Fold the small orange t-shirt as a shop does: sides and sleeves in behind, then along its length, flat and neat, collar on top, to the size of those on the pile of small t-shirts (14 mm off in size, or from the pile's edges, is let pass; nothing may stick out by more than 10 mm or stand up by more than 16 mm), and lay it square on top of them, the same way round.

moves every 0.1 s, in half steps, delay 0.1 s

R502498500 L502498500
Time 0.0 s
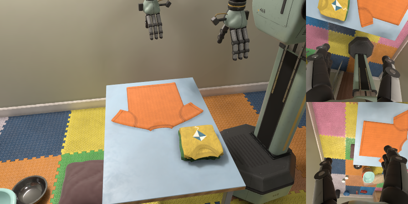C537 R495607549500600501530501405126t500425645i523574647m500574647r477574647e549519599 L571599478501600500470500595126t500576645i523426647m500426647r477426647e617507421

B503501498
B512503493
B523505485
B533507479
B542509475
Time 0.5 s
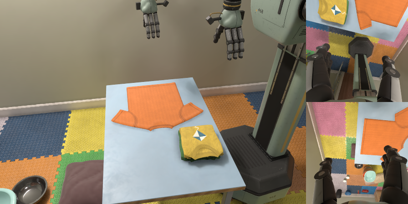C537 R491606551500600501527501404126t500425645i523574647m500574647r477574647e546519599 L564598478500600500473500596126t500576645i523426647m500426647r477426647e610507420

B547511472
B547511471
B545510471
B540508475
B533507479
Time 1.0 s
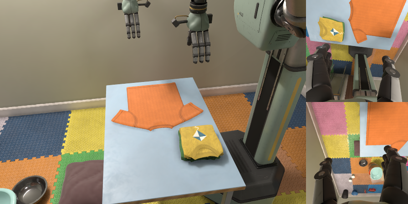C537 R471607555501600501517501402126t500425645i523574647m500574647r477574647e532519598 L537599475501600501482500598126t500576645i523426647m500426647r477426647e576507413

B522505485
L506498502 B511502492
hold
hold
hold
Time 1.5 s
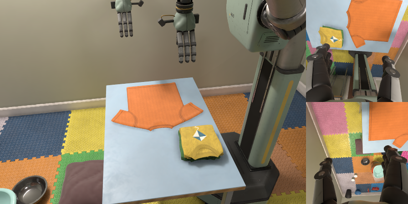C537 R463607559501600501513501401126t500425645i523574647m500574647r477574647e526518600 L525599476501600500487500599126t500576645i523426647m500426647r477426647e561507412

hold
hold
hold
hold
hold
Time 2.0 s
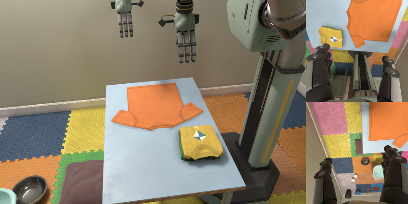C537 R463607559501600501513501401126t500425645i523574647m500574647r477574647e525519599 L525599476501600500487500599126t500576645i523426647m500426647r477426647e561507412

hold
hold
R502504500 L500504500
R502516500e496520494 L502516500e496518502
R502530500e498536494 L502532500e498534502
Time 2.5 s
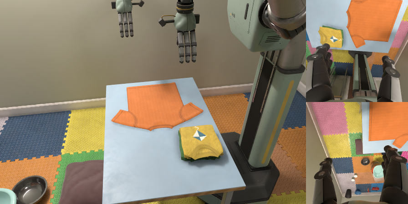C537 R464607559500600501513501401126t500425645i523574647m500574647r477574647e525519599 L526599476501600500487500599126t500576645i523426647m500426647r477426647e561507412

R502544500e496546494 L502544500e496546500
R502548500e496546496 L502548500e494546500
R502546500e496546496 L504546500e494546500
R502540500e496544496 L504542500e496544500
R504536500e498542496 L502538500e498542502
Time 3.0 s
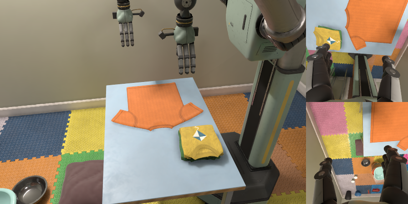C537 R463620559500600501513501401126t500425645i523574647m500574647r477574647e525530599 L526612476501600500487500599126t500576645i523426647m500426647r477426647e560518412

R504538500e498544496 L502538500e498542502
R502538500e498544494 L502538500e498542502
R502536500e498542494 L502536500e500542502
R502526500e499536492 L502526500e504536502
R504512500 L504514500
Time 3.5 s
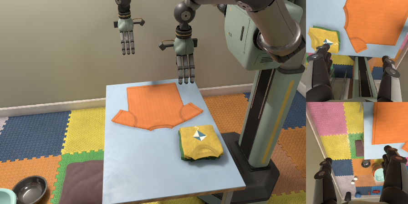C537 R463631559501600501513501401126t500425645i523574647m500574647r477574647e525541599 L526623476501600500487500599126t500576645i523426647m500426647r477426647e560530412

hold
hold
R502502500 L502500500
hold
Rt500501500i500499500m500499500r500499500 Lt500499500i500501500m500501500r500501500
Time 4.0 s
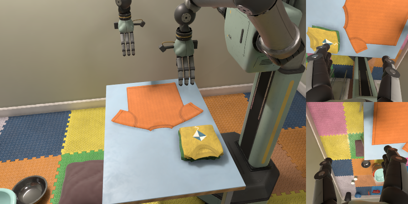C537 R464631559500600501513501401126t500425645i523574647m500574647r477574647e525544599 L526624476501600500487500599126t500576645i523426647m500426647r477426647e561532412

R504500496500494500500t500504500i500496500m500496500r500496500 L494502500500494500500t500495500i500505500m500505500r500505500
R503504492500486500500t500508500i500492500m500492500r500492500 L482506499500486500500t500492500i500508500m500508500r500508500
R503508490500482500500t500510500i500490500m500490500r500490500 L472508498500482500500t500490500i500510500m500510500r500510500
R503508488500480500500t500510500i500490500m500490500r500490500 L468510498500480500500t500490500i500510500m500510500r500510500
R505508486500478500500t500508499i500490499m500490499r500490499 L468512500500478500500t500491500i500510500m500510500r500510500
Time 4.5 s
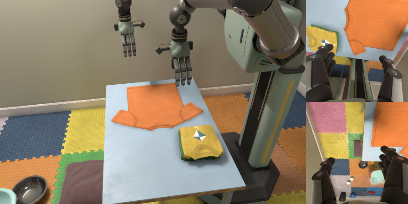C537 R464633557501600501523501403113t500433646i523564647m500564647r477564647e525544598 L521625476501600500476500597113t500567645i523436647m500436647r477436647e559533413

R507508483500476502500t500507499i500489499m500489499r500489499 L468512500500476502500t500493500i500511500m500511500r500511500
R505510484500474502500t500506500i500489500m500489500r500489500 L464512499500474502500t500494500i500511500m500511500r500511500
R505512484500472500500t500507500i500489500m500489500r500489500 L460514499500472500500t500494500i500511500m500511500r500511500
R505514484500470500500t500507500i500489500m500489500r500489500 L458516501500470500500t500493500i500511500m500511500r500511500
R505516484500468500500t500509500i500489500m500489500r500489500 L458518501500468502500t500492499i500511500m500511500r500511500
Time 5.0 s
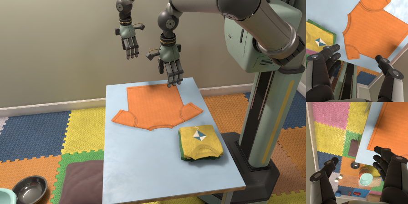C537 R464636553500600501546501411087t500443645i523548647m500548647r477548647e524544596 L510629476501600500453500588088t500557646i523452647m500452647r477452647e553536416

R507516481498468500500t500509500i500488500m500488500r500488500 L456520499500468502500t500491499i500512500m500512500r500512500
R507516481498466500500t500510500i500488500m500488500r500488500e489516491 L456520499500468500500t500491500i500512500m500512500r500512500
R505518482500464500500t500510500i500488500m500488500r500488500e487518489 L456520499500464500500t500490500i500512500m500512500r500512500e476518524
R505520482500464500500t500510500i500489500m500489500r500489500 L456524499500464502500t500490500i500512500m500512500r500512500
R507520481500464500500t500510500i500495500m500495500r500495500e487518489 L456524501500464502500t500490500i500505500m500505500r500505500
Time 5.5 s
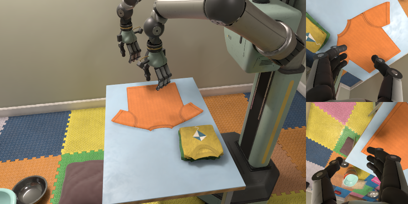C537 R465641548500600500572500431059t500455645i523531647m500531647r477531647e522546594 L497635475501600500427501569059t500545645i523468647m500468647r477468647e546541421

R507520481500462500500t500510500i500495500m500495500r500495500e485522491 L456526501500462502500t500490500i500505500m500505500r500505500
R505522482500462502500t500511500 L456526499500462502500t500489500
R505524482500462502500t500512499i500498500m500498500r500498500 L458528501500462500500t500488500
R505522482500462500500t500507498i500496499m500496499r500496499e487520487 L458528501500462500500t500494499i500504499m500504499r500504499
R505522484500462500500t500501500i500499500m500499500r500499500e485526491 L460528501500462502500t500499500i500500499m500500499r500500499
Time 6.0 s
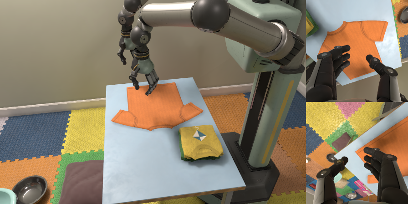C537 R466647543500600501591500458040t500468645i523525647m500525647r477525647e520550591 L486642475501600500409501542040t500533645i523475647m500475647r477475647e539548427

R505524486500462500500t500502500i500501500m500501500r500501500e489520489 L460528499500460502500t500498500
R505524484498462500500t500506499i500498500m500498500r500498500e493512485 L462528501500462500500t500494499i500501500m500501500r500501500
R505524486500462500500t500501500i500501500m500501500r500501500e489520489 L466528501500464500500t500485496i500506499m500506499r500506499
R505524486500464502500t500501500e487526491 L466530501500464502500t500498500i500499501m500499501r500499501
R503524486500468500500 L468530500500468502500
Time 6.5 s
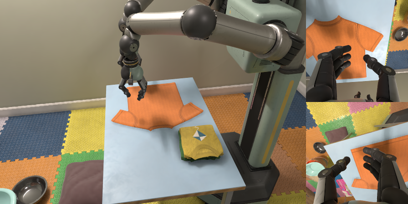C537 R467654539500600500600500493032t500474644i523524646m500524646r477524646e517555589 L475651476501600500400501507031t500525644i523477646m500477646r477477646e533557433

R503522488500474500500 L470528500500474500500
R505522488500484500500 L472526500500484500500
R505524490 L476528500
R503522490 L478528502
R503520490 L478526500
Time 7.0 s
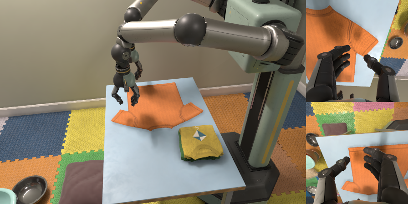C537 R467662535500600500599500513035t500473645i523525646m500525646r477525646e515559586 L465660476501600500401501487034t500526645i523475647m500475647r477475647e528565440

R503522492 L482526501
R503520492 L484524501
R504518494 L486524501
R504518494 L488522499
R502516496 L490520501
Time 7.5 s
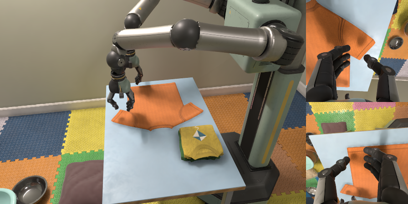C537 R468667533500600500599500513035t500473645i523525646m500525646r477525646e513562584 L460666476501600500401501487034t500526645i523475647m500475647r477475647e526571446

R502512496 L490516501
R502508496 L496510500
L502502500
hold
hold
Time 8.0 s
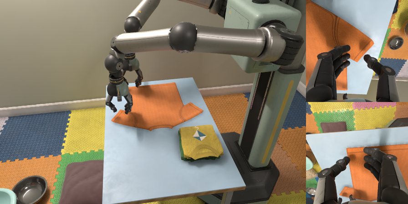C537 R467671532500600500599500513035t500473645i523525646m500525646r477525646e513564583 L458670476500600500401501487034t500526645i523475647m500475647r477475647e525574449

hold
hold
R504498500
R504496500 L506498498
hold
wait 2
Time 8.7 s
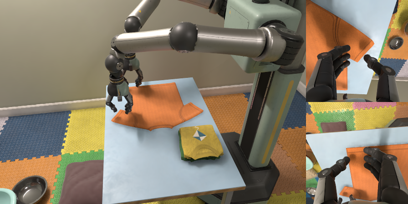C537 R468670532500600500599500513035t500473645i523525646m500525646r477525646e513564583 L458670476500600500401500487034t500526645i523475647m500475647r477475647e525574449

R502500500
R502504498 L502502496
R500506498 L499506492
R500508498 L499508492
R500508498 L500506494
R500506498 L500506494
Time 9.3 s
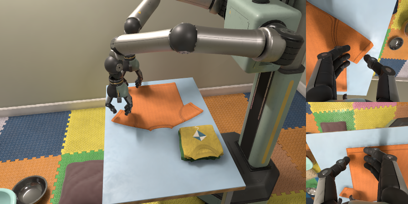C537 R467672532500600500599500513035t500473645i523525646m500525646r477525646e512565583 L458672475500600500401500487034t500526645i523475647m500475647r477475647e525575449

R500506498 L502508496
R502508498 L502510498500500502500
R502510500 L502508498
R502508500 L504508498
R502506500498500502500 L504506500
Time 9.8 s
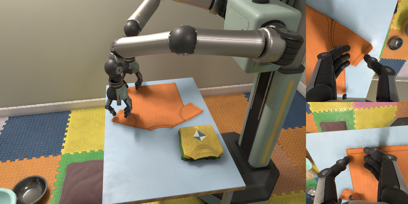C537 R467674532500600500599500513035t500473645i523525646m500525646r477525646e512567582 L457674474500600500401500487034t500526645i523475647m500475647r477475647e525577448

R502504500 L502506500
R502502500 L502502500
hold
hold
hold
R502500500 L504500500
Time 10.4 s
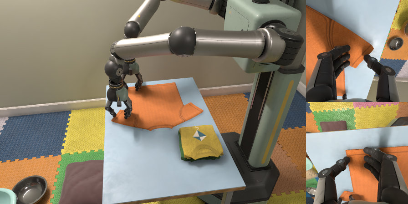C537 R467676532500600499599501513035t500473645i523525646m500525646r477525646e512568582 L457676474500600500401500487034t500526645i523475647m500475647r477475647e525578448

R502502500 L504502500
R502504500 L504504500
R502504500 L502504498
R502504500 L502504500
L504504500
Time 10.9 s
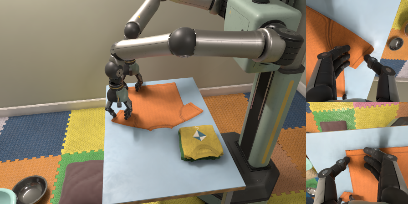C537 R467677532500600500599501513035t500473645i523525646m500525646r477525646e511568582 L457677474500600500401500487034t500526645i523475647m500475647r477475647e524578449

Ri500500501 L504506500
hold
R502504500
Ri500501501m500501501r500501501
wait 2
R502504500500500498500 Lm500500499r500500499
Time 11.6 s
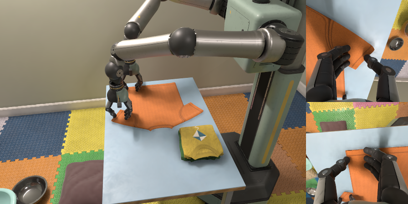C537 R467677532500600500599500513035t500473645i523525646m500525647r477525647e511569582 L457677474500600500401500487034t500527645i523475647m500475647r477475647e524579449

R502504500502500494500 L502506500500500498500
R502506500501500492500 L502506500500500496500i500500499
hold
Lt500501500
hold
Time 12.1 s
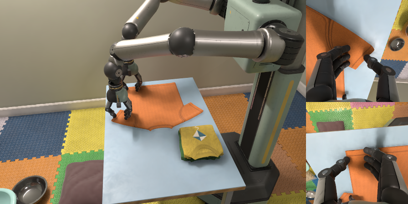C537 R467677531504600500599496513035t500473645i523525647m500525647r477525647e511569579 L457677474501600500401501487033t500526645i523475646m500475646r477475646e524580451

Li500500501m500500501r500500501
Rt500501501i500502501 Lt500502501
Rr500500499 Lt500499500
Rt500502500i500497500m500497499r500497499 L506504500t500491498i500504499m500504499r500504499
R506504502t500505500i500495500m500494500r500494500 L508506499t500480493i500510497m500510497r500511497
R508504501t500505500i500494500r500496500 L510504499t500470487i500516495m500517495r500517495
R510504501t500505500i500495500m500495500r500496500 L510504499t500472486i500517495m500517495r500517495
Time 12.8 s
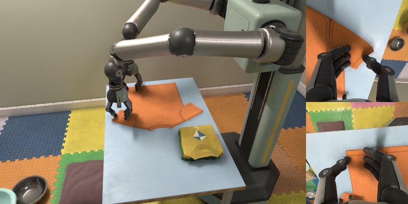C537 R467677532504600500599496513031t500474645i523523647m500523647r477523646e511569580 L457677474501600500401501487024t500520643i523478646m500478646r477478646e524580451

R510506501t500505500i500495500m500494500r500495500 L508502499t500480490i500514496m500514496r500513496
R510504503t500505500i500495500m500494500 L508500499t500487495i500510498m500512497r500510498
R510504503t500505500i500495500m500495500r500496500 L510502499i500507499m500514496
R510504501t500505500i500496500m500495500r500495500 L510504501t500490496i500505499m500515495r500506499
R510506501t500505500i500496500m500495500 L510506501t500489494i500505499m500517494r500505498
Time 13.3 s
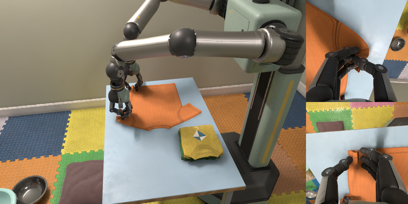C537 R469677532504600500599496513017t500481645i523516646m500515647r477516646e511569581 L459678474501600500401501487000t500498635i523497641m500486645r477497641e524579448

R508506501t500505500i500496500m500495500r500496500 L510506501t500488494m500518494r500505499
R508504501t500505500i500496501m500495500r500496500 L512506499t500488493i500503499
R510504501t500505500m500495500r500496500 L512506499t500487493i500503500m500519494
R508506501t500505500i500496500m500495500r500496500 L510506499m500520493r500503499
Rt500505500i500496500m500495500r500496500 Lt500486491i500503500
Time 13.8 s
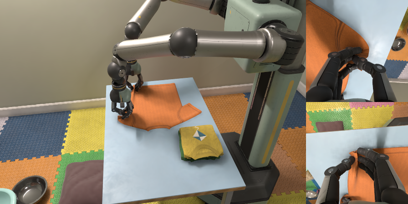C537 R470677532504600500599496513004t500487645i523509646m500508646r477510646e511569582 L460678474501600500401501487000t500497637i523502640m500486646r477502640e525578446

R504506502t500506500i500496501m500495500r500496501 Lm500521491r500503499
R504506502t500502499i500496500m500499499r500496500 Lt500485490i500503499m500522491
R504506502i500495500m500499499r500495500 L504506500
Ri500495500r500494500
Rt500513495i500496498m500493498r500495498 Lt500485490r500502500
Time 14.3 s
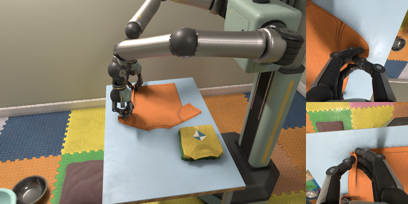C537 R471677532504600500599496513002t500488646i523504646m500508647r477505647e511569582 L461677474501600500401501487000t500497637i523506639m500486647r477505639e525578446

Rt500525488i500491495m500487495r500490495 L506506500m500523491
Rt500534479i500486492m500480491r500486491 Lt500485490
Rt500533478i500488493m500479490r500487492 Li500501500
Lt500484489
Rt500531479r500493496 Lm500524490
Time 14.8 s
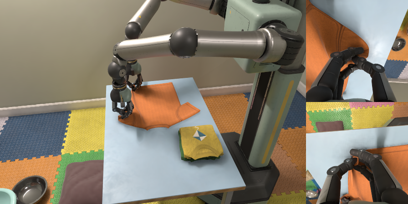C537 R471677532504600500599496513000t500492645i523491640m500510647r477495642e511569582 L461677474501600500401501487000t500496638i523506639m500486647r477507640e525578446

Ri500499500 Li500501500r500501499
hold
hold
Lr500501500
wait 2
Lt500484489i500501500m500525490
hold
R504504502
R506502502 L506502500r500501500
R506500502t500527481 L506498502t500483488
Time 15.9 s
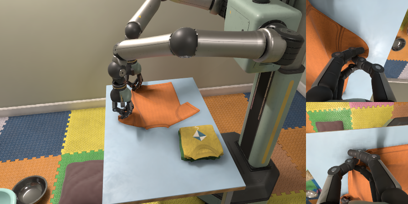C537 R471677532504600500599496513000t500496643i523488639m500513648r477494642e511569582 L461677474501600500401501487000t500496638i523508639m500485648r477508639e525578446

R504498502500500502500 L506492502i500501499m500526489
R504494502m500472488 L508486501r500501499
R506492502500502502500t500522484 L508482501500500502500m500527489
R504490502 L506480500i500501500r500502499
R504488502500500502500t500519486r500498499 L506480500t500484488r500501500
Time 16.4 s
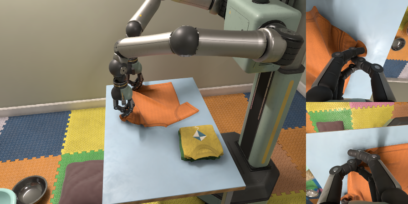C537 R471675532503600500599497512000t500502639i523488639m500515650r477490639e512568584 L462674475501600500401501487000t500494638i523509639m500485649r477509639e525576444

R504488502 L508480501i500501500m500527488
R502490500500500502500 L508482501t500483487i500501500m500528488r500501500
R502490500 L506484502i500501500r500502500
R504492500500500502500i500499500 L506486500i500501500
R504492500 L506488500500500502500t500482487i500501500
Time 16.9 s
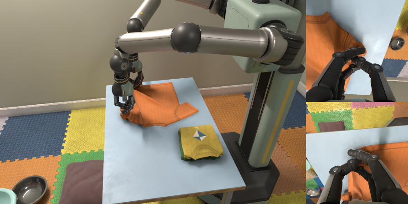C537 R471673532501600500599499513000t500503639i523488639m500515650r477489639e512566585 L463670475501600500401501487000t500494639i523510639m500485649r477510639e526572443

R502494500500500502500 Lm500529487r500501499
Lt500481486i500502500m500530487r500502500
Lt500481485r500502499
Lt500480485i500503499m500532486r500502500
Lm500532486r500502499
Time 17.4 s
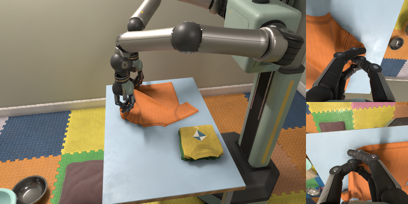C537 R472672532500600500599500513000t500503639i523487639m500515650r477489639e513565585 L464669475500600500401500487000t500493639i523512639m500484650r477512639e527571442

L502498500
Li500501500m500534485
Lt500513506i500483508m500513495r500483508
Lt500514506
Li500485507
Lt500481486i500509495m500527488r500509495
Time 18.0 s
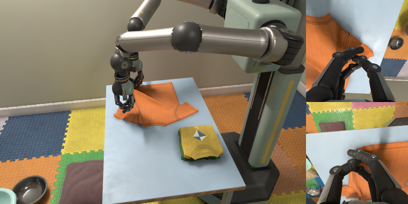C537 R472672532500600500599500513000t500503639i523487639m500515650r477488639e513565585 L463669475500600500401500487000t500497642i523503644m500486650r477503644e526571442

Lt500482488i500511494m500522490r500510494
Lt500507502i500497502m500506498r500496502
Li500490505
Lt500512504m500507497
Lt500507502
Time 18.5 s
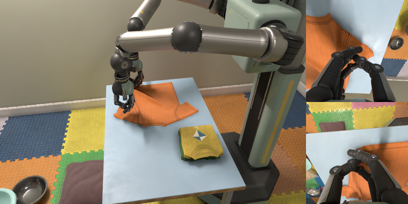C537 R472672532500600500599500513000t500503639i523487639m500515650r477488639e513565585 L463669475500600500401500487000t500498641i523504643m500488650r477504643e526571442

Lt500502500i500499500m500505497r500499500
Lt500499499m500505498r500501499
Li500501499
Lt500504502i500492503m500499501r500492503
Lt500523507i500474507m500479505r500473507
Lt500549508i500433502m500455505r500436503
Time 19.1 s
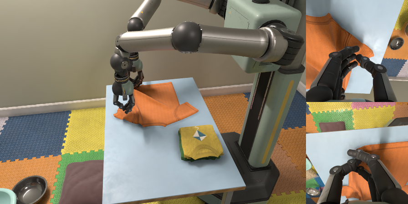C537 R472672532500600500599500513000t500503639i523487639m500515650r477488639e513565585 L463669475500600500401500487000t500507644i523494647m500491649r477494647e526571442

Lt500561502i500418488m500446500r500420489
Lt500548498i500426476m500457496r500427478
Lt500532493m500471493
Lt500518494i500481487
Li500493494r500492493
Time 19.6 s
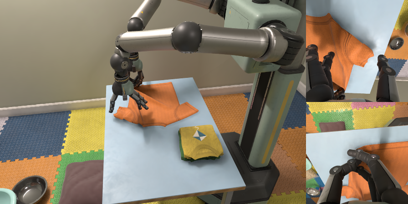C537 R472672532500600500599500513000t500503639i523487639m500515650r477488639e513565585 L463669475500600500401500487120t500568648i523402633m500431649r477403634e526571442

Lt500505497m500498498
L502498502t500498498m500503499
L498498502t500494499i500498498m500507499
L496500504t500491499m500509499
L498500504t500490500m500510500
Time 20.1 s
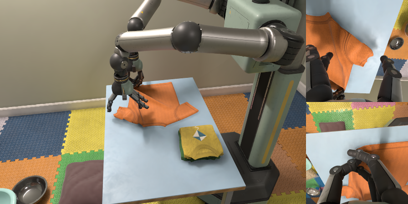C537 R472672532500600500599500513000t500503639i523487639m500515650r477488639e513565585 L463669475500600500401500487120t500570645i523401632m500432647r477400631e526571443

L498498504500500498500t500491500m500510500
L498498502t500492500m500511500
L498500504t500494500m500512500
L498500502t500494500m500512500
L498500502t500494499m500511500
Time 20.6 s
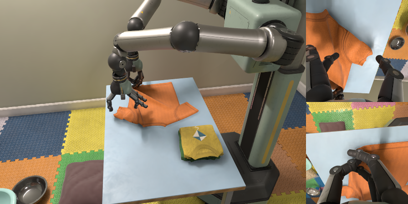C537 R472672532500600500599500513000t500503639i523487639m500515650r477488639e513565585 L462669477501600500401501487092t500558646i523401632m500448647r477400631e526572446

L498500502t500493499m500511500
L498500502t500492499m500512500
L500500502t500491500m500512500
L500500502t500491500m500512500
L500500502t500491500m500505500
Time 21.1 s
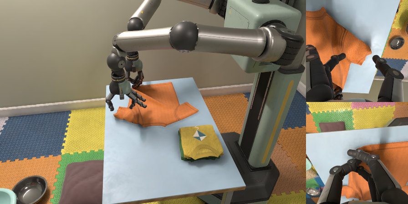C537 R472672532500600500599500513000t500503639i523487639m500515650r477488639e513565585 L460669477501600500401501487066t500549645i523401632m500465647r477400631e525573448

L500500502502500498500t500491500m500505500
L500502502t500491500
L500502502t500490500
Lt500496500m500502500
L502500500t500490498i500498499m500517495r500500499
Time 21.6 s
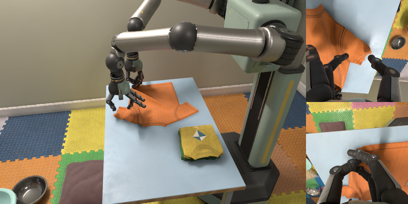C537 R471672532500600500599500513000t500503639i523487639m500515650r477488639e513565585 L460670478502600501401502487047t500536645i523401632m500471647r477399631e525574450

L502500500t500499500i500497497m500501500r500498498
L502502500t500496500
L502502500t500497501m500492502r500497498
L502502500
L502502500r500497497
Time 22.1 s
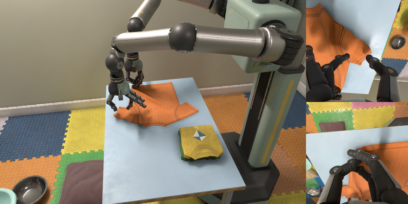C537 R472672532500600500599500513000t500503639i523487639m500515650r477488639e513565585 L459671478502600501401502487040t500531645i523398629m500473647r477400631e525575451

L504504500t500499500
L504504500
L504506500
L504508498
L504510498
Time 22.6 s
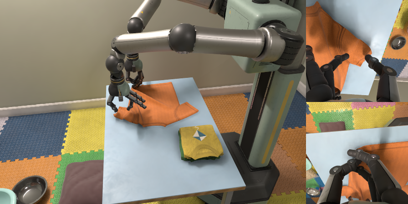C537 R472672532500600500599500513000t500503639i523487639m500515650r477488639e513565585 L459672478502600501401502487039t500530645i523398629m500472647r477398629e525576451

L502510500
L502510500
L504510500
L504506500
hold
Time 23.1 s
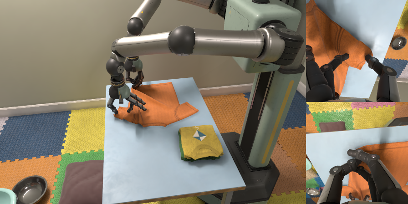C537 R472672532500600500599500513000t500503639i523487639m500515650r477488639e513565585 L459676478502600501401502487039t500530645i523398629m500472647r477397629e524578451

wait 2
L504500498
L504504498
L504506500
L502504500
L502504500
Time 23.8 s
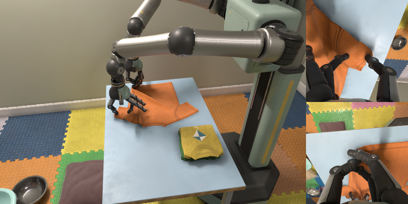C537 R472672532500600500599500513000t500503639i523487639m500515650r477488639e513565585 L459677478502600501401502487039t500530645i523398629m500472647r477397629e524579451

L504506500
L504506500
L504506500500500498500
R502500500
hold
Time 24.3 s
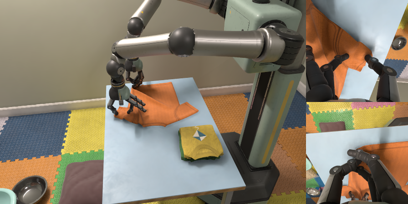C537 R472672532500600500599500513000t500503639i523487639m500515650r477488639e513565585 L459677478502600500401502487039t500529645i523398629m500472647r477397629e524579452

Lt500502501
hold
Lt500501501
L506504500500500500500t500497500m500504500
Lt500496500m500505500
L506504500500500500500
Lt500496500m500505500
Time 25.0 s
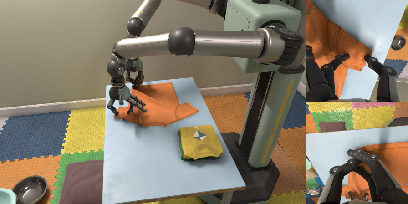C537 R472672532500600500599500513000t500503639i523487639m500515650r477488639e513565585 L459677478501600500401501487036t500528645i523398629m500474646r477397629e524579451

Lt500496500m500505500
L504506498t500496500
Lt500496500m500505500
Lt500496500m500504500
Lt500496500m500504500
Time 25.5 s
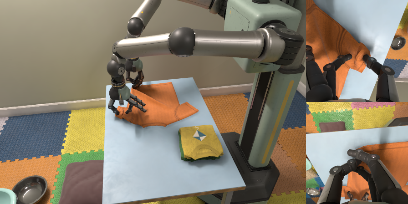C537 R472672532500600500599500513000t500503639i523487639m500515650r477488639e513565585 L459677478501600500401501487025t500523644i523398629m500480646r477397629e524579451

Lt500496500m500504500
Lm500504500
L506504500t500496501m500504501
Lm500504501
Lt500496500m500504500
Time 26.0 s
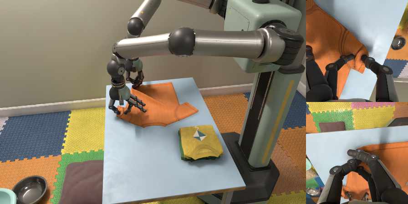C537 R472672532500600500599500513000t500503639i523487639m500515650r477488639e513565585 L459677478501600500401501487016t500519644i523398629m500486646r477397629e524579451

L504506498t500495500m500505500
Lt500495500m500505500
Lm500505500
Lt500496500m500505500
Lt500496500m500505500
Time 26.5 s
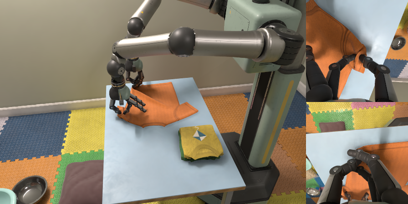C537 R472672532500600500599500513000t500503639i523487639m500515650r477488639e513565585 L459677478501600500401501487004t500514645i523398629m500492647r477397629e524579451

Lt500496500m500505500
Lt500499500m500503499
Lt500485493i500503503m500523487r500503503
Lt500474485i500506505m500538473r500506505
L506504500t500467479i500506505m500545462
R500496500 L508500499i500506505r500506505
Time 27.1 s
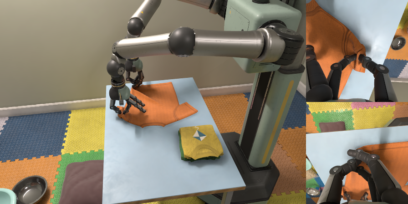C537 R472672532500600500599500513000t500503639i523487639m500515650r477488639e513565585 L459677478501600500401501487000t500512645i523400631m500494647r477399631e524579451

R500494500 L510494497i500506505r500506505
R500492500 L510490497i500507505r500507505
R502492500 L510486497500500502500i500507505r500507505
R500492500 L510484497i500506504
R500492500 L510484497i500506504r500505503
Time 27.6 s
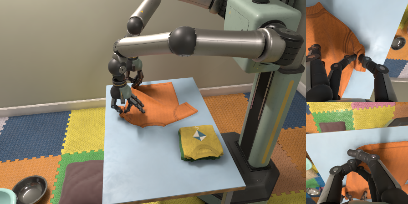C537 R471671533500600500599500513000t500503639i523487639m500515650r477488639e513565585 L461675478501600500401501487000t500511645i523410639m500494647r477410639e525577448

R500494500 L512484497
R500494502 L514484497r500504502
R502492502 L516482499r500504502
R502492502500500502500 L516482499500500502500r500504502
R502492500 L516482497r500504502
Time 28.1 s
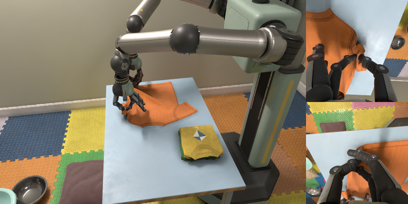C537 R471669533500600500599500513000t500503639i523487639m500515650r477488639e513564586 L464671478500600500401500487000t500511645i523415642m500494647r477416642e526574444

R502492500498500504500 L518484497500500504500
R502492500498500506500 L520484498500500504500r500503501
R504492502499500508500 L522482498498500504500
R502492502499500508500 L522484498498500504500r500503501
R504492502498500506500 L522484498500500506500
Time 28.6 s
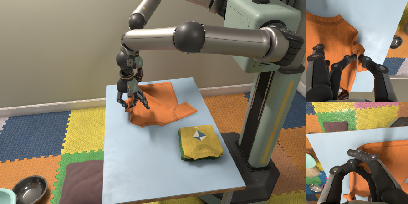C537 R471668533495600499599505513000t500503639i523487639m500515650r477488639e514563588 L468667477497600499401497487000t500511645i523415643m500494647r477421644e528570437

R504494500500500506500 L522484498500500506500
R504494500500500506500 L522486496500500504500
R502494500498500506500 L522488498500500504500
R502494502498500506500m500470487 L522490498
R504496502t500519487 L520490500498500502500
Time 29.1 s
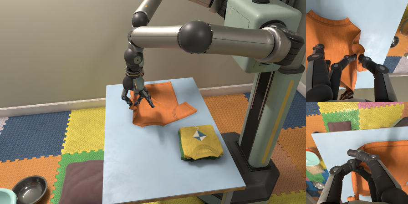C537 R471666533489599498599511513000t500503639i523487639m500515650r477488639e515561591 L474663477492600500401492487000t500511645i523415643m500494647r477422645e531566430

R504496502500500504500 L516490499498500504500
R504496500500500504500 L514492499
Rt500519486m500469486r500499500 L512494499
R502496500i500499500m500468486
Rt500520486
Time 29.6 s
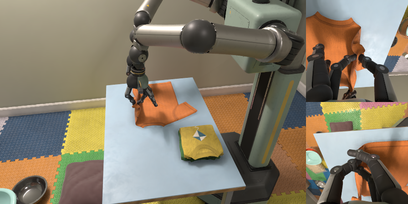C537 R471666533487599498598513513000t500503640i523487639m500516650r477488638e515561592 L477662477490600499401490487000t500511645i523415643m500494647r477422645e532565427

Rr500499500
Rt500520485i500499499
Rt500520485m500467486r500498500
Ri500498499m500466485
R504500500500500502500t500521484 L506500500500500502500
R504502502498500504500t500520485m500465485r500498499 L508502499
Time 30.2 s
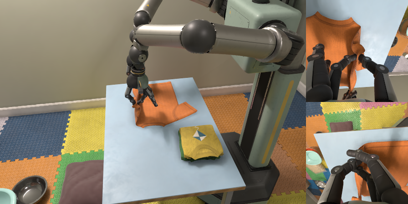C537 R471666533487599498598513513000t500505640i523485638m500517651r477486639e515561592 L477662477490600499401490487000t500511645i523415643m500494647r477422645e532565427

R506502502498500504500t500521485m500464484 L510502499
R508504501500500504500 L512502501500500502500
R508504501500500506500 L512504501
R508504501498500506500m500463484 L514506501500500502500
R508504501498500506500 L514506501498500504500
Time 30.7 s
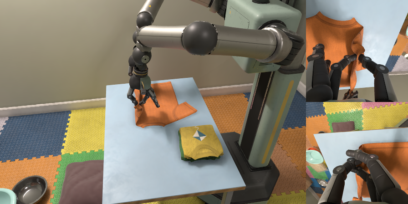C537 R472667534482598498598518513000t500505641i523485638m500518651r477484638e516561594 L479663477489599499401489487000t500511645i523415643m500494646r477422645e533565425

R508506503498500506500 L514504501
R506506504498500506500 L516506501500500502500
R508506503500500506500 L516508501500500504500
R508506501501500508500 L516508501
R508506501499500508500 L514508501500500502500
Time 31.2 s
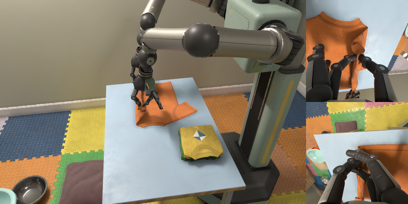C537 R474669534476597497596524513000t500505641i523485638m500518652r477484638e516562596 L483665477486599498402485487000t500511645i523415643m500494646r477422645e533566423

R508506501499500508500 L514508501500500502500
R508508501498500506500 L514510501
R506508502498500506500 L514510501498500502500
R506506504498500506500 L514510501
R506504504500500506500e496516506 L512510501
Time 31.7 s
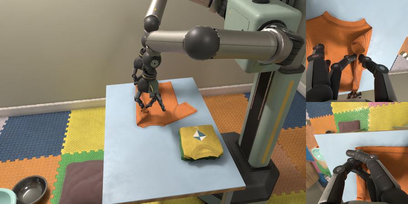C537 R475671535471596496595530512000t500505641i523485638m500518652r477484638e516563598 L486668477484599498402484488000t500511645i523415643m500494646r477422645e533567422

R506504502500500506500e494524506 L512510501
R504506500498500506500 L512510499
R504506500498500506500 L510508499
R504504502500500506500 L508508501
R504502502500500504500 L508508501
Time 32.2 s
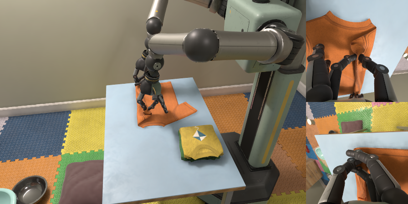C537 R476673535465594495593535512000t500505641i523485638m500518652r477484638e516567601 L489671478484599498402484488000t500511645i523415643m500494646r477422645e533569421

R504502500498500504500 L508506501
R504502500 L506506502
R502502502500502502500
L504500500
R502498500
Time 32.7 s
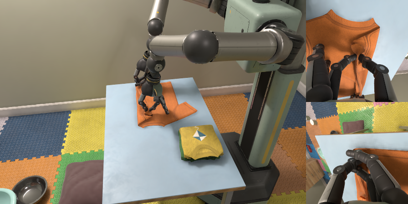C537 R476674535463593495592538511000t500506641i523485638m500519652r477484638e516567601 L490673478484599498402484488000t500511645i523415643m500494646r477422645e533570421

hold
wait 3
L500498500
hold
hold
R498498498 L500500500
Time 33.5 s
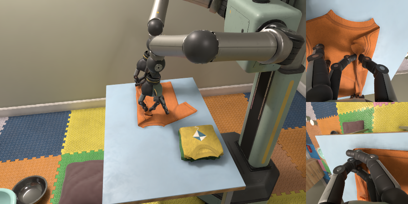C537 R476674535463593495592538511000t500506641i523485638m500519652r477484638e516567601 L490673478484599498402484488000t500511645i523415643m500494646r477422645e533570421

R496498498 L496500498502500498500
R494500498500498498500 L494500498
R492500499 L494500498502500498500
R492498501502500498500 L494500498500500496500
R492498501502500496500 L494498498
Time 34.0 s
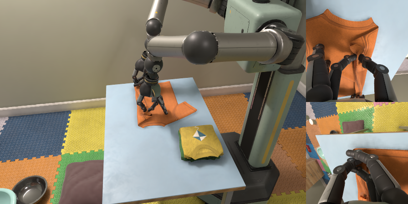C537 R474674535464593495592537512000t500505641i523485638m500518652r477484638e516568601 L488674478486599499402486487000t500511645i523415643m500494646r477422645e533571421

R492498499 L496498498500500498500
R496498498 L496500498502500498500
hold
hold
hold
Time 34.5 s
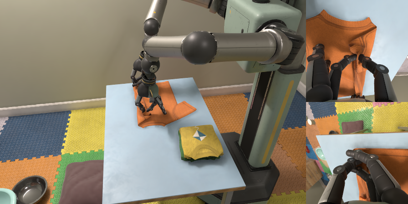C537 R473674535465594495593535512000t500506641i523485638m500519652r477484638e515568600 L487674477488599499402488487000t500511645i523415643m500494646r477422645e532571422

hold
R502498500500500498500t500517486i500503502m500466485r500503502
R506498502502500494500t500502496i500516506m500481491r500516506
R508498501502500494500t500480503i500530508m500498495r500530508
R510498501500500496500t500473504i500533507m500504496r500533507
R510498501500500496500t500468505m500504495
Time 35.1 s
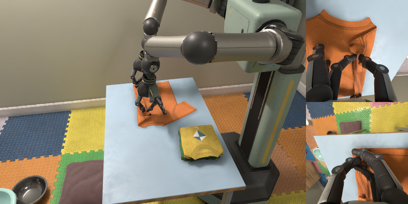C537 R474674535469595496594532512000t500499641i523503644m500516649r477502644e515568599 L487674477488599499402488487000t500511645i523415643m500494646r477422645e532571422

R510498501502500496500t500461506i500493499m500487496r500493499
R510496501502500496500t500471504i500479495m500477494r500479495
R512496503500500494500t500472500i500499500m500497500r500499500
R512496503500500494500t500516496i500512501m500510501r500512501
R514496503502500496500t500520496i500518503m500517503r500519503 L502498500
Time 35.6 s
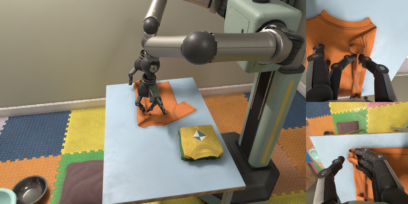C537 R476673536473596496595527512034t500455649i523506645m500507644r477505645e516567600 L487674477488599499402488487000t500511645i523415643m500494646r477422645e532571422

R514496503502500496500
R514496501500500496500t500510497
R514496503502500494500
R514494503501500492500r500501500
R514492503501500490500
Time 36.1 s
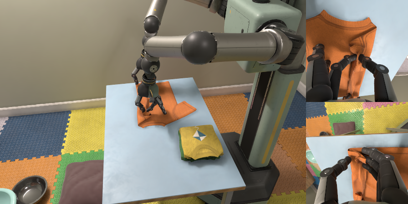C537 R480673537478598497597522513026t500477645i523520647m500521647r477521647e516567600 L487674477488599499402488487000t500511645i523415643m500494646r477422645e532571422

R516492505501500490500
R518492505501500492500
R520492504501500492500
R520490504501500490500
R520490504501500492500
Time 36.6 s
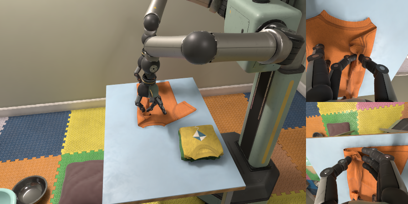C537 R485671538487599498598513513026t500477645i523520647m500521647r477521647e516566601 L487674477488599499402488487000t500511645i523415643m500494646r477422645e532571422

R512494503e502492498
R506498502500500498500 Le499494508
hold
hold
hold
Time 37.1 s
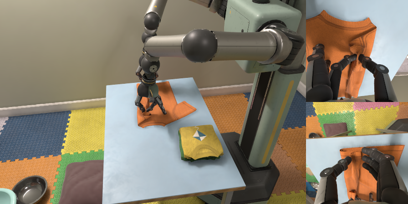C537 R487670539490599499599510513026t500477645i523521647m500521647r477521647e517564601 L487674477488599499402488487000t500511645i523415643m500494646r477422645e533570423

L504498500t500469480i500499499m500544463
L504498500500500498500t500479488i500495497m500532477r500494497
L504498500t500500497i500491494m500503494r500484491
L504498500500500498500t500516500i500489493m500481500r500482489
L504498500500500498500t500519501i500487489m500476501
L504496500500500498500t500520501m500475502r500489492
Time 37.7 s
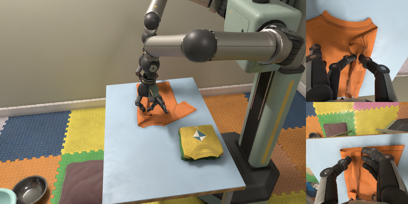C537 R487670539490599499599510513026t500477645i523521647m500521647r477521647e517564601 L487674477489599499401489487001t500512644i523409639m500494645r477413640e532570423

L506496500500500498500t500510501i500493494m500488501r500492494
L506496502500500498500t500504500i500493494m500497500r500494495
L504496502500500498500i500496496
L504496500500500498500i500498498
L506496500500500496500m500501500
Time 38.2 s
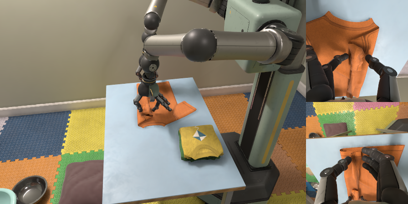C537 R487670539490599499599510513026t500477645i523521647m500521647r477521647e517564601 L488673478492600499401492487041t500530645i523398630m500471646r477398630e532570423

L506496500
L504492500500500496500
L506490498502500496500
L506488500502500496500
L508486497
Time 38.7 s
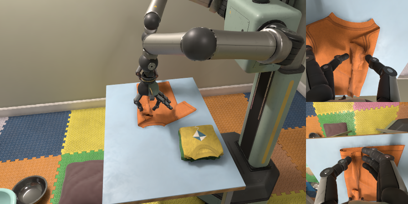C537 R487670539490599499599510513026t500477645i523521647m500521647r477521647e517564601 L489672477495600499401495487041t500530645i523398629m500472646r477397629e532569423

L506484498500500496500
L506484500
L506484500500500496500
L508482497500500496500
hold
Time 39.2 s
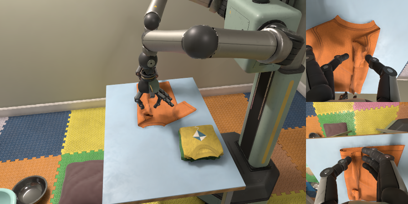C537 R487670539490599499599510513026t500477645i523521647m500521647r477521647e517564601 L491668477499600499401499487040t500530645i523398629m500472646r477397629e533567423

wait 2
Ri500501500r500501500
Rt500493503i500512503m500508502r500512503
Rt500475506i500532505m500525505r500532505
Rt500462504i500559496m500542503r500559496
Rt500456499i500562486m500544498r500562486
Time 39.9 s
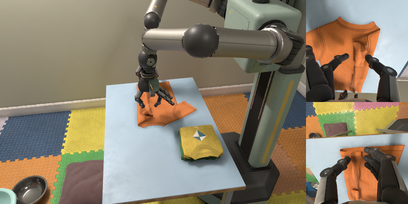C537 R487670539490599499599510513040t500471648i523532650m500529649r477532650e517564601 L491667477500600499401500487040t500530645i523398629m500472646r477397629e533566423

Rt500468496i500544484m500531495
Rt500478494i500523488r500523487
Rt500488496i500513491r500511492
Rt500494497i500510492r500509493
Rt500499499i500507494m500500499r500508494 Lt500502500m500498500
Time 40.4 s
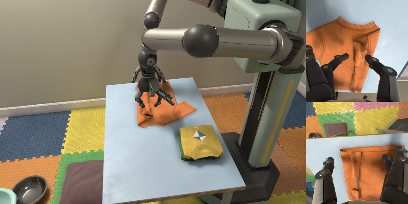C537 R487670539490599499599510513126t500429647i523594636m500572647r477594637e517564601 L491667477500600499401500487040t500530645i523398629m500472646r477397629e533566423

R502498498500500498500t500504499m500496499 L500498500t500505500m500495500
Rt500507500m500492500 L498498500
R502498496502500498500t500510500m500490500 L498500500
R502500496502500496500t500510500m500490500 L498502500
Rt500509500m500489500 L498502500502500500500
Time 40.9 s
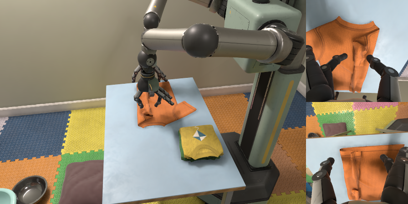C537 R487670538491600499599509513116t500432646i523600631m500565647r477601631e517564600 L490667477500600499401500487049t500534645i523398629m500468646r477397629e533567424

R500498498500500498500t500507499m500489500 L498502500
R502498498500500496500t500506499m500489500 L498500500
R502498498t500506499m500489500 L498502502
R502498498502500498500t500507500m500488500
R502500498502500496500t500508500m500488500 L498502500
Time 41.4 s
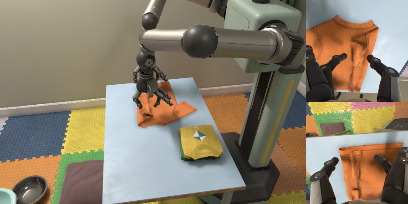C537 R487670537495600499599505513091t500442645i523600631m500551647r477601631e516565599 L489667477500600500401500487050t500535645i523398629m500467646r477397629e533567424

R502500498t500509500m500488500 L498502498
R502498498500500498500t500509500m500489500 L500502500
R502498498500500496500t500509500m500495500 L500502500
Rt500509500m500496500 L500502500
R502500498502500496500t500509500 L500504500
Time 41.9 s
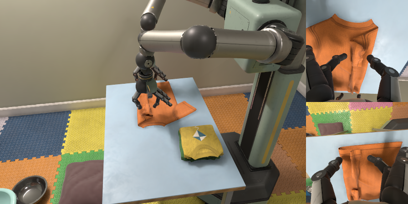C537 R487670537498600500599502513062t500454645i523600631m500533647r477601631e516565598 L488668477500600500401500487050t500535645i523398629m500467646r477397629e532568425

Rt500509500m500498500 L500504500
R500500498500500498500t500502500m500495499 L500502500
R502500498500500496500t500513498i500499500m500478494r500499500 L500502500
Rt500502500i500502498m500499500r500502498 L502502500
R502498500500500498500m500503501r500502498 L502504500
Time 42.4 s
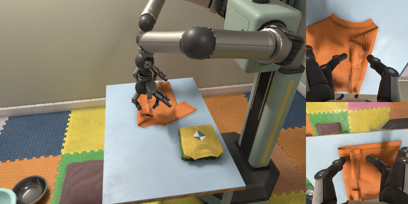C537 R487671536502600500599498513045t500463645i523600632m500526646r477600631e515565596 L488670478500600500401500487050t500535645i523398629m500467646r477397629e532569425

R500498500500500498500t500500501m500511502 L500504500
R500500500502500496500t500501500m500506501r500504496 L500504502
Ri500504496 L502504502
R502500500500500498500 L502506500
R502500500500500498500 L502506500
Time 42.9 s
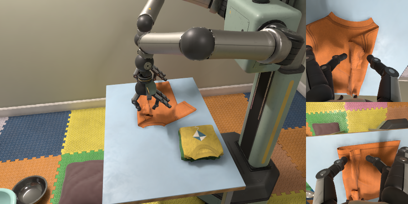C537 R486671536504600501599496513046t500467645i523600632m500530647r477599632e514566595 L488671478500600500401500487050t500535645i523398629m500467646r477397629e531570425

R502500500 L502504500
R502502500502500498500 L502506500
R502504500500502496500 L502506500
R502506500 L502506500
R502506500500500498500 L502506502
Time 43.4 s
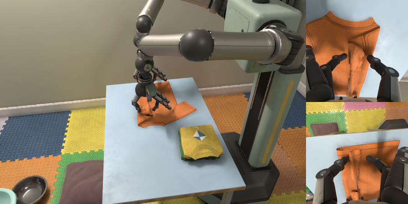C537 R487672536507600501599493512046t500467645i523600632m500531647r477599632e514566594 L488673478500600500401500487050t500535645i523398629m500467646r477397629e531571426

R502508500 L502506502
R502506500502500498500 L502506500
R502504500
R502500500
hold
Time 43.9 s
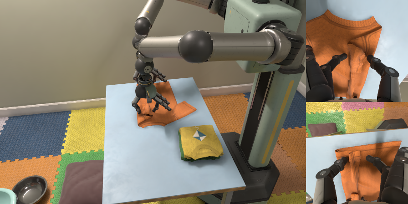C537 R487674536509600502599491512046t500467645i523600632m500531647r477599632e513568593 L488675478500600500401500487050t500535645i523398629m500467646r477397629e531572426

L502498500
Rt500502500i500503497m500498500r500503497 Lt500499500m500501500
Rt500505500m500495500 L504500500502500496500t500495500m500505500
R502500500 L506502500501500492500
Rt500505500m500495500 L506502502t500495500m500505500
Rt500505500m500495500 L506500502t500495500m500505500
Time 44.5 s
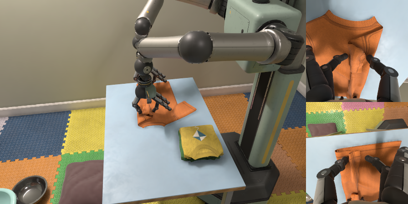C537 R487674536509600501599491512041t500469645i523599632m500528647r477599633e513568593 L488675478502600501401502487046t500533645i523398629m500469646r477397629e530573426

Rt500505500m500495500 L508498501t500495500m500505500
Rt500505500m500495500 L508498499t500495500m500505500
Rt500505500m500495500 L508498499t500495500m500505500
Rt500505500m500495500 L508498499t500495500m500505500
Rt500505500m500495500 L508498501t500495500m500505500
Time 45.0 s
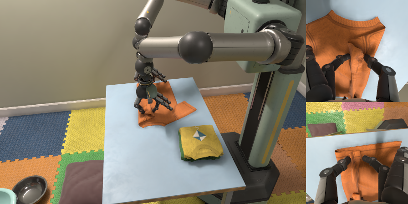C537 R487674536509600501599491512026t500476645i523599632m500520647r477598633e513568593 L490676478504600501401504487031t500526645i523398629m500477646r477397629e531573426

Rt500505500m500495500 L508500501t500495500m500505500
Rt500505500m500495500 L508500501t500495500m500505500
Rt500505500m500495500 L508498499t500495500m500505500
Rt500505500m500495500 L508498499t500496500m500505500
Rt500505500m500495500 L508498501t500495500m500505500
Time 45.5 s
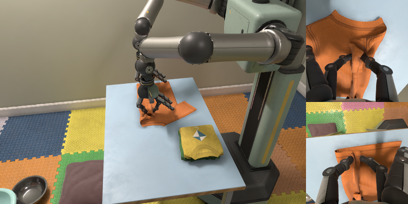C537 R487674536509600501599491512014t500482645i523599632m500514647r477598633e513568593 L491676478504600501401504487019t500520645i523398629m500483646r477397629e531573425

Rt500505500m500495500 L508498501t500495500m500505500
Rt500505500m500495500 L508498499m500505500
Rt500505500m500494500 Lt500495500m500505500
Rt500505500m500494500 Lt500495500m500505500
Rt500506500m500493500 Lt500495500m500505500
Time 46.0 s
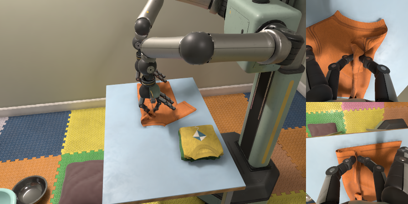C537 R487674536509600501599491512001t500489645i523599632m500508647r477598633e513568593 L493676478504600501401504487007t500514645i523398629m500490647r477397629e531573424

Rt500507499 Lt500494500m500506500
Rt500509496i500503497m500486493 Lt500494499m500507499
Rt500523488i500501499m500466479r500501499 Lt500497499m500504499
Rt500533479i500498502m500453462r500498502 Lt500484493i500502502m500523488r500503503
Rt500536475i500495504m500450456r500495504 Lt500472484i500506505m500539473r500506505
Ri500494504r500495504 Lt500464476m500548459
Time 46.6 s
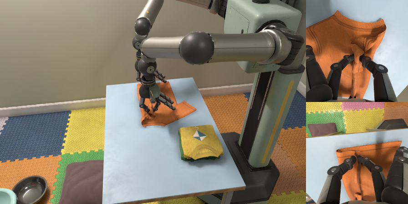C537 R487674536509600501599491512000t500490646i523597634m500507649r477596635e513568593 L493676478504600501401504487002t500512646i523398630m500492648r477398630e531573424

Rt500535476i500494504m500450457r500495504 Li500506505r500506505
Ri500495503r500495503 Li500506505r500506505
Ri500493504 Li500507505r500507505
Ri500493504r500497502 Li500507505r500507505
Ri500493504r500495503 Lr500507504
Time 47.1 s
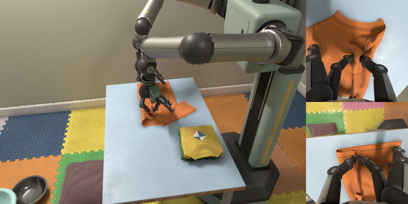C537 R487674536509600501599491512000t500491646i523587640m500507649r477589640e513568593 L493676478504600501401504487001t500511646i523408638m500492648r477408638e531573424

Ri500494503r500494503 Li500505503r500507504
Rr500497502
Ri500496502r500497501 Lr500506503
Ri500497501r500497502 Li500503502r500505503
Ri500497501r500498501 Li500503502r500505502
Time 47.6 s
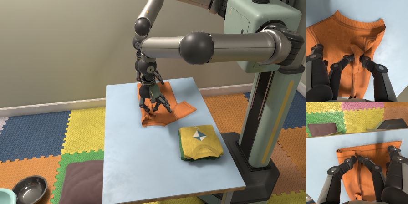C537 R487674536509600501599491512000t500491646i523580644m500507649r477585642e513568593 L493676478504600501401504487001t500511646i523414641m500492648r477416642e531573424

Rr500497501 Lr500504502
Rr500499500 Li500501500
Rr500499500 Lr500502501
R500498500r500497501
R498492500 L500494500i500502501
R496486500 L496490500i500504502
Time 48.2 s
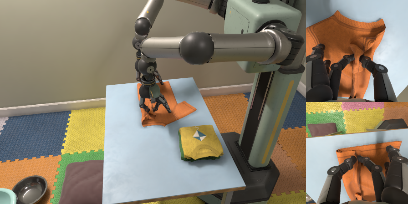C537 R486674536509600501599491512000t500491646i523577645m500507649r477580644e513568593 L493676478504600501401504487001t500511646i523417643m500492648r477422645e531573424

R494484500498500502500 L494488500
R492482499 L494486498
R492480501500500502500 L492484499i500502501
R490480501 L490484499
R488480499500500502500 L490484497
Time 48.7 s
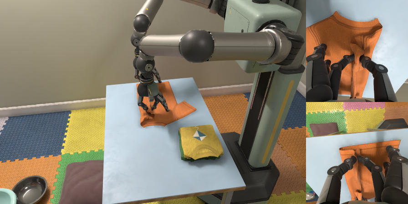C537 R484670536508600501599492512000t500491646i523577645m500507649r477578645e514566593 L491673478504600501401504487001t500511646i523420645m500492648r477422645e531571425

R488480499 L490484497
R488482501500500502500 L488486499
R486486501 L486490499
R484490499498500502500 L484492497
R484492499498500504500 L484494497
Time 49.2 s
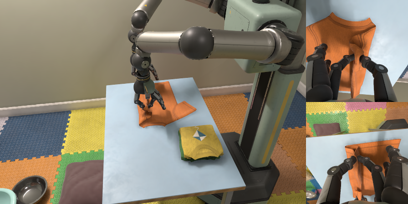C537 R480665536506600501599494512000t500491646i523577645m500507649r477578645e514564592 L487669478504600501401504487001t500511646i523421645m500492648r477422645e531569427

R482494501 L484496497
R484498501500500504500 L484498497498500502500
R484500499 L484500497
R484500499500500502500 L484500495500500504500
R484500499500500504500 L484500495
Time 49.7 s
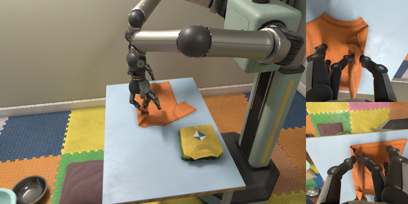C537 R475665536504600500599496512000t500491646i523577645m500507649r477578645e514564591 L481669477503600500401503487001t500511646i523421645m500492648r477422645e530569430

R486500499 L482500495500500502500
R486500499 L484500499m500548460
R486502499498500502500 L486502499500500502500
R488502499 L486504499
R490502501500500504500e497500488 L486502497
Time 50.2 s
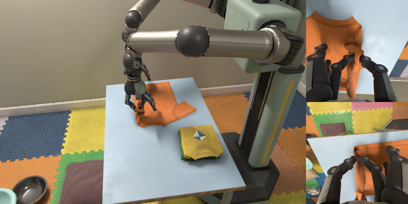C537 R470665536502600500599498512000t500491646i523577645m500507649r477578645e514564589 L476669476501600500401501487001t500511646i523421645m500492648r477422645e529570431

R490502499e497500486 L488502497498500502500
R492500499e497502488 L492502497
L496500498500500502500
R500498500 L500498500
hold
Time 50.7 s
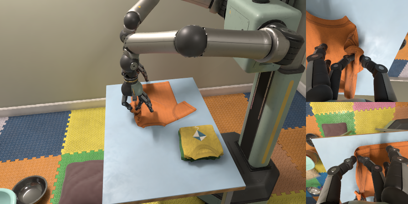C537 R467666536500600500599500512000t500491646i523577645m500507649r477578645e513564588 L473670475500600500401500487001t500511646i523421645m500492648r477422645e528571433

hold
hold
R506500502 L504500500
R508502501498500502500 L506500500
R510504501498500504500 L508500499500500502500
R512504501 L510502501
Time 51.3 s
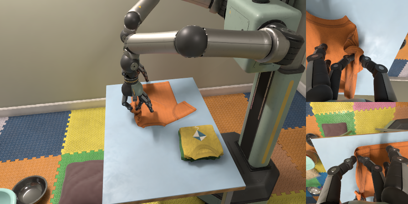C537 R468667536499600500599501512000t500491646i523577645m500507649r477578645e513564589 L473671476500600500401500487001t500511646i523421645m500492648r477422645e529571433

R512506503500500504500 L512502501500500502500
R512506503500500504500 L510502499498500504500
R514508503500498504500 L510504501
R514508503498500504500 L510504501500500502500
R512510503498500506500 L510504501500500504500
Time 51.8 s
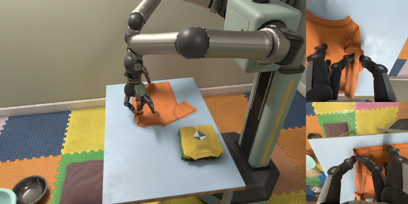C537 R471669537496600499599504513000t500491646i523577645m500507649r477578645e514565592 L476672476497600499401497487001t500511646i523421645m500492648r477422645e529571431

R510508501500500506500 L508502501e502496498
R510508501500500506500 L508504499500500504500
R510510501 L508504499500500504500
R510510501498500504500 L508504499500500504500
R508508501498500506500 L506502500498500504500
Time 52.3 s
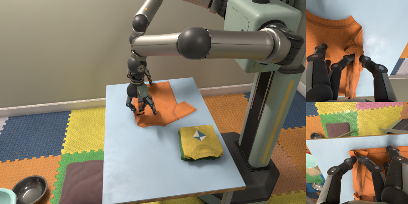C537 R473672537491600499599509513000t500491646i523577645m500507649r477578645e514566595 L477673476494600500401494487001t500511646i523421645m500493648r477422645e530571429

R506506502 L506502500
R506504502500500502500 L506502502500500502500
R504502500500500502500
hold
hold
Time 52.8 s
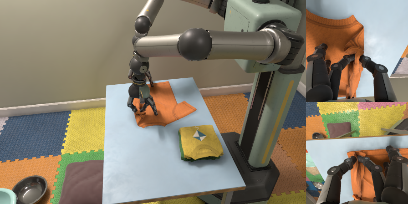C537 R474674538488599498598512513000t500491646i523577645m500507649r477578645e515567597 L478674476492600499401492487001t500511646i523421645m500493648r477422645e530571427

hold
R502500500500500498500 L504498498
R502500500502500494500 L506498498
R502502500501500492500 L508498497
R502504500501500492500 L510498497
R500504502501500492500 L510498499
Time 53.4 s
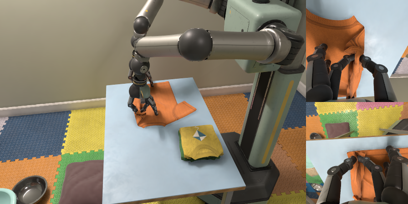C537 R474674537492600499599508513000t500491646i523577645m500507649r477578645e514568595 L479674476492600499401492487001t500511646i523421645m500493648r477422645e531571427

R502502502501500492500 L510498499
R502502502501500492500 L510498497498500502500
R502502500502500494500 L508498497
R502500500502500496500
L504498500
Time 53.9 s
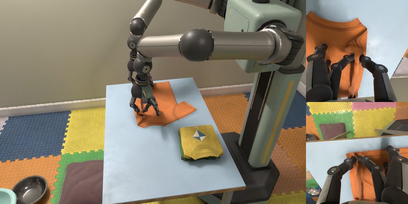C537 R474675538499600500599501513000t500491646i523577645m500507649r477578645e513569593 L481674476491600498401491487001t500511646i523421645m500493648r477422645e531571425

hold
hold
R504498500t500534477m500451458 L504498502500500498500t500466478m500547461
R508498501t500524485i500507497m500463472r500506497 L506498502t500476486i500494497m500535475r500494497
R508498501t500502495i500514492m500491491r500516491 L506498502502500498500t500498496i500484490m500507493r500486492
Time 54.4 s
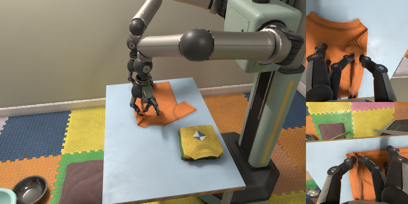C537 R474675538500600500599500513000t500491646i523577645m500507649r477578645e513569592 L481674476491600498401491487001t500511646i523421645m500493648r477422645e531571426

R508498501t500486499i500521487m500515498r500518489 L506498502t500515499i500483489m500484499r500477485
R510498501t500483500m500519499r500517489 L508498499500500498500t500517499i500487491m500480499r500481487
R510498501t500481501i500511492m500521500r500512491 L508498499500500498500t500519500i500489492m500478501
R508498501t500490501i500507494m500510501 L508496501502500498500t500510500i500492494m500489501r500494495
R506498500t500497500 L506496502502498498500t500503500m500497500
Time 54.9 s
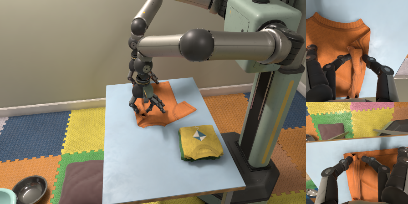C537 R477675538500600500599500513027t500477645i523598633m500522646r477599632e513569593 L483674476493600499401493487031t500525645i523403634m500476646r477400631e531571425

R506498500498500500500i500503498m500499501 L506496502500500498500i500498498m500501500
R508498499t500504499i500501500m500495499 L506496502500500498500
R508500501t500509498i500496504m500489497r500495504 L506496502500500498500
Rt500510497i500494505m500488496r500494505 L508496499500500496500
R504496500t500506499i500492507m500493498r500494505 L508494499
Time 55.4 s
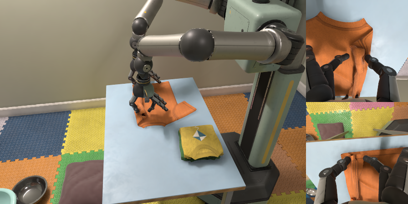C537 R478675538500600499599500513027t500476644i523602630m500521646r477601630e514569595 L484673476496600499401496487038t500528645i523398629m500473646r477397629e531570425

R506494500i500493506m500499500r500494505 L506494500
R506492502i500494504m500502502r500493505 L506492500502500498500
R504490502t500500501i500499501 L508490499
R504488500i500503498m500502501r500498501 L506488500
R504486500t500493501i500510492m500507501r500511491 L506486500500500498500
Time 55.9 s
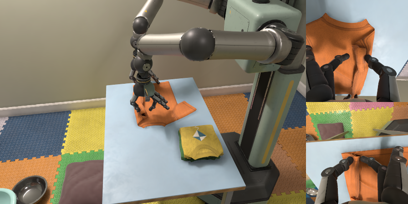C537 R479674539500600499599500513017t500482643i523591639m500516645r477591638e514568596 L485671476498600500401498487037t500528645i523397629m500473646r477397629e532570425

R504484500t500492501i500507494m500508501 L506484500
R504482500t500493501m500506501 L506482500500500498500
R504482500i500504497 L508482497
R504482500 L506484498500500498500
R504488500i500504497 L504490500
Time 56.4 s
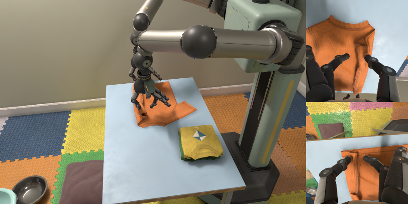C537 R479670539500600499599500513030t500475645i523596635m500523646r477602629e515566596 L487667476500600500401500487037t500528645i523397629m500473646r477397629e532567424

Ri500504496
Ri500504496 L502498500
hold
L500498500
L492500501
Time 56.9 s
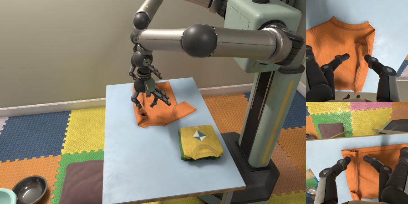C537 R479669539500600499599500513031t500475645i523601631m500523647r477602629e515565597 L487666476500600500401500487037t500528645i523397629m500473646r477397629e533567424

L486502503500500498500
L482502505
L484504505500500498500
L486504503
L488506501500500498500
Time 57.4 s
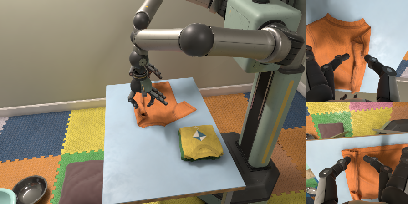C537 R479669539500600499599500513031t500475645i523602629m500523647r477602629e515565597 L483667477502600500401502487037t500528645i523397629m500473646r477397629e531568428

L492506503
L496508502500500498500
L498510502
L498514502
L498514502502500500500
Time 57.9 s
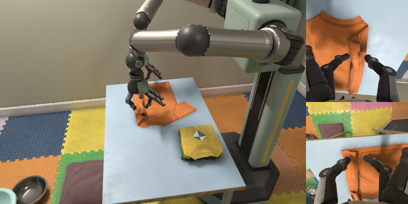C537 R479669539500600499599500513031t500475645i523602629m500523647r477602629e515565597 L481670478504600500401504487037t500528645i523397629m500473646r477397629e529570431

L500512502502500498500
L502506500
L504502500
L508500499
L512500501
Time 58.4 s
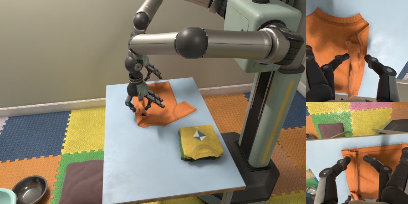C537 R479669539500600499599500513031t500475645i523602629m500523647r477602629e515565597 L480672478505600501401505487037t500528645i523397629m500473646r477397629e529572432

L516498501
L518498503
L520498502
L520498502
L518498501
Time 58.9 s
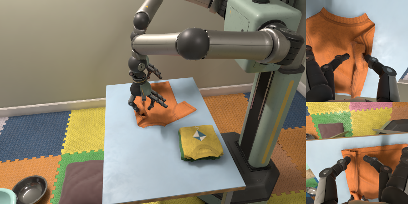C537 R479669539500600499599500513031t500475645i523602629m500523647r477602629e515565597 L484673479505600501401505487037t500528645i523397629m500473646r477397629e529572430

L516500501
L516500501
L516498501
L516498503
L516498503
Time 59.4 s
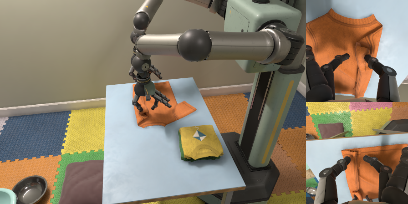C537 R479669539500600499599500513031t500475645i523602629m500523647r477602629e515565597 L488673479505600501401505487037t500528645i523397629m500473646r477397629e530572427

L516500501e500496502
L514500501
L514498501
L516498501
L516500501
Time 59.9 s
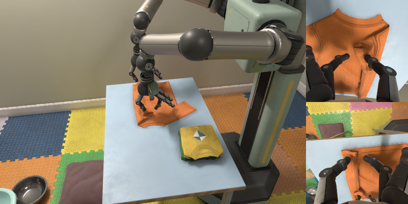C537 R479669539500600499599500513031t500475645i523602629m500523647r477602629e515565597 L492673480505600501401505487037t500528645i523397629m500473646r477397629e531571426

L516500501
L514500501
L514498501
L514498501
L514500501
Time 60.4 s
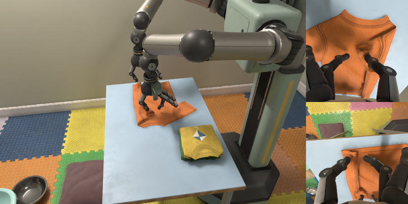C537 R479669539500600499599500513031t500475645i523602629m500523647r477602629e515565597 L496673480505600501401505487037t500528645i523397629m500473646r477397629e531571425

hold
hold
L502498500
hold
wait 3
L508498501
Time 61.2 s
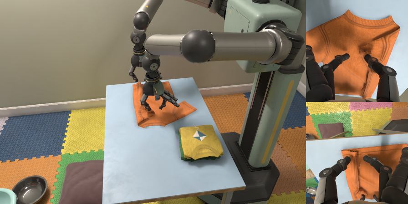C537 R479669539500600499599500513031t500475645i523602629m500523647r477602629e515565597 L497673480505600501401505487037t500528645i523397629m500473646r477397629e532571424

L514500503
L516500503
L516500501
L514500501
L516500503
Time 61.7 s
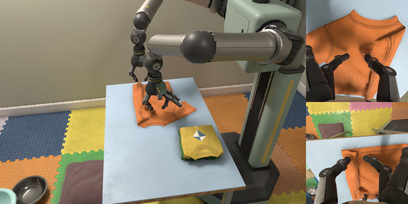C537 R480669539500600499599500513031t500475645i523602629m500523647r477602629e515565597 L500673481505600501401505487037t500528645i523397629m500473646r477397629e532571423

L516500503
L516500503
L516500503
L516498501
L516498501
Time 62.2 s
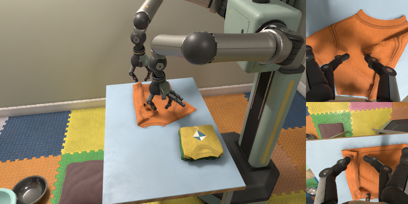C537 R479669539500600499599500513031t500475645i523602629m500523647r477602629e515565597 L504674482505600501401505487037t500528645i523397629m500473646r477397629e532571422

L516498503
L516500503
L516500503
L516498503
L516498501
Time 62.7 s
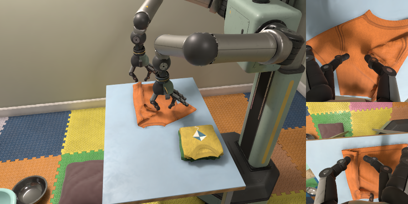C537 R479669539500600499599500513031t500475645i523602629m500523647r477602629e515565597 L508674482505600501401505487037t500528645i523397629m500473646r477397629e533572421

L516498501
L516500503
L518500503
L518498501
L518498501
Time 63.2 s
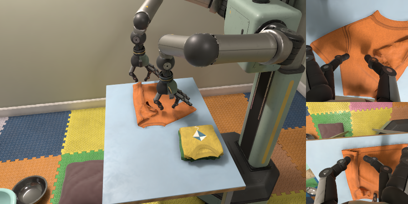C537 R479669539500600499599500513031t500475645i523602629m500523647r477602629e515565597 L512674483505600501401505487037t500528645i523397629m500473646r477397629e533572420

L518496501
L516492501
L518488501
L518484501
L518480501498502502500e504482500
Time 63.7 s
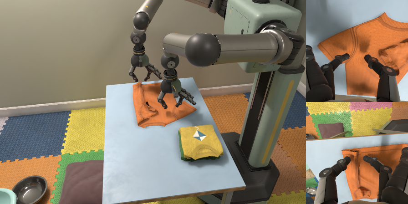C537 R479669539500600499599500513031t500475645i523602629m500523647r477602629e515565597 L517672483505600501401505487037t500528645i523397629m500473646r477397629e534571419

L518478499
L518478499
L512486499
L506496500
hold
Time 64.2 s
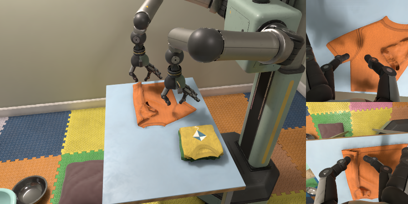C537 R480669539500600499599500513031t500475645i523602629m500523647r477602629e515565597 L520668483504600500401504488037t500528645i523397629m500473646r477397629e535567418

hold
L486494503e499484510
L472488504e499470518
L466486505500498502500e499476518
L466490505
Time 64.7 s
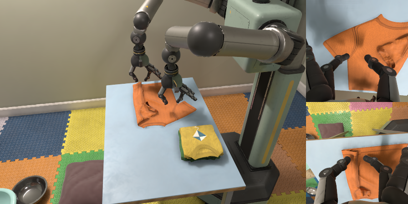C537 R480669539500600500599500513031t500475645i523602629m500523647r477602629e515565597 L516666484504600500401504487037t500528645i523397629m500473646r477397629e535564420

L464490505
L466492503
L466496503
L466498503
L464498503
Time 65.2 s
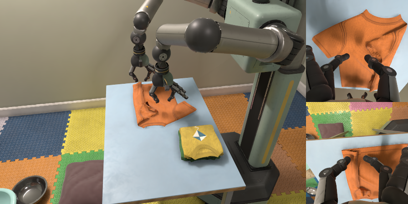C537 R479669539500600500599500513031t500475645i523602629m500523647r477602629e515565597 L506665485504600500401504487037t500528645i523397629m500473646r477397629e534563424

L460500503
L458502501
L458500501
L462500501
L468502502
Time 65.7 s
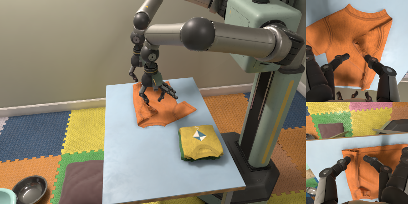C537 R479669539500600500599500513031t500475645i523602629m500523647r477602629e515565597 L494665485504600500401504487037t500528645i523397629m500473646r477397629e532564429

L476504502
L486504501
L492508503502500500500
L496510502
L498514500
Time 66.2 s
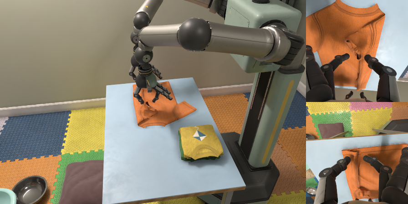C537 R479669539500600499599500513031t500475645i523602629m500523647r477602629e515565597 L489667486504600501401504487037t500528645i523397629m500473646r477397629e530565432

L500516500500500500500
L502516502e495508510
L502516502500500498500e495506512
L502510502
L502506502
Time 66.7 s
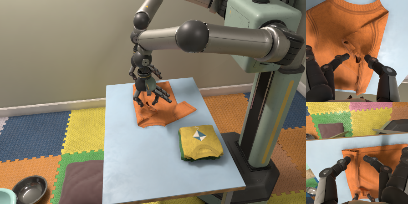C537 R479669539500600499599500513031t500475645i523602629m500523647r477602629e515565597 L489671486505600501401505487037t500528645i523397629m500473646r477397629e529567434

L504502504
L508500505
L512500505
L516500505
L519500507
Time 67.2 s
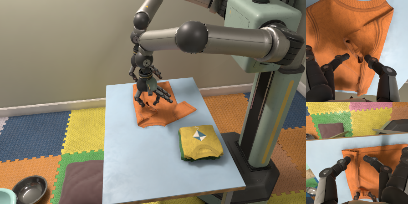C537 R479669539500600499599500513031t500475645i523602629m500523647r477602629e515565597 L490673487505600501401505487037t500528645i523397629m500473646r477397629e529568434

L521500508
L521500508
L521500508
L519500509
L517500507
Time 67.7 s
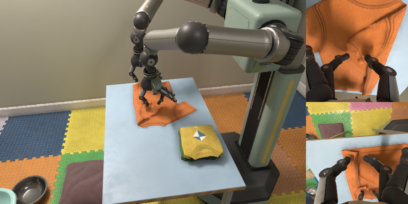C537 R479669539500600499599500513031t500475645i523602629m500523647r477602629e515565597 L495673490505600501401505487037t500528645i523397629m500473646r477397629e529568434

L517500507
L517500507
L515500507
L515500507
L517500507
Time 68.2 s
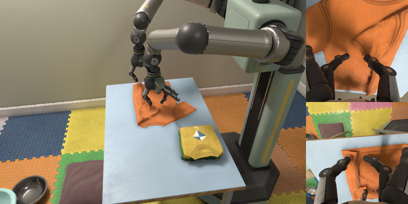C537 R479669539500600499599500513031t500475645i523602629m500523647r477602629e515565597 L499673492505600501401505487037t500528645i523397629m500473646r477397629e529569433

L517500507
L515500507
L515500507
L517500507
L517500507
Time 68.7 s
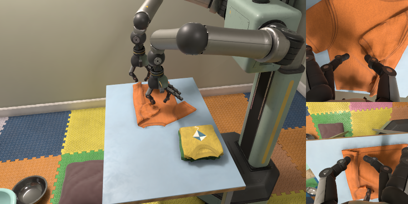C537 R479669539500600499599500513031t500475645i523602629m500523647r477602629e515565597 L502674494505600501401505487037t500528645i523397629m500473646r477397629e529569434

L515498507
L515500507
L515500507
L514500505
L510498503
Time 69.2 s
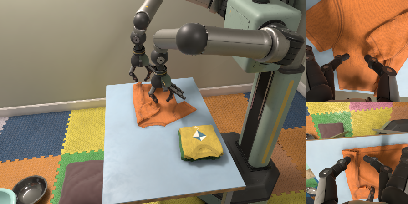C537 R479669539500600499599500513031t500475645i523602629m500523647r477602629e515565597 L506674496505600501401505487037t500528645i523397629m500473646r477397629e529570434

hold
hold
hold
R508496499t500501500m500498500 L506496500t500497500m500503500
R514494501t500506499i500498502m500491498r500498502e502492500 L512492501m500505499r500501501
R518492503t500502500i500501500m500498500r500501500 L514490501t500486496i500504504m500521493r500504504
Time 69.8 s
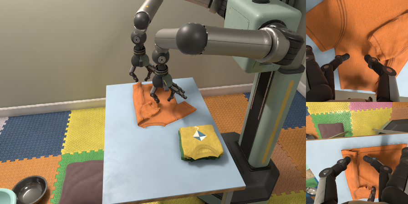C537 R480669539500600499599500513030t500475645i523602629m500523647r477602629e515565597 L508674497505600501401505487035t500527645i523397629m500474646r477397629e529569434

R520492502m500501500 L516490501500500502500t500498500i500500501m500501500r500501500
R522492500 L518488501t500493498i500501501m500508498r500501501
R524492502 L520488500t500504502i500499499m500491504r500498498
R528492502502502500500t500499500 L522490500
R530494502 L524492500500500502500i500498498
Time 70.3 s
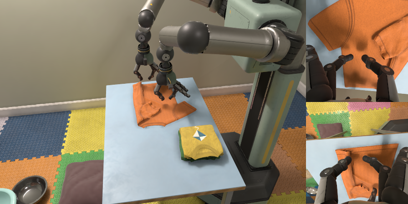C537 R485667539500600499599500513027t500477645i523602630m500522646r477603629e517563599 L512671497504600501401504487019t500521643i523399631m500483644r477398630e529568433

R530496504 L524496498498492502500
R530496504 L526498496498484502500i500497497m500499500
R532498504 L528498496500480502500
R534498501 L530498494500478500500e503498490
R534500501 L529500492500478500500
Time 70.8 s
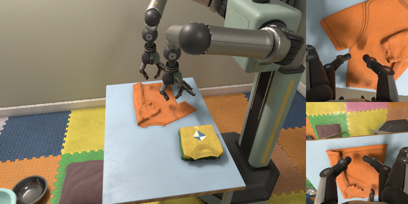C537 R494667540500600500599500512028t500476645i523601630m500522646r477603629e518562602 L519670497502600501403502475029t500524645i523400631m500477647r477398629e530568431

R532502504 L529500490500480502500
R532504504 L529500488500480502500
R532504504 L529498486498480500500
R530506504 L531498484498480500500
R530508504 L531498484500480502500
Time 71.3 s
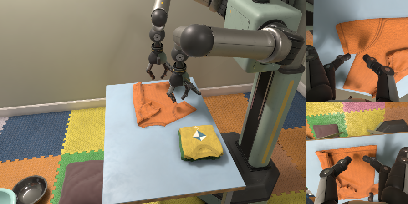C537 R502667541500600500599500512028t500476645i523601630m500522646r477603629e519563605 L526670494501600500409501458029t500524645i523400631m500477647r477398629e531568427

R528508502e500500502 L527500486500482502500
R526508502 L527500486500484500500
R524506502 L525498486500486500500
R522506502 L521498486500486500500
R520508502 L519500486500488500500
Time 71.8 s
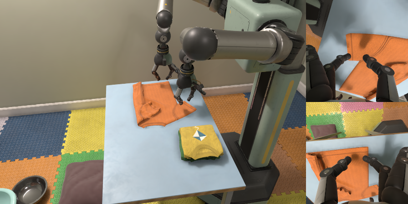C537 R509670542500600500599500512028t500476645i523601630m500522646r477603629e519564607 L533670490500600500418500443029t500524645i523400631m500477647r477398629e532569423

R516506503 L519500488500490500500
R510502501
R504500500
L502498500
hold
L502500498
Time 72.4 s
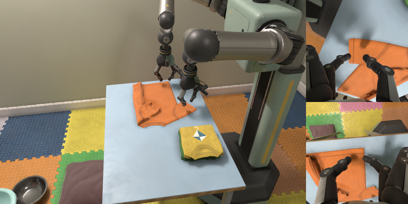C537 R512671543500600500599500512028t500476645i523601630m500522646r477603629e519565607 L536670488500600500422500438029t500524645i523400631m500477647r477398629e533569421

R502500498 L502504498
R500504498 L500508498
R500506500 L500510500
R500506500 L500510500
R500506500 L500508500
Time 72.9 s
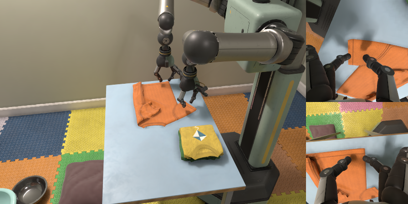C537 R512673543500600500599500512028t500476645i523601630m500522646r477603629e519565607 L536672488500600500422500438029t500524645i523400631m500477647r477398629e533570421

R502506500500498500500 L502508498
R502508500 L502508498
R502508498 L502508500
R502506498 L502508500
R502506500 L502508500
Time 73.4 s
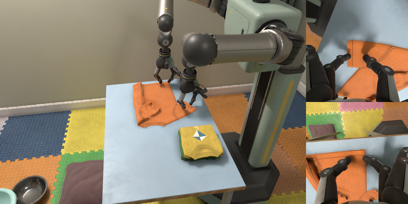C537 R512675542500600500599500513028t500476645i523601630m500522646r477603629e518567606 L536675487500600500422500438029t500524645i523400631m500477647r477398629e532572421

hold
hold
hold
R502500500 L502500500
R502502500 L502502500
R502504500 L500504500
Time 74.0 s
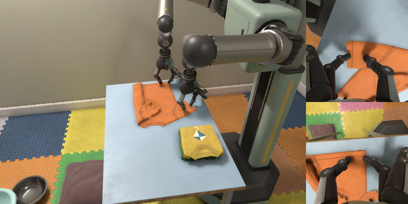C537 R512676543500600500599500513028t500476645i523601630m500522646r477603629e518568606 L536676487500600500422500438029t500524645i523400631m500477647r477398629e532573421

R502504500 L500504500
R502504500 L502504500
R502504500 L502504500
L502504500
R502504500 L502504500
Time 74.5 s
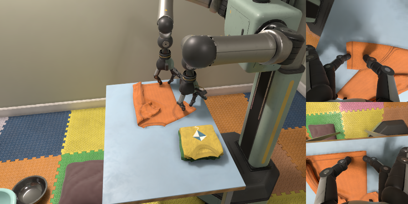C537 R512677543500600500599500513028t500477645i523601630m500522646r477603629e518568606 L536677487500600500422500438029t500524645i523400631m500477646r477398629e532574422

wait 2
R502504500t500502501m500498501 Lt500497500i500498498m500503500
R500504500500500500500t500504500m500496500 L500504498t500495500m500504500
R498504500 L498504496
R498504500500500500500t500505500m500495500 L498504496t500495500m500504500
R498504498m500496500 L498504496t500495500m500504500
R498504498t500504500m500496500
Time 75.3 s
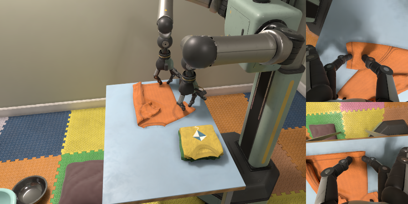C537 R511677542499600500599501513022t500479645i523601630m500519646r477603629e518568606 L535677487500600500422500438023t500521645i523400632m500480646r477398629e532574421

R498504500500500500500t500504500m500496500 L500504496t500496500m500504500
R498504500t500504501m500496501 L498504496t500496500
R496504500m500496501 L498504496t500496501m500503501
Rt500503501m500496501 L500504496t500496501m500503501
R498504500t500504500m500495500 L500504496t500496501m500504501
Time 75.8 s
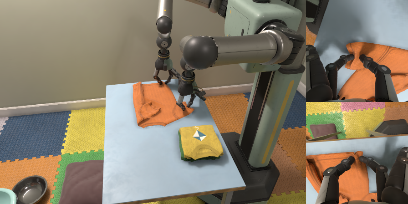C537 R509677542499600500599501513011t500485644i523601630m500513646r477603629e517568606 L534677486500600500422500438012t500515644i523400632m500485646r477398629e533574420

Rt500505500m500495500 Lt500495500m500505500
Rm500495500 Lt500495500m500505500
Rt500504500m500495500 L502504500t500494500m500505500
Rt500500501m500494500 Lt500495500m500505500
R502504502t500511495i500500499m500483491r500498502 Lt500495500m500505500
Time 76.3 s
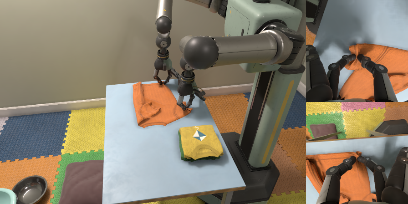C537 R509677542499600500599501513002t500489645i523601630m500509647r477603629e517568606 L534677486500600500422500438001t500509645i523400632m500490647r477398629e533574420

Rt500524487i500497502m500466477r500495504 Lt500494497m500509496
Rt500534477i500494505m500454461r500494505 Lt500481490i500500499m500528484r500504504
Rt500533478i500494505m500454462r500494505 Lt500470481i500503502m500542469r500506505
Ri500495503r500494505 Lt500467477i500505504m500547462r500506505
Ri500496502r500494505 Li500505504r500506505
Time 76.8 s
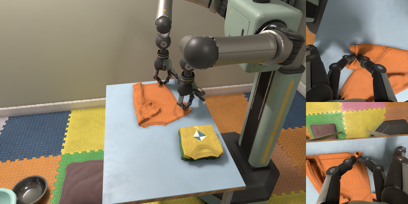C537 R509677542499600500599501513000t500490645i523595636m500507647r477598633e517568606 L533677486500600500422500438000t500508645i523402633m500491647r477399630e533574420

Ri500497502r500493505 Li500503502r500506505
Ri500493504 Li500503502r500507505
R504502502 L502502498r500506504
R502500502r500497502 L500498498i500503502
R502498500500500498500i500496502r500496502 L498494498i500503502r500505503
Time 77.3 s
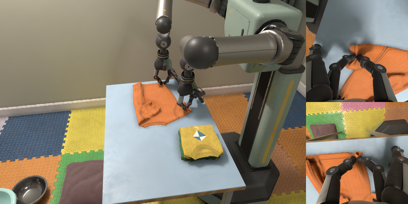C537 R509677542499600500599501513000t500490645i523587641m500507647r477589640e517568606 L533677486500600500422500438000t500507645i523410639m500491647r477409638e533574420

R500496500i500496502 L498490498r500505503
R500492500502500498500i500496502 L496488498r500505503
R500492500502500498500i500497501r500496502 L494486498r500504502
R498492500500500498500i500497501r500495502 L494484498
R498492500500500498500 L494484498r500502501
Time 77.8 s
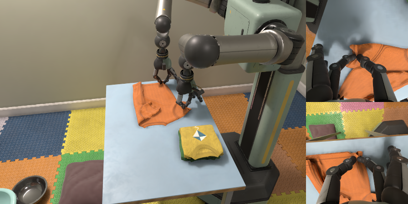C537 R508676542501600500599499513000t500490645i523580644m500507647r477585642e517568606 L532674485500600500422500438000t500507645i523413641m500491647r477416643e534572419

R498490500500500498500r500496502 L492484499r500503501
R496490500500500498500r500497501 L490484497e504482504
R496490500502502496500i500499500 L488484497500502498500e506472504
R496490498502500494500 L486484497500508498500r500503501e506472502
R496490498500500494500 L484480497502516496500e508476499
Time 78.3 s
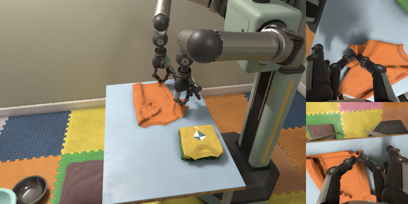C537 R507674542503600500599497513000t500490645i523578645m500507647r477579645e518567606 L529671485500600500422500438000t500507645i523413641m500491647r477420644e535567419

R494490498500500494500 L480478498502522496500
R492490501501500492500 L478480498502526494500
R492490499501500492500 L476478496504526494500
R492490499501500492500 L474478496504526494500
R492490499501500492500 L472480496502526494500
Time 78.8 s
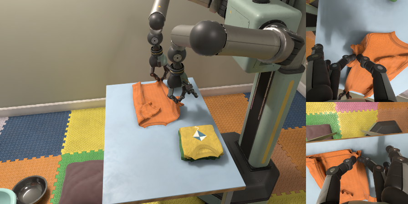C537 R505671542510599501599490512000t500490645i523577645m500507647r477578645e518566604 L524665484505600501412505453000t500507645i523413641m500491647r477422645e537562418

R492492499501500492500 L470482496502528494500
R492494499501500492500 L472484496504528494500
R492494499501500492500 L474488496504526494500
R494496498501500492500 L474492496502524494500
R496498500501500492500 L476496498502522494500
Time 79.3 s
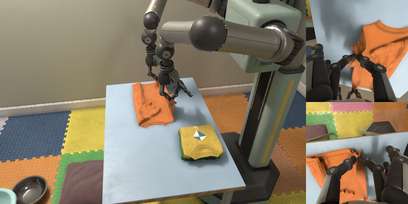C537 R502669542519598502597481512000t500490645i523577645m500508647r477578645e516566601 L515660483513599502403513480000t500507645i523413641m500491647r477422645e537560420

R496500500501500490500 L478498498499518492500
R496500500501500490500 L480500498499514492500
R496500498501500492500 L480502500499514492500
R496500498501500492500 L480502498499514492500
R496500500501500492500t500532479 L482502497499512492500e489496537
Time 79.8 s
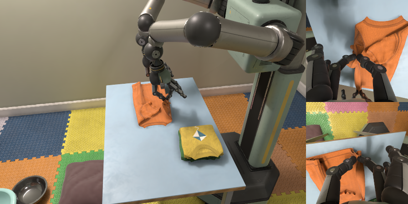C537 R501669542527596504595472512000t500490645i523577645m500508647r477578645e515567597 L508660482521598500402521497000t500507645i523413641m500491647r477422645e534559427

R498500500501500492500 L484504497499512492500
R498502500501500492500 L484504499499512492500
R498502500502500494500 L486504499499510492500
R498502500502500494500 L488504499500510494500
R500502500500500494500 L488506499500510494500
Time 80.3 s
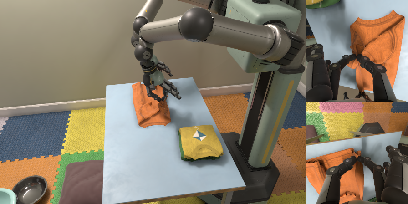C537 R500670542534594505593465511000t500490645i523577645m500508647r477578645e513568593 L503661482528596497404528507000t500507645i523413641m500491647r477422645e531559436

R500502500500500494500 L490506497500508496500
R502502500502500494500 L492508499500508496500
R500502500502500496500 L492508499500506496500
L494506498500504496500
hold
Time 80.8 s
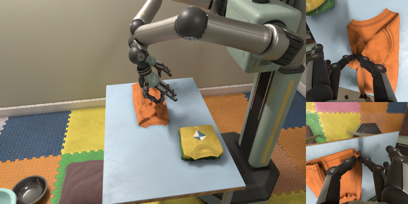C537 R499671542540591505591460511000t500490644i523577645m500508647r477578645e512569590 L500664481533594494407534515000t500507645i523413641m500491647r477422645e529561443

L502498500500502500500
R504498498500500500500
hold
hold
hold
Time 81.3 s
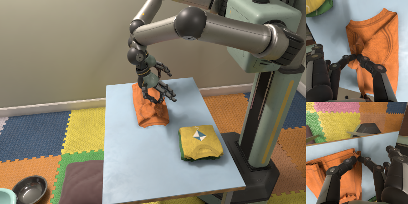C537 R499671542540591505591459511000t500490644i523577645m500508647r477578645e512569590 L499664481534594493408534516000t500507645i523413641m500491647r477422645e529561444

L504500498
hold
hold
hold
R500500500 L498502498500502498500
R500502500500500498500 L494504498500504498500
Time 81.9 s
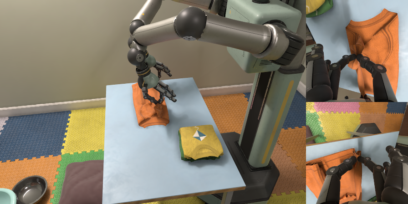C537 R499671542540591505591459511000t500490644i523577645m500508647r477578645e512569590 L499664481534594493407534516000t500507645i523413641m500491647r477422645e529561444

R500502500 L492506497500506498500
R498502498 L490506495500506496500
R498502498500498498500 L490508495500506494500
R498504498 L490510495500508496500
R500504498502500498500 L490512495500508496500
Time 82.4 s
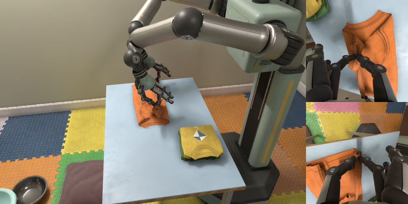C537 R498672542542591505590458511000t500490644i523577645m500508647r477578645e512570588 L497666480536593492409537520000t500507645i523413641m500491647r477422645e527563450

R500502500502500498500 L490510495500508494500
R498502500500500498500 L490510495500508496500
R498504500500500498500 L492510497498506498500
R500504500500500496500 L494510496498504498500
R502502500 L492510495500504498500
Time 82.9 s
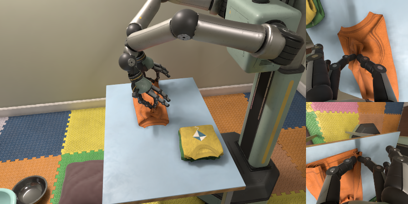C537 R497673541544590506589456512000t500490644i523577645m500508647r477578645e511571586 L493669479540591488413542527000t500507645i523413641m500491647r477422645e526567458

R500502500502500498500 L494508494500504498500
L496506496500504500500
R502500500500500498500 L498504498500504500500
R502500500 L500504496
hold
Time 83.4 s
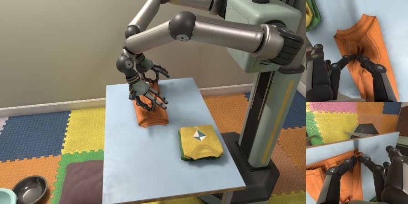C537 R497674542546588506588453512000t500491644i523577645m500508647r477578645e511572584 L491672478541590486415543530000t500507645i523413641m500491647r477422645e526570463

hold
L504498498500500498500
hold
hold
hold
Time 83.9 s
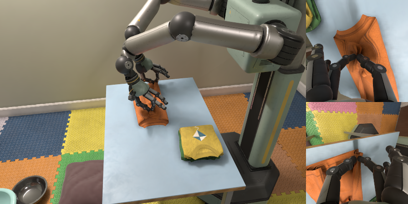C537 R497674542547588506588453512000t500491644i523577645m500508647r477578645e511572584 L491672478542590486415544530000t500507645i523413641m500491647r477422645e526571464

hold
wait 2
R500498500500500504500t500531480i500501500m500455464 L500498500500500504500t500469479m500545464
R498496498500500506500t500520488i500508497m500468478r500508497 L498498500503498508500t500481487i500496497m500532478r500493497
R498494498499500508500t500498497i500518490m500496494r500514492 L498496500503496508500t500503497i500492494m500505495r500483491
R498494498499500508500t500484500i500518489m500516499r500518489 L498494498503496508500t500518500i500486489m500485500r500481489
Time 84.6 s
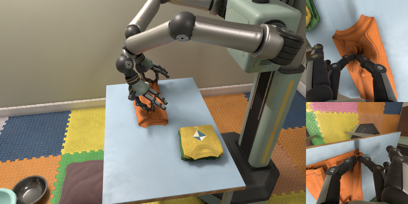C537 R496674542545589506589455512000t500490644i523579644m500508647r477579644e511572584 L490672478539591487414542530000t500508645i523413641m500491647r477421645e526570462

R498494498499500508500t500482501i500516488m500519500r500516489 L498494500503498508500t500520500i500487490m500482500
R500494498499500508500t500482502i500511491m500521502r500511492 L498494500503498508500t500519501m500480502r500493494
R500492498499500508500t500491501m500509501r500508494 L498494500503496510500t500509501m500491501r500495496
R500492500501500510500t500497500i500503498 L498494502503496510500m500498500
R502492500501502510500i500502499m500499500 L500494500503496508500m500501500r500493494
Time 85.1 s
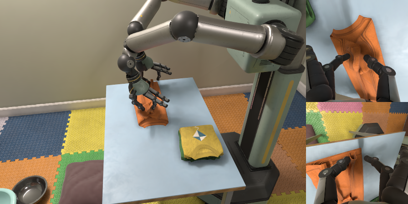C537 R495673541538593505592462512036t500473645i523601630m500527646r477600631e512570588 L488671478533594490410534527035t500527645i523397629m500474646r477403634e526567455

R504494500499500510500 L502492500503496510500t500499500r500496496
R504494500497500512500 L502492500503496512500
R504492500497500514500 L502492500503494512500
R504490500499500514500 L502490502503494512500
R504490500499500514500e507486513 L502488502503494512500
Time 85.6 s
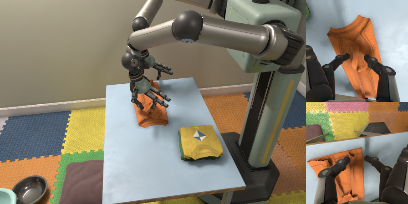C537 R495671541527596503595473512035t500473645i523603629m500526646r477603629e514568594 L488670479524597493406525524035t500527645i523397629m500475646r477398630e528564446

R506490500499500514500 L504488500503494512500
R508490499499500514500 L504488500503494512500
R508488499497500514500 L504488500503494512500
R506490500497500512500 L502486500503494512500
R506494500499500508500
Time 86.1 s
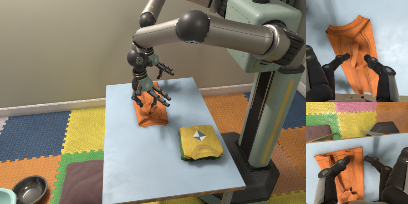C537 R496669541514599502598486513035t500473645i523603629m500526646r477603629e516565600 L488667479513599497403513519035t500527645i523397629m500475646r477398629e530561437

L502496500
hold
R500498498
L506498500t500498500m500501500
L520498502502502502500t500494500m500505500
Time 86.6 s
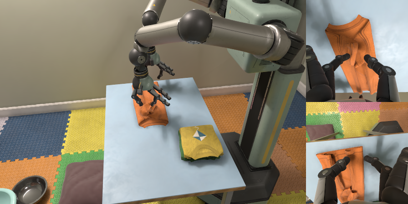C537 R496668541510599501599490513035t500473645i523603629m500526646r477603629e517564601 L488666479510599497402510517035t500527645i523397629m500475646r477398629e531561435

L532498504502504504500t500491500m500508500
L538500503t500489500m500511500
L539502505500504502500t500497500m500503500
L535502505500504502500t500490497i500502501m500514495r500502502
L533502505502504504500t500498500i500501500m500501500r500499500
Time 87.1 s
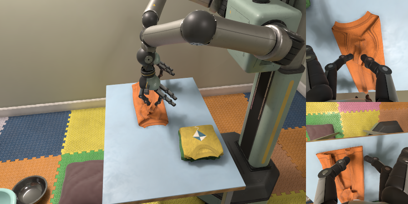C537 R496668541510599501599490513035t500473645i523603629m500526646r477603629e517564601 L495666480508600498402508520016t500518645i523397629m500484647r477398629e533560430

L530502504502504504500t500495500i500499499m500503501
L526502504502504502500t500497499i500499499m500503499r500501500
L522502504500504502500t500484493i500502502m500524488r500503503
L520504502500504502500t500499501i500500501m500501501r500499499
L516504503500504502500t500494498i500502502m500507498r500498498
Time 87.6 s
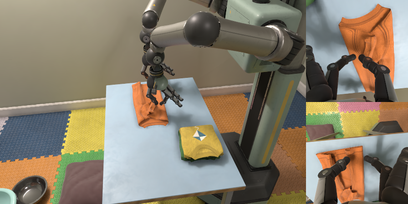C537 R496668541510599501599490513035t500473645i523603629m500526646r477603629e517564601 L502667482505600499403505524005t500513644i523398629m500490645r477400631e534560427

L512504503502502502500t500504502i500499499m500493504r500497497
L512508503t500503501r500496497
L510512501500500502500i500496497
L508516501
L508518501i500497497r500499499
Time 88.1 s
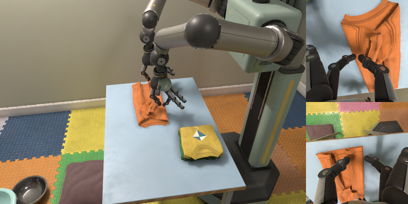C537 R496668541510599501599490513035t500473645i523603629m500526646r477603629e517564601 L505669482503600500403503526005t500512644i523400632m500490646r477399630e534561426

L506516502
L504512502
L502506502
L500502500
L496500500
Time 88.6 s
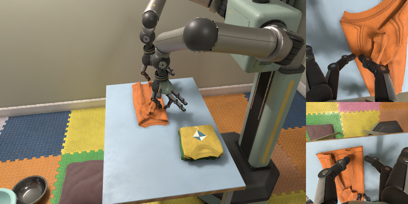C537 R496668541510599501599490513035t500473645i523603629m500526646r477603629e517564601 L506673483503600500403503526006t500513645i523397629m500489647r477397629e533563426

L492498503
L490498503
L486498503
L484498505
L482498505500500500500
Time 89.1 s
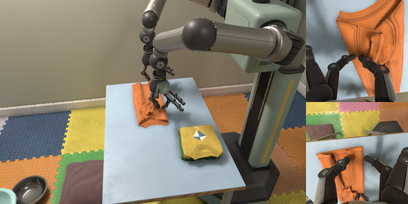C537 R496668541510599501599490513035t500473645i523603629m500526646r477603629e517564601 L503673484503600500403503526006t500513645i523397629m500489647r477398629e532564428

L482498505
L480498506
L482498505
L482498505
L482500505
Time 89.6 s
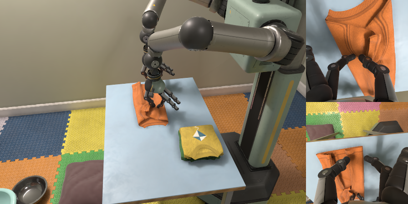C537 R496668541510599501599490513035t500473645i523603629m500526646r477603629e517564601 L498673485504600499403504526006t500513645i523397629m500489647r477398629e531564431

L484500505
L486498503e495498518
L486498503
L484498505
L484498505
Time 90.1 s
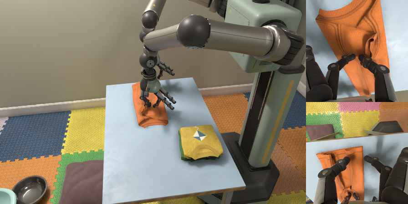C537 R496668541510599501599490513035t500473645i523603629m500526646r477603629e517564601 L493673487503600499403504526006t500513645i523397629m500489647r477398629e530564435

L484498503
L484498503
L484498505
L486498505
L488500503
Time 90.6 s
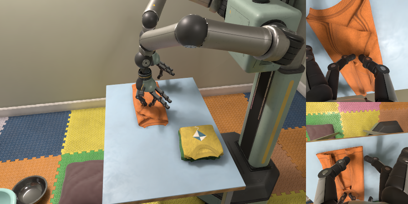C537 R496668541510599501599490513035t500473645i523603629m500526646r477603629e517564601 L488673488503600499403503526006t500513645i523397629m500489647r477398629e529565438

L488500503
L488498503
L490496503
L492494505
L494492504500500502500
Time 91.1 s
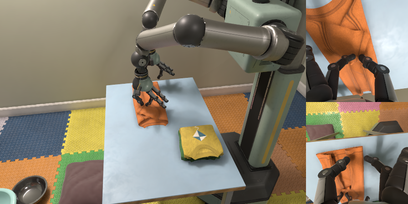C537 R496668541510599501599490513035t500473645i523603629m500526646r477603629e517564601 L484673489503600499403503526006t500513645i523397629m500489647r477398629e528566441

L496486502
L496482502502500504500
L496478502
L496476502500500502500
L496474502500500502500
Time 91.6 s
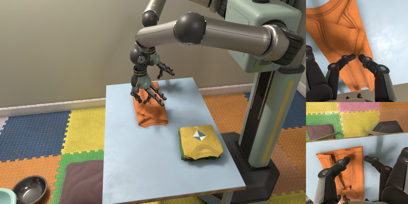C537 R496668541510599501599490513035t500473645i523603629m500526646r477603629e517564601 L482670490501600500403501526006t500513645i523397629m500489647r477398629e528564441

L498476504
L500486502500500502500
L502494500
hold
hold
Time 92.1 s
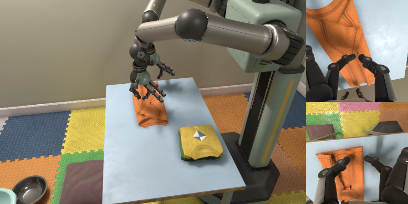C537 R496668541510599501599490513035t500473645i523603629m500526646r477603629e517564601 L481665491500600500403500526006t500513645i523397629m500489647r477398629e529561441

B500500499
B500500489
B500500472
B500500456
B500500448
B500500449
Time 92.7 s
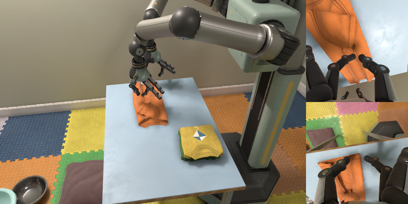C537 R498668548510599501599490507035t500473645i523603629m500526646r477603629e523564609 L480665498500600501405500531006t500513645i523397629m500489647r477398629e524561448

B500500461
B500500480
hold
R502498496
hold
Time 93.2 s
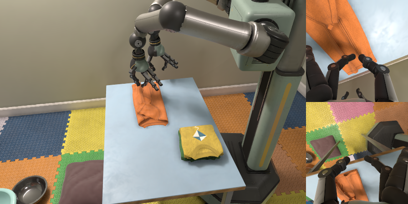C537 R503668565510599499599490493035t500473645i523603629m500526646r477603629e535564620 L479665519500600500410500544006t500513645i523397629m500489647r477398629e516561460

hold
hold
hold
hold
R502498494500506502500 L500498500500504500500t500501500m500499500
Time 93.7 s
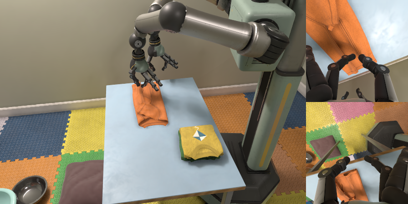C537 R503668565510599499599490494035t500473645i523603629m500526646r477603629e535564619 L479665518500600500410500544006t500513645i523397629m500489647r477398629e516561460

R501498490498514502500t500503500m500497500 L500500504500510500500t500505500m500495500
R501500490498518502500t500504499i500499501m500494499r500499501 L498500506500512500500t500508500m500492500
R499500488498518504500t500514496i500497503m500479493r500497503 L498500506500514500500t500510500m500490500
R499500486498520504500t500501500i500499500m500499500r500499500 L498500506500516500500
R501498484496524504500t500506499i500499500m500492498r500499500 L498500506502516500500
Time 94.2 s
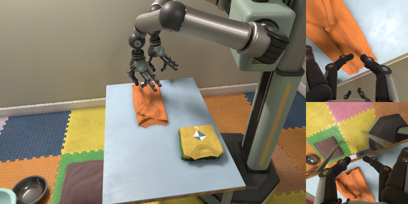C537 R503668563508600498598491484029t500475644i523603629m500522646r477603629e535565620 L478666519500600500413500550016t500517645i523397629m500484647r477398629e516561462

R501498484496526506500t500496502i500502498m500509504r500502498 L496500506502518500500
R499500484496526506500 L497500508500520500500
R498500480496528506500 L497500508500520500500
R498500480496530506500 L497500508500520498500
R498500480496530506500m500501500 L497502510500522498500
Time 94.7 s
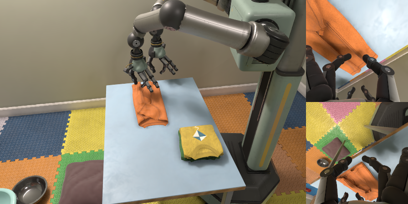C537 R502669558501600493591496459026t500478645i523603629m500521647r477603629e535568622 L477666522501600501425500566028t500524645i523397629m500478647r477398629e517561465

R498498478496532506500 L497502510500522500500
R498498478496532506500e496502494 L497502510500522500500
R500500478496532506500 L495500510502524500500
R500500478496532506500 L497500510502524500500
R498500478496532506500 L497502510500522500500
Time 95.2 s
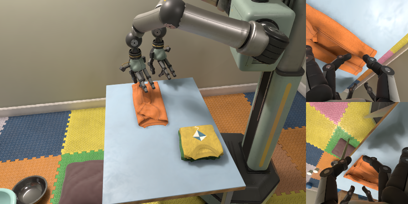C537 R501669553494599491577499436027t500477645i523603629m500522647r477603629e534569621 L476667525502600500439501579028t500524645i523397629m500478647r477398629e517561470

R498498478496532506500 L495502510500522500500
R498500480496532506500 L497500508500522500500
R498500478496532506500 L497500508500522500500
R500500478496530506500 L497500510500522500500
R500500480498528506500 L497502510502522500500e497516516
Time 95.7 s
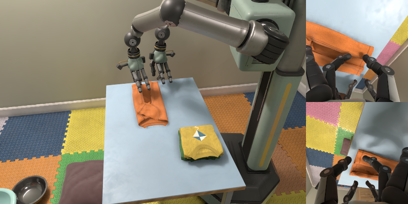C537 R500669547485598491553500415027t500477645i523603629m500522647r477603629e532572618 L474668528503600500457501590028t500524645i523397629m500478647r477398629e518561476

R499500482498526506500 L497500508502520500500e497516512
R499498482496526506500 L496500506500518500500e499514514
R499498484496524504500 L498500506500516500500
R501500486498522504500 L500502506500514500500
R501500486498520504500 L498500506500514500500e499516514
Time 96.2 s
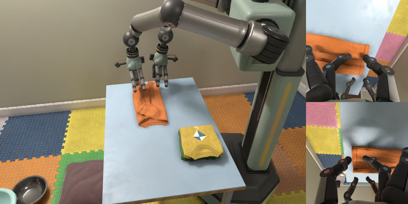C537 R499670542477597493527500404027t500477645i523603629m500522647r477603629e529573613 L472668531503600500477501597028t500524645i523397629m500478647r477398629e518564479

R499498486498516504500 L498500504500512498500
R499498488498514504500 L498500504500510500500
L502498502500506500500
R502498498500502500500
R502498500 L502498498
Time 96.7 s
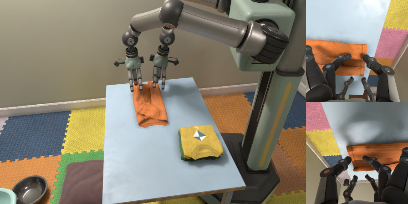C537 R498670539473596495513499401027t500477645i523603629m500522647r477603629e527573610 L472669532504600499487501599028t500524645i523397629m500478647r477398629e518565481

hold
hold
R502502500 L502504500
R504504502 L500508502
R502506504e500500498 L500510502e496522502
R502506504 L500508500502502502500e494522498
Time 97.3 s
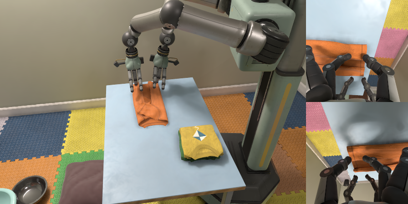C537 R499670540473596495513499401027t500477645i523603629m500522647r477603629e528574610 L471670532504600499487501599028t500524645i523397629m500478647r477398629e518566482

R502506500500502502500 L500508500e496516500
R504508500 L502510500e496518506
R504508500 L502510500e499514508
R502508500 L502508500
R502508500 L502508500
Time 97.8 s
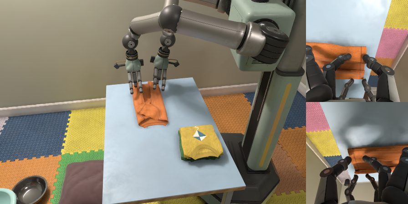C537 R499673540472596496512499401027t500477645i523603629m500522647r477603629e527574610 L471673533503600500488500599028t500524645i523397629m500478647r477398629e517570481

R502506498 L504508498
R502508498 L502508498
R502510498 L502508498
R502506500 L502506498
hold
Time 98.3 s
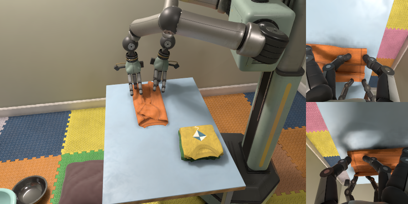C537 R499675540472596496512499401027t500477645i523603629m500522647r477603629e527576609 L471675533503600500488500599028t500524645i523397629m500478647r477398629e517572482

hold
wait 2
R502500498 L502500500
R502502498 L502502500
R502504500 L504504498
R502504500 L502504498
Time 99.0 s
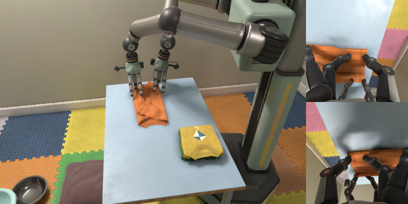C537 R499676540472596496512499401027t500477645i523603629m500522647r477603629e527577609 L471676533503600500488500599028t500524645i523397629m500478647r477398629e517572482

R502504498t500499500 L502504498
R502504498 L502506498
R502504500
Lt500500501
hold
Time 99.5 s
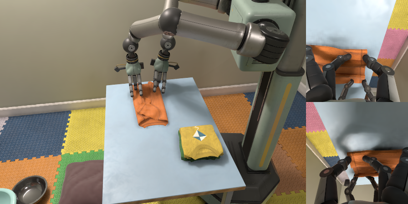C537 R499677540472596496512499401027t500477645i523603629m500521646r477603629e527577609 L471677533503600500488500599027t500523644i523397629m500478646r477398629e517573482

Rt500499501m500501501
hold
Lt500501501
hold
Rt500502500m500498500 Lt500498500m500501500
R502504498t500505500m500495500 L504506496t500495500m500504500
R502504494 L504504494
R502504494t500505500m500495500 L503504492t500495500m500504500
R504504494t500505500m500495500 L503504492t500495500m500504500
R504504494t500505500m500496500 L503504490t500495500m500504500
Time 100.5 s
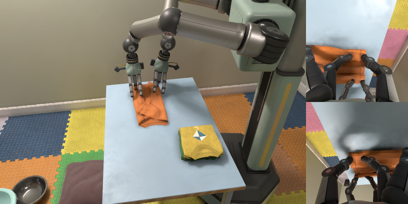C537 R499677539472596496512499401018t500482645i523603629m500517646r477603629e527577609 L471677532503600501488500599019t500519645i523397629m500482646r477398629e516572481

R502504494t500505500m500496500 L503504490t500495500m500504500
R502504494t500505500m500496500 L503504492t500495500m500504500
R504504494t500504500 L503504492t500496500m500504500
R504504494t500504500m500496501 L503504490t500496500
R504504494t500505500 Lt500496500m500504500
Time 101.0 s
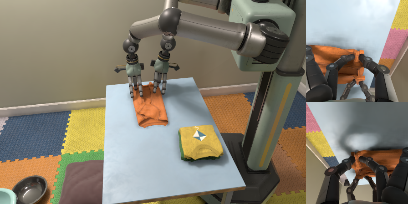C537 R499677538472596496512499401008t500487645i523603629m500512646r477603629e526577607 L471677531503600501488500599009t500513645i523397629m500487646r477398629e516572479

Rm500496501 L504506494t500496500m500504500
R502506498t500500499m500495500 Lt500496500
Rm500495500 Lt500501500m500504500
Rt500508496i500499501m500489495r500499501 L502504496m500505500
R502506500t500522490i500494505m500472483r500495505
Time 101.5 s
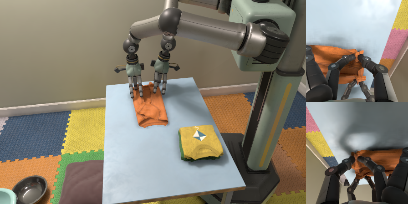C537 R499676537472596496512499401004t500487645i523603629m500509647r477603629e526577607 L471677530503600501488500599003t500511645i523397629m500490647r477398629e516572479

Rt500532482m500459469r500494505 Lm500505500
Rt500534479i500494505m500457465r500494505 Lm500506500
Ri500494505r500494505
R502504500i500494505r500494505 Lt500491496i500502502m500514493r500501501
R502500498i500493505r500493505 L504502498t500478489i500505505m500531480r500505504
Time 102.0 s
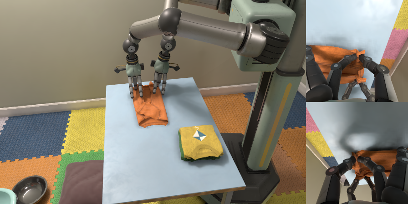C537 R499677537472596496512499401000t500489644i523595635m500508646r477596635e526577607 L471677530503600500488500599002t500513645i523397629m500494647r477398629e516572479

R504496496i500493504 L504498496t500468480i500506505m500543464r500506505
R504492494502498500500i500494504 L504492494t500467480i500506505m500544463r500506505
R503488492i500494504r500496503 L503488492i500506505r500506505
R503484490i500493504r500495503 L505484490i500506505r500506505
R503482490i500497502r500496502 L505482490500498500500i500507505r500507505
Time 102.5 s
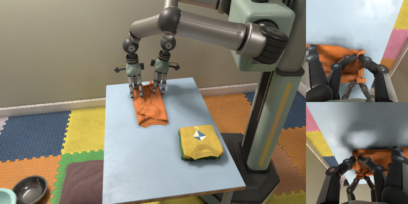C537 R499675536472596496513500401000t500489644i523587641m500508646r477589640e525576605 L472676529503600500488500599000t500512644i523404635m500495647r477404635e516570477

R503482490502500498500r500499500 L503480490r500506504
R503482488i500499500r500499500 L503482488
R503480484i500500499r500497502 L503480484i500503502r500504502
R503478484r500495502 L505478482i500504502r500504502
R505478482i500498501 L507478481r500504502
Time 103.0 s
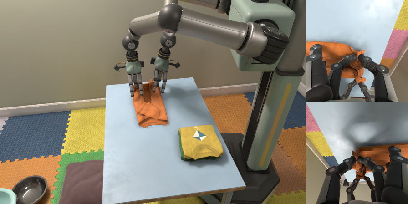C537 R500671533474596497513500401000t500489644i523582643m500508646r477584642e525573602 L472671526503600500487500599000t500512644i523411640m500495647r477412640e516567474

R504478480i500495502r500498501e498480480 L505478482r500505503
R504478478r500497501e500468476 L504478480i500504502r500505502
R504478478e502462474 L504476478i500504502r500504502
R504476476 L506478477i500504502
R504478476 L506478477i500503502r500503501
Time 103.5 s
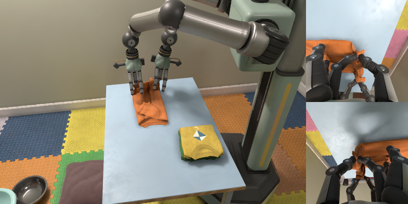C537 R500664527473596497513500401000t500489644i523578645m500508646r477578645e525566597 L473664520503600500487500599000t500512644i523418643m500495647r477420644e517562468

R504478478 L504478478i500503501
R504480478 L504480476
R504480476 L504480476i500501500
R504482478 L506480477i500501500
R504482480e502482478 L506482479
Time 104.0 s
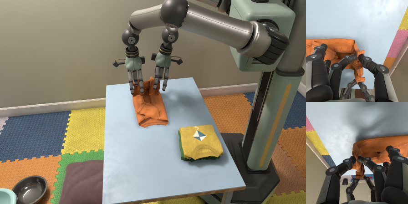C537 R501659521473596497513500401000t500489644i523578645m500508646r477577645e525563591 L474659514503600500487500599000t500512644i523421645m500495647r477423645e518558461

R504484480e504476478 L505484482
R505486482e504478480 L503486484
R505488486e505482484 L503490486
L503494492
hold
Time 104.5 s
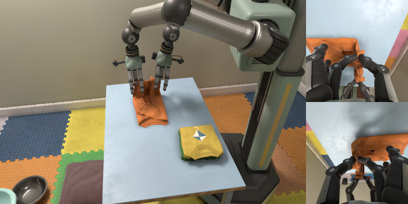C537 R501655516473596497513500401000t500489644i523578645m500508646r477577645e526557585 L474656509503600500487500599000t500512644i523422645m500495647r477423645e519555456

hold
hold
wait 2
L504498502
hold
hold
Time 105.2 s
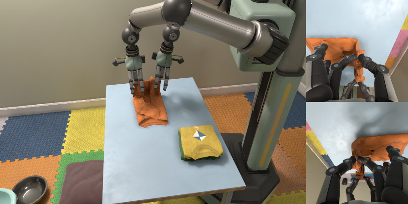C537 R502655516473596497513500401000t500489644i523578645m500508646r477577645e526557585 L475656509504600500487500599000t500512644i523422645m500495647r477423645e519554456

hold
B499505500
B497517500
B494533500
B491545500
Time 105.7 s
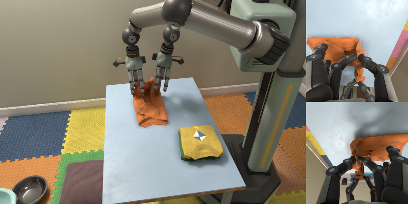C537 R502655513473596496513500401000t500489644i523578645m500508646r477577645e526557582 L475656506504600499487501599000t500512644i523422645m500495647r477423645e519554453

B490550500
B491547500
L500498506 B492538500
B495524500
hold
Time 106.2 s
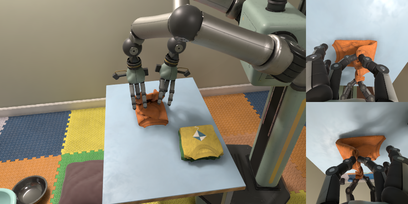C537 R505655487473596497513501401000t500489644i523578645m500508646r477577645e530557557 L478656480503600501487500599000t500512644i523422645m500495647r477423645e523554429

hold
hold
hold
hold
hold
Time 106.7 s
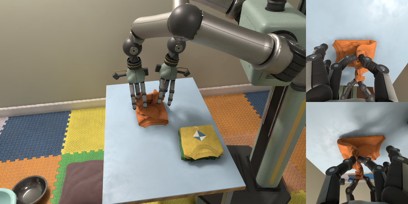C537 R505655487473596497513500401000t500489644i523578645m500508646r477577645e530557556 L478656480504600500487501599000t500512644i523422645m500495647r477423645e523554427

hold
hold
hold
hold
R504502496 L504502496
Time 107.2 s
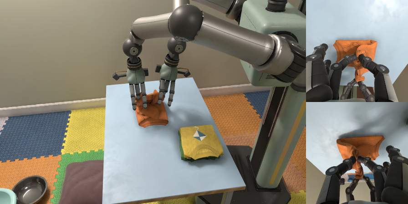C537 R505655486473596497513500401000t500489644i523578645m500508646r477577645e530557555 L478656480504600500487500599000t500512644i523422645m500495647r477423645e523554427

R503506492502500500500 L503506492502500500500
R503508488 L503508490504500500500
R503510486504502500500 L503508488504500502500
R503512486504502500500 L505510488504500502500
R505514486504502500500 L505512486
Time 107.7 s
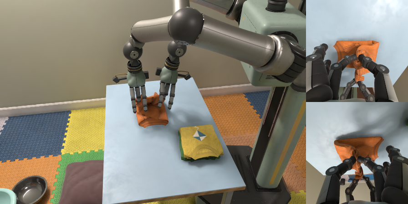C537 R506658483474597499512503401000t500489644i523578645m500508646r477577645e529558551 L479658477503600503487498599000t500512644i523422645m500495647r477423645e523555423

R505514486504502500500 L505514486504500500500
R505516486504500498500 L505516488504500502500
R503516484504500498500e500504468 L505516486504500502500
R503516486504502500500e503496464 L505516486506500502500
R503516486504502500500e503498464 L505516486506500500500
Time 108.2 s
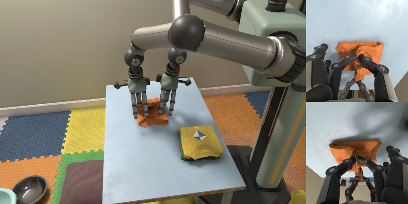C537 R506662479475597503511506401000t500489644i523578645m500508646r477577645e528560543 L480662473503600506487494599000t500512644i523422645m500495647r477423645e523558417

R505516488504500500500e503502466 L505516488506500500500
R503516488504500500500e502506468 L505516490506500502500
R503516490504502498500 L505516490504500502500
R503516490504502498500 L503514490504500502500
R503516492504500500500 L503516492506500502500
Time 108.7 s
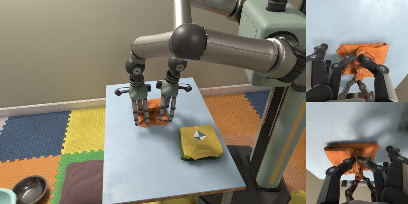C537 R507667476476597507510510401000t500489644i523578645m500508646r477577645e529560534 L481667470502599511487489599000t500512644i523422645m500495647r477423645e523561410

R502512494504500500500 L504514494
R504510494 L504512494504500500500
R504510496502500500500 L504508496
R502508498502500500500 L504508498502500502500
R502504500
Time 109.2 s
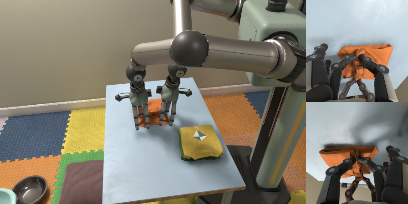C537 R507671474477597511510513401000t500489644i523578645m500507646r477577645e529563529 L481671468502599516487485598000t500512644i523422645m500495647r477423645e523564405

L502500500
R502498502500500500500
hold
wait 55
R502500498502500498500
R502500496 L502500504
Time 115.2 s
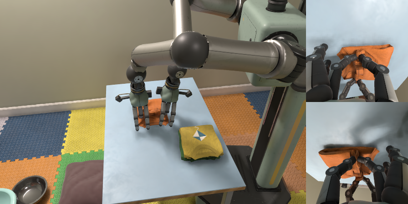C537 R507671473478597511510513401000t500489644i523578645m500507646r477577645e529564529 L481672468501599516487484598000t500512644i523422645m500495647r477423645e523565405

R504500496500500496500 L500500504500500498500
R504500496500502496500 L500500504
R502500498502502496500 L500500504
R502500498 L500500504
R504500498
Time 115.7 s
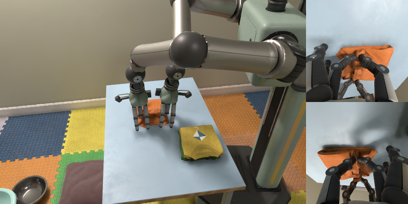C537 R507672472481597512509514401000t500489644i523578645m500507646r477577645e529565527 L481672468502599516487485598000t500512644i523422645m500495647r477423645e523565406

hold
hold
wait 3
R502498504
hold
hold
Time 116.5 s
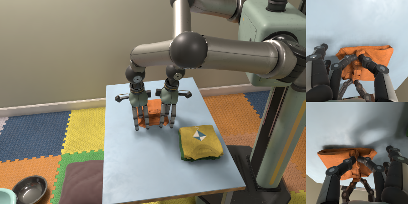C537 R507672472481597512510514402000t500489644i523578645m500507646r477577645e529565526 L481672468502599516487485598000t500512644i523422645m500495647r477423645e523565406

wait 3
R502500498498500500500t500528483i500502499m500461471r500503499 L504498498t500472483i500498499m500539468r500497499
R502498494496498498500t500511493i500511495m500481488r500511494 L504498496498500500500t500489493i500489494m500518487r500488494
R504498494496498498500t500489500i500518490m500509499r500516491 L504498494496500500500t500510499i500483490m500489498r500484491
R504498496496500500500t500481501i500518489m500520501r500518489 L502498494496500498500t500518501i500481488m500478501r500483489
R504498496496500500500t500479501i500515489m500524501r500516489 L502498494496500498500t500520501i500484489m500475501r500486490
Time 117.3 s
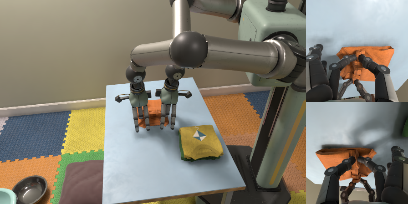C537 R507672471482598510511512401003t500488644i523587641m500508645r477586641e529565527 L481672467502599515487486598001t500512643i523414640m500494645r477413641e523565406

R502496494t500485501m500517502r500510492 L502496496t500515502m500482502r500489492
R502496496496498500500t500494500i500505495m500507500 L504496496498500500500t500506500i500495496m500493500
R504496496m500501500 L504496496496500500500m500499500
R504496498496500500500m500499500 L502496496496500498500m500501500
R504496498496500500500r500501499 L502494498496500498500
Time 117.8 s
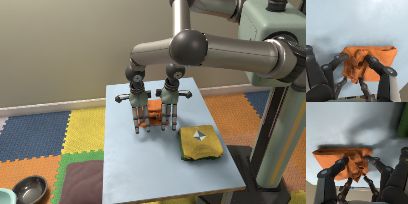C537 R508671469482598507511509401042t500470645i523601630m500529647r477602630e529565528 L481672465503599512487489598041t500530645i523398630m500471646r477398629e523564407

R502494498496500500500 L502494498496500498500
R504494498496498498500 L502494498496500500500
R504492498496498498500 L502492498496500500500
R502490500496500500500 L502490500496502498500
R502488500496500500500 L500488500494502498500
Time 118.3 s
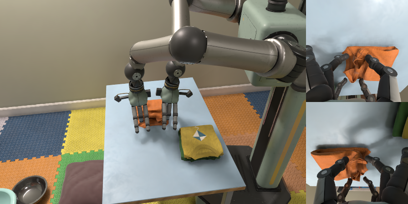C537 R508670468483598503512505401041t500470645i523602629m500528647r477602629e528565530 L481670464504600508487493599040t500530644i523398629m500472646r477397629e523563408

R502486500496500500500 L500486500494500498500
R504484500496500500500 L502482500496500498500
R504482500496498500500 L502482500496500498500
R504482502496498498500 L502482500494500498500
R502482502496500498500 L502482502494500498500
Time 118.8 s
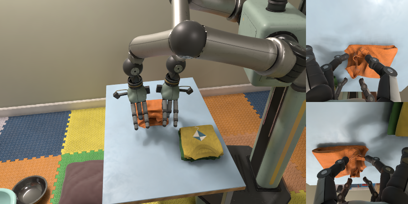C537 R509666467483598499513502401041t500470645i523602629m500528647r477602629e528563533 L481667464506600503487498599040t500530644i523398629m500472646r477397629e523560412

R502488502 L500488502
hold
hold
hold
R498496506494498502500t500498500m500502500 L504496506496502498500t500502500m500498500
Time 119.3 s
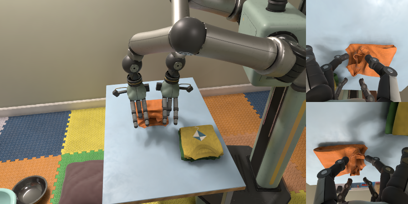C537 R509664467483599498513500401041t500470645i523602629m500528647r477602629e528562535 L480665464507600501487500599040t500530644i523398629m500472646r477397629e523559414

R497494510488498505500t500495500m500505500e498494532 L505492510490502495500t500506500m500494500
R497494514488498505500t500493500m500507500e497498540 L505492512487500493500t500507500m500493500
R497494512488498503500e497502538 L505494512490500495500
R499496508488498503500e497506538 L505496508490502495500
R499496508488498505500 L505498508490502495500
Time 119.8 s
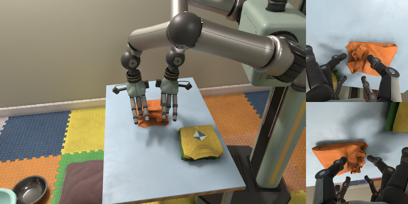C537 R507663469480597488515491401052t500464645i523602629m500534647r477602629e528561543 L481664466511599493489509599052t500536644i523398629m500466646r477397629e522558422

R499496508488498505500 L505498508490502495500
R497496508488498505500 L505498508488502495500
R499498508488496505500 L505498508488500495500
R500500506488496503500 L503498508490500495500
R500502506490498503500 L502500506492502495500
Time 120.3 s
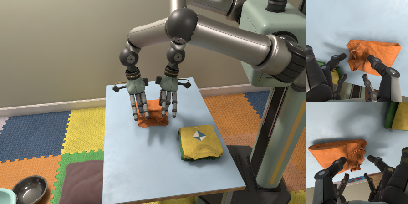C537 R506663471477594477518481403054t500463645i523602629m500535647r477602629e528563553 L482663467517597482491519598054t500537644i523398629m500465646r477397629e521559434

R498504504494500502500 L504504506494502496500
R500508504496500500500 L504508506
R500514504 L504514504498500500500
R498516502498498500500 L502516504498500500500
R498514502498498500500 L502516504496500500500
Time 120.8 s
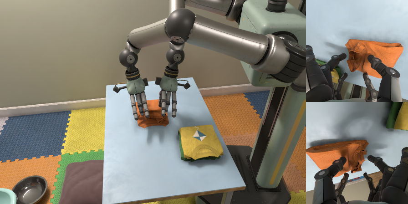C537 R506666472476593473519477405054t500463645i523602629m500535647r477602629e527566559 L482666469519596478492524597054t500537644i523398629m500465646r477397629e521561441

R500510502498500500500 L502510502
R502506500498500500500 L504506500
R502502496 L504502496
R502500494 L504500494
R503500490 L503498490
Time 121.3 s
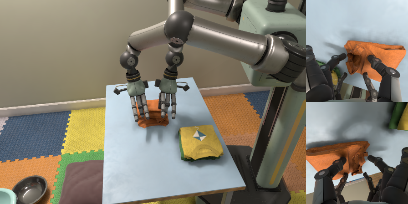C537 R505668472476593471519475405054t500463645i523602629m500535647r477602629e527569560 L482668469518595476492525596054t500537644i523398629m500465646r477397629e521563443

R503500488 L503498486
R505498486 L505500484
R505498486 L505500482
R503498484 L505498482
R503500484e499496482 L505498482
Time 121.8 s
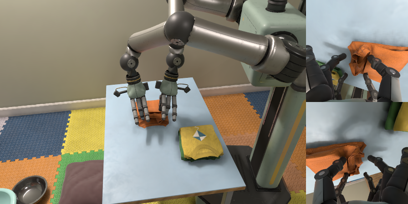C537 R506668469476593471519475405054t500463645i523602629m500535647r477602629e526569557 L483669465518595476492525596054t500537644i523398629m500465646r477397629e520563439

R505500484e499498484 L505498482
R505498484e497506488 L505498482
R505500486e497506488 L505500482
R505500486e499500486 L503500484
R505500486 L505500486
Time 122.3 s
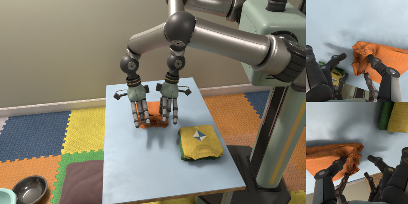C537 R506668464476593471519475405054t500463645i523602629m500535647r477602629e526569552 L483669460518595476492525596054t500537644i523398629m500465646r477397629e520561435

R503500486 L505500486
R505500484 L505500484
R505502484 L505502484
R503502484 L505502484
R503502486 L505502484
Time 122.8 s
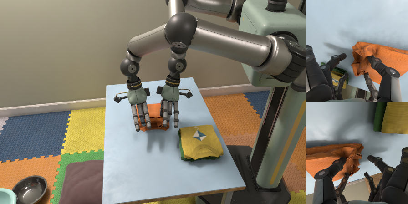C537 R507669460476593471519475405054t500463645i523602629m500535647r477602629e526570548 L484669456518595476492525596054t500537644i523398629m500465646r477397629e520561431

R505502488 L505502484
R503502488 L505502486
R503502490 L503502488
R503502492 L501500492
R502500496 L502500496
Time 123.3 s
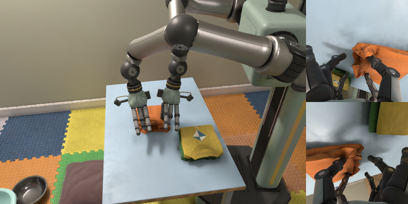C537 R508670456476593471519475405054t500463645i523602629m500535647r477602629e525571544 L485670451518595476492525596054t500537644i523398629m500465646r477397629e521561427

R502496500 L502498498
R504490502 L500492498
R504484502 L500484500
R504478502 L500476502
R504474504 L500472502
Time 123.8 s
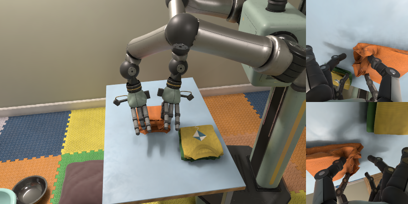C537 R508668455476593471519475405054t500463645i523602629m500535647r477602629e525570544 L484668451519595476492525596054t500537644i523398629m500465646r477397629e521560427

R504470506 L498470502
R504470506 L500470504
R504480504 L500480502
hold
L502498500
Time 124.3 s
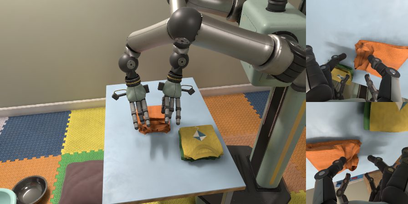C537 R509662456476593471519475405054t500463645i523602629m500535647r477602629e526566546 L484662451518595476492525596054t500537644i523398629m500465646r477397629e522556427

hold
L502498502
R502498502
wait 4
R502498502
R503498508500494500500t500504500m500496500e501496510 L504498500500494500500t500497500m500504500
R503498516500488502500t500507500m500493500e502494520 L504496500500488502500t500493500m500507500
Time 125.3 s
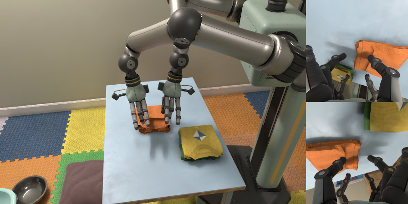C537 R508662456476593471519475405054t500463645i523602629m500535647r477602629e526566546 L484662451519595476492525596054t500537644i523398629m500465646r477397629e522556427

R502496522502486502500t500511500m500490500e502494522 L506496498500486502500t500490500m500510500
R502496524504484502500t500512500m500488500e502494522 L506494498502484502500t500489500m500511500
R502496526504482502500t500504499m500494499r500500501e502496528 L508494497502480504500t500495500m500503500
R502498526502480502500t500515496i500499502m500478493r500497503e504494526 L508496497502480504500t500492498i500502502m500513496r500501501
R502498528504478502500t500502500i500501500m500499500r500500501e504494528 L508496497502478502500t500500501i500499500m500501500r500500499
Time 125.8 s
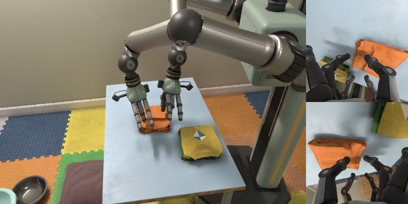C537 R509662462479593470533478408032t500474645i523602629m500523646r477603629e527564552 L485662451520596480478524594033t500527644i523398629m500476646r477397629e522556423

R502496528504478502500t500501500m500499500e504496526 L510496499502478502500t500497501m500503501
R502498530504478502500t500511497i500496503m500487496r500499500e504496526 L510496499502476504500t500497501m500499502
R502498530504476504500t500499501i500499500m500503502r500502498e504496526 L510496497502474504500t500489497i500501501m500515495r500499499
R502498528504474504500t500504499i500499500m500496499r500501500e506494524 L512496499502474504500t500499500i500499499m500501500r500497497
R502498528504472502500t500496502i500503498m500510503r500502499e506494524 L514496499502472504500t500500501i500499499r500498498
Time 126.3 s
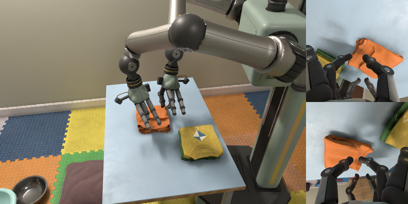C537 R509662470484594470552482417010t500483643i523600631m500510643r477601631e528562559 L487661450521597487457521588022t500522645i523398630m500482646r477401632e523557415

R502496528504472502500i500502499e506494520 L514496499504472504500t500502501
R502498526504472504500m500506502e505494516 L514498501504472504500
R502498524506472504500e505494512 L516498501504470504500r500495496
R502498522506472504500e505492510 L516498501502470504500
R502498520506470504500e504490506 L516498503502470504500r500497497
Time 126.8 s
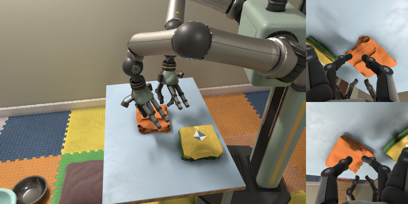C537 R509661477490595470573487433023t500479645i523603629m500520646r477602629e530560564 L490661450519598496434517573023t500521645i523399630m500481646r477402634e525559405

R501498518504470504500t500499500e504490502 L516498505504468504500r500497497
R501498514504470504500 L518498505504468504500r500497497
R501498510506472504500 L518500503504470504500r500497498
R501500508506474502500 L518500505504470504500
R500502506504476502500 L520502504502470504500r500496497
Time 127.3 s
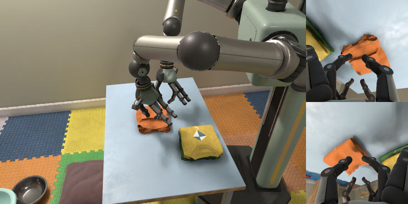C537 R509661481495596473589493456024t500479645i523603629m500520647r477602629e531556565 L494661451516599504414512550023t500521645i523399630m500481646r477400632e528562395

R500502506504476502500 L523504506502470504500r500498498
R501502508504476504500 L523502506504470504500e510510477
R500504506504478504500 L523504506504472504500r500499499e510510477
R502504506504478502500 L523504506502472504500e508510479
R502506504504480502500 L523506506502472502500
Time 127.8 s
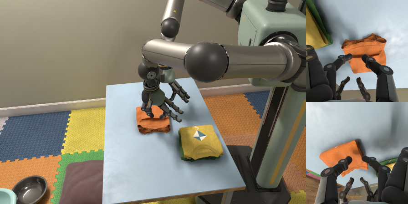C537 R509662483499597476597496477024t500478645i523603629m500520647r477602629e532555562 L499662453510599511403507524023t500521645i523399630m500481646r477400631e531565387

R500506504502480502500 L523506506504474502500
R500506504502480502500 L521506506504476504500
R502504504504482502500 L523504506502478504500
R502504502504484502500 L523504506502478502500
R502506502502484502500 L521506506502480502500
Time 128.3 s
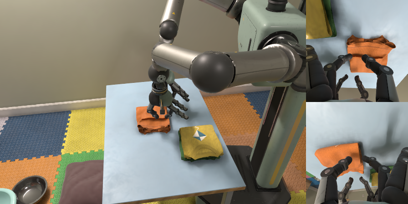C537 R509664483501598479600497495024t500478645i523603629m500520647r477602629e531554559 L504664454505599515400504502023t500521645i523399630m500481646r477398630e533568381

R502506502502484502500 L518506505502482502500
R500504502502486502500 L517504507502482502500
R500502502502488502500 L517504507502484502500
R502504502502490502500 L514504505500488502500
R502502502500494502500 L510500503500492502500
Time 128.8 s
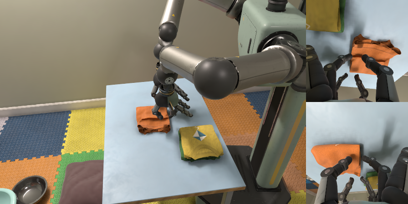C537 R508666484503598483599499510024t500478645i523603629m500520647r477602629e531554557 L509666456499598517402503482023t500521645i523399630m500481646r477398630e535570378

hold
hold
hold
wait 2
R502502500 L502504500
R504506500 L504508498
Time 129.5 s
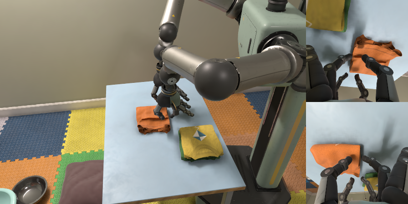C537 R508666484503598483599500513024t500478645i523603629m500520647r477602629e531554556 L510666456498598517402502479023t500521645i523399630m500481646r477398630e535571378

R504510500 L504508496
R504510500 L504508496
R502508502e499502492 L504510498
R502508502 L504510498
R502508500 L504508498e498498504
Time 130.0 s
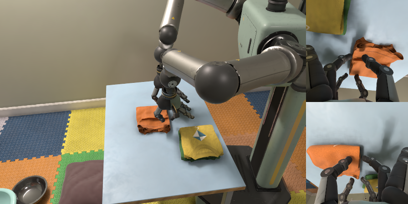C537 R509669483503598483599500513024t500478645i523603629m500520647r477602629e530555555 L511669455498598517402502479023t500521645i523399630m500481646r477398630e535572377

R502510500 L502508500e496498504
R502510502 L502510502
R502508502 L502510502
R502508502 L502510500
R502510502 L502508500
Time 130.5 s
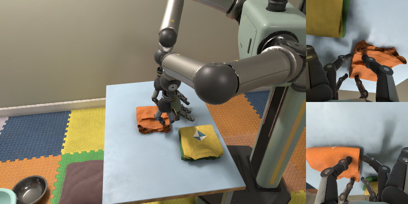C537 R509672483503598483599500513024t500478645i523603629m500520647r477602629e530557554 L511672454498598517402502479023t500521645i523399630m500481646r477398630e535573377

R502510502 L502510502
R502510500 L502510502
R502510500 L502510502
R502510502 L502508502
L502504502
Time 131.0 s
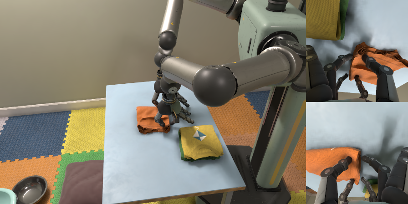C537 R509675483503598483599500513024t500478645i523603629m500520647r477602629e529559554 L511675454498598517402502479023t500521645i523399630m500481646r477398630e534575378

Lt500501500
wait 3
Rt500499501 Lt500501501
hold
hold
R502502502 L500502502
hold
R502504502 L502502502
L502504502
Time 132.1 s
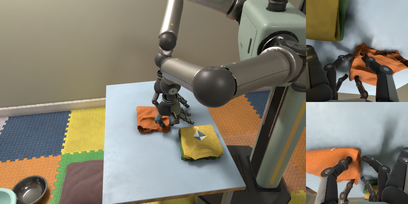C537 R509675483502598483599500513023t500479645i523603629m500520647r477602629e529559554 L511676454498598517402502479023t500521645i523399630m500481646r477398630e534575378

hold
hold
R502504502 Lt500502500
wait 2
R502504502500500502500t500498501 L502504500498500502500
R504506502501502508500 L502504502498500506500t500503501
R504506502499502512500 L504504502497498510500
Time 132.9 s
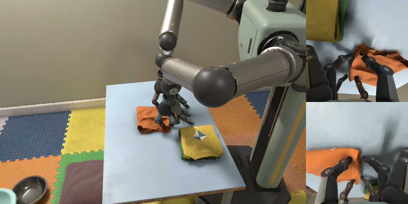C537 R509676483501598483599501513023t500479645i523603629m500520647r477602629e529559554 L511676454497599517402500479022t500521644i523399630m500481646r477398630e534576378

R504504502499502514500 L504506502497498512500
R502504502499502510500 L502504502499498508500t500503502
R502502502498502504500t500497501
Lt500503502
R500502502500500500500 L502504500500500500500
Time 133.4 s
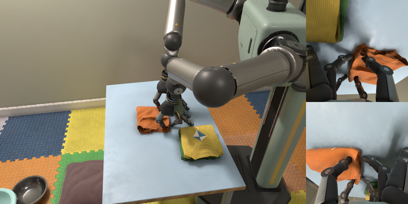C537 R509676483491598482599511511023t500479645i523603629m500520647r477602629e529559555 L511677454489598515403492478023t500521645i523399630m500481646r477398630e534576378

L502504500
Lt500504501
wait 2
Lt500504501
Rt500497501
Rt500503500m500496500 L500504500t500497500m500503500r500499499
R498502500t500505500m500495500 L498504500t500495500m500505500
R496502500t500505500m500495500 L496502500
Rt500505500m500495500 L498502500t500496500m500505500
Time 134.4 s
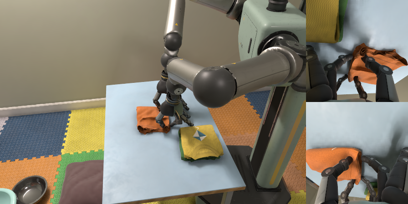C537 R508676483491598482599512511019t500481645i523603629m500517647r477602629e529559554 L511677454488598515403492478019t500519645i523399630m500483647r477399631e534576378

R500502502t500504500m500495500 L498504500t500496500m500505500
R498502500t500504500m500495500 L498504500t500496501m500505500
R498504500500500496500t500505500m500494499 L500502500500500498500m500506500
R498504502501498492500m500494499 L500504500500502494500t500496501m500506500
R498504502501498490500t500499500m500494499 L498504502501502492500t500495500m500506499
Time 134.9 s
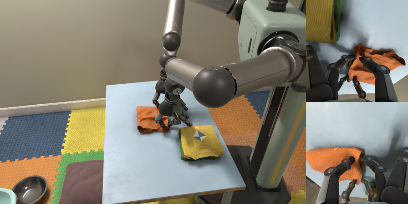C537 R507676483491598482599511511009t500486645i523603629m500513647r477602629e529559554 L509677454488598515403492478008t500514645i523399630m500488647r477399631e534576378

R500504500501498490500m500494499 L500504502501502490500t500497500m500507499
R502504502501498492500m500493499 L500504500501500492500t500501500m500507499
R502504502 Lt500501500m500507499
Rm500493499 Lt500493497i500499499m500512494
Rm500493499 Lt500480491i500502501m500529482r500501501
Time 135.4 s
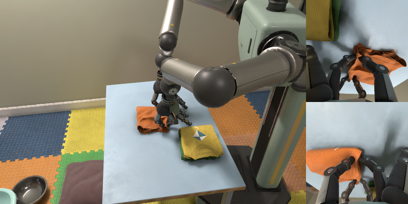C537 R507676483498598482599504512005t500486644i523603629m500508648r477602629e529560554 L509676454494598516402498478003t500512645i523399630m500492648r477399631e534576378

Rt500499501m500493499 Lt500470482i500505504m500542466r500504504
Rt500511496i500498501m500480489r500499501 L504504502t500467479i500507505m500545461r500507506
Rt500523489i500496504m500464475r500496503 Li500506504m500545462r500508506
Rt500532481i500494505m500454460r500493506 Li500503502r500506505
Ri500494505 Li500501501r500506504
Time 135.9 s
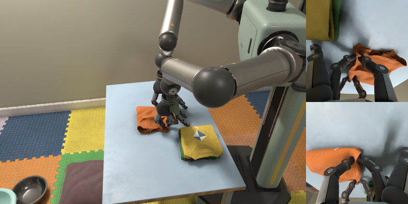C537 R507676483498598482599504512001t500486644i523601630m500505647r477602630e529560554 L509676454494598517402498478000t500511644i523408638m500493647r477404635e534576378

Ri500494505r500494505 Lr500506504
Ri500494505m500455461r500494505
R502502502i500493505r500494505 L502502500500502498500i500499499r500505503
R502498502500500498500 L502498500
R500494502r500497502 L502494500500500498500
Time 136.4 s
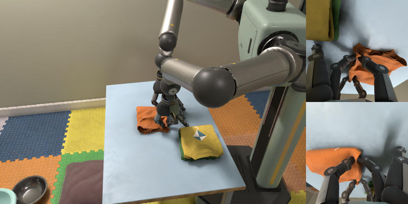C537 R507676483498598482599504512000t500487644i523592638m500505647r477592638e529560554 L509676454494598517402498479000t500511644i523411640m500493647r477413641e534576378

R498490502500500498500i500497502 L500490500500500498500i500502501r500502501
R498484500500500498500i500497502 L498484500500500498500i500504502r500502501
R498482500500500498500r500501499 L498482502500500498500r500502501
R498482502500500498500 L498482502500500498500i500504502r500502501
R498484502500500498500 L498484500i500504502r500502501
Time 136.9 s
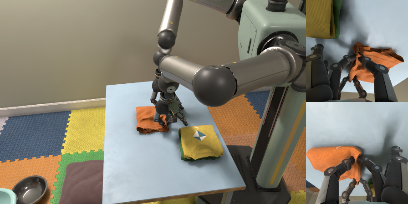C537 R506673483500598482599502512000t500487644i523587641m500505647r477587641e529558554 L508673454496599517402500479000t500511644i523415642m500493647r477416643e534574378

R498484500500500498500 L500484500500502498500i500504502r500502501
R500484500500500498500 L500484502i500504502r500502501
R500486502500500498500 L498484502500500498500i500503501
R500488502 L500488500i500503501
R498490500 L500492500r500501500
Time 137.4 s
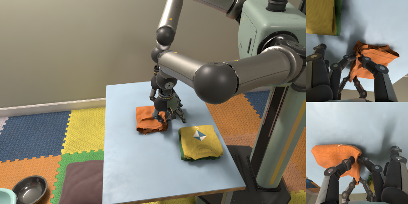C537 R505669483502598482599500512000t500487644i523586642m500505647r477584643e530556554 L507670454498599517402502480000t500511644i523419644m500493647r477418644e535573378

hold
R502498502 Li500501500r500501500
Lr500503501
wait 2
R498494500502500498500 L498492502
R494488500 L494486500500500498500
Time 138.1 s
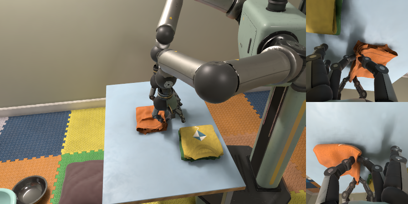C537 R505668483502598482599500512000t500487644i523586642m500505647r477584643e530556554 L507668454499599517402502479000t500511644i523423645m500493647r477422645e535572378

R492484501500498498500 L492482501
R490482501 L490482501502500498500
R490480501500500498500 L490480501502502498500
R490478499500500496500 L490478499500502498500
R490476499500500496500 L490476499500500496500
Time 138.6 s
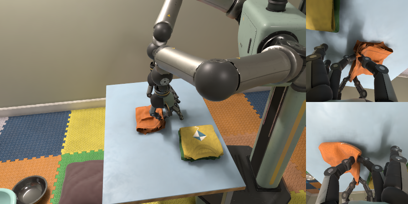C537 R502664482505598483599497513000t500487644i523586642m500505647r477584643e531554553 L504664453501598518402504480000t500511644i523423645m500493647r477422645e535570378

R490474501502498496500 L490474499500500496500
R490474501 L488472499
R490472501500500498500 L490472501500500498500
R492470501500500496500 L494470500502500496500
R496470502502498494500 L496470500502502496500
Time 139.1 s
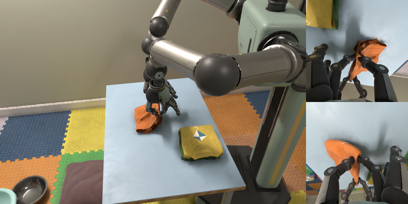C537 R499657482508598484599494514000t500487644i523586642m500505647r477584643e532552552 L501658453504598518402507480000t500510644i523423645m500493647r477422645e535567379

R498468500 L498468500500502496500e501480510
R500468500502500496500 L500468502500500494500
R502466502500500494500 L502466502502500494500
R502466502500498494500e507484487 L502466502502502494500
R502468502502498494500 L502468502502502494500e501474512
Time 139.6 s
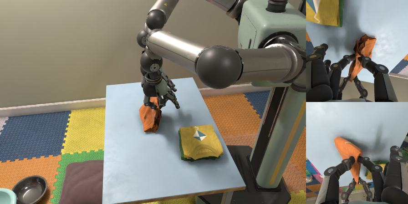C537 R498650482513598485598489514000t500487644i523586642m500505647r477584643e534548550 L500650453508598519403512481000t500510644i523423645m500493647r477422645e536563380

R502468502502498494500 L502468502502502494500e503466516
R502468504500500494500 L502468500500502494500e503474512
R502470502500500494500 L504468502500502494500e501482510
R504470502502498494500 L504470504502500494500e501482510
R506472502502498494500 L504470502502500494500t500469480e503478512
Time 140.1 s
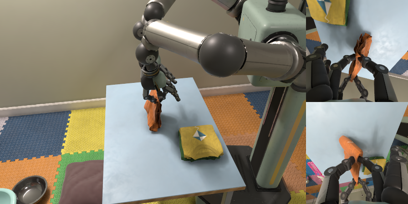C537 R498640482519597485597483515000t500487644i523586642m500505647r477584643e536544548 L500641453515597520403518483000t500510644i523423645m500493647r477422645e538556382

R504472502502500494500 L506472502e503480512
R504474504500500494500 L506474502500502496500e503480512
R506476502500498496500 L506476502500502494500e501482512
R506478504 L506478504
R506480502500500496500 L506480502502500496500
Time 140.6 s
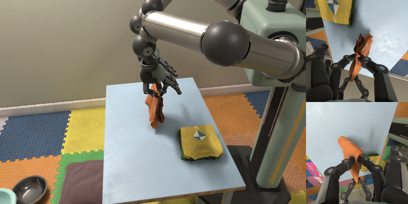C537 R499633482525596486596478516000t500487644i523586642m500505647r477584643e538541545 L501634453520596521404523484000t500510644i523423645m500493647r477422645e539551384

R506484502500500496500 L506482502
R504492502
hold
L502498502
hold
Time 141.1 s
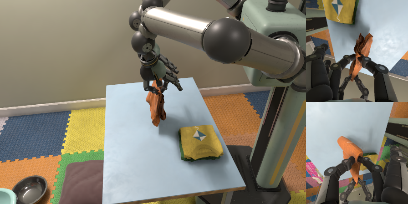C537 R500630482527595487596476517000t500487644i523586642m500505647r477584643e539539545 L502630453522595522405525484000t500510644i523423645m500493647r477422645e540549384

R502498502
hold
hold
hold
hold
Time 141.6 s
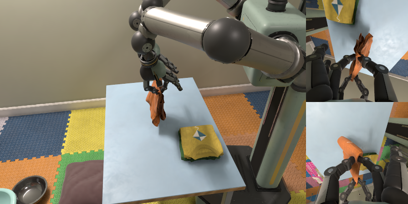C537 R500630482527595487596476517000t500487644i523586642m500505647r477584643e539539545 L502630453522595522405525484000t500510644i523423645m500493647r477422645e540549384

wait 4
B498504500
B493514500
B487527500
B482539500
B478548500
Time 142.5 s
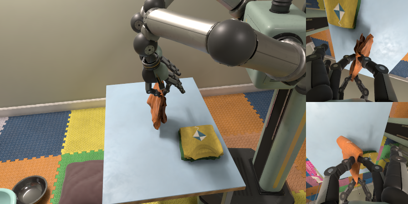C537 R503630475527595486596476517000t500487644i523586642m500505647r477584643e541539539 L505630446522595521405525484000t500510644i523423645m500493647r477422645e542549378

B476552500
B476551500
B478547500
R500498506500500500500 B481540500
B486530500
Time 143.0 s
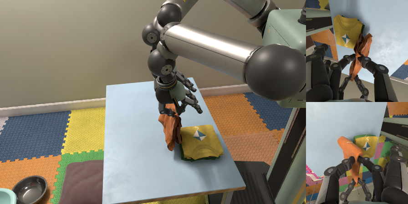C537 R514630445526596487596476517000t500487644i523586642m500505647r477584643e552539511 L516630416522595522405525484000t500510644i523423645m500493647r477422645e553549350

B492517500
R501500508
hold
hold
hold
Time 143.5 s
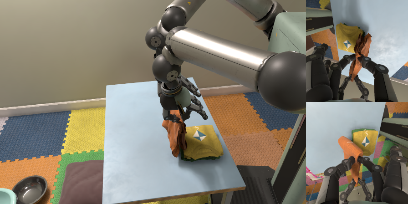C537 R516630440527595487596476517000t500487644i523586642m500505647r477584643e555539502 L518630411522595522405525484000t500510644i523423645m500493647r477422645e556549342

L506496494500500500500
hold
hold
hold
hold
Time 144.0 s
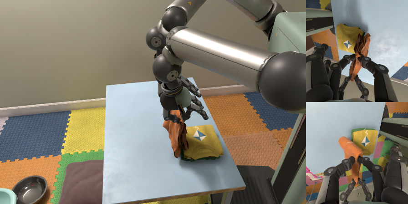C537 R516630439526596487596476517000t500487644i523586642m500505647r477584643e555539502 L519630410522595522405526484000t500510644i523423645m500493647r477422645e556549342

hold
hold
hold
hold
hold
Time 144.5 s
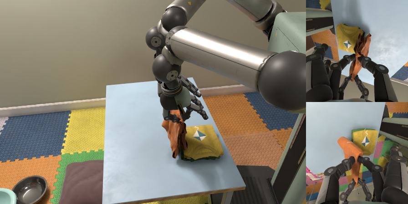C537 R516630439527596487596476517000t500487644i523586642m500505647r477584643e555539502 L519630410522595522405526484000t500510644i523423645m500493647r477422645e556549342

hold
hold
hold
hold
hold
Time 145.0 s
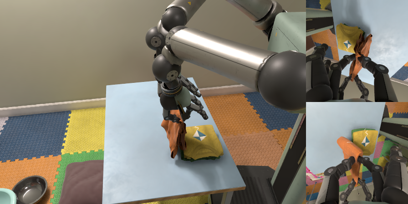C537 R516630439527596487596476517000t500487644i523586642m500505647r477584643e555539502 L519630410522595522405526484000t500510644i523423645m500493647r477422645e556549342

hold
hold
hold
hold
hold
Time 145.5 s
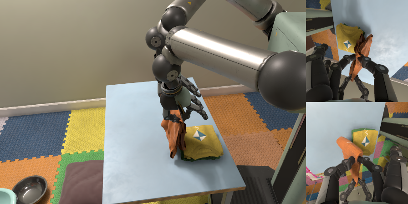C537 R516630439527596487596476517000t500487644i523586642m500505647r477584643e555539502 L519630410522595522405526484000t500510644i523423645m500493647r477422645e556549342

hold
hold
hold
hold
hold
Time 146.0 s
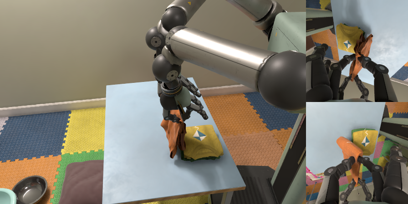C537 R516630439527596487596476517000t500487644i523586642m500505647r477584643e555539502 L519630410522595522405526484000t500510644i523423645m500493647r477422645e556549342

hold
hold
hold
hold
hold
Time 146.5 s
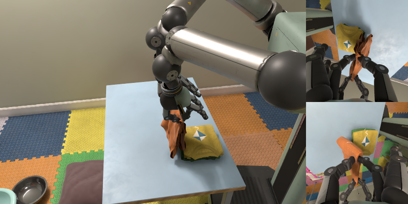C537 R516630439527596487596476517000t500487644i523586642m500505647r477584643e555539502 L519630410522595522405526484000t500510644i523423645m500493647r477422645e556549342

hold
hold
R512498503500500498500 L512498503500500498500
R520500504 L520500504e504494500
R527500506500500496500 L526500504502502496500e508490499
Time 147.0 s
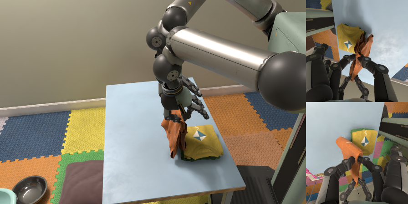C537 R517630439527595487595475517000t500487644i523586642m500505647r477584643e555539502 L519630411523595522405526484000t500510644i523423645m500493647r477422645e556549342

R531498506502498494500 L528498504502502494500e506492498
R531498506502498494500 L533500505502500494500e504498496
R535500505500498494500 L535500505502500494500
R537502507500500494500 L539502505502502494500
R539502507501500492500 L539500507502502494500
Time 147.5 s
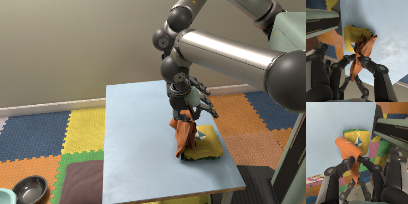C537 R526630441532594488594470518000t500487644i523586642m500505647r477584643e556539506 L528631412528593523406532485000t500510644i523423645m500493647r477422645e559548340

R543500507501498492500 L543500507501502492500
R545500507501498492500 L545500507501502492500
R545502509501498492500 L545500507501502492500
R545502509499498490500 L545502507501502492500
R547502508499498490500 L545502507501502490500
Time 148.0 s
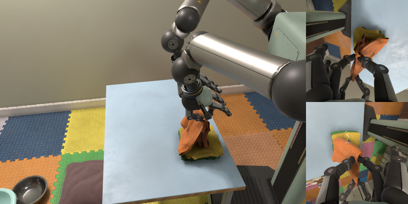C537 R537631442539591489591463518000t500487644i523586642m500505647r477584643e555539510 L539631413535591524409538487000t500510644i523423645m500493647r477422645e560550336

R547500508501500492500 L547502506501502490500
R545500507501500492500 L547500506501502492500
R543500507501498492500 L545500507502502494500
R543500507501498492500 L541500507501500492500e504504494
R541502507501498492500 L539502507501500492500e502506494
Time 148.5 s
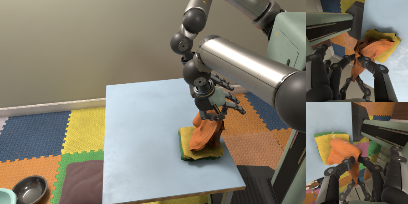C537 R549632444547588491588456519000t500488643i523586642m500505647r477584643e555541516 L552632415542587525412546489000t500510644i523423645m500493647r477422645e561553333

R537502507499498492500 L539502507502502494500e497516492
R537500507499500492500 L537500505502502494500e497520492
R533500505502500494500 L532500504502502494500e500514494
R531500506502498494500 L530500504502502494500
R527500506 L526500504502500494500
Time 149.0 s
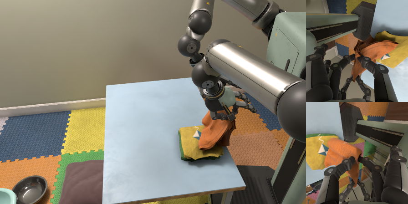C537 R559632445552585492584450519000t500488643i523586642m500505647r477584643e554544519 L561632416548584525415551491000t500510644i523423645m500493647r477422645e562557330

R522500504500500496500 L522500504
R512500503 L512500505500500498500
hold
R502498502 L502498502
hold
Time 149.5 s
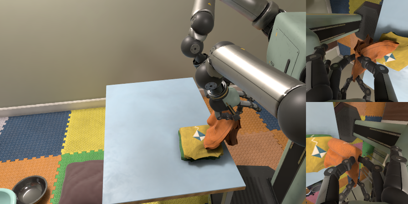C537 R562632446555583492583448519000t500488643i523586642m500505647r477584643e554545521 L564632417550583526416553491000t500510644i523423645m500493647r477422645e562558329

hold
hold
hold
hold
hold
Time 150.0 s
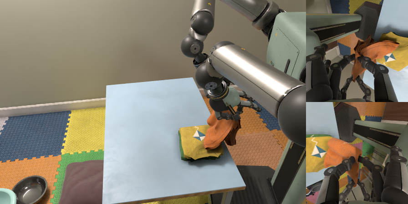C537 R562632446555583492583448519000t500488643i523586642m500505647r477584643e554545521 L564632417550583526416553491000t500510644i523423645m500493647r477422645e562558329

hold
hold
hold
hold
hold
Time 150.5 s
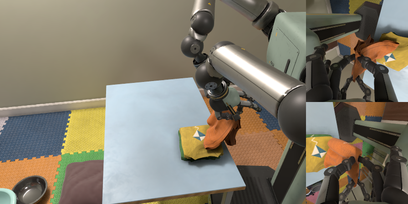C537 R562632446555583492583448519000t500488643i523586642m500505647r477585643e554545521 L564632417550583526416553491000t500510644i523423645m500493647r477422645e562558329

hold
hold
hold
hold
R506504502 L504504502
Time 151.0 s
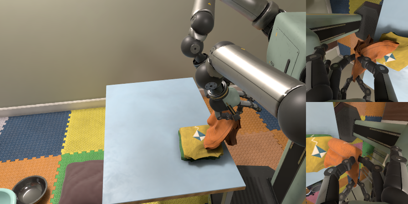C537 R562632446555583492583448519000t500488643i523586642m500505647r477585643e554545521 L564632417550583526416553491000t500510644i523423645m500493647r477422645e562558329

R510510503 L508510501
R512514503 L510514501
R510514501 L508514501
R508514501 L506512502
R506514504 L506512502
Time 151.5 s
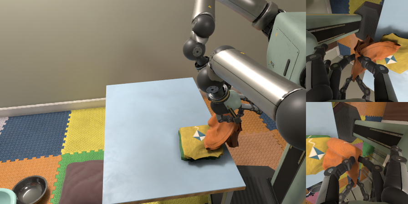C537 R564635446555583492583448520000t500488643i523586642m500505647r477585643e553547522 L566635417550583526416554491000t500510644i523423645m500493647r477422645e561560329

R506514504 L504512502
R504512502 L504512502
R502508502 L502508502
R498504502 L498504502500502500500
R490502501e501494490 L490502501
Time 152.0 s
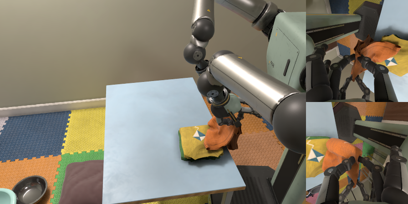C537 R565639446555583492583448520000t500488643i523586642m500505647r477585643e551549522 L566639417550583526416554491000t500510644i523423645m500493647r477422645e561561329

R482500499 L482502499
R476500498500498498500 L476502498
R472500496 L472500498500500498500
R468500496 L470500498
R468500498 L470500498e491490515
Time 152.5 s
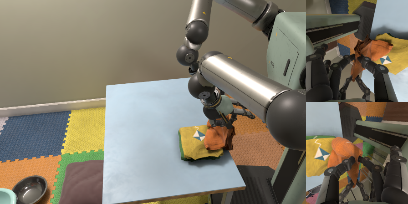C537 R558639445556583493582447520000t500488643i523586642m500505647r477585643e551548518 L560640416551582526417555492000t500510644i523423645m500493647r477422645e559561331

R472500500500500500500 L474502498500500500500
R478500498 L478502498
R478502498 L478504498500500500500
R478504500500500498500 L478504500
R478504500 L480504500
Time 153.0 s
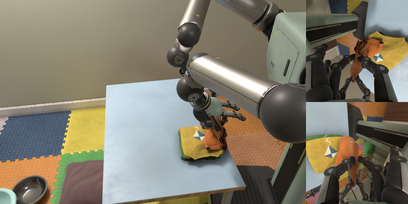C537 R550640444556583493582446520000t500488643i523586642m500505647r477585643e551548512 L552641415552582526417555492000t500510644i523423645m500493647r477422645e557560334

R480506500 L482504499500500500500
R484506499 L484504499
R484506499500500500500 L484506499
R486504499 L486506501500500498500
R488504499 L486504501
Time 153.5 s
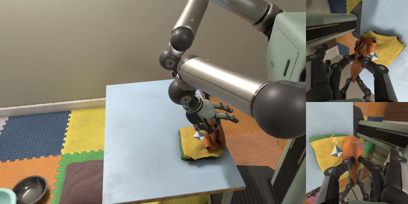C537 R544642443557582493581445520000t500488643i523586642m500505647r477585643e550548508 L547643414552581526417555492000t500510644i523423645m500493647r477422645e555560337

R488504501 L488502501
R490504501500500500500 L492502501
L496502500
hold
L502498502
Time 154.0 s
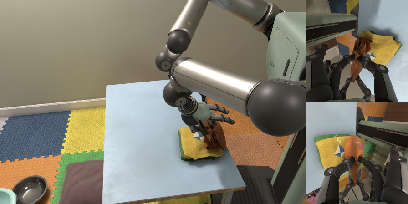C537 R542643443557582493581445520000t500488643i523586642m500505647r477585643e550549505 L544644414553581526418556492000t500510644i523423645m500493647r477422645e553560339

hold
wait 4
R498500502 L500500502
R496502500500500498500 L496502500
R494504500 L494502500500502498500
R492504501 L494504500
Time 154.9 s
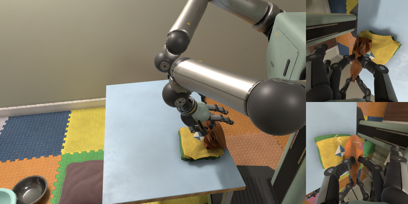C537 R541643443558581493581444520000t500488643i523586642m500505647r477585643e549549504 L543644414553581526418556492000t500510644i523423645m500493647r477422645e553561339

R492504501 L492504503
R492504501500500498500 L492504501502500500500
R492506501 L490504501
R490506499 L488506501500500498500
R490506501 L490506501
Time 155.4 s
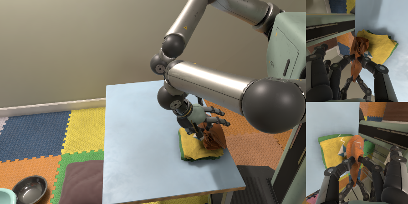C537 R538645442559581493580444520000t500488643i523586642m500505647r477585643e549551501 L540646413554580526418557493000t500510644i523423645m500493647r477422645e551561341

R490506501500500498500 L490506501
R490506501 L490504501500500500500
R490506499 L490504499
R492504501 L492504501500500498500
R494504500500500498500 L494504502
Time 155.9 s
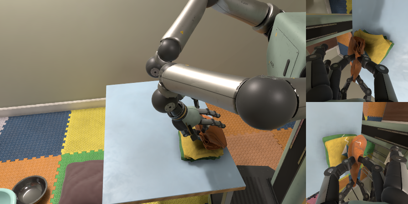C537 R534647442560580493579443520000t500488643i523586642m500505647r477585642e548553497 L537648413555579526419558493000t500510644i523423645m500493647r477422645e549561344

R494504500 L494502500
R496502500 L496502500
R498500502
hold
hold
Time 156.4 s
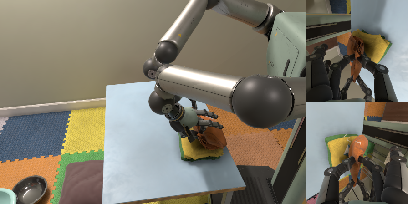C537 R533648442560579493579442520000t500488643i523586642m500505647r477585642e548554495 L535649413556579526419559493000t500510644i523423645m500493647r477422645e548562345

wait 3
R502500502 L500500500
R498502500 L498502500
R496504500 L496504500
R496506500 L494506500
R494506500 L494506500
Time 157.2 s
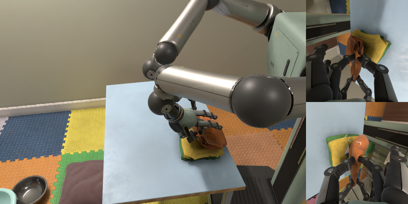C537 R532649442560579493579442520000t500488643i523586642m500505647r477585642e548554494 L534649413555579526419559493000t500510644i523423645m500493647r477422645e548562346

R494506500 L494504500502500500500
R494506498 L494506498
R494506498 L492506499
R494506498 L492506499e491496519
R494508500 L492506501
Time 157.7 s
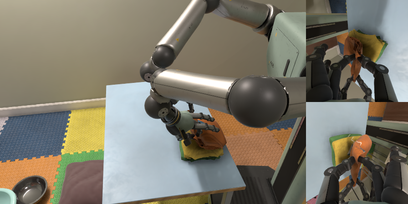C537 R530651441560579493579442520000t500488643i523586642m500505647r477585642e547556491 L532652412556579527420559494000t500510644i523423645m500493647r477422645e547563347

R494508500500498502500 L494506500
R494506500 L494508498
R494504498 L494506498
R496504500 L494504500
R498504500 L496502500
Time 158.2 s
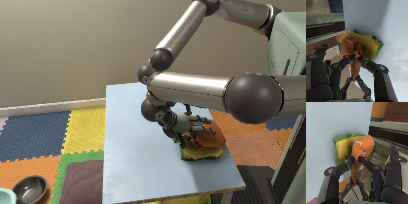C537 R527653441560580494579442521000t500488643i523586642m500505647r477585642e547558488 L529654411556579527420559494000t500510644i523423645m500493647r477422645e545563349

R498504500 L498502500
hold
hold
hold
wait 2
L502498504
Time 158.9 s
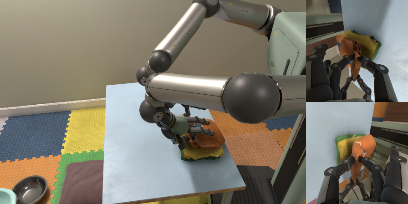C537 R526654440560580494579442521000t500488643i523586642m500505647r477586642e547559487 L528655411556579527420559494000t500510644i523423645m500493647r477422645e545563350

R502498502
hold
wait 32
R502502502 L502500502
R502504502 L500504502
R502506502 L498508500
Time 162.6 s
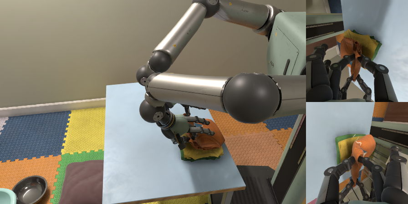C537 R526654440560580494579442521000t500488643i523586642m500505647r477586642e547559487 L528655411556579527420559494000t500510644i523423645m500493647r477422645e545563350

R500508502500502502500 L500508500
R500510502 L500508502498500502500
R502510502 L498508502
R502512502500500502500 L498510500
R502512502 L498512500500500502500
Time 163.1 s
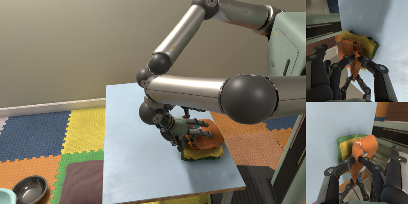C537 R526657440559580493580443520000t500488643i523586642m500505647r477586642e546561488 L527657411555579526419558493000t500510644i523423645m500493647r477422645e544565351

R502512502500500502500 L498512500
R500512502 L498512500498498502500
R500512502498502502500 L498512500498498504500
R500512502 L498510500
R502510502500500502500 L498510502
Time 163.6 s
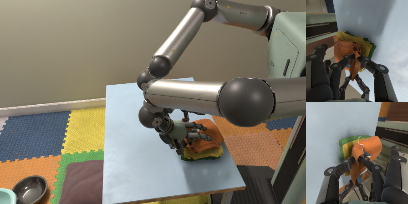C537 R525660440558581493580444520000t500488643i523586642m500505647r477587642e546563488 L526661411554580526418557492000t500510644i523423645m500493647r477422645e544567351

R502510500500500504500 L498510502
R502510500 L500508500498500502500
R502510502 L500508500
R502508504 L500506500500500502500
R502506502 L500506500
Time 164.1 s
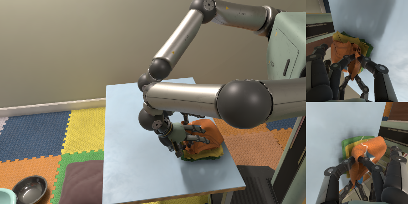C537 R525664440556582493582446519000t500488643i523586642m500505647r477587642e545565488 L525664411552581526417556492000t500510644i523423645m500493647r477422645e543568351

hold
R502500502
hold
hold
hold
L502498502
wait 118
R506492504500500502500 L506492502
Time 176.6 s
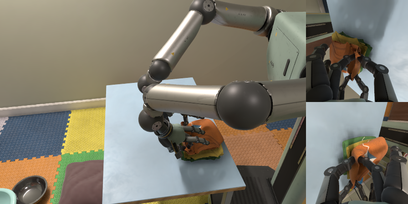C537 R525665440556582493582446519000t500488643i523586642m500505647r477587642e545565488 L525665410552582526417555492000t500510644i523423645m500493647r477422645e543568351

R508486503500500504500 L508484503498500502500
R510480503498502504500 L510478503498500504500
R510478503 L512478503
R510476503498500504500 L512476503500498504500
R510474503 L512474503498498504500
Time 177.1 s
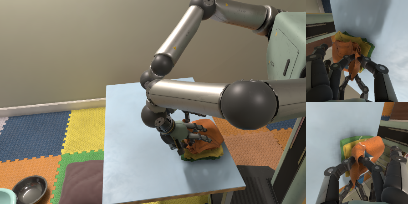C537 R526661440554584492583448519000t500488643i523586642m500505647r477587642e545562492 L526661411550583525416554492000t500510644i523423645m500493647r477422645e545566349

R512472503500500504500 L514472503498500504500
R512470505500502504500 L514470505498500504500
R512468505498502504500 L516470505
R512468503498500504500 L516468505500500504500
R512466505500500504500 L516466503500500506500
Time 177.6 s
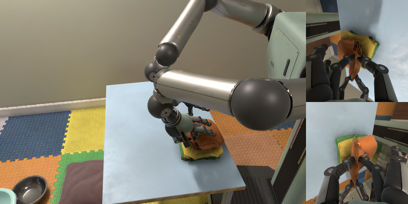C537 R529654441551586491585451519000t500488643i523586642m500505647r477587642e547556498 L530654411547585525414551490000t500510644i523423645m500493647r477422645e548563345

R514464503498500506500 L516466503498498506500
R516464505499502510500 L516464505497498508500e517476489
R517464507499502514500 L518462505497498512500
R517462507497502516500 L522462504497498514500
R518460505497504516500 L522462504497498516500
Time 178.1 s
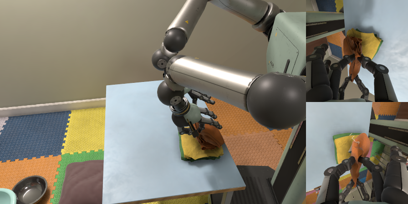C537 R532645442543590490589459518000t500488643i523586642m500505647r477587642e550548505 L533645412540588524411543488000t500510644i523423645m500493647r477422645e554557340

R518460503497504516500 L522462504495498516500
R516462505497502516500 L520462504495496516500
R512462505497502516500 L516462505497496516500
R510462503499504516500 L514462505497498514500
R508464503499504514500 L510464503497498514500
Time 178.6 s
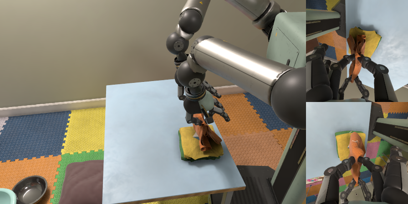C537 R535634442528595486595474517000t500488643i523586642m500505647r477587642e555540516 L538635413525594522405529484000t500510644i523423645m500493647r477422645e561553334

R504466502499502512500 L506464502497498514500
R500466502499502510500e521476508 L502466502497498512500e516476501
R498466502499502510500 L498466502497498510500
R496468502499500510500 L496468500497498508500
R494470500499500508500 L496470500499498508500
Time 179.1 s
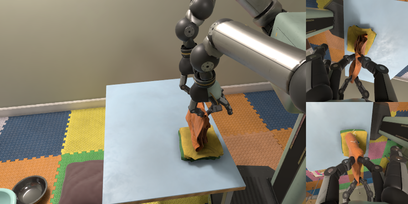C537 R535625442517597485598485514000t500488643i523586642m500505647r477587642e561534520 L539625413513597520403516482000t500510644i523423645m500493647r477422645e566547333

R492474501499502508500 L494472500499498508500
R492474499499502508500 L494472500497498508500
R492476501499502508500 L492474503497500508500e509480507
R492478501499502508500 L492476503499500508500e513476507
R492480501498500506500 L492480501498500506500e512478505
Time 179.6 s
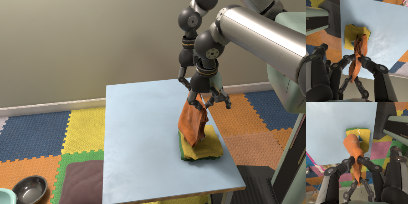C537 R533618442509598484599493513000t500488643i523586642m500505647r477587642e565530521 L536618413505598518402509480000t500510644i523423645m500493647r477422645e568543334

R494482500498500506500 L494482498498498506500e511480507
R496490500 L496488500e506488504
hold
hold
hold
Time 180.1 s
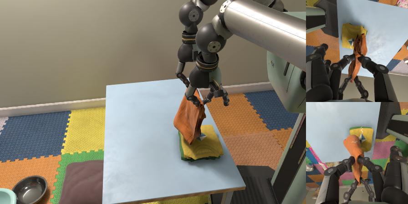C537 R531615442505598483599497513000t500488643i523586642m500505647r477587642e566528521 L534615413501598518402505479000t500510644i523423645m500493647r477422645e571538335

hold
hold
hold
hold
hold
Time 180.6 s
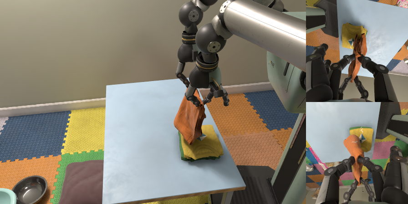C537 R531615442505598483599497513000t500488643i523586642m500505647r477587642e566528521 L534615413501598518402505479000t500510644i523423645m500493647r477422645e571538335

hold
hold
hold
hold
hold
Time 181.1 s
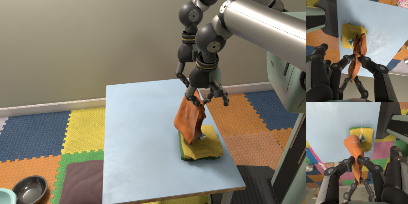C537 R531615442505598483599497513000t500488643i523586642m500505647r477587642e566528521 L534615413501598518402505479000t500510644i523423645m500493647r477422645e571538335

hold
hold
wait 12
B500497501
B502489502
B505478504
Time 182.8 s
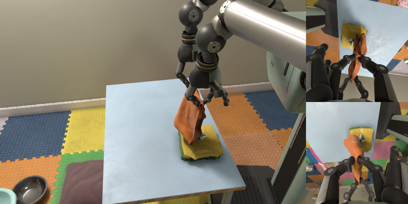C537 R531615442505598483599497513000t500488643i523586642m500505647r477587642e566528521 L534615413501598518402505479000t500510644i523423645m500493647r477422645e571538335

B507466506
B509456509
L503498508 B510448510
B512442511
B513439512
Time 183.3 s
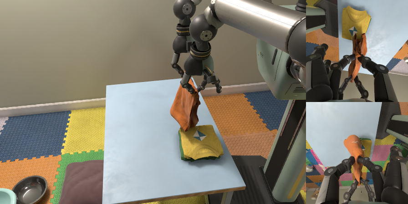C537 R527615462506598483599497516000t500488643i523586642m500505647r477587642e561528540 L532615433500598518403505476000t500510644i523423645m500493647r477422645e571538354

B513438512
B512439512
B512441511
B511447510
B509455509
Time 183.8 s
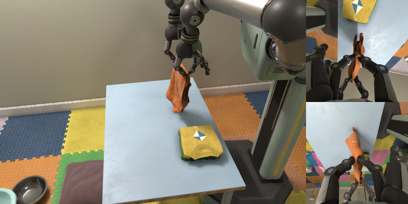C537 R522615491506598483598497521000t500488643i523586642m500505647r477587642e552528569 L527615462500598518404505472000t500510644i523423645m500493647r477422645e570538384

B507465507
B505474505
B503486503
hold
hold
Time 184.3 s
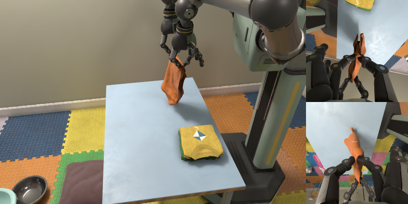C537 R518615504507598483597497523000t500488643i523586642m500505647r477587642e546528585 L525615475499599517405505470000t500510644i523423645m500493647r477422645e569538400

hold
hold
hold
hold
hold
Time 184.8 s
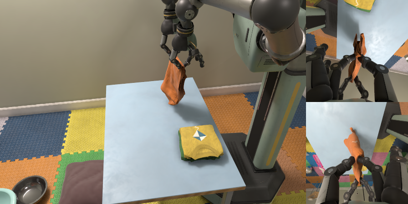C537 R519615503507598483597497523000t500488643i523586642m500505647r477587642e546528585 L525615474499598518405505470000t500510644i523423645m500493647r477422645e569538400

hold
hold
hold
hold
hold
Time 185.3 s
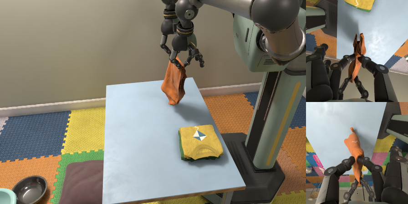C537 R519615503507598483597497523000t500488643i523586642m500505647r477587642e546528585 L525615474499598518405505470000t500510644i523423645m500493647r477422645e569538400

hold
R496494500500502502500 L492494499500502502500
R488490497500504504500 L484490497498504504500
R484488495498506506500 L478488496498504506500
R484486497498506506500 L476486496498504506500
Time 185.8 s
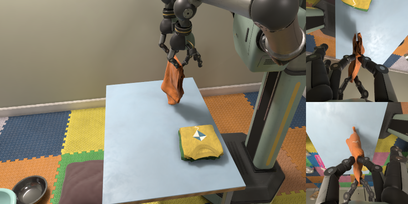C537 R517614502505599483598499521000t500488643i523586642m500505647r477587642e546528584 L522613474498598517404503472000t500510644i523423645m500493647r477422645e569538401

R482484497498506506500 L474486496498504506500
R480486496498508506500 L472486496498504506500
R476486496498508506500 L471486494498504506500
R476484496500508506500 L469484494499506508500
R475484494501508508500 L465484495499506508500
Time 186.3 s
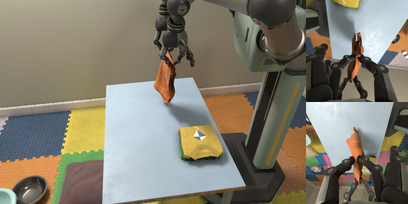C537 R510610501498598482599504514000t500487644i523586642m500505647r477587642e547527582 L514610472493598517403497476000t500510644i523423645m500493647r477422645e568537403

R473486492499508508500 L465486493499506508500
R469486494499508508500 L463486493497506508500e495490514
R467488495499510508500 L461488493497506508500e493490517
R467490493499510510500 L459488493499506508500e491494515
R465492493499510510500 L457490493499508510500
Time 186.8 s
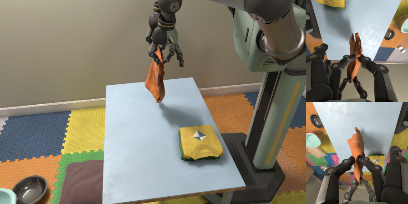C537 R501607498490598482599511505000t500487644i523586642m500505647r477587642e548526578 L503607469487598515402490482000t500510644i523423645m500493647r477422645e567535406

R463492493499510510500 L457492491499508510500
R461496491499508510500 L455496491499506510500
R455498491499506510500 L449498492499502510500
R449498492499504510500 L445498492499498510500
R443500490499502510500 L441498493499498510500
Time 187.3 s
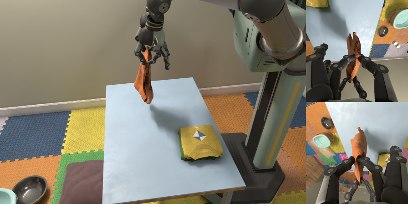C537 R489606495480596483598520498000t500487644i523586642m500505647r477587642e546527573 L489606466480597515403482486000t500510644i523423645m500493647r477422645e564535408

R437500489499502510500 L435500491499498510500
R433500489501502510500e491514457 L433500491499498512500e476502526
R433500489501502512500 L433500489499498512500
R435498489499502512500 L435498489499498512500
R435500491499502512500 L437498493499498512500
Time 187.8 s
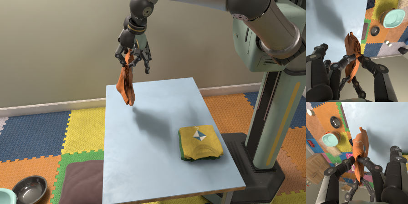C537 R470606492471594483596529496000t500487644i523586642m500505647r477587642e544531563 L470606462470594514405472485000t500510644i523423645m500493647r477422645e558536414

R437502493499502512500 L441500495499498510500
R445502492499502512500 L445502494499498510500
R453502494499502510500 L455502493499498512500
R462502497499502510500 L464500497499498512500
R476502498499502512500 L476502498499498512500
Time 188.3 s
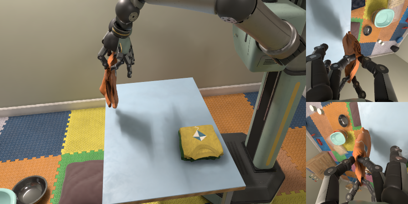C537 R454607489462591483593538495000t500487644i523586642m500505647r477587642e541538553 L455607460461591512408463484000t500510644i523423645m500493647r477422645e552539419

R486502499499502512500 L486502501499498510500
R498506500 L498506502498498506500
R506512504500500502500 L506510502
R510518503 L512516501
R514522503 L514522501
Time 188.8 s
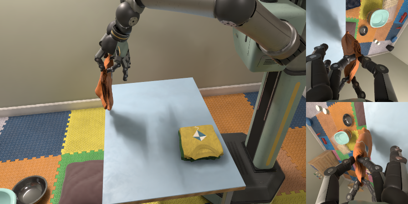C537 R452610489456588484590543494000t500487644i523586642m500505647r477587642e540539553 L452610459456589511411458483000t500510644i523423645m500493647r477422645e551540418

R518522503 L516524501
R518522503 L518522503
R518520503 L520520502500502500500e503504492
R518518503500500498500 L520518502
R520516502 L520516502500500498500
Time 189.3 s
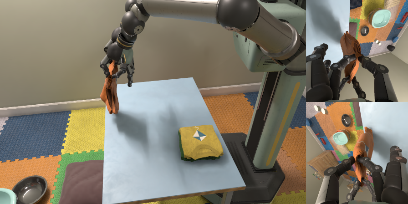C537 R456616489457589484590543494000t500487644i523586642m500505647r477587642e538540557 L456616459456589511411458483000t500510644i523423645m500493647r477422645e553542414

R522516502 L520518502
R522516504500500498500 L520516502500500498500
R522516504 L522516502
R522516504500500498500e500498504 L524514504
R522514504 L522514504500500498500
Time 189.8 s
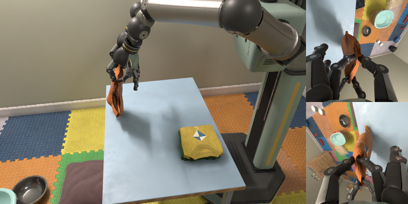C537 R461621489458589484591541494000t500487644i523586642m500505647r477587642e538540559 L462622460458590511410460483000t500510644i523423645m500493647r477422645e554544410

R522512502 L520512502
R520512502500498498500 L520512502
R520512504 L520510502
R518510505 L518510503500502498500
R512504503 L512504503
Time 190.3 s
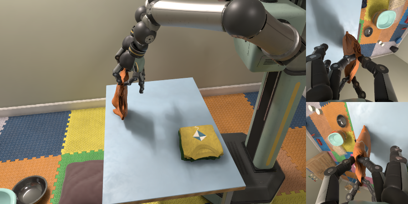C537 R466626489460590483591540495000t500487644i523586642m500505647r477587642e538539561 L467625460459590511410461483000t500510644i523423645m500493647r477422645e555545407

L506500504500500500500
hold
hold
hold
hold
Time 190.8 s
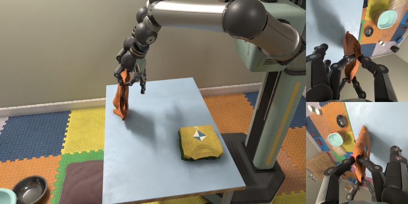C537 R467626489460590483591540495000t500487644i523586642m500505647r477587642e538539562 L468626460459591512409461483000t500510644i523423645m500493647r477422645e556545407

hold
hold
hold
hold
hold
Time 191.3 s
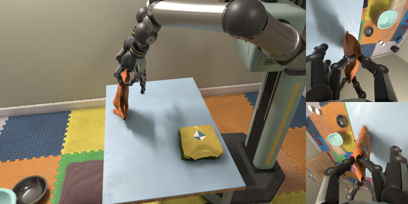C537 R467626489460590483591540495000t500487644i523586642m500505647r477587642e538539562 L468626460459591512409461483000t500510644i523423645m500493647r477422645e556545407

hold
hold
hold
hold
hold
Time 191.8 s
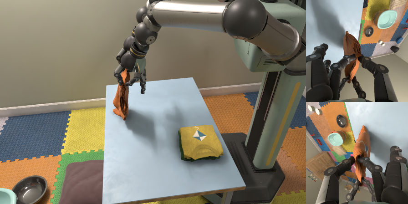C537 R467626489460590483591540495000t500487644i523586642m500505647r477587642e538539562 L468626460459591512409461483000t500510644i523423645m500493647r477422645e556545407

R508504503 L508502501
R514510503500500498500 L514508503
R518512503 L518512503500500498500
R520512502500500498500 L518514503
R522516504500500498500 L520516502500500498500
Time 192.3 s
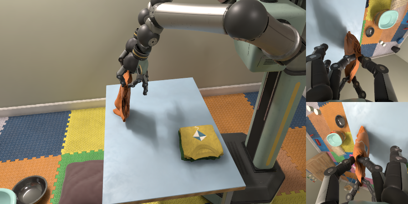C537 R470628489461590483592539495000t500487644i523586642m500505647r477587642e538539563 L470628460460591512409462484000t500510644i523423645m500493647r477422645e556546406

R522518504500500496500 L522516504500500496500
R522518504 L524518504
R524518504500500496500 L524520504500502498500
R526520504 L526522502502502496500
R528522504500498496500 L528522502
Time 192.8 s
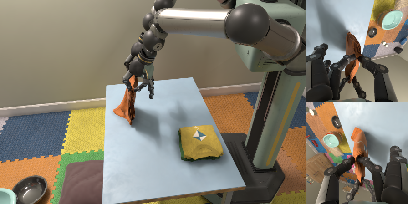C537 R475633490463592483593536495000t500487644i523586642m500505647r477587642e537541564 L476633461462592512408464484000t500510644i523423645m500493647r477422645e557548404

R530524504500498496500 L530522504500500496500e502504496
R530524504500500496500 L530522504500500496500e500502498
R532524504500500496500 L530522504500500494500
R532524504500498494500 L532524504500502494500
R532526504500498494500 L532526504500502494500
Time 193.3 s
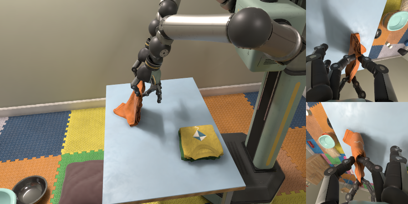C537 R484641490467593483595532496000t500487644i523586642m500505647r477587642e535542566 L484641461467594513406469484000t500510644i523423645m500493647r477422645e558550401

R532524504500500494500 L532526504502502494500
R532524504500500494500 L534526503502502494500
R534526503502498494500e496510496 L534526503500500494500
R534528503502498494500e496510496 L532526504500500494500
R535528505500500494500e494512498 L532526502502502494500
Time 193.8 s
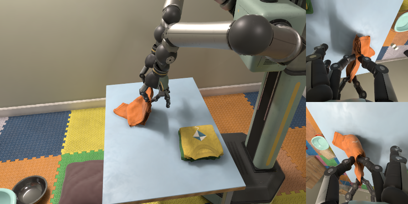C537 R493649491473595483596527497000t500488644i523586642m500505647r477587642e534545567 L493649462473595514404475485000t500510644i523423645m500493647r477422645e558553399

R532528504500500494500 L532528502502502494500e497532486
R530528504500498494500 L532528504500502494500e493532489
R530528502500498494500 L530528504500500494500
R530528504500500494500 L528526504500500494500
R530528504500500494500 L530528504500502494500
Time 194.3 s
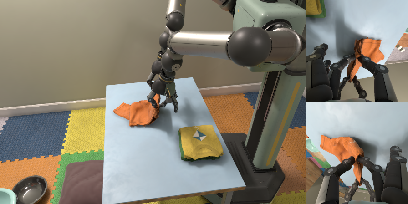C537 R501657491479596483598521498000t500488643i523586642m500505647r477587642e532548567 L501657462479597515403481486000t500510644i523423645m500493647r477422645e558559396

R526526504500498494500 L526526502502502496500
R524526504500498494500 L524526502502500496500
R522526502500500494500 L522528502500500494500
R520526502500500494500 L520526502500502494500
R518526503500498494500 L518526503502502494500
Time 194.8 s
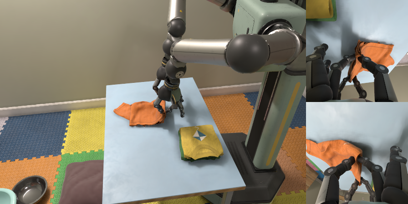C537 R508665492485597483599515499000t500488643i523586642m500505647r477587642e529553567 L508665462484597515402486487000t500510644i523423645m500493647r477422645e557563395

R516524503500498496500 L516522503
R514522503500498496500 L514522503500500496500
R512522503502500494500 L512522503500500494500
R510522503502500494500 L510520503500502494500
R508520501500500496500 L508518501e494522498
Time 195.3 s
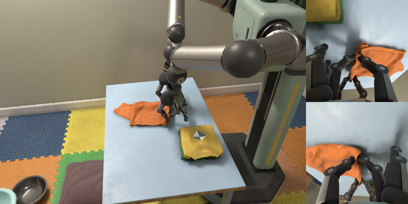C537 R511672492490598483599510500000t500488643i523586642m500505647r477587642e528558566 L512672463489598516401491488000t500510644i523423645m500493647r477422645e555566395

R508514501 L508516501502500498500e496528498
R506508502500500498500
R504502502
L502498502
hold
hold
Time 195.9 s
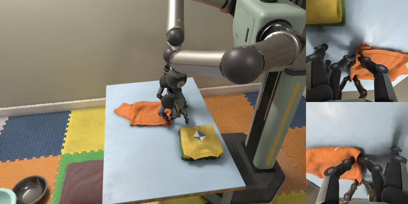C537 R512675492492598483600508500000t500488643i523586642m500505647r477587642e527560566 L513675463490598517401492488000t500510644i523423645m500493647r477422645e555570394

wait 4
Rt500529482r500503498 Lt500470481i500499500m500545463
Rt500520489i500504497m500468475r500504497 Lt500481489i500493497m500532477r500493497
Rt500500498i500508494m500497493r500507495 Lt500503498i500484491m500503494r500483491
Rt500485501i500514489m500520499r500512491 Lt500520501i500481489m500480499r500481489
Rt500481502i500514489m500524500 Lt500524502i500484490m500475500r500483488
Rt500479503m500526502 Lt500524502i500489491m500474502r500489491
Rt500489502m500512501 Lt500512501i500494495m500488501r500496496
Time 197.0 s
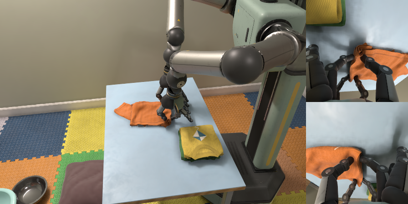C537 R512675492492598483600508500012t500483643i523595635m500512645r477592638e527560566 L513675463490598517401492488014t500518644i523406636m500486645r477406636e555570394

Rt500496500m500503500r500504497 Lt500504500m500497500r500496496
Rm500498500r500504497 Lt500499500i500496496r500496496
Rt500501500r500504496 Li500498498r500498498
R502498502r500503497 Lm500501500
R504496502r500504496 L504496502i500497497
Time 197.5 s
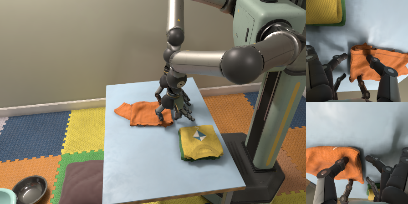C537 R512675492492598483600508500041t500470645i523602629m500529646r477599632e527560566 L513675463490598517401492488046t500533645i523399631m500469646r477402634e555570394

R506494504r500503498 L508494503i500497497r500494495
R508494503 L508494503
R510494503r500504497 L508494501r500493494
R508494501r500502498e504490496 L508492501r500497497
R508494501e504490496 L508492503
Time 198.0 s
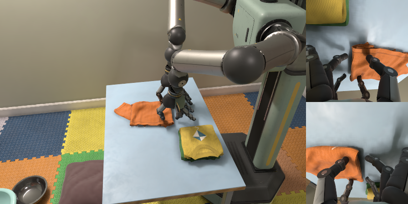C537 R514674492492598483600508500041t500470645i523602629m500528646r477601630e527560566 L514674463490598517401492488045t500532645i523400631m500469646r477398630e555570394

R510494503r500501499e500498502 L508494503
R508492503 L508494503
R504490502r500503497 L506490502
R502486502 L502484502
R504482502 L502482502
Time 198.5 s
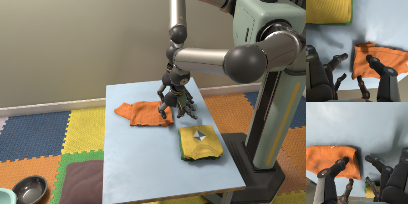C537 R515672492492598483600508500040t500470645i523602629m500528646r477601631e527558566 L516672463490598517401492488045t500532645i523400631m500469646r477397629e556569393

R504480504 L502482502
R502480504 L502480502
R502480502 L500480502
R502480500 L500480502
R502480502 L500480502
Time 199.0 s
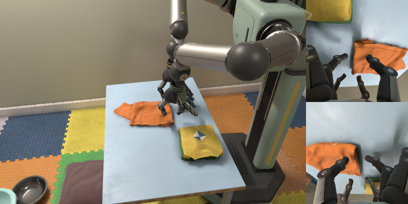C537 R516667493492598483600508500040t500470645i523602629m500528646r477600631e529555568 L516667463490598517401492488045t500532645i523400631m500469646r477397629e557567393

R504480502 L500480502
R502482502 L500482502498502500500
R500484502500504500500 L498484504498504500500
R500486502498508500500 L498488504498508498500
R502488502498514500500 L494490502498516498500
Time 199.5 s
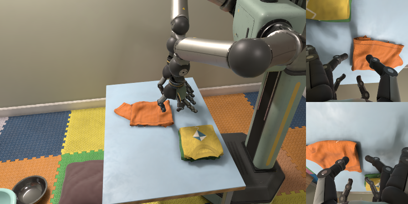C537 R516663493492598483600508499040t500470645i523602629m500528646r477600631e530552569 L515663464491598516401492489045t500532645i523400631m500469646r477397629e558565393

R502488500498520500500 L490490503498524500500
R502488498498524498500 L486488503496526500500
R502490498496524498500e502498500 L480488502496526500500
R500490498496524500500 L476490502496526500500
R500490498498524500500 L472492502496528500500e480484528
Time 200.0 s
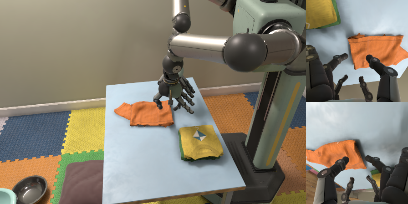C537 R516660492489598482597507478040t500470645i523602629m500528646r477600631e530551570 L511660464495599515401493513045t500532645i523400631m500469646r477397629e556563396

R500490496498526498500 L468492502496528500500
R500492496496526498500 L468492502496528498500
R500492494496526498500 L466492503496528498500
R500492494498526498500 L464492503496528500500
R497494492498526500500 L466494503496528500500
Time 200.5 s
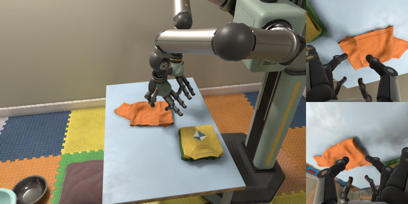C537 R515657490486597483589505454040t500470645i523602629m500528646r477600631e530552569 L501658464500599513408495539045t500532645i523400631m500469646r477397629e550559404

R497494490496526500500 L466494503496530500500
R497494492496528500500 L468494504496530500500
R499496492498528498500 L470496504496528500500
R499498492498526498500 L474498504496528500500
R499498490496526500500 L478498502496528500500
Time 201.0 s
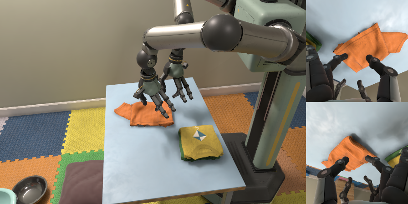C537 R514657488482597485574503433040t500470645i523602629m500528646r477600631e529553566 L492657464503600509422497563045t500532645i523400631m500469646r477397629e544557413

R497498488496526500500e501504484 L480498504496528500500
R497500488498524498500e500504480 L482500503496528500500e480510528
R497500488498524498500 L482500503496526500500
R497502484496524500500 L482502503498526500500
R499502482496522500500 L484502503498526500500
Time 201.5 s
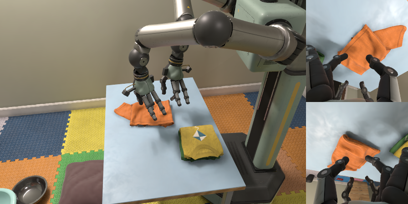C537 R512657484480597486556500417040t500470645i523602629m500528646r477600631e529555561 L486658464506600504442500581045t500532645i523400631m500469646r477397629e540557420

R497502484498522500500 L486504505496524500500
R499504482498522498500 L486504505496524500500
R496504480498522498500 L486504503496524500500e484512527
R497504482498522500500 L488504503496522500500e486518521
R496504480496520500500 L490506503498522500500e486514523
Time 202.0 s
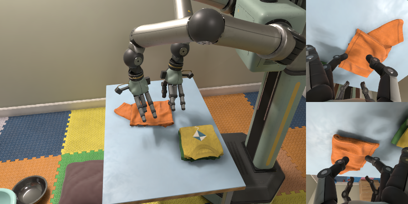C537 R511658478478597489537498407040t500470645i523602629m500528646r477600631e530558555 L482659465507600500462503593045t500532645i523400631m500469646r477397629e537557427

R496504480496520500500 L490506505498522500500e488508525
R497504482498520500500 L490506505496520500500
R499504482498518500500 L492506505496520500500
R497504482498516500500 L492504505498518500500
R497506484498514500500 L494504502498516500500
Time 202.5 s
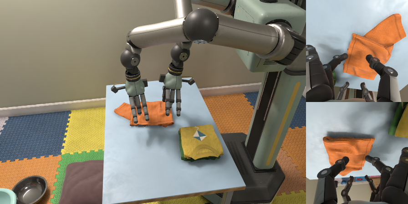C537 R510660473476597491521496402040t500470645i523602629m500528646r477600631e530561548 L479661465507600496480505598045t500532645i523400631m500469646r477397629e534559433

R497506484498514498500 L494506502498516500500e491514515
R499504484498514498500 L494506502498516500500
R499504486498514500500 L496506502498514500500e491516513
R499504488498512500500 L498504504498514500500
R499504488498510500500 L498504504498512500500
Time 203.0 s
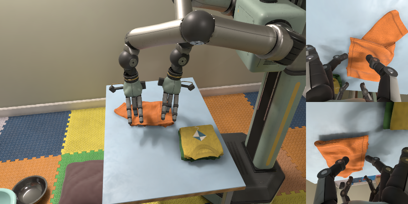C537 R509662468476597493506494400040t500470645i523602629m500528646r477600631e532564542 L477664465506600494496507600045t500532645i523400631m500469646r477397629e533561436

hold
R502500500500502500500
R500498502 L502498500500500500500
hold
L502498502
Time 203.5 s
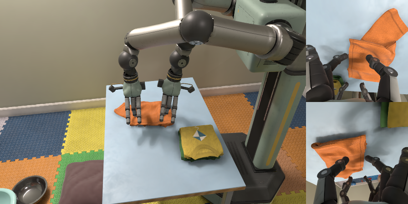C537 R508662467476597493502494400040t500470645i523602629m500528646r477600631e532566540 L476664465506600493501507600045t500532645i523400631m500469646r477397629e532562437

R502498502 Lt500498500i500498498m500501500
R504500500502500500500 L502502500t500497499m500503499r500501501
R506504500 L500506498t500490498i500500499m500515497r500504503
R508506497504500500500 L498508496502500500500t500498500i500497497m500502500r500500501
R508508495506500498500 L496510496t500493499i500498498m500508499r500501501
R510508493506500498500 L496512494t500503501i500496496m500495502r500498498
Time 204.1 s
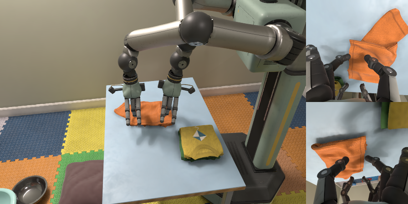C537 R509663466476597495502496400040t500470645i523602629m500528646r477600631e533566538 L476666465506600493501507600032t500527644i523402633m500478645r477400631e532563437

R510508495506500498500 L496514494m500496501
R508510495506500498500 L496514494502500500500
R510510493506500498500e504532476 L496514494e494526496
R510508493506500498500e497552484 L496514494e494528496
R506506498e493558492 L498516494502500500500i500496496e494524498
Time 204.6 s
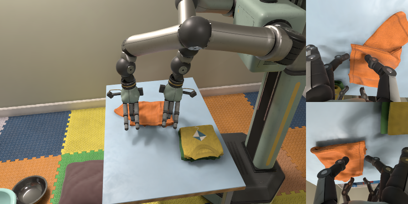C537 R511666464479598500502501400040t500470645i523602629m500528646r477600631e535571532 L474669463507600495501505600038t500529645i523402633m500473646r477398629e531567436

R502502504502500500500e496538496 L498508498e496516500
hold
hold
R504498500 Li500496496
hold
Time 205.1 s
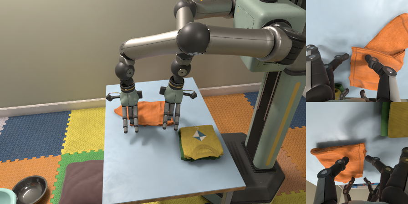C537 R511667464480598503502504400040t500470645i523602629m500528646r477600631e534578531 L473672462507600496501504600039t500529645i523403634m500473646r477398629e530569435

R502498502
R502498502500502500500t500501500r500502498
R502498502498504500500t500506498i500499501m500492498r500501499 L502500502
R504500500494506498500t500502500i500501500m500499500r500502498e498492504 L502500500i500496497
R506500500492508499500t500504499i500500501m500495499 L502502500
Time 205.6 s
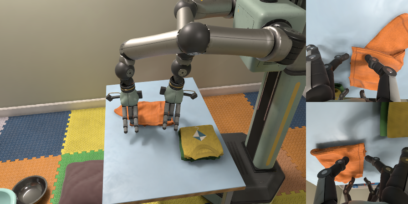C537 R512667463480598503500503400038t500471645i523602629m500527646r477600632e534578531 L473672462507600496501504600039t500529645i523403634m500473646r477398629e530570435

R504500502492510499500t500510498i500496504m500486497r500500499e495494510 L502502500
R504504502492510499500t500499501i500499500m500501501r500504496 L500502500i500496496
R506504500492510499500i500501499r500504496e495498510 L500504498
R506506500492512499500t500495501r500504496 L500504500i500496497
R504506500492512499500e495502508 L502504500
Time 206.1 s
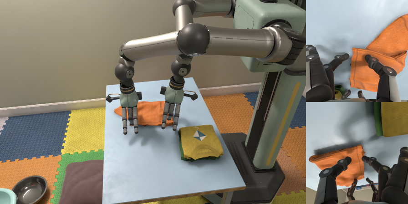C537 R513669463481598497492496400029t500475645i523601630m500522646r477598633e533576534 L473674461507600496501504600039t500529645i523401632m500473646r477398629e530570435

R506508500494508498500r500504496 L502504500
R504510500496504500500r500504496 L502504500i500499499
R504514502 L500504500
R504514502 L500504500502498500500
R506514500500502500500 L500502500
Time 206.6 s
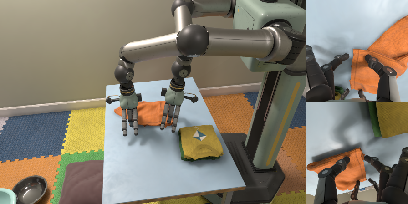C537 R513672462482598494485491401035t500473645i523603629m500525647r477597634e532578536 L472675461507600496501504600039t500529645i523397629m500473646r477398629e530571436

R504512500r500504497 L500500500
R504510500 L502500500
R502506502
Rr500504496
hold
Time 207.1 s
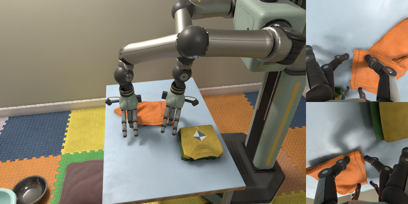C537 R514675462482598495484492402035t500473645i523603629m500525647r477599632e532580535 L472676460507600497500503600039t500529645i523398629m500473646r477398629e530572435

Rr500504497
hold
Rt500503501m500496500r500503497
R502500504t500504501m500495500
Rt500504500m500495500
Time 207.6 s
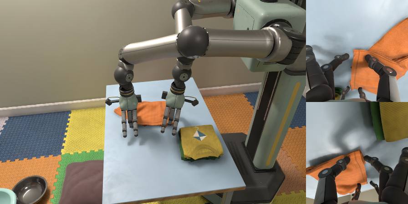C537 R514675462482598495484492402033t500474645i523603629m500524647r477602629e532580535 L472676460507600497500503600039t500529645i523398629m500473646r477398629e530572435

R502500504t500505500m500495500
R502500504t500506500m500495500
R502500504m500495500
R502500504t500505500m500494500
R502498504t500505500m500494500
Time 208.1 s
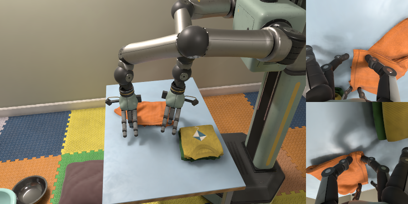C537 R514675463482598495484492402020t500480645i523603629m500518647r477602629e531580536 L472676460507600497500503600039t500529645i523398629m500473646r477398629e530572435

R502498504t500505500m500494500
R502498504t500505500m500494500
R502498504t500505500m500494500
R502498506t500505500m500494500
Rt500506500m500493500
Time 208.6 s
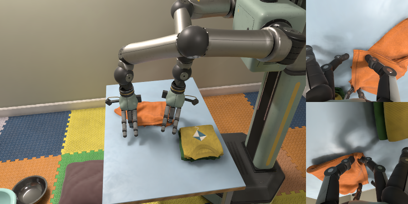C537 R514675464482598495484492402006t500486645i523603629m500509647r477602629e531580536 L472676460507600497500503600039t500529645i523398629m500473646r477398629e530572435

Rt500506500m500493499
Rt500507499m500492498
Rt500509497i500499501m500486494r500499501
Rt500521489i500495504m500467481r500495504
Rt500532480i500494505m500454464r500494505
Rt500535477i500494505m500451458r500494505
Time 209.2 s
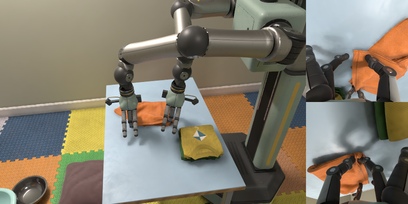C537 R514675464482598495484492402002t500488646i523600631m500508648r477600631e531580537 L472676460507600497500503600039t500529645i523398629m500473646r477398629e530572435

Ri500494505r500494505
Ri500494505r500494505
Ri500493505r500493505
Ri500493504r500493504
Ri500495503r500494504
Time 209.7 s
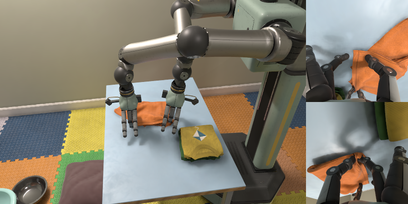C537 R514675464482598494484492402001t500489646i523591638m500507648r477591638e531580537 L472676460507600497500503600039t500529645i523398629m500473646r477398629e530572435

Ri500494503r500494504
Ri500493504r500493504
Rr500497502 L502500502
Ri500494503 L502502504
Rr500499500 L502502504
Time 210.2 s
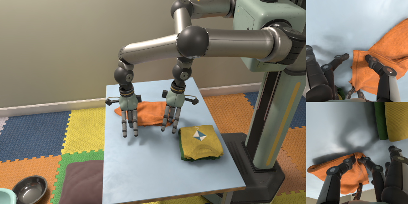C537 R514675464482598494484492402001t500489646i523583643m500507648r477583643e531580537 L472676460507600497500503600039t500529645i523398629m500473646r477398629e530572435

Rr500500499 L502502504
Ri500498501 L502504504
Rr500497501
Rr500495502 L502502504
hold
R500498502 Lt500502500
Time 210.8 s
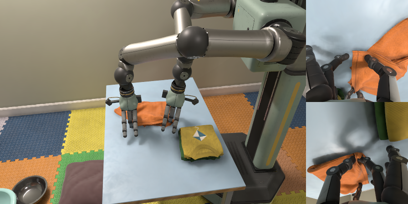C537 R514675464482598494484492402001t500489646i523578645m500507648r477581644e531580537 L472677461507600497500503600038t500528645i523398629m500473646r477398629e530573435

hold
Lt500503501
L502504502
Lt500504501
hold
Lt500504501
hold
Lt500504501
Lt500500501m500502500
L504502502t500496500m500505500
hold
Lt500496500m500505500
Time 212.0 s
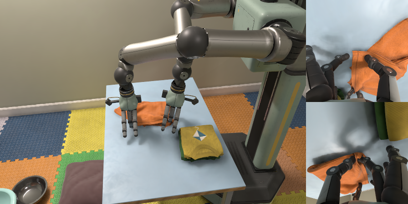C537 R514675464482598494484491402001t500489646i523578645m500507648r477578645e531580537 L472677461507600497500503600036t500528645i523398629m500474646r477398629e530573436

Lt500496500m500505500
hold
Lt500496500m500504500
Lm500504500
Lt500496500m500504500
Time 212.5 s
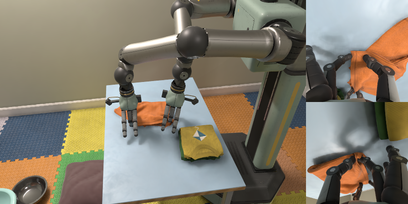C537 R514675464482598494484491402001t500489646i523578645m500507648r477578645e531580537 L472677461507600497500503600025t500524644i523398629m500481646r477398629e530573436

Lm500504500
Lt500496500m500505500
L502504500
Lt500497501m500505500
Lt500497501m500505500
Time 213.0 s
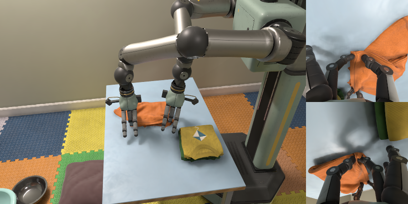C537 R514675464482598494484492402001t500489646i523578645m500507648r477578645e531580537 L472677461507600497500503600015t500520644i523398629m500487646r477398629e530573436

Lt500497501m500505500
L504504498t500496500m500505500
Lt500495500m500505500
Lt500495500m500505500
L504502500t500495500m500506500
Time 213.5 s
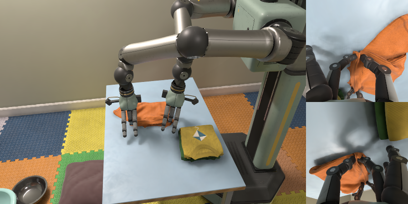C537 R514675464482598494484491402001t500489646i523578645m500507648r477578645e531580537 L472677461507600497500503600007t500517645i523398629m500492647r477398629e530573436

Lt500501500m500506499
Lt500491497i500501501m500515493r500500501
Lt500478489i500505504m500532479r500502502
L504504500t500467481i500506505m500543463r500506505
Lt500467480i500506505m500544461r500506505
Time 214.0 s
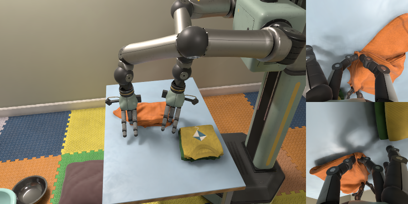C537 R514675464482598494484492402001t500489646i523578645m500507648r477578645e531580537 L472677461507600497500503600000t500514645i523399630m500497647r477398629e530573436

Li500506505r500506505
Li500506505r500506505
Li500507505r500507505
Li500506504r500507504
Lr500507504
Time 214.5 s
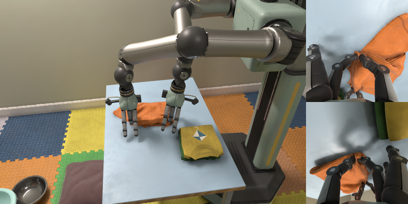C537 R514675464482598494484491402001t500489646i523578645m500507648r477578645e531580537 L472677461507600497500503600000t500513645i523408638m500497647r477407637e530573436

Li500504502r500507504
Li500504502r500507504
Li500504502r500507504
Li500505502r500507504
Li500505502
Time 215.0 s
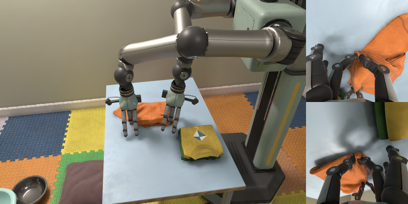C537 R514675464482598494484491402001t500489646i523578645m500507648r477578645e531580537 L472677461507600497500503600000t500513645i523415642m500497647r477417643e530573436

Li500505502
Li500504502
hold
L504504498
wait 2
L504504500
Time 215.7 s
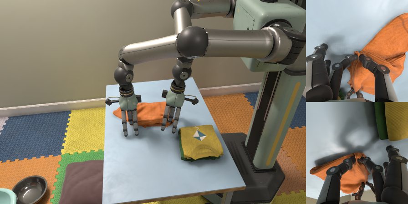C537 R514675464482598494484491402001t500489646i523578645m500507648r477578645e531580537 L472677461507600497500503600000t500513645i523422645m500497647r477422645e530573436

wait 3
R502496502 L504500502
R502492504 L504496504
R500488506500498500500 L504492506
R500486506 L505486508
R502486506500496500500 L505482508
R503484508 L503482508
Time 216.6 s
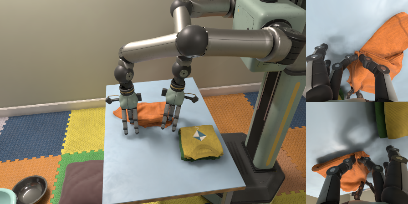C537 R514673465482598494486492401001t500489646i523578645m500507648r477578645e530578538 L472675462507600497500503600000t500513645i523422645m500497647r477422645e530572436

R501484508500498502500 L503482508498502500500
R501484508500496500500 L505482510
R501484508500496500500 L505482510
R501484508 L503482508
R500486506500498500500 L503484508
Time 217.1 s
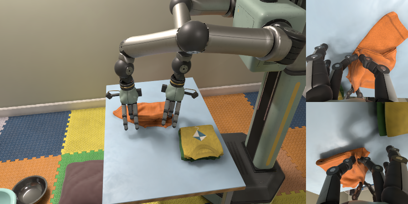C537 R514669466482598494489492401001t500489646i523578645m500507648r477578645e530576540 L473671464507600496501504600000t500513645i523422645m500497647r477422645e530569437

R500486506500496500500 L503486508
R502488506e502484502 L503488508
R502490506e504480500 L502490506
Re502490500 L504492504
hold
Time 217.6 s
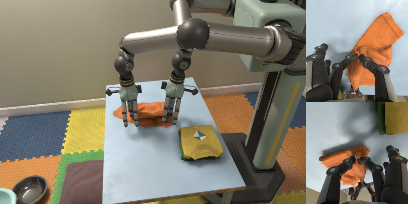C537 R514666467482598493491492401001t500489646i523578645m500507648r477578645e530572541 L473668466507600496501504600000t500513645i523422645m500497647r477422645e530567438

hold
hold
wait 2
R503492508500498500500 L502492506
R503488514 L503488512
R501484516500498500500e499484512 L501484518
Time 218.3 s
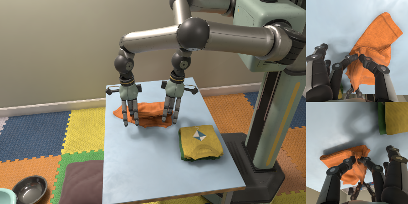C537 R514665468482598493491492401001t500489646i523578645m500507648r477578645e530571542 L473667466507600496501504600000t500513645i523422645m500497647r477422645e530567438

R501482518502496500500e501478512 L502482520502500500500
R502482520e503474510 L502480520
R504484520502498500500e501476516 L503480518502500500500
R502482522502496500500e499482518 L504482522
R502480526e498484520 L502482524502500500500
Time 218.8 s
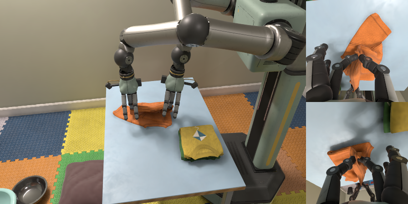C537 R514661473482598494494493400001t500489646i523578645m500507648r477578645e530565546 L473662471507600497501502600000t500513645i523422645m500497647r477422645e530565440

R504482528502496500500 L502480528
R502484528 L502480528502498500500
R502484530502496500500 L502482530502498502500
R502484532504496500500e503478518 L502484530504500502500
R502486532506498500500e509468511 L503486534506500500500
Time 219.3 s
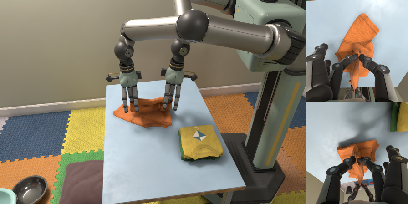C537 R514657479483598495497495400001t500489646i523578645m500507648r477578645e529561552 L472658478507600499500501600000t500513645i523422645m500497647r477422645e530563444

R503488534508500499500e509472509 L503486536506500500500
R503488536508500499500 L505486536506500500500
R503488538508500499500 L505486536508500499500
R501488538508500501500 L503488538508500501500
R501490538508500501500e507476511 L503490540508500501500
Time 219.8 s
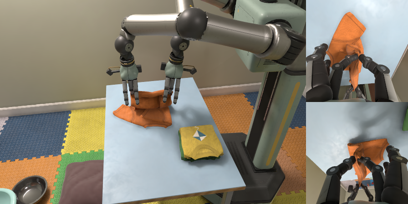C537 R514654489483599501498501400001t500489646i523578645m500507648r477578645e531554556 L473654487507600505500495600000t500513645i523422645m500497647r477422645e530562446

R503492540508500499500e514466505 L503490540506498500500
R503492538508500499500 L503490540506498500500
R503494540508500499500 L505494540508500499500
R501496538508500499500 L503496538508500499500
R503500536508500499500 L503498538506500502500
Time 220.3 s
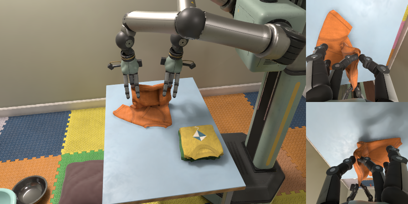C537 R514652499483598509498508400001t500489646i523578645m500507648r477578645e533548559 L473652498507599512499488599000t500513645i523422645m500497647r477422645e530563450

R503502536506500500500 L503500538504500502500
R503502534504500500500 L503502534504500500500
R503504534504500502500 L503504534
R501506534506502502500 L505506534502500500500
R500506532e499498512 L504506532504500502500
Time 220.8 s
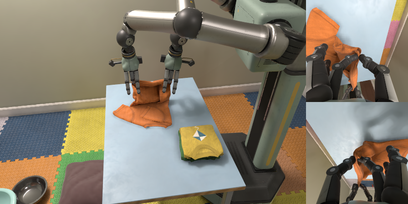C537 R514653510483597514498514401001t500489646i523578645m500507648r477578645e532548564 L473653509507598516499484599000t500513645i523422645m500497647r477422645e529565455

R502506528504500500500e499498512 L502506528
R504508526504500500500e499502510 L502508528502498500500
R502510526504502500500 L504508526502498500500
R502508526504502500500 L504508526504500500500
R504508522504500500500 L502508522
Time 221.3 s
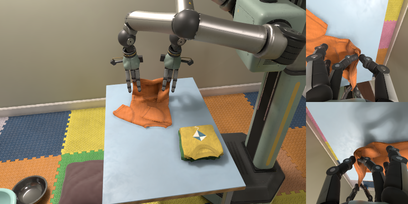C537 R514655517483597518497517402000t500489646i523578645m500507648r477578645e532548567 L473656516507598518498482598000t500513645i523422645m500497647r477422645e528568460

R504508520 L502508520
R501508518502500500500 L503508518502500502500
R501506516502500500500 L503508516
R503504510 L503504508502500500500
hold
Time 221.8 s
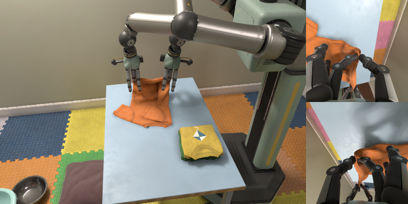C537 R514658523483597520497520402000t500489646i523578645m500507648r477578645e531549570 L473658522506598520499480598000t500513645i523422645m500497647r477422645e528570463

hold
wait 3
R502498498
hold
L504498498
R502498500
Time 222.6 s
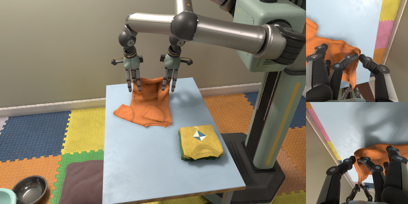C537 R514658523483597520497520402000t500489646i523578645m500507648r477578645e531549570 L473658522507598521499479598000t500513645i523422645m500497647r477422645e528570463

hold
L502498500
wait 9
R500502506 L500502504
R499504510 L499504510
R499506514 L499506514
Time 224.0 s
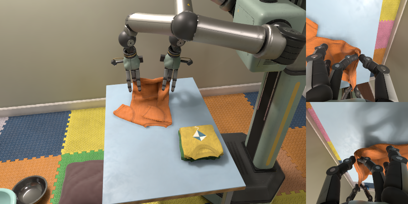C537 R514658523483597520497520402000t500489646i523578645m500507648r477578645e531549570 L472659522507598521498479598000t500513645i523422645m500497647r477422645e528570463

R499508518498500502500 L499508516500500502500
R500510520 L499510516
R500510520 L499510518500500502500
R498510520 L500512520
R498512520498500500500 L498512520500500502500
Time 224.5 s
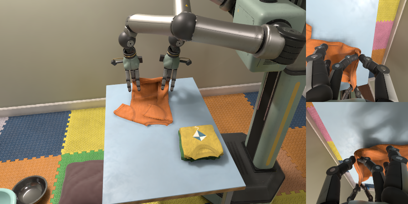C537 R513660527483597519497519402000t500489646i523578645m500507648r477578645e530550575 L471661526506598521499479598000t500513645i523422645m500497647r477422645e528573468

R498514520 L498512522500500504500
R498514522498500500500 L498514520
R500516522498500500500e498506522 L500516520498498502500
R500516522496500500500 L500516520498498502500
R498514520494500500500 L502516520496500504500
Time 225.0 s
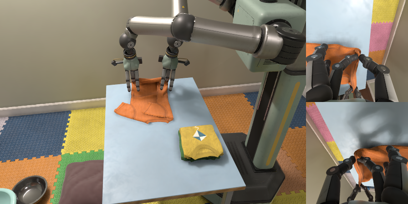C537 R512665534483597518497517402000t500489646i523578645m500507648r477578645e530552581 L470666533504598520499480598000t500513645i523422645m500497647r477422645e528576475

R500514520494500498500 L499514518494500504500
R499516518494498496500 L499516516494500502500
R499516518494498496500 L501516516494500502500
R499514516494498498500 L503514514494500502500
R499512512494500498500 L503510512496500502500
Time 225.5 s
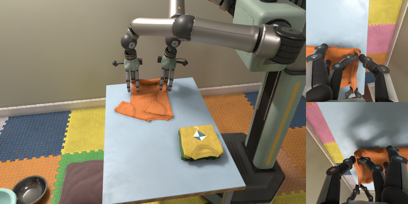C537 R511670539485598512498511401001t500489646i523578645m500507648r477578645e529556590 L469670538502599515499485599000t500513645i523422645m500497647r477422645e531580486

R501510510494500498500 L505510510496500502500
R501508508 L502508506496500502500
L502504502
R502500500500500500500
hold
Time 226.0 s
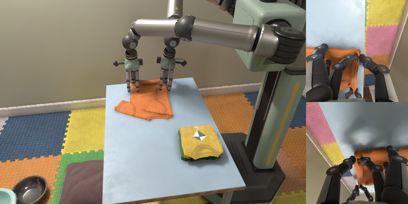C537 R511673542486599507499507400000t500489646i523578645m500507648r477578645e530558596 L469673541500599512499488599000t500513645i523422645m500497647r477422645e533584492

hold
L506498498
hold
hold
hold
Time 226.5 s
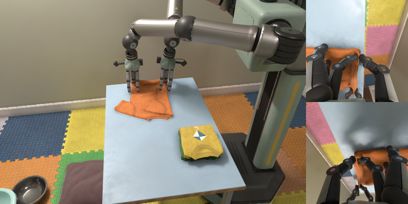C537 R511673542486599507499507400000t500489646i523578645m500507648r477578645e530558596 L469673541500599512499488599000t500513645i523422645m500497647r477422645e533584492

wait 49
Rt500533478m500453460 Lt500469481i500499500m500543463r500499499
Rt500520487i500507496m500467477r500507497 Lt500481489i500492496m500528479r500493496
Rt500496497i500514492m500499495r500514492 Lt500504498i500486492m500495496r500483490
Rt500481499i500523485m500521499r500518489 Lt500520501i500477485m500472500r500482489
Rt500478500m500526500 Lt500524501m500468500r500484489
Rt500479501i500512491m500526501r500510493 Lm500472502r500489491
Rt500490500m500512500r500507495 Lt500510500m500488500
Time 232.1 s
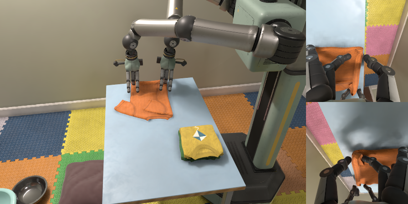C537 R511673542486599507499507400034t500473645i523600632m500525647r477595635e530558596 L469673541500599512499488599038t500529645i523400631m500473646r477403634e533583492

Rt500497500m500502500r500506496 Lm500498500
Rr500504497
hold
hold
R502496502
R500496504
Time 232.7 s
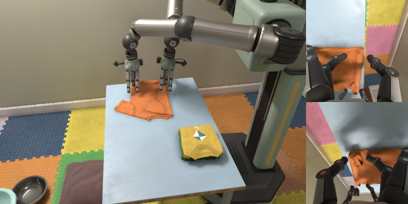C537 R511673542486599507499507400046t500467645i523603629m500531647r477602629e530558596 L469673541500599512499488599051t500535645i523399631m500467646r477398629e533583492

R500496506 L504496498
R500496506 L504494498
R500496506 L504492498
R500496506
R500496504 L504494496
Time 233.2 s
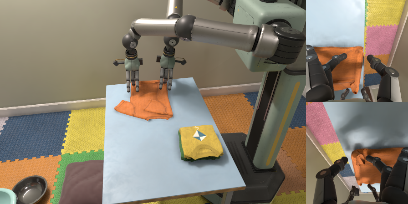C537 R511672544486599507499507400046t500467645i523603629m500531647r477602629e530558598 L469672541500599512499488599051t500535645i523399631m500467646r477398629e533583492

R502494504 L504492496
R502488504 L504488498
R502484502 L506484498
R502482500 L506482498
R502480500e506486504 L504480496
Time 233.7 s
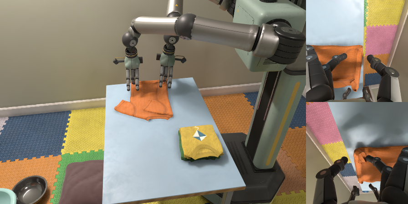C537 R511670545486599507499507400046t500467645i523603629m500531647r477602629e532556600 L469670541500599512499488599051t500535645i523399631m500467646r477398629e533581492

R502478502e508484503 L504480496
R504478502e508484505 L506480494
R502480502 L506480494
R500480500 L506478494
R502482500 L506478494
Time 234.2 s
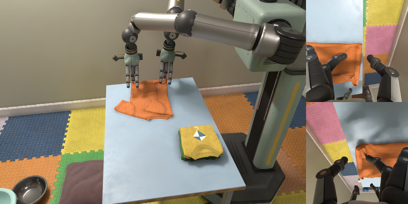C537 R511665546486599507499507400046t500467645i523603629m500531647r477602629e534552601 L469665540500599512499488599051t500535645i523399631m500467646r477398629e533578490

R502482502500498500500 L505482492
R500486502500494500500 L505484492500494500500
R500490500498488498500 L507484489500488500500
R500492500498482498500 L509486483500482498500
R500490500500480498500 L510486475498478498500
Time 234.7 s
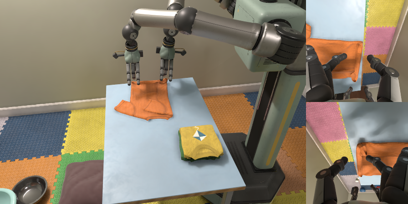C537 R511661547486599506503507400046t500467645i523603629m500531647r477602629e536550603 L470661539499599512495488599051t500535645i523399631m500467646r477398629e532574487

R500492502500478498500 L514486469498476498500
R498492500498478498500 L515486465500476498500
R496492500498478498500 L515486457500476498500
R496492500498476498500 L516486453498474498500
R496494500498476498500 L518488448498474498500e494484442
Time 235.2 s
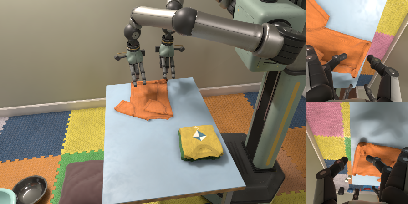C537 R509659547488599501526505404046t500467645i523603629m500531647r477602629e538550607 L473657529499599510470490595051t500535645i523399631m500467646r477398629e529570474

R496494500500476498500 L520488448500474498500e497480438
R494494500500476498500 L520490444500474498500e501476440
R494494498498476498500 L520492442498474498500
R494496500498474498500e504496504 L520492444498474498500
R494496500498474498500 L520492448498474498500
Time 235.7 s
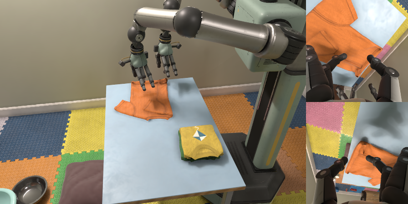C537 R508658548490599497548502413046t500467645i523603629m500531647r477602629e539550610 L478655515497600508447492584051t500535645i523399631m500467646r477398629e529565457

R494496498498476498500 L518494450498474498500e507488457
R494498498500476498500 L517496455500474498500e509482463
R496498500500474498500 L517498459500472498500
R496498498498474496500e495518508 L517500461498472498500
R494498498498474496500e493524513 L517502463498472498500
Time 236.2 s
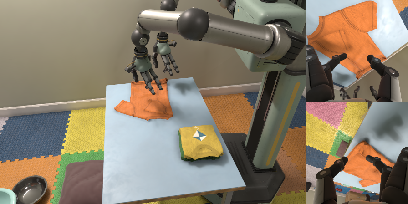C537 R506658548494600494568500427046t500467645i523603629m500531647r477602629e540549611 L482654502497600507427493568051t500535645i523399631m500467646r477398629e531562444

R494500500498474498500 L517504465498472498500
R494498500498474498500 L519506464498472496500e506498475
R496498498498474498500 L519506466500472498500e508490479
R494498498498474498500 L518508469500474498500e506496479
R494498500500476498500 L518510471498474498500
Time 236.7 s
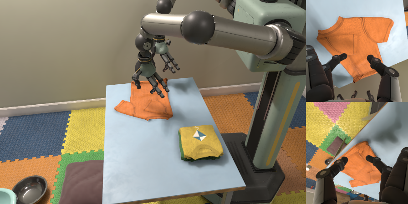C537 R504658547498600491583496444046t500467645i523603629m500531647r477602629e539552613 L486655493497600505413495548051t500535645i523399631m500467646r477398629e533561435

R494500498500476498500 L520512472498474498500
R494500498498476498500 L520512472500474498500
R494500498498478498500 L518512475500476498500
R496500498500480498500e492512495 L520512476498478498500
R496500498500480498500e490520501 L518512477498478498500
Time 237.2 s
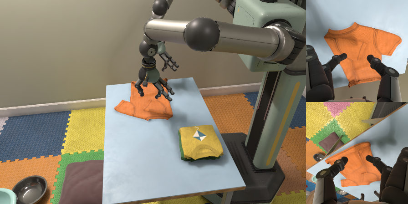C537 R501658547503599489594493466046t500467645i523603629m500531647r477602629e538552611 L492659485498600503403498524051t500535645i523399631m500467646r477398629e534563428

R496500500498480498500 L516514479498478498500
R494498498498480498500 L517514481500480500500
R496500498500482498500 L519514481500482500500
R496500498500484498500 L517512483500482498500
R496500498498484498500 L515512485498482498500
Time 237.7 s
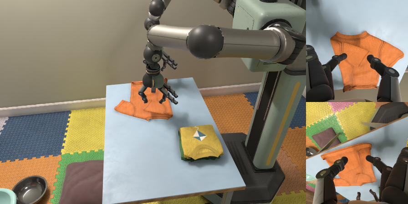C537 R500658547507599489598491484046t500467645i523603629m500531647r477602629e537554610 L496664480499600502400499504051t500535645i523399631m500467646r477398629e536566422

R496500498498486500500 L513512487498484500500e502502496
R498502500500486500500 L513512487498486500500e504494496
R498500500500486498500 L513510487500486498500e504494496
R498498498500488498500 L511510489500488498500e502498498
L506506494
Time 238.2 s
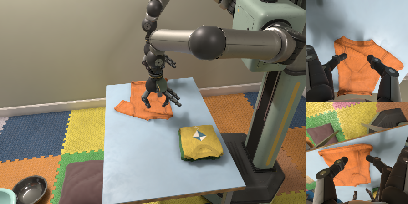C537 R499659547511599489599489498046t500467645i523603629m500531647r477602629e536554607 L499667476500600500401500490051t500535645i523399631m500467646r477398629e537566419

hold
hold
R502500500m500501500
R500502494500500502500t500497500m500504500 L502500500t500496500m500503500
R499502490502502502500t500493500m500508500 L500502498t500495500m500505500
R499502486502502502500t500490500m500510500 L500504496
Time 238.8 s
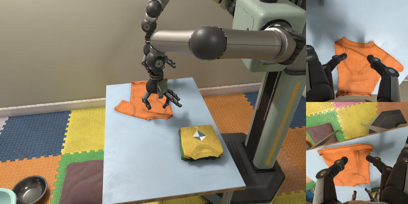C537 R498659546510599490599490500047t500467645i523603629m500531647r477602629e535554606 L500668476500600500401500488050t500535645i523399631m500467646r477398629e537566419

R499504484502502502500t500488500m500511500 L500504496t500496499m500506499r500500501
R497506482502502502500t500487500m500512500 L498504496t500487497i500501501m500519495r500502502
R497506482504504504500t500487500m500512500 L498504494500498500500t500499500i500499499m500502500r500500501
R497508482504504504500t500487500m500512500 L498504494m500496502
R499508482504502504500t500489500m500510500 L498506496i500498498m500491503r500499499
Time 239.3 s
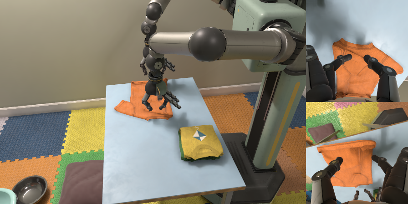C537 R497661542508599492600492497077t500452645i523603629m500547647r477602629e533555601 L499669474500600500401500488026t500525643i523399631m500481644r477398630e537567419

R499510484504502504500 L498506496m500495501
R497510486504504504500 L500506496
R497510486504504504500 L500506496i500497497
R499512488504504504500 L500506496
R499514492504504504500 L500504498
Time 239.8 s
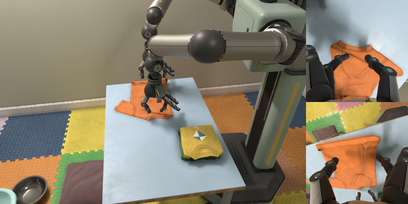C537 R496664537505600496600495494097t500442645i523603629m500557647r477602629e531556595 L498671473500600500401500488039t500529645i523399631m500472647r477398629e537569418

R500514496504504504500 L500504498
R500514500 L500506500
R500514500 L500506500
R500514500 L500504500
R502516500 L500504498
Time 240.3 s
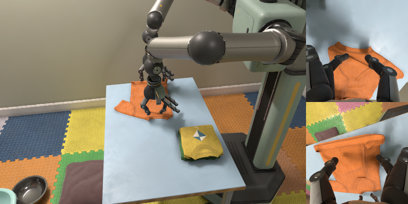C537 R495668536503600499600497491097t500442645i523603629m500557647r477602629e529559592 L497673472500600500401500488039t500529645i523399631m500472647r477398629e537570418

R502516500 L500504498
R500514502 L500502498
R500512502 L502502500
R502512502 L502502500
R502510502 L502502500
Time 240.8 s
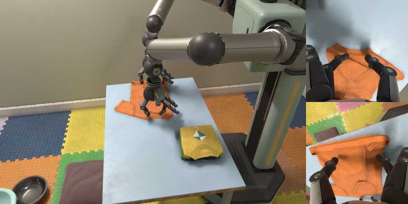C537 R495672536503600499600497491098t500442645i523603629m500557647r477602629e528561592 L497675472500600500401500488039t500529645i523399631m500472647r477398629e537571418

R502508502
L502500502
R502500500
hold
L502498500
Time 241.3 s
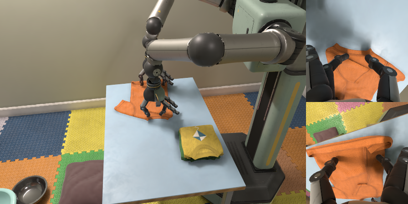C537 R495675536503600499600497491098t500442645i523603629m500557647r477602629e527563592 L497675472500600500401500488039t500529645i523399631m500472647r477398629e536571419

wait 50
L502500500
hold
L502502500
L502502502
L502504502
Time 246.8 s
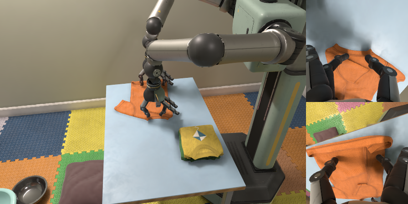C537 R495675536503600499600497491098t500442645i523603629m500557647r477602629e527563592 L497676472500600500401500488039t500529645i523399631m500472647r477398629e536571418

hold
L502502500
L502502500
L502502500
L502502502
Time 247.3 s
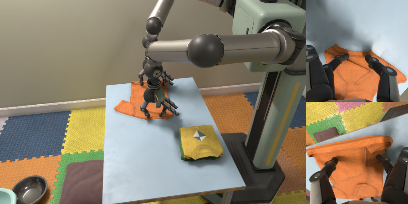C537 R495675536503600499600497491098t500442645i523603629m500557647r477602629e527563592 L497677472500600500401500488039t500529645i523399631m500472647r477398629e536572419

L502502502
L502502500
L502504500
hold
L502502500
hold
Lt500500501
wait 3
Lt500501500
hold
R500498502 Lm500500501
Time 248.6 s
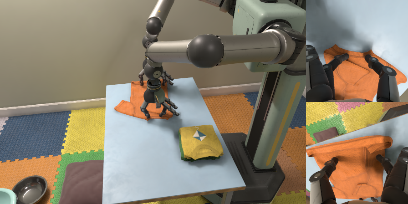C537 R495675536503600499600497491098t500442645i523603629m500557647r477602629e527563592 L497677472500600500401500488039t500529645i523399631m500472646r477398629e536572419

L502502498
R500500504 L500502496
R498500504 L500502494m500499501
R498498504 L501502492
R498498504 L501504490
R498498506 L501504490
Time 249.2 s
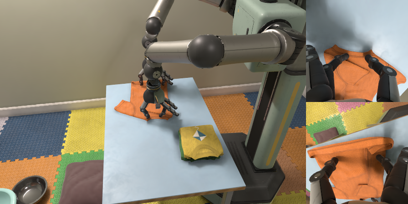C537 R494675537503600499600497491098t500442645i523603629m500557647r477602629e527563592 L496677471500600500401500488040t500529645i523399631m500472647r477398629e536572418

R498498506 L501504490
R498498504 L501504490t500501500
R498498504 L501504488
R498498506 L501504488
R496498506e496514504 L501502488m500499500
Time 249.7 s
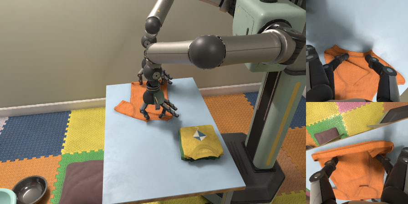C537 R493675539503600499600497491098t500442645i523603629m500557647r477602629e528563593 L496677469500600500401500488040t500530645i523399631m500472647r477398629e537572417

R496500506e496516506 L501502488
R499500508e498508502 L499504488
R499498508e498506498 L499502488
R498498506 L501502486
R498500506 L501502488m500501500
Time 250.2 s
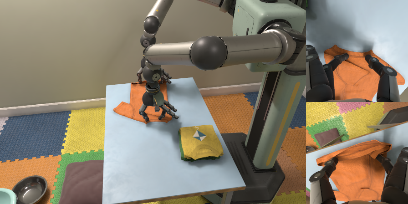C537 R492675541503600499600497491098t500442645i523603629m500557647r477602629e527564595 L496677466500600500401500488040t500530645i523399631m500472647r477398629e538572415

R496498506 L501502488
R496498506 L501502488
R498498506 L501502488
R498498506 L501502490
R498498506 L499502490m500499501
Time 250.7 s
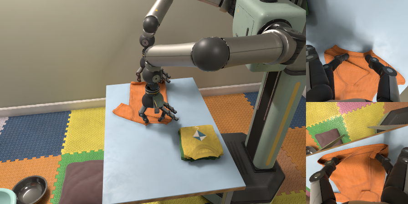C537 R491675542503600499600497491098t500442645i523603629m500557647r477602629e528565596 L495678464500600500401500488040t500530645i523399631m500472646r477398629e539572413

R498500506 L499502490
R498500504 L501502492
R498498504 L501502492t500500501
R498498504 L501502492
R498498504 L501502492
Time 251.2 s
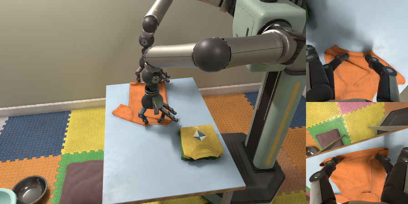C537 R490675544503600499600497491098t500442645i523603629m500557647r477602629e528565597 L495677462500600500401500488040t500530645i523399631m500472647r477398629e539572413

R500500504 L501502492
hold
R502498502 L502504496t500501500
hold
hold
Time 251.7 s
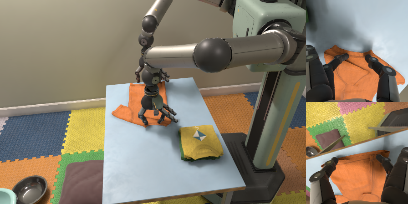C537 R490675544503600499600497491098t500442645i523603629m500557647r477602629e528565597 L495677461500600500401500488040t500529645i523399631m500472647r477398629e540572412

hold
Lm500500499
R500498500t500504500m500498500 L502500498t500496500i500498498m500504500
R500494502t500508500m500494500 L502496498t500494500m500505500
R500490502t500511500m500491500 L502490498
R500486502t500510500m500489500 L502486500t500498500m500502500
R500486504m500489500 L500484502t500487496i500499499m500519494r500503502
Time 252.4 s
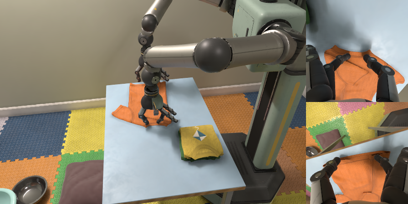C537 R489673545503600499600497491084t500449645i523603629m500550647r477602629e528564597 L495676460500600500401500488031t500525645i523400632m500476647r477398629e540572412

R500488504t500505500m500489500 L498484502t500476490i500502502m500534484r500506505
R498488502t500505500m500489500 L496484502t500499500i500497497m500499501r500499499
R496488500t500506500m500488500 L496484502m500488505r500497498
R496488500t500507500m500488500 L494484504t500511504
R494488498502498500500t500508500m500488500 L490484507
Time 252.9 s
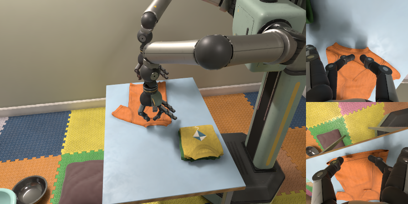C537 R488670545503600499600497491060t500457645i523603629m500534647r477602629e529562598 L493672461500600500401500488016t500518644i523401632m500484645r477398629e540570412

R490488497t500510500m500489500 L485484509i500496496
R486490497500496500500t500511500m500494500 L475484510
R482490495t500512500m500495500 L467482513
R477490494500496502500t500512500 L463482515
R473492492t500508498i500499501m500486496r500499501 L459484517
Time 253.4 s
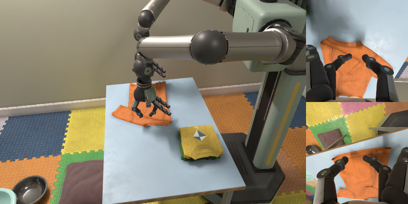C537 R485668544503600500600497493037t500468645i523603629m500523647r477602629e528561595 L487669463500600500401500488025t500522645i523401632m500480647r477397629e538568417

R473492492500498502500t500502500i500500499m500499500r500500499 L455486518
R473494492500496502500t500502500m500502500 L453488520
R473494492t500502500 L455492520e480500554
R475496492500498500500i500504497r500504496 L459494517
R479496494500496500500t500502500i500504496r500504496 L463496515
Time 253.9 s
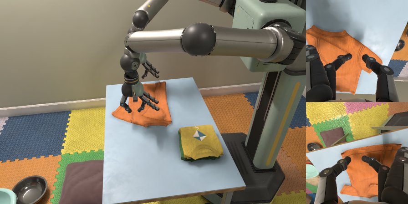C537 R477666542502600500600498497027t500476645i523599632m500520646r477599632e527562588 L475666468501600500401501488025t500522645i523401632m500480647r477397629e533568429

R479498494500496502500r500504496 L467500515
R481500493i500501499r500504496e490522481 L469502514
R483502493500498502500r500504496 L471502516
R486504495500496502500r500504496 L471504514
R486504495 L473506512
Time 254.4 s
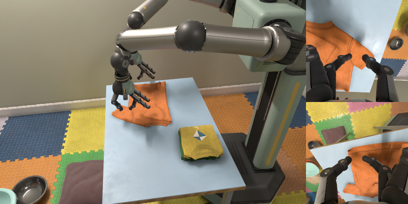C537 R470667540501600500600499500026t500477645i523603629m500521647r477599632e525565583 L464666472500600500401500488025t500522645i523401632m500480647r477397629e529570441

R486504495500498500500 L475506512
R488506495500498500500 L479506512
R488506495500498502500r500504496 L481508512
R490506495 L481508512
R490504497500498502500 L483506509
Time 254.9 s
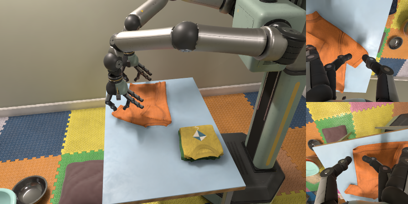C537 R466668538500600500600500502026t500477645i523603629m500521647r477599633e524567579 L457668475500600500401500488025t500522645i523401632m500480647r477397629e527575452

R492504497500498500500r500504496e495522482 L487508509
R494504496500498500500e495524486 L489508507
R498504498e495520486 L492506505
R500500500r500504496 L500500502
hold
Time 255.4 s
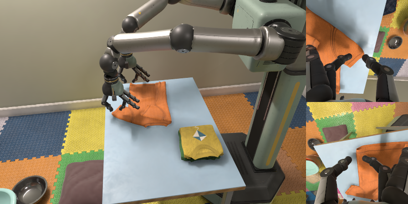C537 R464670537501600500600499504026t500477645i523603629m500521647r477598633e523571576 L452671477500600500401500488025t500522645i523401632m500480647r477397629e526581463

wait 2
Rr500504496
hold
L508498499
Rr500507494
hold
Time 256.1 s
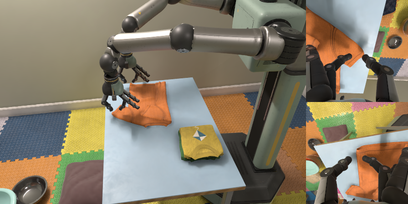C537 R464670537500600500600500503026t500477645i523603629m500521647r477598633e523571576 L452670477500600500401500488025t500522645i523401632m500480647r477397629e526580462

Rr500504496
hold
R504500500
R506500496r500504497 L506500504500502500500
R506500494r500504496 L507500508500506500500
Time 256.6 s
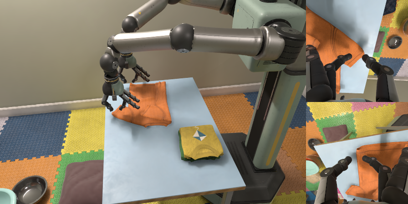C537 R464670537500600500600500503026t500477645i523603629m500521647r477600632e523571576 L452670477500600500401500488025t500522645i523401632m500480647r477397629e526580462

R507502489 L507502510500508500500
R507502489r500501499 L507502510500510500500
R509502489 L507502510500512500500
R509504489 L507502510500512500500
R507506489 L505504510500512502500
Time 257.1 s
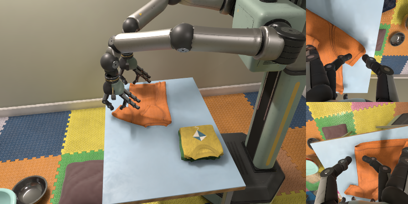C537 R465671535500600500600500503026t500477645i523603629m500521647r477603629e523571575 L453671480500600500400500495025t500522645i523401632m500480647r477397629e526581464

R507506489 L505506510500514502500
R507508491 L505508508500514500500
R508508493 L506508506500514500500
R506508496 L504506504500510500500
R506508496 L504506502500506500500
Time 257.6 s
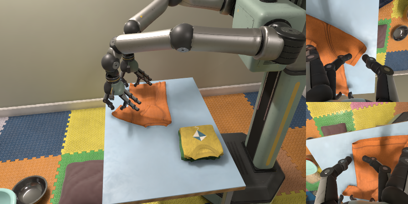C537 R466673532500600500600500503026t500477645i523603629m500521647r477603629e523573574 L453673483500600500400500509025t500522645i523401632m500480647r477397629e526581465

R504508498 L506508504500504500500
R504508498 L506510502500504500500
R504508500 L506508500
R502506500 L504506500
hold
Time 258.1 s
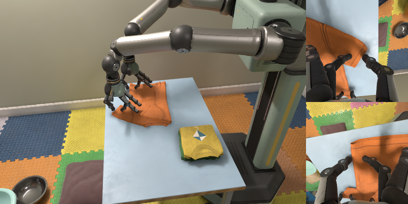C537 R467676531500600500600500503026t500477645i523603629m500521647r477603629e523575573 L453676483500600500401500513025t500522645i523401632m500480647r477397629e526583467

hold
hold
L506498498
hold
R504500500 L506500498
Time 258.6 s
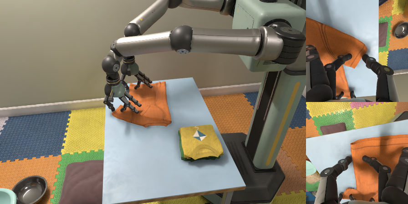C537 R467676531500600500600500503026t500477645i523603629m500521647r477603629e523575573 L453676483500600500401500513025t500522645i523401632m500480647r477397629e526584467

R504502500 L504502500
R502504500 L504504500
R502504502 L506504500
R502506502 L506506500
Lm500499500
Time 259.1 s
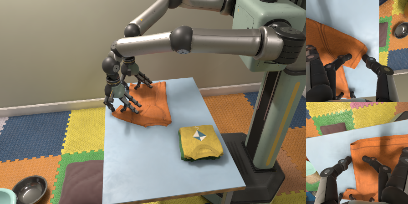C537 R467677531500600500600500503026t500477645i523603629m500521646r477603629e523575573 L453677483500600500401500513025t500522645i523401632m500480646r477397629e526584467

R502504500
hold
Rm500501501 L504506500
Lm500498501
Rm500501502
Lm500498502
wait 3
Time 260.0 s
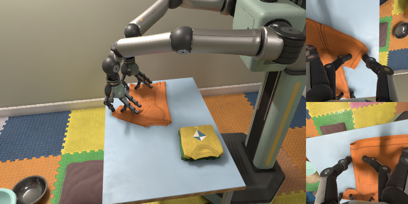C537 R467677531501600500600499503025t500477645i523603629m500520646r477603629e523576573 L453677483500600500401500513025t500522645i523401632m500480646r477397629e526585468

R502506500500500498500 L504506500500500496500
R500506500500500494500m500502501 L506508500500500494500
L506506500500500496500m500497502
R502506500
hold
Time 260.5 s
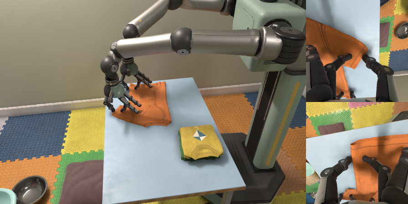C537 R467677531503600500600497503025t500478645i523603629m500521647r477603629e523576571 L453677483503600500401503513024t500522645i523401632m500480647r477397629e527587471

Rt500499500
Rt500501500m500499500 Lt500499500i500497497m500501501
R504506502t500505500m500495500 L508508499t500496500m500505500
R506506502 L510506499
R508504499m500495500 L510506499t500495500m500505500
R508506499t500505500m500495500 L510506499t500495500m500505500
Rt500505500m500495500 Lm500505500
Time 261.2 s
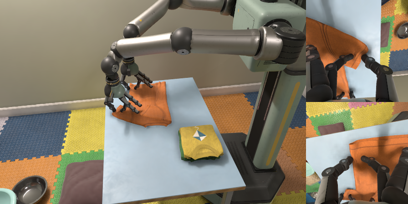C537 R467677531503600500600497503019t500481645i523603629m500517646r477603629e523576572 L453677483503600500401503513019t500520645i523401633m500484646r477397629e527587471

R508504501 L510506497t500495500m500504500
R508504501t500505500m500496500 L512506499t500495500m500504500
R508506499t500505500m500496500 L512504499m500504500
R508506499t500505500m500496500 L512506497t500495500m500504500
R508506501t500505500m500496500 L512506497t500495500m500504500
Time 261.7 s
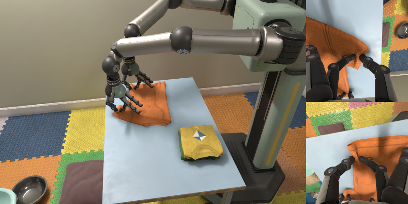C537 R468677531503600500600497503008t500486645i523603629m500512646r477603629e523576573 L454677483503600500401503513007t500515645i523401633m500490646r477397629e526585468

Rt500505500m500496500 Lt500495500m500504501
Rt500505500m500496501 Lt500495500m500504501
R504506500t500506500 Lt500494500m500505500
R504506500m500499500 Lt500493499m500500499
Rt500508497i500499501m500490496 Lt500486493i500498498m500519490r500502501
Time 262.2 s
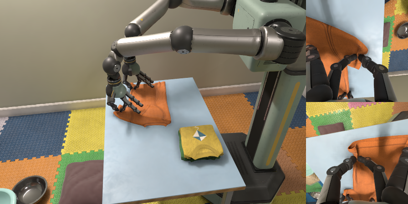C537 R469677531503600500600497503001t500490646i523603629m500508647r477603629e523575573 L455677483503600500401503513001t500512646i523401633m500494647r477397629e526584467

Rt500520489i500495504m500471484r500495504 Lt500474485i500501500m500536476r500505504
Rt500530480i500494505m500457468r500494505 Lt500466477i500503503m500547461r500506505
Rt500534477i500494505m500453462r500494505 L508506499i500505504r500506505
Ri500494505r500494505 Li500504503r500506505
Rt500533477i500494505r500494505 Lt500467478i500504503m500547462r500506505
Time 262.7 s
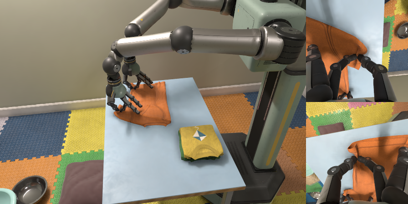C537 R469677531503600500600497503000t500491646i523598633m500508647r477598633e523575573 L455677483503600500401503513000t500510645i523405636m500493647r477403634e526584467

Ri500493505r500493505 Li500504502r500507505
Ri500493505r500493504 Li500503502r500507504
R504504500i500496503r500494504 L510502499r500504503
R506502500500500498500i500496502r500493504 L512498499i500505503r500504503
R506498500500500496500i500498501r500493504 L512492499i500503502r500505503
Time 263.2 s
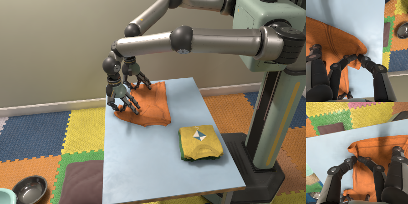C537 R469677531503600500600497503000t500491645i523589640m500508647r477588640e523575573 L455677483503600500401503513000t500510645i523411640m500493647r477412640e526584467

R506496500r500495502 L512488499r500501500
R506492502502500498500i500497502r500496502 L514484499500498500500i500502501r500498499
R506490502502500496500r500497501 L514482499i500501500r500500499
R504488500r500496502 L514480499500498500500r500503501
R504490500500500498500i500499500 L514482499500496500500i500502501r500502501
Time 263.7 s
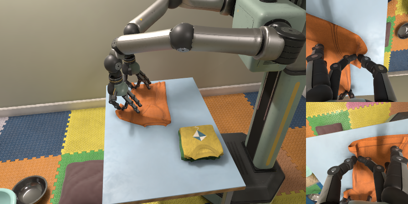C537 R469676531506600501600494503000t500492645i523586642m500508647r477581644e523575572 L457675483503600500401503513000t500510645i523415642m500493647r477413641e526580463

R504490502500498496500i500501499 L514482501i500504502r500504502
R506490502i500501499 L514482501r500505502
R506490500500500498500i500498501 L512484499498498502500r500504502
R506492500500500498500 L512486499i500503501r500503501
R504492500500500496500i500497502 L510488499500498500500r500502501
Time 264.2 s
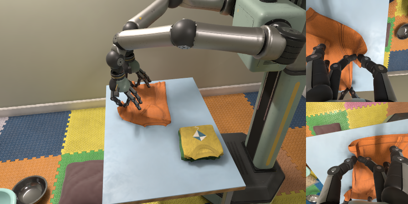C537 R470673531509600501600491504000t500492645i523584642m500508647r477578645e523574571 L460670483503600499401503510000t500510645i523419644m500493647r477420644e527575458

R504494500i500498501 L508490501i500502501
L506494500i500502501
R504498502 L506496500
hold
Ri500499500
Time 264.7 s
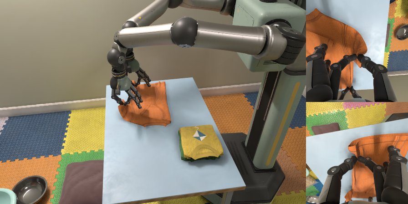C537 R470672531511599500599489504000t500492645i523581644m500508647r477578645e523574570 L461668483503600499400503509000t500510645i523421645m500493647r477422645e527573457

hold
Ri500499500
Ri500498501 L502500500
R504500502
hold
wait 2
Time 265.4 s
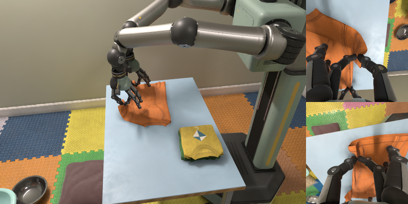C537 R471672531511599500599489504000t500492645i523578645m500508647r477578645e523574570 L461668483503600499400503509000t500510645i523422645m500493647r477422645e527573457

hold
R504496502 L508494499
R504492502 L512486499502498500500
R506490502500500498500 L514482499502496498500
R508490499 L514482499
R506492500498500498500 L516482501500498498500
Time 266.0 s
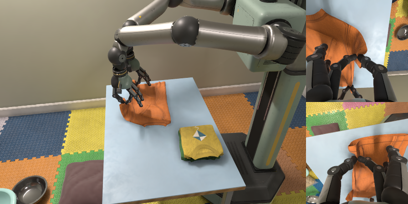C537 R471671532512599500599488504000t500492645i523578645m500508647r477578645e523573570 L463665483504600500400504508000t500510645i523422645m500493647r477422645e527571455

R506492502498500498500 L518480499502496496500
R508490501498500498500 L520480498502496496500
R508490501498500498500 L520482500502496498500
R508490501498500496500 L522482500502496498500
R510490501 L522484498502496496500
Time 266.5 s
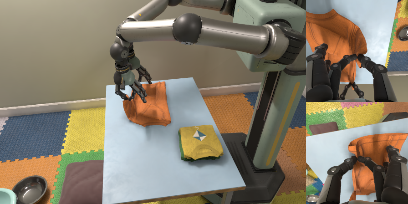C537 R472669532514599498599486504000t500492645i523578645m500508647r477578645e523572572 L467661484506600502400506505000t500510645i523422645m500493647r477422645e528568451

R510492501498500496500 L524486500502496494500
R510494501 L524488502502496494500
R510494503498500496500 L526490500504496494500
R512492503498500494500 L528492500503496492500
R514492501497500492500 L528492500503494490500e502492502
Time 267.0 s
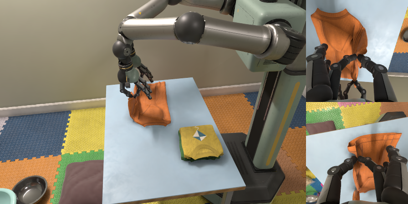C537 R474667532517598496598483504000t500492645i523578645m500509647r477578645e523571573 L473658484511599504401511501000t500510645i523422645m500493647r477422645e529566447

R514494501497500492500 L528494500501494490500e502490506
R514496503498500494500 L528494500501496490500e502496502
R514498503498500494500 L530496502503496490500e502496498
R514498501497500492500 L528498502503496490500e502496500
R514500501499498492500 L528502500503496490500e498504502
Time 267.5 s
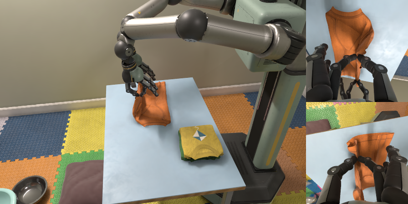C537 R478666532524597494597476505000t500492645i523578645m500509647r477578645e523571573 L480656484520598508402521497000t500510645i523422645m500493647r477422645e530563445

R514500501498498494500 L526508500503496490500e496508504
R514502501498500494500 L526512500503498488500
R514504501498500494500 L526516500503498488500
R512506501498500494500 L524518500503498490500
R510506501498500494500 L522518498503498490500
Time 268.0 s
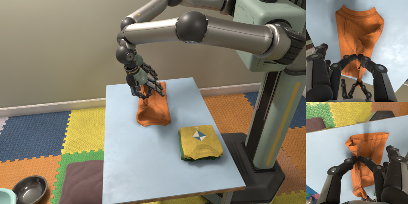C537 R481667532530595492595471506000t500492645i523578645m500509647r477578645e523572572 L487660484530595511405531495000t500510645i523422645m500493647r477422645e530564444

R510506501498500494500 L520516500503498490500
R510506501500498496500 L518516501503498492500
R510506501500498496500 L514514499502498494500
R508506499500500494500 L514514499502498494500
R506506500 L514514501502500494500
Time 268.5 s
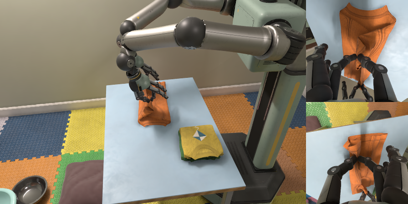C537 R482669532534593491594466507000t500492645i523578645m500509647r477578645e523574571 L491664484537592514408539494000t500510645i523422645m500493647r477422645e529568443

R506506500498500496500 L510514499502500494500
R508506501498498496500 L510514499502500494500
R506506502 L510514501502500494500
R506504502500500498500 L508512501502500496500
R506504502500500496500 L506510500502500496500
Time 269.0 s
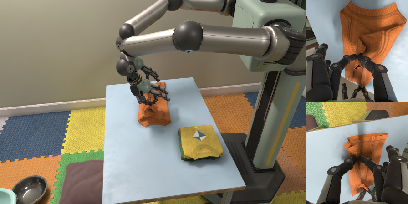C537 R483671532537592491593463508000t500492645i523578645m500509647r477578645e523577568 L494668484542589516410544495000t500510645i523422645m500493647r477422645e528572445

R506504502 L508510499
R504502502500500498500 L506506500500500498500
hold
hold
hold
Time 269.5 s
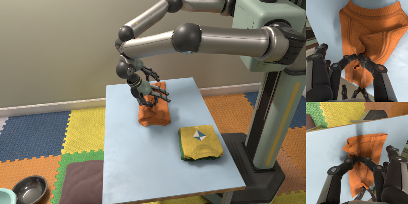C537 R483672532540591491592461508000t500492645i523578645m500509647r477578645e523578566 L494671484545588516411546495000t500510645i523422645m500493647r477422645e527574446

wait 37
R502500500
R500502500 L502500500
R500502500 L502502500
R502502502 L502504502
R500504500 L502502502
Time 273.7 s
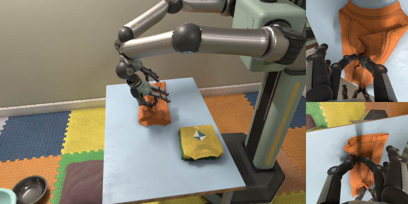C537 R483672532540591491592461508000t500492645i523578645m500509647r477578645e523579564 L494671484545588516411546495000t500510645i523422645m500493647r477422645e527574446

L502500500
R502500500 L502500500
R504500502
hold
hold
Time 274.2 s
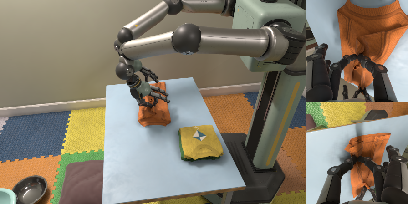C537 R482673532540591491592461508000t500492645i523578645m500509647r477578645e523580563 L494672484545588516411546495000t500510645i523422645m500493647r477422645e527575447

hold
hold
R506498502
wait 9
R506498502t500529481i500502499m500457468r500502499 Lt500471481i500498499m500543467r500498499
R508498501t500513491i500512494m500476485r500512494 L504498502t500487491i500488494m500523485r500488494
R508498501t500492498i500516491m500503497r500519488 L506498502t500506498i500481488m500496497r500483490
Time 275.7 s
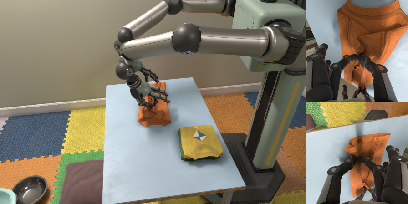C537 R482673532540591491592461508000t500492645i523578645m500509647r477578645e523580563 L494672484545588516411546495000t500510645i523422645m500493647r477422645e527575447

R510496501t500485500i500521486m500514500r500516490 L508496503t500513500i500484490m500485500r500483490
R510496501t500484501m500517501r500513491 L510496503t500515501i500487491m500482501r500488491
R510496501t500487501i500508493m500514502r500510493 L510496503t500512501i500490492m500485502r500490492
R510496501t500494500i500504496m500505500 L508496501t500506501i500494495m500494501
R512496501t500499500 L508496501t500501500m500499500
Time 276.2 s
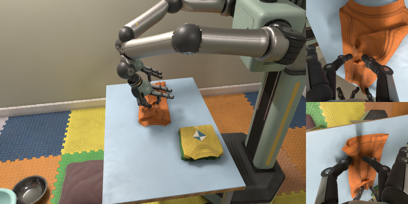C537 R484673532540591491592461508023t500479645i523600632m500520646r477598633e523579566 L495671485545588516411546495023t500521645i523402633m500480646r477403634e528574445

R512496501m500499500 L508496503m500501500
R510496501r500502498 L508496503
R512496501 L510496503
R514496501 L512496505
R516498503 L512498505
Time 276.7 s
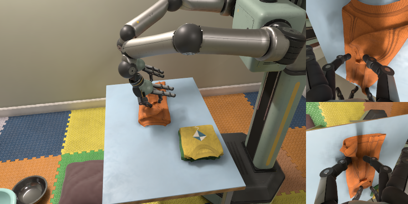C537 R486672532540591491592461508028t500476645i523602629m500522646r477601631e523577569 L497670485545588516411546495029t500524645i523398630m500478646r477398629e528574444

R518498503 L515498507
R520500500e501492512 L517498507
R520498500e501488514 L517498507
R520498502 L517498507
R518498501 L517498509
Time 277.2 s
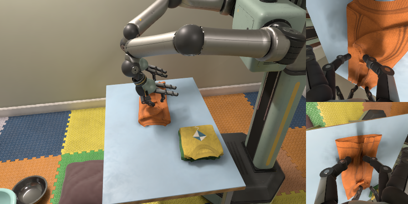C537 R490672532540591491592461508028t500476645i523602629m500522646r477601631e523575575 L500670487545588516411546495028t500524645i523398630m500478646r477398629e528573441

R520498500 L517500507
R520498500 L517500507
R520498500 L517498509
R520498500 L517498509
R518498503 L517498507
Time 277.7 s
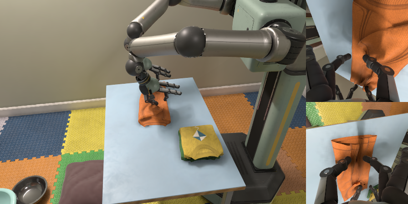C537 R495672532540591491592461508028t500476645i523602629m500522646r477601631e523574580 L504670489545588516411546495028t500524645i523398630m500478646r477398629e529574438

R518498503 L514498505
R516498501 L512498505
R512498501 L510498505
R510500499 L508498503
R508500499 L506498502
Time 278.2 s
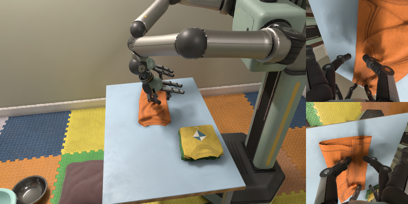C537 R498672532540591491592461508028t500476645i523602629m500522646r477601631e523574584 L507670491545588516411546495028t500524645i523398630m500478646r477398629e529574436

hold
hold
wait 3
R500498500
L502498502
hold
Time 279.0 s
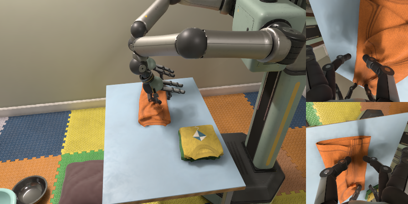C537 R499672532540591491592461508028t500476645i523602629m500522646r477601631e523574584 L507670491545588516411546495028t500524645i523398630m500478646r477398629e529574436

hold
hold
R504492500500504502500 L502494500500502502500
R508486499500506502500 L502488500502506502500
R510482499500508502500 L502482502502508502500
R510480497500512504500 L502480502502510502500
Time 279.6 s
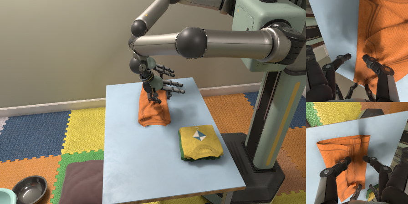C537 R499671532539592490592462506028t500476645i523602629m500522646r477601631e524573586 L507670491544588516411545496028t500524645i523398630m500478646r477398629e529573436

R512480497502512504500 L502478502502512504500
R512478499502512502500 L502478500502512504500
R512478497502512502500 L502478500502512504500
R510478497500512504500 L502480500502512502500
R510482497500510504500 L502482500502510502500
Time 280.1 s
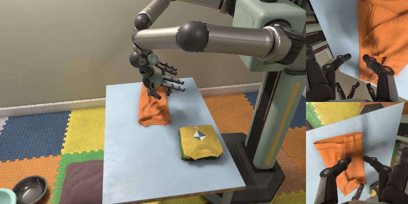C537 R502666531535593487593464495028t500476645i523602629m500522646r477601631e525571592 L507664492543589513410543508028t500524645i523398630m500478646r477398629e530568437

R508486499500508502500 L502486502502508502500e501482516
R506492500 L502492500
hold
hold
hold
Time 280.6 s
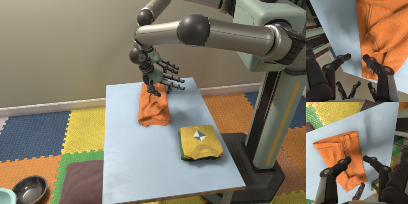C537 R503663531532594485593466489028t500476645i523602629m500522646r477601631e526570596 L507661492543589512410542513028t500524645i523398630m500478646r477398629e531565439

B500500495
B500500481
B500500464
L502498504 B500500456
B500500460
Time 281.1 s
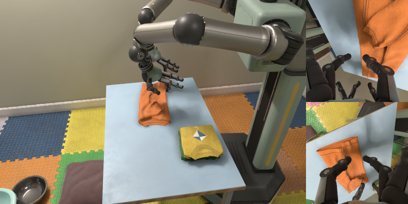C537 R504663538532594484593466484028t500476645i523602629m500522646r477601631e531570601 L506661498544589510411542519028t500524645i523398630m500478646r477398629e526565444

R502498500 B500500474
hold
hold
hold
hold
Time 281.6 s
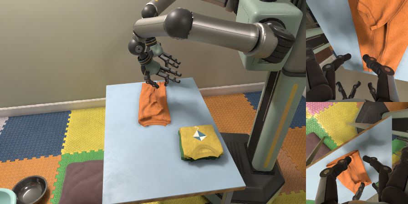C537 R506663549530593481591466477028t500476645i523602629m500522646r477601631e538570609 L505661509545589506413542526028t500524645i523398630m500478646r477398629e521565453

hold
R504498502500506502500t500499500m500501500 L496496502500504502500t500501500m500499500
R506496500502512504500 L488496503502510502500
R508496499502514504500 L484496503502512504500
R508498499502516504500 L484496503502512504500
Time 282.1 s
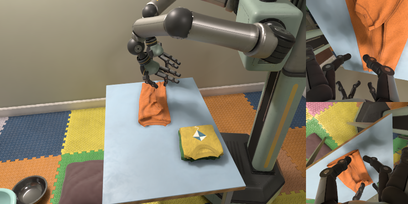C537 R506663548528594480591467474029t500476645i523602629m500522646r477601631e539571611 L504661509544590505413541528029t500524645i523398630m500477646r477398629e521564455

R510498499502518504500 L482494505502514504500
R508498499502520504500 L482494505504514504500
R508498499502520506500 L481496508504516506500
R510498497502522506500 L481496508504518506500
R510498497502524506500 L481496508502518506500
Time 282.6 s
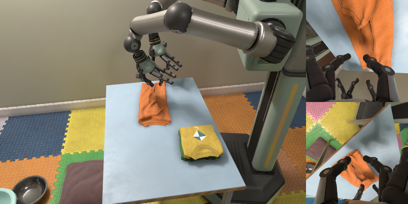C537 R508662548521595479586471458030t500476645i523602629m500523646r477601631e541572617 L498660510542591503416537540030t500525645i523398630m500477647r477398629e522562462

R510496497502524506500 L479496510504518506500
R510498497502526506500 L481498512504520506500
R508498495504526506500 L483498513504520506500
R508498497504528506500 L483498515504522506500
R508498495503528508500 L485498515504522506500
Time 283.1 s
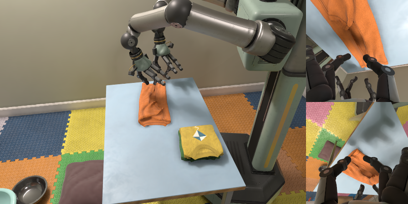C537 R510662547509597478574478436030t500476645i523602629m500523646r477601631e544574622 L491659514537593498425531558030t500525645i523398630m500477647r477398629e523561471

R508498495503528508500 L489498517505524508500
R506498494505528508500 L491498519507524508500
R505498492504528506500e498496496 L494500523507526508500
R505500492504526506500 L492502523507528508500
R505500492505526508500 L492502525507530510500e502512526
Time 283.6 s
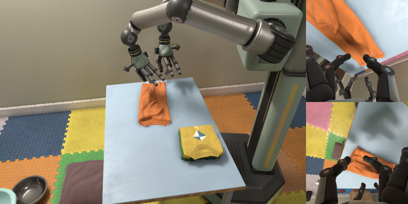C537 R511662546497598480555485418030t500476645i523602629m500523646r477601631e545574624 L487659519530595495439523576030t500525645i523398630m500477647r477398629e524560478

R505500492503528508500 L492502529507530510500
R505502492502528506500 L492504529507528508500
R503502492504526506500 L494504529507528508500e502514524
R503502492504526506500 L494504527507528508500e501514518
R505502490504526506500 L494506525507528508500e501514516
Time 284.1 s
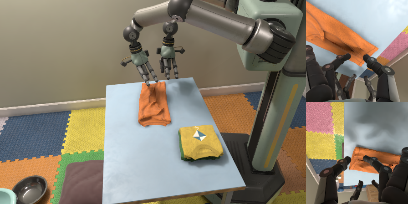C537 R511663545486598486533491406030t500476645i523602629m500523646r477601631e544574622 L484660527521597494461514591030t500525645i523398630m500477647r477398629e526561484

R505504492502524506500 L494506523507528510500e501512514
R503504492503522508500e490486477 L496506520507526508500e501510510
R504504494502520506500e490478475 L497508518504522506500e503510512
R504502494502516504500 L499508516504518506500e499514512
R502506494502510502500 L501510516504514504500e499516508
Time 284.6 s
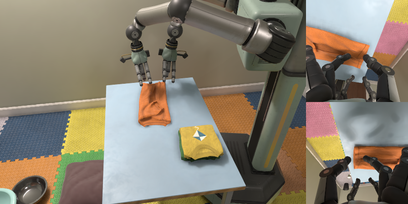C537 R511664543478597493511495401030t500476645i523602629m500523646r477601631e541571616 L482663534514599495484507598030t500525645i523398630m500477647r477398629e526563487

R500506494502506502500 L503510514502510504500e499518510
R500508496e495500488 L505510514502508502500
R500508496500502500500 L505510512502506502500
R498508494500504502500 L507510510502506502500
R498508494 L509510509502506502500
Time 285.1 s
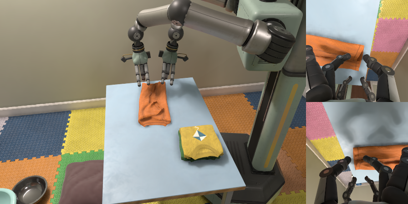C537 R511666542477597495506496400030t500476645i523602629m500523646r477601631e539571613 L482665538511599496493505600030t500525645i523398630m500477647r477398629e526566489

R500506496500504500500 L507510508502506502500
R500506496 L507508508500506502500
hold
hold
L502498498
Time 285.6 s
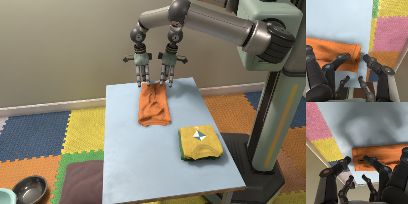C537 R510669541476597496502496400030t500476645i523602629m500523646r477601631e538573611 L483668540509600496499504600030t500525645i523398630m500477647r477398629e526568490

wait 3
L502498496
hold
R500498498
hold
R502498498
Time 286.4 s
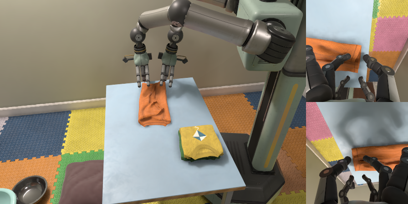C537 R510668541476597496503496400030t500476645i523602629m500523646r477601631e539573611 L483668540509600496499504600030t500525645i523398630m500477647r477398629e526567490

hold
R502500498t500501500m500499500r500502498 L502500498t500499500m500501500
R502504498t500505499i500499502m500493498r500501499 L502504498t500495499i500501501m500508498r500501501
R500508500t500502500i500501500m500499500r500502498 L502508498t500499500i500499499m500501500r500499500e496520504
R500508500498500502500t500504499i500499501m500495499r500502498 L502508498498500500500t500496499i500501500m500505499r500501500e499520508
R500510500496500502500t500499500i500500499m500501501r500503497 L502510498496500500500t500500501i500499499m500498501r500500499e501522514
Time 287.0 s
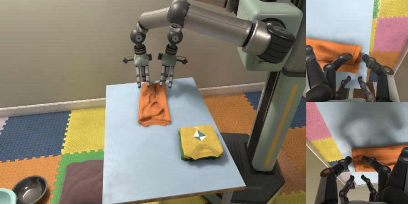C537 R510670541476597496503496400024t500478645i523603629m500519646r477600631e538573611 L483669540509600496499504600024t500522645i523398630m500481646r477398629e525569490

R500512500496498500500i500500499m500501501 L504512498r500499499e503516518
R500512500496498500500i500501499 L502512498496500500500r500498498e503514514
R500512500 L502512496t500501500
R500512500498500500500 L504512498496500500500r500496496
R500510500496500500500 L502510498r500496496
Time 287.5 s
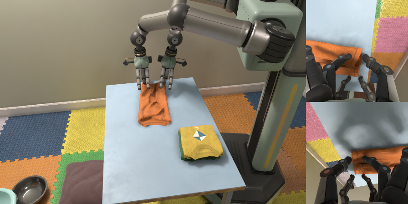C537 R509673541476597492504493400025t500477645i523603629m500520647r477600631e539576613 L483674540509599493499508600026t500523645i523397629m500479647r477401632e526572493

R500508500 L502508498498500502500r500496496
R500508500498500500500 L502508496498500502500
L504506496498500500500
R502500498
R502498498
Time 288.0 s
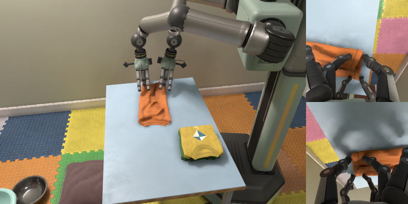C537 R509676541476597490504491401026t500477645i523603629m500520647r477600631e539579615 L483676539508599490499510599026t500523645i523397629m500479647r477401632e526574495

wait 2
R502500498
R500502498 L502502498
R500502498 L502504498
R500502498 L504504498
R502502498 L504504498
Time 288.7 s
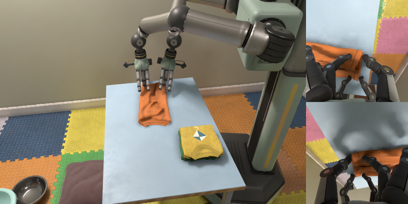C537 R509676541476596490504491401026t500477645i523603629m500520647r477600631e539579615 L483677540509599490499510600026t500523645i523397629m500479647r477401632e526575496

R502504498
L502504496
Rt500500501
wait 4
Rt500499501
hold
hold
L504504496500500500500
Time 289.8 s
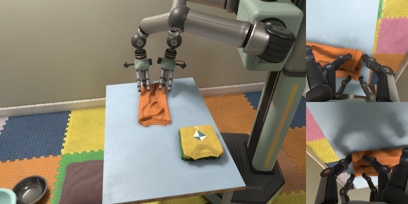C537 R509676541475596491504491400025t500478645i523603629m500520647r477600631e539579615 L483677540508599491499509600026t500522645i523397629m500479647r477401632e526575495

R502504498502500500500 L504504496502500500500
R502504498504500500500 L502504496504500500500
R502504496504502500500 L502504496506500500500t500501501
R502504498504502500500t500498501
L502504496502500500500
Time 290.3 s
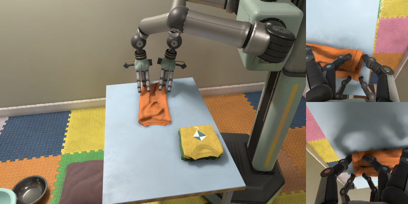C537 R509676541475597493503494400025t500478645i523603629m500520647r477600631e538579613 L483677539508599494499506600026t500522645i523397629m500479646r477401632e525575492

hold
hold
Rt500502500m500498500r500502498 Lt500498500m500501500r500496497
R502502498t500506500m500495500 Lt500495500m500504500
R502502496m500495500 L504504494
Rt500506500m500495500 Lt500494500
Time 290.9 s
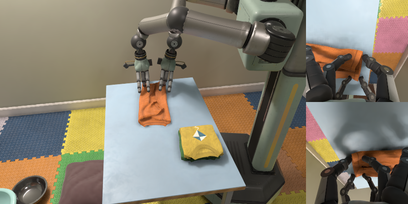C537 R509676541475597495503495400023t500479645i523603629m500519647r477600632e538578611 L483677539508600495499505600024t500522645i523397629m500480646r477399631e524574491

R502504494t500506500m500494500 L502504494t500494500m500504501
Rt500506500 L502504494t500494500m500504501
R502502496t500506500m500494500 L504504494t500494500
R502504496t500506500m500494500 L504506494t500494500m500505500
R502504496t500506499m500494499 L502506494t500494500m500505500
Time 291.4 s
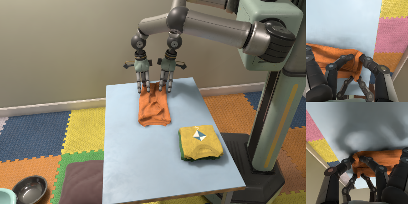C537 R509676540475597494503495400009t500486645i523603629m500513647r477599632e537578611 L483677538508600495499505600012t500515645i523397629m500485647r477397629e524574490

R502504496t500506499m500493499 L504504494t500494499m500505500
R502504496t500506499m500493499 Lt500494499m500505500
Rt500506500m500499500 Lt500494499m500505500
Rt500502499m500497499 L502506498m500499500
Rt500515493i500497503m500479489r500501499 Lt500495500m500499500
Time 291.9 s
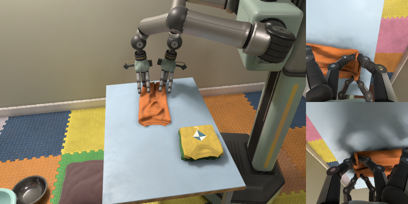C537 R509676539475597494503495400002t500490646i523603629m500509647r477599632e537579610 L483677537508600495499506600002t500508645i523397629m500489647r477397629e524574489

R500506498t500526484i500494505m500462475r500499501 Lt500494500
Rt500533477i500494505m500453462r500496504 L502504498t500494497i500501501m500508497r500501500
R502504500i500494505r500494505 Lt500483490i500505504m500527487r500504503
Rt500532478i500494505m500453463r500493505 Lt500472481i500506505m500542472r500506505
Ri500493505r500493505 Lt500469478i500506505m500546466r500506505
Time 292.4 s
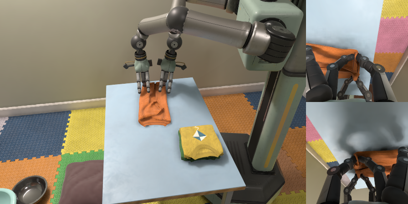C537 R509677539475597494503495400000t500492645i523597634m500509646r477595635e537579610 L483677538508600495499505600000t500505645i523398630m500488646r477399630e524574490

Ri500493505 Li500506505r500506505
Ri500493504r500495503 Li500506505r500506505
R502502500i500493504 Li500507505r500507505
R502496498 L504496494i500507504r500507504
R502488496500500500500i500494503r500497502 L503490492i500507504r500507504
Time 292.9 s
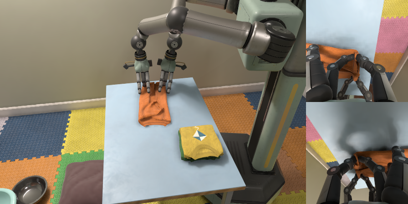C537 R509677539475597494503494400000t500492645i523588640m500509646r477588641e537579610 L483677538508600495499506600000t500505645i523406636m500488646r477406637e524574489

R502482494t500530480i500494503m500456467r500496502 L501484492i500507504r500507504
R501480492t500525485i500494503m500462475r500495502 L501478492498500500500i500507504r500507504
R503480490498500500500t500520490i500493503m500469483r500496502 L503476492i500507504r500507504
R503478490t500516492m500474487r500496502 L503478492
R501476492i500497501r500496502 L501478490498502500500
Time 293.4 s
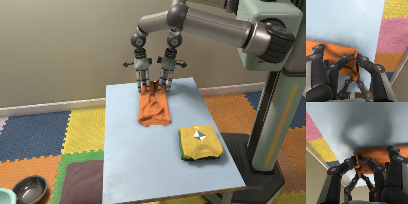C537 R509673538475597493503494400000t500491645i523579645m500509647r477581644e537577610 L483673536508599494499506600000t500505645i523418643m500488646r477418643e524571488

R501478490r500498501 L501476488
R501478488498502498500i500501499 L503476486i500501500
R503476486 L503476486
R503476484i500502499 L501476486498502498500i500501500
R503476484 L503476484i500501500
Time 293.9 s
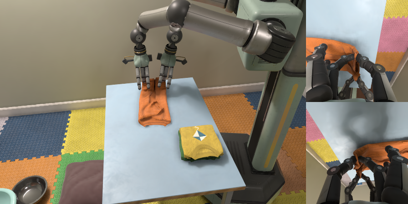C537 R509667535476597492502492400000t500491645i523576645m500509647r477579645e537573609 L483667533508599493500507600000t500505645i523421645m500488646r477421645e524566485

R501476484498500500500 L503478482498500500500
R501476482 L500476480
R500476480 L500476480498500500500
R500476476498500500500e499482482 L502476478
R502476474e500470478 L502474474
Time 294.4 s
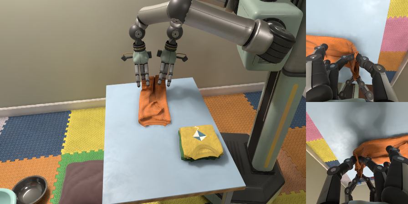C537 R509660530476597491502491400000t500491645i523577645m500509647r477579645e537570606 L483661528509599491500509600000t500505645i523422645m500488646r477421645e525561482

R502476472e500466474 L502474472498500500500
R502476470498500500500e500472474 L504476470
R504478470 L504478468498500500500
R502478470498498500500 L502480468
R502480468 L502480468498500500500
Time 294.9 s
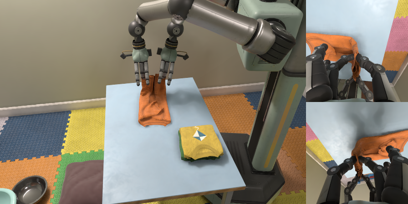C537 R509654523476597489502489401000t500491645i523577645m500509647r477579645e537562599 L483654521509599489501510599000t500505645i523422645m500488646r477421645e525556476

R502484468498500500500 L501482466
R501486466 L501486464496500500500
R501486464498500500500 L501488464
R501488464 L501488466
R501488464498500500500 L501488464498500498500
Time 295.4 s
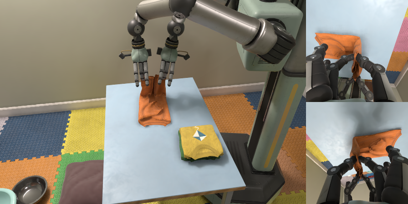C537 R509650513476596488503488401000t500491645i523577645m500509647r477579645e536561592 L483650512508599487501513599000t500505645i523422645m500488646r477421645e526552469

R503490462496498500500 L501490462
R503492462 L501490462498502500500
R501492462 L501492462
R501494462498500502500 L501494462496500500500
R501496464e500496468 L501496462
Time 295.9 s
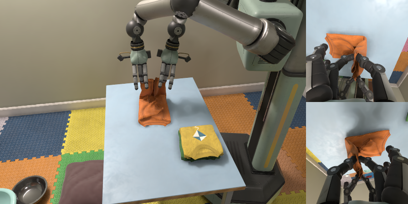C537 R508648503477596486504486401000t500491645i523577645m500509647r477579645e535560583 L483648501509599486502514599000t500505645i523422645m500488646r477421645e527549461

R501500466498500500500 L503500466
R503502464 L503502466498500500500
R503508466498500500500 L501506464
R501510466 L501510464
R502512468 L501512466
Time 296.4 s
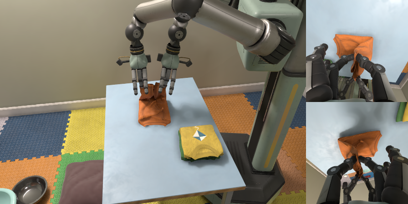C537 R509648493476596484504485401000t500491645i523577645m500509647r477579645e534561574 L483648491509598484501516599000t500505645i523422645m500488646r477421645e527548455

R502514468498500500500 L502514468
R502516470 L502514470498500502500
R502516472 L502516472
R502514474 L502516474498500500500
R502514474 L502514474
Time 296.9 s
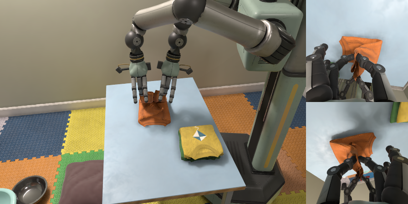C537 R508653484476596484504484401000t500491645i523577645m500509647r477579645e534564566 L483653482508598483501517599000t500505645i523422645m500488646r477421645e527550448

R502516476 L502514476
R502516478 L502516478
R502518480 L500518480
R501518482 L501518482
R501518484 L503518484
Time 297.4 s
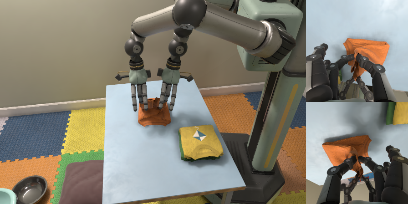C537 R508657477476596483504484401000t500491645i523577645m500509647r477579645e534568559 L483657475509598483502517598000t500505645i523422645m500488646r477421645e527552443

R503518484 L503518484
R503518486 L501518484
R503518488 L501518486
R501516490 L501516490e493522489
R503516490 L501516492e493526487
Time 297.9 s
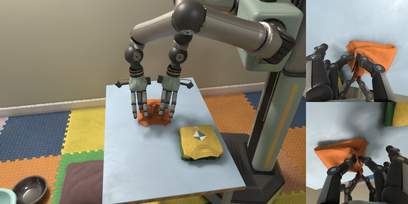C537 R508663472476596483504484401000t500491645i523577645m500509647r477579645e535572554 L483663470509598483501517598000t500505645i523422645m500488646r477421645e526555440

R503516492 L501514492
R502514494 L503514492
R502512494 L502514494
R502512496 L502512496
R502508498 L502506498
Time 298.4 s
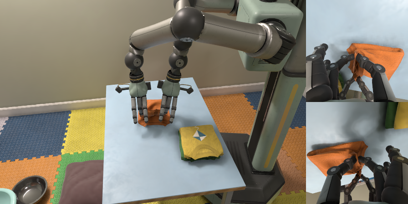C537 R508668469476596483504484401000t500491645i523577645m500509647r477579645e535575551 L483668467509598483502517598000t500505645i523422645m500488646r477421645e525559438

hold
hold
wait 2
L502498502
R502498504 L502498504
hold
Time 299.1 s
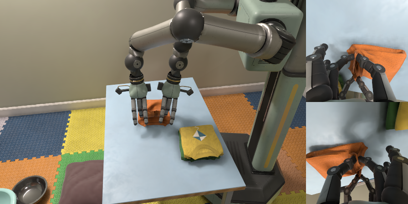C537 R508669469476596483504484401000t500491645i523577645m500509647r477579645e535576550 L483669467509598483502517598000t500505645i523422645m500488646r477421645e525560438

R502498504
hold
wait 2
R502492504 L502492504
R502488506 L503488508502500500500
R503486510 L503486510
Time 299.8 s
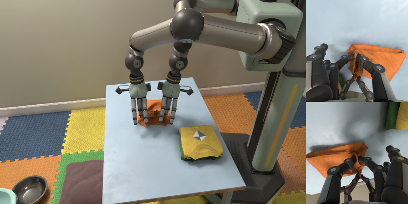C537 R508669469476596483504484401000t500491645i523577645m500509647r477579645e535576551 L483669467509598483502517598000t500505645i523422645m500488646r477421645e525560438

R503486510 L503484510
R503484512502500500500 L501484512
R501484514 L501484514502500500500
R501486514 L501484516
R501488516502500500500 L503486516502500502500
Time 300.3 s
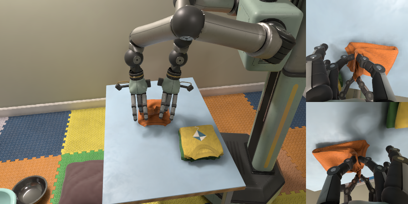C537 R508665472476596484504485401000t500491645i523577645m500509647r477579645e535573553 L482665470509598484502516599000t500505645i523422645m500488646r477421645e526558438

R503490518 L503490518
R503492518502500502500 L502492520502500500500
R502496522 L502494524
R502498522 L504498522
R501502514 L503502516
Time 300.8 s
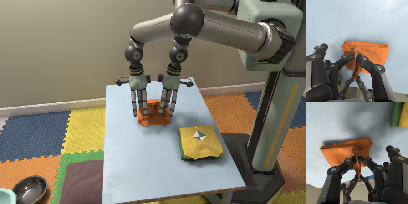C537 R508663477476596486504486401000t500491645i523577645m500509647r477579645e534571557 L482663475509599486501514599000t500505645i523422645m500488646r477421645e525557440

R502506502 L502504506
R503510492498500500500 L502508494
R503514488 L501514488498500500500
R501516488498500500500 L503516488
R501516488 L503516488
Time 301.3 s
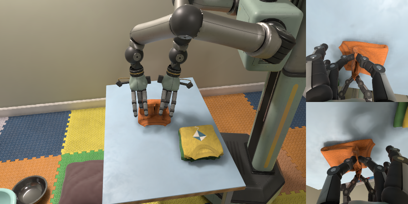C537 R508666476476596485504485401000t500491645i523577645m500509647r477579645e534573557 L482665475509599485502515599000t500505645i523422645m500488646r477421645e525559441

R503514490498498500500 L501514488498500500500
R503512490498498500500 L501512490
R501510492498500500500 L501510492498500500500
R502508494 L501510492498500502500
R502506496498500500500 L502508494498500502500
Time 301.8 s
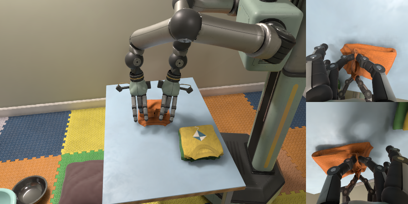C537 R508670473476596483505484401000t500491645i523577645m500509647r477579645e534576554 L482669472509598484502516599000t500505645i523422645m500488646r477421645e524561440

R502506496 L504506496498500500500
hold
hold
hold
R502492504 L502492504
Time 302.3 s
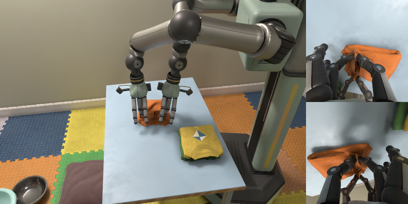C537 R508671472476596483505483402000t500491645i523577645m500509647r477579645e534578554 L483671471509598483502517599000t500505645i523422645m500488646r477421645e524562440

R502486506 L502484506502500500500
R503482508502500500500 L501480508
R503480508504502500500 L501480510502500500500
R503480510 L503480510502500500500
R503480512502500500500 L503480510504500500500
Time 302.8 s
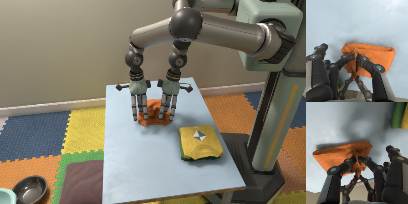C537 R508668473476596484504485401000t500491645i523577645m500509647r477579645e534576554 L482668472509598484502516599000t500505645i523422645m500488646r477421645e525560440

R503478512504500500500 L503480512
R501476512 L503478514502500502500
R501476514504502500500 L503476516504500502500
R501476516504502502500 L501474516504498500500
R503476516504502502500 L501474518504498500500
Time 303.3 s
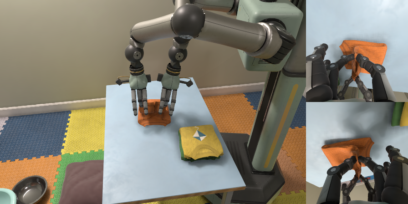C537 R508663476476596487503488401000t500491645i523577645m500509647r477579645e534572555 L483663476508599488502512599000t500505645i523422645m500488646r477421645e526557439

R504474520504502500500 L502474520504500500500
R502472522504500500500e503478510 L504472520
R502470522504500500500e507466510 L504470522504500500500
R504468524504502500500e511456509 L504468526
R502468528504502500500e509462513 L502468526504500500500
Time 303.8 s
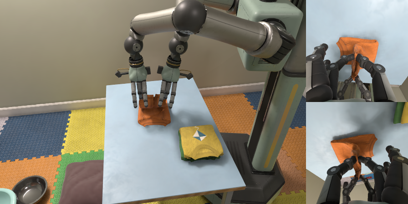C537 R508655482476597491502491400000t500491645i523577645m500509647r477579645e535565558 L482655481509599492501508600000t500505645i523422645m500488646r477421645e527554440

R502468530504500500500e505472518 L502468530504500500500
R502470532504500500500e509468515 L502470532504500500500
R502474532506502500500e513462513 L502474532504500500500
R502478532e509470513 L502478532504498502500
R502482532504500500500 L502480532504498502500
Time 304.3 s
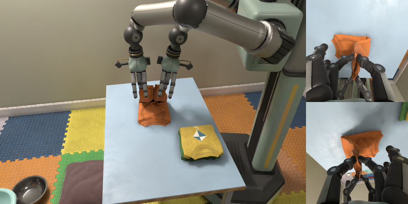C537 R508648489476597495501495400000t500491645i523577645m500509647r477579645e538555562 L482648489509599495501505600000t500505645i523422645m500488646r477421645e528551443

R503484536 L503484534504500500500
R503486536504502500500e508480523 L503488538
R501488538e514470519 L503488538504500500500
R503490534e509478517 L504490532
R502492530502500500500 L504492528502500500500
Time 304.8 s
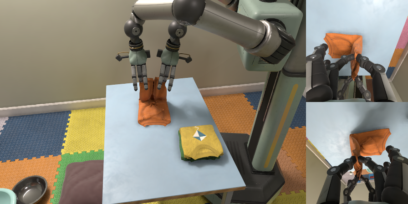C537 R508644500476597498500498400000t500491645i523577645m500509647r477579645e540548568 L482644499509600499500501600000t500505645i523422645m500488646r477421645e527550448

R502496526 L502496526502500500500
R502500522502500500500 L502500522
R501500516 L503502518
R503502510 L503500510
R504504500 L502500498
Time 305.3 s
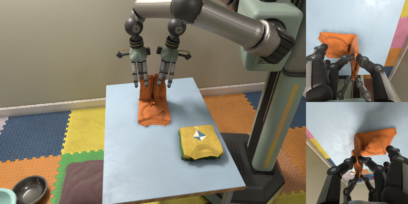C537 R508643505476597500500500400000t500491645i523577645m500509647r477579645e541546572 L483644505509600500500500600000t500505645i523422645m500488646r477421645e526551452

R503504488 L501504486
R502504474 L502506474
R501506464 L501508466
R501508462 L501508462
R503510464 L503508464
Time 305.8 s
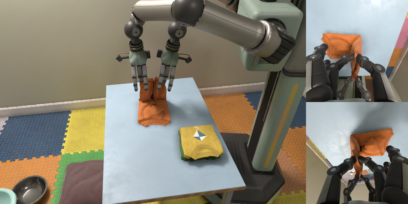C537 R508645499476597500500500400000t500491645i523577645m500509647r477579645e540548568 L482646499509600500500500600000t500505645i523422645m500488646r477421645e527551448

R504514468498500502500 L502510468
R502516472496500502500 L502514470496500500500
R502516474496500500500 L502518474e500504494
R502520474 L502520476496500500500e499506492
R502522474496498500500 L502522474e497510490
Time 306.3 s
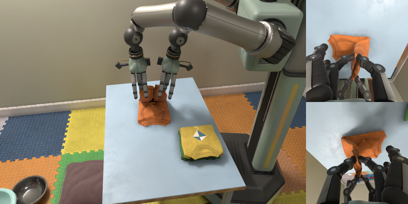C537 R508650490476597498500498400000t500491645i523577645m500509647r477579645e540552560 L482650490509600498500502600000t500505645i523422645m500488646r477421645e527552442

R502524474 L502524474496500500500
R502524476496500500500 L502524476
R502524478 L502524476
R500520478496500500500 L502522478498500500500
R502520480 L502520480496500500500
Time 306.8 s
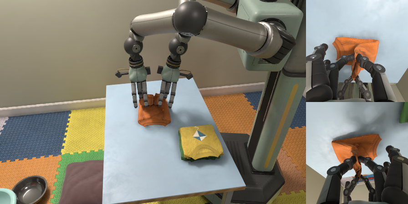C537 R508657483476597495501495400000t500491645i523577645m500509647r477579645e539557554 L482657482509600496500504600000t500505645i523422645m500488646r477421645e527555438

R503518482498498500500 L502518480
R503518482496498502500 L503516482496500500500
R503516482 L503516482
R503516484498500500500 L501516484
R503514484498500500500 L501516484498500502500
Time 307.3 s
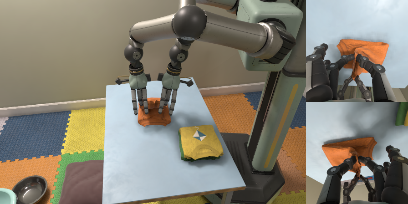C537 R508662477476597493502493400000t500491645i523577645m500509647r477579645e538562550 L483662477509599493500507600000t500505645i523422645m500488646r477421645e526558436

R503514486 L501514486
R503514488498500500500 L503512488498502500500
R501514488 L503512488
R501512488498500500500 L501512488496500500500
R503512488496498500500 L501512488
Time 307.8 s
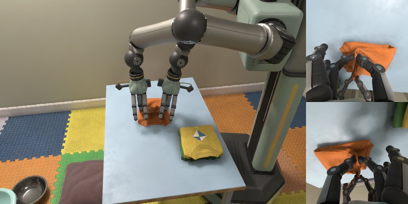C537 R508667473476597492502492400000t500491645i523577645m500509647r477579645e539566546 L482667472509599492501508600000t500505645i523422645m500488646r477421645e526560434

R501510490 L501510490
R501510492 L501510490
R503508492 L501510492498500500500e496520494
R502508494498500500500e496522496 L502508494e496524494
R502504498e496518498 L502504498
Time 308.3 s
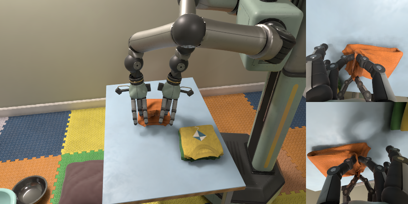C537 R508670470476596490503490401000t500491645i523577645m500509647r477579645e539569544 L482670469509599490501510599000t500505645i523422645m500488646r477421645e526562433

Re498508500
hold
hold
hold
hold
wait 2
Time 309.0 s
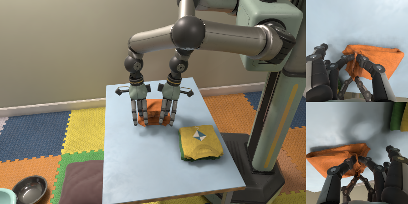C537 R508670470476596489503490401000t500491645i523577645m500509647r477579645e538571544 L482671469509599490501510599000t500505645i523422645m500488646r477421645e525564433

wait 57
R502498500t500515492i500501500m500476487r500501499 L502498500t500472480i500499500m500544469r500499499
Rt500506496i500510495m500488493r500509495 L502498498498500500500t500486490i500490495m500529484r500491495
R502500498498500500500t500492499i500518490m500504498r500517489 L502498496t500507498i500483491m500504497r500486492
R502498496496500500500t500486500i500518489m500513500r500517489 L502498496t500518500i500478485m500490501r500483490
R502498496496500500500t500485500i500513491m500515501r500515490 L504498496498500500500t500519500m500487501r500487491
R504498496496498500500i500510492m500512501r500511492 L504498496t500517501m500486502r500490492
R504498496494498500500t500495500m500505500 L502498496498500500500t500507501i500495495m500494501r500493494
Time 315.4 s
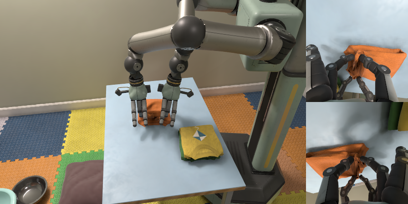C537 R508670468476596487503487401019t500481645i523596635m500518646r477596634e538571545 L482671468509599489501511599016t500517644i523403634m500483646r477405635e526564433

R502498496m500501500 L502498496496500500500m500499500
R502498496496500500500 L502498496t500499500m500501500
R502498496494498500500m500499500 L502498496
R502498496494498500500 L504498494498500500500
R502498494494498500500 L503498492496500500500
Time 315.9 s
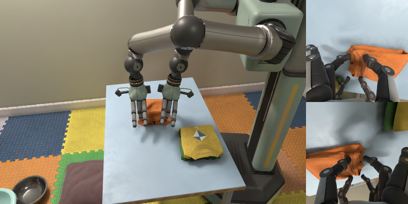C537 R508670467476596483504484401029t500476645i523602629m500523646r477603629e537572547 L482671466509599487501513599029t500525645i523402633m500477646r477398630e526564433

R501498492492498501500 L501498490
R501498490490498501500 L501498490496500500500
R501498488490498499500 L503498488494500500500
R503498488490498499500 L503498488
R503498488490498501500 L503498486496500500500
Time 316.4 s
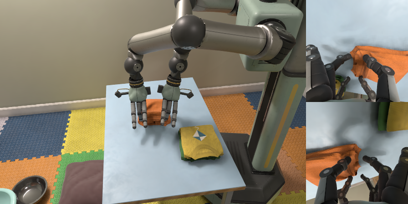C537 R508670463477594475506476403028t500476645i523602629m500522646r477603629e536574550 L482671463509598483501517599029t500524645i523402633m500478646r477398629e526563433

R503498486488496501500 L503498486494500500500
R501498488490498501500 L501498488
R501496490494498500500 L501496490496502500500
R501494490496498500500 L501494490
R503492492 L503492492
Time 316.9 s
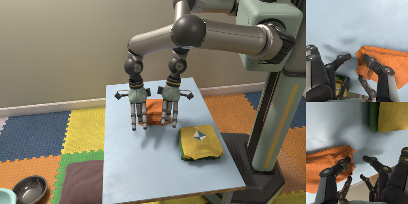C537 R508670460477591467508468406028t500476645i523602629m500522646r477603629e534576552 L482671459509597479502521598029t500524645i523402633m500478646r477398629e526563433

R504488494 L504488494
R502484496 L502484496
R502482500 L502482498
R502482502 L502480500
R502482502 L502480502
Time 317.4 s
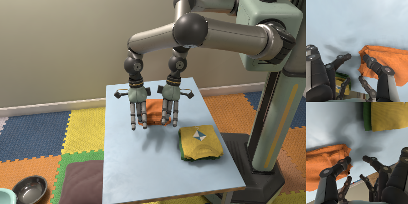C537 R508668458477591466508467406028t500476645i523602629m500522646r477603629e535575552 L482668457508597479502521598029t500524645i523402633m500478646r477398629e527561431

R502482502 L502482502
R502484502 L502486502
R500488502 L502488502
hold
R502496502
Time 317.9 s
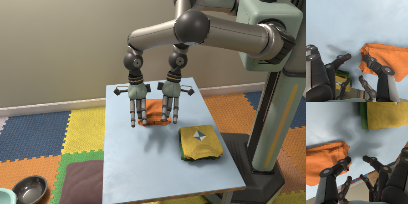C537 R508663458477591466508467406028t500476645i523602629m500522646r477603629e535572552 L482664457508597479502521598029t500524645i523402633m500478646r477398629e528559431

hold
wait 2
R500498504 L502498504 B500501500
R501498508 L501498508 B499503501
R501500512 L499498512 B499504501
R499498516500502500500e499492508 L499498516 B498506501
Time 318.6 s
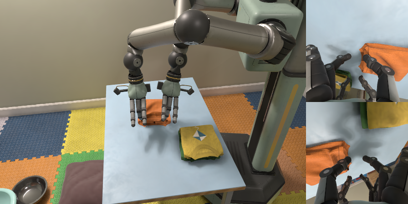C537 R508663458477591466508467406028t500476645i523602629m500522646r477603629e535572552 L482664457509597479502521598029t500524645i523402633m500478646r477398629e528559431

R498498522e497494514 L498496522 B498508502
R498498524 L498496526 B497509503
R498498526 L498498528 B497510503
R496498530 L496498530500502500500 B497511503
R495498535500502500500 L495498535 B497513503
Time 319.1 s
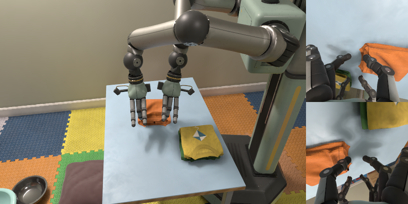C537 R508663458477591466508467406028t500476645i523602629m500522646r477603629e534571552 L482663457509597479501521598029t500524645i523402633m500478646r477398629e527560430

R493498537 L495498537 B496514503
R493498537500502500500 L495498539500502500500 B495514503
R495498539 L497498540 B495515504
R497498540 L495498542500502502500 B496516504
R493498541500502500500e498490532 L493498541 B496515504
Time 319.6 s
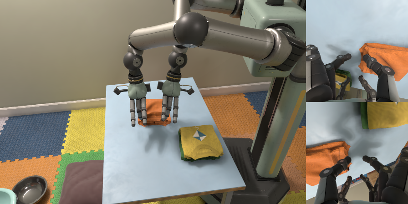C537 R508663458477591466508467406028t500476645i523602629m500522646r477603629e534571552 L483663457509597479502521598029t500524645i523402633m500478646r477398629e527561430

R491500539e498492530 L493500541 B496515504
R495498539500502500500 L495498540500502500500 B495515504
R495498539 L495496540 B495515503
R495498537 L497498538500502500500 B496514503
R495498535500502500500 L497498534 B497513503
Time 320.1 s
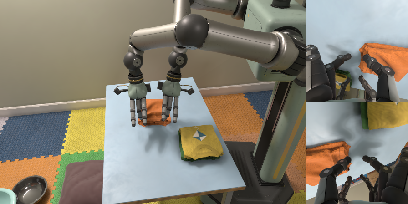C537 R508663458477591466508467406028t500476645i523602629m500522646r477603629e534569552 L482663458508597479502521598029t500524645i523402633m500478646r477398629e528562429

R495498533 L495500533 B497512503
R494498531 L496498530 B496512503
R498498526 L498498526500502500500 B497510503
R500498520 L500496522 B497509502
R499498518500502500500 L499498518 B498507502
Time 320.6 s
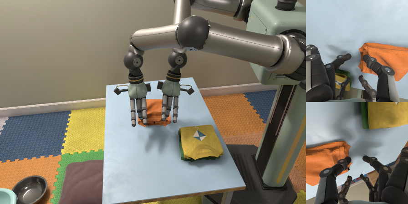C537 R508663458477591466508467406028t500476645i523602629m500522646r477603629e535569552 L483663458509597479502521598029t500524645i523402633m500478646r477398629e529563430

R499498516 L499498516 B498505501
R499498510 L499498510 B499503501
B500502501
L502498502
hold
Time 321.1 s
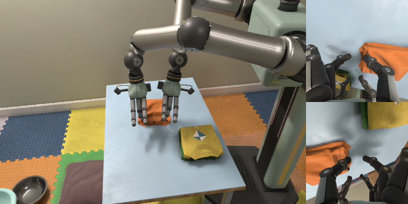C537 R508663458477591466508467406028t500476645i523602629m500522646r477603629e535569551 L483663458509597479501521598029t500524645i523402633m500478646r477398629e530564430

hold
R504498502
hold
hold
hold
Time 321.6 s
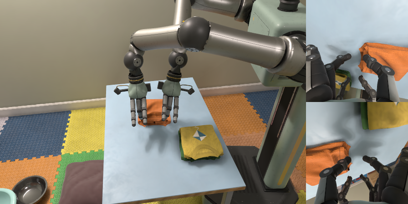C537 R509663458477591466508467406028t500476645i523602629m500522646r477603629e535569551 L482663458509597479501521598029t500524645i523402633m500478646r477398629e530564430

R502500502504502500500t500497500m500504500 L502500500502500500500t500503500m500496500
R502500502508502499500t500494500m500506500 L502500502506500500500t500505500m500494500
R504502502510502497500 L504502502508500497500t500505500
R504504504514504497500 L504502502510498497500
R502504504516504497500 L504502502510498497500
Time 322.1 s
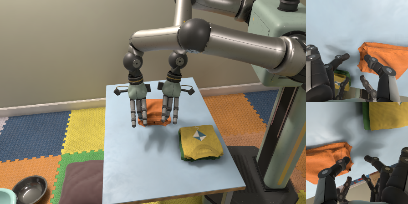C537 R509664459478593472506472404038t500471645i523602629m500527646r477603629e535568548 L483664458510598483501517599038t500528645i523402633m500473647r477398629e530564428

R502504504516504497500 L504504502510500499500
R502504504516504497500 L504504502512500499500
R504504504518504497500 L502504504512498497500
R504504506518506497500 L502504504512498497500
R502504506518506497500 L502504502512498497500
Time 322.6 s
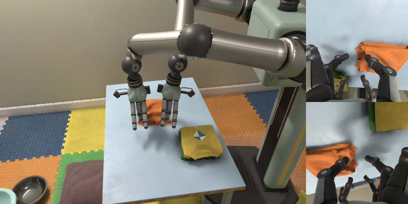C537 R509665460480597486502486401040t500470645i523602629m500528646r477603629e536566537 L483665459512599493500507600039t500529645i523402633m500472647r477398629e530566421

R502506506518504497500 L504504502512498497500
R502506504516504497500 L504504504512500497500
R502504504514504497500 L504504504512500497500
R502502504514504497500 L502502504510498497500
R504502506512504499500 L502502502508498499500
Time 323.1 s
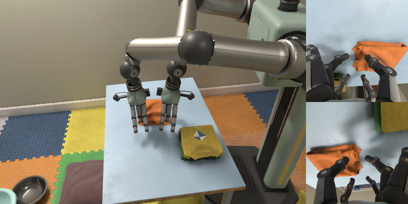C537 R509667462484599503497503400040t500470645i523602629m500528646r477603629e538566526 L483667459515599505499495600040t500529645i523402633m500472647r477398629e530568415

R504500504510502499500 L502500502506500500500
hold
L502498502
hold
hold
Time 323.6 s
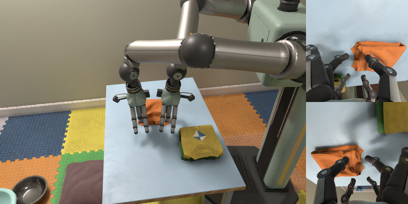C537 R510668462485598509496509400040t500470645i523602629m500528646r477603629e539566520 L483668460516598509499492600040t500529645i523402633m500472647r477398629e530569413

R500502502 L502502502
R500506502 L502504502
R502508502 L502506502
R502508502 L502508502
R500508502 L502510502
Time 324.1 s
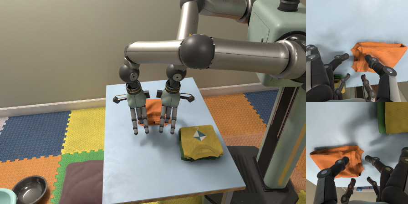C537 R509669462485598509496509400040t500470645i523602629m500528646r477603629e539567520 L483669460516598509499492600040t500529645i523402633m500472647r477398629e530570413

R500510502500502500500 L502510502
R500510504 L502510502
R500510504 L500510502
R500510502 L500510502
R500510502 L502510502
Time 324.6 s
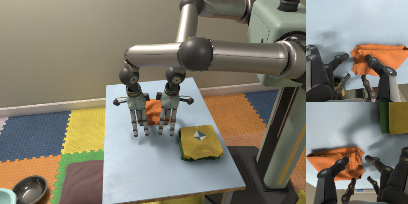C537 R509672462485598510495509401040t500470645i523602629m500528646r477603629e539569520 L483672460516598508499492600040t500529645i523402633m500472647r477398629e529572414

R502510502 L502510500
R502508502e502500496 L502508500
R502506502e502500496 L502506502
R502504502 L502504502
L502502502
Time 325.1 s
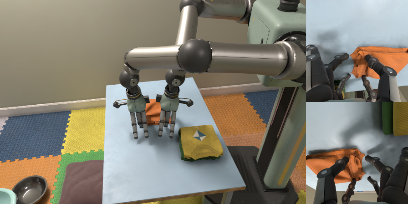C537 R509675463485598510495509401040t500470645i523602629m500528646r477603629e539570519 L483675460516598508499492600040t500529645i523402633m500472647r477398629e529574414

L502500502
R502500502
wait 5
Lt500501500
L502500502
R500500502 L502502502
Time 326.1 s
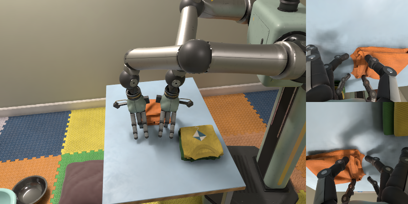C537 R509675462485598510495509401040t500470645i523602629m500528646r477603629e539571519 L483675460515598508499492600040t500529645i523402633m500472647r477398629e529574414

R500502502 L504504502
R502504502 L504504502
R502504502 L504506502
R500504502 L502506502500498500500
R500504502 L502504502
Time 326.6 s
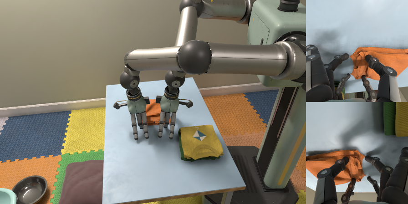C537 R509676463485598510495509401040t500470645i523602629m500528646r477603629e539571519 L483677460515598509499491600040t500530645i523402633m500472647r477398629e529575414

L504504502t500500501
hold
hold
R500504504t500501500m500501501 L504506500
hold
hold
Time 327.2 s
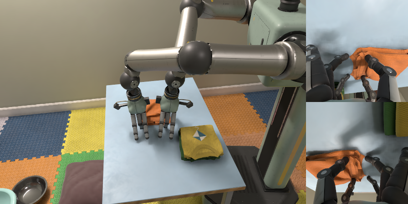C537 R509676462485598509495509401040t500470645i523602629m500528646r477603629e539572519 L483677460515598509498491600039t500529645i523402633m500472646r477398629e529575414

Lt500501500
hold
Rt500501501m500501501
hold
Lt500501501
hold
Rm500501501
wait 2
Rt500502500m500500501 Lt500499500m500501500
Rt500506499m500496500 Lt500495500m500504500
R500504502m500495500 L504506502500500500500
Rt500506500m500495500 L504504500502500500500t500495500m500504500
Rt500505500m500495500 Lt500495500m500504500
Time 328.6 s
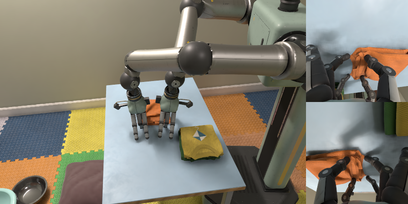C537 R508676463485598509495509401034t500474645i523602629m500525647r477603629e539572519 L483677461515598511498489599034t500527645i523402633m500475646r477398629e529575413

Rt500505500m500495500 Lt500495500m500504500
Rt500506500m500495500 Lt500495500m500504500
Rt500501500m500495500 L502506500t500499500m500504500
Rm500495500 Lm500504501
Rm500495500 Lm500504500
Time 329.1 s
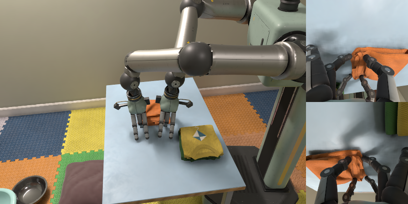C537 R508676463485598510495509401025t500476645i523602629m500519647r477603629e539572518 L483677461515598511498489599026t500525645i523402633m500481646r477398629e529575413

Rm500494500 Lm500505500
Rm500494500 Lm500506500
Rm500494500
Rm500493500 Lm500505500
Rm500493499 Lm500506500
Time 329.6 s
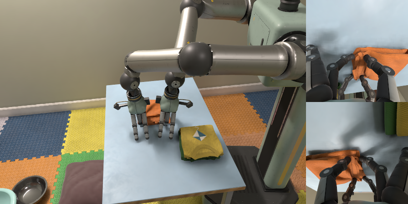C537 R508676463485598510495509401020t500475645i523602629m500513647r477603629e539572518 L483677460515598511498489599021t500525645i523402633m500487647r477398629e529575413

Rm500493499 Lm500506500
Rm500493499 Lm500506500
Rm500494500 Lm500506500
R502506502m500494500 Lm500506500
Rt500504499m500494498 Lt500497499m500505497
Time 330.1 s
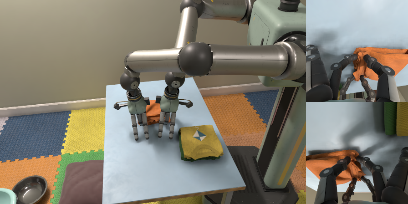C537 R508676463485598510495509401012t500475645i523602629m500505647r477603629e539572518 L483677460515598511498489599013t500526645i523402633m500495647r477398629e529575413

R502504500t500518494i500496503m500476485r500498502 Lt500483494i500497498m500523486r500503503
Rt500530487i500494505m500462470r500495504 Lt500470487i500501500m500537471r500506505
Rt500534483i500494505m500460464r500492507 Lt500466483i500504503m500538466
Ri500494505m500462465 Lt500468484i500506505m500536468r500506505
Ri500494505r500494505 Li500507505r500506505
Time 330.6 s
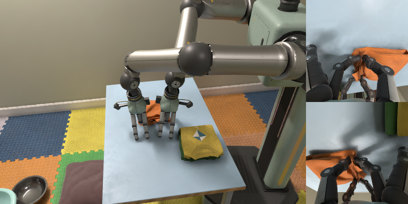C537 R508677463485598510495509401002t500480644i523597634m500499644r477597634e539572518 L483677461515598511498489599001t500521644i523404635m500503643r477403634e529575413

Ri500493505r500494505 Li500507505r500507505
Ri500493504 Li500506504
Ri500494504r500496503 L502498500500500500500i500507504
Ri500493504r500497502 L502500500r500505503
Ri500493504 L502504498i500506504r500505503
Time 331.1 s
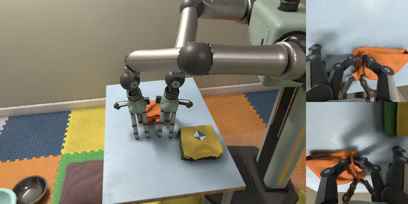C537 R508677463485598510495509401002t500480644i523589640m500499644r477590639e539572518 L483677460515598511498489599000t500521644i523411640m500503643r477411639e529575413

Ri500494503r500499500 Li500507504r500505503
Ri500494503r500499500 L502502500r500504502
Ri500494503r500498501 L502502500500500498500i500504502
Ri500493503r500495503 Li500505503r500503501
Rr500494503 Li500505503r500503501
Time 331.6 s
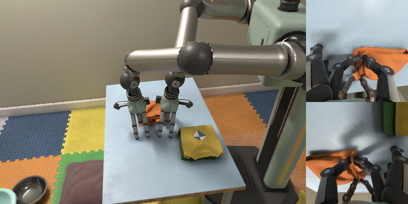C537 R508676462485598509495509401002t500480644i523586641m500499644r477587641e539572519 L483677460515598511498490599000t500521644i523413641m500503643r477417643e529575413

Ri500493503r500496502 Lr500503501
Rr500498501 Li500496497m500527479r500496498
Ri500495503r500497501 Li500485489m500490501r500483489
R502504504 Li500483487r500482488
Li500483486m500490501r500482487
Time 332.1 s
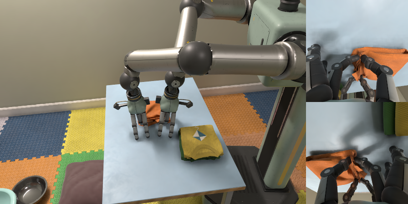C537 R508676462485598509495508400002t500480644i523584642m500499644r477580644e539572519 L483677460516598511499489599000t500512641i523405635m500494645r477411639e529575413

Ri500494503r500498501 Lm500489501
Li500498498
Li500501501
hold
Lm500496500
hold
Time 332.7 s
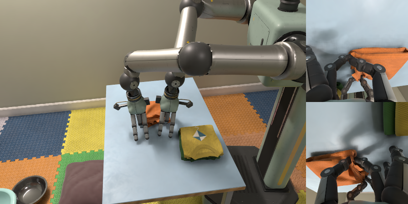C537 R508676462485598509495508400002t500480644i523583642m500499644r477578645e539572519 L483677460516598511498489599000t500490628i523396628m500482646r477397629e529575413

hold
hold
Lm500498501
hold
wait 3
L502498502502500502500
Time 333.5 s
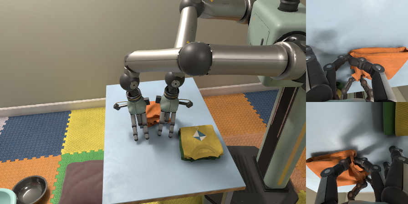C537 R508676462485598509495508400002t500480644i523583642m500499644r477578645e539572519 L483677460516598511498489599000t500490628i523396628m500481646r477397629e529575413

L502498502502500504500
L500496502504498506500
L498496502504498506500
L498496502504500506500
L500496502504500506500
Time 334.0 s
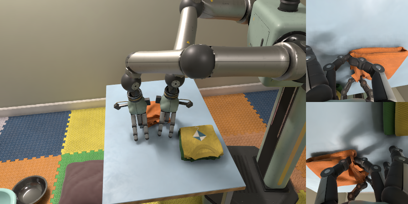C537 R508676462485598509495508400002t500480644i523583642m500499644r477578645e539572519 L483677460512598514498486599000t500490628i523396628m500479647r477397629e530575409

hold
hold
hold
R502498502500500500500
hold
hold
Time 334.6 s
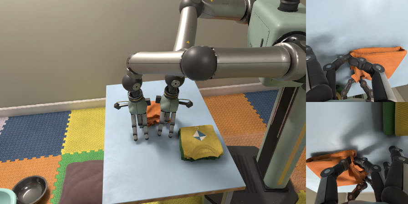C537 R508676462485598509495508400002t500480644i523583643m500499644r477578645e539571519 L482676460510598516498484599000t500490628i523396628m500479647r477397629e530575407

hold
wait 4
L502500502
L502504502
L502506502
L502506502
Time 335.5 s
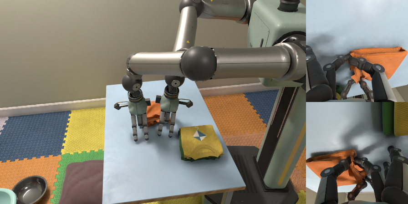C537 R508676462485599508495508400002t500480644i523581644m500499644r477578645e539571519 L482677460510598516498484599000t500490628i523396628m500479646r477397629e530575407

L504506504
L504506504
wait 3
L502506502
hold
L504506502
hold
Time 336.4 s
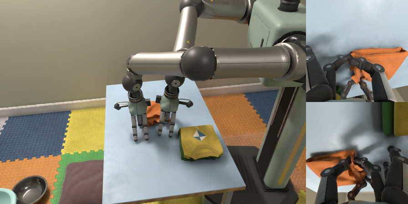C537 R509676462485599508495508400002t500480644i523581644m500499644r477578645e539571519 L482677460510598515498485599000t500490628i523396628m500481645r477397629e530576407

hold
L502498500
L504498500
L504496500
L504492498
L504490498
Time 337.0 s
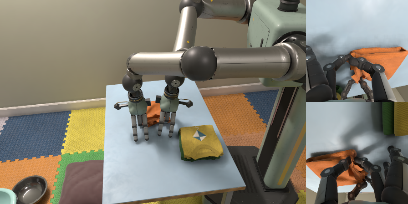C537 R508676462485599508495508400002t500480644i523581644m500499644r477578645e539571519 L483677460510598516498485599000t500490628i523396628m500480646r477397629e530575406

L502488498
hold
hold
hold
R502498502500500500500
hold
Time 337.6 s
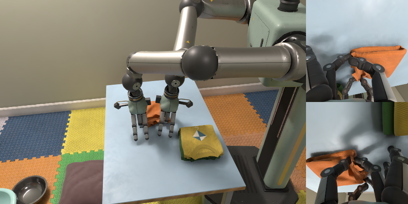C537 R508676462485599508495508400002t500480644i523581644m500499644r477578645e539571519 L483675459510598516498484599000t500490628i523396628m500479647r477397629e531574406

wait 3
Lt500501503
Lt500520514
Lt500524513
Lt500523510
Lt500522506
Lt500521504
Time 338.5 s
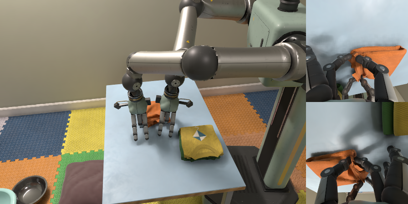C537 R508676462485599508495508400002t500480644i523580644m500499644r477578645e539571520 L483675459510598516498484599012t500509640i523396628m500479647r477397629e531574406

Lt500517503
Lt500513502
hold
hold
hold
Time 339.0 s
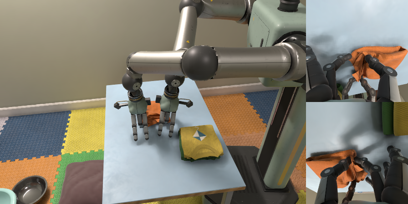C537 R508676462485599508495508400002t500480644i523580644m500499644r477578645e539571520 L483675459510598516498484599034t500531645i523396628m500479647r477397629e531574406

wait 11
L502498498
L502498494
L503498490
L503498488
L501498488
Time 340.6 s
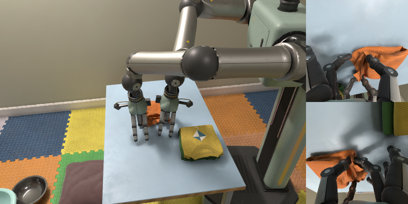C537 R508676462485599508495508400002t500480644i523580644m500499644r477578645e539571520 L483675458510598516498484599035t500532645i523396628m500479647r477397629e531574405

L501498488
L503496490
L503494490
L501490492
L502488494
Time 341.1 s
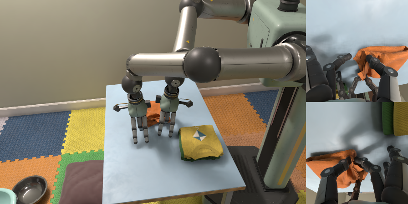C537 R508676462485599508495508400002t500480644i523580644m500499644r477578645e539571520 L483675454510598516498484599036t500532645i523396628m500479647r477397629e532574402

L502484496
L502482498
L502480500
L504480502
L503484508
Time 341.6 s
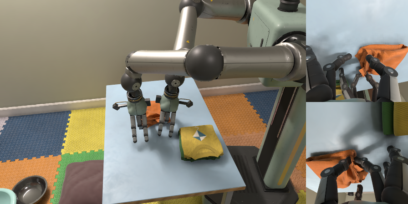C537 R508676462485599508495508400002t500480644i523580644m500499644r477578645e539571520 L482671453510598516498484599036t500532645i523396628m500479647r477397629e533572401

L503488514
L501492518
L501496518
L503500516
L503500514
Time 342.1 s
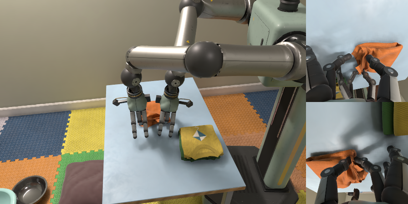C537 R508676462485599508495508400002t500480644i523580644m500499644r477578645e539571520 L482668456510598516498484599036t500532645i523396628m500479647r477397629e532570403

hold
L502498504
hold
hold
L502502502
L502504502
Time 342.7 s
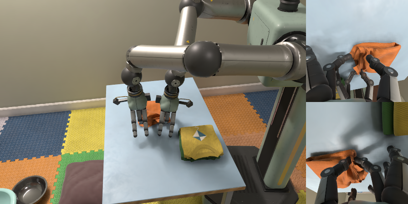C537 R508676462485599508495508400002t500480644i523580644m500499644r477578645e539571520 L483668458510598516498484599036t500532645i523396628m500479647r477397629e532571404

L502508502
L502508502
L502510502500500502500
L500510502
L500512502
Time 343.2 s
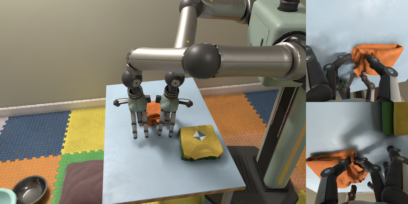C537 R508676462485599508495508400002t500480644i523580644m500499644r477578645e539571520 L483671458509598516498484599036t500532645i523396628m500479647r477397629e532572404

L500512502
L502510502
L502508502
L502508502500500502500
L502506502
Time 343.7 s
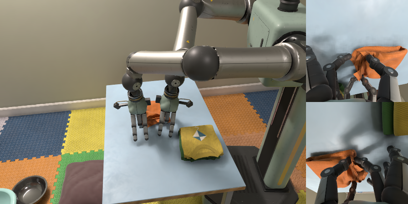C537 R508676462485599508495508400002t500480644i523580644m500499644r477578645e539571520 L482675458509598516498484599036t500532645i523396628m500479647r477397629e531574404

L502502502
hold
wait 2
L502502502
L502504502
L502506502
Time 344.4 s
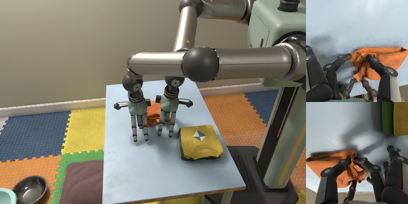C537 R508676462485599508495508400001t500480644i523580644m500499644r477578645e539571520 L482676458509598516498484599036t500532645i523396628m500479647r477397629e531575404

L502506502
L504506502
Rm500461466 L504506502
hold
L502506504m500498501
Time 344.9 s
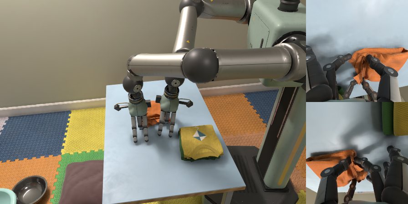C537 R509676462485599508495508400001t500480644i523579644m500499644r477578645e539571520 L482677458508598516498484599035t500533645i523396628m500479646r477397629e531576404

hold
Lm500497502
hold
L504506502
Lm500497502
hold
Lm500496503
hold
Lm500507502
Lm500514498
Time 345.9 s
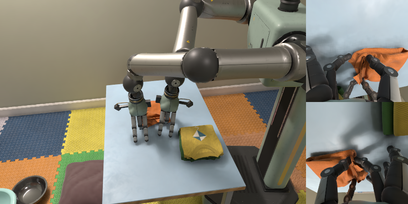C537 R509676462485599508495508400001t500480644i523579644m500499644r477578645e539571520 L482677459508598516498484599036t500533645i523396628m500479647r477397629e531575405

hold
hold
Lm500506498
hold
hold
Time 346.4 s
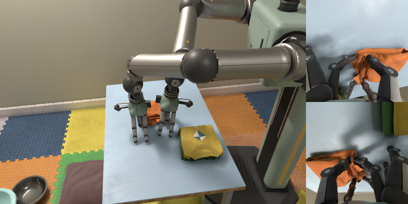C537 R508676462485599508495508400001t500480644i523579644m500499644r477578645e539571520 L482677459508598516498484599022t500533645i523396628m500493645r477397629e531576404

hold
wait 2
Lt500481500m500513492
Lt500479499m500510494
Lt500478498m500508494
Lt500478496
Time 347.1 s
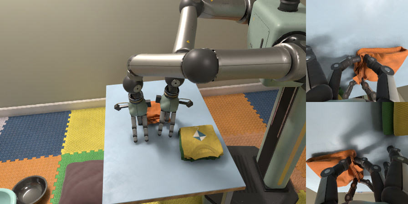C537 R509676462485599508495508400001t500480644i523579644m500499644r477578645e539571520 L482677459508598517499483599005t500525646i523396628m500502640r477397629e531576404

hold
Lm500504497
hold
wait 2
R500498502 L504506498
R500494502 L504502498
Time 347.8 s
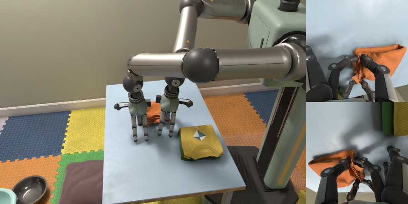C537 R509676462485599508495508400001t500480644i523579644m500499644r477578645e539571519 L482677459508598517499483599001t500516646i523396628m500497641r477397629e531576404

R502490502 L502498498496500498500
R502488502t500529485i500498501m500463469r500499500 L502494500
R502488504t500524489i500496502m500470477r500497501 L504490502496500498500
R502486504t500518493i500494502m500477485r500495502 L504488502496500498500
R502486504t500514495i500497501m500481489r500497501 L502486504496502498500
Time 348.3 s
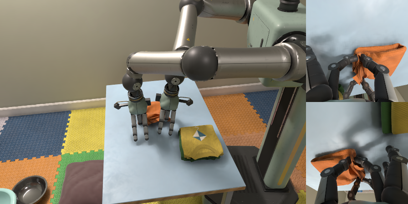C537 R508674463485599508495508400002t500480644i523576646m500499644r477576646e539570520 L483675459510598515498485599001t500514646i523396628m500496641r477397629e531575405

R502486504i500500499r500500499 L500484504496502498500
R502486504i500503499r500502499 L502484504496500498500
R502486502t500515495r500503499 L502484504496500498500
R502486502i500502499 L502486504496500498500
R502488504i500501500 L502488502
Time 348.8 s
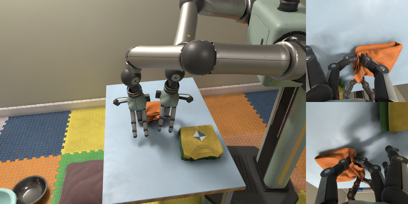C537 R509670463485599508495508400002t500479644i523576646m500499645r477576645e539568521 L482671460512599511499489599001t500514646i523396628m500496641r477397629e530572409

R502490504r500501500 L502488502498500498500
R502492502i500501500 L502490502
Rm500480488 L502494502
hold
hold
R502498502
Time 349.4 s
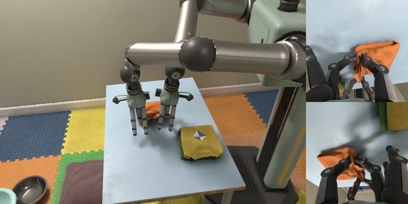C537 R508668463485599509495508400002t500479644i523577645m500499645r477578645e539567522 L482670460513599510499490599001t500514646i523396628m500496641r477397629e530571411

R502496502
R502490504500498500500 L502492504498500500500
R500484504498496500500 L502484506498498500500
R500480506498496500500 L503478508498496500500
R502478506498494500500 L503478510
R502476506500494500500 L501476510498498500500
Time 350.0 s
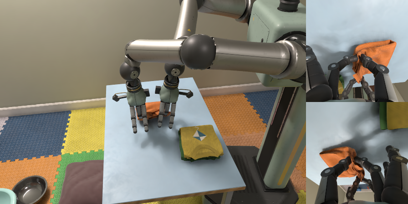C537 R508666464485599507497507400002t500479644i523577645m500499645r477578645e539565523 L482667460513599509497491600001t500514646i523396628m500496641r477397629e530569412

R501472508500494502500 L501472510498496498500
R501470510498492502500 L501470510498496498500
R501470510498492500500 L501470510496496500500
R501468510498492500500t500515494 L503468512496496500500
R501466510498492500500e505476518 L503466512498494498500
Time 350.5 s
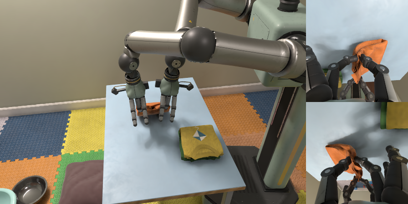C537 R508658466484599505504506400002t500480644i523577645m500499645r477578645e539560527 L482659463513599507494494600001t500514646i523396628m500496641r477397629e531566415

R503466512498492500500 L503466510498494498500e504478524
R501464514498492500500 L503464510496494500500e506470528
R501464516496494500500 L503462514496496500500e506472530
R501464516496494500500 L503462514496496498500
R503466518498494498500 L503464514496494498500
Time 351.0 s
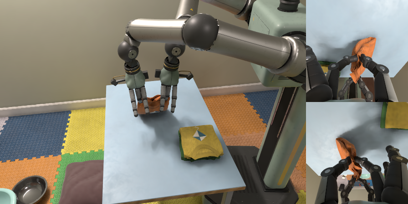C537 R508648469483599501511503401002t500480644i523577645m500499645r477578645e541553534 L482650466513599505489496599000t500514646i523396628m500496641r477397629e532559420

R503466518498494498500 L503464512496494500500e508476527
R503464516496494500500 L505464510496494500500e510472527
R505464516496494500500 L507462508496494500500
R505466514498492500500 L508464505498494500500
R505468512500490500500 L508466503498492500500e511476513
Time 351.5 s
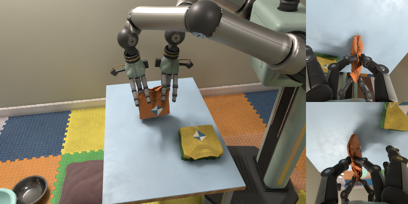C537 R508640473484599498516500401002t500480644i523577645m500499645r477578645e543548542 L482641468514599502483500599000t500514646i523396628m500496641r477397629e535552426

R507470510500490500500 L508468499500490500500e513474509
R509470509500490500500 L510470499500490500500
R509472509500490500500 L514472499500490500500
R507472508500490500500 L512472499500490500500
R509476507500492500500 L510474499500492500500e508484503
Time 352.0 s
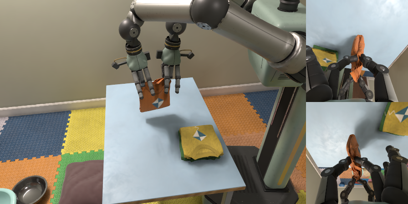C537 R510631476484599496527500404002t500480644i523577645m500499645r477578645e545544547 L484632469513599503474500597000t500514646i523396628m500496641r477397629e538545425

R511478507500494500500 L512478499500492498500e510482505
R508480505500494500500 L512480499500494500500
R506482506500494500500 L510484499500494500500
L506490500
hold
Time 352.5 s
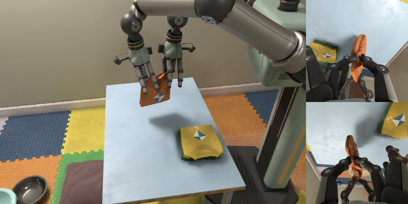C537 R511626477485599495532500405002t500480644i523577645m500499645r477578645e547541549 L486627468513599504468500595000t500514646i523396628m500496641r477397629e540541424

hold
hold
R504498500 L504498500
hold
R504498500 L504498500
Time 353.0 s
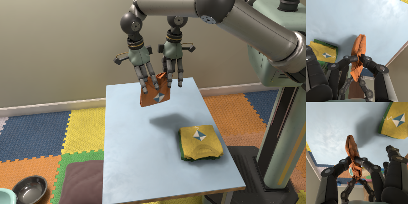C537 R511626477485599495532500405002t500480644i523577645m500499645r477578645e547540549 L486626468514599504468500595000t500514646i523396628m500496641r477397629e541541424

hold
L504498500
hold
hold
hold
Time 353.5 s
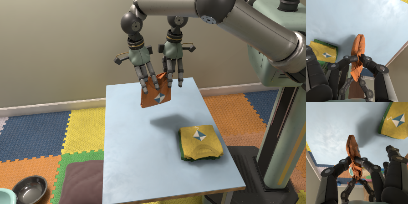C537 R511626477485599495532500405002t500480644i523577645m500499645r477578645e547540549 L487626468514599504468500595000t500514646i523396628m500496641r477397629e541541423

hold
hold
hold
hold
hold
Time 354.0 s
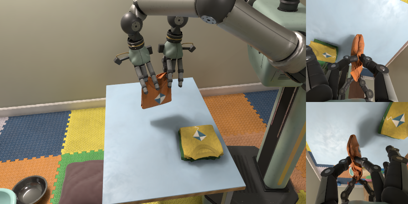C537 R511626477485599495532500405002t500480644i523577645m500499645r477578645e547540549 L487626468514599504468500595000t500514646i523396628m500496641r477397629e541541423

hold
hold
hold
hold
hold
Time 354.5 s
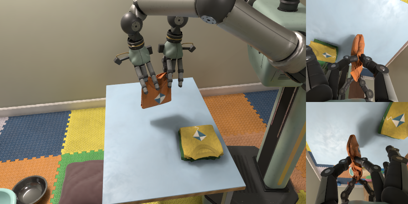C537 R511626477485599495532500405002t500480644i523577645m500499645r477578645e547540549 L487626468514599504468500595000t500514646i523396628m500496641r477397629e541541423

hold
hold
hold
hold
hold
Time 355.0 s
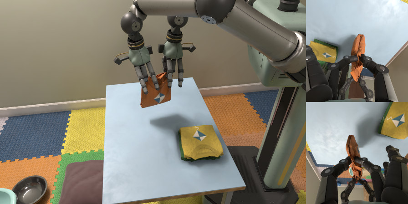C537 R511626477485599495532500405002t500480644i523577645m500499645r477578645e547540549 L487626468514599504468500595000t500514646i523396628m500496641r477397629e541541423

hold
hold
hold
hold
hold
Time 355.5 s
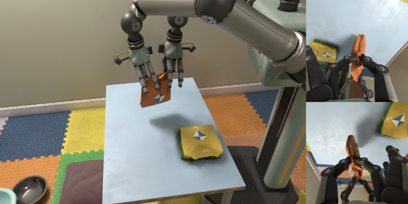C537 R511626477485599495532500405002t500480644i523577645m500499645r477578645e547540549 L487626468514599504468500595000t500514646i523396628m500496641r477397629e541541423

hold
hold
hold
hold
hold
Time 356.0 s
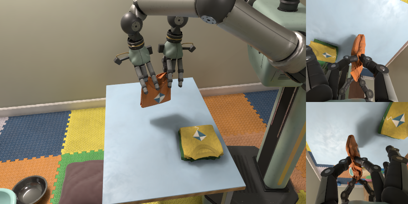C537 R511626477485599495532500405002t500480644i523577645m500499645r477578645e547540549 L487626468514599504468500595000t500514646i523396628m500496641r477397629e541541423

hold
hold
hold
R506498502500494500500 L506498498500494502500
R510498501502490500500 L511498493500490502500
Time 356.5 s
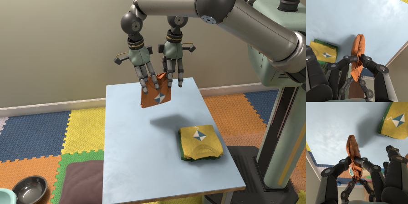C537 R511626477485599495533500406002t500480644i523577645m500499645r477578645e547540549 L487626468513599504467500594000t500514646i523396628m500496641r477397629e541541423

R510496501502488500500 L515496491500488502500
R512496501500486500500 L517496491500486500500
R512496503500484500500 L517494491500486500500
R512496505500484500500 L517496491500484500500e506494479
R512496505500482500500 L519496488500482500500e510490479
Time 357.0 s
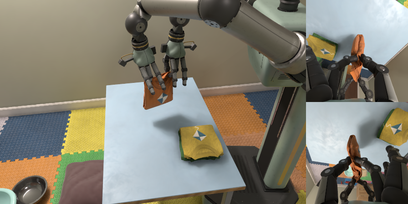C537 R514626477486599493545500411002t500480644i523577645m500499645r477578645e548540551 L490626466512599506455500589000t500514646i523396628m500496641r477397629e542541416

R512496503500480500500e507492510 L523496486500482500500e510494475
R512494503500480500500 L523494486500480500500
R512494503500480500500 L525494486500480500500
R514496503500478500500 L525496486500480500500
R512496503500478500500 L525496486500478500500
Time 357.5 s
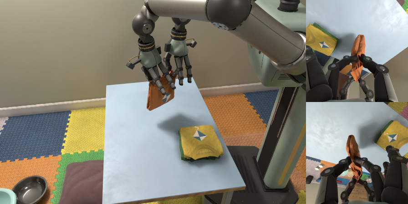C537 R517625478488599491561500421002t500480644i523577645m500499645r477578645e549538554 L496625462510599508440500580000t500514646i523396628m500496641r477397629e545539408

R512496503500478500500 L527494486500476500500
R512496501500476500500 L529496486500476498500
R512494501500476500500 L529496486500476500500
R512494501498476500500 L529496484500476500500e518494471
R512496501498474500500 L529496484500476500500e522488474
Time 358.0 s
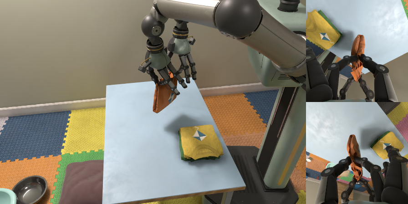C537 R520624478490599488577500436002t500480644i523577645m500499645r477578645e550537556 L503624458508599510423500564000t500514646i523396628m500496641r477397629e548540397

R512496501500474502500 L529496488500474500500e518494473
R510498499500474502500 L531496488500474500500
R508498497500474500500 L531496486500474500500
R508498497500474500500 L529498486500474500500
R508496497500474500500 L529498488500474500500
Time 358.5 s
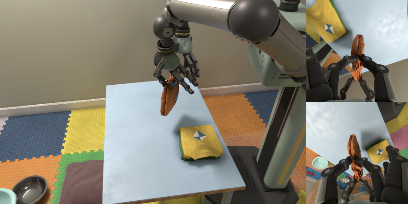C537 R522624477493599486590500457002t500480644i523577645m500500645r477578645e551536558 L511624454505599512410500543000t500513646i523396628m500496641r477397629e553539388

R508498497500474500500 L531498488500474498500
R508498497500474500500 L531496488500474498500
R508498495500476500500 L529496490500476500500
R508498495500476500500 L529498490500476500500
R506498496500476500500e505494492 L529498490500476500500
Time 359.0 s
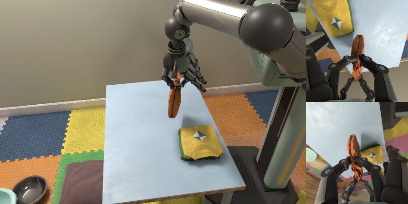C537 R524624476497599485598500480002t500480644i523577645m500500645r477578645e551536557 L518623450503599513402500520000t500513646i523396628m500496641r477397629e558542380

R506498494500476500500 L527498492500476500500
R506496494500476500500 L527498492500476500500
R504496494500478502500 L525498492498478500500
R506498494498478502500 L526498494498480500500e513496489
R506498494498478500500 L524498494500480500500e519488490
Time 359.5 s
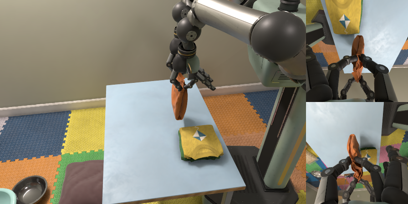C537 R524623474500599485600500502002t500480644i523577645m500500645r477578645e552534555 L525623447499599513400500497000t500513646i523396628m500496641r477397629e562544374

R506498494500480500500 L524498494500480500500e521486492
R504498494500482500500 L522498496500482500500e515492493
R504498494500484500500 L520498496500482500500e511498491
R504498494500484500500 L518498497500484500500
R504500494500484500500 L518498497500484500500
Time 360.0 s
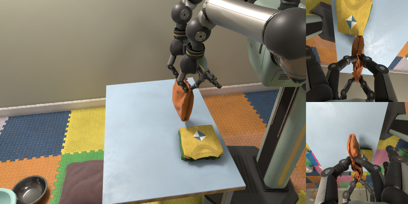C537 R525623471503599485598500520002t500480644i523577645m500500645r477578645e552534552 L531623446497599513402500479000t500513646i523396628m500496641r477397629e567541371

R504500496500486500500 L516498497500486500500
R504498496500486500500 L514498499500488500500
R502498496500488500500 L514498499500490500500
R502498498 L510498499500494500500
hold
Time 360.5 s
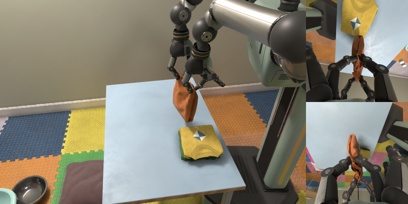C537 R525623470505599485595500532002t500480644i523577645m500500645r477578645e552533549 L534623445495599513405500468000t500513646i523396628m500496641r477397629e569542369

hold
hold
hold
hold
R500498504 L500500504
hold
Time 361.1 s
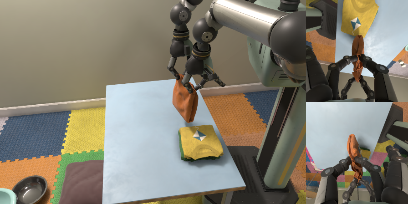C537 R525623470505599485595500532002t500480644i523577645m500500645r477578645e552533549 L534623445496599513405500468000t500513646i523396628m500496641r477397629e569542369

hold
hold
hold
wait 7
R502500506 L502498506
R503500510 L501498508 B500502502
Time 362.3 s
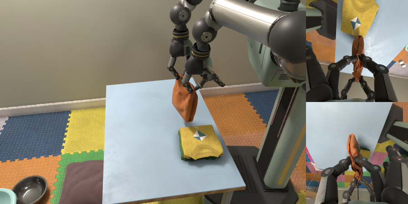C537 R525623470505599485595500532002t500480644i523577645m500500645r477578645e552533549 L534623445496599513405500468000t500513646i523396628m500496641r477397629e569542369

R501498514 L501498512 B500503503
R501498514500502502500 L499498514500502500500 B500504504
R499498518 L500498520 B499505506
R500498524500502500500 L498498524500502500500 B499506507
R502498528500504500500 L498498528500504500500 B499507508
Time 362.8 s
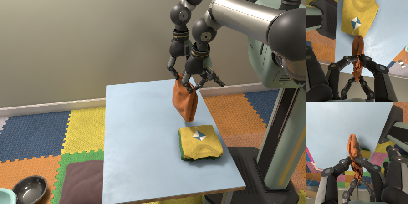C537 R525623470505599485595500533002t500480644i523577645m500500645r477578645e552533550 L534623445496599513405500467000t500513646i523396628m500496641r477397629e568541369

R500498532 L498498530500504500500 B499508508
R499498536500504500500 L497498534500504500500 B499509510
R499498538500504500500 L495498537500504500500e481486534 B499510511
R499498542500504500500 L495498540500506500500e479484536 B499511512
R499498544500506500500 L495498542500506502500 B499512513
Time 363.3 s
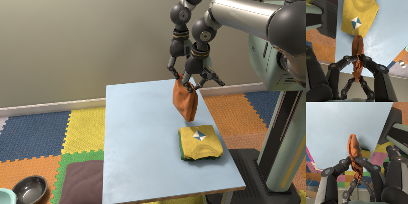C537 R525623470505599485595500533002t500480644i523577645m500500645r477578645e551533550 L534623445496599512405500468000t500513646i523396628m500496641r477397629e568538369

R500498548500506500500 L496500546500506502500 B499512514
R500500550500506500500e513500541 L494500549500506500500 B499513514
R498498552500506500500e513498543 L494498551502506500500 B499514515
R498498556500506500500e514502545 L494498553502506500500 B498515516
R498498554500506500500e514504547 L492498553500506500500 B498515517
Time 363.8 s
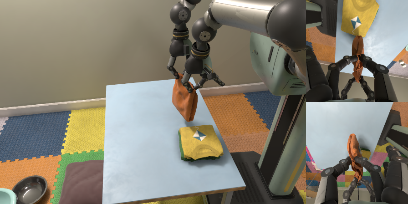C537 R525623471505599485595500532002t500480644i523577645m500500645r477578645e550533551 L534623446496599513405500468000t500513646i523396628m500496641r477397629e567535369

R501498558500508500500e514506547 L494498557500506500500 B498515517
R499498560500508500500e516506547 L495498559500508500500 B499515517
R499500560502506500500 L493500559500508500500 B498516518
R497500560502506500500 L491498559500506502500 B498517518
R499498560500508500500 L492498557502506502500 B498517518
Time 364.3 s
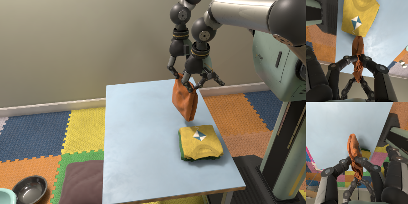C537 R525623471505599485595500532002t500480644i523577645m500500645r477578645e551534551 L534623446496599512405500468000t500513646i523396628m500496641r477397629e567533370

R499498560500508500500 L493498559502508500500 B499517519
R499498560500506500500 L493500559500508500500e480496558 B498516519
R497498562500508500500 L491498559500508500500 B498516518
R499498564502508500500e526508546 L493498561500508502500 B498517518
R499498560502508502500e525508544 L495498559500508502500 B498517518
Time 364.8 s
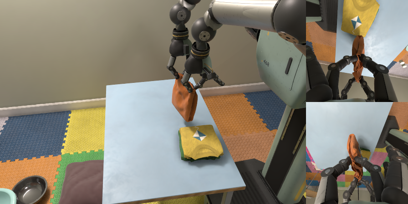C537 R525623471505599485595500532002t500480644i523577645m500500645r477578645e553538551 L533623446496599513405500468000t500513646i523396628m500496641r477397629e570533371

R500498556502506500500e524512544 L494500555500506500500 B498516518
R498498556500506500500e523516542 L492498555502506500500 B499516518
R498500556500506500500e523516542 L492498555502508500500 B499515517
R498500554502508500500 L494500551500508500500 B498515516
R500498552502508500500 L494500551500506500500 B498515516
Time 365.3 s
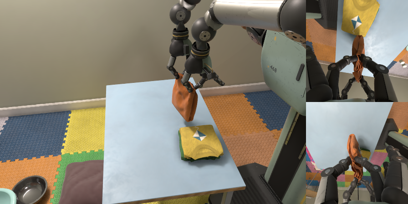C537 R525624471505599485595500532002t500480644i523577645m500500645r477578645e556542549 L533623446496599513405500468000t500513646i523396628m500496641r477397629e574533372

R500496550500506502500 L496498548500506502500 B499514516
R499496544500504502500 L495498544500506502500 B499513515
R500500546502504500500 L493498545502506500500 B499513514
R499500542502506500500 L495498540502504500500 B499512513
R501496536500506500500 L497498536500504500500 B499510512
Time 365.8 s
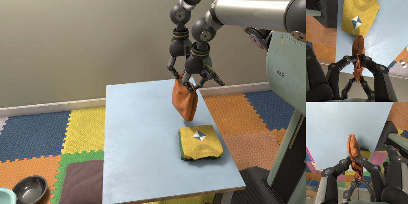C537 R525624471505599485595500532002t500480644i523577645m500500645r477578645e558548547 L534623446496599513405500468000t500513646i523396628m500496641r477397629e578534374

R501498534500504500500e518512523 L497498534500504502500 B499510511
R501498534500504500500 L498498532500504502500 B499509510
R500498528 L498498526500504500500 B499508509
R502498524502502500500 L498500522500504500500 B499507508
R502498522502504500500 L498500520 B499507507
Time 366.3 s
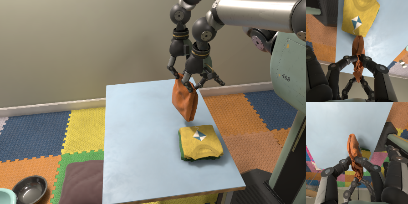C537 R525623471505599485595500532002t500480644i523577645m500500645r477578645e560552545 L534623446496599513405500468000t500513646i523396628m500496641r477397629e582536376

R501498516 L499498516 B499505505
R501498512 L501498512500502500500 B500504504
R501498510 L501498510 B500503503
R500498506500502500500 B500502502
R502498502
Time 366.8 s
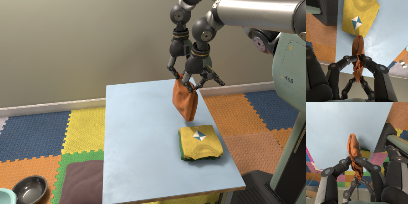C537 R525623471505599485595500532002t500480644i523577645m500500645r477578645e561554544 L534623446496599512405500468000t500513646i523396628m500496641r477397629e584536377

L504498500
hold
hold
hold
hold
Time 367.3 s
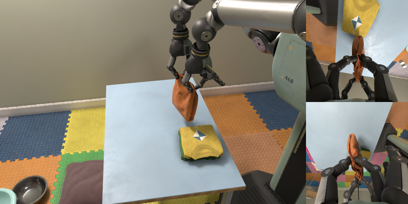C537 R525623471505599485595500532002t500480644i523577645m500500645r477578645e561555544 L534623446496599512405500468000t500513646i523396628m500496641r477397629e584536377

R502498496500494500500 L506498498502494500500
R502498494500490500500 L510498497502490502500
R499498492500488502500 L512498495500488502500
R501498490500486502500 L514498495500486500500
R501498490500484500500 L516498495500486500500
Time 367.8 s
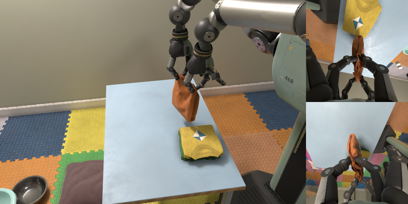C537 R525623470506599486593500537002t500480644i523577645m500500645r477578645e560554543 L535623446494599513407499462000t500513646i523396628m500496641r477397629e584537375

R499498490500484500500 L514498495500484500500
R499498488500482500500 L514500497500482500500
R501498488500482500500 L516500497502482500500
R501498486500480500500 L516498495502482500500
R501498486500478500500 L516498495500480500500
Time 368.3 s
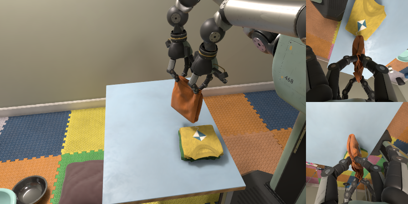C537 R524624467508599487586500552002t500481644i523577645m500500645r477578645e558551539 L538624445493599512415500448000t500513646i523396628m500496641r477397629e583537372

R501498486502478500500 L516498497500478500500
R501498486500478502500 L518498499500478500500
R501498484500478502500e492482479 L518498499500478500500
R501498484500478500500 L518500499502478500500
R501498482502476500500 L516500499502476500500
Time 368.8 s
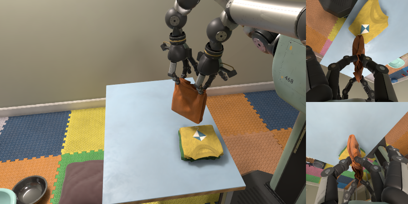C537 R524624463511599490571499570002t500481644i523577645m500500645r477578645e555547534 L542623444490599511428500430000t500513646i523396628m500496641r477397629e583537371

R501500482502476500500 L514498499500476500500
R501498482500476500500 L516498501500476500500
R503498484500476500500 L516500501502476500500
R505498484500476500500 L516500501502476500500
R503498482500476500500 L516498501500476500500
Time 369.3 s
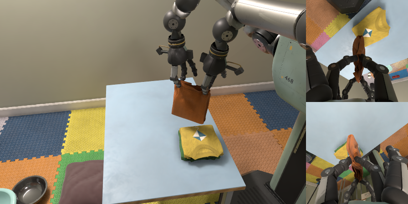C537 R524624459513599494553498585002t500481644i523577645m500500645r477578645e552544528 L546624445488599510446502416000t500513646i523396628m500496641r477397629e582539370

R503500482502476500500 L514500501500476500500
R505500482502476500500 L512500503502476500500e500500506
R505500482502476500500 L512500503502478500500e507490508
R505500484502476500500 L514500503502478500500e511484509
R507500483500478502500 L512502503502478500500e507490508
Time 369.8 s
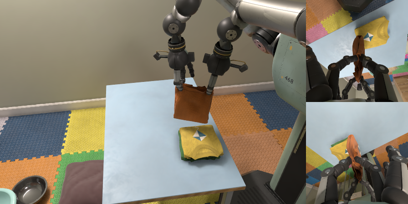C537 R524624454515599498532497595002t500481644i523577645m500500646r477578645e550540521 L549624446487599508467503406000t500513646i523396628m500496641r477397629e582538371

R507500483500478502500 L510502503502480500500
R505500486502478500500 L510502503502480500500
R505502486502480500500e496486470 L510500503502480500500
R505502486502482500500 L508500501502482500500
R507500485502482500500 L508500503502484500500
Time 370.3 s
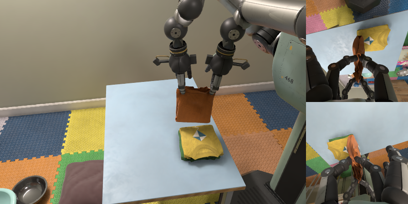C537 R525625451515599502514496599002t500481644i523577645m500500646r477578645e548537514 L551625447486599507484504401000t500513646i523396628m500496641r477397629e583537372

R507500487502484500500 L508500503502484500500e500500506
R507500489502484502500 L506502504502484502500e507492508
R505500490500486502500 L506502502502486502500
R505500490500488500500 L506500502502488500500e505494508
R505500492502488500500 L506500502502488500500
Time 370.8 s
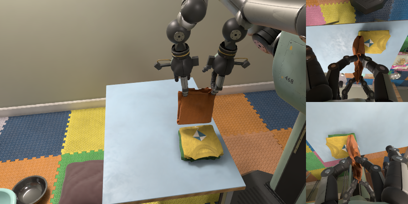C537 R526626447514599506498494600002t500481644i523577645m500500646r477578645e548535509 L552626448484599506500506400000t500513646i523396628m500496641r477397629e583537374

R505500492502490500500 L504500502500490500500
R506498494500494500500 L504500500500494500500
L504498500
hold
R502498500
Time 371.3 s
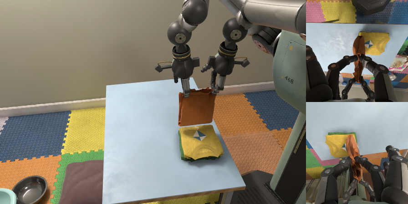C537 R526626446514599508492493599002t500481644i523577645m500500646r477578645e547534507 L553626448484599506506507400000t500513646i523396628m500496641r477397629e584536375

hold
hold
R504498498 L502498498
R504498496 L504498496
hold
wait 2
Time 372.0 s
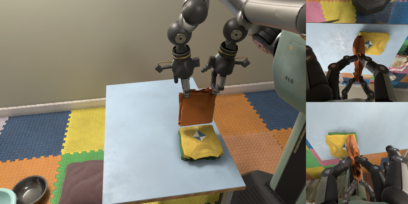C537 R526626446514599508492493599002t500481644i523577645m500500646r477578645e547534506 L553626448484599506506507400000t500513646i523396628m500496641r477397629e584536374

hold
hold
hold
hold
R502500502 L502502502
R503502508500502502500 L502506506500502500500
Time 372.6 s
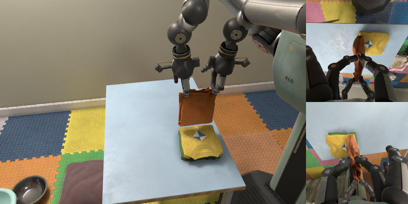C537 R526626446514599508492493599002t500481644i523577645m500500646r477578645e547534507 L553626448484599506506507400000t500513646i523396628m500496641r477397629e584536374

R505504512500504502500 L503508508498504500500
R505506512498504500500 L503508508498504502500
R503506512498504500500 L503508508500504502500
R503506512500504500500 L505508508500504500500
R503508510500504500500 L504510506500504500500
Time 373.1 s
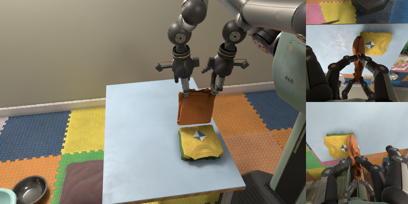C537 R526627449513599506495494600002t500481644i523577645m500500646r477578645e547536510 L553628450484599505503506400000t500513646i523396628m500496641r477397629e583537377

R503508510500504500500 L502510506500504500500
R503508510500504500500 L502510506500504500500
R503510508500504500500 L504512504500504500500
R504510504 L504512502
R504510500 L504512500
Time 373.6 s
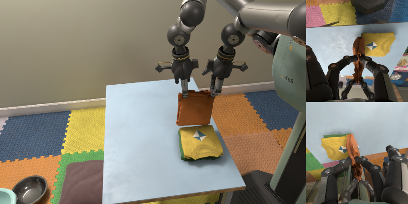C537 R526631452514599506499494600002t500481644i523577645m500500646r477578645e547538513 L553632452484599506499505400000t500513646i523396628m500496641r477397629e582539379

R502512498 L504514498
R502512496502500500500 L504514496502500500500
R504512496504500502500 L502514494504502500500
R503512492506500502500 L501514492506502502500
R503512490506500500500 L503512490506500502500
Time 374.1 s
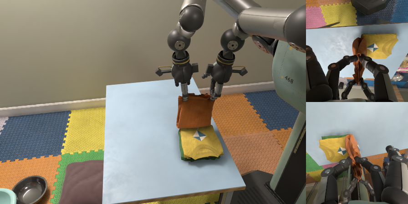C537 R527634452513599508499492600002t500481644i523577645m500500646r477578645e546539512 L553636451484598508498507400000t500513646i523396628m500496641r477397629e581541377

R503510490508498499500 L505508490508500499500
R505508488508498501500 L503508488508502499500
R505506482510498501500 L503506484510502499500
R504504480512496499500 L504504480512500501500e496508452
R504504476514496499500 L504504476514500501500e498508448
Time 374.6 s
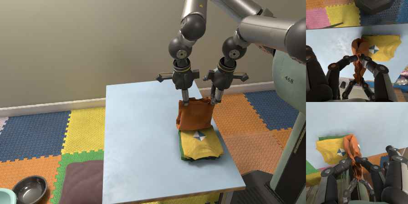C537 R527637448513598516498484599002t500481644i523577645m500500646r477578645e542538503 L553639448485598516497516401000t500513646i523396628m500496641r477397629e578544369

R504504474514496501500 L504504476514500501500e498514444
R504504474512496501500 L504504476514500499500
R504506474512496501500 L504504476514500499500
R504506476512496501500e499496432 L504504478512500501500
R506506475512496501500e503494436 L504506478510500501500
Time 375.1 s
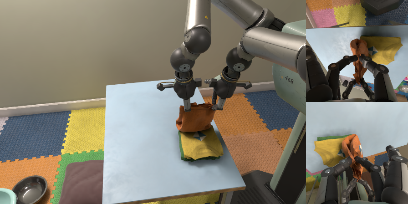C537 R527639441512595529494472596001t500481644i523577645m500500646r477578645e540537486 L554641442484595528498528404000t500513646i523396628m500496641r477397629e578548354

R506506477510498501500e505494439 L504506480510500499500
R504508480510498499500e505496441 L504508480510500499500
R503510482508498499500e508498445 L503508482510500501500
R503510482508496501500e504504450 L503508482508500501500
R505508482508496501500e502508454 L505508484508500499500
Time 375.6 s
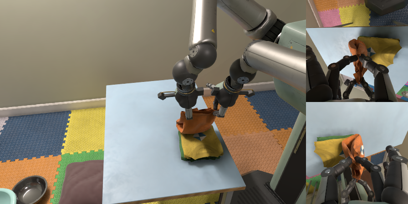C537 R528642436512592538492463593001t500481644i523577645m500500646r477578645e542535471 L554643437484592537497537407000t500513646i523396628m500495641r477397629e579553342

R505510482506498502500 L505508486508500499500
R505510484506498500500 L503510486506500502500
R503508486506498500500 L501508486506500502500
R503508488506498502500 L503508486506500500500
R503508488506498502500 L503508488506500500500
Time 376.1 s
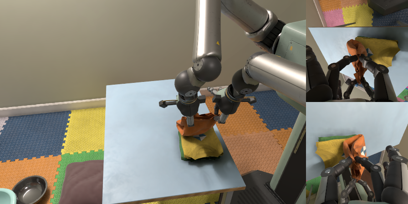C537 R528644431510589544490457590001t500481644i523577645m500500646r477578645e543537460 L555646433484589543497543410000t500513646i523396628m500495641r477397629e581558334

R503508488504498500500 L503508490
R503508490504498500500 L501506490504498500500
R503506492 L502506494504498500500
L504504496
hold
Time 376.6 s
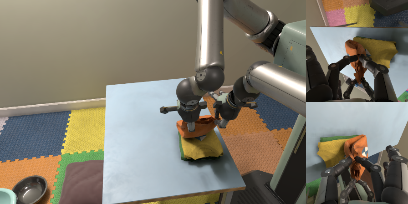C537 R528647428509588547488454588001t500481643i523577645m500500646r477578645e543540453 L555648430484587546498546411000t500513646i523396628m500495641r477397629e582562328

hold
hold
hold
R502500500502500500500
L500498502
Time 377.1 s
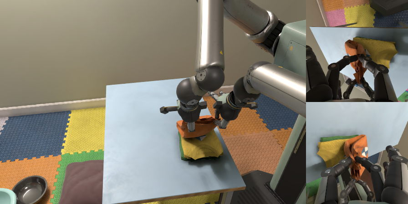C537 R528647428509588547488454588001t500481643i523577645m500500646r477578645e543540453 L555648430484587546498546411000t500513646i523396628m500495641r477397629e583562328

R502498500
hold
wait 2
R502496502 L502496500500502502500
R502494502498500500500 L504492500
R504492502 L504490500
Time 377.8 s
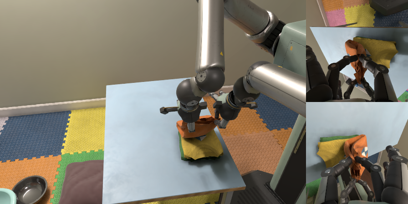C537 R528646428510587548488453588001t500481643i523577645m500500646r477578645e543540452 L555648430483587546497546411000t500513646i523396628m500495641r477397629e583562328

R504490500 L504490500
R504488500 L506490500
R506488498e513488491 L506488498
R506490498e517484487 L504488498
R506490498e515486489 L506488498
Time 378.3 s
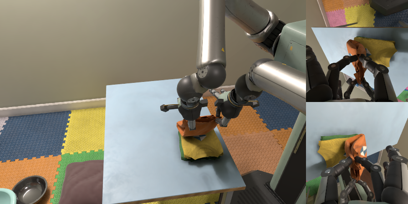C537 R529644428510588547488454588001t500481643i523577645m500500646r477578645e545538453 L556645430483587546497546411000t500513646i523396628m500495641r477397629e584560327

R506490498 L506490498
R506490498 L504492496
R504492496 L504494496
R504494496 L506494496
R506496494 L506494494502500500500
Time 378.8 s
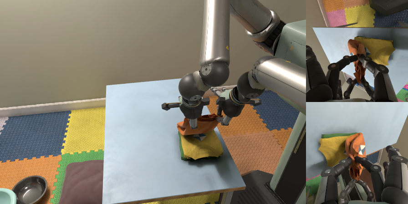C537 R530642427510588547488454588001t500481643i523577645m500500646r477578645e547535452 L556643429483587546497546411000t500513646i523396628m500495641r477397629e585559326

R505496492502500500500 L505496492
R505496492 L505496492502500500500
R506496494504498500500 L503496492502500500500
R504498494 L504498494502500500500
R503498492502500502500 L506498494502502500500
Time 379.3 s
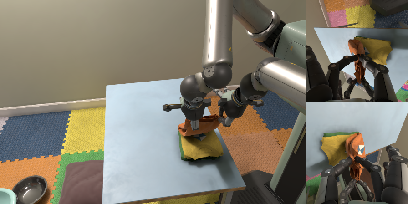C537 R531641425509587549488452587001t500481643i523577645m500500646r477578645e549535449 L557642426483586548497548412000t500513646i523396628m500495641r477397629e587560323

R504498494 L504498494
R504498496502500500500 L504498494502500500500
R504500498
hold
hold
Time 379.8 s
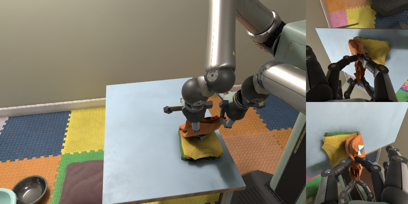C537 R531641423509586550488451586001t500481643i523577645m500500646r477578645e550536446 L558642425484585549497549413000t500513646i523396628m500495641r477397629e589561320

hold
hold
hold
R500498504
hold
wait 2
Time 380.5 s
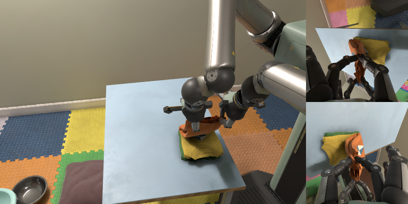C537 R531641423509586550488451586001t500481643i523577645m500500646r477578645e550536446 L558642425484585549497549413000t500513646i523396628m500495641r477397629e589561320

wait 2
R502494504498500500500 L500494504498500500500e499490508
R503488508496502500500 L501490510496500500500e495480518
R503486512494502500500 L501488514494500500500e492482525
R501488516492502501500 L501488514492500501500e492482525
R499486516492502499500 L501486514492498501500
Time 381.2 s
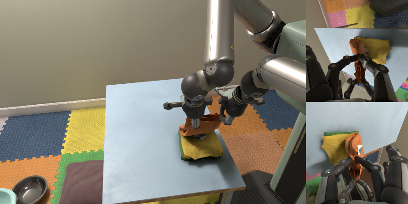C537 R531639425510588547489454588001t500481643i523577645m500500646r477578645e549534450 L557640426484587546497546412000t500513646i523396628m500495641r477397629e588557323

R501484516492502499500 L499484516490500501500
R501482518490502501500 L499484516490500499500
R500484520490504501500 L499486518490500499500
R500484522490504499500 L500484520490500501500
R500484522490504499500 L502484520488500501500
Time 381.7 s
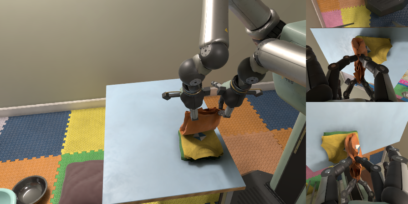C537 R531635430511591539492462592001t500481643i523577645m500500646r477578645e548531462 L557636431484591538497538408000t500513646i523396628m500495641r477397629e585551332

R500482524488504499500 L500484522488500499500
R500484524488504501500 L500486522488500499500
R500486524488504501500 L500486522488500501500
R500484526486504499500 L500484524488500501500
R500484526486504499500 L500484524486500501500
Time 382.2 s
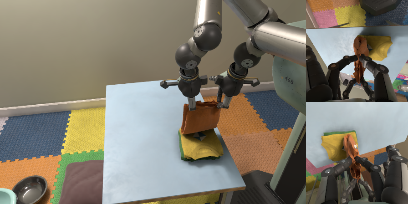C537 R530632435512595529495471596001t500481644i523577645m500500646r477578645e547528478 L556633436484594529497529404000t500513646i523396628m500495641r477397629e583544345

R500484528488504501500 L500486526486500501500
R500486528488504501500 L500488526486500501500
R498488526488504499500 L500490524488500501500
R498492524490502499500 L502492522490500499500
R500494522492502501500 L502494520492500501500
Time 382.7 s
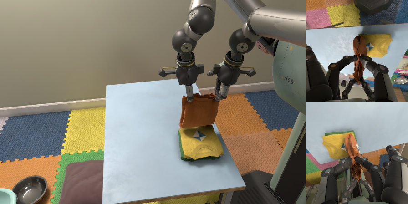C537 R529628443514598516498484599001t500481644i523577645m500500646r477578645e549529496 L555629443484597517497516401000t500513646i523396628m500496641r477397629e583538361

R502496520492502501500 L499496518492500501500
R501498518494502500500 L501498518494500500500
R501500518496502500500e495518533 L501500518496500500500
R501500516496502500500e492522531 L501500514496500500500
R499500514 L499500512496500500500
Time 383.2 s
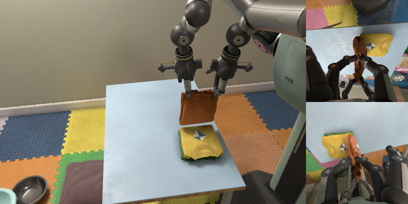C537 R529628449514599509500491600002t500481644i523577645m500500646r477578645e550532507 L555629449484598510497509400000t500513646i523396628m500496641r477397629e584537371

R501500514498500500500 L501500512
R501500512 L503502510498500500500
R501500508498502500500 L503502508
R502498504 L500500506
Le504494506
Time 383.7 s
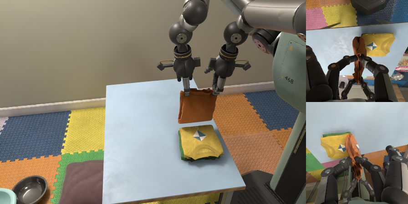C537 R528629452514599507502493600002t500481644i523577645m500500646r477578645e550534512 L555630452484598508497507400000t500513646i523396628m500496641r477397629e584537377

hold
hold
hold
hold
hold
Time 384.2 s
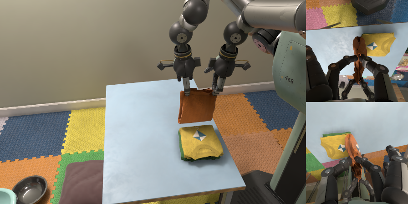C537 R528628452514599507501493600002t500481644i523577645m500500646r477578645e550534513 L554630452484598508497507400000t500513646i523396628m500496641r477397629e584536377

R502498498
hold
hold
R504498498
hold
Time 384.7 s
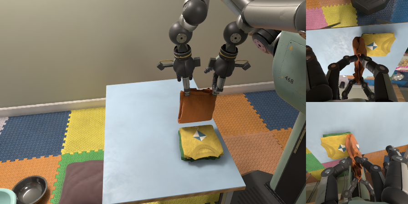C537 R528629452514599507501493600002t500481644i523577645m500500646r477578645e550534512 L554630452484598508497507400000t500513646i523396628m500496641r477397629e584536377

hold
hold
hold
hold
hold
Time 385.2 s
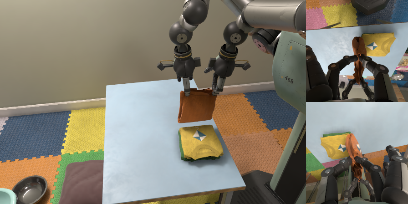C537 R528629452514599507501493600002t500481644i523577645m500500646r477578645e550534512 L554630452484598508497507400000t500513646i523396628m500496641r477397629e584536377

hold
hold
hold
hold
hold
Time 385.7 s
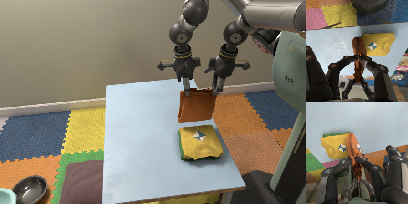C537 R528629452514599507501493600002t500481644i523577645m500500646r477578645e550534512 L554630452484598508497507400000t500513646i523396628m500496641r477397629e584536377

hold
hold
L504498496500502500500
R504500500500502502500 L506500494498504500500
R504502500500504502500 L506500494498506500500
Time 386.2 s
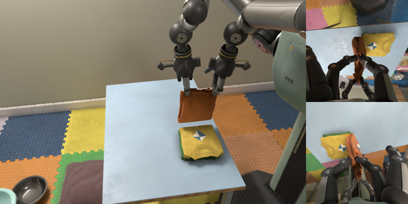C537 R528629452514599507502493600002t500481644i523577645m500500646r477578645e550534512 L555630452485599508496507400000t500513646i523396628m500496641r477397629e584536377

R506500502500504500500 L506500496500506500500
R506500500500504500500 L504502496502504500500
R504502498500506500500 L504502494502504502500
R504502498 L504502494500504502500
R504502500502504500500 L504502494500504500500
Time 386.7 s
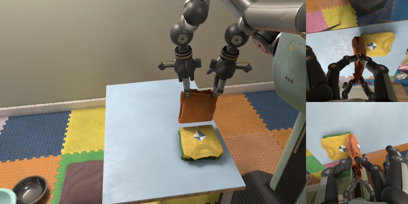C537 R529629452514599506506493600002t500481644i523577645m500500646r477578645e550535513 L555630451485598509492507401000t500513646i523396628m500496641r477397629e584536375

R504504498502504500500 L506504494500504500500
R504504496502504500500 L505504492502504500500
R504502496 L503504492
R504502494 L503502492502502500500
R503504492502500500500 L504502494502502500500
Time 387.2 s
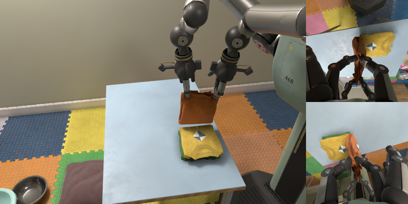C537 R529631452515599507509492599001t500481644i523577645m500500646r477578645e549535512 L556632449485598510488508401000t500513646i523396628m500496641r477397629e584537373

R503504490 L503504492502500500500
R505502488504500500500 L503504488504500500500
R505504486504498500500 L503504488504500500500
R505504484504498500500 L503504486504500500500
R503504484504498500500 L503504486506500500500
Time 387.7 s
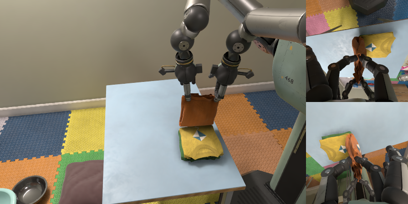C537 R530632449515598510508488599001t500481644i523577645m500500646r477578645e547535508 L556633446486598513488511401000t500513646i523396628m500496641r477397629e583538369

R503504484504498500500 L505504484506500500500
R505504484506498500500 L505504484506498500500
R505506484506498502500 L505506486
R503506484504498502500 L503506486504500500500
R503506486504498500500 L503506486506500500500
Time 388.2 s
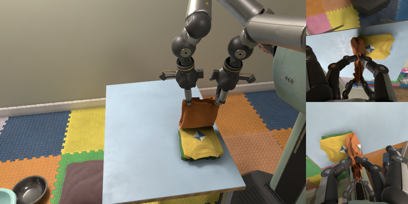C537 R530634445514598515506483598001t500481644i523577645m500500646r477578645e545534500 L556635442486597517488516402000t500513646i523396628m500496641r477397629e582540362

R503506484506498500500 L503506486506498500500
R503508484506496500500 L503508486506498500500
R505508484504496500500 L503508486
R503508486504498500500 L503506488504500500500
R503506486504498500500 L503506490506498500500
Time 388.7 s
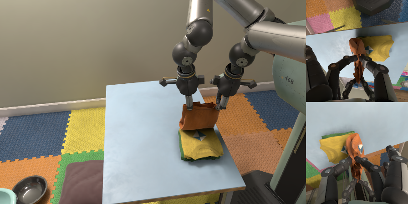C537 R530637441515597520504479598001t500481644i523577645m500500646r477578645e543534492 L556637439486597522489520403000t500513646i523396628m500496641r477397629e581543355

R503506488504498500500 L503506488
R503506488504498500500 L503506488504498502500
R503506488504498500500 L501504490504498502500
R503504490504498500500 L503504492504500500500
R502502494502498502500
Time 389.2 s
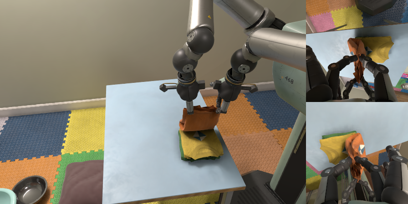C537 R530639438515596524502475597001t500481644i523577645m500500646r477578645e541535485 L556639436486596525491524403000t500513646i523396628m500495641r477397629e581545349

L502500498
hold
hold
hold
R502502498502500498500 L502502496502500500500
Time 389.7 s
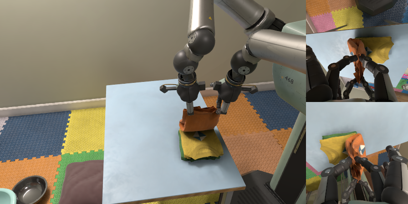C537 R530639437514596525501475597001t500481644i523577645m500500646r477578645e541535483 L556640436486595526491525404000t500513646i523396628m500495641r477397629e581546348

R502504494504500498500 L501504492
R501506490 L501506490504498500500
R503506490504500500500 L503506490504500500500
R505508490504498500500 L503508490504500500500
R503508488504498500500 L503508488504500500500
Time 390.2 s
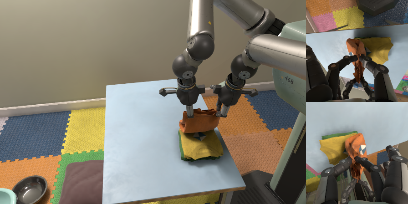C537 R530641435515595528501472596001t500481644i523577645m500500646r477578645e540536479 L556641434486595529491528404000t500513646i523396628m500495641r477397629e581548345

R503510486504500500500 L503510488506500500500
R503512486506500502500 L503510486506500500500
R503512484506498502500 L503512486506500500500e504512478
R503512484506498500500 L503512486506502502500
R503514486506498500500 L503512484506502502500
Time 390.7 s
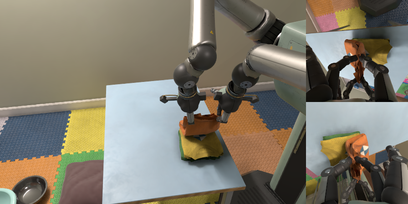C537 R530644431515593533499467594001t500481644i523577645m500500646r477578645e540538471 L556645430487593534491533406000t500513646i523396628m500495641r477397629e582551339

R503514484504498500500 L503514484506500500500
R503514482506498500500 L501514484506500500500
R502516480506498500500 L501516482506500500500
R502518480506498502500 L503518482506500500500
R501518482506498502500 L501516482506498500500
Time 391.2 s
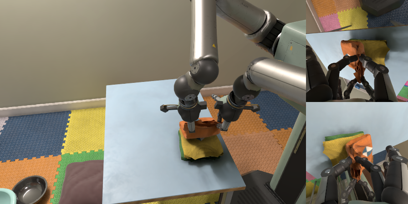C537 R530649427515591538497462592001t500481644i523577645m500500646r477578645e539541461 L557649426487591539491538408000t500513646i523396628m500495641r477397629e583556331

R501516482506498500500 L501516482508498499500
R501518482506498500500 L501518484508500499500
R501518482506496502500 L501516484506500502500
R503514484506496502500 L501514486506498502500
R503514486506498500500 L501512486
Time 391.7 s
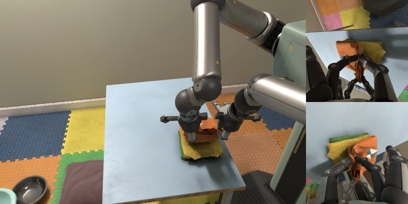C537 R530654422513589544495456590001t500481644i523577645m500500646r477578645e540546450 L556654421486588545492544411000t500513646i523396628m500495641r477397629e586563323

R501512486504498500500 L501512486504500500500
R501512486504498500500 L501512490504500500500
R501512488504498500500 L501510490504498500500
R501510490504498502500 L501510490504498500500
R501508490504498502500 L501508492504500500500
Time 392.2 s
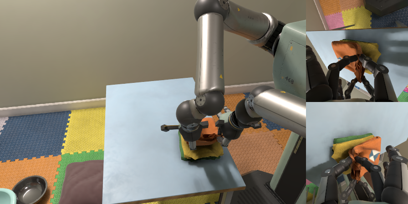C537 R530657418513587548493452588001t500481644i523577645m500500646r477578645e542550442 L556658418486587548493547412000t500513646i523396628m500495641r477397629e588568317

R503508492502496500500 L501508492
R501508492502498500500 L502506494502498502500e507504489
R500506494502498500500 L500506496502498502500
R502504494502498500500 L500504494502498500500
R502504494 L502504496
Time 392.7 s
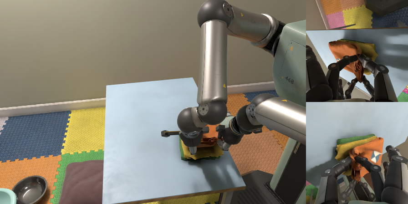C537 R530660415512585551491450586001t500481644i523577645m500500646r477578645e544553436 L556660415485585550493550414000t500513646i523396628m500495641r477397629e590570314

R502504496 L502504498502500500500
R502502498500498500500
hold
hold
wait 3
R500498504
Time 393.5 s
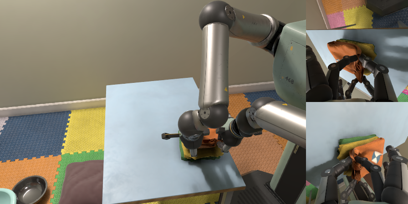C537 R530661414511585552490449586001t500481644i523577645m500500646r477578645e545554434 L556661414485585551494551414000t500513646i523396628m500495641r477397629e591571313

hold
hold
R502500504
hold
hold
hold
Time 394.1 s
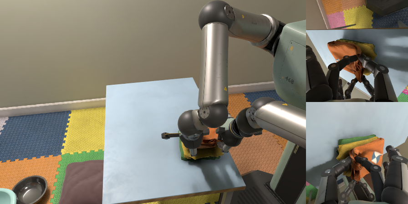C537 R530661414511585552490449586001t500481644i523577645m500500646r477578645e544554434 L556661414485585551494551414000t500513646i523396628m500495641r477397629e591571313

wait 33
R502500500502500502500 L502500500
R502504496 L502504498502498500500
R502506494 L500506496
R502506496 L500506494
R500506496502500500500 L500506494502500500500
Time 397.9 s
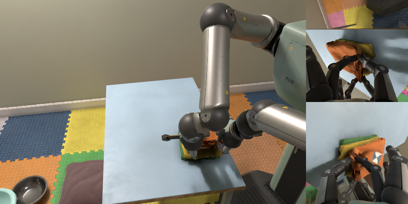C537 R530662413511584553491448585001t500481644i523577645m500500646r477578645e545555433 L556662414485584552494552415000t500513646i523396628m500495641r477397629e592573312

R500508494 L502508496
R501508492502498500500 L502508494
R502508494 L500508494502500502500
R502508494 L500506496
R502508496500498502500 L502506496502498500500
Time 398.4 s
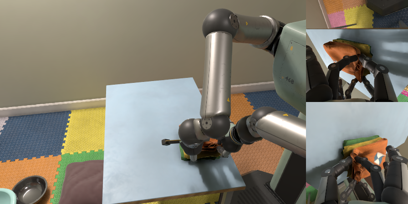C537 R530664411510583554490447584002t500481644i523577645m500500646r477578645e547558429 L556664412485583553494553415000t500513646i523396628m500495641r477397629e593575309

R500506496 L502506496
R500506496502500500500t500517494m500474483 L502504498
Rt500520492m500470479 L500502500
Rt500523490m500466474
Rt500526487m500462469
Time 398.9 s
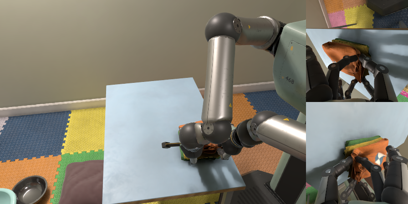C537 R529665410510583555490445583001t500482644i523577645m500501646r477578645e548560426 L556666411484583554495554416000t500513646i523396628m500495641r477397629e594577308

Rt500528485m500459464
Rt500530484m500457462
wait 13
R502500502t500528485i500502499m500459465r500501499 L500496500t500504499i500501501m500488506r500501500
R502496500t500518492i500510495m500476482r500510495 L502494500t500508499m500482507
R502494500t500503499i500518490m500504497r500520488 L502494498t500512498m500478506
R502494498t500495501i500518488m500519500 L502494496t500509500m500488502r500499500
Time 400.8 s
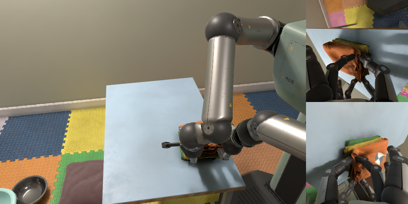C537 R529665410510583555490445583001t500483643i523580644m500501646r477580644e548560426 L556665410485583554495554416010t500515645i523397629m500488646r477398629e594576308

R502494496t500493502i500516488m500521501r500515489 L502494496t500505500m500497499r500500501
R502494496t500492502i500509493m500520501r500509492 L502496496m500503499r500500501
R504496498t500496501i500507495m500508501r500506495 L502498496t500500501m500503499
R504498498m500501500 L502498498
L502498500t500499500
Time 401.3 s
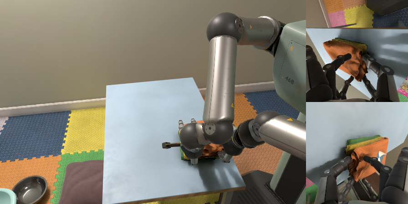C537 R530664408510583555490446583029t500478645i523602630m500524646r477601630e549560425 L556664409484583554495554416027t500523645i523397629m500478647r477398630e596576307

R502498500m500498500 L502498500r500499499
hold
Ri500502498
hold
Lr500498498
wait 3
L500500504
hold
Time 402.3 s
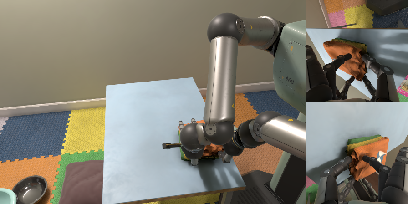C537 R530664407510583555490446583027t500477645i523601631m500521646r477603629e550560424 L556664408484583554495554416026t500522645i523397629m500479647r477399631e596576306

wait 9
Rt500501500
hold
hold
hold
hold
Rt500499500
hold
hold
hold
hold
hold
R502500502496498500500 L504498500498500500500
R504500500494498500500 L506498498496500500500
R504498498494500500500 L508496497496500500500
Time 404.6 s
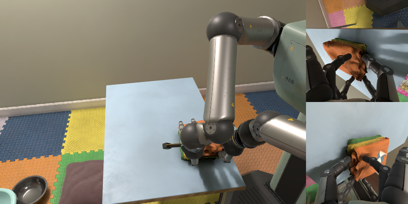C537 R530664407509584554489447584026t500477645i523601631m500521646r477603629e549560425 L556664408485583553495553415026t500522645i523397629m500479647r477399631e596575307

R504498498494502500500 L508498497494500500500
R506498496494502498500 L506498496494500500500
R506498496494500498500 L508498495494500500500
R506498496492500501500 L510498493492498499500e496484506
R506498494492502501500 L510500493490498499500e493480511
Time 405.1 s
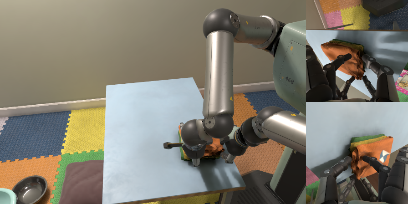C537 R531664405510586549489452587027t500477645i523601631m500521646r477603629e547558428 L558664406484586549495549413026t500522645i523397629m500479647r477399631e596573307

R506498494492502499500 L506500494490498501500e493486511
R504500494490502499500 L506498494492498501500
R503498492488502501500 L505498492490498499500
R503496492490502501500 L505498490488500499500
R503498492490500499500 L505496492488500501500
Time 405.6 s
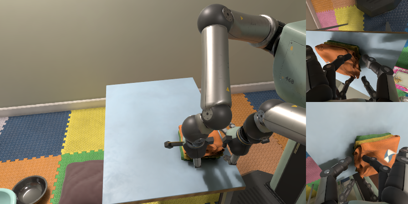C537 R532664403511590542491459591027t500477645i523601631m500521646r477603629e544556434 L560664404484590541497542409026t500522645i523397629m500479647r477399631e594569310

R503498490488502499500 L507496491490498501500
R503496490488502499500 L505496492490498499500
R503494490490500501500 L503496490490498499500
R501494492490502501500 L505496490490498499500
R499492492490502499500 L507494491490498501500
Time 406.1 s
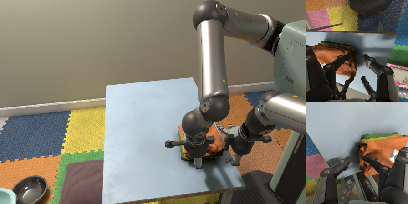C537 R532663399511594532492469595027t500477645i523601631m500521646r477603629e541555439 L561663400484594531499532405026t500522645i523397629m500479647r477399631e593564313

R500490494492500499500e499492510 L508490493490498501500
R500488494494500500500 L510488495492500501500
R498484494494502500500 L510484493494500498500
R498482494494502500500 L510484493494498498500e503476508
R498482494494500500500 L510484495494498500500
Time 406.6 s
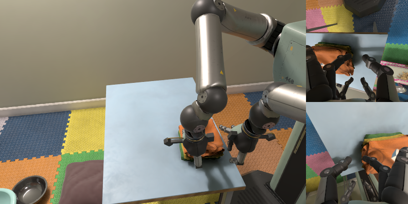C537 R531660397512596525493476597027t500477645i523601631m500521646r477603629e540553443 L563660398484596524500525403026t500522645i523397629m500479647r477399631e592560316

R496484496494500500500 L508484497494500500500
R496484496 L508486497
R498486496496500498500 L506486498498500500500
hold
hold
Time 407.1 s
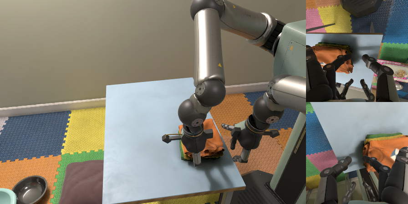C537 R530657395513597521493480598027t500477645i523601631m500521646r477603629e540551446 L564657397484596521500521402026t500522645i523397629m500479647r477399631e593555317

hold
R501496508504500502500t500501500i500502498m500499500 L499496508500498500500t500498500m500502500r500498498
R501494514508498501500t500505500m500496500 L497494514504496500500t500495500m500505500
R501492516508496501500 L495494518506496500500m500505500
R501494516508496501500i500502498m500496500 L494494523508498499500t500495500m500505500r500498498
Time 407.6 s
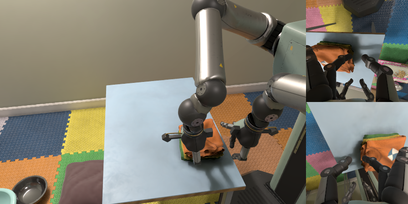C537 R530656397512596524492477597025t500478645i523601631m500520646r477603629e540550445 L564656398484596522501522403023t500521645i523397629m500480647r477399631e593554318

R500494520508494501500t500505500m500496500 L492494527508498499500t500495500m500505500
R500494524510494501500m500496500 L490494527510496501500t500495500m500505500
R500496524510494501500t500504500m500496500 L490496529510496501500t500495500m500505500
R500498524510492501500t500505500m500496500 L490498529510496501500t500496499m500506498r500498498
R500500526512492501500m500496500 L491500533512496501500t500488495i500503503m500519491r500501500
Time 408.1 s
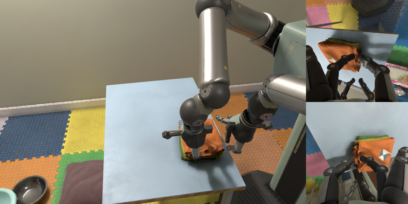C537 R530655402510594532488469594012t500485645i523600632m500515646r477603629e543548442 L561655405483594529504530405009t500514645i523397629m500488647r477400631e591557318

R500502528514492501500t500502499m500496499 L491500535512496503500t500499500i500501500m500501500r500497498e492516501
R500502528512490501500t500511495i500500499m500482492r500496503 L491502535512496503500t500493497i500502501m500509496r500498498e490516505
R500504530512492503500t500501500i500503498m500498500r500499500 L491504533512494501500t500502502i500498498m500495503r500495496e490522501
R500506524510494503500t500506498i500502498m500493497r500499501 L492506529510496501500e490524499
R501508518508494501500t500497502i500504496m500505503r500503498 L496506522508496501500t500502501e492520501
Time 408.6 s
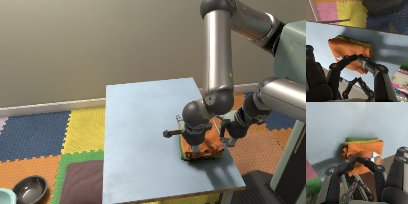C537 R529656410505590544481458589000t500491643i523598633m500505644r477600631e546548438 L558656414480590539508541409000t500509644i523399630m500495644r477401633e589562319

R503508512t500501500i500503497m500498500r500501499 L497508516506498502500r500497497e494514500
R503508508502496500500i500501499m500499500r500496504 L499510510504498502500e496514500
R500508506t500499501i500504496m500502501r500500499 L501510508e496512498
R502512506502498500500i500504496r500501499 L502510506r500497497
R502512504i500504496 L500510504
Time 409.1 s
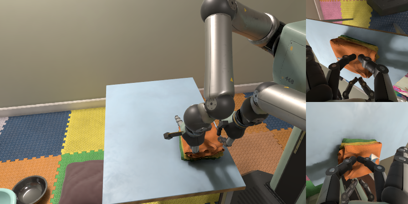C537 R529658412503588548477454586000t500490644i523598633m500507645r477601631e546549437 L557658418478588543510546412003t500511645i523397629m500491647r477400631e587566320

R502510504r500504496 L500510504
R500508504r500504496 L500508504502498500500
R500508502i500507494 L502508502
hold
Ri500504496
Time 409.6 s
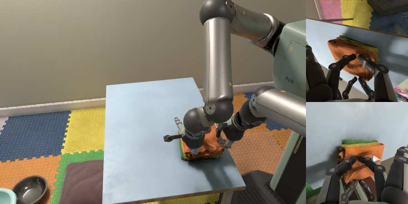C537 R529661413503588548477454586003t500489645i523598633m500509646r477600632e545551436 L557661418478587543511546412003t500511645i523397629m500491647r477400631e586568320

hold
hold
R502500502i500504497 L500500502
R502504502i500504496 L500504502
R502506502 L502506502
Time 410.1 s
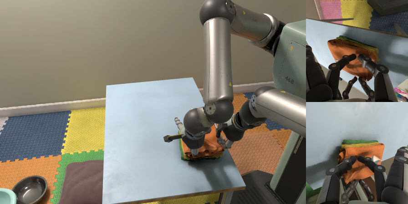C537 R529661413503588548477454586003t500489645i523599632m500509646r477599632e545551436 L557661418478587543511546412003t500511645i523397629m500491647r477400631e586568320

R502506502i500504497 L502506502
R502504502i500502498 L502506502
R502504502i500504497 L502506502
R500506502i500501499 L500504500
R500506502 L500504500
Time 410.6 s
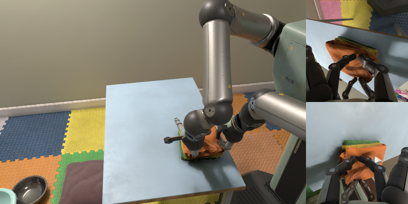C537 R529663413503587548477454586002t500489645i523603629m500509646r477599632e545552435 L557663418478587543511546412003t500511645i523397629m500491647r477400631e585570320

R502504502 L502506502
R502504502i500502498 L502504502
R500498502t500499500 L500496500
R500496502
hold
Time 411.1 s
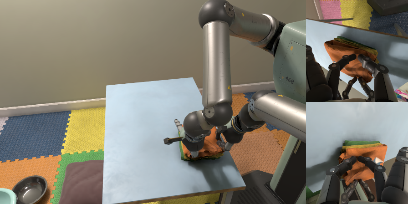C537 R529664413503588548477454586002t500490645i523601631m500509646r477599632e544553435 L556664418478587543511546412003t500511644i523397629m500491647r477400631e585571320

L502498502
Lt500501501
hold
Rt500498501 L502500502
L502502500
R502498500
R502500498 L502500498t500499500
R502500498 L502500496t500500499
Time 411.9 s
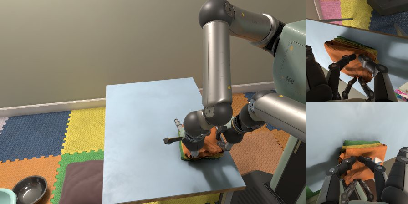C537 R529664413503588548477454586003t500489645i523601631m500509646r477599632e545553435 L557664418478587543511546412003t500511645i523397629m500491647r477400631e585571320

R502500498 L502500494t500501500
R502498496 L502500494t500501500
R504498496 L502500496
L502498496
R502500500 L502498498
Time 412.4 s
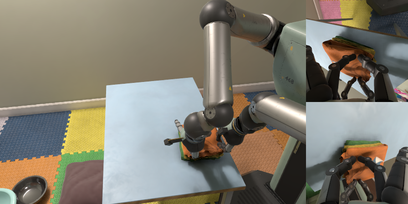C537 R529664412503588548477454586003t500489645i523601631m500509646r477599632e545553434 L557664416478587543511546412002t500511644i523397629m500491647r477400631e586571318

Lt500501501
hold
Lt500501501
hold
hold
Lt500501500
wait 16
Rt500498501 L502502502
hold
R502498500 L502502498
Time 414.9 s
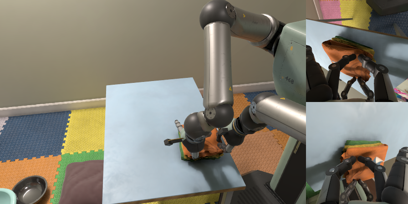C537 R529664412503588548477454586003t500489645i523601631m500509646r477599632e545553434 L557665416478587543511546412003t500511645i523397629m500491647r477400631e586571318

R502498498 L502502496
R502500496 L502502496
R504500496 L502500496
R504500496 L504500494
R502500496t500498500 L504500494t500502501
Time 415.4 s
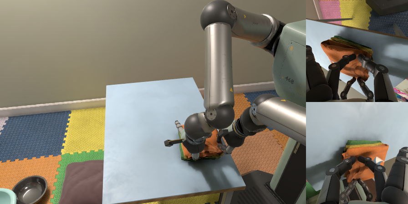C537 R529664410503587548477454586003t500489645i523601631m500509646r477599632e546554433 L557665415478587543511546412002t500510645i523397629m500491647r477400631e587572317

R502498498 L502500496
R502498498 L502500498
Lt500503501
hold
hold
R500492502t500495500m500505500 L502492500t500507501m500496500
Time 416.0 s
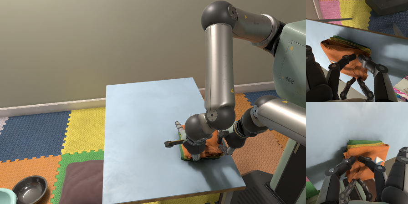C537 R529664409503587548477454586003t500488645i523601631m500509646r477599632e546554432 L557665414478587543511546412002t500510645i523397629m500491647r477400631e588572316

R500484502t500490500m500508500 L502484500t500512501m500493500
R500482500t500486500m500511500 L502482500t500516500m500490500
R500484500m500512500 L504484502t500516500m500489500
R500486500t500490500m500512500 L504486502t500511499m500488500
R500490500t500491500m500512500 L502490500t500509500m500488500
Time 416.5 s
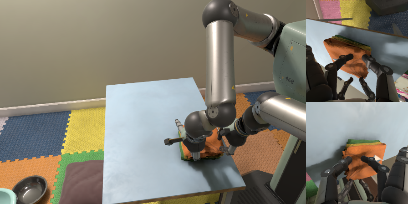C537 R529661409503588548477454586025t500477645i523601631m500519646r477599632e547552433 L558662413478587543511546412024t500524645i523397629m500482647r477400631e589570315

R498492498m500508500 L504492498t500505500m500491500
R496494494 L506492496
R495496492 L506494494
R497498492 L508494493
R497498490 L507494491
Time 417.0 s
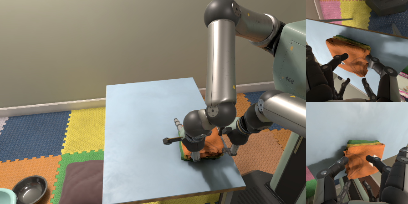C537 R528659408503588548477454586044t500469645i523601630m500530646r477599632e548552432 L558660412478587543511546412044t500532645i523397629m500470647r477400631e591568314

R497498490 L507496491
R497498492 L506498494
R498498494 L506498494
R500502496 L504502496
R502506498 L502506498e500500502
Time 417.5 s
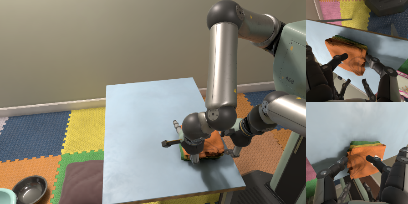C537 R527659405503587548477454586045t500468645i523601630m500530646r477599632e549553429 L560659409478587543511546412045t500532645i523397629m500470647r477400631e593568311

R502510500 L502510500
R500512500 L502512500
R502510502 L502510500
R502508502 L500508500
R502508502 L500508502
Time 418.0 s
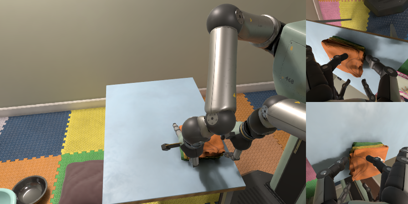C537 R527661404503587548477453585045t500468645i523601630m500530646r477599632e549555428 L560662409478587543511546412045t500532645i523397629m500470647r477400631e593569311

R500508502 L500508504
R500508502 L502508502
R502506502 L502508502
R502502502
R502500502
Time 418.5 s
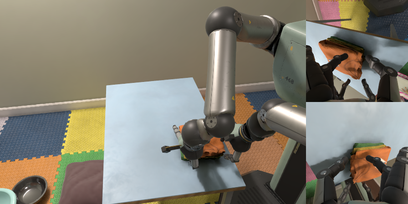C537 R527664404503587548477453585045t500468645i523601630m500530646r477599632e549557427 L560664409478587543511546412045t500532645i523397629m500470647r477400631e592571311

hold
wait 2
R502498506 L498498504
R503498508 L496498506
R505498510 L497500510
R505498512 L497500510
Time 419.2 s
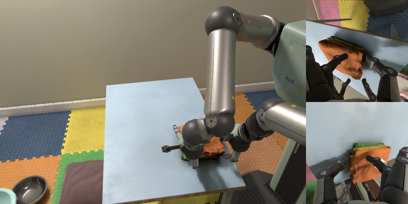C537 R527664405503588548477454586045t500468645i523601630m500530646r477599632e548556428 L559665409478587543511546412045t500532645i523397629m500470647r477400631e592571312

R503498512 L497498510
R501500510 L497498508
R501500510 L499498508
R501498510 L501498508
R501498508 L501498508
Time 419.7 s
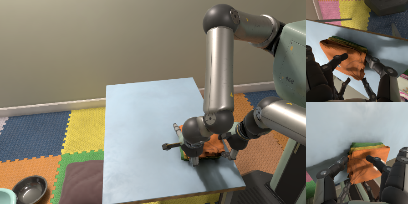C537 R527664407503588548477454586045t500468645i523601630m500530646r477599632e547556430 L558665411478587543511546412045t500532645i523397629m500470647r477400631e590572314

R501498508 L501500508
R501500508 L501500508
R501500508 L501498508
L500498506
R502498504
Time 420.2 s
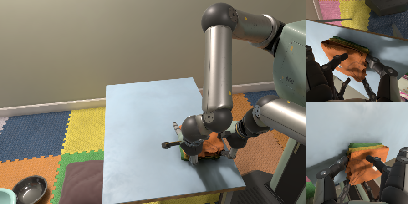C537 R527664409503588548477454586045t500468645i523601630m500530646r477599632e546555431 L558665413478587543511546412045t500532645i523397629m500470647r477400631e589572315

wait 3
L500498504
R502498504
R500498506 L500500506
R500498506
R500500506 L500500506
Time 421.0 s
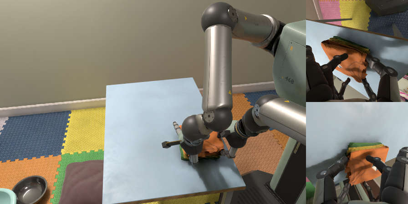C537 R527664409503587548477454586045t500468645i523601630m500530646r477599632e546555432 L558665413478587543511546412045t500532645i523397629m500470647r477400631e588572316

L500498506
R500498506 L502498506t500499499
R500498506
R502498506 L502500504
L500500504
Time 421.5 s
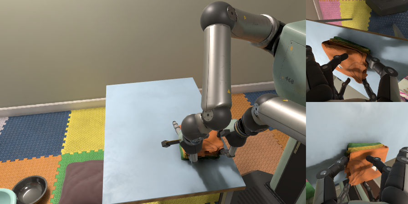C537 R527664410503588548477454586045t500468645i523601630m500530646r477599632e546554433 L558665414478587543511546412045t500532645i523397629m500470647r477400631e588572316

Lt500501501
hold
L502498502
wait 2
R502498496 L502498496
R503498490 L503496490
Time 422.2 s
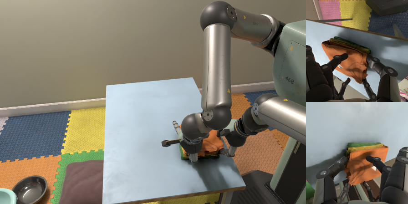C537 R527664410503588548477454586045t500468645i523601630m500530646r477599632e545554433 L558665415478587543511546412045t500533645i523397629m500470647r477400631e587572317

R505498488 L503494490
R503496488 L501494492
R503494490 L502492494
R502494494 L502490496
R500490496 L502486500e504484502
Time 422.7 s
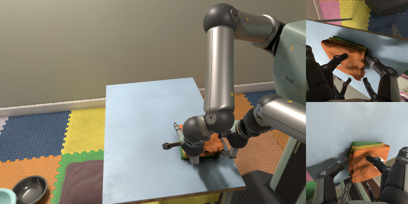C537 R528663407503587548477453585045t500468645i523601630m500530646r477599632e547555430 L558663412478587543511546412045t500533645i523397629m500470647r477400631e590571314

R500486498 L502482502e504480502
R500482498 L502476504e506484498
R500478498 L500472502
R500478500 L502474502
R500480500 L502476504
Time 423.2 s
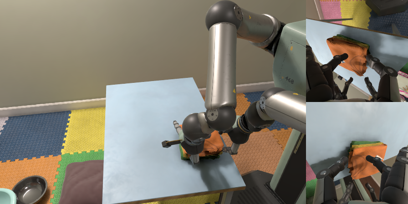C537 R527660406503588548477454586045t500468645i523601630m500530646r477599632e549553430 L558658412478587543511546412045t500533645i523397629m500470647r477400631e591566314

R496482500 L499480512
R494484500 L498484522
R492486501 L497486534
R488486501 L493488545
R488488501 L492488555
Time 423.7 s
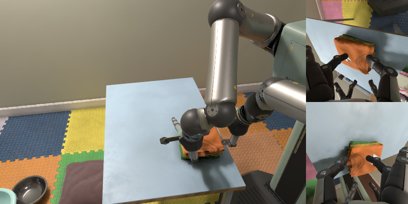C537 R525655405503588548477454586045t500468645i523601630m500530646r477599632e550551430 L558653417478587543511546412045t500533645i523397629m500470647r477400631e590563317

R490490503 L493490559e466490557
R492492503 L495492559e470488554
R496494502 L494494557
L494498553
L494500551
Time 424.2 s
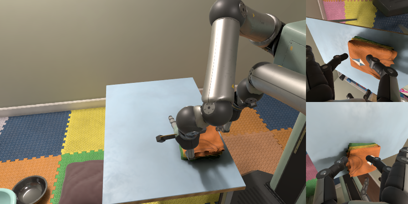C537 R523653405503588548477454586045t500468645i523601630m500530646r477599632e551550429 L555651433478587543511546412045t500533645i523397629m500470647r477400631e581560332

L494500553
L494500555
L496500550
L497502544e487498541
R502498500 L497502534
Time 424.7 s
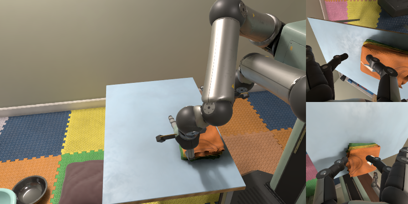C537 R523653405503588548477454586045t500468645i523601630m500530646r477599632e551550429 L553651446478587543511546412045t500533645i523397629m500470647r477400631e575562345

L498502524
L501502514
L501504508
L500506504
L502506504
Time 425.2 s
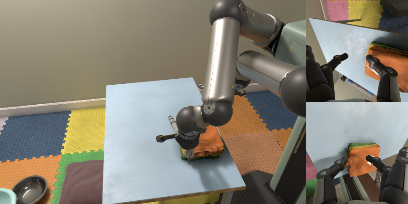C537 R523653405503588548477454586045t500468645i523601630m500530646r477599632e551550429 L552652451478587543511546412045t500533645i523397629m500470647r477400631e573562351

L502506504
L502508502
hold
hold
hold
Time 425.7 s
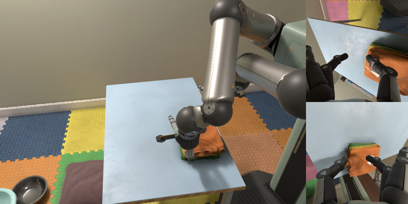C537 R523653405503588548477454586045t500468645i523601630m500530646r477599632e551550429 L552654452478587543511546412045t500533645i523397629m500470647r477400631e572563352

hold
hold
hold
L502498500
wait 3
L500504500
L500508500
L500510500
L502510500
L502510500
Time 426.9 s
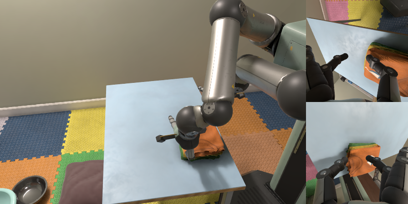C537 R523653405503588548477454586045t500468645i523601630m500530646r477599632e551550429 L552656452477587543511546412045t500533645i523397629m500470647r477400631e572564352

L502510498
L500510498
L500510500
L500508500
L500506500
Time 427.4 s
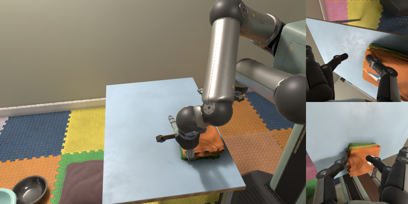C537 R523653405503588548477454586045t500468645i523601630m500530646r477599632e551550429 L552659451478587543511546412045t500533645i523397629m500470647r477400631e571567352

L502506500
L502506502
L502506502
L502506500t500499499
L502504500
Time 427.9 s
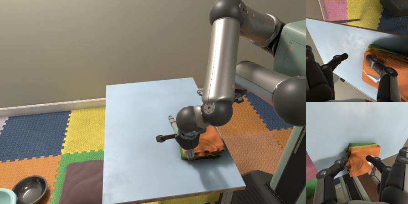C537 R523653405503588548477454586045t500468645i523601630m500530646r477599632e551550429 L552661451478587543510546412045t500533645i523397629m500470647r477400631e571568352

L502504500
hold
L502502502t500501500
L502502502
L502504502t500502501
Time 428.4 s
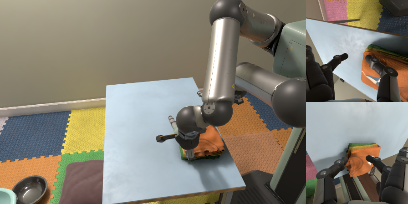C537 R523653405503588548477454586045t500468645i523601630m500530646r477599632e551550429 L552662451478587543510546412043t500531644i523397629m500470647r477400631e571569352

hold
L502498500t500503501
hold
hold
Lt500503501
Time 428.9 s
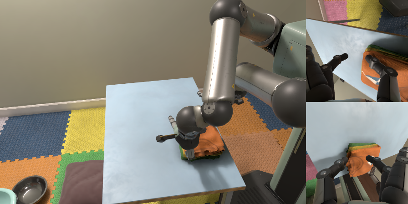C537 R523653405503588548477454586045t500468645i523601630m500530646r477599632e551550429 L552662451477587543510546412044t500532645i523397629m500470647r477400631e571569352

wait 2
Lt500504501
hold
L500498500
L500496500
L502492500
L502488500
L502486500
L502484502t500501500
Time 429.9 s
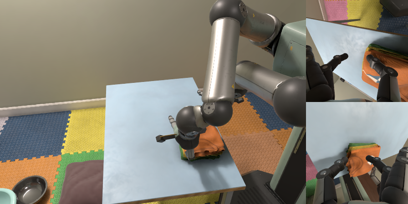C537 R523653405503588548477454586045t500468645i523601630m500530646r477599632e551550429 L552660451477587543511546412046t500534646i523397629m500470647r477400631e571568352

L502482502t500499499
L502482502t500498499
L502482500
L502482500
L502486500t500499500
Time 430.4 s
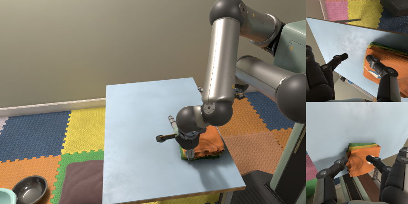C537 R523653405503588548477454586045t500468645i523601630m500530646r477599632e551550429 L552656451477587543510546412046t500533645i523397629m500470647r477400631e572565351

L502490500
hold
hold
hold
L503496492
L505494482
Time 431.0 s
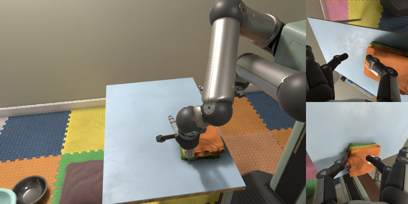C537 R523653405503588548477454586045t500468645i523601630m500530646r477599632e551550429 L552654451478587543511546412045t500532645i523397629m500470647r477399631e572564351

L504492478
L506494477
L505496482
L503498484
L505500484e507494485
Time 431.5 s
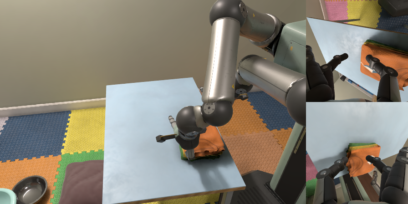C537 R523653405503588548477454586045t500468645i523601630m500530646r477599632e551550429 L553653445477587543511546412045t500532645i523397629m500470647r477399631e574564345

L505504486
L503504486
L503508488
L503508490
L504508494
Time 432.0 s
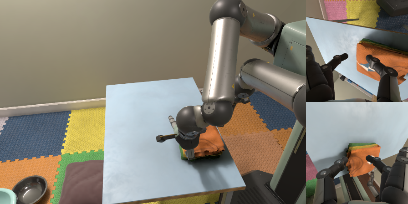C537 R523653405503588548477454586045t500468645i523601630m500530646r477599632e551550429 L553654441477587543511546412045t500532645i523397629m500470647r477399631e575563341

L502510498
L500510500
L500510502
L500512502
L500514500
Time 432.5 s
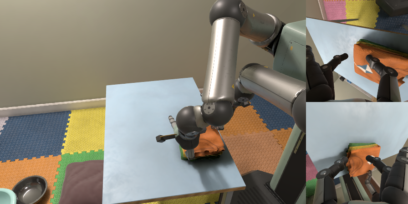C537 R523653405503588548477454586045t500468645i523601630m500530646r477599632e551550429 L553657440478587543511546412045t500532645i523397629m500470647r477399631e575566341

L502514500
hold
L502502502
hold
hold
hold
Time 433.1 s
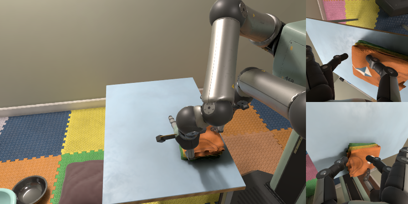C537 R523653405503588548477454586045t500468645i523601630m500530646r477599632e551550429 L553660440478587543511546412045t500532645i523397629m500470647r477399631e574568341

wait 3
L500500500
L500502500
L500504502
L502504502
L502504502
L500504500
hold
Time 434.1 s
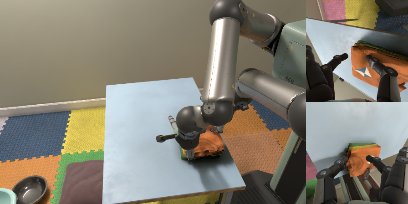C537 R523653405503588548477454586045t500468645i523601630m500530646r477599632e551550429 L553661440478587543511546412045t500532645i523397629m500470647r477399631e574569341

L500502500
L502504502t500501500
hold
L502502502
L502498502
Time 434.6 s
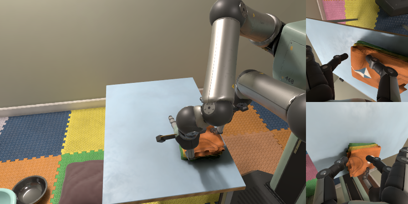C537 R523653405503588548477454586045t500468645i523601630m500530646r477599632e551550429 L553662440478587543511546412044t500531645i523397629m500470647r477399631e574569341

hold
Lt500502501
hold
L500500500
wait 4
Lt500502500
L502500502
hold
hold
L500498502
L500494502t500502500
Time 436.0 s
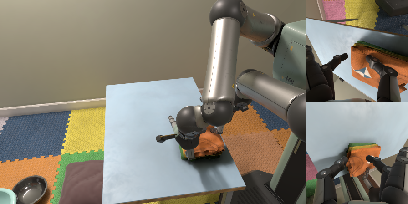C537 R523653405503588548477454586045t500468645i523601630m500530646r477599632e551550429 L553662440478587543511546412045t500532645i523397629m500470647r477399631e574569341

L502490502
L502488500
L502486500
L502482500t500500501
L502480502t500499500
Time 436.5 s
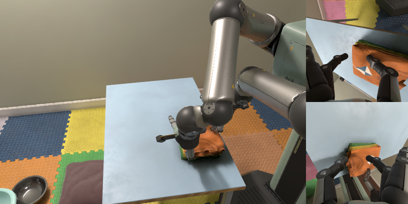C537 R523653405503588548477454586045t500468645i523601630m500530646r477599632e551550429 L553659440477587543510546412046t500533645i523397629m500470647r477399631e575568341

L502478502
L502478502
L502480500
L502484500
L502488502
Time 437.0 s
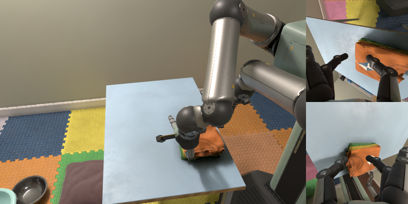C537 R523653405503588548477454586045t500468645i523601630m500530646r477599632e551550429 L553653440478587543511546412045t500533645i523397629m500470647r477399631e576564340

hold
hold
L500498500
hold
hold
hold
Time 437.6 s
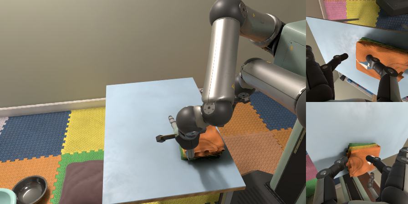C537 R523653405503588548477454586045t500468645i523601630m500530646r477599632e551550429 L553652440478587543511546412045t500533645i523397629m500470647r477399631e576564340

L491500513
L478500522
L474500526
L476500524e492498525
L479500520e494498521
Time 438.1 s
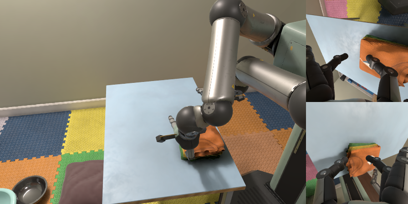C537 R523653405503588548477454586045t500468645i523601630m500530646r477599632e551550429 L549653444478587543511546412045t500533645i523397629m500470647r477399631e574564344

L483500517
L485502515
L487504515
L489506513
L491508511
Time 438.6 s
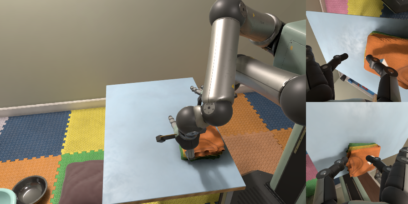C537 R523653405503588548477454586045t500468645i523601630m500530646r477599632e551550429 L543654449478587543511546412045t500533645i523397629m500470647r477399631e573565349

L495510508
L496510506
L498508502
L500510500
L500510500
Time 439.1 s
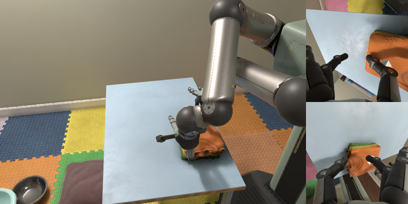C537 R523653405503588548477454586045t500468645i523601630m500530646r477599632e551550429 L541656450478587543511546412045t500533645i523397629m500470647r477399631e571567351

L500510500
L502510500
L502510500
L502506502
hold
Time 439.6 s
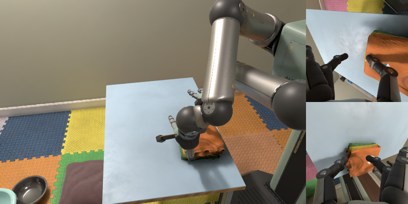C537 R523653405503588548477454586045t500468645i523601630m500530646r477599632e551550429 L541659450478587543510546412045t500532645i523397629m500470647r477399631e571569351

L502500500
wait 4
L502502502
hold
L500504500
L500504500
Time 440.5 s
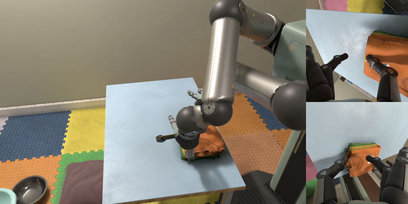C537 R523653405503588548477454586045t500468645i523601630m500530646r477599632e551550429 L541660450478587543511546412045t500532645i523397629m500470647r477399631e571570351

L502504500
hold
L502502502
L502502502
L502504502
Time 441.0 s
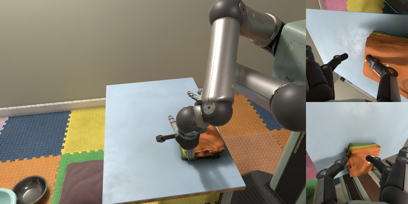C537 R523653405503588548477454586045t500468645i523601630m500530646r477599632e551550429 L541661450478587543511546412045t500532645i523397629m500470647r477399631e571571351

hold
L502502500
L502502500
L502504500
L502504502
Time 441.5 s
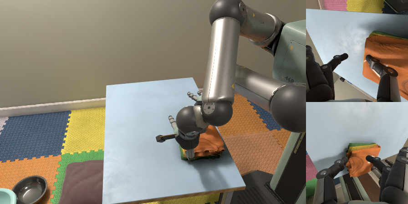C537 R523653405503588548477454586045t500468645i523601630m500530646r477599632e551550429 L541662450478587543511546412044t500532645i523397629m500470647r477399631e570571351

L502504502t500501501
L502504502
L502498500t500502501
Lt500503501
L502500502
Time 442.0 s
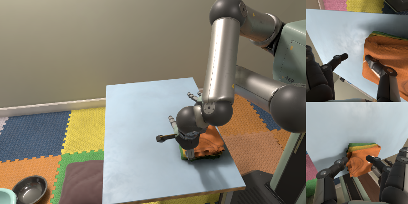C537 R523653405503588548477454586045t500468645i523601630m500530646r477599632e551550429 L541663450478588543510546412043t500530645i523397629m500470647r477399631e570571351

Lt500503501
Lt500504501
hold
Lt500504500
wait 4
Lt500504501
hold
L502496500
L502492500
L502488500t500504500
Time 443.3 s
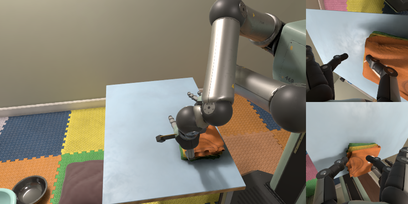C537 R523653405503588548477454586045t500468645i523601630m500530646r477599632e551550429 L541662450478587543510546412045t500532645i523397629m500470647r477399631e570571351

L502486500
L502484500t500502500
L502484500t500498500
L502484500
L502484500t500497500
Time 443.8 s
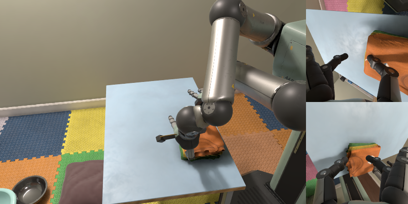C537 R523653405503588548477454586045t500468645i523601630m500530646r477599632e551550429 L541659450478587543510546412048t500535645i523397629m500470647r477399631e571569351

L504482500
L510480499
L520480496
L528480496
L532480494
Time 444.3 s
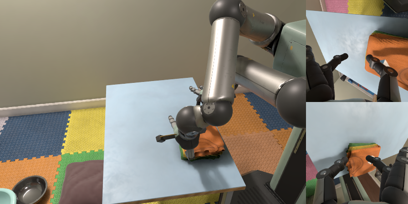C537 R523653405503588548477454586045t500468645i523601630m500530646r477599632e551550429 L543654450478587543511546412045t500533645i523397629m500470647r477399631e572567349

L532486494
L532490494
L530494496e506488494
L528498496
L528498496
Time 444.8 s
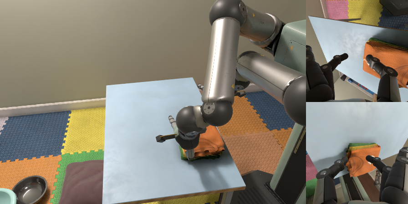C537 R523653405503588548477454586045t500468645i523601630m500530646r477599632e551550429 L551651448477587543511546412045t500533645i523397629m500470647r477399631e574563347

L528498496
L528498496
L528498496
L530498496
L530500496
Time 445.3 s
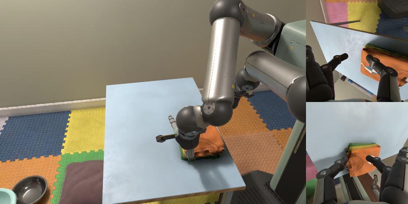C537 R523653405503588548477454586045t500468645i523601630m500530646r477599632e551550429 L559650447477587543511546412045t500533645i523397629m500470647r477399631e574562346

L528500496
L522498496
L510498499
hold
hold
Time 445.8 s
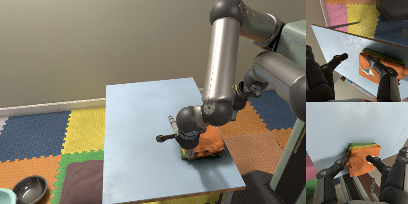C537 R523653405503588548477454586045t500468645i523601630m500530646r477599632e551550429 L564650446477587543510546412045t500533645i523397629m500470647r477399631e575562346

R502498504i500501499r500503497
R503494512496500500500t500502500m500498500
R504488520492500499500t500506499i500499500m500491499r500502498
R506484526490502499500t500502500i500502498m500498500r500504497
R506484530490502499500i500504497m500501500r500502498
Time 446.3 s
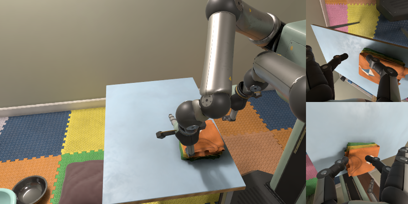C537 R523651408504589545477457587039t500470645i523599632m500526646r477599633e549548433 L564650446478587543511546412045t500533645i523397629m500470647r477399631e574562346

R506486532488502499500i500503498r500504496
R506488532488504499500t500499500i500503497
R508492531488504499500r500502498
R507496534486502499500i500502498
R507500536486502499500
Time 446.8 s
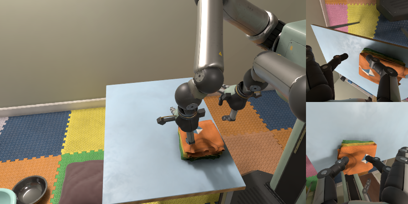C537 R525649416505594534479467592041t500470645i523600632m500529646r477602629e543542451 L564650446478587543511546412045t500533645i523397629m500470647r477399631e574562346

R509502539486504497500
R511502541482504497500
R511502543480504500500e480510598
R512502545480504500500e478524604
R510504545482504497500
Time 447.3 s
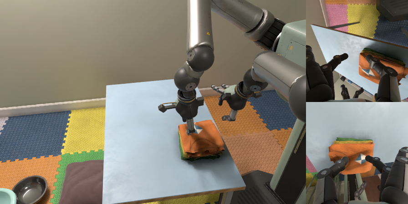C537 R527650427507598518482484597042t500470645i523601631m500529646r477602629e537541475 L564650446478587543511546412045t500533645i523397629m500470647r477399631e574562346

R509504543482504497500
R511504541482504499500e499530596
R513504535482504499500e499542590
R510504531484504499500e504536578
R506504530488504499500
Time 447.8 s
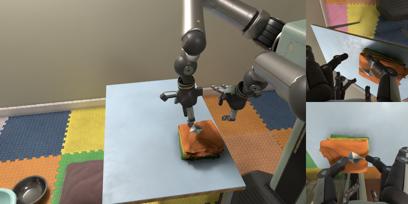C537 R529652438509600500485501599042t500470645i523601631m500529646r477602629e536549502 L564650446478587543511546412045t500533645i523397629m500470647r477399631e574562346

R506504524490502501500
R508506521488502501500
R508508521488502501500e512536553
R506510522490502499500e510540549
R506510520492502499500e511534541
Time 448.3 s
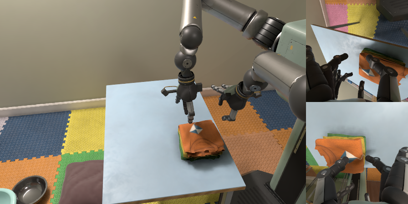C537 R530654444509599489488512598042t500470645i523601631m500529646r477602629e539556519 L564651446478587543511546412045t500533645i523397629m500470647r477399631e574562345

R503508514494502500500e511522533
R505510510494502500500
R504510506
R502510504
R500512502
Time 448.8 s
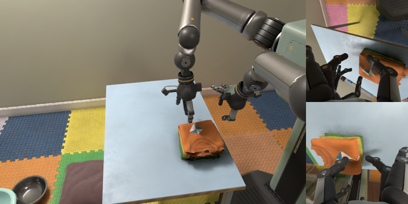C537 R531657448509598483489518598042t500470645i523601631m500529646r477602629e542563528 L564650446478587543511546412045t500533645i523397629m500470647r477399631e575562345

R502512500
R502514500
R504514500e494516498
hold
R502500500
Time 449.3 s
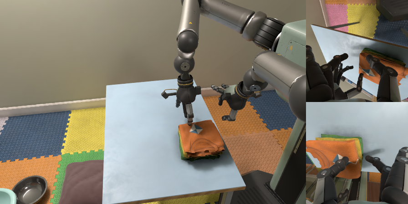C537 R531661448509598483489518598042t500470645i523601631m500529646r477602629e541565528 L564651446478587543511546412045t500533645i523397629m500470647r477399631e575562345

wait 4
R502498498
R504498496
hold
hold
hold
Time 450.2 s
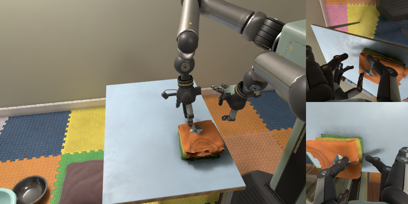C537 R531661447509598484489517598042t500470645i523601631m500529646r477602629e541566527 L564650446478587543511546412045t500533645i523397629m500470647r477399631e575562345

R502500500
R502506500
R502510498
R502510498
R502510500
R502510500
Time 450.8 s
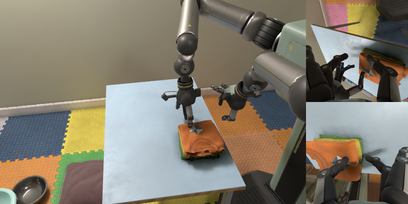C537 R531663447509598484489517598042t500470645i523601631m500529646r477602629e540566527 L564650446478587543511546412045t500533645i523397629m500470647r477399631e575562345

R502508500
R502504498
R502502498
R502502500
R502502500
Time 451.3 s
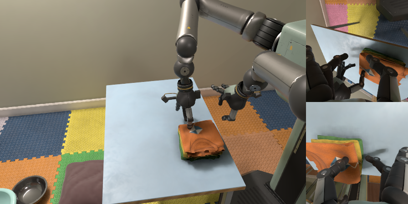C537 R531665447509598483489517598042t500470645i523601631m500529646r477602629e540568527 L564650446478587543511546412045t500533645i523397629m500470647r477399631e575562345

R502502500
R504502500
hold
R502502500
hold
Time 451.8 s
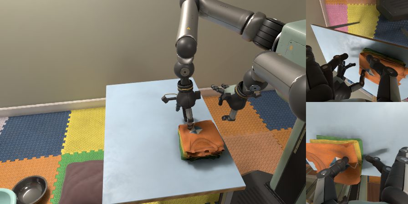C537 R531666448509598483489518598042t500469645i523601631m500529646r477602629e539568527 L564650446478587543511546412045t500533645i523397629m500470647r477399631e575562345

R502502498
R502502498
R502502500
R502498500
hold
hold
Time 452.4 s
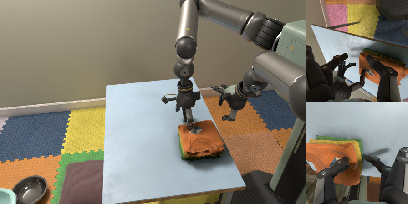C537 R531667447509598483489518598042t500469645i523601631m500529646r477602629e539568527 L564650446478587543511546412045t500533645i523397629m500470647r477399631e575562345

hold
Rt500500501
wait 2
R502498496t500503500i500502498m500498500
R503498492t500506500m500496501
R503498490m500496500
R503498492t500506500m500495500
R504498494t500506500m500495500
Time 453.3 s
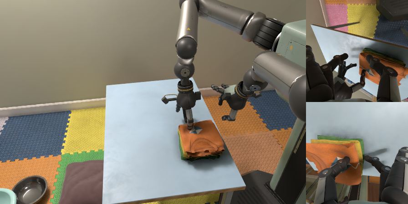C537 R531666447509598483489518598037t500473645i523600631m500527647r477602629e539568526 L564650446478587543511546412045t500533645i523397629m500470647r477399631e575562345

R504498494t500505500m500495500
R503500492t500505500m500495500
R501500492t500505500m500495500
R502498494t500505500m500495500
R504498494t500505500m500495500
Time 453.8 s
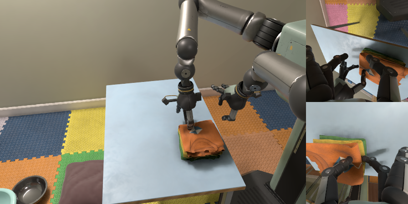C537 R531666445509598483489518598021t500480645i523600631m500519647r477602629e538568524 L564650446478587543511546412045t500533645i523397629m500470647r477399631e575562345

R504498494t500505500m500495500
Rt500505500m500495500
R502500496t500505500m500494500
Rt500505500m500494500
Rt500506499m500493499
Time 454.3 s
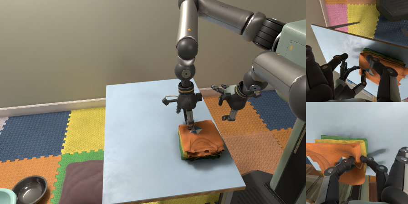C537 R531666443509598483489518598011t500485645i523600631m500514647r477602629e537567523 L564650446478587543511546412045t500533645i523397629m500470647r477399631e575562345

Rt500506500m500492499
Rt500501500m500492499
Rt500502499m500495498
Rt500508496i500501499m500487494r500498502
Rt500514494i500498502m500480490r500495504
Rt500516493i500494505m500478489r500494505
Ri500493505r500494505
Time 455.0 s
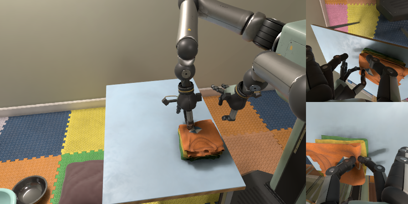C537 R531666443509598483489518598002t500489645i523599632m500508647r477601630e537567523 L564650446478587543511546412045t500533645i523397629m500470647r477399631e575562345

R504500500i500493505r500494505
Ri500495504r500493505
Ri500493504r500493505
Ri500494504r500493504
Rr500493504
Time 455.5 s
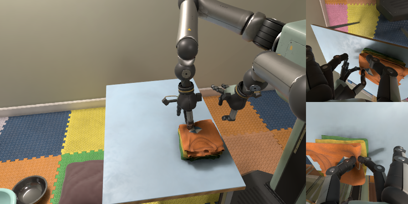C537 R531666443509598483489518598001t500489645i523590639m500508647r477591638e537567523 L564650446478587543511546412045t500533645i523397629m500470647r477399631e575562345

Ri500495503r500493504
Ri500497501r500493504
Rr500493504
Ri500498501
Ri500496502r500497501
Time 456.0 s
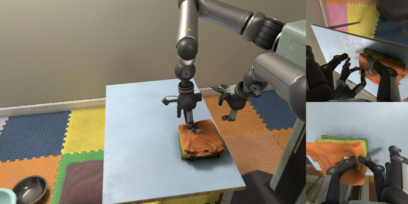C537 R531666443509598483489518598001t500489645i523583643m500508647r477581644e537567523 L564650446478587543511546412045t500533645i523397629m500470647r477399631e575562345

hold
Rr500499500
hold
Ri500498500
hold
Ri500499500
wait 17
R502500502t500513495i500501500m500481491r500501500
R502500504t500503497i500508496m500493495r500508496
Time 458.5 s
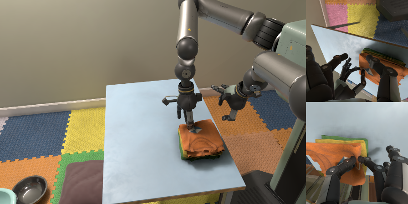C537 R531666443509598483489518598001t500489645i523578645m500508647r477578645e537567523 L564650446478587543511546412045t500533645i523397629m500470647r477399631e575562345

R502500506t500487500i500517491m500511499r500517491
R502500506t500479500i500515491m500521500r500517489
R502498506t500478500i500515490m500524501r500513491
R502498504t500480500i500507495m500517501r500506495
R500496504t500485499i500506495m500507500r500506495
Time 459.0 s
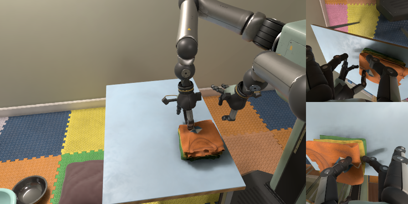C537 R531666445509598483489518598032t500475645i523594636m500524647r477594636e538568524 L564650446478587543511546412045t500533645i523397629m500470647r477399631e575562345

R500496506t500490499i500504496m500501500
R502494506i500504496r500505496
R502492506t500502501
R502490504t500506501r500504497
R502486502r500504496
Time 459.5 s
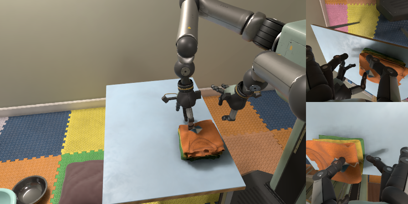C537 R531665447509598484489517598053t500461644i523601630m500531647r477598633e539568526 L564650446478587543511546412045t500533645i523397629m500470647r477399631e575562345

R502480502t500505500
R500474504r500504497
R501468508
R503464510t500501500
R503462516r500501499
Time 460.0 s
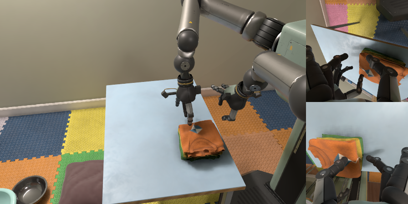C537 R531659448509598483489518598046t500467645i523602629m500531647r477601630e541566528 L564650446478587543511546412045t500533645i523397629m500470647r477399631e575562345

R506462520
R508466523
R508472525e522492522
R508478523
R505484518
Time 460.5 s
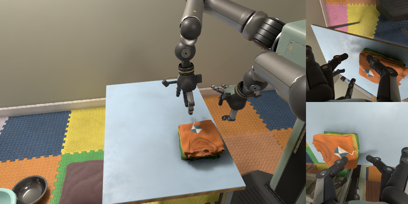C537 R532650454509598483489518598046t500468645i523602629m500531647r477602629e547564535 L564651446478587543511546412045t500533645i523397629m500470647r477399631e575562345

R505492510
hold
hold
hold
Rt500507502i500494505m500496502r500488510
Rt500530503i500459524m500490506r500459524
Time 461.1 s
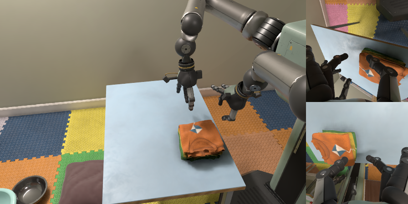C537 R532648456509598483489518598046t500468645i523602629m500531647r477602629e549564537 L564650446478587543511546412045t500533645i523397629m500470647r477399631e575562345

Rt500551497i500430528m500484508r500430527
Rt500564484i500420520m500483506r500423518
Rt500552481i500442507m500485503r500447507
Rt500532484r500470499
Rt500521486
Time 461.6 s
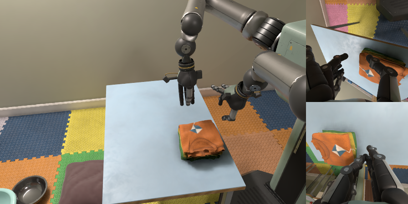C537 R532648456509598483489517598000t500517645i523526657m500526657r477526658e549564537 L564650446478587543511546412045t500533645i523397629m500470647r477399631e575562345

Rt500516489i500491499m500482499r500489498
Rt500513490m500482499r500493499
R504498502494500500500t500514489
R504500504488500501500t500514488m500482499
R506500506484502501500t500515486
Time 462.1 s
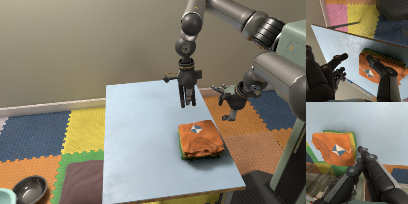C537 R532648456509598482489519598000t500518644i523510656m500531658r477510656e550565538 L564650446478587543511546412045t500533645i523397629m500470647r477399631e575562345

R506500506482502501500t500516485m500484499
R506502506480502500500m500489499
R506504506478502500500t500517484
R506504506476502500500t500518483m500490499
R506506506474502500500t500519482
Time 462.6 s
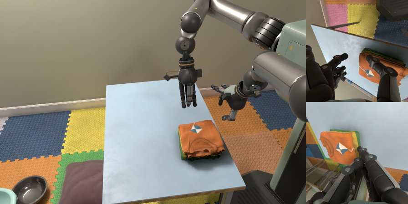C537 R533649458509593465491536593000t500516644i523509656m500529658r477509655e559576550 L564650446478587543511546412045t500533645i523397629m500470647r477399631e575562345

R508508505472504500500t500520481
R508508505472504500500t500520481
R509510507472504500500t500516484m500491500
R506512506470502502500t500516483m500490499
R506514506470502502500t500516484
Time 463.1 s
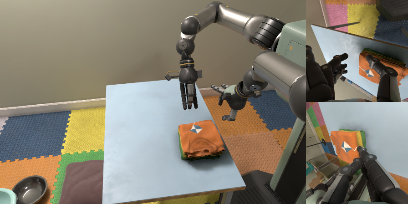C537 R535651459508581442494559581000t500516643i523509656m500528658r477509655e576591560 L564650446478587543511546412045t500533645i523397629m500470647r477399631e575562345

R506516506470504500500t500515485m500494500e562530517
R508518505472504498500t500512488m500494500e549520512
R508518503474502500500t500513488e539510509
R506518500478500502500m500493500e527498506
R506520498484500499500m500493500
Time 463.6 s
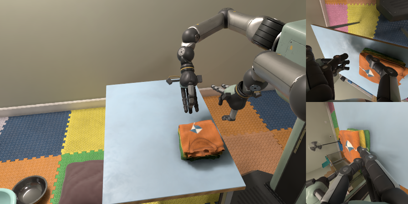C537 R536656460506562422495579562000t500520637i523509656m500534658r477509655e591599564 L564650446478587543511546412045t500533645i523397629m500470647r477399631e575562345

R508518495486500499500t500512489m500493500
R506520496488500499500m500493500e498494500
R508520493488500499500t500512490e492488499
R506520494488500499500e492490499
R506518494490502501500e488492499
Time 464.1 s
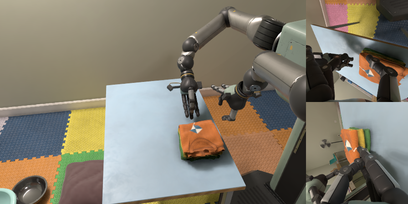C537 R537662459507550414496586550000t500521638i523509656m500536658r477509655e592598565 L564650446478587543511546412045t500533645i523397629m500470647r477399631e575562345

R506518496492502501500t500511491e488492499
R506514496492500501500t500510492e484490497
R506512496494500498500t500511491e486494497
R504506498t500510492
R502500500498500500500t500511491m500492499
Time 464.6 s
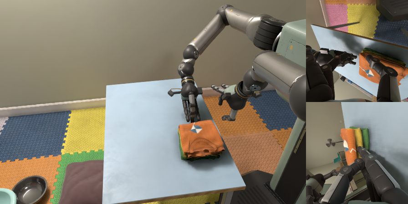C537 R538666458506543410497590543000t500521638i523509656m500536658r477509655e589595564 L564650446478587543511546412045t500533645i523397629m500470647r477399631e575562345

Rt500510492m500492499
Rt500512491m500492499
Rt500504497m500482498
Rt500486504m500481498
Rt500481505m500482498
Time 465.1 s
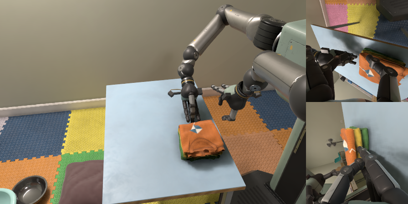C537 R538667458506542410497591542000t500520639i523509656m500532658r477509655e588595564 L564650446478587543511546412045t500533645i523397629m500470647r477399631e575562345

Rt500482505m500486498
Rt500473510m500491499
Rt500460512
Rt500461509m500497500
Rt500461504m500498500
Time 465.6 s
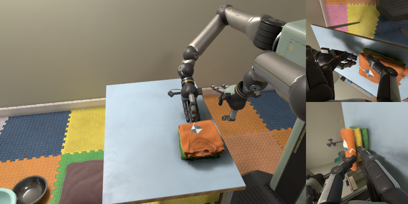C537 R538667458506542410497591542007t500491650i523509656m500516656r477509655e588595564 L564650446478587543511546412045t500533645i523397629m500470647r477399631e575562345

Rt500462498m500498500
Rt500465495
Rt500469492
Rt500477492
Rm500499500
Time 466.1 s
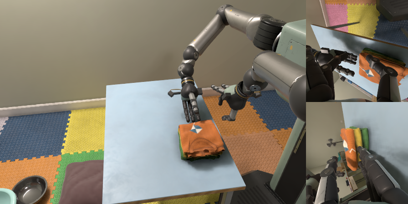C537 R538667458506542410497591542061t500435650i523509656m500514656r477509655e588595564 L564650446478587543511546412045t500533645i523397629m500470647r477399631e575562345

hold
R502504498
R502508498
R502510500
R504510500t500499500e484492497
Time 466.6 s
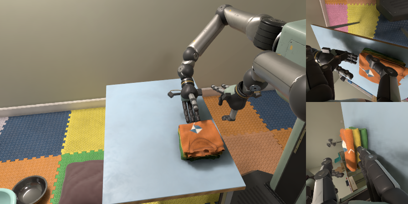C537 R538668458506542410497591542071t500424645i523509656m500513656r477509655e588595564 L564650446478587543511546412045t500533645i523397629m500470647r477399631e575562345

R504510498
R502510498
R502508498
R502508498t500501500
R502508496
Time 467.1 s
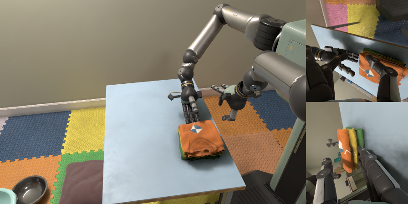C537 R538671457507542410497591542072t500423645i523509656m500513656r477509655e585594563 L564650446478587543511546412045t500533645i523397629m500470647r477399631e575562345

R502506496
R504504496t500499499e484494497
R504500494e488492497
R504498494e492494499
R502498496
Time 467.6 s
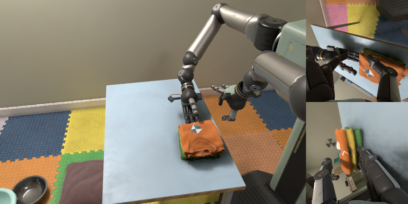C537 R538673456507542410497591542072t500423644i523509656m500513656r477509655e582593562 L564651446478587543511546412045t500533645i523397629m500470647r477399631e575562345

R502498496
R502498494
R504498494
R504498496
R504498496
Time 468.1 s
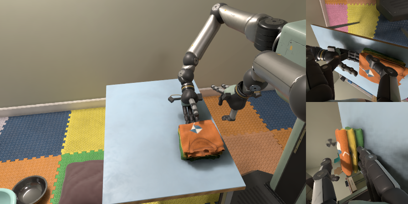C537 R538673455506542410497591542072t500423644i523509656m500513656r477509655e581593562 L564650446478587543511546412045t500533645i523397629m500470647r477399631e575562345

R502498496
R502498496
hold
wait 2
R502496502
R500494506
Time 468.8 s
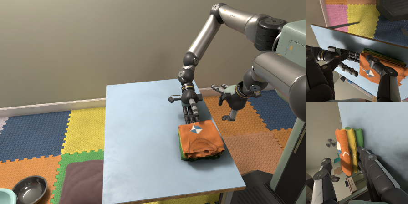C537 R539672454506542410497591542072t500423644i523509656m500513656r477509655e580593562 L564650446478587543511546412045t500533645i523397629m500470647r477399631e575562345

R499492508
R499490508498500500500
R498486506
R498484506
R498480502498500500500
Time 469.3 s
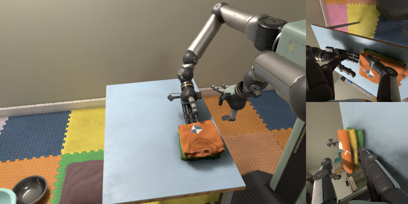C537 R538671456506541409497591541072t500423644i523509656m500513656r477509655e583592563 L564650446478587543511546412045t500533645i523397629m500470647r477399631e575562345

R498476500
R494470496498498500500
R492464495
R487460493496498500500
R487462491496498500500
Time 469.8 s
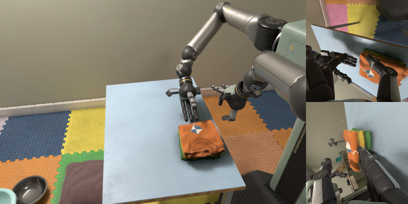C537 R536663456507540409497592540072t500423644i523509656m500513656r477509655e585592564 L564650446478587543511546412045t500533645i523397629m500470647r477399631e575562345

R487472489496498500500
R487482485496498500500
R484488479498498500500
R484492473498496498500
R488494469
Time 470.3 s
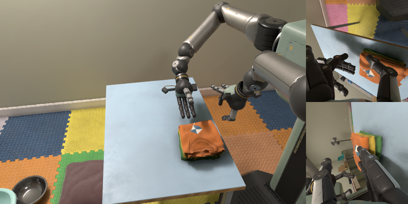C537 R532657454509537407496593537072t500423644i523509656m500513656r477509655e582592562 L564650446478587543511546412045t500533645i523397629m500470647r477399631e575562345

R490496469496498500500
R494496474
R496498480498498500500
R499502486
R501508490
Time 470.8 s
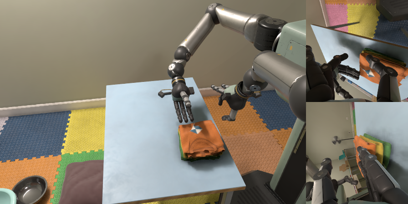C537 R528656446512535407496594534072t500423644i523509656m500513656r477509655e573592559 L564650446478587543511546412045t500533645i523397629m500470647r477399631e575562345

R502510494
R502510496
R502510496
R504510498
R502506498
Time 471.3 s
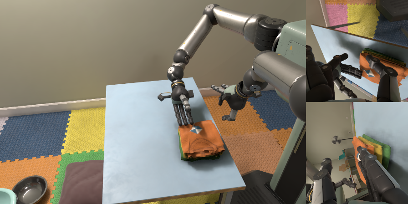C537 R528659444512534407496594534072t500423644i523509656m500513656r477509655e571592558 L564650446478587543511546412045t500533645i523397629m500470647r477399631e575562345

hold
hold
R504498500
hold
R502500500
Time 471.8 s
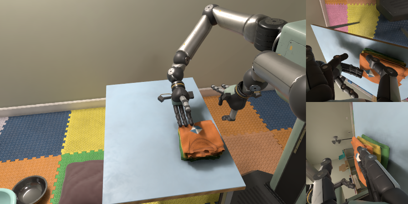C537 R528660444512534407496594534072t500423644i523509656m500513656r477509655e570593557 L564650446478587543511546412045t500533645i523397629m500470647r477399631e575562345

R502504500
R502506498
R502506498
R502506500
R502504500
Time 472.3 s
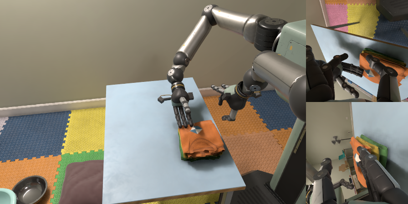C537 R528662444512534407496594534072t500423644i523509656m500513656r477509655e569593557 L564650446478587543511546412045t500533645i523397629m500470647r477399631e575562345

R502502500
R504502500
R504502498
R502502498
R502502500
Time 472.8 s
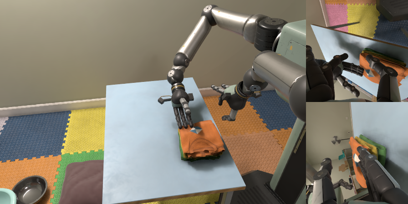C537 R528663444512534407496594534071t500423644i523509656m500511656r477509655e569593557 L564650446478587543511546412045t500533645i523397629m500470647r477399631e575562345

R502502500
R502502500
R502502500
R502504500
hold
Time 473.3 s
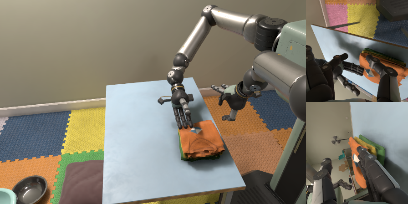C537 R528664444512534407496594534069t500423644i523508656m500509655r477508655e569593557 L564650446478587543511546412045t500533645i523397629m500470647r477399631e575562345

R502504498
R502498500
hold
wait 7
R502500502
R502500504
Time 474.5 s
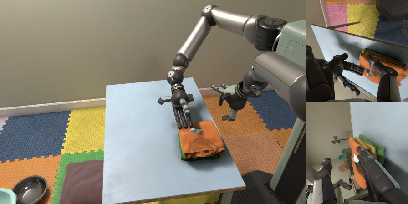C537 R528664444512534407496594534068t500423644i523508655m500509655r477507655e568593557 L564650446478587543511546412045t500533645i523397629m500470647r477399631e575562345

R502500506
R502500506
R500500504
R500500504
hold
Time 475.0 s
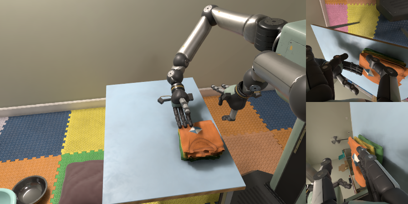C537 R528664445512534407496594534069t500423644i523508655m500509655r477507655e569593557 L564650446478587543511546412045t500533645i523397629m500470647r477399631e575562345

hold
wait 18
R504498498
R504498494
R504498494
R504498494
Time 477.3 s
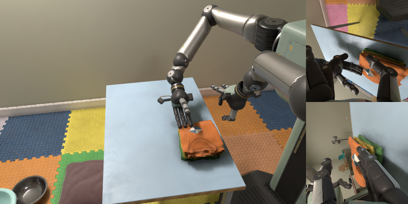C537 R528664445512534407496594534069t500423644i523508655m500510655r477507655e569593557 L564650446478587543511546412045t500533645i523397629m500470647r477399631e575562345

R504498494
R503496492
R504492494
R504486494
R502478494506500502500
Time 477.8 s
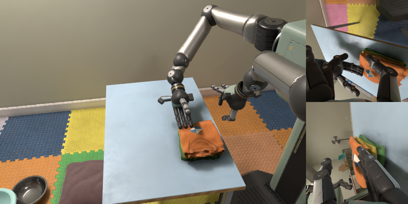C537 R528663444512534407496594534071t500423644i523508656m500511656r477508655e569593557 L564650446478587543511546412045t500533645i523397629m500470647r477399631e575562345

R501470492514500501500
R501466492520498500500
R503470490522498500500
R503474488522500502500
R503480490518500503500
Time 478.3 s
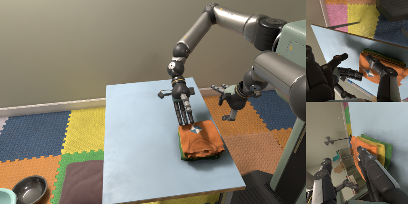C537 R528656442512548413495588548072t500423644i523509656m500512656r477508655e570591557 L564650446478587543511546412045t500533645i523397629m500470647r477399631e575562345

R502490494510498501500
hold
hold
hold
Ri500508501m500506501r500509502
Rt500501500i500537501m500523501r500538501
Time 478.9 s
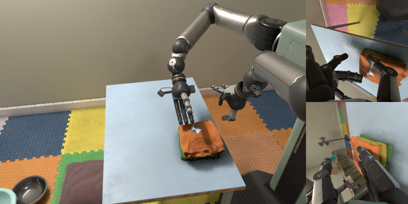C537 R528655441512554417494584554072t500423644i523509656m500512656r477508655e569590557 L564650446478587543511546412045t500533645i523397629m500470647r477399631e575562345

Ri500563493m500545497r500562493
Ri500578478m500553491r500576477
Ri500564472m500543489r500565472
Rr500546474
Ri500526481m500515494r500534477
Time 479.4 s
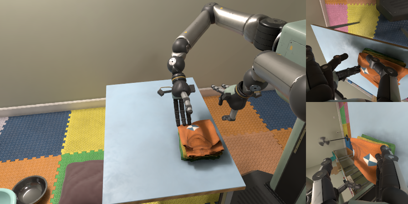C537 R528653440512553416493585553115t500424644i523567651m500556653r477564652e569590557 L564650446478587543511546412045t500533645i523397629m500470647r477399631e575562345

Ri500509492m500517494r500517486
Rt500500501i500503497m500519493r500508493
Rm500522492r500502498
Rm500523491r500499501
Rm500525490r500499501
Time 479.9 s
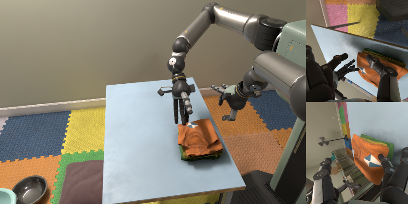C537 R528654441512554417493584554121t500424645i523603629m500563650r477604628e569590557 L564650446478587543511546412045t500533645i523397629m500470647r477399631e575562345

Rm500526489
Rm500527488
Rm500520490
Rm500496502
Rm500486507
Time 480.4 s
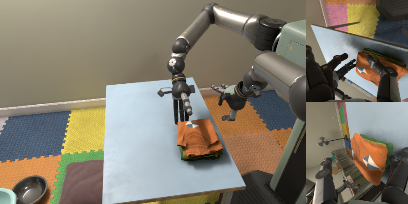C537 R528655441512554417494584554126t500424645i523603629m500589639r477603629e568590557 L564651446478587543511546412045t500533645i523397629m500470647r477399631e575562345

Rm500484508
hold
hold
hold
hold
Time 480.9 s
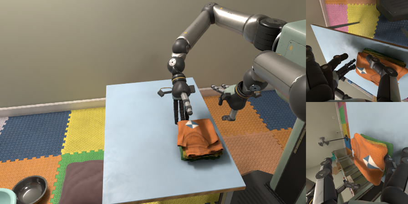C537 R528655441512554417494584554126t500424645i523603629m500575646r477603629e569590557 L564650446478587543511546412045t500533645i523397629m500470647r477399631e575562345

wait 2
R502494500
R502490500
R502486500
R502482500
R502480502
R502480504
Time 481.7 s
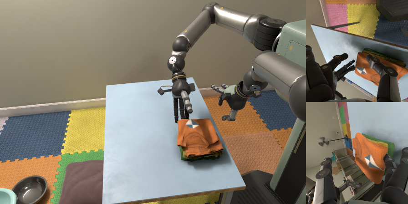C537 R528652441512554417494584554126t500424645i523603629m500575646r477603629e569590557 L564650446478587543511546412045t500533645i523397629m500470647r477399631e575562345

R502478504
R502474504
R502474502
R502478500
R502486500
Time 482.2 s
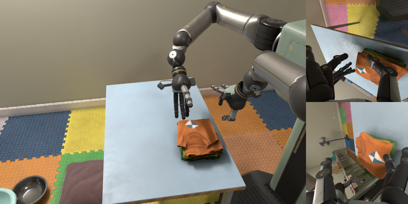C537 R528647442512554417494584554126t500424645i523603629m500575646r477603629e572590558 L564650446478587543511546412045t500533645i523397629m500470647r477399631e575562345

hold
hold
hold
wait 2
R502496498506500502500t500503499m500496500 L502498496t500496500m500504500r500498498
R502496496512498501500t500505499m500494500 L501496492t500494500m500505500
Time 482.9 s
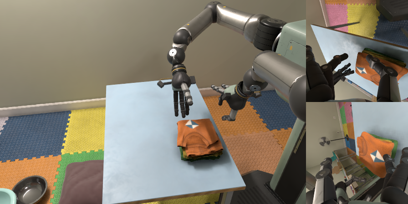C537 R528645443512554417494584554126t500424645i523603629m500574647r477603629e572590558 L564650446478587543511546412045t500533645i523397629m500470647r477399631e575562345

R499494492514498501500t500504499 L501496488m500505500
R499494492516498503500t500504500m500496500 L501496488t500494500m500505500
R499496492516498503500t500504500m500495500 L501496488t500494500m500505500
R500496494516498503500 L501496490t500494500m500505500
R499496492518498501500t500503500m500496500 L501496490t500494500m500505500
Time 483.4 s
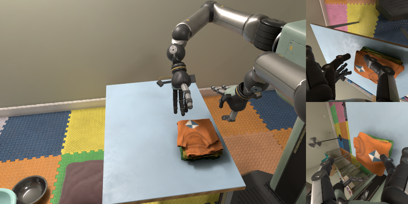C537 R527644441513565425491576564118t500431645i523603629m500567647r477603629e566588555 L564650443478587543511546412032t500526645i523397629m500476647r477400631e576562342

R501496492520498500500t500503500m500496500 L501496488t500494500m500505500
R501496490520498502500t500503500m500496500 L499498488t500494500m500505500
R501496490520498502500t500503500m500496500 L499498488t500494500m500505500
R499496490522498502500t500503500m500496500 L499498488t500494500m500505500
R499496488524498502500t500503500m500496500 L499496488t500494500m500505500
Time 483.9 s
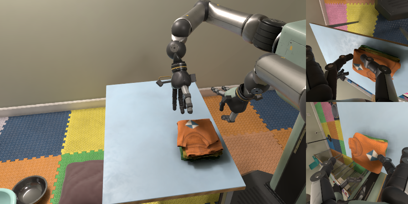C537 R527644440513578439489562578106t500436645i523603629m500560647r477603629e557584549 L563649440478587543511546412015t500517645i523397629m500484647r477400631e577562339

R501496488524498504500t500503500m500496500 L499498488m500505500
R501496488522498504500t500503500m500496500e460466455 L497498488t500496498i500501501m500505498r500498498
R501498488524498502500t500503500m500496500e458464451 L497498488t500489495i500505504m500516493r500501500
R499498486524496502500t500503500m500496500 L499498488t500499500i500500501m500501500r500498498
R501498484524496502500t500503499m500495500 L499498488t500495498i500502502m500507497r500498498
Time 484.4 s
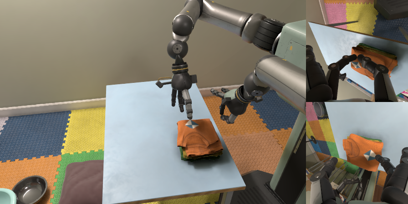C537 R526644437512590459486543589096t500440646i523603629m500554647r477603629e546576538 L562649437478587543511546412000t500509643i523399631m500494644r477402633e578562336

R501500484526498502500t500504499m500495500 L497498486t500495498i500506505m500507497r500502501
R501500482526498502500m500495500e462460429 L497498486t500502501i500498499m500497502r500497498
R500500480524496502500t500504500m500495500e470450424 L497498486r500494495
R500500480524496504500t500504500m500495500e476446420 L497498486r500491492
R500502478526498504500t500504500m500495500e479446415 L497500484r500494495
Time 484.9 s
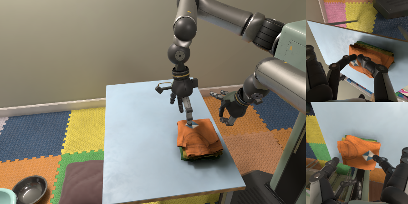C537 R525644433511598482482520596085t500445645i523603629m500547647r477603629e536566519 L561649433478587543511546412001t500510644i523399630m500491646r477401633e580562332

R500502478524498502500t500505500m500495500e485448413 L497500484
R500502480524498502500t500505500m500495500e493448410 L495500482r500498498
R502502480524498502500t500505500m500495500e497454408 L493500483
R502502480524496502500t500504500m500495500e503458408 L493500483
R501504482522496502500t500504500m500495500e509460409 L493498483
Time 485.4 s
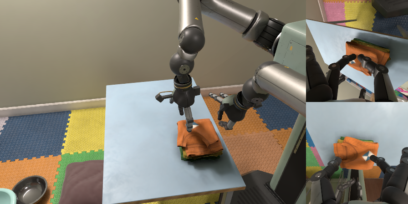C537 R525645428509599505480497598072t500451645i523603629m500540647r477603629e533552496 L559650429478587543511546412003t500511645i523398629m500491647r477397629e582563328

R501504482522498504500t500504500m500495500e511466409 L493498485
R503504484522498504500t500504500m500495500e511478413 L493500485
R503504486520498502500t500504500m500495500e514482417 L493502485
R501506488520498500500t500505500m500495500e520484418 L493502487
R501508490518498503500t500505500m500495500e518494422 L495500488
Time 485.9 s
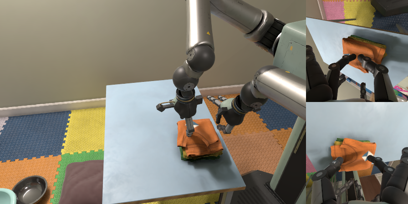C537 R524646424506596526478476595060t500456645i523603629m500533647r477603629e536543472 L556650425478587543511546412003t500511645i523398629m500491647r477397629e584564324

R503510490518498503500t500505500m500495500e516502427 L495500488
R503510490518498501500t500505500m500495500e517504429 L495500490
R503514490516498501500t500505500m500495500e519508430 L495502492
R503514492514498503500t500505500m500495500e519510436 L496502494
R501514492514498503500t500505500m500495500 L498504498
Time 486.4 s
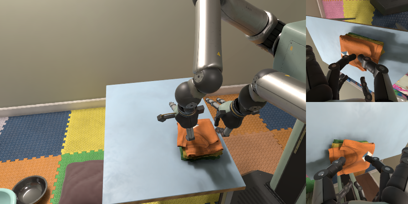C537 R525650421504591542477460589047t500462645i523603629m500526647r477603629e541543453 L554651422478587543511546412003t500511645i523398629m500491647r477397629e586565322

R502514494512498501500t500505500m500495500 L498504498
R502514496508498501500t500505500m500495500 L498506498
R502512498t500505500m500495500 L498506498
R502512502t500505500m500495500 L498508500
R502512502t500505500m500495500 L496508500
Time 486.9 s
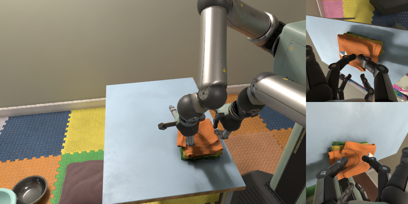C537 R524653420503587549476453585035t500468645i523603629m500520647r477603629e544546443 L553652421478587543511546412003t500511645i523398629m500491647r477397629e586566321

R502512502t500505500m500495500 L498510500
R502512502t500505500m500495500 L498512500
R502510502t500505500m500494500 L500512500
R500510502t500505500 L500514500
R502512500t500505500 L500514500e498506500
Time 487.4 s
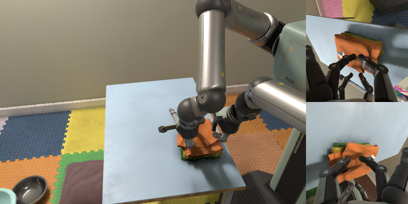C537 R525657420503587549476453585019t500475645i523603629m500512647r477603629e543548442 L552656420478587543511546412003t500511645i523398629m500491647r477397629e585569321

R502512500t500505500 L500512500
Rt500505500 L502506500
Rt500505500 L502502502
Rt500505500
Rt500505500
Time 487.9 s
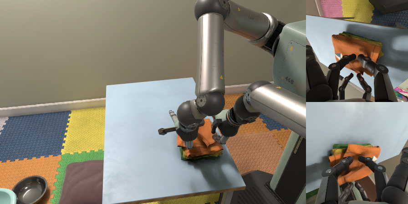C537 R525659420503587549476453585011t500482645i523603629m500510647r477603629e542550442 L552658420478587543511546412003t500511645i523398629m500491647r477397629e584570321

Rt500505500
Rt500505500
Rt500504498i500499502m500492497r500499501
R502500504t500501500i500500501m500499500r500499500
Rt500501500m500501500
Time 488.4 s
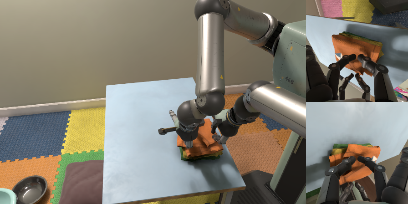C537 R525659420503587549476453585001t500488644i523603629m500507646r477602629e542550442 L552658420478587543511546412003t500511645i523398629m500491647r477397629e584570321

Rr500501499
Rr500504496
Ri500502498r500504496
Ri500502498r500504496 L502502500
R502504502r500502498 L502508502
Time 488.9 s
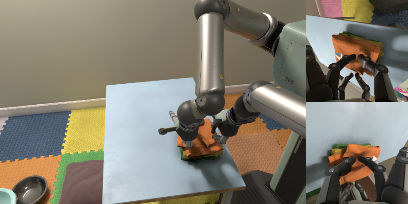C537 R525659420503587549476453585004t500488645i523601631m500510646r477600632e542550442 L552658420478587543511546412003t500511645i523398629m500491647r477397629e584570321

R504508502 L504514502
R504510502 L504514502
R504508502 L504514502
R504508502 L504514502
R504508502 L504512502
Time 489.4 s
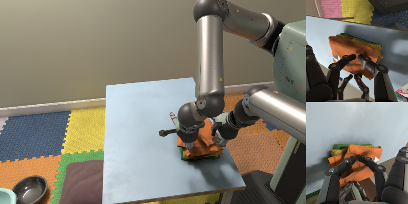C537 R525661420502587549476453585004t500488645i523601631m500510646r477599632e542551442 L553662420478587543511546412003t500511645i523398629m500491647r477397629e584573321

R502506502r500503498 L502508500
L502504500
Rr500504496
R502498500
Rr500502498
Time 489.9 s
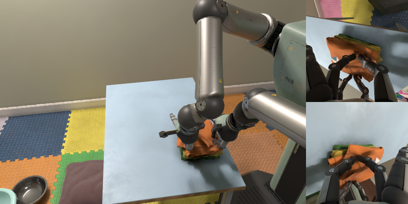C537 R525663420503587549476453585004t500488645i523601631m500510646r477601630e541552441 L553664420478587543511546412003t500511645i523398629m500491647r477397629e583574321

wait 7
R502500502
L502500502
R502500502 L500502502
R502502502
L502502500
hold
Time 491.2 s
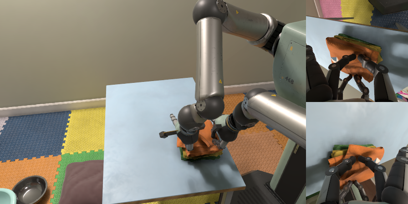C537 R525664420503587549476453585004t500489645i523601631m500510646r477603629e541553441 L553664420478587543511546412003t500511645i523398629m500491647r477397629e583575321

R500500500 L502500502
R500502500 L502500502
R502502502 L500502502
hold
R502500502 L502502500t500501501
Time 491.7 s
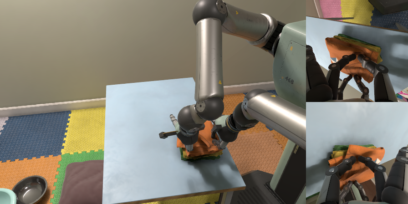C537 R525664420503587549476453585003t500489645i523601631m500510646r477603629e541553441 L553665420478587543511546412002t500511645i523398629m500491647r477397629e583575321

L502498502t500502501
hold
Rt500500501
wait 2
Lt500502501
R502498500 L502500500
hold
R504498498 L504500498
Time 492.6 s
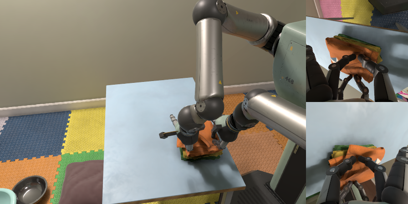C537 R525664420503587549476453585003t500489645i523601631m500510646r477603629e541553441 L553665420478587543511546412003t500511645i523398629m500491647r477397629e583575321

R506498496t500499500 L504500498
R506500494 L506500496
R506500494 L506500496
R508498493 L506500496
R508498493 L508500493t500503501
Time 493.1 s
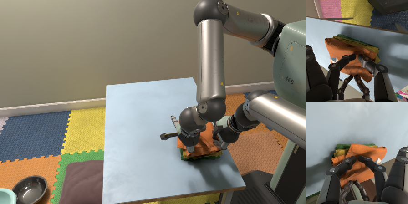C537 R526664418502587549476453585003t500489645i523601631m500510646r477603629e541553440 L554665419478587543511546412003t500511645i523398629m500491647r477397629e584575320

R506498494 L508500493
R505500492 L508498495
R507500491 L508498495
R507498491 L506500494
R506498494 L506500494t500502500
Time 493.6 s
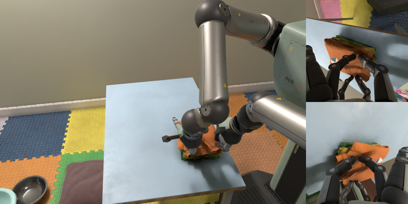C537 R528664416503587549476453585003t500489645i523601631m500510646r477603629e542554438 L555665417478587543511546412003t500512645i523398629m500491647r477397629e585575318

R506498494 L506500496
R508498493 L506500496
R506500494 L506498498
R506500496 L506498498
R504498496 L504498498
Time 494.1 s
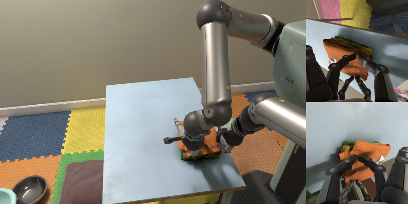C537 R529664414502587549476453585003t500489645i523601631m500510646r477603629e543554436 L557665416478587543511546412004t500512645i523398629m500491647r477397629e586575317

R504498498 L504500500
Lt500500501
hold
hold
hold
R502490502 L502488500
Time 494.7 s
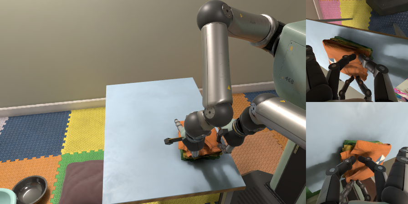C537 R529664413502587549476453585003t500489645i523601631m500510646r477603629e543554436 L557665416478587543511546412004t500512645i523398629m500490647r477397629e587575316

R502482502 L502480502t500500499
R502482502 L502478504t500499499
R500486504 L500482504
R499490508 L498486504
R495494510 L495488508
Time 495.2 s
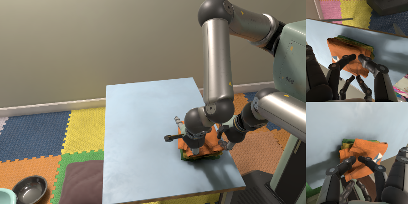C537 R529661413502587549476453585004t500489645i523601631m500510646r477603629e544552437 L557661416478587543511546412003t500512645i523398629m500491647r477397629e587573316

R493496515 L493490511
R491498517 L493494513
R491500517 L493498515
R493502517 L493502515
R495504514 L495506512
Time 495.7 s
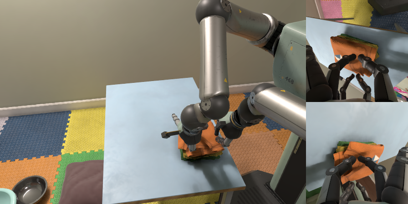C537 R527660417503587549476453585004t500489645i523601631m500510646r477603629e543551439 L555659419478587543511546412003t500511645i523398629m500490647r477397629e586572319

R495506512 L495508508
R499508508 L496508504e496502504
R500508504 L500510502
R502510502 L502514502
R502512500 L502516502
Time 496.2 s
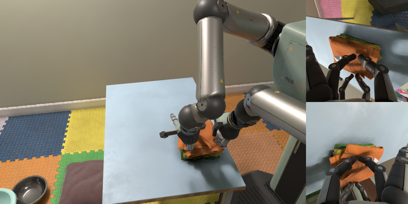C537 R526663419503587549476453585004t500489645i523601631m500510646r477603629e542552441 L553662420478587543511546412003t500511645i523398629m500490647r477397629e584573321

hold
L502502500
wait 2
R502500502
R502502502 L502502502
L502506502
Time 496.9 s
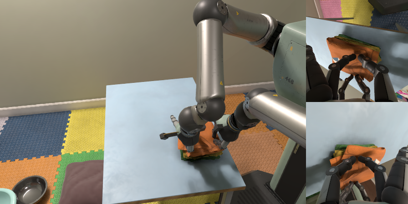C537 R526664419502587549476453585003t500489645i523601631m500510646r477603629e541554440 L554664420478587543511546412003t500511645i523398629m500491647r477397629e584575321

R502502502 L500506502
L500504500
R502500500 L502502500t500501501
R502500498t500499500 L504500500
R504500498
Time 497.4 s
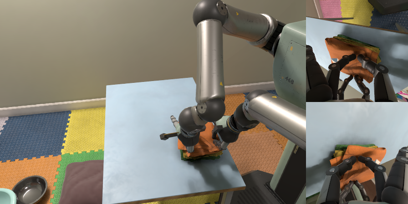C537 R526664419502587549476453585003t500489645i523601631m500510646r477603629e541554440 L554665420478587543511546412002t500510644i523398629m500491647r477397629e583575321

R506500496 L504500498
R506500496t500498501 L506500498t500503501
R506500494t500497501 L506500498
R508500493 L506500498t500504502
R508500493 L506500496
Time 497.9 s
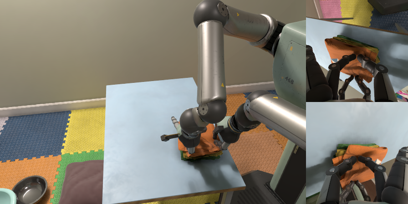C537 R527665417502587549476453585002t500490644i523601631m500510646r477603629e542554439 L554665419478587543511546412001t500510644i523398629m500491647r477397629e584575320

R506500494t500496501 L506500496t500504502
R506500494t500496502 L506502498
L504502498t500504502
R504500498t500496502
L502500500t500505502
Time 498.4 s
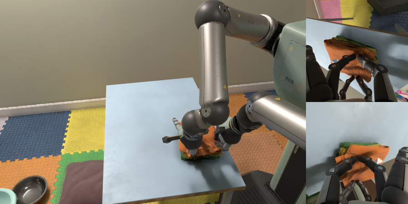C537 R528665416502587549476453585002t500490644i523601631m500510646r477603629e542555438 L555665418478587543510546412002t500510645i523398629m500491647r477397629e585576319

Rt500495502
Lt500506501
hold
hold
Lt500506502
Rt500494502
L502500500
hold
hold
Rt500494502
hold
hold
hold
Rt500494502
hold
Rt500493502
hold
hold
hold
hold
Rt500494503
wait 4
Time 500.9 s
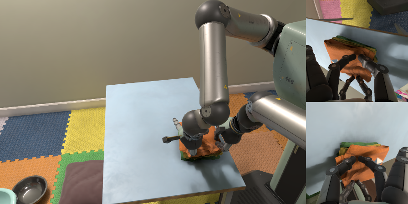C537 R528665415502587549476453585003t500489645i523601631m500510646r477603629e542555437 L555665418478587543510546412003t500511645i523398629m500491647r477397629e585576319

hold
hold
Lt500505503
Rt500494502
hold
hold
hold
Lt500506501
Rt500493501
hold
hold
Rt500494502
hold
hold
hold
Lt500505502
hold
hold
Rt500495502
hold
hold
Rt500495503
hold
hold
Rt500495502 Lt500504501
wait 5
Lt500505502
hold
Rt500495501
hold
Lt500504502
hold
R502500502
R502498502t500496502 L502498500
R504498500
R504500498 L504500500
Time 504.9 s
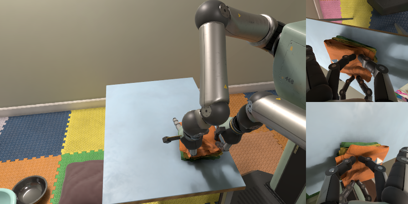C537 R528665415502587549476453585004t500488645i523601631m500510646r477603629e542555438 L555665418478587543511546412003t500511645i523398629m500490647r477397629e585575319

R506500494 L504500498
R505500492 L506500496
R507500491 L506500494
R507500491 L506500494t500503501
R507500489 L508500493
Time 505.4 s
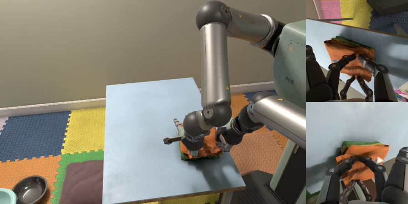C537 R529664414503587549476453585004t500488645i523601631m500510646r477603629e543555436 L556665417478587543511546412003t500512645i523398629m500491647r477397629e586576318

R507500489t500497501 L508500495
R505500490 L506498496
R505500492 L506500496
R506498494 L504500496
R506500496 L504500498
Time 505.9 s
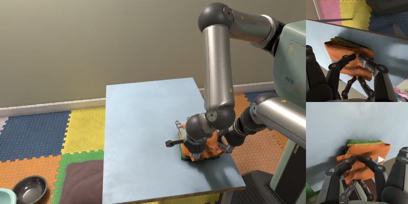C537 R530665411502587549476453585004t500489645i523601631m500510646r477603629e544556434 L558665415478587543511546412004t500512645i523398629m500491647r477397629e587576316

Lt500502500
hold
hold
Rt500497501
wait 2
R500500504 L500500502
R498500506 L498500504
R498500506 Lt500501501
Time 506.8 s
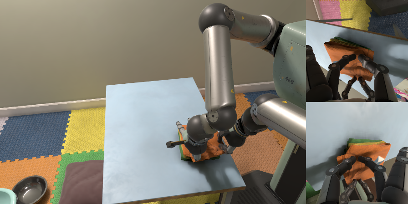C537 R531665410502587549476453585004t500489645i523601631m500510646r477603629e544556433 L558665415478587543511546412003t500512645i523398629m500491647r477397629e587576316

R497500508t500498501 L498500504
R497500510 L496500506
R497500510 L496500506
R497500510 L496500506
R497500508t500499500 L496500506
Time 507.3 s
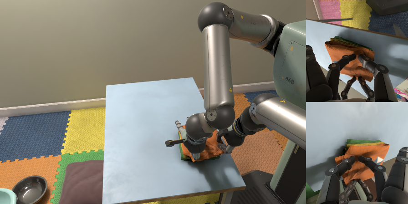C537 R530664411503587549476453585005t500488645i523601631m500510646r477603629e544555435 L557665416478587543511546412003t500512645i523398629m500491647r477397629e587576316

R497500508
Rt500499500 L500500504
Rt500501500
hold
hold
hold
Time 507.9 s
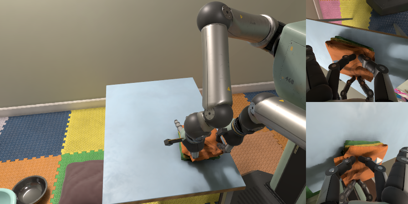C537 R529664412503587549476453585004t500488645i523601631m500510646r477603629e543555435 L556665416478587543511546412004t500512645i523398629m500491647r477397629e586576317

R502496502 L500496502t500500501
R502492502 L500492502
R502486502 L502486504
R500482502 L502482502t500500499
R498478498 L506480502t500499499
R495476492 L510478501
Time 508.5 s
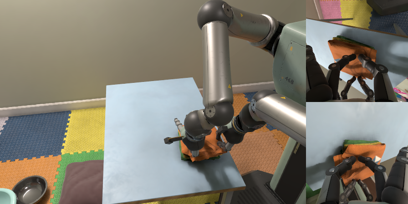C537 R529662412502587549476453585004t500488645i523601631m500510646r477603629e544554436 L556662416478587543511546412004t500512646i523398629m500491647r477397629e587574317

R489478485 L514478499
R484482479 L518480495
R482486477 L520486494
R482490477 L520492494
R491496487 L512496499
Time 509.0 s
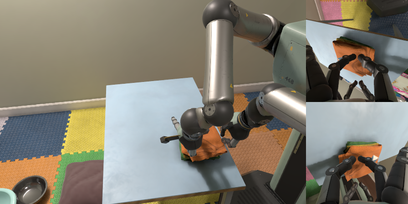C537 R525657408503587549476453585004t500488645i523601631m500510646r477603629e547553432 L560657415478587543511546412003t500511645i523398629m500491647r477397629e589571315

hold
L502498502
R500498504
Rt500501500r500499501
Rt500509500i500491507m500499502r500493506
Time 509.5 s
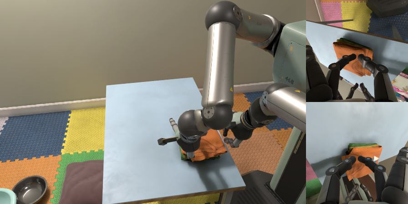C537 R524656406503587549476453585004t500488645i523601631m500510646r477603629e548553430 L562657415478587543511546412003t500511645i523398629m500491647r477397629e590570315

Rt500524498i500463522m500498505r500461523
Rt500542490i500437526m500504508r500429528
Rt500543485i500428517m500501507r500420520
Ri500447507m500494503r500442508
Rt500526485m500486499
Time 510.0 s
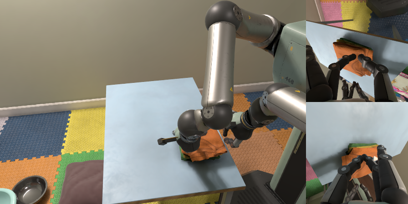C537 R524656406502587549476453585000t500513645i523548656m500523656r477546657e548553430 L562657415478587543511546412003t500511645i523398629m500491647r477397629e590570315

Rt500519487i500488499m500482499
Rt500515488i500490499m500481499r500490498
Rt500503497i500491499m500487499
Rt500486505m500485499r500495499
Rt500482506
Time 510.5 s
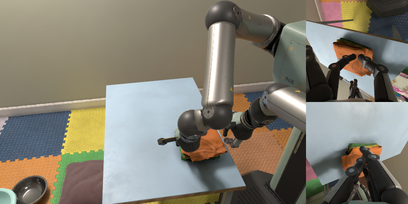C537 R524656406502587549476453585000t500517645i523514656m500530658r477511656e548553430 L562657415478587543511546412003t500511645i523398629m500491647r477397629e590570315

Rt500479506m500490499
Rt500476506
Rt500474505
Rt500473504
Rt500474501
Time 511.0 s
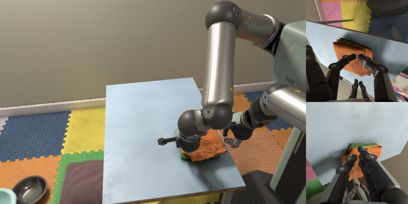C537 R524656406502587549476453585007t500488654i523511656m500512656r477510655e548553430 L562657415478587543511546412003t500511645i523398629m500491647r477397629e590570315

Rt500474499
Rt500475498
Rt500473496
Rt500474494
Rt500477493
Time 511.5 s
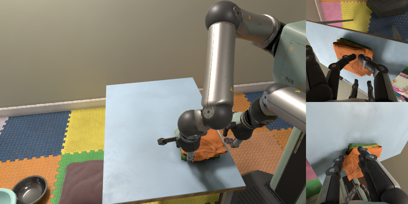C537 R524656406502587549476453585041t500453654i523511656m500511656r477509655e548553430 L562657415478587543511546412003t500511645i523398629m500491647r477397629e590570315

Rt500479492
R502494504494502498500
R502490506486504499500
R501486510482504501500
R503486510482504501500
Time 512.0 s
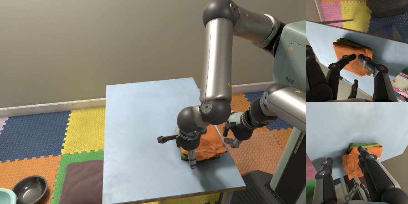C537 R524656406504589545477457588068t500426646i523510656m500511656r477509655e546551434 L562657415478587543511546412003t500511645i523398629m500491647r477397629e590570315

R503484508480504502500
R503486508478504500500t500499500
R503484512476504500500
R503484512476506500500
R505484514474506500500
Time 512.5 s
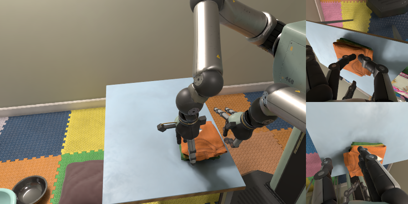C537 R524652408504596526481475595071t500423645i523510656m500511656r477509655e539546454 L562657415478587543511546412003t500511645i523398629m500491647r477397629e590570315

R505486514472506500500
R505486514470506502500
R505488516470506502500
R505490518470506500500
R505492518468506500500
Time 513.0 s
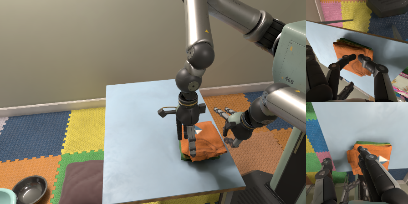C537 R525649411504600499486501599071t500423645i523510656m500511656r477509655e534546479 L562657415478587543511546412003t500511645i523398629m500491647r477397629e590570314

R507494517466506501500
R507496517466506501500
R508498519466504499500e514536599
R508498521466502497500e520542599
R508500523466502497500
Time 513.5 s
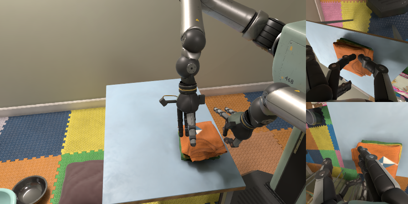C537 R526648415503595468492532594071t500423645i523510656m500511656r477509655e535554508 L562657415478587543511546412003t500511645i523398629m500491647r477397629e590570314

R508504525466502499500
R510506525466502499500
R510508523468502496500
R510508521468500496500e544576575
R510508521468500498500
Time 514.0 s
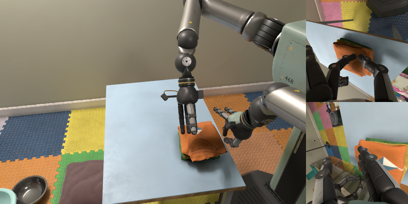C537 R528649421504580440495561579071t500423645i523510656m500511656r477509655e545570535 L562657415478587543511546412003t500511645i523398629m500490647r477397629e590570314

R510510519470502498500
R509510515470502498500
R507510511472502498500
R507512510474502498500e532536526
R507512508478500500500e523528518
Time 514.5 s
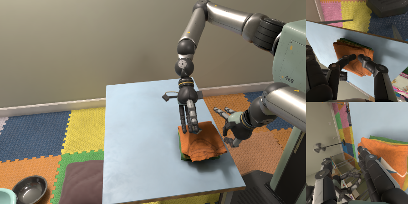C537 R530651425505561421497579561071t500423645i523510656m500511656r477509655e558585550 L562657415478587543511546412003t500511645i523398629m500491647r477397629e590570314

R507512508482500499500
R506512504484500499500
R504514504484500499500
R504514504484500499500
R504512504486500499500
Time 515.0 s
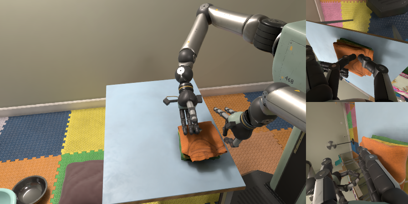C537 R531655427505543410498590543071t500423645i523510656m500511656r477509655e562590553 L562657415478587543511546412003t500511645i523398629m500491647r477397629e590570314

R504510502488500499500
R504510502490500501500
R504504500494500500500
R504500500
R502498500
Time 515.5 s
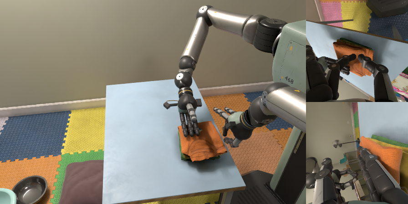C537 R532658427505534406498594534071t500423645i523510656m500511656r477509655e562592553 L562657415478587543511546412003t500511645i523398629m500491647r477397629e590571314

hold
hold
hold
R502498498
hold
hold
R504498498
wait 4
R502500500
R502504500
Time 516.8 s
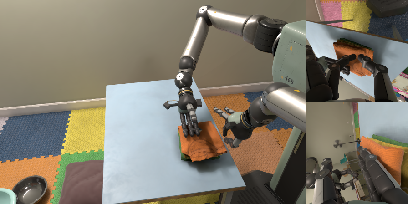C537 R532658427505534406499594534071t500423645i523510656m500511656r477509655e562592553 L562657415478587543511546412003t500511645i523398629m500491647r477397629e590571314

R502506500
R502508498
R502508498
R502508500
R502506500
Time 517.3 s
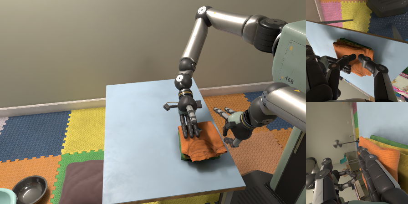C537 R532660427505534406499594534071t500423645i523510656m500511656r477509655e561593552 L562657415478587543511546412003t500511645i523398629m500491647r477397629e590571314

R502504500
R502504498
hold
R504502500
R504504500
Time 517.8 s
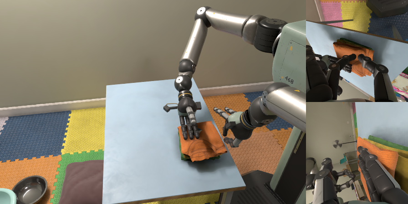C537 R532661427505534406499594534071t500423645i523510656m500511656r477509655e560593551 L562657415478587543511546412003t500511645i523398629m500491647r477397629e590571314

R502504500
R502504500
R502504500
R502504500
R502504500i500501500
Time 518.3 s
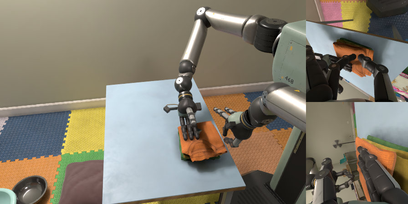C537 R532663427505534406499594534070t500423645i523510656m500511656r477508655e560593551 L562657415478587543511546412003t500511645i523398629m500491647r477397629e590571314

R502504500
R502498500
hold
hold
hold
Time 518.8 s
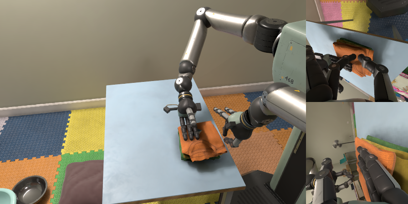C537 R532663427505534406499594534070t500423645i523510656m500510656r477508655e560593551 L562657415478587543511546412003t500511645i523398629m500491647r477397629e590571314

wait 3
R502500498
hold
hold
R502500500
R502502498
R502502496500498500500
R504500496
R504500496500498500500
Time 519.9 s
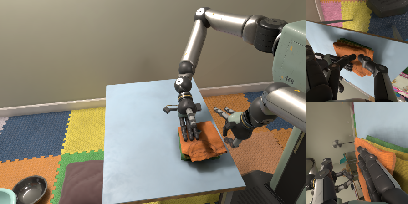C537 R532663427506534406499594534070t500423645i523509655m500510656r477508655e559594551 L562657415478587543511546412003t500511645i523398629m500491647r477397629e590571314

R504500494
R506500494500496502500
R506500494
R506500494
R506500494500498500500
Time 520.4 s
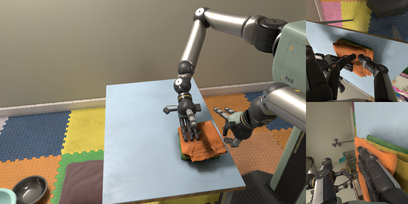C537 R532664426508534406497594534070t500423645i523510656m500510656r477507655e558593550 L562657415478587543511546412003t500511645i523398629m500491647r477397629e590571314

R506500494500496500500
R505500492
R505500492498498500500
R506500494498498500500
R504500494500496500500
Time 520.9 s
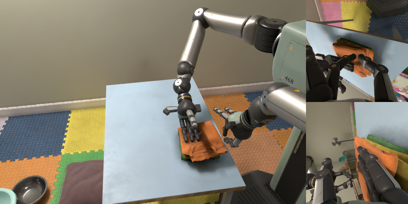C537 R533664425509534407497594534070t500423645i523510656m500510656r477507655e557594549 L562657415478587543511546412003t500511645i523398629m500491647r477397629e590571314

R504500494
R505500492
hold
hold
hold
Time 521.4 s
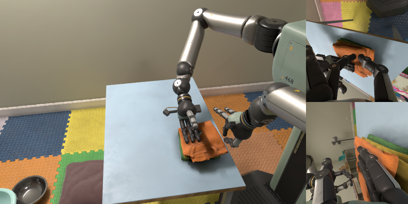C537 R533664425511534407496594534069t500423645i523510656m500510656r477507655e556594548 L562657415478587543511546412003t500511645i523398629m500491647r477397629e590571314

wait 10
R504500496500498500500
R504498496
R504498494
R504500494498498500500
R506500494
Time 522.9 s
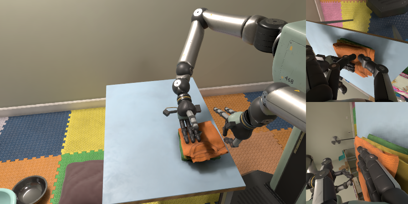C537 R533664424512534407496594534069t500423645i523510656m500510656r477507655e556593548 L562657415478587543511546412003t500511645i523398629m500491647r477397629e590571314

R506498494
R506498494500498500500
R506500494
R504498494
R504498494
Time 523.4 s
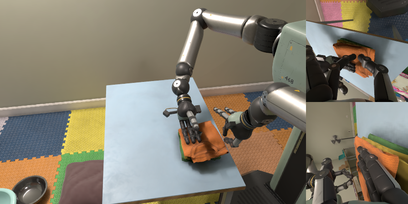C537 R533664423513534407496594534070t500423645i523510656m500510656r477507655e555594547 L562657415478587543511546412003t500511645i523398629m500491647r477397629e590571314

R505498492500498500500
hold
R506500494498498500500
R506500494
R506498494500498500500
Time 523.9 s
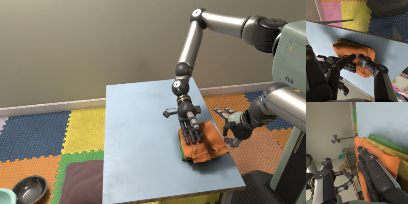C537 R534664422514534407495594534070t500423645i523510656m500510656r477507655e554594547 L562657415478587543511546412003t500511645i523398629m500491647r477397629e590571314

R506498494500498500500
R506500494
R504500494
R504498494500498500500
hold
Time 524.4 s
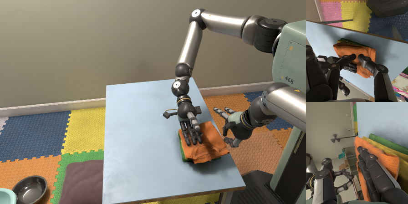C537 R534664422515534407495594534070t500423645i523510656m500510656r477507655e553594546 L562657415478587543511546412003t500511645i523398629m500491647r477397629e590570314

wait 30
R504500496
hold
R506500494
R506498494
R506498494498502500500
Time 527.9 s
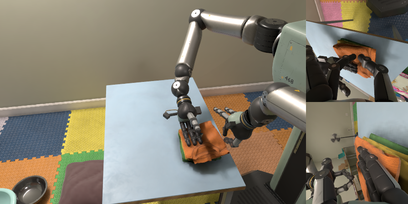C537 R534664421516534407495594534070t500423645i523510656m500511656r477507655e553594545 L562657415478587543511546412003t500511645i523398629m500491647r477397629e590571314

R504500494
R506500494
R506498494
R506498494500500500500
R504500494
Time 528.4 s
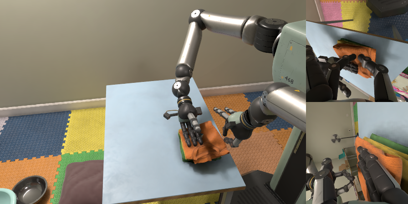C537 R534663420515534407495594533071t500423645i523510656m500511656r477508655e552594545 L562657415478587543511546412003t500511645i523398629m500491647r477397629e590571314

R503500492
hold
R506500494
R506498494500502500500
R506498494
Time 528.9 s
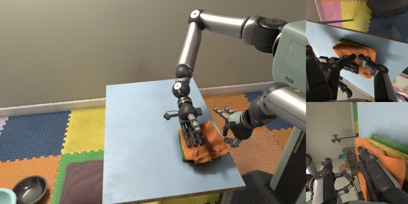C537 R534663419514534407495594534070t500423645i523510656m500511656r477508655e552594545 L562657415478587543511546412003t500511645i523398629m500491647r477397629e590571314

R506500494
R504500494
R504500494
R504500494
R504498494
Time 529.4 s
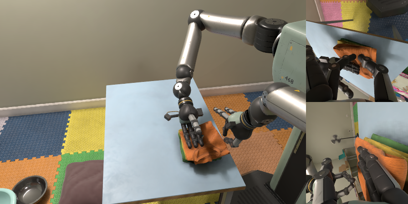C537 R535664418514534407496594534071t500423645i523510656m500511656r477508655e551594544 L562657415478587543511546412003t500511645i523398629m500491647r477397629e590570314

R504498494
R504500494500502502500
hold
hold
hold
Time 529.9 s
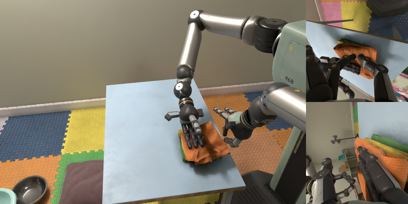C537 R535664418513534407495594534070t500423645i523510656m500511656r477508655e551594544 L562657415478587543511546412003t500511645i523398629m500491647r477397629e590570314

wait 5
L500500498
L496500496
L496500496
L496502496
L496502496
L496502496
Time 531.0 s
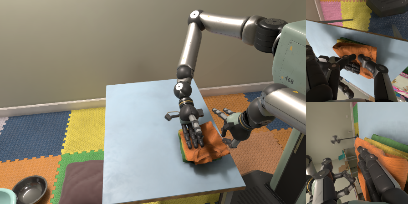C537 R535664418513534407495594534070t500423645i523510656m500511656r477508655e551594544 L560657415478587543511546412003t500511645i523398629m500491647r477397629e590571314

L496504496
R502498498498500500500 L496506496
L496508496
L496508496
L496508498
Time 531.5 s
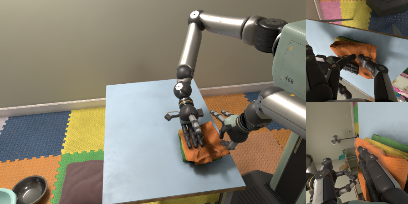C537 R535663418513534407496594534071t500423645i523510656m500511656r477508655e551594544 L558659414478587543511546412003t500511645i523398629m500491647r477397629e590573314

L498508498
L498508496
L500506498
L502504500
L502502500
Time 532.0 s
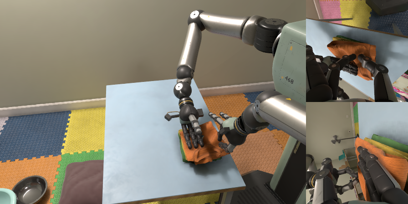C537 R535663418513534407496594534071t500423645i523510656m500511656r477508655e551594544 L557662414478587543511546412003t500511645i523398629m500491647r477397629e589574314

L502502498
L502504498
L502504498
L502504500
hold
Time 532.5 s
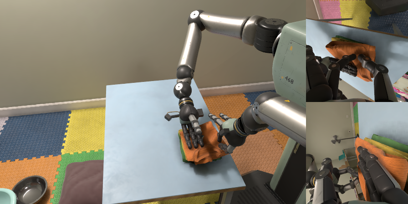C537 R535663418513534407496594534071t500423645i523510656m500511656r477508655e551594544 L557663413478587543511546412003t500511645i523398629m500491647r477397629e589575314

L502502500
L502504498
L502504498
L502504498
hold
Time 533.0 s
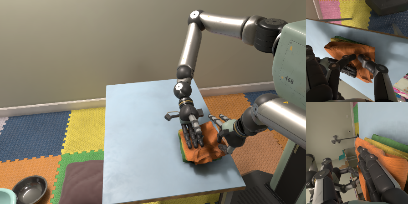C537 R535663418513534407496594534071t500423645i523510656m500511656r477508655e551594544 L557664414478587543511546412003t500511645i523398629m500491647r477397629e589576314

L502502500
L502504500
L502504500
L502504498
R502498500500500500500 L502498500t500501500
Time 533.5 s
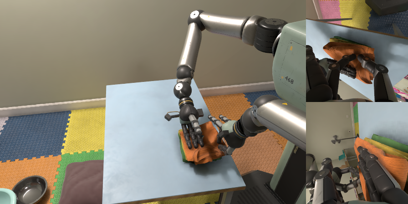C537 R535663418513534407496594534071t500423645i523510656m500511656r477508655e551594544 L557665414478588543511546412002t500510645i523398629m500490647r477397629e589577314

L502496500
Lt500502501
hold
Lt500502501
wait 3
L504500498
L504500496
L504500496
L504500496
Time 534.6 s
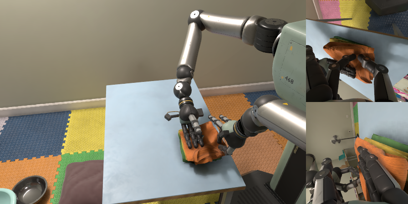C537 R535663418513534407496594534071t500423645i523510656m500512656r477508655e551594544 L557665413478587543511546412003t500511645i523398629m500490647r477397629e589577314

L504500496
L504500496
L504500496
L504500496t500502501
L504500496
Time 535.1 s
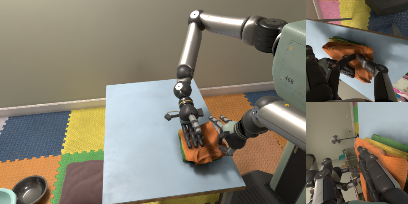C537 R535663418513534407496594534071t500423645i523510656m500512656r477508655e551594544 L558665412478587543511546412002t500511645i523398629m500490647r477397629e590577313

L504500496t500503501
L504500496
L504500496
L504500494
hold
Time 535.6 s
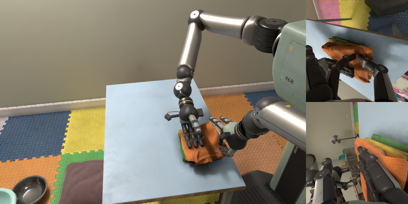C537 R535663418513534407496594534071t500423645i523510656m500511656r477508655e551594544 L558665412478587543511546412002t500510645i523398629m500490647r477397629e590577312

L502500496t500504501
L502500496
hold
hold
hold
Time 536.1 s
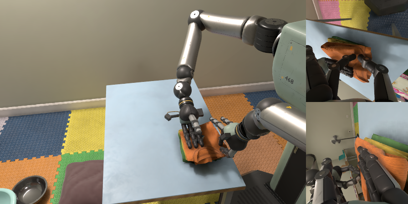C537 R535663418513534407496594534071t500423645i523510656m500512656r477508655e551594544 L558665411478587543511546412002t500511645i523398629m500490647r477397629e591578311

Lt500504502
hold
Lt500505502
L502496498
L502492498
L502488498
L502488498
L502488500
L502490500t500498499
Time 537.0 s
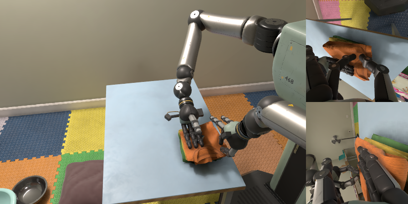C537 R535663418513534407496594534071t500423645i523510656m500512656r477508655e551594544 L558663411478587543511546412006t500514646i523398629m500490647r477397629e591576311

L502492500t500497499
hold
hold
hold
L502496498t500503500m500496500
L504494498t500506500m500493500
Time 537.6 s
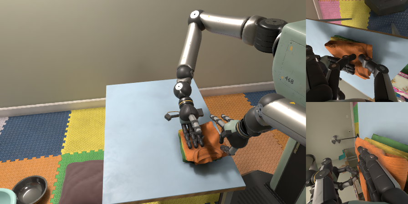C537 R535663418513534407496594534071t500423645i523510656m500512656r477508655e551594544 L558662411478588543511546412004t500512645i523398629m500490647r477397629e592575311

L504496498504500502500t500510500m500490500
L504496496506500502500t500511500m500488500
L504498494508498501500t500511500m500489500
L504498494508498503500
L505498492508500503500
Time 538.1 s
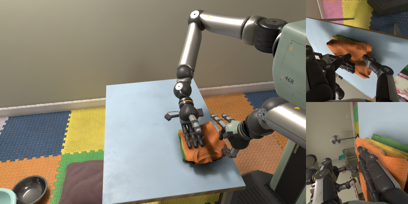C537 R535663418513534407496594534071t500423645i523510656m500512656r477508655e551594544 L558661410476585547511550414030t500524646i523397629m500477647r477397629e594577308

L507498489506500502500
L507498487506498502500
L507498487508498501500
L507498487508500501500
L507498485508500503500
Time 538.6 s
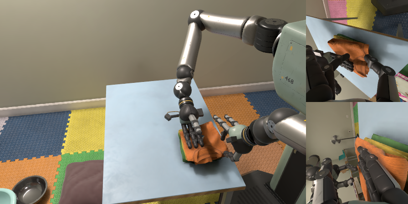C537 R535663418513534407496594534071t500423645i523510656m500512656r477508655e551594544 L560661407474581552511556418036t500528645i523397629m500474647r477397629e601581302

L507498485508500503500
L507498487508500501500
L505500492
hold
L502498500
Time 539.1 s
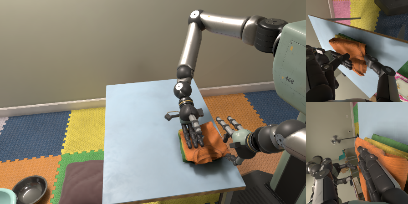C537 R535663418513534407496594534071t500423645i523510656m500512656r477508655e551594544 L561661404473578557510561421036t500528645i523397629m500474647r477397629e608584297

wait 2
R502498498
R502496498
R502492498e504506504
R502490498e506508506
R504490500
R504488500
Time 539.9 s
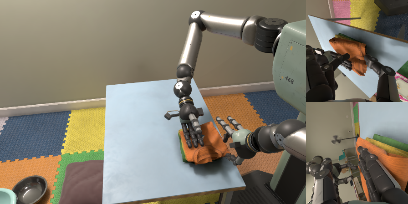C537 R535662418513534407496594534072t500423645i523510656m500513657r477509655e552595545 L561660404473578557510561421036t500528645i523397629m500474647r477397629e608584297

R502484500
R502480500
R502478498
R502476498m500503500
R502474500
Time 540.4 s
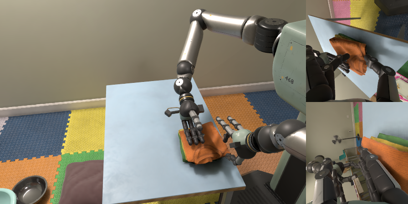C537 R535658418513534407496594534073t500423645i523511656m500514657r477509655e554594546 L561660404473578557510561421036t500528645i523397629m500474647r477397629e608584297

R502482500
hold
hold
R506496500 L506498494
R512494499 L509496485
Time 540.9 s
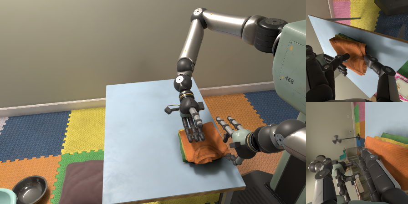C537 R535655417513534407496594534070t500423645i523511656m500511656r477509655e555593547 L561660404473578557510561421036t500528645i523397629m500474647r477397629e608584297

R514494499 L511494481
R516494499 L510494479
R518496499 L510496477
R518496499500498500500 L512496473
R520496498 L514494471
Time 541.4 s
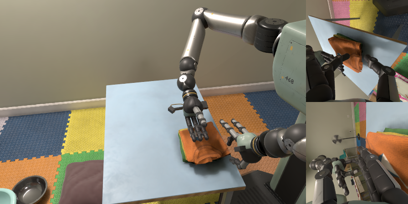C537 R538654417513534407496594534070t500423645i523511656m500511656r477509655e556593548 L563660399473578557510561421036t500528645i523397629m500474647r477397629e614584293

R522496498 L516492471
R522496498 L516494471
R522498498500498502500 L514494471
R522500498 L514494473
R522500498 L512494475
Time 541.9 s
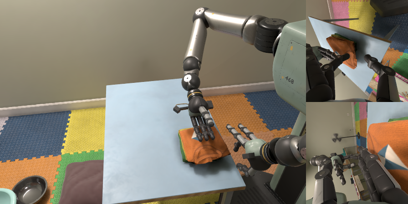C537 R544653417514534407494594534070t500423645i523511656m500511656r477509655e557593549 L567658390473578557510561421036t500528645i523397629m500474647r477397629e625584289

R522500498500498500500 L512494477
R520502498 L510494477e529492490
R518506499 L509496481
R518506499500498500500 L509498485
R516506499 L505498492
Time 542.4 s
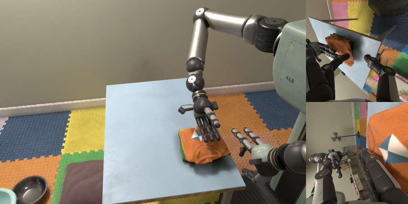C537 R549654417515534407494594534070t500423645i523511656m500511656r477509655e558594550 L570657385473578557510561421036t500528645i523397629m500474647r477397629e633583286

R516506499
R514506501500498500500
R510506501
hold
hold
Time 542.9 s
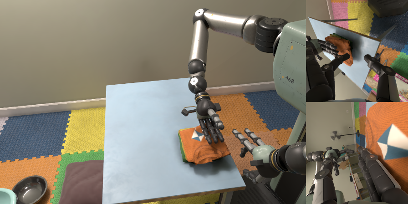C537 R552656416517534407494594533070t500423645i523511656m500511656r477509655e558595549 L570657384473578557510561421036t500528645i523397629m500474647r477397629e635583286

R502498500
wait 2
R502502500
R502506500
R502508500
R502508500
R502508500
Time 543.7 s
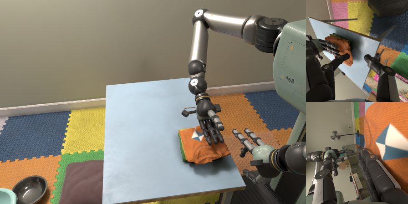C537 R552657416517534407494594533070t500423645i523511656m500511656r477509655e557595549 L570657384473578557510561421036t500528645i523397629m500474647r477397629e635583286

R502508500
R502508500
R502508500
R500508500
R500508502
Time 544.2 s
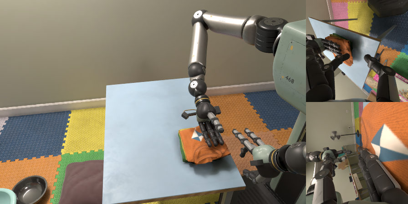C537 R552660416517534407494594533070t500423645i523511656m500511656r477509655e556596548 L570657384473578557510561421036t500528645i523397629m500474647r477397629e635583286

R502506502
R502502500
R502502500
R502504500
R502504500
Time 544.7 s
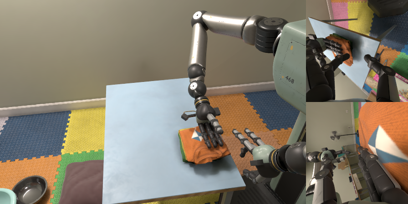C537 R552662416517534407494594533070t500423645i523511656m500511656r477509655e556597547 L570657384473578557510561421036t500528645i523397629m500474647r477397629e635583286

R502504500
R502504500
R502504500
R502504500
R502504500
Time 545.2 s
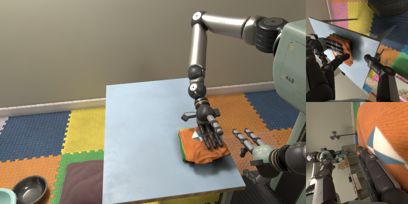C537 R552663416517534407494594533070t500423645i523511656m500510656r477509655e555597547 L570657384473578557510561421036t500528645i523397629m500474647r477397629e635583286

R502504500
R502498500
hold
hold
hold
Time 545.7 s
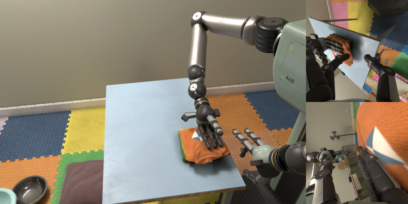C537 R552663416517534408494594534070t500423645i523510656m500510656r477508655e555597547 L570657384473578557510561421036t500528645i523397629m500474647r477397629e635583286

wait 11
R502500500
hold
R502500498
hold
R504500496
hold
R504500496
hold
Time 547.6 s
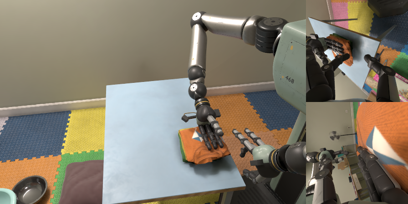C537 R552663416517534408494594534070t500423645i523510656m500510656r477508655e555597547 L570657384473578557510561421036t500528645i523397629m500474647r477397629e635583286

R504500496500502500500
hold
R504498496
hold
R504500496
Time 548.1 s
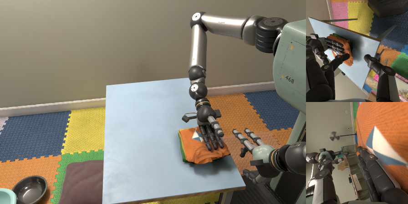C537 R553663415516535408494594534070t500423645i523510656m500510656r477508655e554597546 L570657384473578557510561421036t500528645i523397629m500474647r477397629e635583286

R504500496
R502500496
R502498496
hold
hold
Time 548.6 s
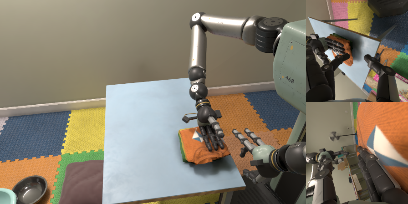C537 R553663414516535408494594534070t500423645i523510656m500510656r477508655e554598546 L570657384473578557510561421036t500528645i523397629m500474647r477397629e635583286

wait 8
R502500500
hold
hold
hold
R502500498
R502500496
R504500496
R504500496
R504500496
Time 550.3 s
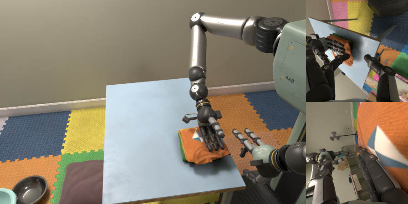C537 R553663414516535408494594534070t500423645i523510656m500510656r477508655e553598545 L570657384473578557510561421036t500528645i523397629m500474647r477397629e635583286

R504500496
R504500496
R504500496
R504498494
R504500494
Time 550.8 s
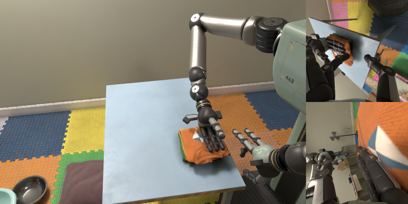C537 R553664413516535408494594534070t500423645i523510656m500510656r477508655e553598545 L570657384473578557510561421036t500528645i523397629m500474647r477397629e635583286

R504500496
R504500496
R504500496500502500500
R504500496
hold
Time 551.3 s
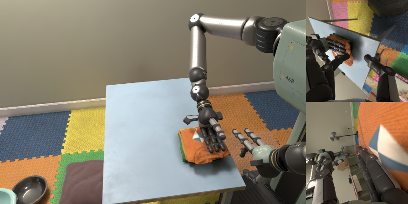C537 R553664412515535408494594534070t500423645i523510656m500510656r477508655e552598544 L570657384473578557510561421036t500528645i523397629m500474647r477397629e635583286

R504500496
R504500496
R504500496
hold
hold
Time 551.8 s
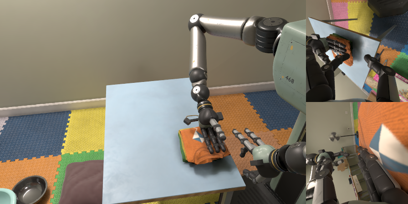C537 R554664411515535408494594534070t500423645i523510656m500510656r477508655e552599544 L570657384473578557510561421036t500528645i523397629m500474647r477397629e635583286

hold
R504500498
R504500496
R504500496
R504502496
R504502496
R504500496
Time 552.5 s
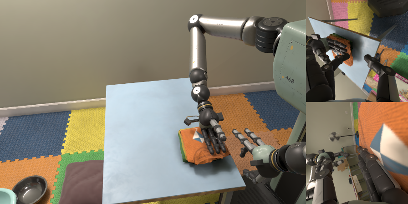C537 R554664411515535408494594534069t500423645i523510656m500510656r477508655e551599543 L570657384473578557510561421036t500528645i523397629m500474647r477397629e635583286

R504500496
R504502496
R504502496
R504500496
R504500496
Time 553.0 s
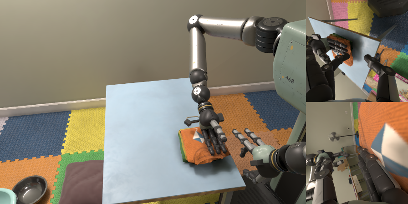C537 R554664410515535408494594534069t500423645i523510656m500510656r477508655e550599542 L570657384473578557510561421036t500528645i523397629m500474647r477397629e635583286

R504500496
R504502496
R504502496
R504500496
R504500496
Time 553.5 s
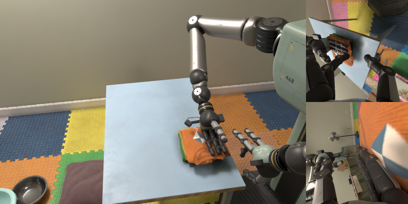C537 R554664409515535408494594535069t500423645i523510656m500510656r477508655e550600542 L570657384473578557510561421036t500528645i523397629m500474647r477397629e635583286

R504500496
R504500496
R504500496
hold
hold
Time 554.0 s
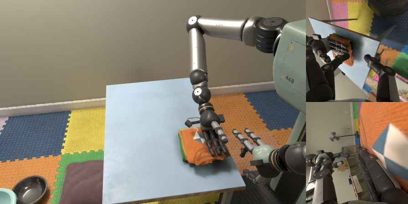C537 R555664408515535408494594535069t500423645i523510656m500510656r477508655e549600541 L570657384473578557510561421036t500528645i523397629m500474647r477397629e635583286

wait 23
R502498500500500500500
hold
R504498498498500500500
R504496498
R502492500
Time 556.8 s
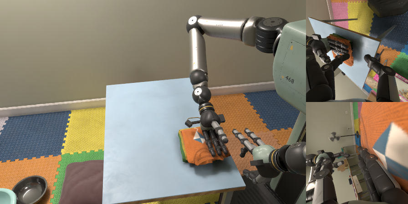C537 R555664408515535407494594534069t500423645i523510656m500510656r477508655e549600541 L570657384473578557510561421036t500528645i523397629m500474647r477397629e635583286

R502486500
R500484500
R496484502
R494482502
R490478505
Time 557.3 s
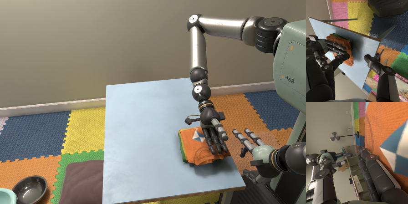C537 R554660408515535407494594534069t500423645i523511656m500510656r477509655e550599542 L570657384473578557510561421036t500528645i523397629m500474647r477397629e635583286

R488482505
hold
R500498500
hold
R498494500504500502500
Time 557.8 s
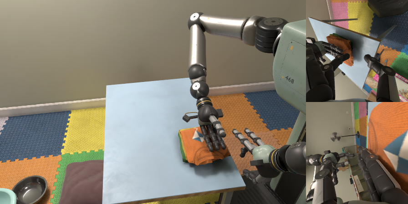C537 R552658409515534407494594534069t500423645i523511656m500510656r477509655e551597544 L570657384473578557510561421036t500528645i523397629m500474647r477397629e635583286

R494488498512498501500
R492484497516498501500
R490484497518498503500
R490486499518498503500
R490486499518498503500
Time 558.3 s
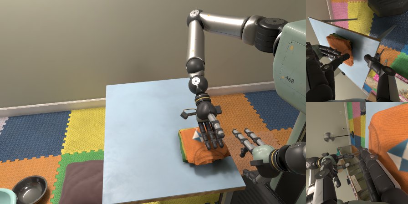C537 R550655409516544412493590544069t500423645i523511656m500510656r477509655e550594542 L570657384473578557510561421036t500528645i523397629m500474647r477397629e635583286

R490488499520498502500
R490488497524498502500
R492490497526496504500
R492490497526496504500
R490490497526498504500
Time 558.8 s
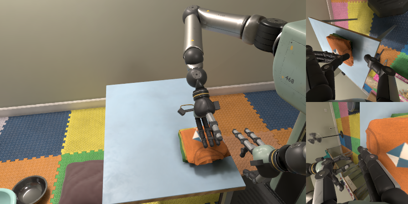C537 R547652408516562423489579561069t500423645i523511656m500510656r477509655e544587537 L570657384473578557510561421036t500528645i523397629m500474647r477397629e635583286

R490490497528498504500
R492490497528496502500e466454446
R492490497526496502500e471450440
R490492497526498504500e473456442
R490492497528498504500
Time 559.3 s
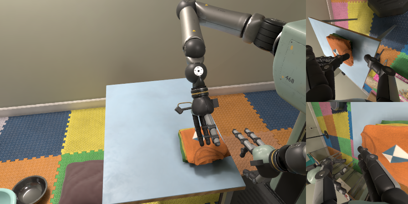C537 R543651408516581444485558580069t500423645i523511656m500510656r477509655e536576523 L570657384473578557510561421036t500528645i523397629m500474647r477397629e634583286

R490490497528496504500
R490492497526496504500
R492494497526496504500
R492492497526498504500
R492492497526498504500
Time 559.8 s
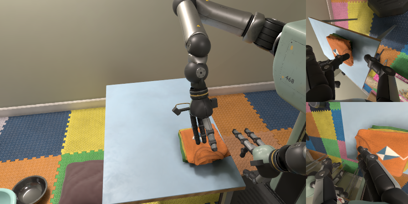C537 R540649407515592464481538591069t500423645i523511656m500510656r477509655e530565506 L570657384473578557510561421036t500528645i523397629m500474647r477397629e635583286

R492494497526496504500
R490494497526496504500
R490496497528498504500
R490496499528498504500
R492496499526496502500e512470421
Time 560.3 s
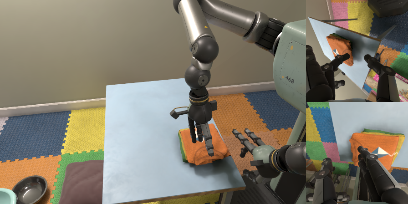C537 R537648407512599492477510597069t500423645i523511656m500510656r477509655e529556486 L570657384473578557510561421036t500528645i523397629m500474647r477397629e635583286

R492496497526496502500e518466420
R490496499526496504500e526462416
R492498499526498504500e533462413
R492498499526498504500e539466411
R490498499526496504500e537480413
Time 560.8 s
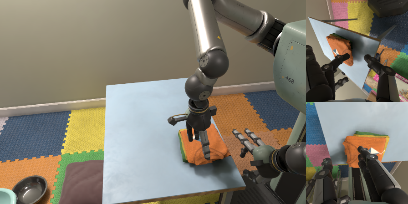C537 R534647406509598518475485596069t500423645i523511656m500510656r477509655e535546464 L570657384473578557510561421036t500528645i523397629m500474647r477397629e635583286

R490498499526496504500e539488411
R490500499526496504500e547492408
R490500499526498504500e549500410
R494498500518498503500
hold
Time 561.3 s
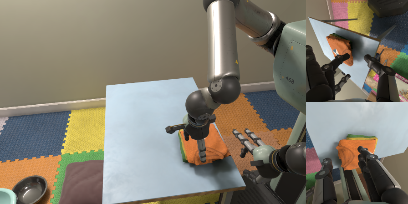C537 R531647406505591540473463589069t500423645i523511656m500510656r477509655e547543440 L570657384473578557510561421036t500528645i523397629m500474647r477397629e635583286

hold
R500500504500500500500
R502500502
Ri500502500m500508501r500502500
Ri500516502m500519502r500516502
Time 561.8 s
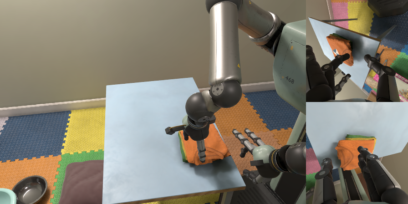C537 R530647406505590543473460587069t500423645i523511656m500510656r477509655e549543438 L570657384473578557510561421036t500528645i523397629m500474647r477397629e634583286

Ri500552497m500539499r500554497
Rt500501500i500572486m500546495r500579482
Ri500573474m500544491r500573475
Rm500535489
hold
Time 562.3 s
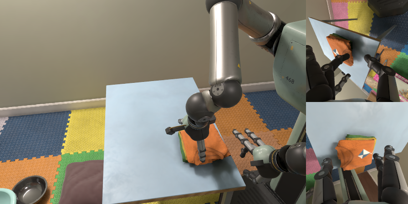C537 R530647406505590543473460587115t500424645i523585643m500557653r477586642e549543438 L570657384473578557510561421036t500528645i523397629m500474647r477397629e634583286

Rr500512491
Ri500504496
Rt500502500i500504496m500499499 L500498504t500502499m500498500
R502502502502500500500t500506500m500495500 L497498510t500505499m500495500
R504504500t500509500m500492500 L495498516500498500500t500508500m500492500
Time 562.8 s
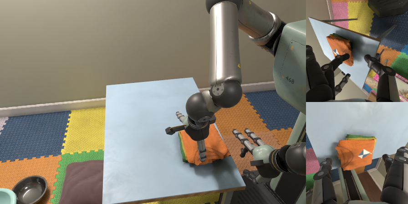C537 R530647406505590543473460587126t500426645i523598633m500572647r477603629e549543438 L570657384473578557510561421037t500528645i523397629m500473647r477397629e634583286

R506506500504500502500t500510500m500490500 L495500518t500511500m500489500
R506506500t500510500m500489500 L496500520498498500500t500512500m500488500
R506508500504500500500t500508500m500489500 L493498519t500513500m500488500
R506508500t500507499m500489499 L493498519
R506508498502502500500t500506499m500489499 L495500518500498502500
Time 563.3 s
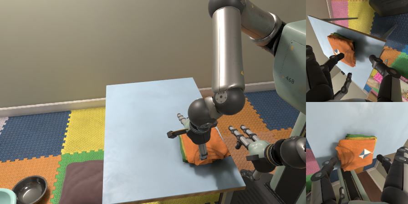C537 R532649405505588546473457586100t500439646i523599633m500557647r477603629e550545434 L568657388473578556511560421067t500543645i523397629m500458647r477397629e628583288

R506506498504502500500t500506500m500496500 L495500518
R506508500504500500500t500507500m500496500 L495498518500498500500
R504508500t500508500m500497500 L493498519
R504510500502500502500t500502500i500503497m500490500r500499501 L493500519498498500500
R506510500504500502500t500497500i500504496m500499500r500499500 L493500519
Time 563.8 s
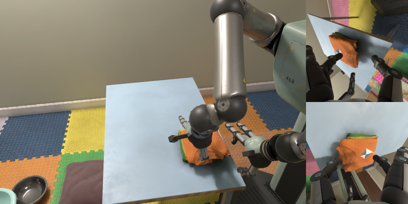C537 R533651404505587549473454585082t500448645i523599633m500548646r477603629e551548431 L566657393471578555512560421073t500547645i523397629m500455647r477397629e623583289

R506508500504500500500t500499500m500500501 L495500518
R504508500504500500500t500504500m500503500r500501499 L495500518500498502500
R506510500t500511500i500503497m500486499r500501499 L493500519
R506510500502500500500t500502500i500504496m500501500r500503497 L493502519498498500500
R506512500504500500500t500502500m500503500r500504496 L493504519
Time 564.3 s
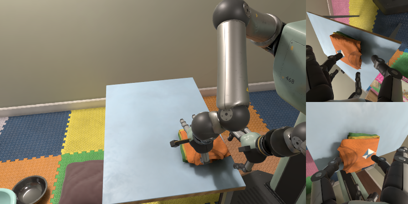C537 R534654403505585552473451583071t500452645i523598634m500540646r477599632e553551427 L564657397470578555513560421074t500547645i523397629m500455647r477397629e617583292

R504512500i500507494m500507500r500504496 L495504518500498500500e479496512
R506512500502500500500 L495504518
R506512500502500500500i500504496 L495504518
R506512500504500500500 L495506518498498502500
R504512498504500502500 L493506519
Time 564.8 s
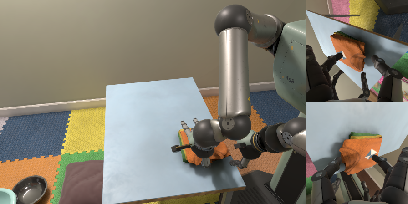C537 R535658402505584554473449582077t500452645i523602629m500546647r477599632e554554423 L562659402469578554514560421074t500547645i523397629m500455647r477397629e610583295

R504514500 L493506519
R506512500502500500500 L495504516500498500500
hold
R502500502
hold
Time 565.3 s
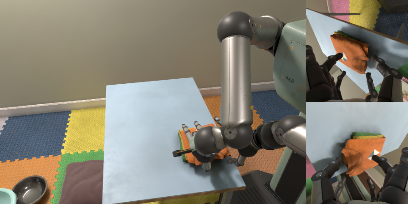C537 R536661402505582557473447580077t500452645i523602629m500546647r477599632e555558420 L561660405468579553515559421074t500547645i523397629m500455647r477397629e605584298

hold
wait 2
R500500506 L500500504
L498500504
hold
hold
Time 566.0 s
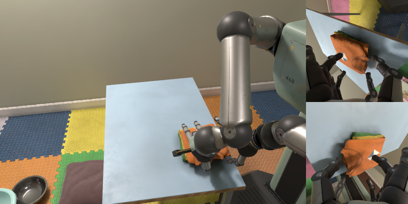C537 R536661402505582556473447580077t500452645i523602629m500546647r477599632e555558420 L560661405468579553515559421074t500547645i523397629m500455647r477397629e605584298

L502498502
R500500504 L502502502
R500506504 L500506504
R500510502500502500500 L500510504
R500510502 L500510504
R500510502 L500510504
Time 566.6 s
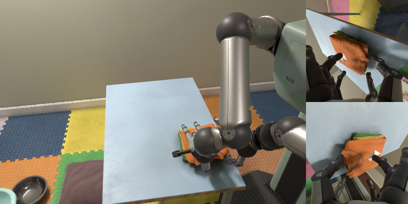C537 R535662402505582556474447580077t500452645i523602629m500546647r477599632e555559420 L560662405468579553515559421074t500547645i523397629m500455647r477397629e605585299

R500510502 L500510506
R498508502 L500508506
R498508504 L500508506
R500508504 L500508506
R500510504 L500508506
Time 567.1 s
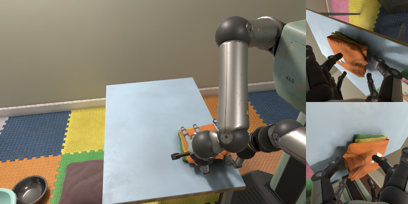C537 R535665402506582557474447580077t500452645i523602629m500546647r477599632e554561419 L560665406468579553515559421074t500547645i523397629m500455647r477397629e604587299

R500510504 L500506506
R500508504 L500506506
R500506506 L500506506
R499506508 L501504508
R499504508 L499502508
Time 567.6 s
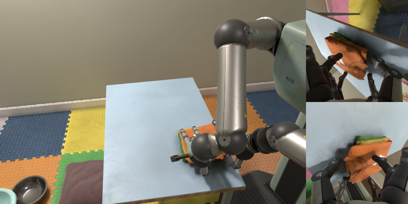C537 R534668403506582557474446580077t500452645i523602629m500546647r477599632e553563419 L560667407468579553515559421074t500547645i523397629m500455647r477397629e603589300

R499500508 L498500506
R501498508 L500500506
R501498508 L501498508
R499498508 L499498508
R499498508 L499498508
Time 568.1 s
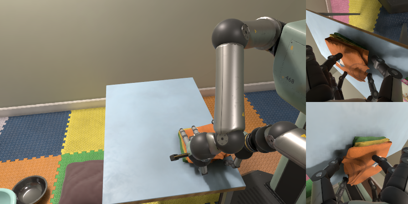C537 R534668404506582557474447580077t500452645i523602629m500546647r477599632e552563420 L560668408468579553515559421074t500547645i523397629m500455647r477397629e601590301

R499498508 L501498508
R499498510 L501498508
R499498512 L501498508
R499498510 L501498508
R499498510 L501498508
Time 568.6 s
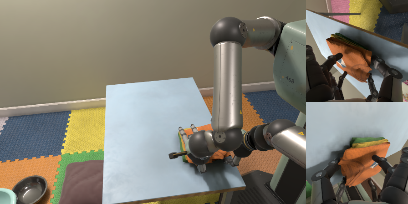C537 R533668406506582557474447580077t500452645i523602629m500546647r477599632e551562422 L559667410468579553515559421074t500547645i523397629m500455647r477397629e600590302

hold
hold
hold
R502498502t500503500m500496500 L500500502t500497500m500503500
R502498500t500506500m500493500 L500500500498498498500t500493500m500507500
R504498500t500510500m500490500 Lt500490500m500510500
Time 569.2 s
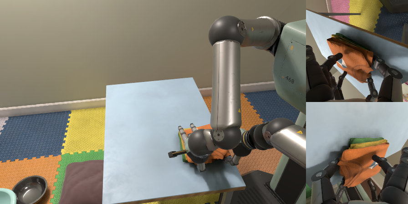C537 R533668407506582557474447580076t500452645i523602629m500546647r477599632e550561423 L559667411468579553515559421073t500546645i523397629m500456647r477397629e599590303

R504498500t500510500m500489500 Lt500488500m500512500
Rt500509500m500488500 Lt500489500m500512500
R502498500t500510500m500489500 L502498500498500500500t500488500m500511500
R502496498t500511500m500495500 Lt500492499i500501501m500511498r500501501
R504496498t500505500m500495500 L500498500t500479494i500504504m500530489r500506505
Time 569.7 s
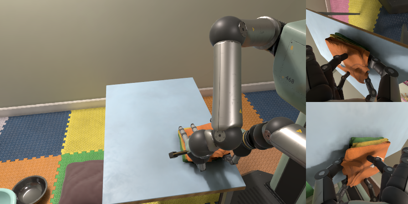C537 R533668406506582557474447580052t500462645i523602629m500532647r477599632e551562422 L559667411468579552516558420047t500534645i523397629m500469647r477397629e598589303

R504496498t500506499 L500498498498500500500t500468486i500506505m500544476
R502496498t500512497i500498502m500481495r500502498 L502496498t500473490i500506505m500534483r500506505e496488498
R502494500t500523492i500496504m500467486r500499501 L502496500t500485496i500509507m500513496r500506505
R504494500t500523492i500494505m500467485r500496503 L502496498t500493499i500506504m500505501r500506505
R504494498t500514496i500494505m500484495r500494504 L502496498498500498500t500496500i500504503m500500502r500507505
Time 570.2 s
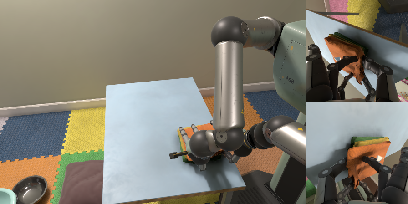C537 R534667405505582557474447580018t500478643i523601630m500513643r477598633e552561421 L559667410468580551516557420002t500515641i523406637m500496639r477404634e598587303

R504494498t500505500i500494505m500498502r500494505 L502496498t500497500i500502501m500499502r500507505
R502494500498498500500t500502501i500494505m500501503r500493504 L500494500t500498501m500497503r500504503
R502494500t500501501i500493505m500502503r500493504 L500494502t500500501i500498498m500496503r500503502
Rt500500501m500503502r500494504 Li500499499r500498498
Ri500499501m500503502r500495503 Lm500498502r500495496
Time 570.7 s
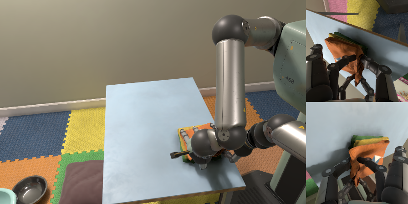C537 R534666404505583556473447580006t500484643i523592638m500507643r477588640e552560421 L559666409469581550517557419006t500515644i523412640m500492644r477411640e599586303

Rt500500501i500500499m500503502r500499500 L500498502i500499499m500498502r500495496
Rt500499501i500502498m500503502r500503498 Lt500501501i500496497m500498501r500497498
Ri500503497r500508495 Li500494496r500497498
Ri500504497r500509495 L502498502t500500501i500494496r500497497
Ri500505497r500507495 Li500495496r500496497
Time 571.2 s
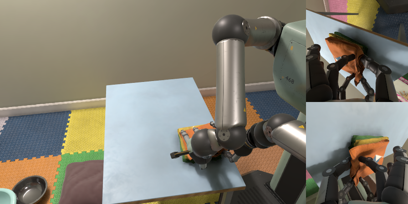C537 R534666404505583556473447581011t500483644i523591638m500511645r477588640e552560421 L559666409469581550516557419010t500516644i523408637m500489646r477407637e599586303

Ri500504497r500505496 Li500496497r500496497
Rt500501500i500504497m500499500r500505495 Lt500499500i500496497m500501500r500496497
Rt500505499i500501499m500493498r500506495 Lt500495498i500499499m500507498r500499500
Rt500510497i500496503m500487495r500504497 Lt500490496i500505504m500514494r500505504
Rt500512496i500493505m500484493r500499500 Lt500488495i500506505m500517492r500506505
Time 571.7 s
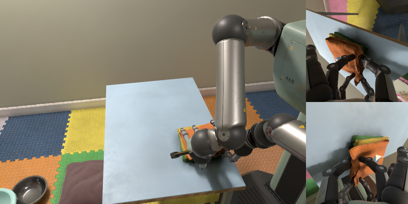C537 R534666404505583556473447581009t500484644i523597634m500510645r477594637e552560421 L559666409469581550516557419008t500515645i523402633m500490645r477402633e599586303

Rt500511496m500485493r500497502 Li500507505m500515493r500506505
Rt500510496i500493504r500496502 Lt500490496i500507505r500507504
Ri500493504r500499501 Li500505503r500504503
R502498502t500510496i500493504 Li500505503
Ri500493504r500502499 Li500504503r500499499
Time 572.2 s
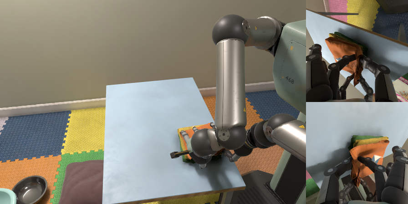C537 R534666404505583556473447581003t500487643i523587640m500508645r477587641e552560421 L559666409469581550516557419002t500513643i523411640m500492645r477412641e599586303

Ri500493503 Li500505503
Ri500494503 Li500503502
R500498502 Li500499499r500503501
R500496504 L500496504498500500500i500499499r500504502
R500492504 L500492504r500505503
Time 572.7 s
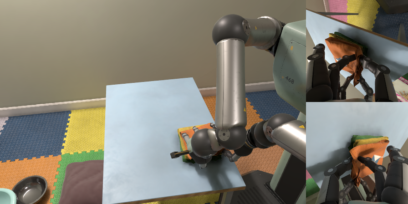C537 R534665404505583556473447581003t500488643i523578645m500508645r477589640e553560421 L559666409469581550516557419002t500513643i523416643m500492645r477412640e599586303

R500490506498502500500 L500490506498500500500i500502501r500506503
R500488506 L502490506i500503502
R501486508496500500500 L500488506496500500500
R503486508496498498500 L501484508496500498500i500502501r500503501
R501484512496500498500 L499482512496500498500i500500499r500503501
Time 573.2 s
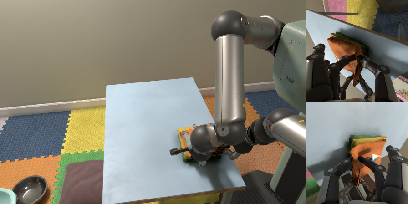C537 R534663405505584555474448581003t500488643i523578645m500508645r477589640e551557424 L559663409469582549517555418002t500513643i523417643m500492645r477420644e597583305

R499482514494500498500 L499482514494498498500i500499499
R497480516494500498500 L497480516492500499500i500501500
R495478518494500498500 L497478518492500499500i500504502
R496476520492500499500 L497478518492500499500
R498476520492500499500 L497480518492500499500
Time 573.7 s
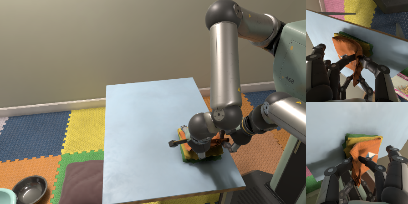C537 R533658408506586550473453584003t500488643i523578645m500508645r477589640e548552431 L558658413470585544517550415002t500513644i523419644m500492645r477423645e591576311

R497478518492500499500 L498480520494500498500
R499480518494500498500 L497480518494500498500i500501500
R499482518494500498500 L497480518492500499500
R497482518494500498500m500485493 L499482518492500499500
R498482520494502498500 L497482518494500498500
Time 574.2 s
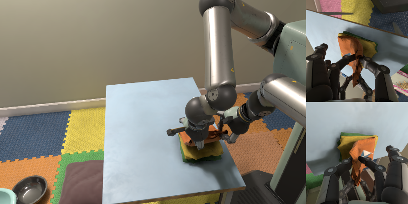C537 R532653413507589544472459587003t500488643i523578645m500508645r477589640e545546442 L557653417471588538518544412002t500513644i523422645m500492644r477423645e585568320

R498482520494502498500 L497482518494500498500
R497482518492500499500 L499482518492500499500
R497482518492500499500 L500482520492500499500
R498480520494500498500 L498482520494502498500e492474529
R498480520494500498500 L495482518494502498500
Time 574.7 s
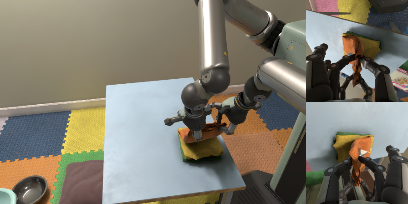C537 R531648418509592538472466590003t500488644i523578645m500508645r477589640e542541452 L556648422473591532519538409002t500513644i523422645m500493644r477423645e582562329

R498482520494502498500 L497482518494500498500
R498482520494502498500 L498482520494500498500
R496482520494500498500 L496482520492500499500
R498482520494500498500 L498484520492500499500
R498482520494502498500 L498484520494502500500
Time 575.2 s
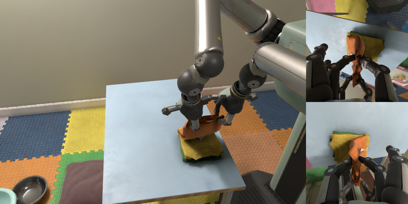C537 R530644423511594533472471592003t500488644i523578645m500508645r477589640e541538463 L554644427475593527519532407002t500513644i523422645m500493644r477423645e580555339

R498482520494500498500 L497482518494502500500
R498484520494500498500 L499482518494502498500
R498484520494502498500 L500484520494500498500
R498484520494502498500 L497484518494500498500
R500484520494502498500m500485493 L497484518494502498500
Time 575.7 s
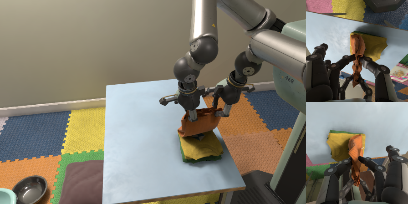C537 R528639428512596527473478594003t500488644i523578645m500508645r477589640e541535474 L553640433476595521518526405002t500513644i523422645m500493644r477423645e578551348

R500484520494502498500 L499484518494502498500
R498484520494502498500 L499486518494502500500
R498486520494502498500 L499486518494502500500
R500486520494502498500 L499488518494502498500
R499486518 L499488516494502498500
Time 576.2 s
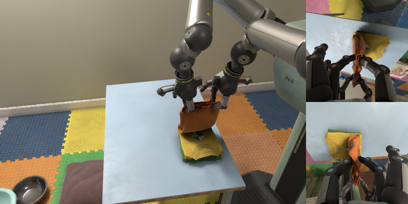C537 R527636434514597520474484595002t500488644i523578645m500508645r477589640e542534484 L552636438477596516516520403002t500513644i523422645m500493644r477423645e578547356

R499488516496502500500 L499490516
R499490516496502500500 L501490516496500500500
R499492516496500500500 L501492516496502500500
R499492516496500500500 L499492514496502500500
R499492514496502498500 L499492514496502500500
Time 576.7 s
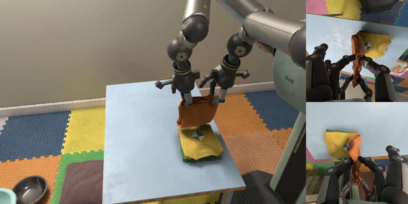C537 R526633439515598516475488596002t500488644i523578645m500508645r477589640e543534493 L552633442478597512515516402002t500513644i523422645m500493644r477423645e578545364

R499492514 L499492514
R499492514498502500500e507496515 L501494514498502498500
R501494514498502500500 L501494512496500498500
R501494514498502500500 L501494512496500500500
R499496514498500500500 L499496512
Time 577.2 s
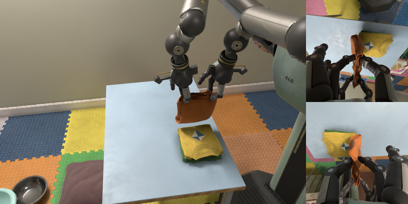C537 R525632443516598513477491597002t500488644i523578645m500508645r477589640e545533498 L551632447480597509514512402002t500513644i523422645m500493644r477423645e579544370

R499496512498500500500 L501498510498502500500
L502498504
R502498502 L502498500
hold
hold
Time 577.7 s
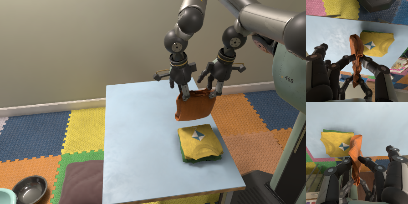C537 R525631446516598511477493597002t500488644i523578645m500508645r477589640e546534502 L550631449479598508513510401002t500513644i523422645m500493644r477423645e579543374

hold
hold
R504498498 L504498498
R504496496
R504496496 L504498498
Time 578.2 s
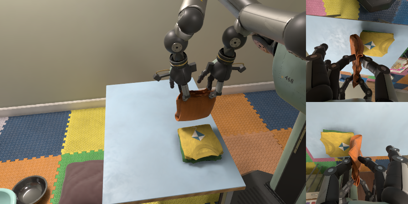C537 R525631446516598511477492597002t500488644i523578645m500508645r477589640e546534502 L550631449479598508513510401002t500513644i523422645m500493644r477423645e579543373

hold
hold
hold
hold
hold
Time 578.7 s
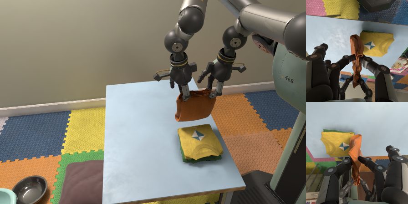C537 R525631446516598511477492597002t500488644i523578645m500508645r477589640e546533501 L550631449479598508513510401002t500513644i523422645m500493644r477423645e579543373

hold
hold
R504500498
R506504494498500500500 L504502494502500500500e501498492
R507508491 L505506490
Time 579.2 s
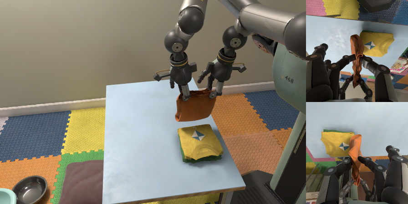C537 R525631446516598511477492597002t500488644i523578645m500508645r477589640e546534501 L550631449479598508513510401002t500513644i523422645m500493644r477423645e579543373

R507510491 L507508489502500500500
R505508490502500500500 L507508491
R505508492 L505508492502500502500
R505510492502500502500 L503508492504500502500
R505510492502500502500 L505510492
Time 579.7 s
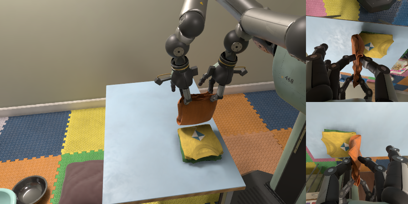C537 R526634443516598511477493597002t500488644i523578645m500508645r477589640e544535500 L551634446479597509513512402002t500513644i523422645m500493644r477423645e578544370

R506508494502500500500 L504510494502500500500
R504508494504500500500 L504508494504500500500
R504508494504500502500 L504508494504500502500
R504508494504500502500 L503508492504500502500
R504508494504500502500 L504508494504500502500
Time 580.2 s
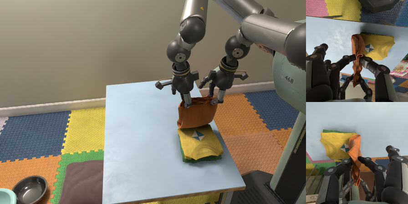C537 R527637442516598514477489597002t500488644i523578645m500508645r477589640e542536496 L552637445479597513513516402002t500513644i523422645m500493644r477423645e577546366

R503508492504500502500 L503510492506500500500
R503508488506500502500 L503510490506500500500
R503510486506500502500 L505508486506500502500
R505508486506500500500 L505508484506500502500
R507508483508500501500 L505508484508500501500
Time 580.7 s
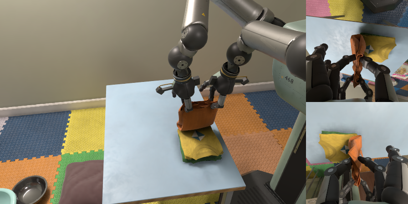C537 R527640439514597519477484596002t500488644i523578645m500508645r477589640e541536489 L552640442478596517513520403002t500513644i523422645m500493644r477423645e576549360

R505508484508500501500 L505508484508500501500
R505508484506500502500 L505508484508500501500
R505510484506500502500 L505510484506500502500
R503510486506500502500 L505508486506500502500
R503508486506500502500 L503508486506500502500
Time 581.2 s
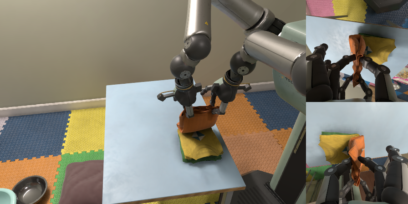C537 R527642436514596525478478595002t500488644i523578645m500508645r477589640e540537480 L553642439477595524513527405002t500513644i523422645m500493644r477423645e576553351

R505508486506500502500 L503510486506500502500
R505510486506500502500 L505510486506500502500
R505510486506500502500 L505508486506500502500
R505508486506500502500 L505508488506500500500
R505508488506500502500 L503510488506500500500
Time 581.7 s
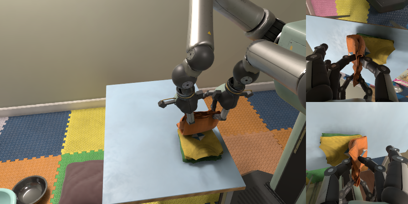C537 R528646432513594531478473594002t500488644i523578645m500508645r477589640e539539471 L553645435476593529512532406002t500513644i523422645m500493645r477423645e577557344

R505510488506500500500 L503510488506500502500
R503510488506500500500 L503510486506500502500e508508473
R503508488504500502500 L505508488506500502500e508508475
R504504494502500502500 L503504492e505508484
R504502498 Le500510494
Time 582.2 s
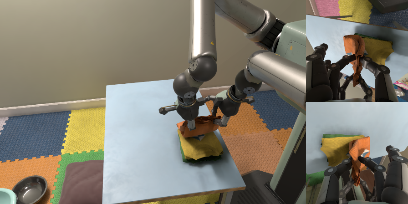C537 R528649428512592536478467592002t500488644i523578645m500508645r477589640e539541463 L554649431475591534512538408002t500513644i523422645m500493645r477423645e578560337

hold
L502498502
hold
hold
R502502494504500500500 L504504494502502500500
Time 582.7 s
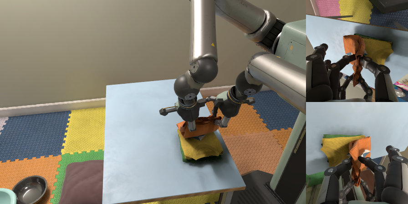C537 R529649428512592537478466592002t500488644i523578645m500508645r477589640e539541463 L554649431475590535512539409002t500513644i523422645m500493645r477423645e578561336

R503506490506500500500 L503510490504502500500
R505510486506500502500 L503512486504500502500
R503510486506500502500 L505512486504500502500
R503510488506500502500 L503512486506500500500
R505512488504500502500 L503512488506500500500
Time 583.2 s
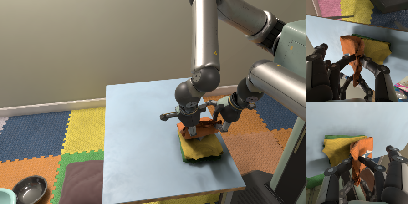C537 R529651425512591541478462590002t500488644i523578645m500508645r477589640e539543456 L554651428475589538511541410002t500513644i523422645m500493645r477423645e580564331

R503512488504500502500 L503510488504500502500
R503510490504500502500 L505510490504500502500
R505510490504500500500 L503510490506500502500
R505510490504500500500 L503510490
R503510490504500502500 L503510488504500500500
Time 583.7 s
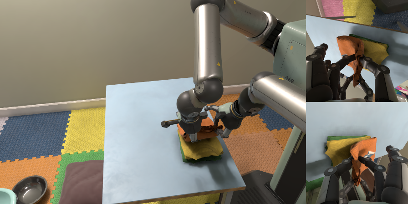C537 R530655422511589545478458588002t500488644i523578645m500508645r477589640e540547449 L555655425475587543511546412002t500513644i523422645m500493645r477423645e582570325

R503510490504500502500 L503510490504500500500
R503510490504500502500 L501510490504500502500
R501510492504500502500 L503510492504500502500
R501510492504500500500 L503510492504500500500
R503508492504500500500 L501508492504500502500
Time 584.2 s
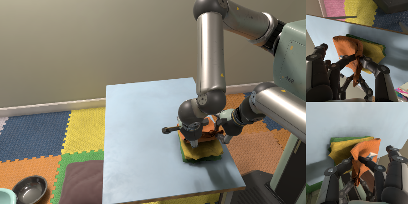C537 R530658419510587548479454586002t500488644i523578645m500508645r477589640e541550443 L555658422474585546511549414002t500513644i523422645m500492645r477423645e585574319

R503508492 L501508492
R503508492502500502500 L504510494502500500500
R504510494502500502500 L504508494504500500500
R504508494502500500500 L502508494e511506485
R502504498502500500500
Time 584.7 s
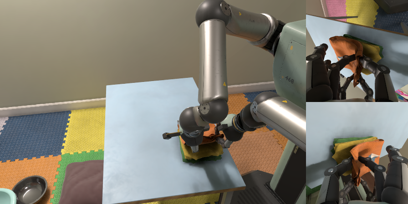C537 R530660416510585551479452585002t500488644i523578645m500508645r477589640e543553437 L555661420474584548511552415002t500513644i523422645m500492645r477423645e587578315

hold
L502498502
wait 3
L500498502
R500500504
L500500504
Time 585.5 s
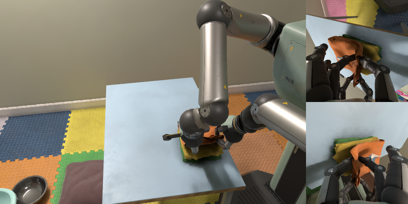C537 R530661416510585552479451585002t500488644i523578645m500508645r477589640e543554436 L555661419474583549511553416002t500513644i523422645m500492645r477423645e588578314

hold
hold
hold
R502500498 L502500498502500502500
R502504496502500502500 L500502494504502502500
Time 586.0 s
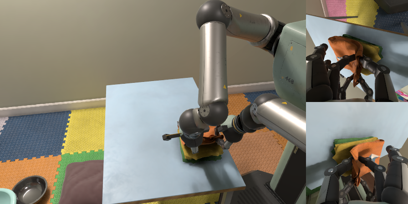C537 R530661416510585552479451585002t500488644i523578645m500508645r477589640e543554436 L555662419474583549511552416002t500513644i523422645m500492645r477423645e588578315

R500504496 L500502494
R500504496502502500500 L500502494
R500504498 L502504496502502500500
R500504498502502500500 L500504498
R502502498 L500504496
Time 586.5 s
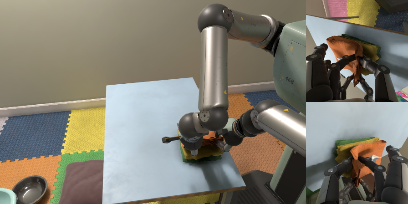C537 R530663415510584553480449584002t500488644i523578645m500508645r477589640e544556434 L555663417474582551509555417002t500513644i523422645m500492645r477423645e590580312

R502504498 L500504496502500502500
R500504498500502502500 L500504498502502502500
L502502498
R500502500502502500500 L500502498
R500504500 L500504498502500500500
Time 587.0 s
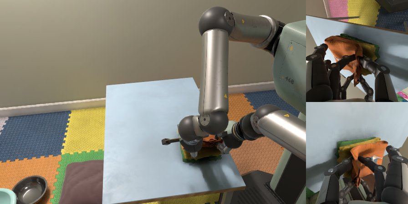C537 R529664414510584554482448584002t500488644i523578645m500508645r477589640e545558432 L555664416474581552508556417002t500513644i523422645m500492645r477423645e592582310

R500504498 L500504498
R502502498 L502502498500502500500
R502502500 L500502498500502500500
R502502502502502502500
hold
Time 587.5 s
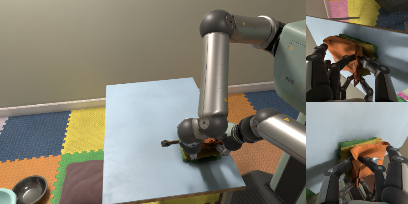C537 R529665413511583555482447583002t500488644i523578645m500508645r477589640e545559430 L554665415475581553507557418002t500513644i523422645m500492645r477423645e593584309

R502500502500500500500
hold
R500498502 L502500502
hold
hold
hold
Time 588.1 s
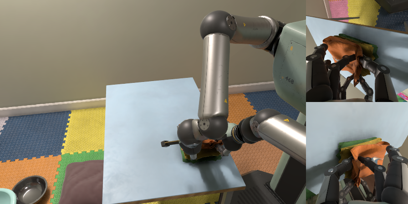C537 R529665413511583555482447583002t500488644i523578645m500508645r477589640e545560430 L554665415475581553507557418002t500513644i523422645m500492645r477423645e593584308

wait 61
R502500504 L502498504
R504500504
R504498506 L502498504
R504498506 L504498506
hold
R502500504
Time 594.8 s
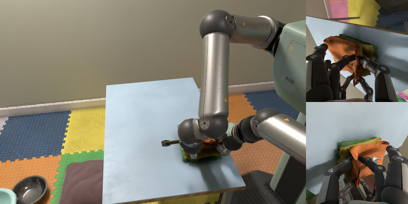C537 R530665414511583555482447583002t500488644i523578645m500508645r477589640e545560430 L555665416475581554507557418002t500513644i523422645m500492645r477423645e593584309

hold
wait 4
R502498500t500508497i500502499m500487494r500501499 L502498500t500492496i500498499m500512494r500497499
R502496498t500500499i500512494m500497498r500506496 L502496498t500499499i500488494m500502498r500489494
R502494498t500492501i500518490m500510501 L502496498t500508501i500482490m500490501r500484491
R502494498t500489501i500515491m500514501r500512491 L502496498t500511501i500483490m500486502r500482489
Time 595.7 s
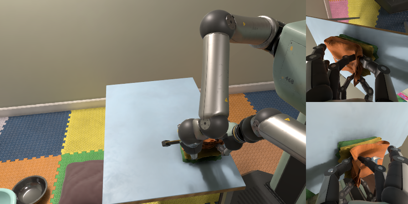C537 R530665413511583555482447583004t500487644i523584642m500509645r477591638e545560430 L555665415475581554507557418004t500513644i523416642m500492645r477417642e593584308

R502494498t500488501i500512491m500515501r500510492 L502494498t500512501i500487491m500485502r500484489
Rt500493501i500508493m500508501r500506495 L502494498t500507501i500492493m500492501r500489492
R502496500i500508494r500504497 L502496498
R504496498 L502496498i500496496
R504494496m500499500 L502496496i500498498
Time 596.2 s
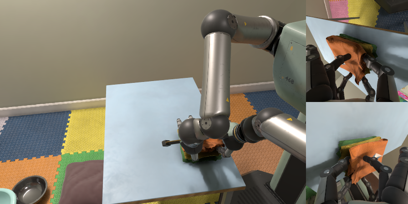C537 R530664412511583555483447583028t500477645i523601630m500523646r477601630e546559429 L555664414475581554507557418029t500524645i523402633m500478646r477399630e594583308

R502494498 L502496498r500498498
L502496500t500499500
Li500498498
hold
hold
R502496500t500497500m500504500 L502496500t500504500i500496497m500496500
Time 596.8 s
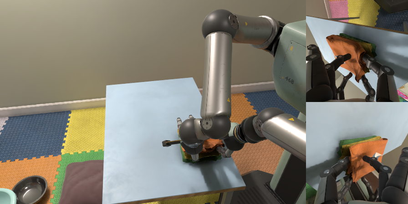C537 R530663412511583555482447583028t500476645i523602629m500522646r477602629e546559429 L555663413475581554507557418028t500524645i523404635m500478646r477399631e595583307

R502494498t500493500m500507500 L502494498t500508500m500493500
R502492496t500490500m500510500 L502492496t500511500m500490500
R504492496t500490500m500509500 L504492496t500509500i500496496m500491500
R504492494 L504492494t500506500i500496496
R504494494 L502494494
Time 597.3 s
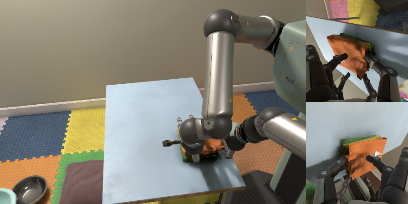C537 R530662410511583555482447583047t500467645i523602629m500532647r477603629e547558428 L556662412475581554507557418047t500533645i523401632m500468647r477399631e596582306

R502496494 L500494494
R502496494t500499500 L502496494
R504496494 L501496492
R503496492 L503496492
R503496492 L503496492
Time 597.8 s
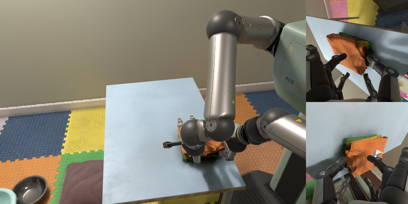C537 R531661408511583555482447583051t500465645i523602629m500534647r477603629e549559426 L556661410475581554507557418051t500535645i523401633m500466646r477399631e598581304

R502494494e511500487 L501494492
R502492496e515494487 L502492494
R504490496e515492489 L502490496
R504488498e513492491 L502488498
R502486500e511490493 L502488500
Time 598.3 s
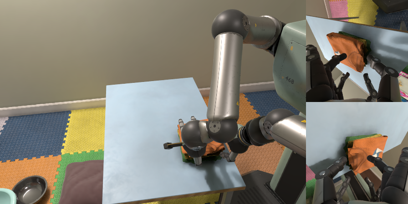C537 R531659405511583555483447583051t500465645i523602629m500534646r477603629e552557423 L556659407475581554507557418051t500535645i523401633m500466646r477399631e601580302

Re508496495 L502492502
hold
hold
hold
R500494506496500500500 L507494491
R503492508494500500500 L513490483
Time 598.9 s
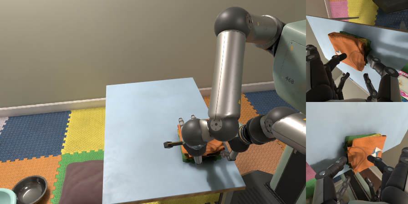C537 R531658405511583555482447583051t500465645i523602629m500534646r477603629e554555423 L556658407475581554507557418051t500535645i523401633m500466646r477399631e601579302

R503492508494498500500 L513490481e525490482
R503492508494498500500 L513490481
R503490508494500500500 L513490483
R503490508492500501500 L513492483
R503492508492498501500 L511492483
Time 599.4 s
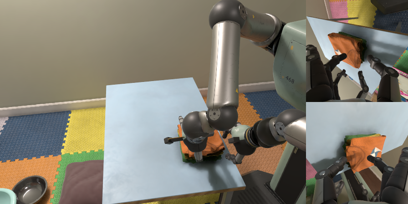C537 R531656406510586551482451586051t500465645i523602629m500534646r477603629e550551429 L559655402475580554507557418051t500535645i523401633m500466646r477399631e607577298

R503492508494498500500 L511492483
R505490508494500500500 L511494483
R503490508494500500500 L511494485
R503492508492498501500 L511494485
R503492508492498501500 L511494485
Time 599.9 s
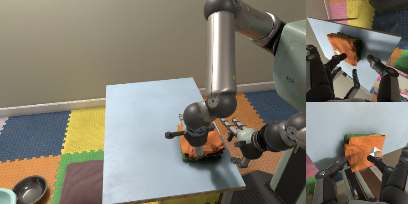C537 R532654408509589545481457588051t500465645i523602629m500534646r477603629e547547436 L562654396475580554507557418051t500535645i523401633m500466646r477399631e614577294

R503492510494500500500 L511496485
R503492508494500500500 L511496487
R503490508494498500500 L509496487
R503490508494498500500 L509496487
R503492508492500501500 L509498487
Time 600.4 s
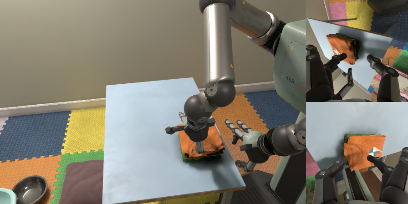C537 R532652409508591540480462590051t500465645i523602629m500534646r477603629e545544443 L565653392475580554507557418051t500535645i523401633m500466646r477399631e620577291

R503492508492500501500 L509498487
L506498494
hold
hold
hold
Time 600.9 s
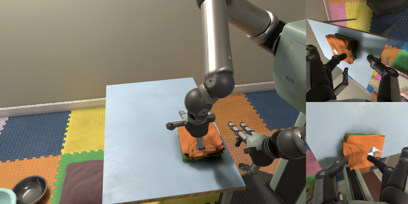C537 R532650410508593536480466592051t500465645i523602629m500534646r477603629e544542447 L566652389475580554507557418051t500535645i523401633m500466646r477399631e624578289

hold
R500498504
hold
R500500504
hold
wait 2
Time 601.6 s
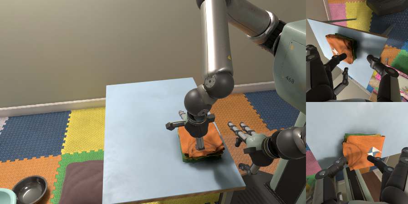C537 R532651410508593536480466592051t500465645i523602629m500534647r477603629e543543447 L566652389475581554507557418051t500535645i523401633m500466646r477399631e624577289

Rt500504501i500496504m500499501r500496503
Rt500522504i500476517m500493503r500475517
Rt500544501i500442527m500485508r500442527
Rt500561490i500422523m500479508r500421523
Rt500559481i500428511m500481505r500429511
Rr500454501
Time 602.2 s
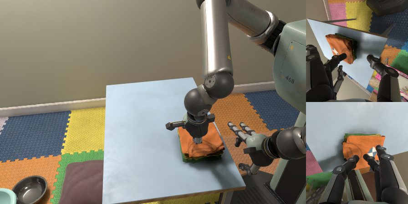C537 R532651410508593536480466592000t500506647i523543657m500521656r477543657e543543447 L566652389475581554507557418051t500535645i523401633m500466646r477399631e624577289

Rt500526485
Rt500521485i500492499m500483499
Rt500518486i500496500m500482499r500496500
Rt500496501i500498500r500498500
hold
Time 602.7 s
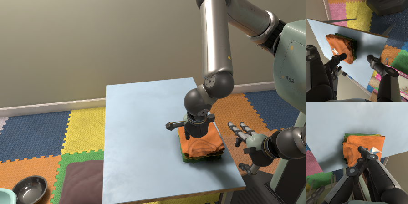C537 R532651410508593536480466592000t500520644i523511656m500532658r477511656e543543447 L566652389475581554507557418051t500535645i523401633m500466646r477399631e624577289

Rt500496501m500481498
Rt500494502m500485498
Rt500492503
Rt500492503
Rt500491503
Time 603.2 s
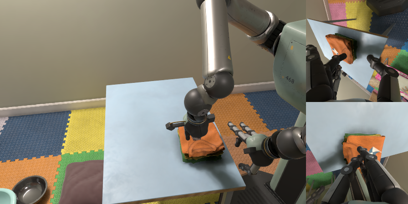C537 R532651410508593536480466592000t500507649i523509656m500519657r477509656e543543447 L566652389475581554507557418051t500535645i523401633m500466646r477399631e624577289

Rt500491503
Rt500491503m500494499
Rt500491502
Rt500492502
Rt500491502
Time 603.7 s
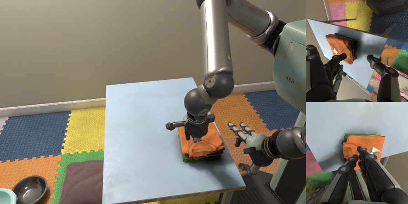C537 R532651410508593536480466592000t500495653i523509656m500512656r477509656e543543447 L566652389475581554507557418051t500535645i523401633m500466646r477399631e624577289

Rt500487502
R502498506496500500500t500488502
R507496511490502501500t500489501
R509496515484502501500t500489501
R509496515480502502500t500491500 L500498504
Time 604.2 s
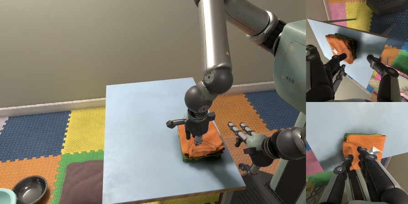C537 R533650411508595531481471594013t500480655i523509656m500511656r477509656e542542451 L566652389475580554507557418051t500535645i523401633m500466646r477399631e624577289

R509494517478504500500t500491500
R509494517478504500500t500491500
R512496519476504500500t500489500
R514496521474504500500t500489500
R514496525472504502500t500490499
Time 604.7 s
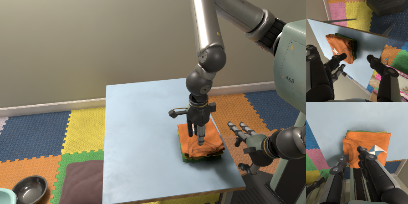C537 R535650415508599513484489598025t500469656i523509656m500511656r477509656e537541472 L566652389475580554507557418051t500535645i523401633m500466646r477399631e624577289

R514496525470504502500t500491499
R514496525468504500500t500491499
R514496525468504500500t500490499
R514498525466504501500t500490498
R514498525466504501500t500491498
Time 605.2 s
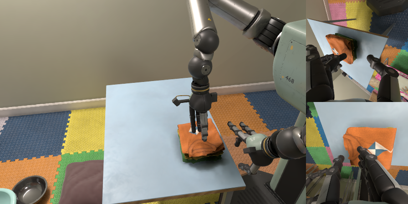C537 R539649421506598481488520597039t500454654i523509656m500511656r477509656e536546501 L566652389475581554507557418051t500535645i523401633m500466646r477399631e624577289

R514498527466506501500t500491498e525568618
R514498527466506501500t500490498e533582618 Le498494500
R514500527466504499500t500490497e545582613
R514500525466502499500t500491497e556580602
R514502523468502498500t500491497e563580593
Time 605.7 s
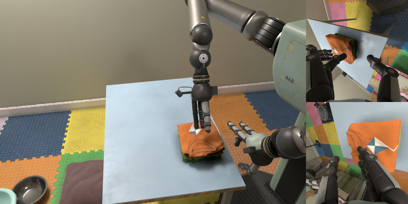C537 R542649427505586450492550586052t500442651i523509656m500511656r477509656e545565533 L566652389475581554507557418051t500535645i523401633m500466646r477399631e624577290

R512504523470502498500t500490497e569580583
R512506523472500498500t500489496
R510508523472500498500t500490496
R510508521472500498500t500492496
R510508521472500498500
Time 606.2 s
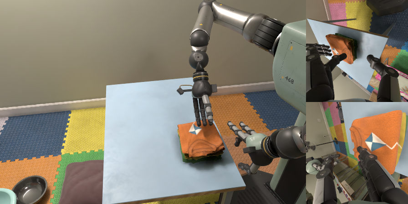C537 R545650433506571430494571571064t500429647i523509656m500511656r477509656e564585554 L566652389475581554507557418051t500535645i523401633m500466646r477399631e624577290

R512508519474500498500t500496498e561530531
R510510519476500498500e548516522
R507510517478500498500t500499500
R507510515478500498500t500499500
R509510513480500498500t500499500
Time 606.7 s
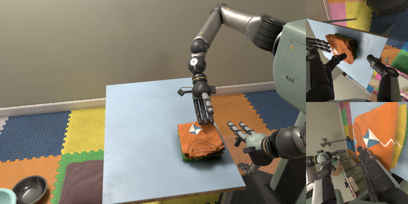C537 R547653438507552415495586552071t500423644i523509656m500511656r477509656e580593562 L566652389475581554507557418051t500535645i523401633m500466646r477399631e624577290

R509508511482498499500t500497499e510496505
R507508510484500499500e502492502
R507508510486500497500
R503504508490500499500t500500499
R502500504494500500500t500501500
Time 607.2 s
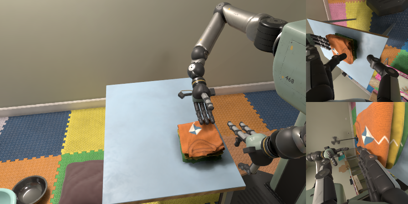C537 R549655441508537407497593536074t500420643i523509656m500511656r477509656e585593563 L566652389475581554507557418051t500535645i523401633m500466646r477399631e624577290

R504498500
Rt500499500
Rt500499500
hold
Rt500501500
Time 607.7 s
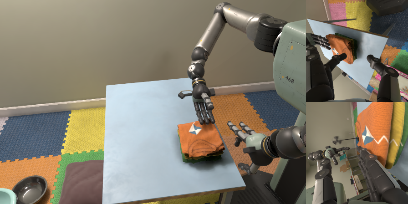C537 R549655441508534406497594534074t500420643i523509656m500511656r477509656e585593564 L566652389475581554507557418051t500535645i523401633m500466646r477399631e624577290

R502498496
hold
R504498498t500499500
hold
hold
R502500500t500502501
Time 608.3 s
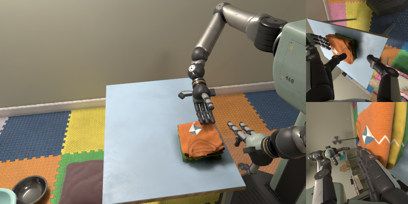C537 R549655441508534406497594534073t500420644i523509656m500511656r477509656e585593563 L566652389475581554507557418051t500535645i523401633m500466646r477399631e624577290

R502502500t500502501
R502506500
R502508500t500500499
R502508500t500500499e486494497
R502506498
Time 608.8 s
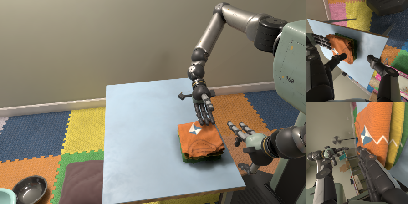C537 R549656441508534406497594534072t500421644i523509656m500511656r477509656e584593563 L566652389475581554507557418051t500535645i523401633m500466646r477399631e624577290

R502506498t500499500
R502506498t500500501
R502506498
R502504498
R502504498t500501500
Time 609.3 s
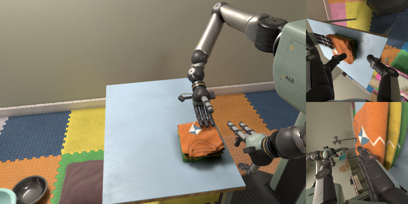C537 R549659440508534406497594534073t500421644i523509656m500511656r477509656e581592562 L566652389475581554507557418051t500535645i523401633m500466646r477399631e624577290

R502506498
R502506498
R502504498t500499499
R502504498t500498499
R502506498
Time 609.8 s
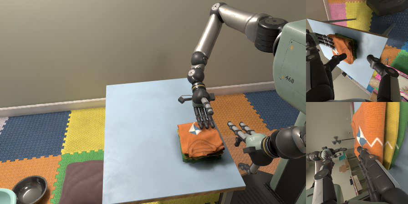C537 R549660440508534406497594534072t500422644i523509656m500511656r477509656e580592562 L566652389475581554507557418051t500535645i523401633m500466646r477399631e624577290

R504506498
R504506498
R502506496
R502504498
R502504498
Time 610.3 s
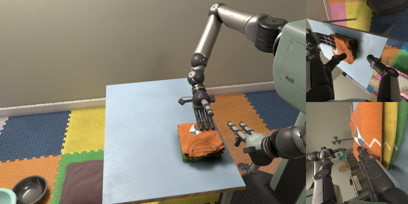C537 R549662439508534406497594534073t500420643i523509656m500510656r477509655e578592561 L566652389475581554507557418051t500535645i523401633m500466646r477399631e624577290

hold
R502502498
R502504498
hold
R504504498
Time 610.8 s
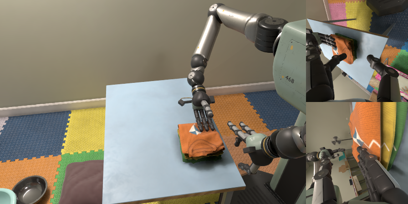C537 R549663439508534406497594534072t500420643i523509655m500509656r477508655e577593561 L566652389475581554507557418051t500535645i523401633m500466646r477399631e624577290

hold
R502504498
R502504498
R502498500
hold
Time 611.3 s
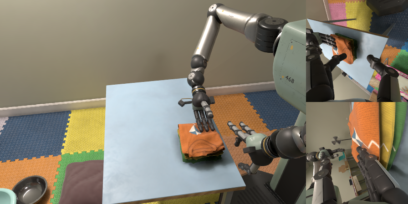C537 R549664439508534406497594534070t500420643i523508655m500507655r477507655e577593560 L566652390475581554507557418051t500535645i523401633m500466646r477399631e624577290

hold
hold
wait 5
R502500502500498500500
hold
R502500502
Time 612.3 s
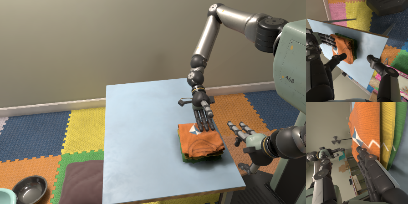C537 R549663439509534406497594534070t500420643i523508655m500508655r477507655e577593561 L566652389475581554507557418051t500535645i523401633m500466646r477399631e624577290

R502500502500498500500
R500500504
hold
R500500504500498500500
hold
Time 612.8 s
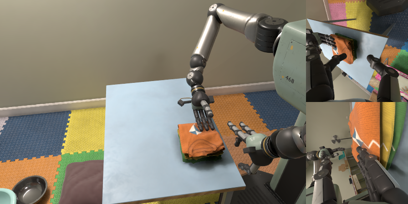C537 R549663440510534407496594534070t500420643i523508655m500508655r477507655e577593561 L566652389475581554507557418051t500535645i523401633m500466646r477399631e624577290

R500500504
hold
R500500504502498500500
hold
R502500502500500500500
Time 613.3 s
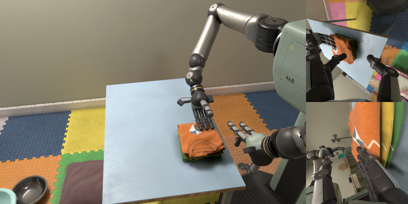C537 R549663440512534407496594534070t500420643i523508655m500508655r477507655e577592561 L566652389475581554507557418051t500535645i523401633m500466646r477399631e624577290

hold
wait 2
R500502502
R500504502
R502504502
R502504504
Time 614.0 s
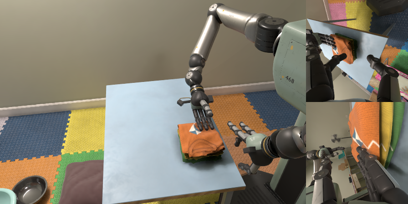C537 R549663440512534407496594534070t500420643i523508655m500508655r477507655e577593561 L566652389475581554507557418051t500535645i523401633m500466646r477399631e624577290

R500504504
R500504504
hold
R502506502
hold
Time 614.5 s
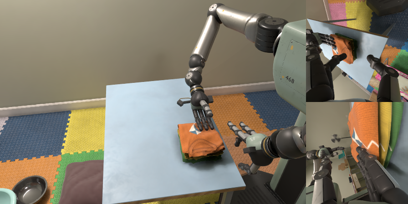C537 R549664440512534407496594534069t500420643i523507655m500507655r477507655e577593560 L566652389475581554507557418051t500535645i523401633m500466646r477399631e624577290

hold
R500504504
hold
hold
R502506502
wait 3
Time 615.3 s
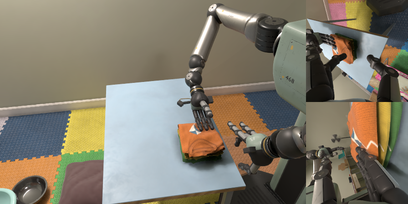C537 R549664440512534407496594534068t500420643i523505655m500505655r477505655e576593560 L566652389475581554507557418051t500535645i523401633m500466646r477399631e624577290

hold
R502500502
R500500504
R500500504
R502496502
R502492502
R502490502
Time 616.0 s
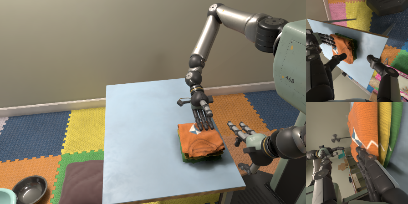C537 R549664441512534407496594534069t500420643i523506655m500506655r477506655e577593561 L566652389475581554507557418051t500535645i523401633m500466646r477399631e624577290

R502486502
R502482500
R502480500
R502480500
R502482500
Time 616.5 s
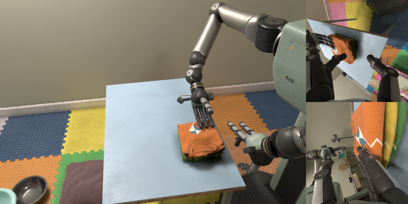C537 R549660441511534407496594534073t500420643i523509655m500510656r477509655e580592562 L566652389475581554507557418051t500535645i523401633m500466646r477399631e624577290

R502484500
hold
hold
hold
hold
R498496496
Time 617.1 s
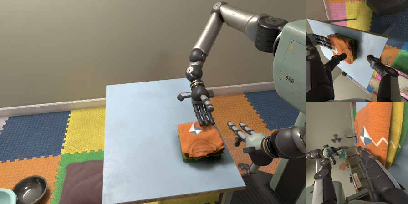C537 R549657441512534407496594534073t500420643i523509655m500510656r477509655e581592562 L566652389475581554507557418051t500535645i523401633m500466646r477399631e624577290

R491496491500502500500
R485496487
R483496485500502502500
R481496483500504502500
R479496482
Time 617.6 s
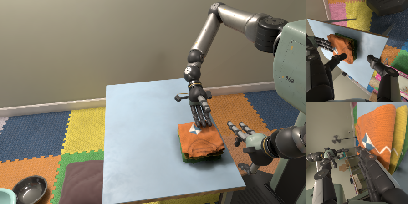C537 R545657438510534407496594534073t500420643i523509655m500510656r477509655e578592561 L566652389475581554507557418051t500535645i523401633m500466646r477399631e624577290

R479498482500502500500
R479500482
R481502483
R483504485
R485504487
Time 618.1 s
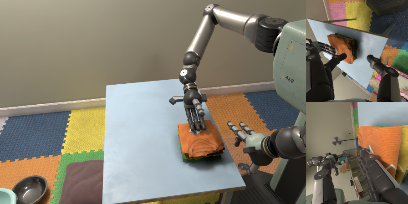C537 R538657433509534406497594534073t500420643i523509655m500510656r477509655e571592558 L566652389475581554507557418051t500535645i523401633m500466646r477399631e624577290

R489504489
R494506494
R500506498
R504508500
R502508500
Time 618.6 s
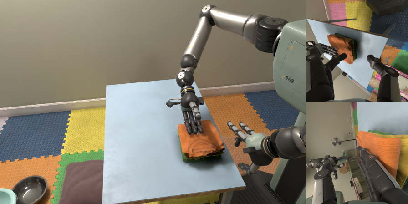C537 R536659431509534406497594534073t500420643i523509655m500510656r477509655e567593555 L566652389475581554507557418051t500535645i523401633m500466646r477399631e624577290

R502508500
R502506498
R502506498
R502508500
R502510500
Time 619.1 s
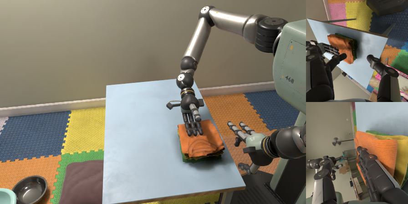C537 R536661431509534406497594534073t500420643i523509655m500510656r477509655e565593555 L566652389475581554507557418051t500535645i523401633m500466646r477399631e624577290

R502508500
hold
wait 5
R502500500
R502502500
hold
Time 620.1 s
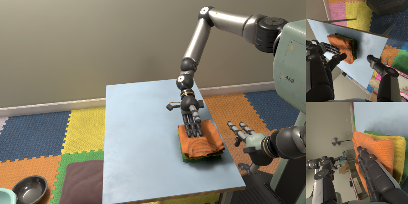C537 R536663431509534406497594534072t500420643i523509655m500510656r477509655e565594554 L566652389475581554507557418051t500535645i523401633m500466646r477399631e624577290

R502502500
R502502500
R502502500
R502502500
R502504500
hold
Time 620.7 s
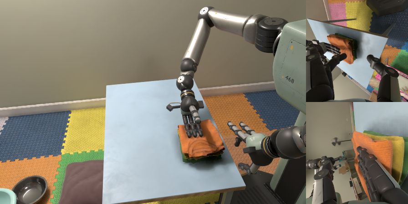C537 R536663431509534406497594534071t500420643i523508655m500509655r477508655e564594554 L566652389475581554507557418051t500535645i523401633m500466646r477399631e624577290

hold
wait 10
R502498500
R502496500
R502496500
R502494500
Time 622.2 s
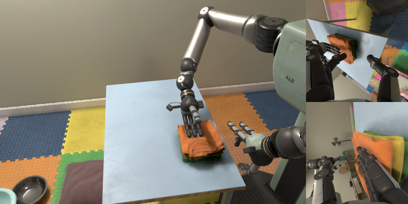C537 R536663431509534407497594534071t500420643i523508655m500508655r477508655e564594554 L566652389475581554507557418051t500535645i523401633m500466646r477399631e624577290

R502490500
R502488500
R502484498
R504482498
R504480500
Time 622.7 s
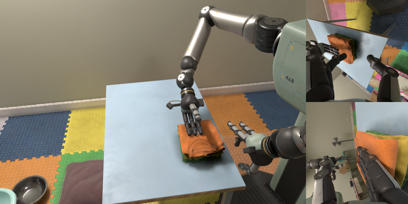C537 R536660431508534406497594534073t500420643i523509655m500510656r477509655e566594555 L566652389475581554507557418051t500535645i523401633m500466646r477399631e624577290

R502480500
R502482500
R502488500
hold
hold
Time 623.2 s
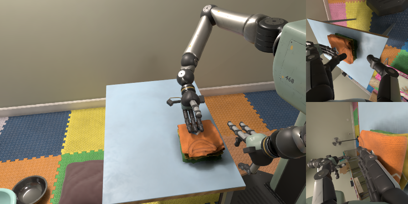C537 R536657431508534407497594534073t500420643i523509655m500510656r477509655e568593556 L566652389475581554507557418051t500535645i523401633m500466646r477399631e624577290

R508498497500498500500
R516498497
R522496496500496500500
R524496496500496500500
R526498494500494500500
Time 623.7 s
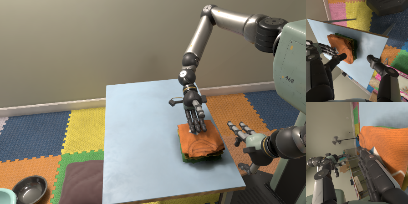C537 R539656431511534407496594534073t500420643i523509655m500510656r477509655e568593556 L566652389475581554507557418051t500535645i523401633m500466646r477399631e624577290

R530500494500494500500
R530500494
R530500496
R528502496
R526502496
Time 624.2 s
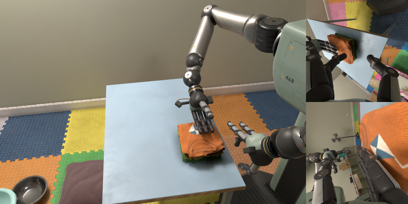C537 R547656429513534407495594534073t500420643i523509655m500510656r477509655e569593557 L566652389475581554507557418051t500535645i523401633m500466646r477399631e624577290

R522502496
R518502497
R512504497
R506508500
R502508500
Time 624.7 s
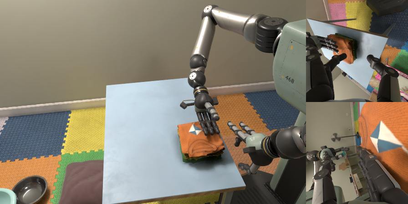C537 R551657428513534407495594534073t500420643i523509655m500510656r477509655e569593557 L566652389475581554507557418051t500535645i523401633m500466646r477399631e624577290

R500508500
R500508500
R502508500
R504508500
R502508500
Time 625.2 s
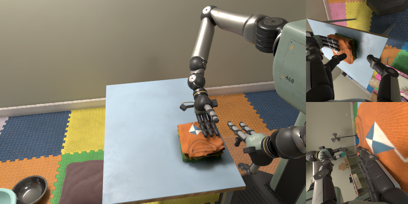C537 R551660428513534407495594534073t500420643i523509655m500510656r477509655e568594556 L566652389475581554507557418051t500535645i523401633m500466646r477399631e624577290

R502508500
R502506500
R502508500
R502508500
hold
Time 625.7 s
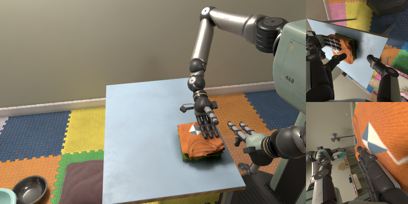C537 R551663428513534407495594534073t500420643i523509655m500510656r477509655e567594556 L566652389475581554507557418051t500535645i523401633m500466646r477399631e624577290

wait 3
R502502500
R502506500
R502506500
R502506500
hold
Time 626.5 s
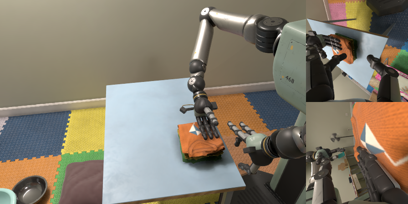C537 R551664428513534407495594534071t500420643i523508655m500508655r477508655e566595555 L566652389475581554507557418051t500535645i523401633m500466646r477399631e624577290

R502506500
hold
R502506500
R502508500
hold
hold
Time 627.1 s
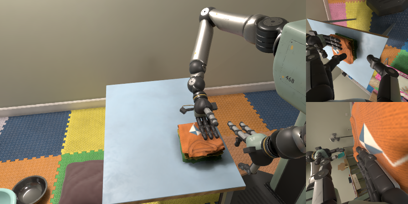C537 R551664428513535407495594534068t500420643i523506655m500505655r477505655e566595555 L566652389475581554507557418051t500535645i523401633m500466646r477399631e624577290

hold
hold
R502508500
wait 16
R502502500
hold
R502502498
R502500500
R502496500
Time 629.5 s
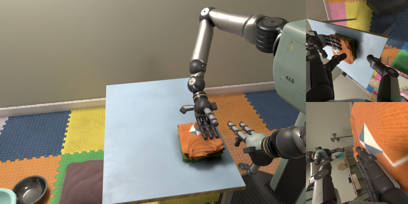C537 R551664428513535407495594534068t500420643i523506655m500506655r477506655e566595555 L566652389475581554507557418051t500535645i523401633m500466646r477399631e624577290

R502492498
R502486500
R502482500
R502480500
R502480500
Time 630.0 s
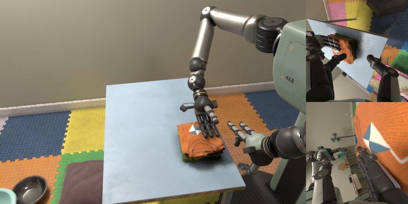C537 R551661428513535407495594534072t500420643i523509655m500510656r477509655e567594556 L566652389475581554507557418051t500535645i523401633m500466646r477399631e624577290

R502482500
R502486500
hold
hold
hold
R504496494 L502498496t500501500
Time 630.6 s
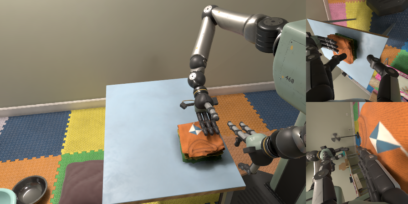C537 R551658428513534407495594534073t500420643i523509655m500510656r477509655e569593557 L566652389475581554507557418051t500535645i523401633m500466646r477399631e624577290

R503494488 L503496492t500505500m500496500
R503494482 L503496488t500508500m500493500
R504496480 L505496486t500511500m500490500
R506496477 L505496486t500512500m500488500
R504496476 L503496486t500513500m500488500
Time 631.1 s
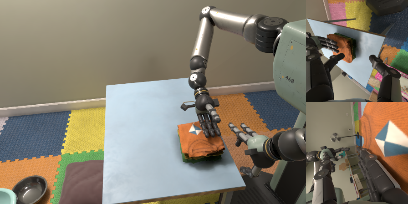C537 R551657424513534407495594534073t500420643i523509655m500510656r477509655e566594555 L567652387475581554507557418066t500543645i523401633m500459647r477399631e627577289

R504496476 L503494484t500513500m500488500
R504498476 L503494484t500513500m500488500
R504498476 L505496484t500513500m500488500
R504500478 L503496486t500513500m500488500
R504502480 L503496490t500511500m500488500
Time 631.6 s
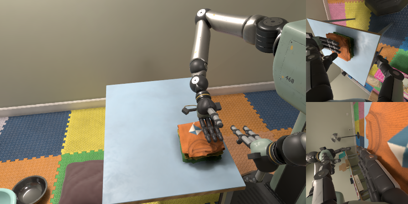C537 R552656418513534407495594534073t500420643i523509655m500510656r477509655e560595551 L567651382475581554507557418102t500560646i523401633m500441647r477399631e632577287

R503502482 L503496492t500511500m500489500
R503502486 L504498494t500509500m500491500
R503502488 Lt500507500
R501506492 Lt500504499
R502508498
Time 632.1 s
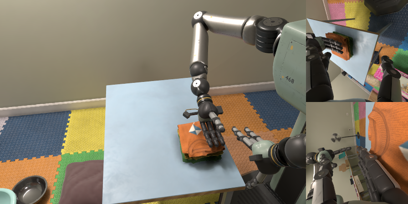C537 R552657413513534407495594534073t500420643i523509655m500510656r477509655e556597548 L567650381475581554507557418126t500575645i523401633m500426647r477399631e634577287

R502508502
R502506500
R502508498 Lt500501500
R502508498
R502508500
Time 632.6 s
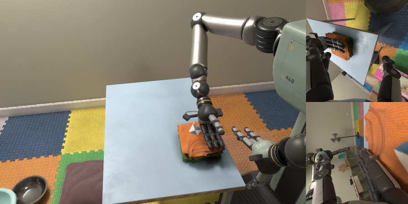C537 R552660413513534407495594534073t500420643i523509655m500510656r477509655e555598547 L567650381475581554507557418126t500576645i523401633m500426647r477399631e634577287

R502508500
R502508500
R502508500
R502508500
R502508500
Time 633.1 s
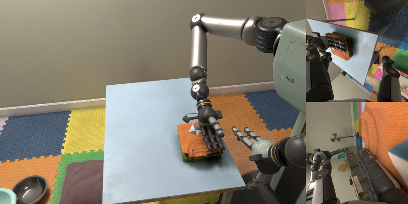C537 R552663413513534407495594534073t500420643i523509655m500510656r477509655e554599546 L567650381475581554507557418126t500576645i523401633m500426647r477399630e634577287

hold
hold
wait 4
L502500498
hold
hold
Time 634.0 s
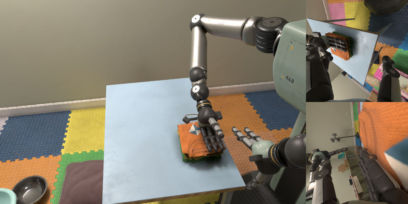C537 R552663413513534407495594534073t500420643i523509655m500510656r477509655e554600546 L567650380475581554507557418126t500576645i523401633m500426647r477399630e634577287

hold
R502500500
R502504500
R502506500
R500506500
hold
R502504500
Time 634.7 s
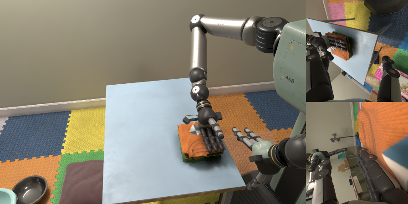C537 R552664413513534407495594534071t500420643i523509655m500509656r477508655e554600545 L567650380475581554507557418126t500576645i523401633m500426647r477399630e634577286

R502506500
hold
hold
L502498500
R500506500
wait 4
R502506500
hold
hold
R500500500
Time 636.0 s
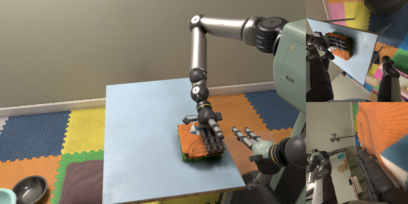C537 R552665413513535407495594534069t500420643i523508655m500507655r477506655e553600545 L567650380475581554507557418126t500576645i523401633m500426647r477399630e634577286

hold
R502500500
R502498500
R502494500
R502490500
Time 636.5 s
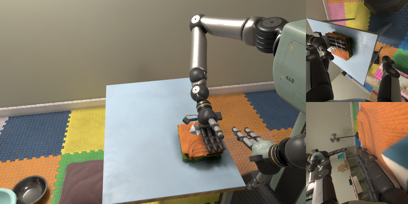C537 R552664413513535407495594534071t500420643i523508655m500508655r477508655e554600545 L567650380475581554507557418126t500576645i523401633m500426647r477399630e634577286

R502486500
R502482500
R502480500
R500480500
R500482500
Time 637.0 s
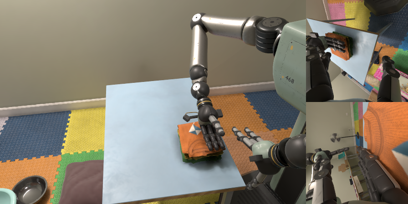C537 R552660413513534407495594534073t500420643i523509655m500510656r477509655e555599546 L567650380475581554507557418126t500576645i523401633m500426647r477399630e634577286

R502486500
hold
hold
R498494500
R494488502502500500500
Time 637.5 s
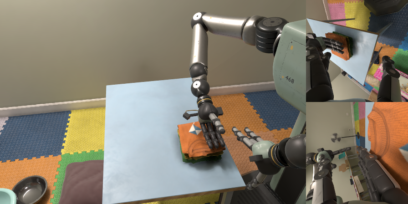C537 R552658413513534407495594534073t500420643i523509655m500510656r477509655e555598547 L567650380475581554507557418126t500576645i523401633m500426647r477399630e634577286

R492484503
R490484503502502502500
R488484503
R486482503502500500500
R482480503504500500500
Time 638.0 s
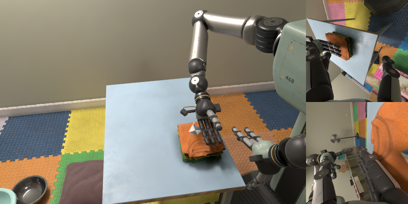C537 R549654413512536408495593536073t500420643i523509655m500510656r477509655e556596548 L567650380475581554507557418126t500576645i523401633m500426647r477399630e634577286

R480480504504502502500
R478482504504502502500
R476484504504500500500
R474484504506500500500
R472484502506502502500
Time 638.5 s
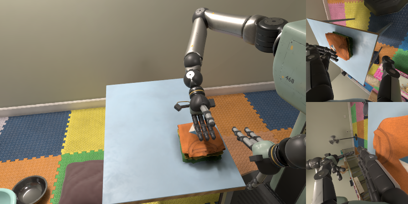C537 R543650414512540409495592540073t500420643i523509655m500510656r477509655e557594549 L567650380475581554507557418126t500576645i523401633m500426647r477399630e634577286

R470484502506502502500
R468484504508500501500
R466484505508500501500
R464484503506502502500
R464486503506502502500
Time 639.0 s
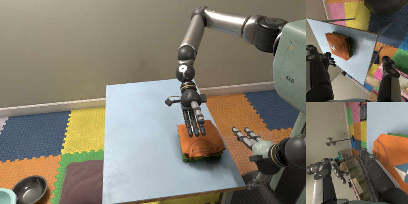C537 R534646415511545412495589545073t500420643i523509655m500510656r477509655e555591548 L567650380475581554507557418126t500576645i523401632m500426647r477399630e634577286

R462486503506502502500
R462486503508502499500
R462488503508500499500
R462490501506500502500
R464492503506502502500
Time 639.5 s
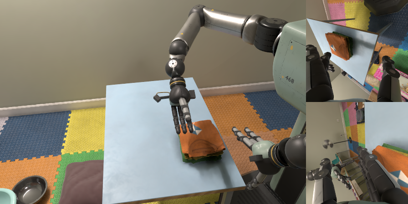C537 R523643416509551415495586551073t500420643i523509655m500510656r477509655e552589545 L567650380475581554507557418126t500576645i523401632m500426647r477399630e634577286

R466492503506502502500e485486485
R466492503504500502500
R468494502504500502500
R470496502504502500500
R474496502504502500500
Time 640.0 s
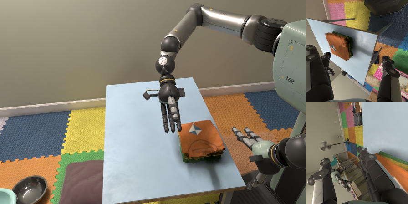C537 R513641417508555417494583555073t500420643i523509655m500510656r477509655e548587541 L567650380475581554507557418126t500576645i523401632m500426647r477399630e634577286

R478496502504500502500
R488496499
R498498500
hold
hold
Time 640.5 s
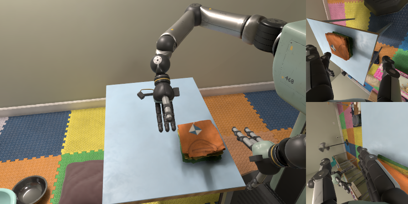C537 R508641417508557418494582557073t500420643i523509655m500510656r477509655e546586539 L567650380475581554507557418126t500576645i523401632m500426647r477399630e634577286

R498494502
R492490503
R488484503
R486482505
R486480505
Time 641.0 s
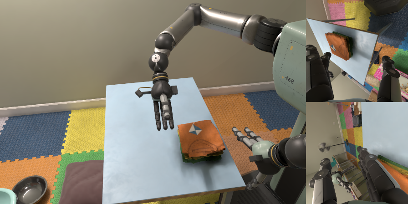C537 R506639418508557418494582557073t500420643i523509655m500510656r477509655e546585539 L567650380475581554507557418126t500576645i523401632m500426647r477399630e634577286

R486480505
R484480505
R482478505
R482478505
R484478505
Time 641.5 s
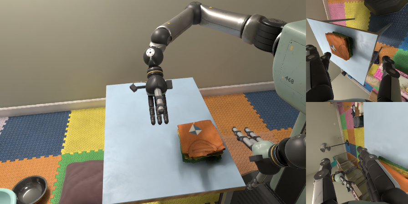C537 R501633419507557418495582557073t500420643i523509655m500510656r477509655e545584538 L567650380475581554507557418126t500576645i523401632m500426647r477399630e634577286

R486480505
R486482505
R490484505
R492486503
hold
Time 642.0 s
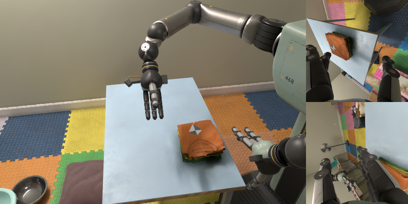C537 R497629420508557418495582557073t500420643i523509655m500510656r477509655e545582537 L567650380475581554507557418126t500576645i523401632m500426647r477399630e634577286

R500498500
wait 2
Rm500501500
Rt500501500i500510501m500510501r500510501
Rt500502501i500528501m500527501r500532501
Rt500503502i500548497m500547497r500552496
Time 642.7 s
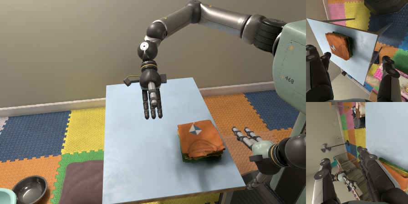C537 R496629420508557418494582557074t500420643i523510656m500512656r477510656e544582537 L567650380475581554507557418126t500576645i523401632m500426647r477399630e634577286

Rt500502501i500555491m500553491r500550492
Rt500502501i500540491r500534492
Rt500502501i500524492m500524492r500522492
Rt500502500
Rt500501500
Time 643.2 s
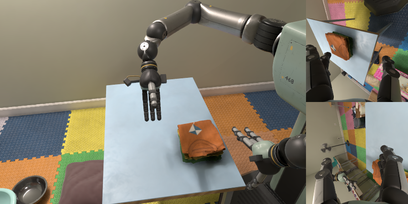C537 R496629420508557418494582557126t500423645i523569649m500569649r477567650e544582537 L567650380475581554507557418126t500576645i523401632m500426647r477399630e634577286

Ri500502499
hold
Rm500500499
hold
hold
hold
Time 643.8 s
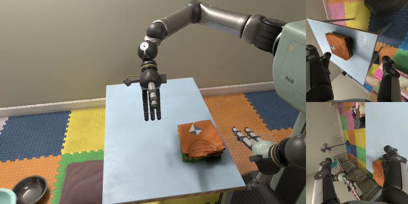C537 R496629420508557418494582557126t500424645i523574647m500573647r477574647e544582537 L567650380475581554507557418126t500576645i523401632m500426647r477399630e634577286

hold
hold
hold
hold
hold
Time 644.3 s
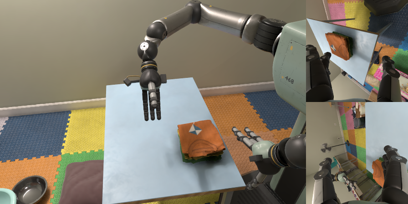C537 R496629420508557418494582557126t500424645i523574647m500574646r477574647e544582537 L567650380475581554507557418126t500576645i523401632m500426647r477399630e634577286

hold
hold
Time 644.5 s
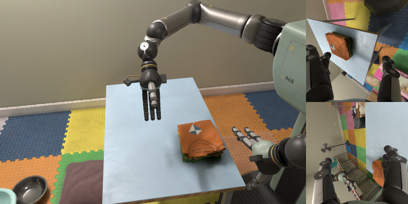C537 R496629420508557418494582557126t500424645i523574647m500574646r477574647e544582537 L567650380475581554507557418126t500576645i523401632m500426647r477399630e634577286

hold
hold
hold
hold
hold
Li500496496
done
